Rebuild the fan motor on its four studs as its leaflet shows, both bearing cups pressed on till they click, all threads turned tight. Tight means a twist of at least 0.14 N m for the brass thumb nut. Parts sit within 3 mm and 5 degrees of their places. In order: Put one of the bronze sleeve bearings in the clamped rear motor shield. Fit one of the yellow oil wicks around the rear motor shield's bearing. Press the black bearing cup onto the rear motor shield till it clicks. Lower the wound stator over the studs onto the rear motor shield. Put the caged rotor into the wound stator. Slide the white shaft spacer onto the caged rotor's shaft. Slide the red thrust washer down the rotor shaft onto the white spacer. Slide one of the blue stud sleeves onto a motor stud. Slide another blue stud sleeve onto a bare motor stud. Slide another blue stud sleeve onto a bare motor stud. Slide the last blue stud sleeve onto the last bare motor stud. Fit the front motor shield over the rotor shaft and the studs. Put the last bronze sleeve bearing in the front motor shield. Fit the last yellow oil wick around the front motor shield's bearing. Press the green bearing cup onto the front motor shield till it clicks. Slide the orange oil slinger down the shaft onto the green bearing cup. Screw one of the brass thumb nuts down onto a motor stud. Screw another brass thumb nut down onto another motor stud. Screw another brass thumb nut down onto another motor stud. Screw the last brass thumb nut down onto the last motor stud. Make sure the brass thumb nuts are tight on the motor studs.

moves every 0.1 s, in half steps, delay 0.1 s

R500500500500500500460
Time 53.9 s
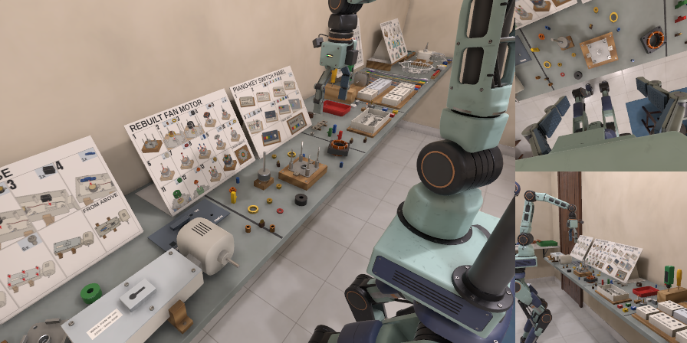C533 R555585463500600501565500576138e591492386

R492504490500500500460
R481510474500500500460
R464516453500500500460
R449524435500500500460
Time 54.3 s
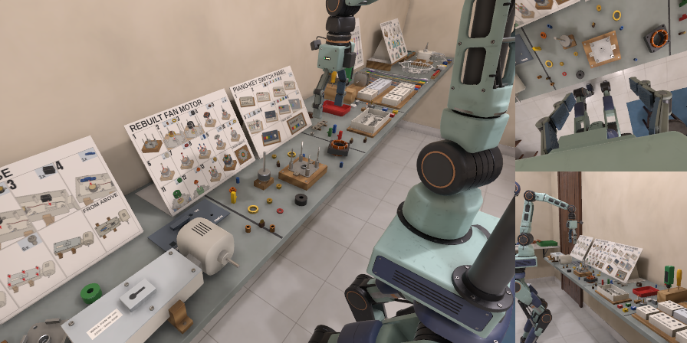C533 R552587459500600501565500576111e591491385

R438530423500498500460
R436534418500498500460
R436538418500500500460
R436542418499500502469
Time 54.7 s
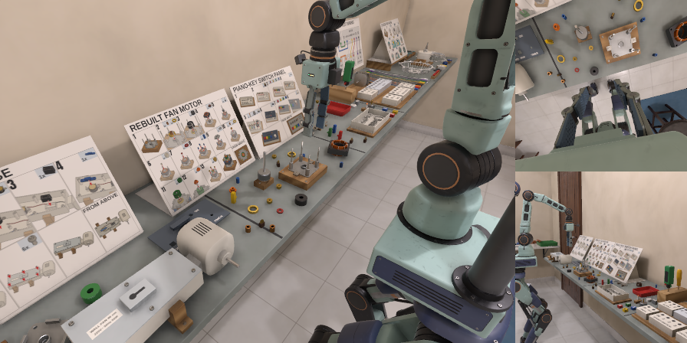C533 R537595440500600501564499576045e590491379

R439544422497498501500
R440548424
R441556427
R445564429499498502500
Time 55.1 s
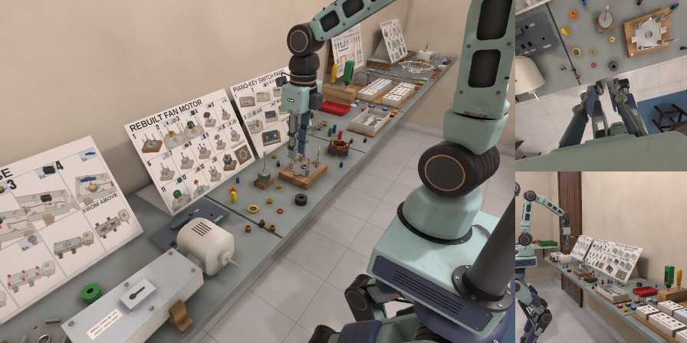C533 R525604425501600501564499577029e587491379

R449572435
R456578442499498502500
R463586450
R471592463
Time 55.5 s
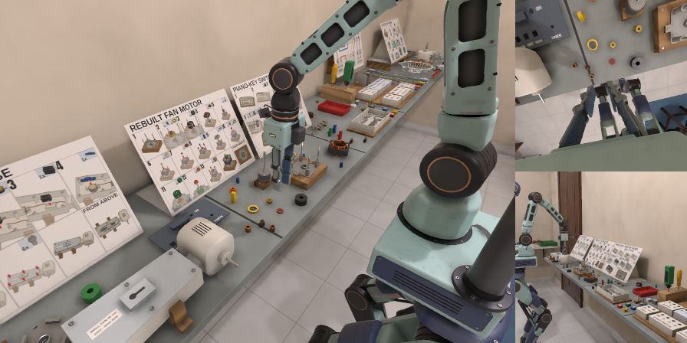C533 R514623410500600500563499578029e575495388

R480586476
R491574487
R496554494
R498534499500498500500
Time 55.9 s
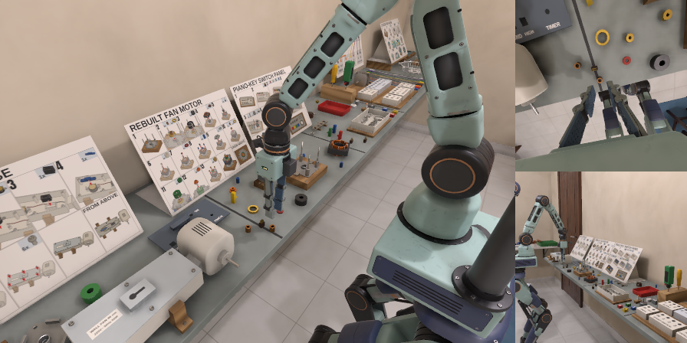C533 R511639406500600500563500578029e565499393

R500516500
R499506502
hold
hold
R500502500
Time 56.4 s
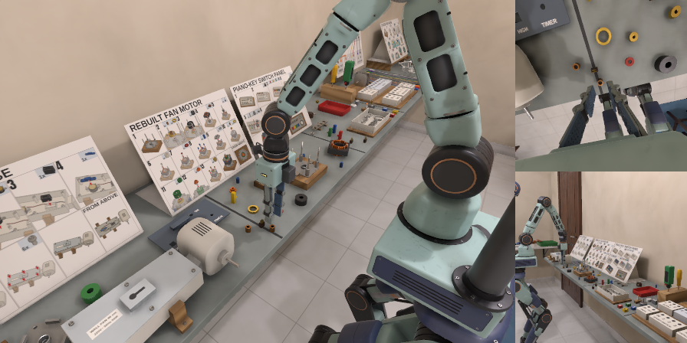C533 R510642406500600500562500578029e561501395

R500514500
R497528501
R497536501500502500500
R496536500
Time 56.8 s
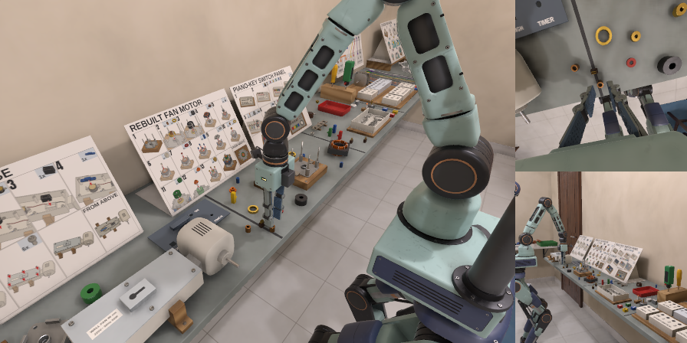C533 R510647406500600500563500578029e557504397

R498528499
R499518502
R500508500
hold
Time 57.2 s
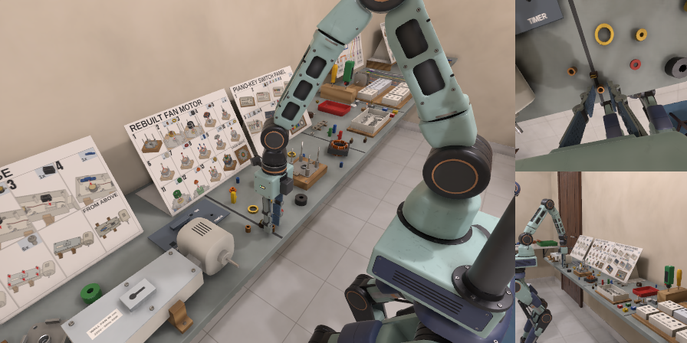C533 R510652406500600500563500578029e554506398

hold
R500500500
hold
hold
R500500500500500500481
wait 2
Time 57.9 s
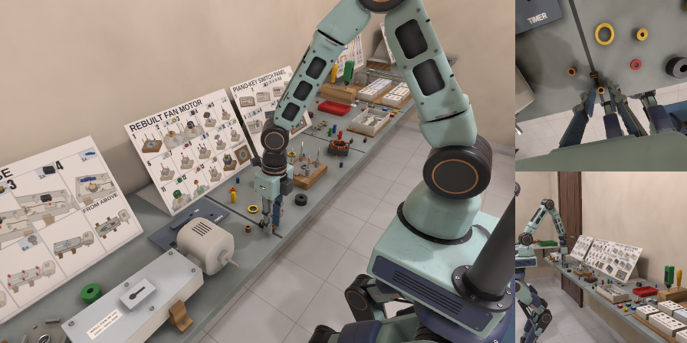C533 R510652406500600500563500578021e554506398

hold
hold
R500500500500500500495
R500490500500500500504
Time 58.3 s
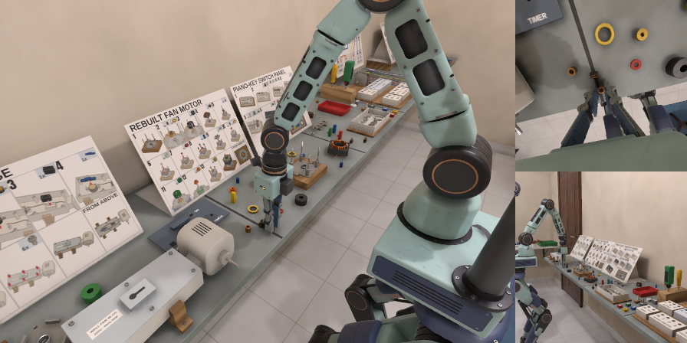C533 R510652406500600500563500578015e554506398

R500472500
R504448506
R509426519
R516418536
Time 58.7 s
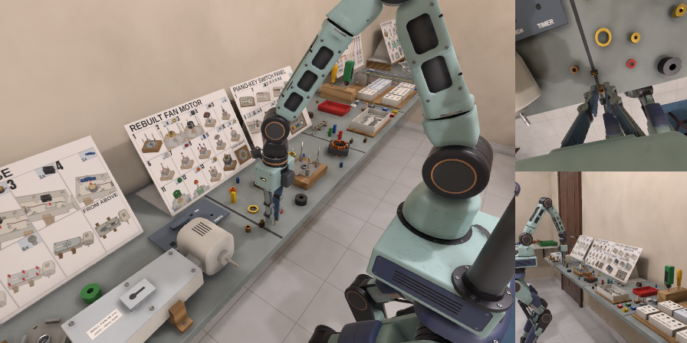C533 R511641408500600500563500578014e562501395

R525420556
R532430570
R537444578500500500500
R539452584
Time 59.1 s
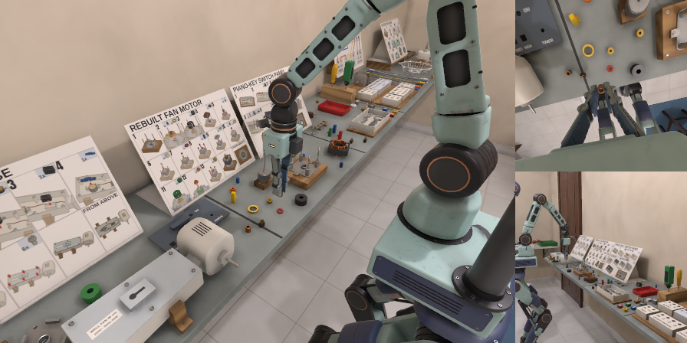C533 R516627420500600500563500578014e572496393

R541458589
R542464592
R542472592
R543476592e517506530
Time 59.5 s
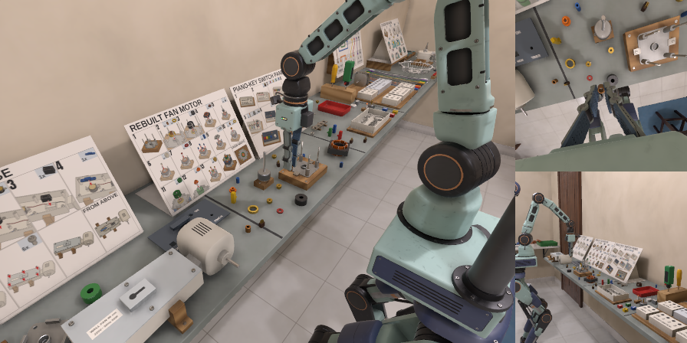C533 R526617442499600500563500578014e580495395

R545480593
R543484592
R543490594
R543502594
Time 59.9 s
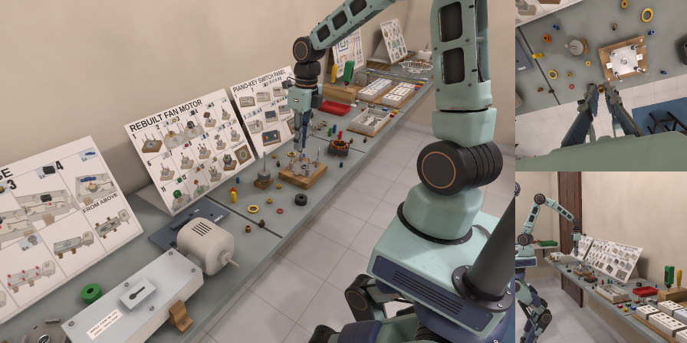C533 R536614462500600500563500578014e582498404

R542518592
R532544570
R518572537
R506580511
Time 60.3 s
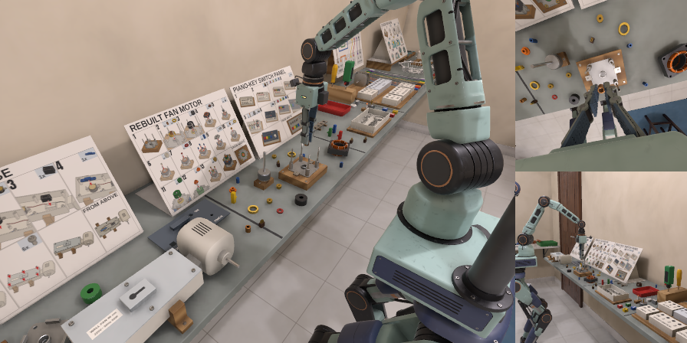C533 R543623477500600499563501578014e582504416

R500572500
R498552499
R500532500
R500516500
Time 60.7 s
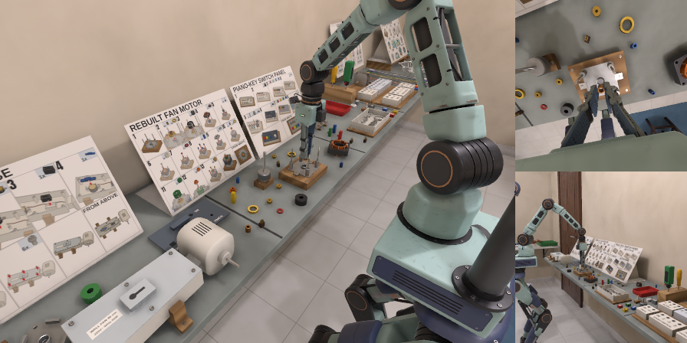C533 R543635478500600500563500578014e579508421

R501508498
hold
hold
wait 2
R497512501
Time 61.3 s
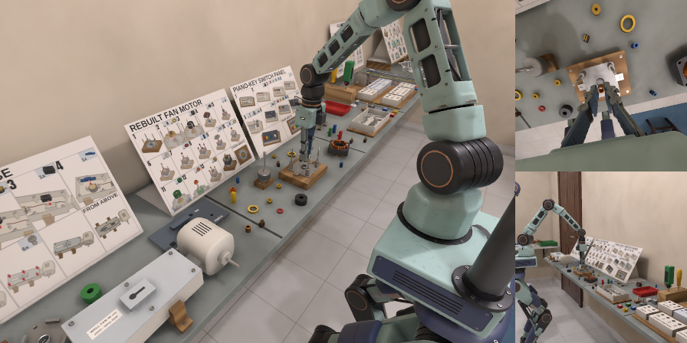C533 R543636478500600501563500578014e579508422

R495524502
R495526502498498499500
R497520501
R498514499
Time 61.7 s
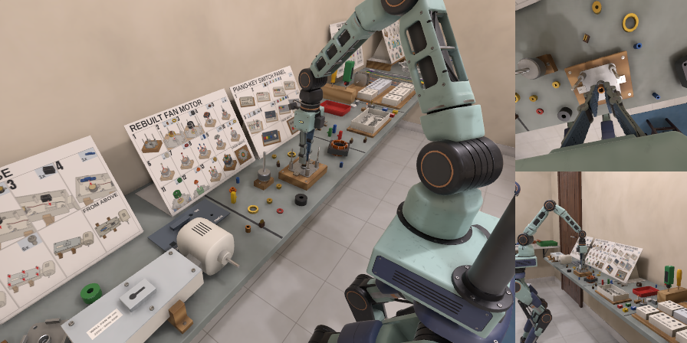C533 R542640478500600499562500578014e577511425

R500510500
hold
hold
hold
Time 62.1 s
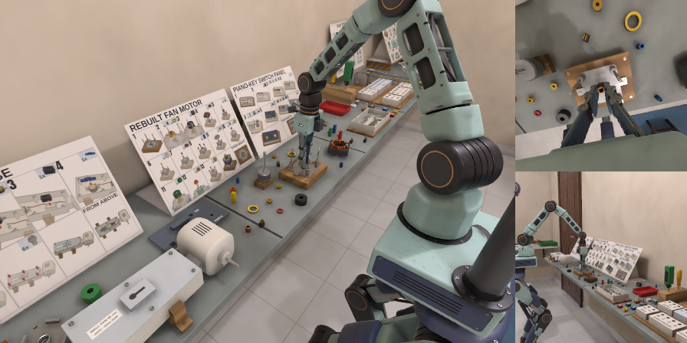C533 R542642478500600500562500578014e577512425

R500504500
R500508500500500500510
R500508500500500500509
hold
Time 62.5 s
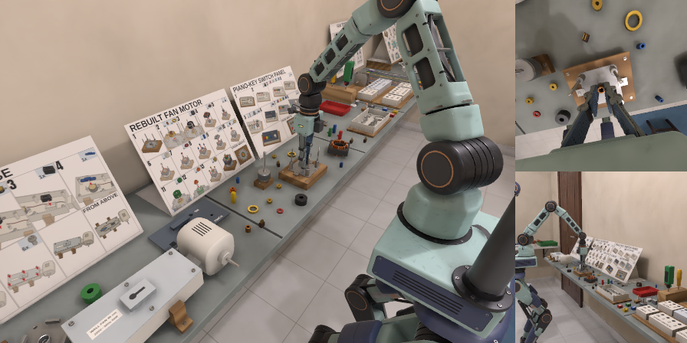C533 R542643478500600500562500578021e577512426

hold
hold
hold
R500484500
R500462500
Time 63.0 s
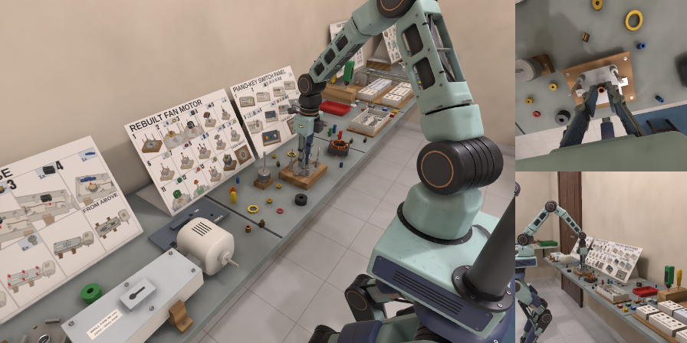C533 R542643478500600500562500578023e577512425

R500434500
R499416502500500500522
R497406507
R496412518
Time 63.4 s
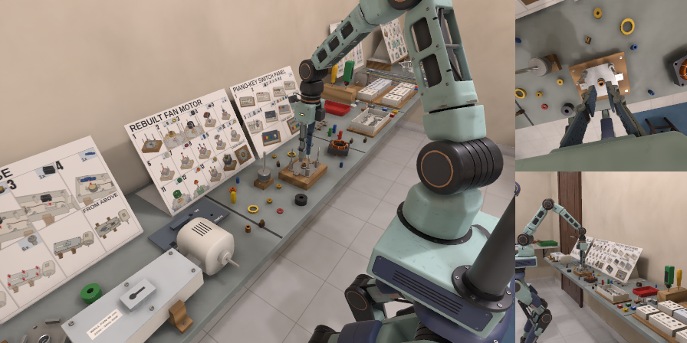C533 R542628478500600500562500578025e580505417

R491438549
R486470579
R485504596
R485528594
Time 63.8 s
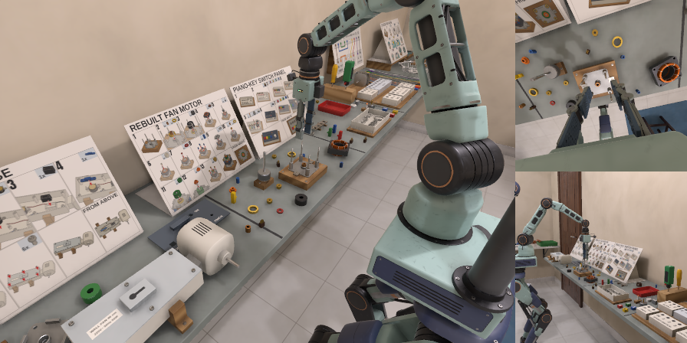C533 R540616490500600500562500578046e579510424

R483546589
R485558581
R488568565
R492574551
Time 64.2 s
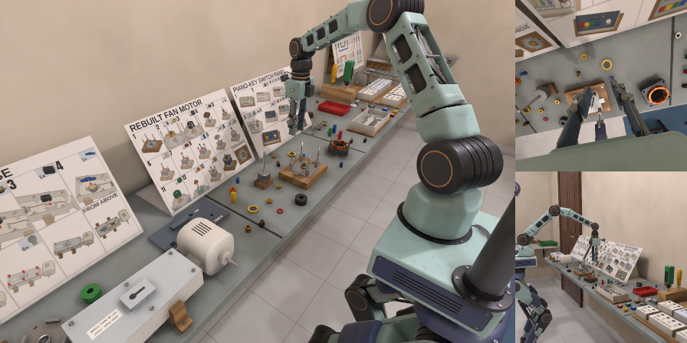C533 R537624507500600499562501578046e575522436

R494570532
R497558516
R499538506
R499522502
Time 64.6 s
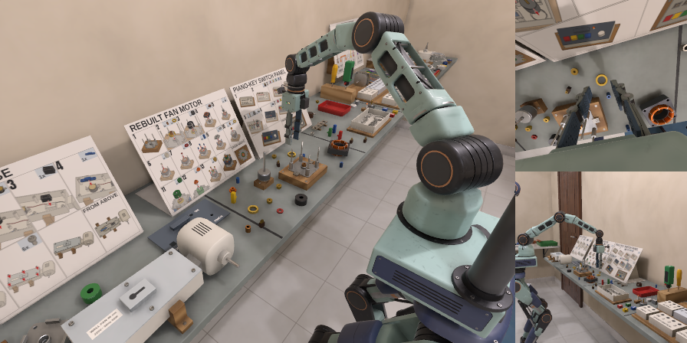C533 R536640515500600499562501578046e572535444

R500510500
R500506500
hold
hold
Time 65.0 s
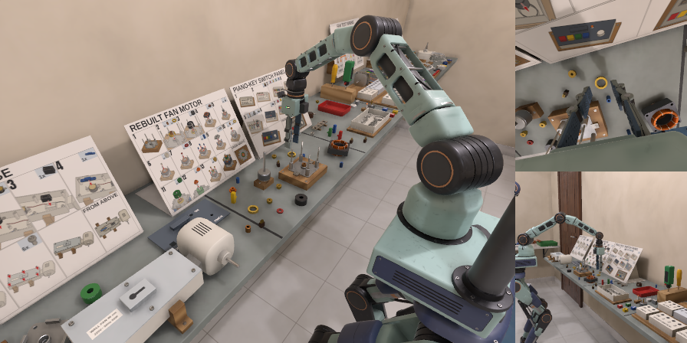C533 R535642515500600500562500578046e572535444

hold
R501516498
R501534498
R502544496
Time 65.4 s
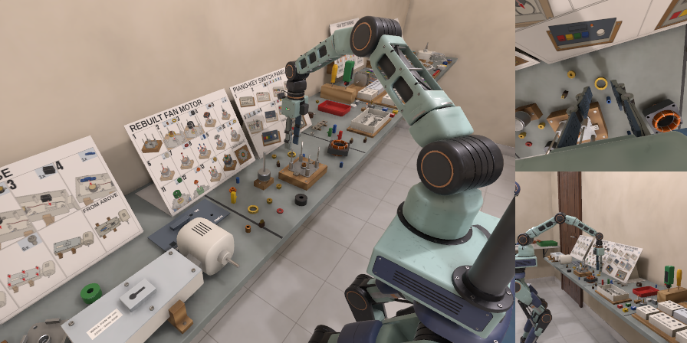C533 R536644515500600500562500578046e572536444

R501542498
R501532498502502501500
R500522500
R500510500
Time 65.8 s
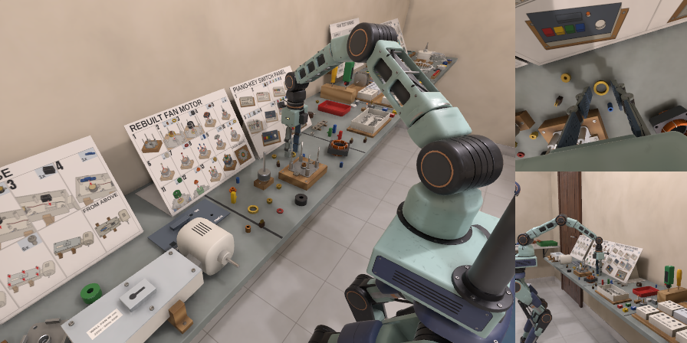C533 R536653514500600500563500578046e571539446

R500504500
hold
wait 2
R500500500500500500483
hold
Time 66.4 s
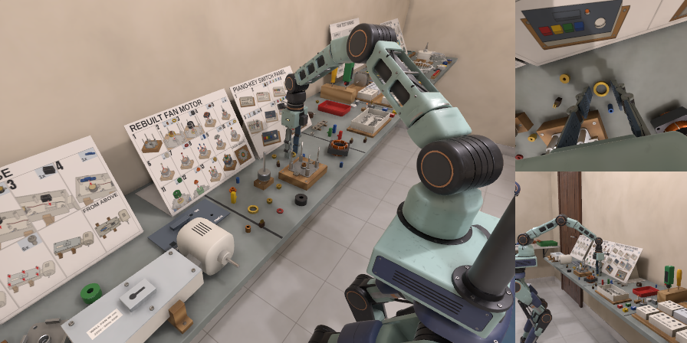C533 R536653514500600500563500578046e571540446

hold
hold
hold
hold
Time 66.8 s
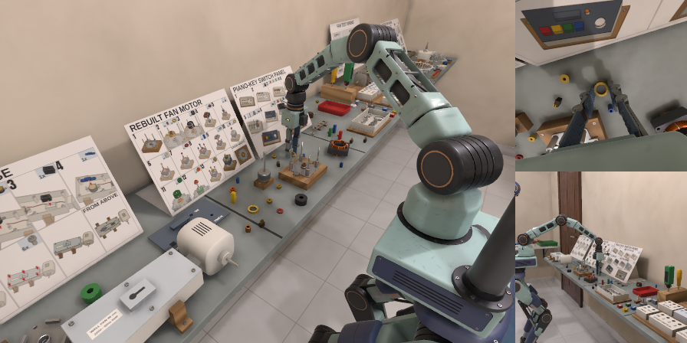C533 R536653514500600500563500578030e571540446

R500490500
R500472500
R502448496e514472489
R502424490
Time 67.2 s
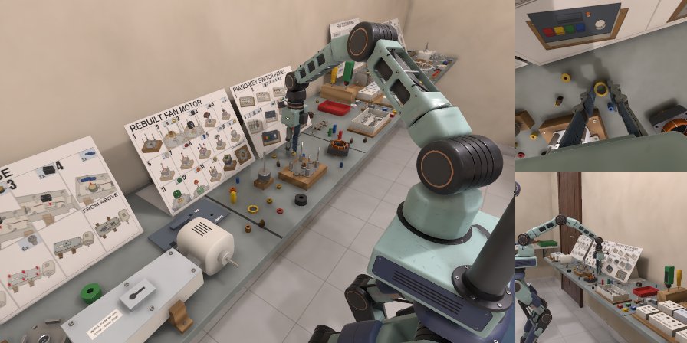C533 R536650514500600500563500578029e571538446

R506410478
R507408461
R510416445
R511424432
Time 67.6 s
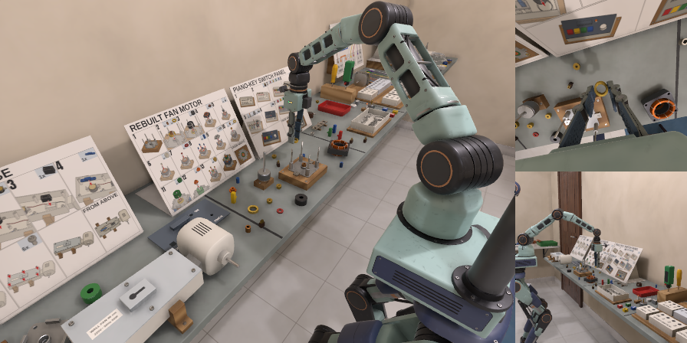C533 R537632509500600501563500578029e575526439

R512436420
R514448412
R516470408
R516500408
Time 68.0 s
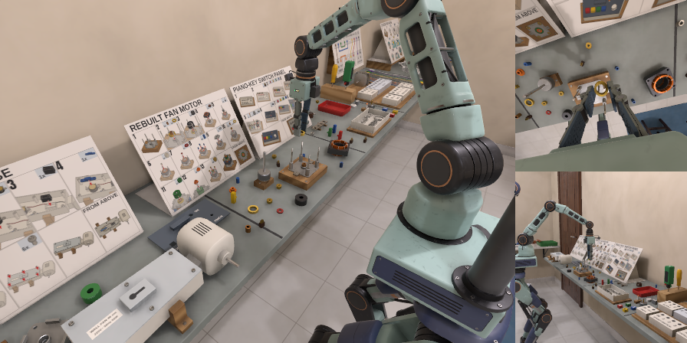C533 R540618493500600501563499578029e579510423

R513536429
R506570463
R502582492
R500572500
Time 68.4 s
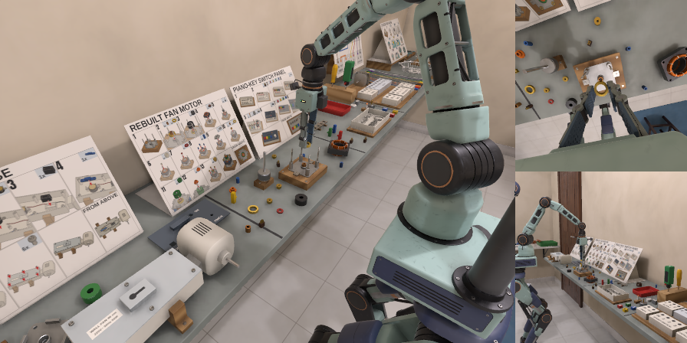C533 R542625478500600501563499578029e581505417

R501550498
R500530500
R500516500
R500506500
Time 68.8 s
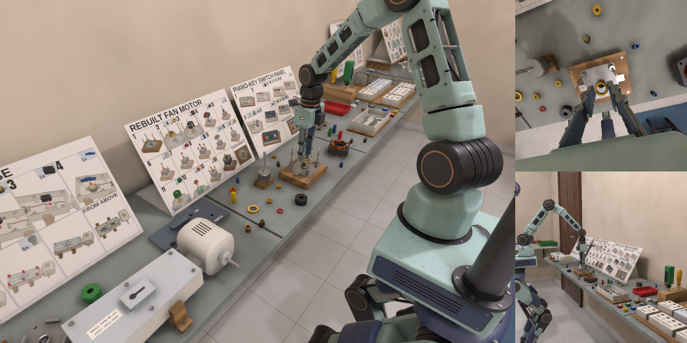C533 R542637478500600500563500578029e578509423

R500502500
hold
hold
hold
R500516500
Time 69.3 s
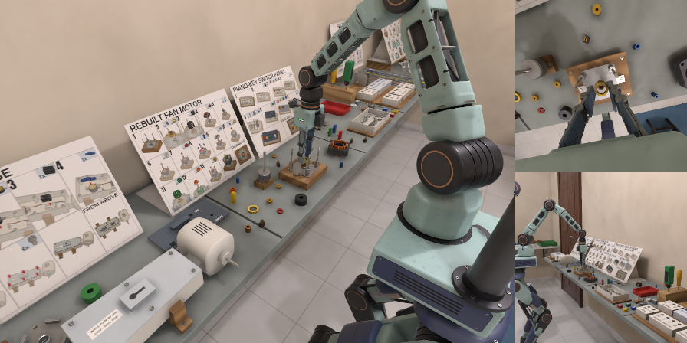C533 R542638478500600500563500578029e578509423

R501530498
R501530498
R500520500
R500514500
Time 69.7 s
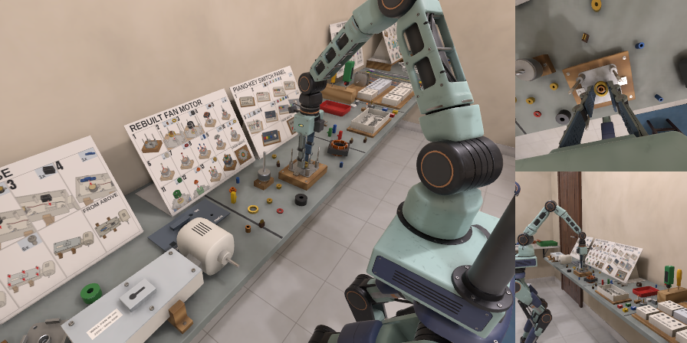C533 R542643478500600500563500578030e577511425

R500514500500498500509
hold
hold
hold
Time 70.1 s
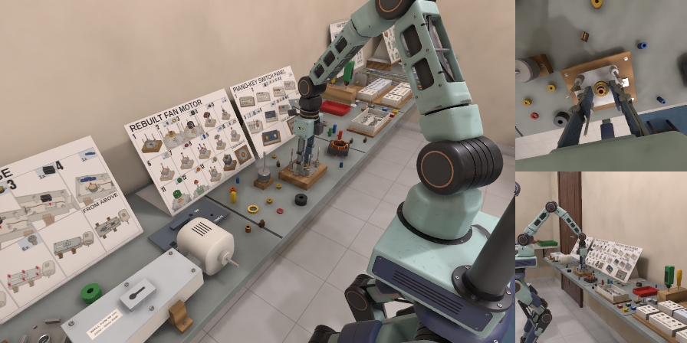C533 R542645478500600500562500578039e576513426

hold
hold
R500480500
R500458500
R500432500
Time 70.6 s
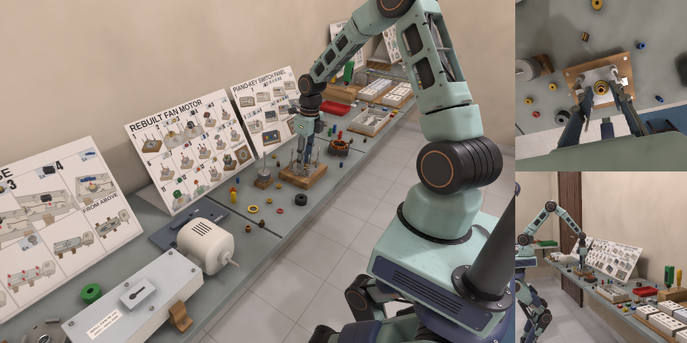C533 R542640478500600500562500578039e577511424

R500414500498500499513
R498402495
R496404485
R491432452
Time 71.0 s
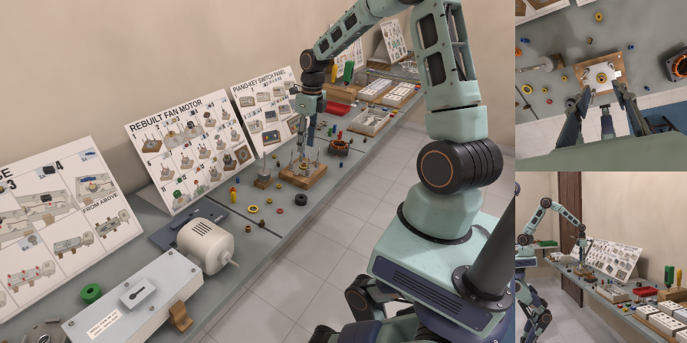C533 R542623477500600500562500578052e580505417

R486464421
R481498401
R481520401
R482540406
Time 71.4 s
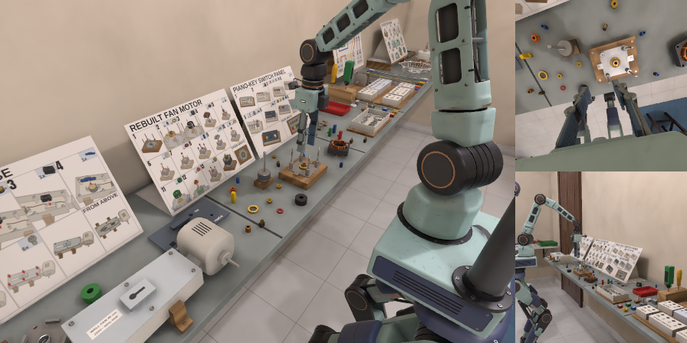C533 R538618457500600500562500578052e582497401

R485554414
R487566428
R489572447
R493568466
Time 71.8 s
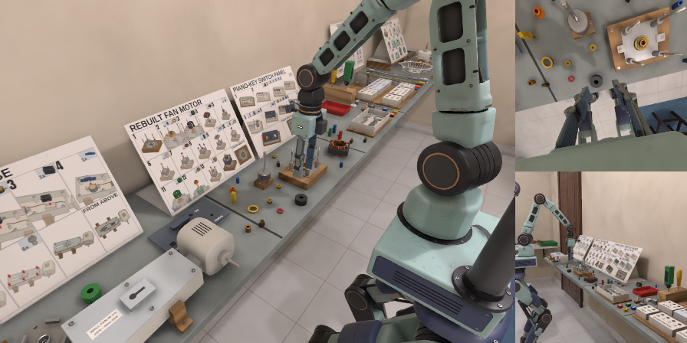C533 R535632441500600500562500578052e578497400

R498558481e482518534
R499540493e489514528
R501524498
R501512498
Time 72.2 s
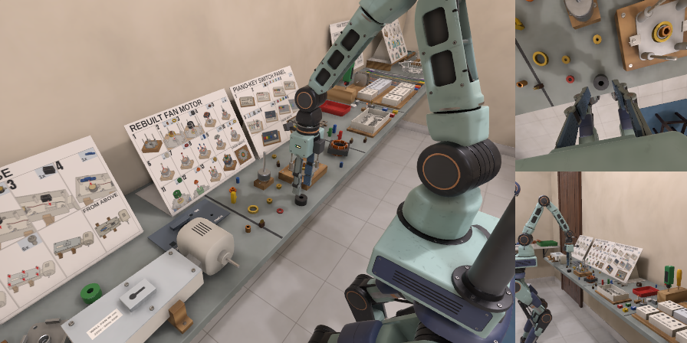C533 R535641439500600500562500578052e575501406

hold
hold
hold
R500514500502502501500
R500528500
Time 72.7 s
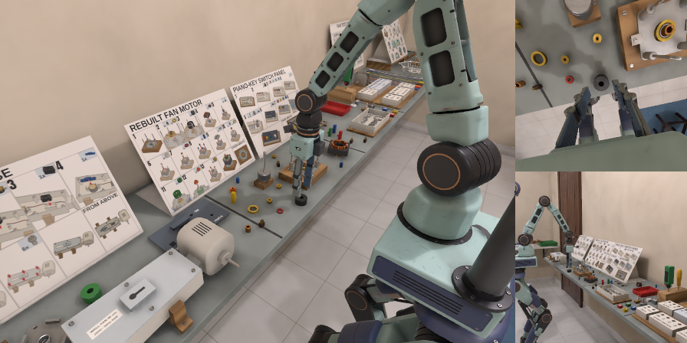C533 R535642439500600500562500578052e574501407

R500536500
R500536500
R500528500
R500518500
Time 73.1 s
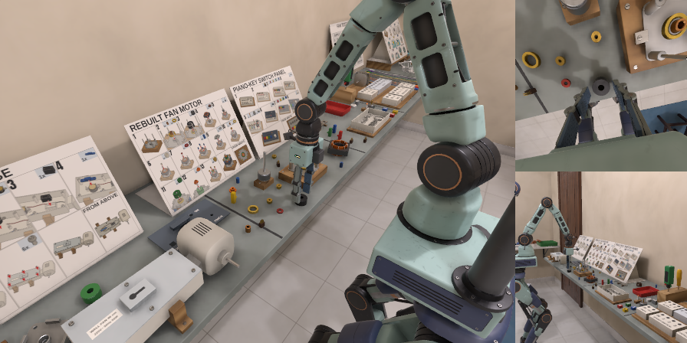C533 R535650438500600500563500578052e570505411

R500508500
hold
hold
hold
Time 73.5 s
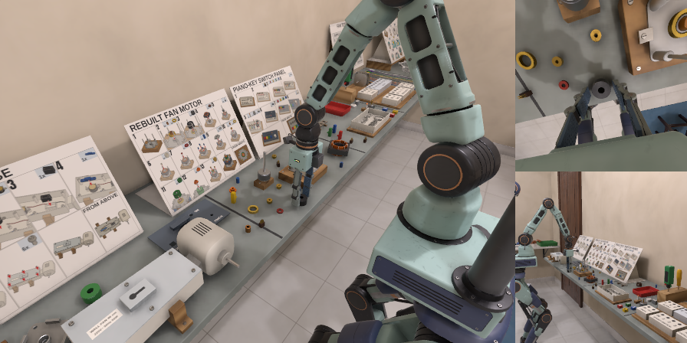C533 R535652438500600500563500578052e569505412

R500500500500500500460
R500500500500500500460
R500500500500500500460
R500500500500500500460
R500500500500500500490
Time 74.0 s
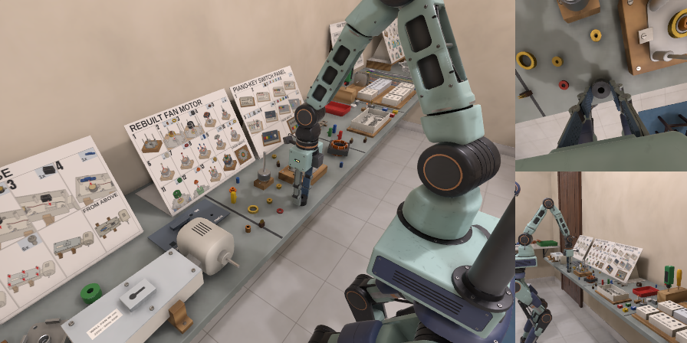C533 R535652438500600500563500578039e569505412

R500500500500500500490
R500490500500500500490
R500472500
R500446504
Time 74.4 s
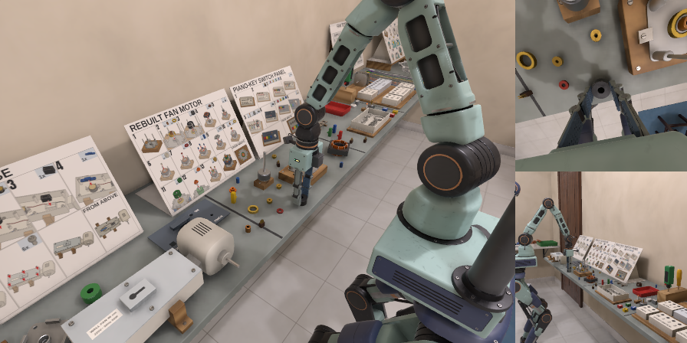C533 R535650438500600500563500578039e571504410

R501422512
R504410524
R508410541
R511416558
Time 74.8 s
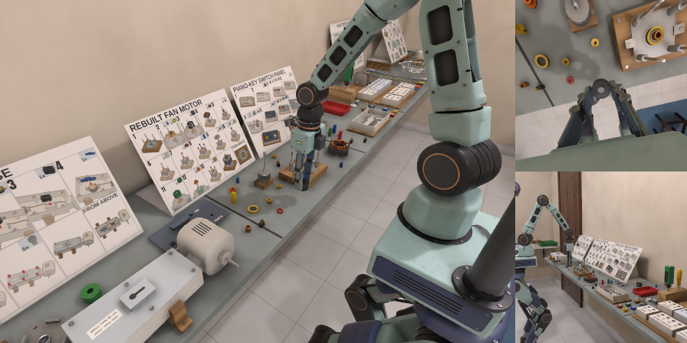C533 R536633442500600501563500578039e580497401

R513426572
R514438584
R517452592
R518470596
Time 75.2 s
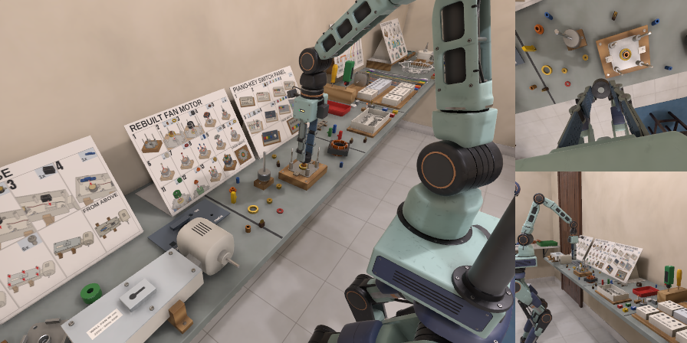C533 R539617458500600500563500578039e583497403

R519492599
R515526582
R510564546
R502578519
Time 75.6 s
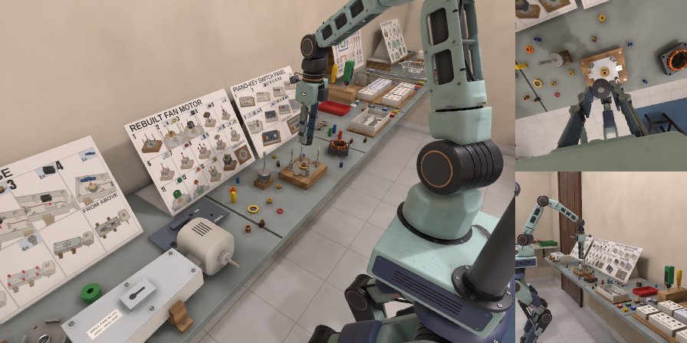C533 R542618477500600499563501578039e581504415

R500572504
R501554498
R501534498
R501516498
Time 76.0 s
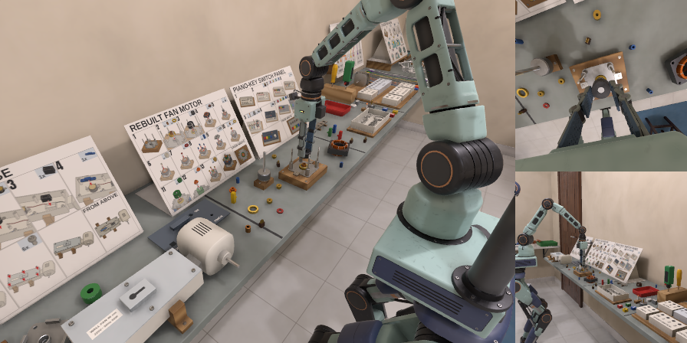C533 R542633478500600500563500578039e579508421

R500506500
hold
hold
hold
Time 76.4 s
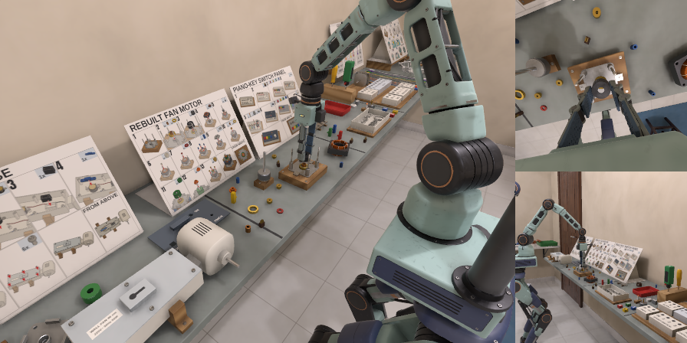C533 R542634478500600500563500578039e579508421

hold
R499516497
R499528497
R500530500
R500520500
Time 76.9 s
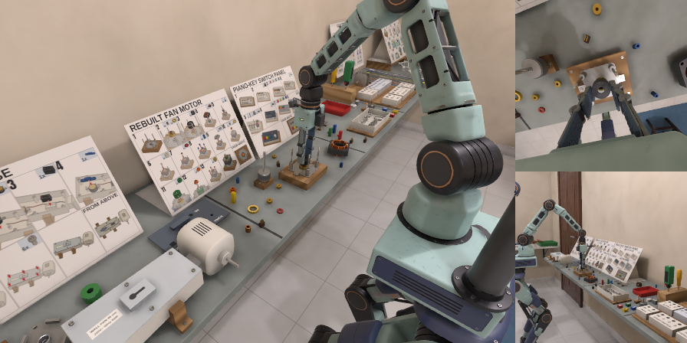C533 R542639478500600500563500578039e578510423

R500512500
R500504500
hold
hold
R500502500
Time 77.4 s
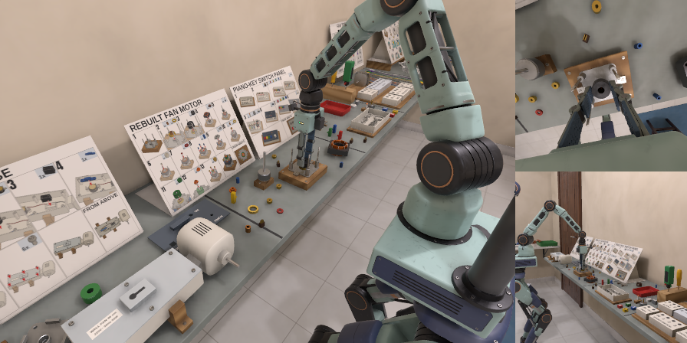C533 R542640478500600500563500578039e578510424

R500506500
R500510500
R500512500
R500510500
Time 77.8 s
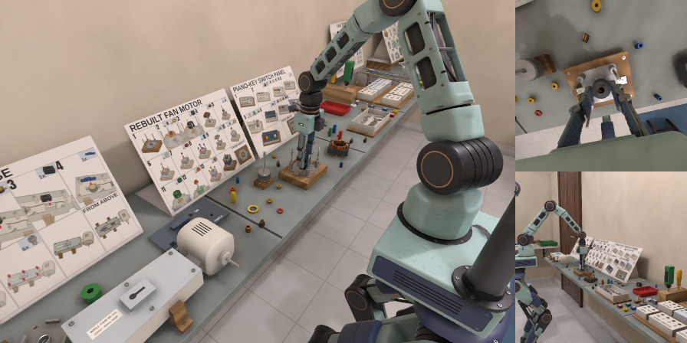C533 R542642478500600500563500578039e577511425

R500510500
R500512500
R500514500
R500520500
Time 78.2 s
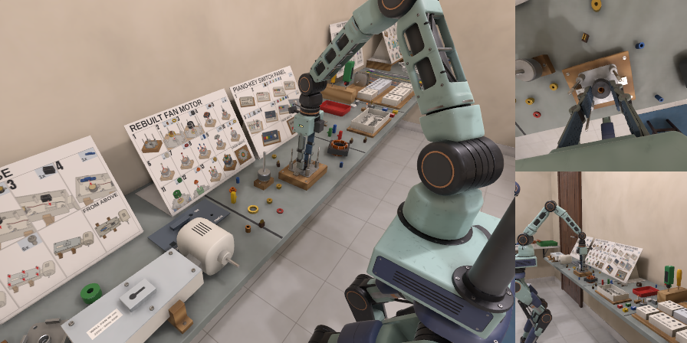C533 R542643478500600501563500578039e577512425

R500524500
R499502502
R499500502
hold
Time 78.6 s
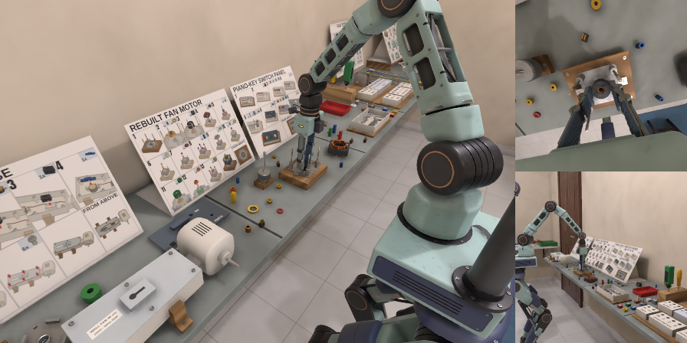C533 R542643478500600500563500578039e577512425

hold
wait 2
R500500500
R500500500499500502510
R500500500499500502508
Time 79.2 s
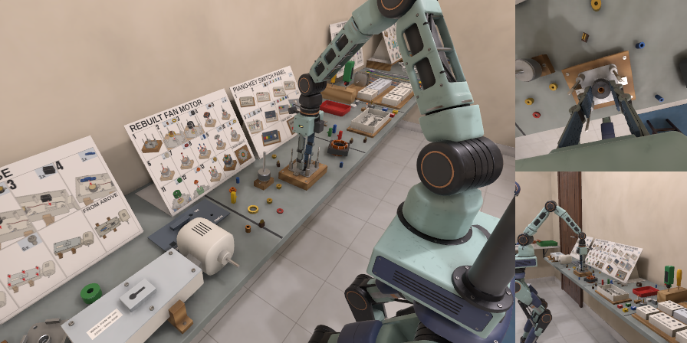C533 R542643478500600500563500578041e577512425

hold
hold
R500498500
R500480500
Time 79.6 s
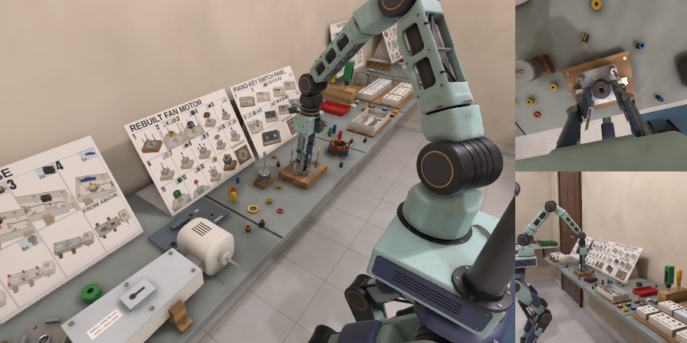C533 R542643478499600500563500578047e577512425

R500456500
R500428500
R501410503498498499540
R511404514498498499540
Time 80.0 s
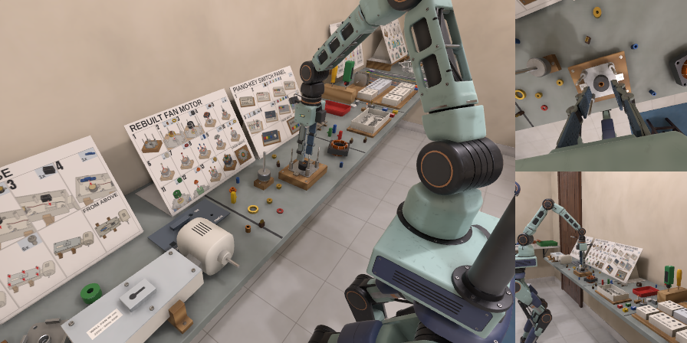C533 R542631478499600500563500578047e579508421

R527414528498498499540
R549444547500494500540
R567472566500490500532
R576496574498486499500
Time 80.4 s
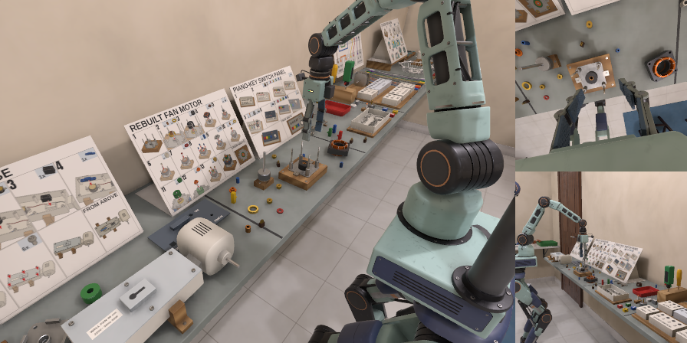C533 R552615488499600500559500581093e585504417

R577508577500484500500
R576518574500482500500
R574524574500482500500
R571534570503482499500
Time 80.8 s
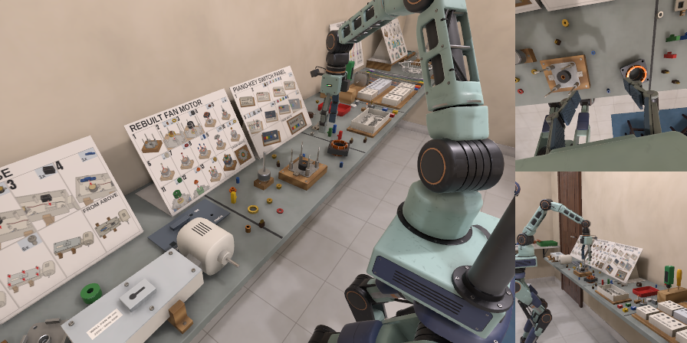C533 R567617502499600499549501587097e590509425

R569542569503484499500
R562552561502486501500
R553562553502490501500
R538564537503492499500
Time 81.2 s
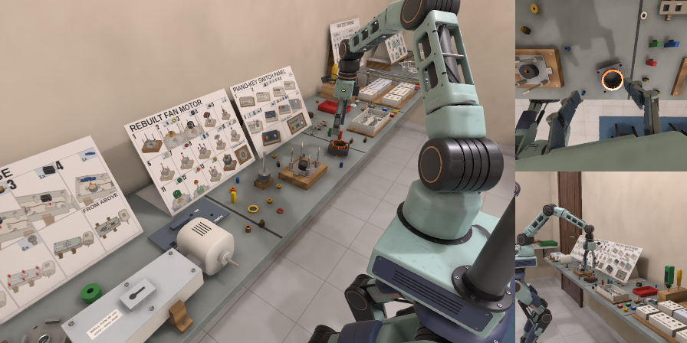C533 R583629517499600499538501593097e597523440

R519556520
R507540508
R503524503
R501512503
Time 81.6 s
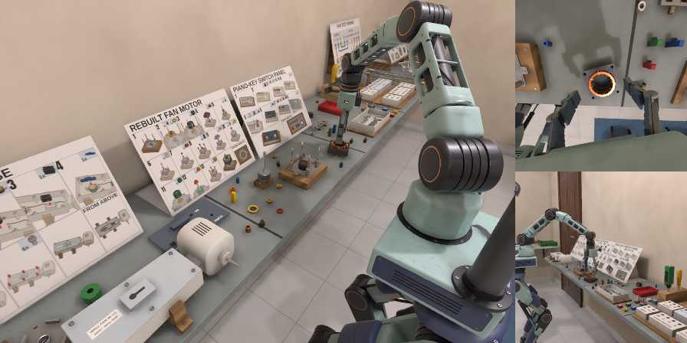C533 R585638521499600500536500593097e598528444

R500506500
hold
hold
R500516500500498500500
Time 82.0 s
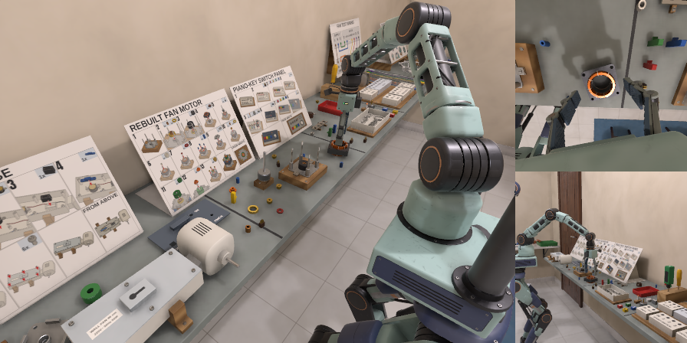C533 R585639521500600500536500593097e598528444

R499534502
R500544500
R500542500
R500536500
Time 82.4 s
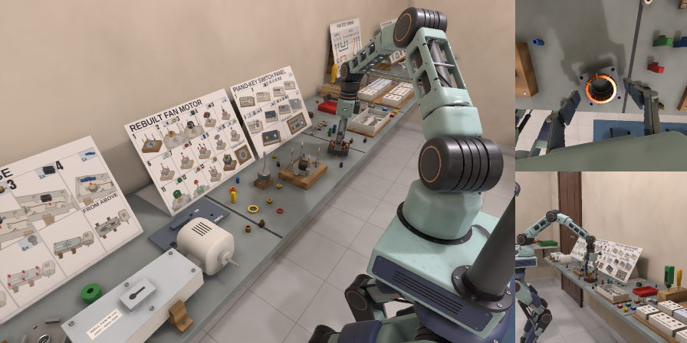C533 R585648521500600500536500593097e598532447

R500524500
R500512500
hold
hold
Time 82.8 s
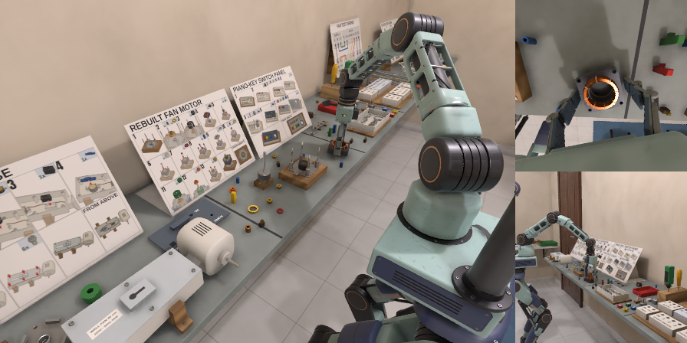C533 R585651521500600500536500593097e598534448

hold
R500500500500500500460
R500500500500500500460
R500500500500500500460
R500500500500500500460
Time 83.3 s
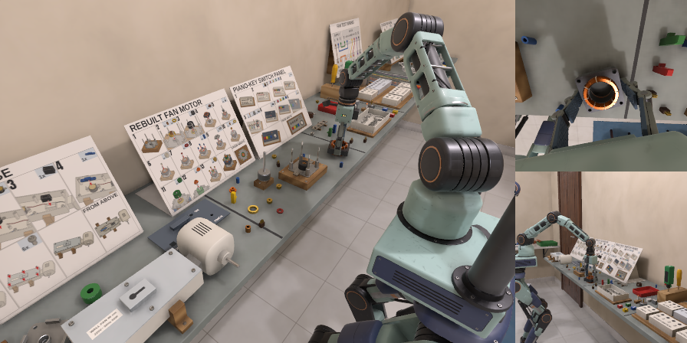C533 R585651521500600500536500593082e598534448

R500500500500500500490
R500500500500500500490
R500488500500500500490
R500470500
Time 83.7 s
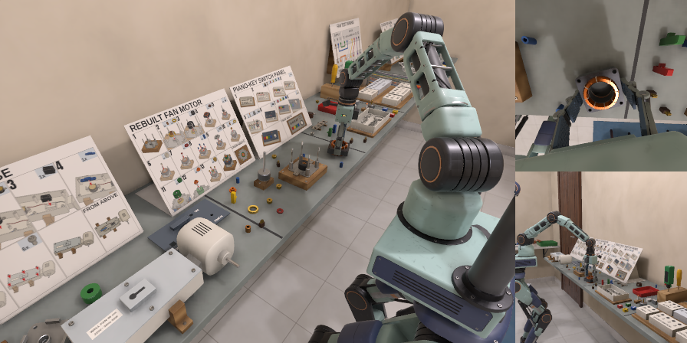C533 R585651521500600500536500593081e598534447

R495438498500502500500
R486412487500504500500
R470398473500506500500
R457404459500510500500
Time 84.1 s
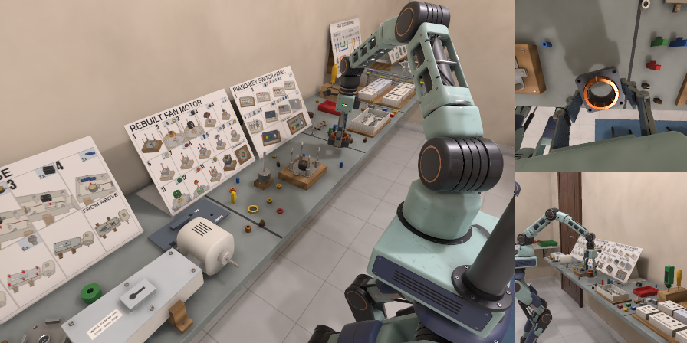C533 R583638519500600500538500593081e597528444

R447416447500514500500
R440432439498516499500e480446447
R433442434498516499500
R432452432500516500500
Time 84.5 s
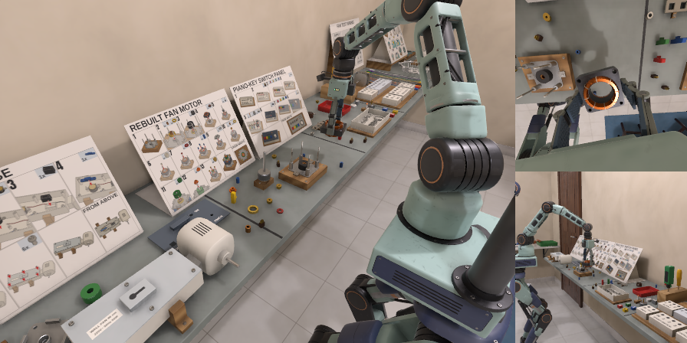C533 R571621507500600500547500588081e593514432

R429458430500516500500
R426464426500516500500
R426476426498514499500
R428490427497512501500
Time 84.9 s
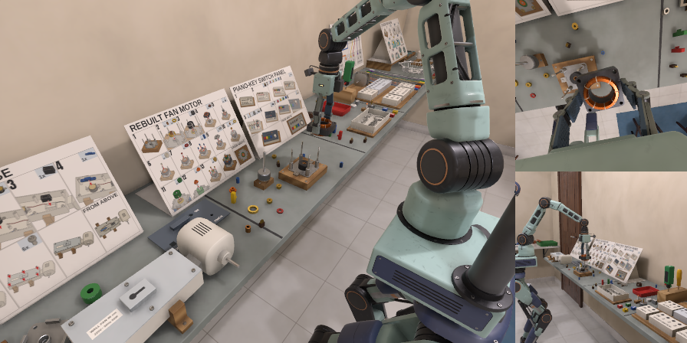C533 R555614491500600501558499582081e587505419

R437506436497508501500
R454520452500504500500
R471526471500502500500
R488522488
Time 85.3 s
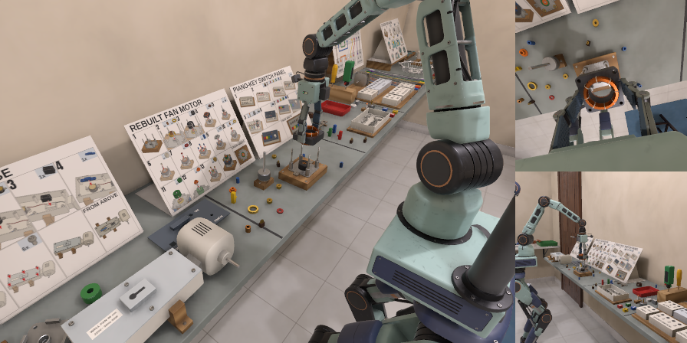C533 R543617479501600500562499578081e582502413

R497512497
R502502501
R502498501
hold
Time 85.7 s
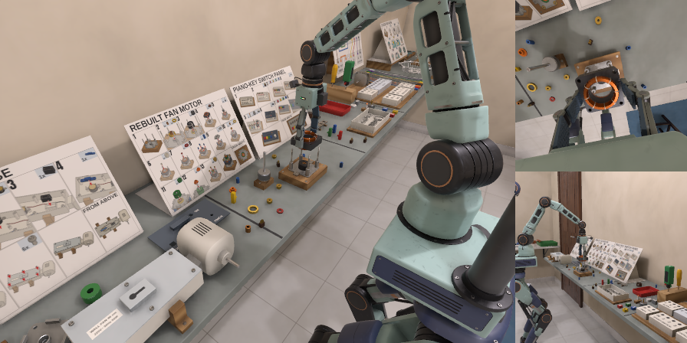C533 R542620478500600500562500578081e581503414

R501496498
hold
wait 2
R501506498
R501516498
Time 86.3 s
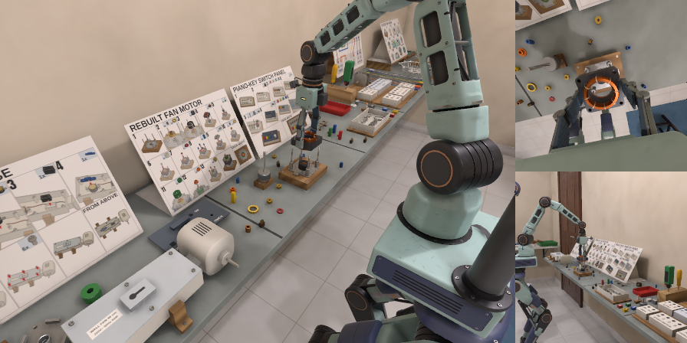C533 R542621478500600500562500578081e581503415

R501518498498500499500
R500512500
R500508500
R501504498
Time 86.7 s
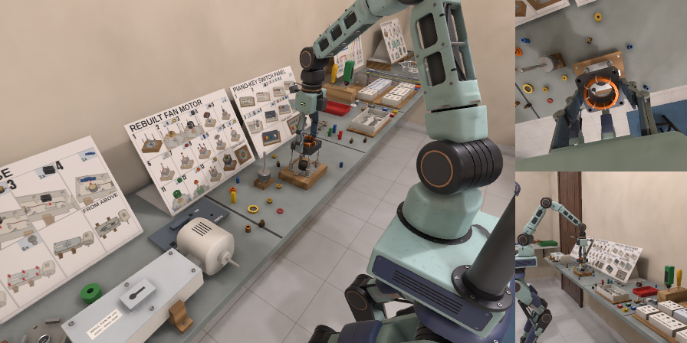C533 R542625478501600499562500578081e580505417

R501500498
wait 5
R501494498
hold
hold
R501514498
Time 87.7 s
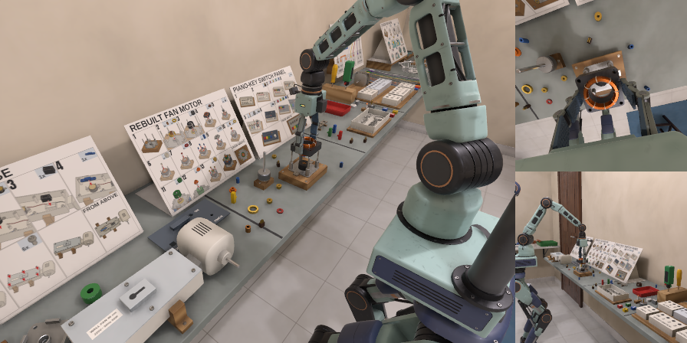C533 R542626478500600499562500578081e580505417

R501532498
R501546498
R501546498
R501536498
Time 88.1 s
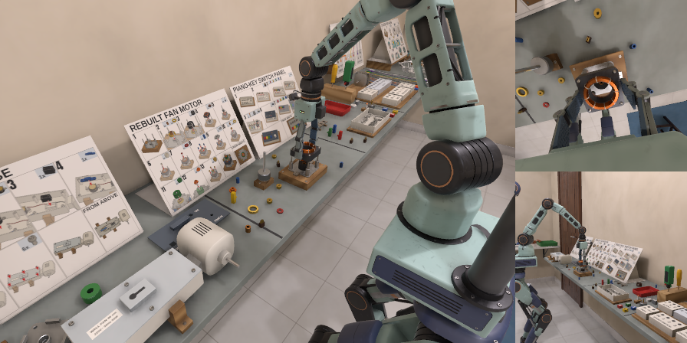C533 R542632478500600499562500578081e579507420

R502526496500500500510
hold
R501500498
hold
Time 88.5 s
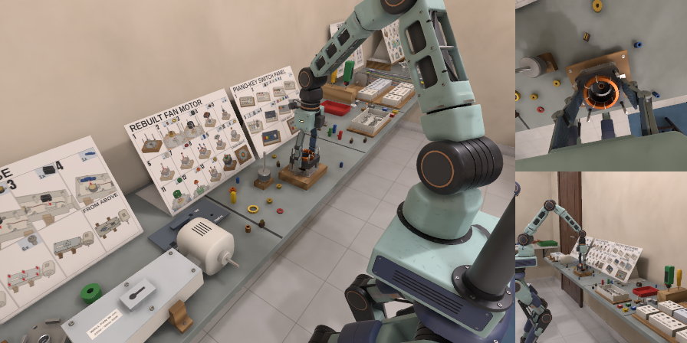C533 R542638477500600499562500578092e577510423

R500502500
hold
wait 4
R499502502
hold
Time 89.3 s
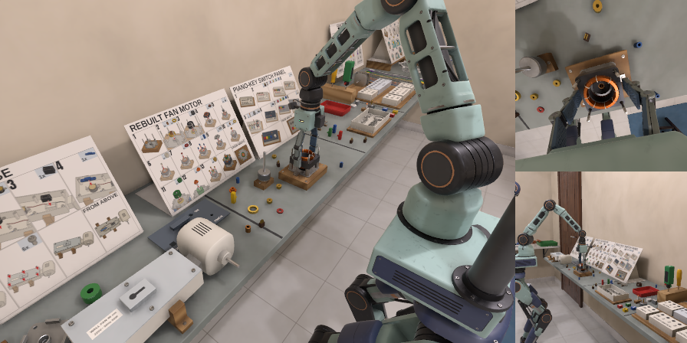C533 R542638477500600499562500578092e577510423

R500500500
hold
R500496500
R500480500
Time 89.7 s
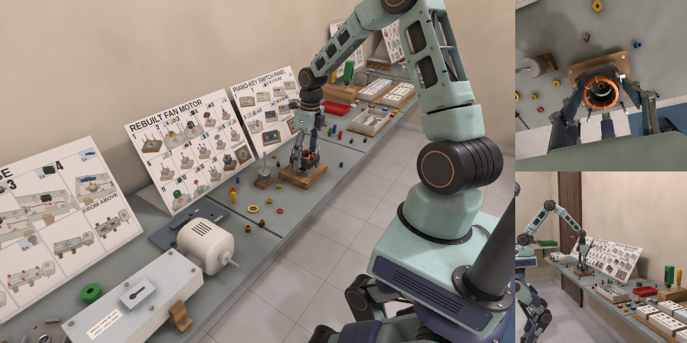C533 R542638477500600499562500578092e577510423

R500460500
R500434500
R497414501500500500460
R483406494500500500460
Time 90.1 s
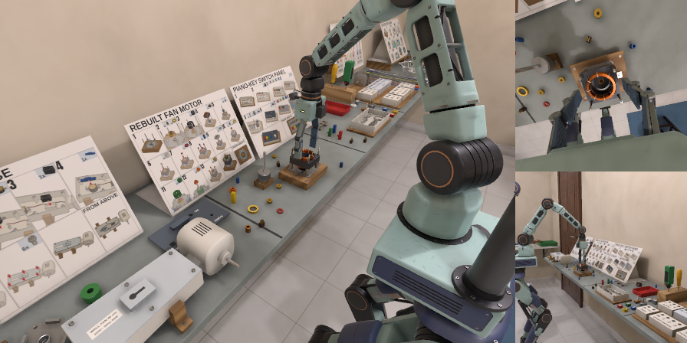C533 R542625477500600500562500578091e580505416

R462410487500500500460
R437430478498500499460
R419450474498500499460
R407472468500500500471
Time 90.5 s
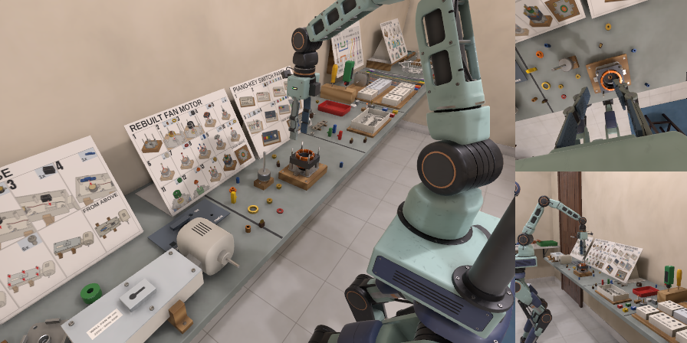C533 R530609473500600500562500578041e578502410

R403488467
R405506467
R416522472e464522516
R439536479
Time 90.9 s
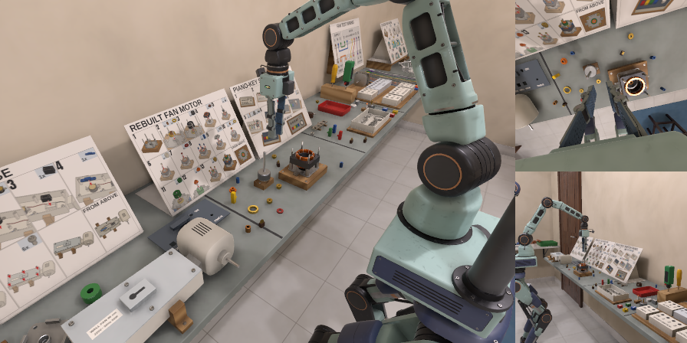C533 R510609466501600500562500578026e569505412

R463542485
R481534493
R493522497
R500510500
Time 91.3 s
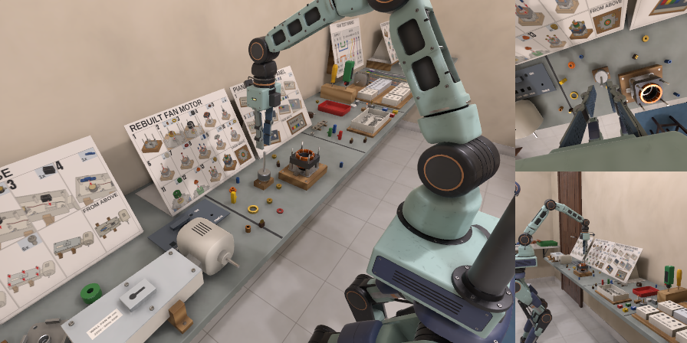C533 R505616464500600500562500578026e565508414

R500504500
hold
hold
hold
R504514502
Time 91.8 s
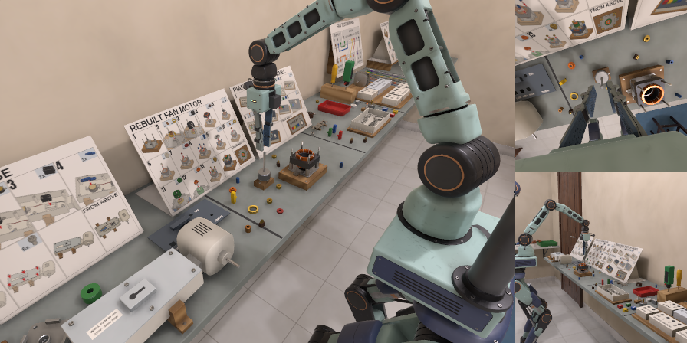C533 R505617464500600500562500578026e565508414

R506528501
R506538501
R502538501
R500540500
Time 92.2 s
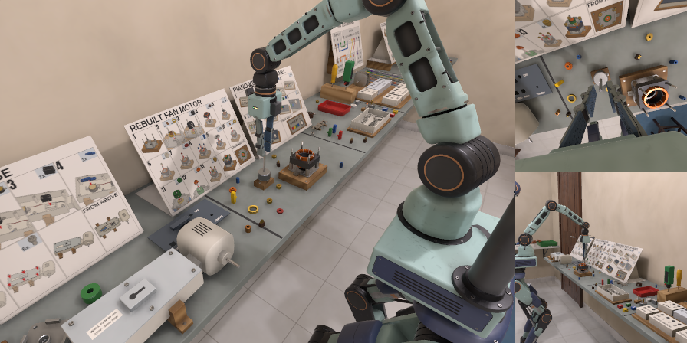C533 R505624464500600500562500578026e564510416

R500542500
R502542501
R500538500
R500528500
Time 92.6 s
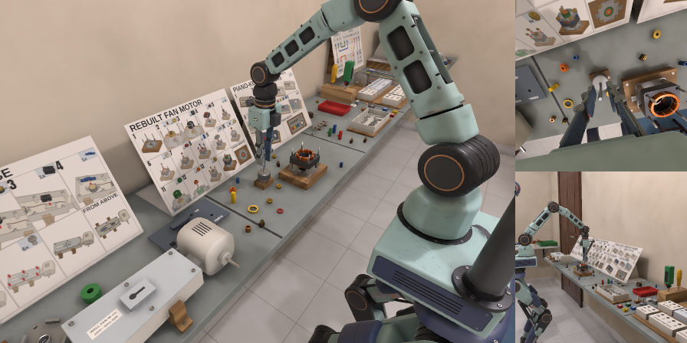C533 R505633464500600500562500578026e561513419

R501518498
R500510500
hold
hold
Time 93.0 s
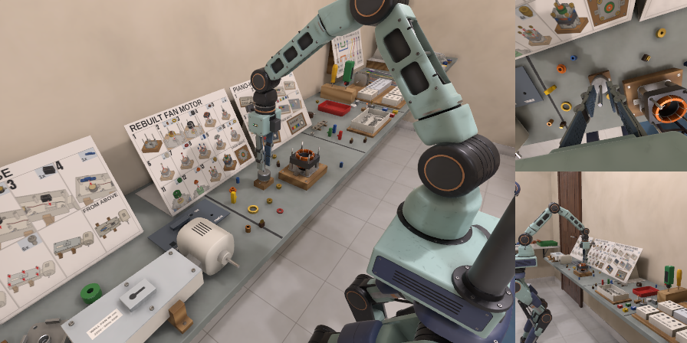C533 R505636464500600500562500578026e561514420

hold
R501500498500500500474
hold
hold
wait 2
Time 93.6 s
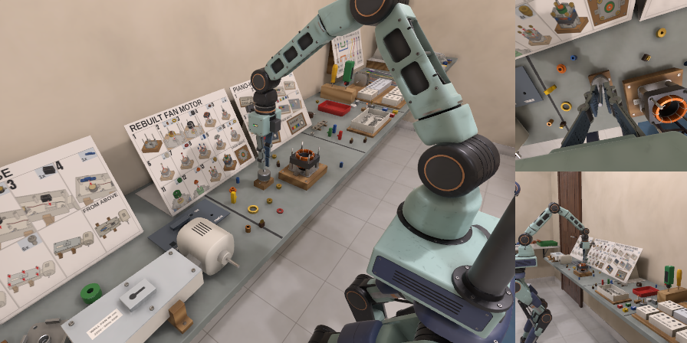C533 R506636464500600500562500578008e561514420

hold
R499488502
R499468502
R502438501
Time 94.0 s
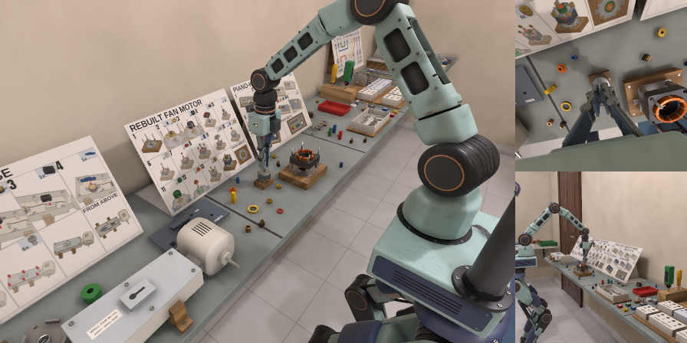C533 R506635464500600500562500578007e561514420

R505410502
R518394508
R537398515
R558410522
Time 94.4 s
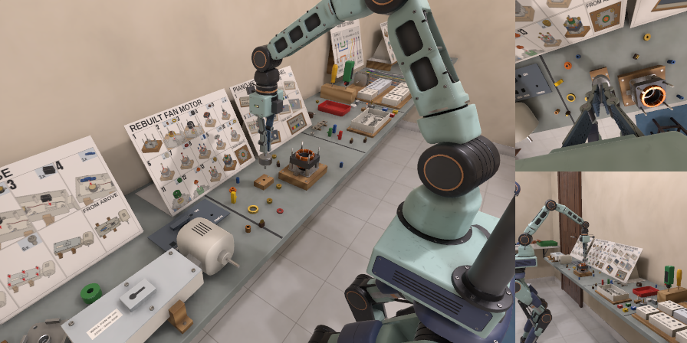C533 R508615465500600500562500578007e569506412

R575424528
R585442530
R596456535
R596482535500502500500
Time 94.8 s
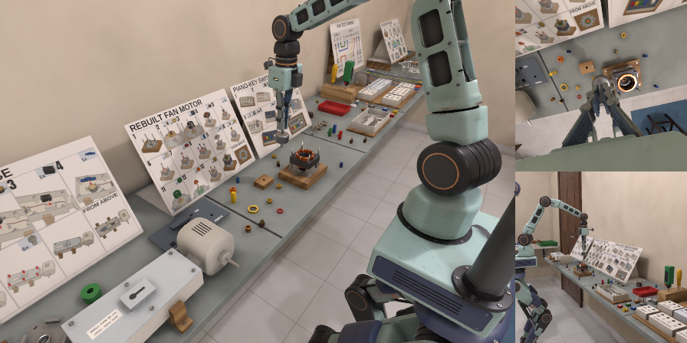C533 R525600472500600500562500578007e579500407

R591512533
R568538525
R532554512
R507552503
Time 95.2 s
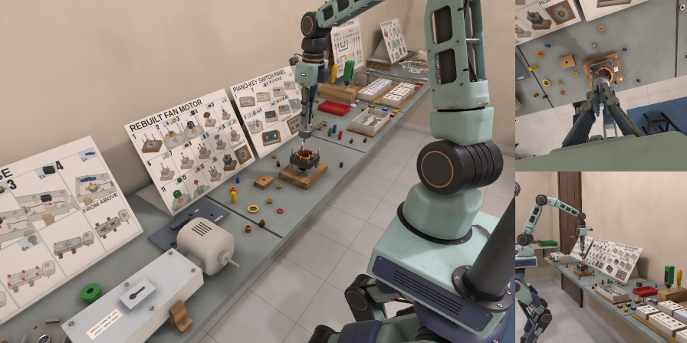C533 R542605478499600500563501578007e583500409

R500536500
R501518498
hold
R500500500
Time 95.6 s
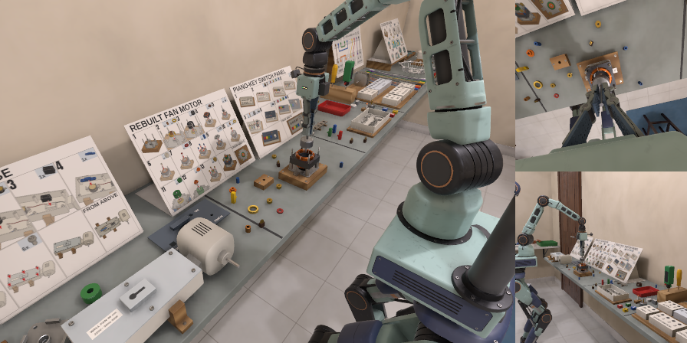C533 R543612478500600500563500578007e582501411

hold
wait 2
R498512499
R499526497
R501536498500498500500
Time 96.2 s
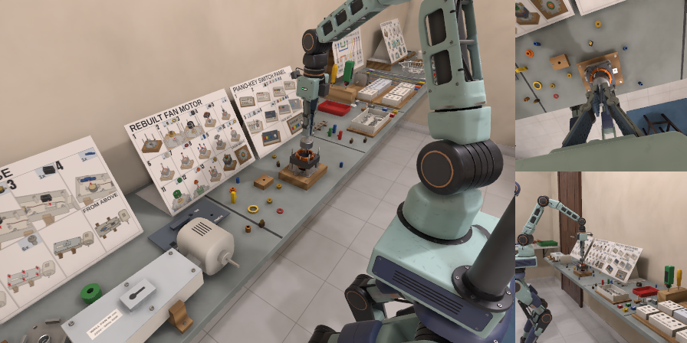C533 R542614478500600500563500578007e581502412

R501538498
R501534498
R501528498
R500518500
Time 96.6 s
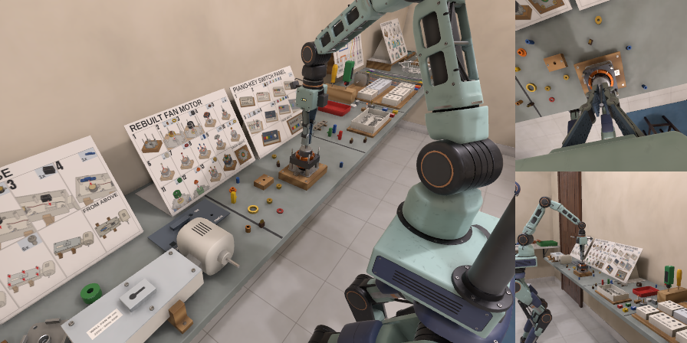C533 R542622478500600500562500578007e581504415

R501510498
hold
hold
R500498500
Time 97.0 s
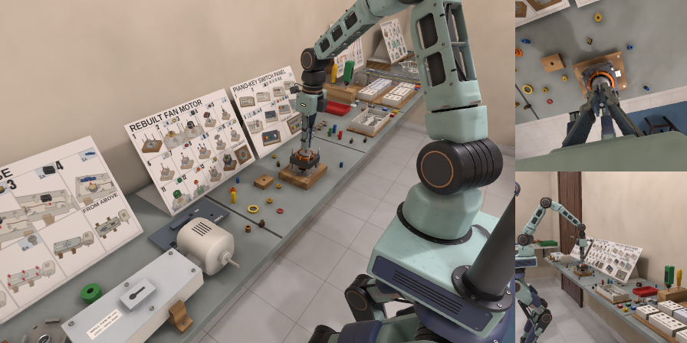C533 R542625478500600500562500578007e580504416

hold
R500500500
R500506500
R500514500e505504509
R501514498
R503510499500500500513
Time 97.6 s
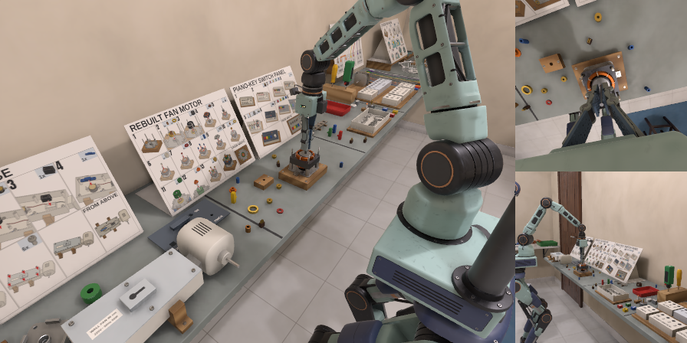C533 R542627478500600500562500578007e580505418

R501504498
hold
hold
hold
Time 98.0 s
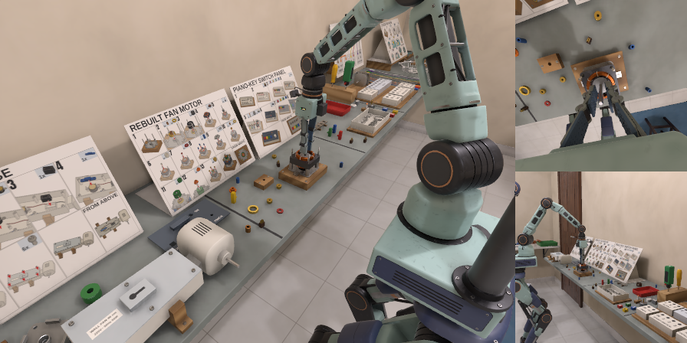C533 R543628478500600500562500578020e580506418

hold
R500482500
R500460500
R500434500
R497418501500502500509
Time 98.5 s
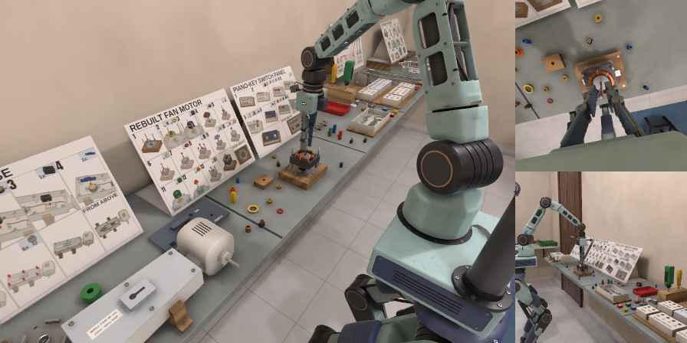C533 R543620477499600500562500578020e582503414

R489412495500518500500
R478418486500536500500
R466442478500556500500
R459466475498572499500
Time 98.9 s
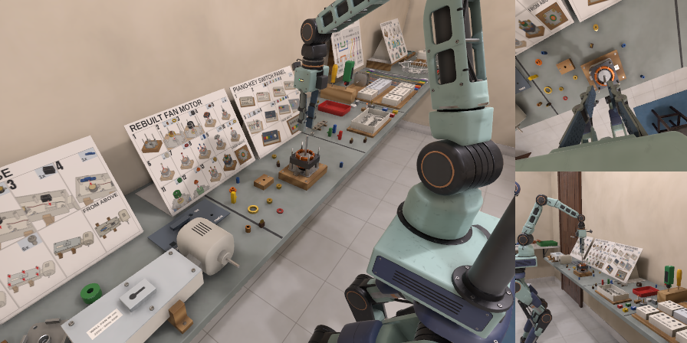C533 R538603475499600501580500560029e582499406

R457482474498578499500
R455490473498580499500
R458496472500580500500
R460502473500582500500
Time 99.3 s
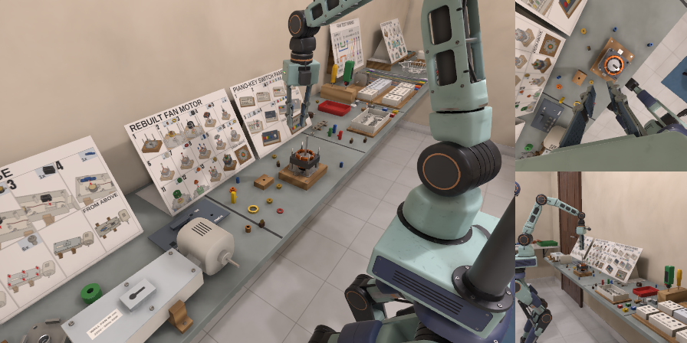C533 R530600469500600500599500512029e578498403

R458506472500582500500
R455512473500578500500
R457526474500568500500
R462536476500556500500
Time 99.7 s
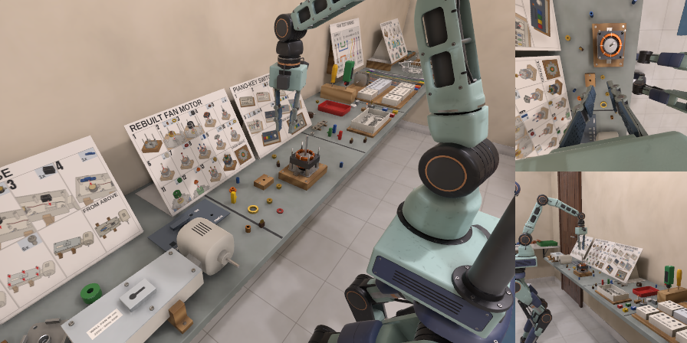C533 R520602463500600501589500454029e573499401

R476536485500536500500
R490530493499518502500
R499516497
hold
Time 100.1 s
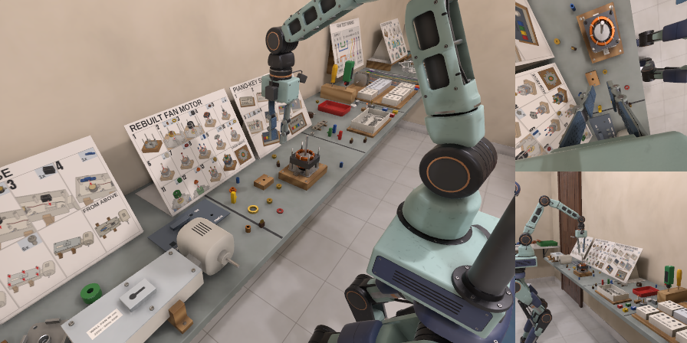C533 R516610460500600500575500434029e568501402

hold
hold
B500498500
B501495500
B502492501
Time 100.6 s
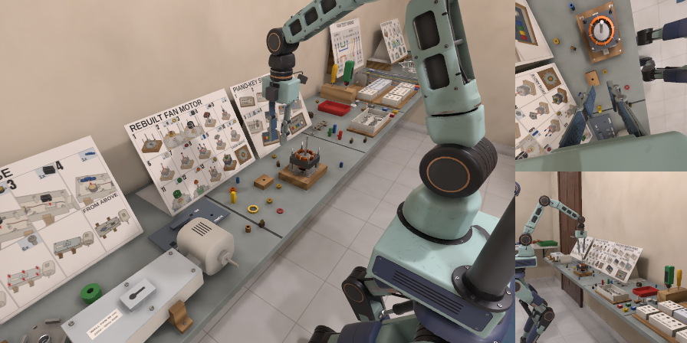C533 R516609461500600500576500435029e569501402

B504489501
B504486501
B505482501
B506479501
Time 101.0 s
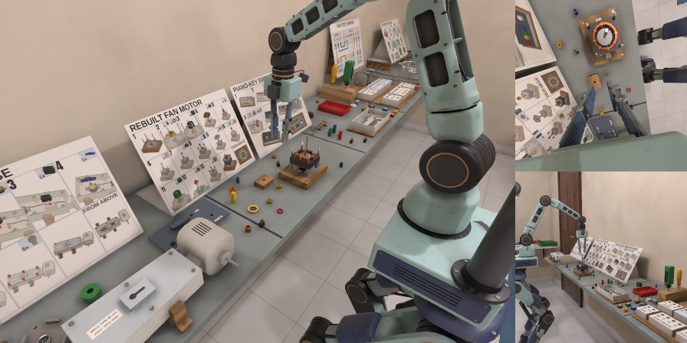C533 R518609465500600500576500435029e571501406

B507476502
B507474502
B507472502
B508470502
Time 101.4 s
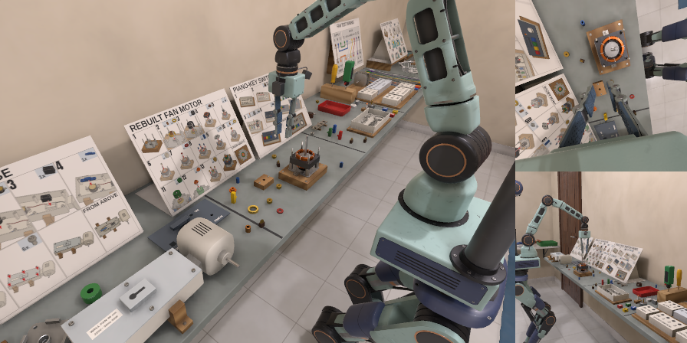C533 R523609475500600500576500435029e576501418

B509467502
B510465502
B510464503
B510463503
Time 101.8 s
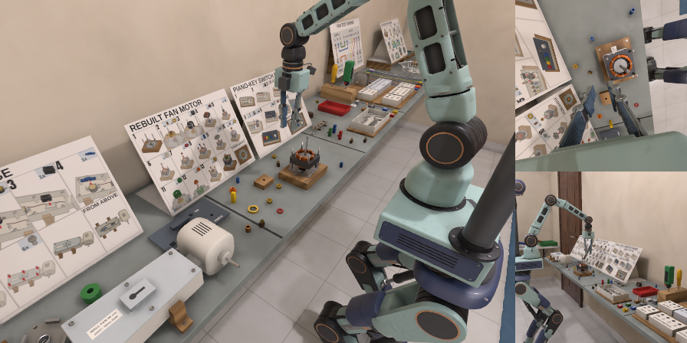C533 R528609487500600500576500436029e581501428

B511462503
B511462502
B511461503
B510461503
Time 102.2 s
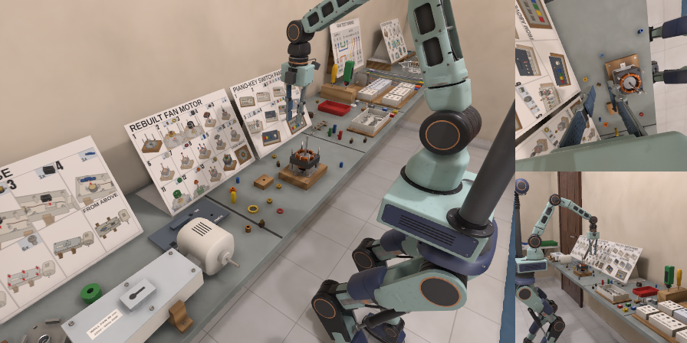C533 R535609503500600500577500436029e589501448

B511461503
B511461502
B510462502
B510464503
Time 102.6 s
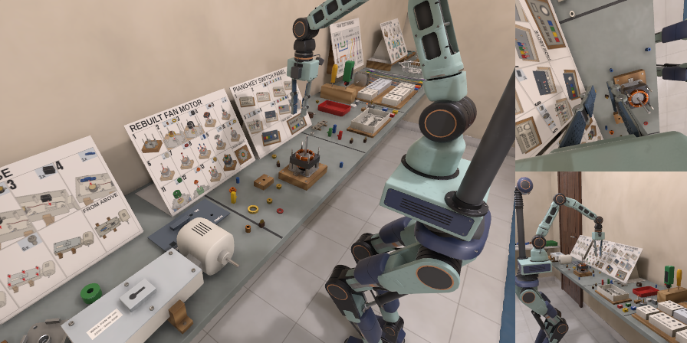C533 R540609517500600500578500437029e595501460

B510465503
B509467502
B509468502
B508470502
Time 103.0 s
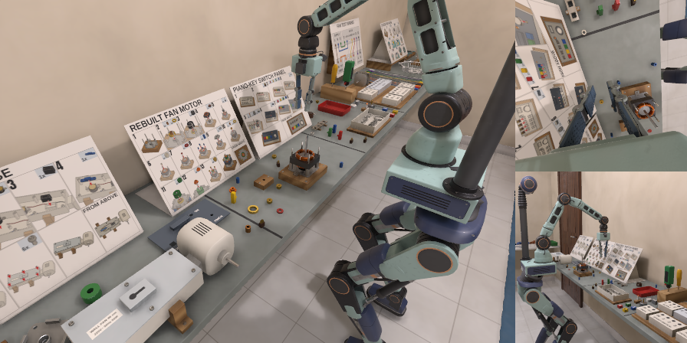C533 R546609531500600500578500437029e601501474

B508472502
B507475502
B506478502
B505481501
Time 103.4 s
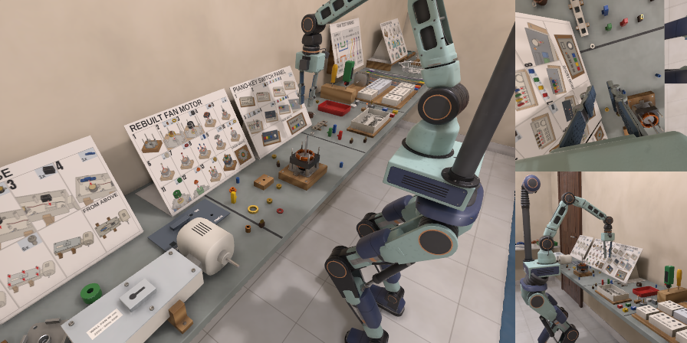C533 R551609543500600500578500438029e606501488

B504484501
B504487501
B503490501
B502493500
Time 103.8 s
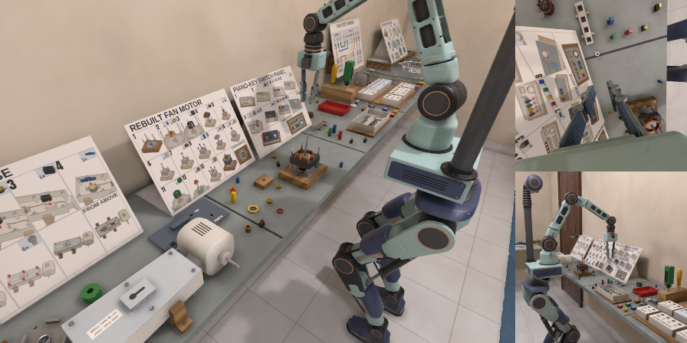C533 R553609549499600500579500438029e609501493

R500500500
hold
hold
hold
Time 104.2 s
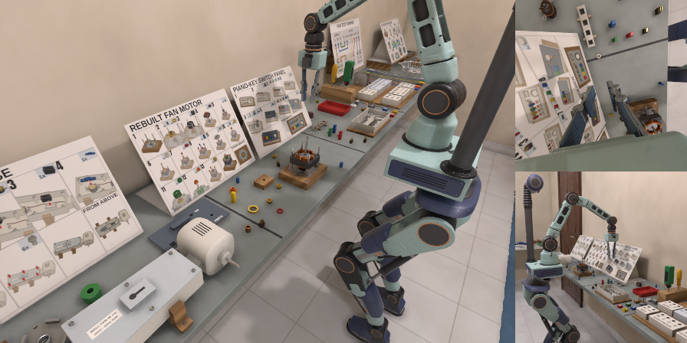C533 R554609550500600500579500438029e609501494

R502502501
R511514509500498500500
R521532521500496500500
R531554529500488500500
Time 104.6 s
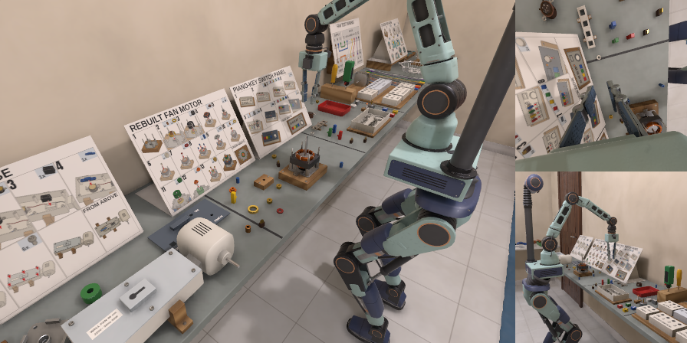C533 R556613553500600500580500439029e609501496

R535570534500480500500
R531580528500476500500
R525582522500474500500
R516574514500480500500
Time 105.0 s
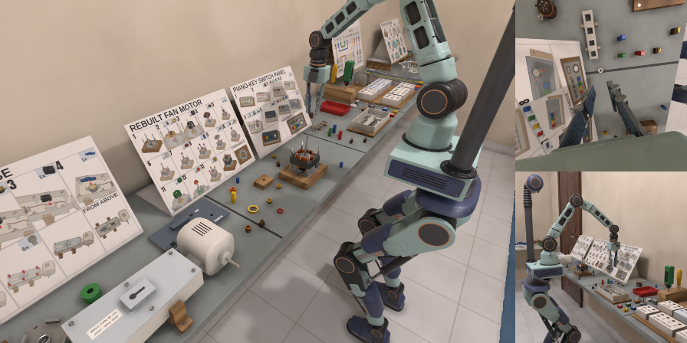C533 R562627558500600499588500452029e607505503

R508562506502488501500
R504544502502494501500
R500524500
R500512500
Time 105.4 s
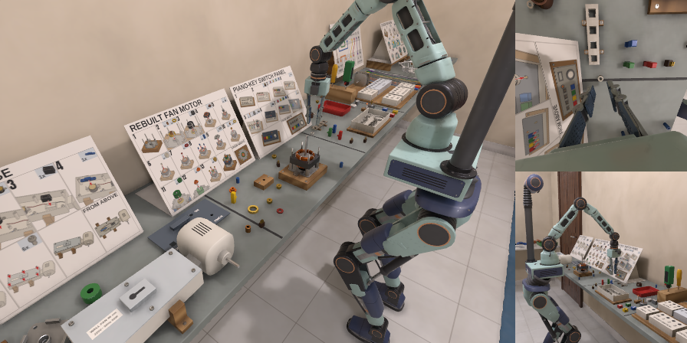C533 R564639560500600500591500459029e604510509

hold
hold
hold
R501516503
R502534505500498500500
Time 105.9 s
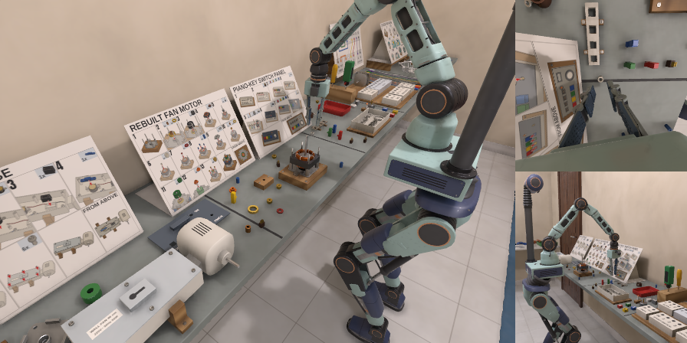C533 R564641560500600500591500459029e603511510

R504546506
R504544506
R505536504
R501522503
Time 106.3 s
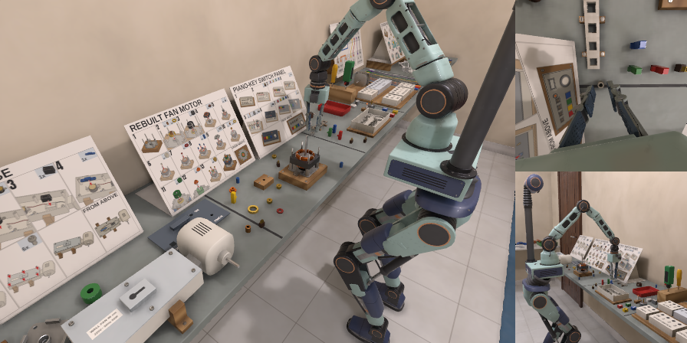C533 R564649561500600500592500460029e601515514

R500512500
hold
hold
hold
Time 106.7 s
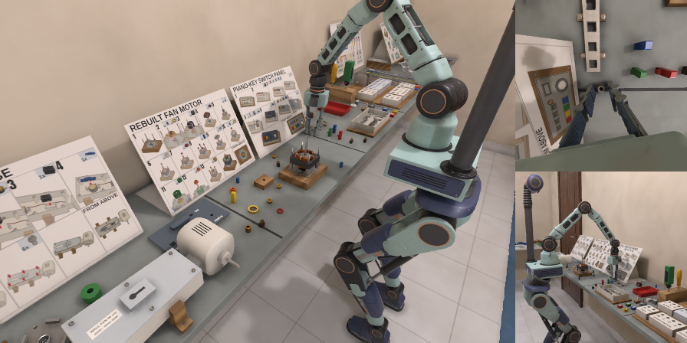C533 R564652561500600500592500460029e600517515

R500500500501500498481
hold
R500500500500500500500
hold
hold
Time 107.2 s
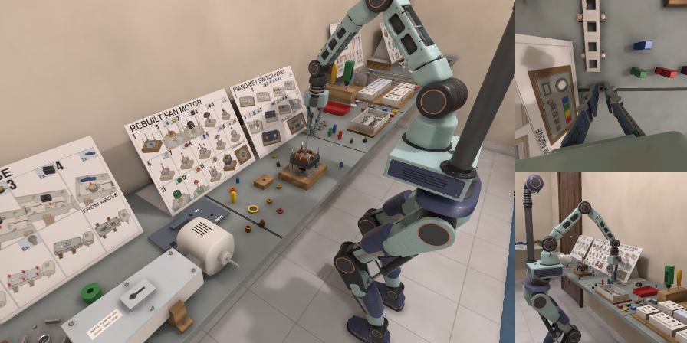C533 R564652561500600500592500460015e600517515

hold
R500490500500500500495
R500470500
R499446493500498500500
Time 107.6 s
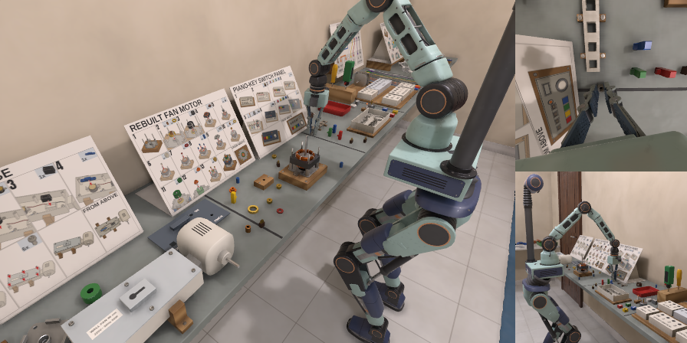C533 R565651561500600500592500460014e601515514

R495422482500492500500
R490412469500484500500
R486412454498478499500
R484420440498470499500
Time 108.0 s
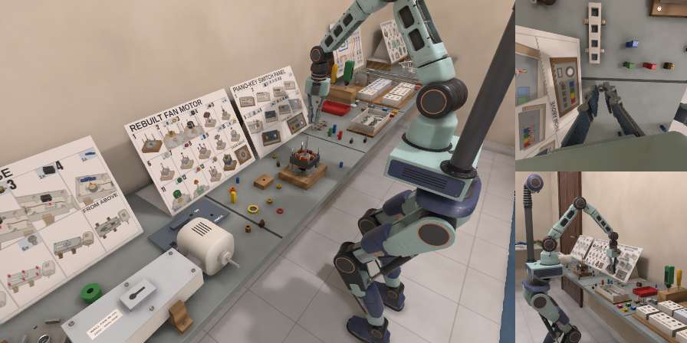C533 R563636558499600501594501466014e605508506

R481428427498464499500
R478438419498458499500
R477444417498454499500
R476450414498452499500
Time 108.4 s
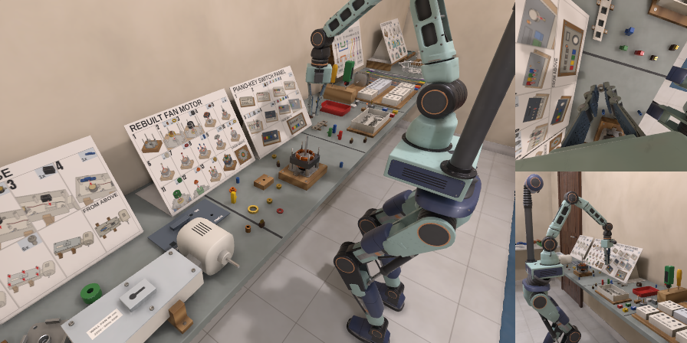C533 R559620542500600501600501492014e612499493

R476456412498450499500
R474460409498448499500
R474464407498450499500
R474468407498452499500
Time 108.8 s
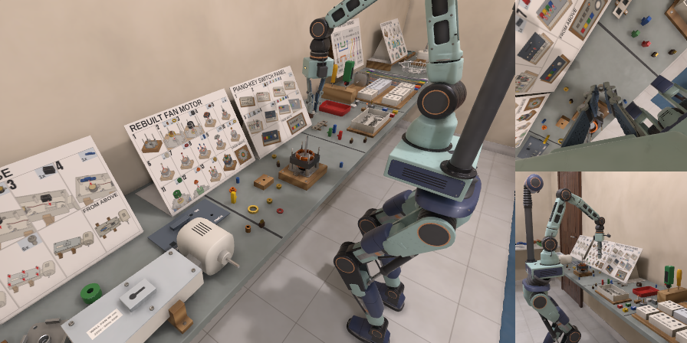C533 R553609520500600501594500534014e619494480

R474472407498452499500
R473474404498456499500
R472478402497460501500
R472484402497466501500
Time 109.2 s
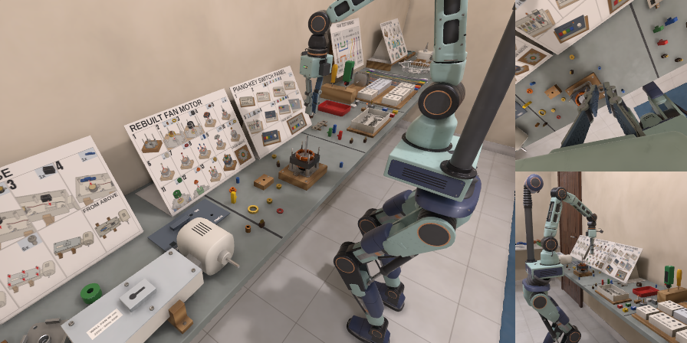C533 R548602499500600501577499564014e622492474

R473492404498472499500
R476504414500480500500
R481518432499488502500
R489524457
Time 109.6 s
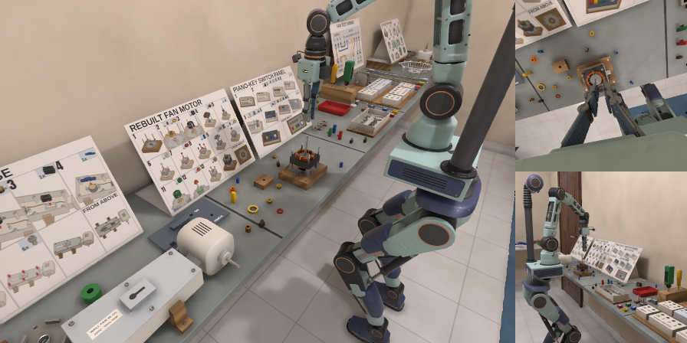C533 R542602480500600501563499577014e620492471

R496522480
R498514495498500499500
R500506500
R499502502
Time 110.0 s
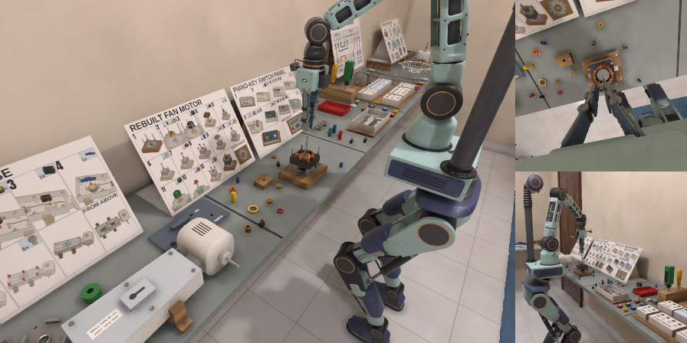C533 R541606475500600500562500578014e618493472

hold
hold
R500500500
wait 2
R505512504
R507524508
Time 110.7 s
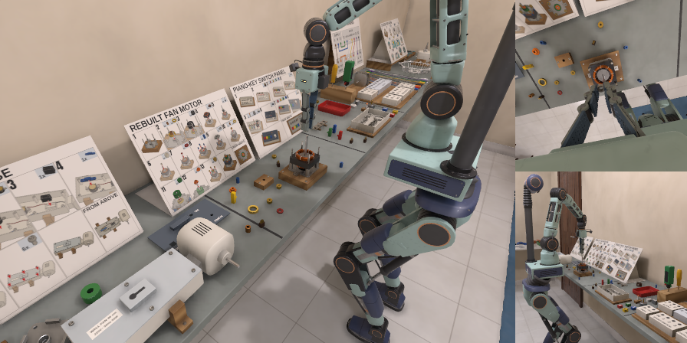C533 R541606476500600500562500578014e617493472

R506526507
R505520504
R502514501
R502510501502500501500
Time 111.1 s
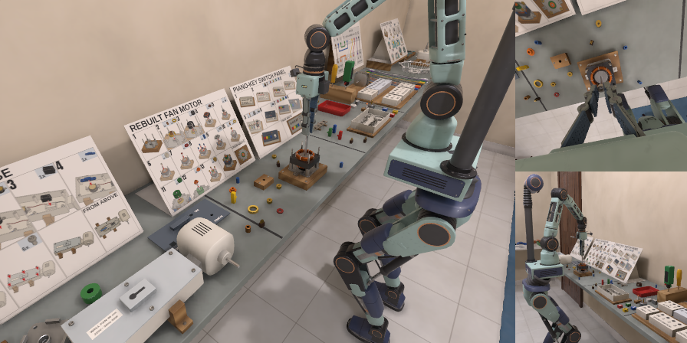C533 R542611477500600500562500578014e616494473

R500506500
hold
hold
R500516500
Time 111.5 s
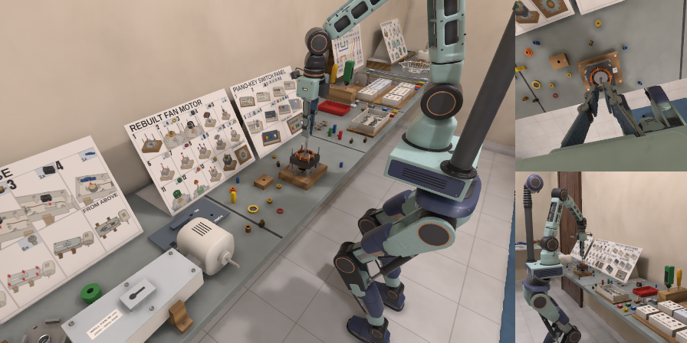C533 R543612477500600501562500578014e615494473

R500536500e481508518
R500548500
R500552500
R501552498
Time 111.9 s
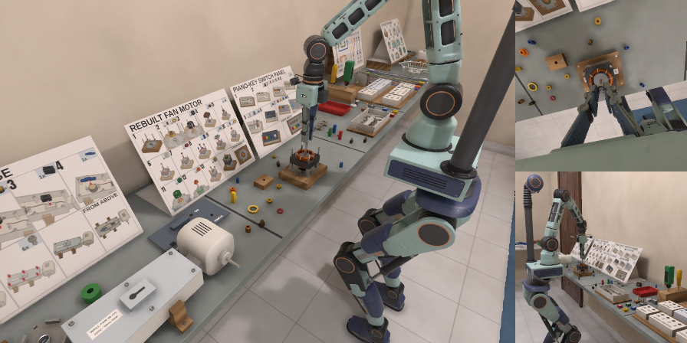C533 R543620477500600501562499578014e610496477

R500550500
R502538501
R502524501499500502510
R500510500499500502506
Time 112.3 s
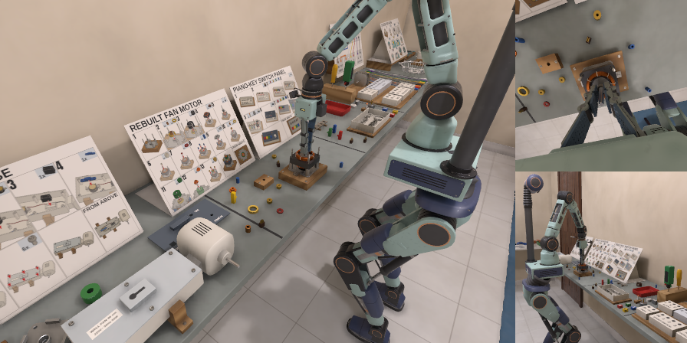C533 R543630477500600500562500578014e605498479

hold
R500502500
hold
hold
hold
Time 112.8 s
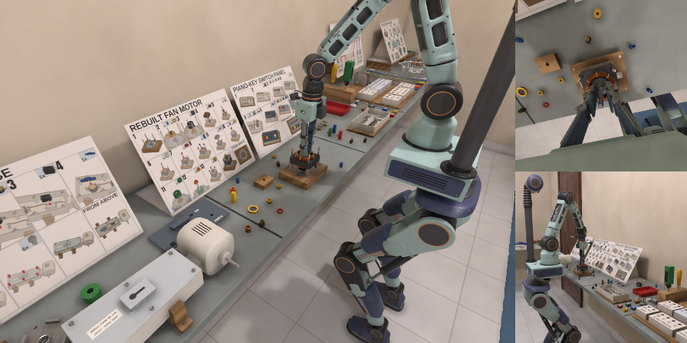C533 R543631477499600500562500578020e605498479

hold
R500482500
R500456500
R500426500500500500500
R497408497500500500515
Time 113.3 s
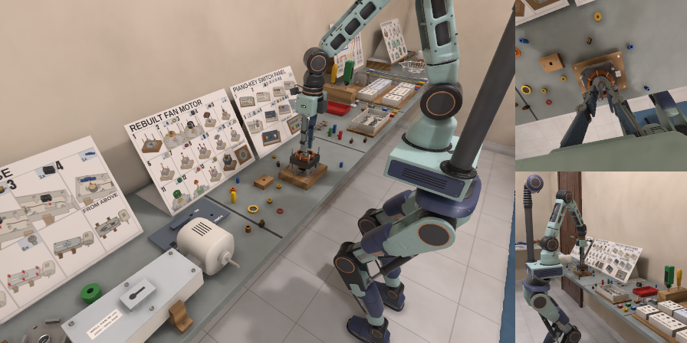C533 R543624477499600500562500578020e608497478

R488408479
R478422457
R465458431
R455494411
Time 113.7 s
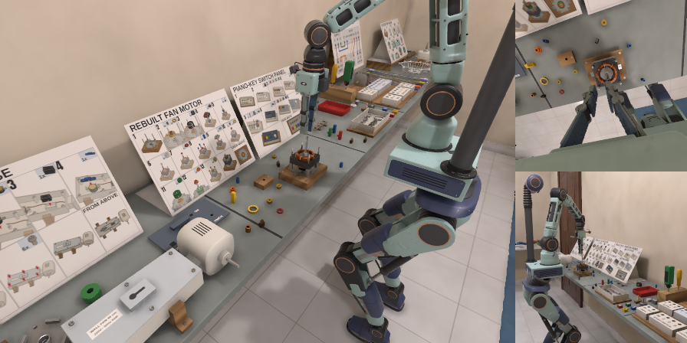C533 R539605468499600500562500578022e616493472

R449520404
R451532405
R457542408
R457550412
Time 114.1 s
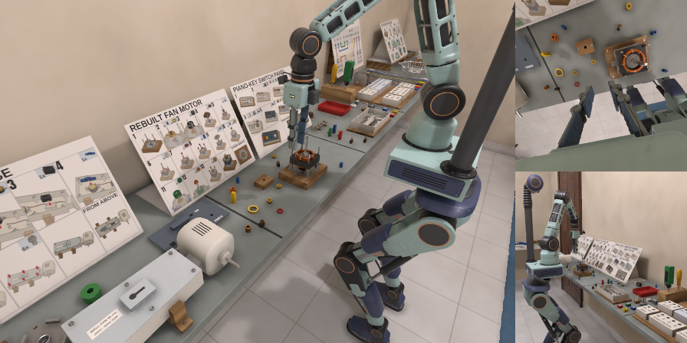C533 R528612448500600501562499578035e601499471

R459560417
R462570425
R469578438
R474584451
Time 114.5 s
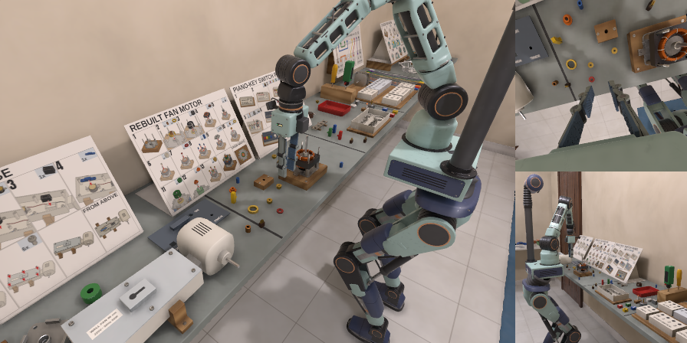C533 R520626431500600501563499578035e584508466

R484578468e447542487
R492564483
R495544496499500502500
R498528499
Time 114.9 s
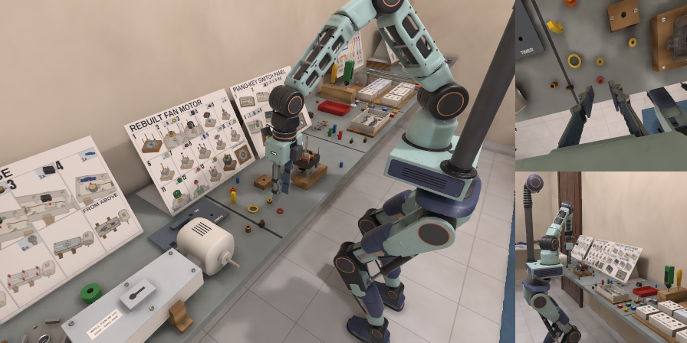C533 R517641427500600501563500578035e575516463

R500512500
hold
hold
hold
R500516500
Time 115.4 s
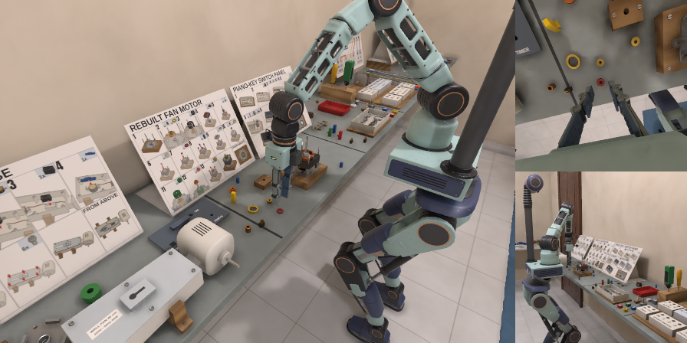C533 R517642426500600500563500578035e575516463

R501534498
R501544498
R498542499
R500534500
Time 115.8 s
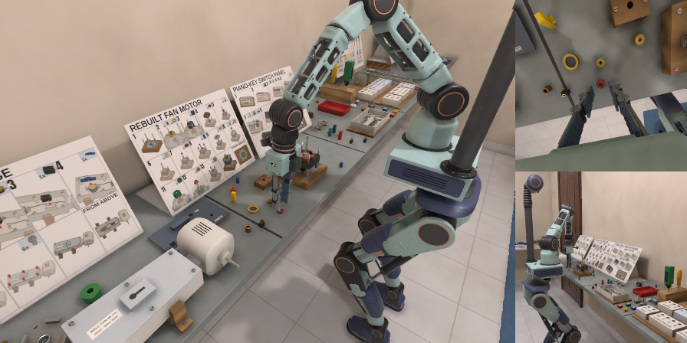C533 R517650426500600500562500578035e571521461

R500522500
R500510500
R500504500
hold
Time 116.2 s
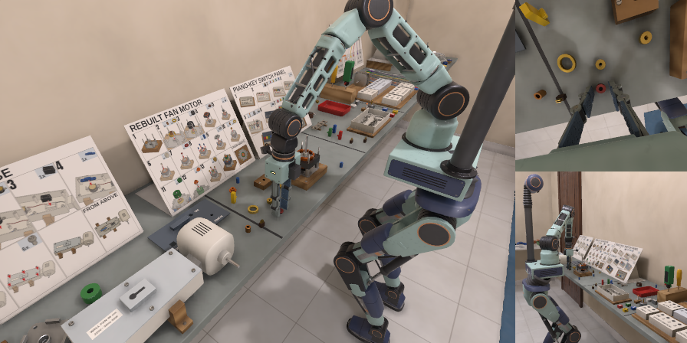C533 R517654426500600500563500578035e570522461

hold
R500502500501500498481
hold
hold
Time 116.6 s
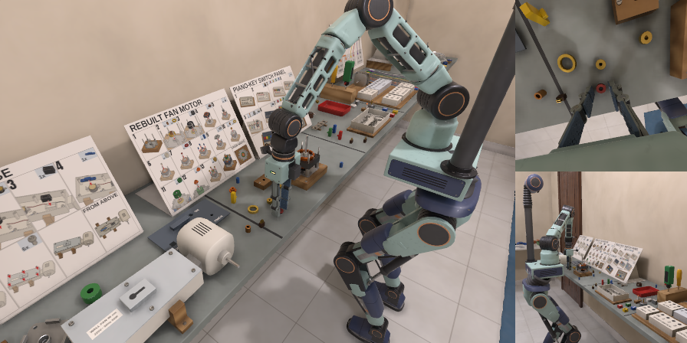C533 R517654426500600500562500578026e569522461

hold
hold
hold
R500492500
R500474500
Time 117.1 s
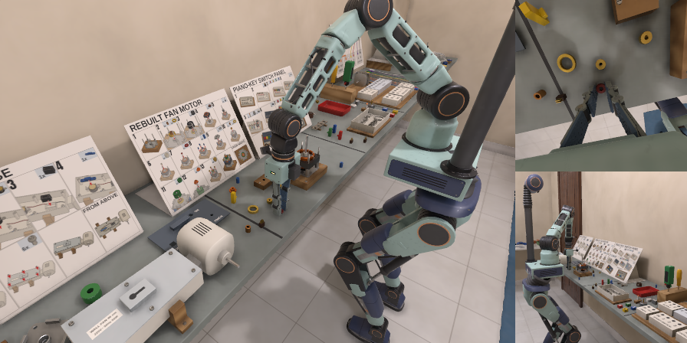C533 R517654426500600501563499578020e569522461

R501448503
R503424508
R508410517
R515410529
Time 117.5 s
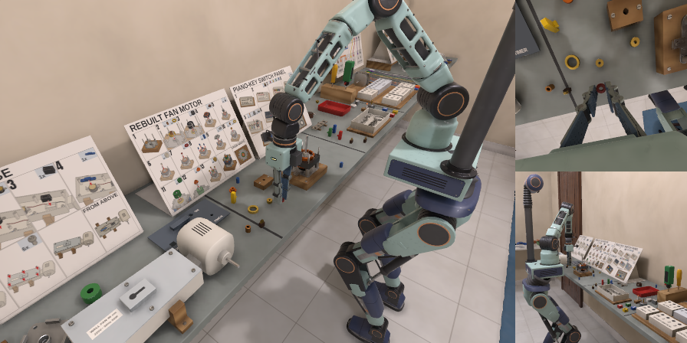C533 R518638428500600501563500578020e578514463

R521412540
R523416550
R528426559499500497500
R531432567
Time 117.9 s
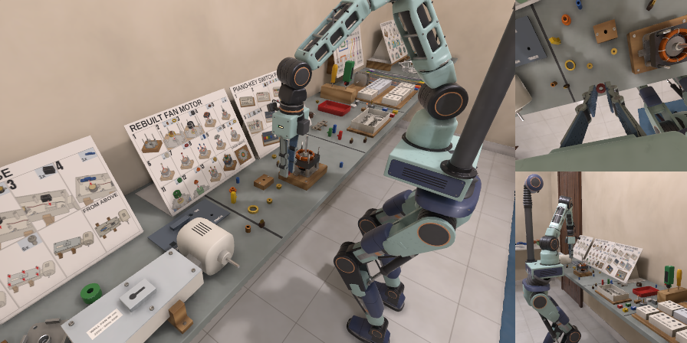C533 R523622437499600500562500578020e588506467

R536438571
R538444575
R539452579
R539458584
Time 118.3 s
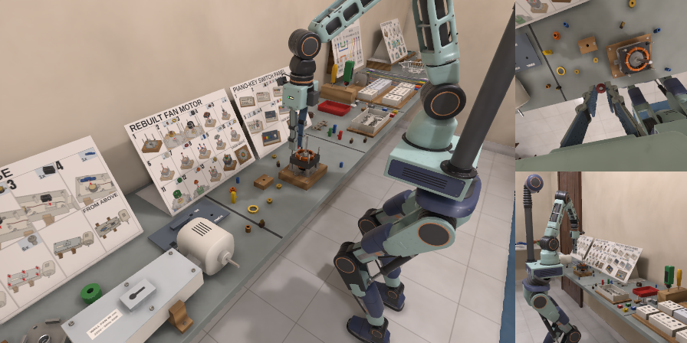C533 R532607455500600500562500578020e607496472

R540466585
R541478583500500500500
R536496571
R528516555
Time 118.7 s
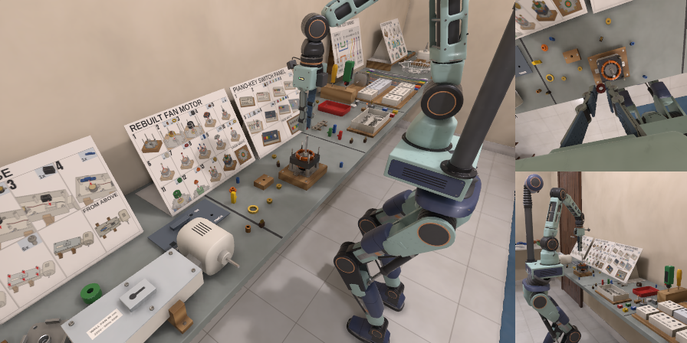C533 R539602471499600499562501578020e617493472

R515524533
R507522514
R503514503
R500508500
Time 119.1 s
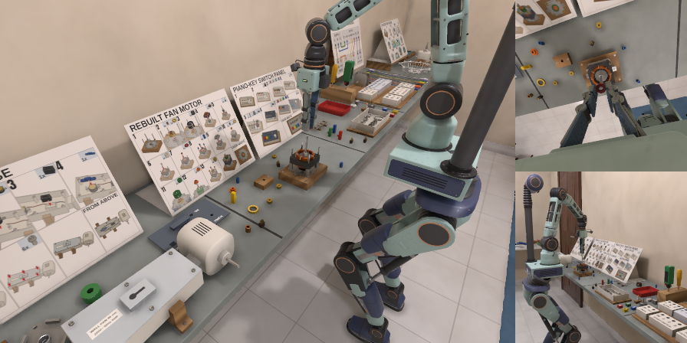C533 R542607477500600500562500578020e618493473

hold
hold
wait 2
R500512500
R500524500
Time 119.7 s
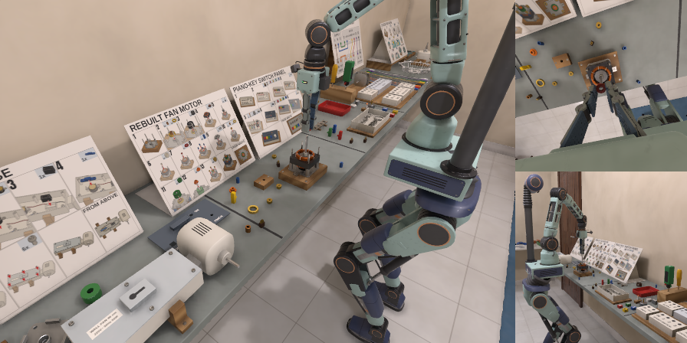C533 R542608477500600500562500578020e617493473

R500526500
R501520498
R503514499
R500510500
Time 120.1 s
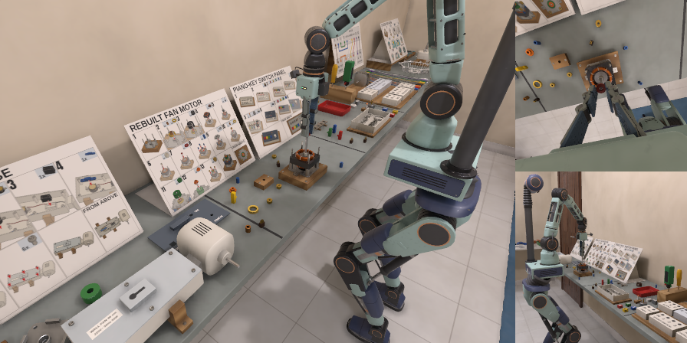C533 R543613477500600500562500578020e615494474

hold
hold
hold
R500514500
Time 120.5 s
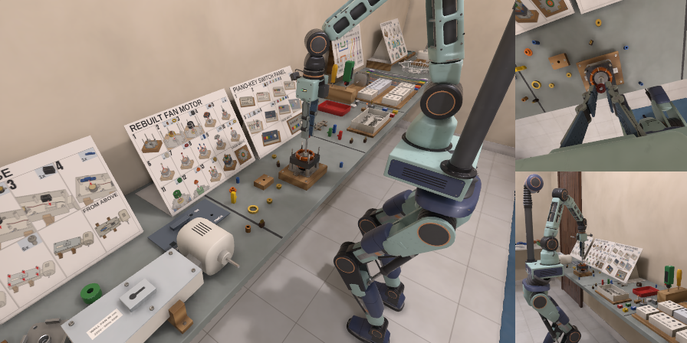C533 R542614477500600500562500578020e615494474

R500532500
R500542500e478510519
R502544501
R502544501
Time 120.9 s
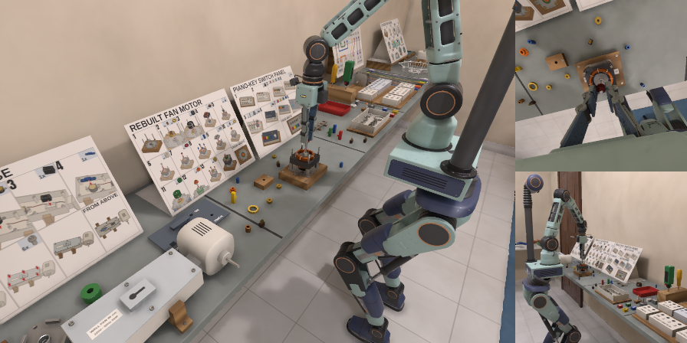C533 R542619477500600500562500578020e611495477

R501542498
R500532500
R500518500500500500510
R500506500500500500508
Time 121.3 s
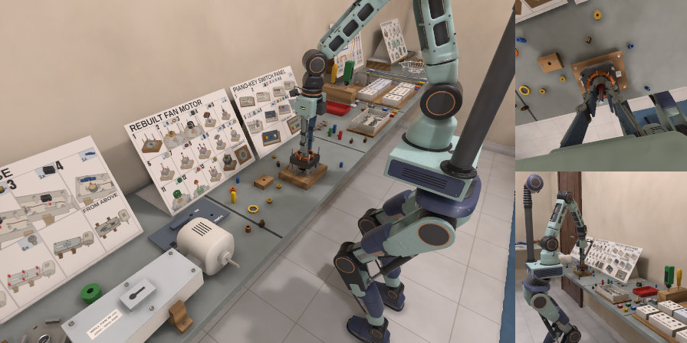C533 R543628477500600500562500578020e606498480

R500502500
hold
hold
hold
R500480500
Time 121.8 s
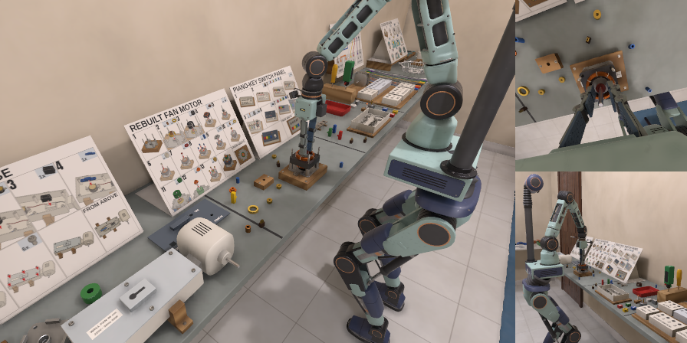C533 R543629477500600500562500578028e605498480

R500458500
R500432500
R496414500500498500496
R476414495500494500500
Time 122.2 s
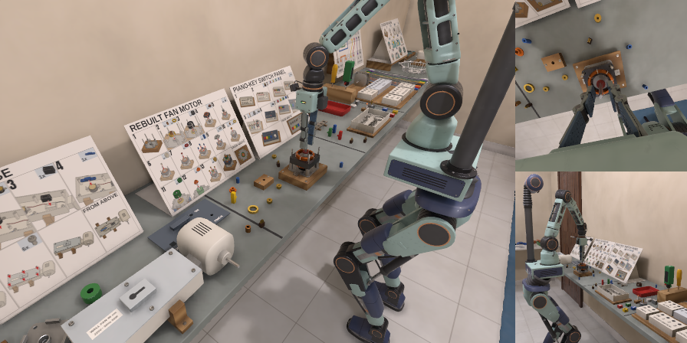C533 R543618477500600500562500578028e614494475

R452428489501488498500
R425462486501476498500
R407494482498462499500
R401516481498450499500
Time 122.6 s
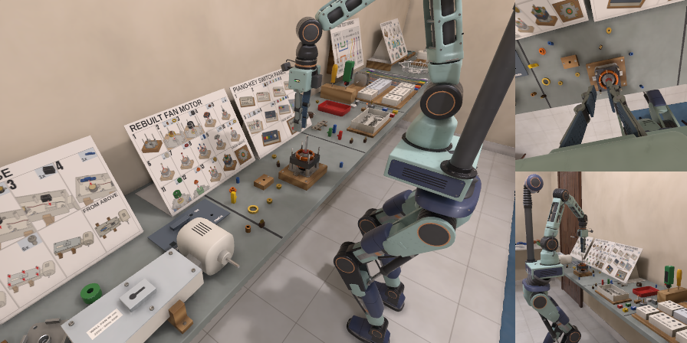C533 R533605475500600500554500584024e611495476

R404524480500444500500
R410530481501440503500
R413536482499438502500
R416542481499436502500
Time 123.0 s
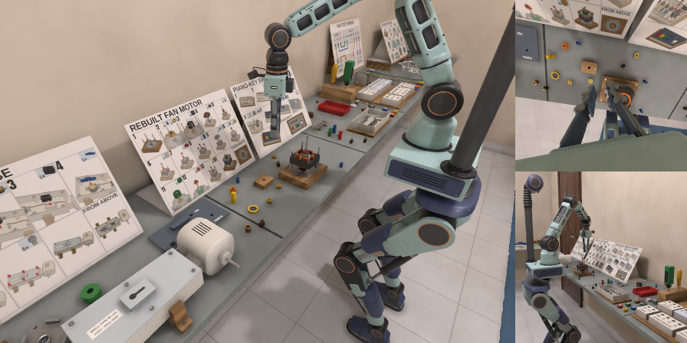C533 R510611470501600500511500599024e587509484

R420548483499436502500
R424556483501438503500e430572514
R428566485501442503500
R438576487499452502500
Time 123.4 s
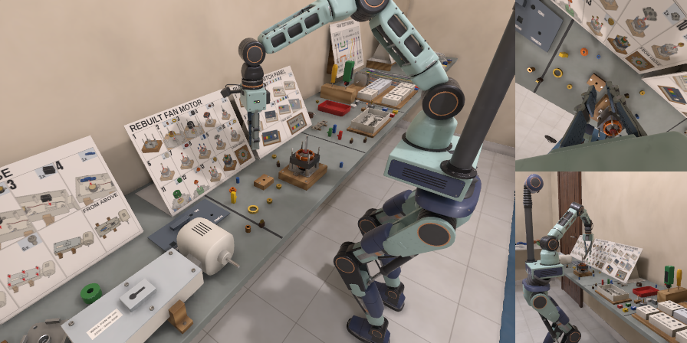C533 R493621467501600500464500593024e571525486

R450580490498462504500
R468572494500474504500
R484558497501484503500
R495540498
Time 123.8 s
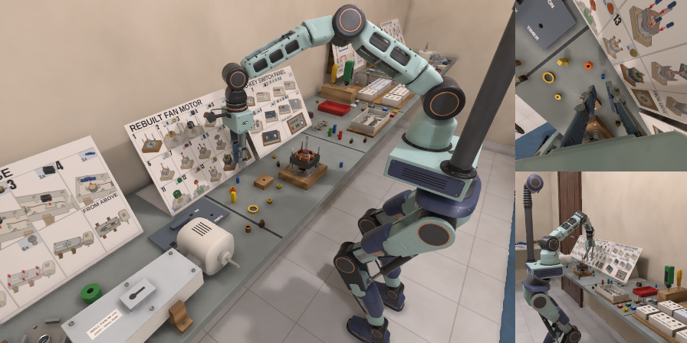C533 R484637465501600500442500582024e562537486

R498526499499498502500
R500512500
hold
hold
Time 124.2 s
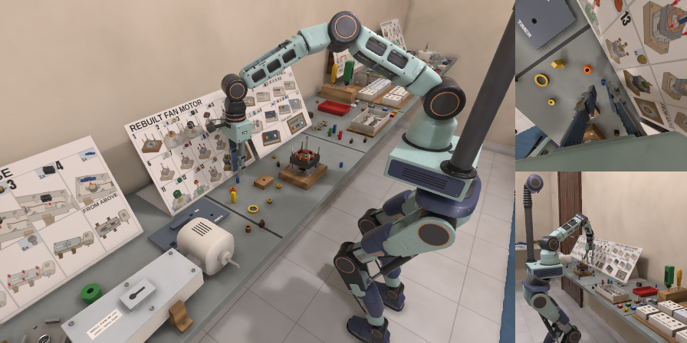C533 R483642465500600500440500580024e561539486

hold
R497512503
R495526506
R495536506
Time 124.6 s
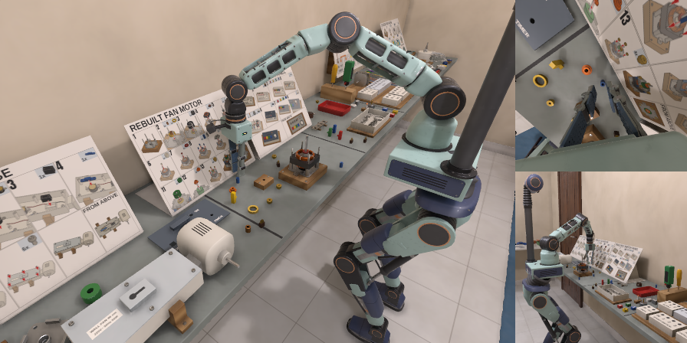C533 R483645465500600500440500580024e561541486

R496534505
R497526501
R500518500
hold
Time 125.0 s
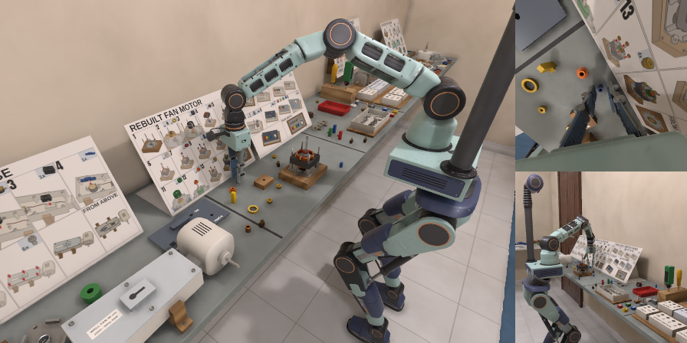C533 R482651466500600500440500580024e559544486

R500502500
R500502500
hold
hold
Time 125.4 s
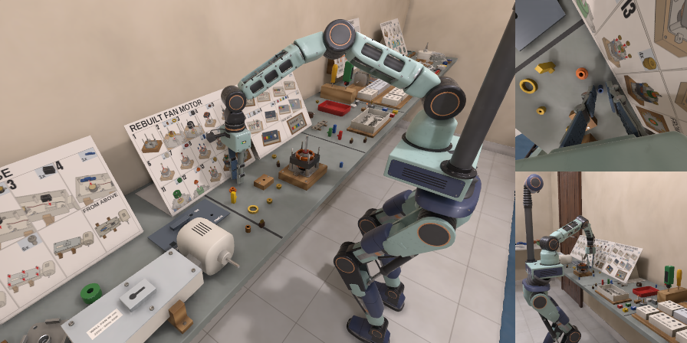C533 R482651466500600500440500580024e559544486

hold
R500498500500500500483
hold
R500500500
hold
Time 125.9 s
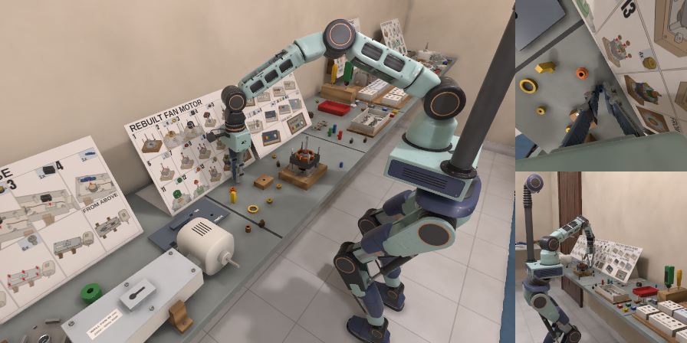C533 R482651466500600500440500580011e559544486

hold
hold
R500490500
R500472500
R504446500500502500500
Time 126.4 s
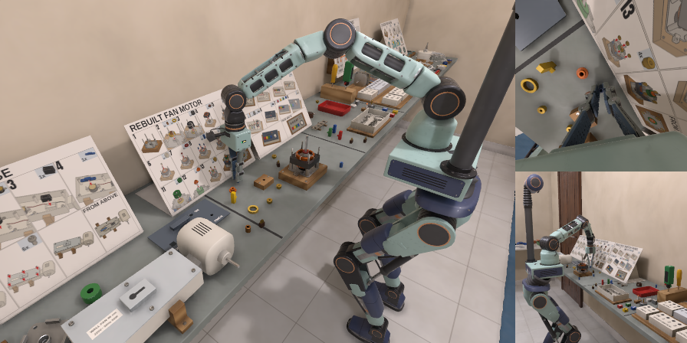C533 R482648466500600500440500580011e560542486

R512424503500506500500
R525412507500512500500
R540412509501518498500
R553418509501524498500e554432512
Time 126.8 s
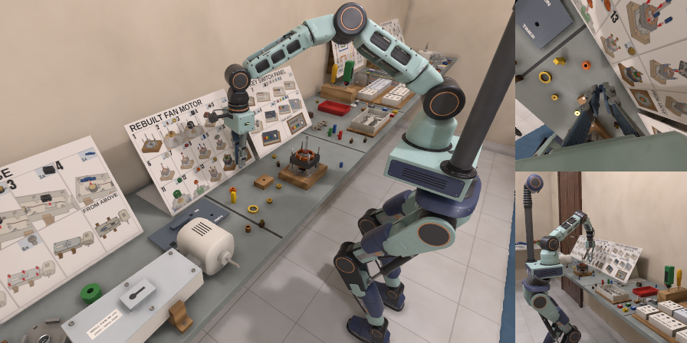C533 R486633467499600500446499584011e565534487

R563430511499526497500e560432512
R569440516499528497500e566432506
R574448516499528497500e570436501
R580456517499528497500e573438498
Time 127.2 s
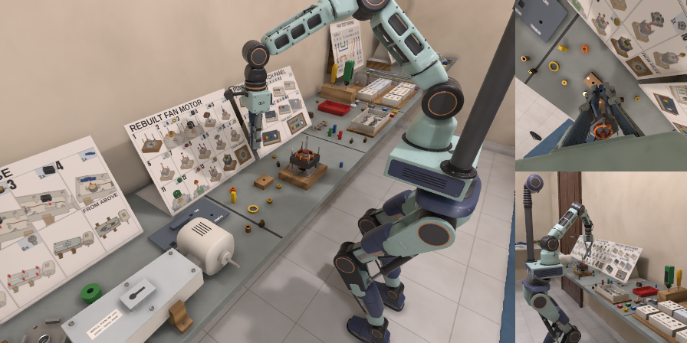C533 R500618470499600500464500593011e578518488

R585464517499528497500e576442493
R588472518501526498500e577446489
R590484519501520498500
R580502517499514497500
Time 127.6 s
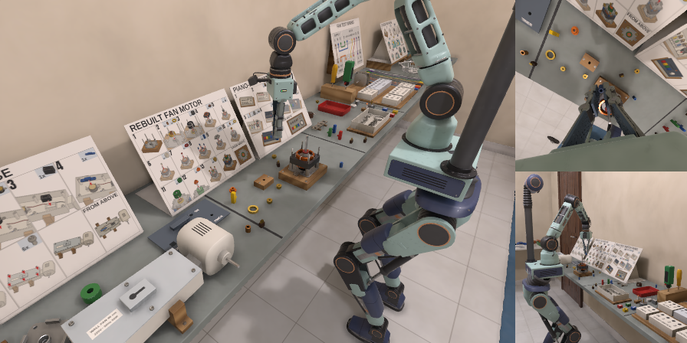C533 R521611474499600501484499599011e600502486

R559522511499510497500
R534530507
R516524503
R505514502
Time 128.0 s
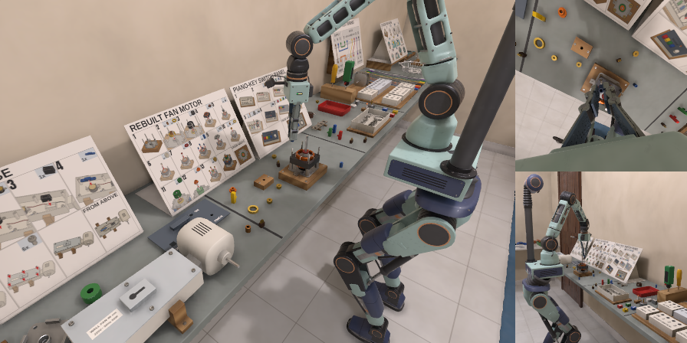C533 R530616476500600500489500599011e604499485

R500508500
hold
hold
hold
hold
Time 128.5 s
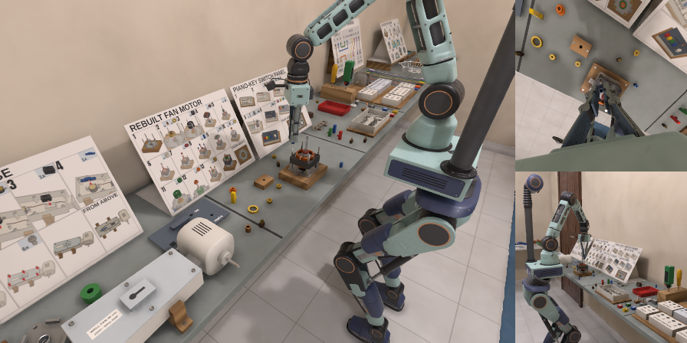C533 R530617476500600500488500599011e604500485

R500512500500502500500
R500524500
R500526500
R500518500
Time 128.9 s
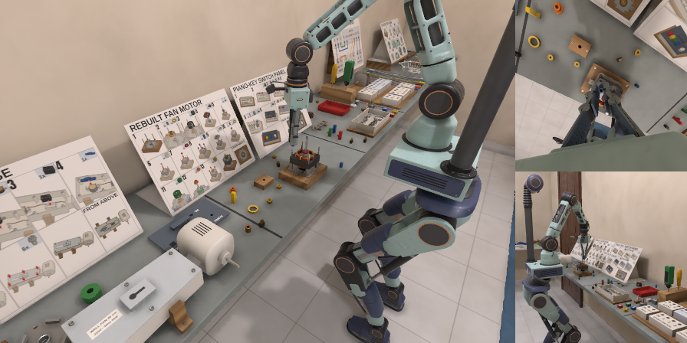C533 R530620476500600500489500599011e602501486

R500512500
R500510500
hold
hold
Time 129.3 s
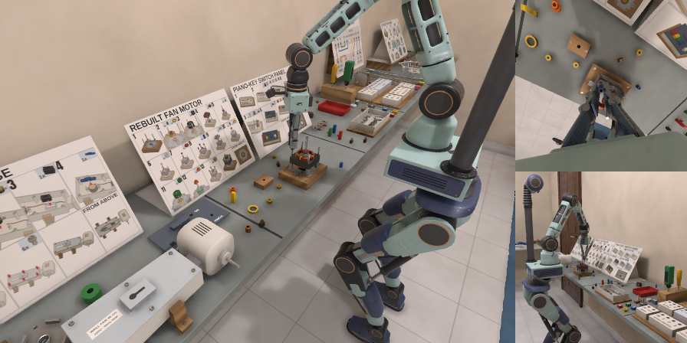C533 R530623476500600500489500599011e601502486

hold
R500512500
R500524500
R500530500
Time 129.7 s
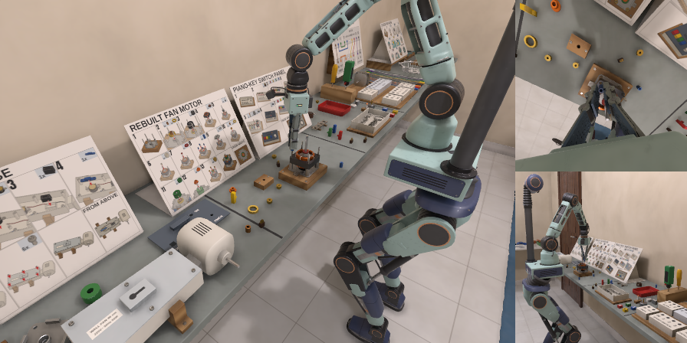C533 R530625476500600500489500599011e599502487

R500528500
R502522501
R500512500499500502510
R500506500500500500509
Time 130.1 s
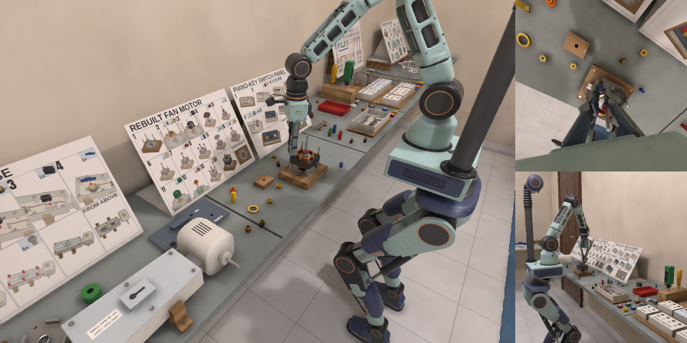C533 R530630476500600500489500599011e597504488

hold
hold
hold
hold
R500478500
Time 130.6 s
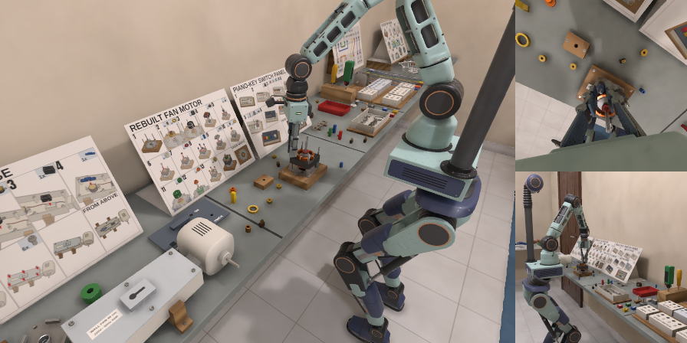C533 R530630476500600500489500599020e597504488

R501454503500502500505
R509434515500518500500
R517432530500538500500
R522452543500560500500
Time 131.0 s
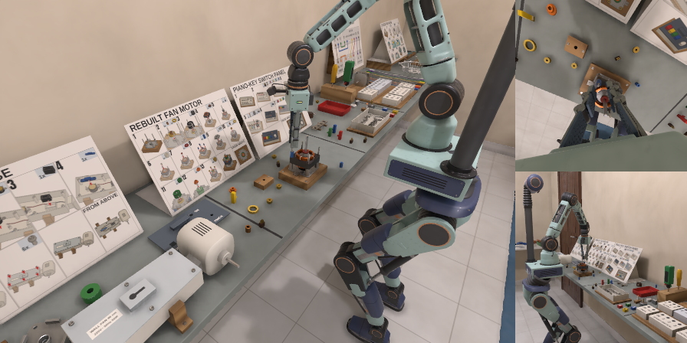C533 R532618479500600500503500600025e605499484

R527478552500578500500
R527498552500586500500
R526506549501588498500
R523510546501588498500
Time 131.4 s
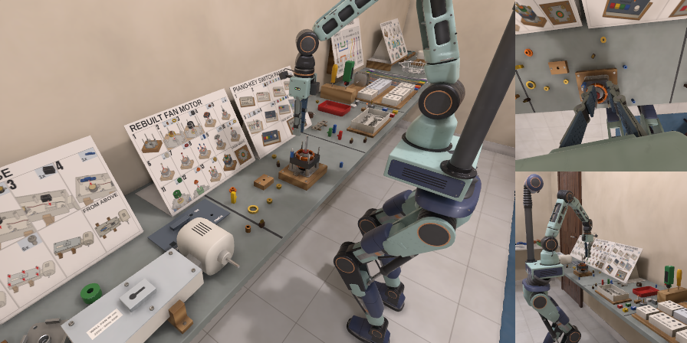C533 R538616490499600500561500579025e610497482

R522514543501588498500
R522518539500588500500
R521524540500588500500
R521530540500586500500
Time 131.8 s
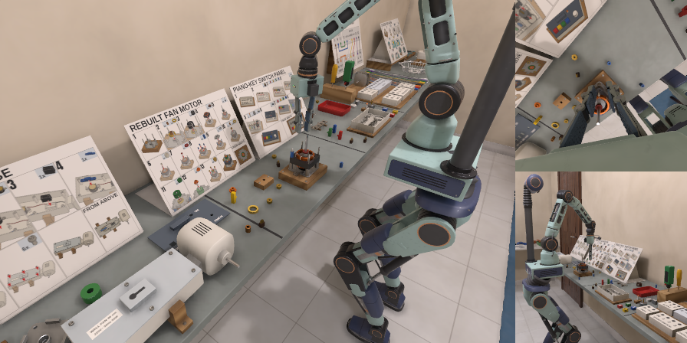C533 R543620499500600499597500524025e610497482

R520540538501586498500
R518556532503578499500
R514570526502566501500e467520524
R510572516500542500500e463524527
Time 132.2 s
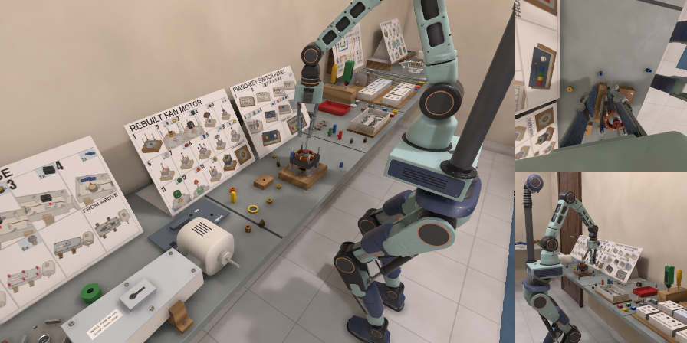C533 R546632507500600500594500466025e605500486

R504562506500516500500e463522523
R500546500e474516514
R500526500e486510507
R500512500e495504502
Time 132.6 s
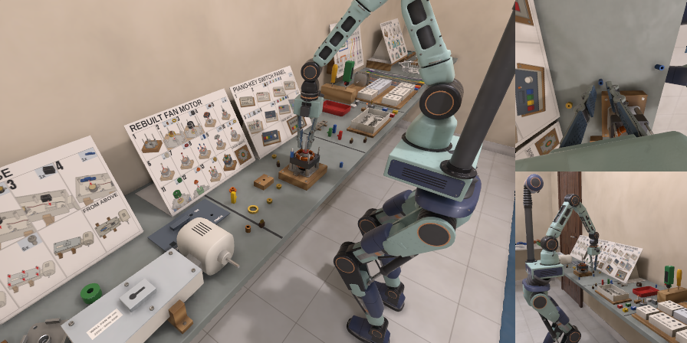C533 R547642507500600499591500460025e599503489

Re497500501
hold
R500500500
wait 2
R500512500
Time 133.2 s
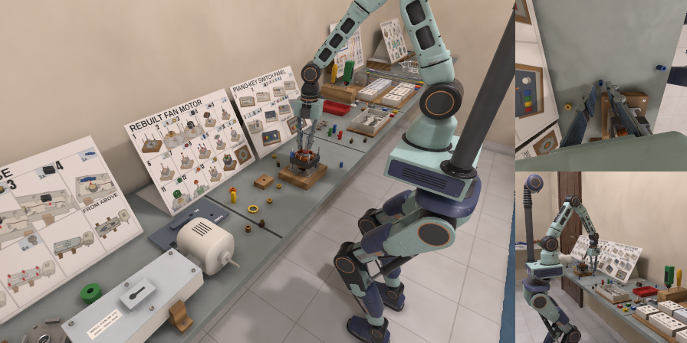C533 R547643507500600500592500460025e598504490

R499526502
R501534503
R502532501502500501500
R500524500
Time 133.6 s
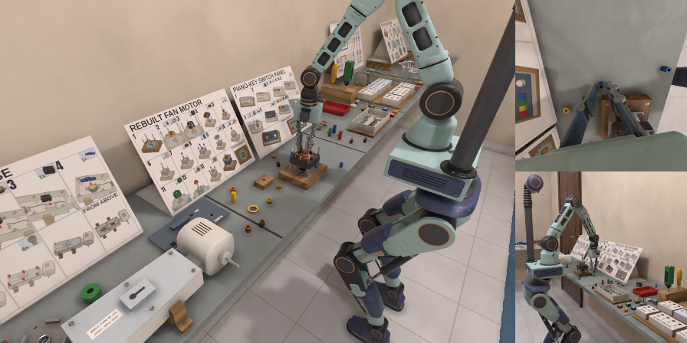C533 R547647508500600499592500460025e595506491

R500514500
R500508500
hold
hold
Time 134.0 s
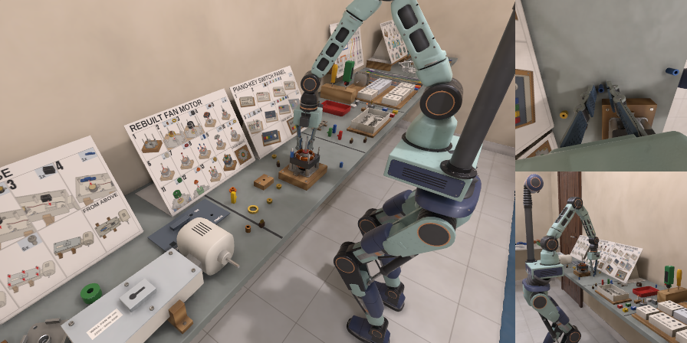C533 R547651508500600500592500460025e593508492

hold
R500500500500500500483
hold
hold
hold
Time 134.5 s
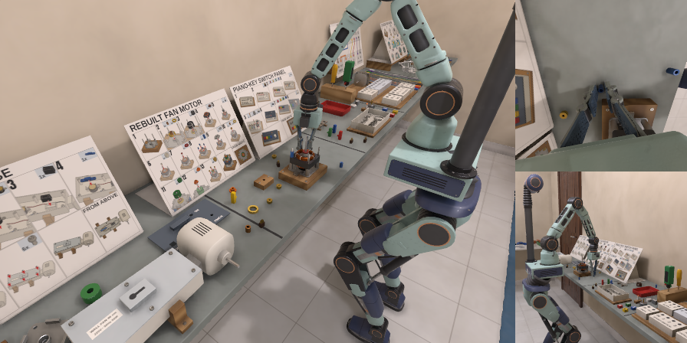C533 R547651508500600500592500460012e593508492

hold
hold
R500490500
R500470500
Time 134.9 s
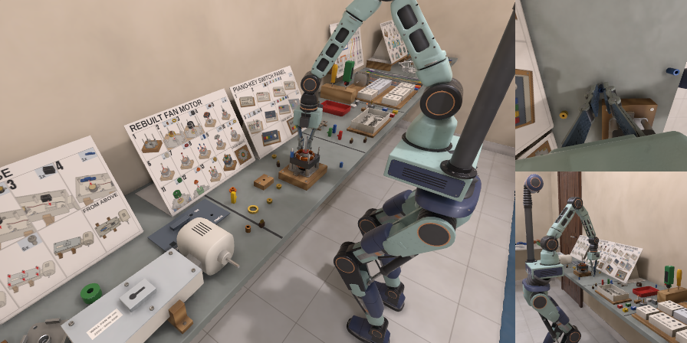C533 R547651508500600500592500460011e593508492

R499446497500494500500
R497426492498484499500
R495422487499476497500
R493428481501470498500
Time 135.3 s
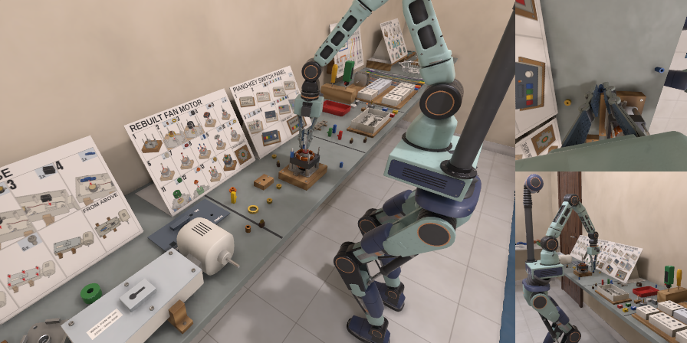C533 R546636506500600500595500470011e602501487

R491434476500466500500
R489440471498466499500
R488444464498468499500
R486446458498468499500
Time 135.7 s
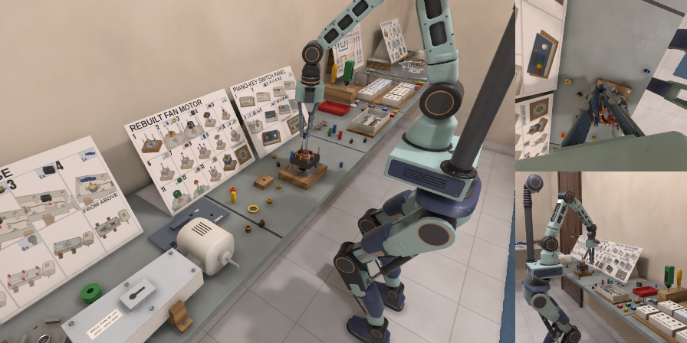C533 R544622500500600500600500494011e610497481

R486454454500472500500
R484470453500480500500
R486488463498488499500
R491504481
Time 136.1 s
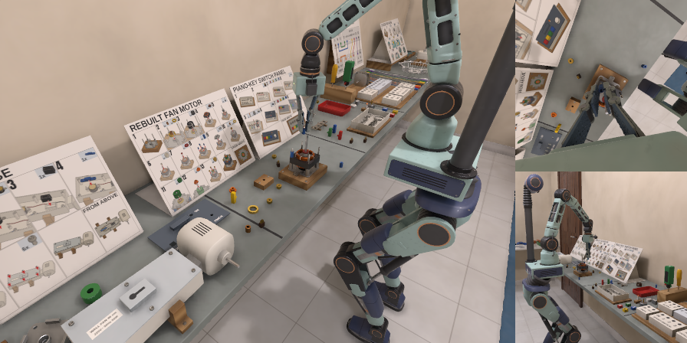C533 R541615490500600500599500511011e612495478

R496512494
hold
R500504500
hold
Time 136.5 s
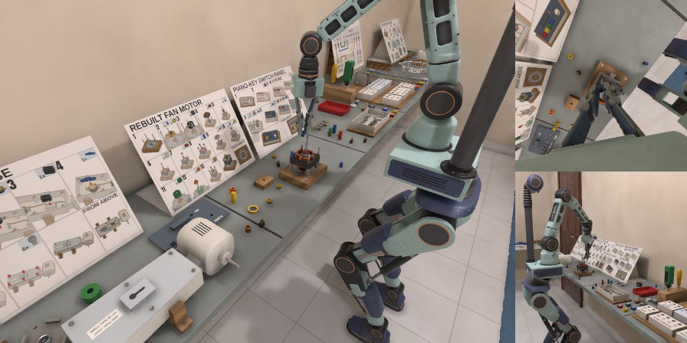C533 R541617489500600500599500511011e611496478

hold
hold
R503512499
R504522500502500501500
R504524500
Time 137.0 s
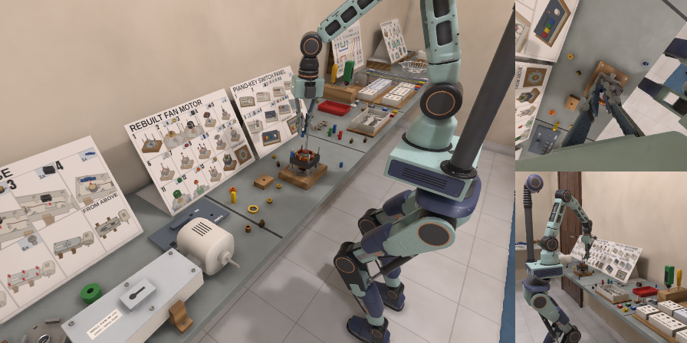C533 R541618489500600500599500511011e611496478

R503520499
R500514500
R498510499
R500506500
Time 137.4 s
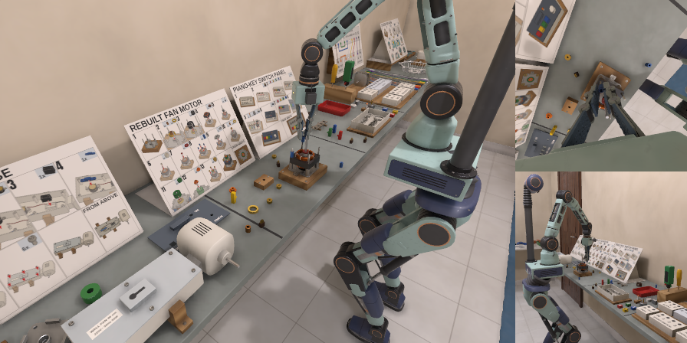C533 R541622489499600500599501511011e608497479

hold
hold
R500512500
R500524500
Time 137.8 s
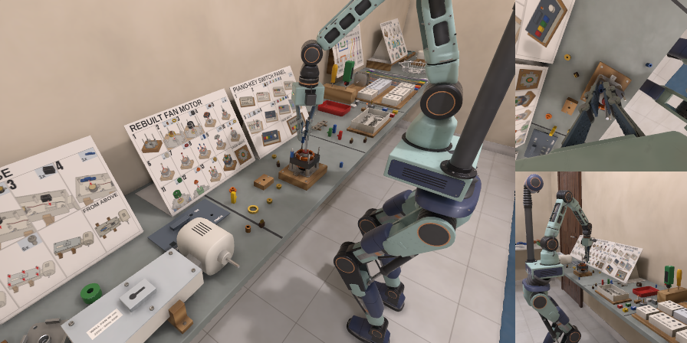C533 R541623489499600500599501511011e608497480

R500530500501500498500
R500528500e484510517
R500522500e489508515
R502514501500500500510e495504506
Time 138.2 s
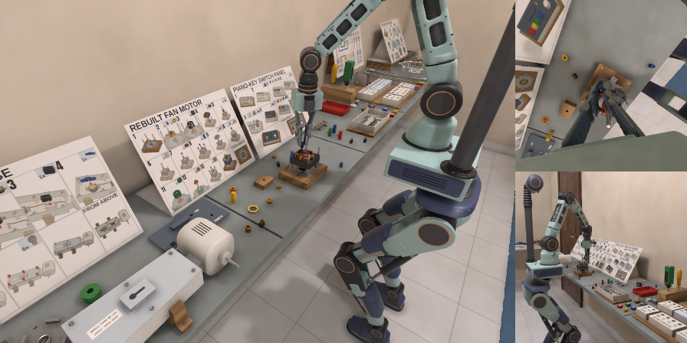C533 R541629489500600501599500511011e605499482

R503506499500500500508e497502501
hold
hold
hold
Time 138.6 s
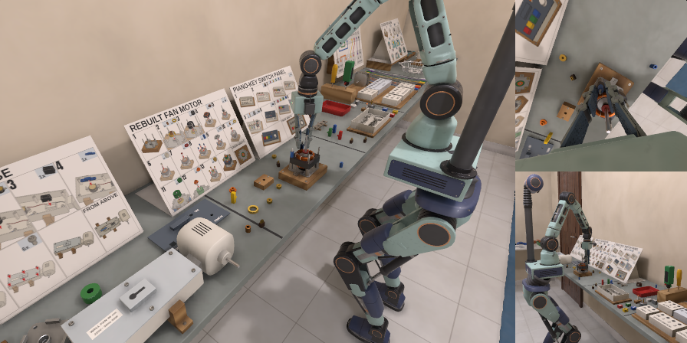C533 R541631489500600501599500511019e604499482

hold
R500478500
R501456503500500500505
R511440520
R522436543500498500500
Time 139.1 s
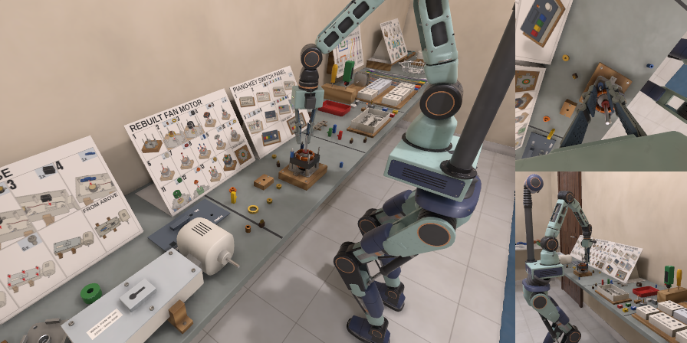C533 R542624490500600501599500511025e607498481

R534444566502496501500
R540458585503496499500
R543472594504494500500
R539480597506492501500
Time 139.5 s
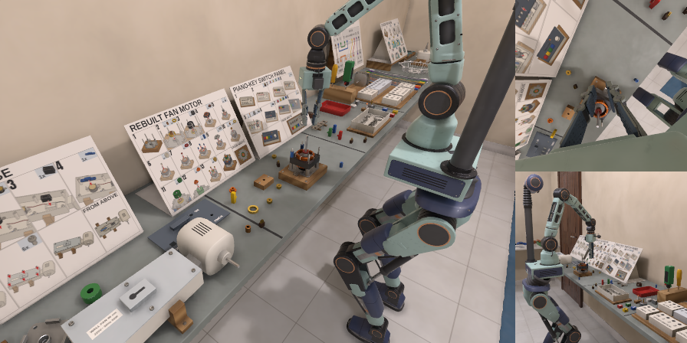C533 R550613508499600503599500514024e619494479

R538484599509492500500
R535488602509492500500
R534492604511490501500
R530494602510488502500
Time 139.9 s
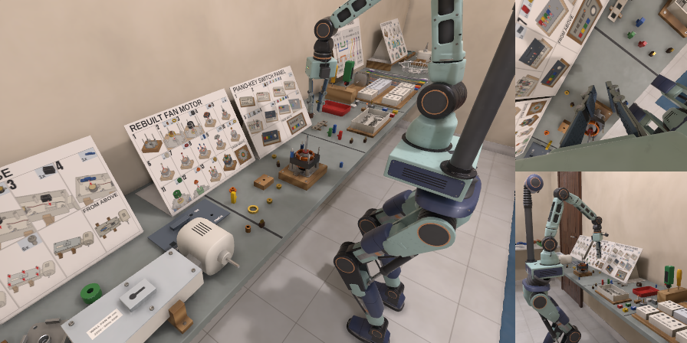C533 R557610527498600508598500520024e621494481

R528496603512488503500
R525500604512488503500
R523502603512486503500
R521504604514486504500
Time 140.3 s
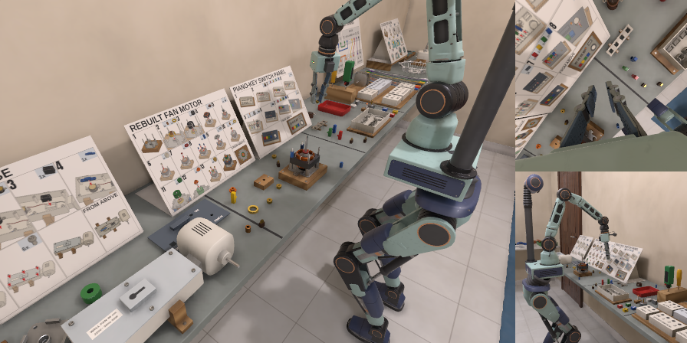C533 R563609550495599515596501530024e621495487

R519508603514486504500
R516510604514486504500
R513512605514486504500
R512514604513488506500
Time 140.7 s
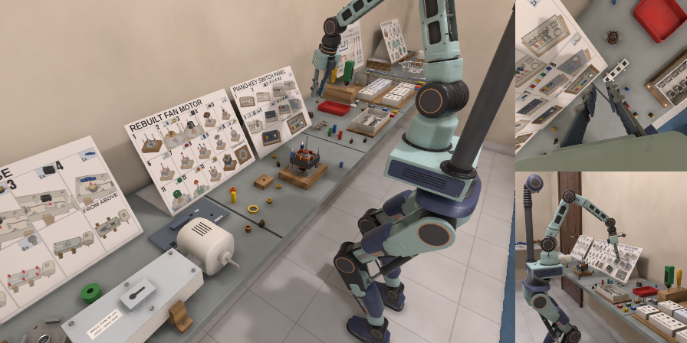C533 R568611576490597524591500541024e620499499

R510516603511488505500
R509520605511486505500
R505524605511488505500e510538569
R501526604512488508500
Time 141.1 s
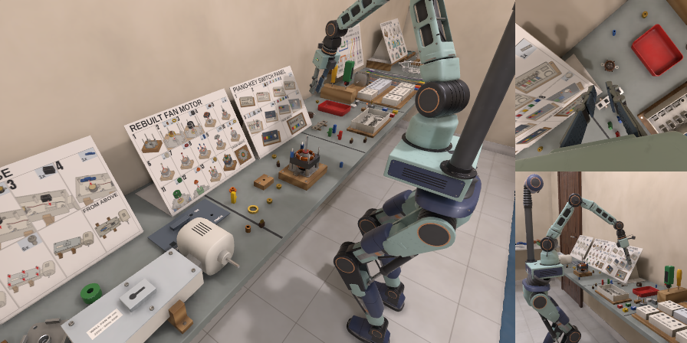C533 R570615596484595528587500549024e620504509

R497528602510490507500
R495532601508490506500
R492538600509490504500
R491544597509492504500
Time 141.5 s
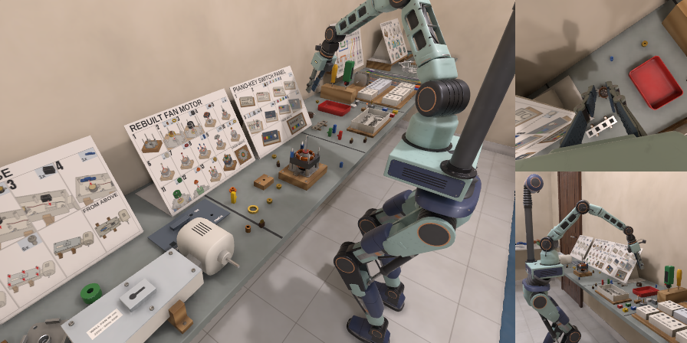C533 R569623622478592533583500556024e622520529

R488550589506494505500
R488556580505496504500
R488556560
R489550539504500502500
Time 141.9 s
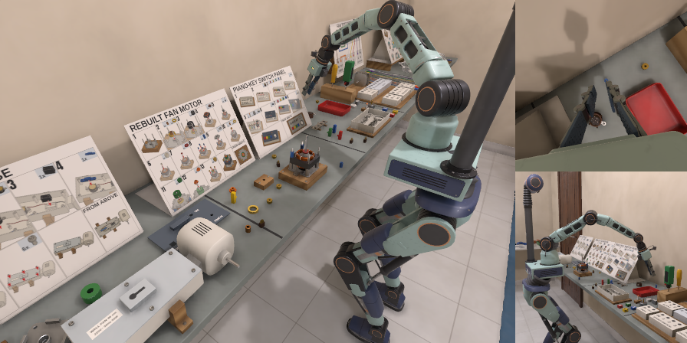C533 R568634639475591534581500559024e621538542

R493536519
R497524507
R497510501
hold
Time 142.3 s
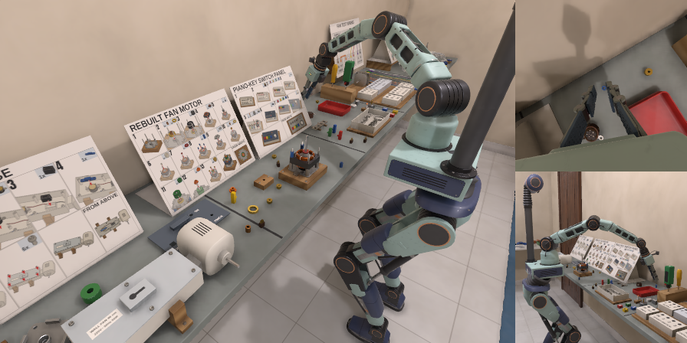C533 R567640642475590535581500559024e620543544

R498502499
hold
hold
hold
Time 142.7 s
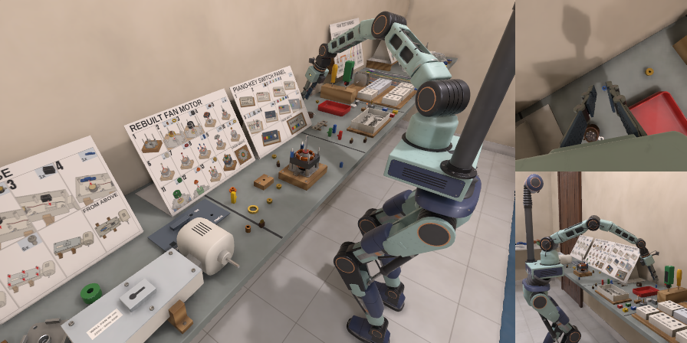C533 R567640642475590536581499559024e620543544

R501516503
R502532505
R504544506
R502542505
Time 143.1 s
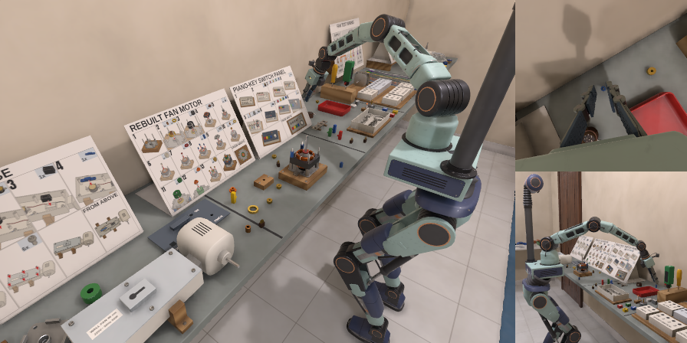C533 R567646643475590535581500559024e619547546

R501534503
R499522502
R500510500
hold
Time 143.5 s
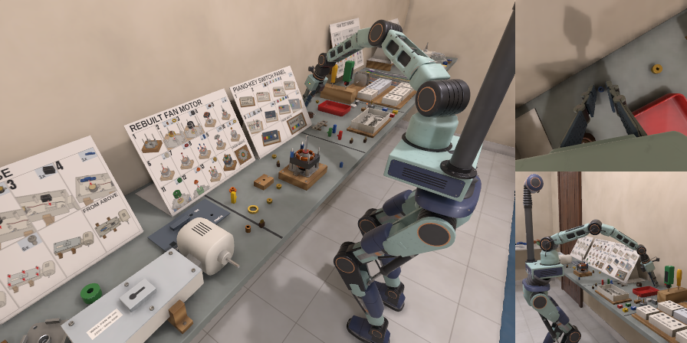C533 R567651643475590535581500559024e619550547

hold
hold
R500500500499498502483
hold
R502500501500500500500
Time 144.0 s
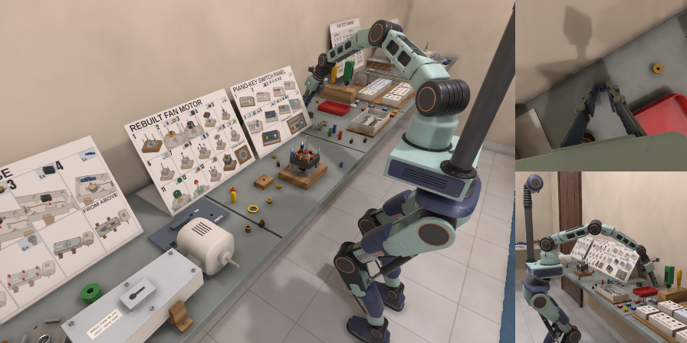C533 R567652643474590535580500560023e620550547

hold
hold
hold
R500490500
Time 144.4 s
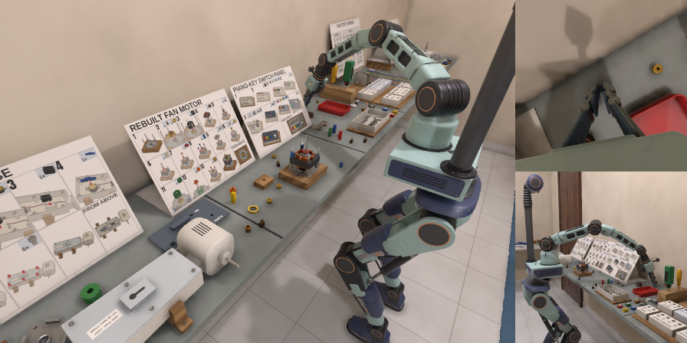C533 R567652643474590535580500560011e620550547

R500472500
R503446499
R510424493498496499500
R523412488498492499500
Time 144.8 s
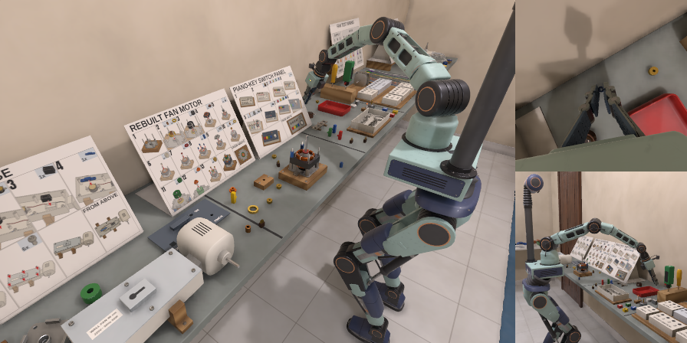C533 R567645643474590536580500560011e620546546

R535410481500490500500
R545416474499486502500
R556424469497484501500
R564432466497482501500
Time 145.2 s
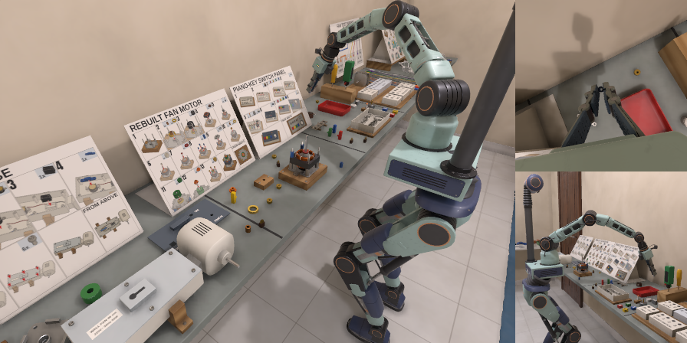C533 R575626639471590534576499565011e628533540

R568438463498480499500
R574444459498478499500
R575450457497476501500
R576456458497476501500
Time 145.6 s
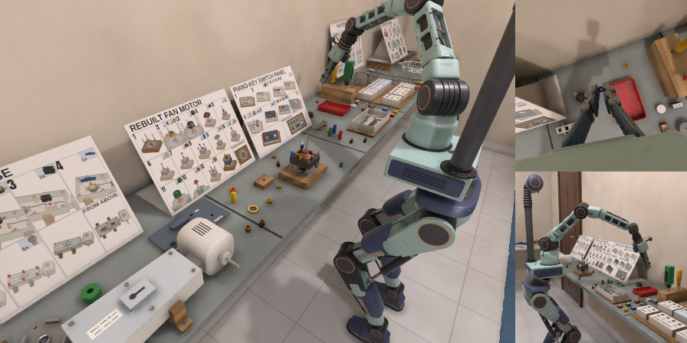C533 R589612631467590529566499576011e642522533

R579460457498478499500e567476465
R583464454498478499500e564478461
R585466453499480502500
R584472455499482502500
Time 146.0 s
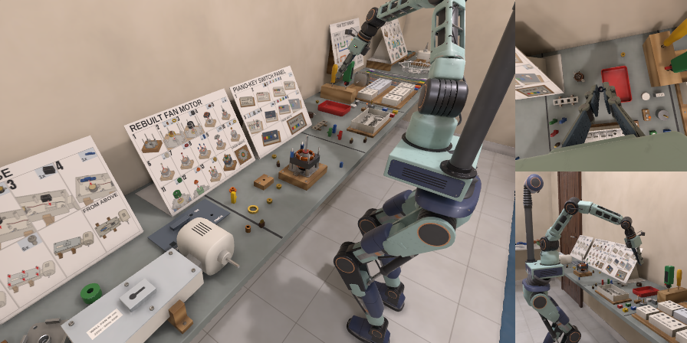C533 R609602620463590523550499586011e659514522

R588480452498484499500
R585492453497486501500
R579508457497490501500
R558520469
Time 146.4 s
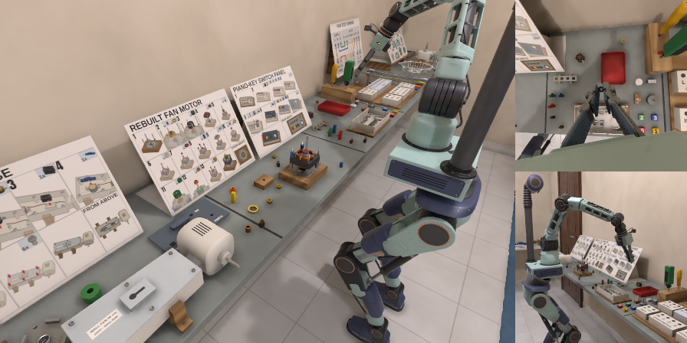C533 R627599610460590518541500591011e668510513

R529526485498498499500
R509522495
R503512499
hold
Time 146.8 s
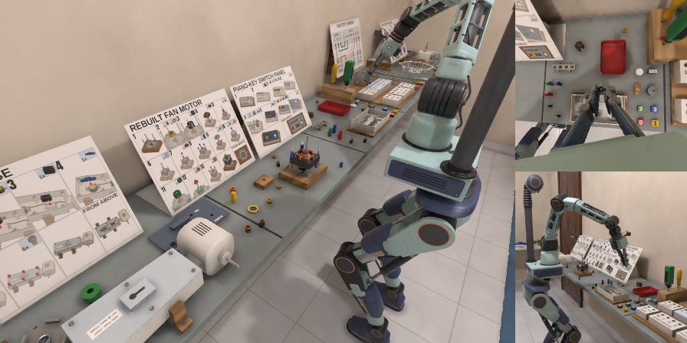C533 R633603607460590517539500592011e670511513

hold
hold
B500502500
B499505500
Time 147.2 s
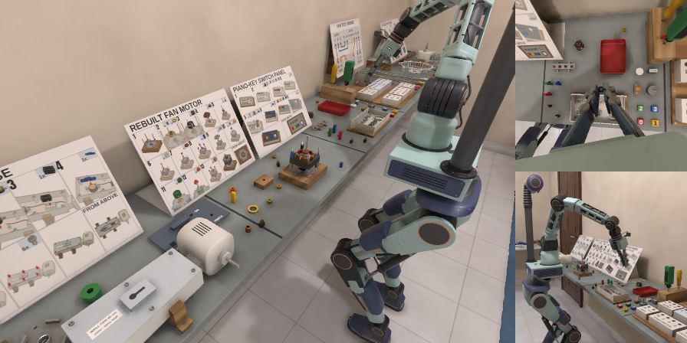C533 R633603606460590517539500592011e670511512

B499507500
B499509500
B499511500
B498514500
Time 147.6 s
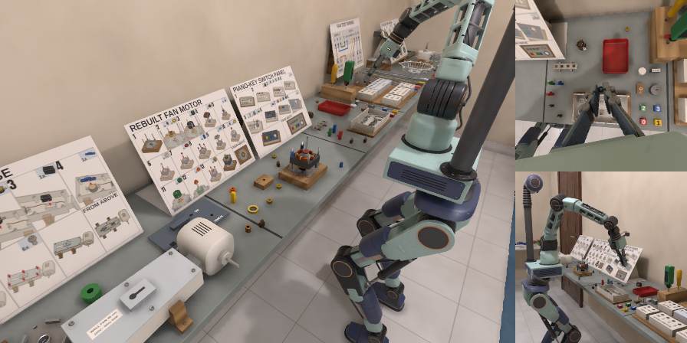C533 R631603603460590517539500592011e668511509

B498516501
B498518501
B498520500
B497522500
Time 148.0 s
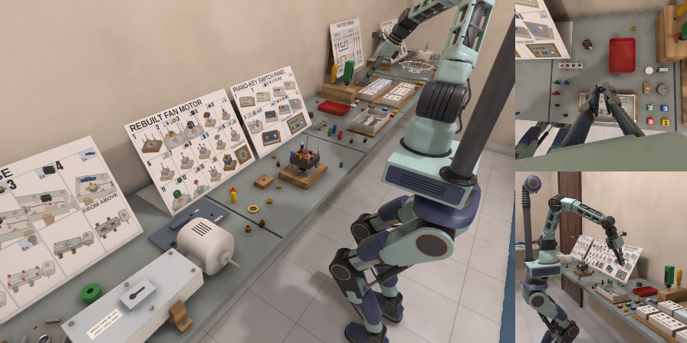C533 R627603596460590517539500592011e664511502

B497524500
B497526501
B497528501
B497529500
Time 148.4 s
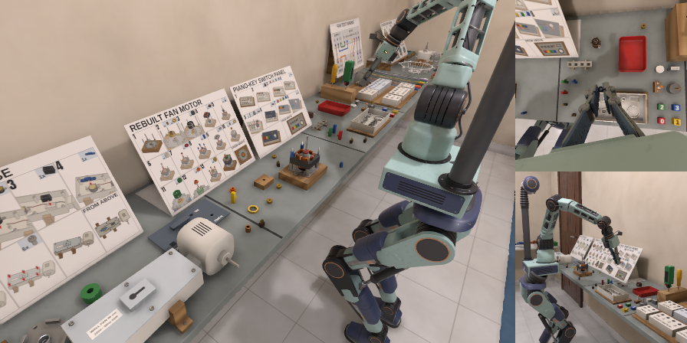C533 R621603587460590517539500592011e658511493

B496530500
B496532501
B496534501
B496535500
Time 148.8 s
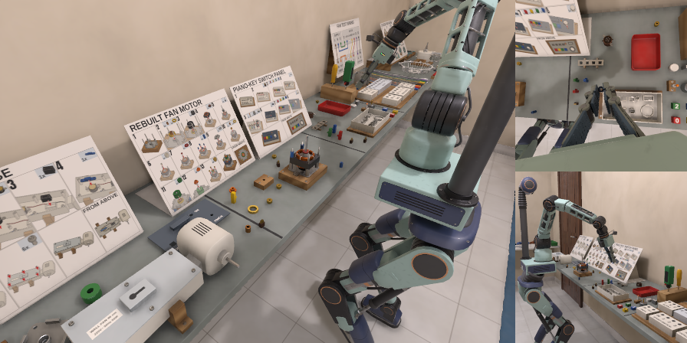C533 R613603575460590517539500592011e651511481

B496536500
B495537501
B495538501
B495539501
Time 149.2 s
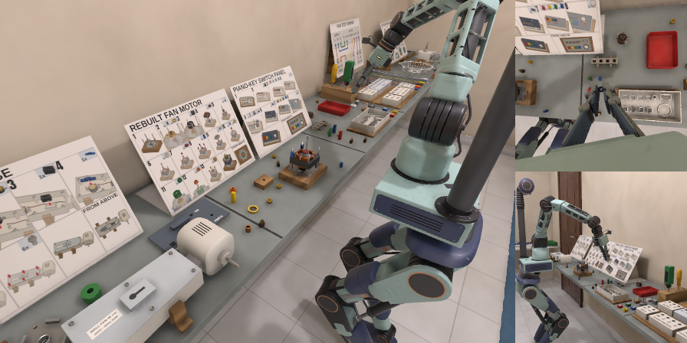C533 R605603561460590517539500592011e642511467

B496539500
B496539500
B495540501
B495540501
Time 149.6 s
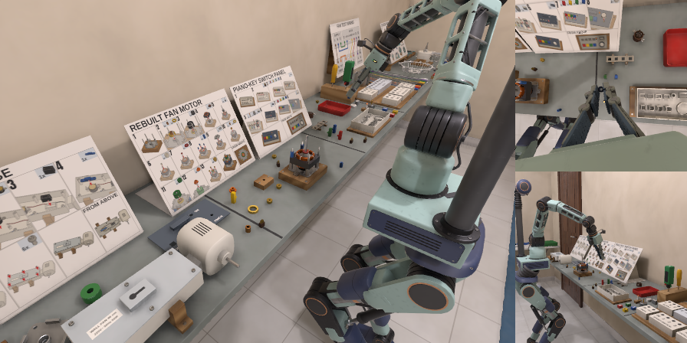C533 R596603546460590516539500592011e633511452

B495540501
B495540500
B495540500
B495540501
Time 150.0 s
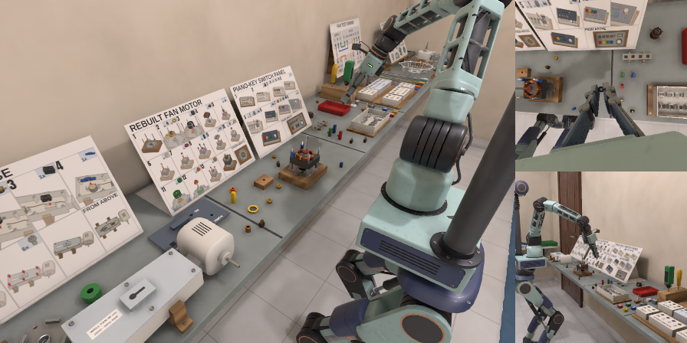C533 R587603530460590517539500592011e624511437

B496539501
B496539501
B496538500
B495536500
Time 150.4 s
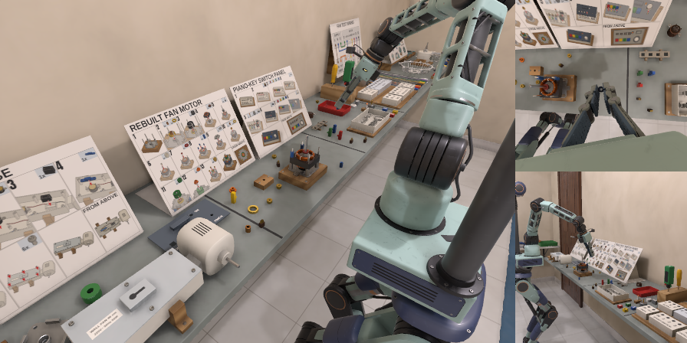C533 R577603516460590516538500592011e615511422

B495536501
B496535501
B496533501
B496532500
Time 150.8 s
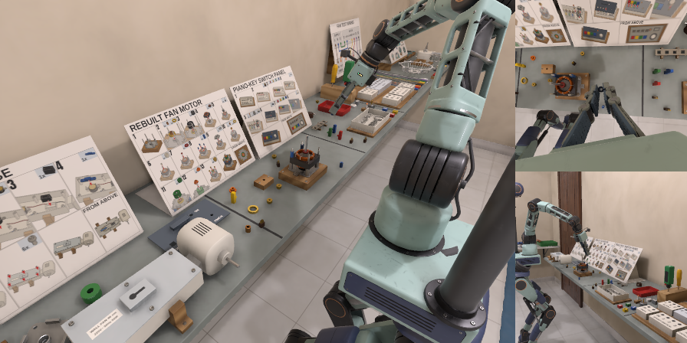C533 R569603502460590516538500592011e607511409

B496531500
B497529500
B497527501
B497526501
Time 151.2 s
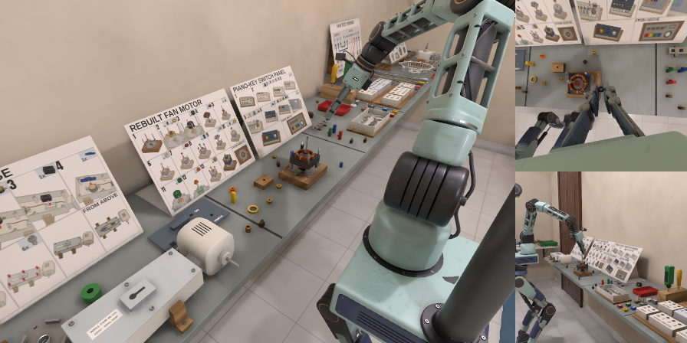C533 R562603491460590516538500592011e600511398

B497524501
B497522500
B498520500
B498518500
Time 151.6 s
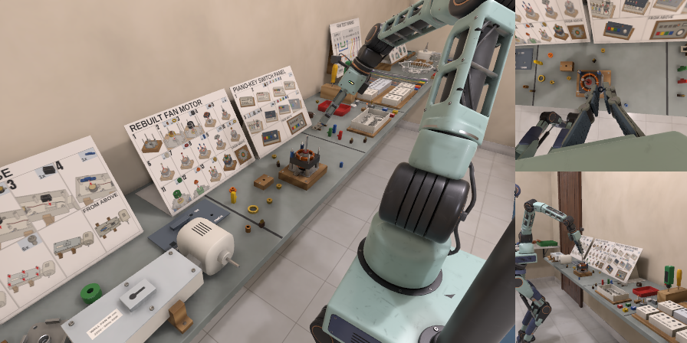C533 R558603483460590516538500593011e597511391

B498516500
B498513500
B499511500
B499509500
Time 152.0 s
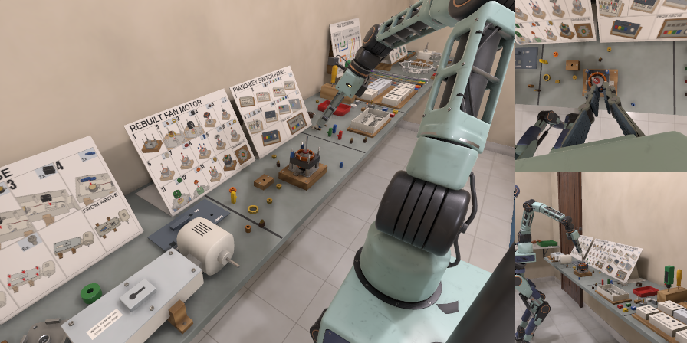C533 R554603477460590516538500593011e592511384

B499507500
B499504501
B500502501
hold
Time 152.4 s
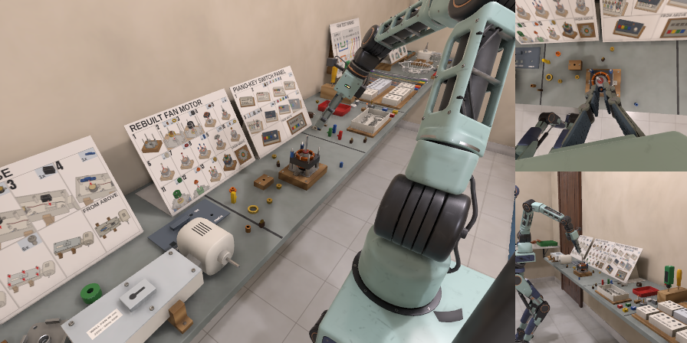C533 R553603475460590516538500593011e591511382

hold
hold
R510518507
R518536513500502500500
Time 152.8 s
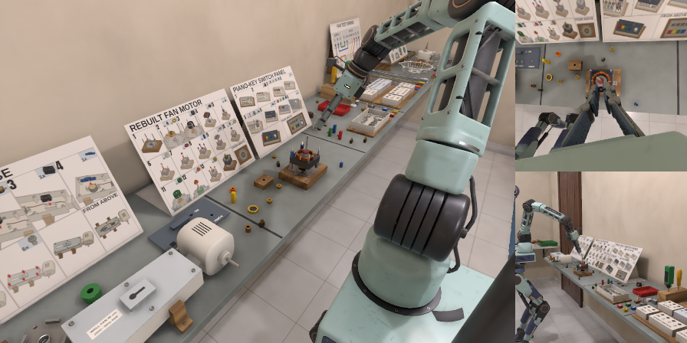C533 R554605476460590516538500593011e592512383

R518552515
R513556510500504500500
R506544505
R504526502
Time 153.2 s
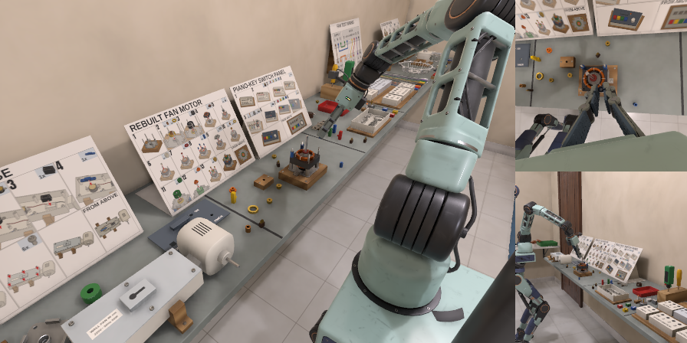C533 R557615478460590516540501592011e594516387

R503512499
hold
R500500500
R500500500
hold
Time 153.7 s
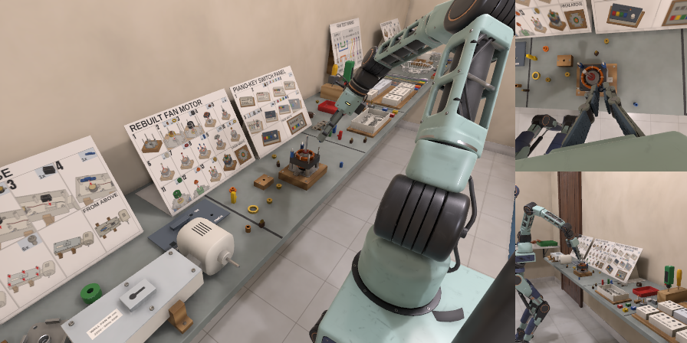C533 R557617478460590517540500592011e595517388

hold
R500512500
R500524500
R500526500
R500520500503500499500
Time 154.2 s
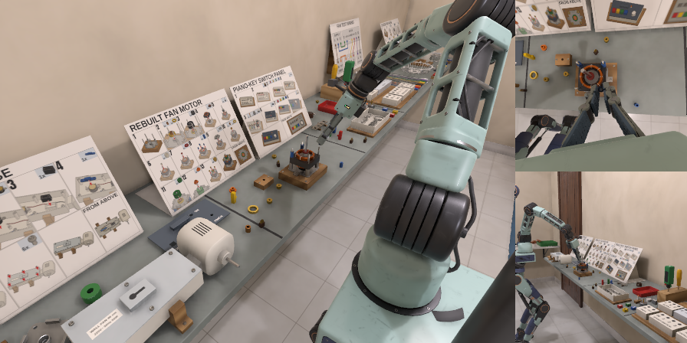C533 R557621478460590517540501592011e595518389

R498514499
R501510498
hold
R503506499
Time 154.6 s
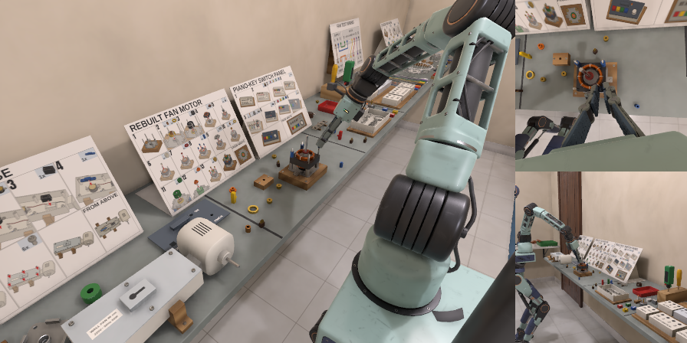C533 R557623478460590518540499592011e595519389

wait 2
R503498499
R503490499
R502486501
R499488502
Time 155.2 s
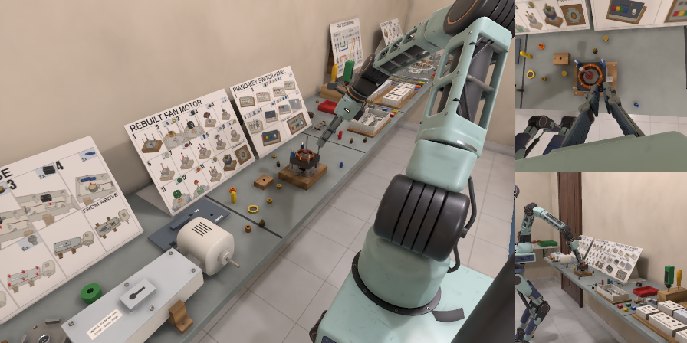C533 R557621478460590518540499592011e595518389

hold
R500498500
hold
R500498500
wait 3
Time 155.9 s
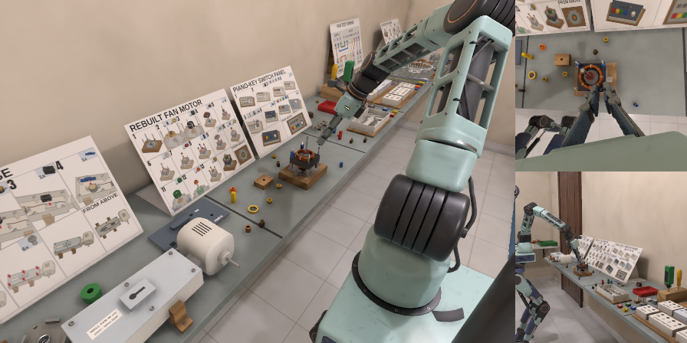C533 R557620478460590518540499592011e595518388

R500508500498500499500
R500516500
R500516500
R499512497
hold
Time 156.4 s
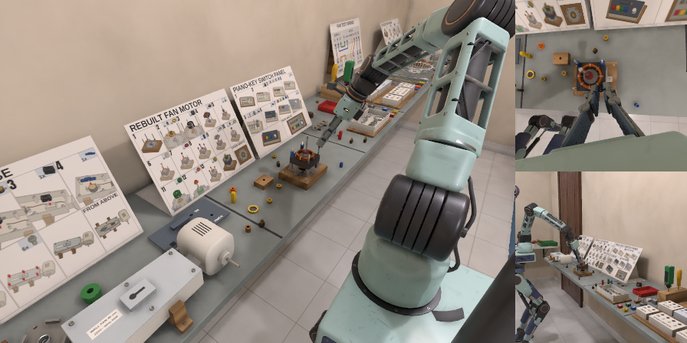C533 R557622479460590517540500592011e595519389

hold
hold
hold
R502512501
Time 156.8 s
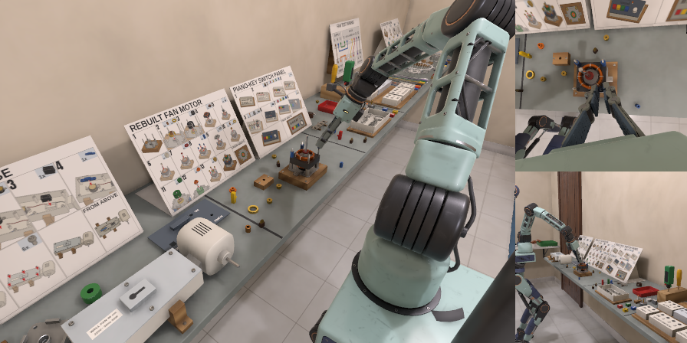C533 R556623478460590517540500592011e595519389

R503524499
R503530499
R503530499
R502524501
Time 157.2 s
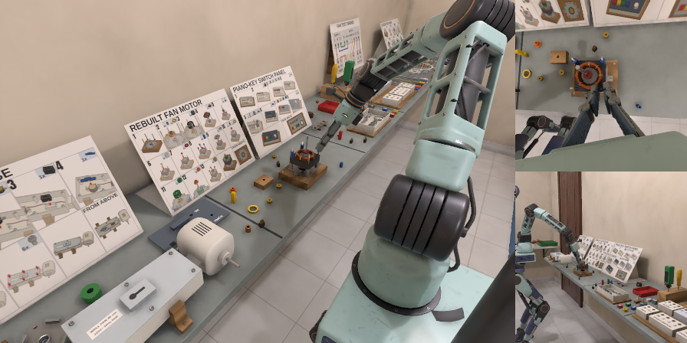C533 R556628478460590517540500592011e596521392

R503514499499500497510
R501504498501500498509
hold
hold
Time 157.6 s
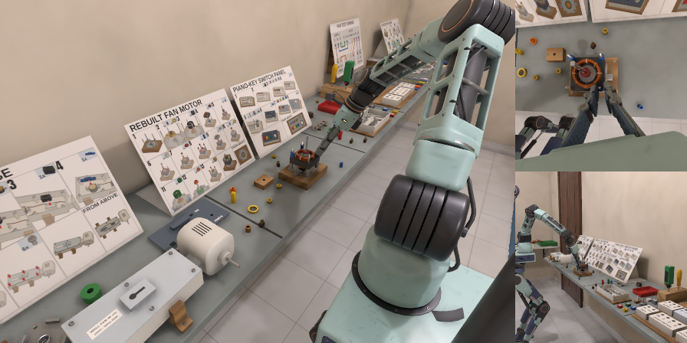C533 R557631478461590517540500592020e596522392

hold
hold
hold
R500482500
R502462501498500499505
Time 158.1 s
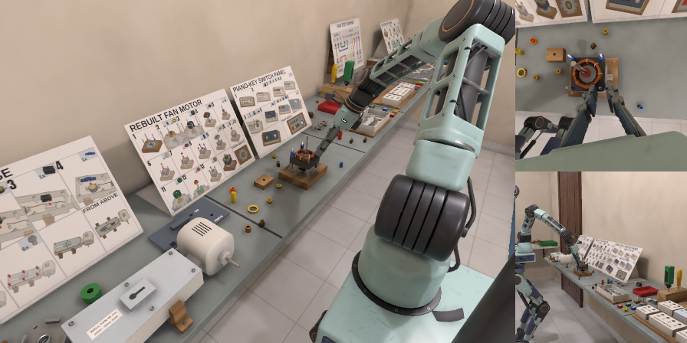C533 R557631478461590518540499592020e596522392

R510444507499502497500
R522438514498504495500
R545462527494508489500
R560498536489512482500
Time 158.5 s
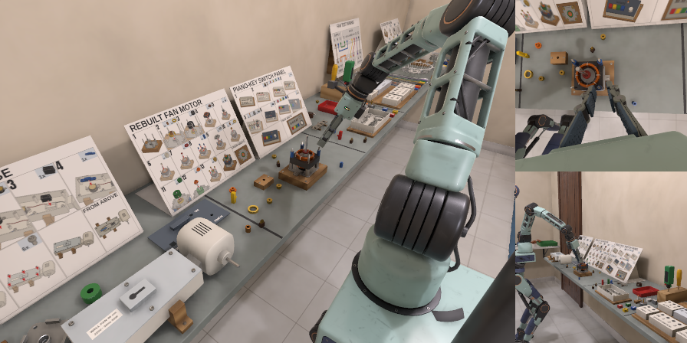C533 R559620480463591517541499591025e593518389

R561522539487514476500
R555532534487516474500
R549540527487518476500
R546548525487518476500
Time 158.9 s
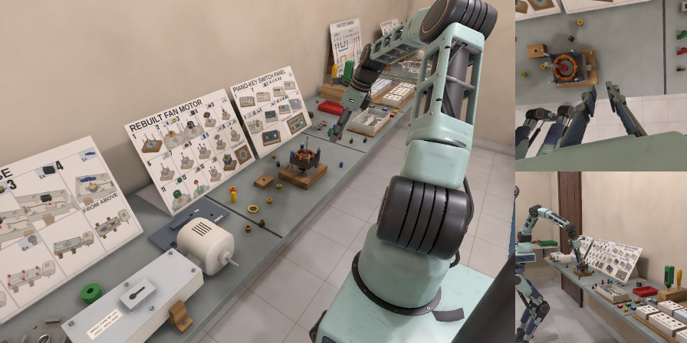C533 R571622487479597512550500586025e588523397

R538556522487514476500
R529560518488512479500
R521560512491510485500
R513552506495506491500
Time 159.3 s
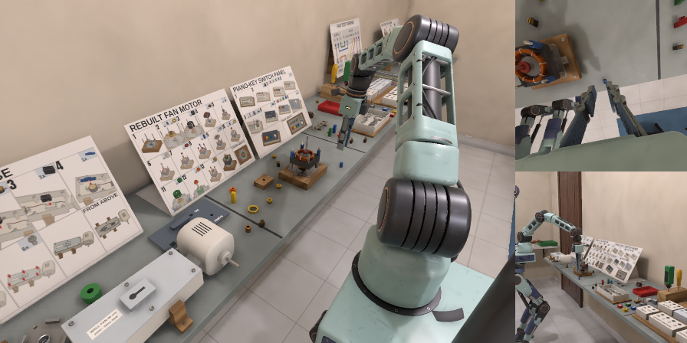C533 R580635492497600502561500579025e581536409

R505534502
R502522501
R500510500
R500504500
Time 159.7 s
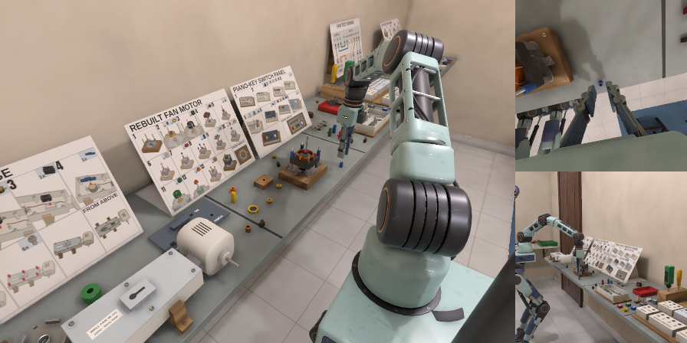C533 R582642493500600500562500578025e580539411

hold
R500500500498502499500
hold
R498500499500500500500
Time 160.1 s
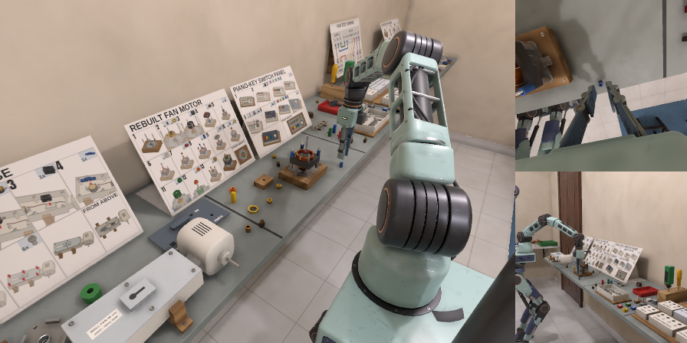C533 R582642493500600500563500578025e580540411

hold
hold
R500514500
R501526498
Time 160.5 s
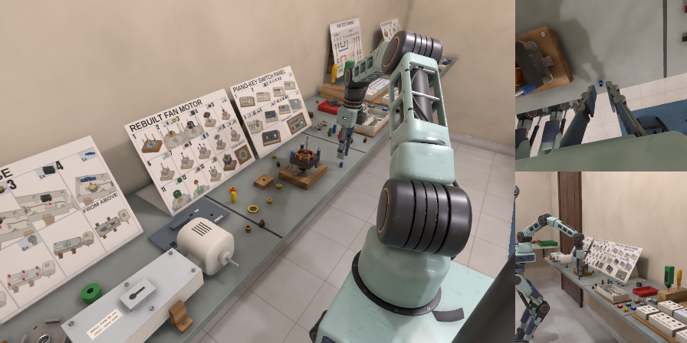C533 R581642493500600500562500578025e580540411

R501534498
R501534498
R500526500
R500516500
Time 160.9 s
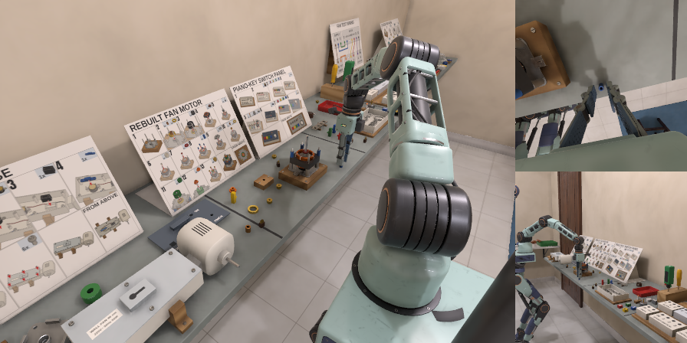C533 R582649492500600500563500578025e580542413

R500508500e506504501
Re507502499
hold
hold
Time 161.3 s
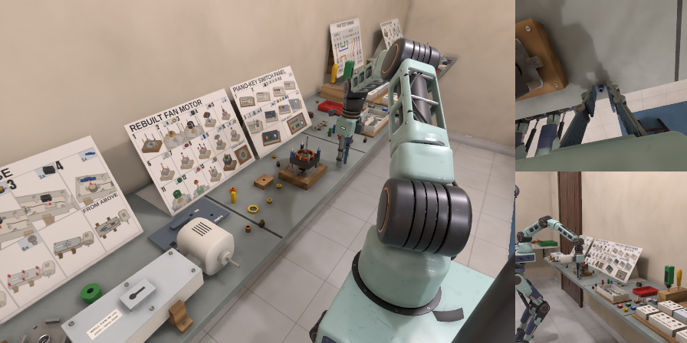C533 R582651493500600500563500578025e581544413

R500500500500500500483
hold
hold
hold
hold
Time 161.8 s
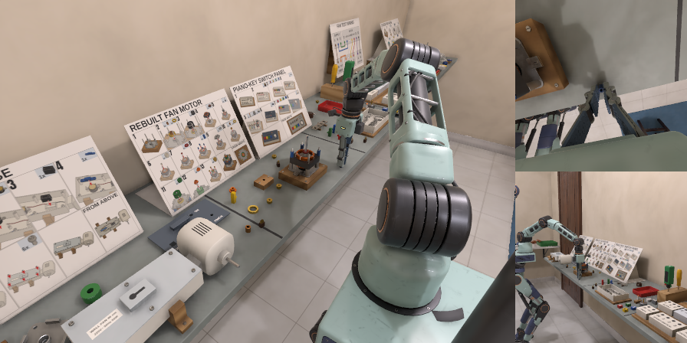C533 R582651492500600500563500578011e581544413

hold
R500496500500500500496
R500478500
R498456499500502500500
R492430494500508500500
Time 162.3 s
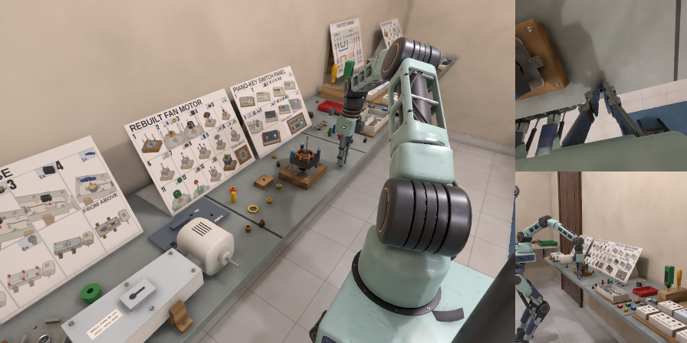C533 R582649493500600500563500578011e581543413

R482410487500516500500
R466402478498528499500
R455410468498538499500
R443422461498546499500
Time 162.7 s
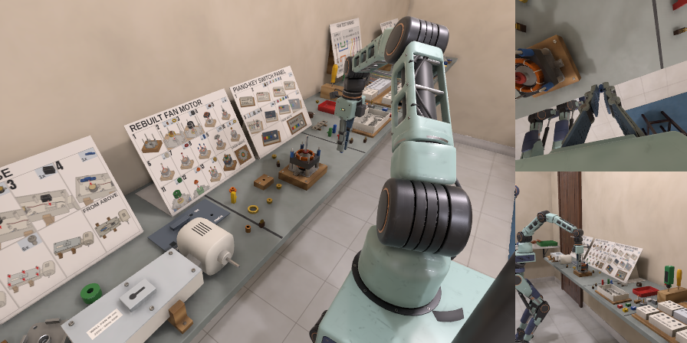C533 R578631490500600501572499570011e578531407

R435430455497550501500
R428442450497550501500
R422452444500548500500
R420466444500542500500
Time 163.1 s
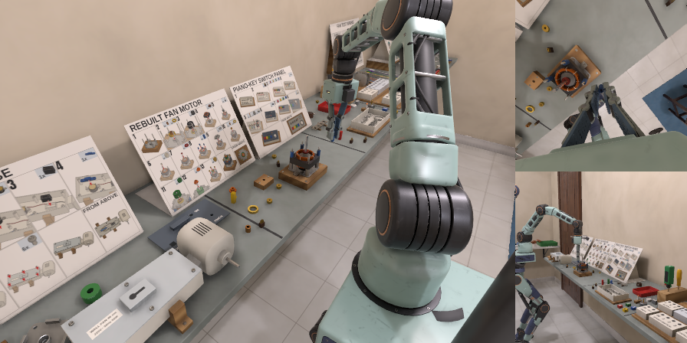C533 R564616480500600500592500539011e569517397

R422482444497534501500e469466462
R435506455497524501500e478482477
R455526468498514499500e483492490
R474530484
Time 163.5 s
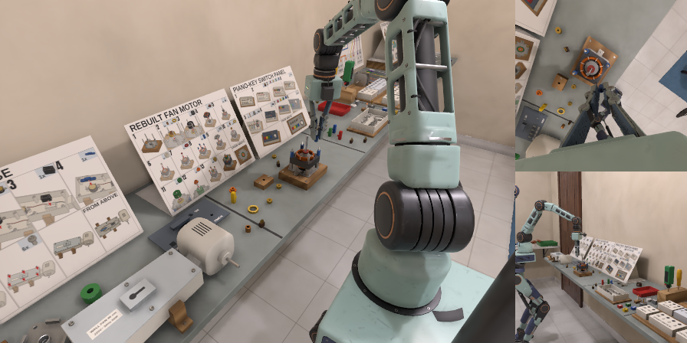C533 R546613467501600500599499513011e560509388

R489522495499502502500
R498512499
hold
hold
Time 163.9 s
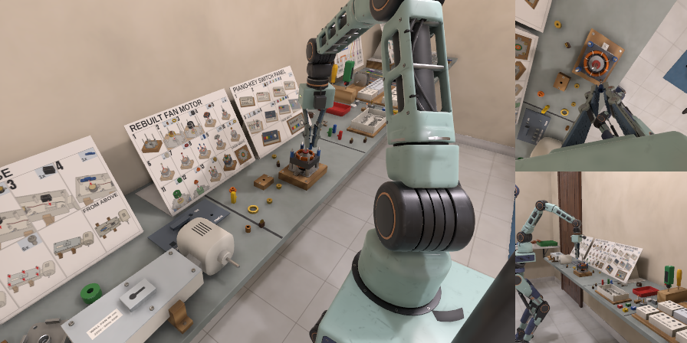C533 R544617466500600500599500511011e560509389

R500500500
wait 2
R500512500
R499524497
R499526497
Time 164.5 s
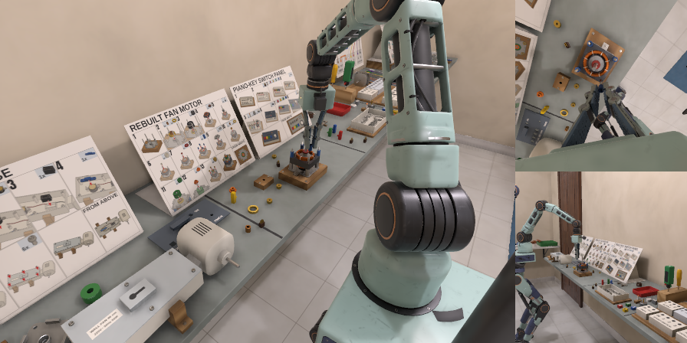C533 R544619466500600500599500511011e560510389

R501520498
R502514501
R500510500
R500504500
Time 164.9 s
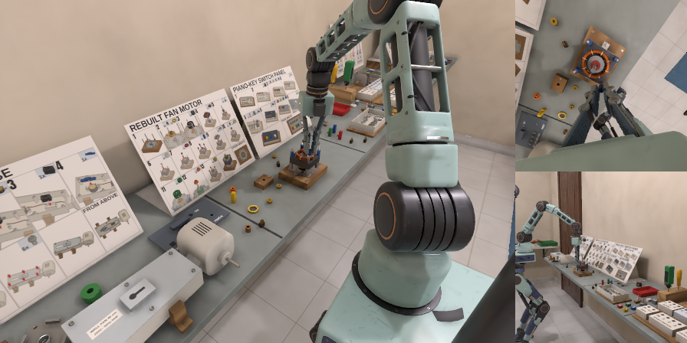C533 R544623466500600500599500511011e560511391

R500500500
hold
hold
R500512500
R500524500
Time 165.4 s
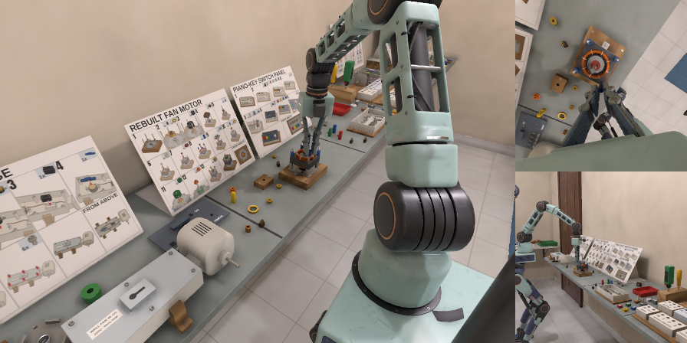C533 R544623466500600500599500511011e560511391

R500530500
R500528500
R500522500
R500514500500500500510
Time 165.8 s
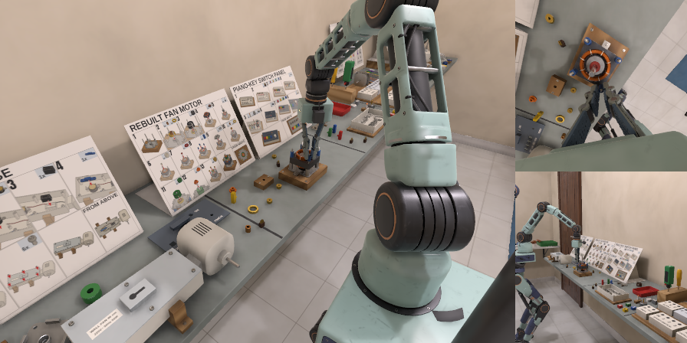C533 R544629466500600500599500511011e559513393

R500506500500500500509
hold
hold
hold
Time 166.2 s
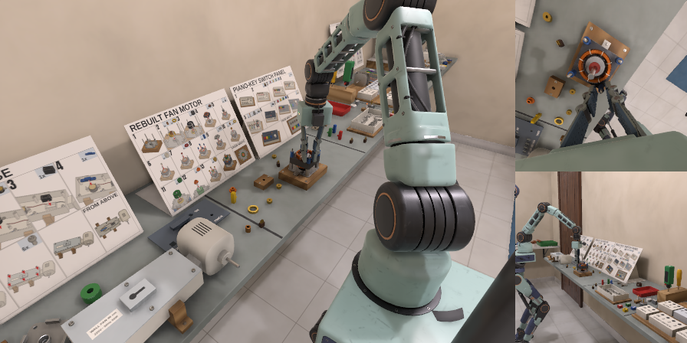C533 R544630466500600500599500511020e559513394

hold
R501480498
R497458497500500500540
R476444489502500501540
R452444476500498500540
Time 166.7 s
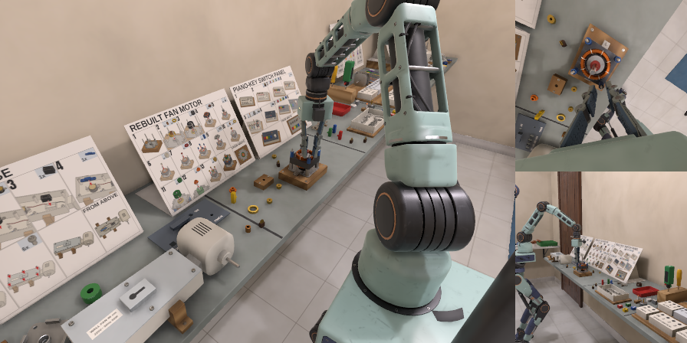C533 R542623465500600500599500511033e559510390

R427456462501496498540
R414474452498492499540
R408486447498488499540
R407492444500486500528
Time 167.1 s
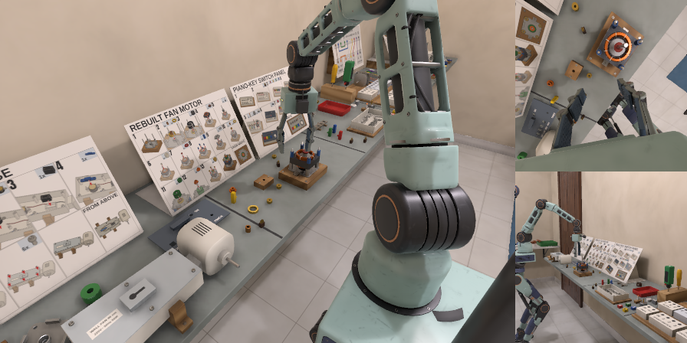C533 R525616455500600500599500517088e552505383

R410494441500484500500
R415496441499482502500e482492481
R414498443499478502500
R417500442498476499500
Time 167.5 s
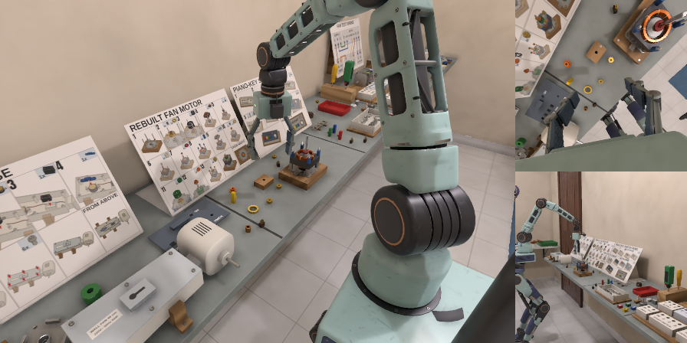C533 R505615442500600501595500531102e547503377

R417500440498476499500
R418500438499476502500
R422500440499474502500
R422502440500472500500
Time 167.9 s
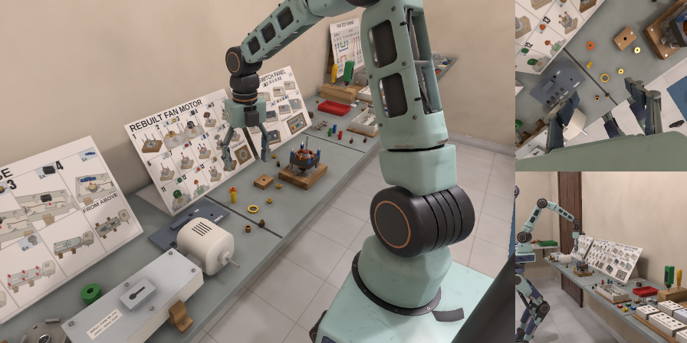C533 R487615429500600500588499548102e541503374

R424504441500472500500
R425504437499472502500
R431504440499472502500
R429506439499470502500
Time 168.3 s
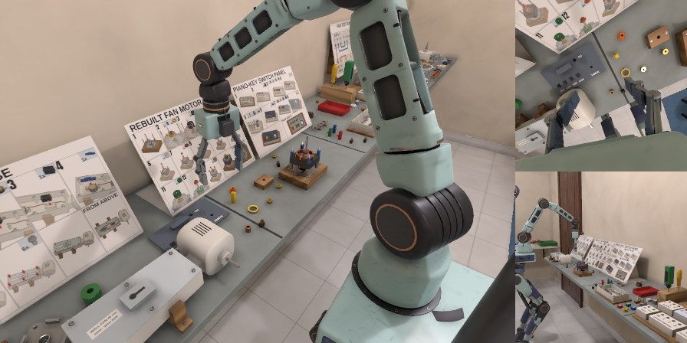C533 R471616415500600501575499566102e535503373

R429506439498470499500e472514505
R429506439500470500500
R432506438499470502500
R432506436499470502500
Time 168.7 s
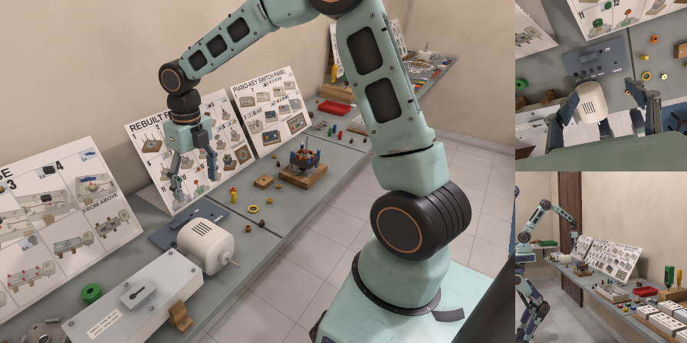C533 R456617402500600500558499581102e528507373

R432508436500472500500
R432510436500472500500
R432510432499470502500
R432510432499470502500
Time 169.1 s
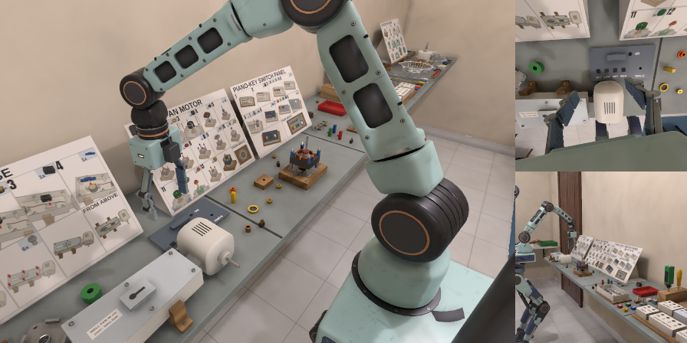C533 R441619387501600500539500592102e518511371

R433510430499472502500
R433512430500474500500
R434512428500474500500
R435514426499474502500e449536487
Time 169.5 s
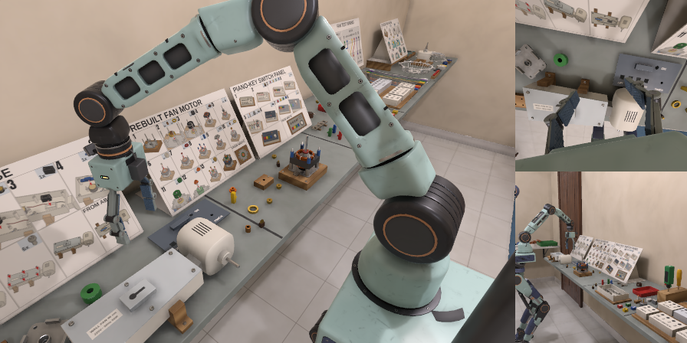C533 R428621374501600500522500598102e509516369

R436516424499476502500e448538483
R434516424499476502500e445542475
R433520421499478502500e444546468
R436522420501480503500e444548463
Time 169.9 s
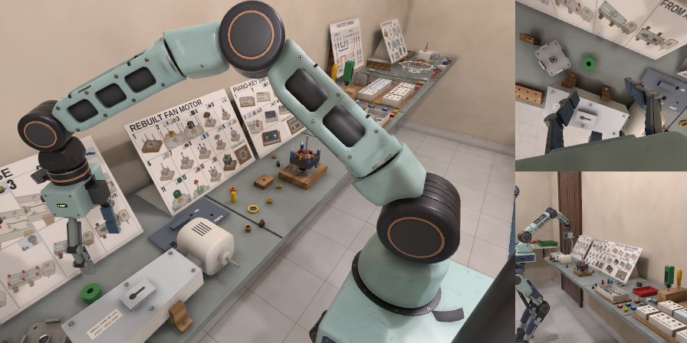C533 R412625355501600500501500600102e494527363

R438524419502484501500
R438528419499486502500
R442536421499488502500
R447540428501490503500
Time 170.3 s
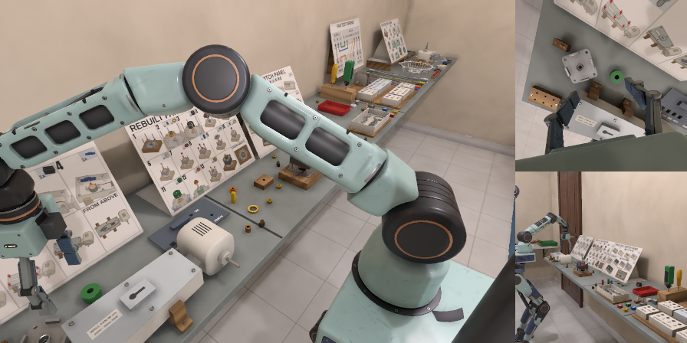C533 R400630339501600500491500600102e485537355

R460542442
R473542459499498502500
R484532477
R493522490
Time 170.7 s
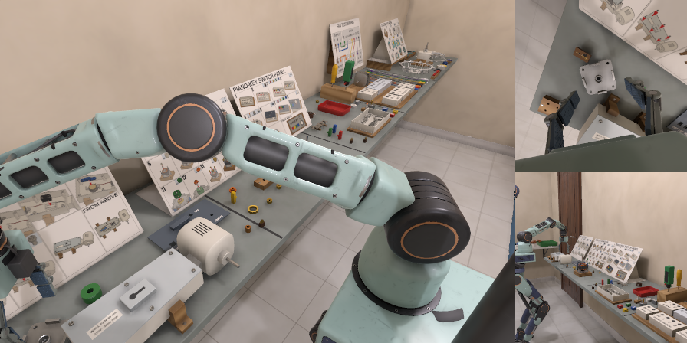C533 R392640327501600500487500599102e476551344

R498510499
R500504500
hold
hold
R497518501
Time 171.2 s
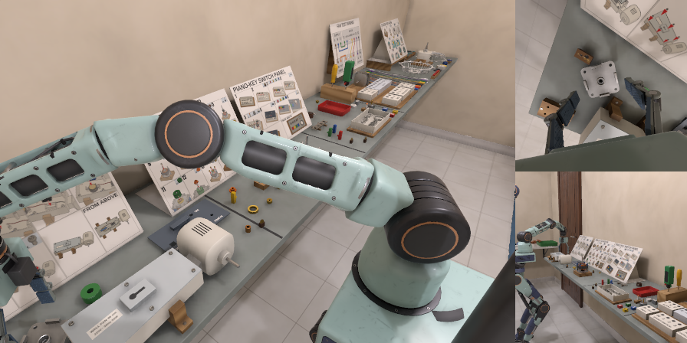C533 R392641327500600500487500599102e476552344

R497536501
R496546498500502500500
R496544498
R498536499
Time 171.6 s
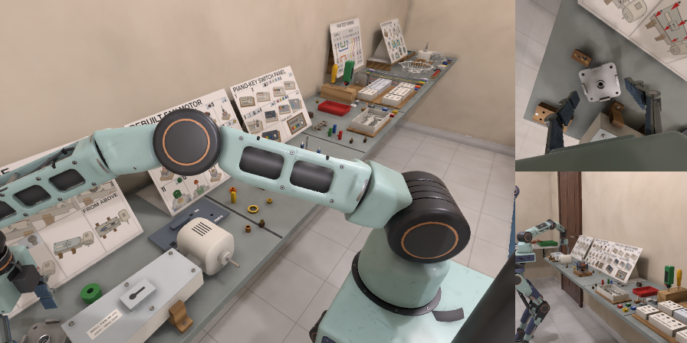C533 R391648327500600500488500599102e474555344

R500526500
R500512500
hold
hold
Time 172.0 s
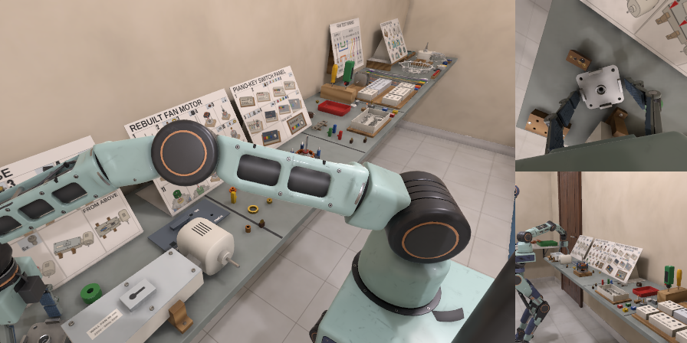C533 R391654327500600500488500599102e474559344

R500500500500500500460
R500500500500500500460
R500500500500500500460
R500500500500500500460
R500500500500500500490
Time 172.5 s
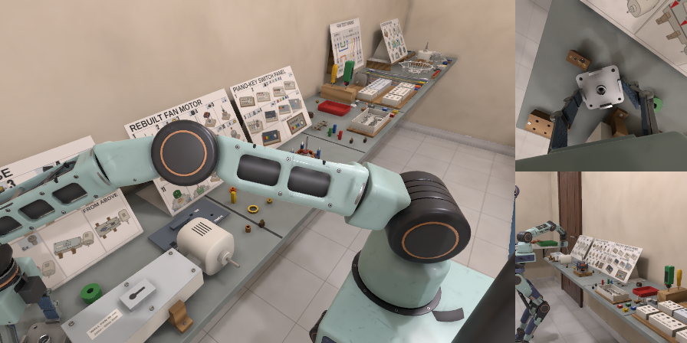C533 R391654327500600500488500599086e474558344

R500500500500500500490
R500498500500500500490
R500480500
R500454500
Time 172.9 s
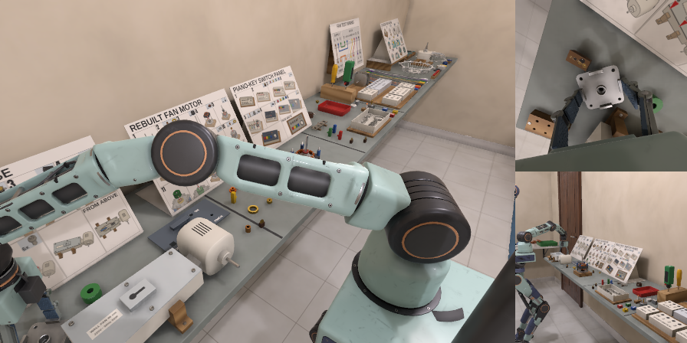C533 R391653327500600500488500599086e474558344

R500424500
R502404501
R511396509
R522400523e529440524
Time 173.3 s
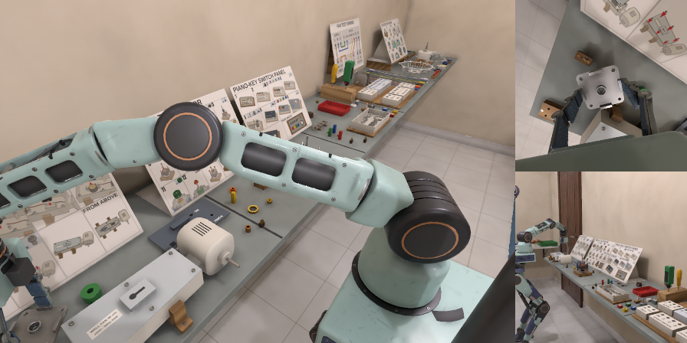C533 R391639327500600500488500599086e476551344

R544418544500502500500
R560438561501504498500
R571452570499506497500
R574462574499508497500
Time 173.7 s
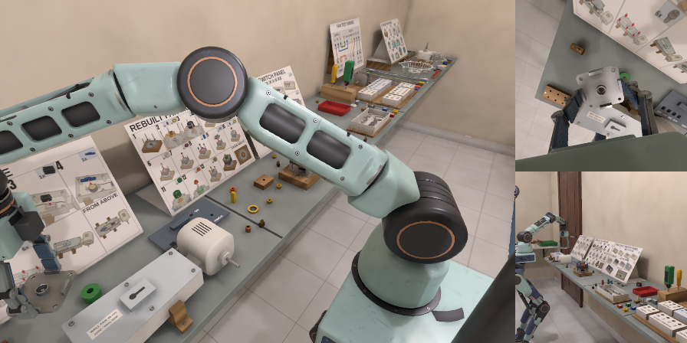C533 R402619338499600501490499599086e489530355

R575468576499508497500
R575472576501510498500
R577474577501512498500
R577478577498512499500e569456532
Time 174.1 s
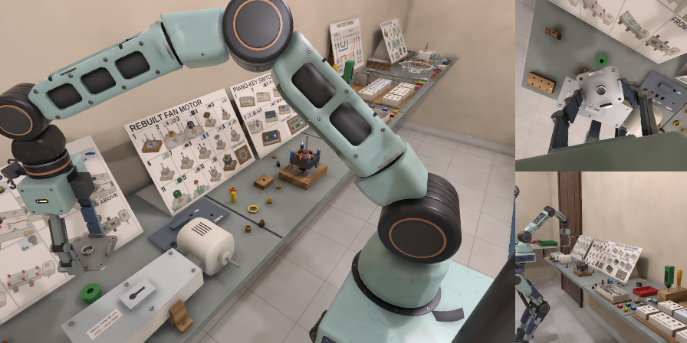C533 R416613352499600501496499600086e501519361

R577480577498512499500e570460530
R579480578499514497500
R577482577501514498500
R575484576501514498500
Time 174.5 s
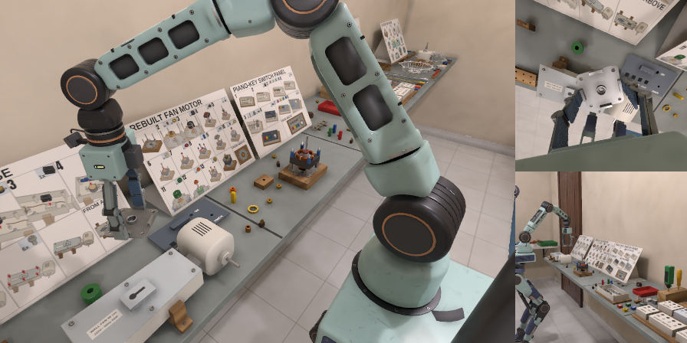C533 R436608371499600500507500600086e520507367

R577484577501516498500
R577486577501516498500
R577486577501516498500
R577488577499516497500
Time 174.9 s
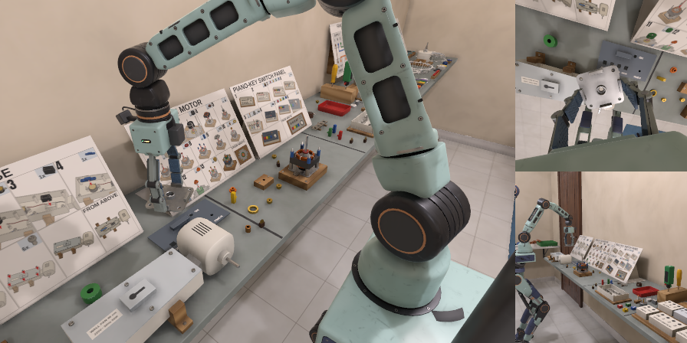C533 R452605388499600500518500598086e532501366

R577488577498516499500
R575490576500516500500
R579490578501518498500
R579490578501518498500e536494508
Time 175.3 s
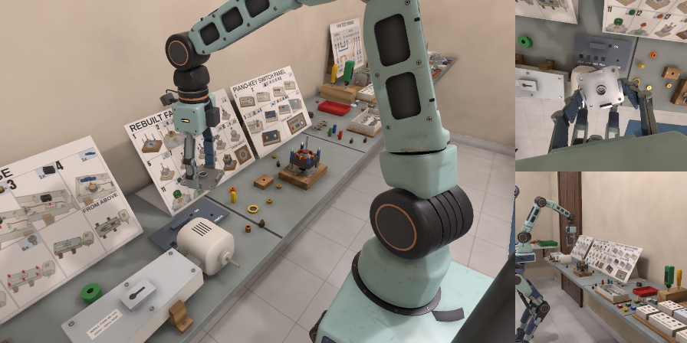C533 R469603405499600500531500595086e541499366

R579492578501516498500
R579492578501516498500
R577492577500516500500
R577492577502516501500
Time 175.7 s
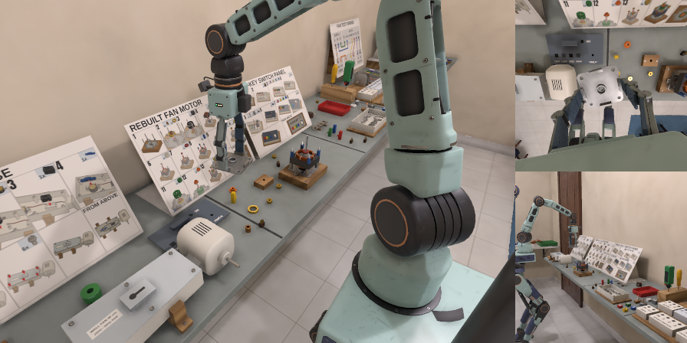C533 R484602420500600500541500591086e546498368

R579496578501514498500
R577496577501514498500
R576498579500512500500
R579498578502512501500
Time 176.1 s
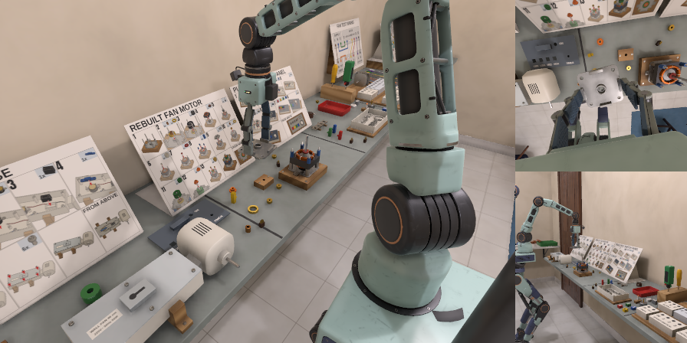C533 R504600440500600500552501585086e552500374

R579498578503512499500
R578500580501510498500
R578504580501508498500e526526545
R579506578500508500500
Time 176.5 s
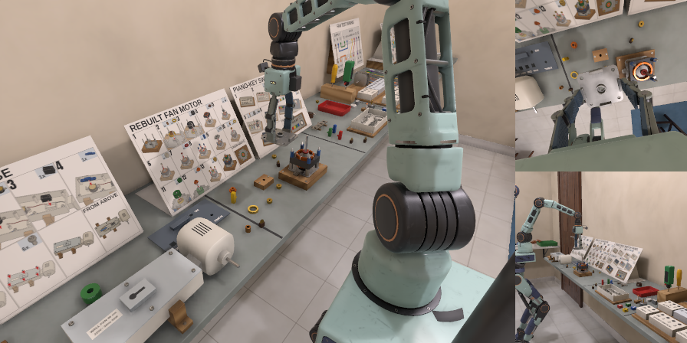C533 R521600457500600499559501581086e557505383

R575508576502506501500
R572512573503504499500
R560518561
R547522546
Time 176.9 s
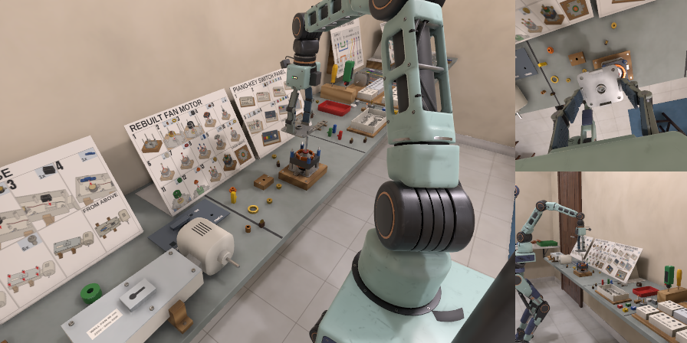C533 R537602473500600500562500579086e562512393

R527522528
R512516512502502501500
R503508503
R500504500
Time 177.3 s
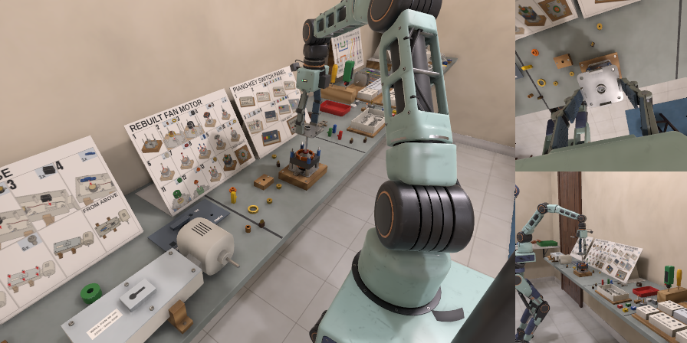C533 R542606478500600500562500578086e563515395

hold
hold
hold
R501512498
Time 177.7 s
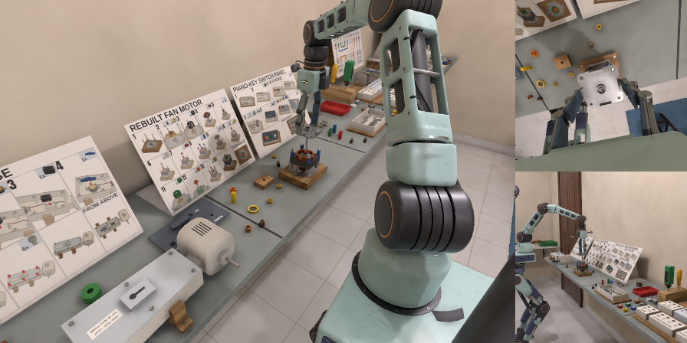C533 R542607478500600500562500578086e563515396

R501524498
R501526498
R499518497
R498512499
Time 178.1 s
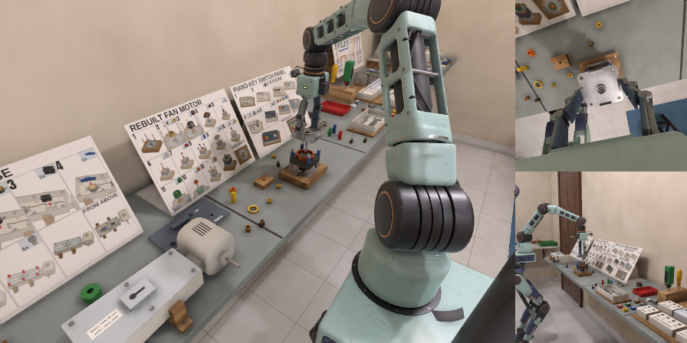C533 R542612478500600500562500578086e563516396

R500510500
hold
hold
hold
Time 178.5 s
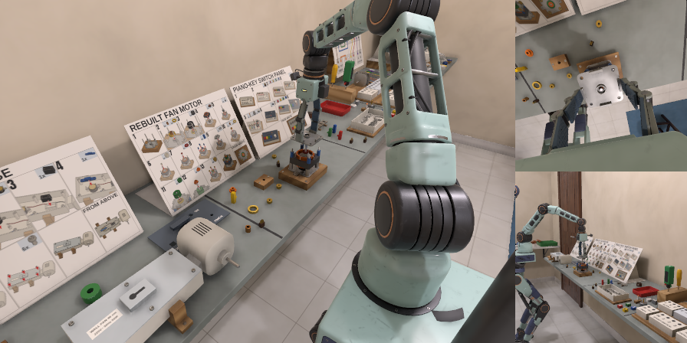C533 R542613478500600500562500578086e563516397

hold
R500512500
R500526500
R500538500
R500538500
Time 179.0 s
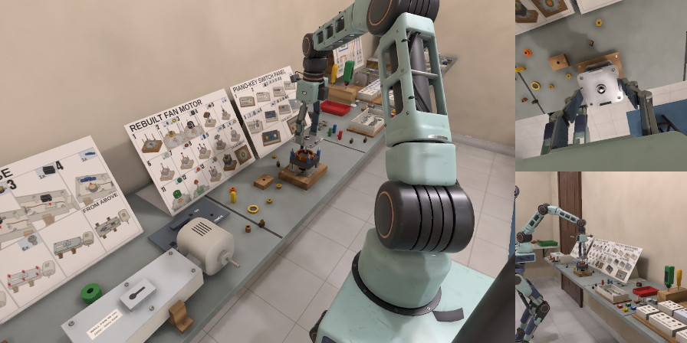C533 R542617478500600500562500578086e563518398

R500534500
R501526498
R500516500
R502510501
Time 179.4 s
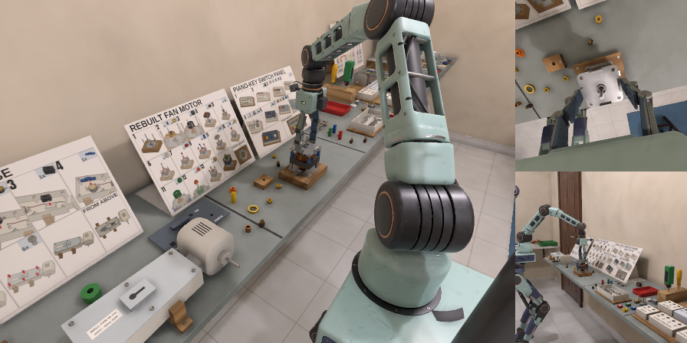C533 R542624478500600500562500578086e563519400

hold
hold
hold
R498506499
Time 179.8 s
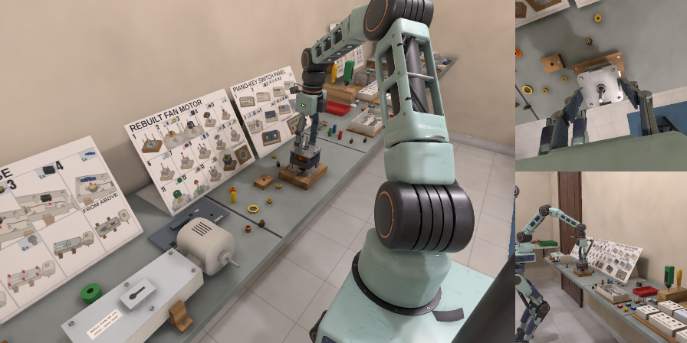C533 R542625478500600500562500578086e563520400

R498512499
R500510500
R500510500499500502510
hold
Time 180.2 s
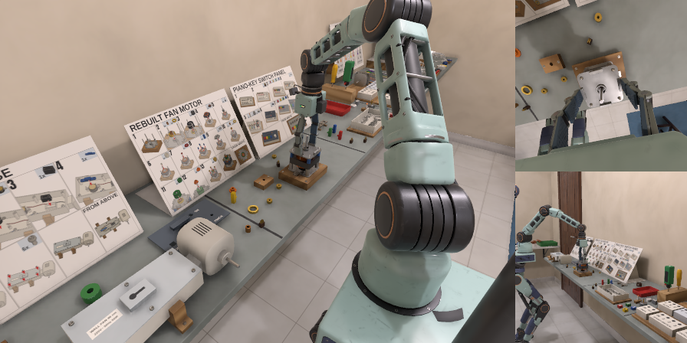C533 R542626478500600500562500578086e562520400

hold
hold
hold
hold
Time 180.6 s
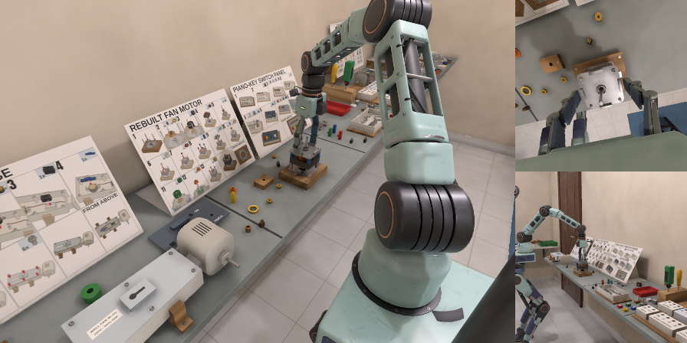C533 R542627478499600500562500578096e563521401

R500480500
R500454500500500500460
R497426497500498500460
R491412487500498500460e503468469
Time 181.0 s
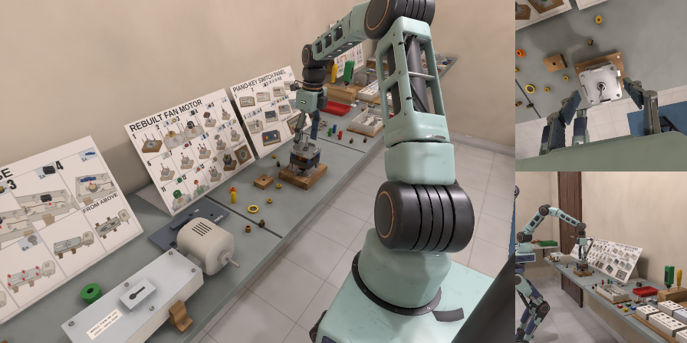C533 R542621478499600500562500578094e563519399

R472420461500494500460
R456440434500486500460
R442460416500478500465
R440478411498472499500
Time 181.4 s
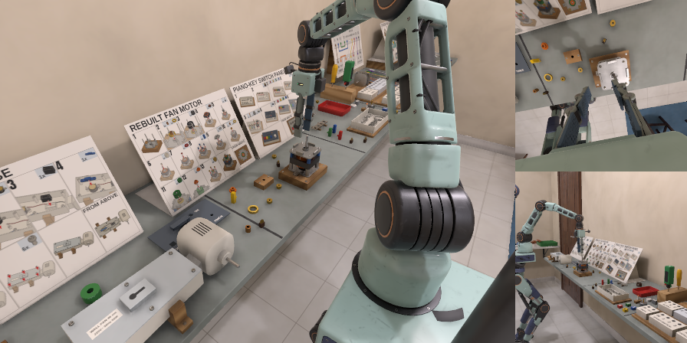C533 R534604465499600501554500584035e561507385

R438494410498466499500
R438502410498464499500
R438510410498460499500
R441520412497456501500
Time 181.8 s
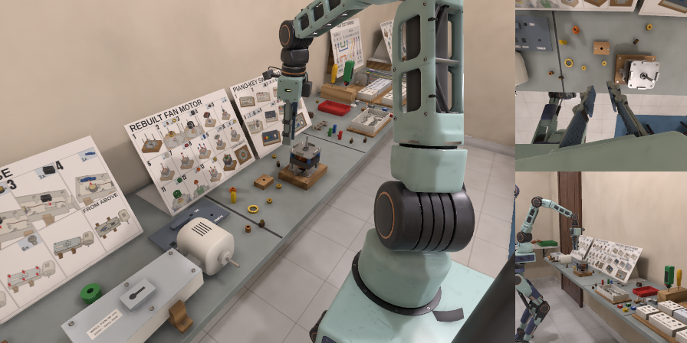C533 R522604447500600501533499594029e559501376

R443528412497456501500
R442534414498456499500
R443542417498458499500
R446550420497460501500e490502498
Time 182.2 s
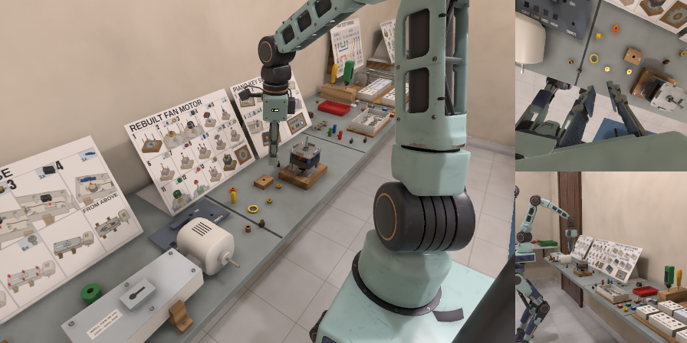C533 R507612426501600500496500600029e555497368

R450558427499462502500e489506510
R453566430500466500500
R458574437500472500500
R465580447499478502500
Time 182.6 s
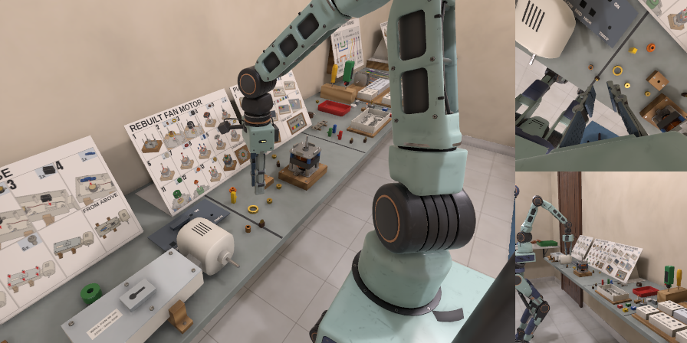C533 R497626411501600501470500596029e550499371

R477574463497486501500
R488562479499492502500
R493544490
R497526497500500500500
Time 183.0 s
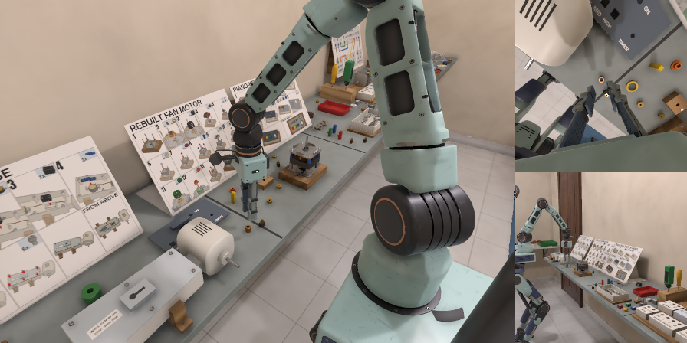C533 R494639405500600500463500593029e545503377

R500512500
hold
hold
hold
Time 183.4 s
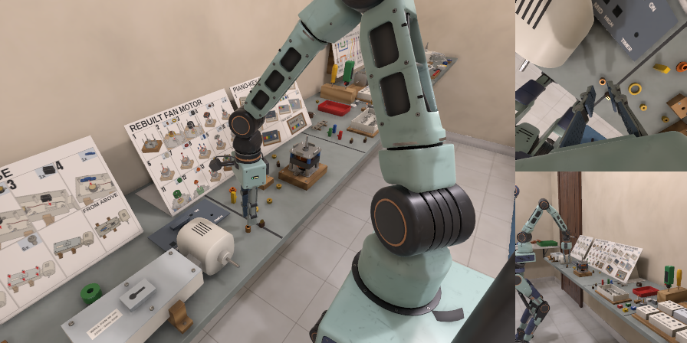C533 R493642405500600500464501593029e543505380

R497514503
R497528503
R497534503
R499534502
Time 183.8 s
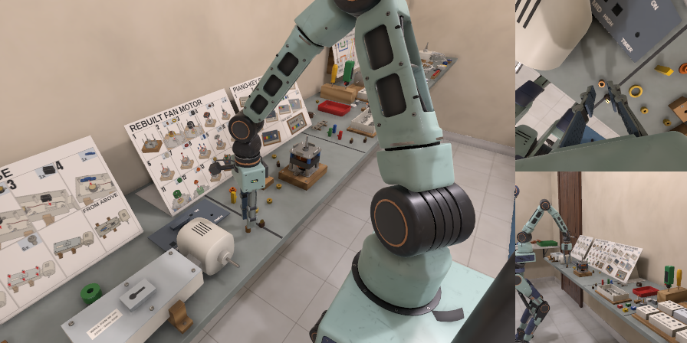C533 R493647406500600499464501593029e541507383

R499526502
R499516502
R500508500502500501500
hold
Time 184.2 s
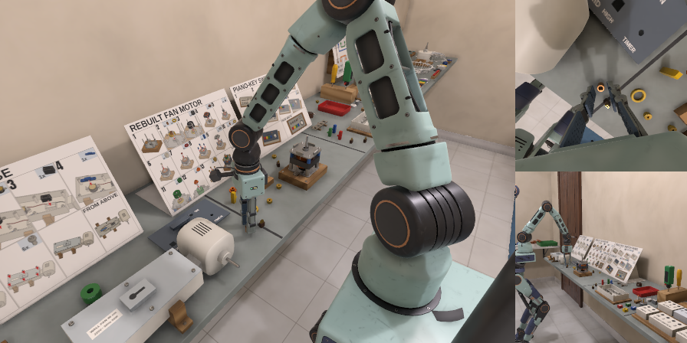C533 R493651406500600500464500593029e539510385

hold
hold
R500500500500500500481
hold
hold
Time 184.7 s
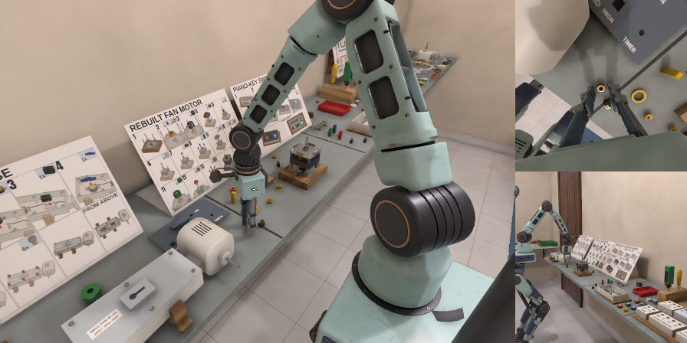C533 R493651406500600500464500593026e539509384

hold
hold
hold
R500490500500500500495
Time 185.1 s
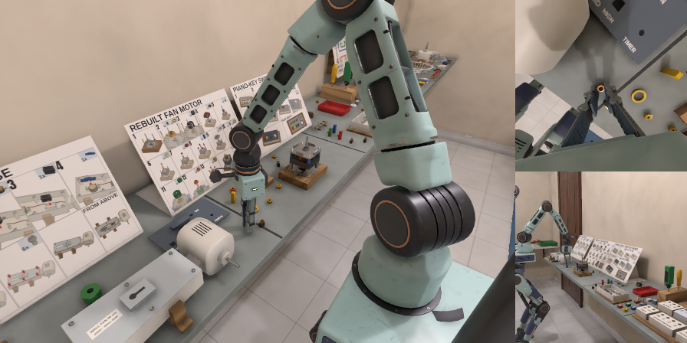C533 R493651406500600500464500593015e539509384

R500470500500500500504
R504444506500502500500
R509422515500506500500
R516412527498512499500
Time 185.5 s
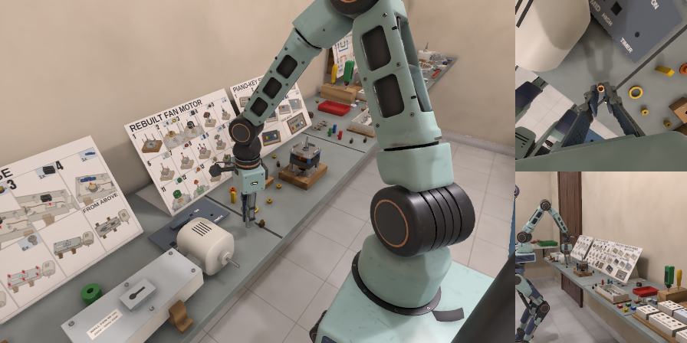C533 R493644406500600501464499593014e542506381

R526414538498518499500
R534422551498522499500
R540432556500526500500
R541444560500530500500
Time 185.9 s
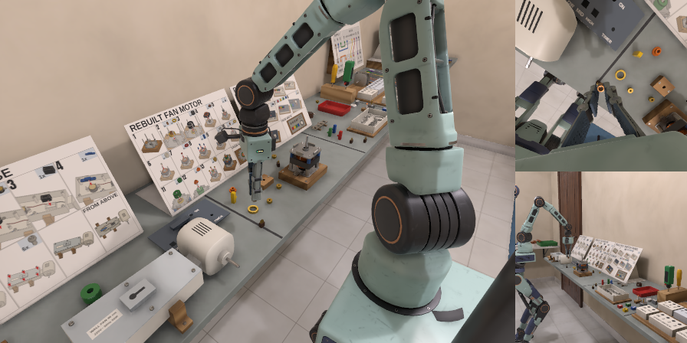C533 R498626414500600500476500597014e551499372

R541450560500532500500
R542456563500532500500
R542462561500532500500e517504510
R542466561501534498500
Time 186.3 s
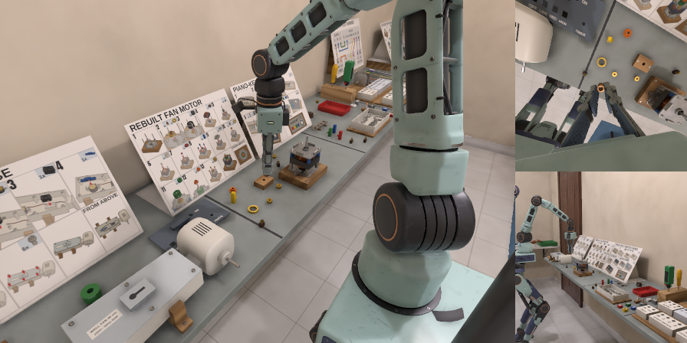C533 R509613429499600500502500600014e556498370

R544468562501534498500
R543470564500532500500
R545474565500532500500
R544476566501532498500
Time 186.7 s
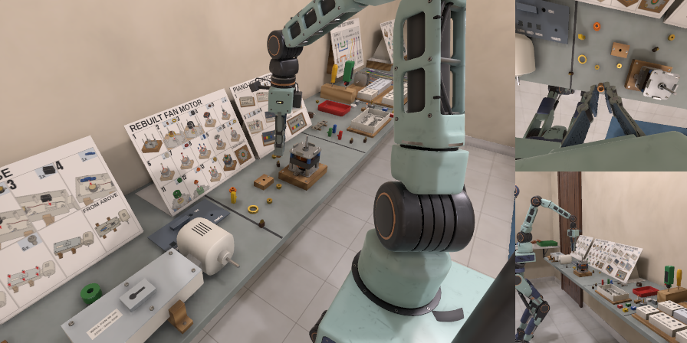C533 R518606443499600500527500596014e558500374

R545476569501532498500
R550478573500532500500
R554482575500530500500
R555486578503526499500
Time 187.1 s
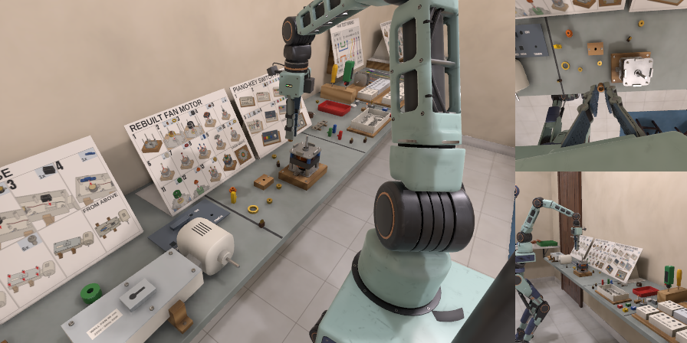C533 R529601458500600499549501587014e560505382

R554492580503520499500
R548504573503514499500
R540518558500508500500e515538544
R526524538500506500500e514528533
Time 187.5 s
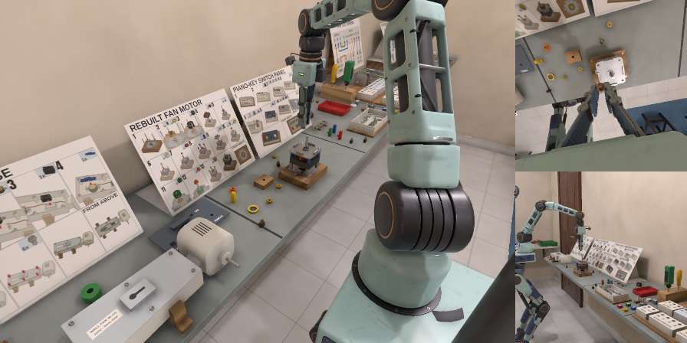C533 R540601474500600500561500579014e562513393

R513522519e507514514
R502514505503500499500
R500508500
hold
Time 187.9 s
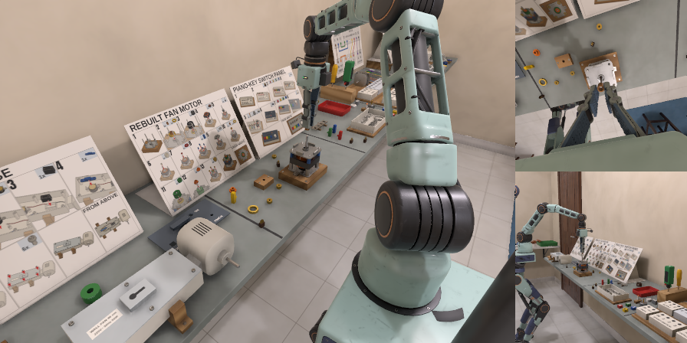C533 R542605478500600500562500578014e563515395

hold
hold
hold
R501512498
R502524496
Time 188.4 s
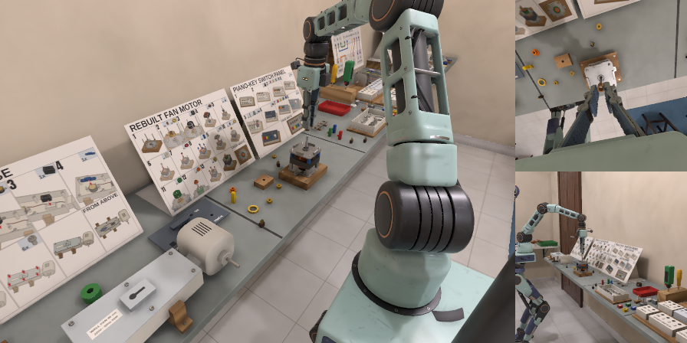C533 R542606478500600500562500578014e563515395

R502526496
R502520496
R501514498
R500510500
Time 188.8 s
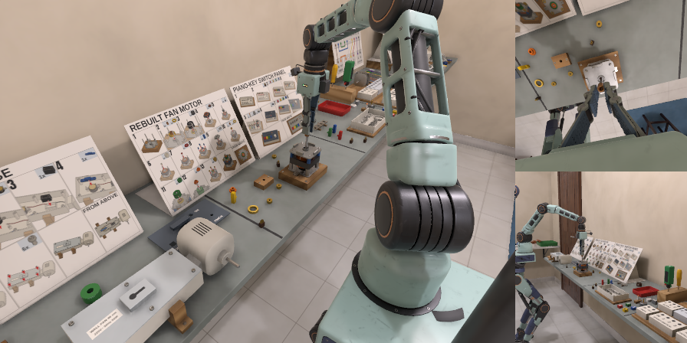C533 R543610477500600500562500578014e563515396

hold
R500502500
hold
hold
R500512500
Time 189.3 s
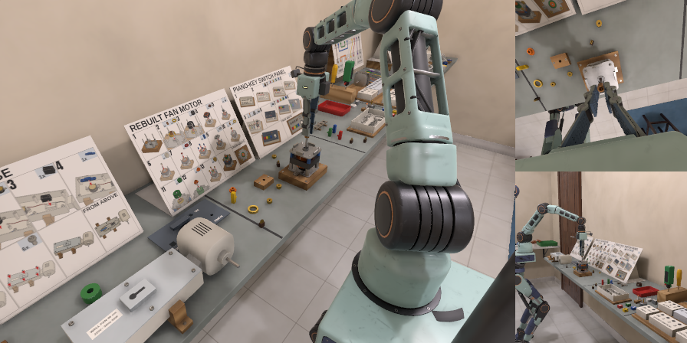C533 R543611477500600500562500578014e563516396

R500526500
R500538500
R500540500
R498534499
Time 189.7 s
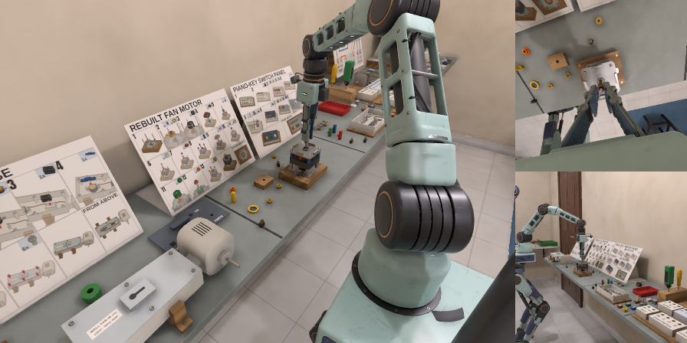C533 R543618477500600500562500578014e563518398

R498526499
R500516500
R500510500
hold
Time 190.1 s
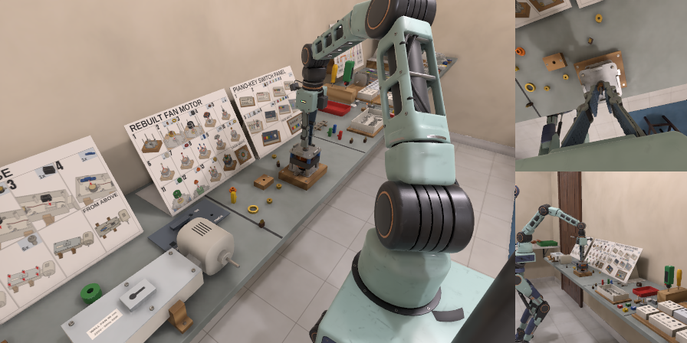C533 R543622477500600500562500578014e563519399

hold
hold
R500504500
R500508500500500500510
R500508500500500500509
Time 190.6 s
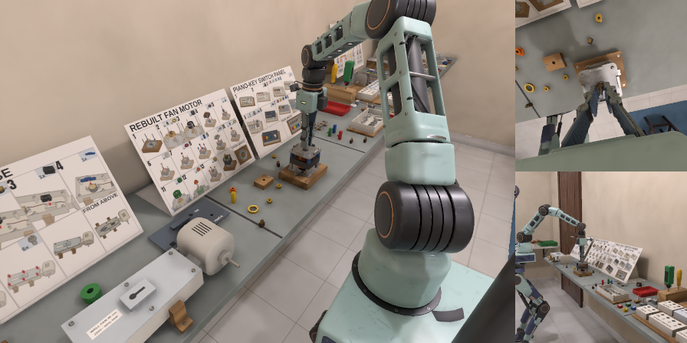C533 R543623477500600500562500578014e563519399

hold
hold
hold
hold
R500482500
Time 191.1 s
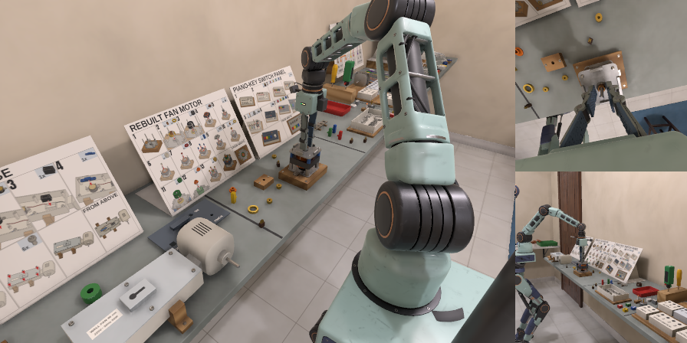C533 R543624477500600500562500578024e563519399

R500460500
R500432500
R494418493500500500522
R472430470
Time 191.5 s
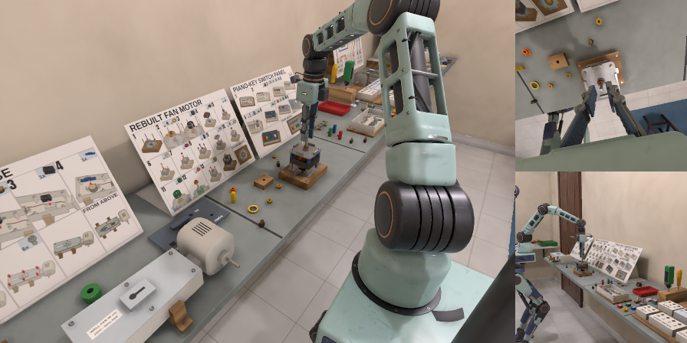C533 R542611477500600500562500578025e563515395

R447454447500496500500
R434482432498494499500
R434502428498492499500e486472463
R432516427498490499500
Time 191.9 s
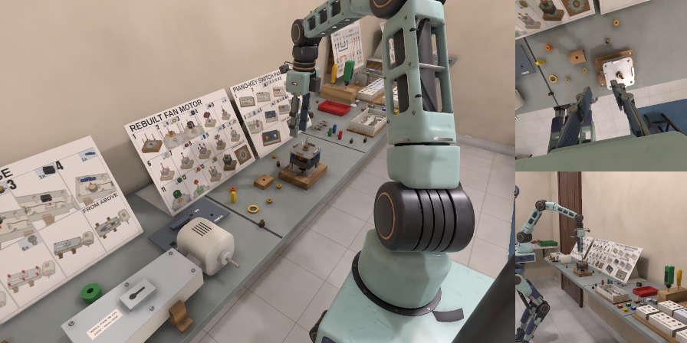C533 R531605465500600500560500580046e560509388

R434522428499488502500
R431530429499488502500
R435534431500488500500
R436540433498486499500
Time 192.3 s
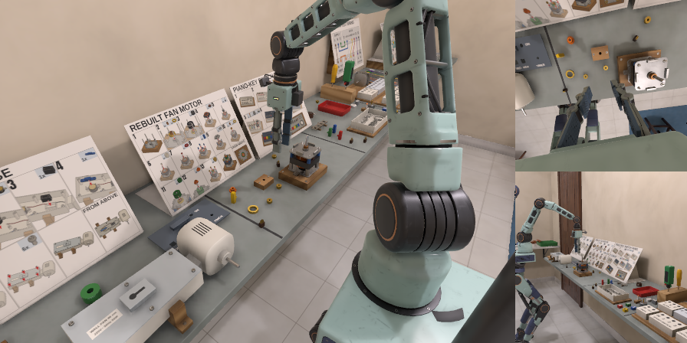C533 R516611449500600501552499585046e556504381

R438546434497488501500
R442556438499490502500
R447564443500490500500
R455570453500490500500
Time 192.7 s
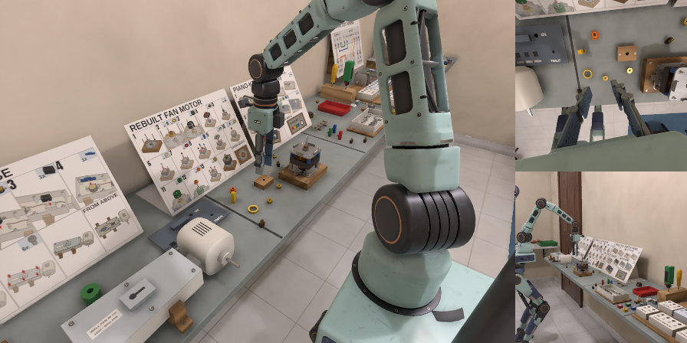C533 R502624434500600500544499590046e549504379

R465574462499492502500
R480568476499496502500
R488556488
R495538496
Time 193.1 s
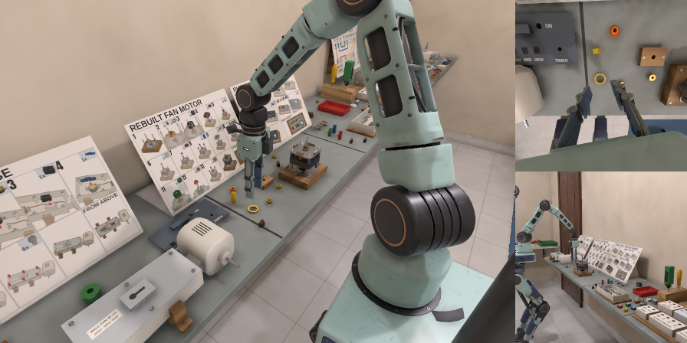C533 R496639428500600500540500591046e543509385

R499522497
R500510500
hold
hold
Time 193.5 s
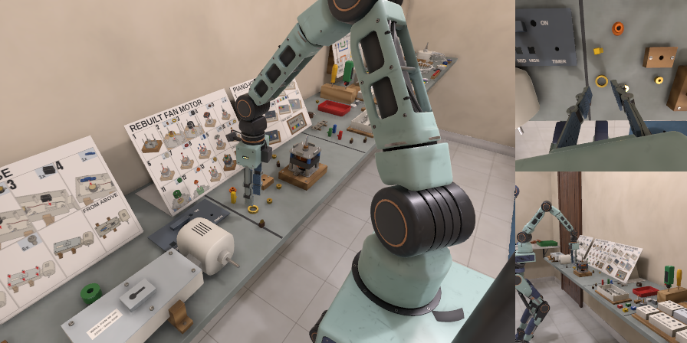C533 R496642428500600500540500591046e542510386

hold
R500516500500498500500
R499532502
R499542502
R498542504e491524524
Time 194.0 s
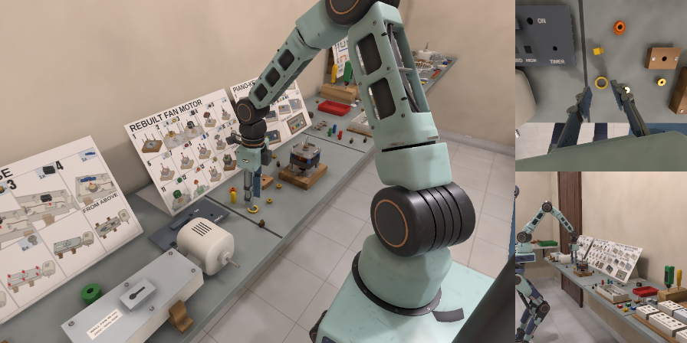C533 R496645428500600500540500592046e541512388

R501534503e493518519
R502522501e495510511
R501510498e496504505
Re497502501
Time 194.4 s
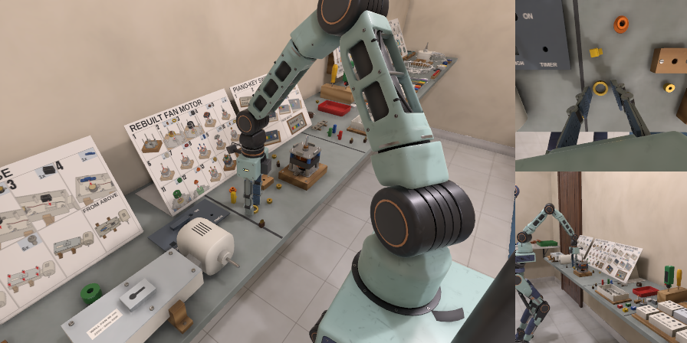C533 R496653429500600500540500592046e539516392

hold
R500500500
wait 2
R500500500500500500483
hold
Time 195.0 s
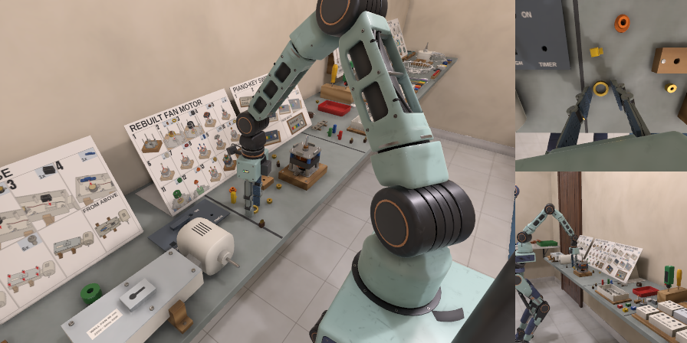C533 R496653429500600500540500592046e539516392

hold
hold
hold
hold
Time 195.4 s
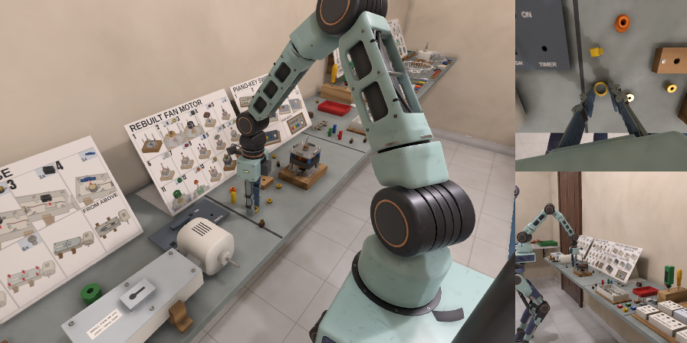C533 R496653429500600500540500592030e539516392

R500490500
R500470500
R503444503
R510418511500502500500
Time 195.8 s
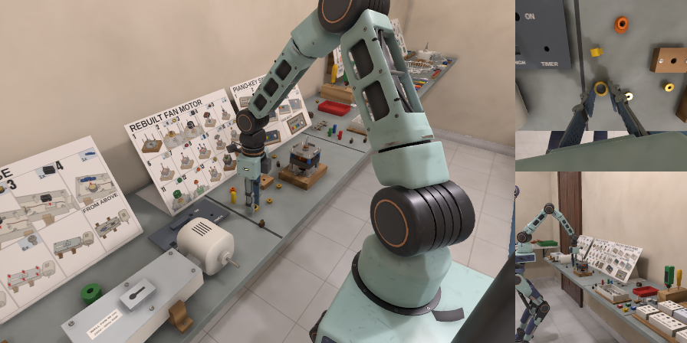C533 R496649429500600500540500592029e541512389

R520406523500506500500
R531408534498508499500
R541416545498508499500
R549422556500510500500
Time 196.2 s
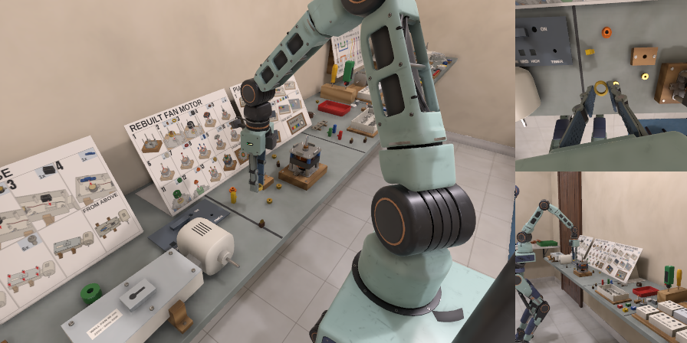C533 R501629435500600500543500590029e549505382

R558432562500512500500
R562440566498512499500
R565446569498512499500
R565454569500514500500e527510517
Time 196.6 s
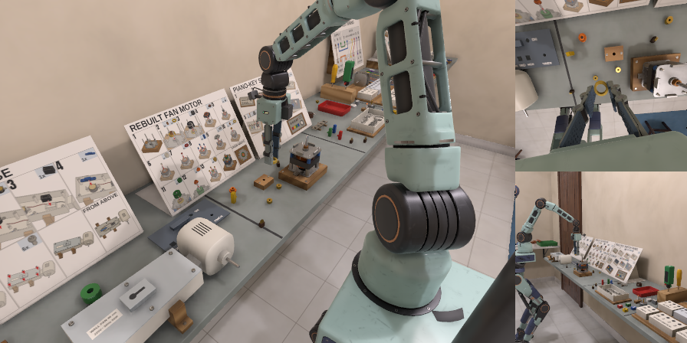C533 R514614448500600500551500586029e555504381

R570460574501514498500e527514523
R571466576501512498500
R569474576500510500500
R570484574500508500500
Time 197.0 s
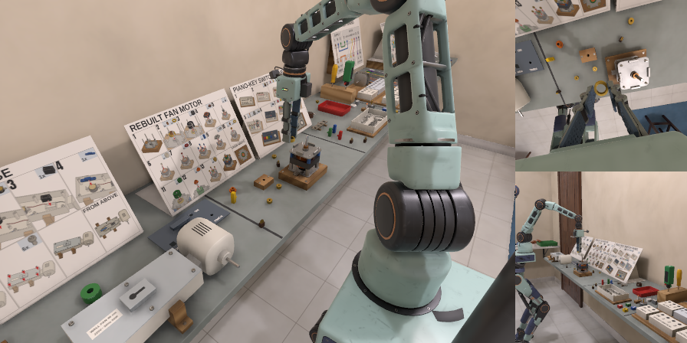C533 R527606462500600500558500581029e559507386

R562500566
R547518550501502498500
R532526532503502499500
R515524516
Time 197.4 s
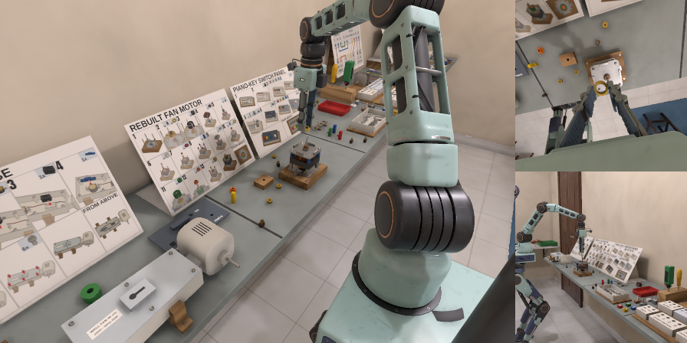C533 R541606477500600499562501579029e563515395

R505514504
R499508502
hold
hold
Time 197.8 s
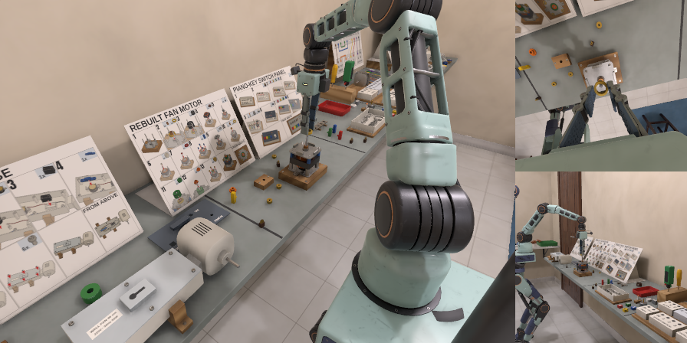C533 R543609478500600500562500579029e563516396

hold
hold
R499516497
R500534496500502500500
R501544498
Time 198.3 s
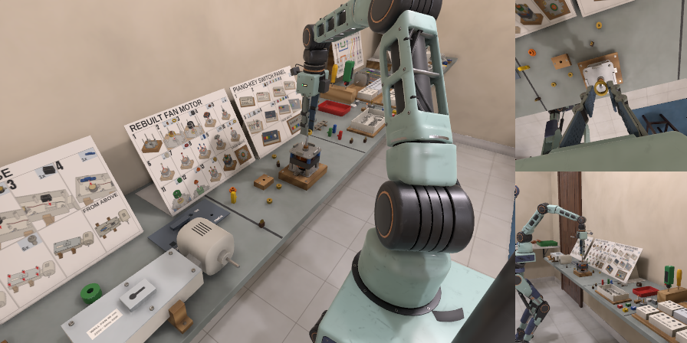C533 R542612478500600500562500578029e563516397

R501546498
R500544500
R500540500
R500528500
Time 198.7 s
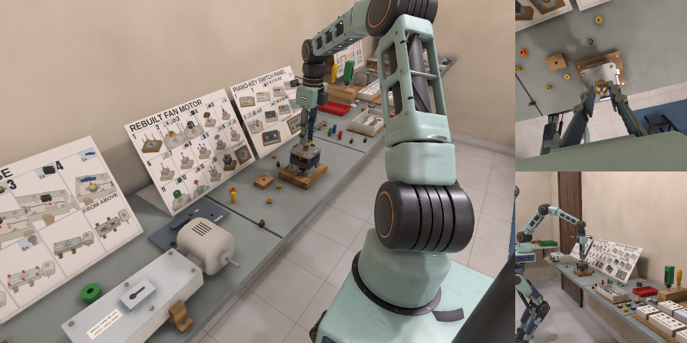C533 R542620478500600500563500578029e563518398

R500516500
R501512498
R501512498498500499510
hold
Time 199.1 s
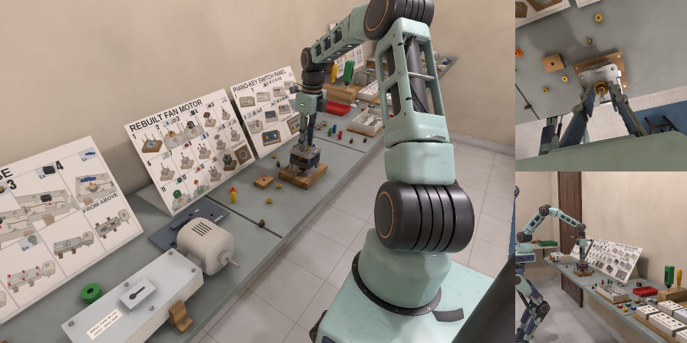C533 R542625478500600500563500578030e563520400

hold
hold
hold
hold
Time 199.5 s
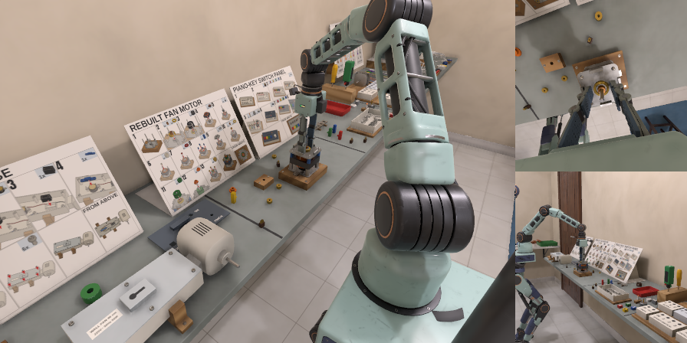C533 R542626477500600500563500578040e563520400

R500480500
R500456500
R500428500
R494414495500500500513e505476476
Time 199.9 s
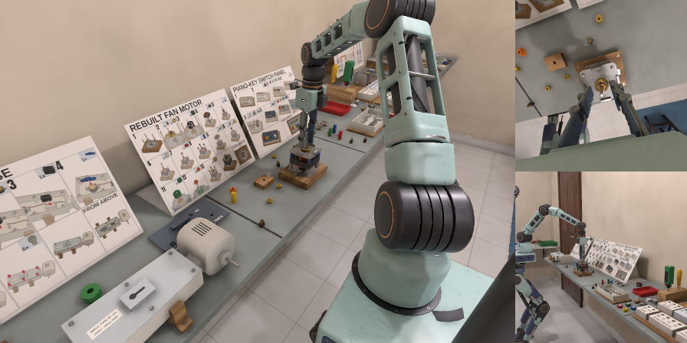C533 R542617477500600500563500578040e563517397

R465428471
R438452448
R422476431
R419488428
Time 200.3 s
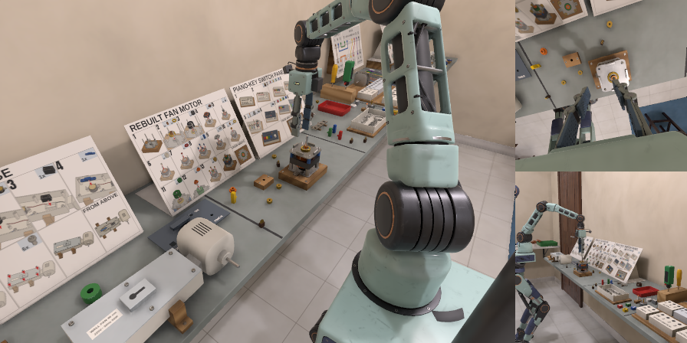C533 R531605467500600500563500578053e559509389

R421494428
R421498428
R420502430
R418502429
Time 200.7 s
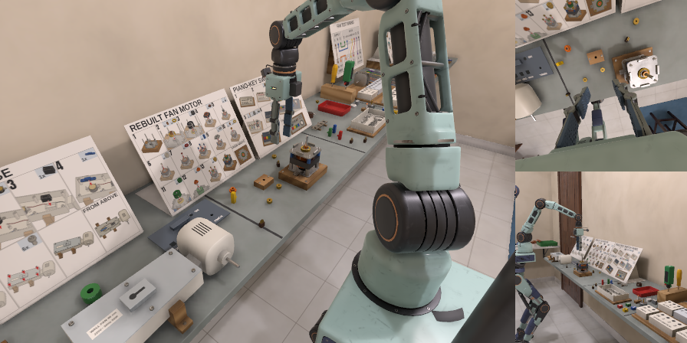C533 R514605452501600500563500578053e553504380

R420504430
R421506428
R421506428
R419508428e478496486
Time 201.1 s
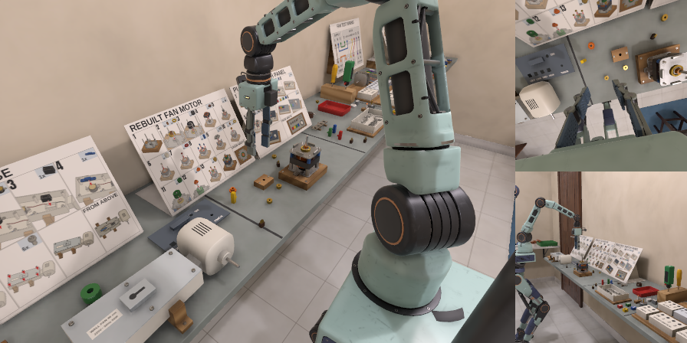C533 R496606436500600500563500578053e547501374

R419510428
R422510431
R421510428
R421510428
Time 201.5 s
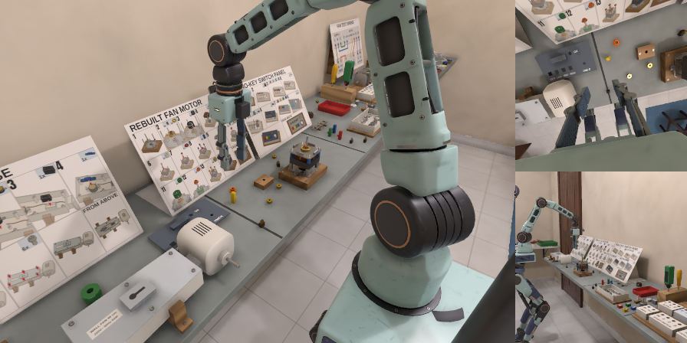C533 R480608422501600500563500578053e543501372

R420512430
R420514430
R421516428
R422516429
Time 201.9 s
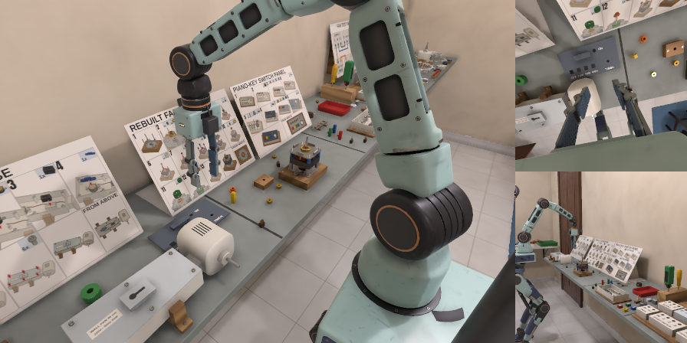C533 R461611405500600500563500578053e532503370

R422516431
R420518430e452522500
R421520428e447526500
R422522431e443528494
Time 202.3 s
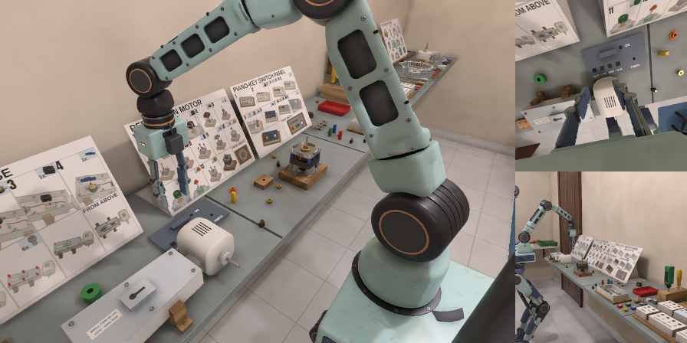C533 R446614391501600500563500578053e523507370

R422522431e440532488
R422526431502500501500e439536485
R422528431
R422530431
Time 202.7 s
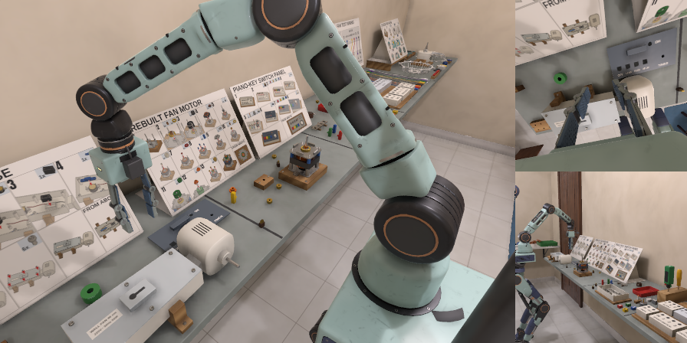C533 R426620374501600500563499578053e506517367

R425536433
R427542434
R431548440
R439552446
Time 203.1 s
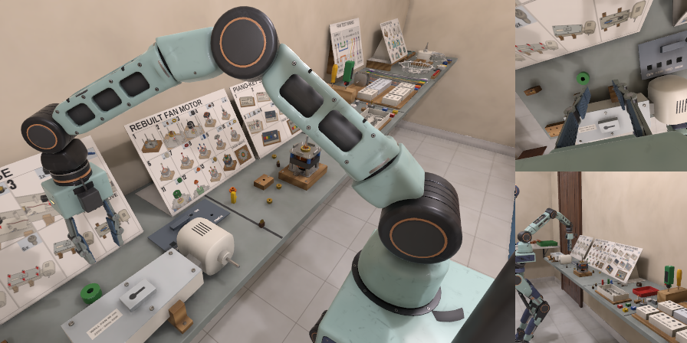C533 R410629359501600500563499578053e492529360

R457554460
R471550476
R485538489
R495524496
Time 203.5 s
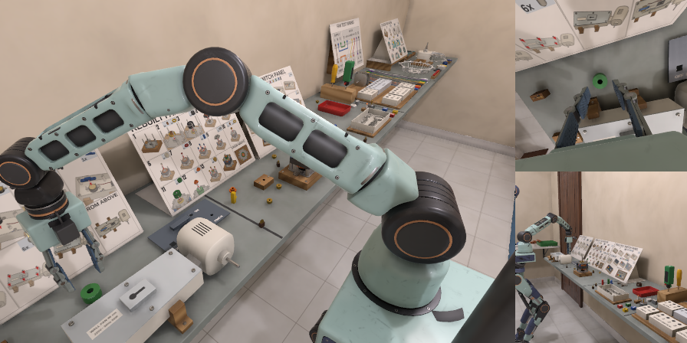C533 R403639353501600500563499578053e485537357

R498512499
hold
hold
hold
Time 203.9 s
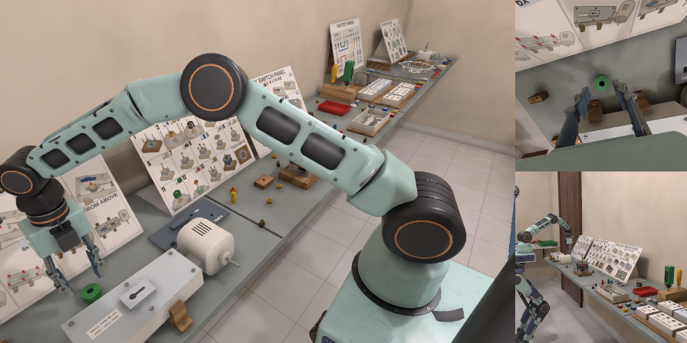C533 R403642353500600500563500578053e484539357

R501514503
R501530503
R501538503
R500536500
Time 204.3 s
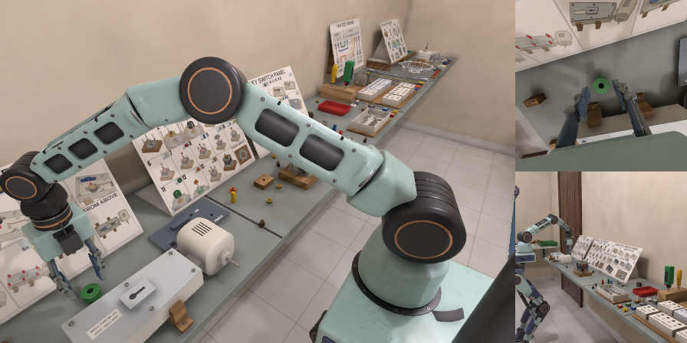C533 R403647353500600500563500578053e483541357

R502530501500498500500
R500518500
R500508500
R500504500
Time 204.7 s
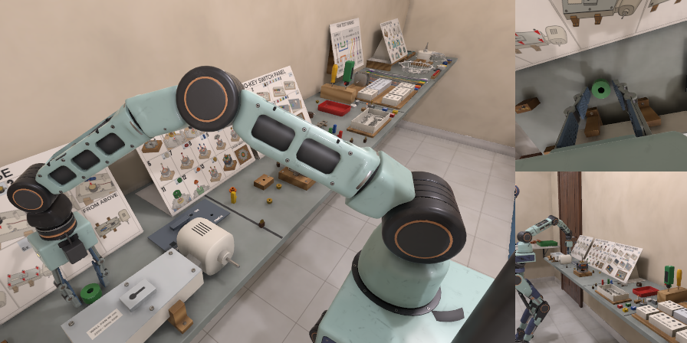C533 R403651353500600500562500578053e482543357

hold
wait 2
R500500500500500500460
R500500500500500500460
R500500500500500500460
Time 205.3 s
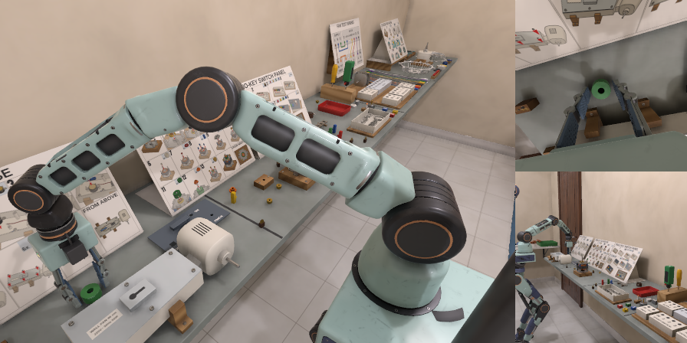C533 R403651353500600500562500578050e482543357

R500500500500500500460
R500500500500500500490
R500500500500500500490
R500488500500500500490
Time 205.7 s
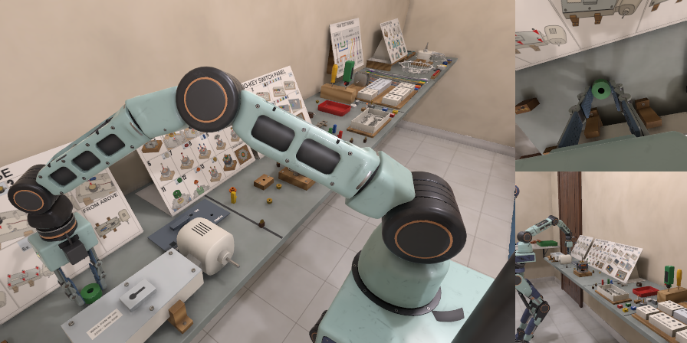C533 R403651353500600500562500578039e482543357

R500468500
R509446509e521468512
R525426522
R542420539
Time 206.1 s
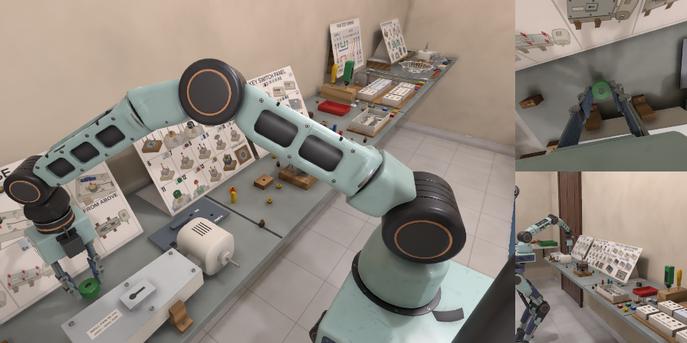C533 R405643355500600500562500578039e486536359

R556428550
R566440559
R571448566
R577456568
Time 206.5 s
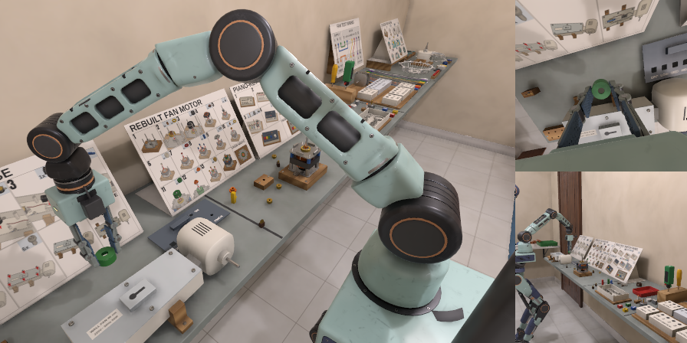C533 R417628366499600500562500579039e500521365

R577462568
R578466571
R578468571
R578470571e563468520
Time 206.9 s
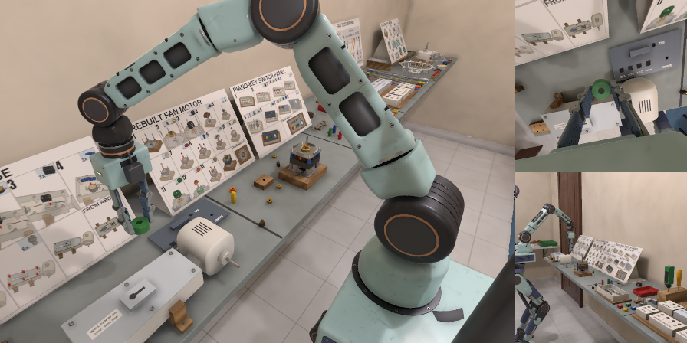C533 R434620381499600500562500579039e515511369

R578472569e562472518
R581476572498502499500
R579476572
R579478572
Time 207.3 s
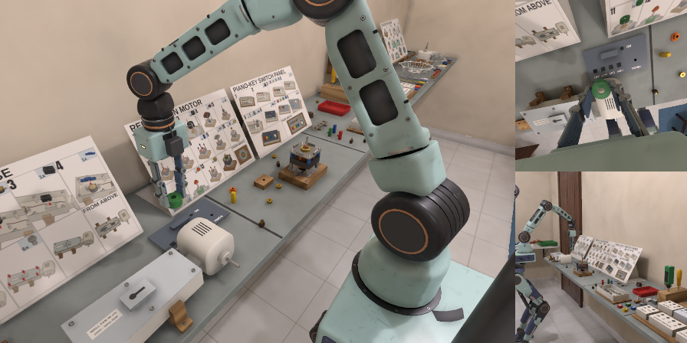C533 R449614395499600500562501578039e525506371

R579480572
R579482572
R579482572
R580484570
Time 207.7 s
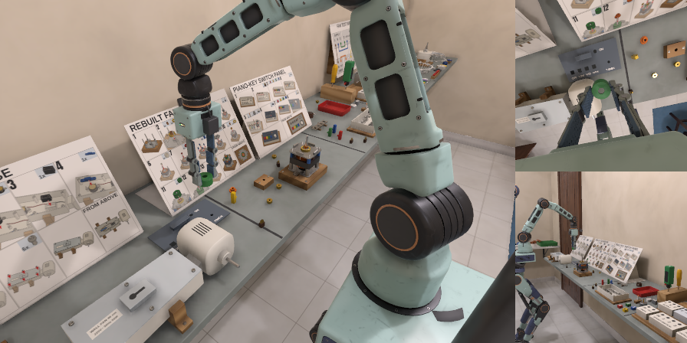C533 R469609413499600499562501578039e538502372

R579484572
R581484572
R579486572
R581486572
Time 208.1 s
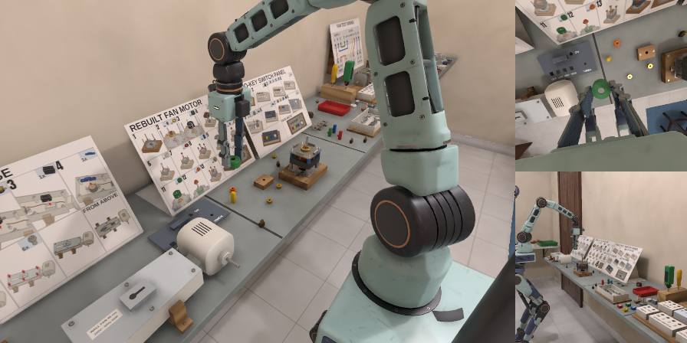C533 R487606428500600499562501578039e545501373

R580488574
R580490574e533508524
R579492572
R581492572
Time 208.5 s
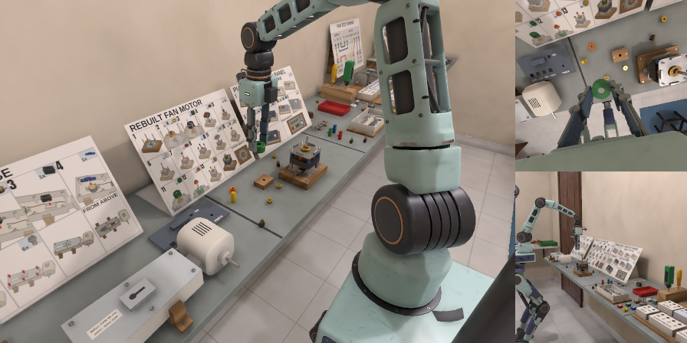C533 R504603445500600499562501578039e552503378

R581494572
R583496573
R581498572
R581502572
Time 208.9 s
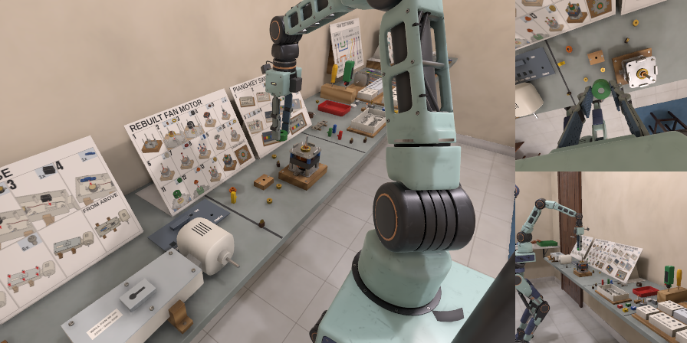C533 R520602458500600499562501578038e556506383

R578506571
R568512562
R556518550
R537522535
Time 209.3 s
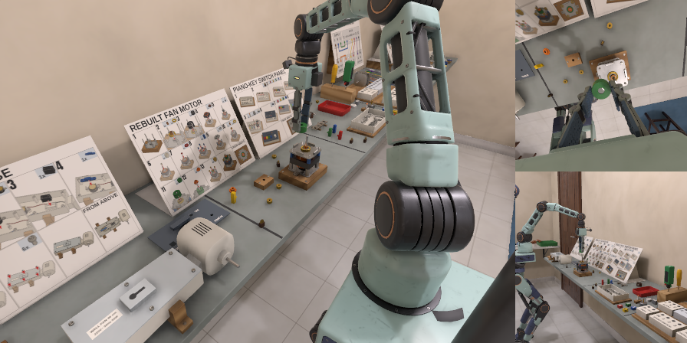C533 R538604475500600499563501578038e562514394

R518520517
R508514506
R502506501
hold
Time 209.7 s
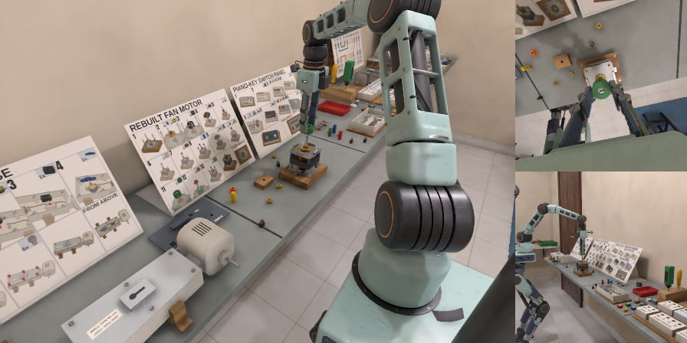C533 R542607478500600500563500578038e563516396

hold
hold
hold
R499518497
R498536495
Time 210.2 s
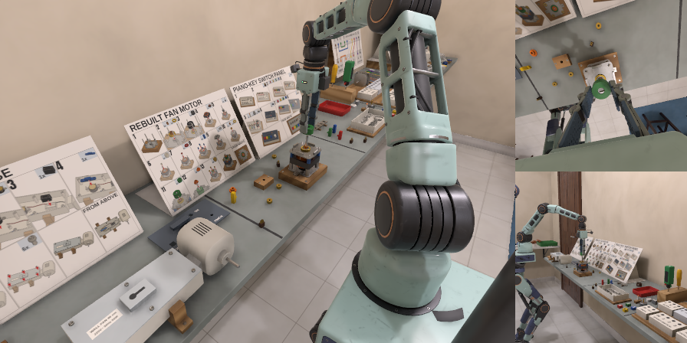C533 R542609478500600500563500578038e563516396

R500550496
R499552497e510512511
R500544500e510514511
R500530500502500501500e504508506
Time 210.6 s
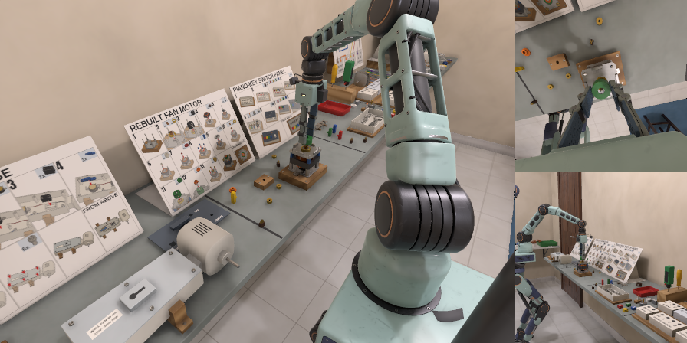C533 R542619478500600500563500578038e564518399

R501514498e499502502
hold
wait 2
R500500500
R500504500
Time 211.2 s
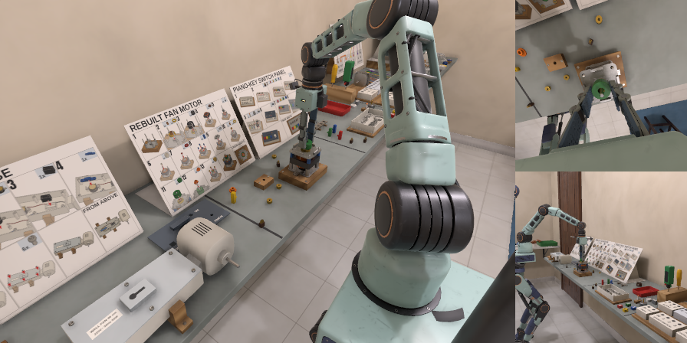C533 R542621478500600500562500578038e564519399

R500508500
R500512500
R500512500
R500510500
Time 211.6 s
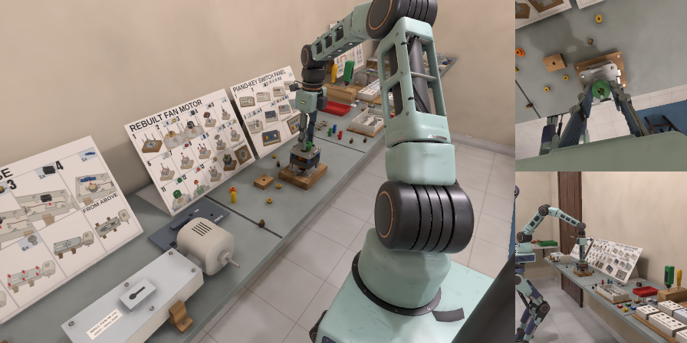C533 R542623478500600500562500578038e564519399

R500510500
R498512499
R498514499
R498518499
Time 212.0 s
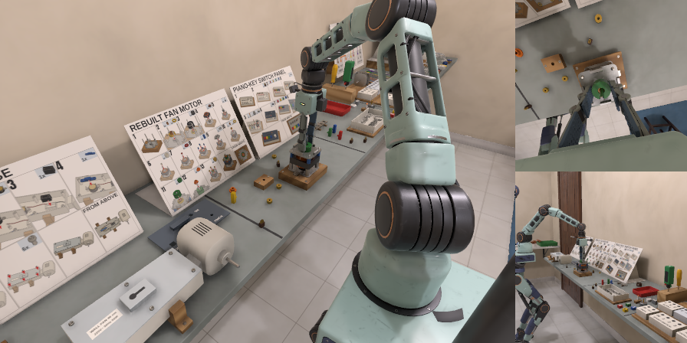C533 R542624478500600501563499578038e564520400

R500522500
R500524500
R499502502500500500500
hold
hold
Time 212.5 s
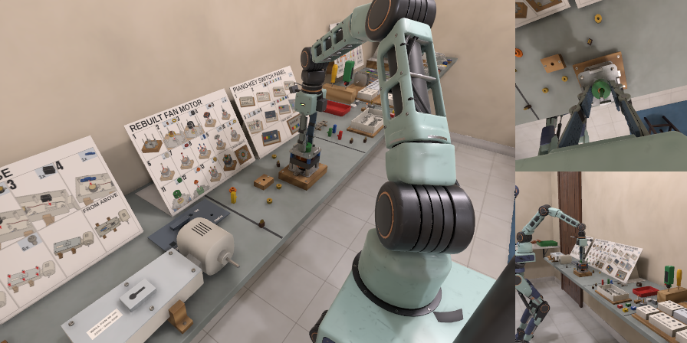C533 R542624478500600501563499578038e564520400

hold
hold
hold
R499502497499500502500
hold
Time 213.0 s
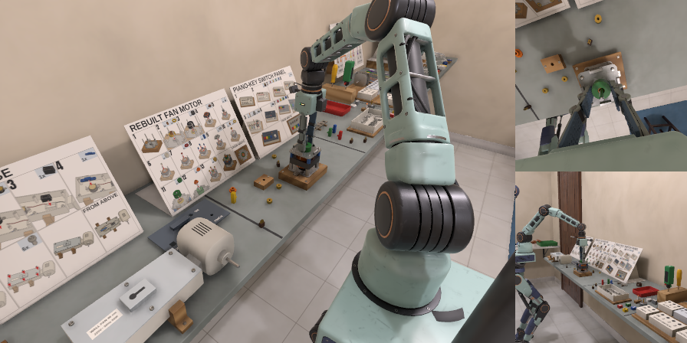C533 R542624478500600501563499578038e564520400

R499502497497500501510
R499502497497500501508
hold
hold
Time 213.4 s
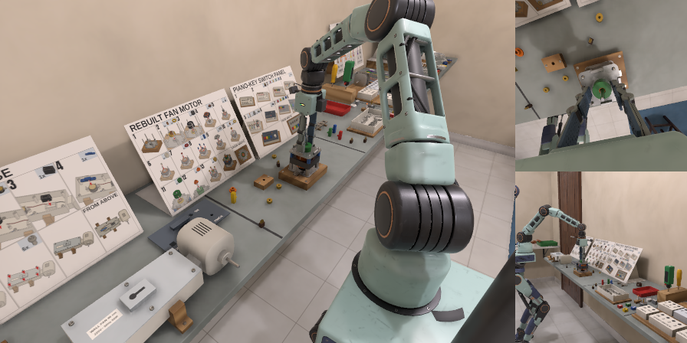C533 R542624477500600500562500578047e564520400

R501496503
R501480503
R500460500
R498434499
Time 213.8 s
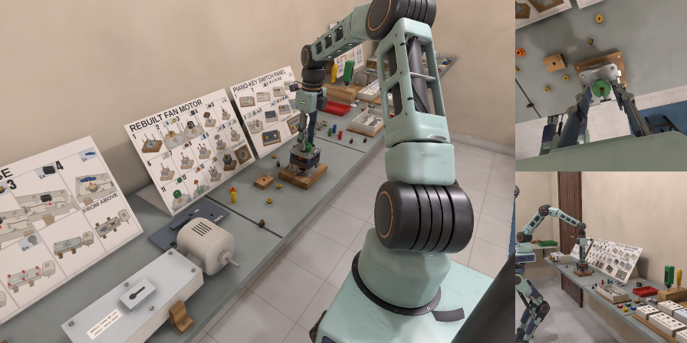C533 R542622478500600500562500578047e564520400

R493418497500500500486
R462430487
R430454475500502500500
R409482467500506500500
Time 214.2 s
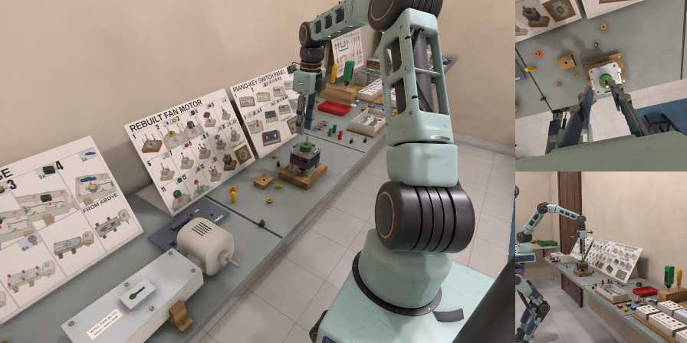C533 R534606475499600500563500578033e560513394

R407502464498510499500
R404516465498510499500
R406524466500510500500
R410530465500512500500
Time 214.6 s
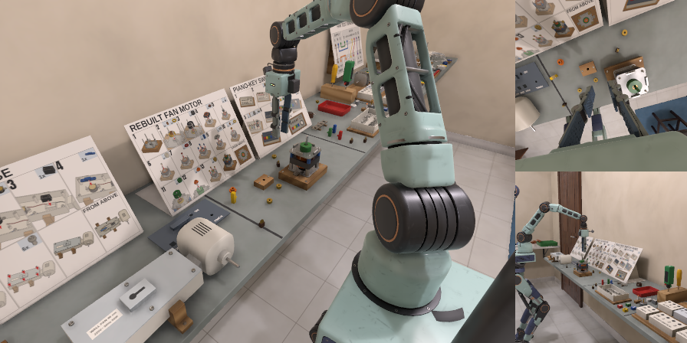C533 R516607468500600500568500574033e553513392

R410534465500514500500
R412542466500512500500
R416548468500512500500e463518509
R421556470501512503500
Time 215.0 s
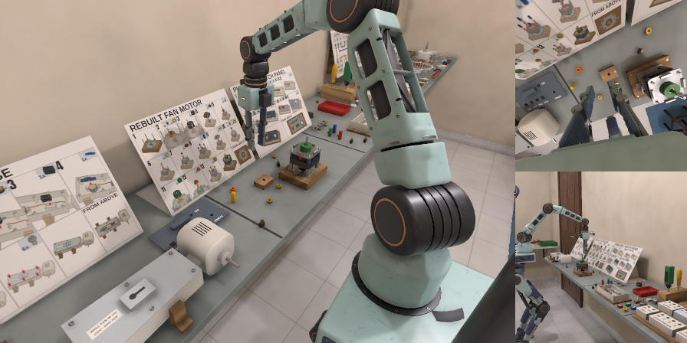C533 R494617459501600500576500566033e541516393

R427564473501510503500
R440570477500508500500
R452574480500506500500
R468570488
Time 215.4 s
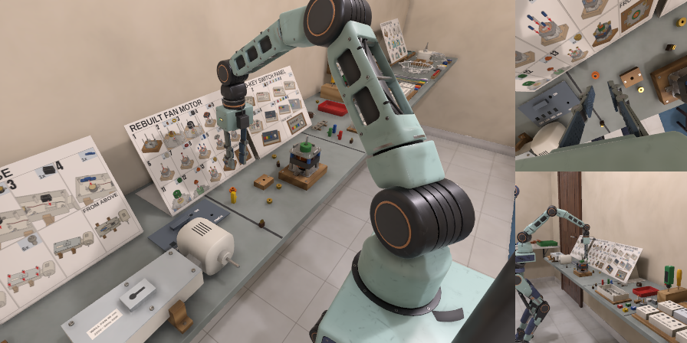C533 R480632454500600500580500560033e532522396

R485556493502502501500
R495538498
R498522499
R500512500
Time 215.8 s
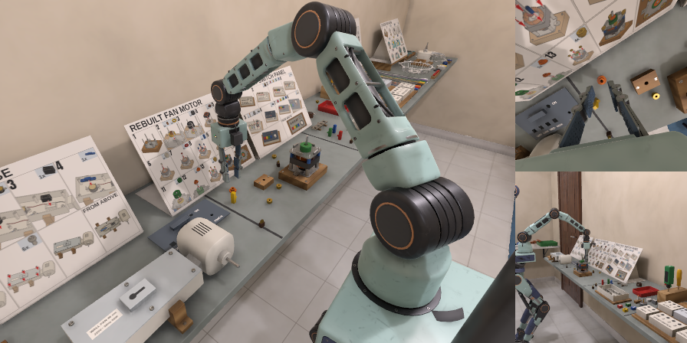C533 R478641453500600500580500560033e529526398

hold
hold
hold
R499514502
R501530503
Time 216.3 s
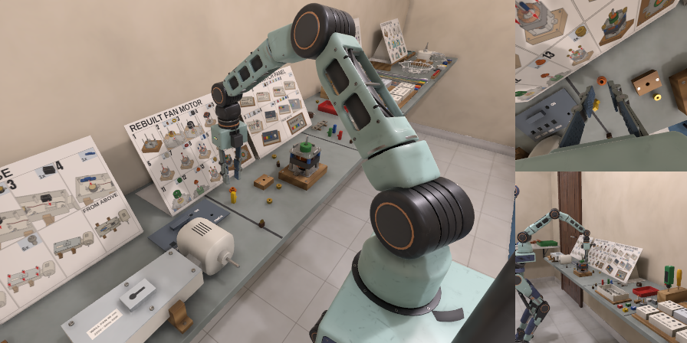C533 R478642453500600500580500560032e529526398

R500540504
R501540503499502502500
R501532503
R502518501500500500500
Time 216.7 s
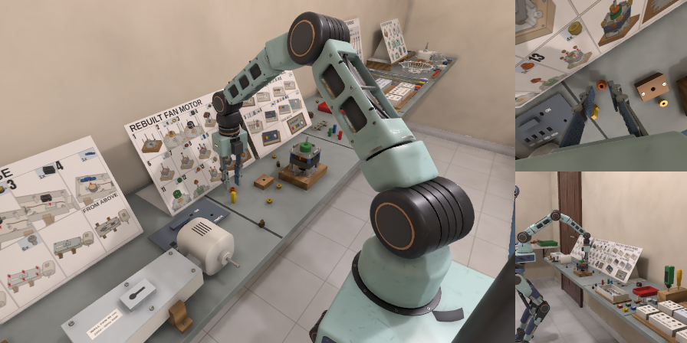C533 R478651454499600500581501559033e528531401

R500508500
hold
R500502500
hold
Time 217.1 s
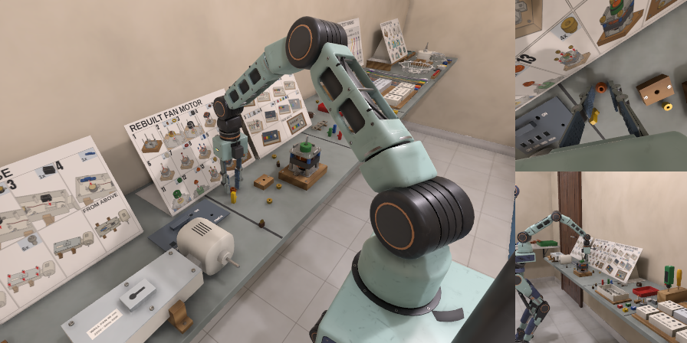C533 R478652454500600500580500559033e528532402

R500500500
hold
R500500500500500500477
R500500500
hold
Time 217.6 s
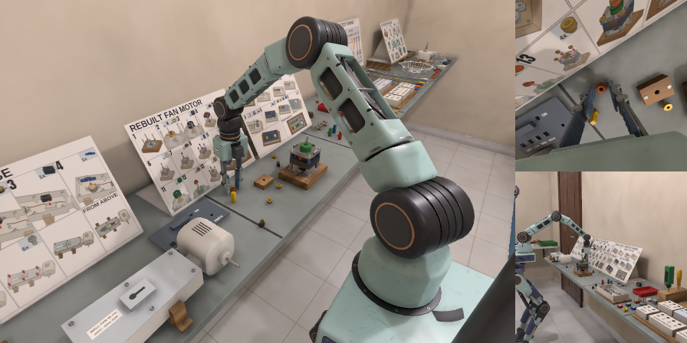C533 R479652454500600500580500559026e527532402

hold
hold
hold
R500496500
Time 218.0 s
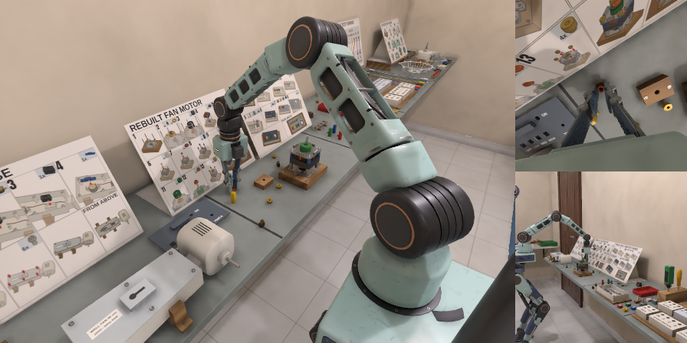C533 R479652454500600500580500559015e528532402

R500478500
R502456501
R509430504
R519412507498496499500
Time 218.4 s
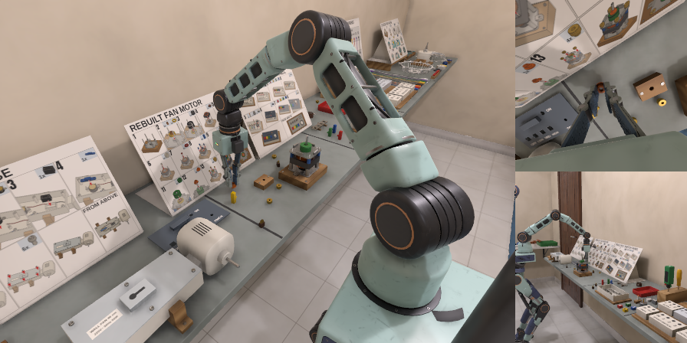C533 R479643455499600500580500559015e530527399

R536402512498494499500
R551408519498492499500
R562416524500490500500e552466487
R571424528500490500500e553472489
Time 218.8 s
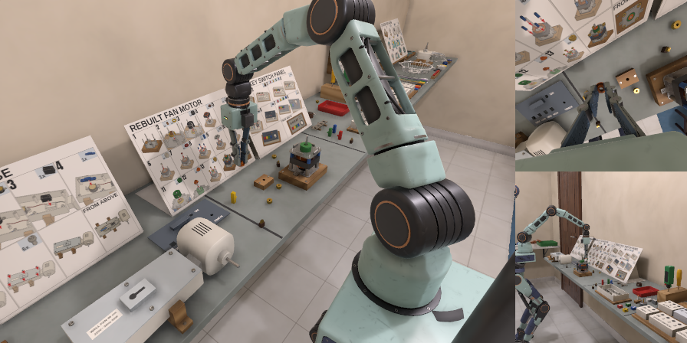C533 R490623458500600500577500564015e539518395

R581434530498488499500
R584440532498486499500
R586448533500488500500
R592452534500488500500
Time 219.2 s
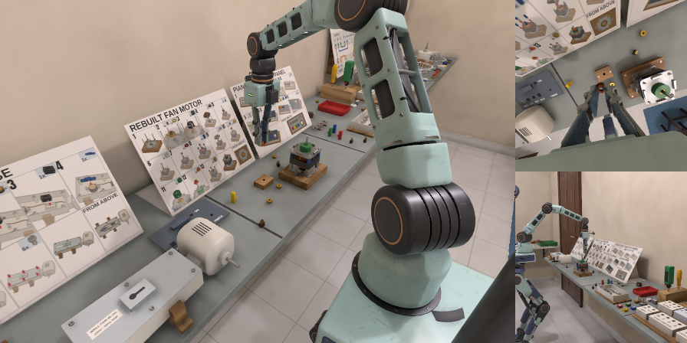C533 R508609465499600500570500571015e549513392

R597460533500488500500
R598466536500490500500
R596476535498492499500
R592488535499494497500
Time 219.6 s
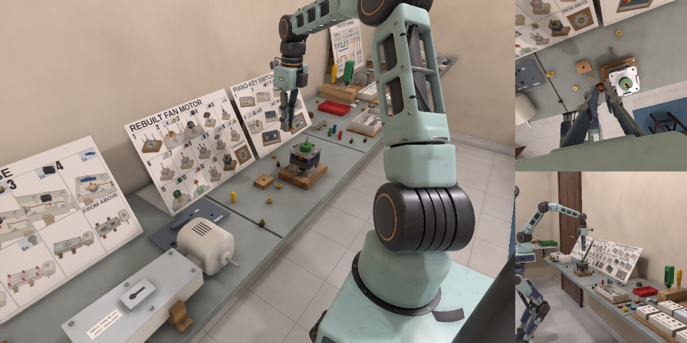C533 R529602473499600499564501576015e558513392

R577506529501496498500
R557520520
R530526512500498500500
R511522505
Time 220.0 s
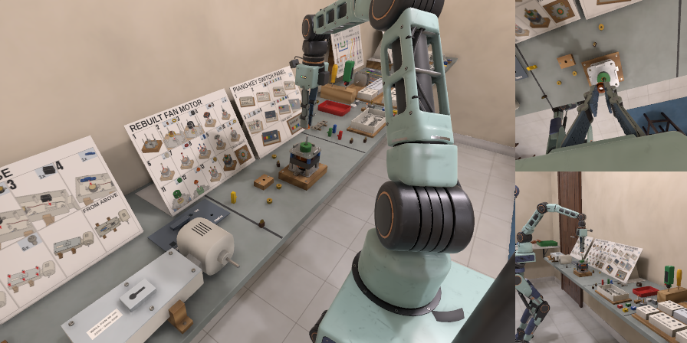C533 R542605477499600499563501578015e563515395

R502512501
hold
hold
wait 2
R500512500
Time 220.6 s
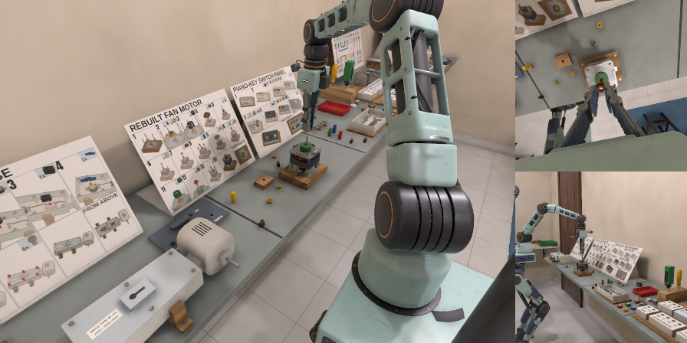C533 R542606478500600499563501578015e563515395

R500524500503500499500
R500526500
R500520500
R500514500
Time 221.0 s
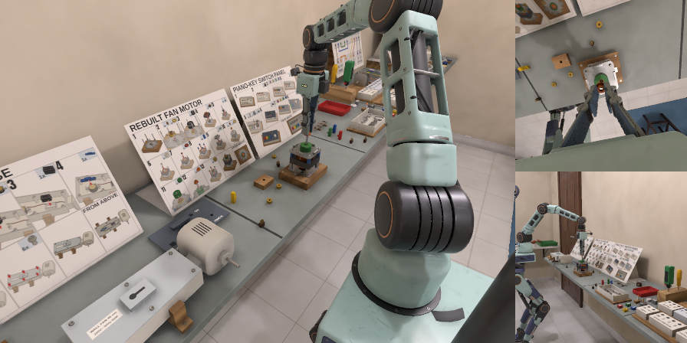C533 R542611478500600501563500578015e563516396

R500510500
hold
R500502500
hold
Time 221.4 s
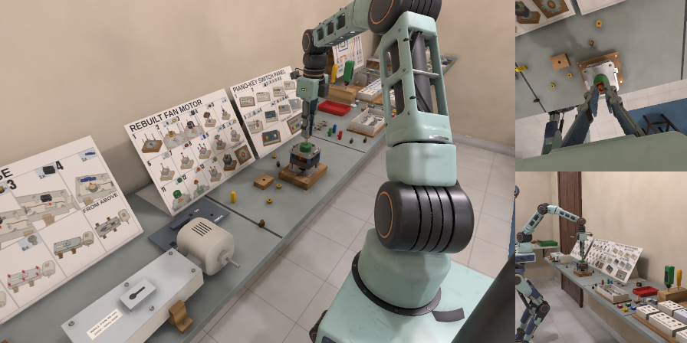C533 R542613478500600501563500578015e563516396

hold
R500512500
R500524500
R500530500
R500528500
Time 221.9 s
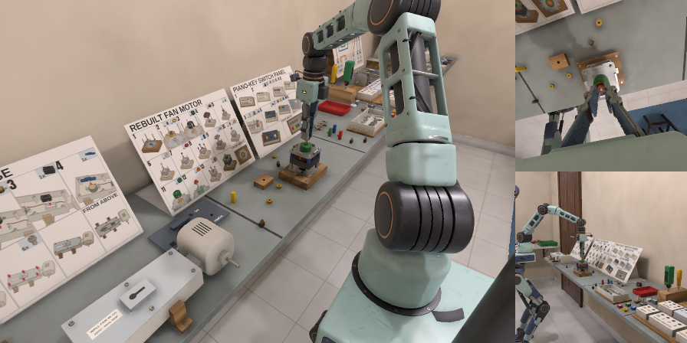C533 R542615478500600500563500578015e563517397

R500522500
R500514500500500500510
R500506500500500500509
hold
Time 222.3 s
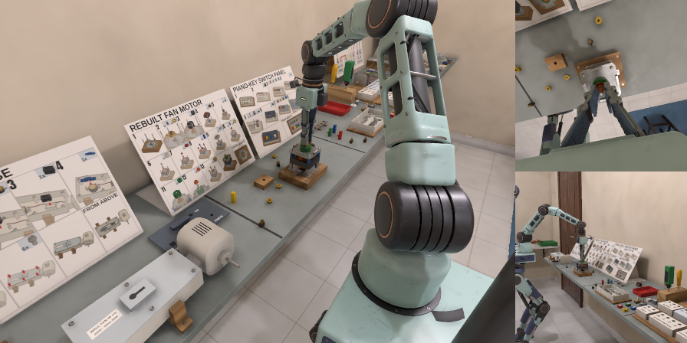C533 R542620478500600500563500578016e563518398

hold
hold
hold
R500498500
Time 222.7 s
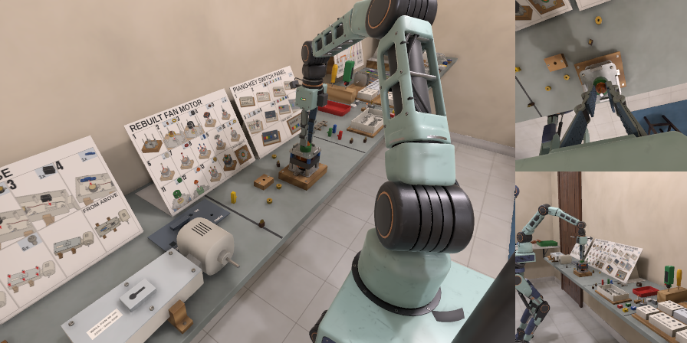C533 R542620478500600500562500578024e563518398

R500482500
R498462499500500500507
R492440494
R481434485500498500500e499478478
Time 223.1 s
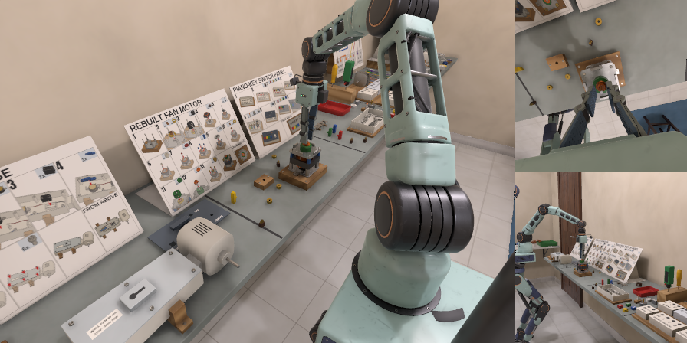C533 R542616478500600501563500578026e563517397

R459466466500492500500e494476475
R441510451498488499500
R435542446498486499500
R441556451500484500500
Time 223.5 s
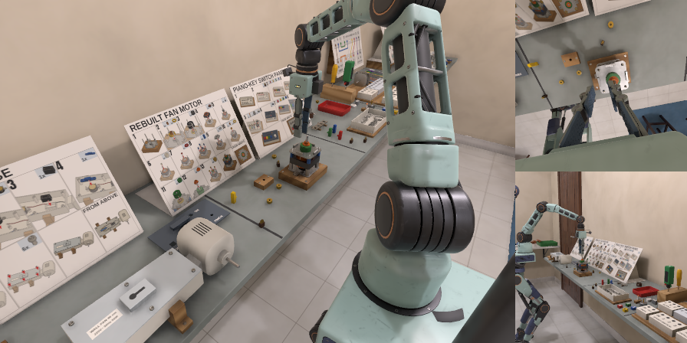C533 R532611469500600500557500582031e560511391

R449568457499482502500
R454576461499480502500
R467580472500484500500
R477580478500486500500
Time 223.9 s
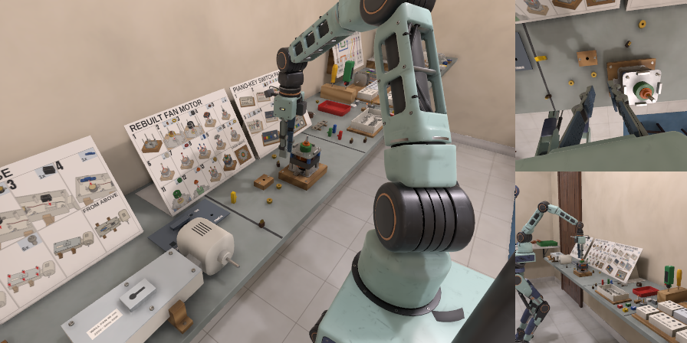C533 R522624461500600500547500588031e557512392

R486570487
R493556492500496500500
R496536498
R500522500500498500500
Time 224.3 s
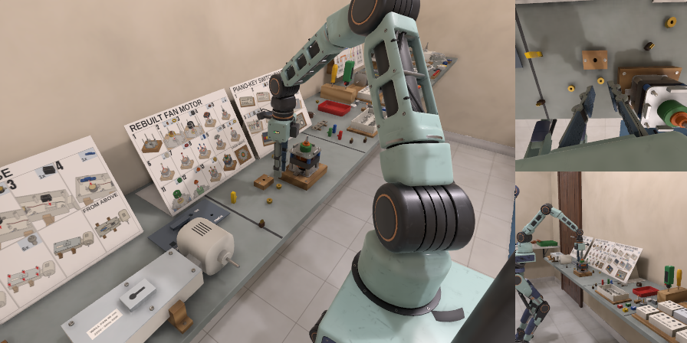C533 R518640458500600500541500591031e554518398

R502510501
hold
R500500500
hold
hold
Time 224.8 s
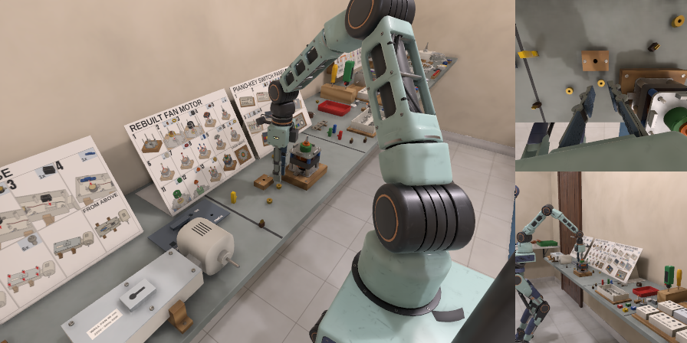C533 R518642458500600500540500592031e554519398

R500514500
R500528500
R500538500
R500538500
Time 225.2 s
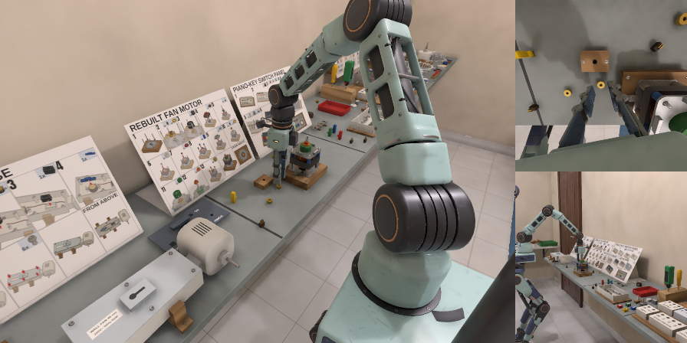C533 R518647458500600500540500592031e553521401

R500528500
R500518500
R500508500
hold
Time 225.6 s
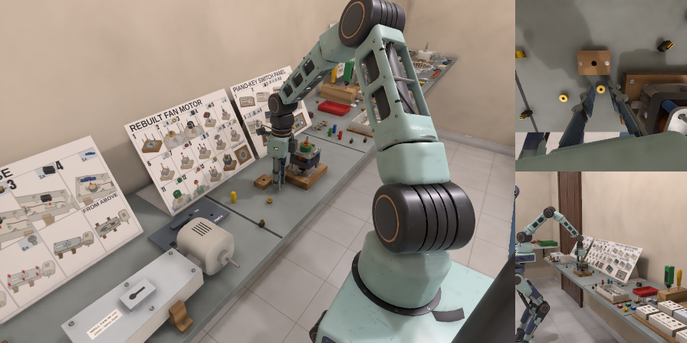C533 R518652458500600500540500592031e552523402

hold
R500500500500500500483
hold
hold
hold
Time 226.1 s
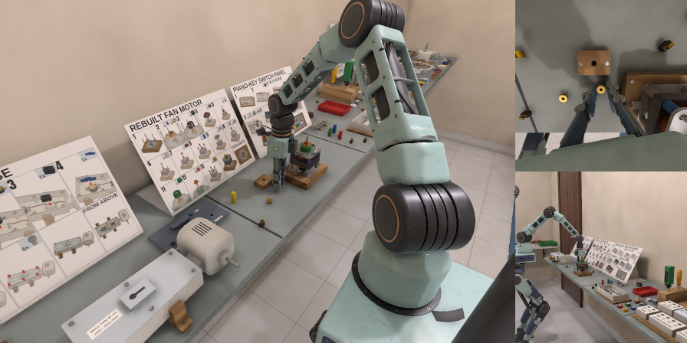C533 R518652458500600500540500592018e552523402

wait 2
R500498500500500500495
R500482500
R502460501500498500500
R505436504500482500500e524474480
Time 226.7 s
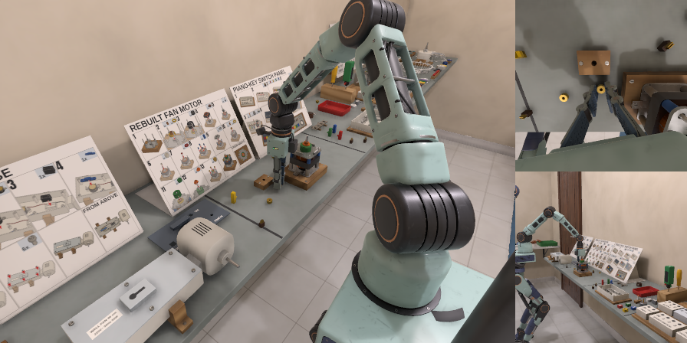C533 R518649458500600500540500592018e553521401

R505422509499464502500
R511418518499446502500
R515424525500434500500
R519434531500428500500
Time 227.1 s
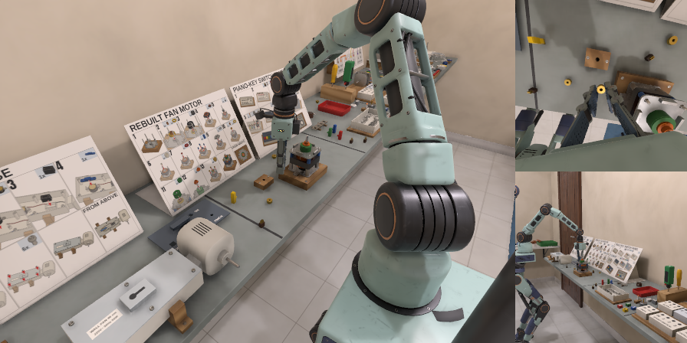C533 R520632461500600500509500600018e560516396

R523438537500426500500
R527444543500432500500
R529454546500440500500
R529472546500454500500
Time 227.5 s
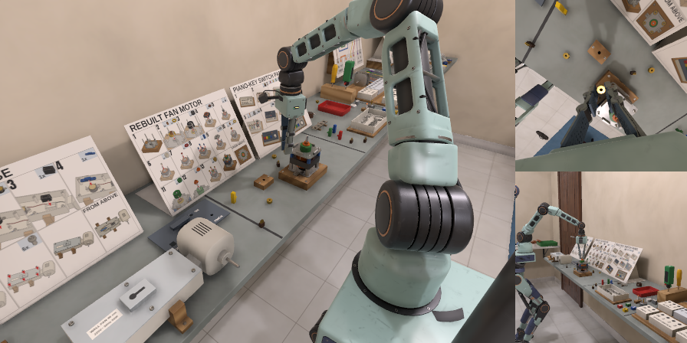C533 R526619469500600501458499591018e566518398

R527490543500470500500
R514504526500486500500
R506512511
R502510501501498498500
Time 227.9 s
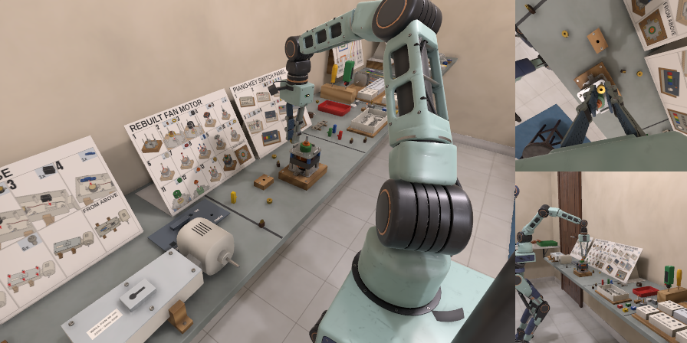C533 R530617476499600500441500581018e568522401

hold
hold
R499500502
hold
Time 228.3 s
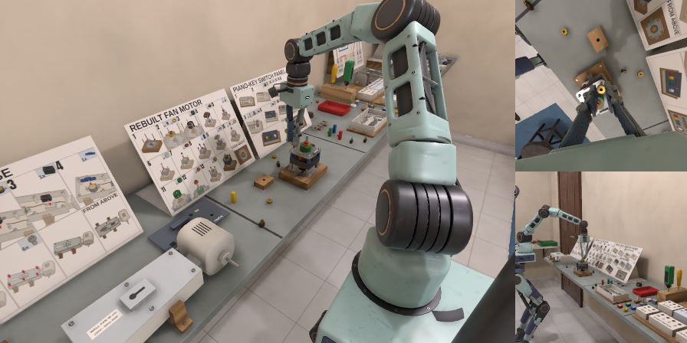C533 R530618476500600500441500580018e568522402

hold
hold
R500502500
R500506500
R500510500
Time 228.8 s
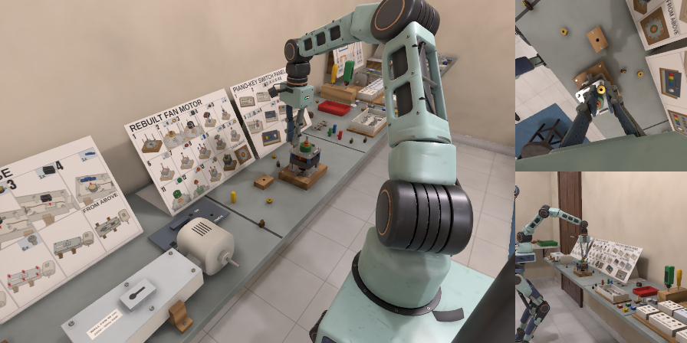C533 R530619477500600500441500580018e568522402

R500510500
R500510500
R500510500
R500510500
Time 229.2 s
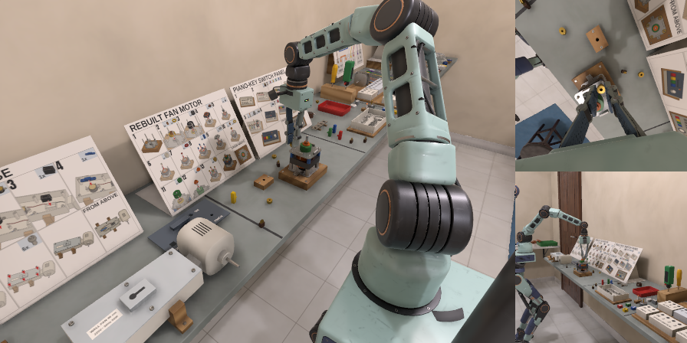C533 R530621477500600500441500580018e568523402

R500510500
R500510500
R500510500
R500510500
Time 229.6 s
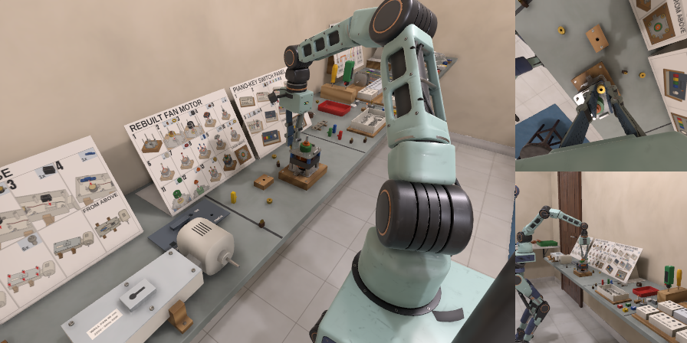C533 R530623477500600500441500580018e568524403

R497510501
R500500500
hold
hold
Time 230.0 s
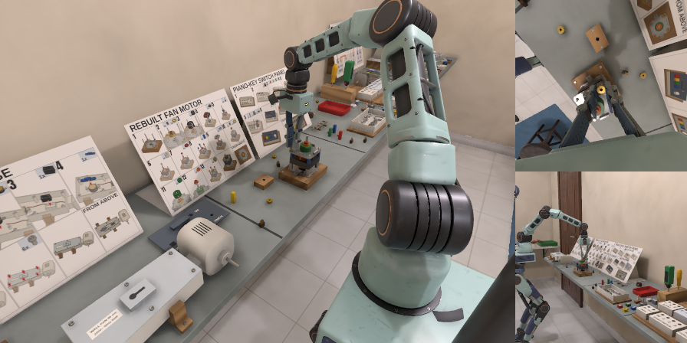C533 R530624476500600500441500580018e568524403

hold
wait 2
R499500502502550501500
R499500502502598501500
R499500502500614500500
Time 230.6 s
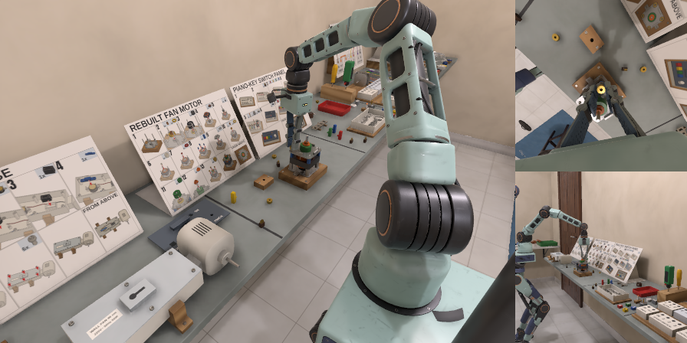C533 R530624476500600500463500593018e567523403

R499500502500614500500
R500500500500616500500
R500500500498616499500
R500500500499614497500e474496495
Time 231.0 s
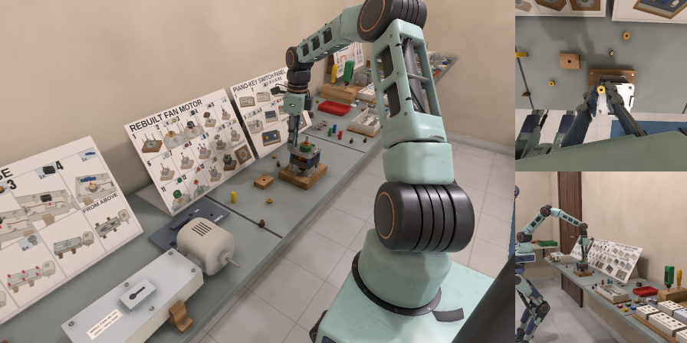C533 R530624477499600500546500589018e560520401

R500500500499614497500
R500500500500616500500
R500498500500614500500
R500498500501614498500
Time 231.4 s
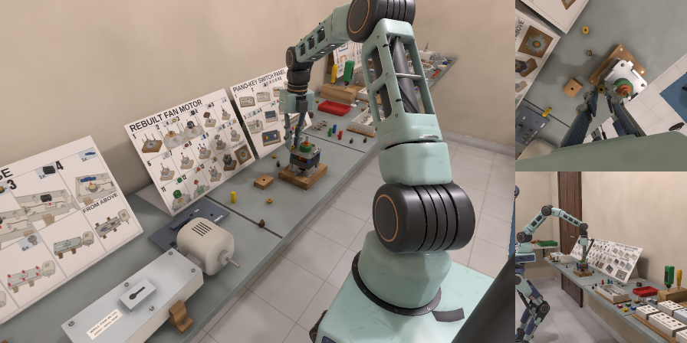C533 R531624477499600500599501511018e553519399

R498498499501616498500
R498498499500614500500
R498498499500614500500
R498498499500616500500e476500495
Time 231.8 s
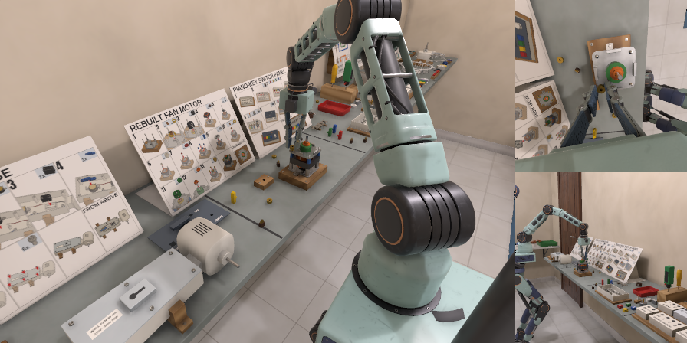C533 R531624477500600500573501431018e546519397

R498498499500614500500
R497498501500614500500
R497498501499614497500
R497498501500614500500
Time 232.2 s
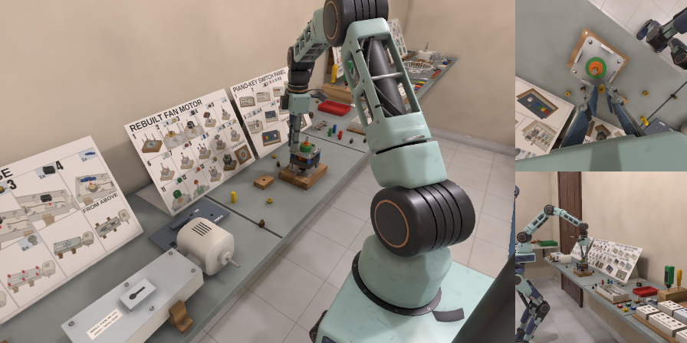C533 R531624476500600500505500400018e542519397

R497498501500614500500
R499498502501616498500
R499498502501606498500
R499498502503566499500e490500498
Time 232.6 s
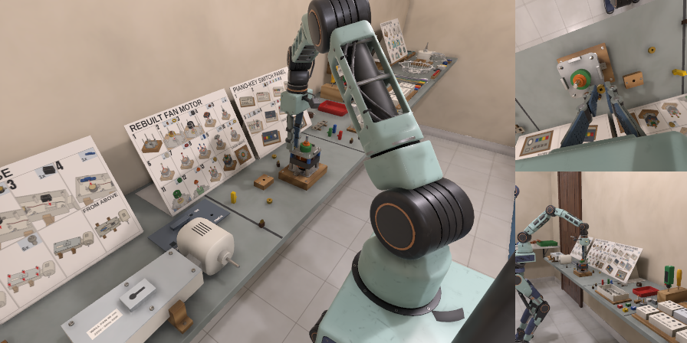C533 R531624476500600500422500438018e533521395

hold
hold
hold
R498498504500500500510
R498498504500500500505
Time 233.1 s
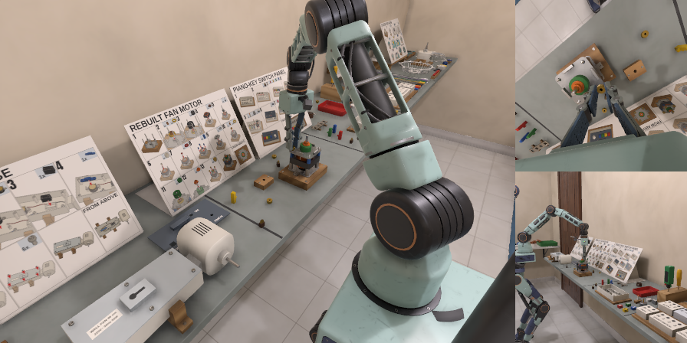C533 R530624476500600500416500447018e533521395

hold
hold
hold
R503500499
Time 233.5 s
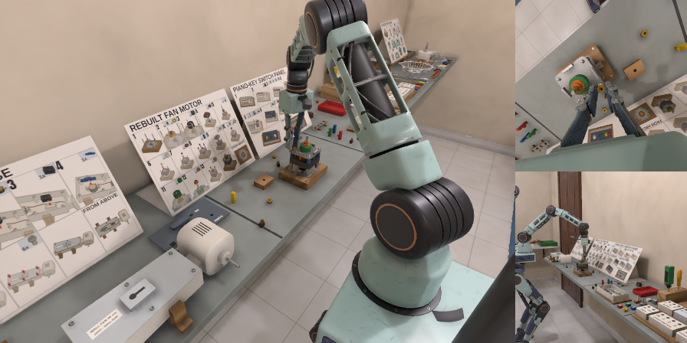C533 R530624477500600500415500447023e533521395

R503500499500474500500
R501500498499430502500
R500500500499398502500
R502500501502388501500
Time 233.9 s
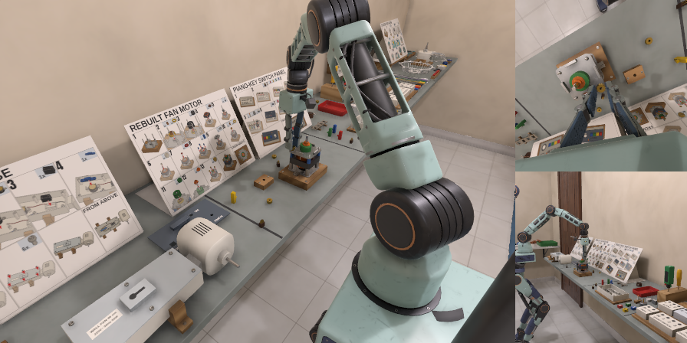C533 R530624476500600500431500428023e535520396

R500500500502388501500
R498500499500390500500
R500500500500390500500
R500500500500388500500
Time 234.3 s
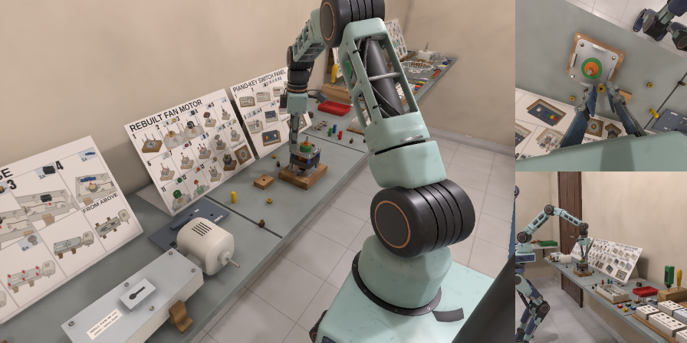C533 R530624477500600500508500400023e541519396

R500500500500388500500
R499500502499388502500
R500500500499388502500
R501500498500388500500e533502509
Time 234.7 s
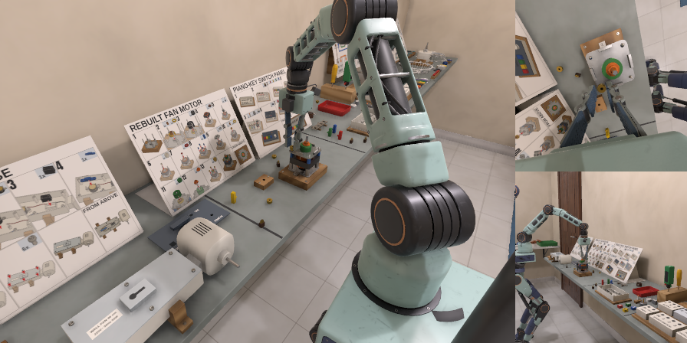C533 R530624477500600500580501440023e547519398

R498500499500390500500
R500500500500388500500
R500500500500390500500
R500500500500390500500
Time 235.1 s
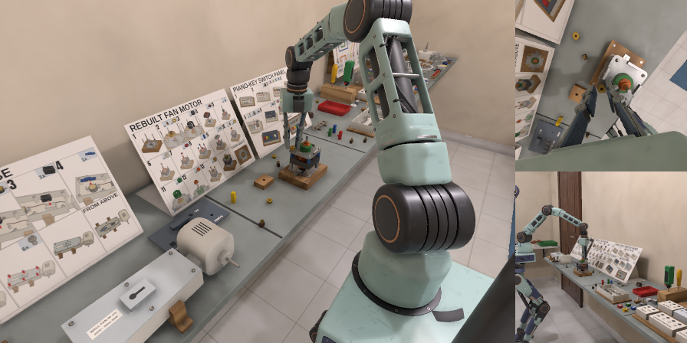C533 R530623477500600500596500530023e555519399

R500500500500388500500
R500502500500390500500
R500502500499388502500
R500500500499388502500e533510511
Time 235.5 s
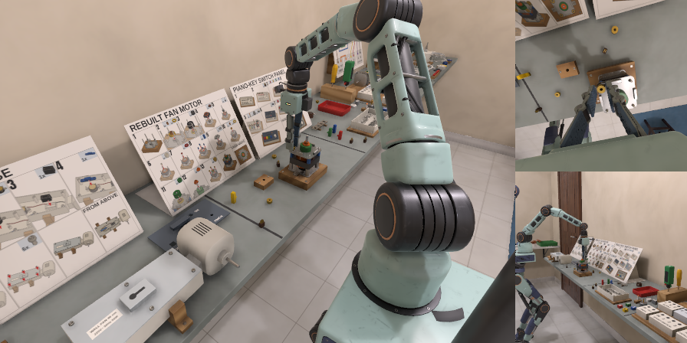C533 R530623477500600501551500586023e559520400

R500498500500390500500
R501500498500390500500
R500502500500390500500
R500500500500390500500
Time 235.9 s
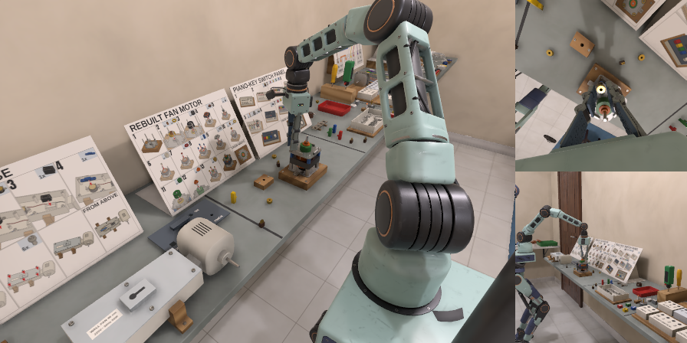C533 R530623477500600500469500595023e565522402

R498500499499388502500e533516509
R500500500499388502500
R502502501502408501500
R498502499502446501500
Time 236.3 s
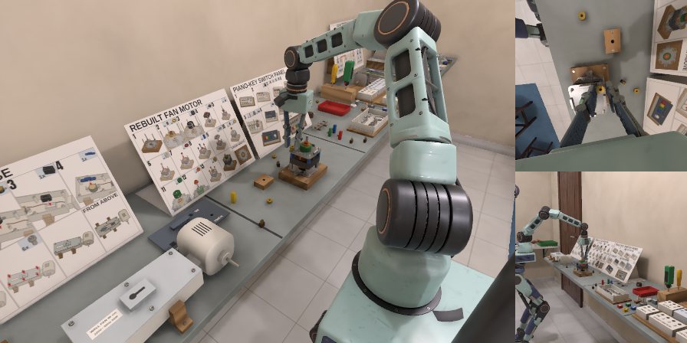C533 R530623477500600500409500540023e571526404

R498500499500476500491
hold
hold
hold
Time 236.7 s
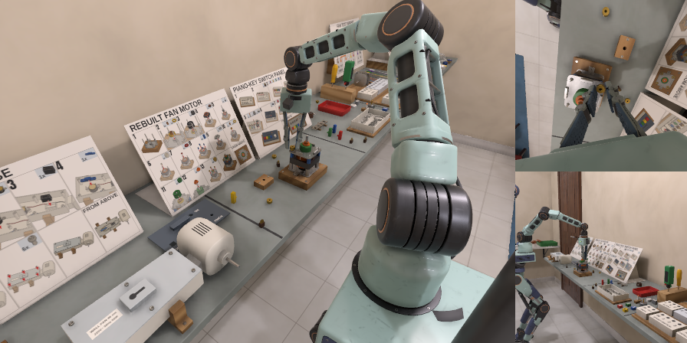C533 R531624476500600500401500515019e573526405

hold
hold
R497500501499526502500
R497500501500570500500
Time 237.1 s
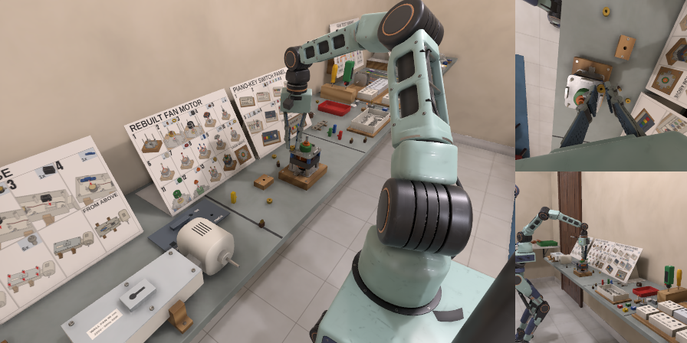C533 R531624477500600500403500523018e572526405

R497500501500602500500
R497500501501612498500
R497500501501614498500e476488491
R497500501501614498500
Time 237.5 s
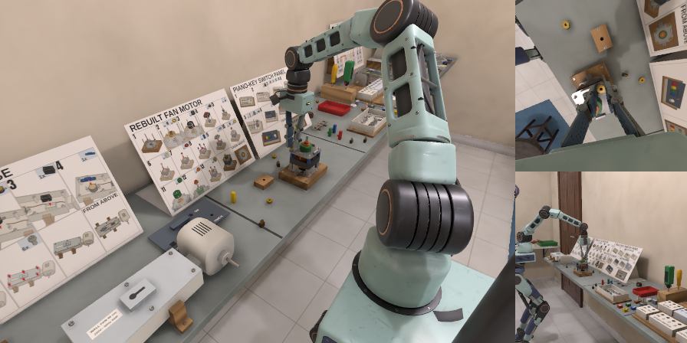C533 R531624477500600500440500580018e568524403

R497500501500614500500
R497500501500614500500
R497500501500612500500
R497500501500614500500
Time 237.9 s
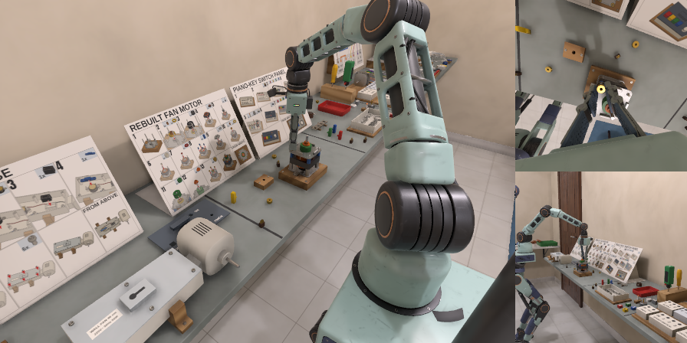C533 R531624477500600500531500595018e561521401

R497500501501614498500
R497500501501614498500
R499500502500616500500
R499500502500614500500e478496494
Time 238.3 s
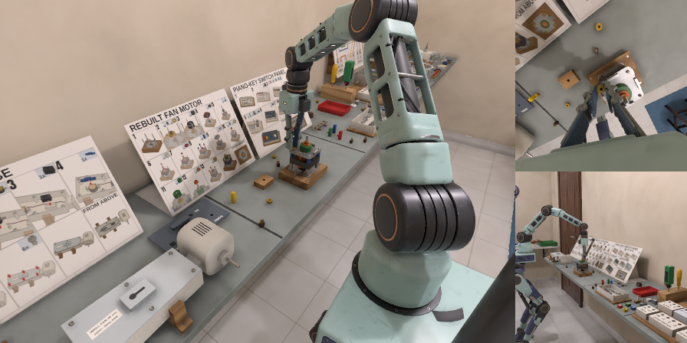C533 R531624477500600500587500548018e556520400

R499500502500614500500
R497500501500612500500
R497500501501614498500
R497498501501614498500
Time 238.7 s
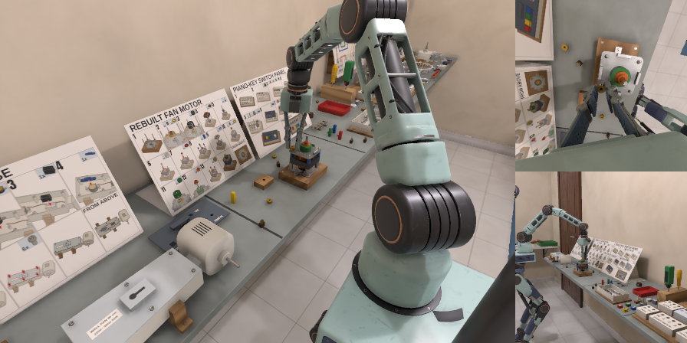C533 R531624477500600500589500455018e549519398

R499498502501614498500
R499498502500614500500
R499498502500612500500
R499498502501614498500e477502494
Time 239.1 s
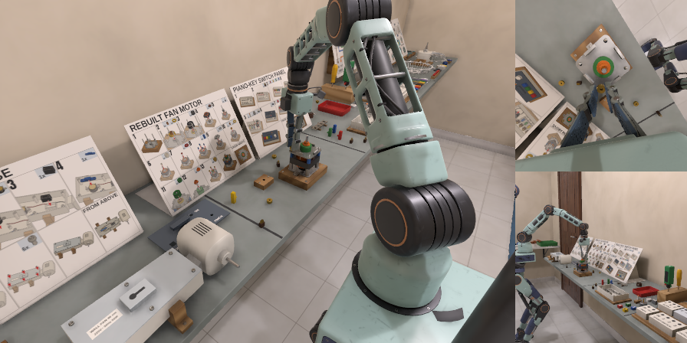C533 R531624476499600500525500403018e542519397

R499498502501612498500
R499498502501612498500
R499498502501614498500
R499498502501614498500
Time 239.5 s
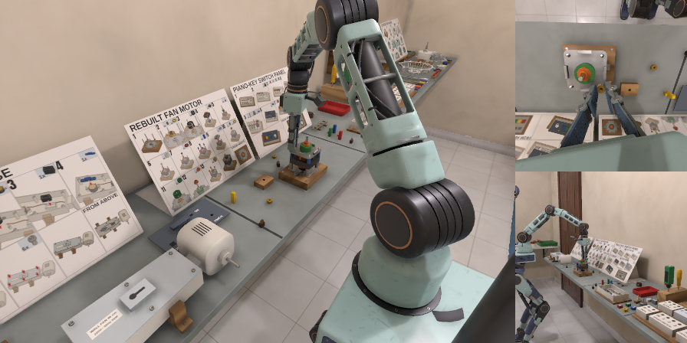C533 R530624476500600499453499412018e538520396

R499498502503588499500
R499498502503542499500
R499498502502510501500
hold
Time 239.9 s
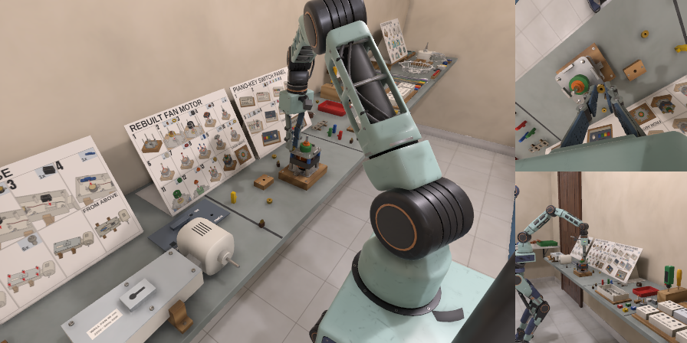C533 R530624476500600500416500446018e533521395

R499498502500500500500
hold
hold
R499498502502498501510
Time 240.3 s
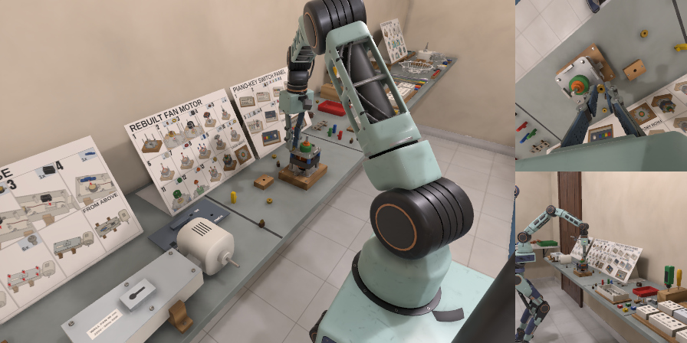C533 R530624476500600500415500447018e533521395

R499498502502498501505
hold
hold
R502500501500474500500
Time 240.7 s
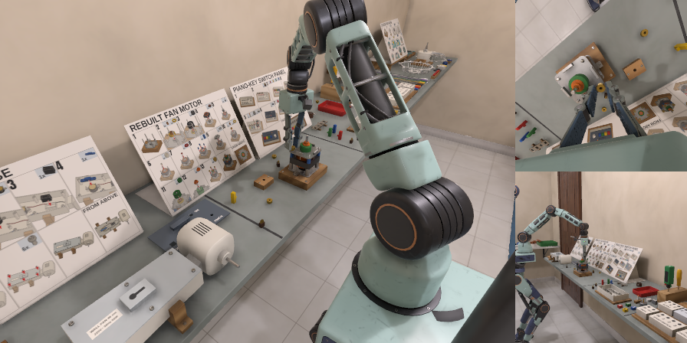C533 R530624477500600501416500447023e533521395

R500498500500430500500
R500498500500400500500
R500500500500390500500
R502500501500388500500
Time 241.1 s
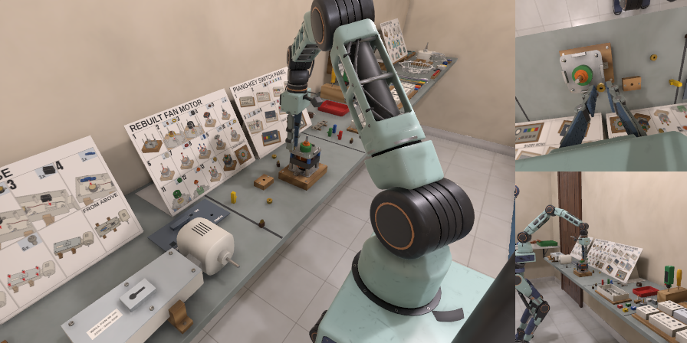C533 R530623477500600500457500410023e536520395

R500500500500390500500e534496507
R500500500500390500500
R501500498500388500500
R501500498499388502500
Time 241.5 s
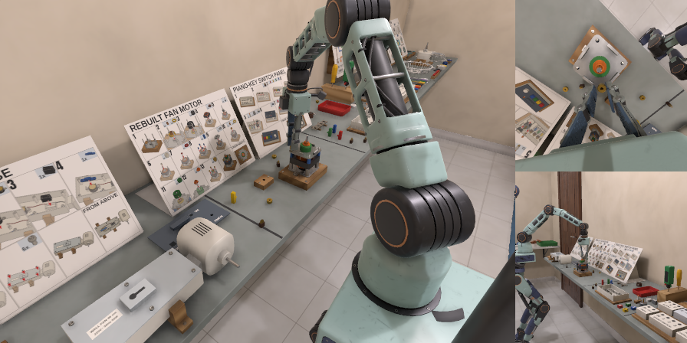C533 R530624477500600501548501412023e544519397

R500500500499388502500
R500500500500390500500
R498500499500390500500
R500500500500388500500
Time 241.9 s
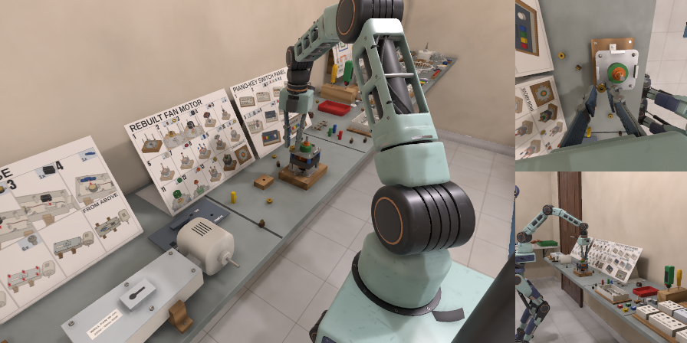C533 R530623476500600500597500478023e550519398

R502500501500390500500
R500500500500390500500
R498500499500388500500e533506509
R498502499500390500500
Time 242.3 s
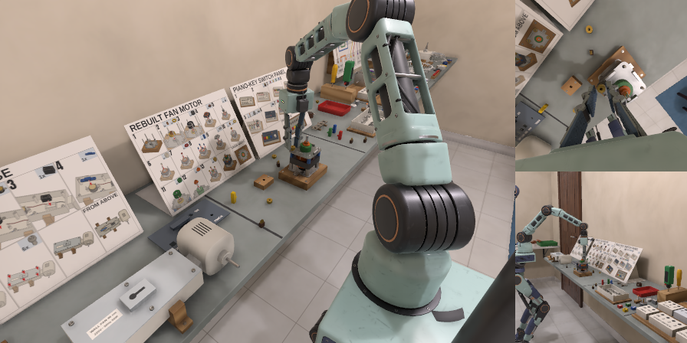C533 R530623477500600501581500558023e556520400

R500502500499390502500
R500500500499388502500
R502500501500388500500
R500500500500388500500
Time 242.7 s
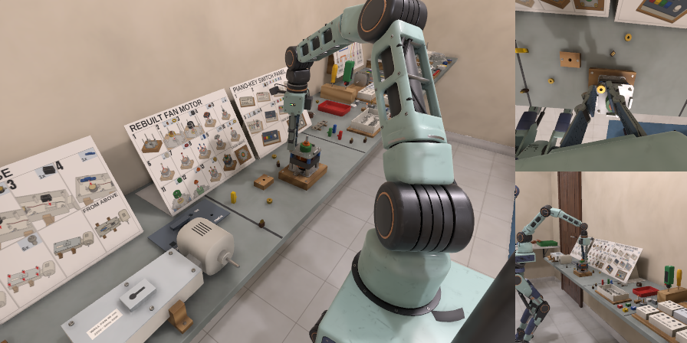C533 R530623477500600500521500598023e561521401

R498500499500390500500
R500500500500388500500
R500500500499388502500e533514511
R500502500499388502500
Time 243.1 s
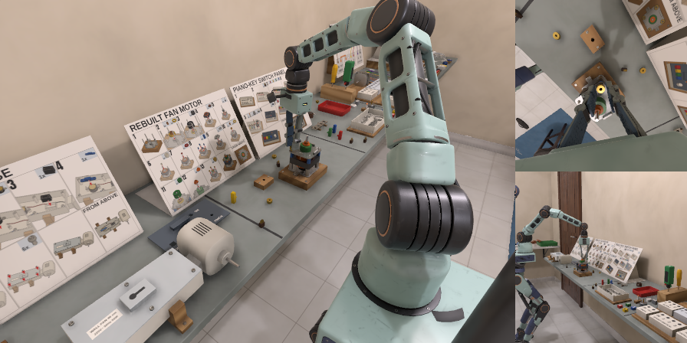C533 R530623477500600500433500575023e568524403

R500502500502388501500
R498500499502410501500
R500500500500446500500
R500502500500476500491
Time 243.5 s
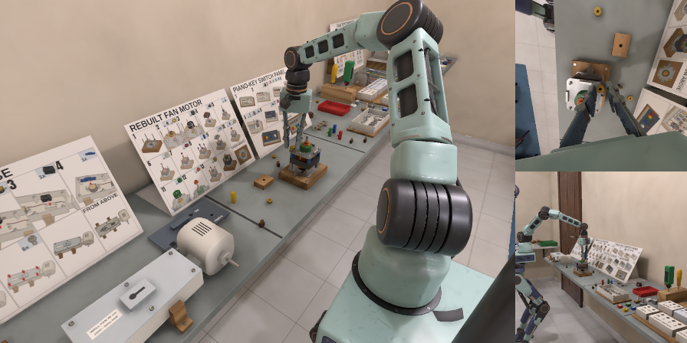C533 R530623477500600500402500519023e573526404

R498502499500492500500
R498500499
hold
R497500501499526502500
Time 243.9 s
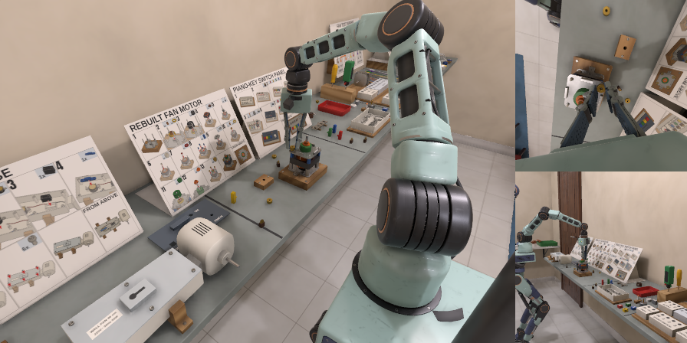C533 R531624477500600500401500515018e573526404

R497500501500572500500
R497500501500604500500e479488493
R497500501500614500500
R497500501500616500500
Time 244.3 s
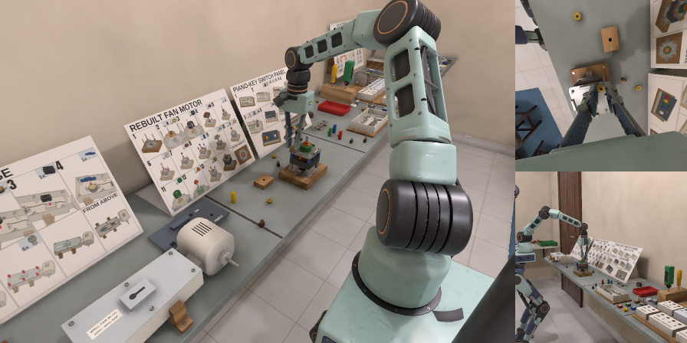C533 R531624477500600500431500573018e569524403

R497500501500616500500
R497500501501614498500
R497500501499614497500
R497500501500614500500
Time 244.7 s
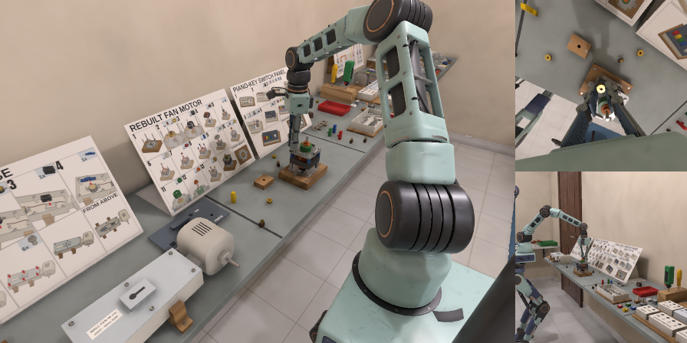C533 R531624477500600500500500600018e564522402

R497500501500614500500e477492492
R497498501500616500500
R497498501500614500500
R497498501500612500500
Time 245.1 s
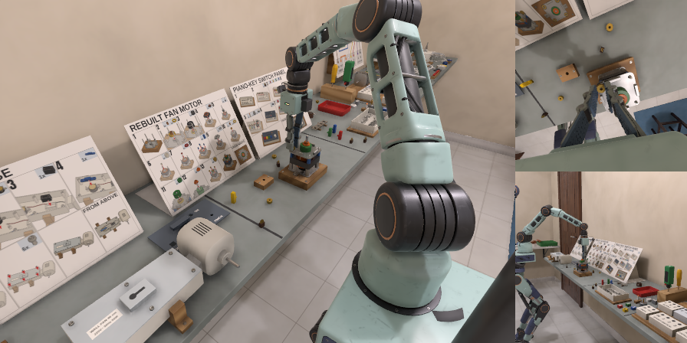C533 R531624476500600500582500557018e556520400

R497498501501614498500
R497498501501614498500
R499498502501614498500
R499498502500612500500e478498494
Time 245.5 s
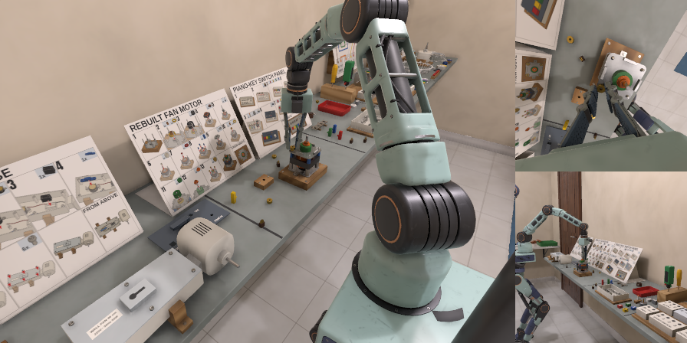C533 R530624476500600500599500486018e551519399

R499498502500614500500
R499498502501614498500
R499498502501614498500
R499498502501614498500
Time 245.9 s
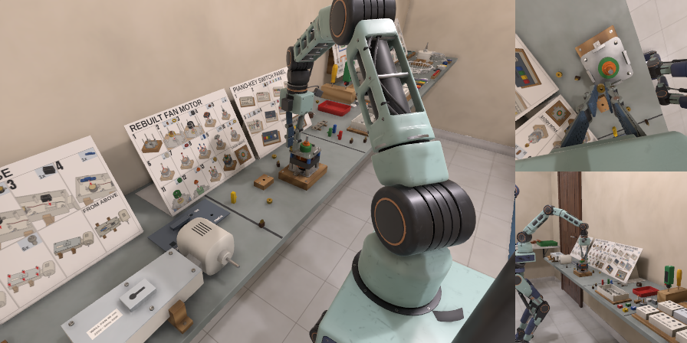C533 R530624476500600499544500410018e544519397

R499498502501612498500
R499498502501612498500
R499498502503614499500e477502494
R499498502503612499500
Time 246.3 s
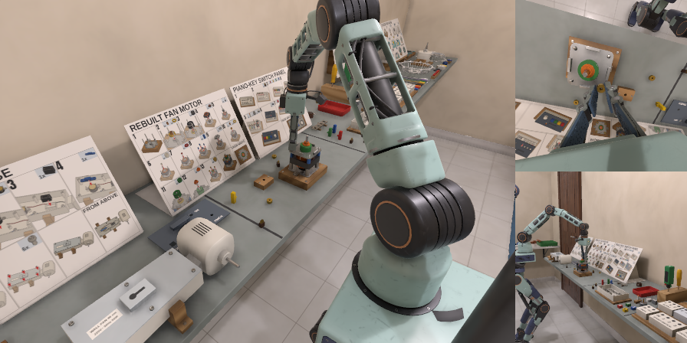C533 R530624476500600500462500408018e538520396

R499498502500612500500
R499496502500588500500
R499496502501542498500
hold
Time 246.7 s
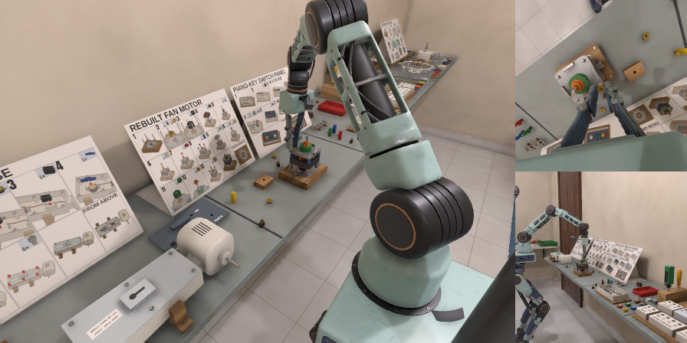C533 R530624476499600500416499445018e534521396

hold
R499496502502498501510
R499496502502498501505
R500498500
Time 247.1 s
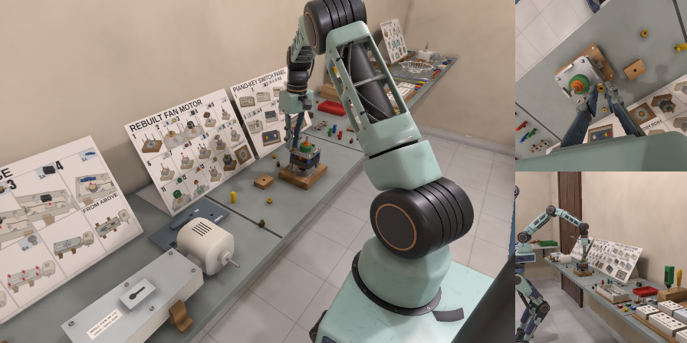C533 R530623477500600500415500447024e533521395

R503502499
R503502499500492500500
R500500500500454500500
R500498500500412500500
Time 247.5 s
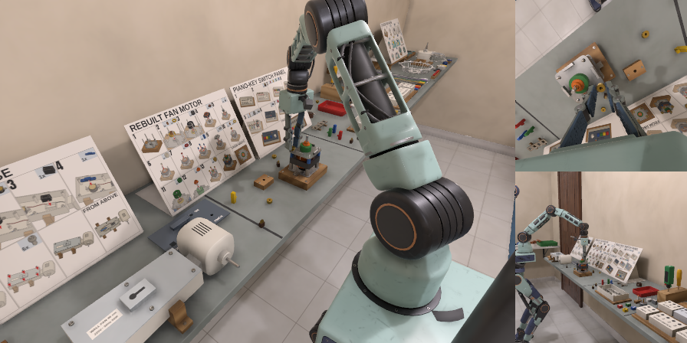C533 R530624477500600500420500441023e533521395

R500498500500392500500
R500500500500388500500
R500500500500388500500
R500500500499390502500
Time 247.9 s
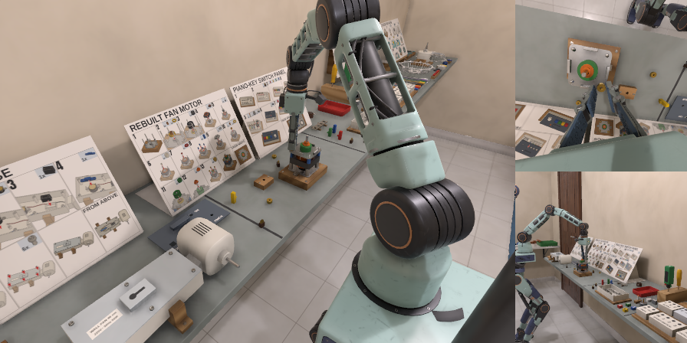C533 R530624477500600501487501401023e538519396

R501500498499388502500
R500500500500390500500e534498507
R500500500500390500500
R500500500500388500500
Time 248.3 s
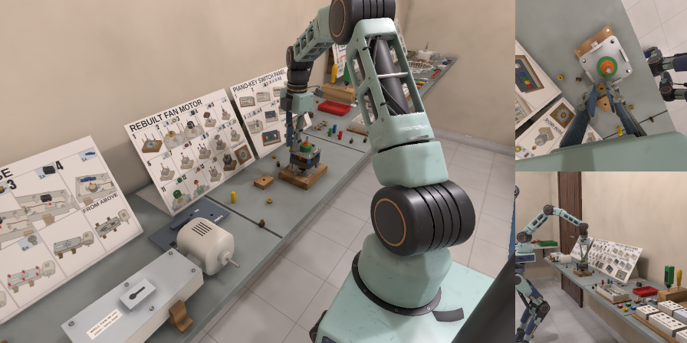C533 R530623477500600500573500431023e547519398

R500500500500388500500
R500500500500388500500
R500500500500390500500
R500500500499390502500
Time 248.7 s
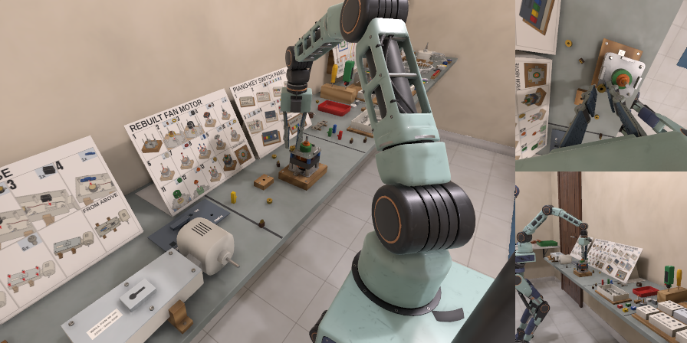C533 R530623477500600501600500509023e552519399

R500500500499390502500
R500502500500388500500
R498502499500388500500
R500500500500390500500e533508509
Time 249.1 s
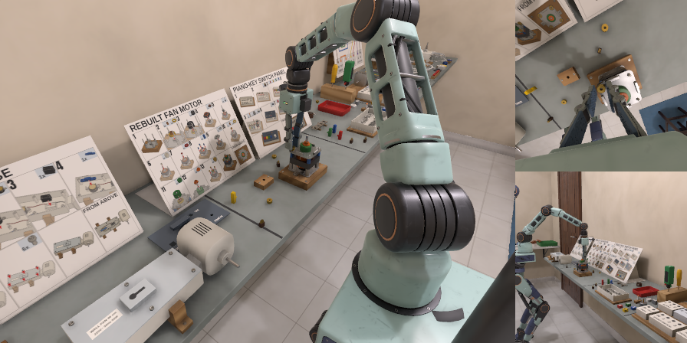C533 R530624477500600500559500580023e558520400

R500500500500390500500
R501500498500388500500
R498500499500388500500
R500500500499390502500
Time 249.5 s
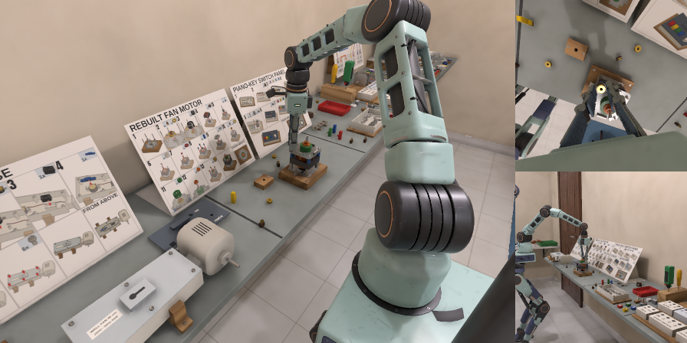C533 R530623476500600500490500599023e563521402

R500500500499388502500
R500502500500388500500
R500502500500390500500
R500500500499396502500e532518508
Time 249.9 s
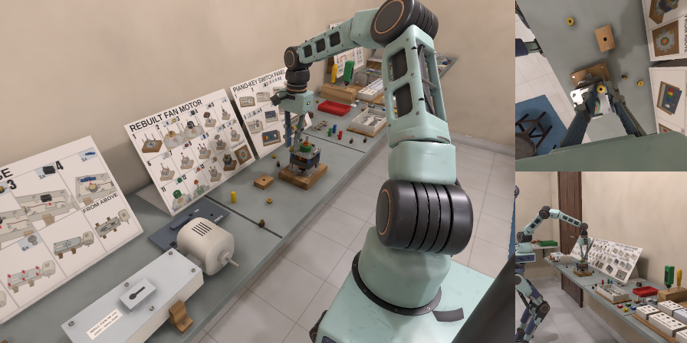C533 R530624477500600500413500550023e570525404

R500500500499426502500
R500502500502462501491
R498502499502486501500
hold
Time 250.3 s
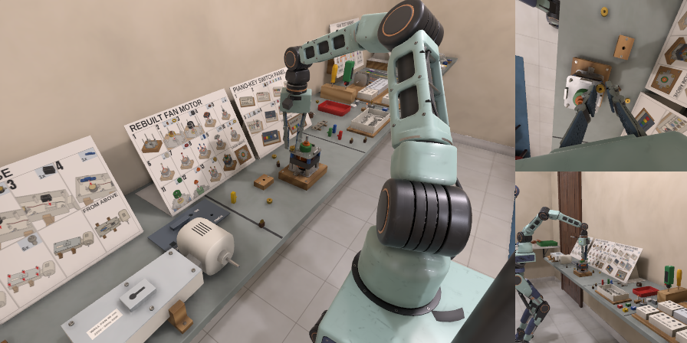C533 R531624476500600501401500515018e573527404

R497500501
R497500501500508500500
R497500501500548500500
R497500501500590500500
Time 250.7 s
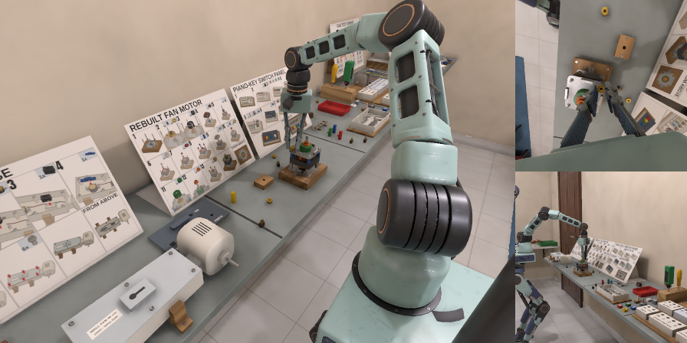C533 R531624476500600500405500530018e572526404

R497500501500610500500
R497500501500614500500
R497500501500614500500
R497500501500614500500e474490495
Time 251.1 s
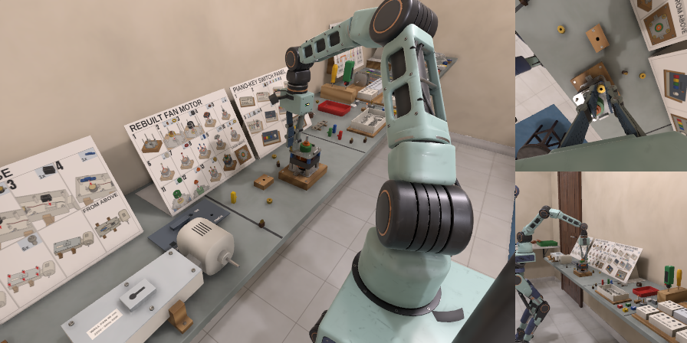C533 R531624476499600500449499586018e568523403

R497500501498614499500
R499500502498614499500
R500500500501614498500
R500500500501612498500
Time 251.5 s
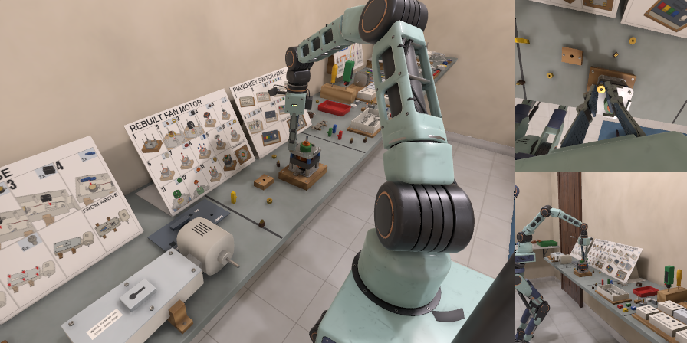C533 R530624477499600500532500595018e562521401

R500500500501612498500
R500498500498612499500e476496495
R500498500498614499500
R500498500500614500500
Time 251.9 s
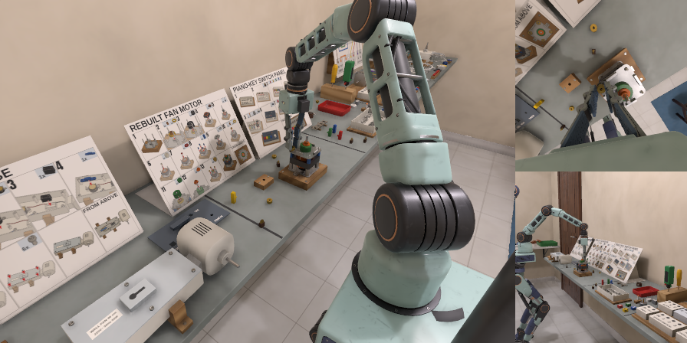C533 R530624477500600500592500538018e555520400

R498498499501612498500
R498498499501612498500
R498498499500612500500
R498498499500612500500e478500494
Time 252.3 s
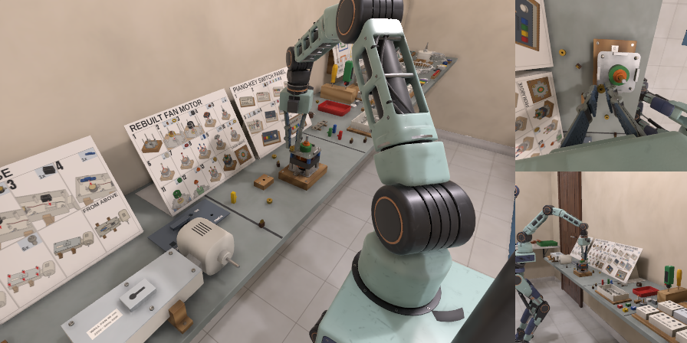C533 R531624477500600500584500446018e547519398

R498498499500614500500
R498498499500614500500
R497498501500614500500
R497498501501614498500
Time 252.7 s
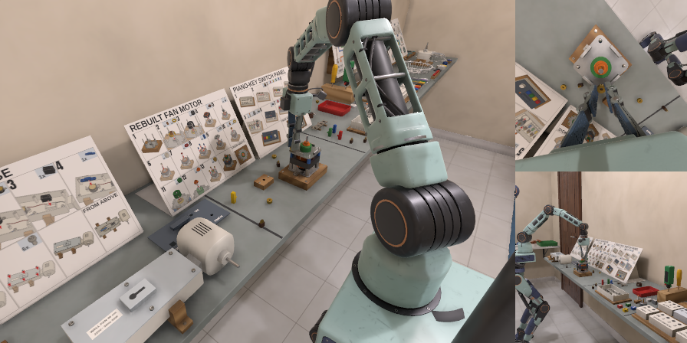C533 R531624476499600500514500401018e542519397

R497498501501612498500
R497498501500612500500
R497498503500614500500
R498498504501606498500e477504496
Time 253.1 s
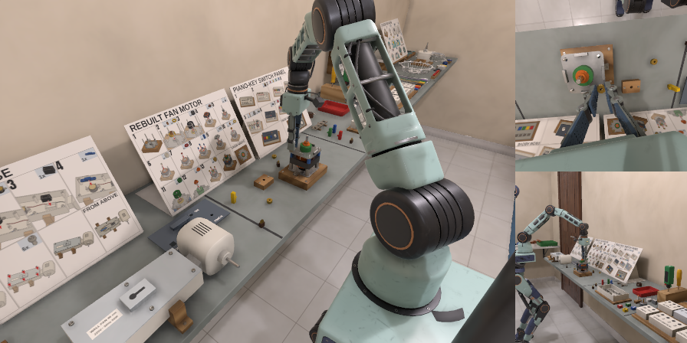C533 R531624476499600499434499425018e535521396

R498498504503564499500
R498498504502524501500
hold
hold
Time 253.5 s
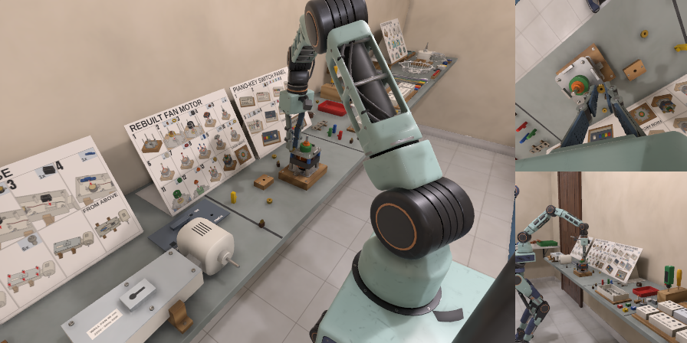C533 R530624476500600500415500447018e533521395

R500500500500500500500
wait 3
R500500500500498500510
R500500500500500500506
R500500500500500500500
hold
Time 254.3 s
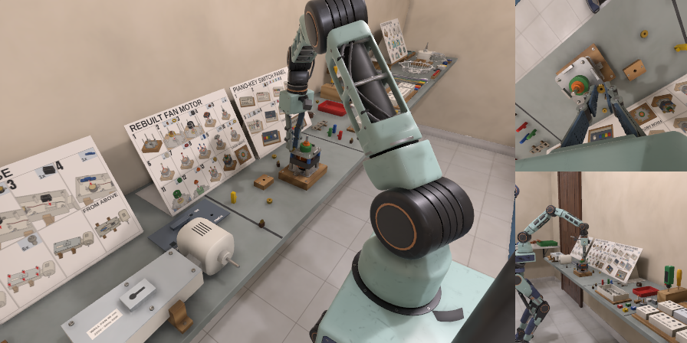C533 R530624476500600500415500447018e533521395

hold
hold
R500500500500496500500
R499500502502460501500
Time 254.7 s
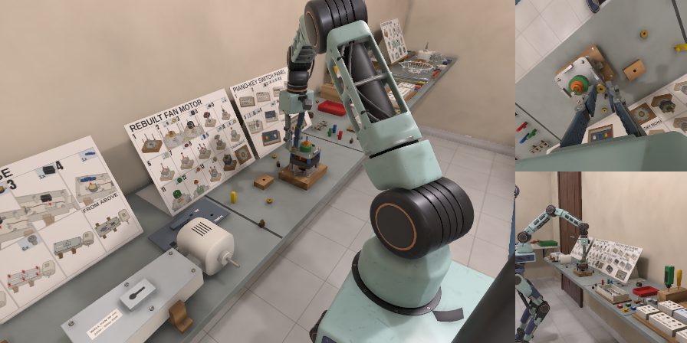C533 R530624476500600500415500447024e534521395

R501498503502416501500
R499496502500394500500
R499496502500390500500
R500500500500388500500
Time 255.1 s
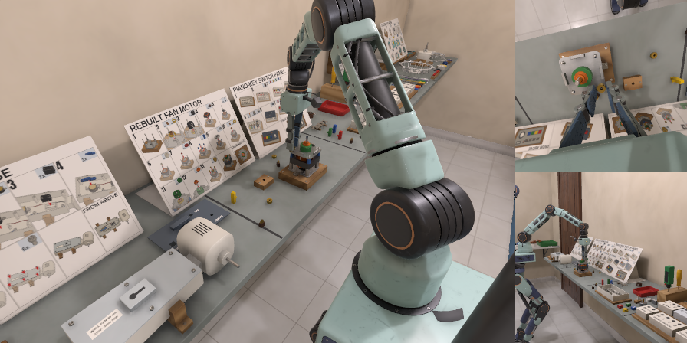C533 R530623477500600500462500407024e538519396

R500502500500388500500
R498500499499388502500
R500500500499388502500
R502500501500390500500
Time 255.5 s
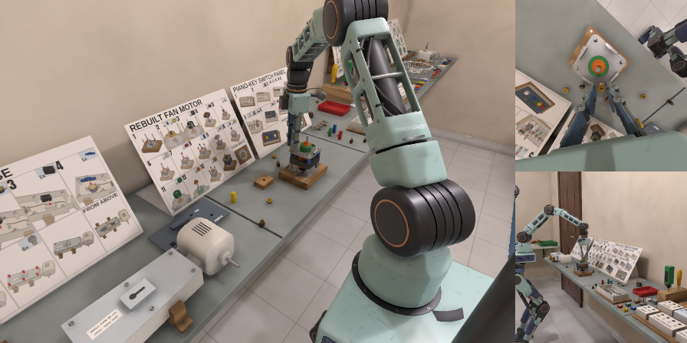C533 R530624477500600500535500406024e543519397

R500500500500388500500e532500506
R500500500500390500500
R500500500500388500500
R498500499500388500500
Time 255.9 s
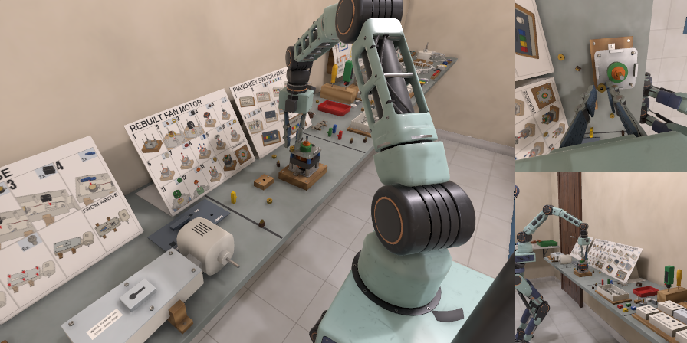C533 R530623477500600501596500473024e551519398

R501500498499388502500
R501500498499388502500
R500500500500390500500
R500502500500388500500
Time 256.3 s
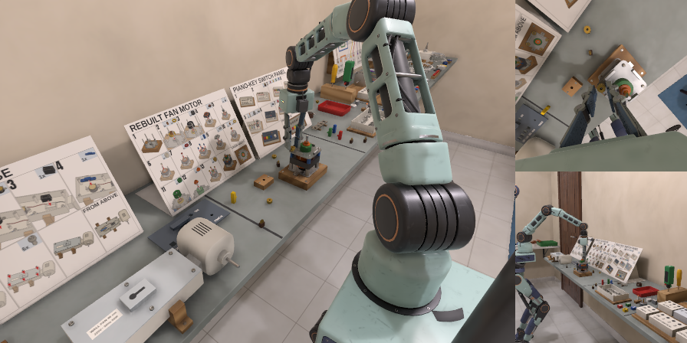C533 R530623477499600500589500545024e555519399

R500502500500388500500e533510511
R500500500500390500500
R500498500500390500500
R500500500499390502500
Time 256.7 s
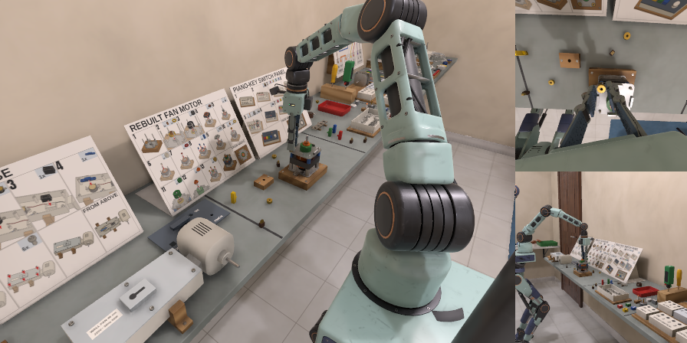C533 R530623477500600500515500599024e563521401

R500502500499390502500
R499500502502388501500
R498500499502388501500
R501502498500388500500
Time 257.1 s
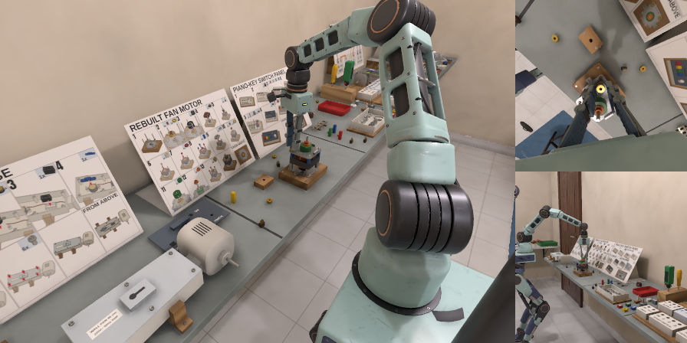C533 R530623477500600500445499584024e567523403

R500502500500390500500e532520512
R499500502500418500500
R502502501500456500491
R500502500500482500500
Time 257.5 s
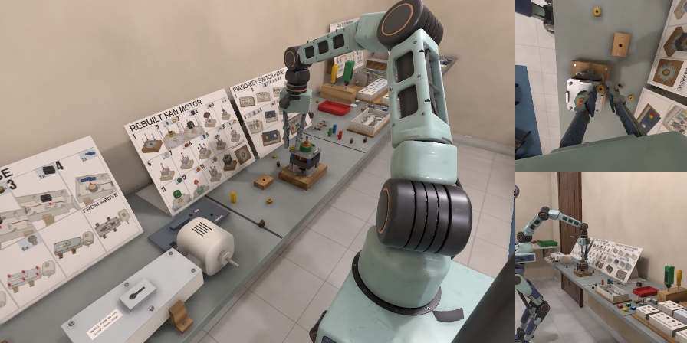C533 R530624477500600500402500519024e573527405

hold
hold
R497500501499504502500
R497500501499538502496
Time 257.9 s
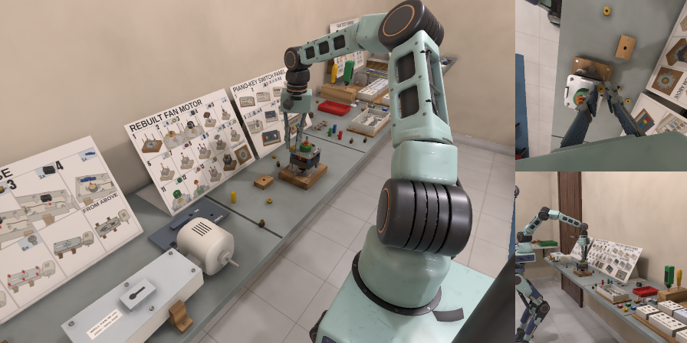C533 R531624477500600500401500515018e573527405

R497500501500582500500
R497500501501606498500
R497500501501612498500
R497500501501612498500
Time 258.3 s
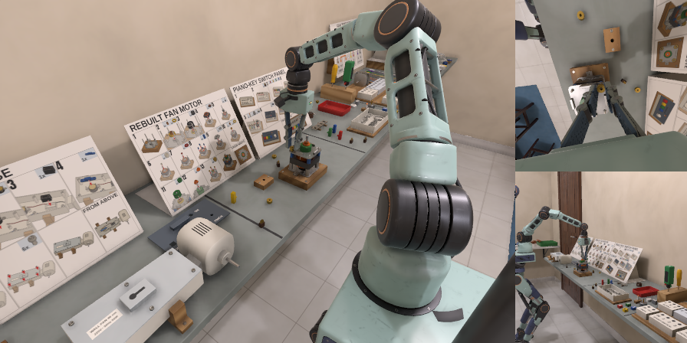C533 R531624477500600500420500561018e570525404

R497500501500612500500
R497500501500612500500
R497500501501610498500e477490494
R497500501501612498500
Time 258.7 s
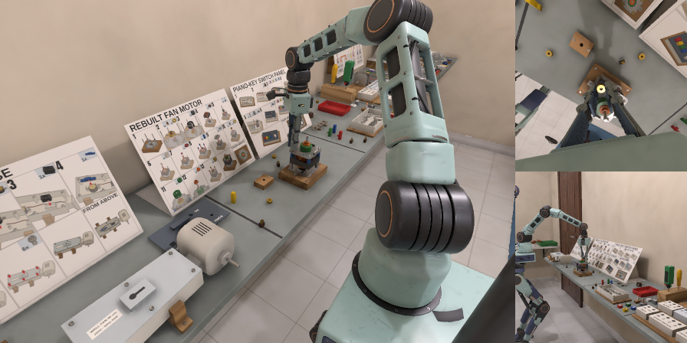C533 R531624477500600500502500600018e562521402

R497500501500612500500
R497500501500612500500
R497500501500612500500
R499500502500612500500
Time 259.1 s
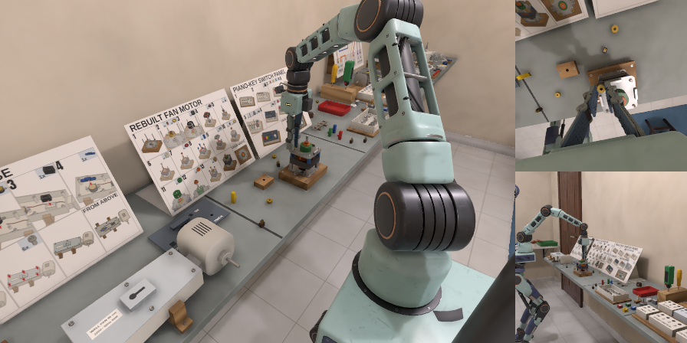C533 R531624477500600500575500566018e556520400

R499500502500612500500
R499500502500610500500
R497498501501610498500
R497498501501610498500e477498494
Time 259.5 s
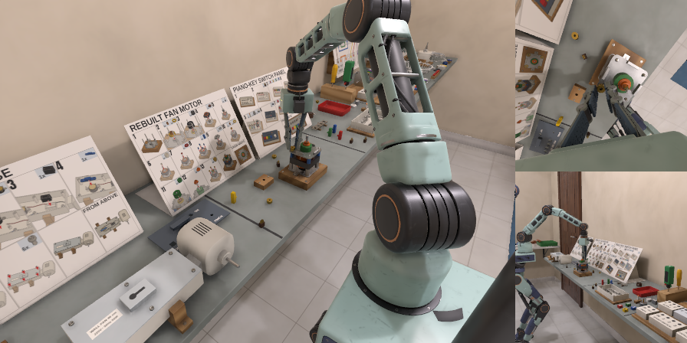C533 R531624477499600500599501488018e550519399

R499498502501610498500
R499498502500610500500
R499498502500610500500
R499498502501610498500
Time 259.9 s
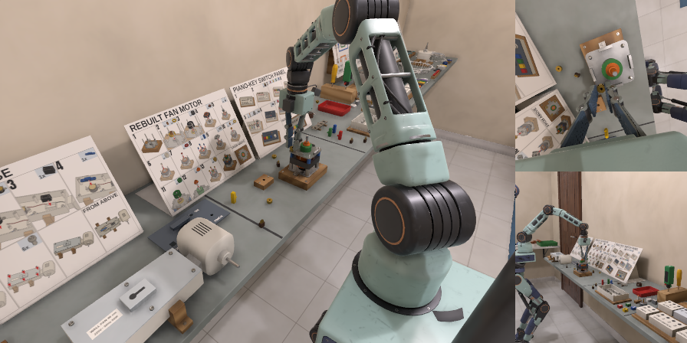C533 R531624476499600500557500418018e545519398

R499498502501606498500
R497498501500574500500
R499498502502530501500
hold
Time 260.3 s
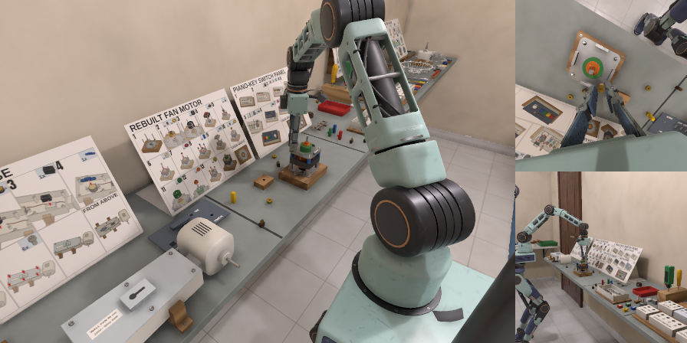C533 R530624476500600500498500400018e540519397

hold
R499498502500500500510
R499498502500500500505
hold
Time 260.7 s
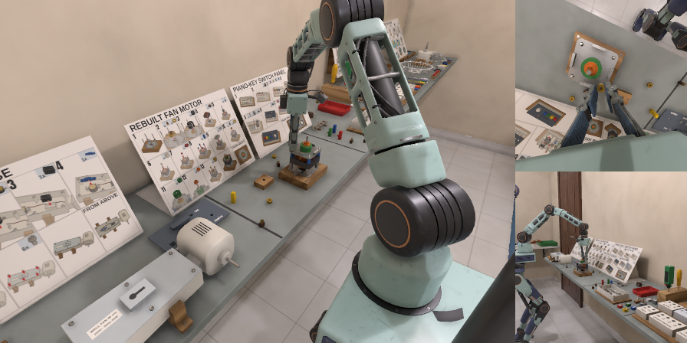C533 R530624477500600500497500400021e540519396

R503502499
R503494499
R501476498
R495460491500496500508
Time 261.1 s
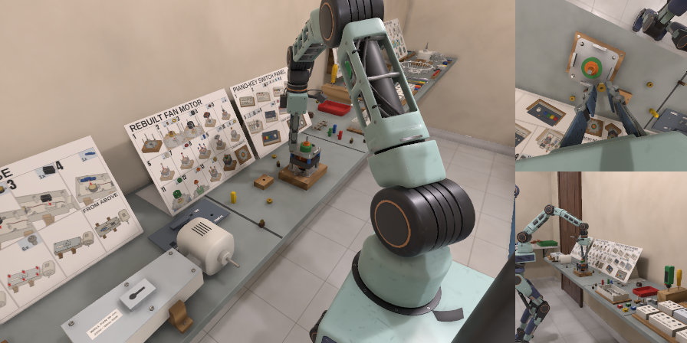C533 R530623477500600500497500400023e540519396

R483450470500490500500
R470456446500484500500
R461476432500478500500
R461502427498474499500
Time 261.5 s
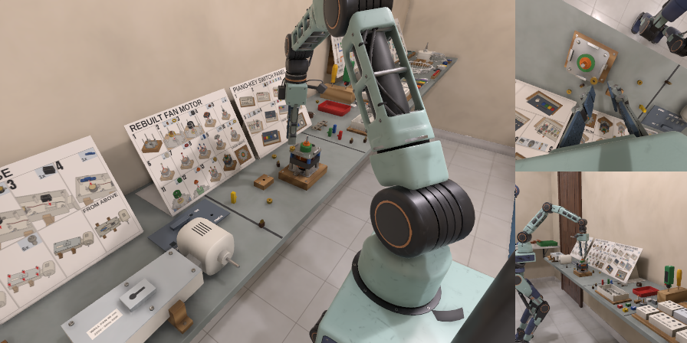C533 R527614470499600501504501400031e540512389

R464518431498470499500
R466524436500468500500
R468528441500468500500
R467536443498468499500
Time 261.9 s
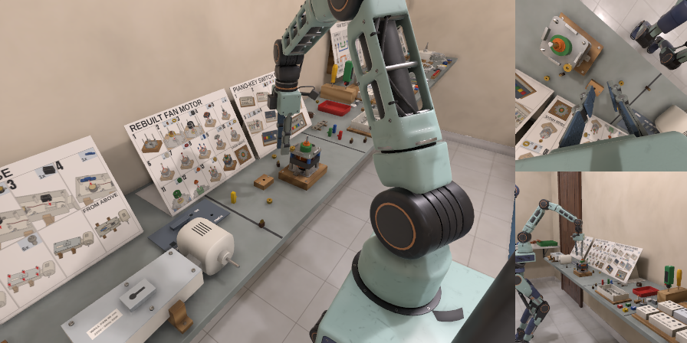C533 R518617454500600501529501404031e539505378

R470544445498468499500e502494492
R474552451500470500500e501500498
R478562457499472502500e490508507
R481566465499478502500e486514516
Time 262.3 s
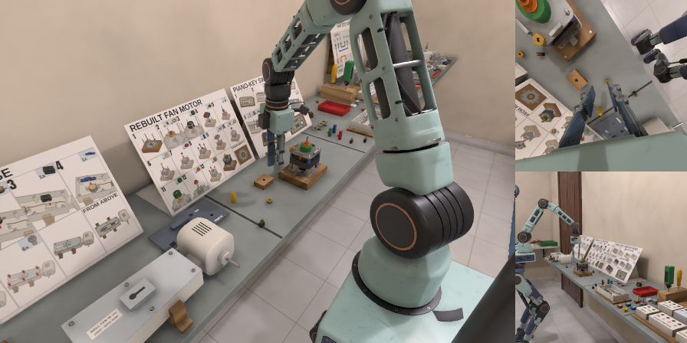C533 R512628442500600501551501414031e538505378

R488562479500486500500
R494550489500492500500
R498534495
R500518500
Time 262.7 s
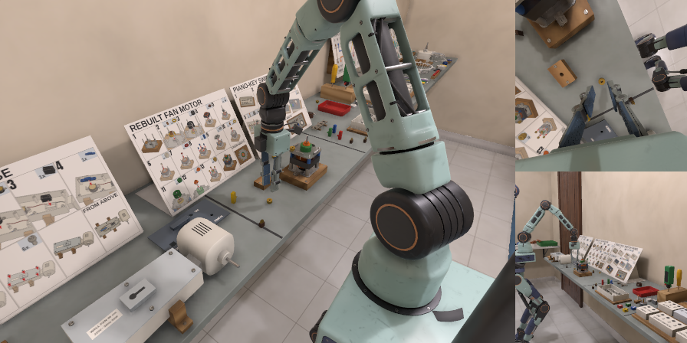C533 R509639438500600500559500419031e536508381

R500508500
hold
R500500500
hold
hold
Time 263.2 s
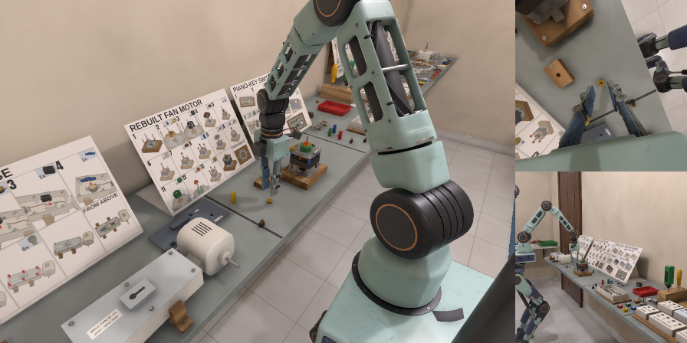C533 R509642438500600500559500419031e535509382

R500514500
R500528500500498500500
R503538499
R503538499
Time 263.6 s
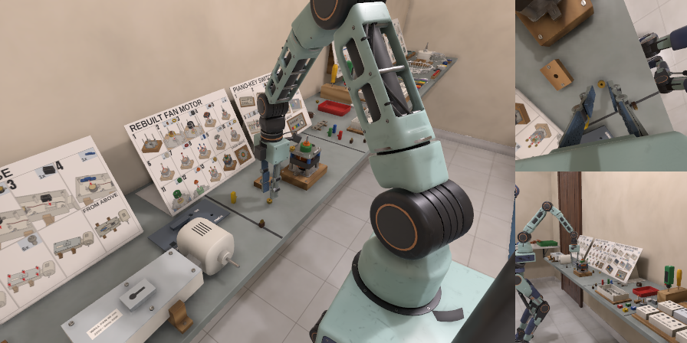C533 R509647438500600500559500420031e534511385

R500528500
R500518500
R500508500
R500504500
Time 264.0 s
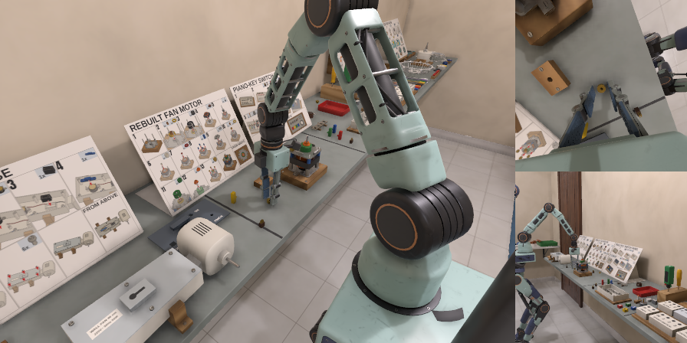C533 R509652438500600500559500420031e533514387

R500502500
hold
hold
R500500500500500500483
hold
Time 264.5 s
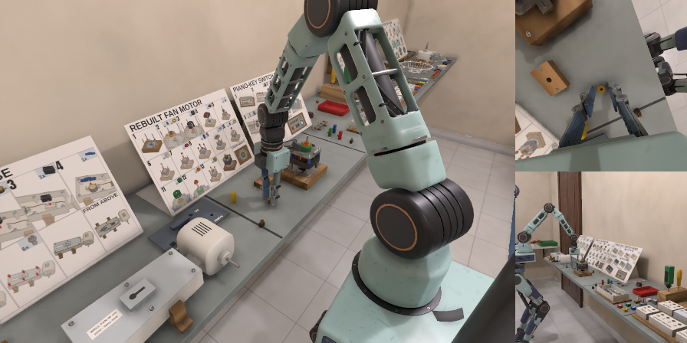C533 R509652438500600500559500420031e533514387

hold
hold
hold
hold
R500488500
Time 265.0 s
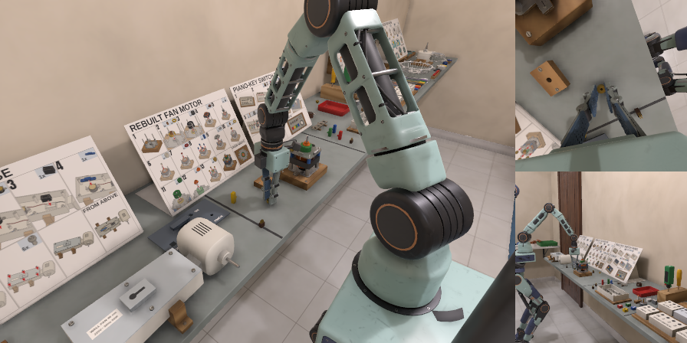C533 R509652438500600500559500420018e533514387

R500468500
R496444489500494500500
R489420475498486499500
R480414458498474499500
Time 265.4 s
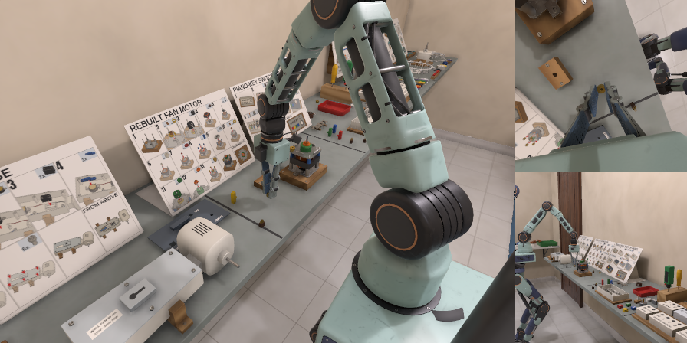C533 R508640435500600500563500423017e535507380

R472420441498462499500
R469430429498448499500
R466440425500438500500
R464450424498430499500
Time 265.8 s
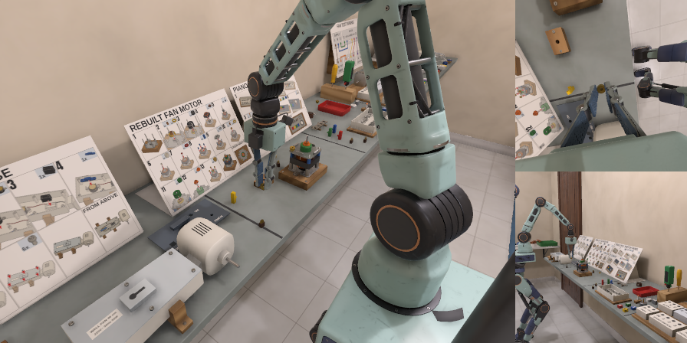C533 R502624421500600501587501451018e541498365

R466458425498426499500
R467466428497424501500
R468468430497420501500
R469470433498418499500
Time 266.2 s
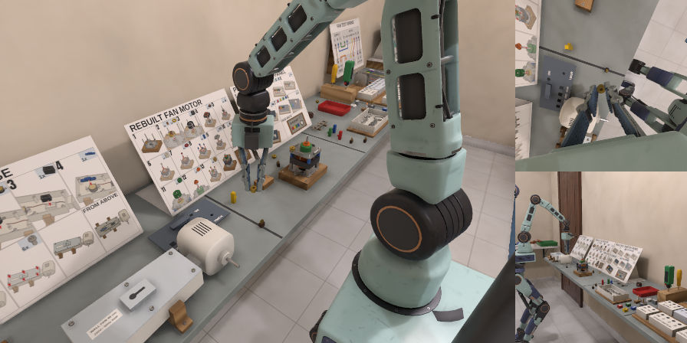C533 R495616405500600501600500507018e545494355

R469474433498418499500
R470476436497418501500
R471478438497418501500
R473480439498416499500
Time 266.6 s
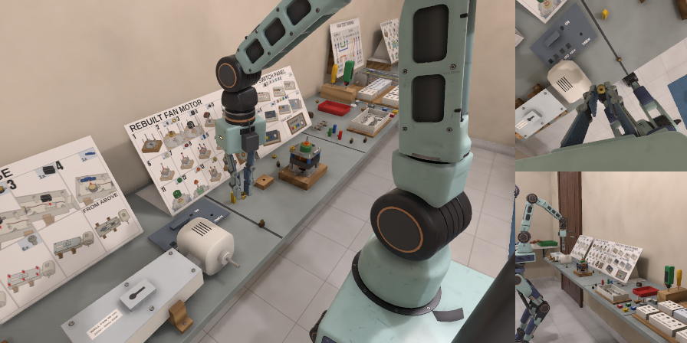C533 R489611392500600500581500559018e547492349

R473480439500416500500
R473482439499416502500
R474482442497416501500
R474482442498414499500
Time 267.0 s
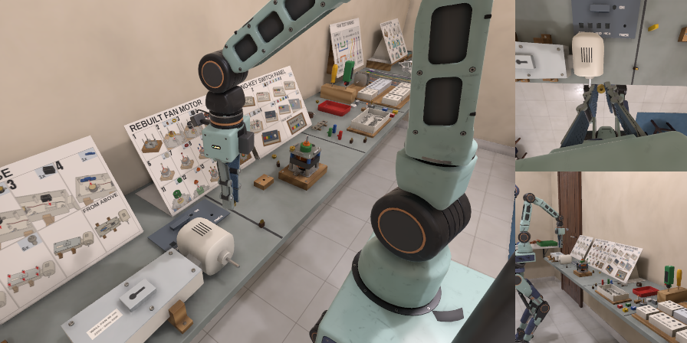C533 R483607377500600500522500598017e549491342

R472484441500414500500
R472484441499416502500
R474484442497416501500
R474486442498414499500
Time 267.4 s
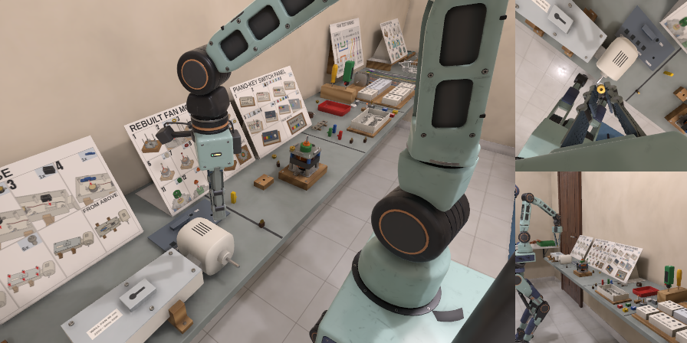C533 R477603364500600500458500591018e550491339

R472486441500414500500
R471486438499414502500
R474488437497416501500
R473488439498416499500
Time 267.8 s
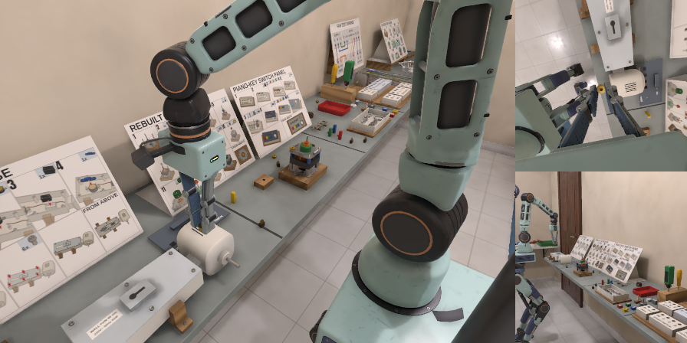C533 R471600352500600500416500554018e549491338

R469488438500416500500
R470488436499416502500
R471488434497416501500e480504515
R470488431498416499500
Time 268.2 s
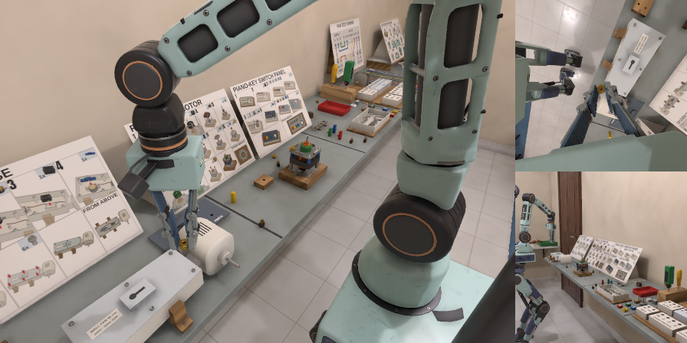C533 R464597336500600500401500484018e544492340

R468488430500418500500
R466490425499420502500
R465490422499422502500
R462490419497424501500
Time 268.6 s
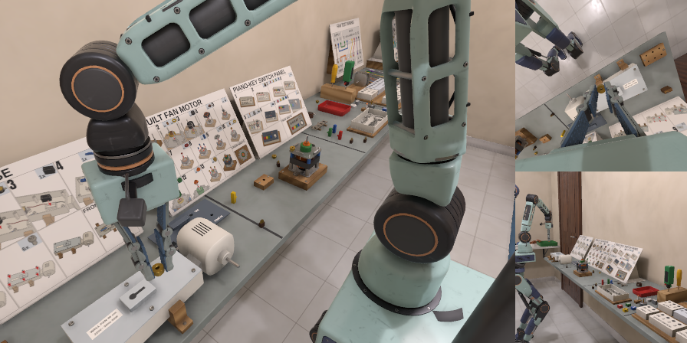C533 R458595322500600501423500436018e538493343

R460492414498428499500
R458494410500434500500
R457498406499442502500
R457504406497454501500
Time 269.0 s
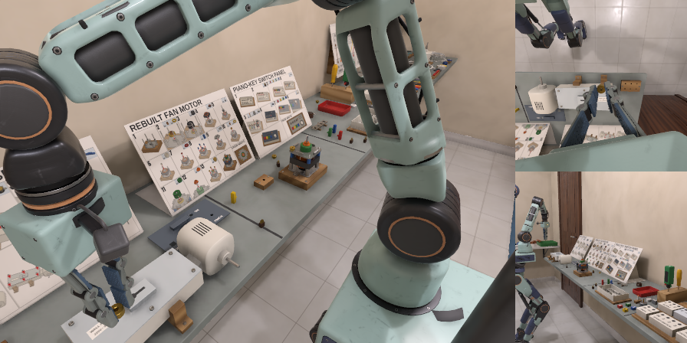C533 R448593301500600501471501404018e520501345

R461512412499468502500
R469520429499480502500
R482524459
R492518483497498501500
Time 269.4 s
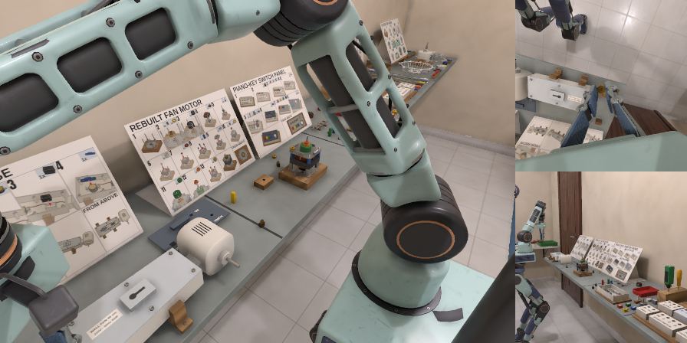C533 R442597285500600501488501401018e507508341

hold
hold
hold
R500500500
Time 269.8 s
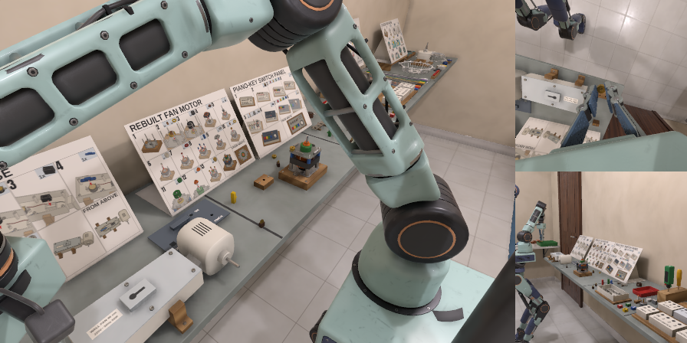C533 R441598285500600500488500401018e506509341

hold
B500499500
B500497500
B501495500
B501493500
B501492500
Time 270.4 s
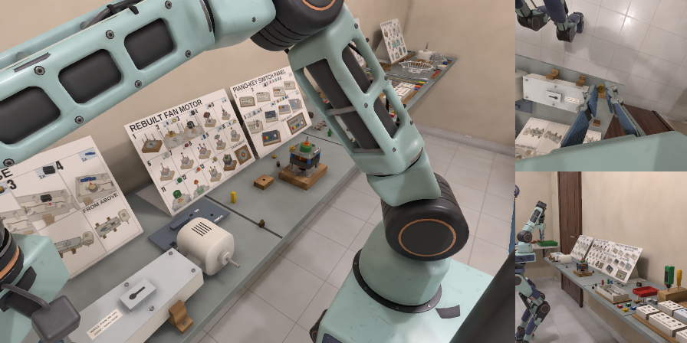C533 R442598286500600500488500401018e507509342

B501490500
B501489500
B502487500
B502486500
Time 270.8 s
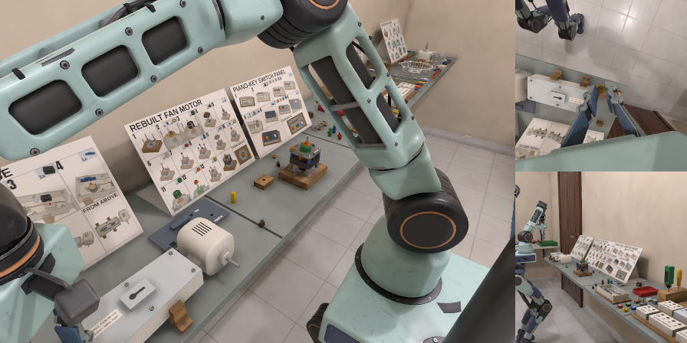C533 R445598291500600500488500401018e510509347

B502484499
B502482499
B502481500
B502480500
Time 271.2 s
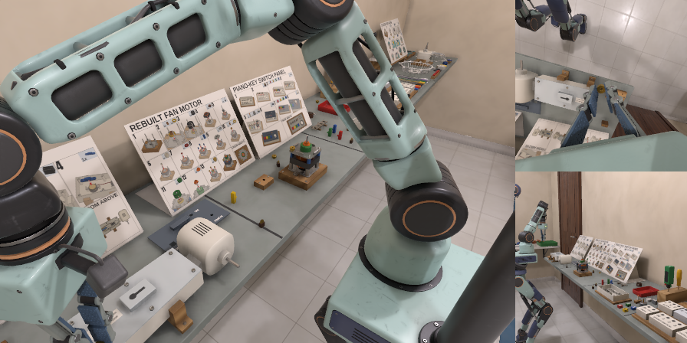C533 R448598298500600500488500401018e514509353

B503479500
B503477500
B503475500
B503474499
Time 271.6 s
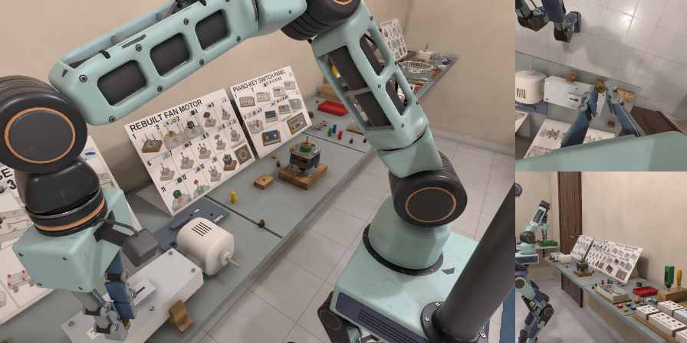C533 R453598305500600500488500401018e517509360

B503473499
B503472500
B504471500
B504470500
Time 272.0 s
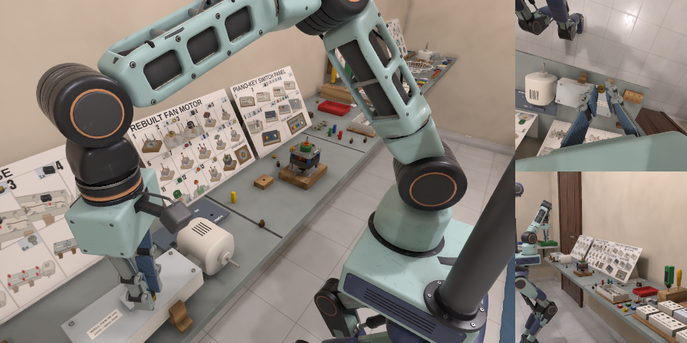C533 R460598317500600500488500401018e525509373

B504468499
B504467499
B504466500
B504466500
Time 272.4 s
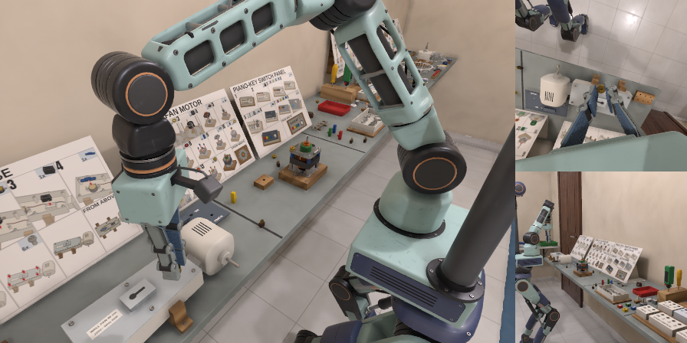C533 R466598328500600500488500401018e530509382

B504465500
B504464499
B504463499
B505462499
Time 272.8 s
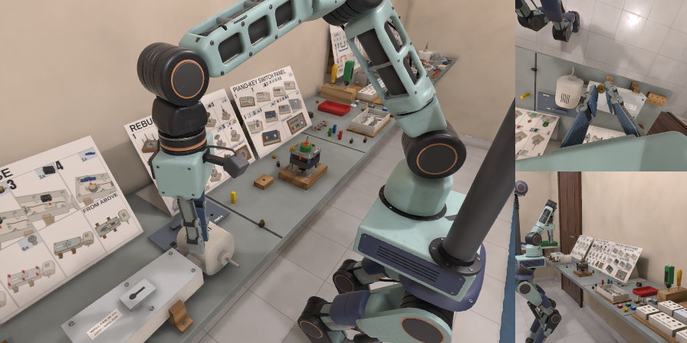C533 R474598342500600500487500401018e538509396

B505462500
B505461500
B505461500
B505460499
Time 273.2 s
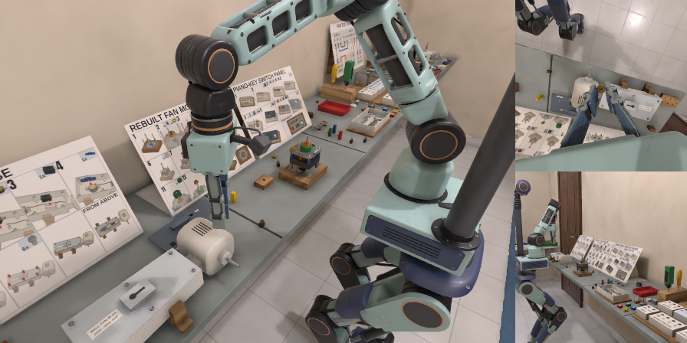C533 R482598357500600500487500401018e547509410

B505460499
B505460499
B505459500
B504459500
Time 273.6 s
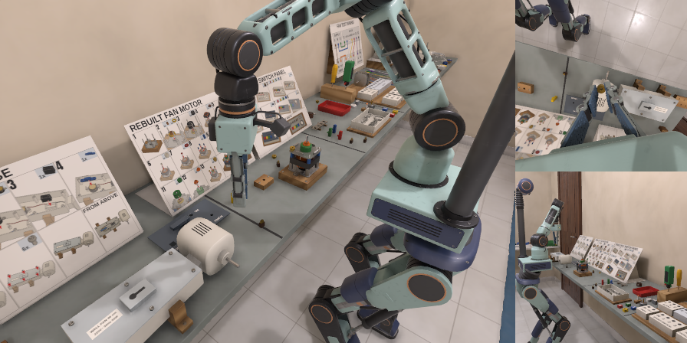C533 R492598374500600500487500401018e558509430

B505459500
B505459499
B505459499
B505460499
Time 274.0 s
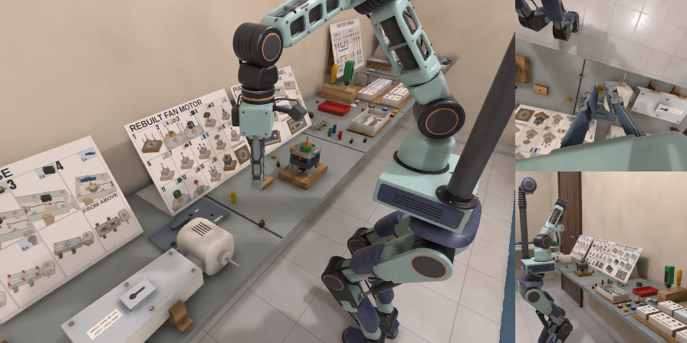C533 R502598390500600500487500401018e567509445

B505460500
B505459500
B505460499
B505460499
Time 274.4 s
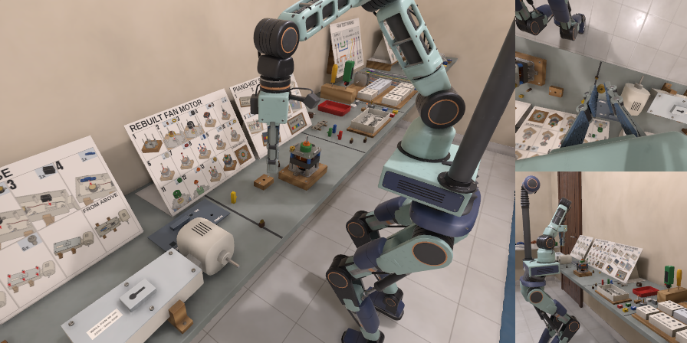C533 R511598406500600500487500401018e576509461

B504461500
B504461500
B505462499
B505462499
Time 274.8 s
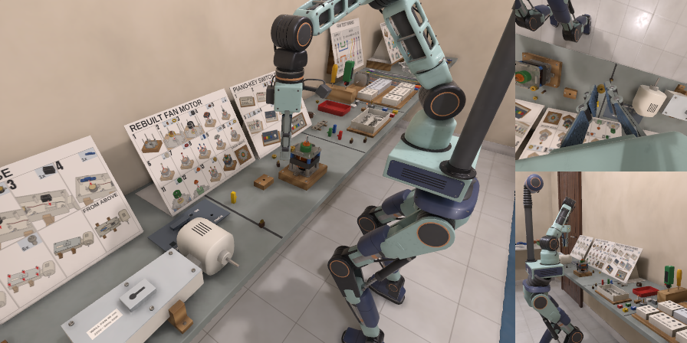C533 R520598420500600500487500401018e585509476

B505463500
B504464500
B504464499
B504465499
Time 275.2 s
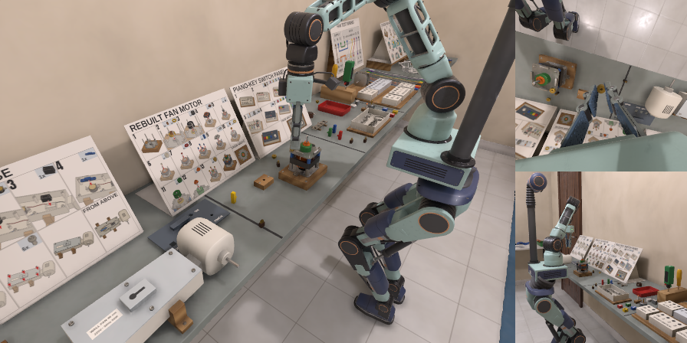C533 R528598435500600500487500401018e594509490

B504466500
B504467500
B504468500
B504469499
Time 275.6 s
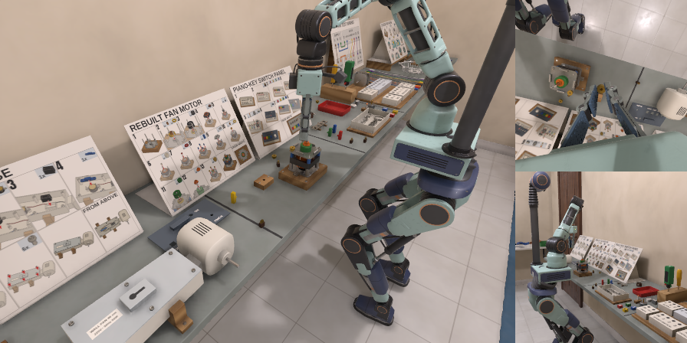C533 R535598447500600500487500401018e601509502

B504470499
B503472500
B503473500
B503474500
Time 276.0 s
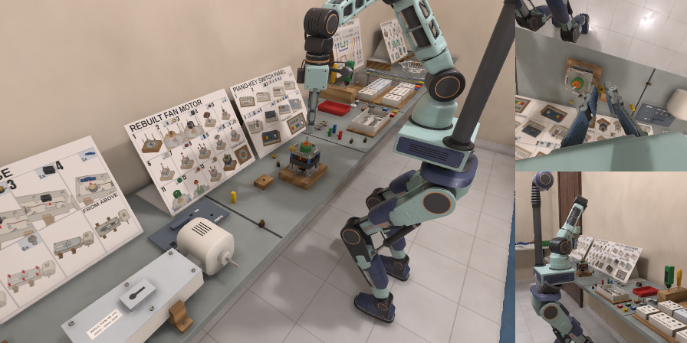C533 R542598458500600500486500401018e608509513

B503475500
B503476500
B503478499
B503480499
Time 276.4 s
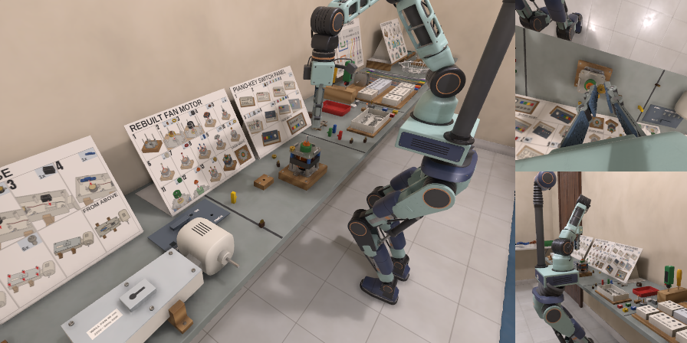C533 R547598466500600500486500401018e612509520

B502481500
B502482500
B502484500
B502486500
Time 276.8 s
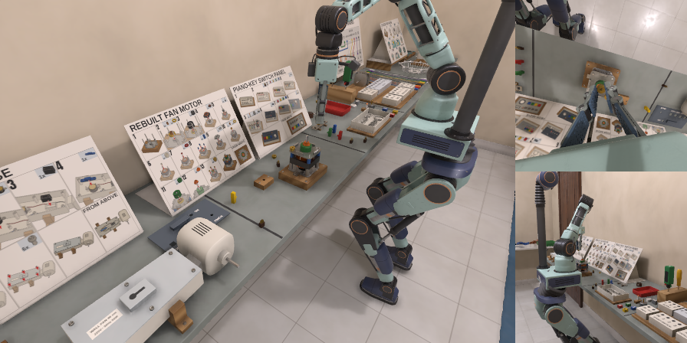C533 R551598474500600500486500401018e617509529

B501487500
B501488500
B501490500
B501492500
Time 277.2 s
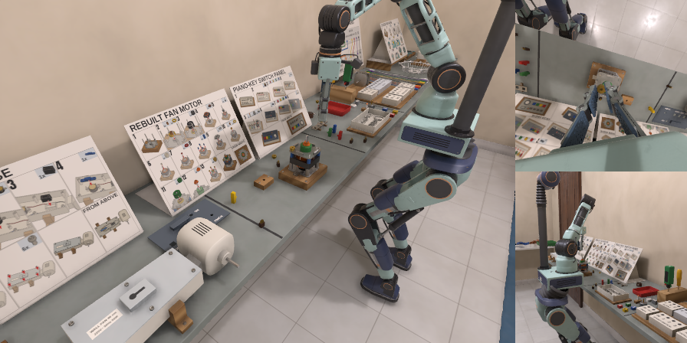C533 R554598478500600500486500401018e620509533

B501493499
B501495499
B501496500
hold
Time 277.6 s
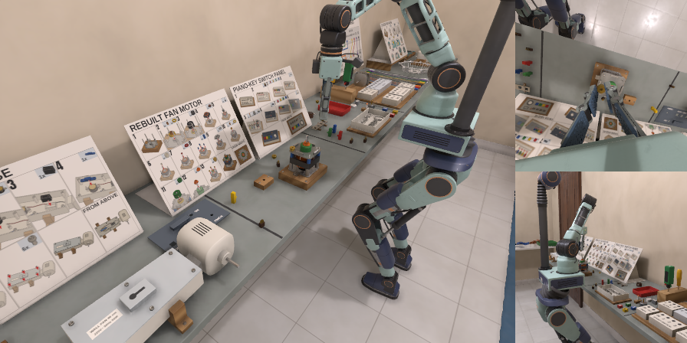C533 R555598481500600500486500401018e621509536

hold
hold
R500516496
R499536493
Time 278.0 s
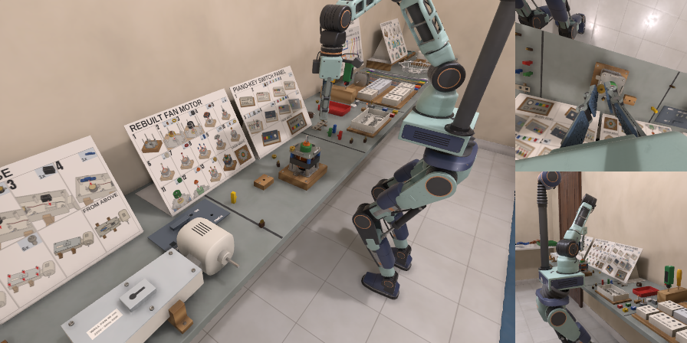C533 R555598481500600500486500401018e621509536

R496558489
R497568488500502500500
R498564490
R500554496
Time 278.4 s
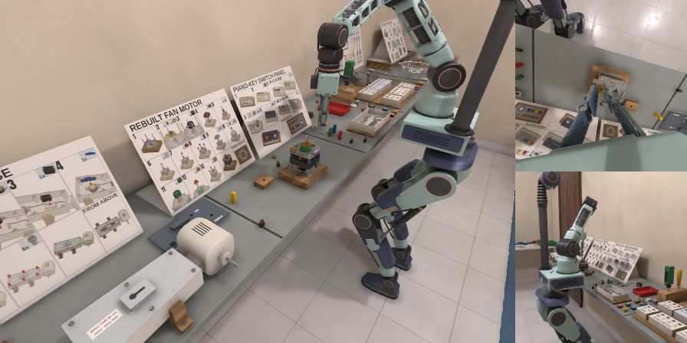C533 R555611479501600500485500401018e617512535

R501536498
R501520498
R500508500
hold
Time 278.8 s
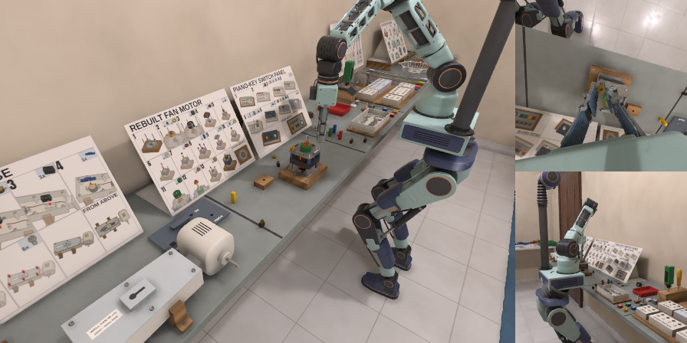C533 R555618478500600500485500401017e614515534

hold
R500500500
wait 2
R500502500
R500506500
R500510500
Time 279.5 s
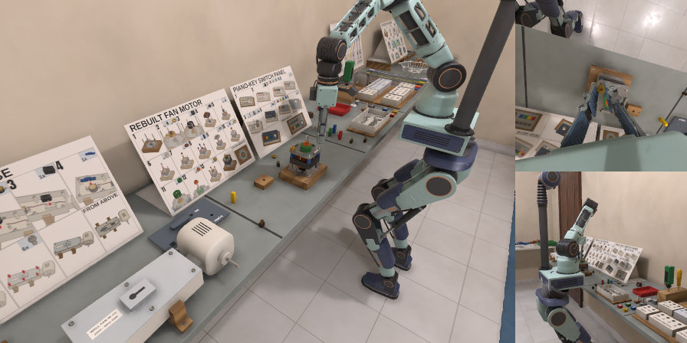C533 R555619478500600500485500401018e613515534

R500510500
R500510500
R502510501
R502510501
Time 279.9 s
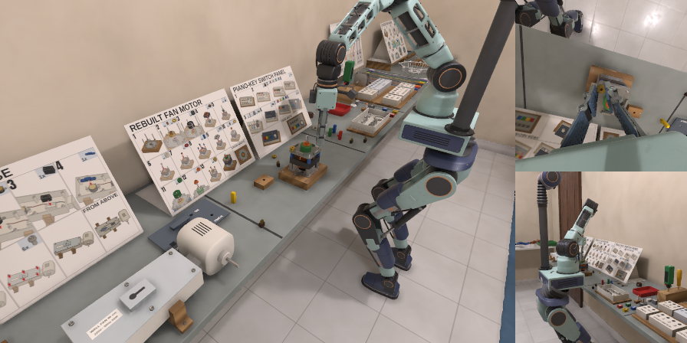C533 R555621478500600500485500401018e612516534

R500510500
R500510500
R500510500
R500508500
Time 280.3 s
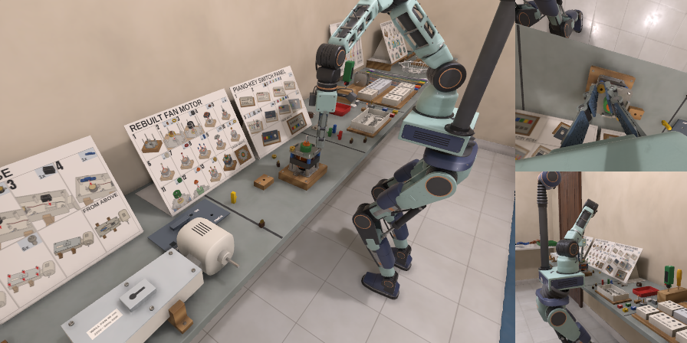C533 R555623478500600500485500401018e612517534

R500508500
R500510500
R500500500
hold
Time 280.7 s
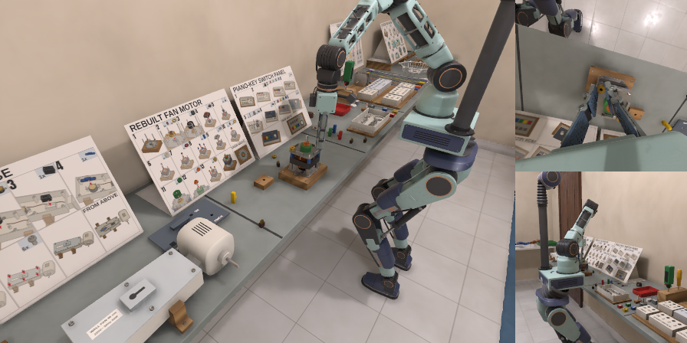C533 R555624478500600500485500401018e612517534

hold
hold
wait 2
R500498500502550501500
R500498500502600501500
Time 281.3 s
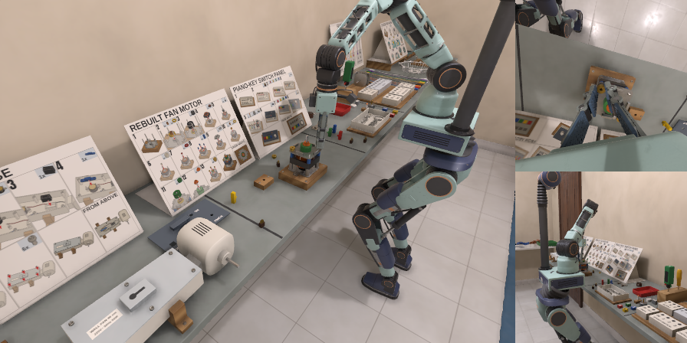C533 R555624478500600500471500404017e612516533

R500498500502616501500
R499498502502616501500
R499498502502616501500
R499498502502616501500
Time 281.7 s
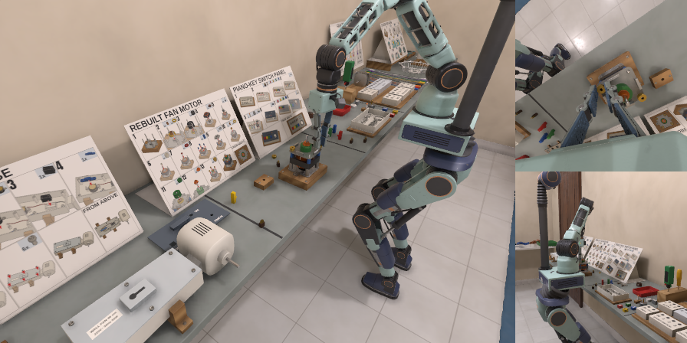C533 R555624478500600500413500452017e615513527

R501498503502618501500
R501498503502618501500
R501498503503618499500
R501498503501616498500
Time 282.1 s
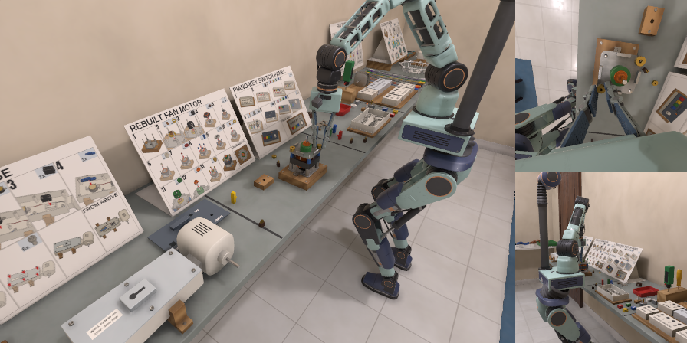C533 R554624478500600500412500547018e619510519

R501498503502618501500
R501498503502618501500
R501498503502616501500
R501498503500618500500
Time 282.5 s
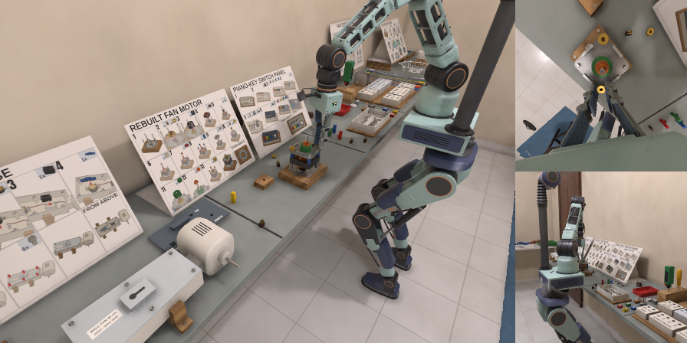C533 R554624478500600500480500598018e622509513

R501498503500618500500
R502498501503618499500
R502498501503616499500
R502498501502616501500
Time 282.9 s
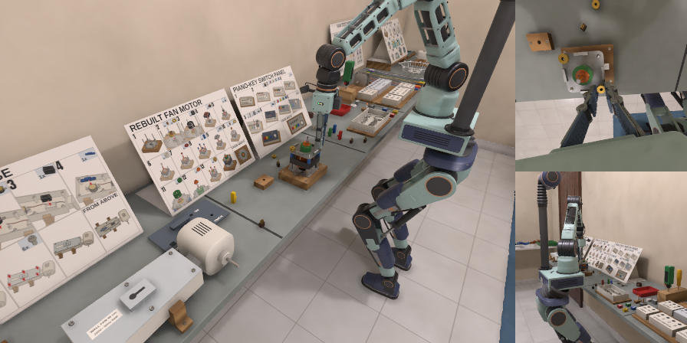C533 R555624478500600500555500583018e623509509

R501498503502616501500
R499498502502616501500
R500498500502618501500
R500498500502616501500
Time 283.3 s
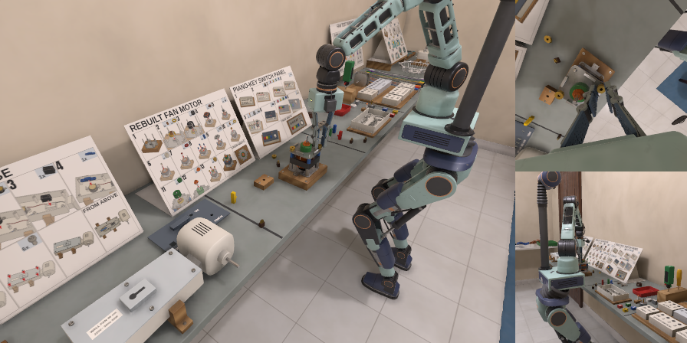C533 R555624478500600500599500510017e626509503

R499498502502616501500
R499496502501608503500
R499496502501568503500
R499496502502524501500
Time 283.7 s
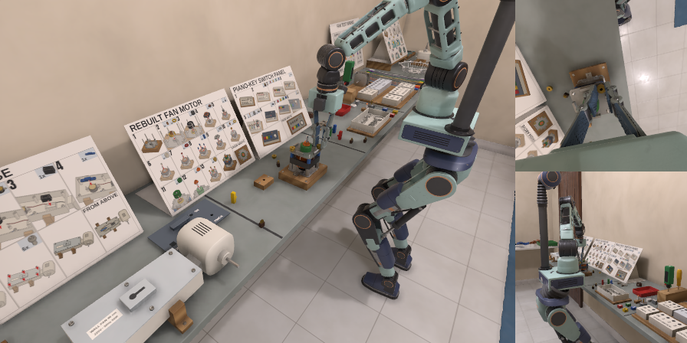C533 R555624478500600500574500433018e628510496

R499496502500504500500
hold
hold
R500500500500500500500
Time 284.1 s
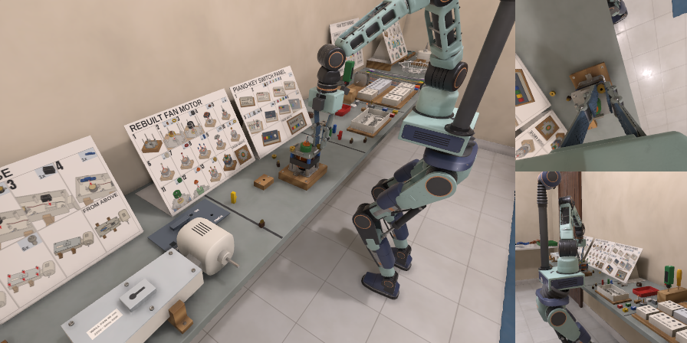C533 R555624478500600500573500431018e628510496

hold
hold
hold
R500500500500500500510
R500500500500500500506
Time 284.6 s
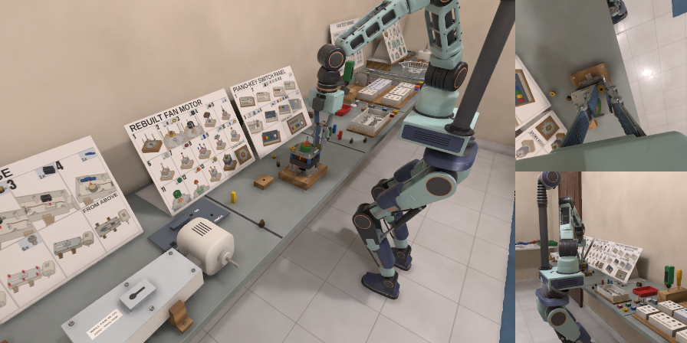C533 R555624478500600500572500431018e628510496

hold
hold
R502500501500496500500
R500498500500458500500
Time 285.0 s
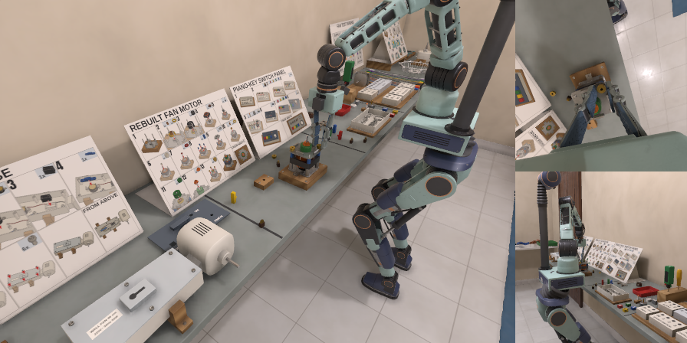C533 R555624478500600500573500432024e628509496

R498496499500412500500
R497498501500388500500
R500500500500382500500
R500500500500382500500
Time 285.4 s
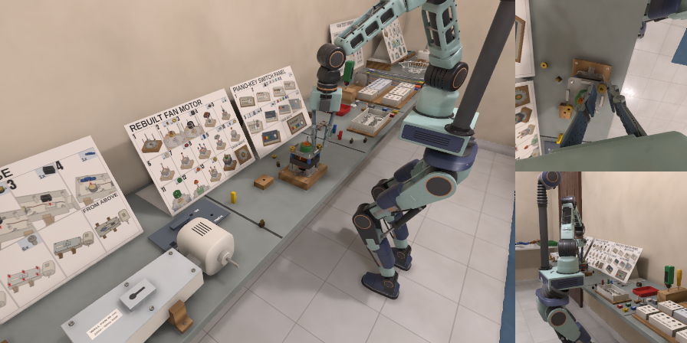C533 R555624478500600500600500501024e627509502

R500498500500382500500
R500500500499382497500
R500500500499382497500
R500500500500384500500
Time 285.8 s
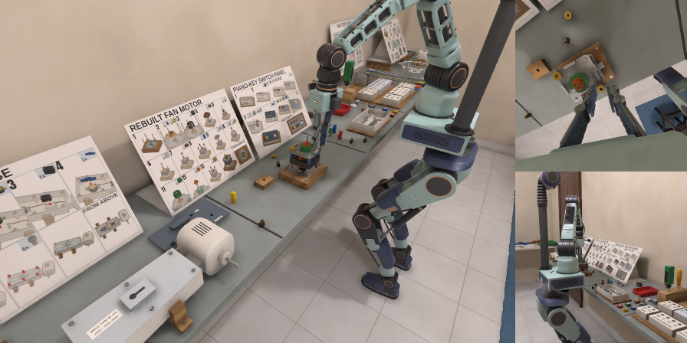C533 R555623478500600500562500579024e624509508

R502500501500384500500
R500500500498382499500
R500500500498384499500
R500500500500382500500
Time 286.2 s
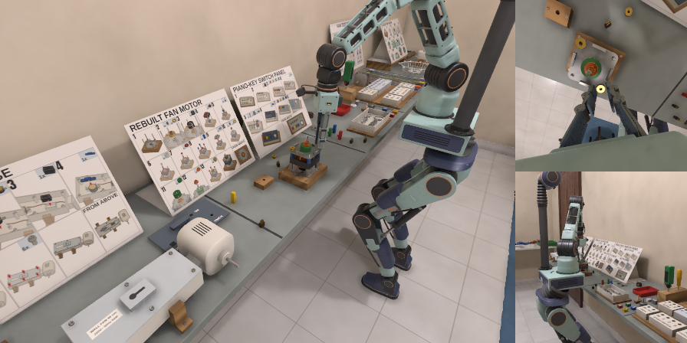C533 R555623478500600500478500598024e622509514

R501500498501384498500
R500502500501382498500
R500502500498382499500
R500500500498384499500
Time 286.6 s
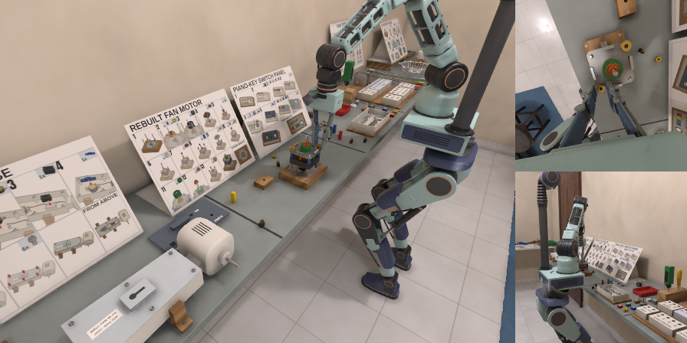C533 R555624478500600501416500554024e619510518

R500500500500384500500
R500500500500382500500
R500500500498382499500
R500500500498384499500
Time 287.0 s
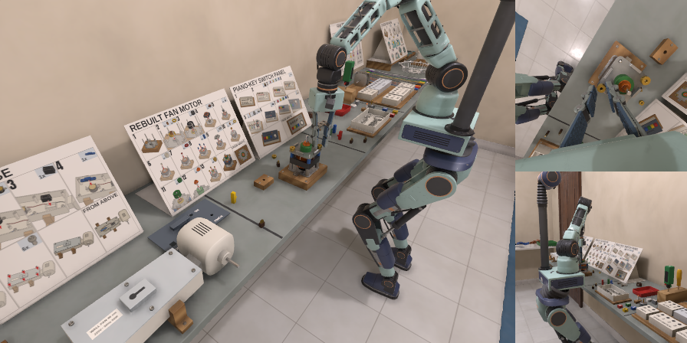C533 R555623478500600500409500459024e616513527

R501502498500384500500
R501500498500384500500
R500500500500384500500
R499500502500416500500
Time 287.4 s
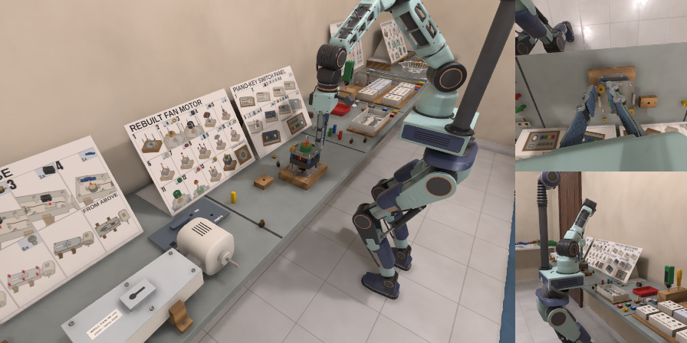C533 R555623478500600500463500407024e613515532

R500502500498454499491
R501502498498482499500
R500502500500496500500
hold
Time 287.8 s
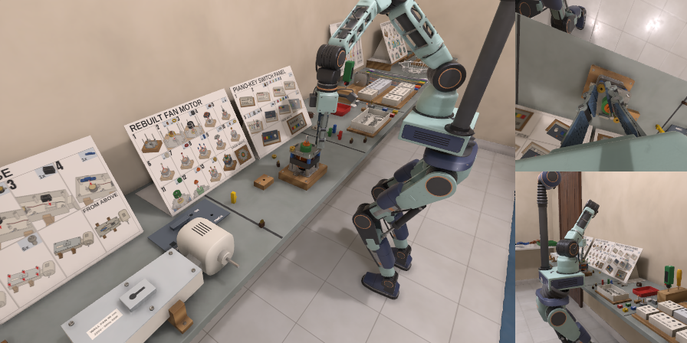C533 R555624478500600500495500400018e611517535

R500500500500504500500
R500500500500538500496
R500500500501582498500
R500500500501604498500
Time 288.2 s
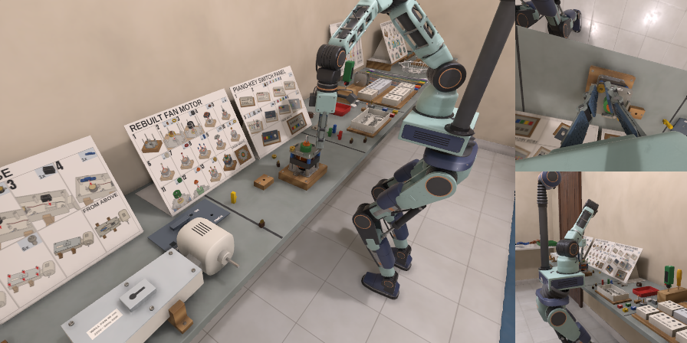C533 R555624478500600500465500406018e612516533

R500500500502610501500
R500500500504610502500
R500500500502610501500
R500500500500610500500
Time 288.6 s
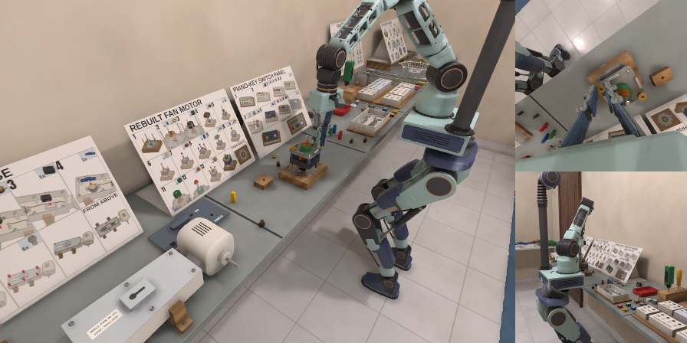C533 R555624478500600500407500463018e616513526

R500500500500608500500
R500500500503608499500
R500500500503610499500
R502500501502610501500
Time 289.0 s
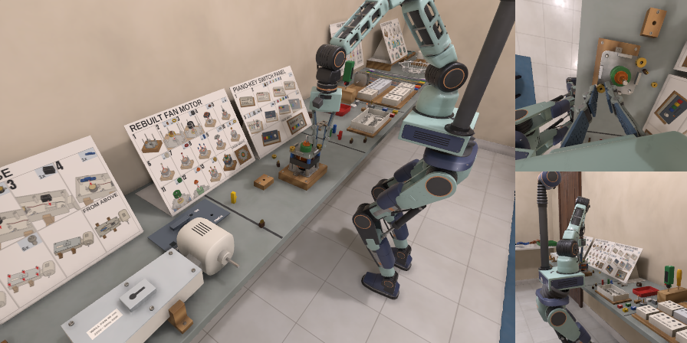C533 R555624478500600500410500543018e618511520

R502500501501610503500
R502500501500610500500
R499500502500610500500
R499500502503610499500
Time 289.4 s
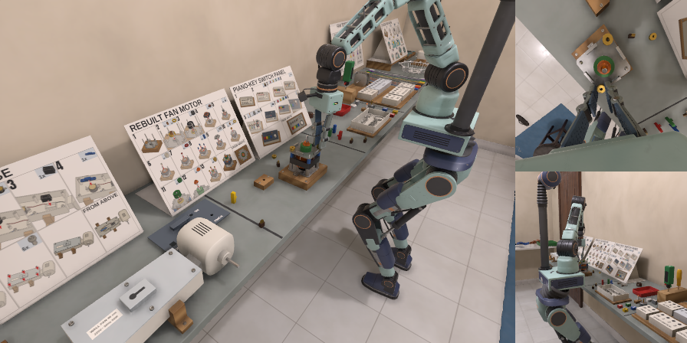C533 R555624478500600500471500596018e621509514

R500500500502610501500
R500500500502610501500
R499498502502610501500
R499498502500610500500
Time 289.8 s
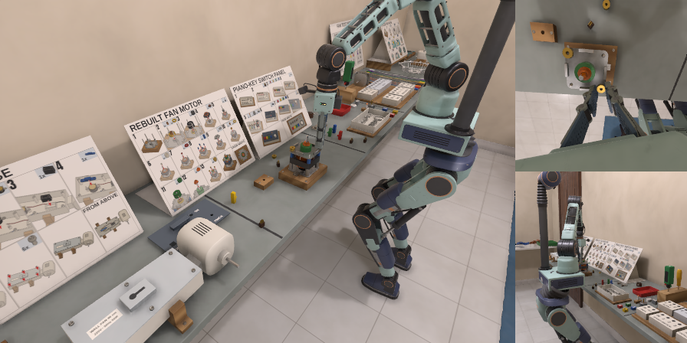C533 R555624478500600500551500586018e623509508

R499498502502610501500
R499498502502610501500
R499498502502610501500
R499498502502610501500
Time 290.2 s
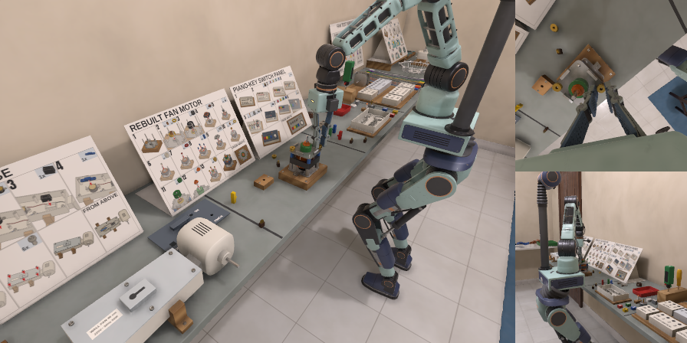C533 R555624478500600500595500530018e625509504

R499498502502610501500
R499498502502610501500
R499498502501608503500
R499498502502572501500
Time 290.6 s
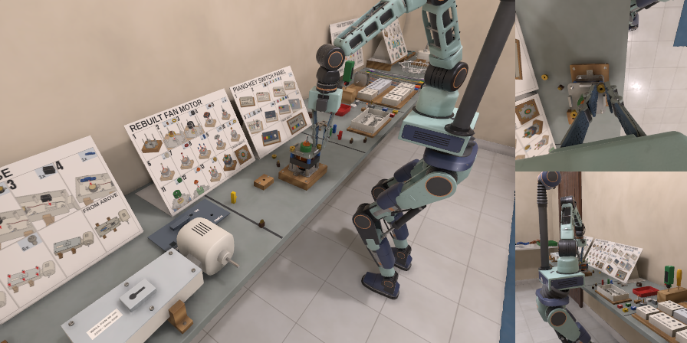C533 R555624478500600499581499442018e628509498

R499498502502530501500
hold
hold
R499498502500498500510
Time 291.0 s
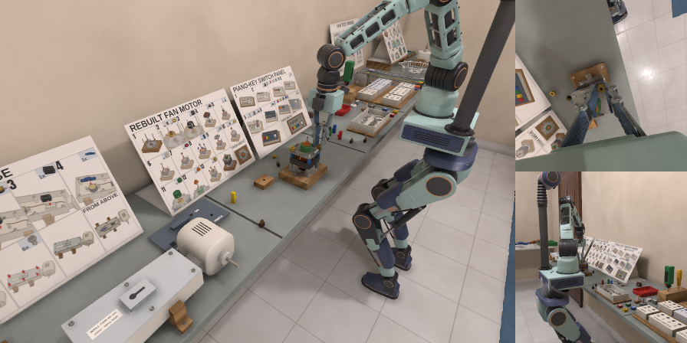C533 R555624478500600500572500431018e628510496

R499498502500498500505
hold
hold
R501500498502496501500
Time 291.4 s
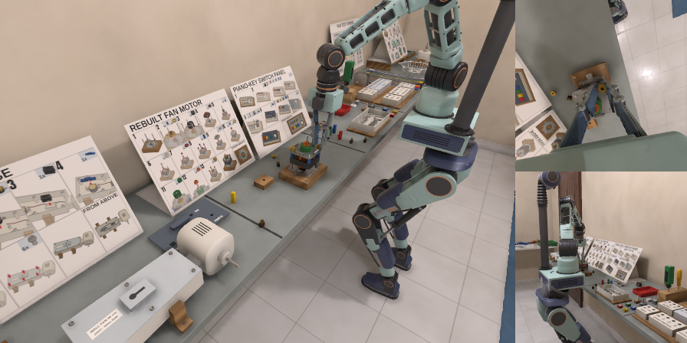C533 R555623478500600500573500431023e628509497

R501500498500460500500
R501500498500414500500
R499500502500388500500
R500500500500382500500
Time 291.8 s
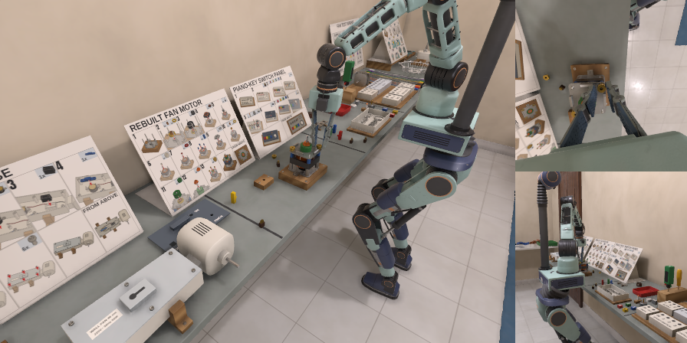C533 R555624478500600500598500479023e627509500

R500500500498384499500
R500500500499384497500
R500500500501384498500
R500500500500382500500
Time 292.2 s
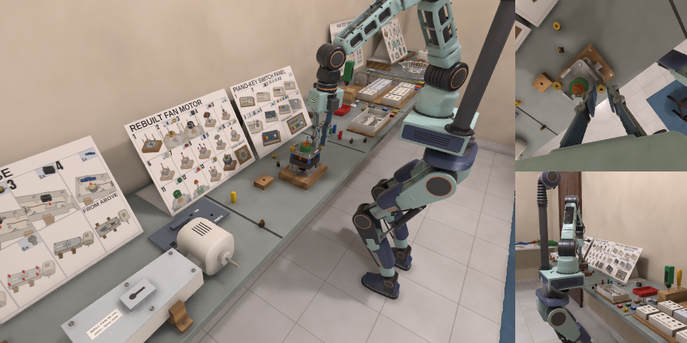C533 R554624478500600501578500563023e624509506

R502500501498382499500
R500500500498384499500
R501500498498382499500
R501500498500382500500
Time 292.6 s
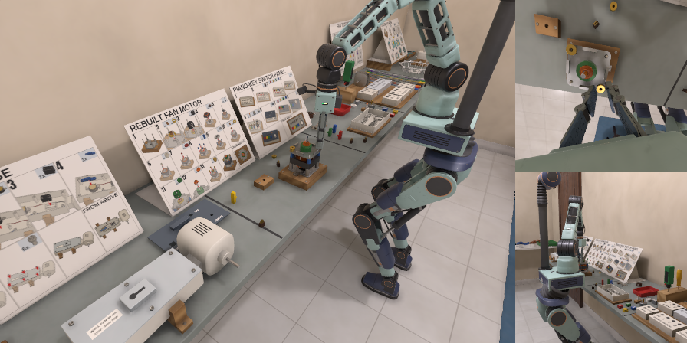C533 R555623478500600500500500600023e622509513

R500500500500384500500
R500500500501384498500
R500500500501384498500
R500502500498382499500e489506524
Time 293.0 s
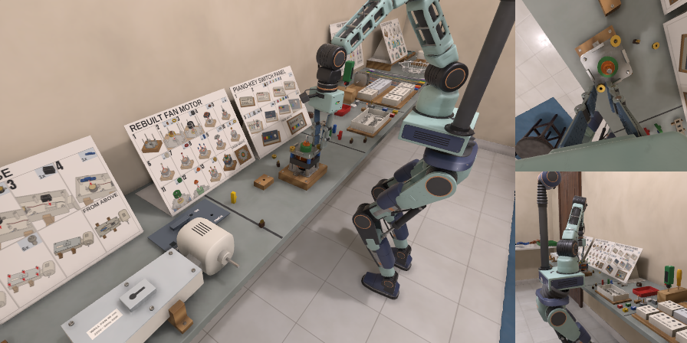C533 R555623478500600501423499564023e619510518

R500500500498382499500
R500500500500382500500
R500500500500384500500
R500500500498382499500
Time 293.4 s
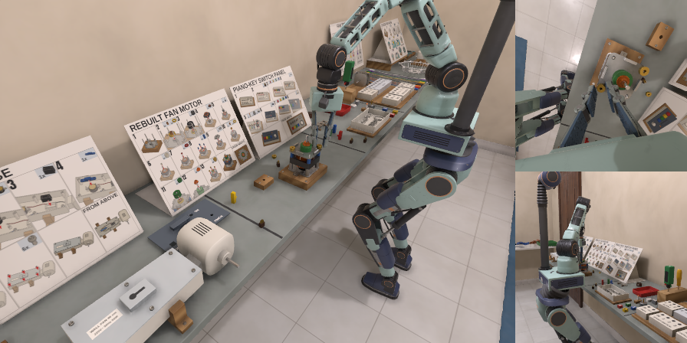C533 R555623478500600500400500491023e618511523

R500500500498384499500
R500500500500384500500
R500500500500382500500
R500500500498384499500
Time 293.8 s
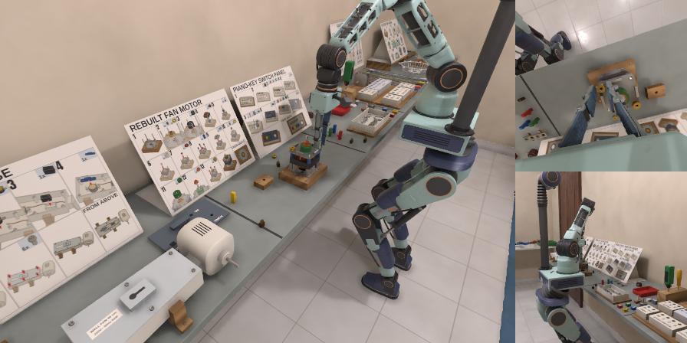C533 R555623478500600500444500417023e614514529

R500502500500416500500
R500502500500456500491
R501502498500482500500
hold
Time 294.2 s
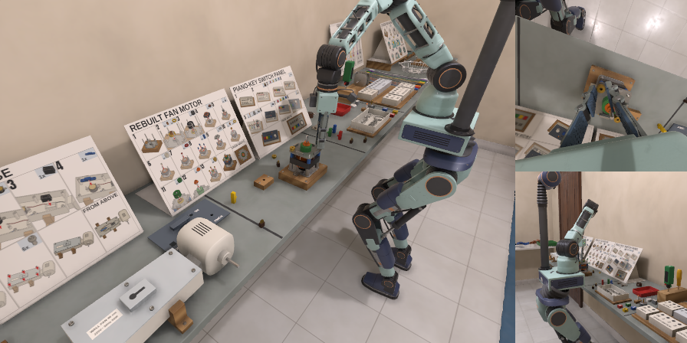C533 R555623478500600500494500400018e611517534

hold
R500500500500504500500
R500500500500538500500
R500500500500580500500
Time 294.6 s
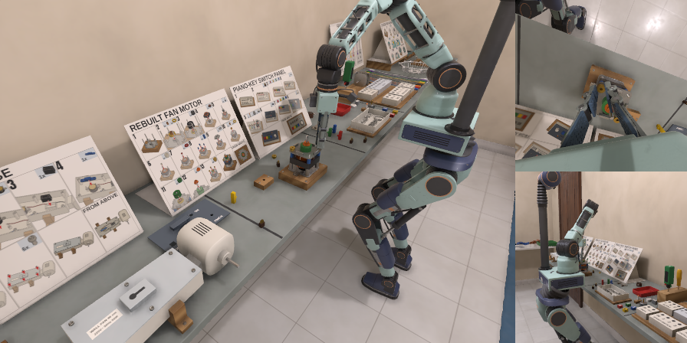C533 R555624478500600500483500401018e612516534

R500500500500604500500
R500500500502610501500
R500500500502610501500
R500500500502608501500
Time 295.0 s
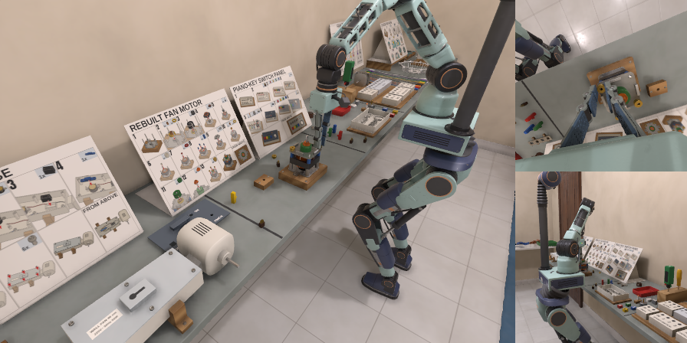C533 R555624478500600500423500436018e614514529

R499500502500608500500
R499500502500612500500
R501500503503610499500
R501500503503610499500
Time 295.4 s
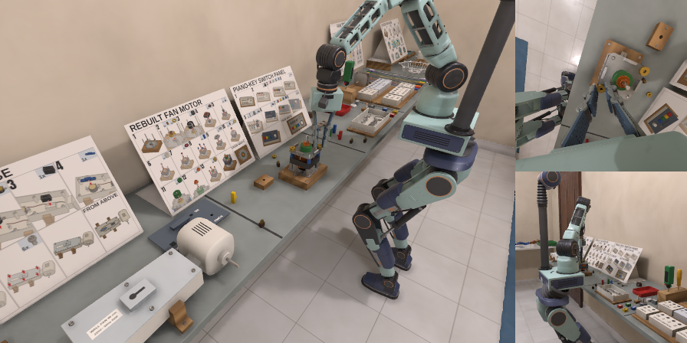C533 R555624478500600500403500524018e618511521

R501500503502610501500
R501500503502610501500
R501500503502608501500
R501500503500610500500
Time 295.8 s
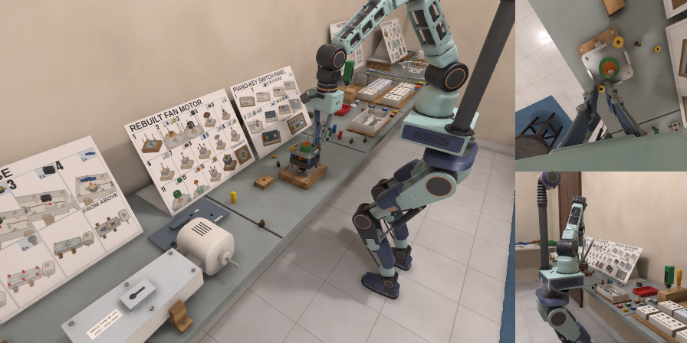C533 R555624478500600500443500582018e620510517

R501500503500610500500
R502500501503610499500
R502500501503610499500
R502500501502610501500
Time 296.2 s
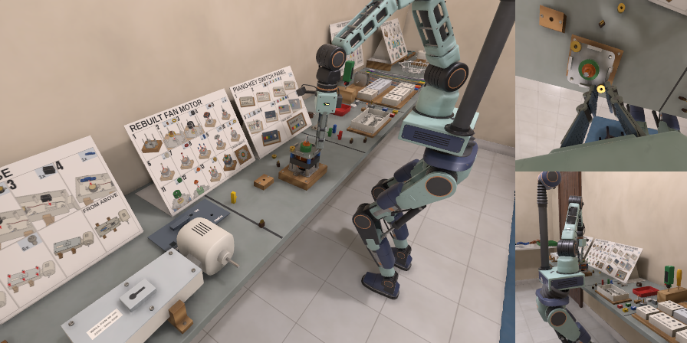C533 R555624478500600500533500595018e623509510

R501500503500610500500
R499498502500610500500
R500498500502608501500
R500498500502610501500
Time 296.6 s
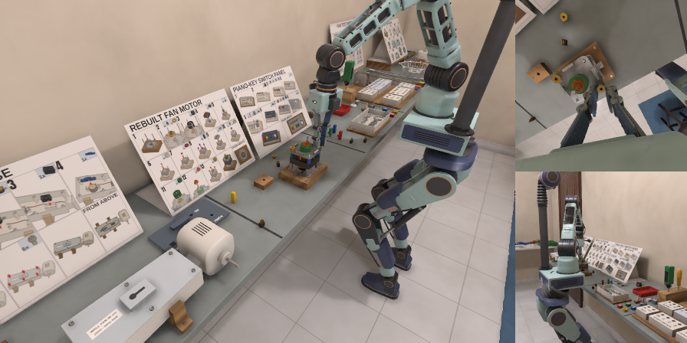C533 R555624478500600500592500540018e625509504

R500498500502610501500
R499498502502610501500
R499498502502610501500
R499498502502606501500
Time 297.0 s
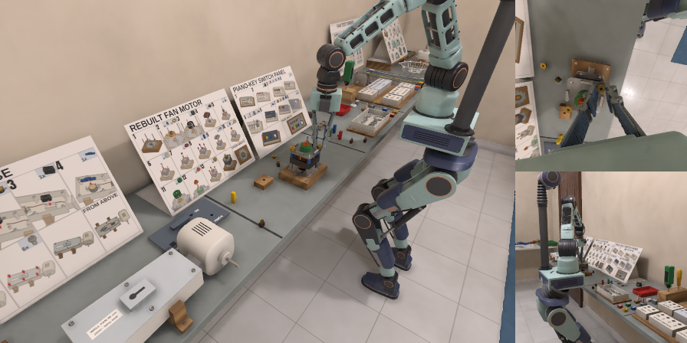C533 R555624478500600500595500468018e627509500

R499498502502572501500
hold
hold
R499498502499500502500
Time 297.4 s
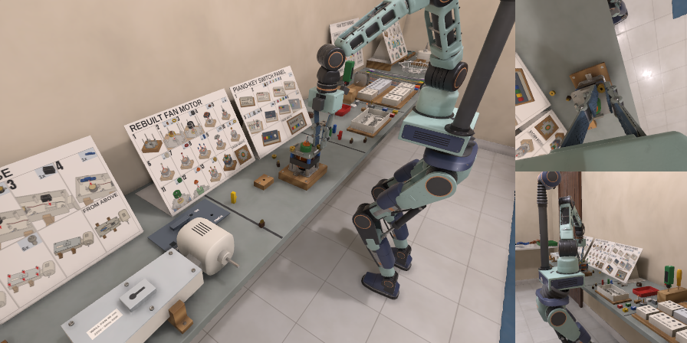C533 R555624478500600500573500432018e628510496

hold
hold
R499498502500498500510
R499498502500498500506
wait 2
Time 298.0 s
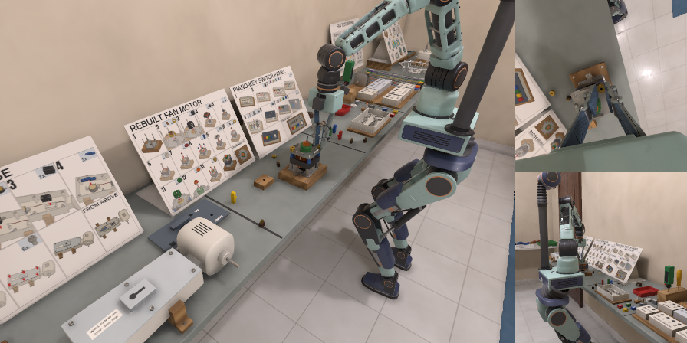C533 R555624478500600499573500432018e628509496

hold
hold
R501500498501496498500
R501500498501460498500
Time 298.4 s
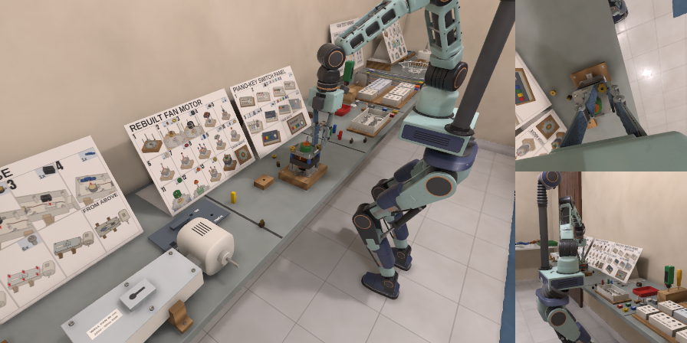C533 R555623478500600500573500432024e628509496

R500500500500414500500
R500500500500390500500
R500500500500382500500
R500500500498382499500
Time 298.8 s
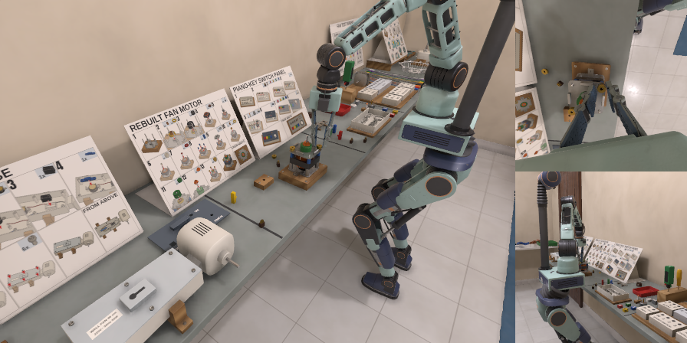C533 R555623478500600501599500490024e626509501

R500500500498382499500
R500500500500384500500
R500500500500382500500
R500500500498384499500
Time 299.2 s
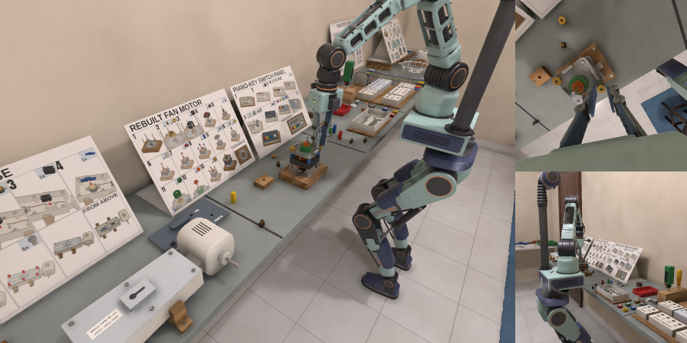C533 R555623478500600500578500563024e625509506

R500500500499382497500
R500500500501382498500
R500500500500382500500
R500500500498382499500
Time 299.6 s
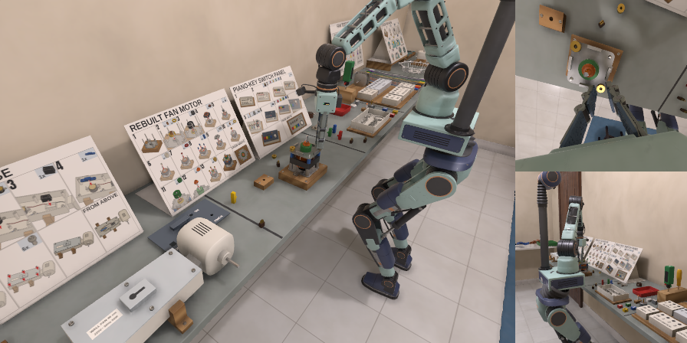C533 R554623478500600501489499599024e621509514

R501500498498384499500
R501500498498384499500
R502502501500384500500
R500502500500382500500
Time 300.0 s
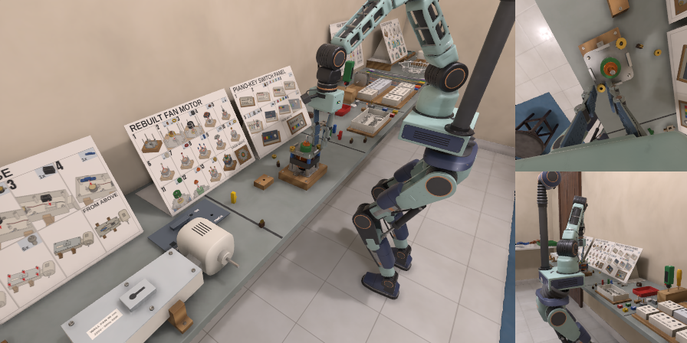C533 R555623478500600500416500555024e619510520

R500500500500382500500
R500500500498384499500
R500500500499384497500
R500500500500382500500
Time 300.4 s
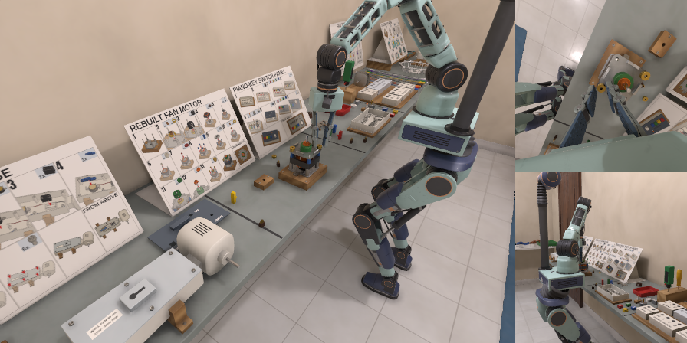C533 R555623478500600500402500480024e616512525

R500500500500384500500
R500500500500384500500
R500502500498386499500
R500502500498414499500
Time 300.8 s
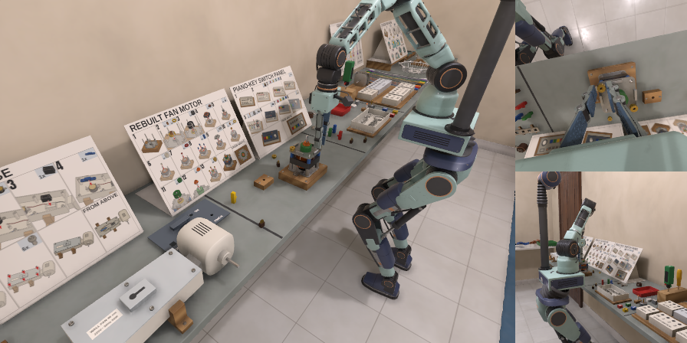C533 R555623478500600501464500407024e612516533

R500502500500454500491
R501500498500482500500
hold
R500500500
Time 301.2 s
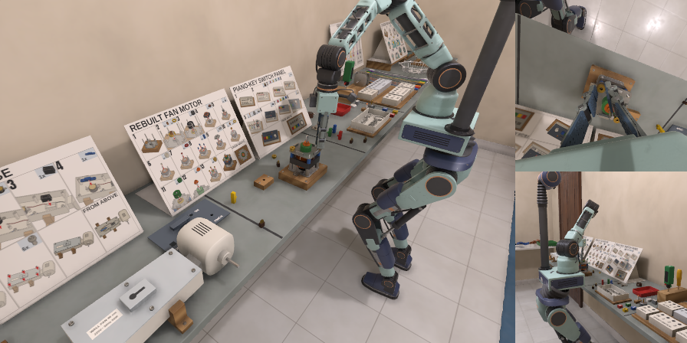C533 R555624478500600500495500400018e611518535

R500500500500504500500
R500500500500538500496
R500500500500582500500
R500500500500604500500
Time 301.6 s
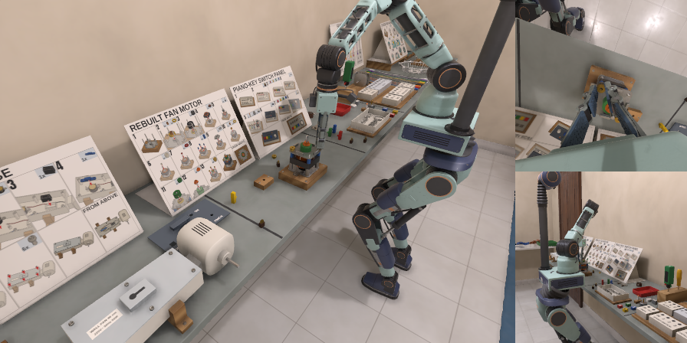C533 R555624478500600500475500403018e612516533

R500500500502608501500
R500500500502610501500
R500500500502610501500
R500500500502610501500
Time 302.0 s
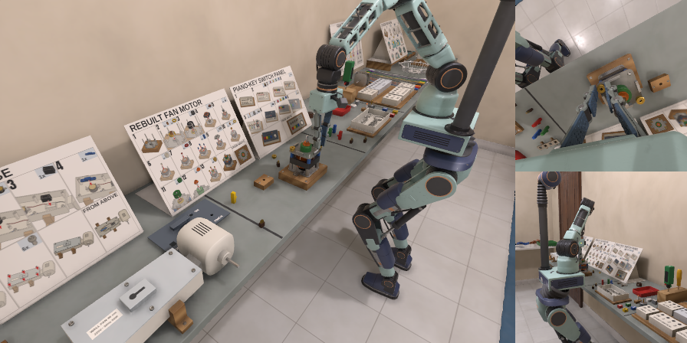C533 R555624478500600500412500453018e616513526

R499500502502610501500
R501500503500610500500
R501500503500610500500
R501500503503608499500
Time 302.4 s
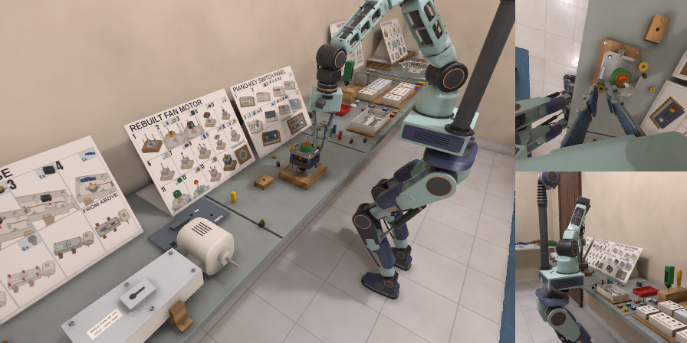C533 R555624478500600500403500524018e618511522

R501500503503608499500
R501500503502610501500
R501500503502612501500
R502500501500610500500
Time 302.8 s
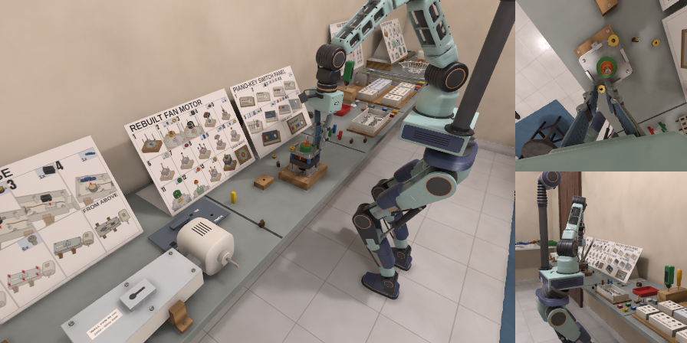C533 R555624478499600500461500592018e621509514

R502500501500610500500
R502498501502610501500
R502498501503610499500
R502498501501610498500
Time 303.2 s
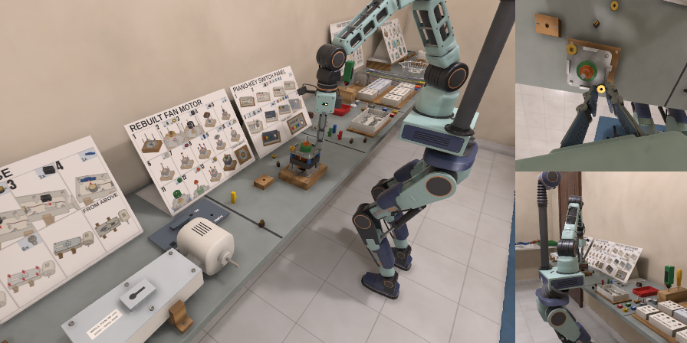C533 R555624478500600500542500591018e624509508

R500498500500610500500
R500498500502608501500
R500498500502610501500
R500498500502610501500
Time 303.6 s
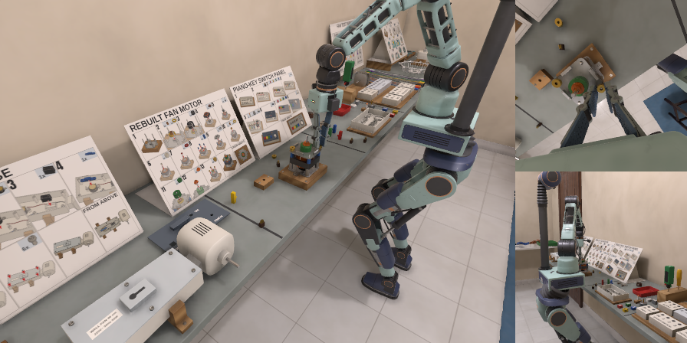C533 R555624478500600500596500530018e626509503

R499498502502608501500
R499498502502610501500
R499498502501606503500
R499498502501572503500
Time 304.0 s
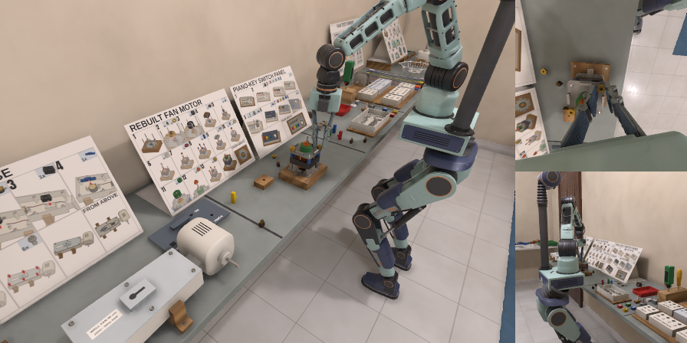C533 R555624478500600500586500449018e628509497

R499498502500528500500
hold
hold
R499498502502500501510
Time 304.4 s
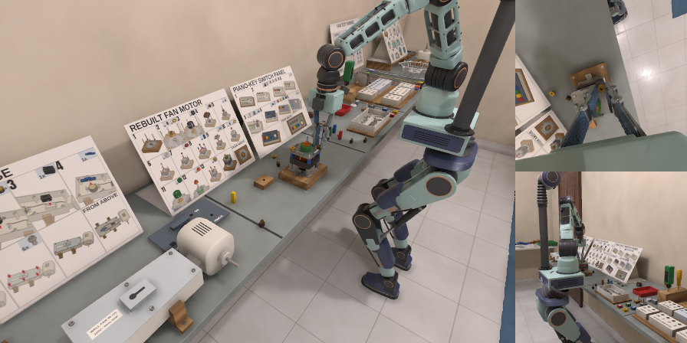C533 R555624478500600500573500432018e628510497

R499498502502500501505
hold
hold
R501500498500480500500
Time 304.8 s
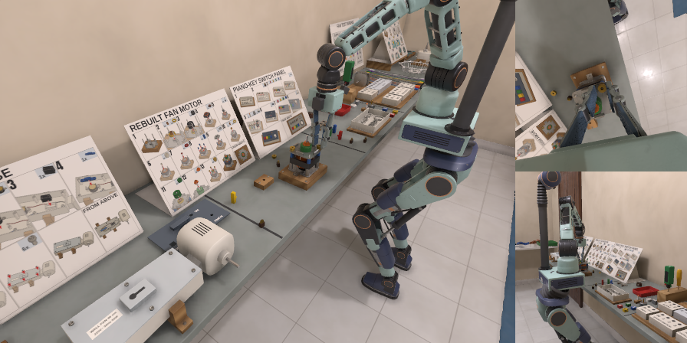C533 R555624478500600500573500431023e628510496

R501500498500434500500
R500500500500398500500
R500500500498384499500
R500498500499382497500
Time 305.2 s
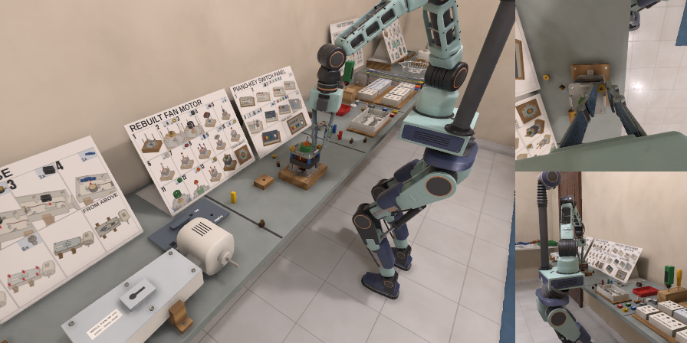C533 R555624478499600500598501479023e627509501

R500498500500382500500
R500500500500382500500
R502500501498384499500
R500500500499384497500
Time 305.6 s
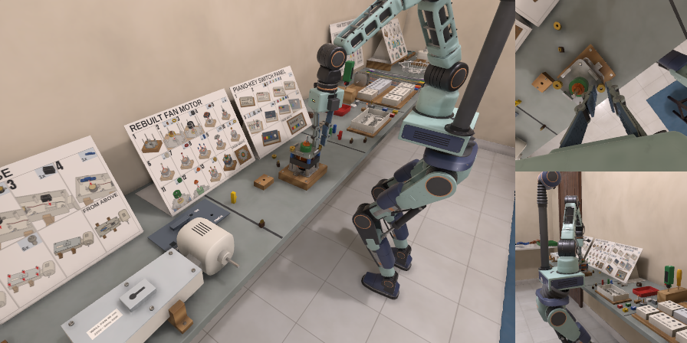C533 R555623478499600500584500554023e625508506

R500500500500382500500
R500502500500384500500e491502520
R500500500500384500500
R500500500499384497500
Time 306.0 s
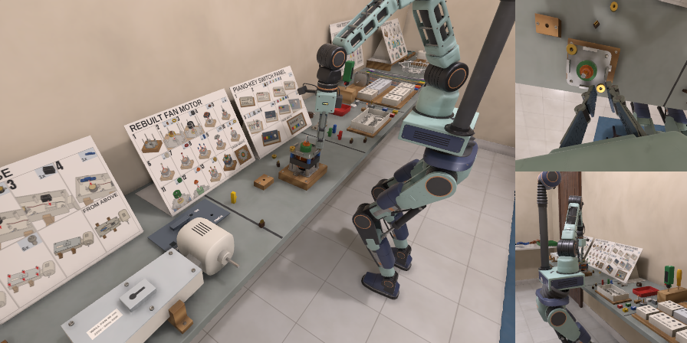C533 R555623478499600500511500599023e623509511

R500500500499382497500
R500500500500382500500
R501500498500382500500
R500502500498382499500
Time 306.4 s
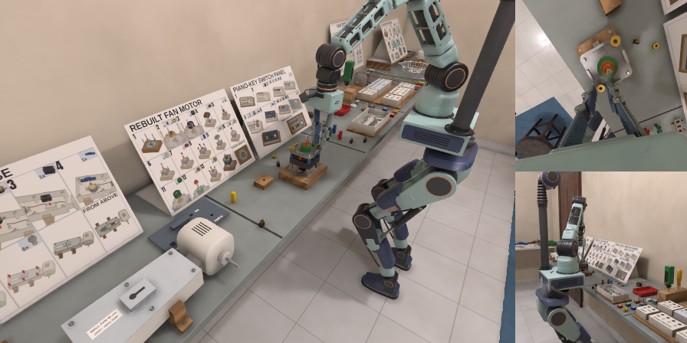C533 R555623478500600501423499563023e619510519

R499502502498384499500
R500500500500384500500
R501500498500382500500
R500500500498382499500
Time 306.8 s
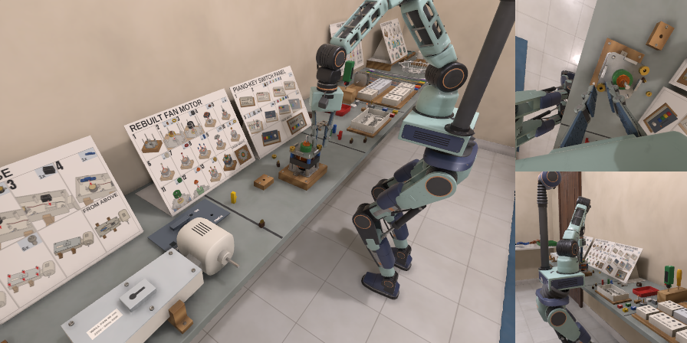C533 R555623478500600500402500480023e616512525

R500500500498382499500
R500500500500384500500
R501500498500382500500
R500502500500398500500
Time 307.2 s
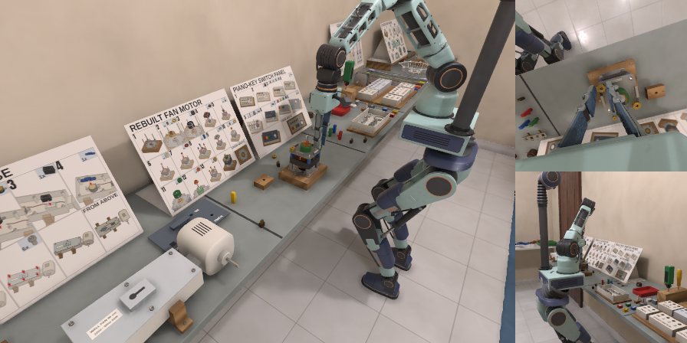C533 R555623478500600500454500411023e613516532

R500502500498436499500
R501502498498470499491
R500500500500490500500
hold
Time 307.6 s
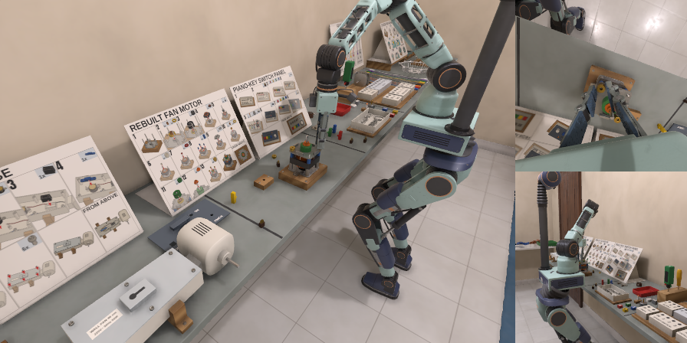C533 R555624478500600500494500400022e611517535

R500500500500500500500
R500500500500518500500
R500500500500560500500
R500500500500594500500
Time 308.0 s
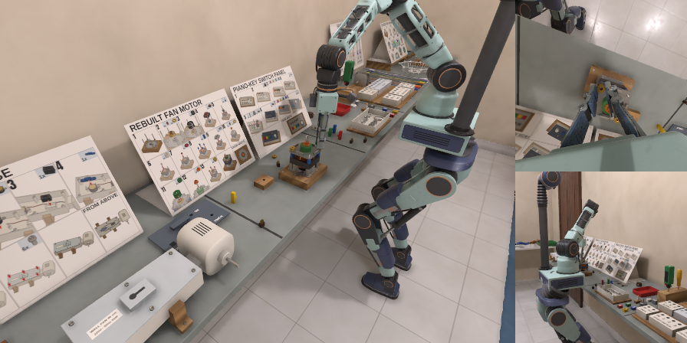C533 R555624478500600500490500401018e611517534

R500500500502606501500
R500500500502608501500
R500500500502608501500
R500500500500608500500
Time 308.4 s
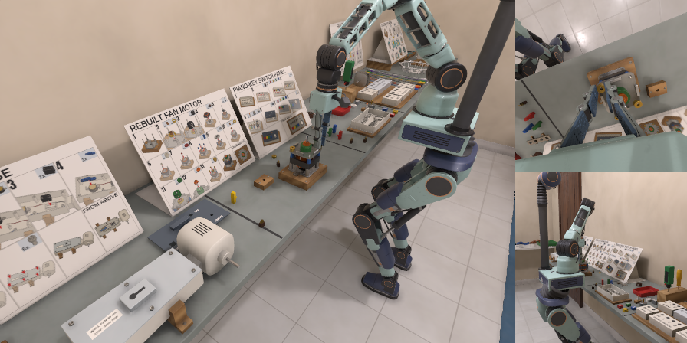C533 R555624478500600500418499443018e615513527

R500500500501610498500
R500500500503608499500
R502500501502606501500
R501500503502606501500
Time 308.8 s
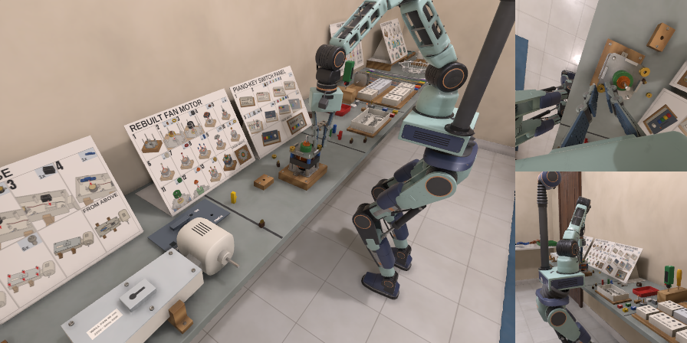C533 R555624478500600500402500521018e618511521

R501500503500608500500
R501500503500610500500
R502500501502608501500
R502500501503608499500
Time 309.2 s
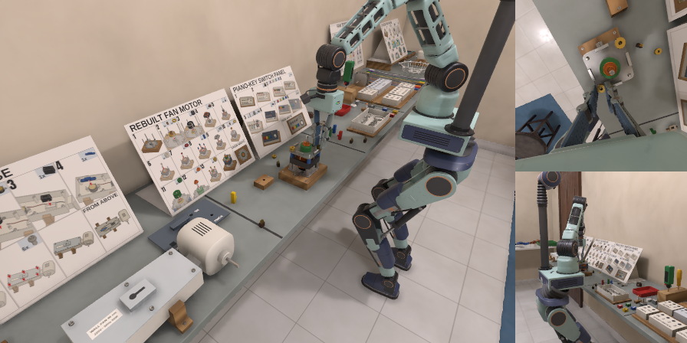C533 R555624478499600499449500586018e621509515

R502500501501608498500
R501500503500608500500
R501500503502608501500
R500500500502608501500
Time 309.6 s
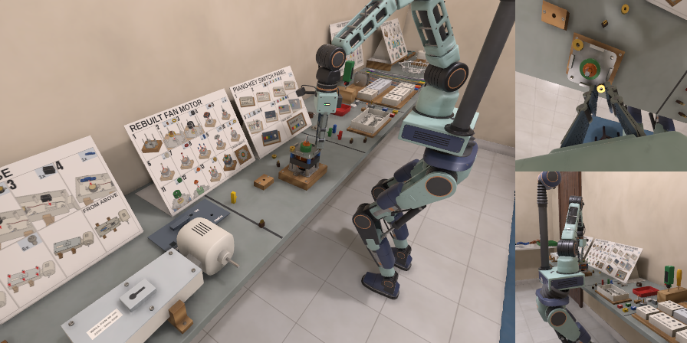C533 R555624478500600500517500599018e623509511

R500500500502608501500
R499500502500608500500
R499498502500608500500
R499498502502592501500
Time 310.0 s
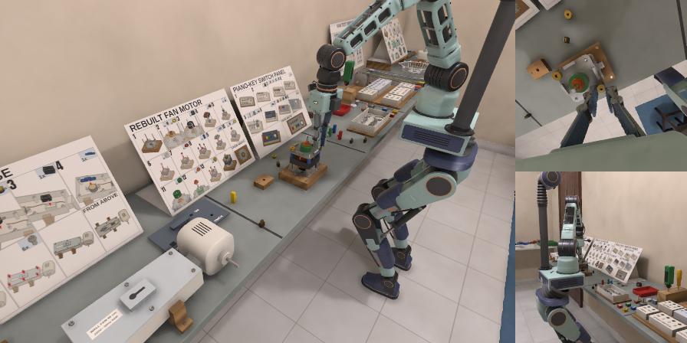C533 R555624478500600499589500546018e625509504

R500498500502550501500
hold
R500500500500502500500
hold
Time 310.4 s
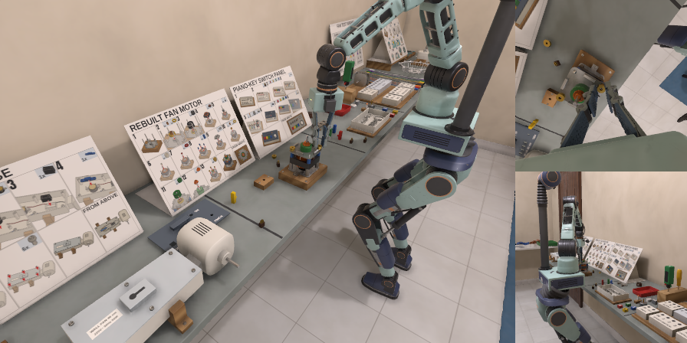C533 R555624478500600500599500515018e626509502

hold
R500500500500500500510
R500500500500500500505
hold
hold
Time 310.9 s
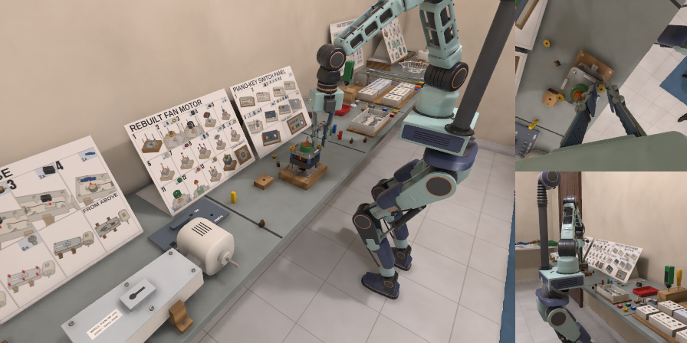C533 R555624478500600500599500515023e626509502

R500492500
R500476500
R499460511500498500508
R496452538500492500500
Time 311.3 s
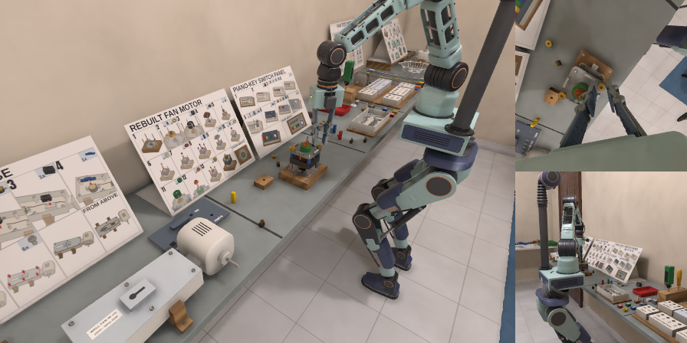C533 R555619479500600500599500516024e628507504

R491456564500486500500
R479476579498480499500
R469496578499474497500
R459510569501470498500
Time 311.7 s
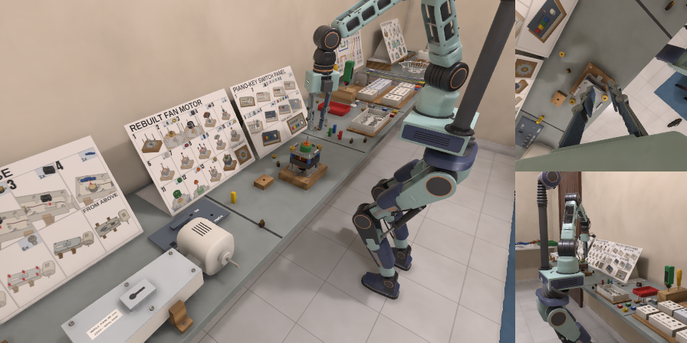C533 R550613495500600500595500530031e628505511

R454516558502470501500
R449520549500468500500
R444526540500468500500
R440532530500468500500
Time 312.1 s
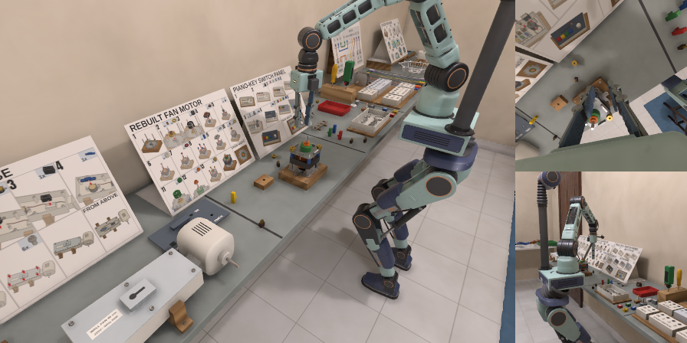C533 R541616505501600500587500550031e621509515

R439538518499468502500
R439544514501470503500
R439550507501472503500
R443560500499474502500
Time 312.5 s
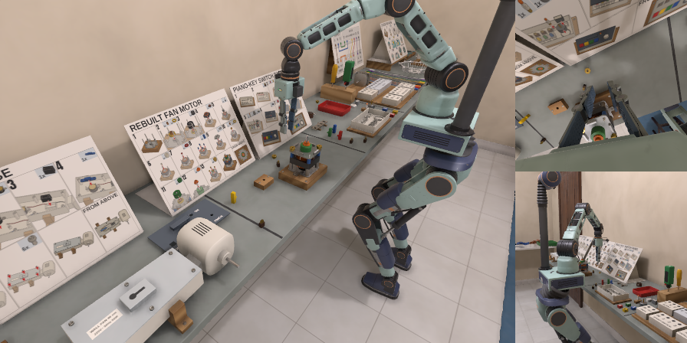C533 R526627509501600500571499570031e606523518

R451564497499480502500
R469560497499488502500
R482548496501492503500
R492532498
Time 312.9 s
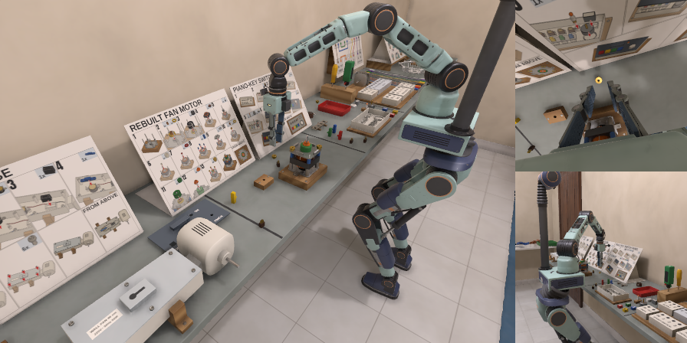C533 R518639509501600500563499578031e598535518

R496518498
hold
R500502500
hold
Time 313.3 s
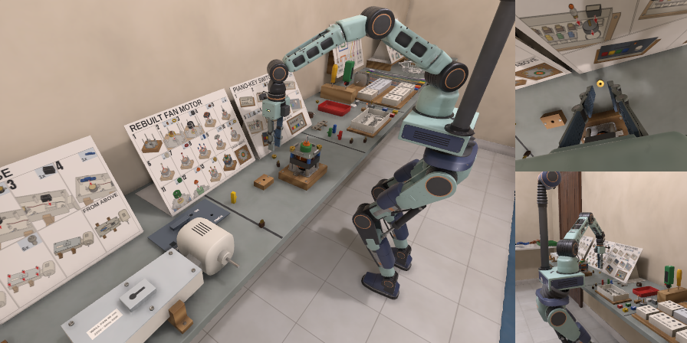C533 R518642508500600500562500578031e597536518

hold
R501516498
R499530497
R499540497498500499500
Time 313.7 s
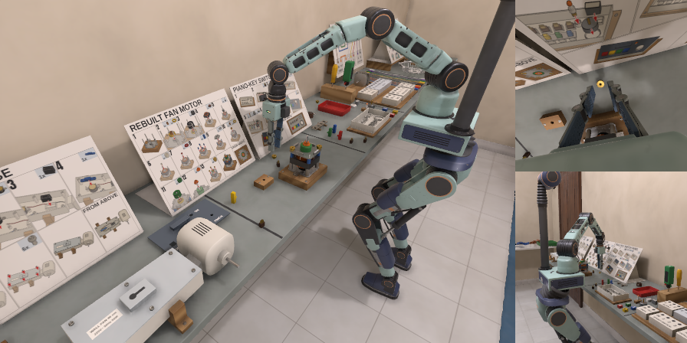C533 R518644508500600500562500578031e597536518

R498538499
R500530500
R500518500500500500500
R500508500
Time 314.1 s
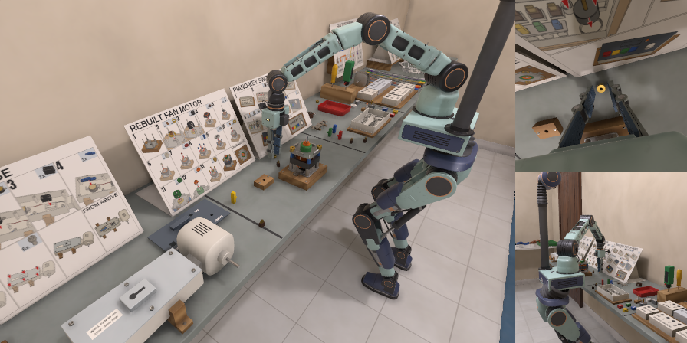C533 R517651508500600500563500578031e595541518

R500504500
hold
hold
hold
R500500500500500500483
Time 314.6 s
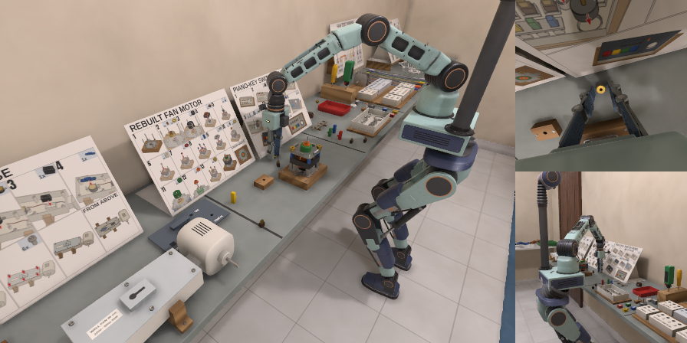C533 R518652508500600500563500578031e595541518

hold
hold
hold
hold
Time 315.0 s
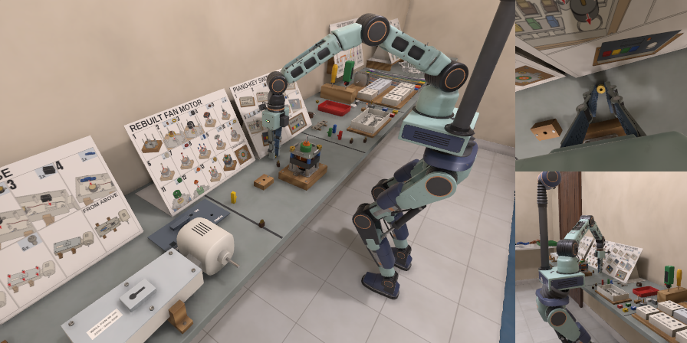C533 R518652508500600500563500578018e595541518

hold
R500490500500500500495
R500472500
R501450498500484500500
R504434495500460500500
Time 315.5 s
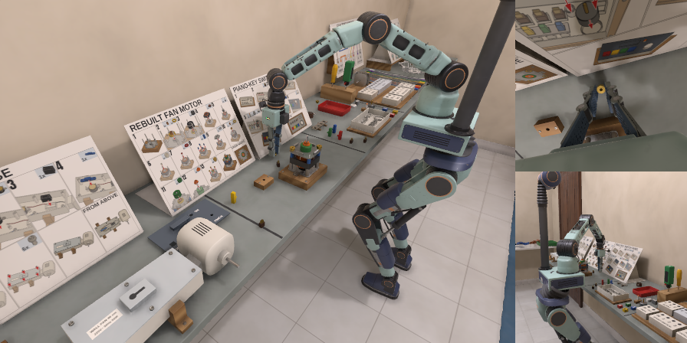C533 R518648508500600500561500579018e595540518

R508432493500438500500
R512444492501426498500
R513454491501420498500
R514460489498418499500
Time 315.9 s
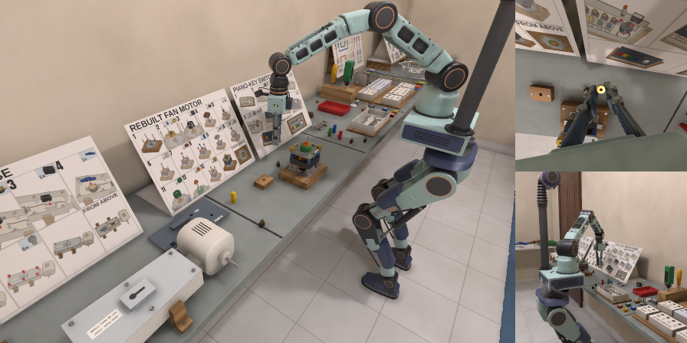C533 R520634506500600500510500599018e600531521

R515462487498416499500
R517466486500416500500
R517470486500418500500
R517472486499418497500
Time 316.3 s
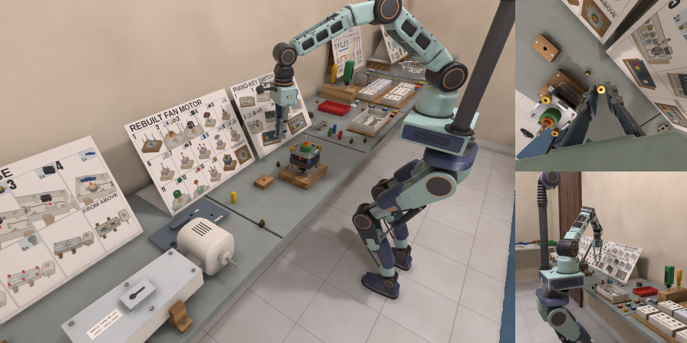C533 R523627503499600500456500590018e603527524

R517474486499418497500
R519476482500418500500
R522476481500418500500
R524476480498418499500
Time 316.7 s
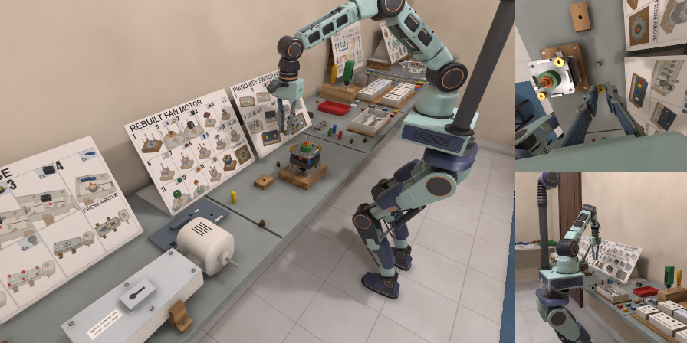C533 R528620499500600500408500540018e606522527

R524478480498418499500
R527476479500416500500
R531480475500420500500
R536482470498422499500
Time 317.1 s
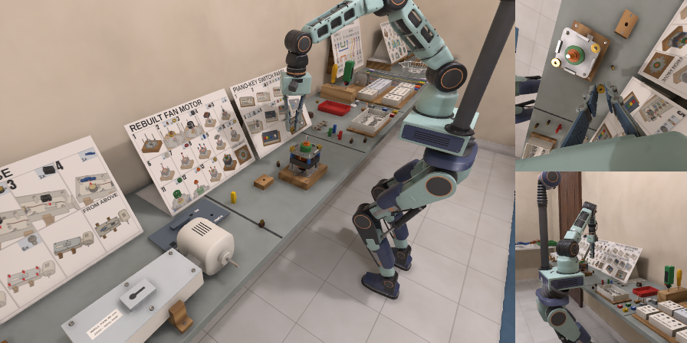C533 R534615495500600500402500478018e610518530

R537494471499434497500
R534510474501450498500
R524520480500468500500
R511520490498486499500
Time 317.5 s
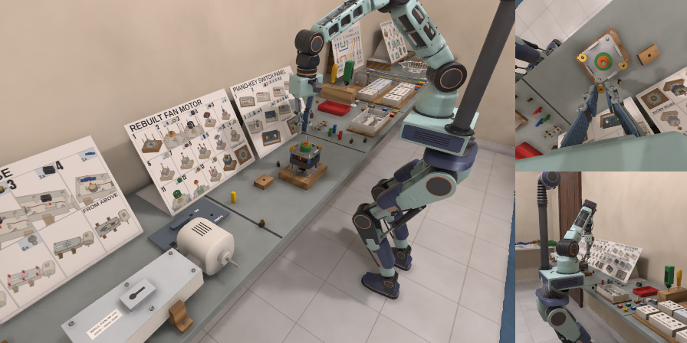C533 R541617489500600500418500443018e612517531

R503514497498496499500
R500508500
hold
hold
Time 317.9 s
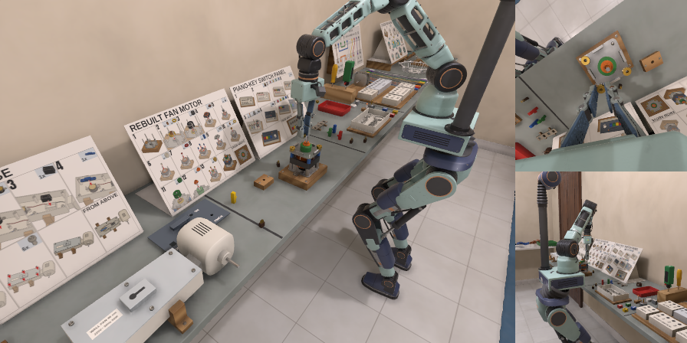C533 R541619489501600500419500441017e611517532

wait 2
R500502500
R500506500
R499510502
R499510502502498501500
R499510502
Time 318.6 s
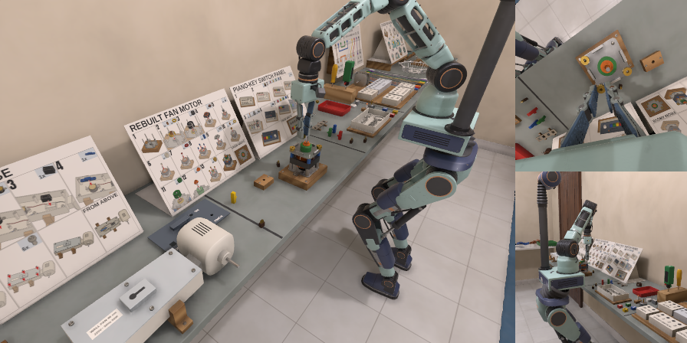C533 R541620489500600500419500441017e611518531

R500510500
R500510500
R500510500
R500510500
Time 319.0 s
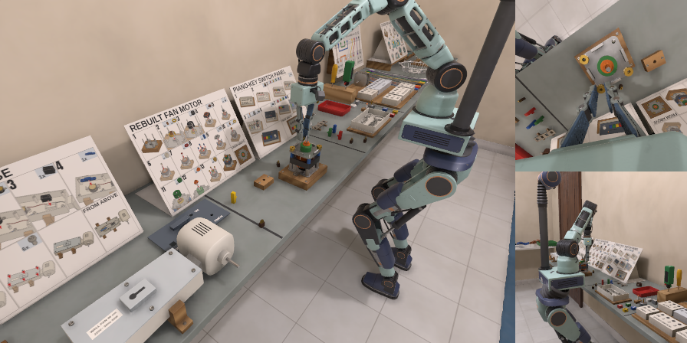C533 R541622489500600500420500441017e610518531

R500510500
R500510500
R500510500
R499508502
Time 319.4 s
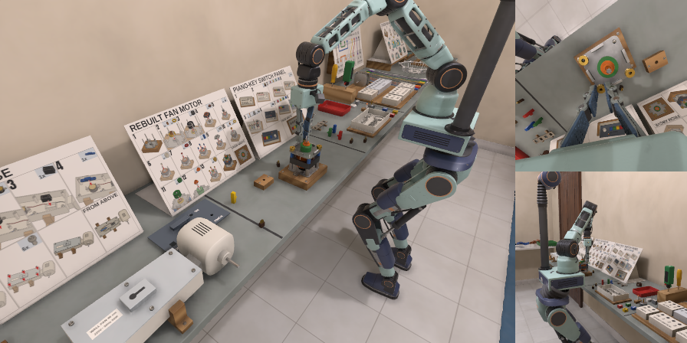C533 R541624489500600500420500441018e609519531

R500500500
hold
hold
hold
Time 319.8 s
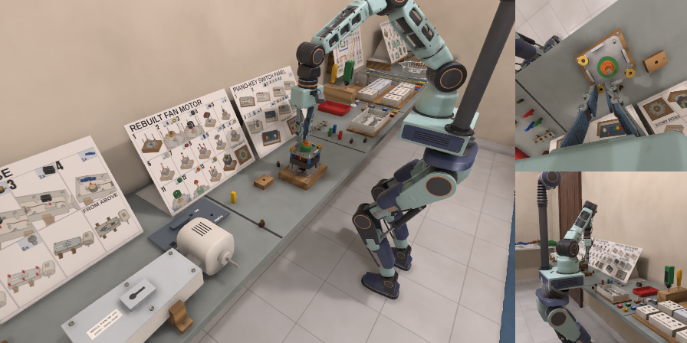C533 R541624489500600500420500440017e609519531

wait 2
R499500502500548500500
R499498502500596500500
R499498502502612501500
R499498502502614501500
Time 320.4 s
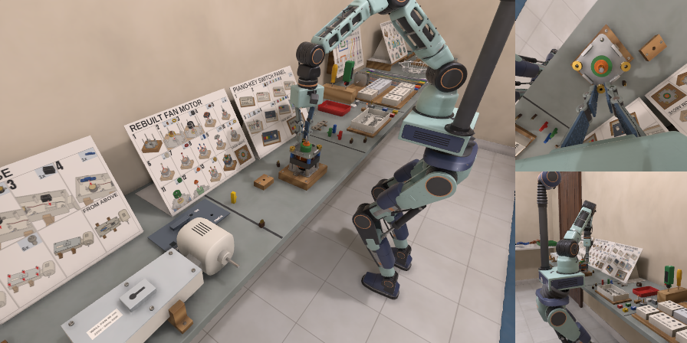C533 R541624489500600500404500472017e610518529

R501498503502614501500
R501498503502614501500
R501498503503614499500
R502498501503614499500
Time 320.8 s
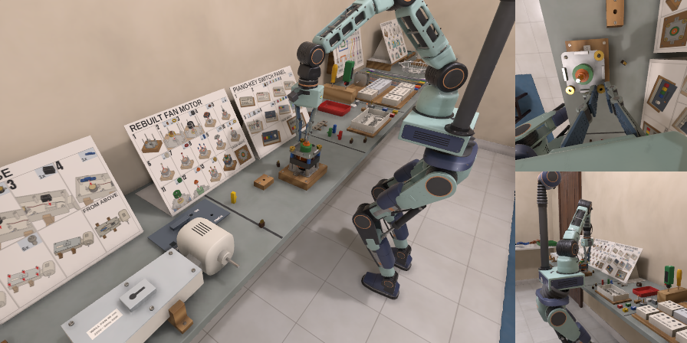C533 R541624489500600500422500563017e613515521

R502498501502614501500
R502498501502612501500
R500498500500614500500
R500498500500614500500
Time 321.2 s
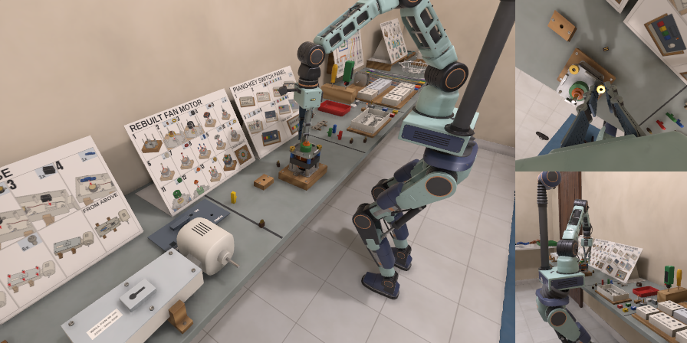C533 R541624489500600500497500600017e615514515

R500498500502612501500
R500498500502612501500
R500498500502612501500
R500498500502614501500
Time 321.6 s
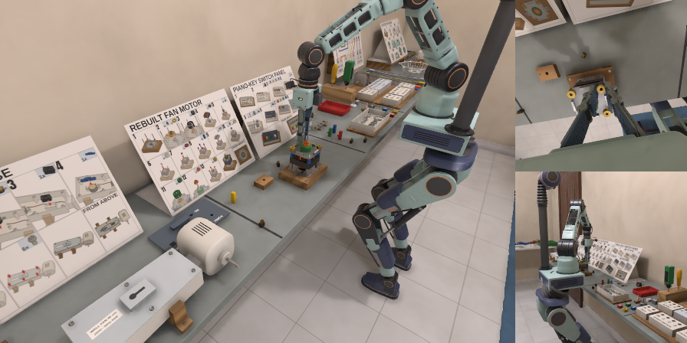C533 R541624489500600500573500568017e617514508

R499498502502614501500
R497496501500614500500
R497496501502612501500
R497498501502614501500
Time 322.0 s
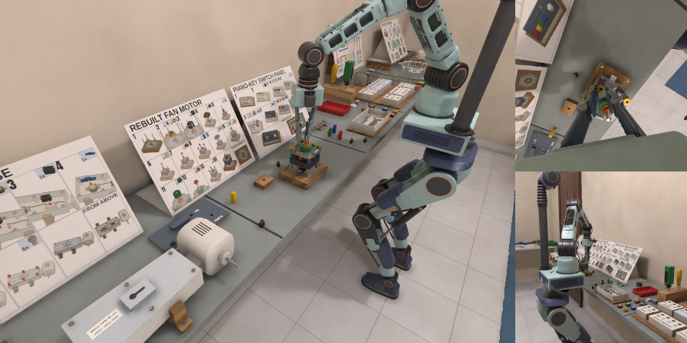C533 R541624489500600500599499489017e618515502

R497496501501614503500
R497496501501604503500
R497496501502566501500
R497496501502524501500
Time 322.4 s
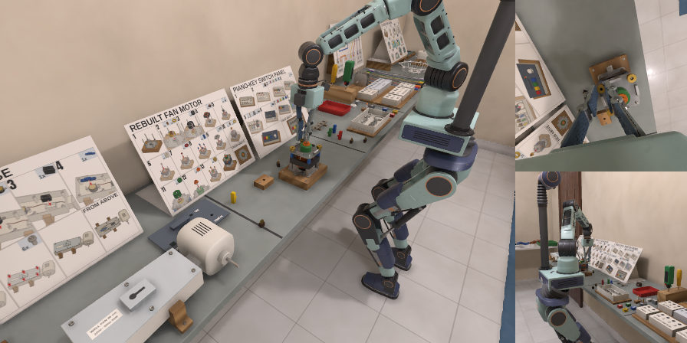C533 R541624489500600500562500422017e620516497

hold
hold
R500500500500500500500
hold
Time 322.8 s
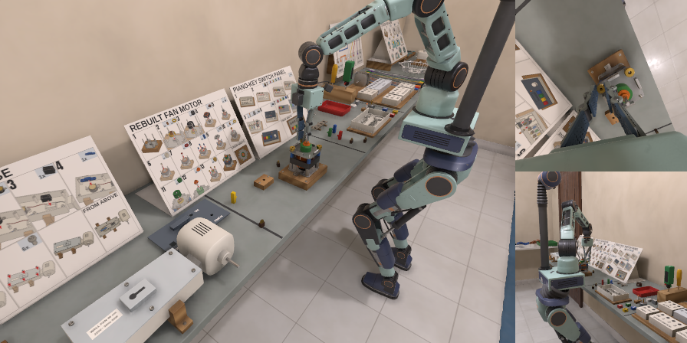C533 R541624489500600500558500418017e620516497

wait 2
R500500500500498500510
R500500500500500500506
R500500500500500500500
hold
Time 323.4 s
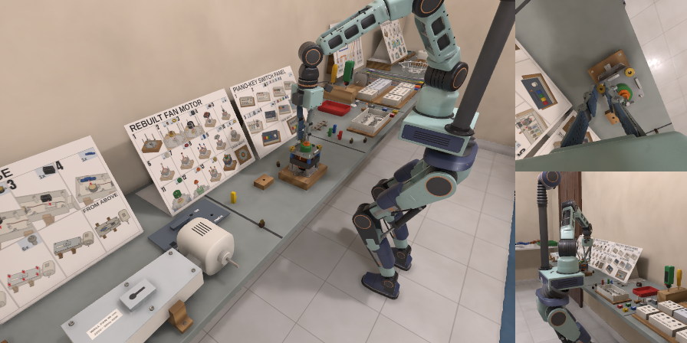C533 R541624489500600500558500418024e620516497

R500500500500496500500
R499498502500460500500
R499496502500416500500
R499498502500394500500
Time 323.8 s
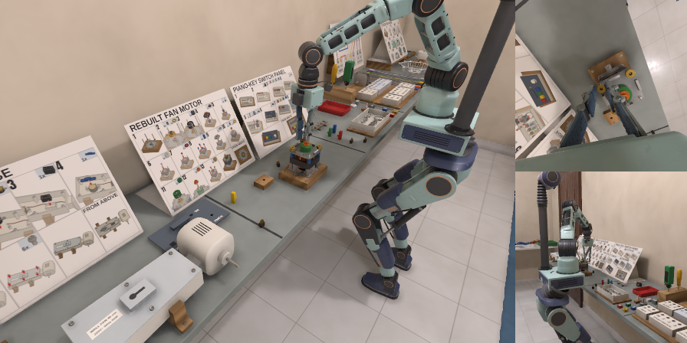C533 R541624489500600500574500433024e619515499

R500500500498388499500
R500500500498388499500
R500500500500388500500
R501500498500388500500
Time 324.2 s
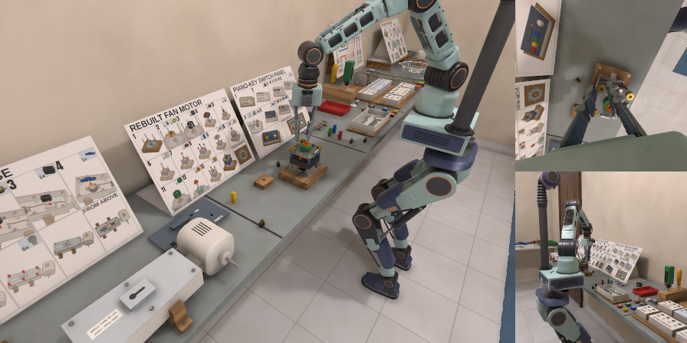C533 R541624489500600500600500510024e618514505

R501500498498388499500
R500500500498388499500
R499500502500388500500
R500500500500390500500
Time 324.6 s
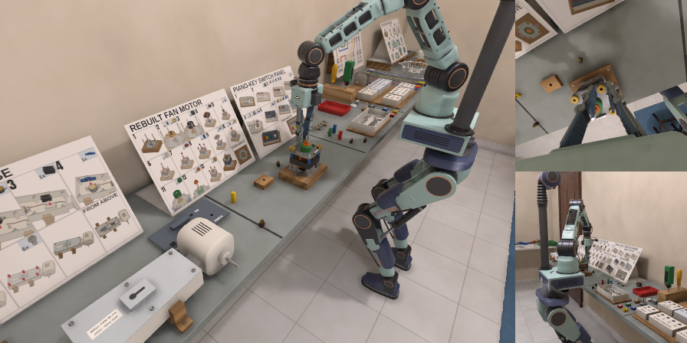C533 R541624489500600500566500575024e617514510

R500500500499390497500
R502502501499388497500
R500500500500388500500
R501500498500388500500
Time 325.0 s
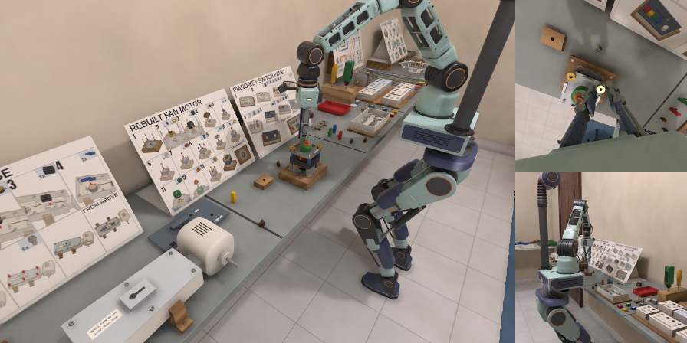C533 R541624489500600500478500598024e614514518

R500500500500388500500
R499500502498388499500
R500500500498388499500
R500502500500390500500
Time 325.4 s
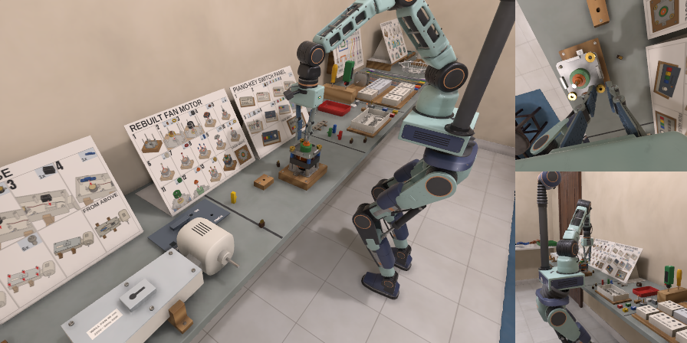C533 R541623489500600500412500548024e612516524

R501500498500388500500
R500500500500388500500
R500500500500388500500
R500500500498388499500
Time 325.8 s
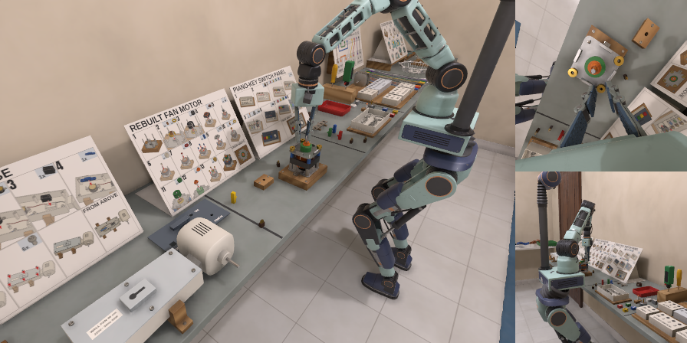C533 R541624489499600500406500466024e610518531

R500500500498390499500
R500502500500388500500
R501500498500390500500
R500500500500420500500
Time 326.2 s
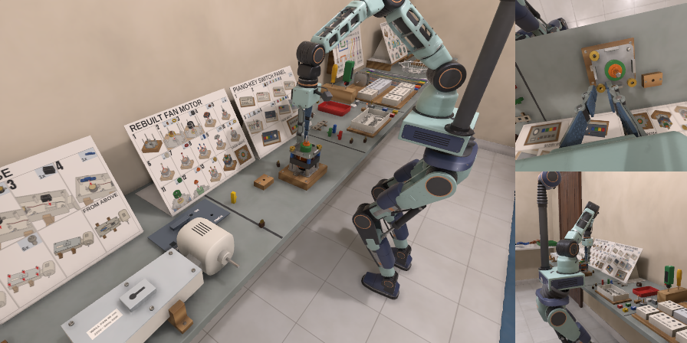C533 R541624489500600500463500407024e608522537

R499502502500458500491
R500502500500482500500
hold
hold
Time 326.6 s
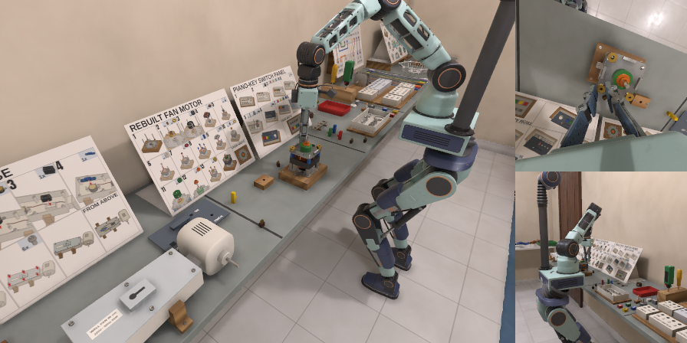C533 R541624489500600500492500400018e607523538

R500500500500504500500
R500500500500540500500
R500500500500584500500
R500500500500606500500
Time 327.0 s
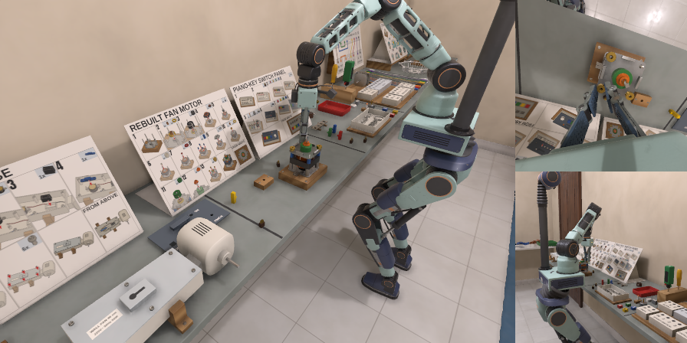C533 R541624489500600500481500402018e607522537

R500500500500614500500
R500500500502614501500
R500500500502614501500
R500500500502614501500
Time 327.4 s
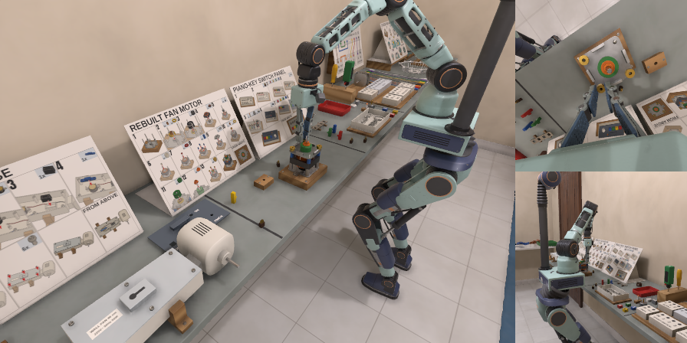C533 R541624489500600500414500448018e610518531

R500500500500614500500
R500500500500612500500
R500498500500614500500
R500498500503612499500
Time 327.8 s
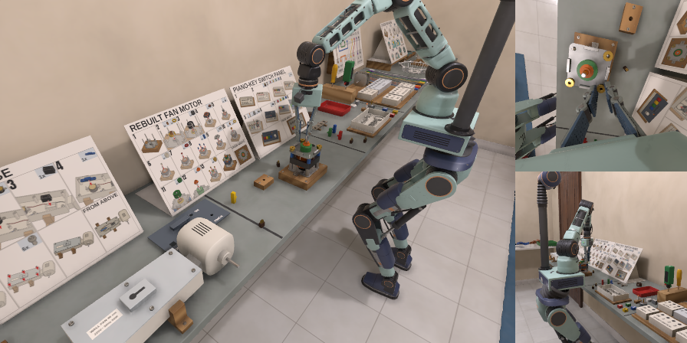C533 R541624489500600500405500531018e612516525

R498498499503614499500
R498498499502614501500
R499498502501612503500
R499498502499614502500
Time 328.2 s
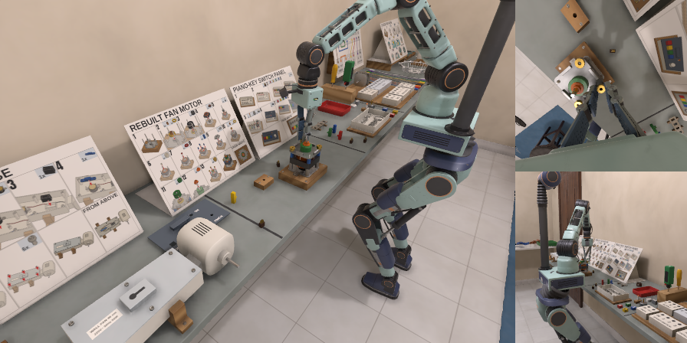C533 R541624489500600500461500592018e614515518

R499498502500614500500
R499498502502612501500
R499498502502612501500
R499498502502614501500
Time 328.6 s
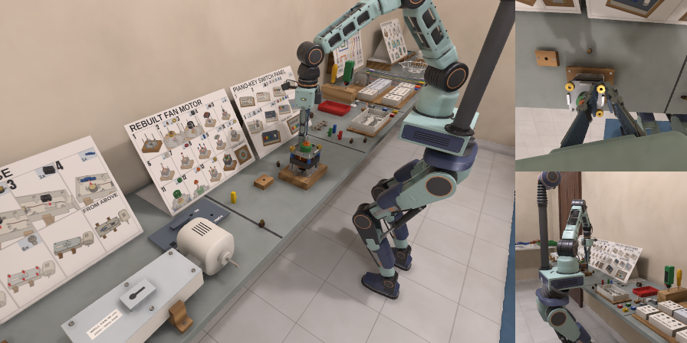C533 R541624489500600500553500585018e616514511

R499498502502614501500
R499498502502612501500
R499498502502614501500
R499498502502614501500
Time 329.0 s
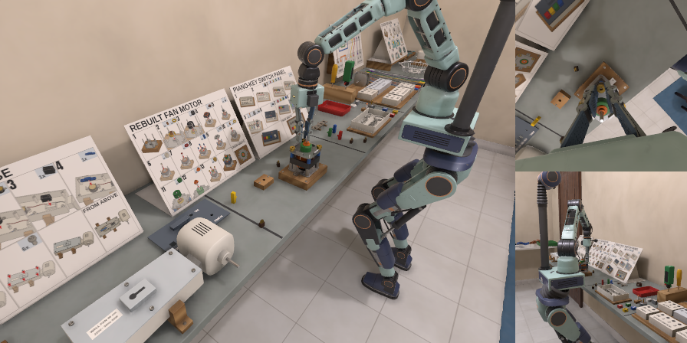C533 R541624489500600500599500514018e618514505

R499498502502612501500
R499498502502612501500
R499498502502610501500
R499498502502574501500
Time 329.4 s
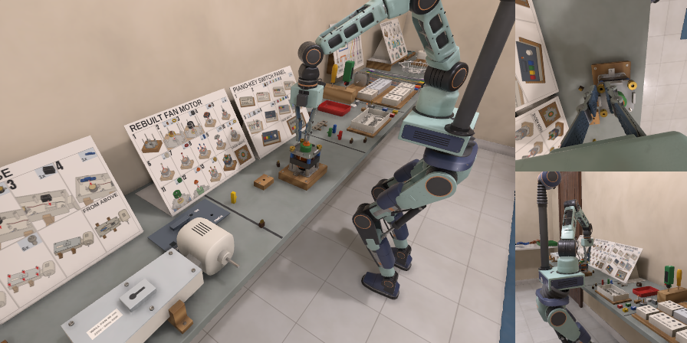C533 R541624489500600500582499443018e619515500

R499496502502530501500
hold
hold
R499498502500500500510
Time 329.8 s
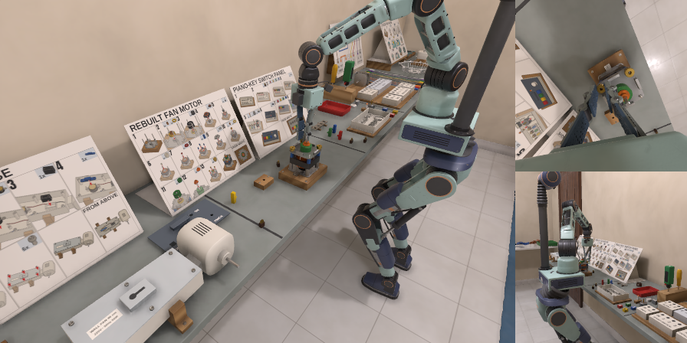C533 R541624489500600500558500419018e620516497

R499498502500500500506
R499498502500498500500
hold
R501500498500482500500
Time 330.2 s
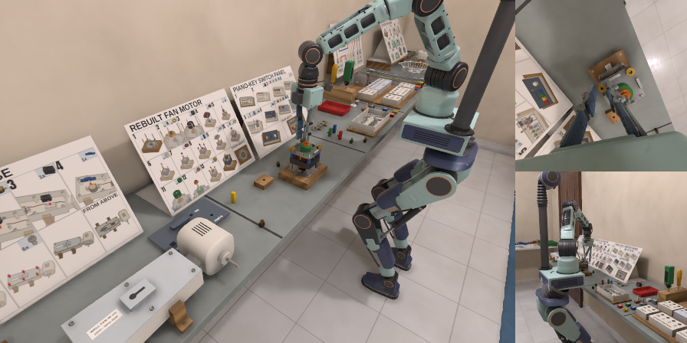C533 R541624489500600500559500419024e620516497

R501500498500438500500
R502500501500402500500
R502500501500390500500
R500500500500390500500
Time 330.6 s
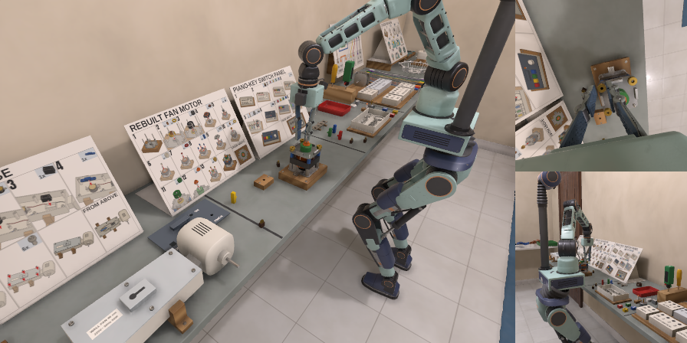C533 R541623489500600500586500450024e619515500

R499500497500390500500
R500500500498388499500
R500500500499386497500
R500500500501390498500
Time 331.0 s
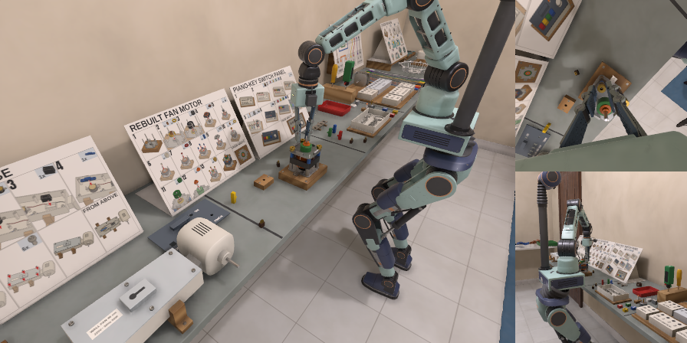C533 R541623489500600500591500541024e617514508

R501502498500390500500
R502500501498388499500
R500500500498388499500
R500500500500388500500
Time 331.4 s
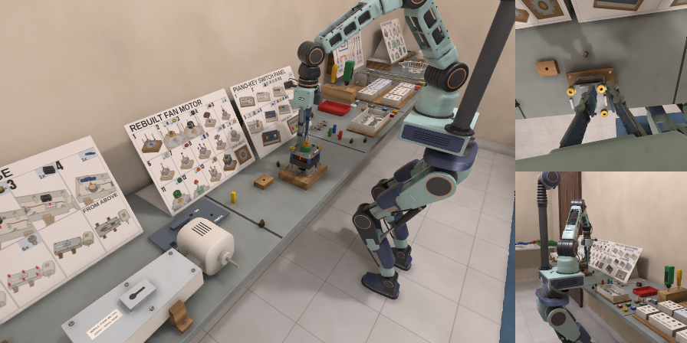C533 R541623489500600500540500592024e616514513

R500500500500388500500
R500500500498388499500
R500502500499390497500
R500500500500390500500
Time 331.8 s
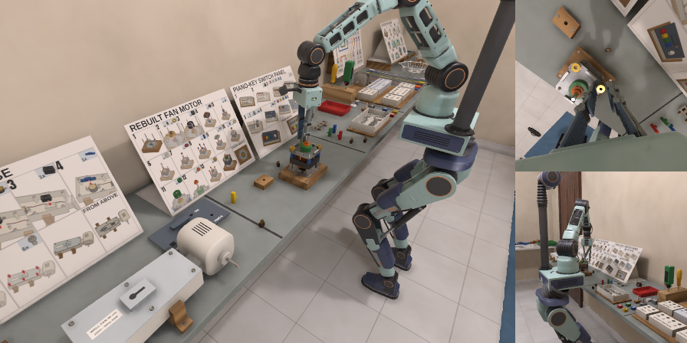C533 R541623489500600500458500591024e614515519

R500500500500388500500
R500500500500388500500
R500500500500388500500
R500500500498388499500
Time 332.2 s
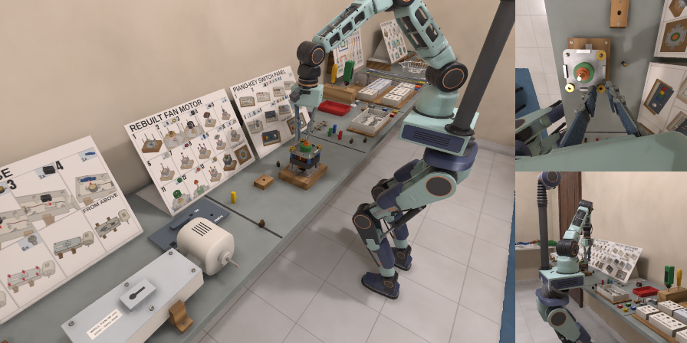C533 R541623489500600500402499518024e611517527

R500502500498390499500
R500502500500388500500
R501500498500388500500e493510521
R501500498500388500500
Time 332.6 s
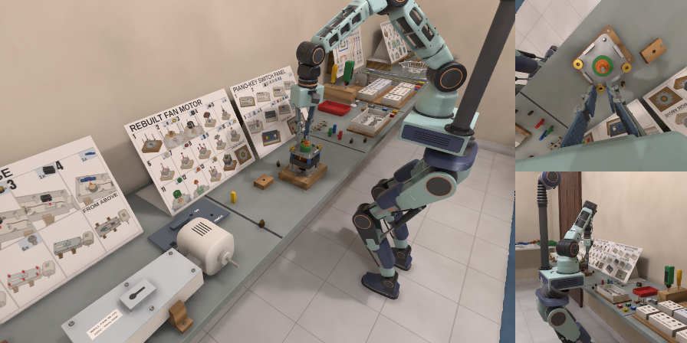C533 R541624489500600500415500447024e610519532

R500500500500390500500
R500500500498404499500
R500502500498438499500
R500502500500470500491
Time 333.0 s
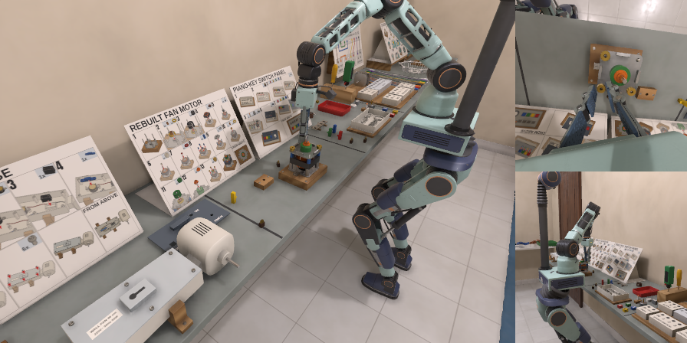C533 R541624489500600500485500401024e607522538

hold
R500500500500498500500
hold
R500500500500518500500
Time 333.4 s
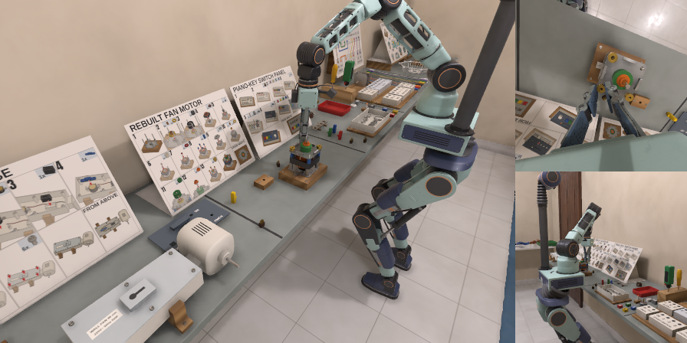C533 R541624489500600500493500400018e607522538

R500500500500562500496
R500500500500598500500
R500500500502612501500
R500500500502614501500
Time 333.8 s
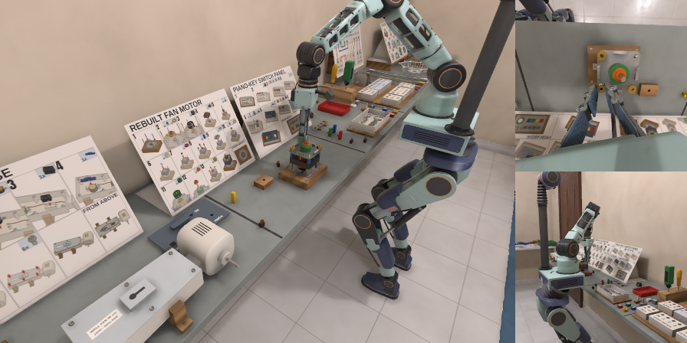C533 R541624489500600500444500417018e609519533

R500500500502614501500
R500500500500614500500
R500500500500612500500
R500498500500612500500
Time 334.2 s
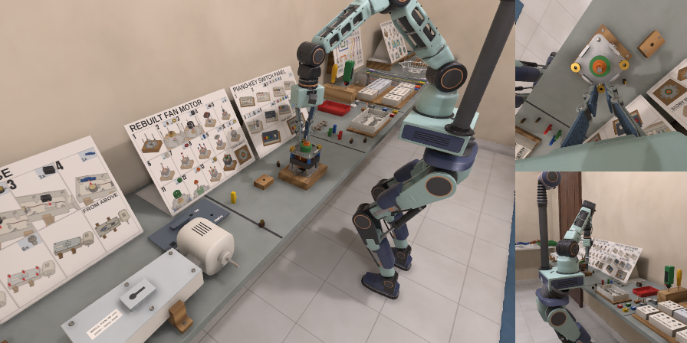C533 R541624489500600500401499489018e612517527

R500498500503612499500
R500498500503614499500
R500498500502614501500
R499498502501614503500
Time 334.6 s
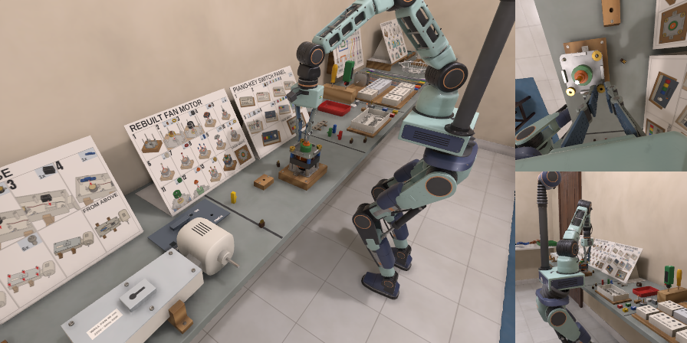C533 R541624489500600500426500568018e613515520

R499498502500614500500
R499498502500612500500
R499498502502612501500
R499498502502614501500
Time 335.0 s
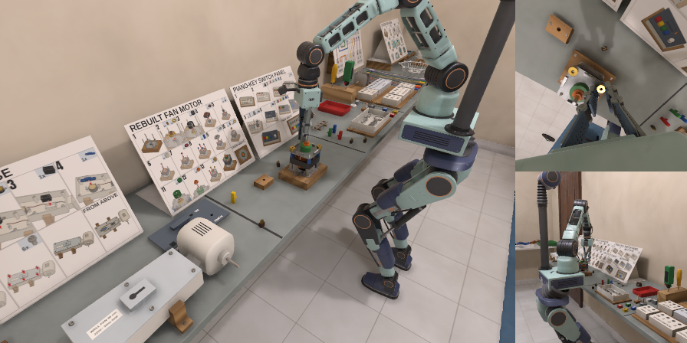C533 R541624489500600500503500600018e615514514

R499498502502614501500
R499498502502614501500
R499498502502612501500
R499498502502614501500
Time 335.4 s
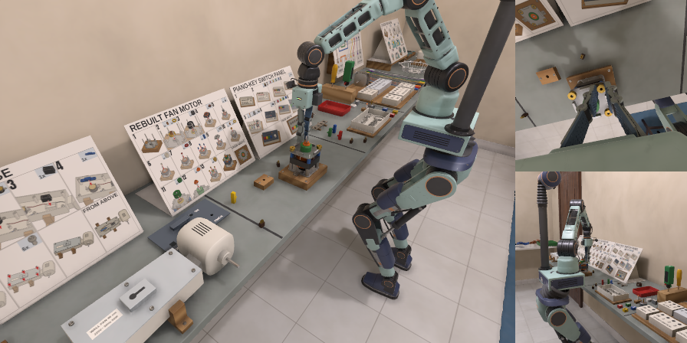C533 R541624489500600500577500563018e617514508

R499498502502614501500
R499498502502612501500
R499498502502614501500
R499498502502614501500
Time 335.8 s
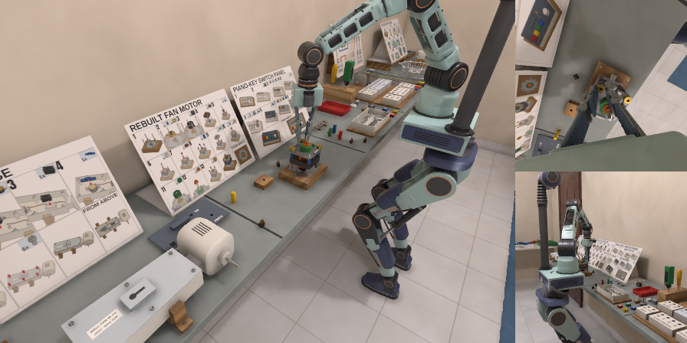C533 R541624489500600500598499483018e618515502

R499498502502614501500
R497496501502594501500
R497496501502552501500
hold
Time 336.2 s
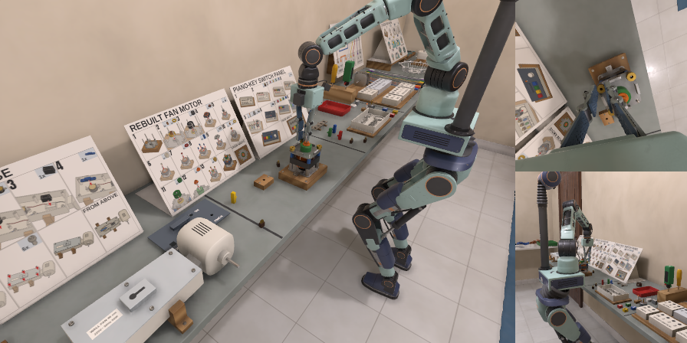C533 R541624489501600500561499421018e620516497

hold
R499496502501498503510
R499496502501498503506
hold
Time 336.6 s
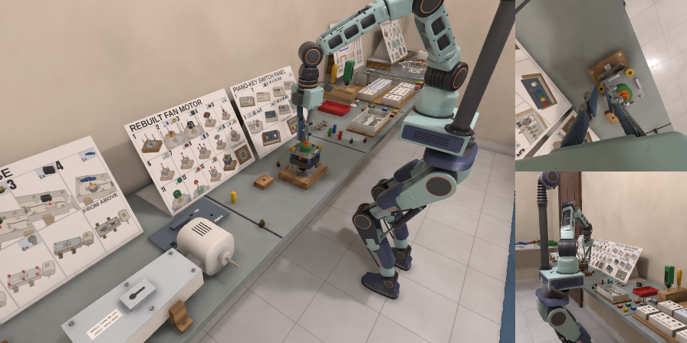C533 R541624489500600500559500419020e620516497

R500502500
R501502498500496500500
R500500500500462500500
R500500500501418498500
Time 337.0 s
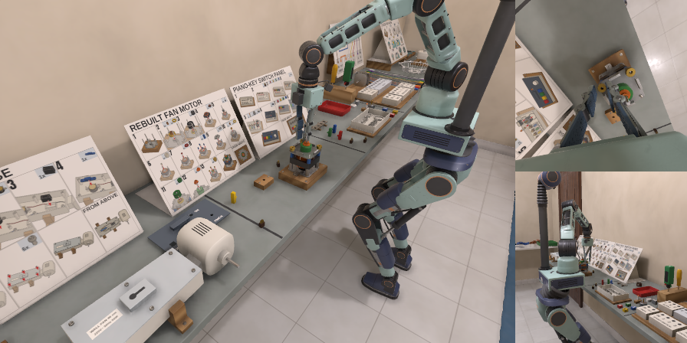C533 R541624489499600500562501422024e620515498

R500500500499394497500
R501500498498388499500
R500500500500388500500
R500500500500388500500
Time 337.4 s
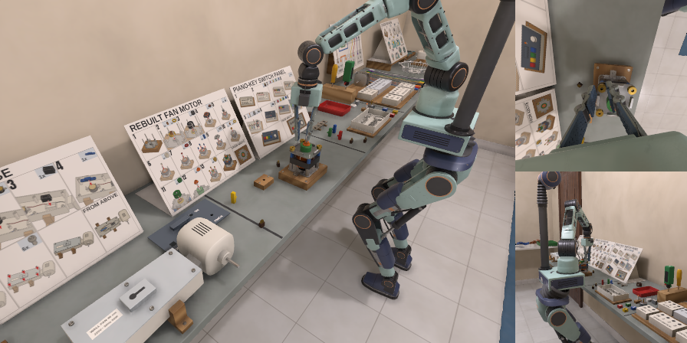C533 R541624489500600500599500489024e618514504

R500500500498388499500
R502500501498390499500
R501500498500390500500
R501500498500388500500
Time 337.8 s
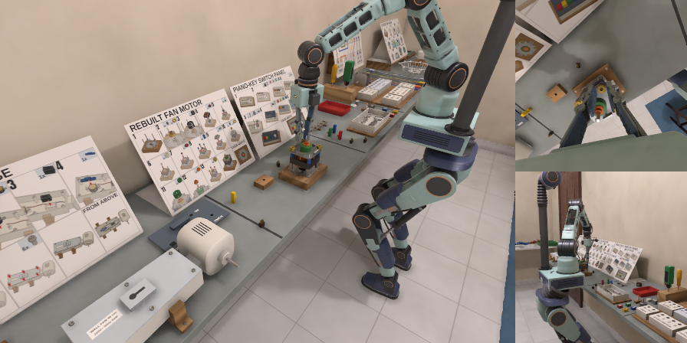C533 R541624489499600500575500567024e617514510

R500500500501388498500
R499500502501390498500
R500502500498388499500
R500500500498388499500
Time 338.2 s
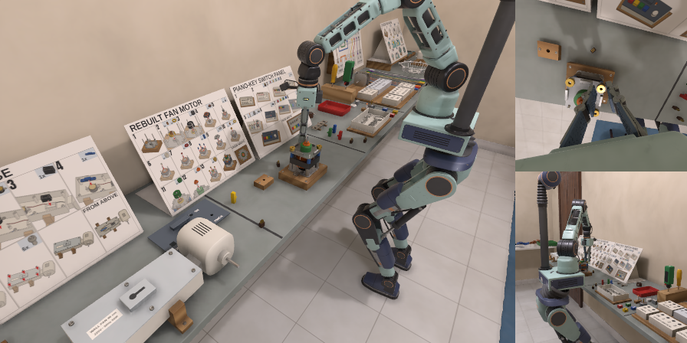C533 R541624489500600501499499600024e615514516

R500500500500388500500
R500500500500390500500
R500500500500388500500
R500500500500390500500
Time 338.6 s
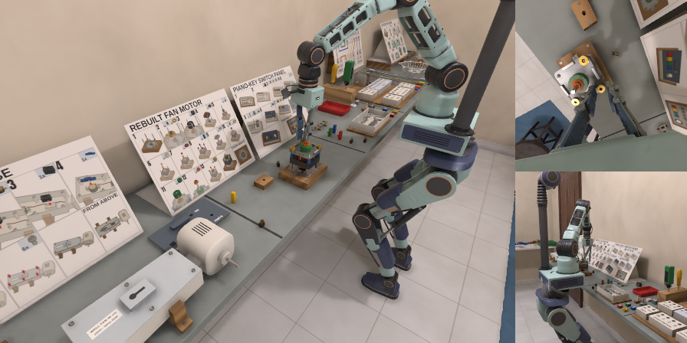C533 R541624489499600500431499573024e613515521

R501502498499388497500
R500500500499390497500
R500500500500390500500
R502500501500388500500
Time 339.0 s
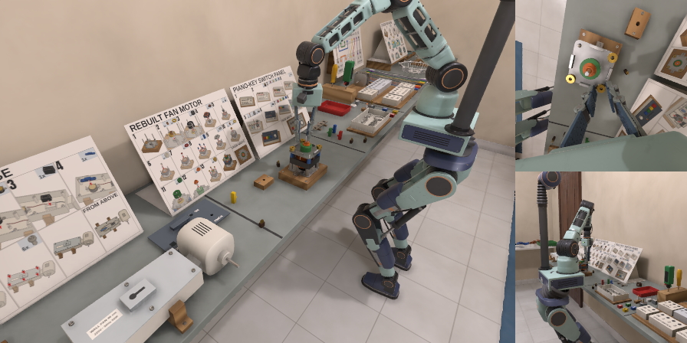C533 R541623489500600500401500487024e610518529

R500500500500386500500
R498500499498390499500
R500502500498390499500
R500500500500392500500
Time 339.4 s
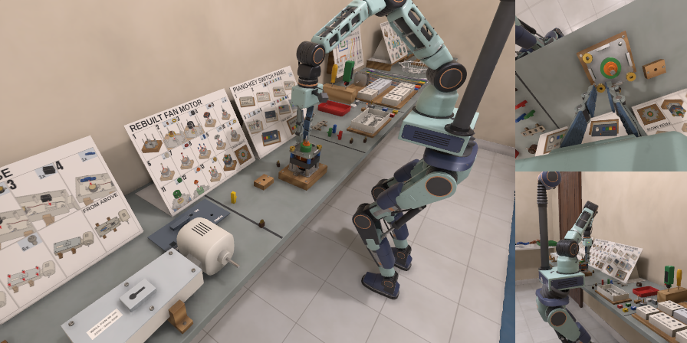C533 R541623489500600500444500417024e608521535

R501502498500418500500
R501502498498454499491
R502502501498482499500
R499500502500496500500
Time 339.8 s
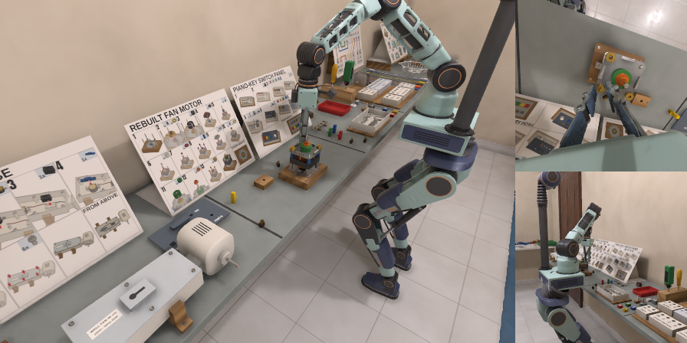C533 R541624489500600500492500400020e607523538

hold
R500500500500504500500
R500500500500540500496
R500500500500584500500
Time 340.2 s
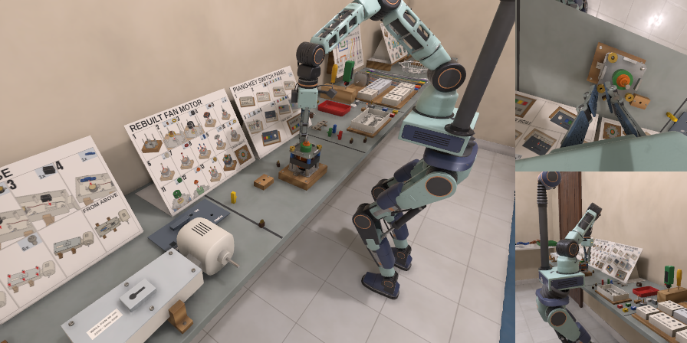C533 R541624489500600500488500401018e607522538

R500500500502608501500
R500500500502614501500
R500500500502614501500
R500500500502614501500
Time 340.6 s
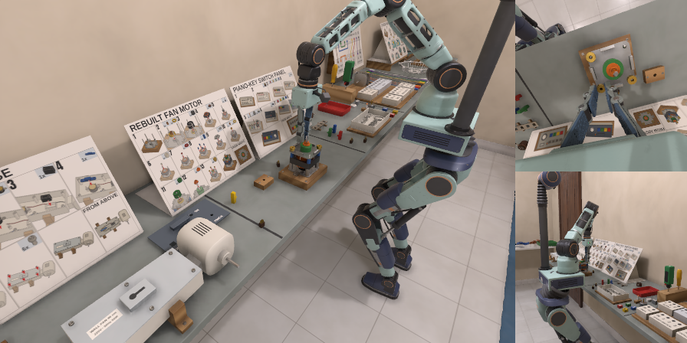C533 R541624489500600500420500439018e610519531

R500500500502612501500
R500500500500614500500
R500500500500614500500
R500498500500614500500
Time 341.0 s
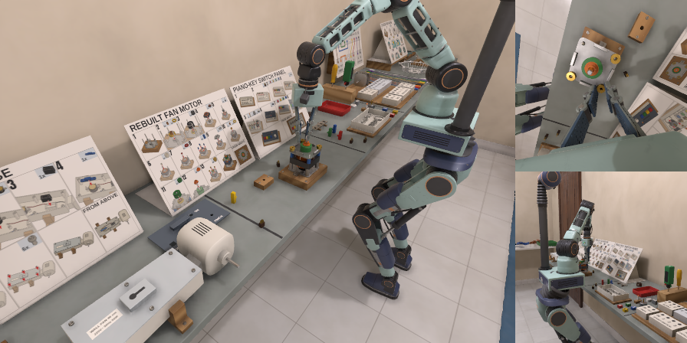C533 R541624489500600500402500521018e612516525

R500498500502612501500
R499498502502612501500
R499498502500614500500
R499498502500612500500
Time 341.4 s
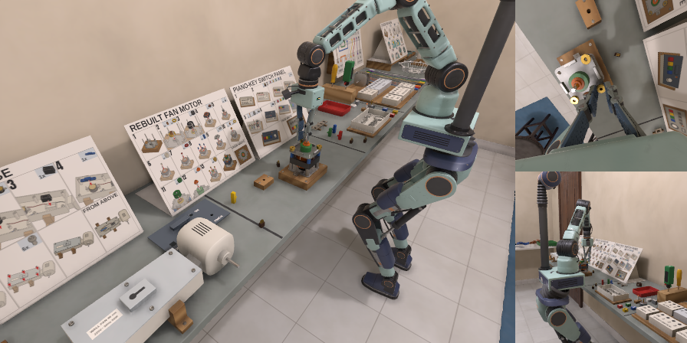C533 R541624489500600500452500588018e614515518

R499498502502612501500
R499498502502614501500
R499498502502612501500
R499498502500612500500
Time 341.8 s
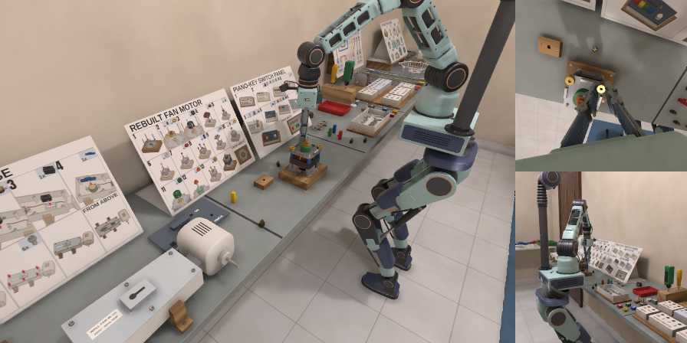C533 R541624489500600500524500597018e616514514

R499498502500614500500
R499498502502614501500
R499498502502614501500
R499498502502614501500
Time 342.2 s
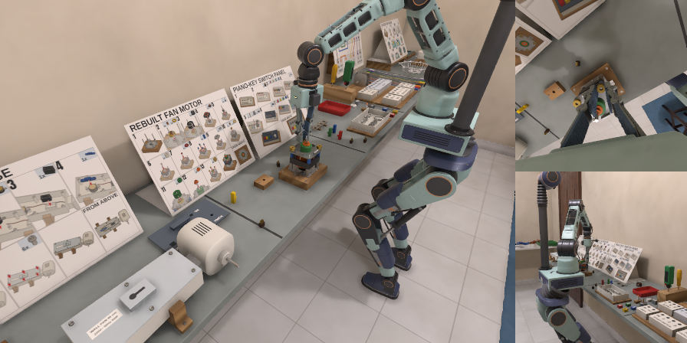C533 R541624489500600500593500536018e618514506

R499498502502614501500
R497498501502612501500
R497498501502612501500
R497498501502612501500
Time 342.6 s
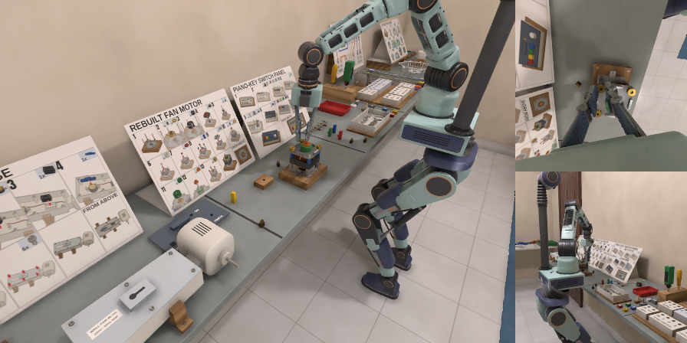C533 R541624489500600500593500462018e619515502

R497498501502576501500
hold
R497498501501506503500
hold
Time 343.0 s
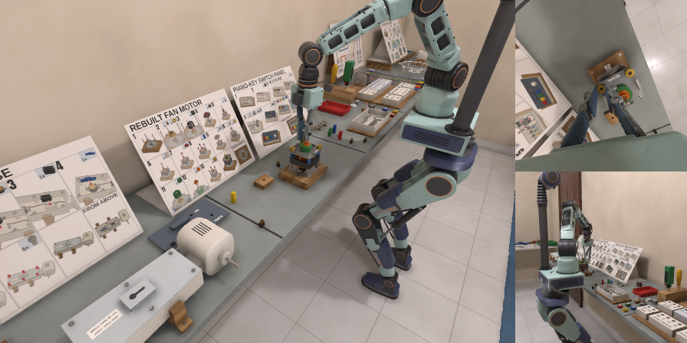C533 R541624489500600500559500419018e620516497

hold
R497498501500498500510
R497498501500498500506
hold
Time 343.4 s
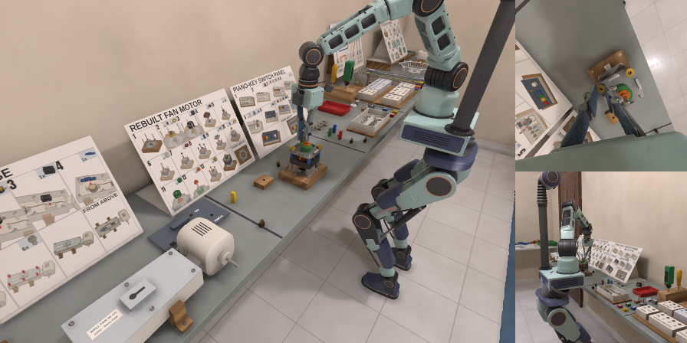C533 R541624489500600500558500419019e620516497

hold
R502500501500496500500
R502500501500460500500
R500498500500416500500
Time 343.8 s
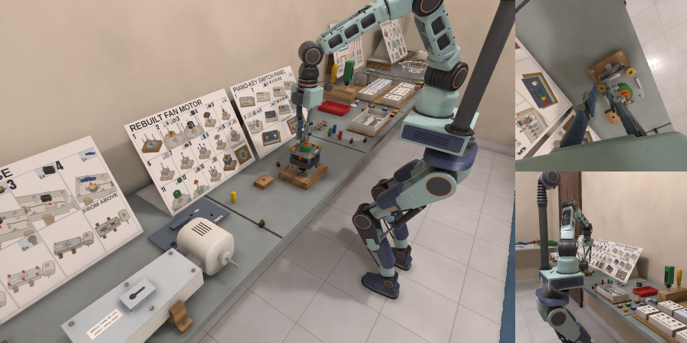C533 R541624489500600500562500422024e620515498

R500500500500394500500
R500500500500388500500
R500500500500390500500
R500500500500390500500
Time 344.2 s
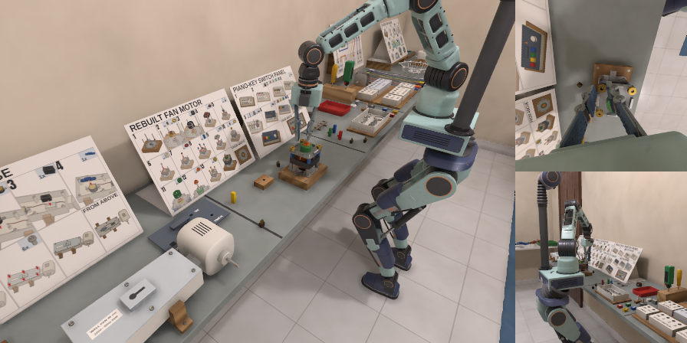C533 R541624489499600500599501489024e618514504

R500500500501388498500
R500500500499388497500
R500500500498390499500
R500500500498388499500
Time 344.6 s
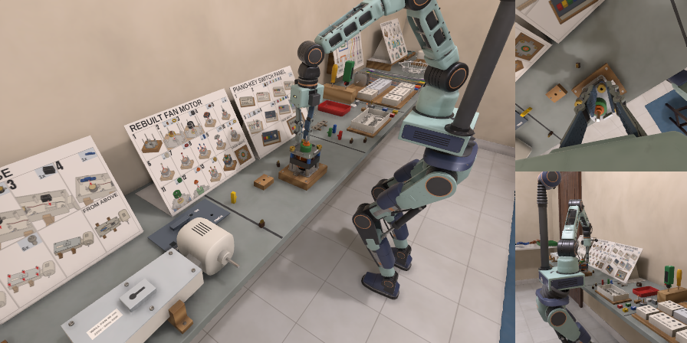C533 R541624489500600500574500567024e616514511

R501500498500390500500
R501502498500390500500
R502500501500388500500
R500500500500386500500
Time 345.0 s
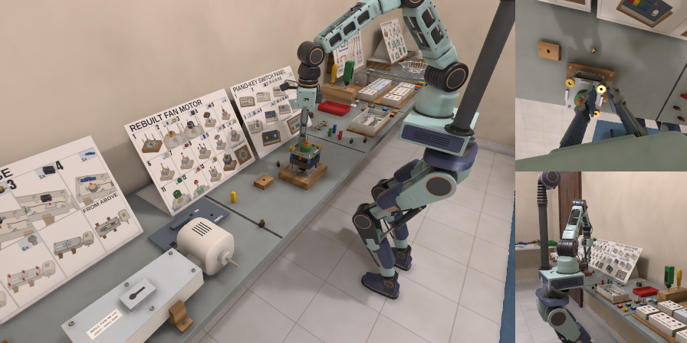C533 R541624489499600500510500599024e615514515

R500500500499388497500
R500500500499390497500
R500500500500388500500
R500500500500388500500
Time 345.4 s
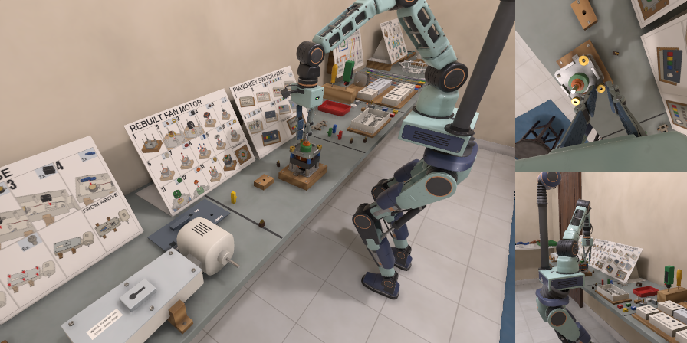C533 R541623489500600500425500566024e613516523

R500500500500388500500e493506521
R500500500498390499500
R501500498498388499500
R500502500500388500500
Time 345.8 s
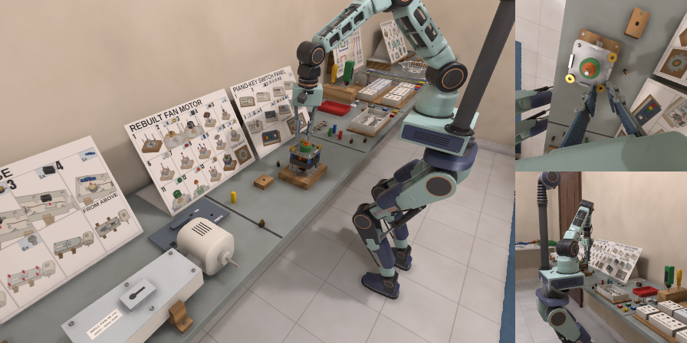C533 R541623489500600500400500497024e611517527

R500502500500388500500
R500500500498388499500
R500500500498388499500
R500500500500392500500
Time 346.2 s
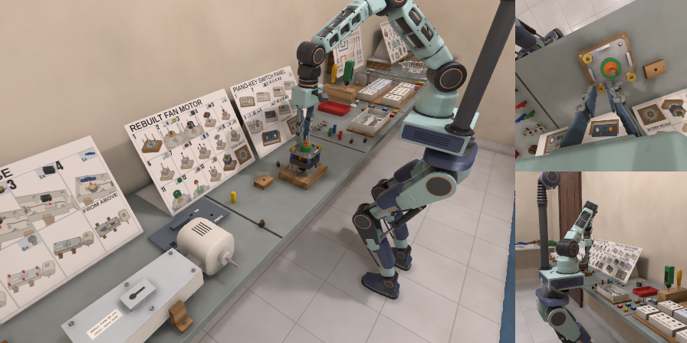C533 R541624489500600500436500423024e609520533

R501502498500420500500
R500502500500456500491
R500502500500482500500
hold
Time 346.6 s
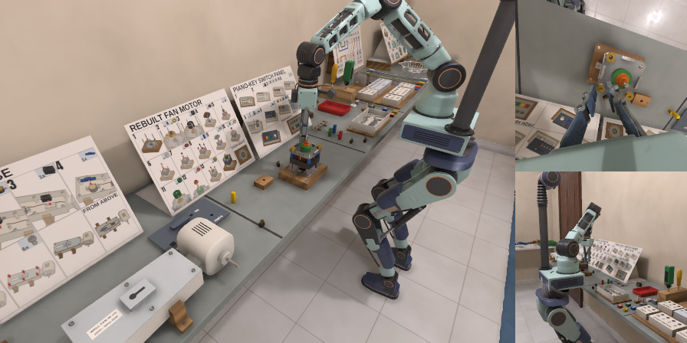C533 R541624489500600500492500400018e607522538

hold
R500500500500504500500
R500500500500538500496
R500500500500582500500
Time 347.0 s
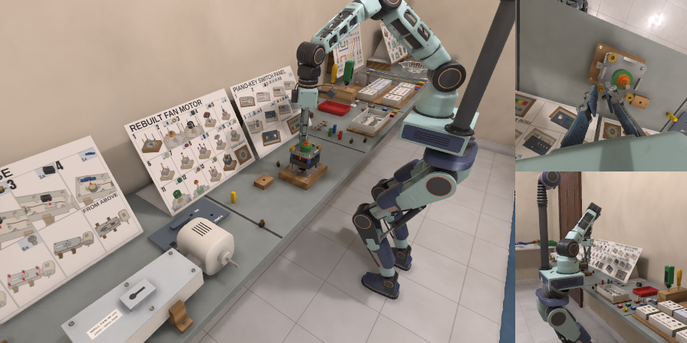C533 R541624489500600500488500401018e607522537

R500500500500604500500
R500500500502610501500
R500500500502610501500
R500500500502612501500
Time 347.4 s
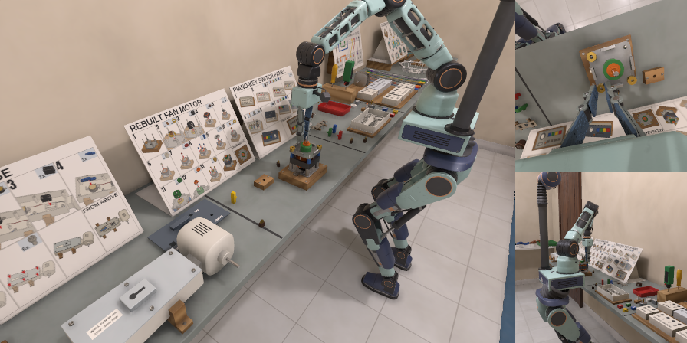C533 R541624489500600500422500437018e610518531

R500500500500610500500
R500500500500610500500
R500500500502610501500
R500500500503610499500
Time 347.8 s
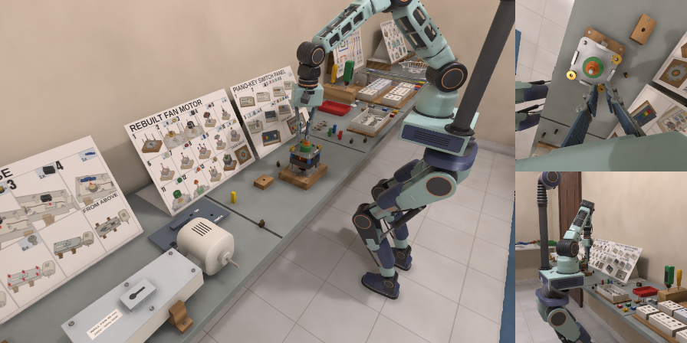C533 R541624489500600499400500506018e612516526

R500500500500610500500
R500500500500610500500
R500500500502610501500
R499500502502610501500
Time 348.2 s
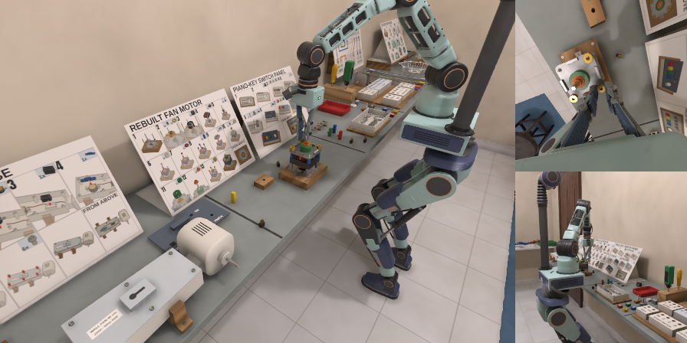C533 R541624489500600500437500578018e614515520

R499500502502610501500
R499500502500610500500
R499500502500610500500
R499500502502610501500
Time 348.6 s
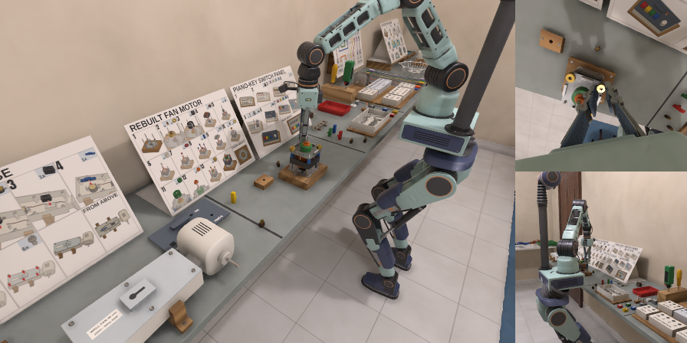C533 R541624489500600500515500599018e615514514

R499498502502612501500
R499498502502612501500
R499498502502610501500
R500500500500608500500
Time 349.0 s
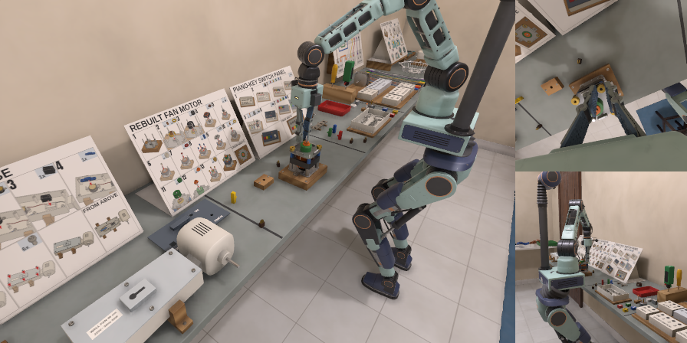C533 R541624489500600500589500546018e617514506

R499500497500572500500
R499500497500528500500
hold
hold
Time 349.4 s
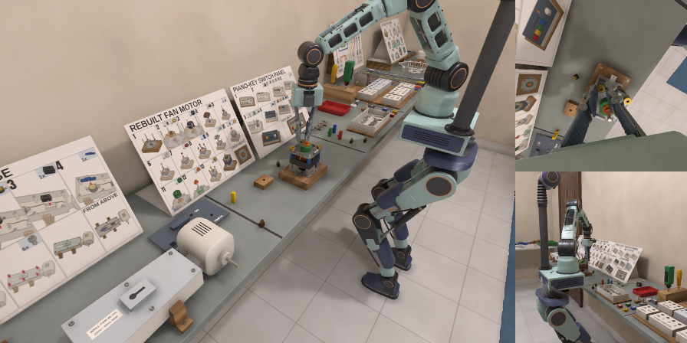C533 R541624489500600500600500505018e618515504

R498500499500500500510
R498500499500500500505
hold
hold
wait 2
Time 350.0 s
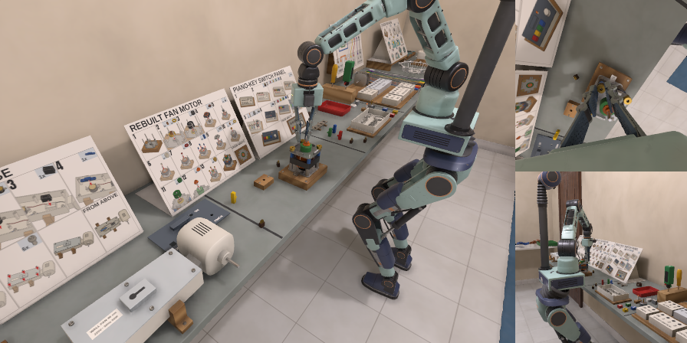C533 R541624489500600500600500505021e618515504

hold
hold
R502492501
R501472503
R506458520500500500508
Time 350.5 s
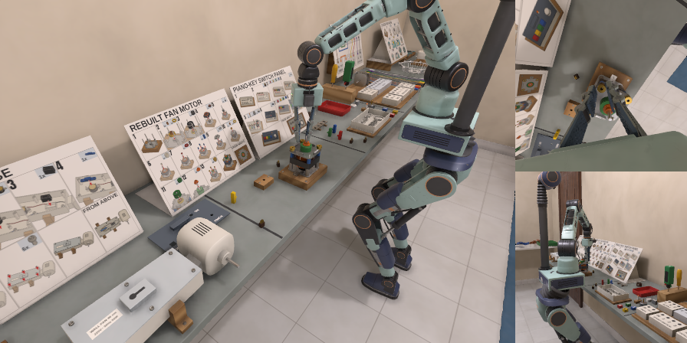C533 R541623489500600500600500505023e618514504

R516458556500498500500
R524466586500496500500
R527478600500494500500
R529488606500492500500
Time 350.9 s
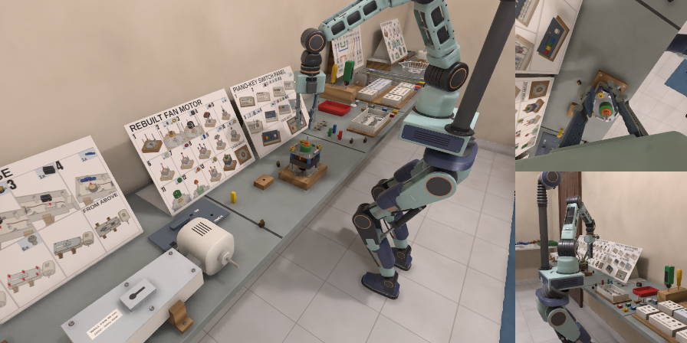C533 R545614502499600500600501507031e625507512

R530494608500490500500
R530496608501488498500
R530498606501488498500
R530500606501486498500
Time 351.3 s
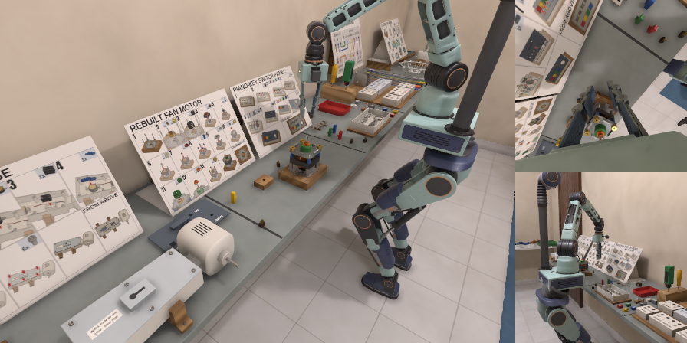C533 R550613523499600500599501514031e629503520

R530500606500484500500
R529504606500482500500
R529506606501482498500
R529504606503482499500
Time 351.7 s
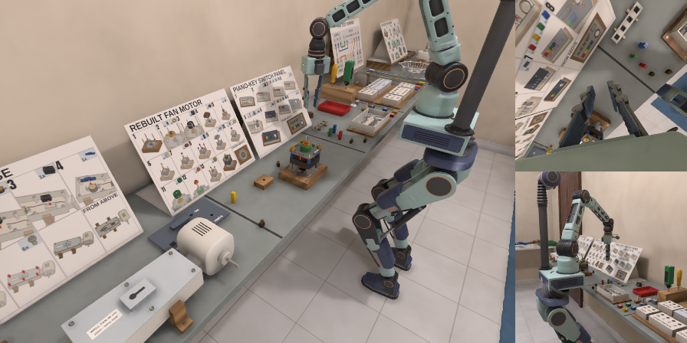C533 R558614549499600499596501527031e632501531

R529506606502480501500
R529506606500480500500
R529508606501480498500
R527510605502480501500
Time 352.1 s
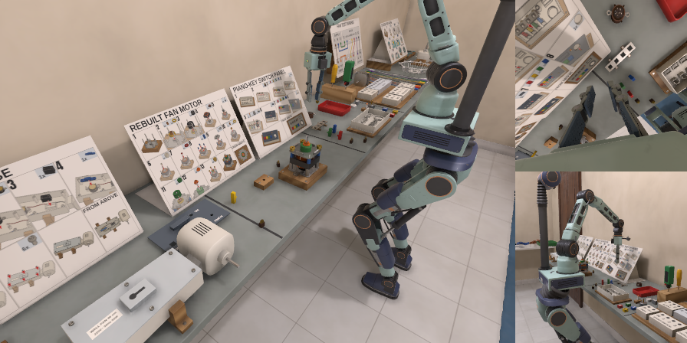C533 R563615570500600499592501540031e633502537

R530512604502480501500
R530510606500480500500
R529512606500480500500
R527514605502480501500
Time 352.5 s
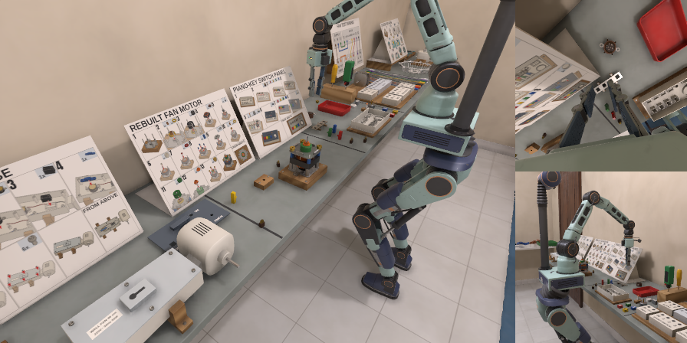C533 R570617593500600499585501553031e631504547

R528516603503480499500
R528516603503482499500
R529518606502484501500
R530520604500484500500
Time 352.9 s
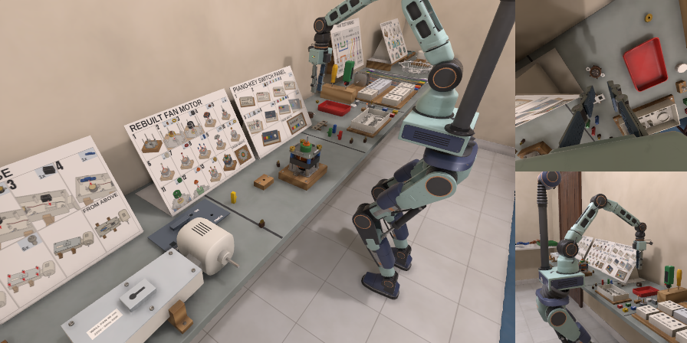C533 R576620619500600500575500566031e629512563

R530522604500484500500e492542560
R527526605502486501500
R528530603502488501500
R529534601502490501500
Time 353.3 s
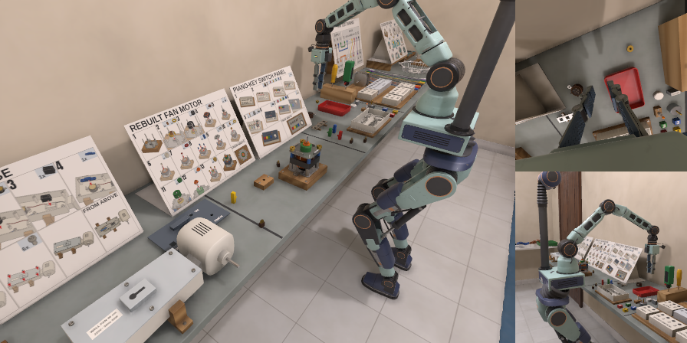C533 R582625639500600499568500574031e628519574

R527540596502492501500
R522546582
R516550562502498501500
R509546542
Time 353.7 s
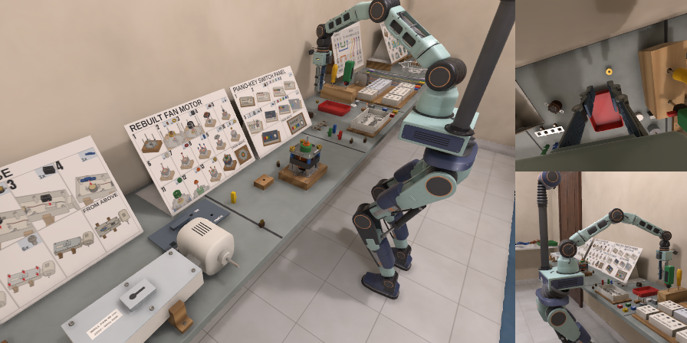C533 R588635661500600499563501578031e629537591

R504534520
R501520507
R500510500
R500504500
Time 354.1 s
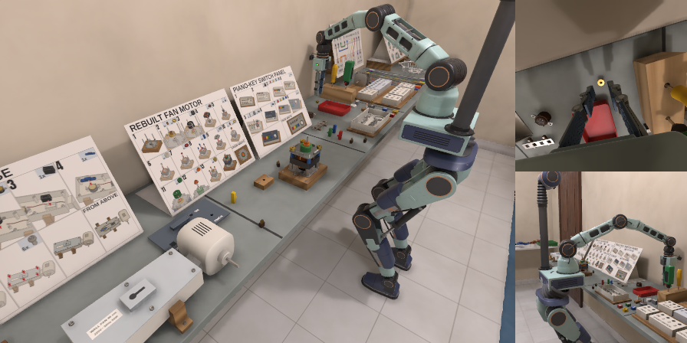C533 R589641665500600500563500578031e629541593

hold
hold
R500514500
R500530500
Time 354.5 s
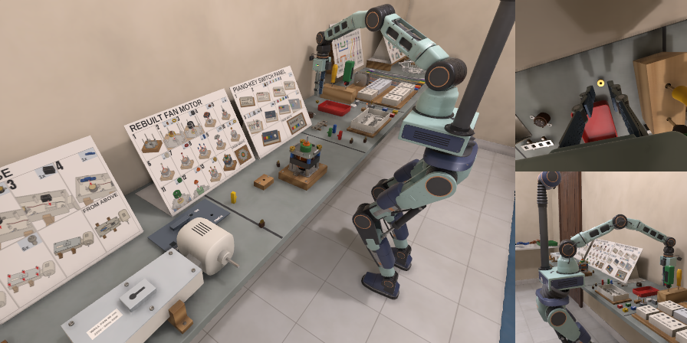C533 R589642665500600500563500578031e628541593

R501540498500498500500
R501538498
R500530500
R500518500
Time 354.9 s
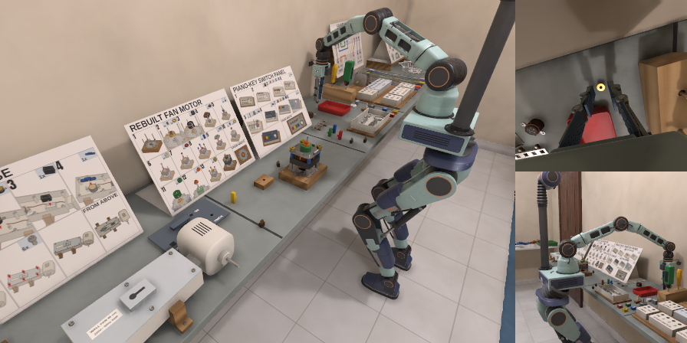C533 R589650665500600500562500578031e628544594

R500508500
hold
R498502499
hold
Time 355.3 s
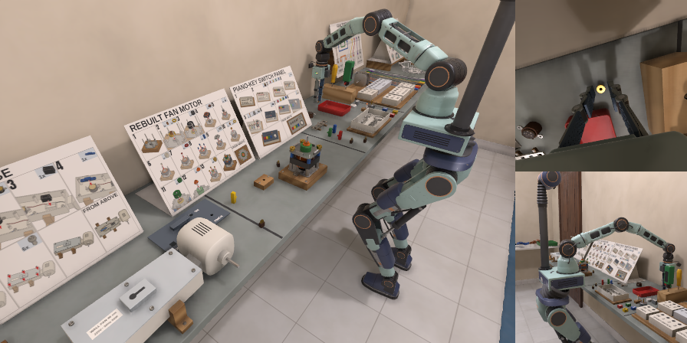C533 R589652665500600500562500578031e627545595

R500500500
hold
R500500500500500500483
R500500500
hold
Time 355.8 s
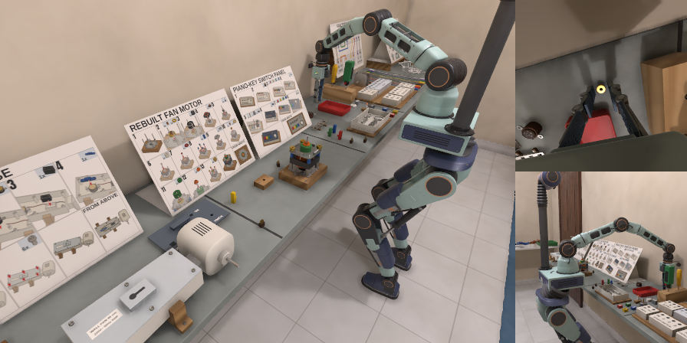C533 R589652665500600500562500578027e627545595

hold
hold
hold
R500496500500500500496
R500478500
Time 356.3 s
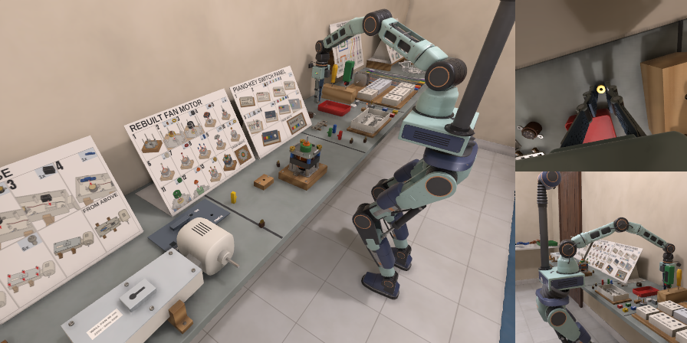C533 R589652665500600500562500578018e627545595

R498456495
R495434473500496500500
R490424449500492500500
R483426426500486500500
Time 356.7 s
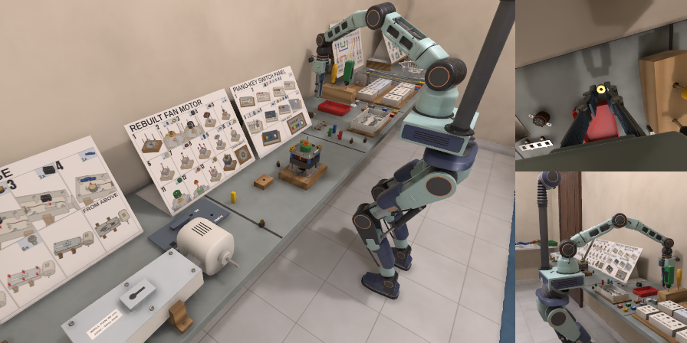C533 R588639659499600501560500580018e629534589

R479438411498482499500
R478450404499476497500
R478458400499470497500
R477464397498464499500
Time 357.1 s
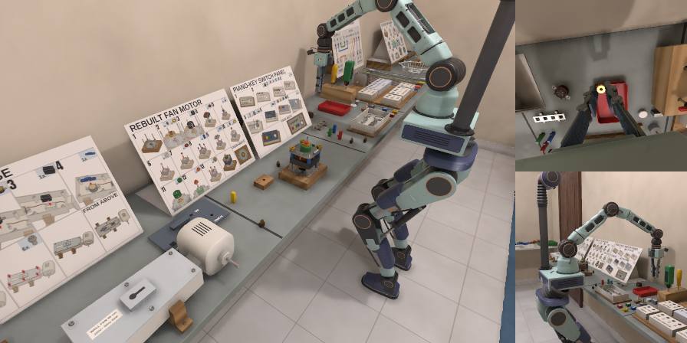C533 R584628642499600501547499588018e630522578

R477468397498460499500
R477470397498456499500
R477472397496454498500
R479476398498450499500
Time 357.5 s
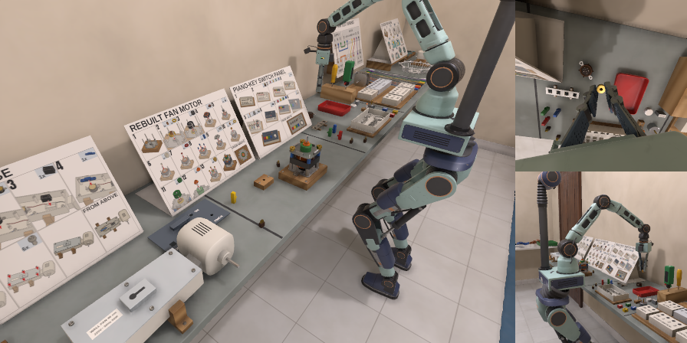C533 R578620616499600501514499599018e635508563

R475478396498448499500
R475478396498446499500
R477480397498444499500
R478482400498444499500
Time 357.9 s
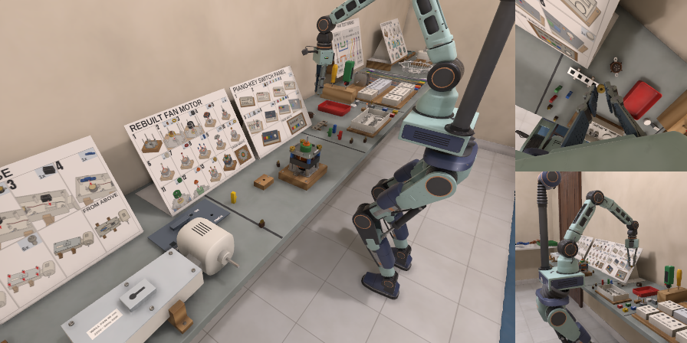C533 R574616596499600501478499597017e638503556

R478482400498442499500
R476484399498442499500
R477484397500440500500
R478486400500440500500
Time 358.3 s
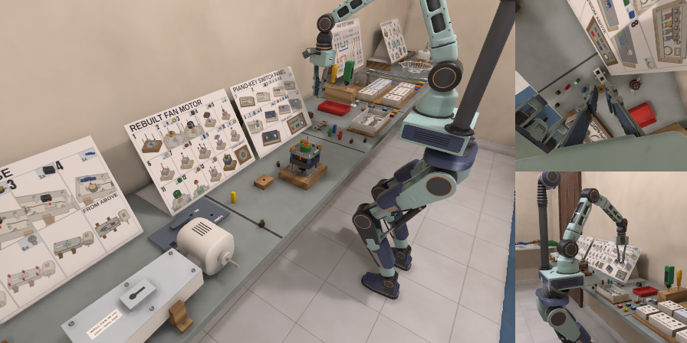C533 R568612571500600501434499575017e641499547

R476486399498440499500
R476486399498442499500
R477488397498442499500
R477488397497444501500
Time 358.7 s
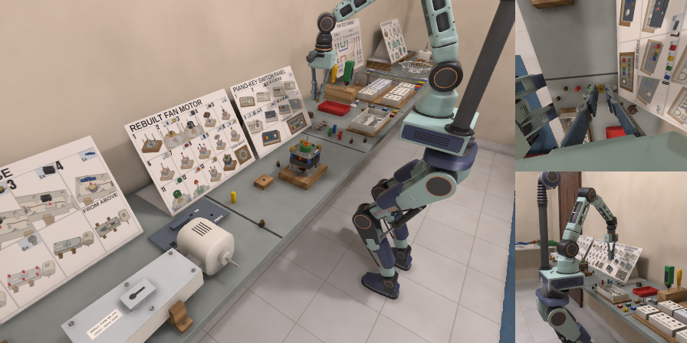C533 R563609549500600501408500538017e641498542

R475490396497444501500
R477490397500446500500
R477492397500448500500e479506475
R475492396498450499500
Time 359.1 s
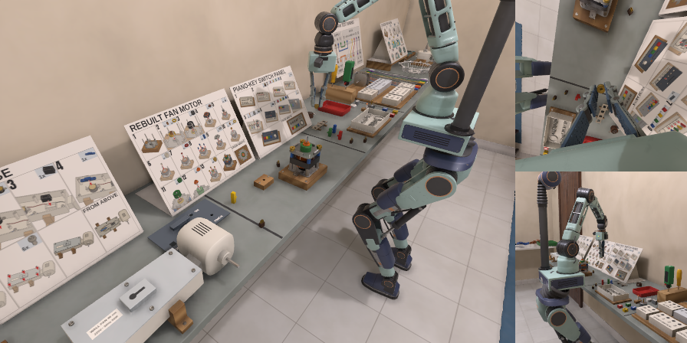C533 R559607529500600501400500502017e638499539

R476494394498452499500
R476494394499456502500
R477496393499458502500
R477498393499464502500
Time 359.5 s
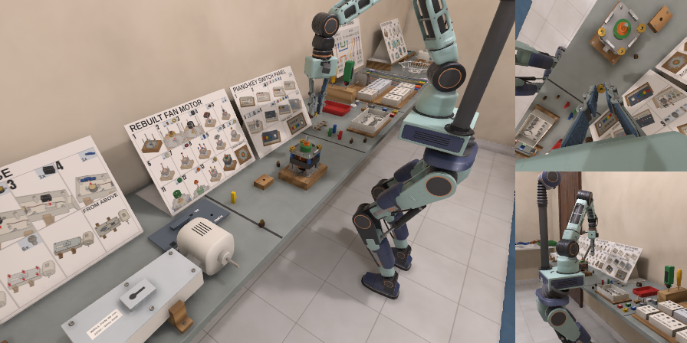C533 R553605502500600501407500463017e629503532

R477500393498468499500
R475502392498472499500
R474508393499478502500
R476516394499484502500
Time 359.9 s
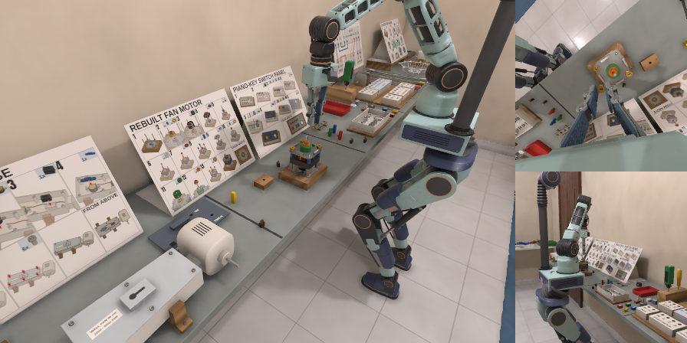C533 R548606479500600501417501445017e618511524

R480526405499490502500
R487544441
R496556476
R497546497497500501500
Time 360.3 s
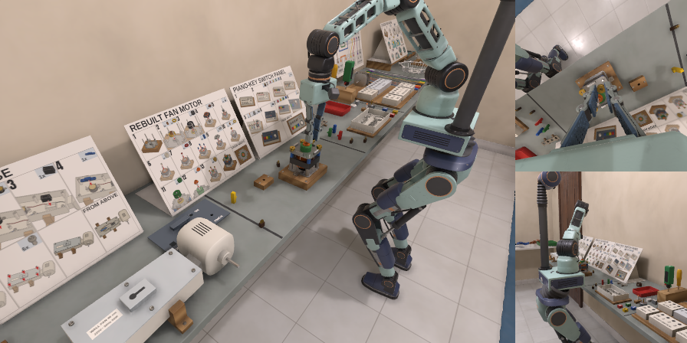C533 R545613465500600501419501441017e612517516

R499526502
R501512503
R500504500
hold
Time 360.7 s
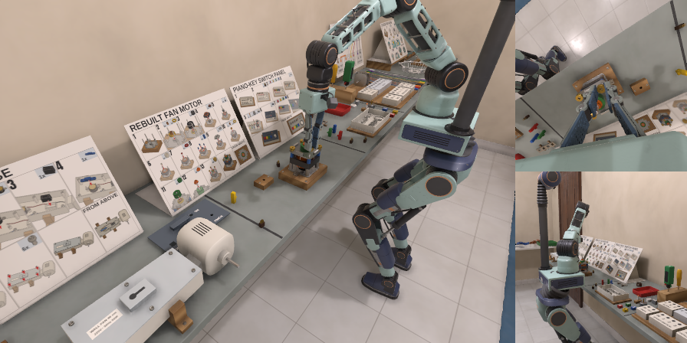C533 R545619465500600500419500441017e610519516

R500500500
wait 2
R500502500
R500506500
R497510501
R497510501
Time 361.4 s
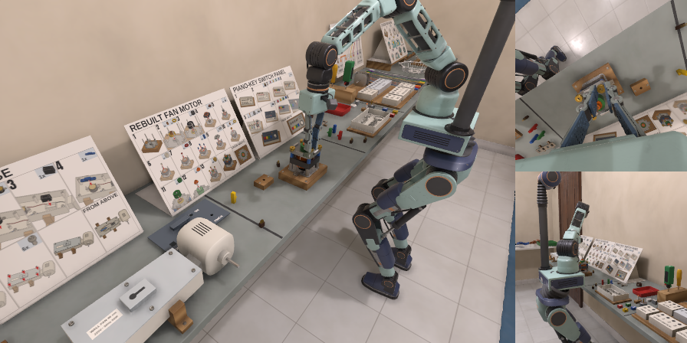C533 R544620465500600500419500441017e609520516

R497508501
R498508499
R498510499
R500510500
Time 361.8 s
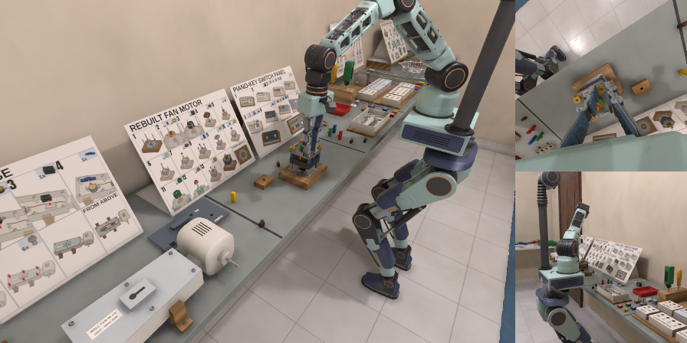C533 R544622465500600500419500441017e609520516

R500508500
R500508500
R500510500
R500510500
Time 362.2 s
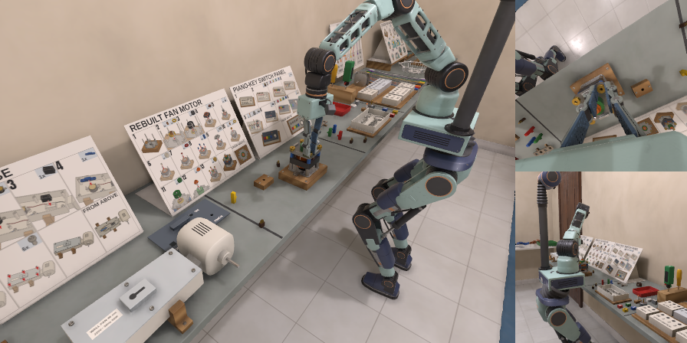C533 R544624465500600500419500441018e608521516

R500500500
hold
hold
hold
hold
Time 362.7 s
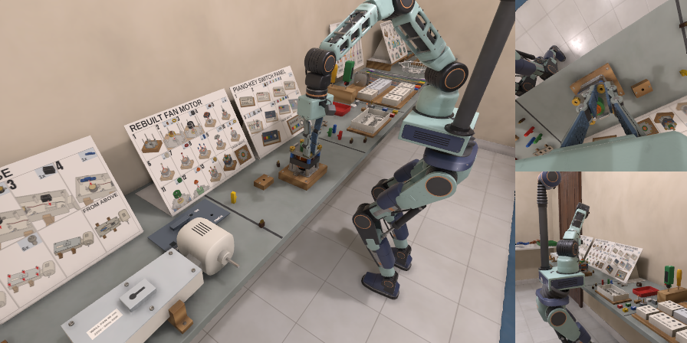C533 R544624465500600500419500441017e608521516

hold
R500500500502548501500
R500500500502596501500
R500500500502612501500
R500500500500612500500
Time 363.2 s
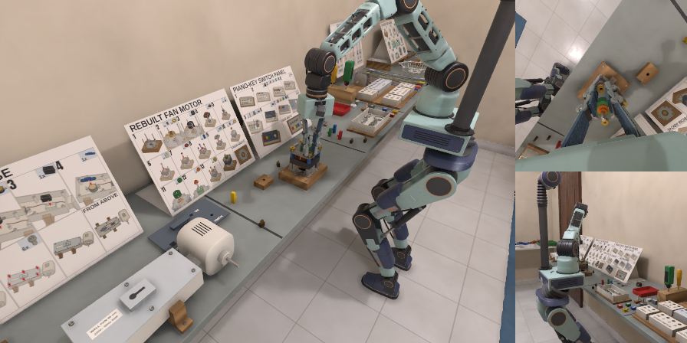C533 R544624465500600500401500483017e609520513

R499500502502614501500
R502500501502614501500
R502500501502614501500
R502500501502614501500
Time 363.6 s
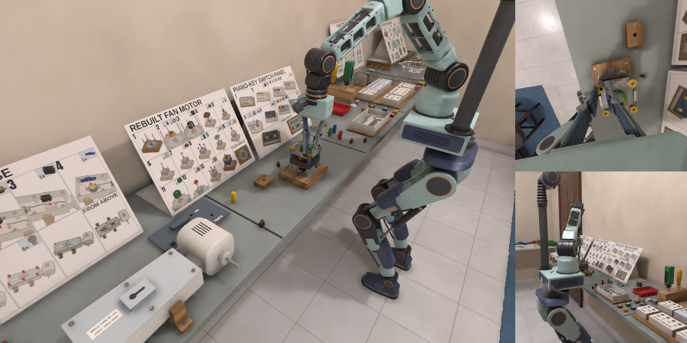C533 R544624465500600500430500572017e613518506

R502500501502614501500
R500500500502612501500
R500498500501614503500
R500498500501614503500
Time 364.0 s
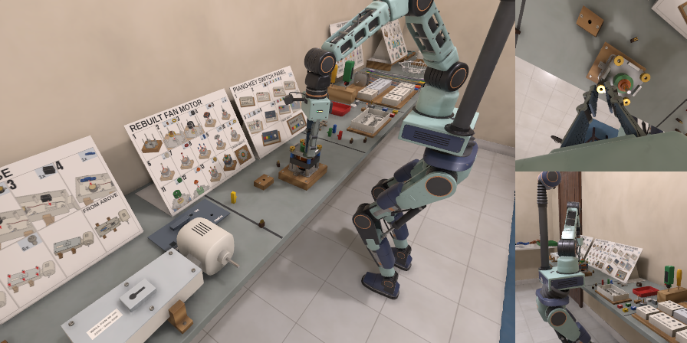C533 R544624465500600501509499600017e616518500

R500498500501614503500
R500498500500614500500
R500498500500614500500
R500498500501614503500
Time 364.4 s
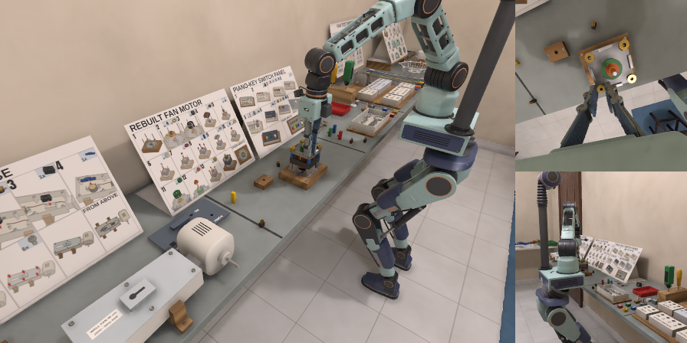C533 R544624465500600500575500566017e618518496

R500498500501614503500
R499498502502614501500
R497498501502614501500
R497498501501614503500
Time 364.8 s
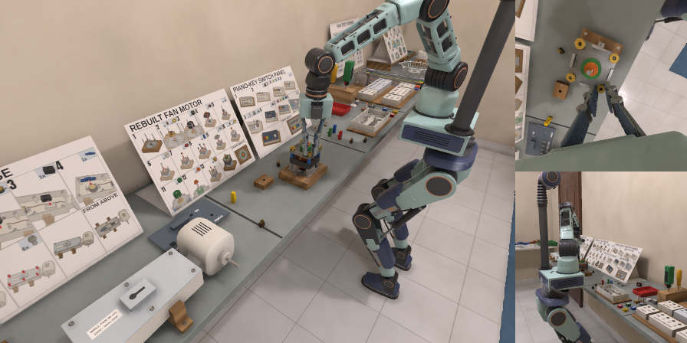C533 R544624465501600501597500476018e621519489

R497498501501616503500
R497498501501606503500
R497498501501566503500
hold
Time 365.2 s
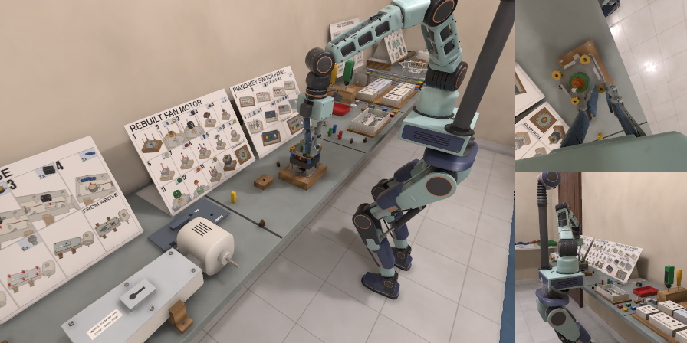C533 R544624465500600500559500419018e622520485

hold
R497498501500500500500
hold
hold
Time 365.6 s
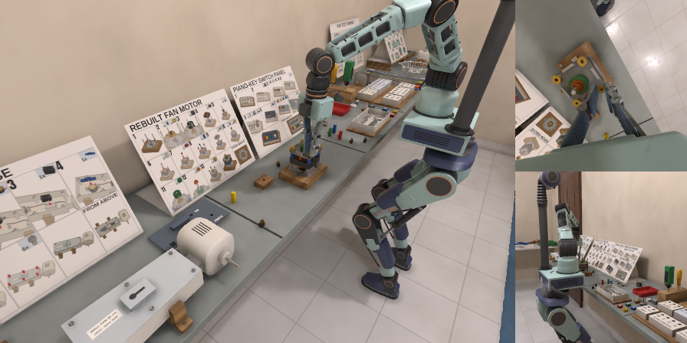C533 R544624465500600500555500417017e623521484

R500500500
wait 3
R500500500500500500510
R500500500500500500506
hold
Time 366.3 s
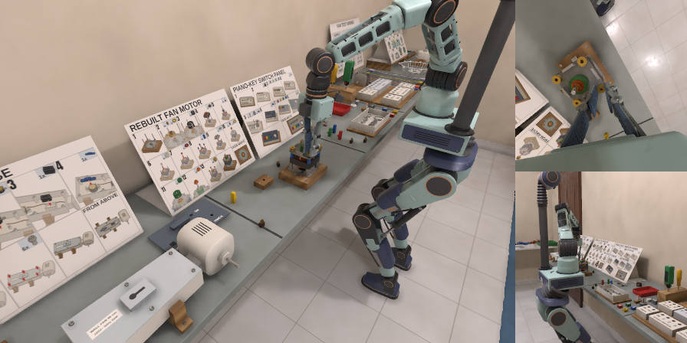C533 R544624465500600500556500417024e623521484

hold
R500500500500498500500
R500500500500462500500
R499498502500416500500
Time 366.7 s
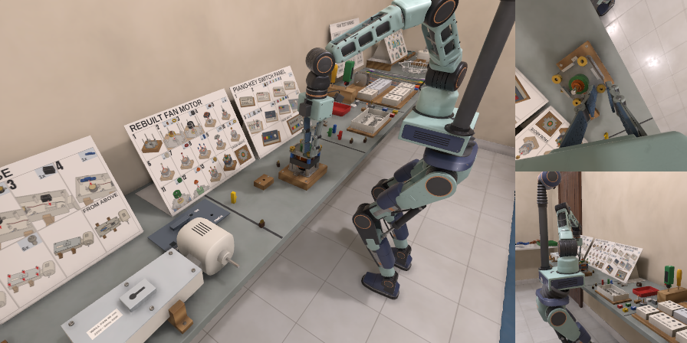C533 R544624465500600500565500424024e623520485

R499498502500394500500
R500498500500390500500
R501500498499390497500
R500500500499388497500
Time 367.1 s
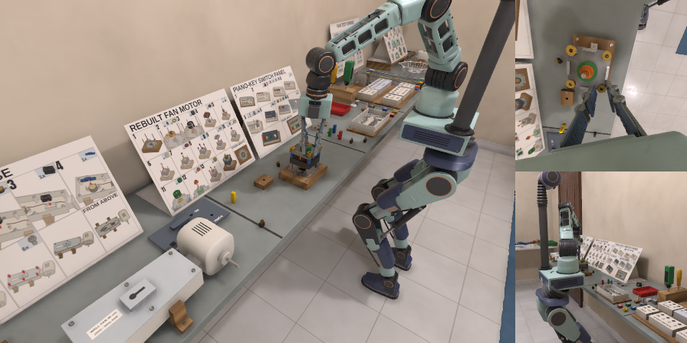C533 R544624465499600501599501485024e621519489

R499500502500390500500
R500500500500388500500
R501500498498388499500
R500500500499390497500
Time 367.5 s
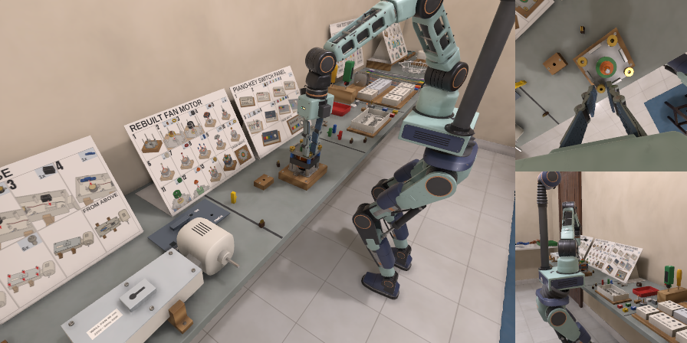C533 R544624465500600500570500572024e618518497

R500500500501388498500
R500500500500388500500
R500500500498388499500
R500500500498390499500
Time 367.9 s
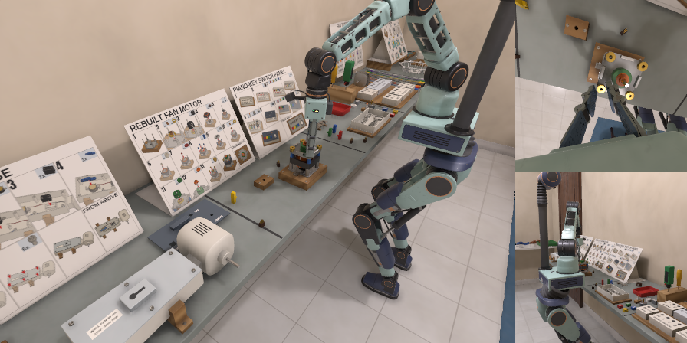C533 R544623465500600500493500600024e615518503

R500502500501388498500
R500500500501388498500
R500500500498388499500
R500500500498390499500
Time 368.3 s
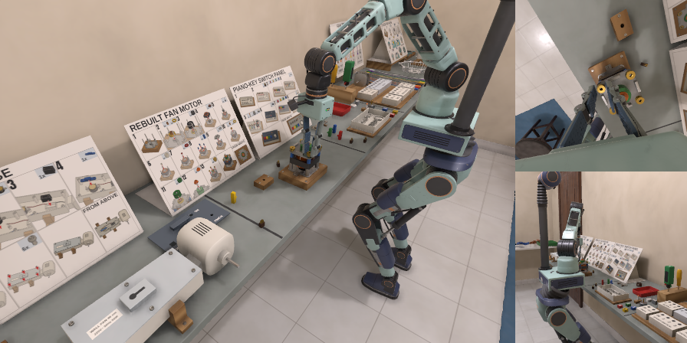C533 R544623465500600501428500569024e612519507

R500500500500388500500
R500502500500388500500
R502502501500390500500
R500500500501390498500e489508519
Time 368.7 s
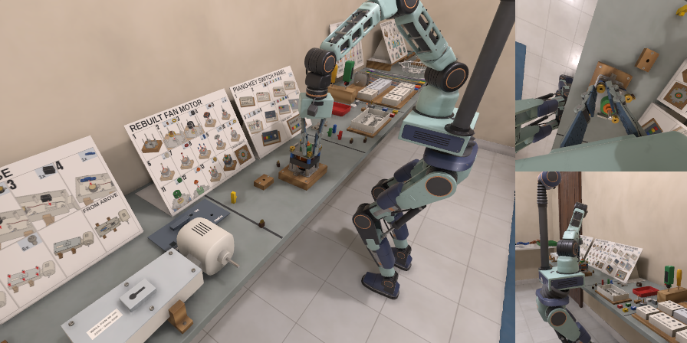C533 R544624465499600500402499481024e609520514

R501500498499388497500
R501500498499388497500
R499500502498388499500
R500500500500388500500
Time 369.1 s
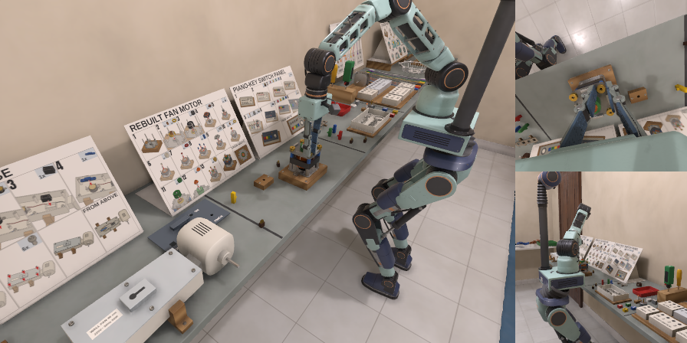C533 R544623465500600500441500420024e607522517

R500500500500390500500
R501500498498390499500
R500502500498420499500
R500502500500458500491
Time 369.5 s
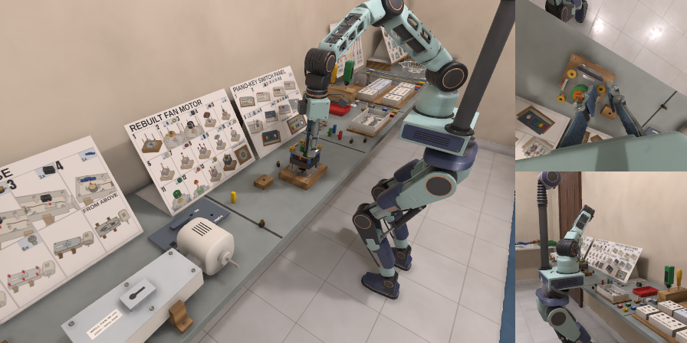C533 R544624465500600500517500401024e603526523

R500502500500482500500
hold
R501500498
R501500498500504500500
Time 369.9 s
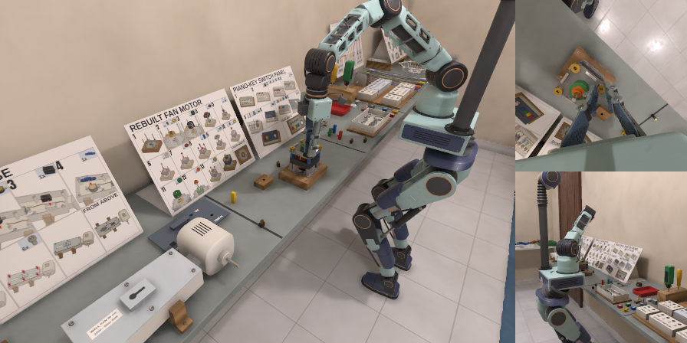C533 R544624465500600500530501404018e603527524

R501500498500538500496
R500500500500584500500
R500500500500608500500
R500500500502612501500
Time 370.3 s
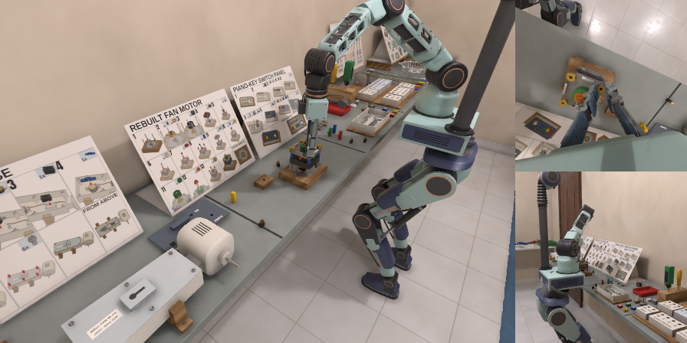C533 R544624465500600500478500402018e605524521

R500500500502614501500
R500500500502614501500
R500500500502614501500
R500500500502612501500
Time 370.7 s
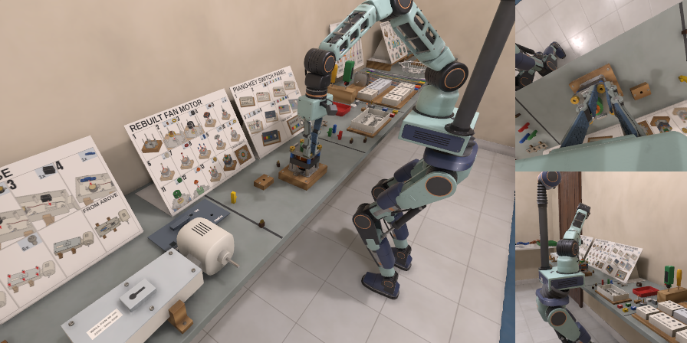C533 R544624465500600500418500443018e607522517

R500500500502614501500
R500500500502614501500
R500500500502614501500
R500500500502612501500
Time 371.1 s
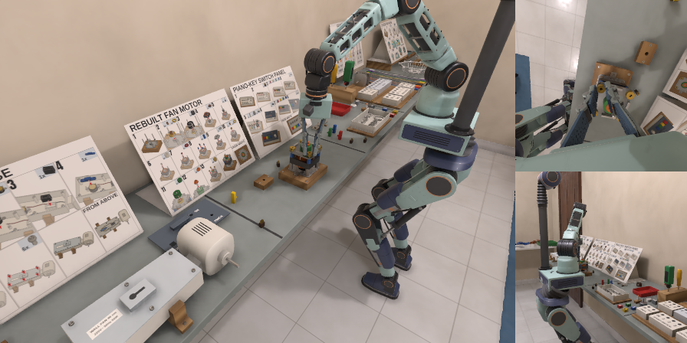C533 R544624465500600500403500525018e610520511

R500500500501614503500
R500500500501612503500
R500498500500612500500
R500498500500614500500
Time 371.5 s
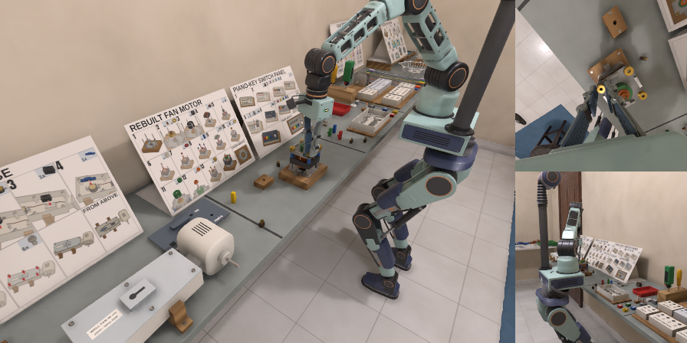C533 R544624465500600500456500590018e613518505

R500498500502612501500
R500498500501612503500
R500498500501614503500
R499498502502614501500
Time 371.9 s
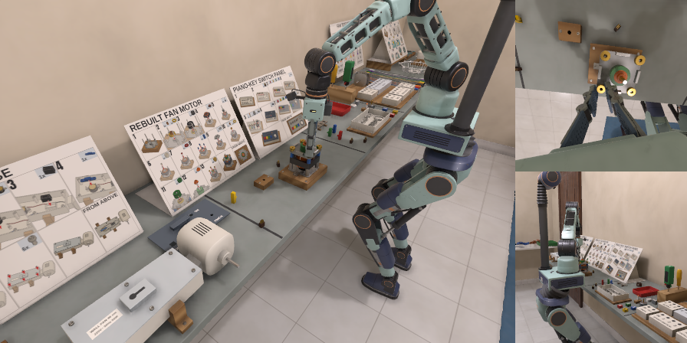C533 R544624465500600500539500592018e616518500

R499498502500612500500
R499498502502614501500
R500498500502614501500
R499498502501612503500
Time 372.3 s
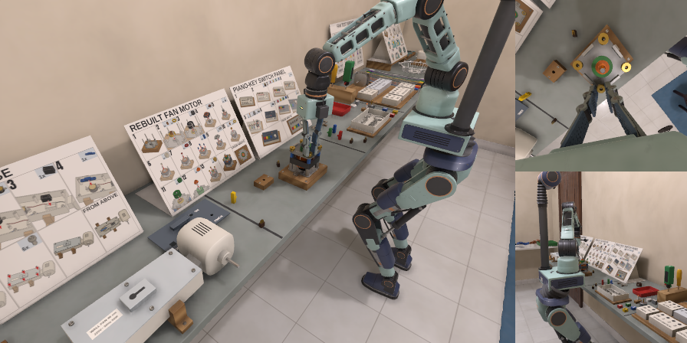C533 R544624465500600500598499521018e619518493

R499498502501614503500
R499498502502612501500
R497498501502612501500
R497498501502610501500
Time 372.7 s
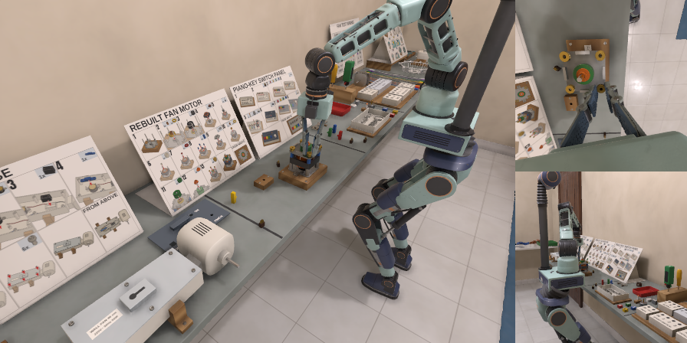C533 R544624465500600500580500441018e621520487

R497498501501576503500
R497498501501530503500
hold
hold
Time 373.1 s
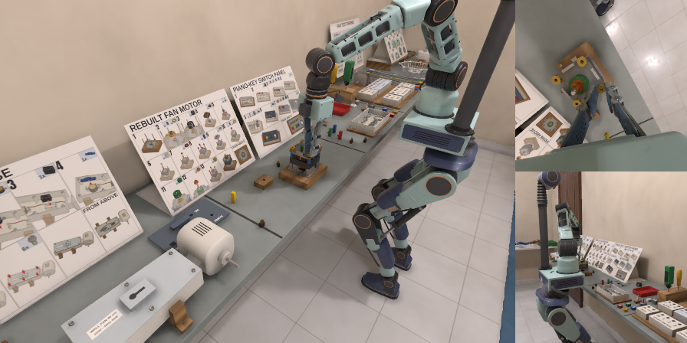C533 R544624465500600500555500417018e623520485

R497498501500498500510
R497498501500498500505
hold
hold
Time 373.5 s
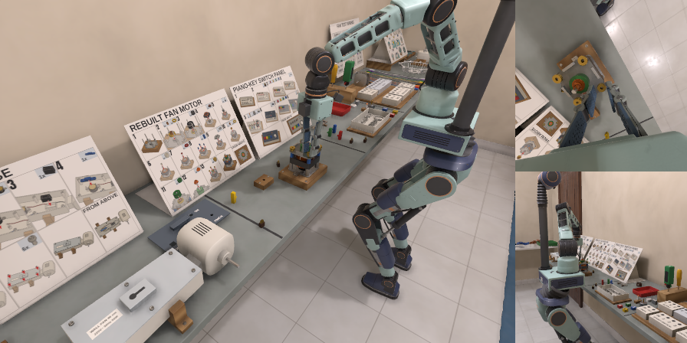C533 R544624465500600500556500417023e622520485

R502500501500482500500
R502500501500440500500
R500498500500404500500
R501498498500390500500e493496519
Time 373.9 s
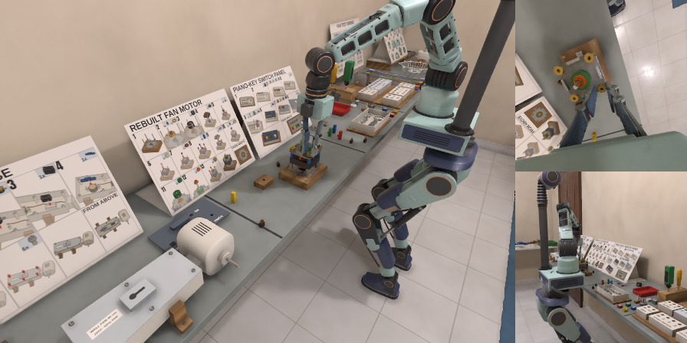C533 R544624465500600500584500445023e621519488

R501500498500388500500
R502502501501388498500
R499500502501390498500
R500500500498390499500
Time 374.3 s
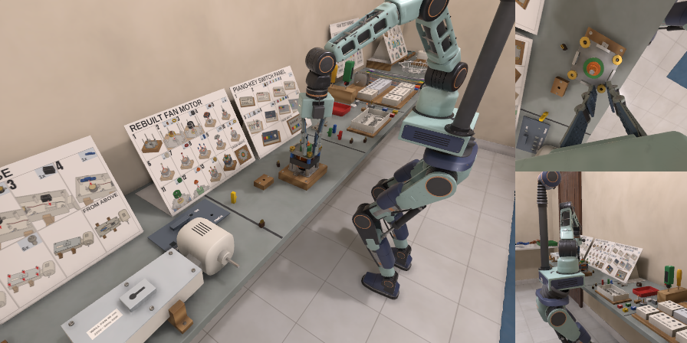C533 R544624465500600501596500527023e619519493

R501500498498390499500
R500500500501388498500
R500500500501388498500
R500500500499388497500
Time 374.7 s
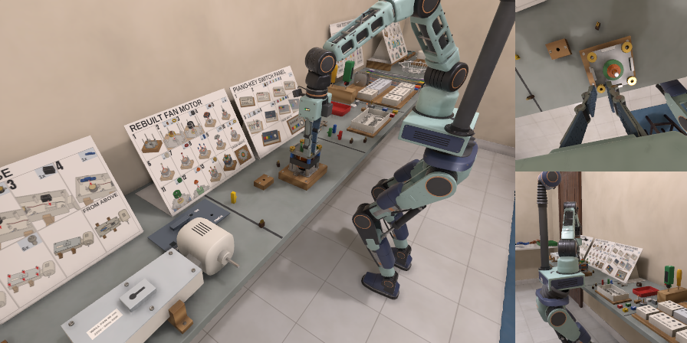C533 R544624465500600501543499590023e617518499

R500500500498390499500
R500502500498388499500
R501500498500388500500
R500500500500390500500
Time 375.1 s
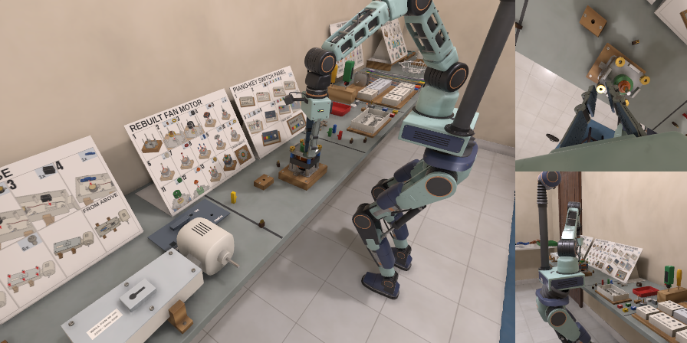C533 R544624465499600500462499592023e614518505

R500500500501390498500
R500500500501388498500
R501500498499388497500
R502500501498388499500
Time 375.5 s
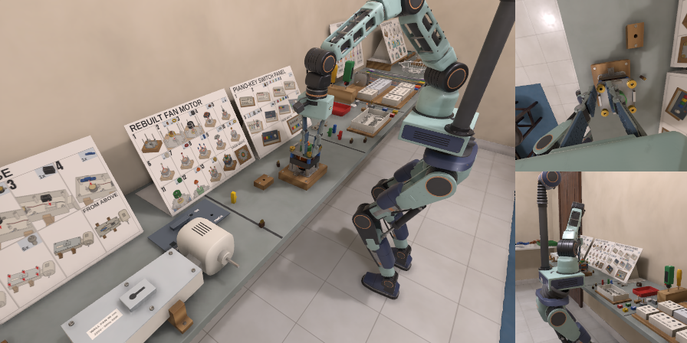C533 R544623465500600501406500533023e611520510

R500502500498388499500
R500500500500388500500
R500500500500390500500
R500500500501390498500
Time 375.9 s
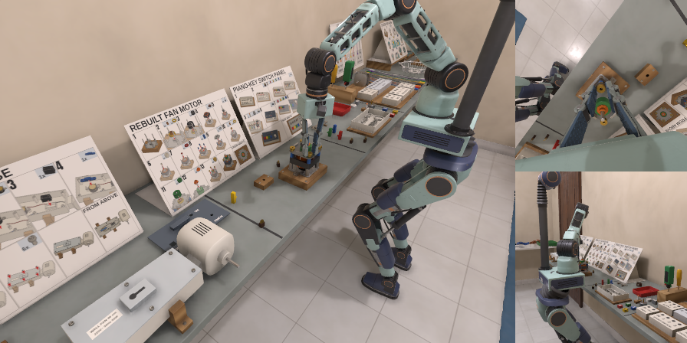C533 R544623465499600500408500460023e609521514

R500502500501390498500
R500500500498390499500
R500500500498390499500
R500500500498388499500
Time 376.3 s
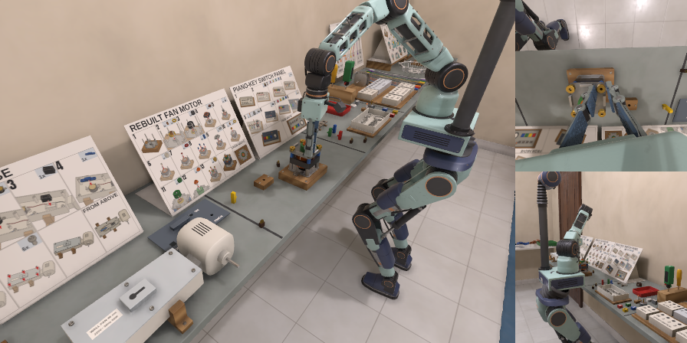C533 R544623465500600500478500402023e605525521

R501502498500402500500
R500500500500438500500
R500500500500470500491
R500502500
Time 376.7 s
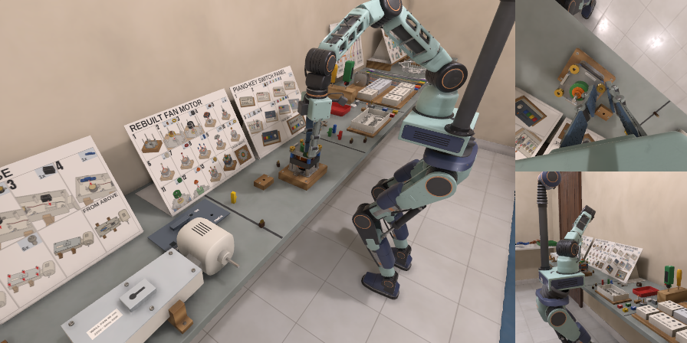C533 R544624465499600501529501404021e603527524

hold
hold
R501502498500518500500
R501502498500562500500
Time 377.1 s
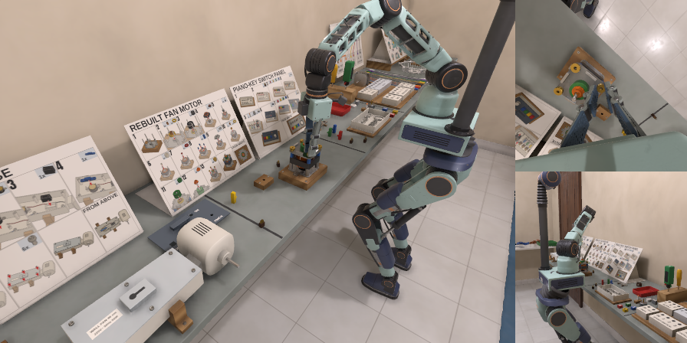C533 R544624465499600501528501404018e603527524

R501502498500598500500
R500502500500610500500
R500502500500612500500
R500500500502612501500
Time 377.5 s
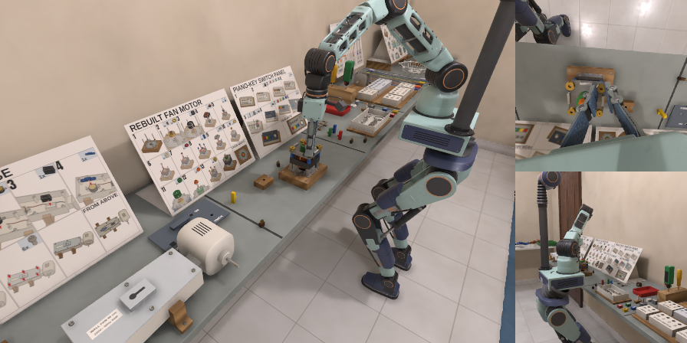C533 R544624465500600500449500414018e606523519

R501500498502614501500
R500500500502612501500
R500500500500612500500
R500500500500614500500
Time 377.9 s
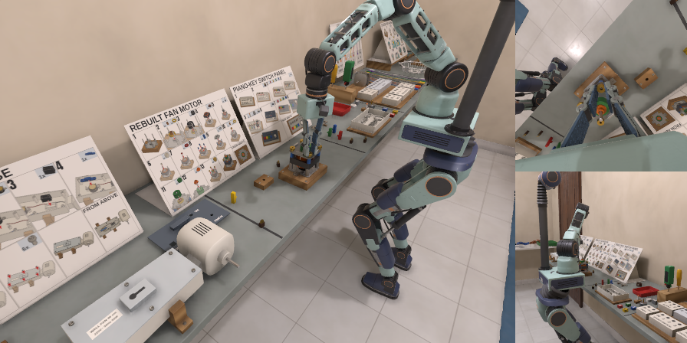C533 R544624465500600500401500483018e609521514

R500500500502612501500
R500500500502614501500
R500500500502612501500
R500500500502614501500
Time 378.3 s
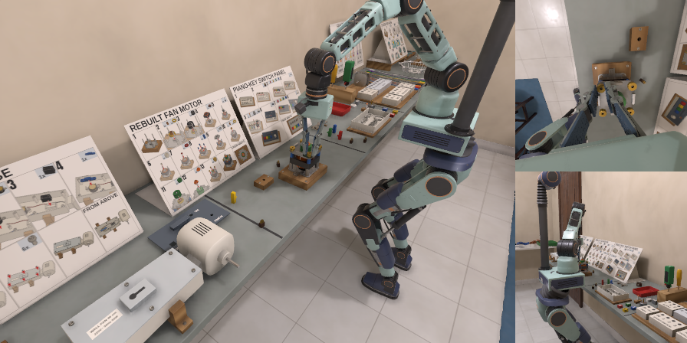C533 R544624465500600500416500555018e611519509

R500500500502612501500
R500500500501614503500
R500500500501612503500
R500500500500614500500
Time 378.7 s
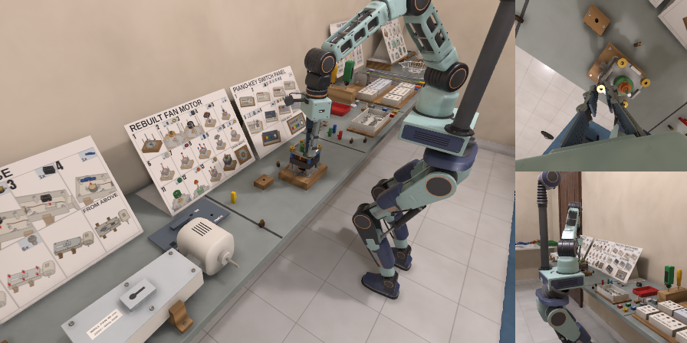C533 R544624465500600500497500600018e615518502

R499500502500612500500
R499500502502614501500
R499500502502614501500
R499498502502612501500
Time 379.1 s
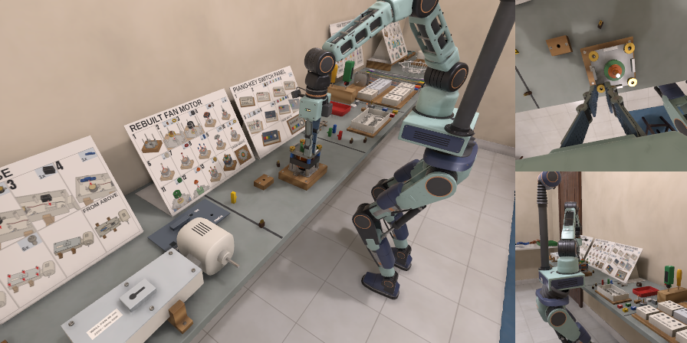C533 R544624465500600500566500575018e617518498

R499498502502612501500
R499498502502614501500e516502465
R499498502502612501500
R499498502504612502500
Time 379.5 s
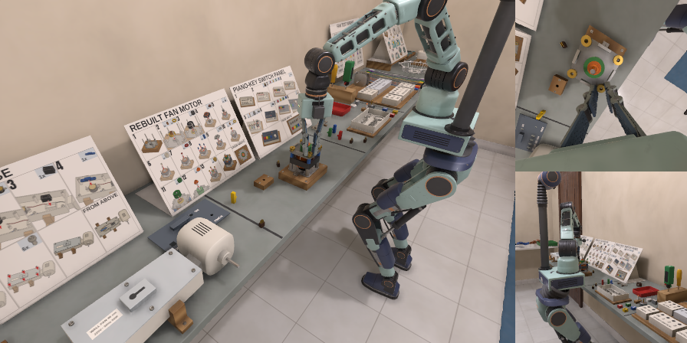C533 R544624465501600500599499489018e620519490

R499498502504614502500
R499498502501614503500
R499498502501596503500
R499498502502552501500
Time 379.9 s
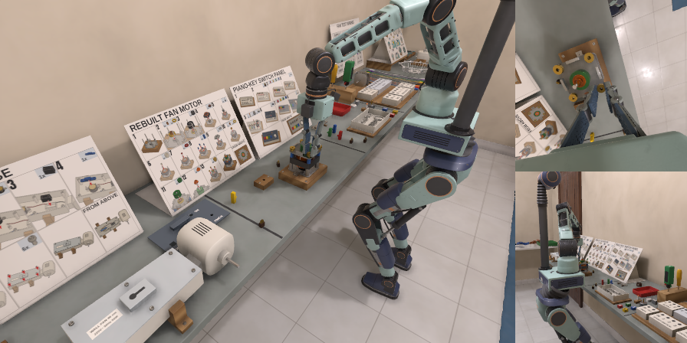C533 R544624465500600500566500425018e622520486

hold
hold
R499498502500500500510
R499498502500500500506
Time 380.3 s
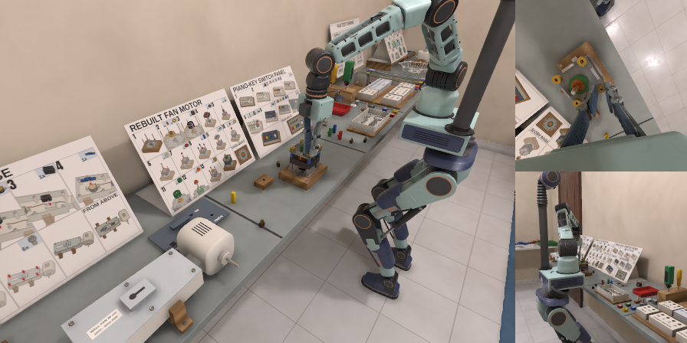C533 R544624465500600500555500417019e623521484

hold
hold
R500500500500496500500
R500500500500460500500
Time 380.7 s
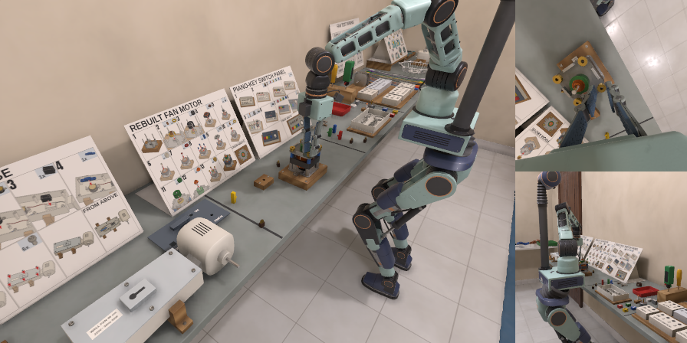C533 R544624465500600500556500417024e623520484

R500500500500418500500
R500500500500394500500
R501500498500388500500
R501500498498390499500
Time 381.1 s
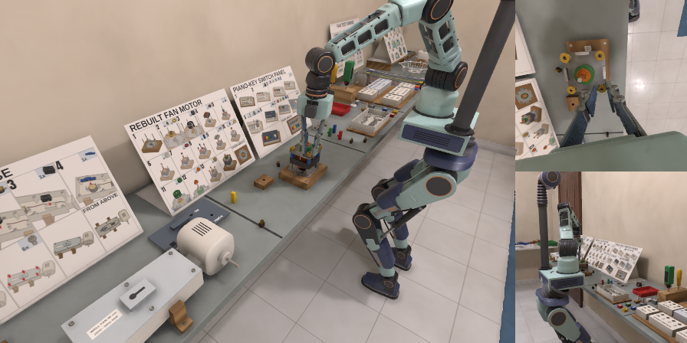C533 R544624465500600501594501465024e621519488

R500500500499390497500
R500500500501390498500
R501500498500388500500
R500500500498388499500
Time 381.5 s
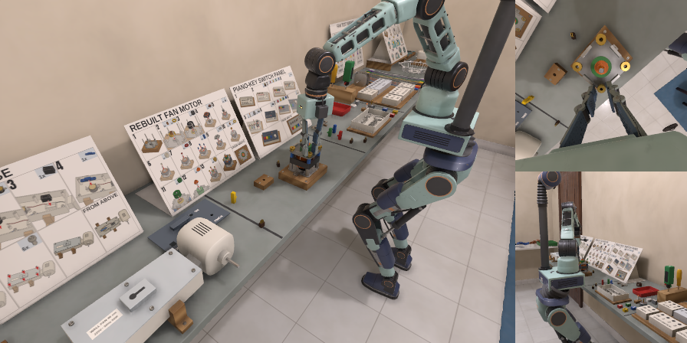C533 R544624465500600501583500556024e618518495

R499500502498388499500
R500500500500388500500
R501500498501390498500
R500500500501390498500
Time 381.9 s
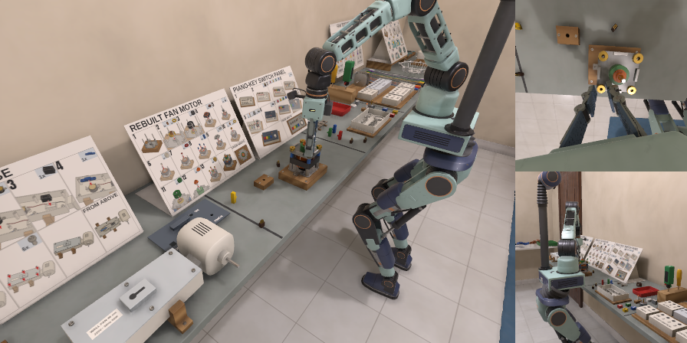C533 R544623465500600501514499599024e615518501

R499502502499388497500
R502500501498390499500
R500500500498390499500
R501500498500388500500
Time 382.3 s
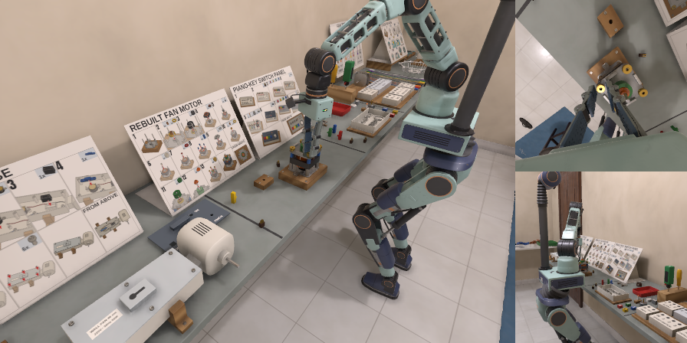C533 R544623465500600500435500576024e613518507

R500500500500388500500
R500500500501388498500e489506519
R500500500501390498500
R501502498498390499500
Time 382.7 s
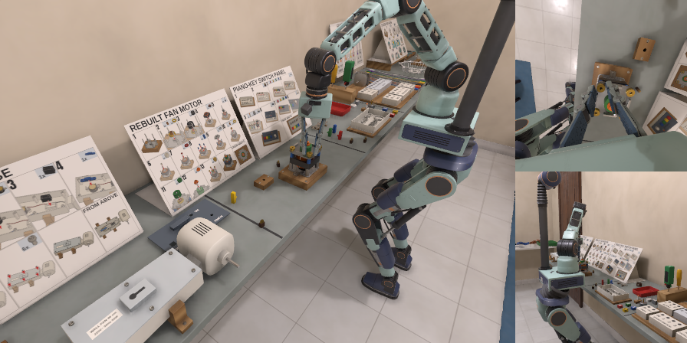C533 R544623465500600501400500502024e610520512

R500500500498388499500
R499500502500388500500
R500500500500390500500
R500500500500388500500
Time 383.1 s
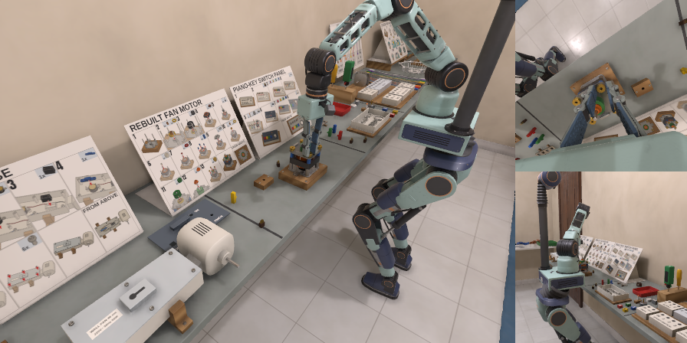C533 R544624465500600500424500435024e608521516

R500500500499388497500
R501502498499388497500
R500502500500390500500
R502502501500418500500
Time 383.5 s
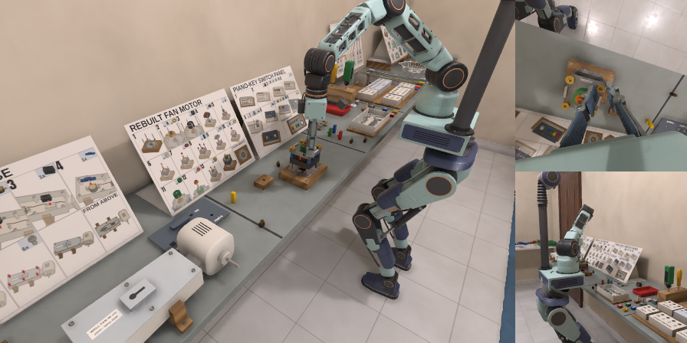C533 R544624465500600501509501400024e603526523

R500500500500456500491
R498502499500482500500
hold
hold
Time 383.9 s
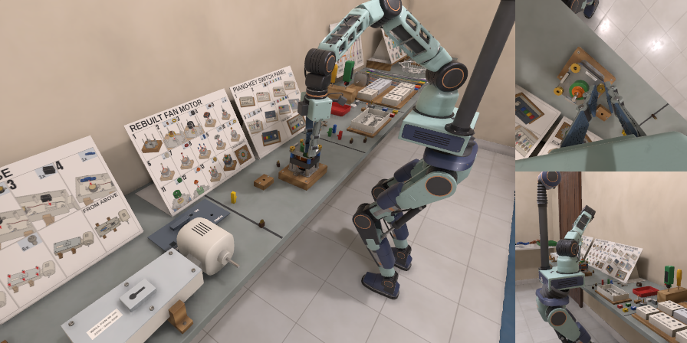C533 R544624465500600501530501405018e603527524

R501502498498504499500
R501502498500540500496
R501502498500584500500
R500502500500608500500
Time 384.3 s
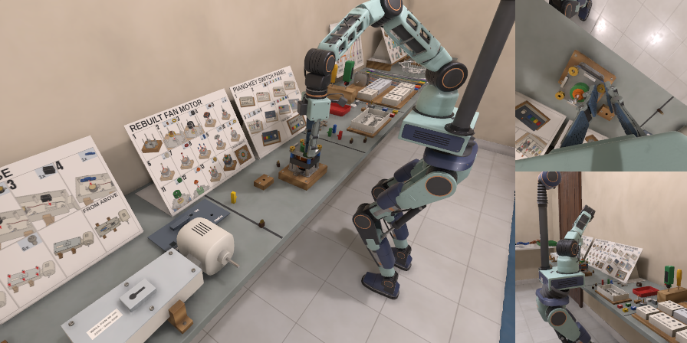C533 R544624465500600500509500400018e603526523

R500500500502612501500
R500500500502612501500
R500500500502614501500
R500500500502612501500
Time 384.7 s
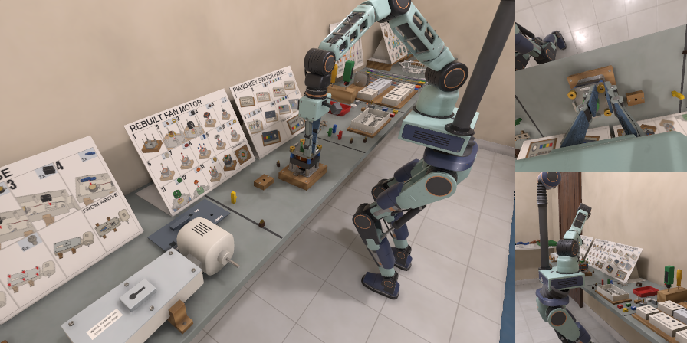C533 R544624465500600500431500428018e606523518

R500500500502612501500
R500500500502612501500
R500500500502612501500
R500500500502614501500
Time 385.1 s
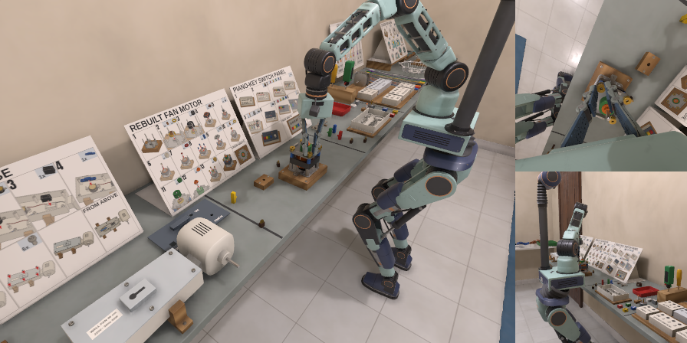C533 R544624465500600500401500515018e610520511

R500500500501614503500
R500500500501612503500
R500500500500612500500
R500500500500614500500
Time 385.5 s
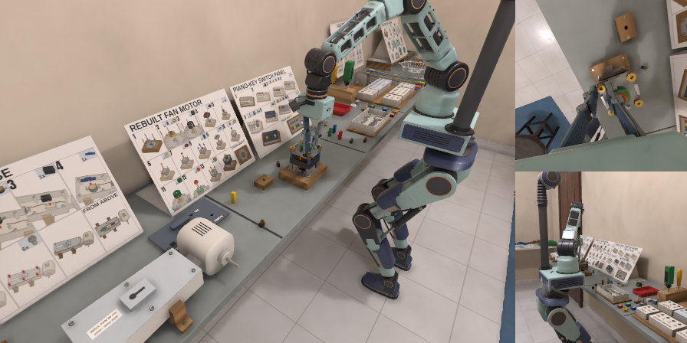C533 R544624465500600500446500584018e613518506

R500500500502614501500
R500500500502612501500
R500500500502612501500
R499500502501612503500
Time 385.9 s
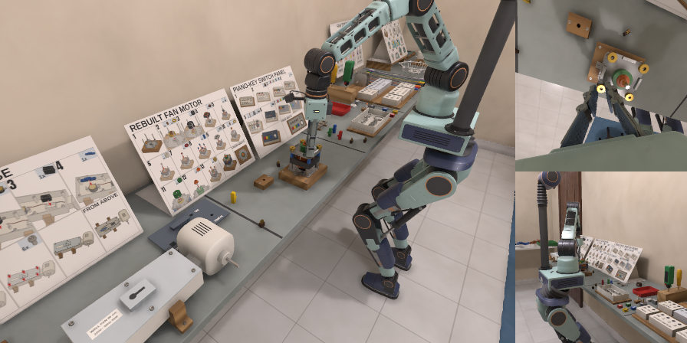C533 R544624465500600500529500596018e616518500

R499500502501612503500
R499498502502614501500
R499498502500614500500
R499498502502612501500
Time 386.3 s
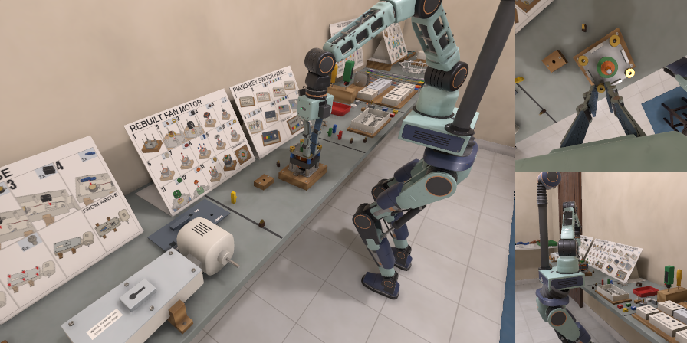C533 R544624465500600500586500550018e618518496

R499498502502612501500
R499498502502614501500
R499498502501614503500
R499498502501612503500
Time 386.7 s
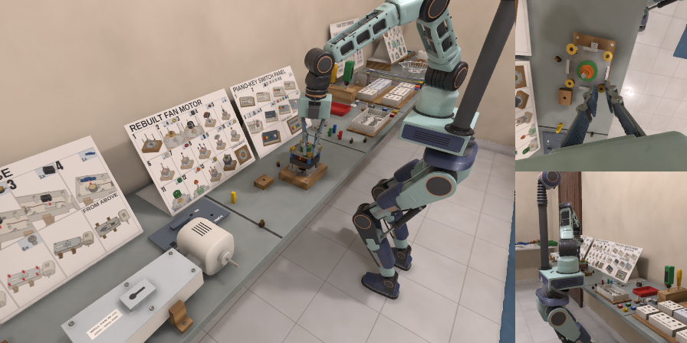C533 R544624465500600500591500458018e621519489

R497498501502608501500
R497498501502574501500
R497498501502530501500
hold
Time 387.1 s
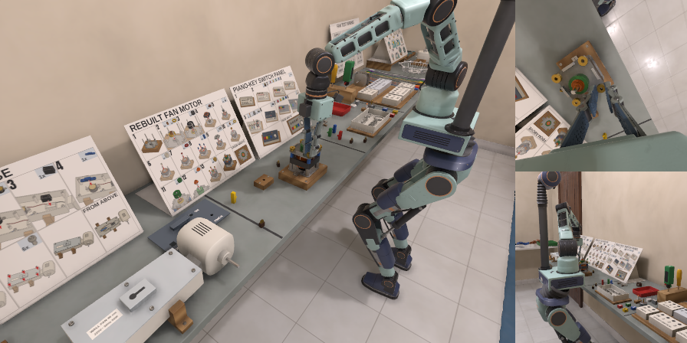C533 R544624465500600500556500417018e622520485

hold
R497498501501498503510
R497498501499498502505
R500500500500496500500
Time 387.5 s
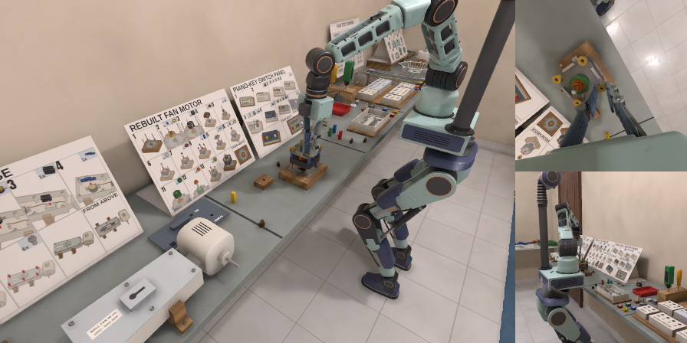C533 R544624465499600500555500417023e623520485

R502500501501460498500
R502500501501416498500e496496514
R500498500500394500500
R501500498500388500500
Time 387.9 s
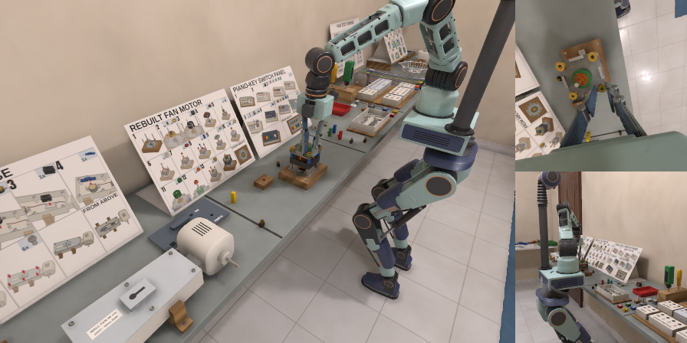C533 R544624465500600501589500455023e621519488

R500500500498388499500
R500500500499388497500
R500500500501388498500
R501500498500388500500
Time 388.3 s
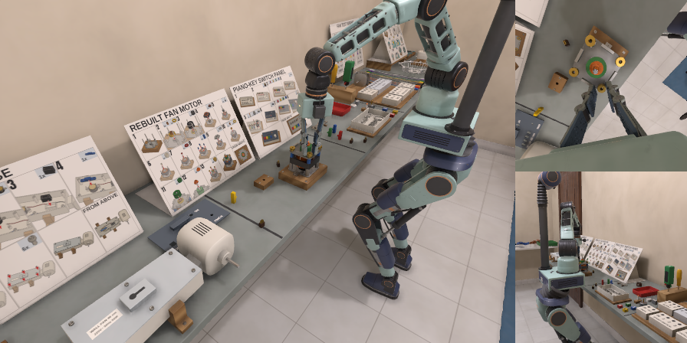C533 R544624465500600501593500537023e619518493

R500500500498390499500
R500500500498388499500
R500500500500388500500
R500500500501390498500
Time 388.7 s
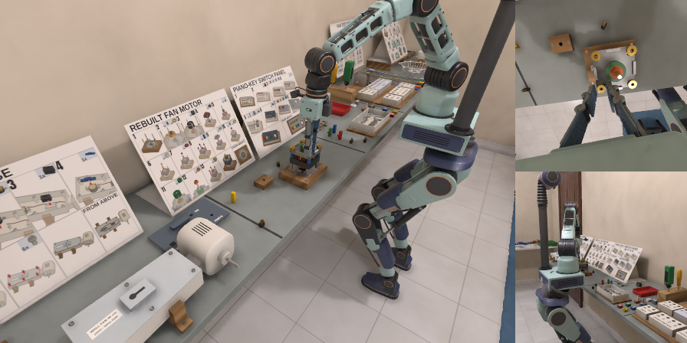C533 R544624465499600500534500594023e616518499

R500500500501390498500
R500502500498390499500
R502500501498388499500
R500500500501388498500
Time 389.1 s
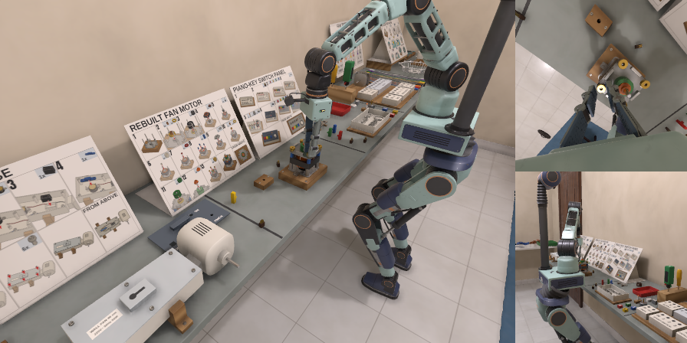C533 R544623465500600500452500588023e613518505

R500500500501390498500
R500500500498388499500
R502500501498388499500
R500502500500388500500
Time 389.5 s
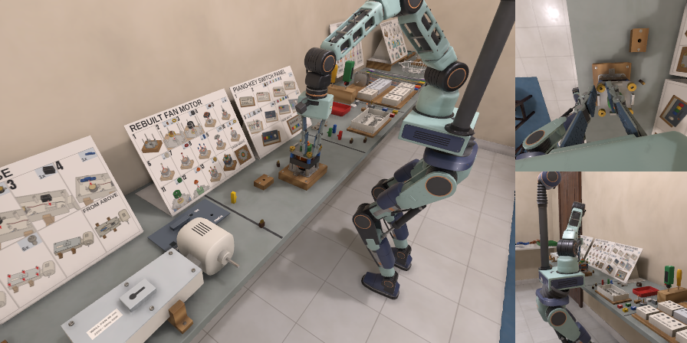C533 R544623465500600500403500523023e610519511

R500502500500390500500
R500500500501390498500
R501500498501390498500
R501500498498390499500
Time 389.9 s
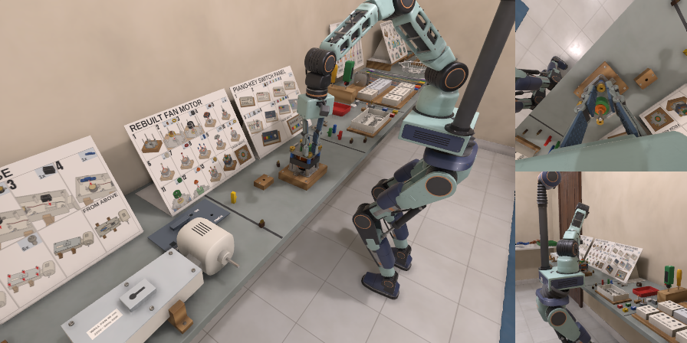C533 R544624465500600501413500451023e608521515

R500500500498388499500
R499500502500388500500
R500500500500388500500
R501500498499390497500
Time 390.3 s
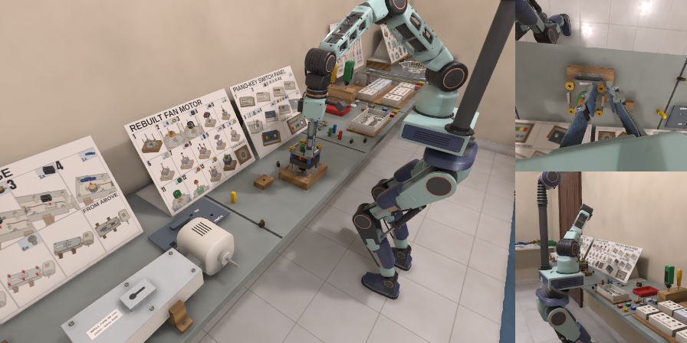C533 R544623465499600501489500401023e604525522

R500502500499420497500
R500504500500456500491
R500502500500482500500
hold
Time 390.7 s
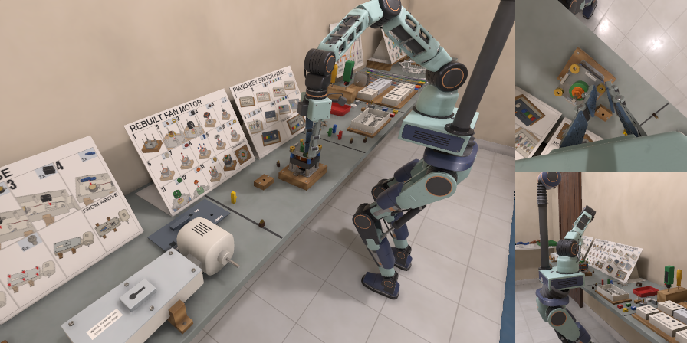C533 R544624465500600501529501404018e602527524

hold
R501500498499504502500
R500500500499538502500
R500500500500582500500
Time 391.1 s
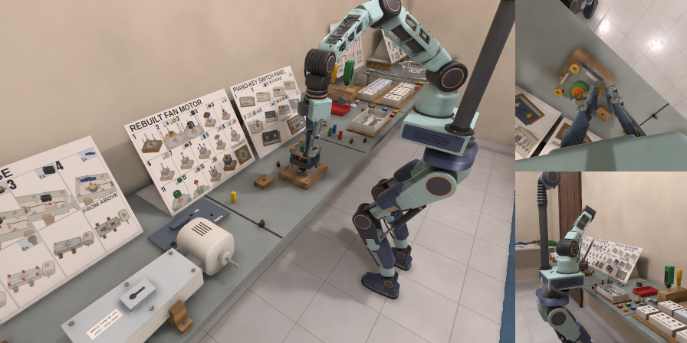C533 R544624465500600500525501403018e602527524

R498500499500604500500
R500500500502608501500
R500500500502610501500
R500500500502610501500
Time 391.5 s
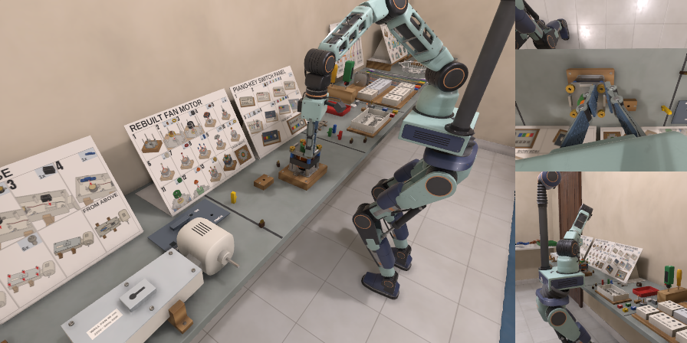C533 R544624465500600500450500413018e605524520

R500500500502610501500
R500500500502610501500
R500500500502610501500
R500500500502608501500
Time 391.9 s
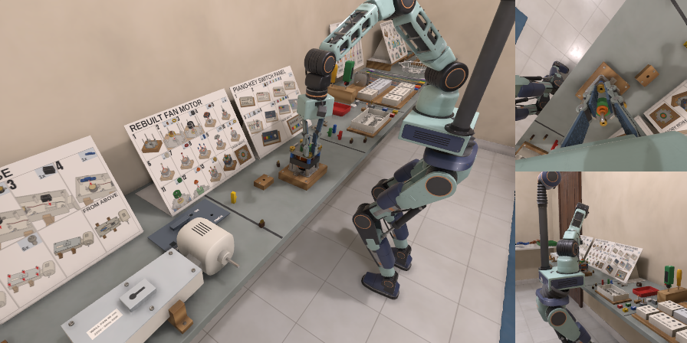C533 R544624465500600500401500488018e609520513

R499500502500610500500
R499500502500610500500
R499500502502610501500
R500500500502608501500
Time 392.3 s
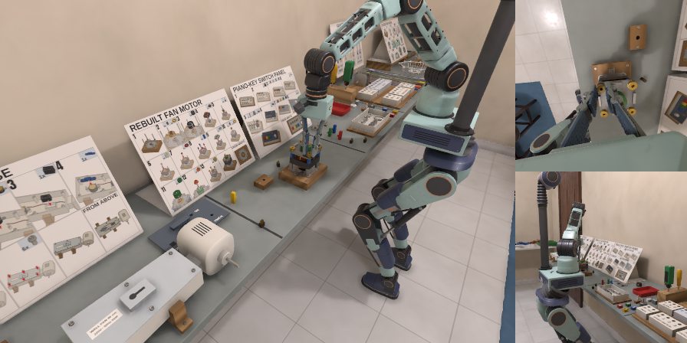C533 R544624465500600500425500566018e612519508

R500500500502608501500
R500500500502608501500
R500500500500572500500
R500500500500530500500
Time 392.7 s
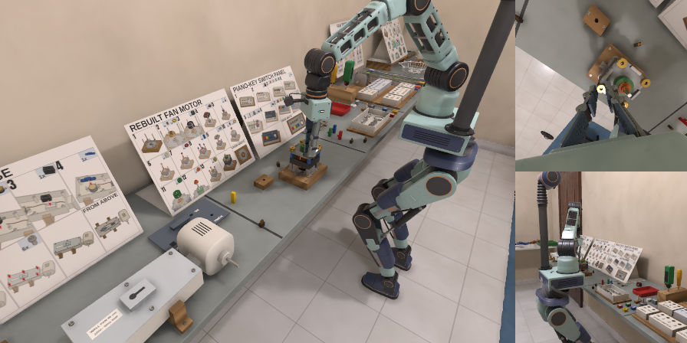C533 R544624465500600500486500599019e614518503

hold
hold
R500498500500500500510
R500498500500500500505
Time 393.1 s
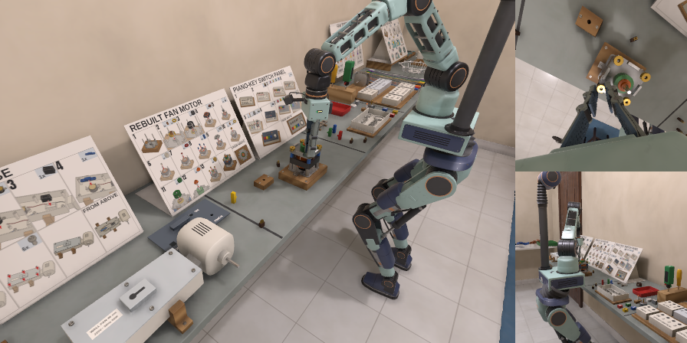C533 R544624465500600500489500599018e614518503

hold
hold
hold
R500504500
R500510500
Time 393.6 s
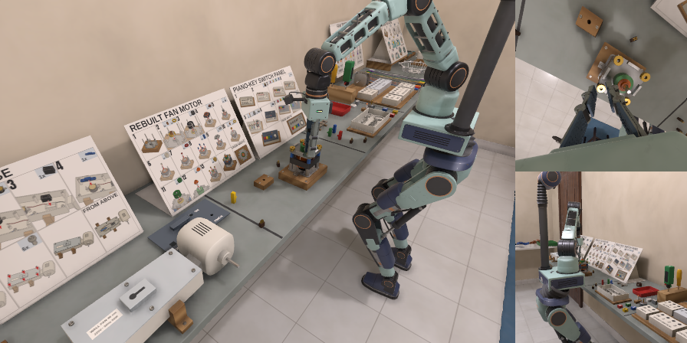C533 R544624465500600500489500599023e614518503

R500508500500480500500
R500504500500458500500
R499500502500466500500
hold
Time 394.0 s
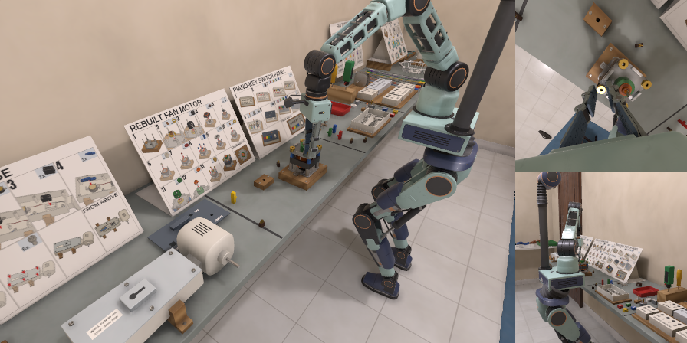C533 R544625465500600500469500595023e613519504

hold
R500500500500500500477
hold
hold
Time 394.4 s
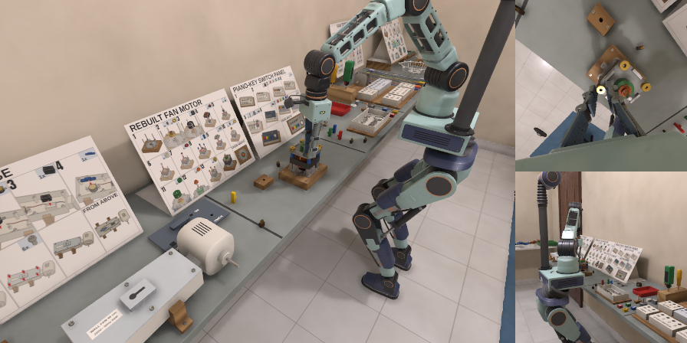C533 R544625465500600500468500595018e613519504

hold
hold
R500500500500508500500
R500500500500518500500
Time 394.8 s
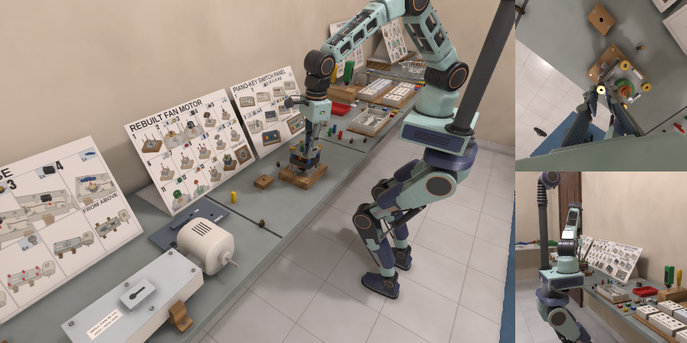C533 R544625465500600500470500595017e613519504

R500500500500522500500
R500500500500498500500
R500500500500490500500
hold
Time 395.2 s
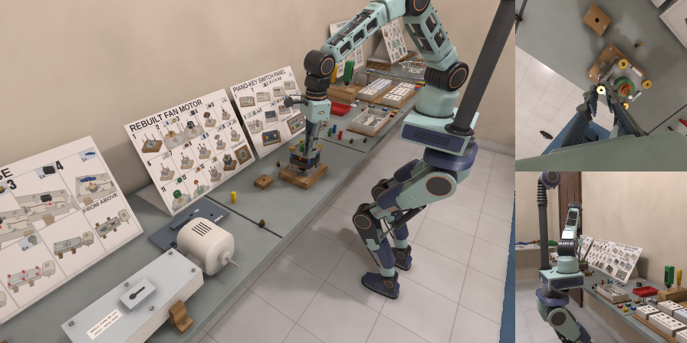C533 R544625465500600500473500596017e613519504

hold
hold
R502500501500508500500
R502500501500518500500
R502500501500524500500
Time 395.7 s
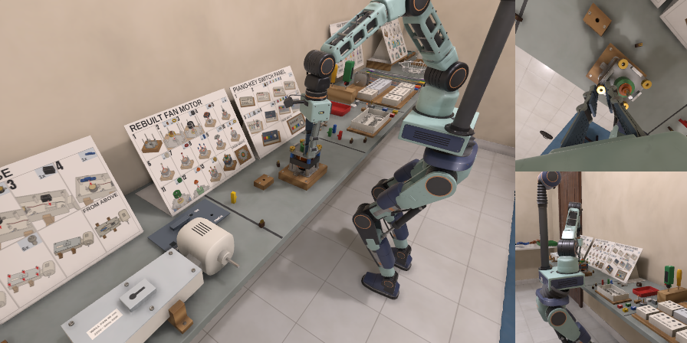C533 R544625465500600500478500598017e614519504

R502500501500522500500
R500500500500514500500
R500500500
hold
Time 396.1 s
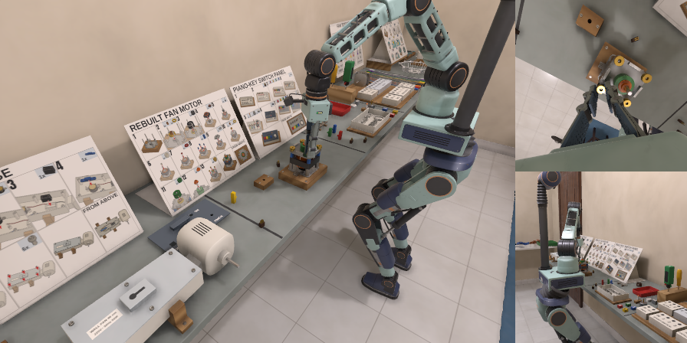C533 R544625465500600500488500599018e614518503

hold
R500500500500502500510
R500500500500502500506
hold
hold
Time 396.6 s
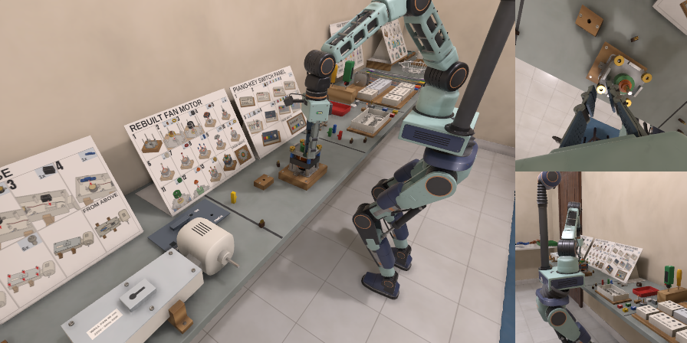C533 R544625465500600500489500599024e614518503

R500492500
R500474500
R499452506
R499432517
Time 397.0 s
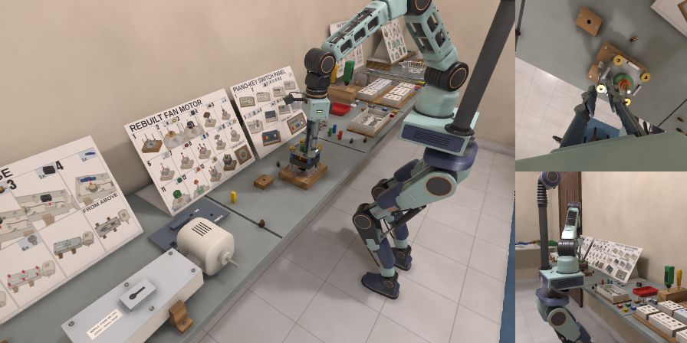C533 R544621465500600500489500599024e616516504

R496426538
R492436560
R492468575
R491510582
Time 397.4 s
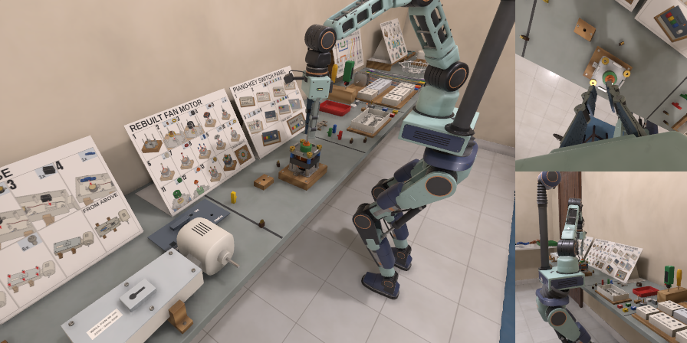C533 R543608473500600500489500599024e619512508

R493546569
R494564548
R497560525
R499542511
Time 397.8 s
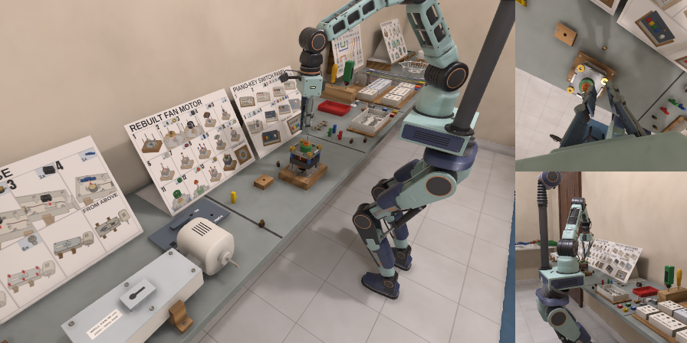C533 R542615487500600500489500599024e618512514

R500526504
R502522501
R500520500
R500516500
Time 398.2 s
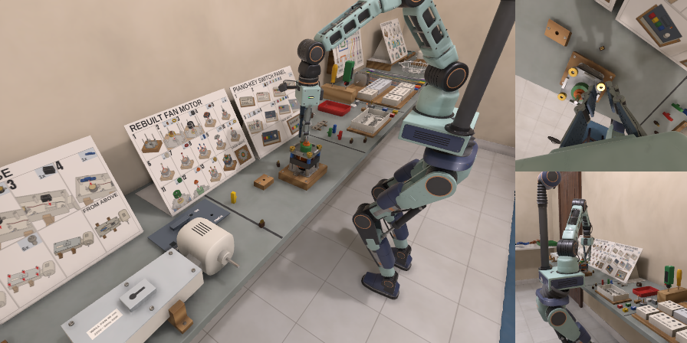C533 R542623489500600500489500599024e615514514

R500510500500488500500
R500504500500466500500
R498500499500462500500
R501500498500478500500
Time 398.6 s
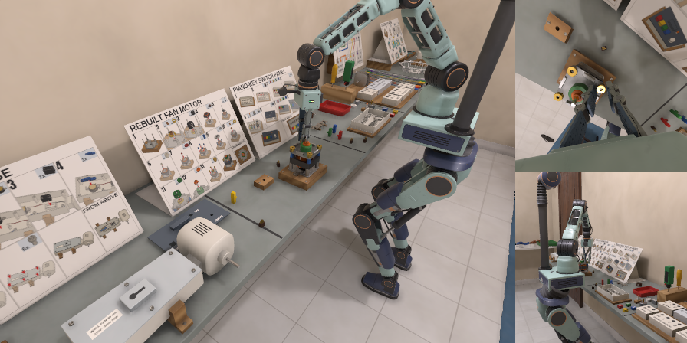C533 R541625489500600500473500596024e614515515

hold
R500500500
hold
R500500500500502500476
hold
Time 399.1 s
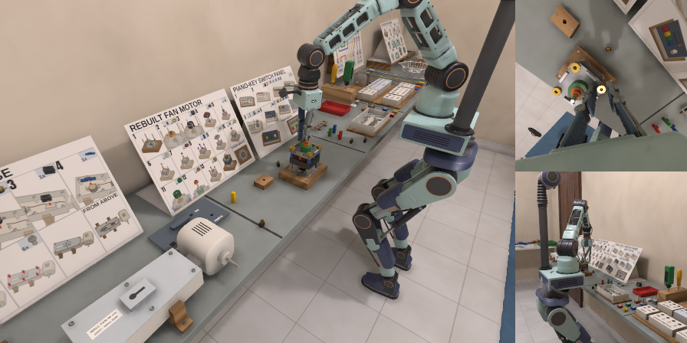C533 R541625489500600500468500595024e614515516

hold
hold
hold
hold
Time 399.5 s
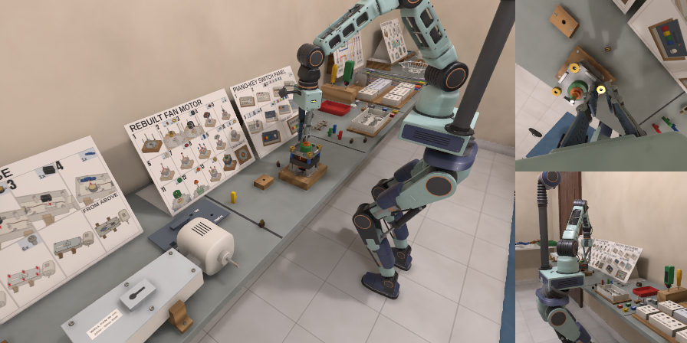C533 R541625489500600500469500595018e614515515

R500498500500504500500
R500498500500514500500
R501498498500522500500
R501498498500524500500
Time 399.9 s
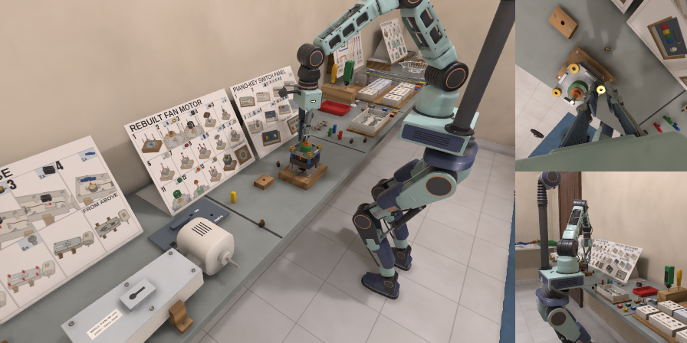C533 R541625489500600500474500597018e614515515

R500500500500498500500
hold
hold
R500500500500498500500
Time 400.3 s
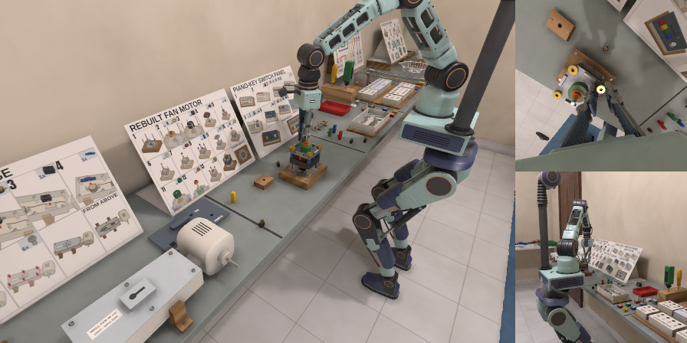C533 R542625489500600500476500597018e614515515

hold
R500500500500500500500
R500498500500508500500
R498498499500516500500
R498498499500522500500
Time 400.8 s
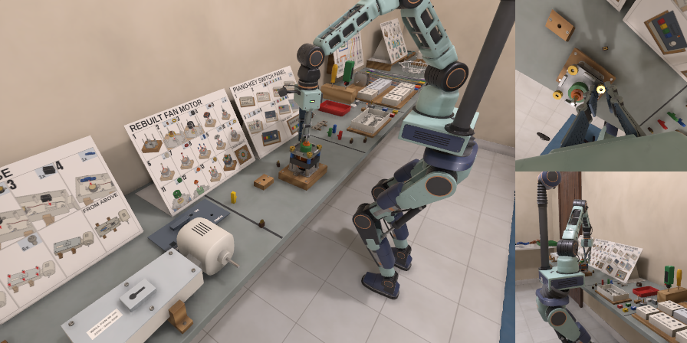C533 R541625489500600500479500598018e614515515

R498498499500522500500
R500498500500514500500
hold
hold
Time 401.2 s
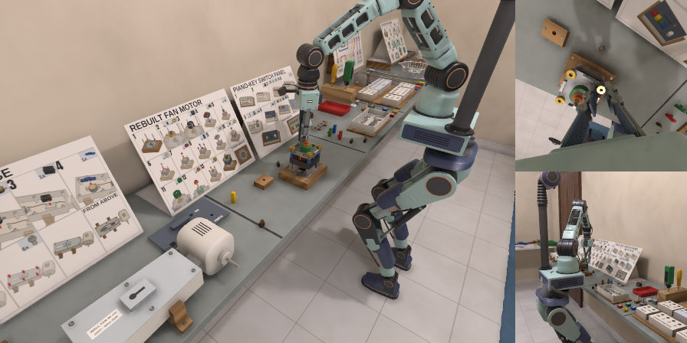C533 R541625489500600500491500600018e614515514

hold
hold
R503496499
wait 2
R503496499500500500510
R503496499500500500505
hold
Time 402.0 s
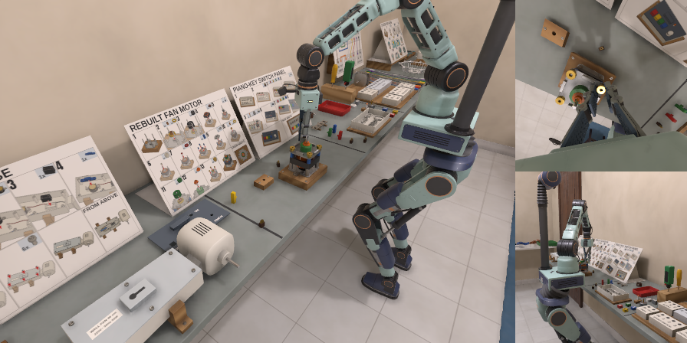C533 R541625489500600500491500600020e615515514

hold
R499492502
R500472500
R504458495500484500500
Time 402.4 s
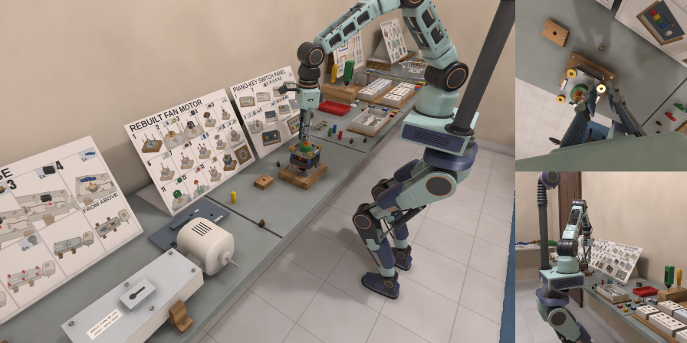C533 R542622489500600500491500600023e616513514

R514458489500452500500
R521468483500428500500
R524478482500416500500
R524488482498414499500
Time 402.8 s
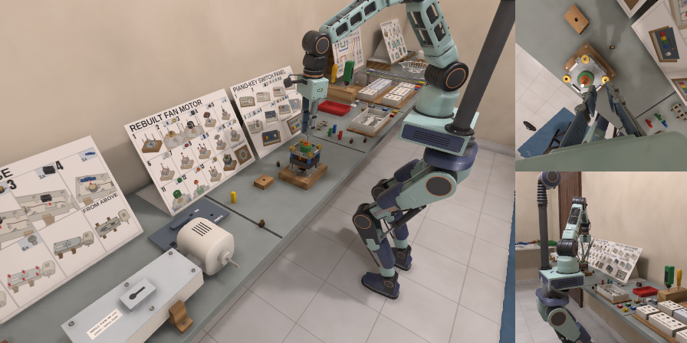C533 R545615485500600501446499584023e620510517

R524496482498412499500
R522500481500414500500
R524502480500414500500
R525508479500414500500
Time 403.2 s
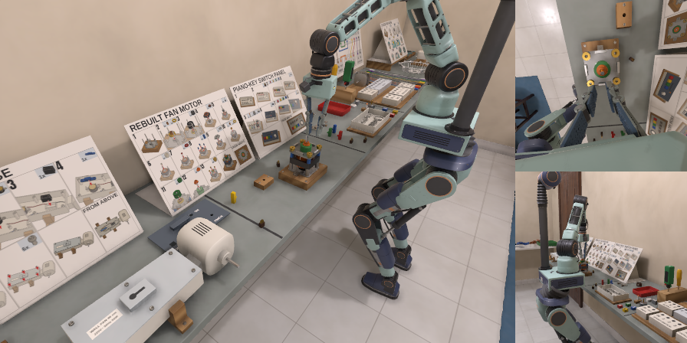C533 R551614481499600500406499533023e621508520

R524520480501420498500
R521528483499440497500
R510530492498468499500
R503528497
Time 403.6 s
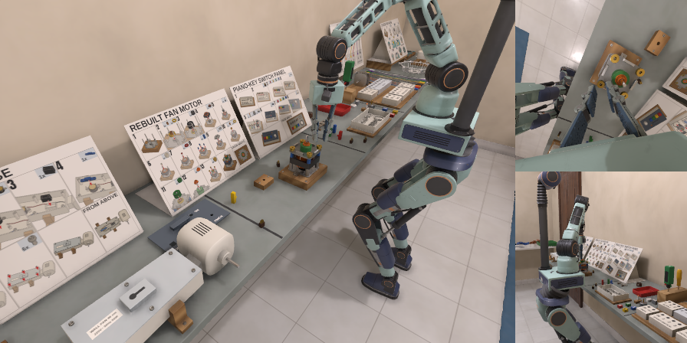C533 R555619478500600500401500489023e620509522

R503524499500498500500
R500520500
R499516502
R500512500500490500500
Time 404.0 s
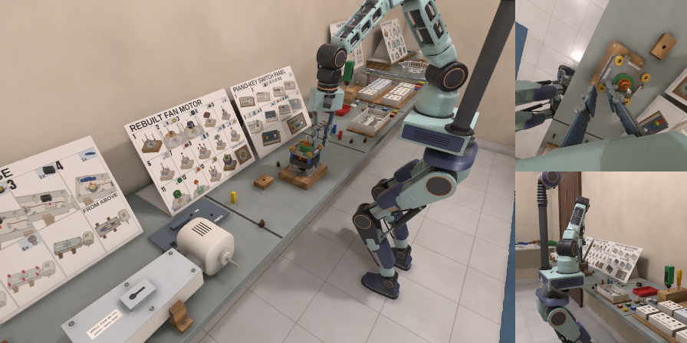C533 R555624478500600500401500488023e618511521

R500506500500468500500
R500500500500460500500
hold
R500500500500494500500
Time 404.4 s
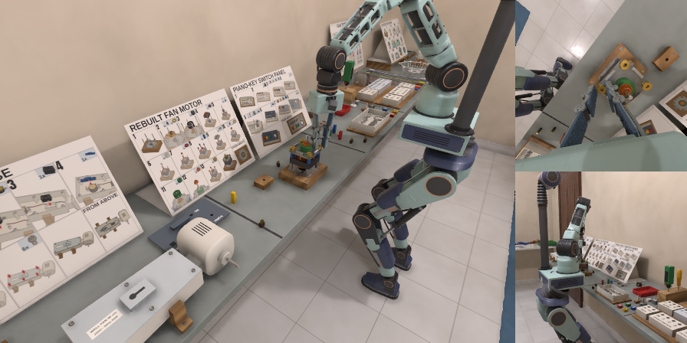C533 R555625478500600500405500468023e617512523

hold
hold
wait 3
R498500499
hold
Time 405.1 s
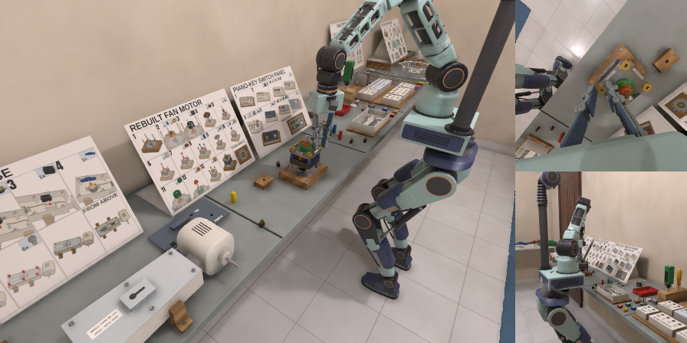C533 R555625478500600500405500467023e617512523

hold
hold
R500500500500500500477
hold
hold
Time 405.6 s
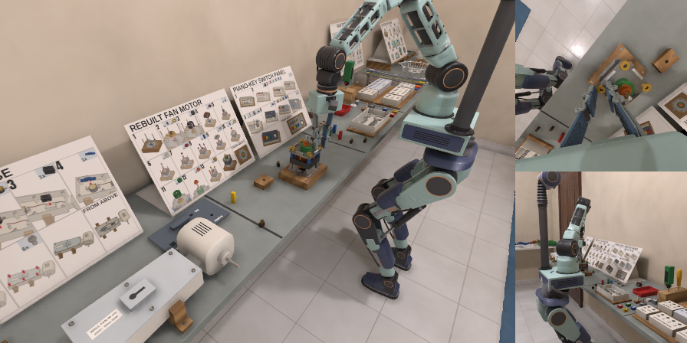C533 R555625478500600500405500467019e617512523

hold
hold
hold
R500500500500504500500
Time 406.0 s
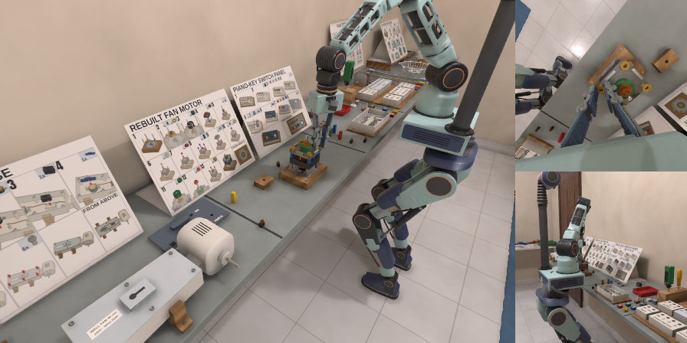C533 R555625478500600500405500467017e617512523

R500500500500514500500
R500500500500522500500
R500500500500524500500
R500500500500520500500
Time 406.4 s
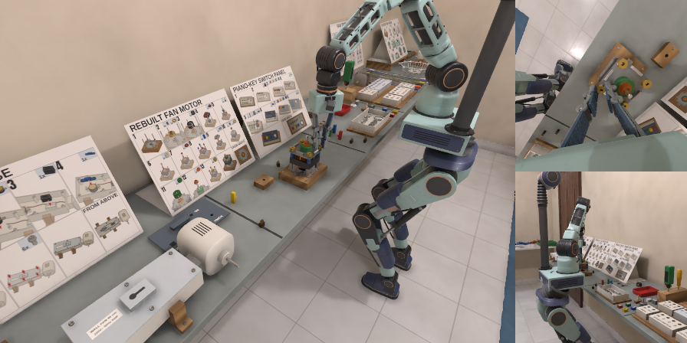C533 R555625478500600500402500480017e617511522

R502500501500514500500
R502500501500510500500
R502500501500510500500
R502500501500508500500
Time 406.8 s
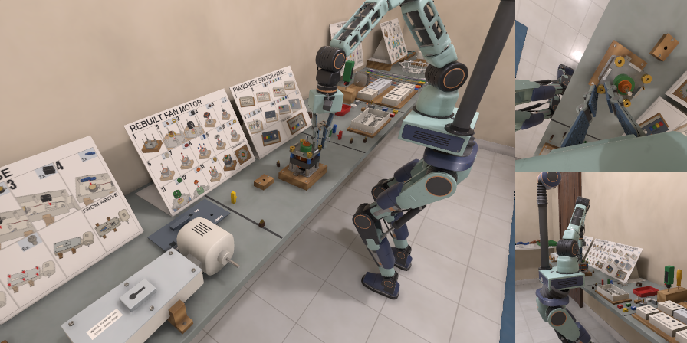C533 R555625478500600500401500488017e617511521

R502500501500508500500
R502500501500508500500
R500500500500500500500
hold
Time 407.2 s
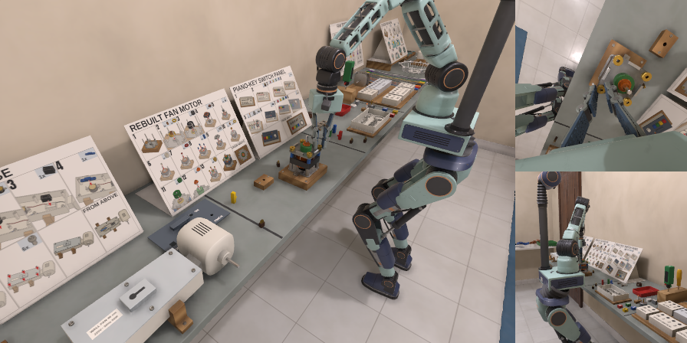C533 R555625478500600500400500492017e617511521

hold
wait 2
R500500500500508500500
R500502500500516500500
R500502500500522500500
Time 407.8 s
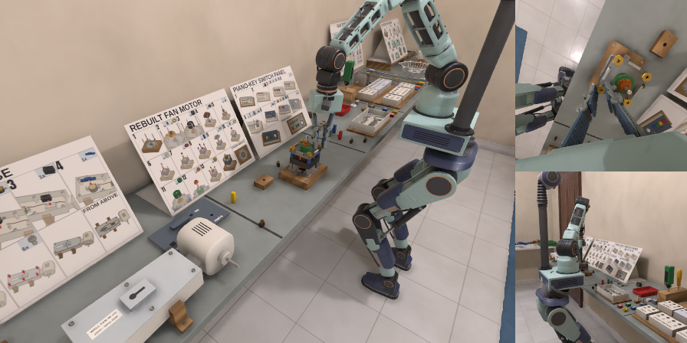C533 R555625478500600500400500494017e617511521

R500502500500522500500
R502502501500514500500
hold
hold
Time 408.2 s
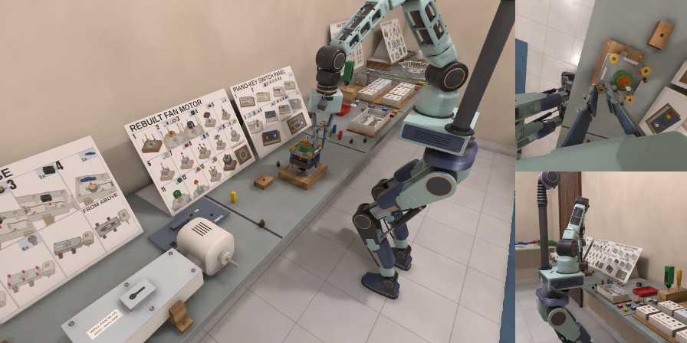C533 R555625478500600500400500505017e618511520

R500502500500502500510
R500502500500502500506
hold
hold
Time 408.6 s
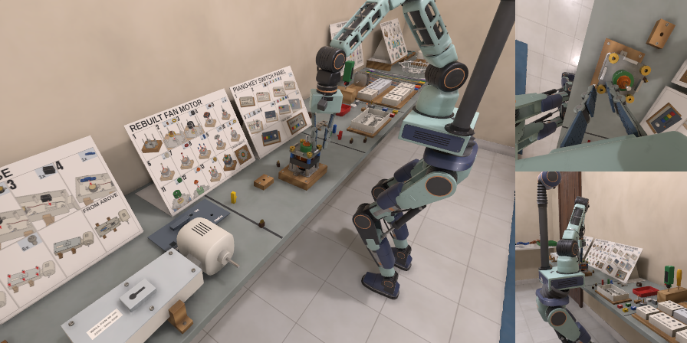C533 R555625478500600500400500506028e618511520

hold
hold
R500490500
R500474500
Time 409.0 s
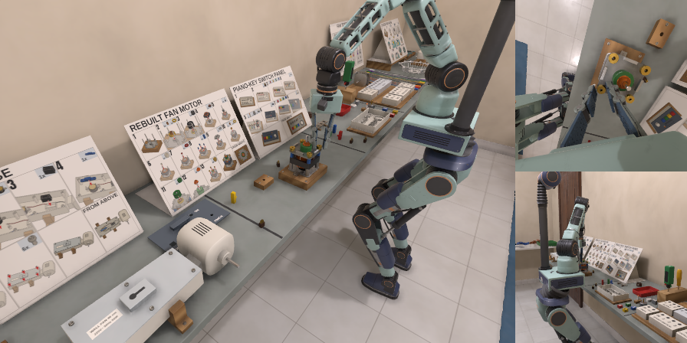C533 R555625478500600500400500506024e618511520

R494450499
R481430498500496500500
R460428495501490498500
R438438491501486498500
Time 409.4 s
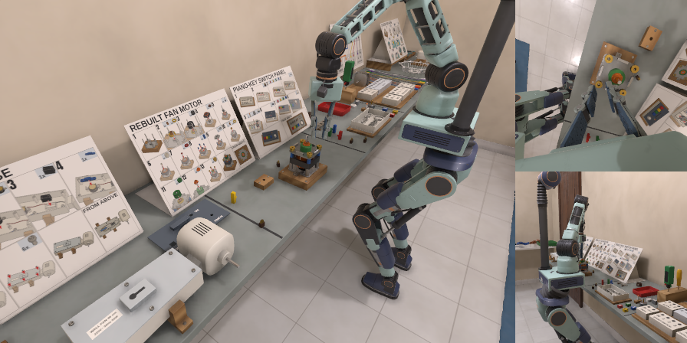C533 R550611478500600500400500503024e620509521

R425472490500484500500
R421514490500484500500
R429548492500486500500
R450566495500490500500
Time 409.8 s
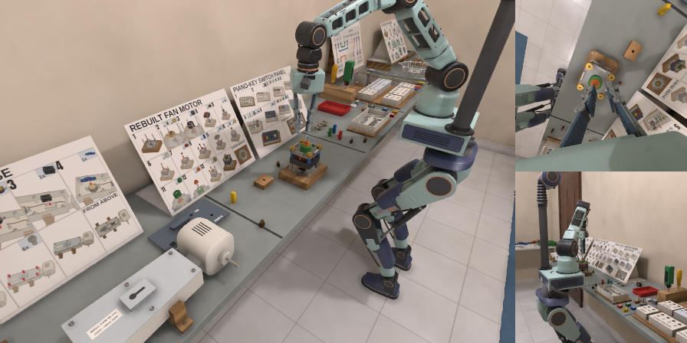C533 R534611475501600500400501492024e608521518

R472562498501494503500
R489546499
R498530499499498502500
R500522500
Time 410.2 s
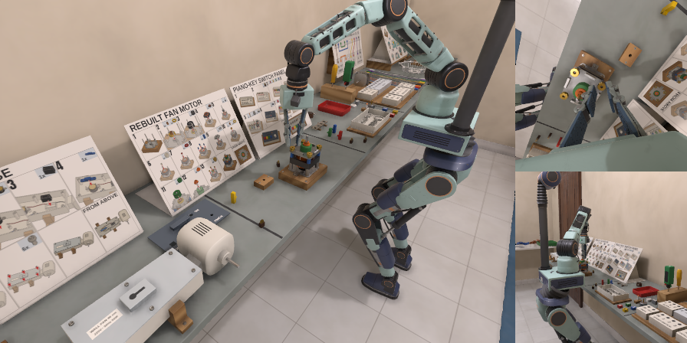C533 R531622475500600500401500489024e604526517

R500518500
R500516500
R500510500500488500500
R500504500500464500500
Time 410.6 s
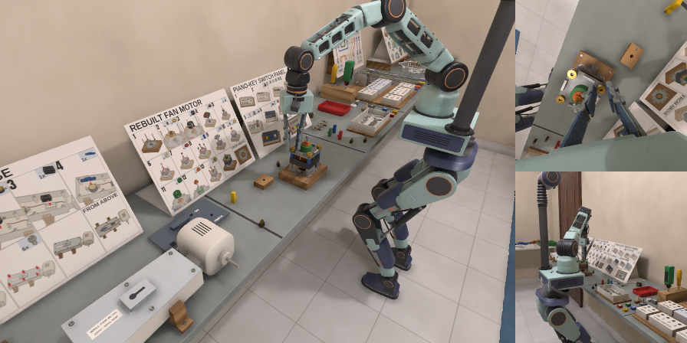C533 R531625475500600500401500485024e603527517

R500502500500462500500
R500502500500480500500
R500500500
hold
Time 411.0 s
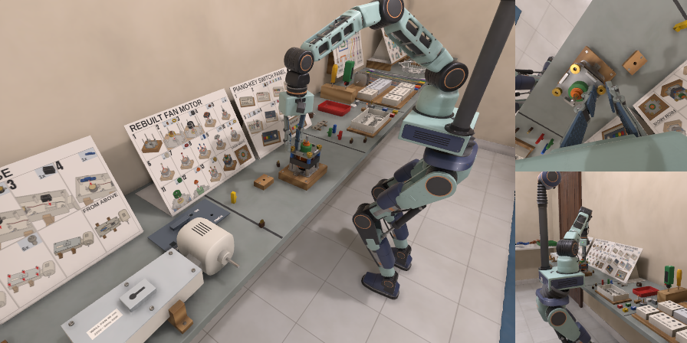C533 R531625475500600500405500468024e602528518

R500498500500500500500
R500500500500500500476
hold
hold
hold
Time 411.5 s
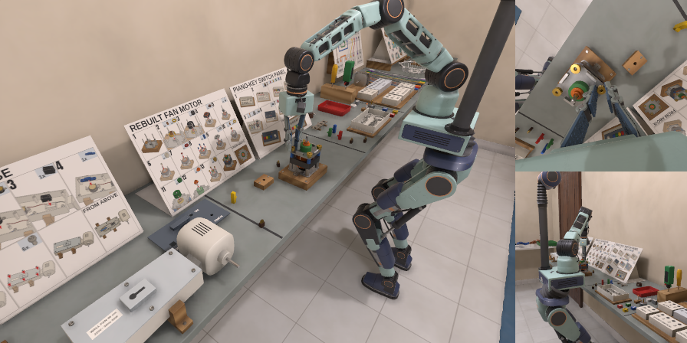C533 R531625475500600500405500468018e602528518

hold
hold
R500500500500504500500
R500500500500514500500
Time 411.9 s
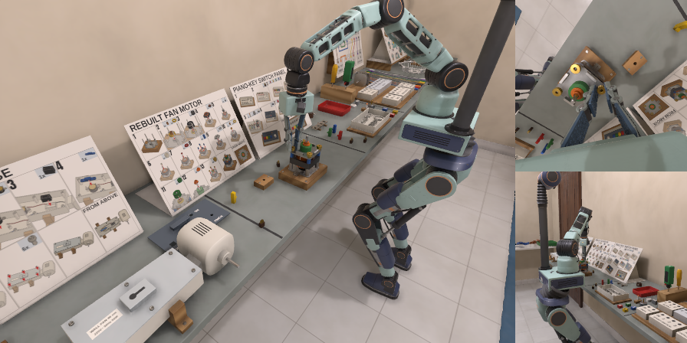C533 R531625475500600500405500468017e602528518

R500500500500522500500
R500500500500524500500
R500500500500522500500
R500500500500522500500
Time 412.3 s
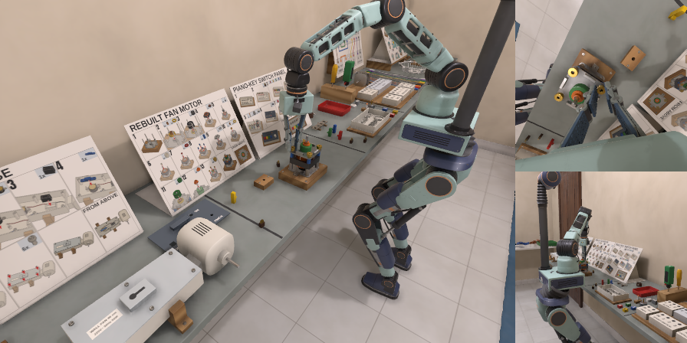C533 R531625475500600500402500483017e603528517

R500500500500520500500
R500500500500514500500
R500500500500510500500
R500500500500510500500
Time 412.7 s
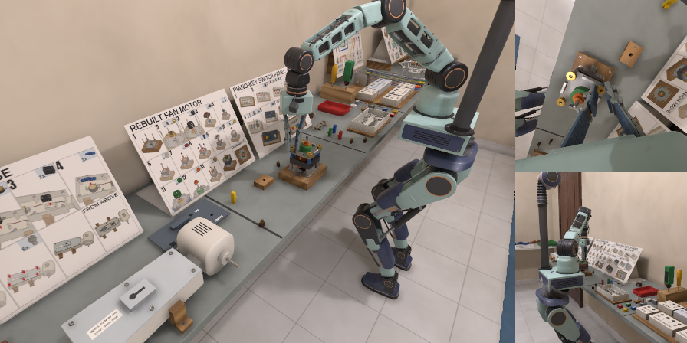C533 R531625475500600500400500495017e603527516

R500500500500510500500
R500500500500508500500
R500500500500508500500
R502500501500510500500
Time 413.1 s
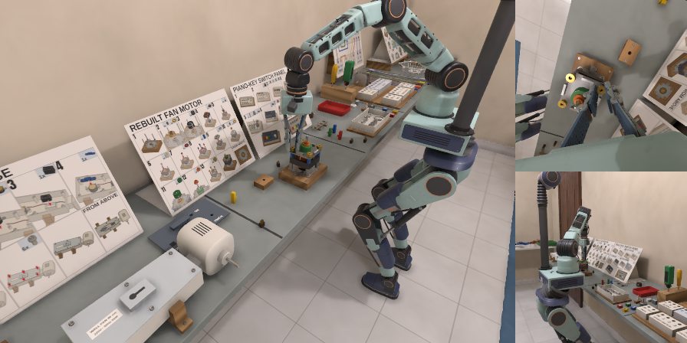C533 R531625475500600500400500501017e603527516

R500500500500498500500
hold
hold
hold
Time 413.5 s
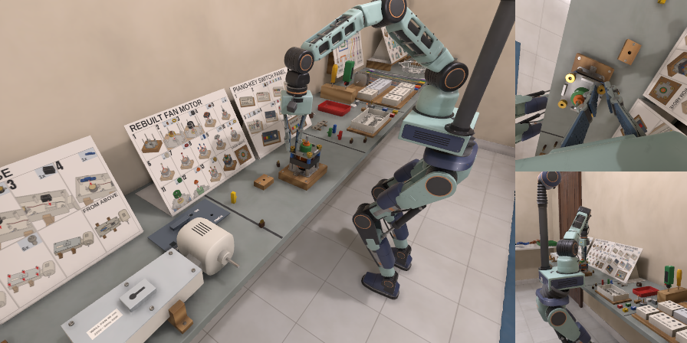C533 R531625475500600500400500500017e603527516

hold
R500500500500498500510
R500500500500498500506
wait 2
R500500500500482500500
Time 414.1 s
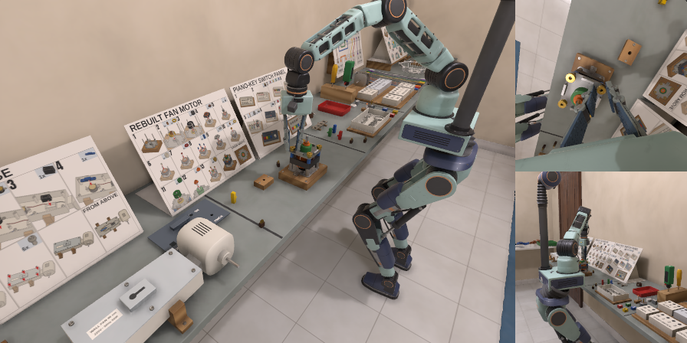C533 R531625475500600500400500499023e603527516

R500500500500442500500
R501500503500430500500
R502500501500458500500
hold
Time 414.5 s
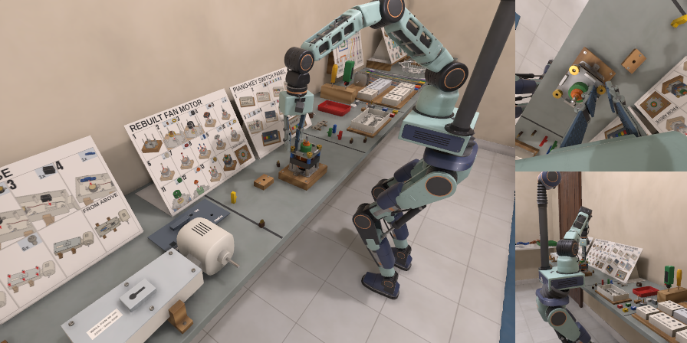C533 R531625475500600500407500464023e602528519

hold
hold
R500500500500500500477
R500500500500502500500
R500500500500510500500
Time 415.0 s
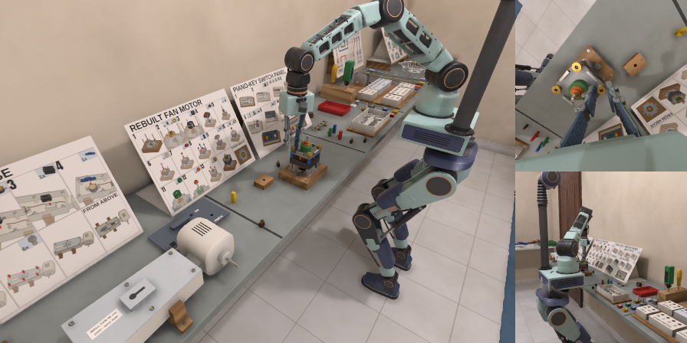C533 R531625475500600500407500462020e602528519

R500500500501518498500
R500500500501522498500
R499500502500524500500
R499500502500524500500
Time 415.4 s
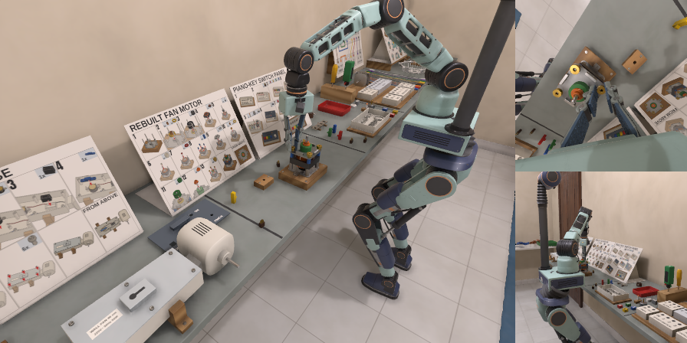C533 R531625475501600500404501473018e602528518

R500500500500524500500
R500500500502524501500
R500500500502524501500
R500500500500522500500
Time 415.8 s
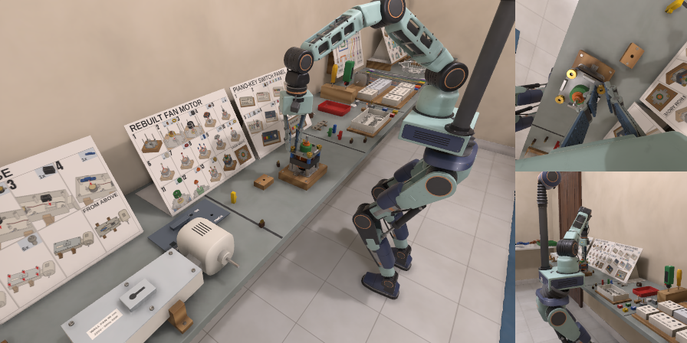C533 R531625475500600500400500492017e603527516

R500500500500522500500
R500500500500514500500
R502500501500506500500
hold
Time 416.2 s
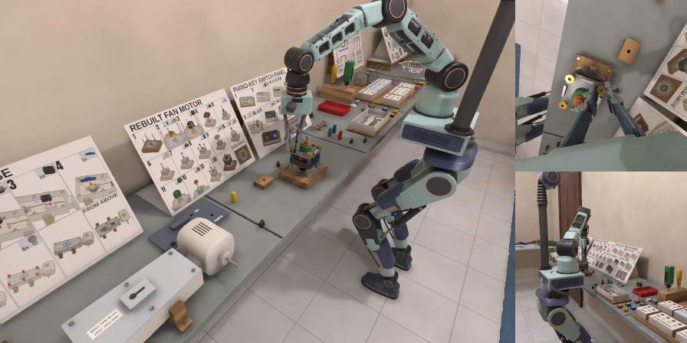C533 R531625475500600500400500504017e603527516

hold
R500500500500502500510
R500500500500502500506
hold
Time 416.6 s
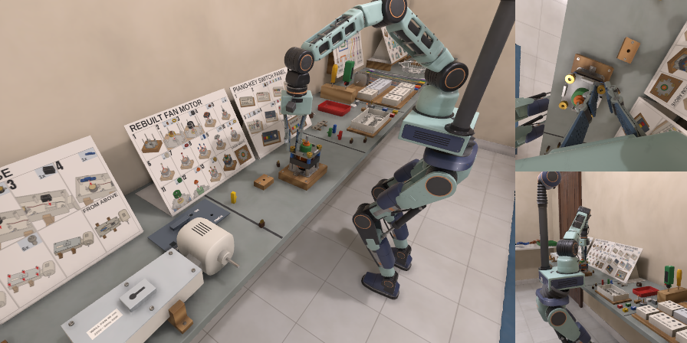C533 R531625475500600500400500505023e603527516

hold
R500490500
R500472500
R500448500
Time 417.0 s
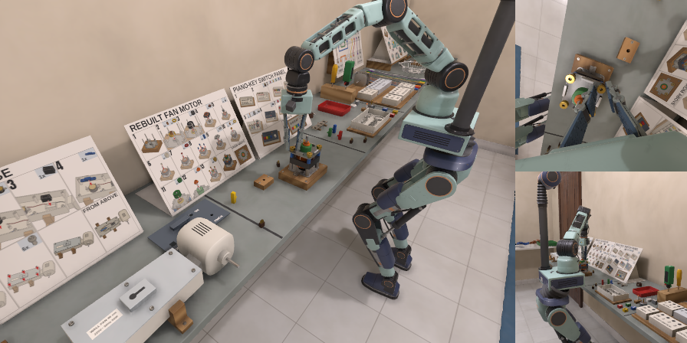C533 R531624475500600500400500505023e604527516

R500426500
R500416500
R500414500
R500432500
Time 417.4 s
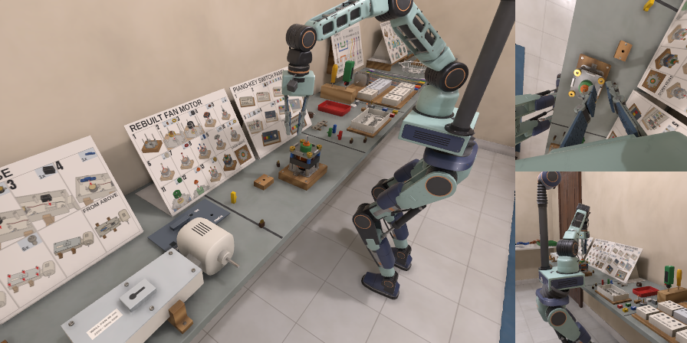C533 R531605475500600500400500505023e608521516

R500454500
R500478500
R499492497
hold
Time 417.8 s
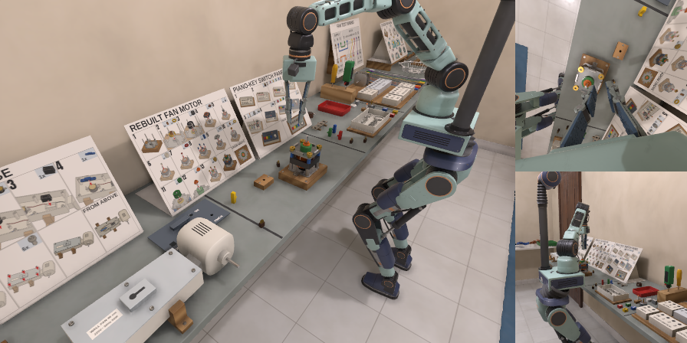C533 R531599475500600500400500505023e609520516

R500500500
hold
R506502507500504500500
R514510517500512500500
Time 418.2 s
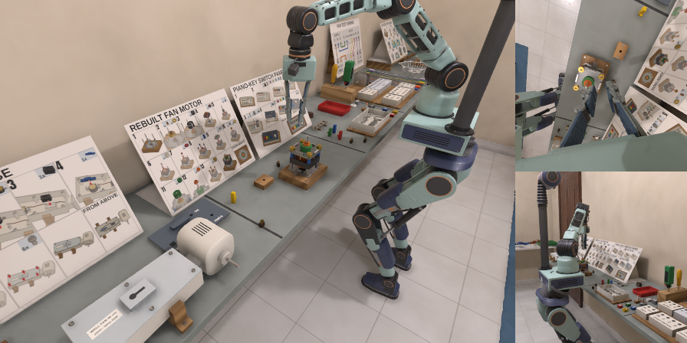C533 R531599476500600500400500506023e609520516

R521514527500528500500
R523518532500550500500
R523520531500566500500
R522522528500572500500
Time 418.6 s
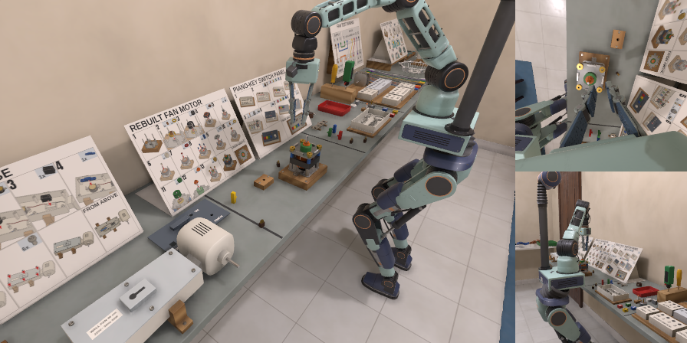C533 R536603482500600500408500539023e614515519

R520524524500576500500
R515528520501576498500
R514532517501578498500
R513536515500578500500
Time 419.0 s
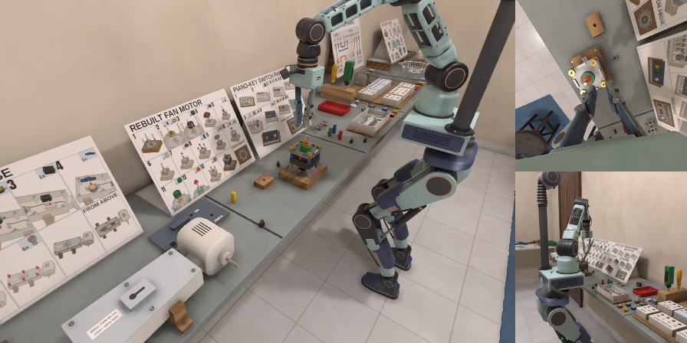C533 R540609487500600500445500583023e617512518

R509540513502570501500
R507548510502560501500
R505548504500542500500
R504536502500520500500
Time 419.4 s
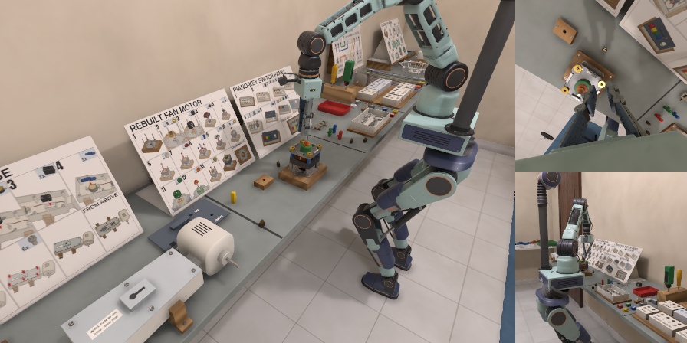C533 R541619489500600500486500599023e616513516

R500524500
R500522500
R499520502
R499516502
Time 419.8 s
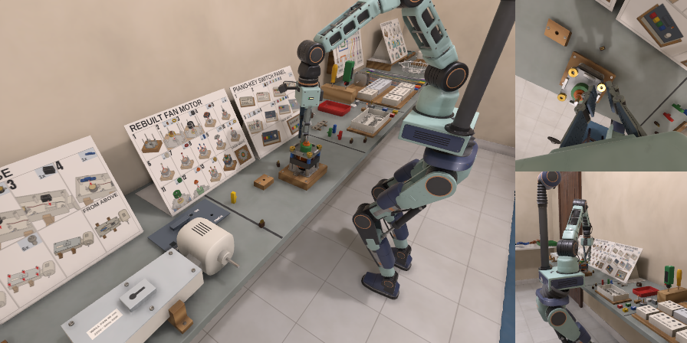C533 R541623489500600500489500599023e615514515

R500508500500486500500
R500504500500464500500
R500500500500462500500
R500500500500480500500
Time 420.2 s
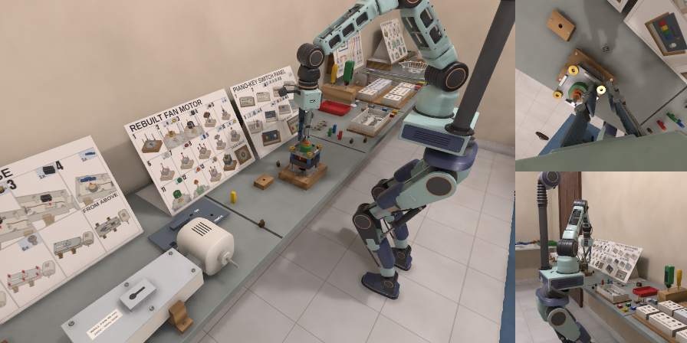C533 R541625489500600500470500595023e614515516

hold
hold
hold
R500500500500500500477
hold
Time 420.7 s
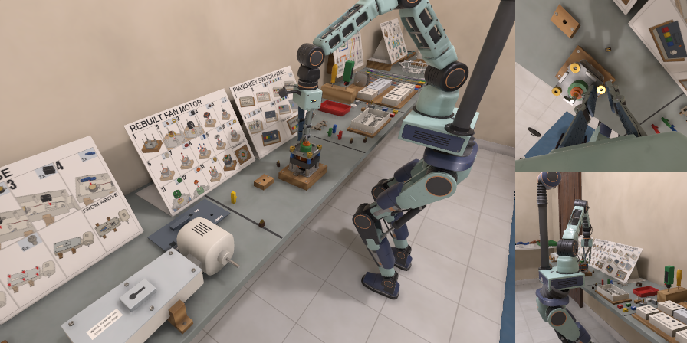C533 R541625489500600500467500595023e614515517

hold
hold
hold
hold
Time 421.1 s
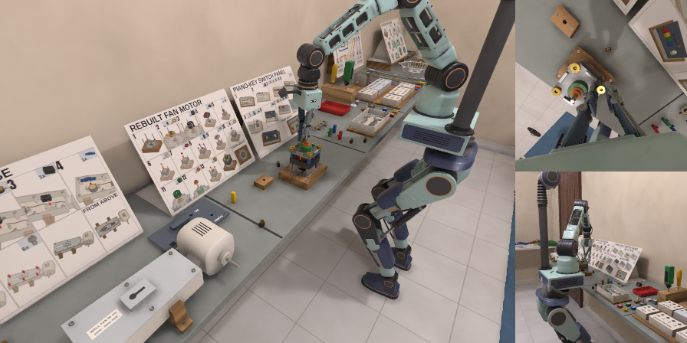C533 R541625489500600500467500594017e614515517

R500500500500506500500
R500500500500516500500
R500500500500526500500
R500500500500528500500
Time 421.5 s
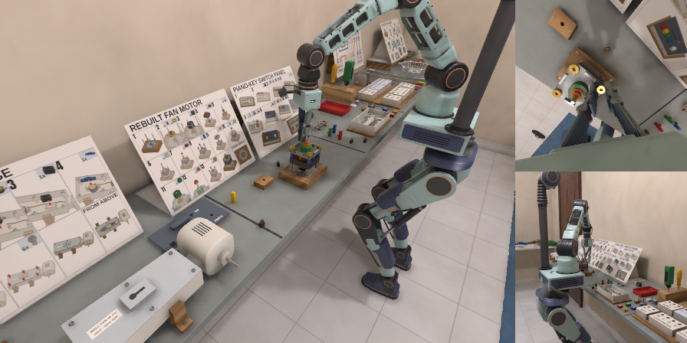C533 R541625489500600500477500597017e614515516

R500500500500522500500
R500500500500512500500
hold
hold
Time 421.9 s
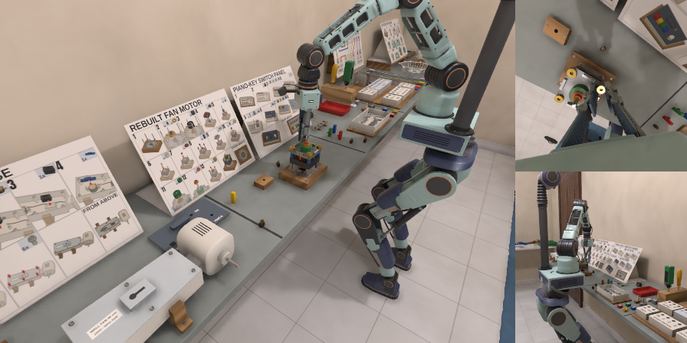C533 R541625489500600500486500599017e614515515

R500500500500502500510
R500500500500502500506
hold
hold
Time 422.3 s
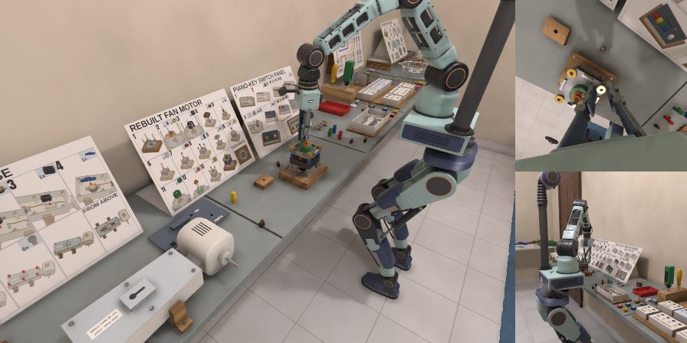C533 R541625489500600500487500599023e614515515

R500490500
R500472500
R500448500
R500426500
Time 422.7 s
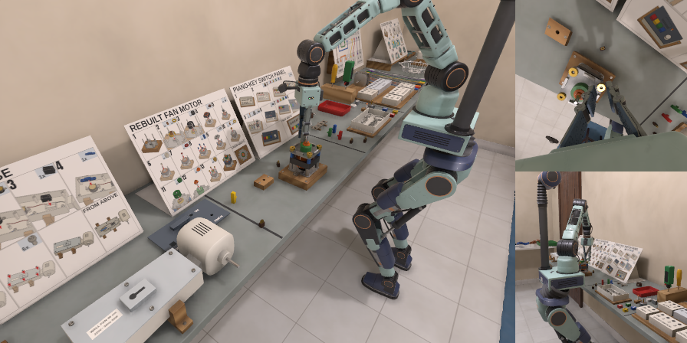C533 R541619489500600500487500599023e616513516

R500416500
R498416499
R500432500
R500456500
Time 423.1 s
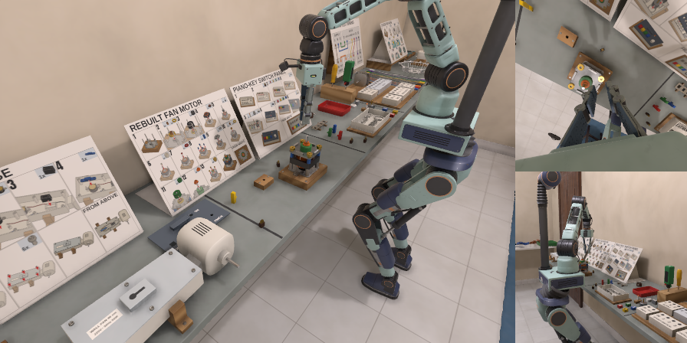C533 R541603489500600500487500599023e620509516

R500476500
R500490500
hold
hold
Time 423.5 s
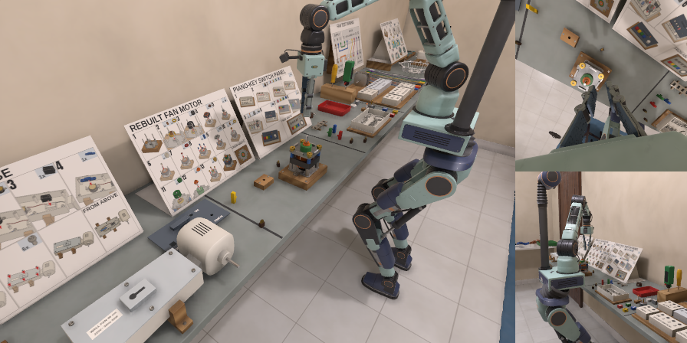C533 R541598489500600500487500599023e622508517

hold
hold
hold
hold
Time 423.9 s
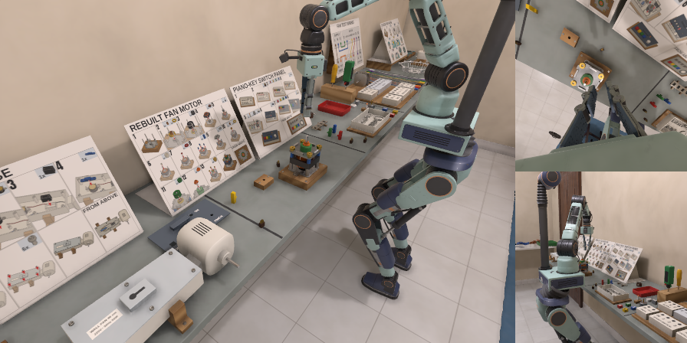C533 R541598489500600500487500599023e622508517

hold
hold
hold
hold
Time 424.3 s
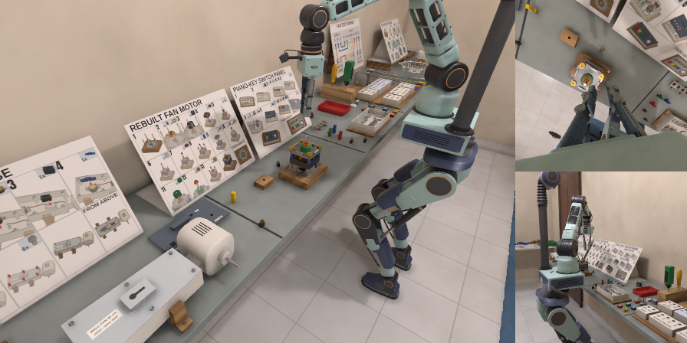C533 R541598489500600500487500599023e622508517

done
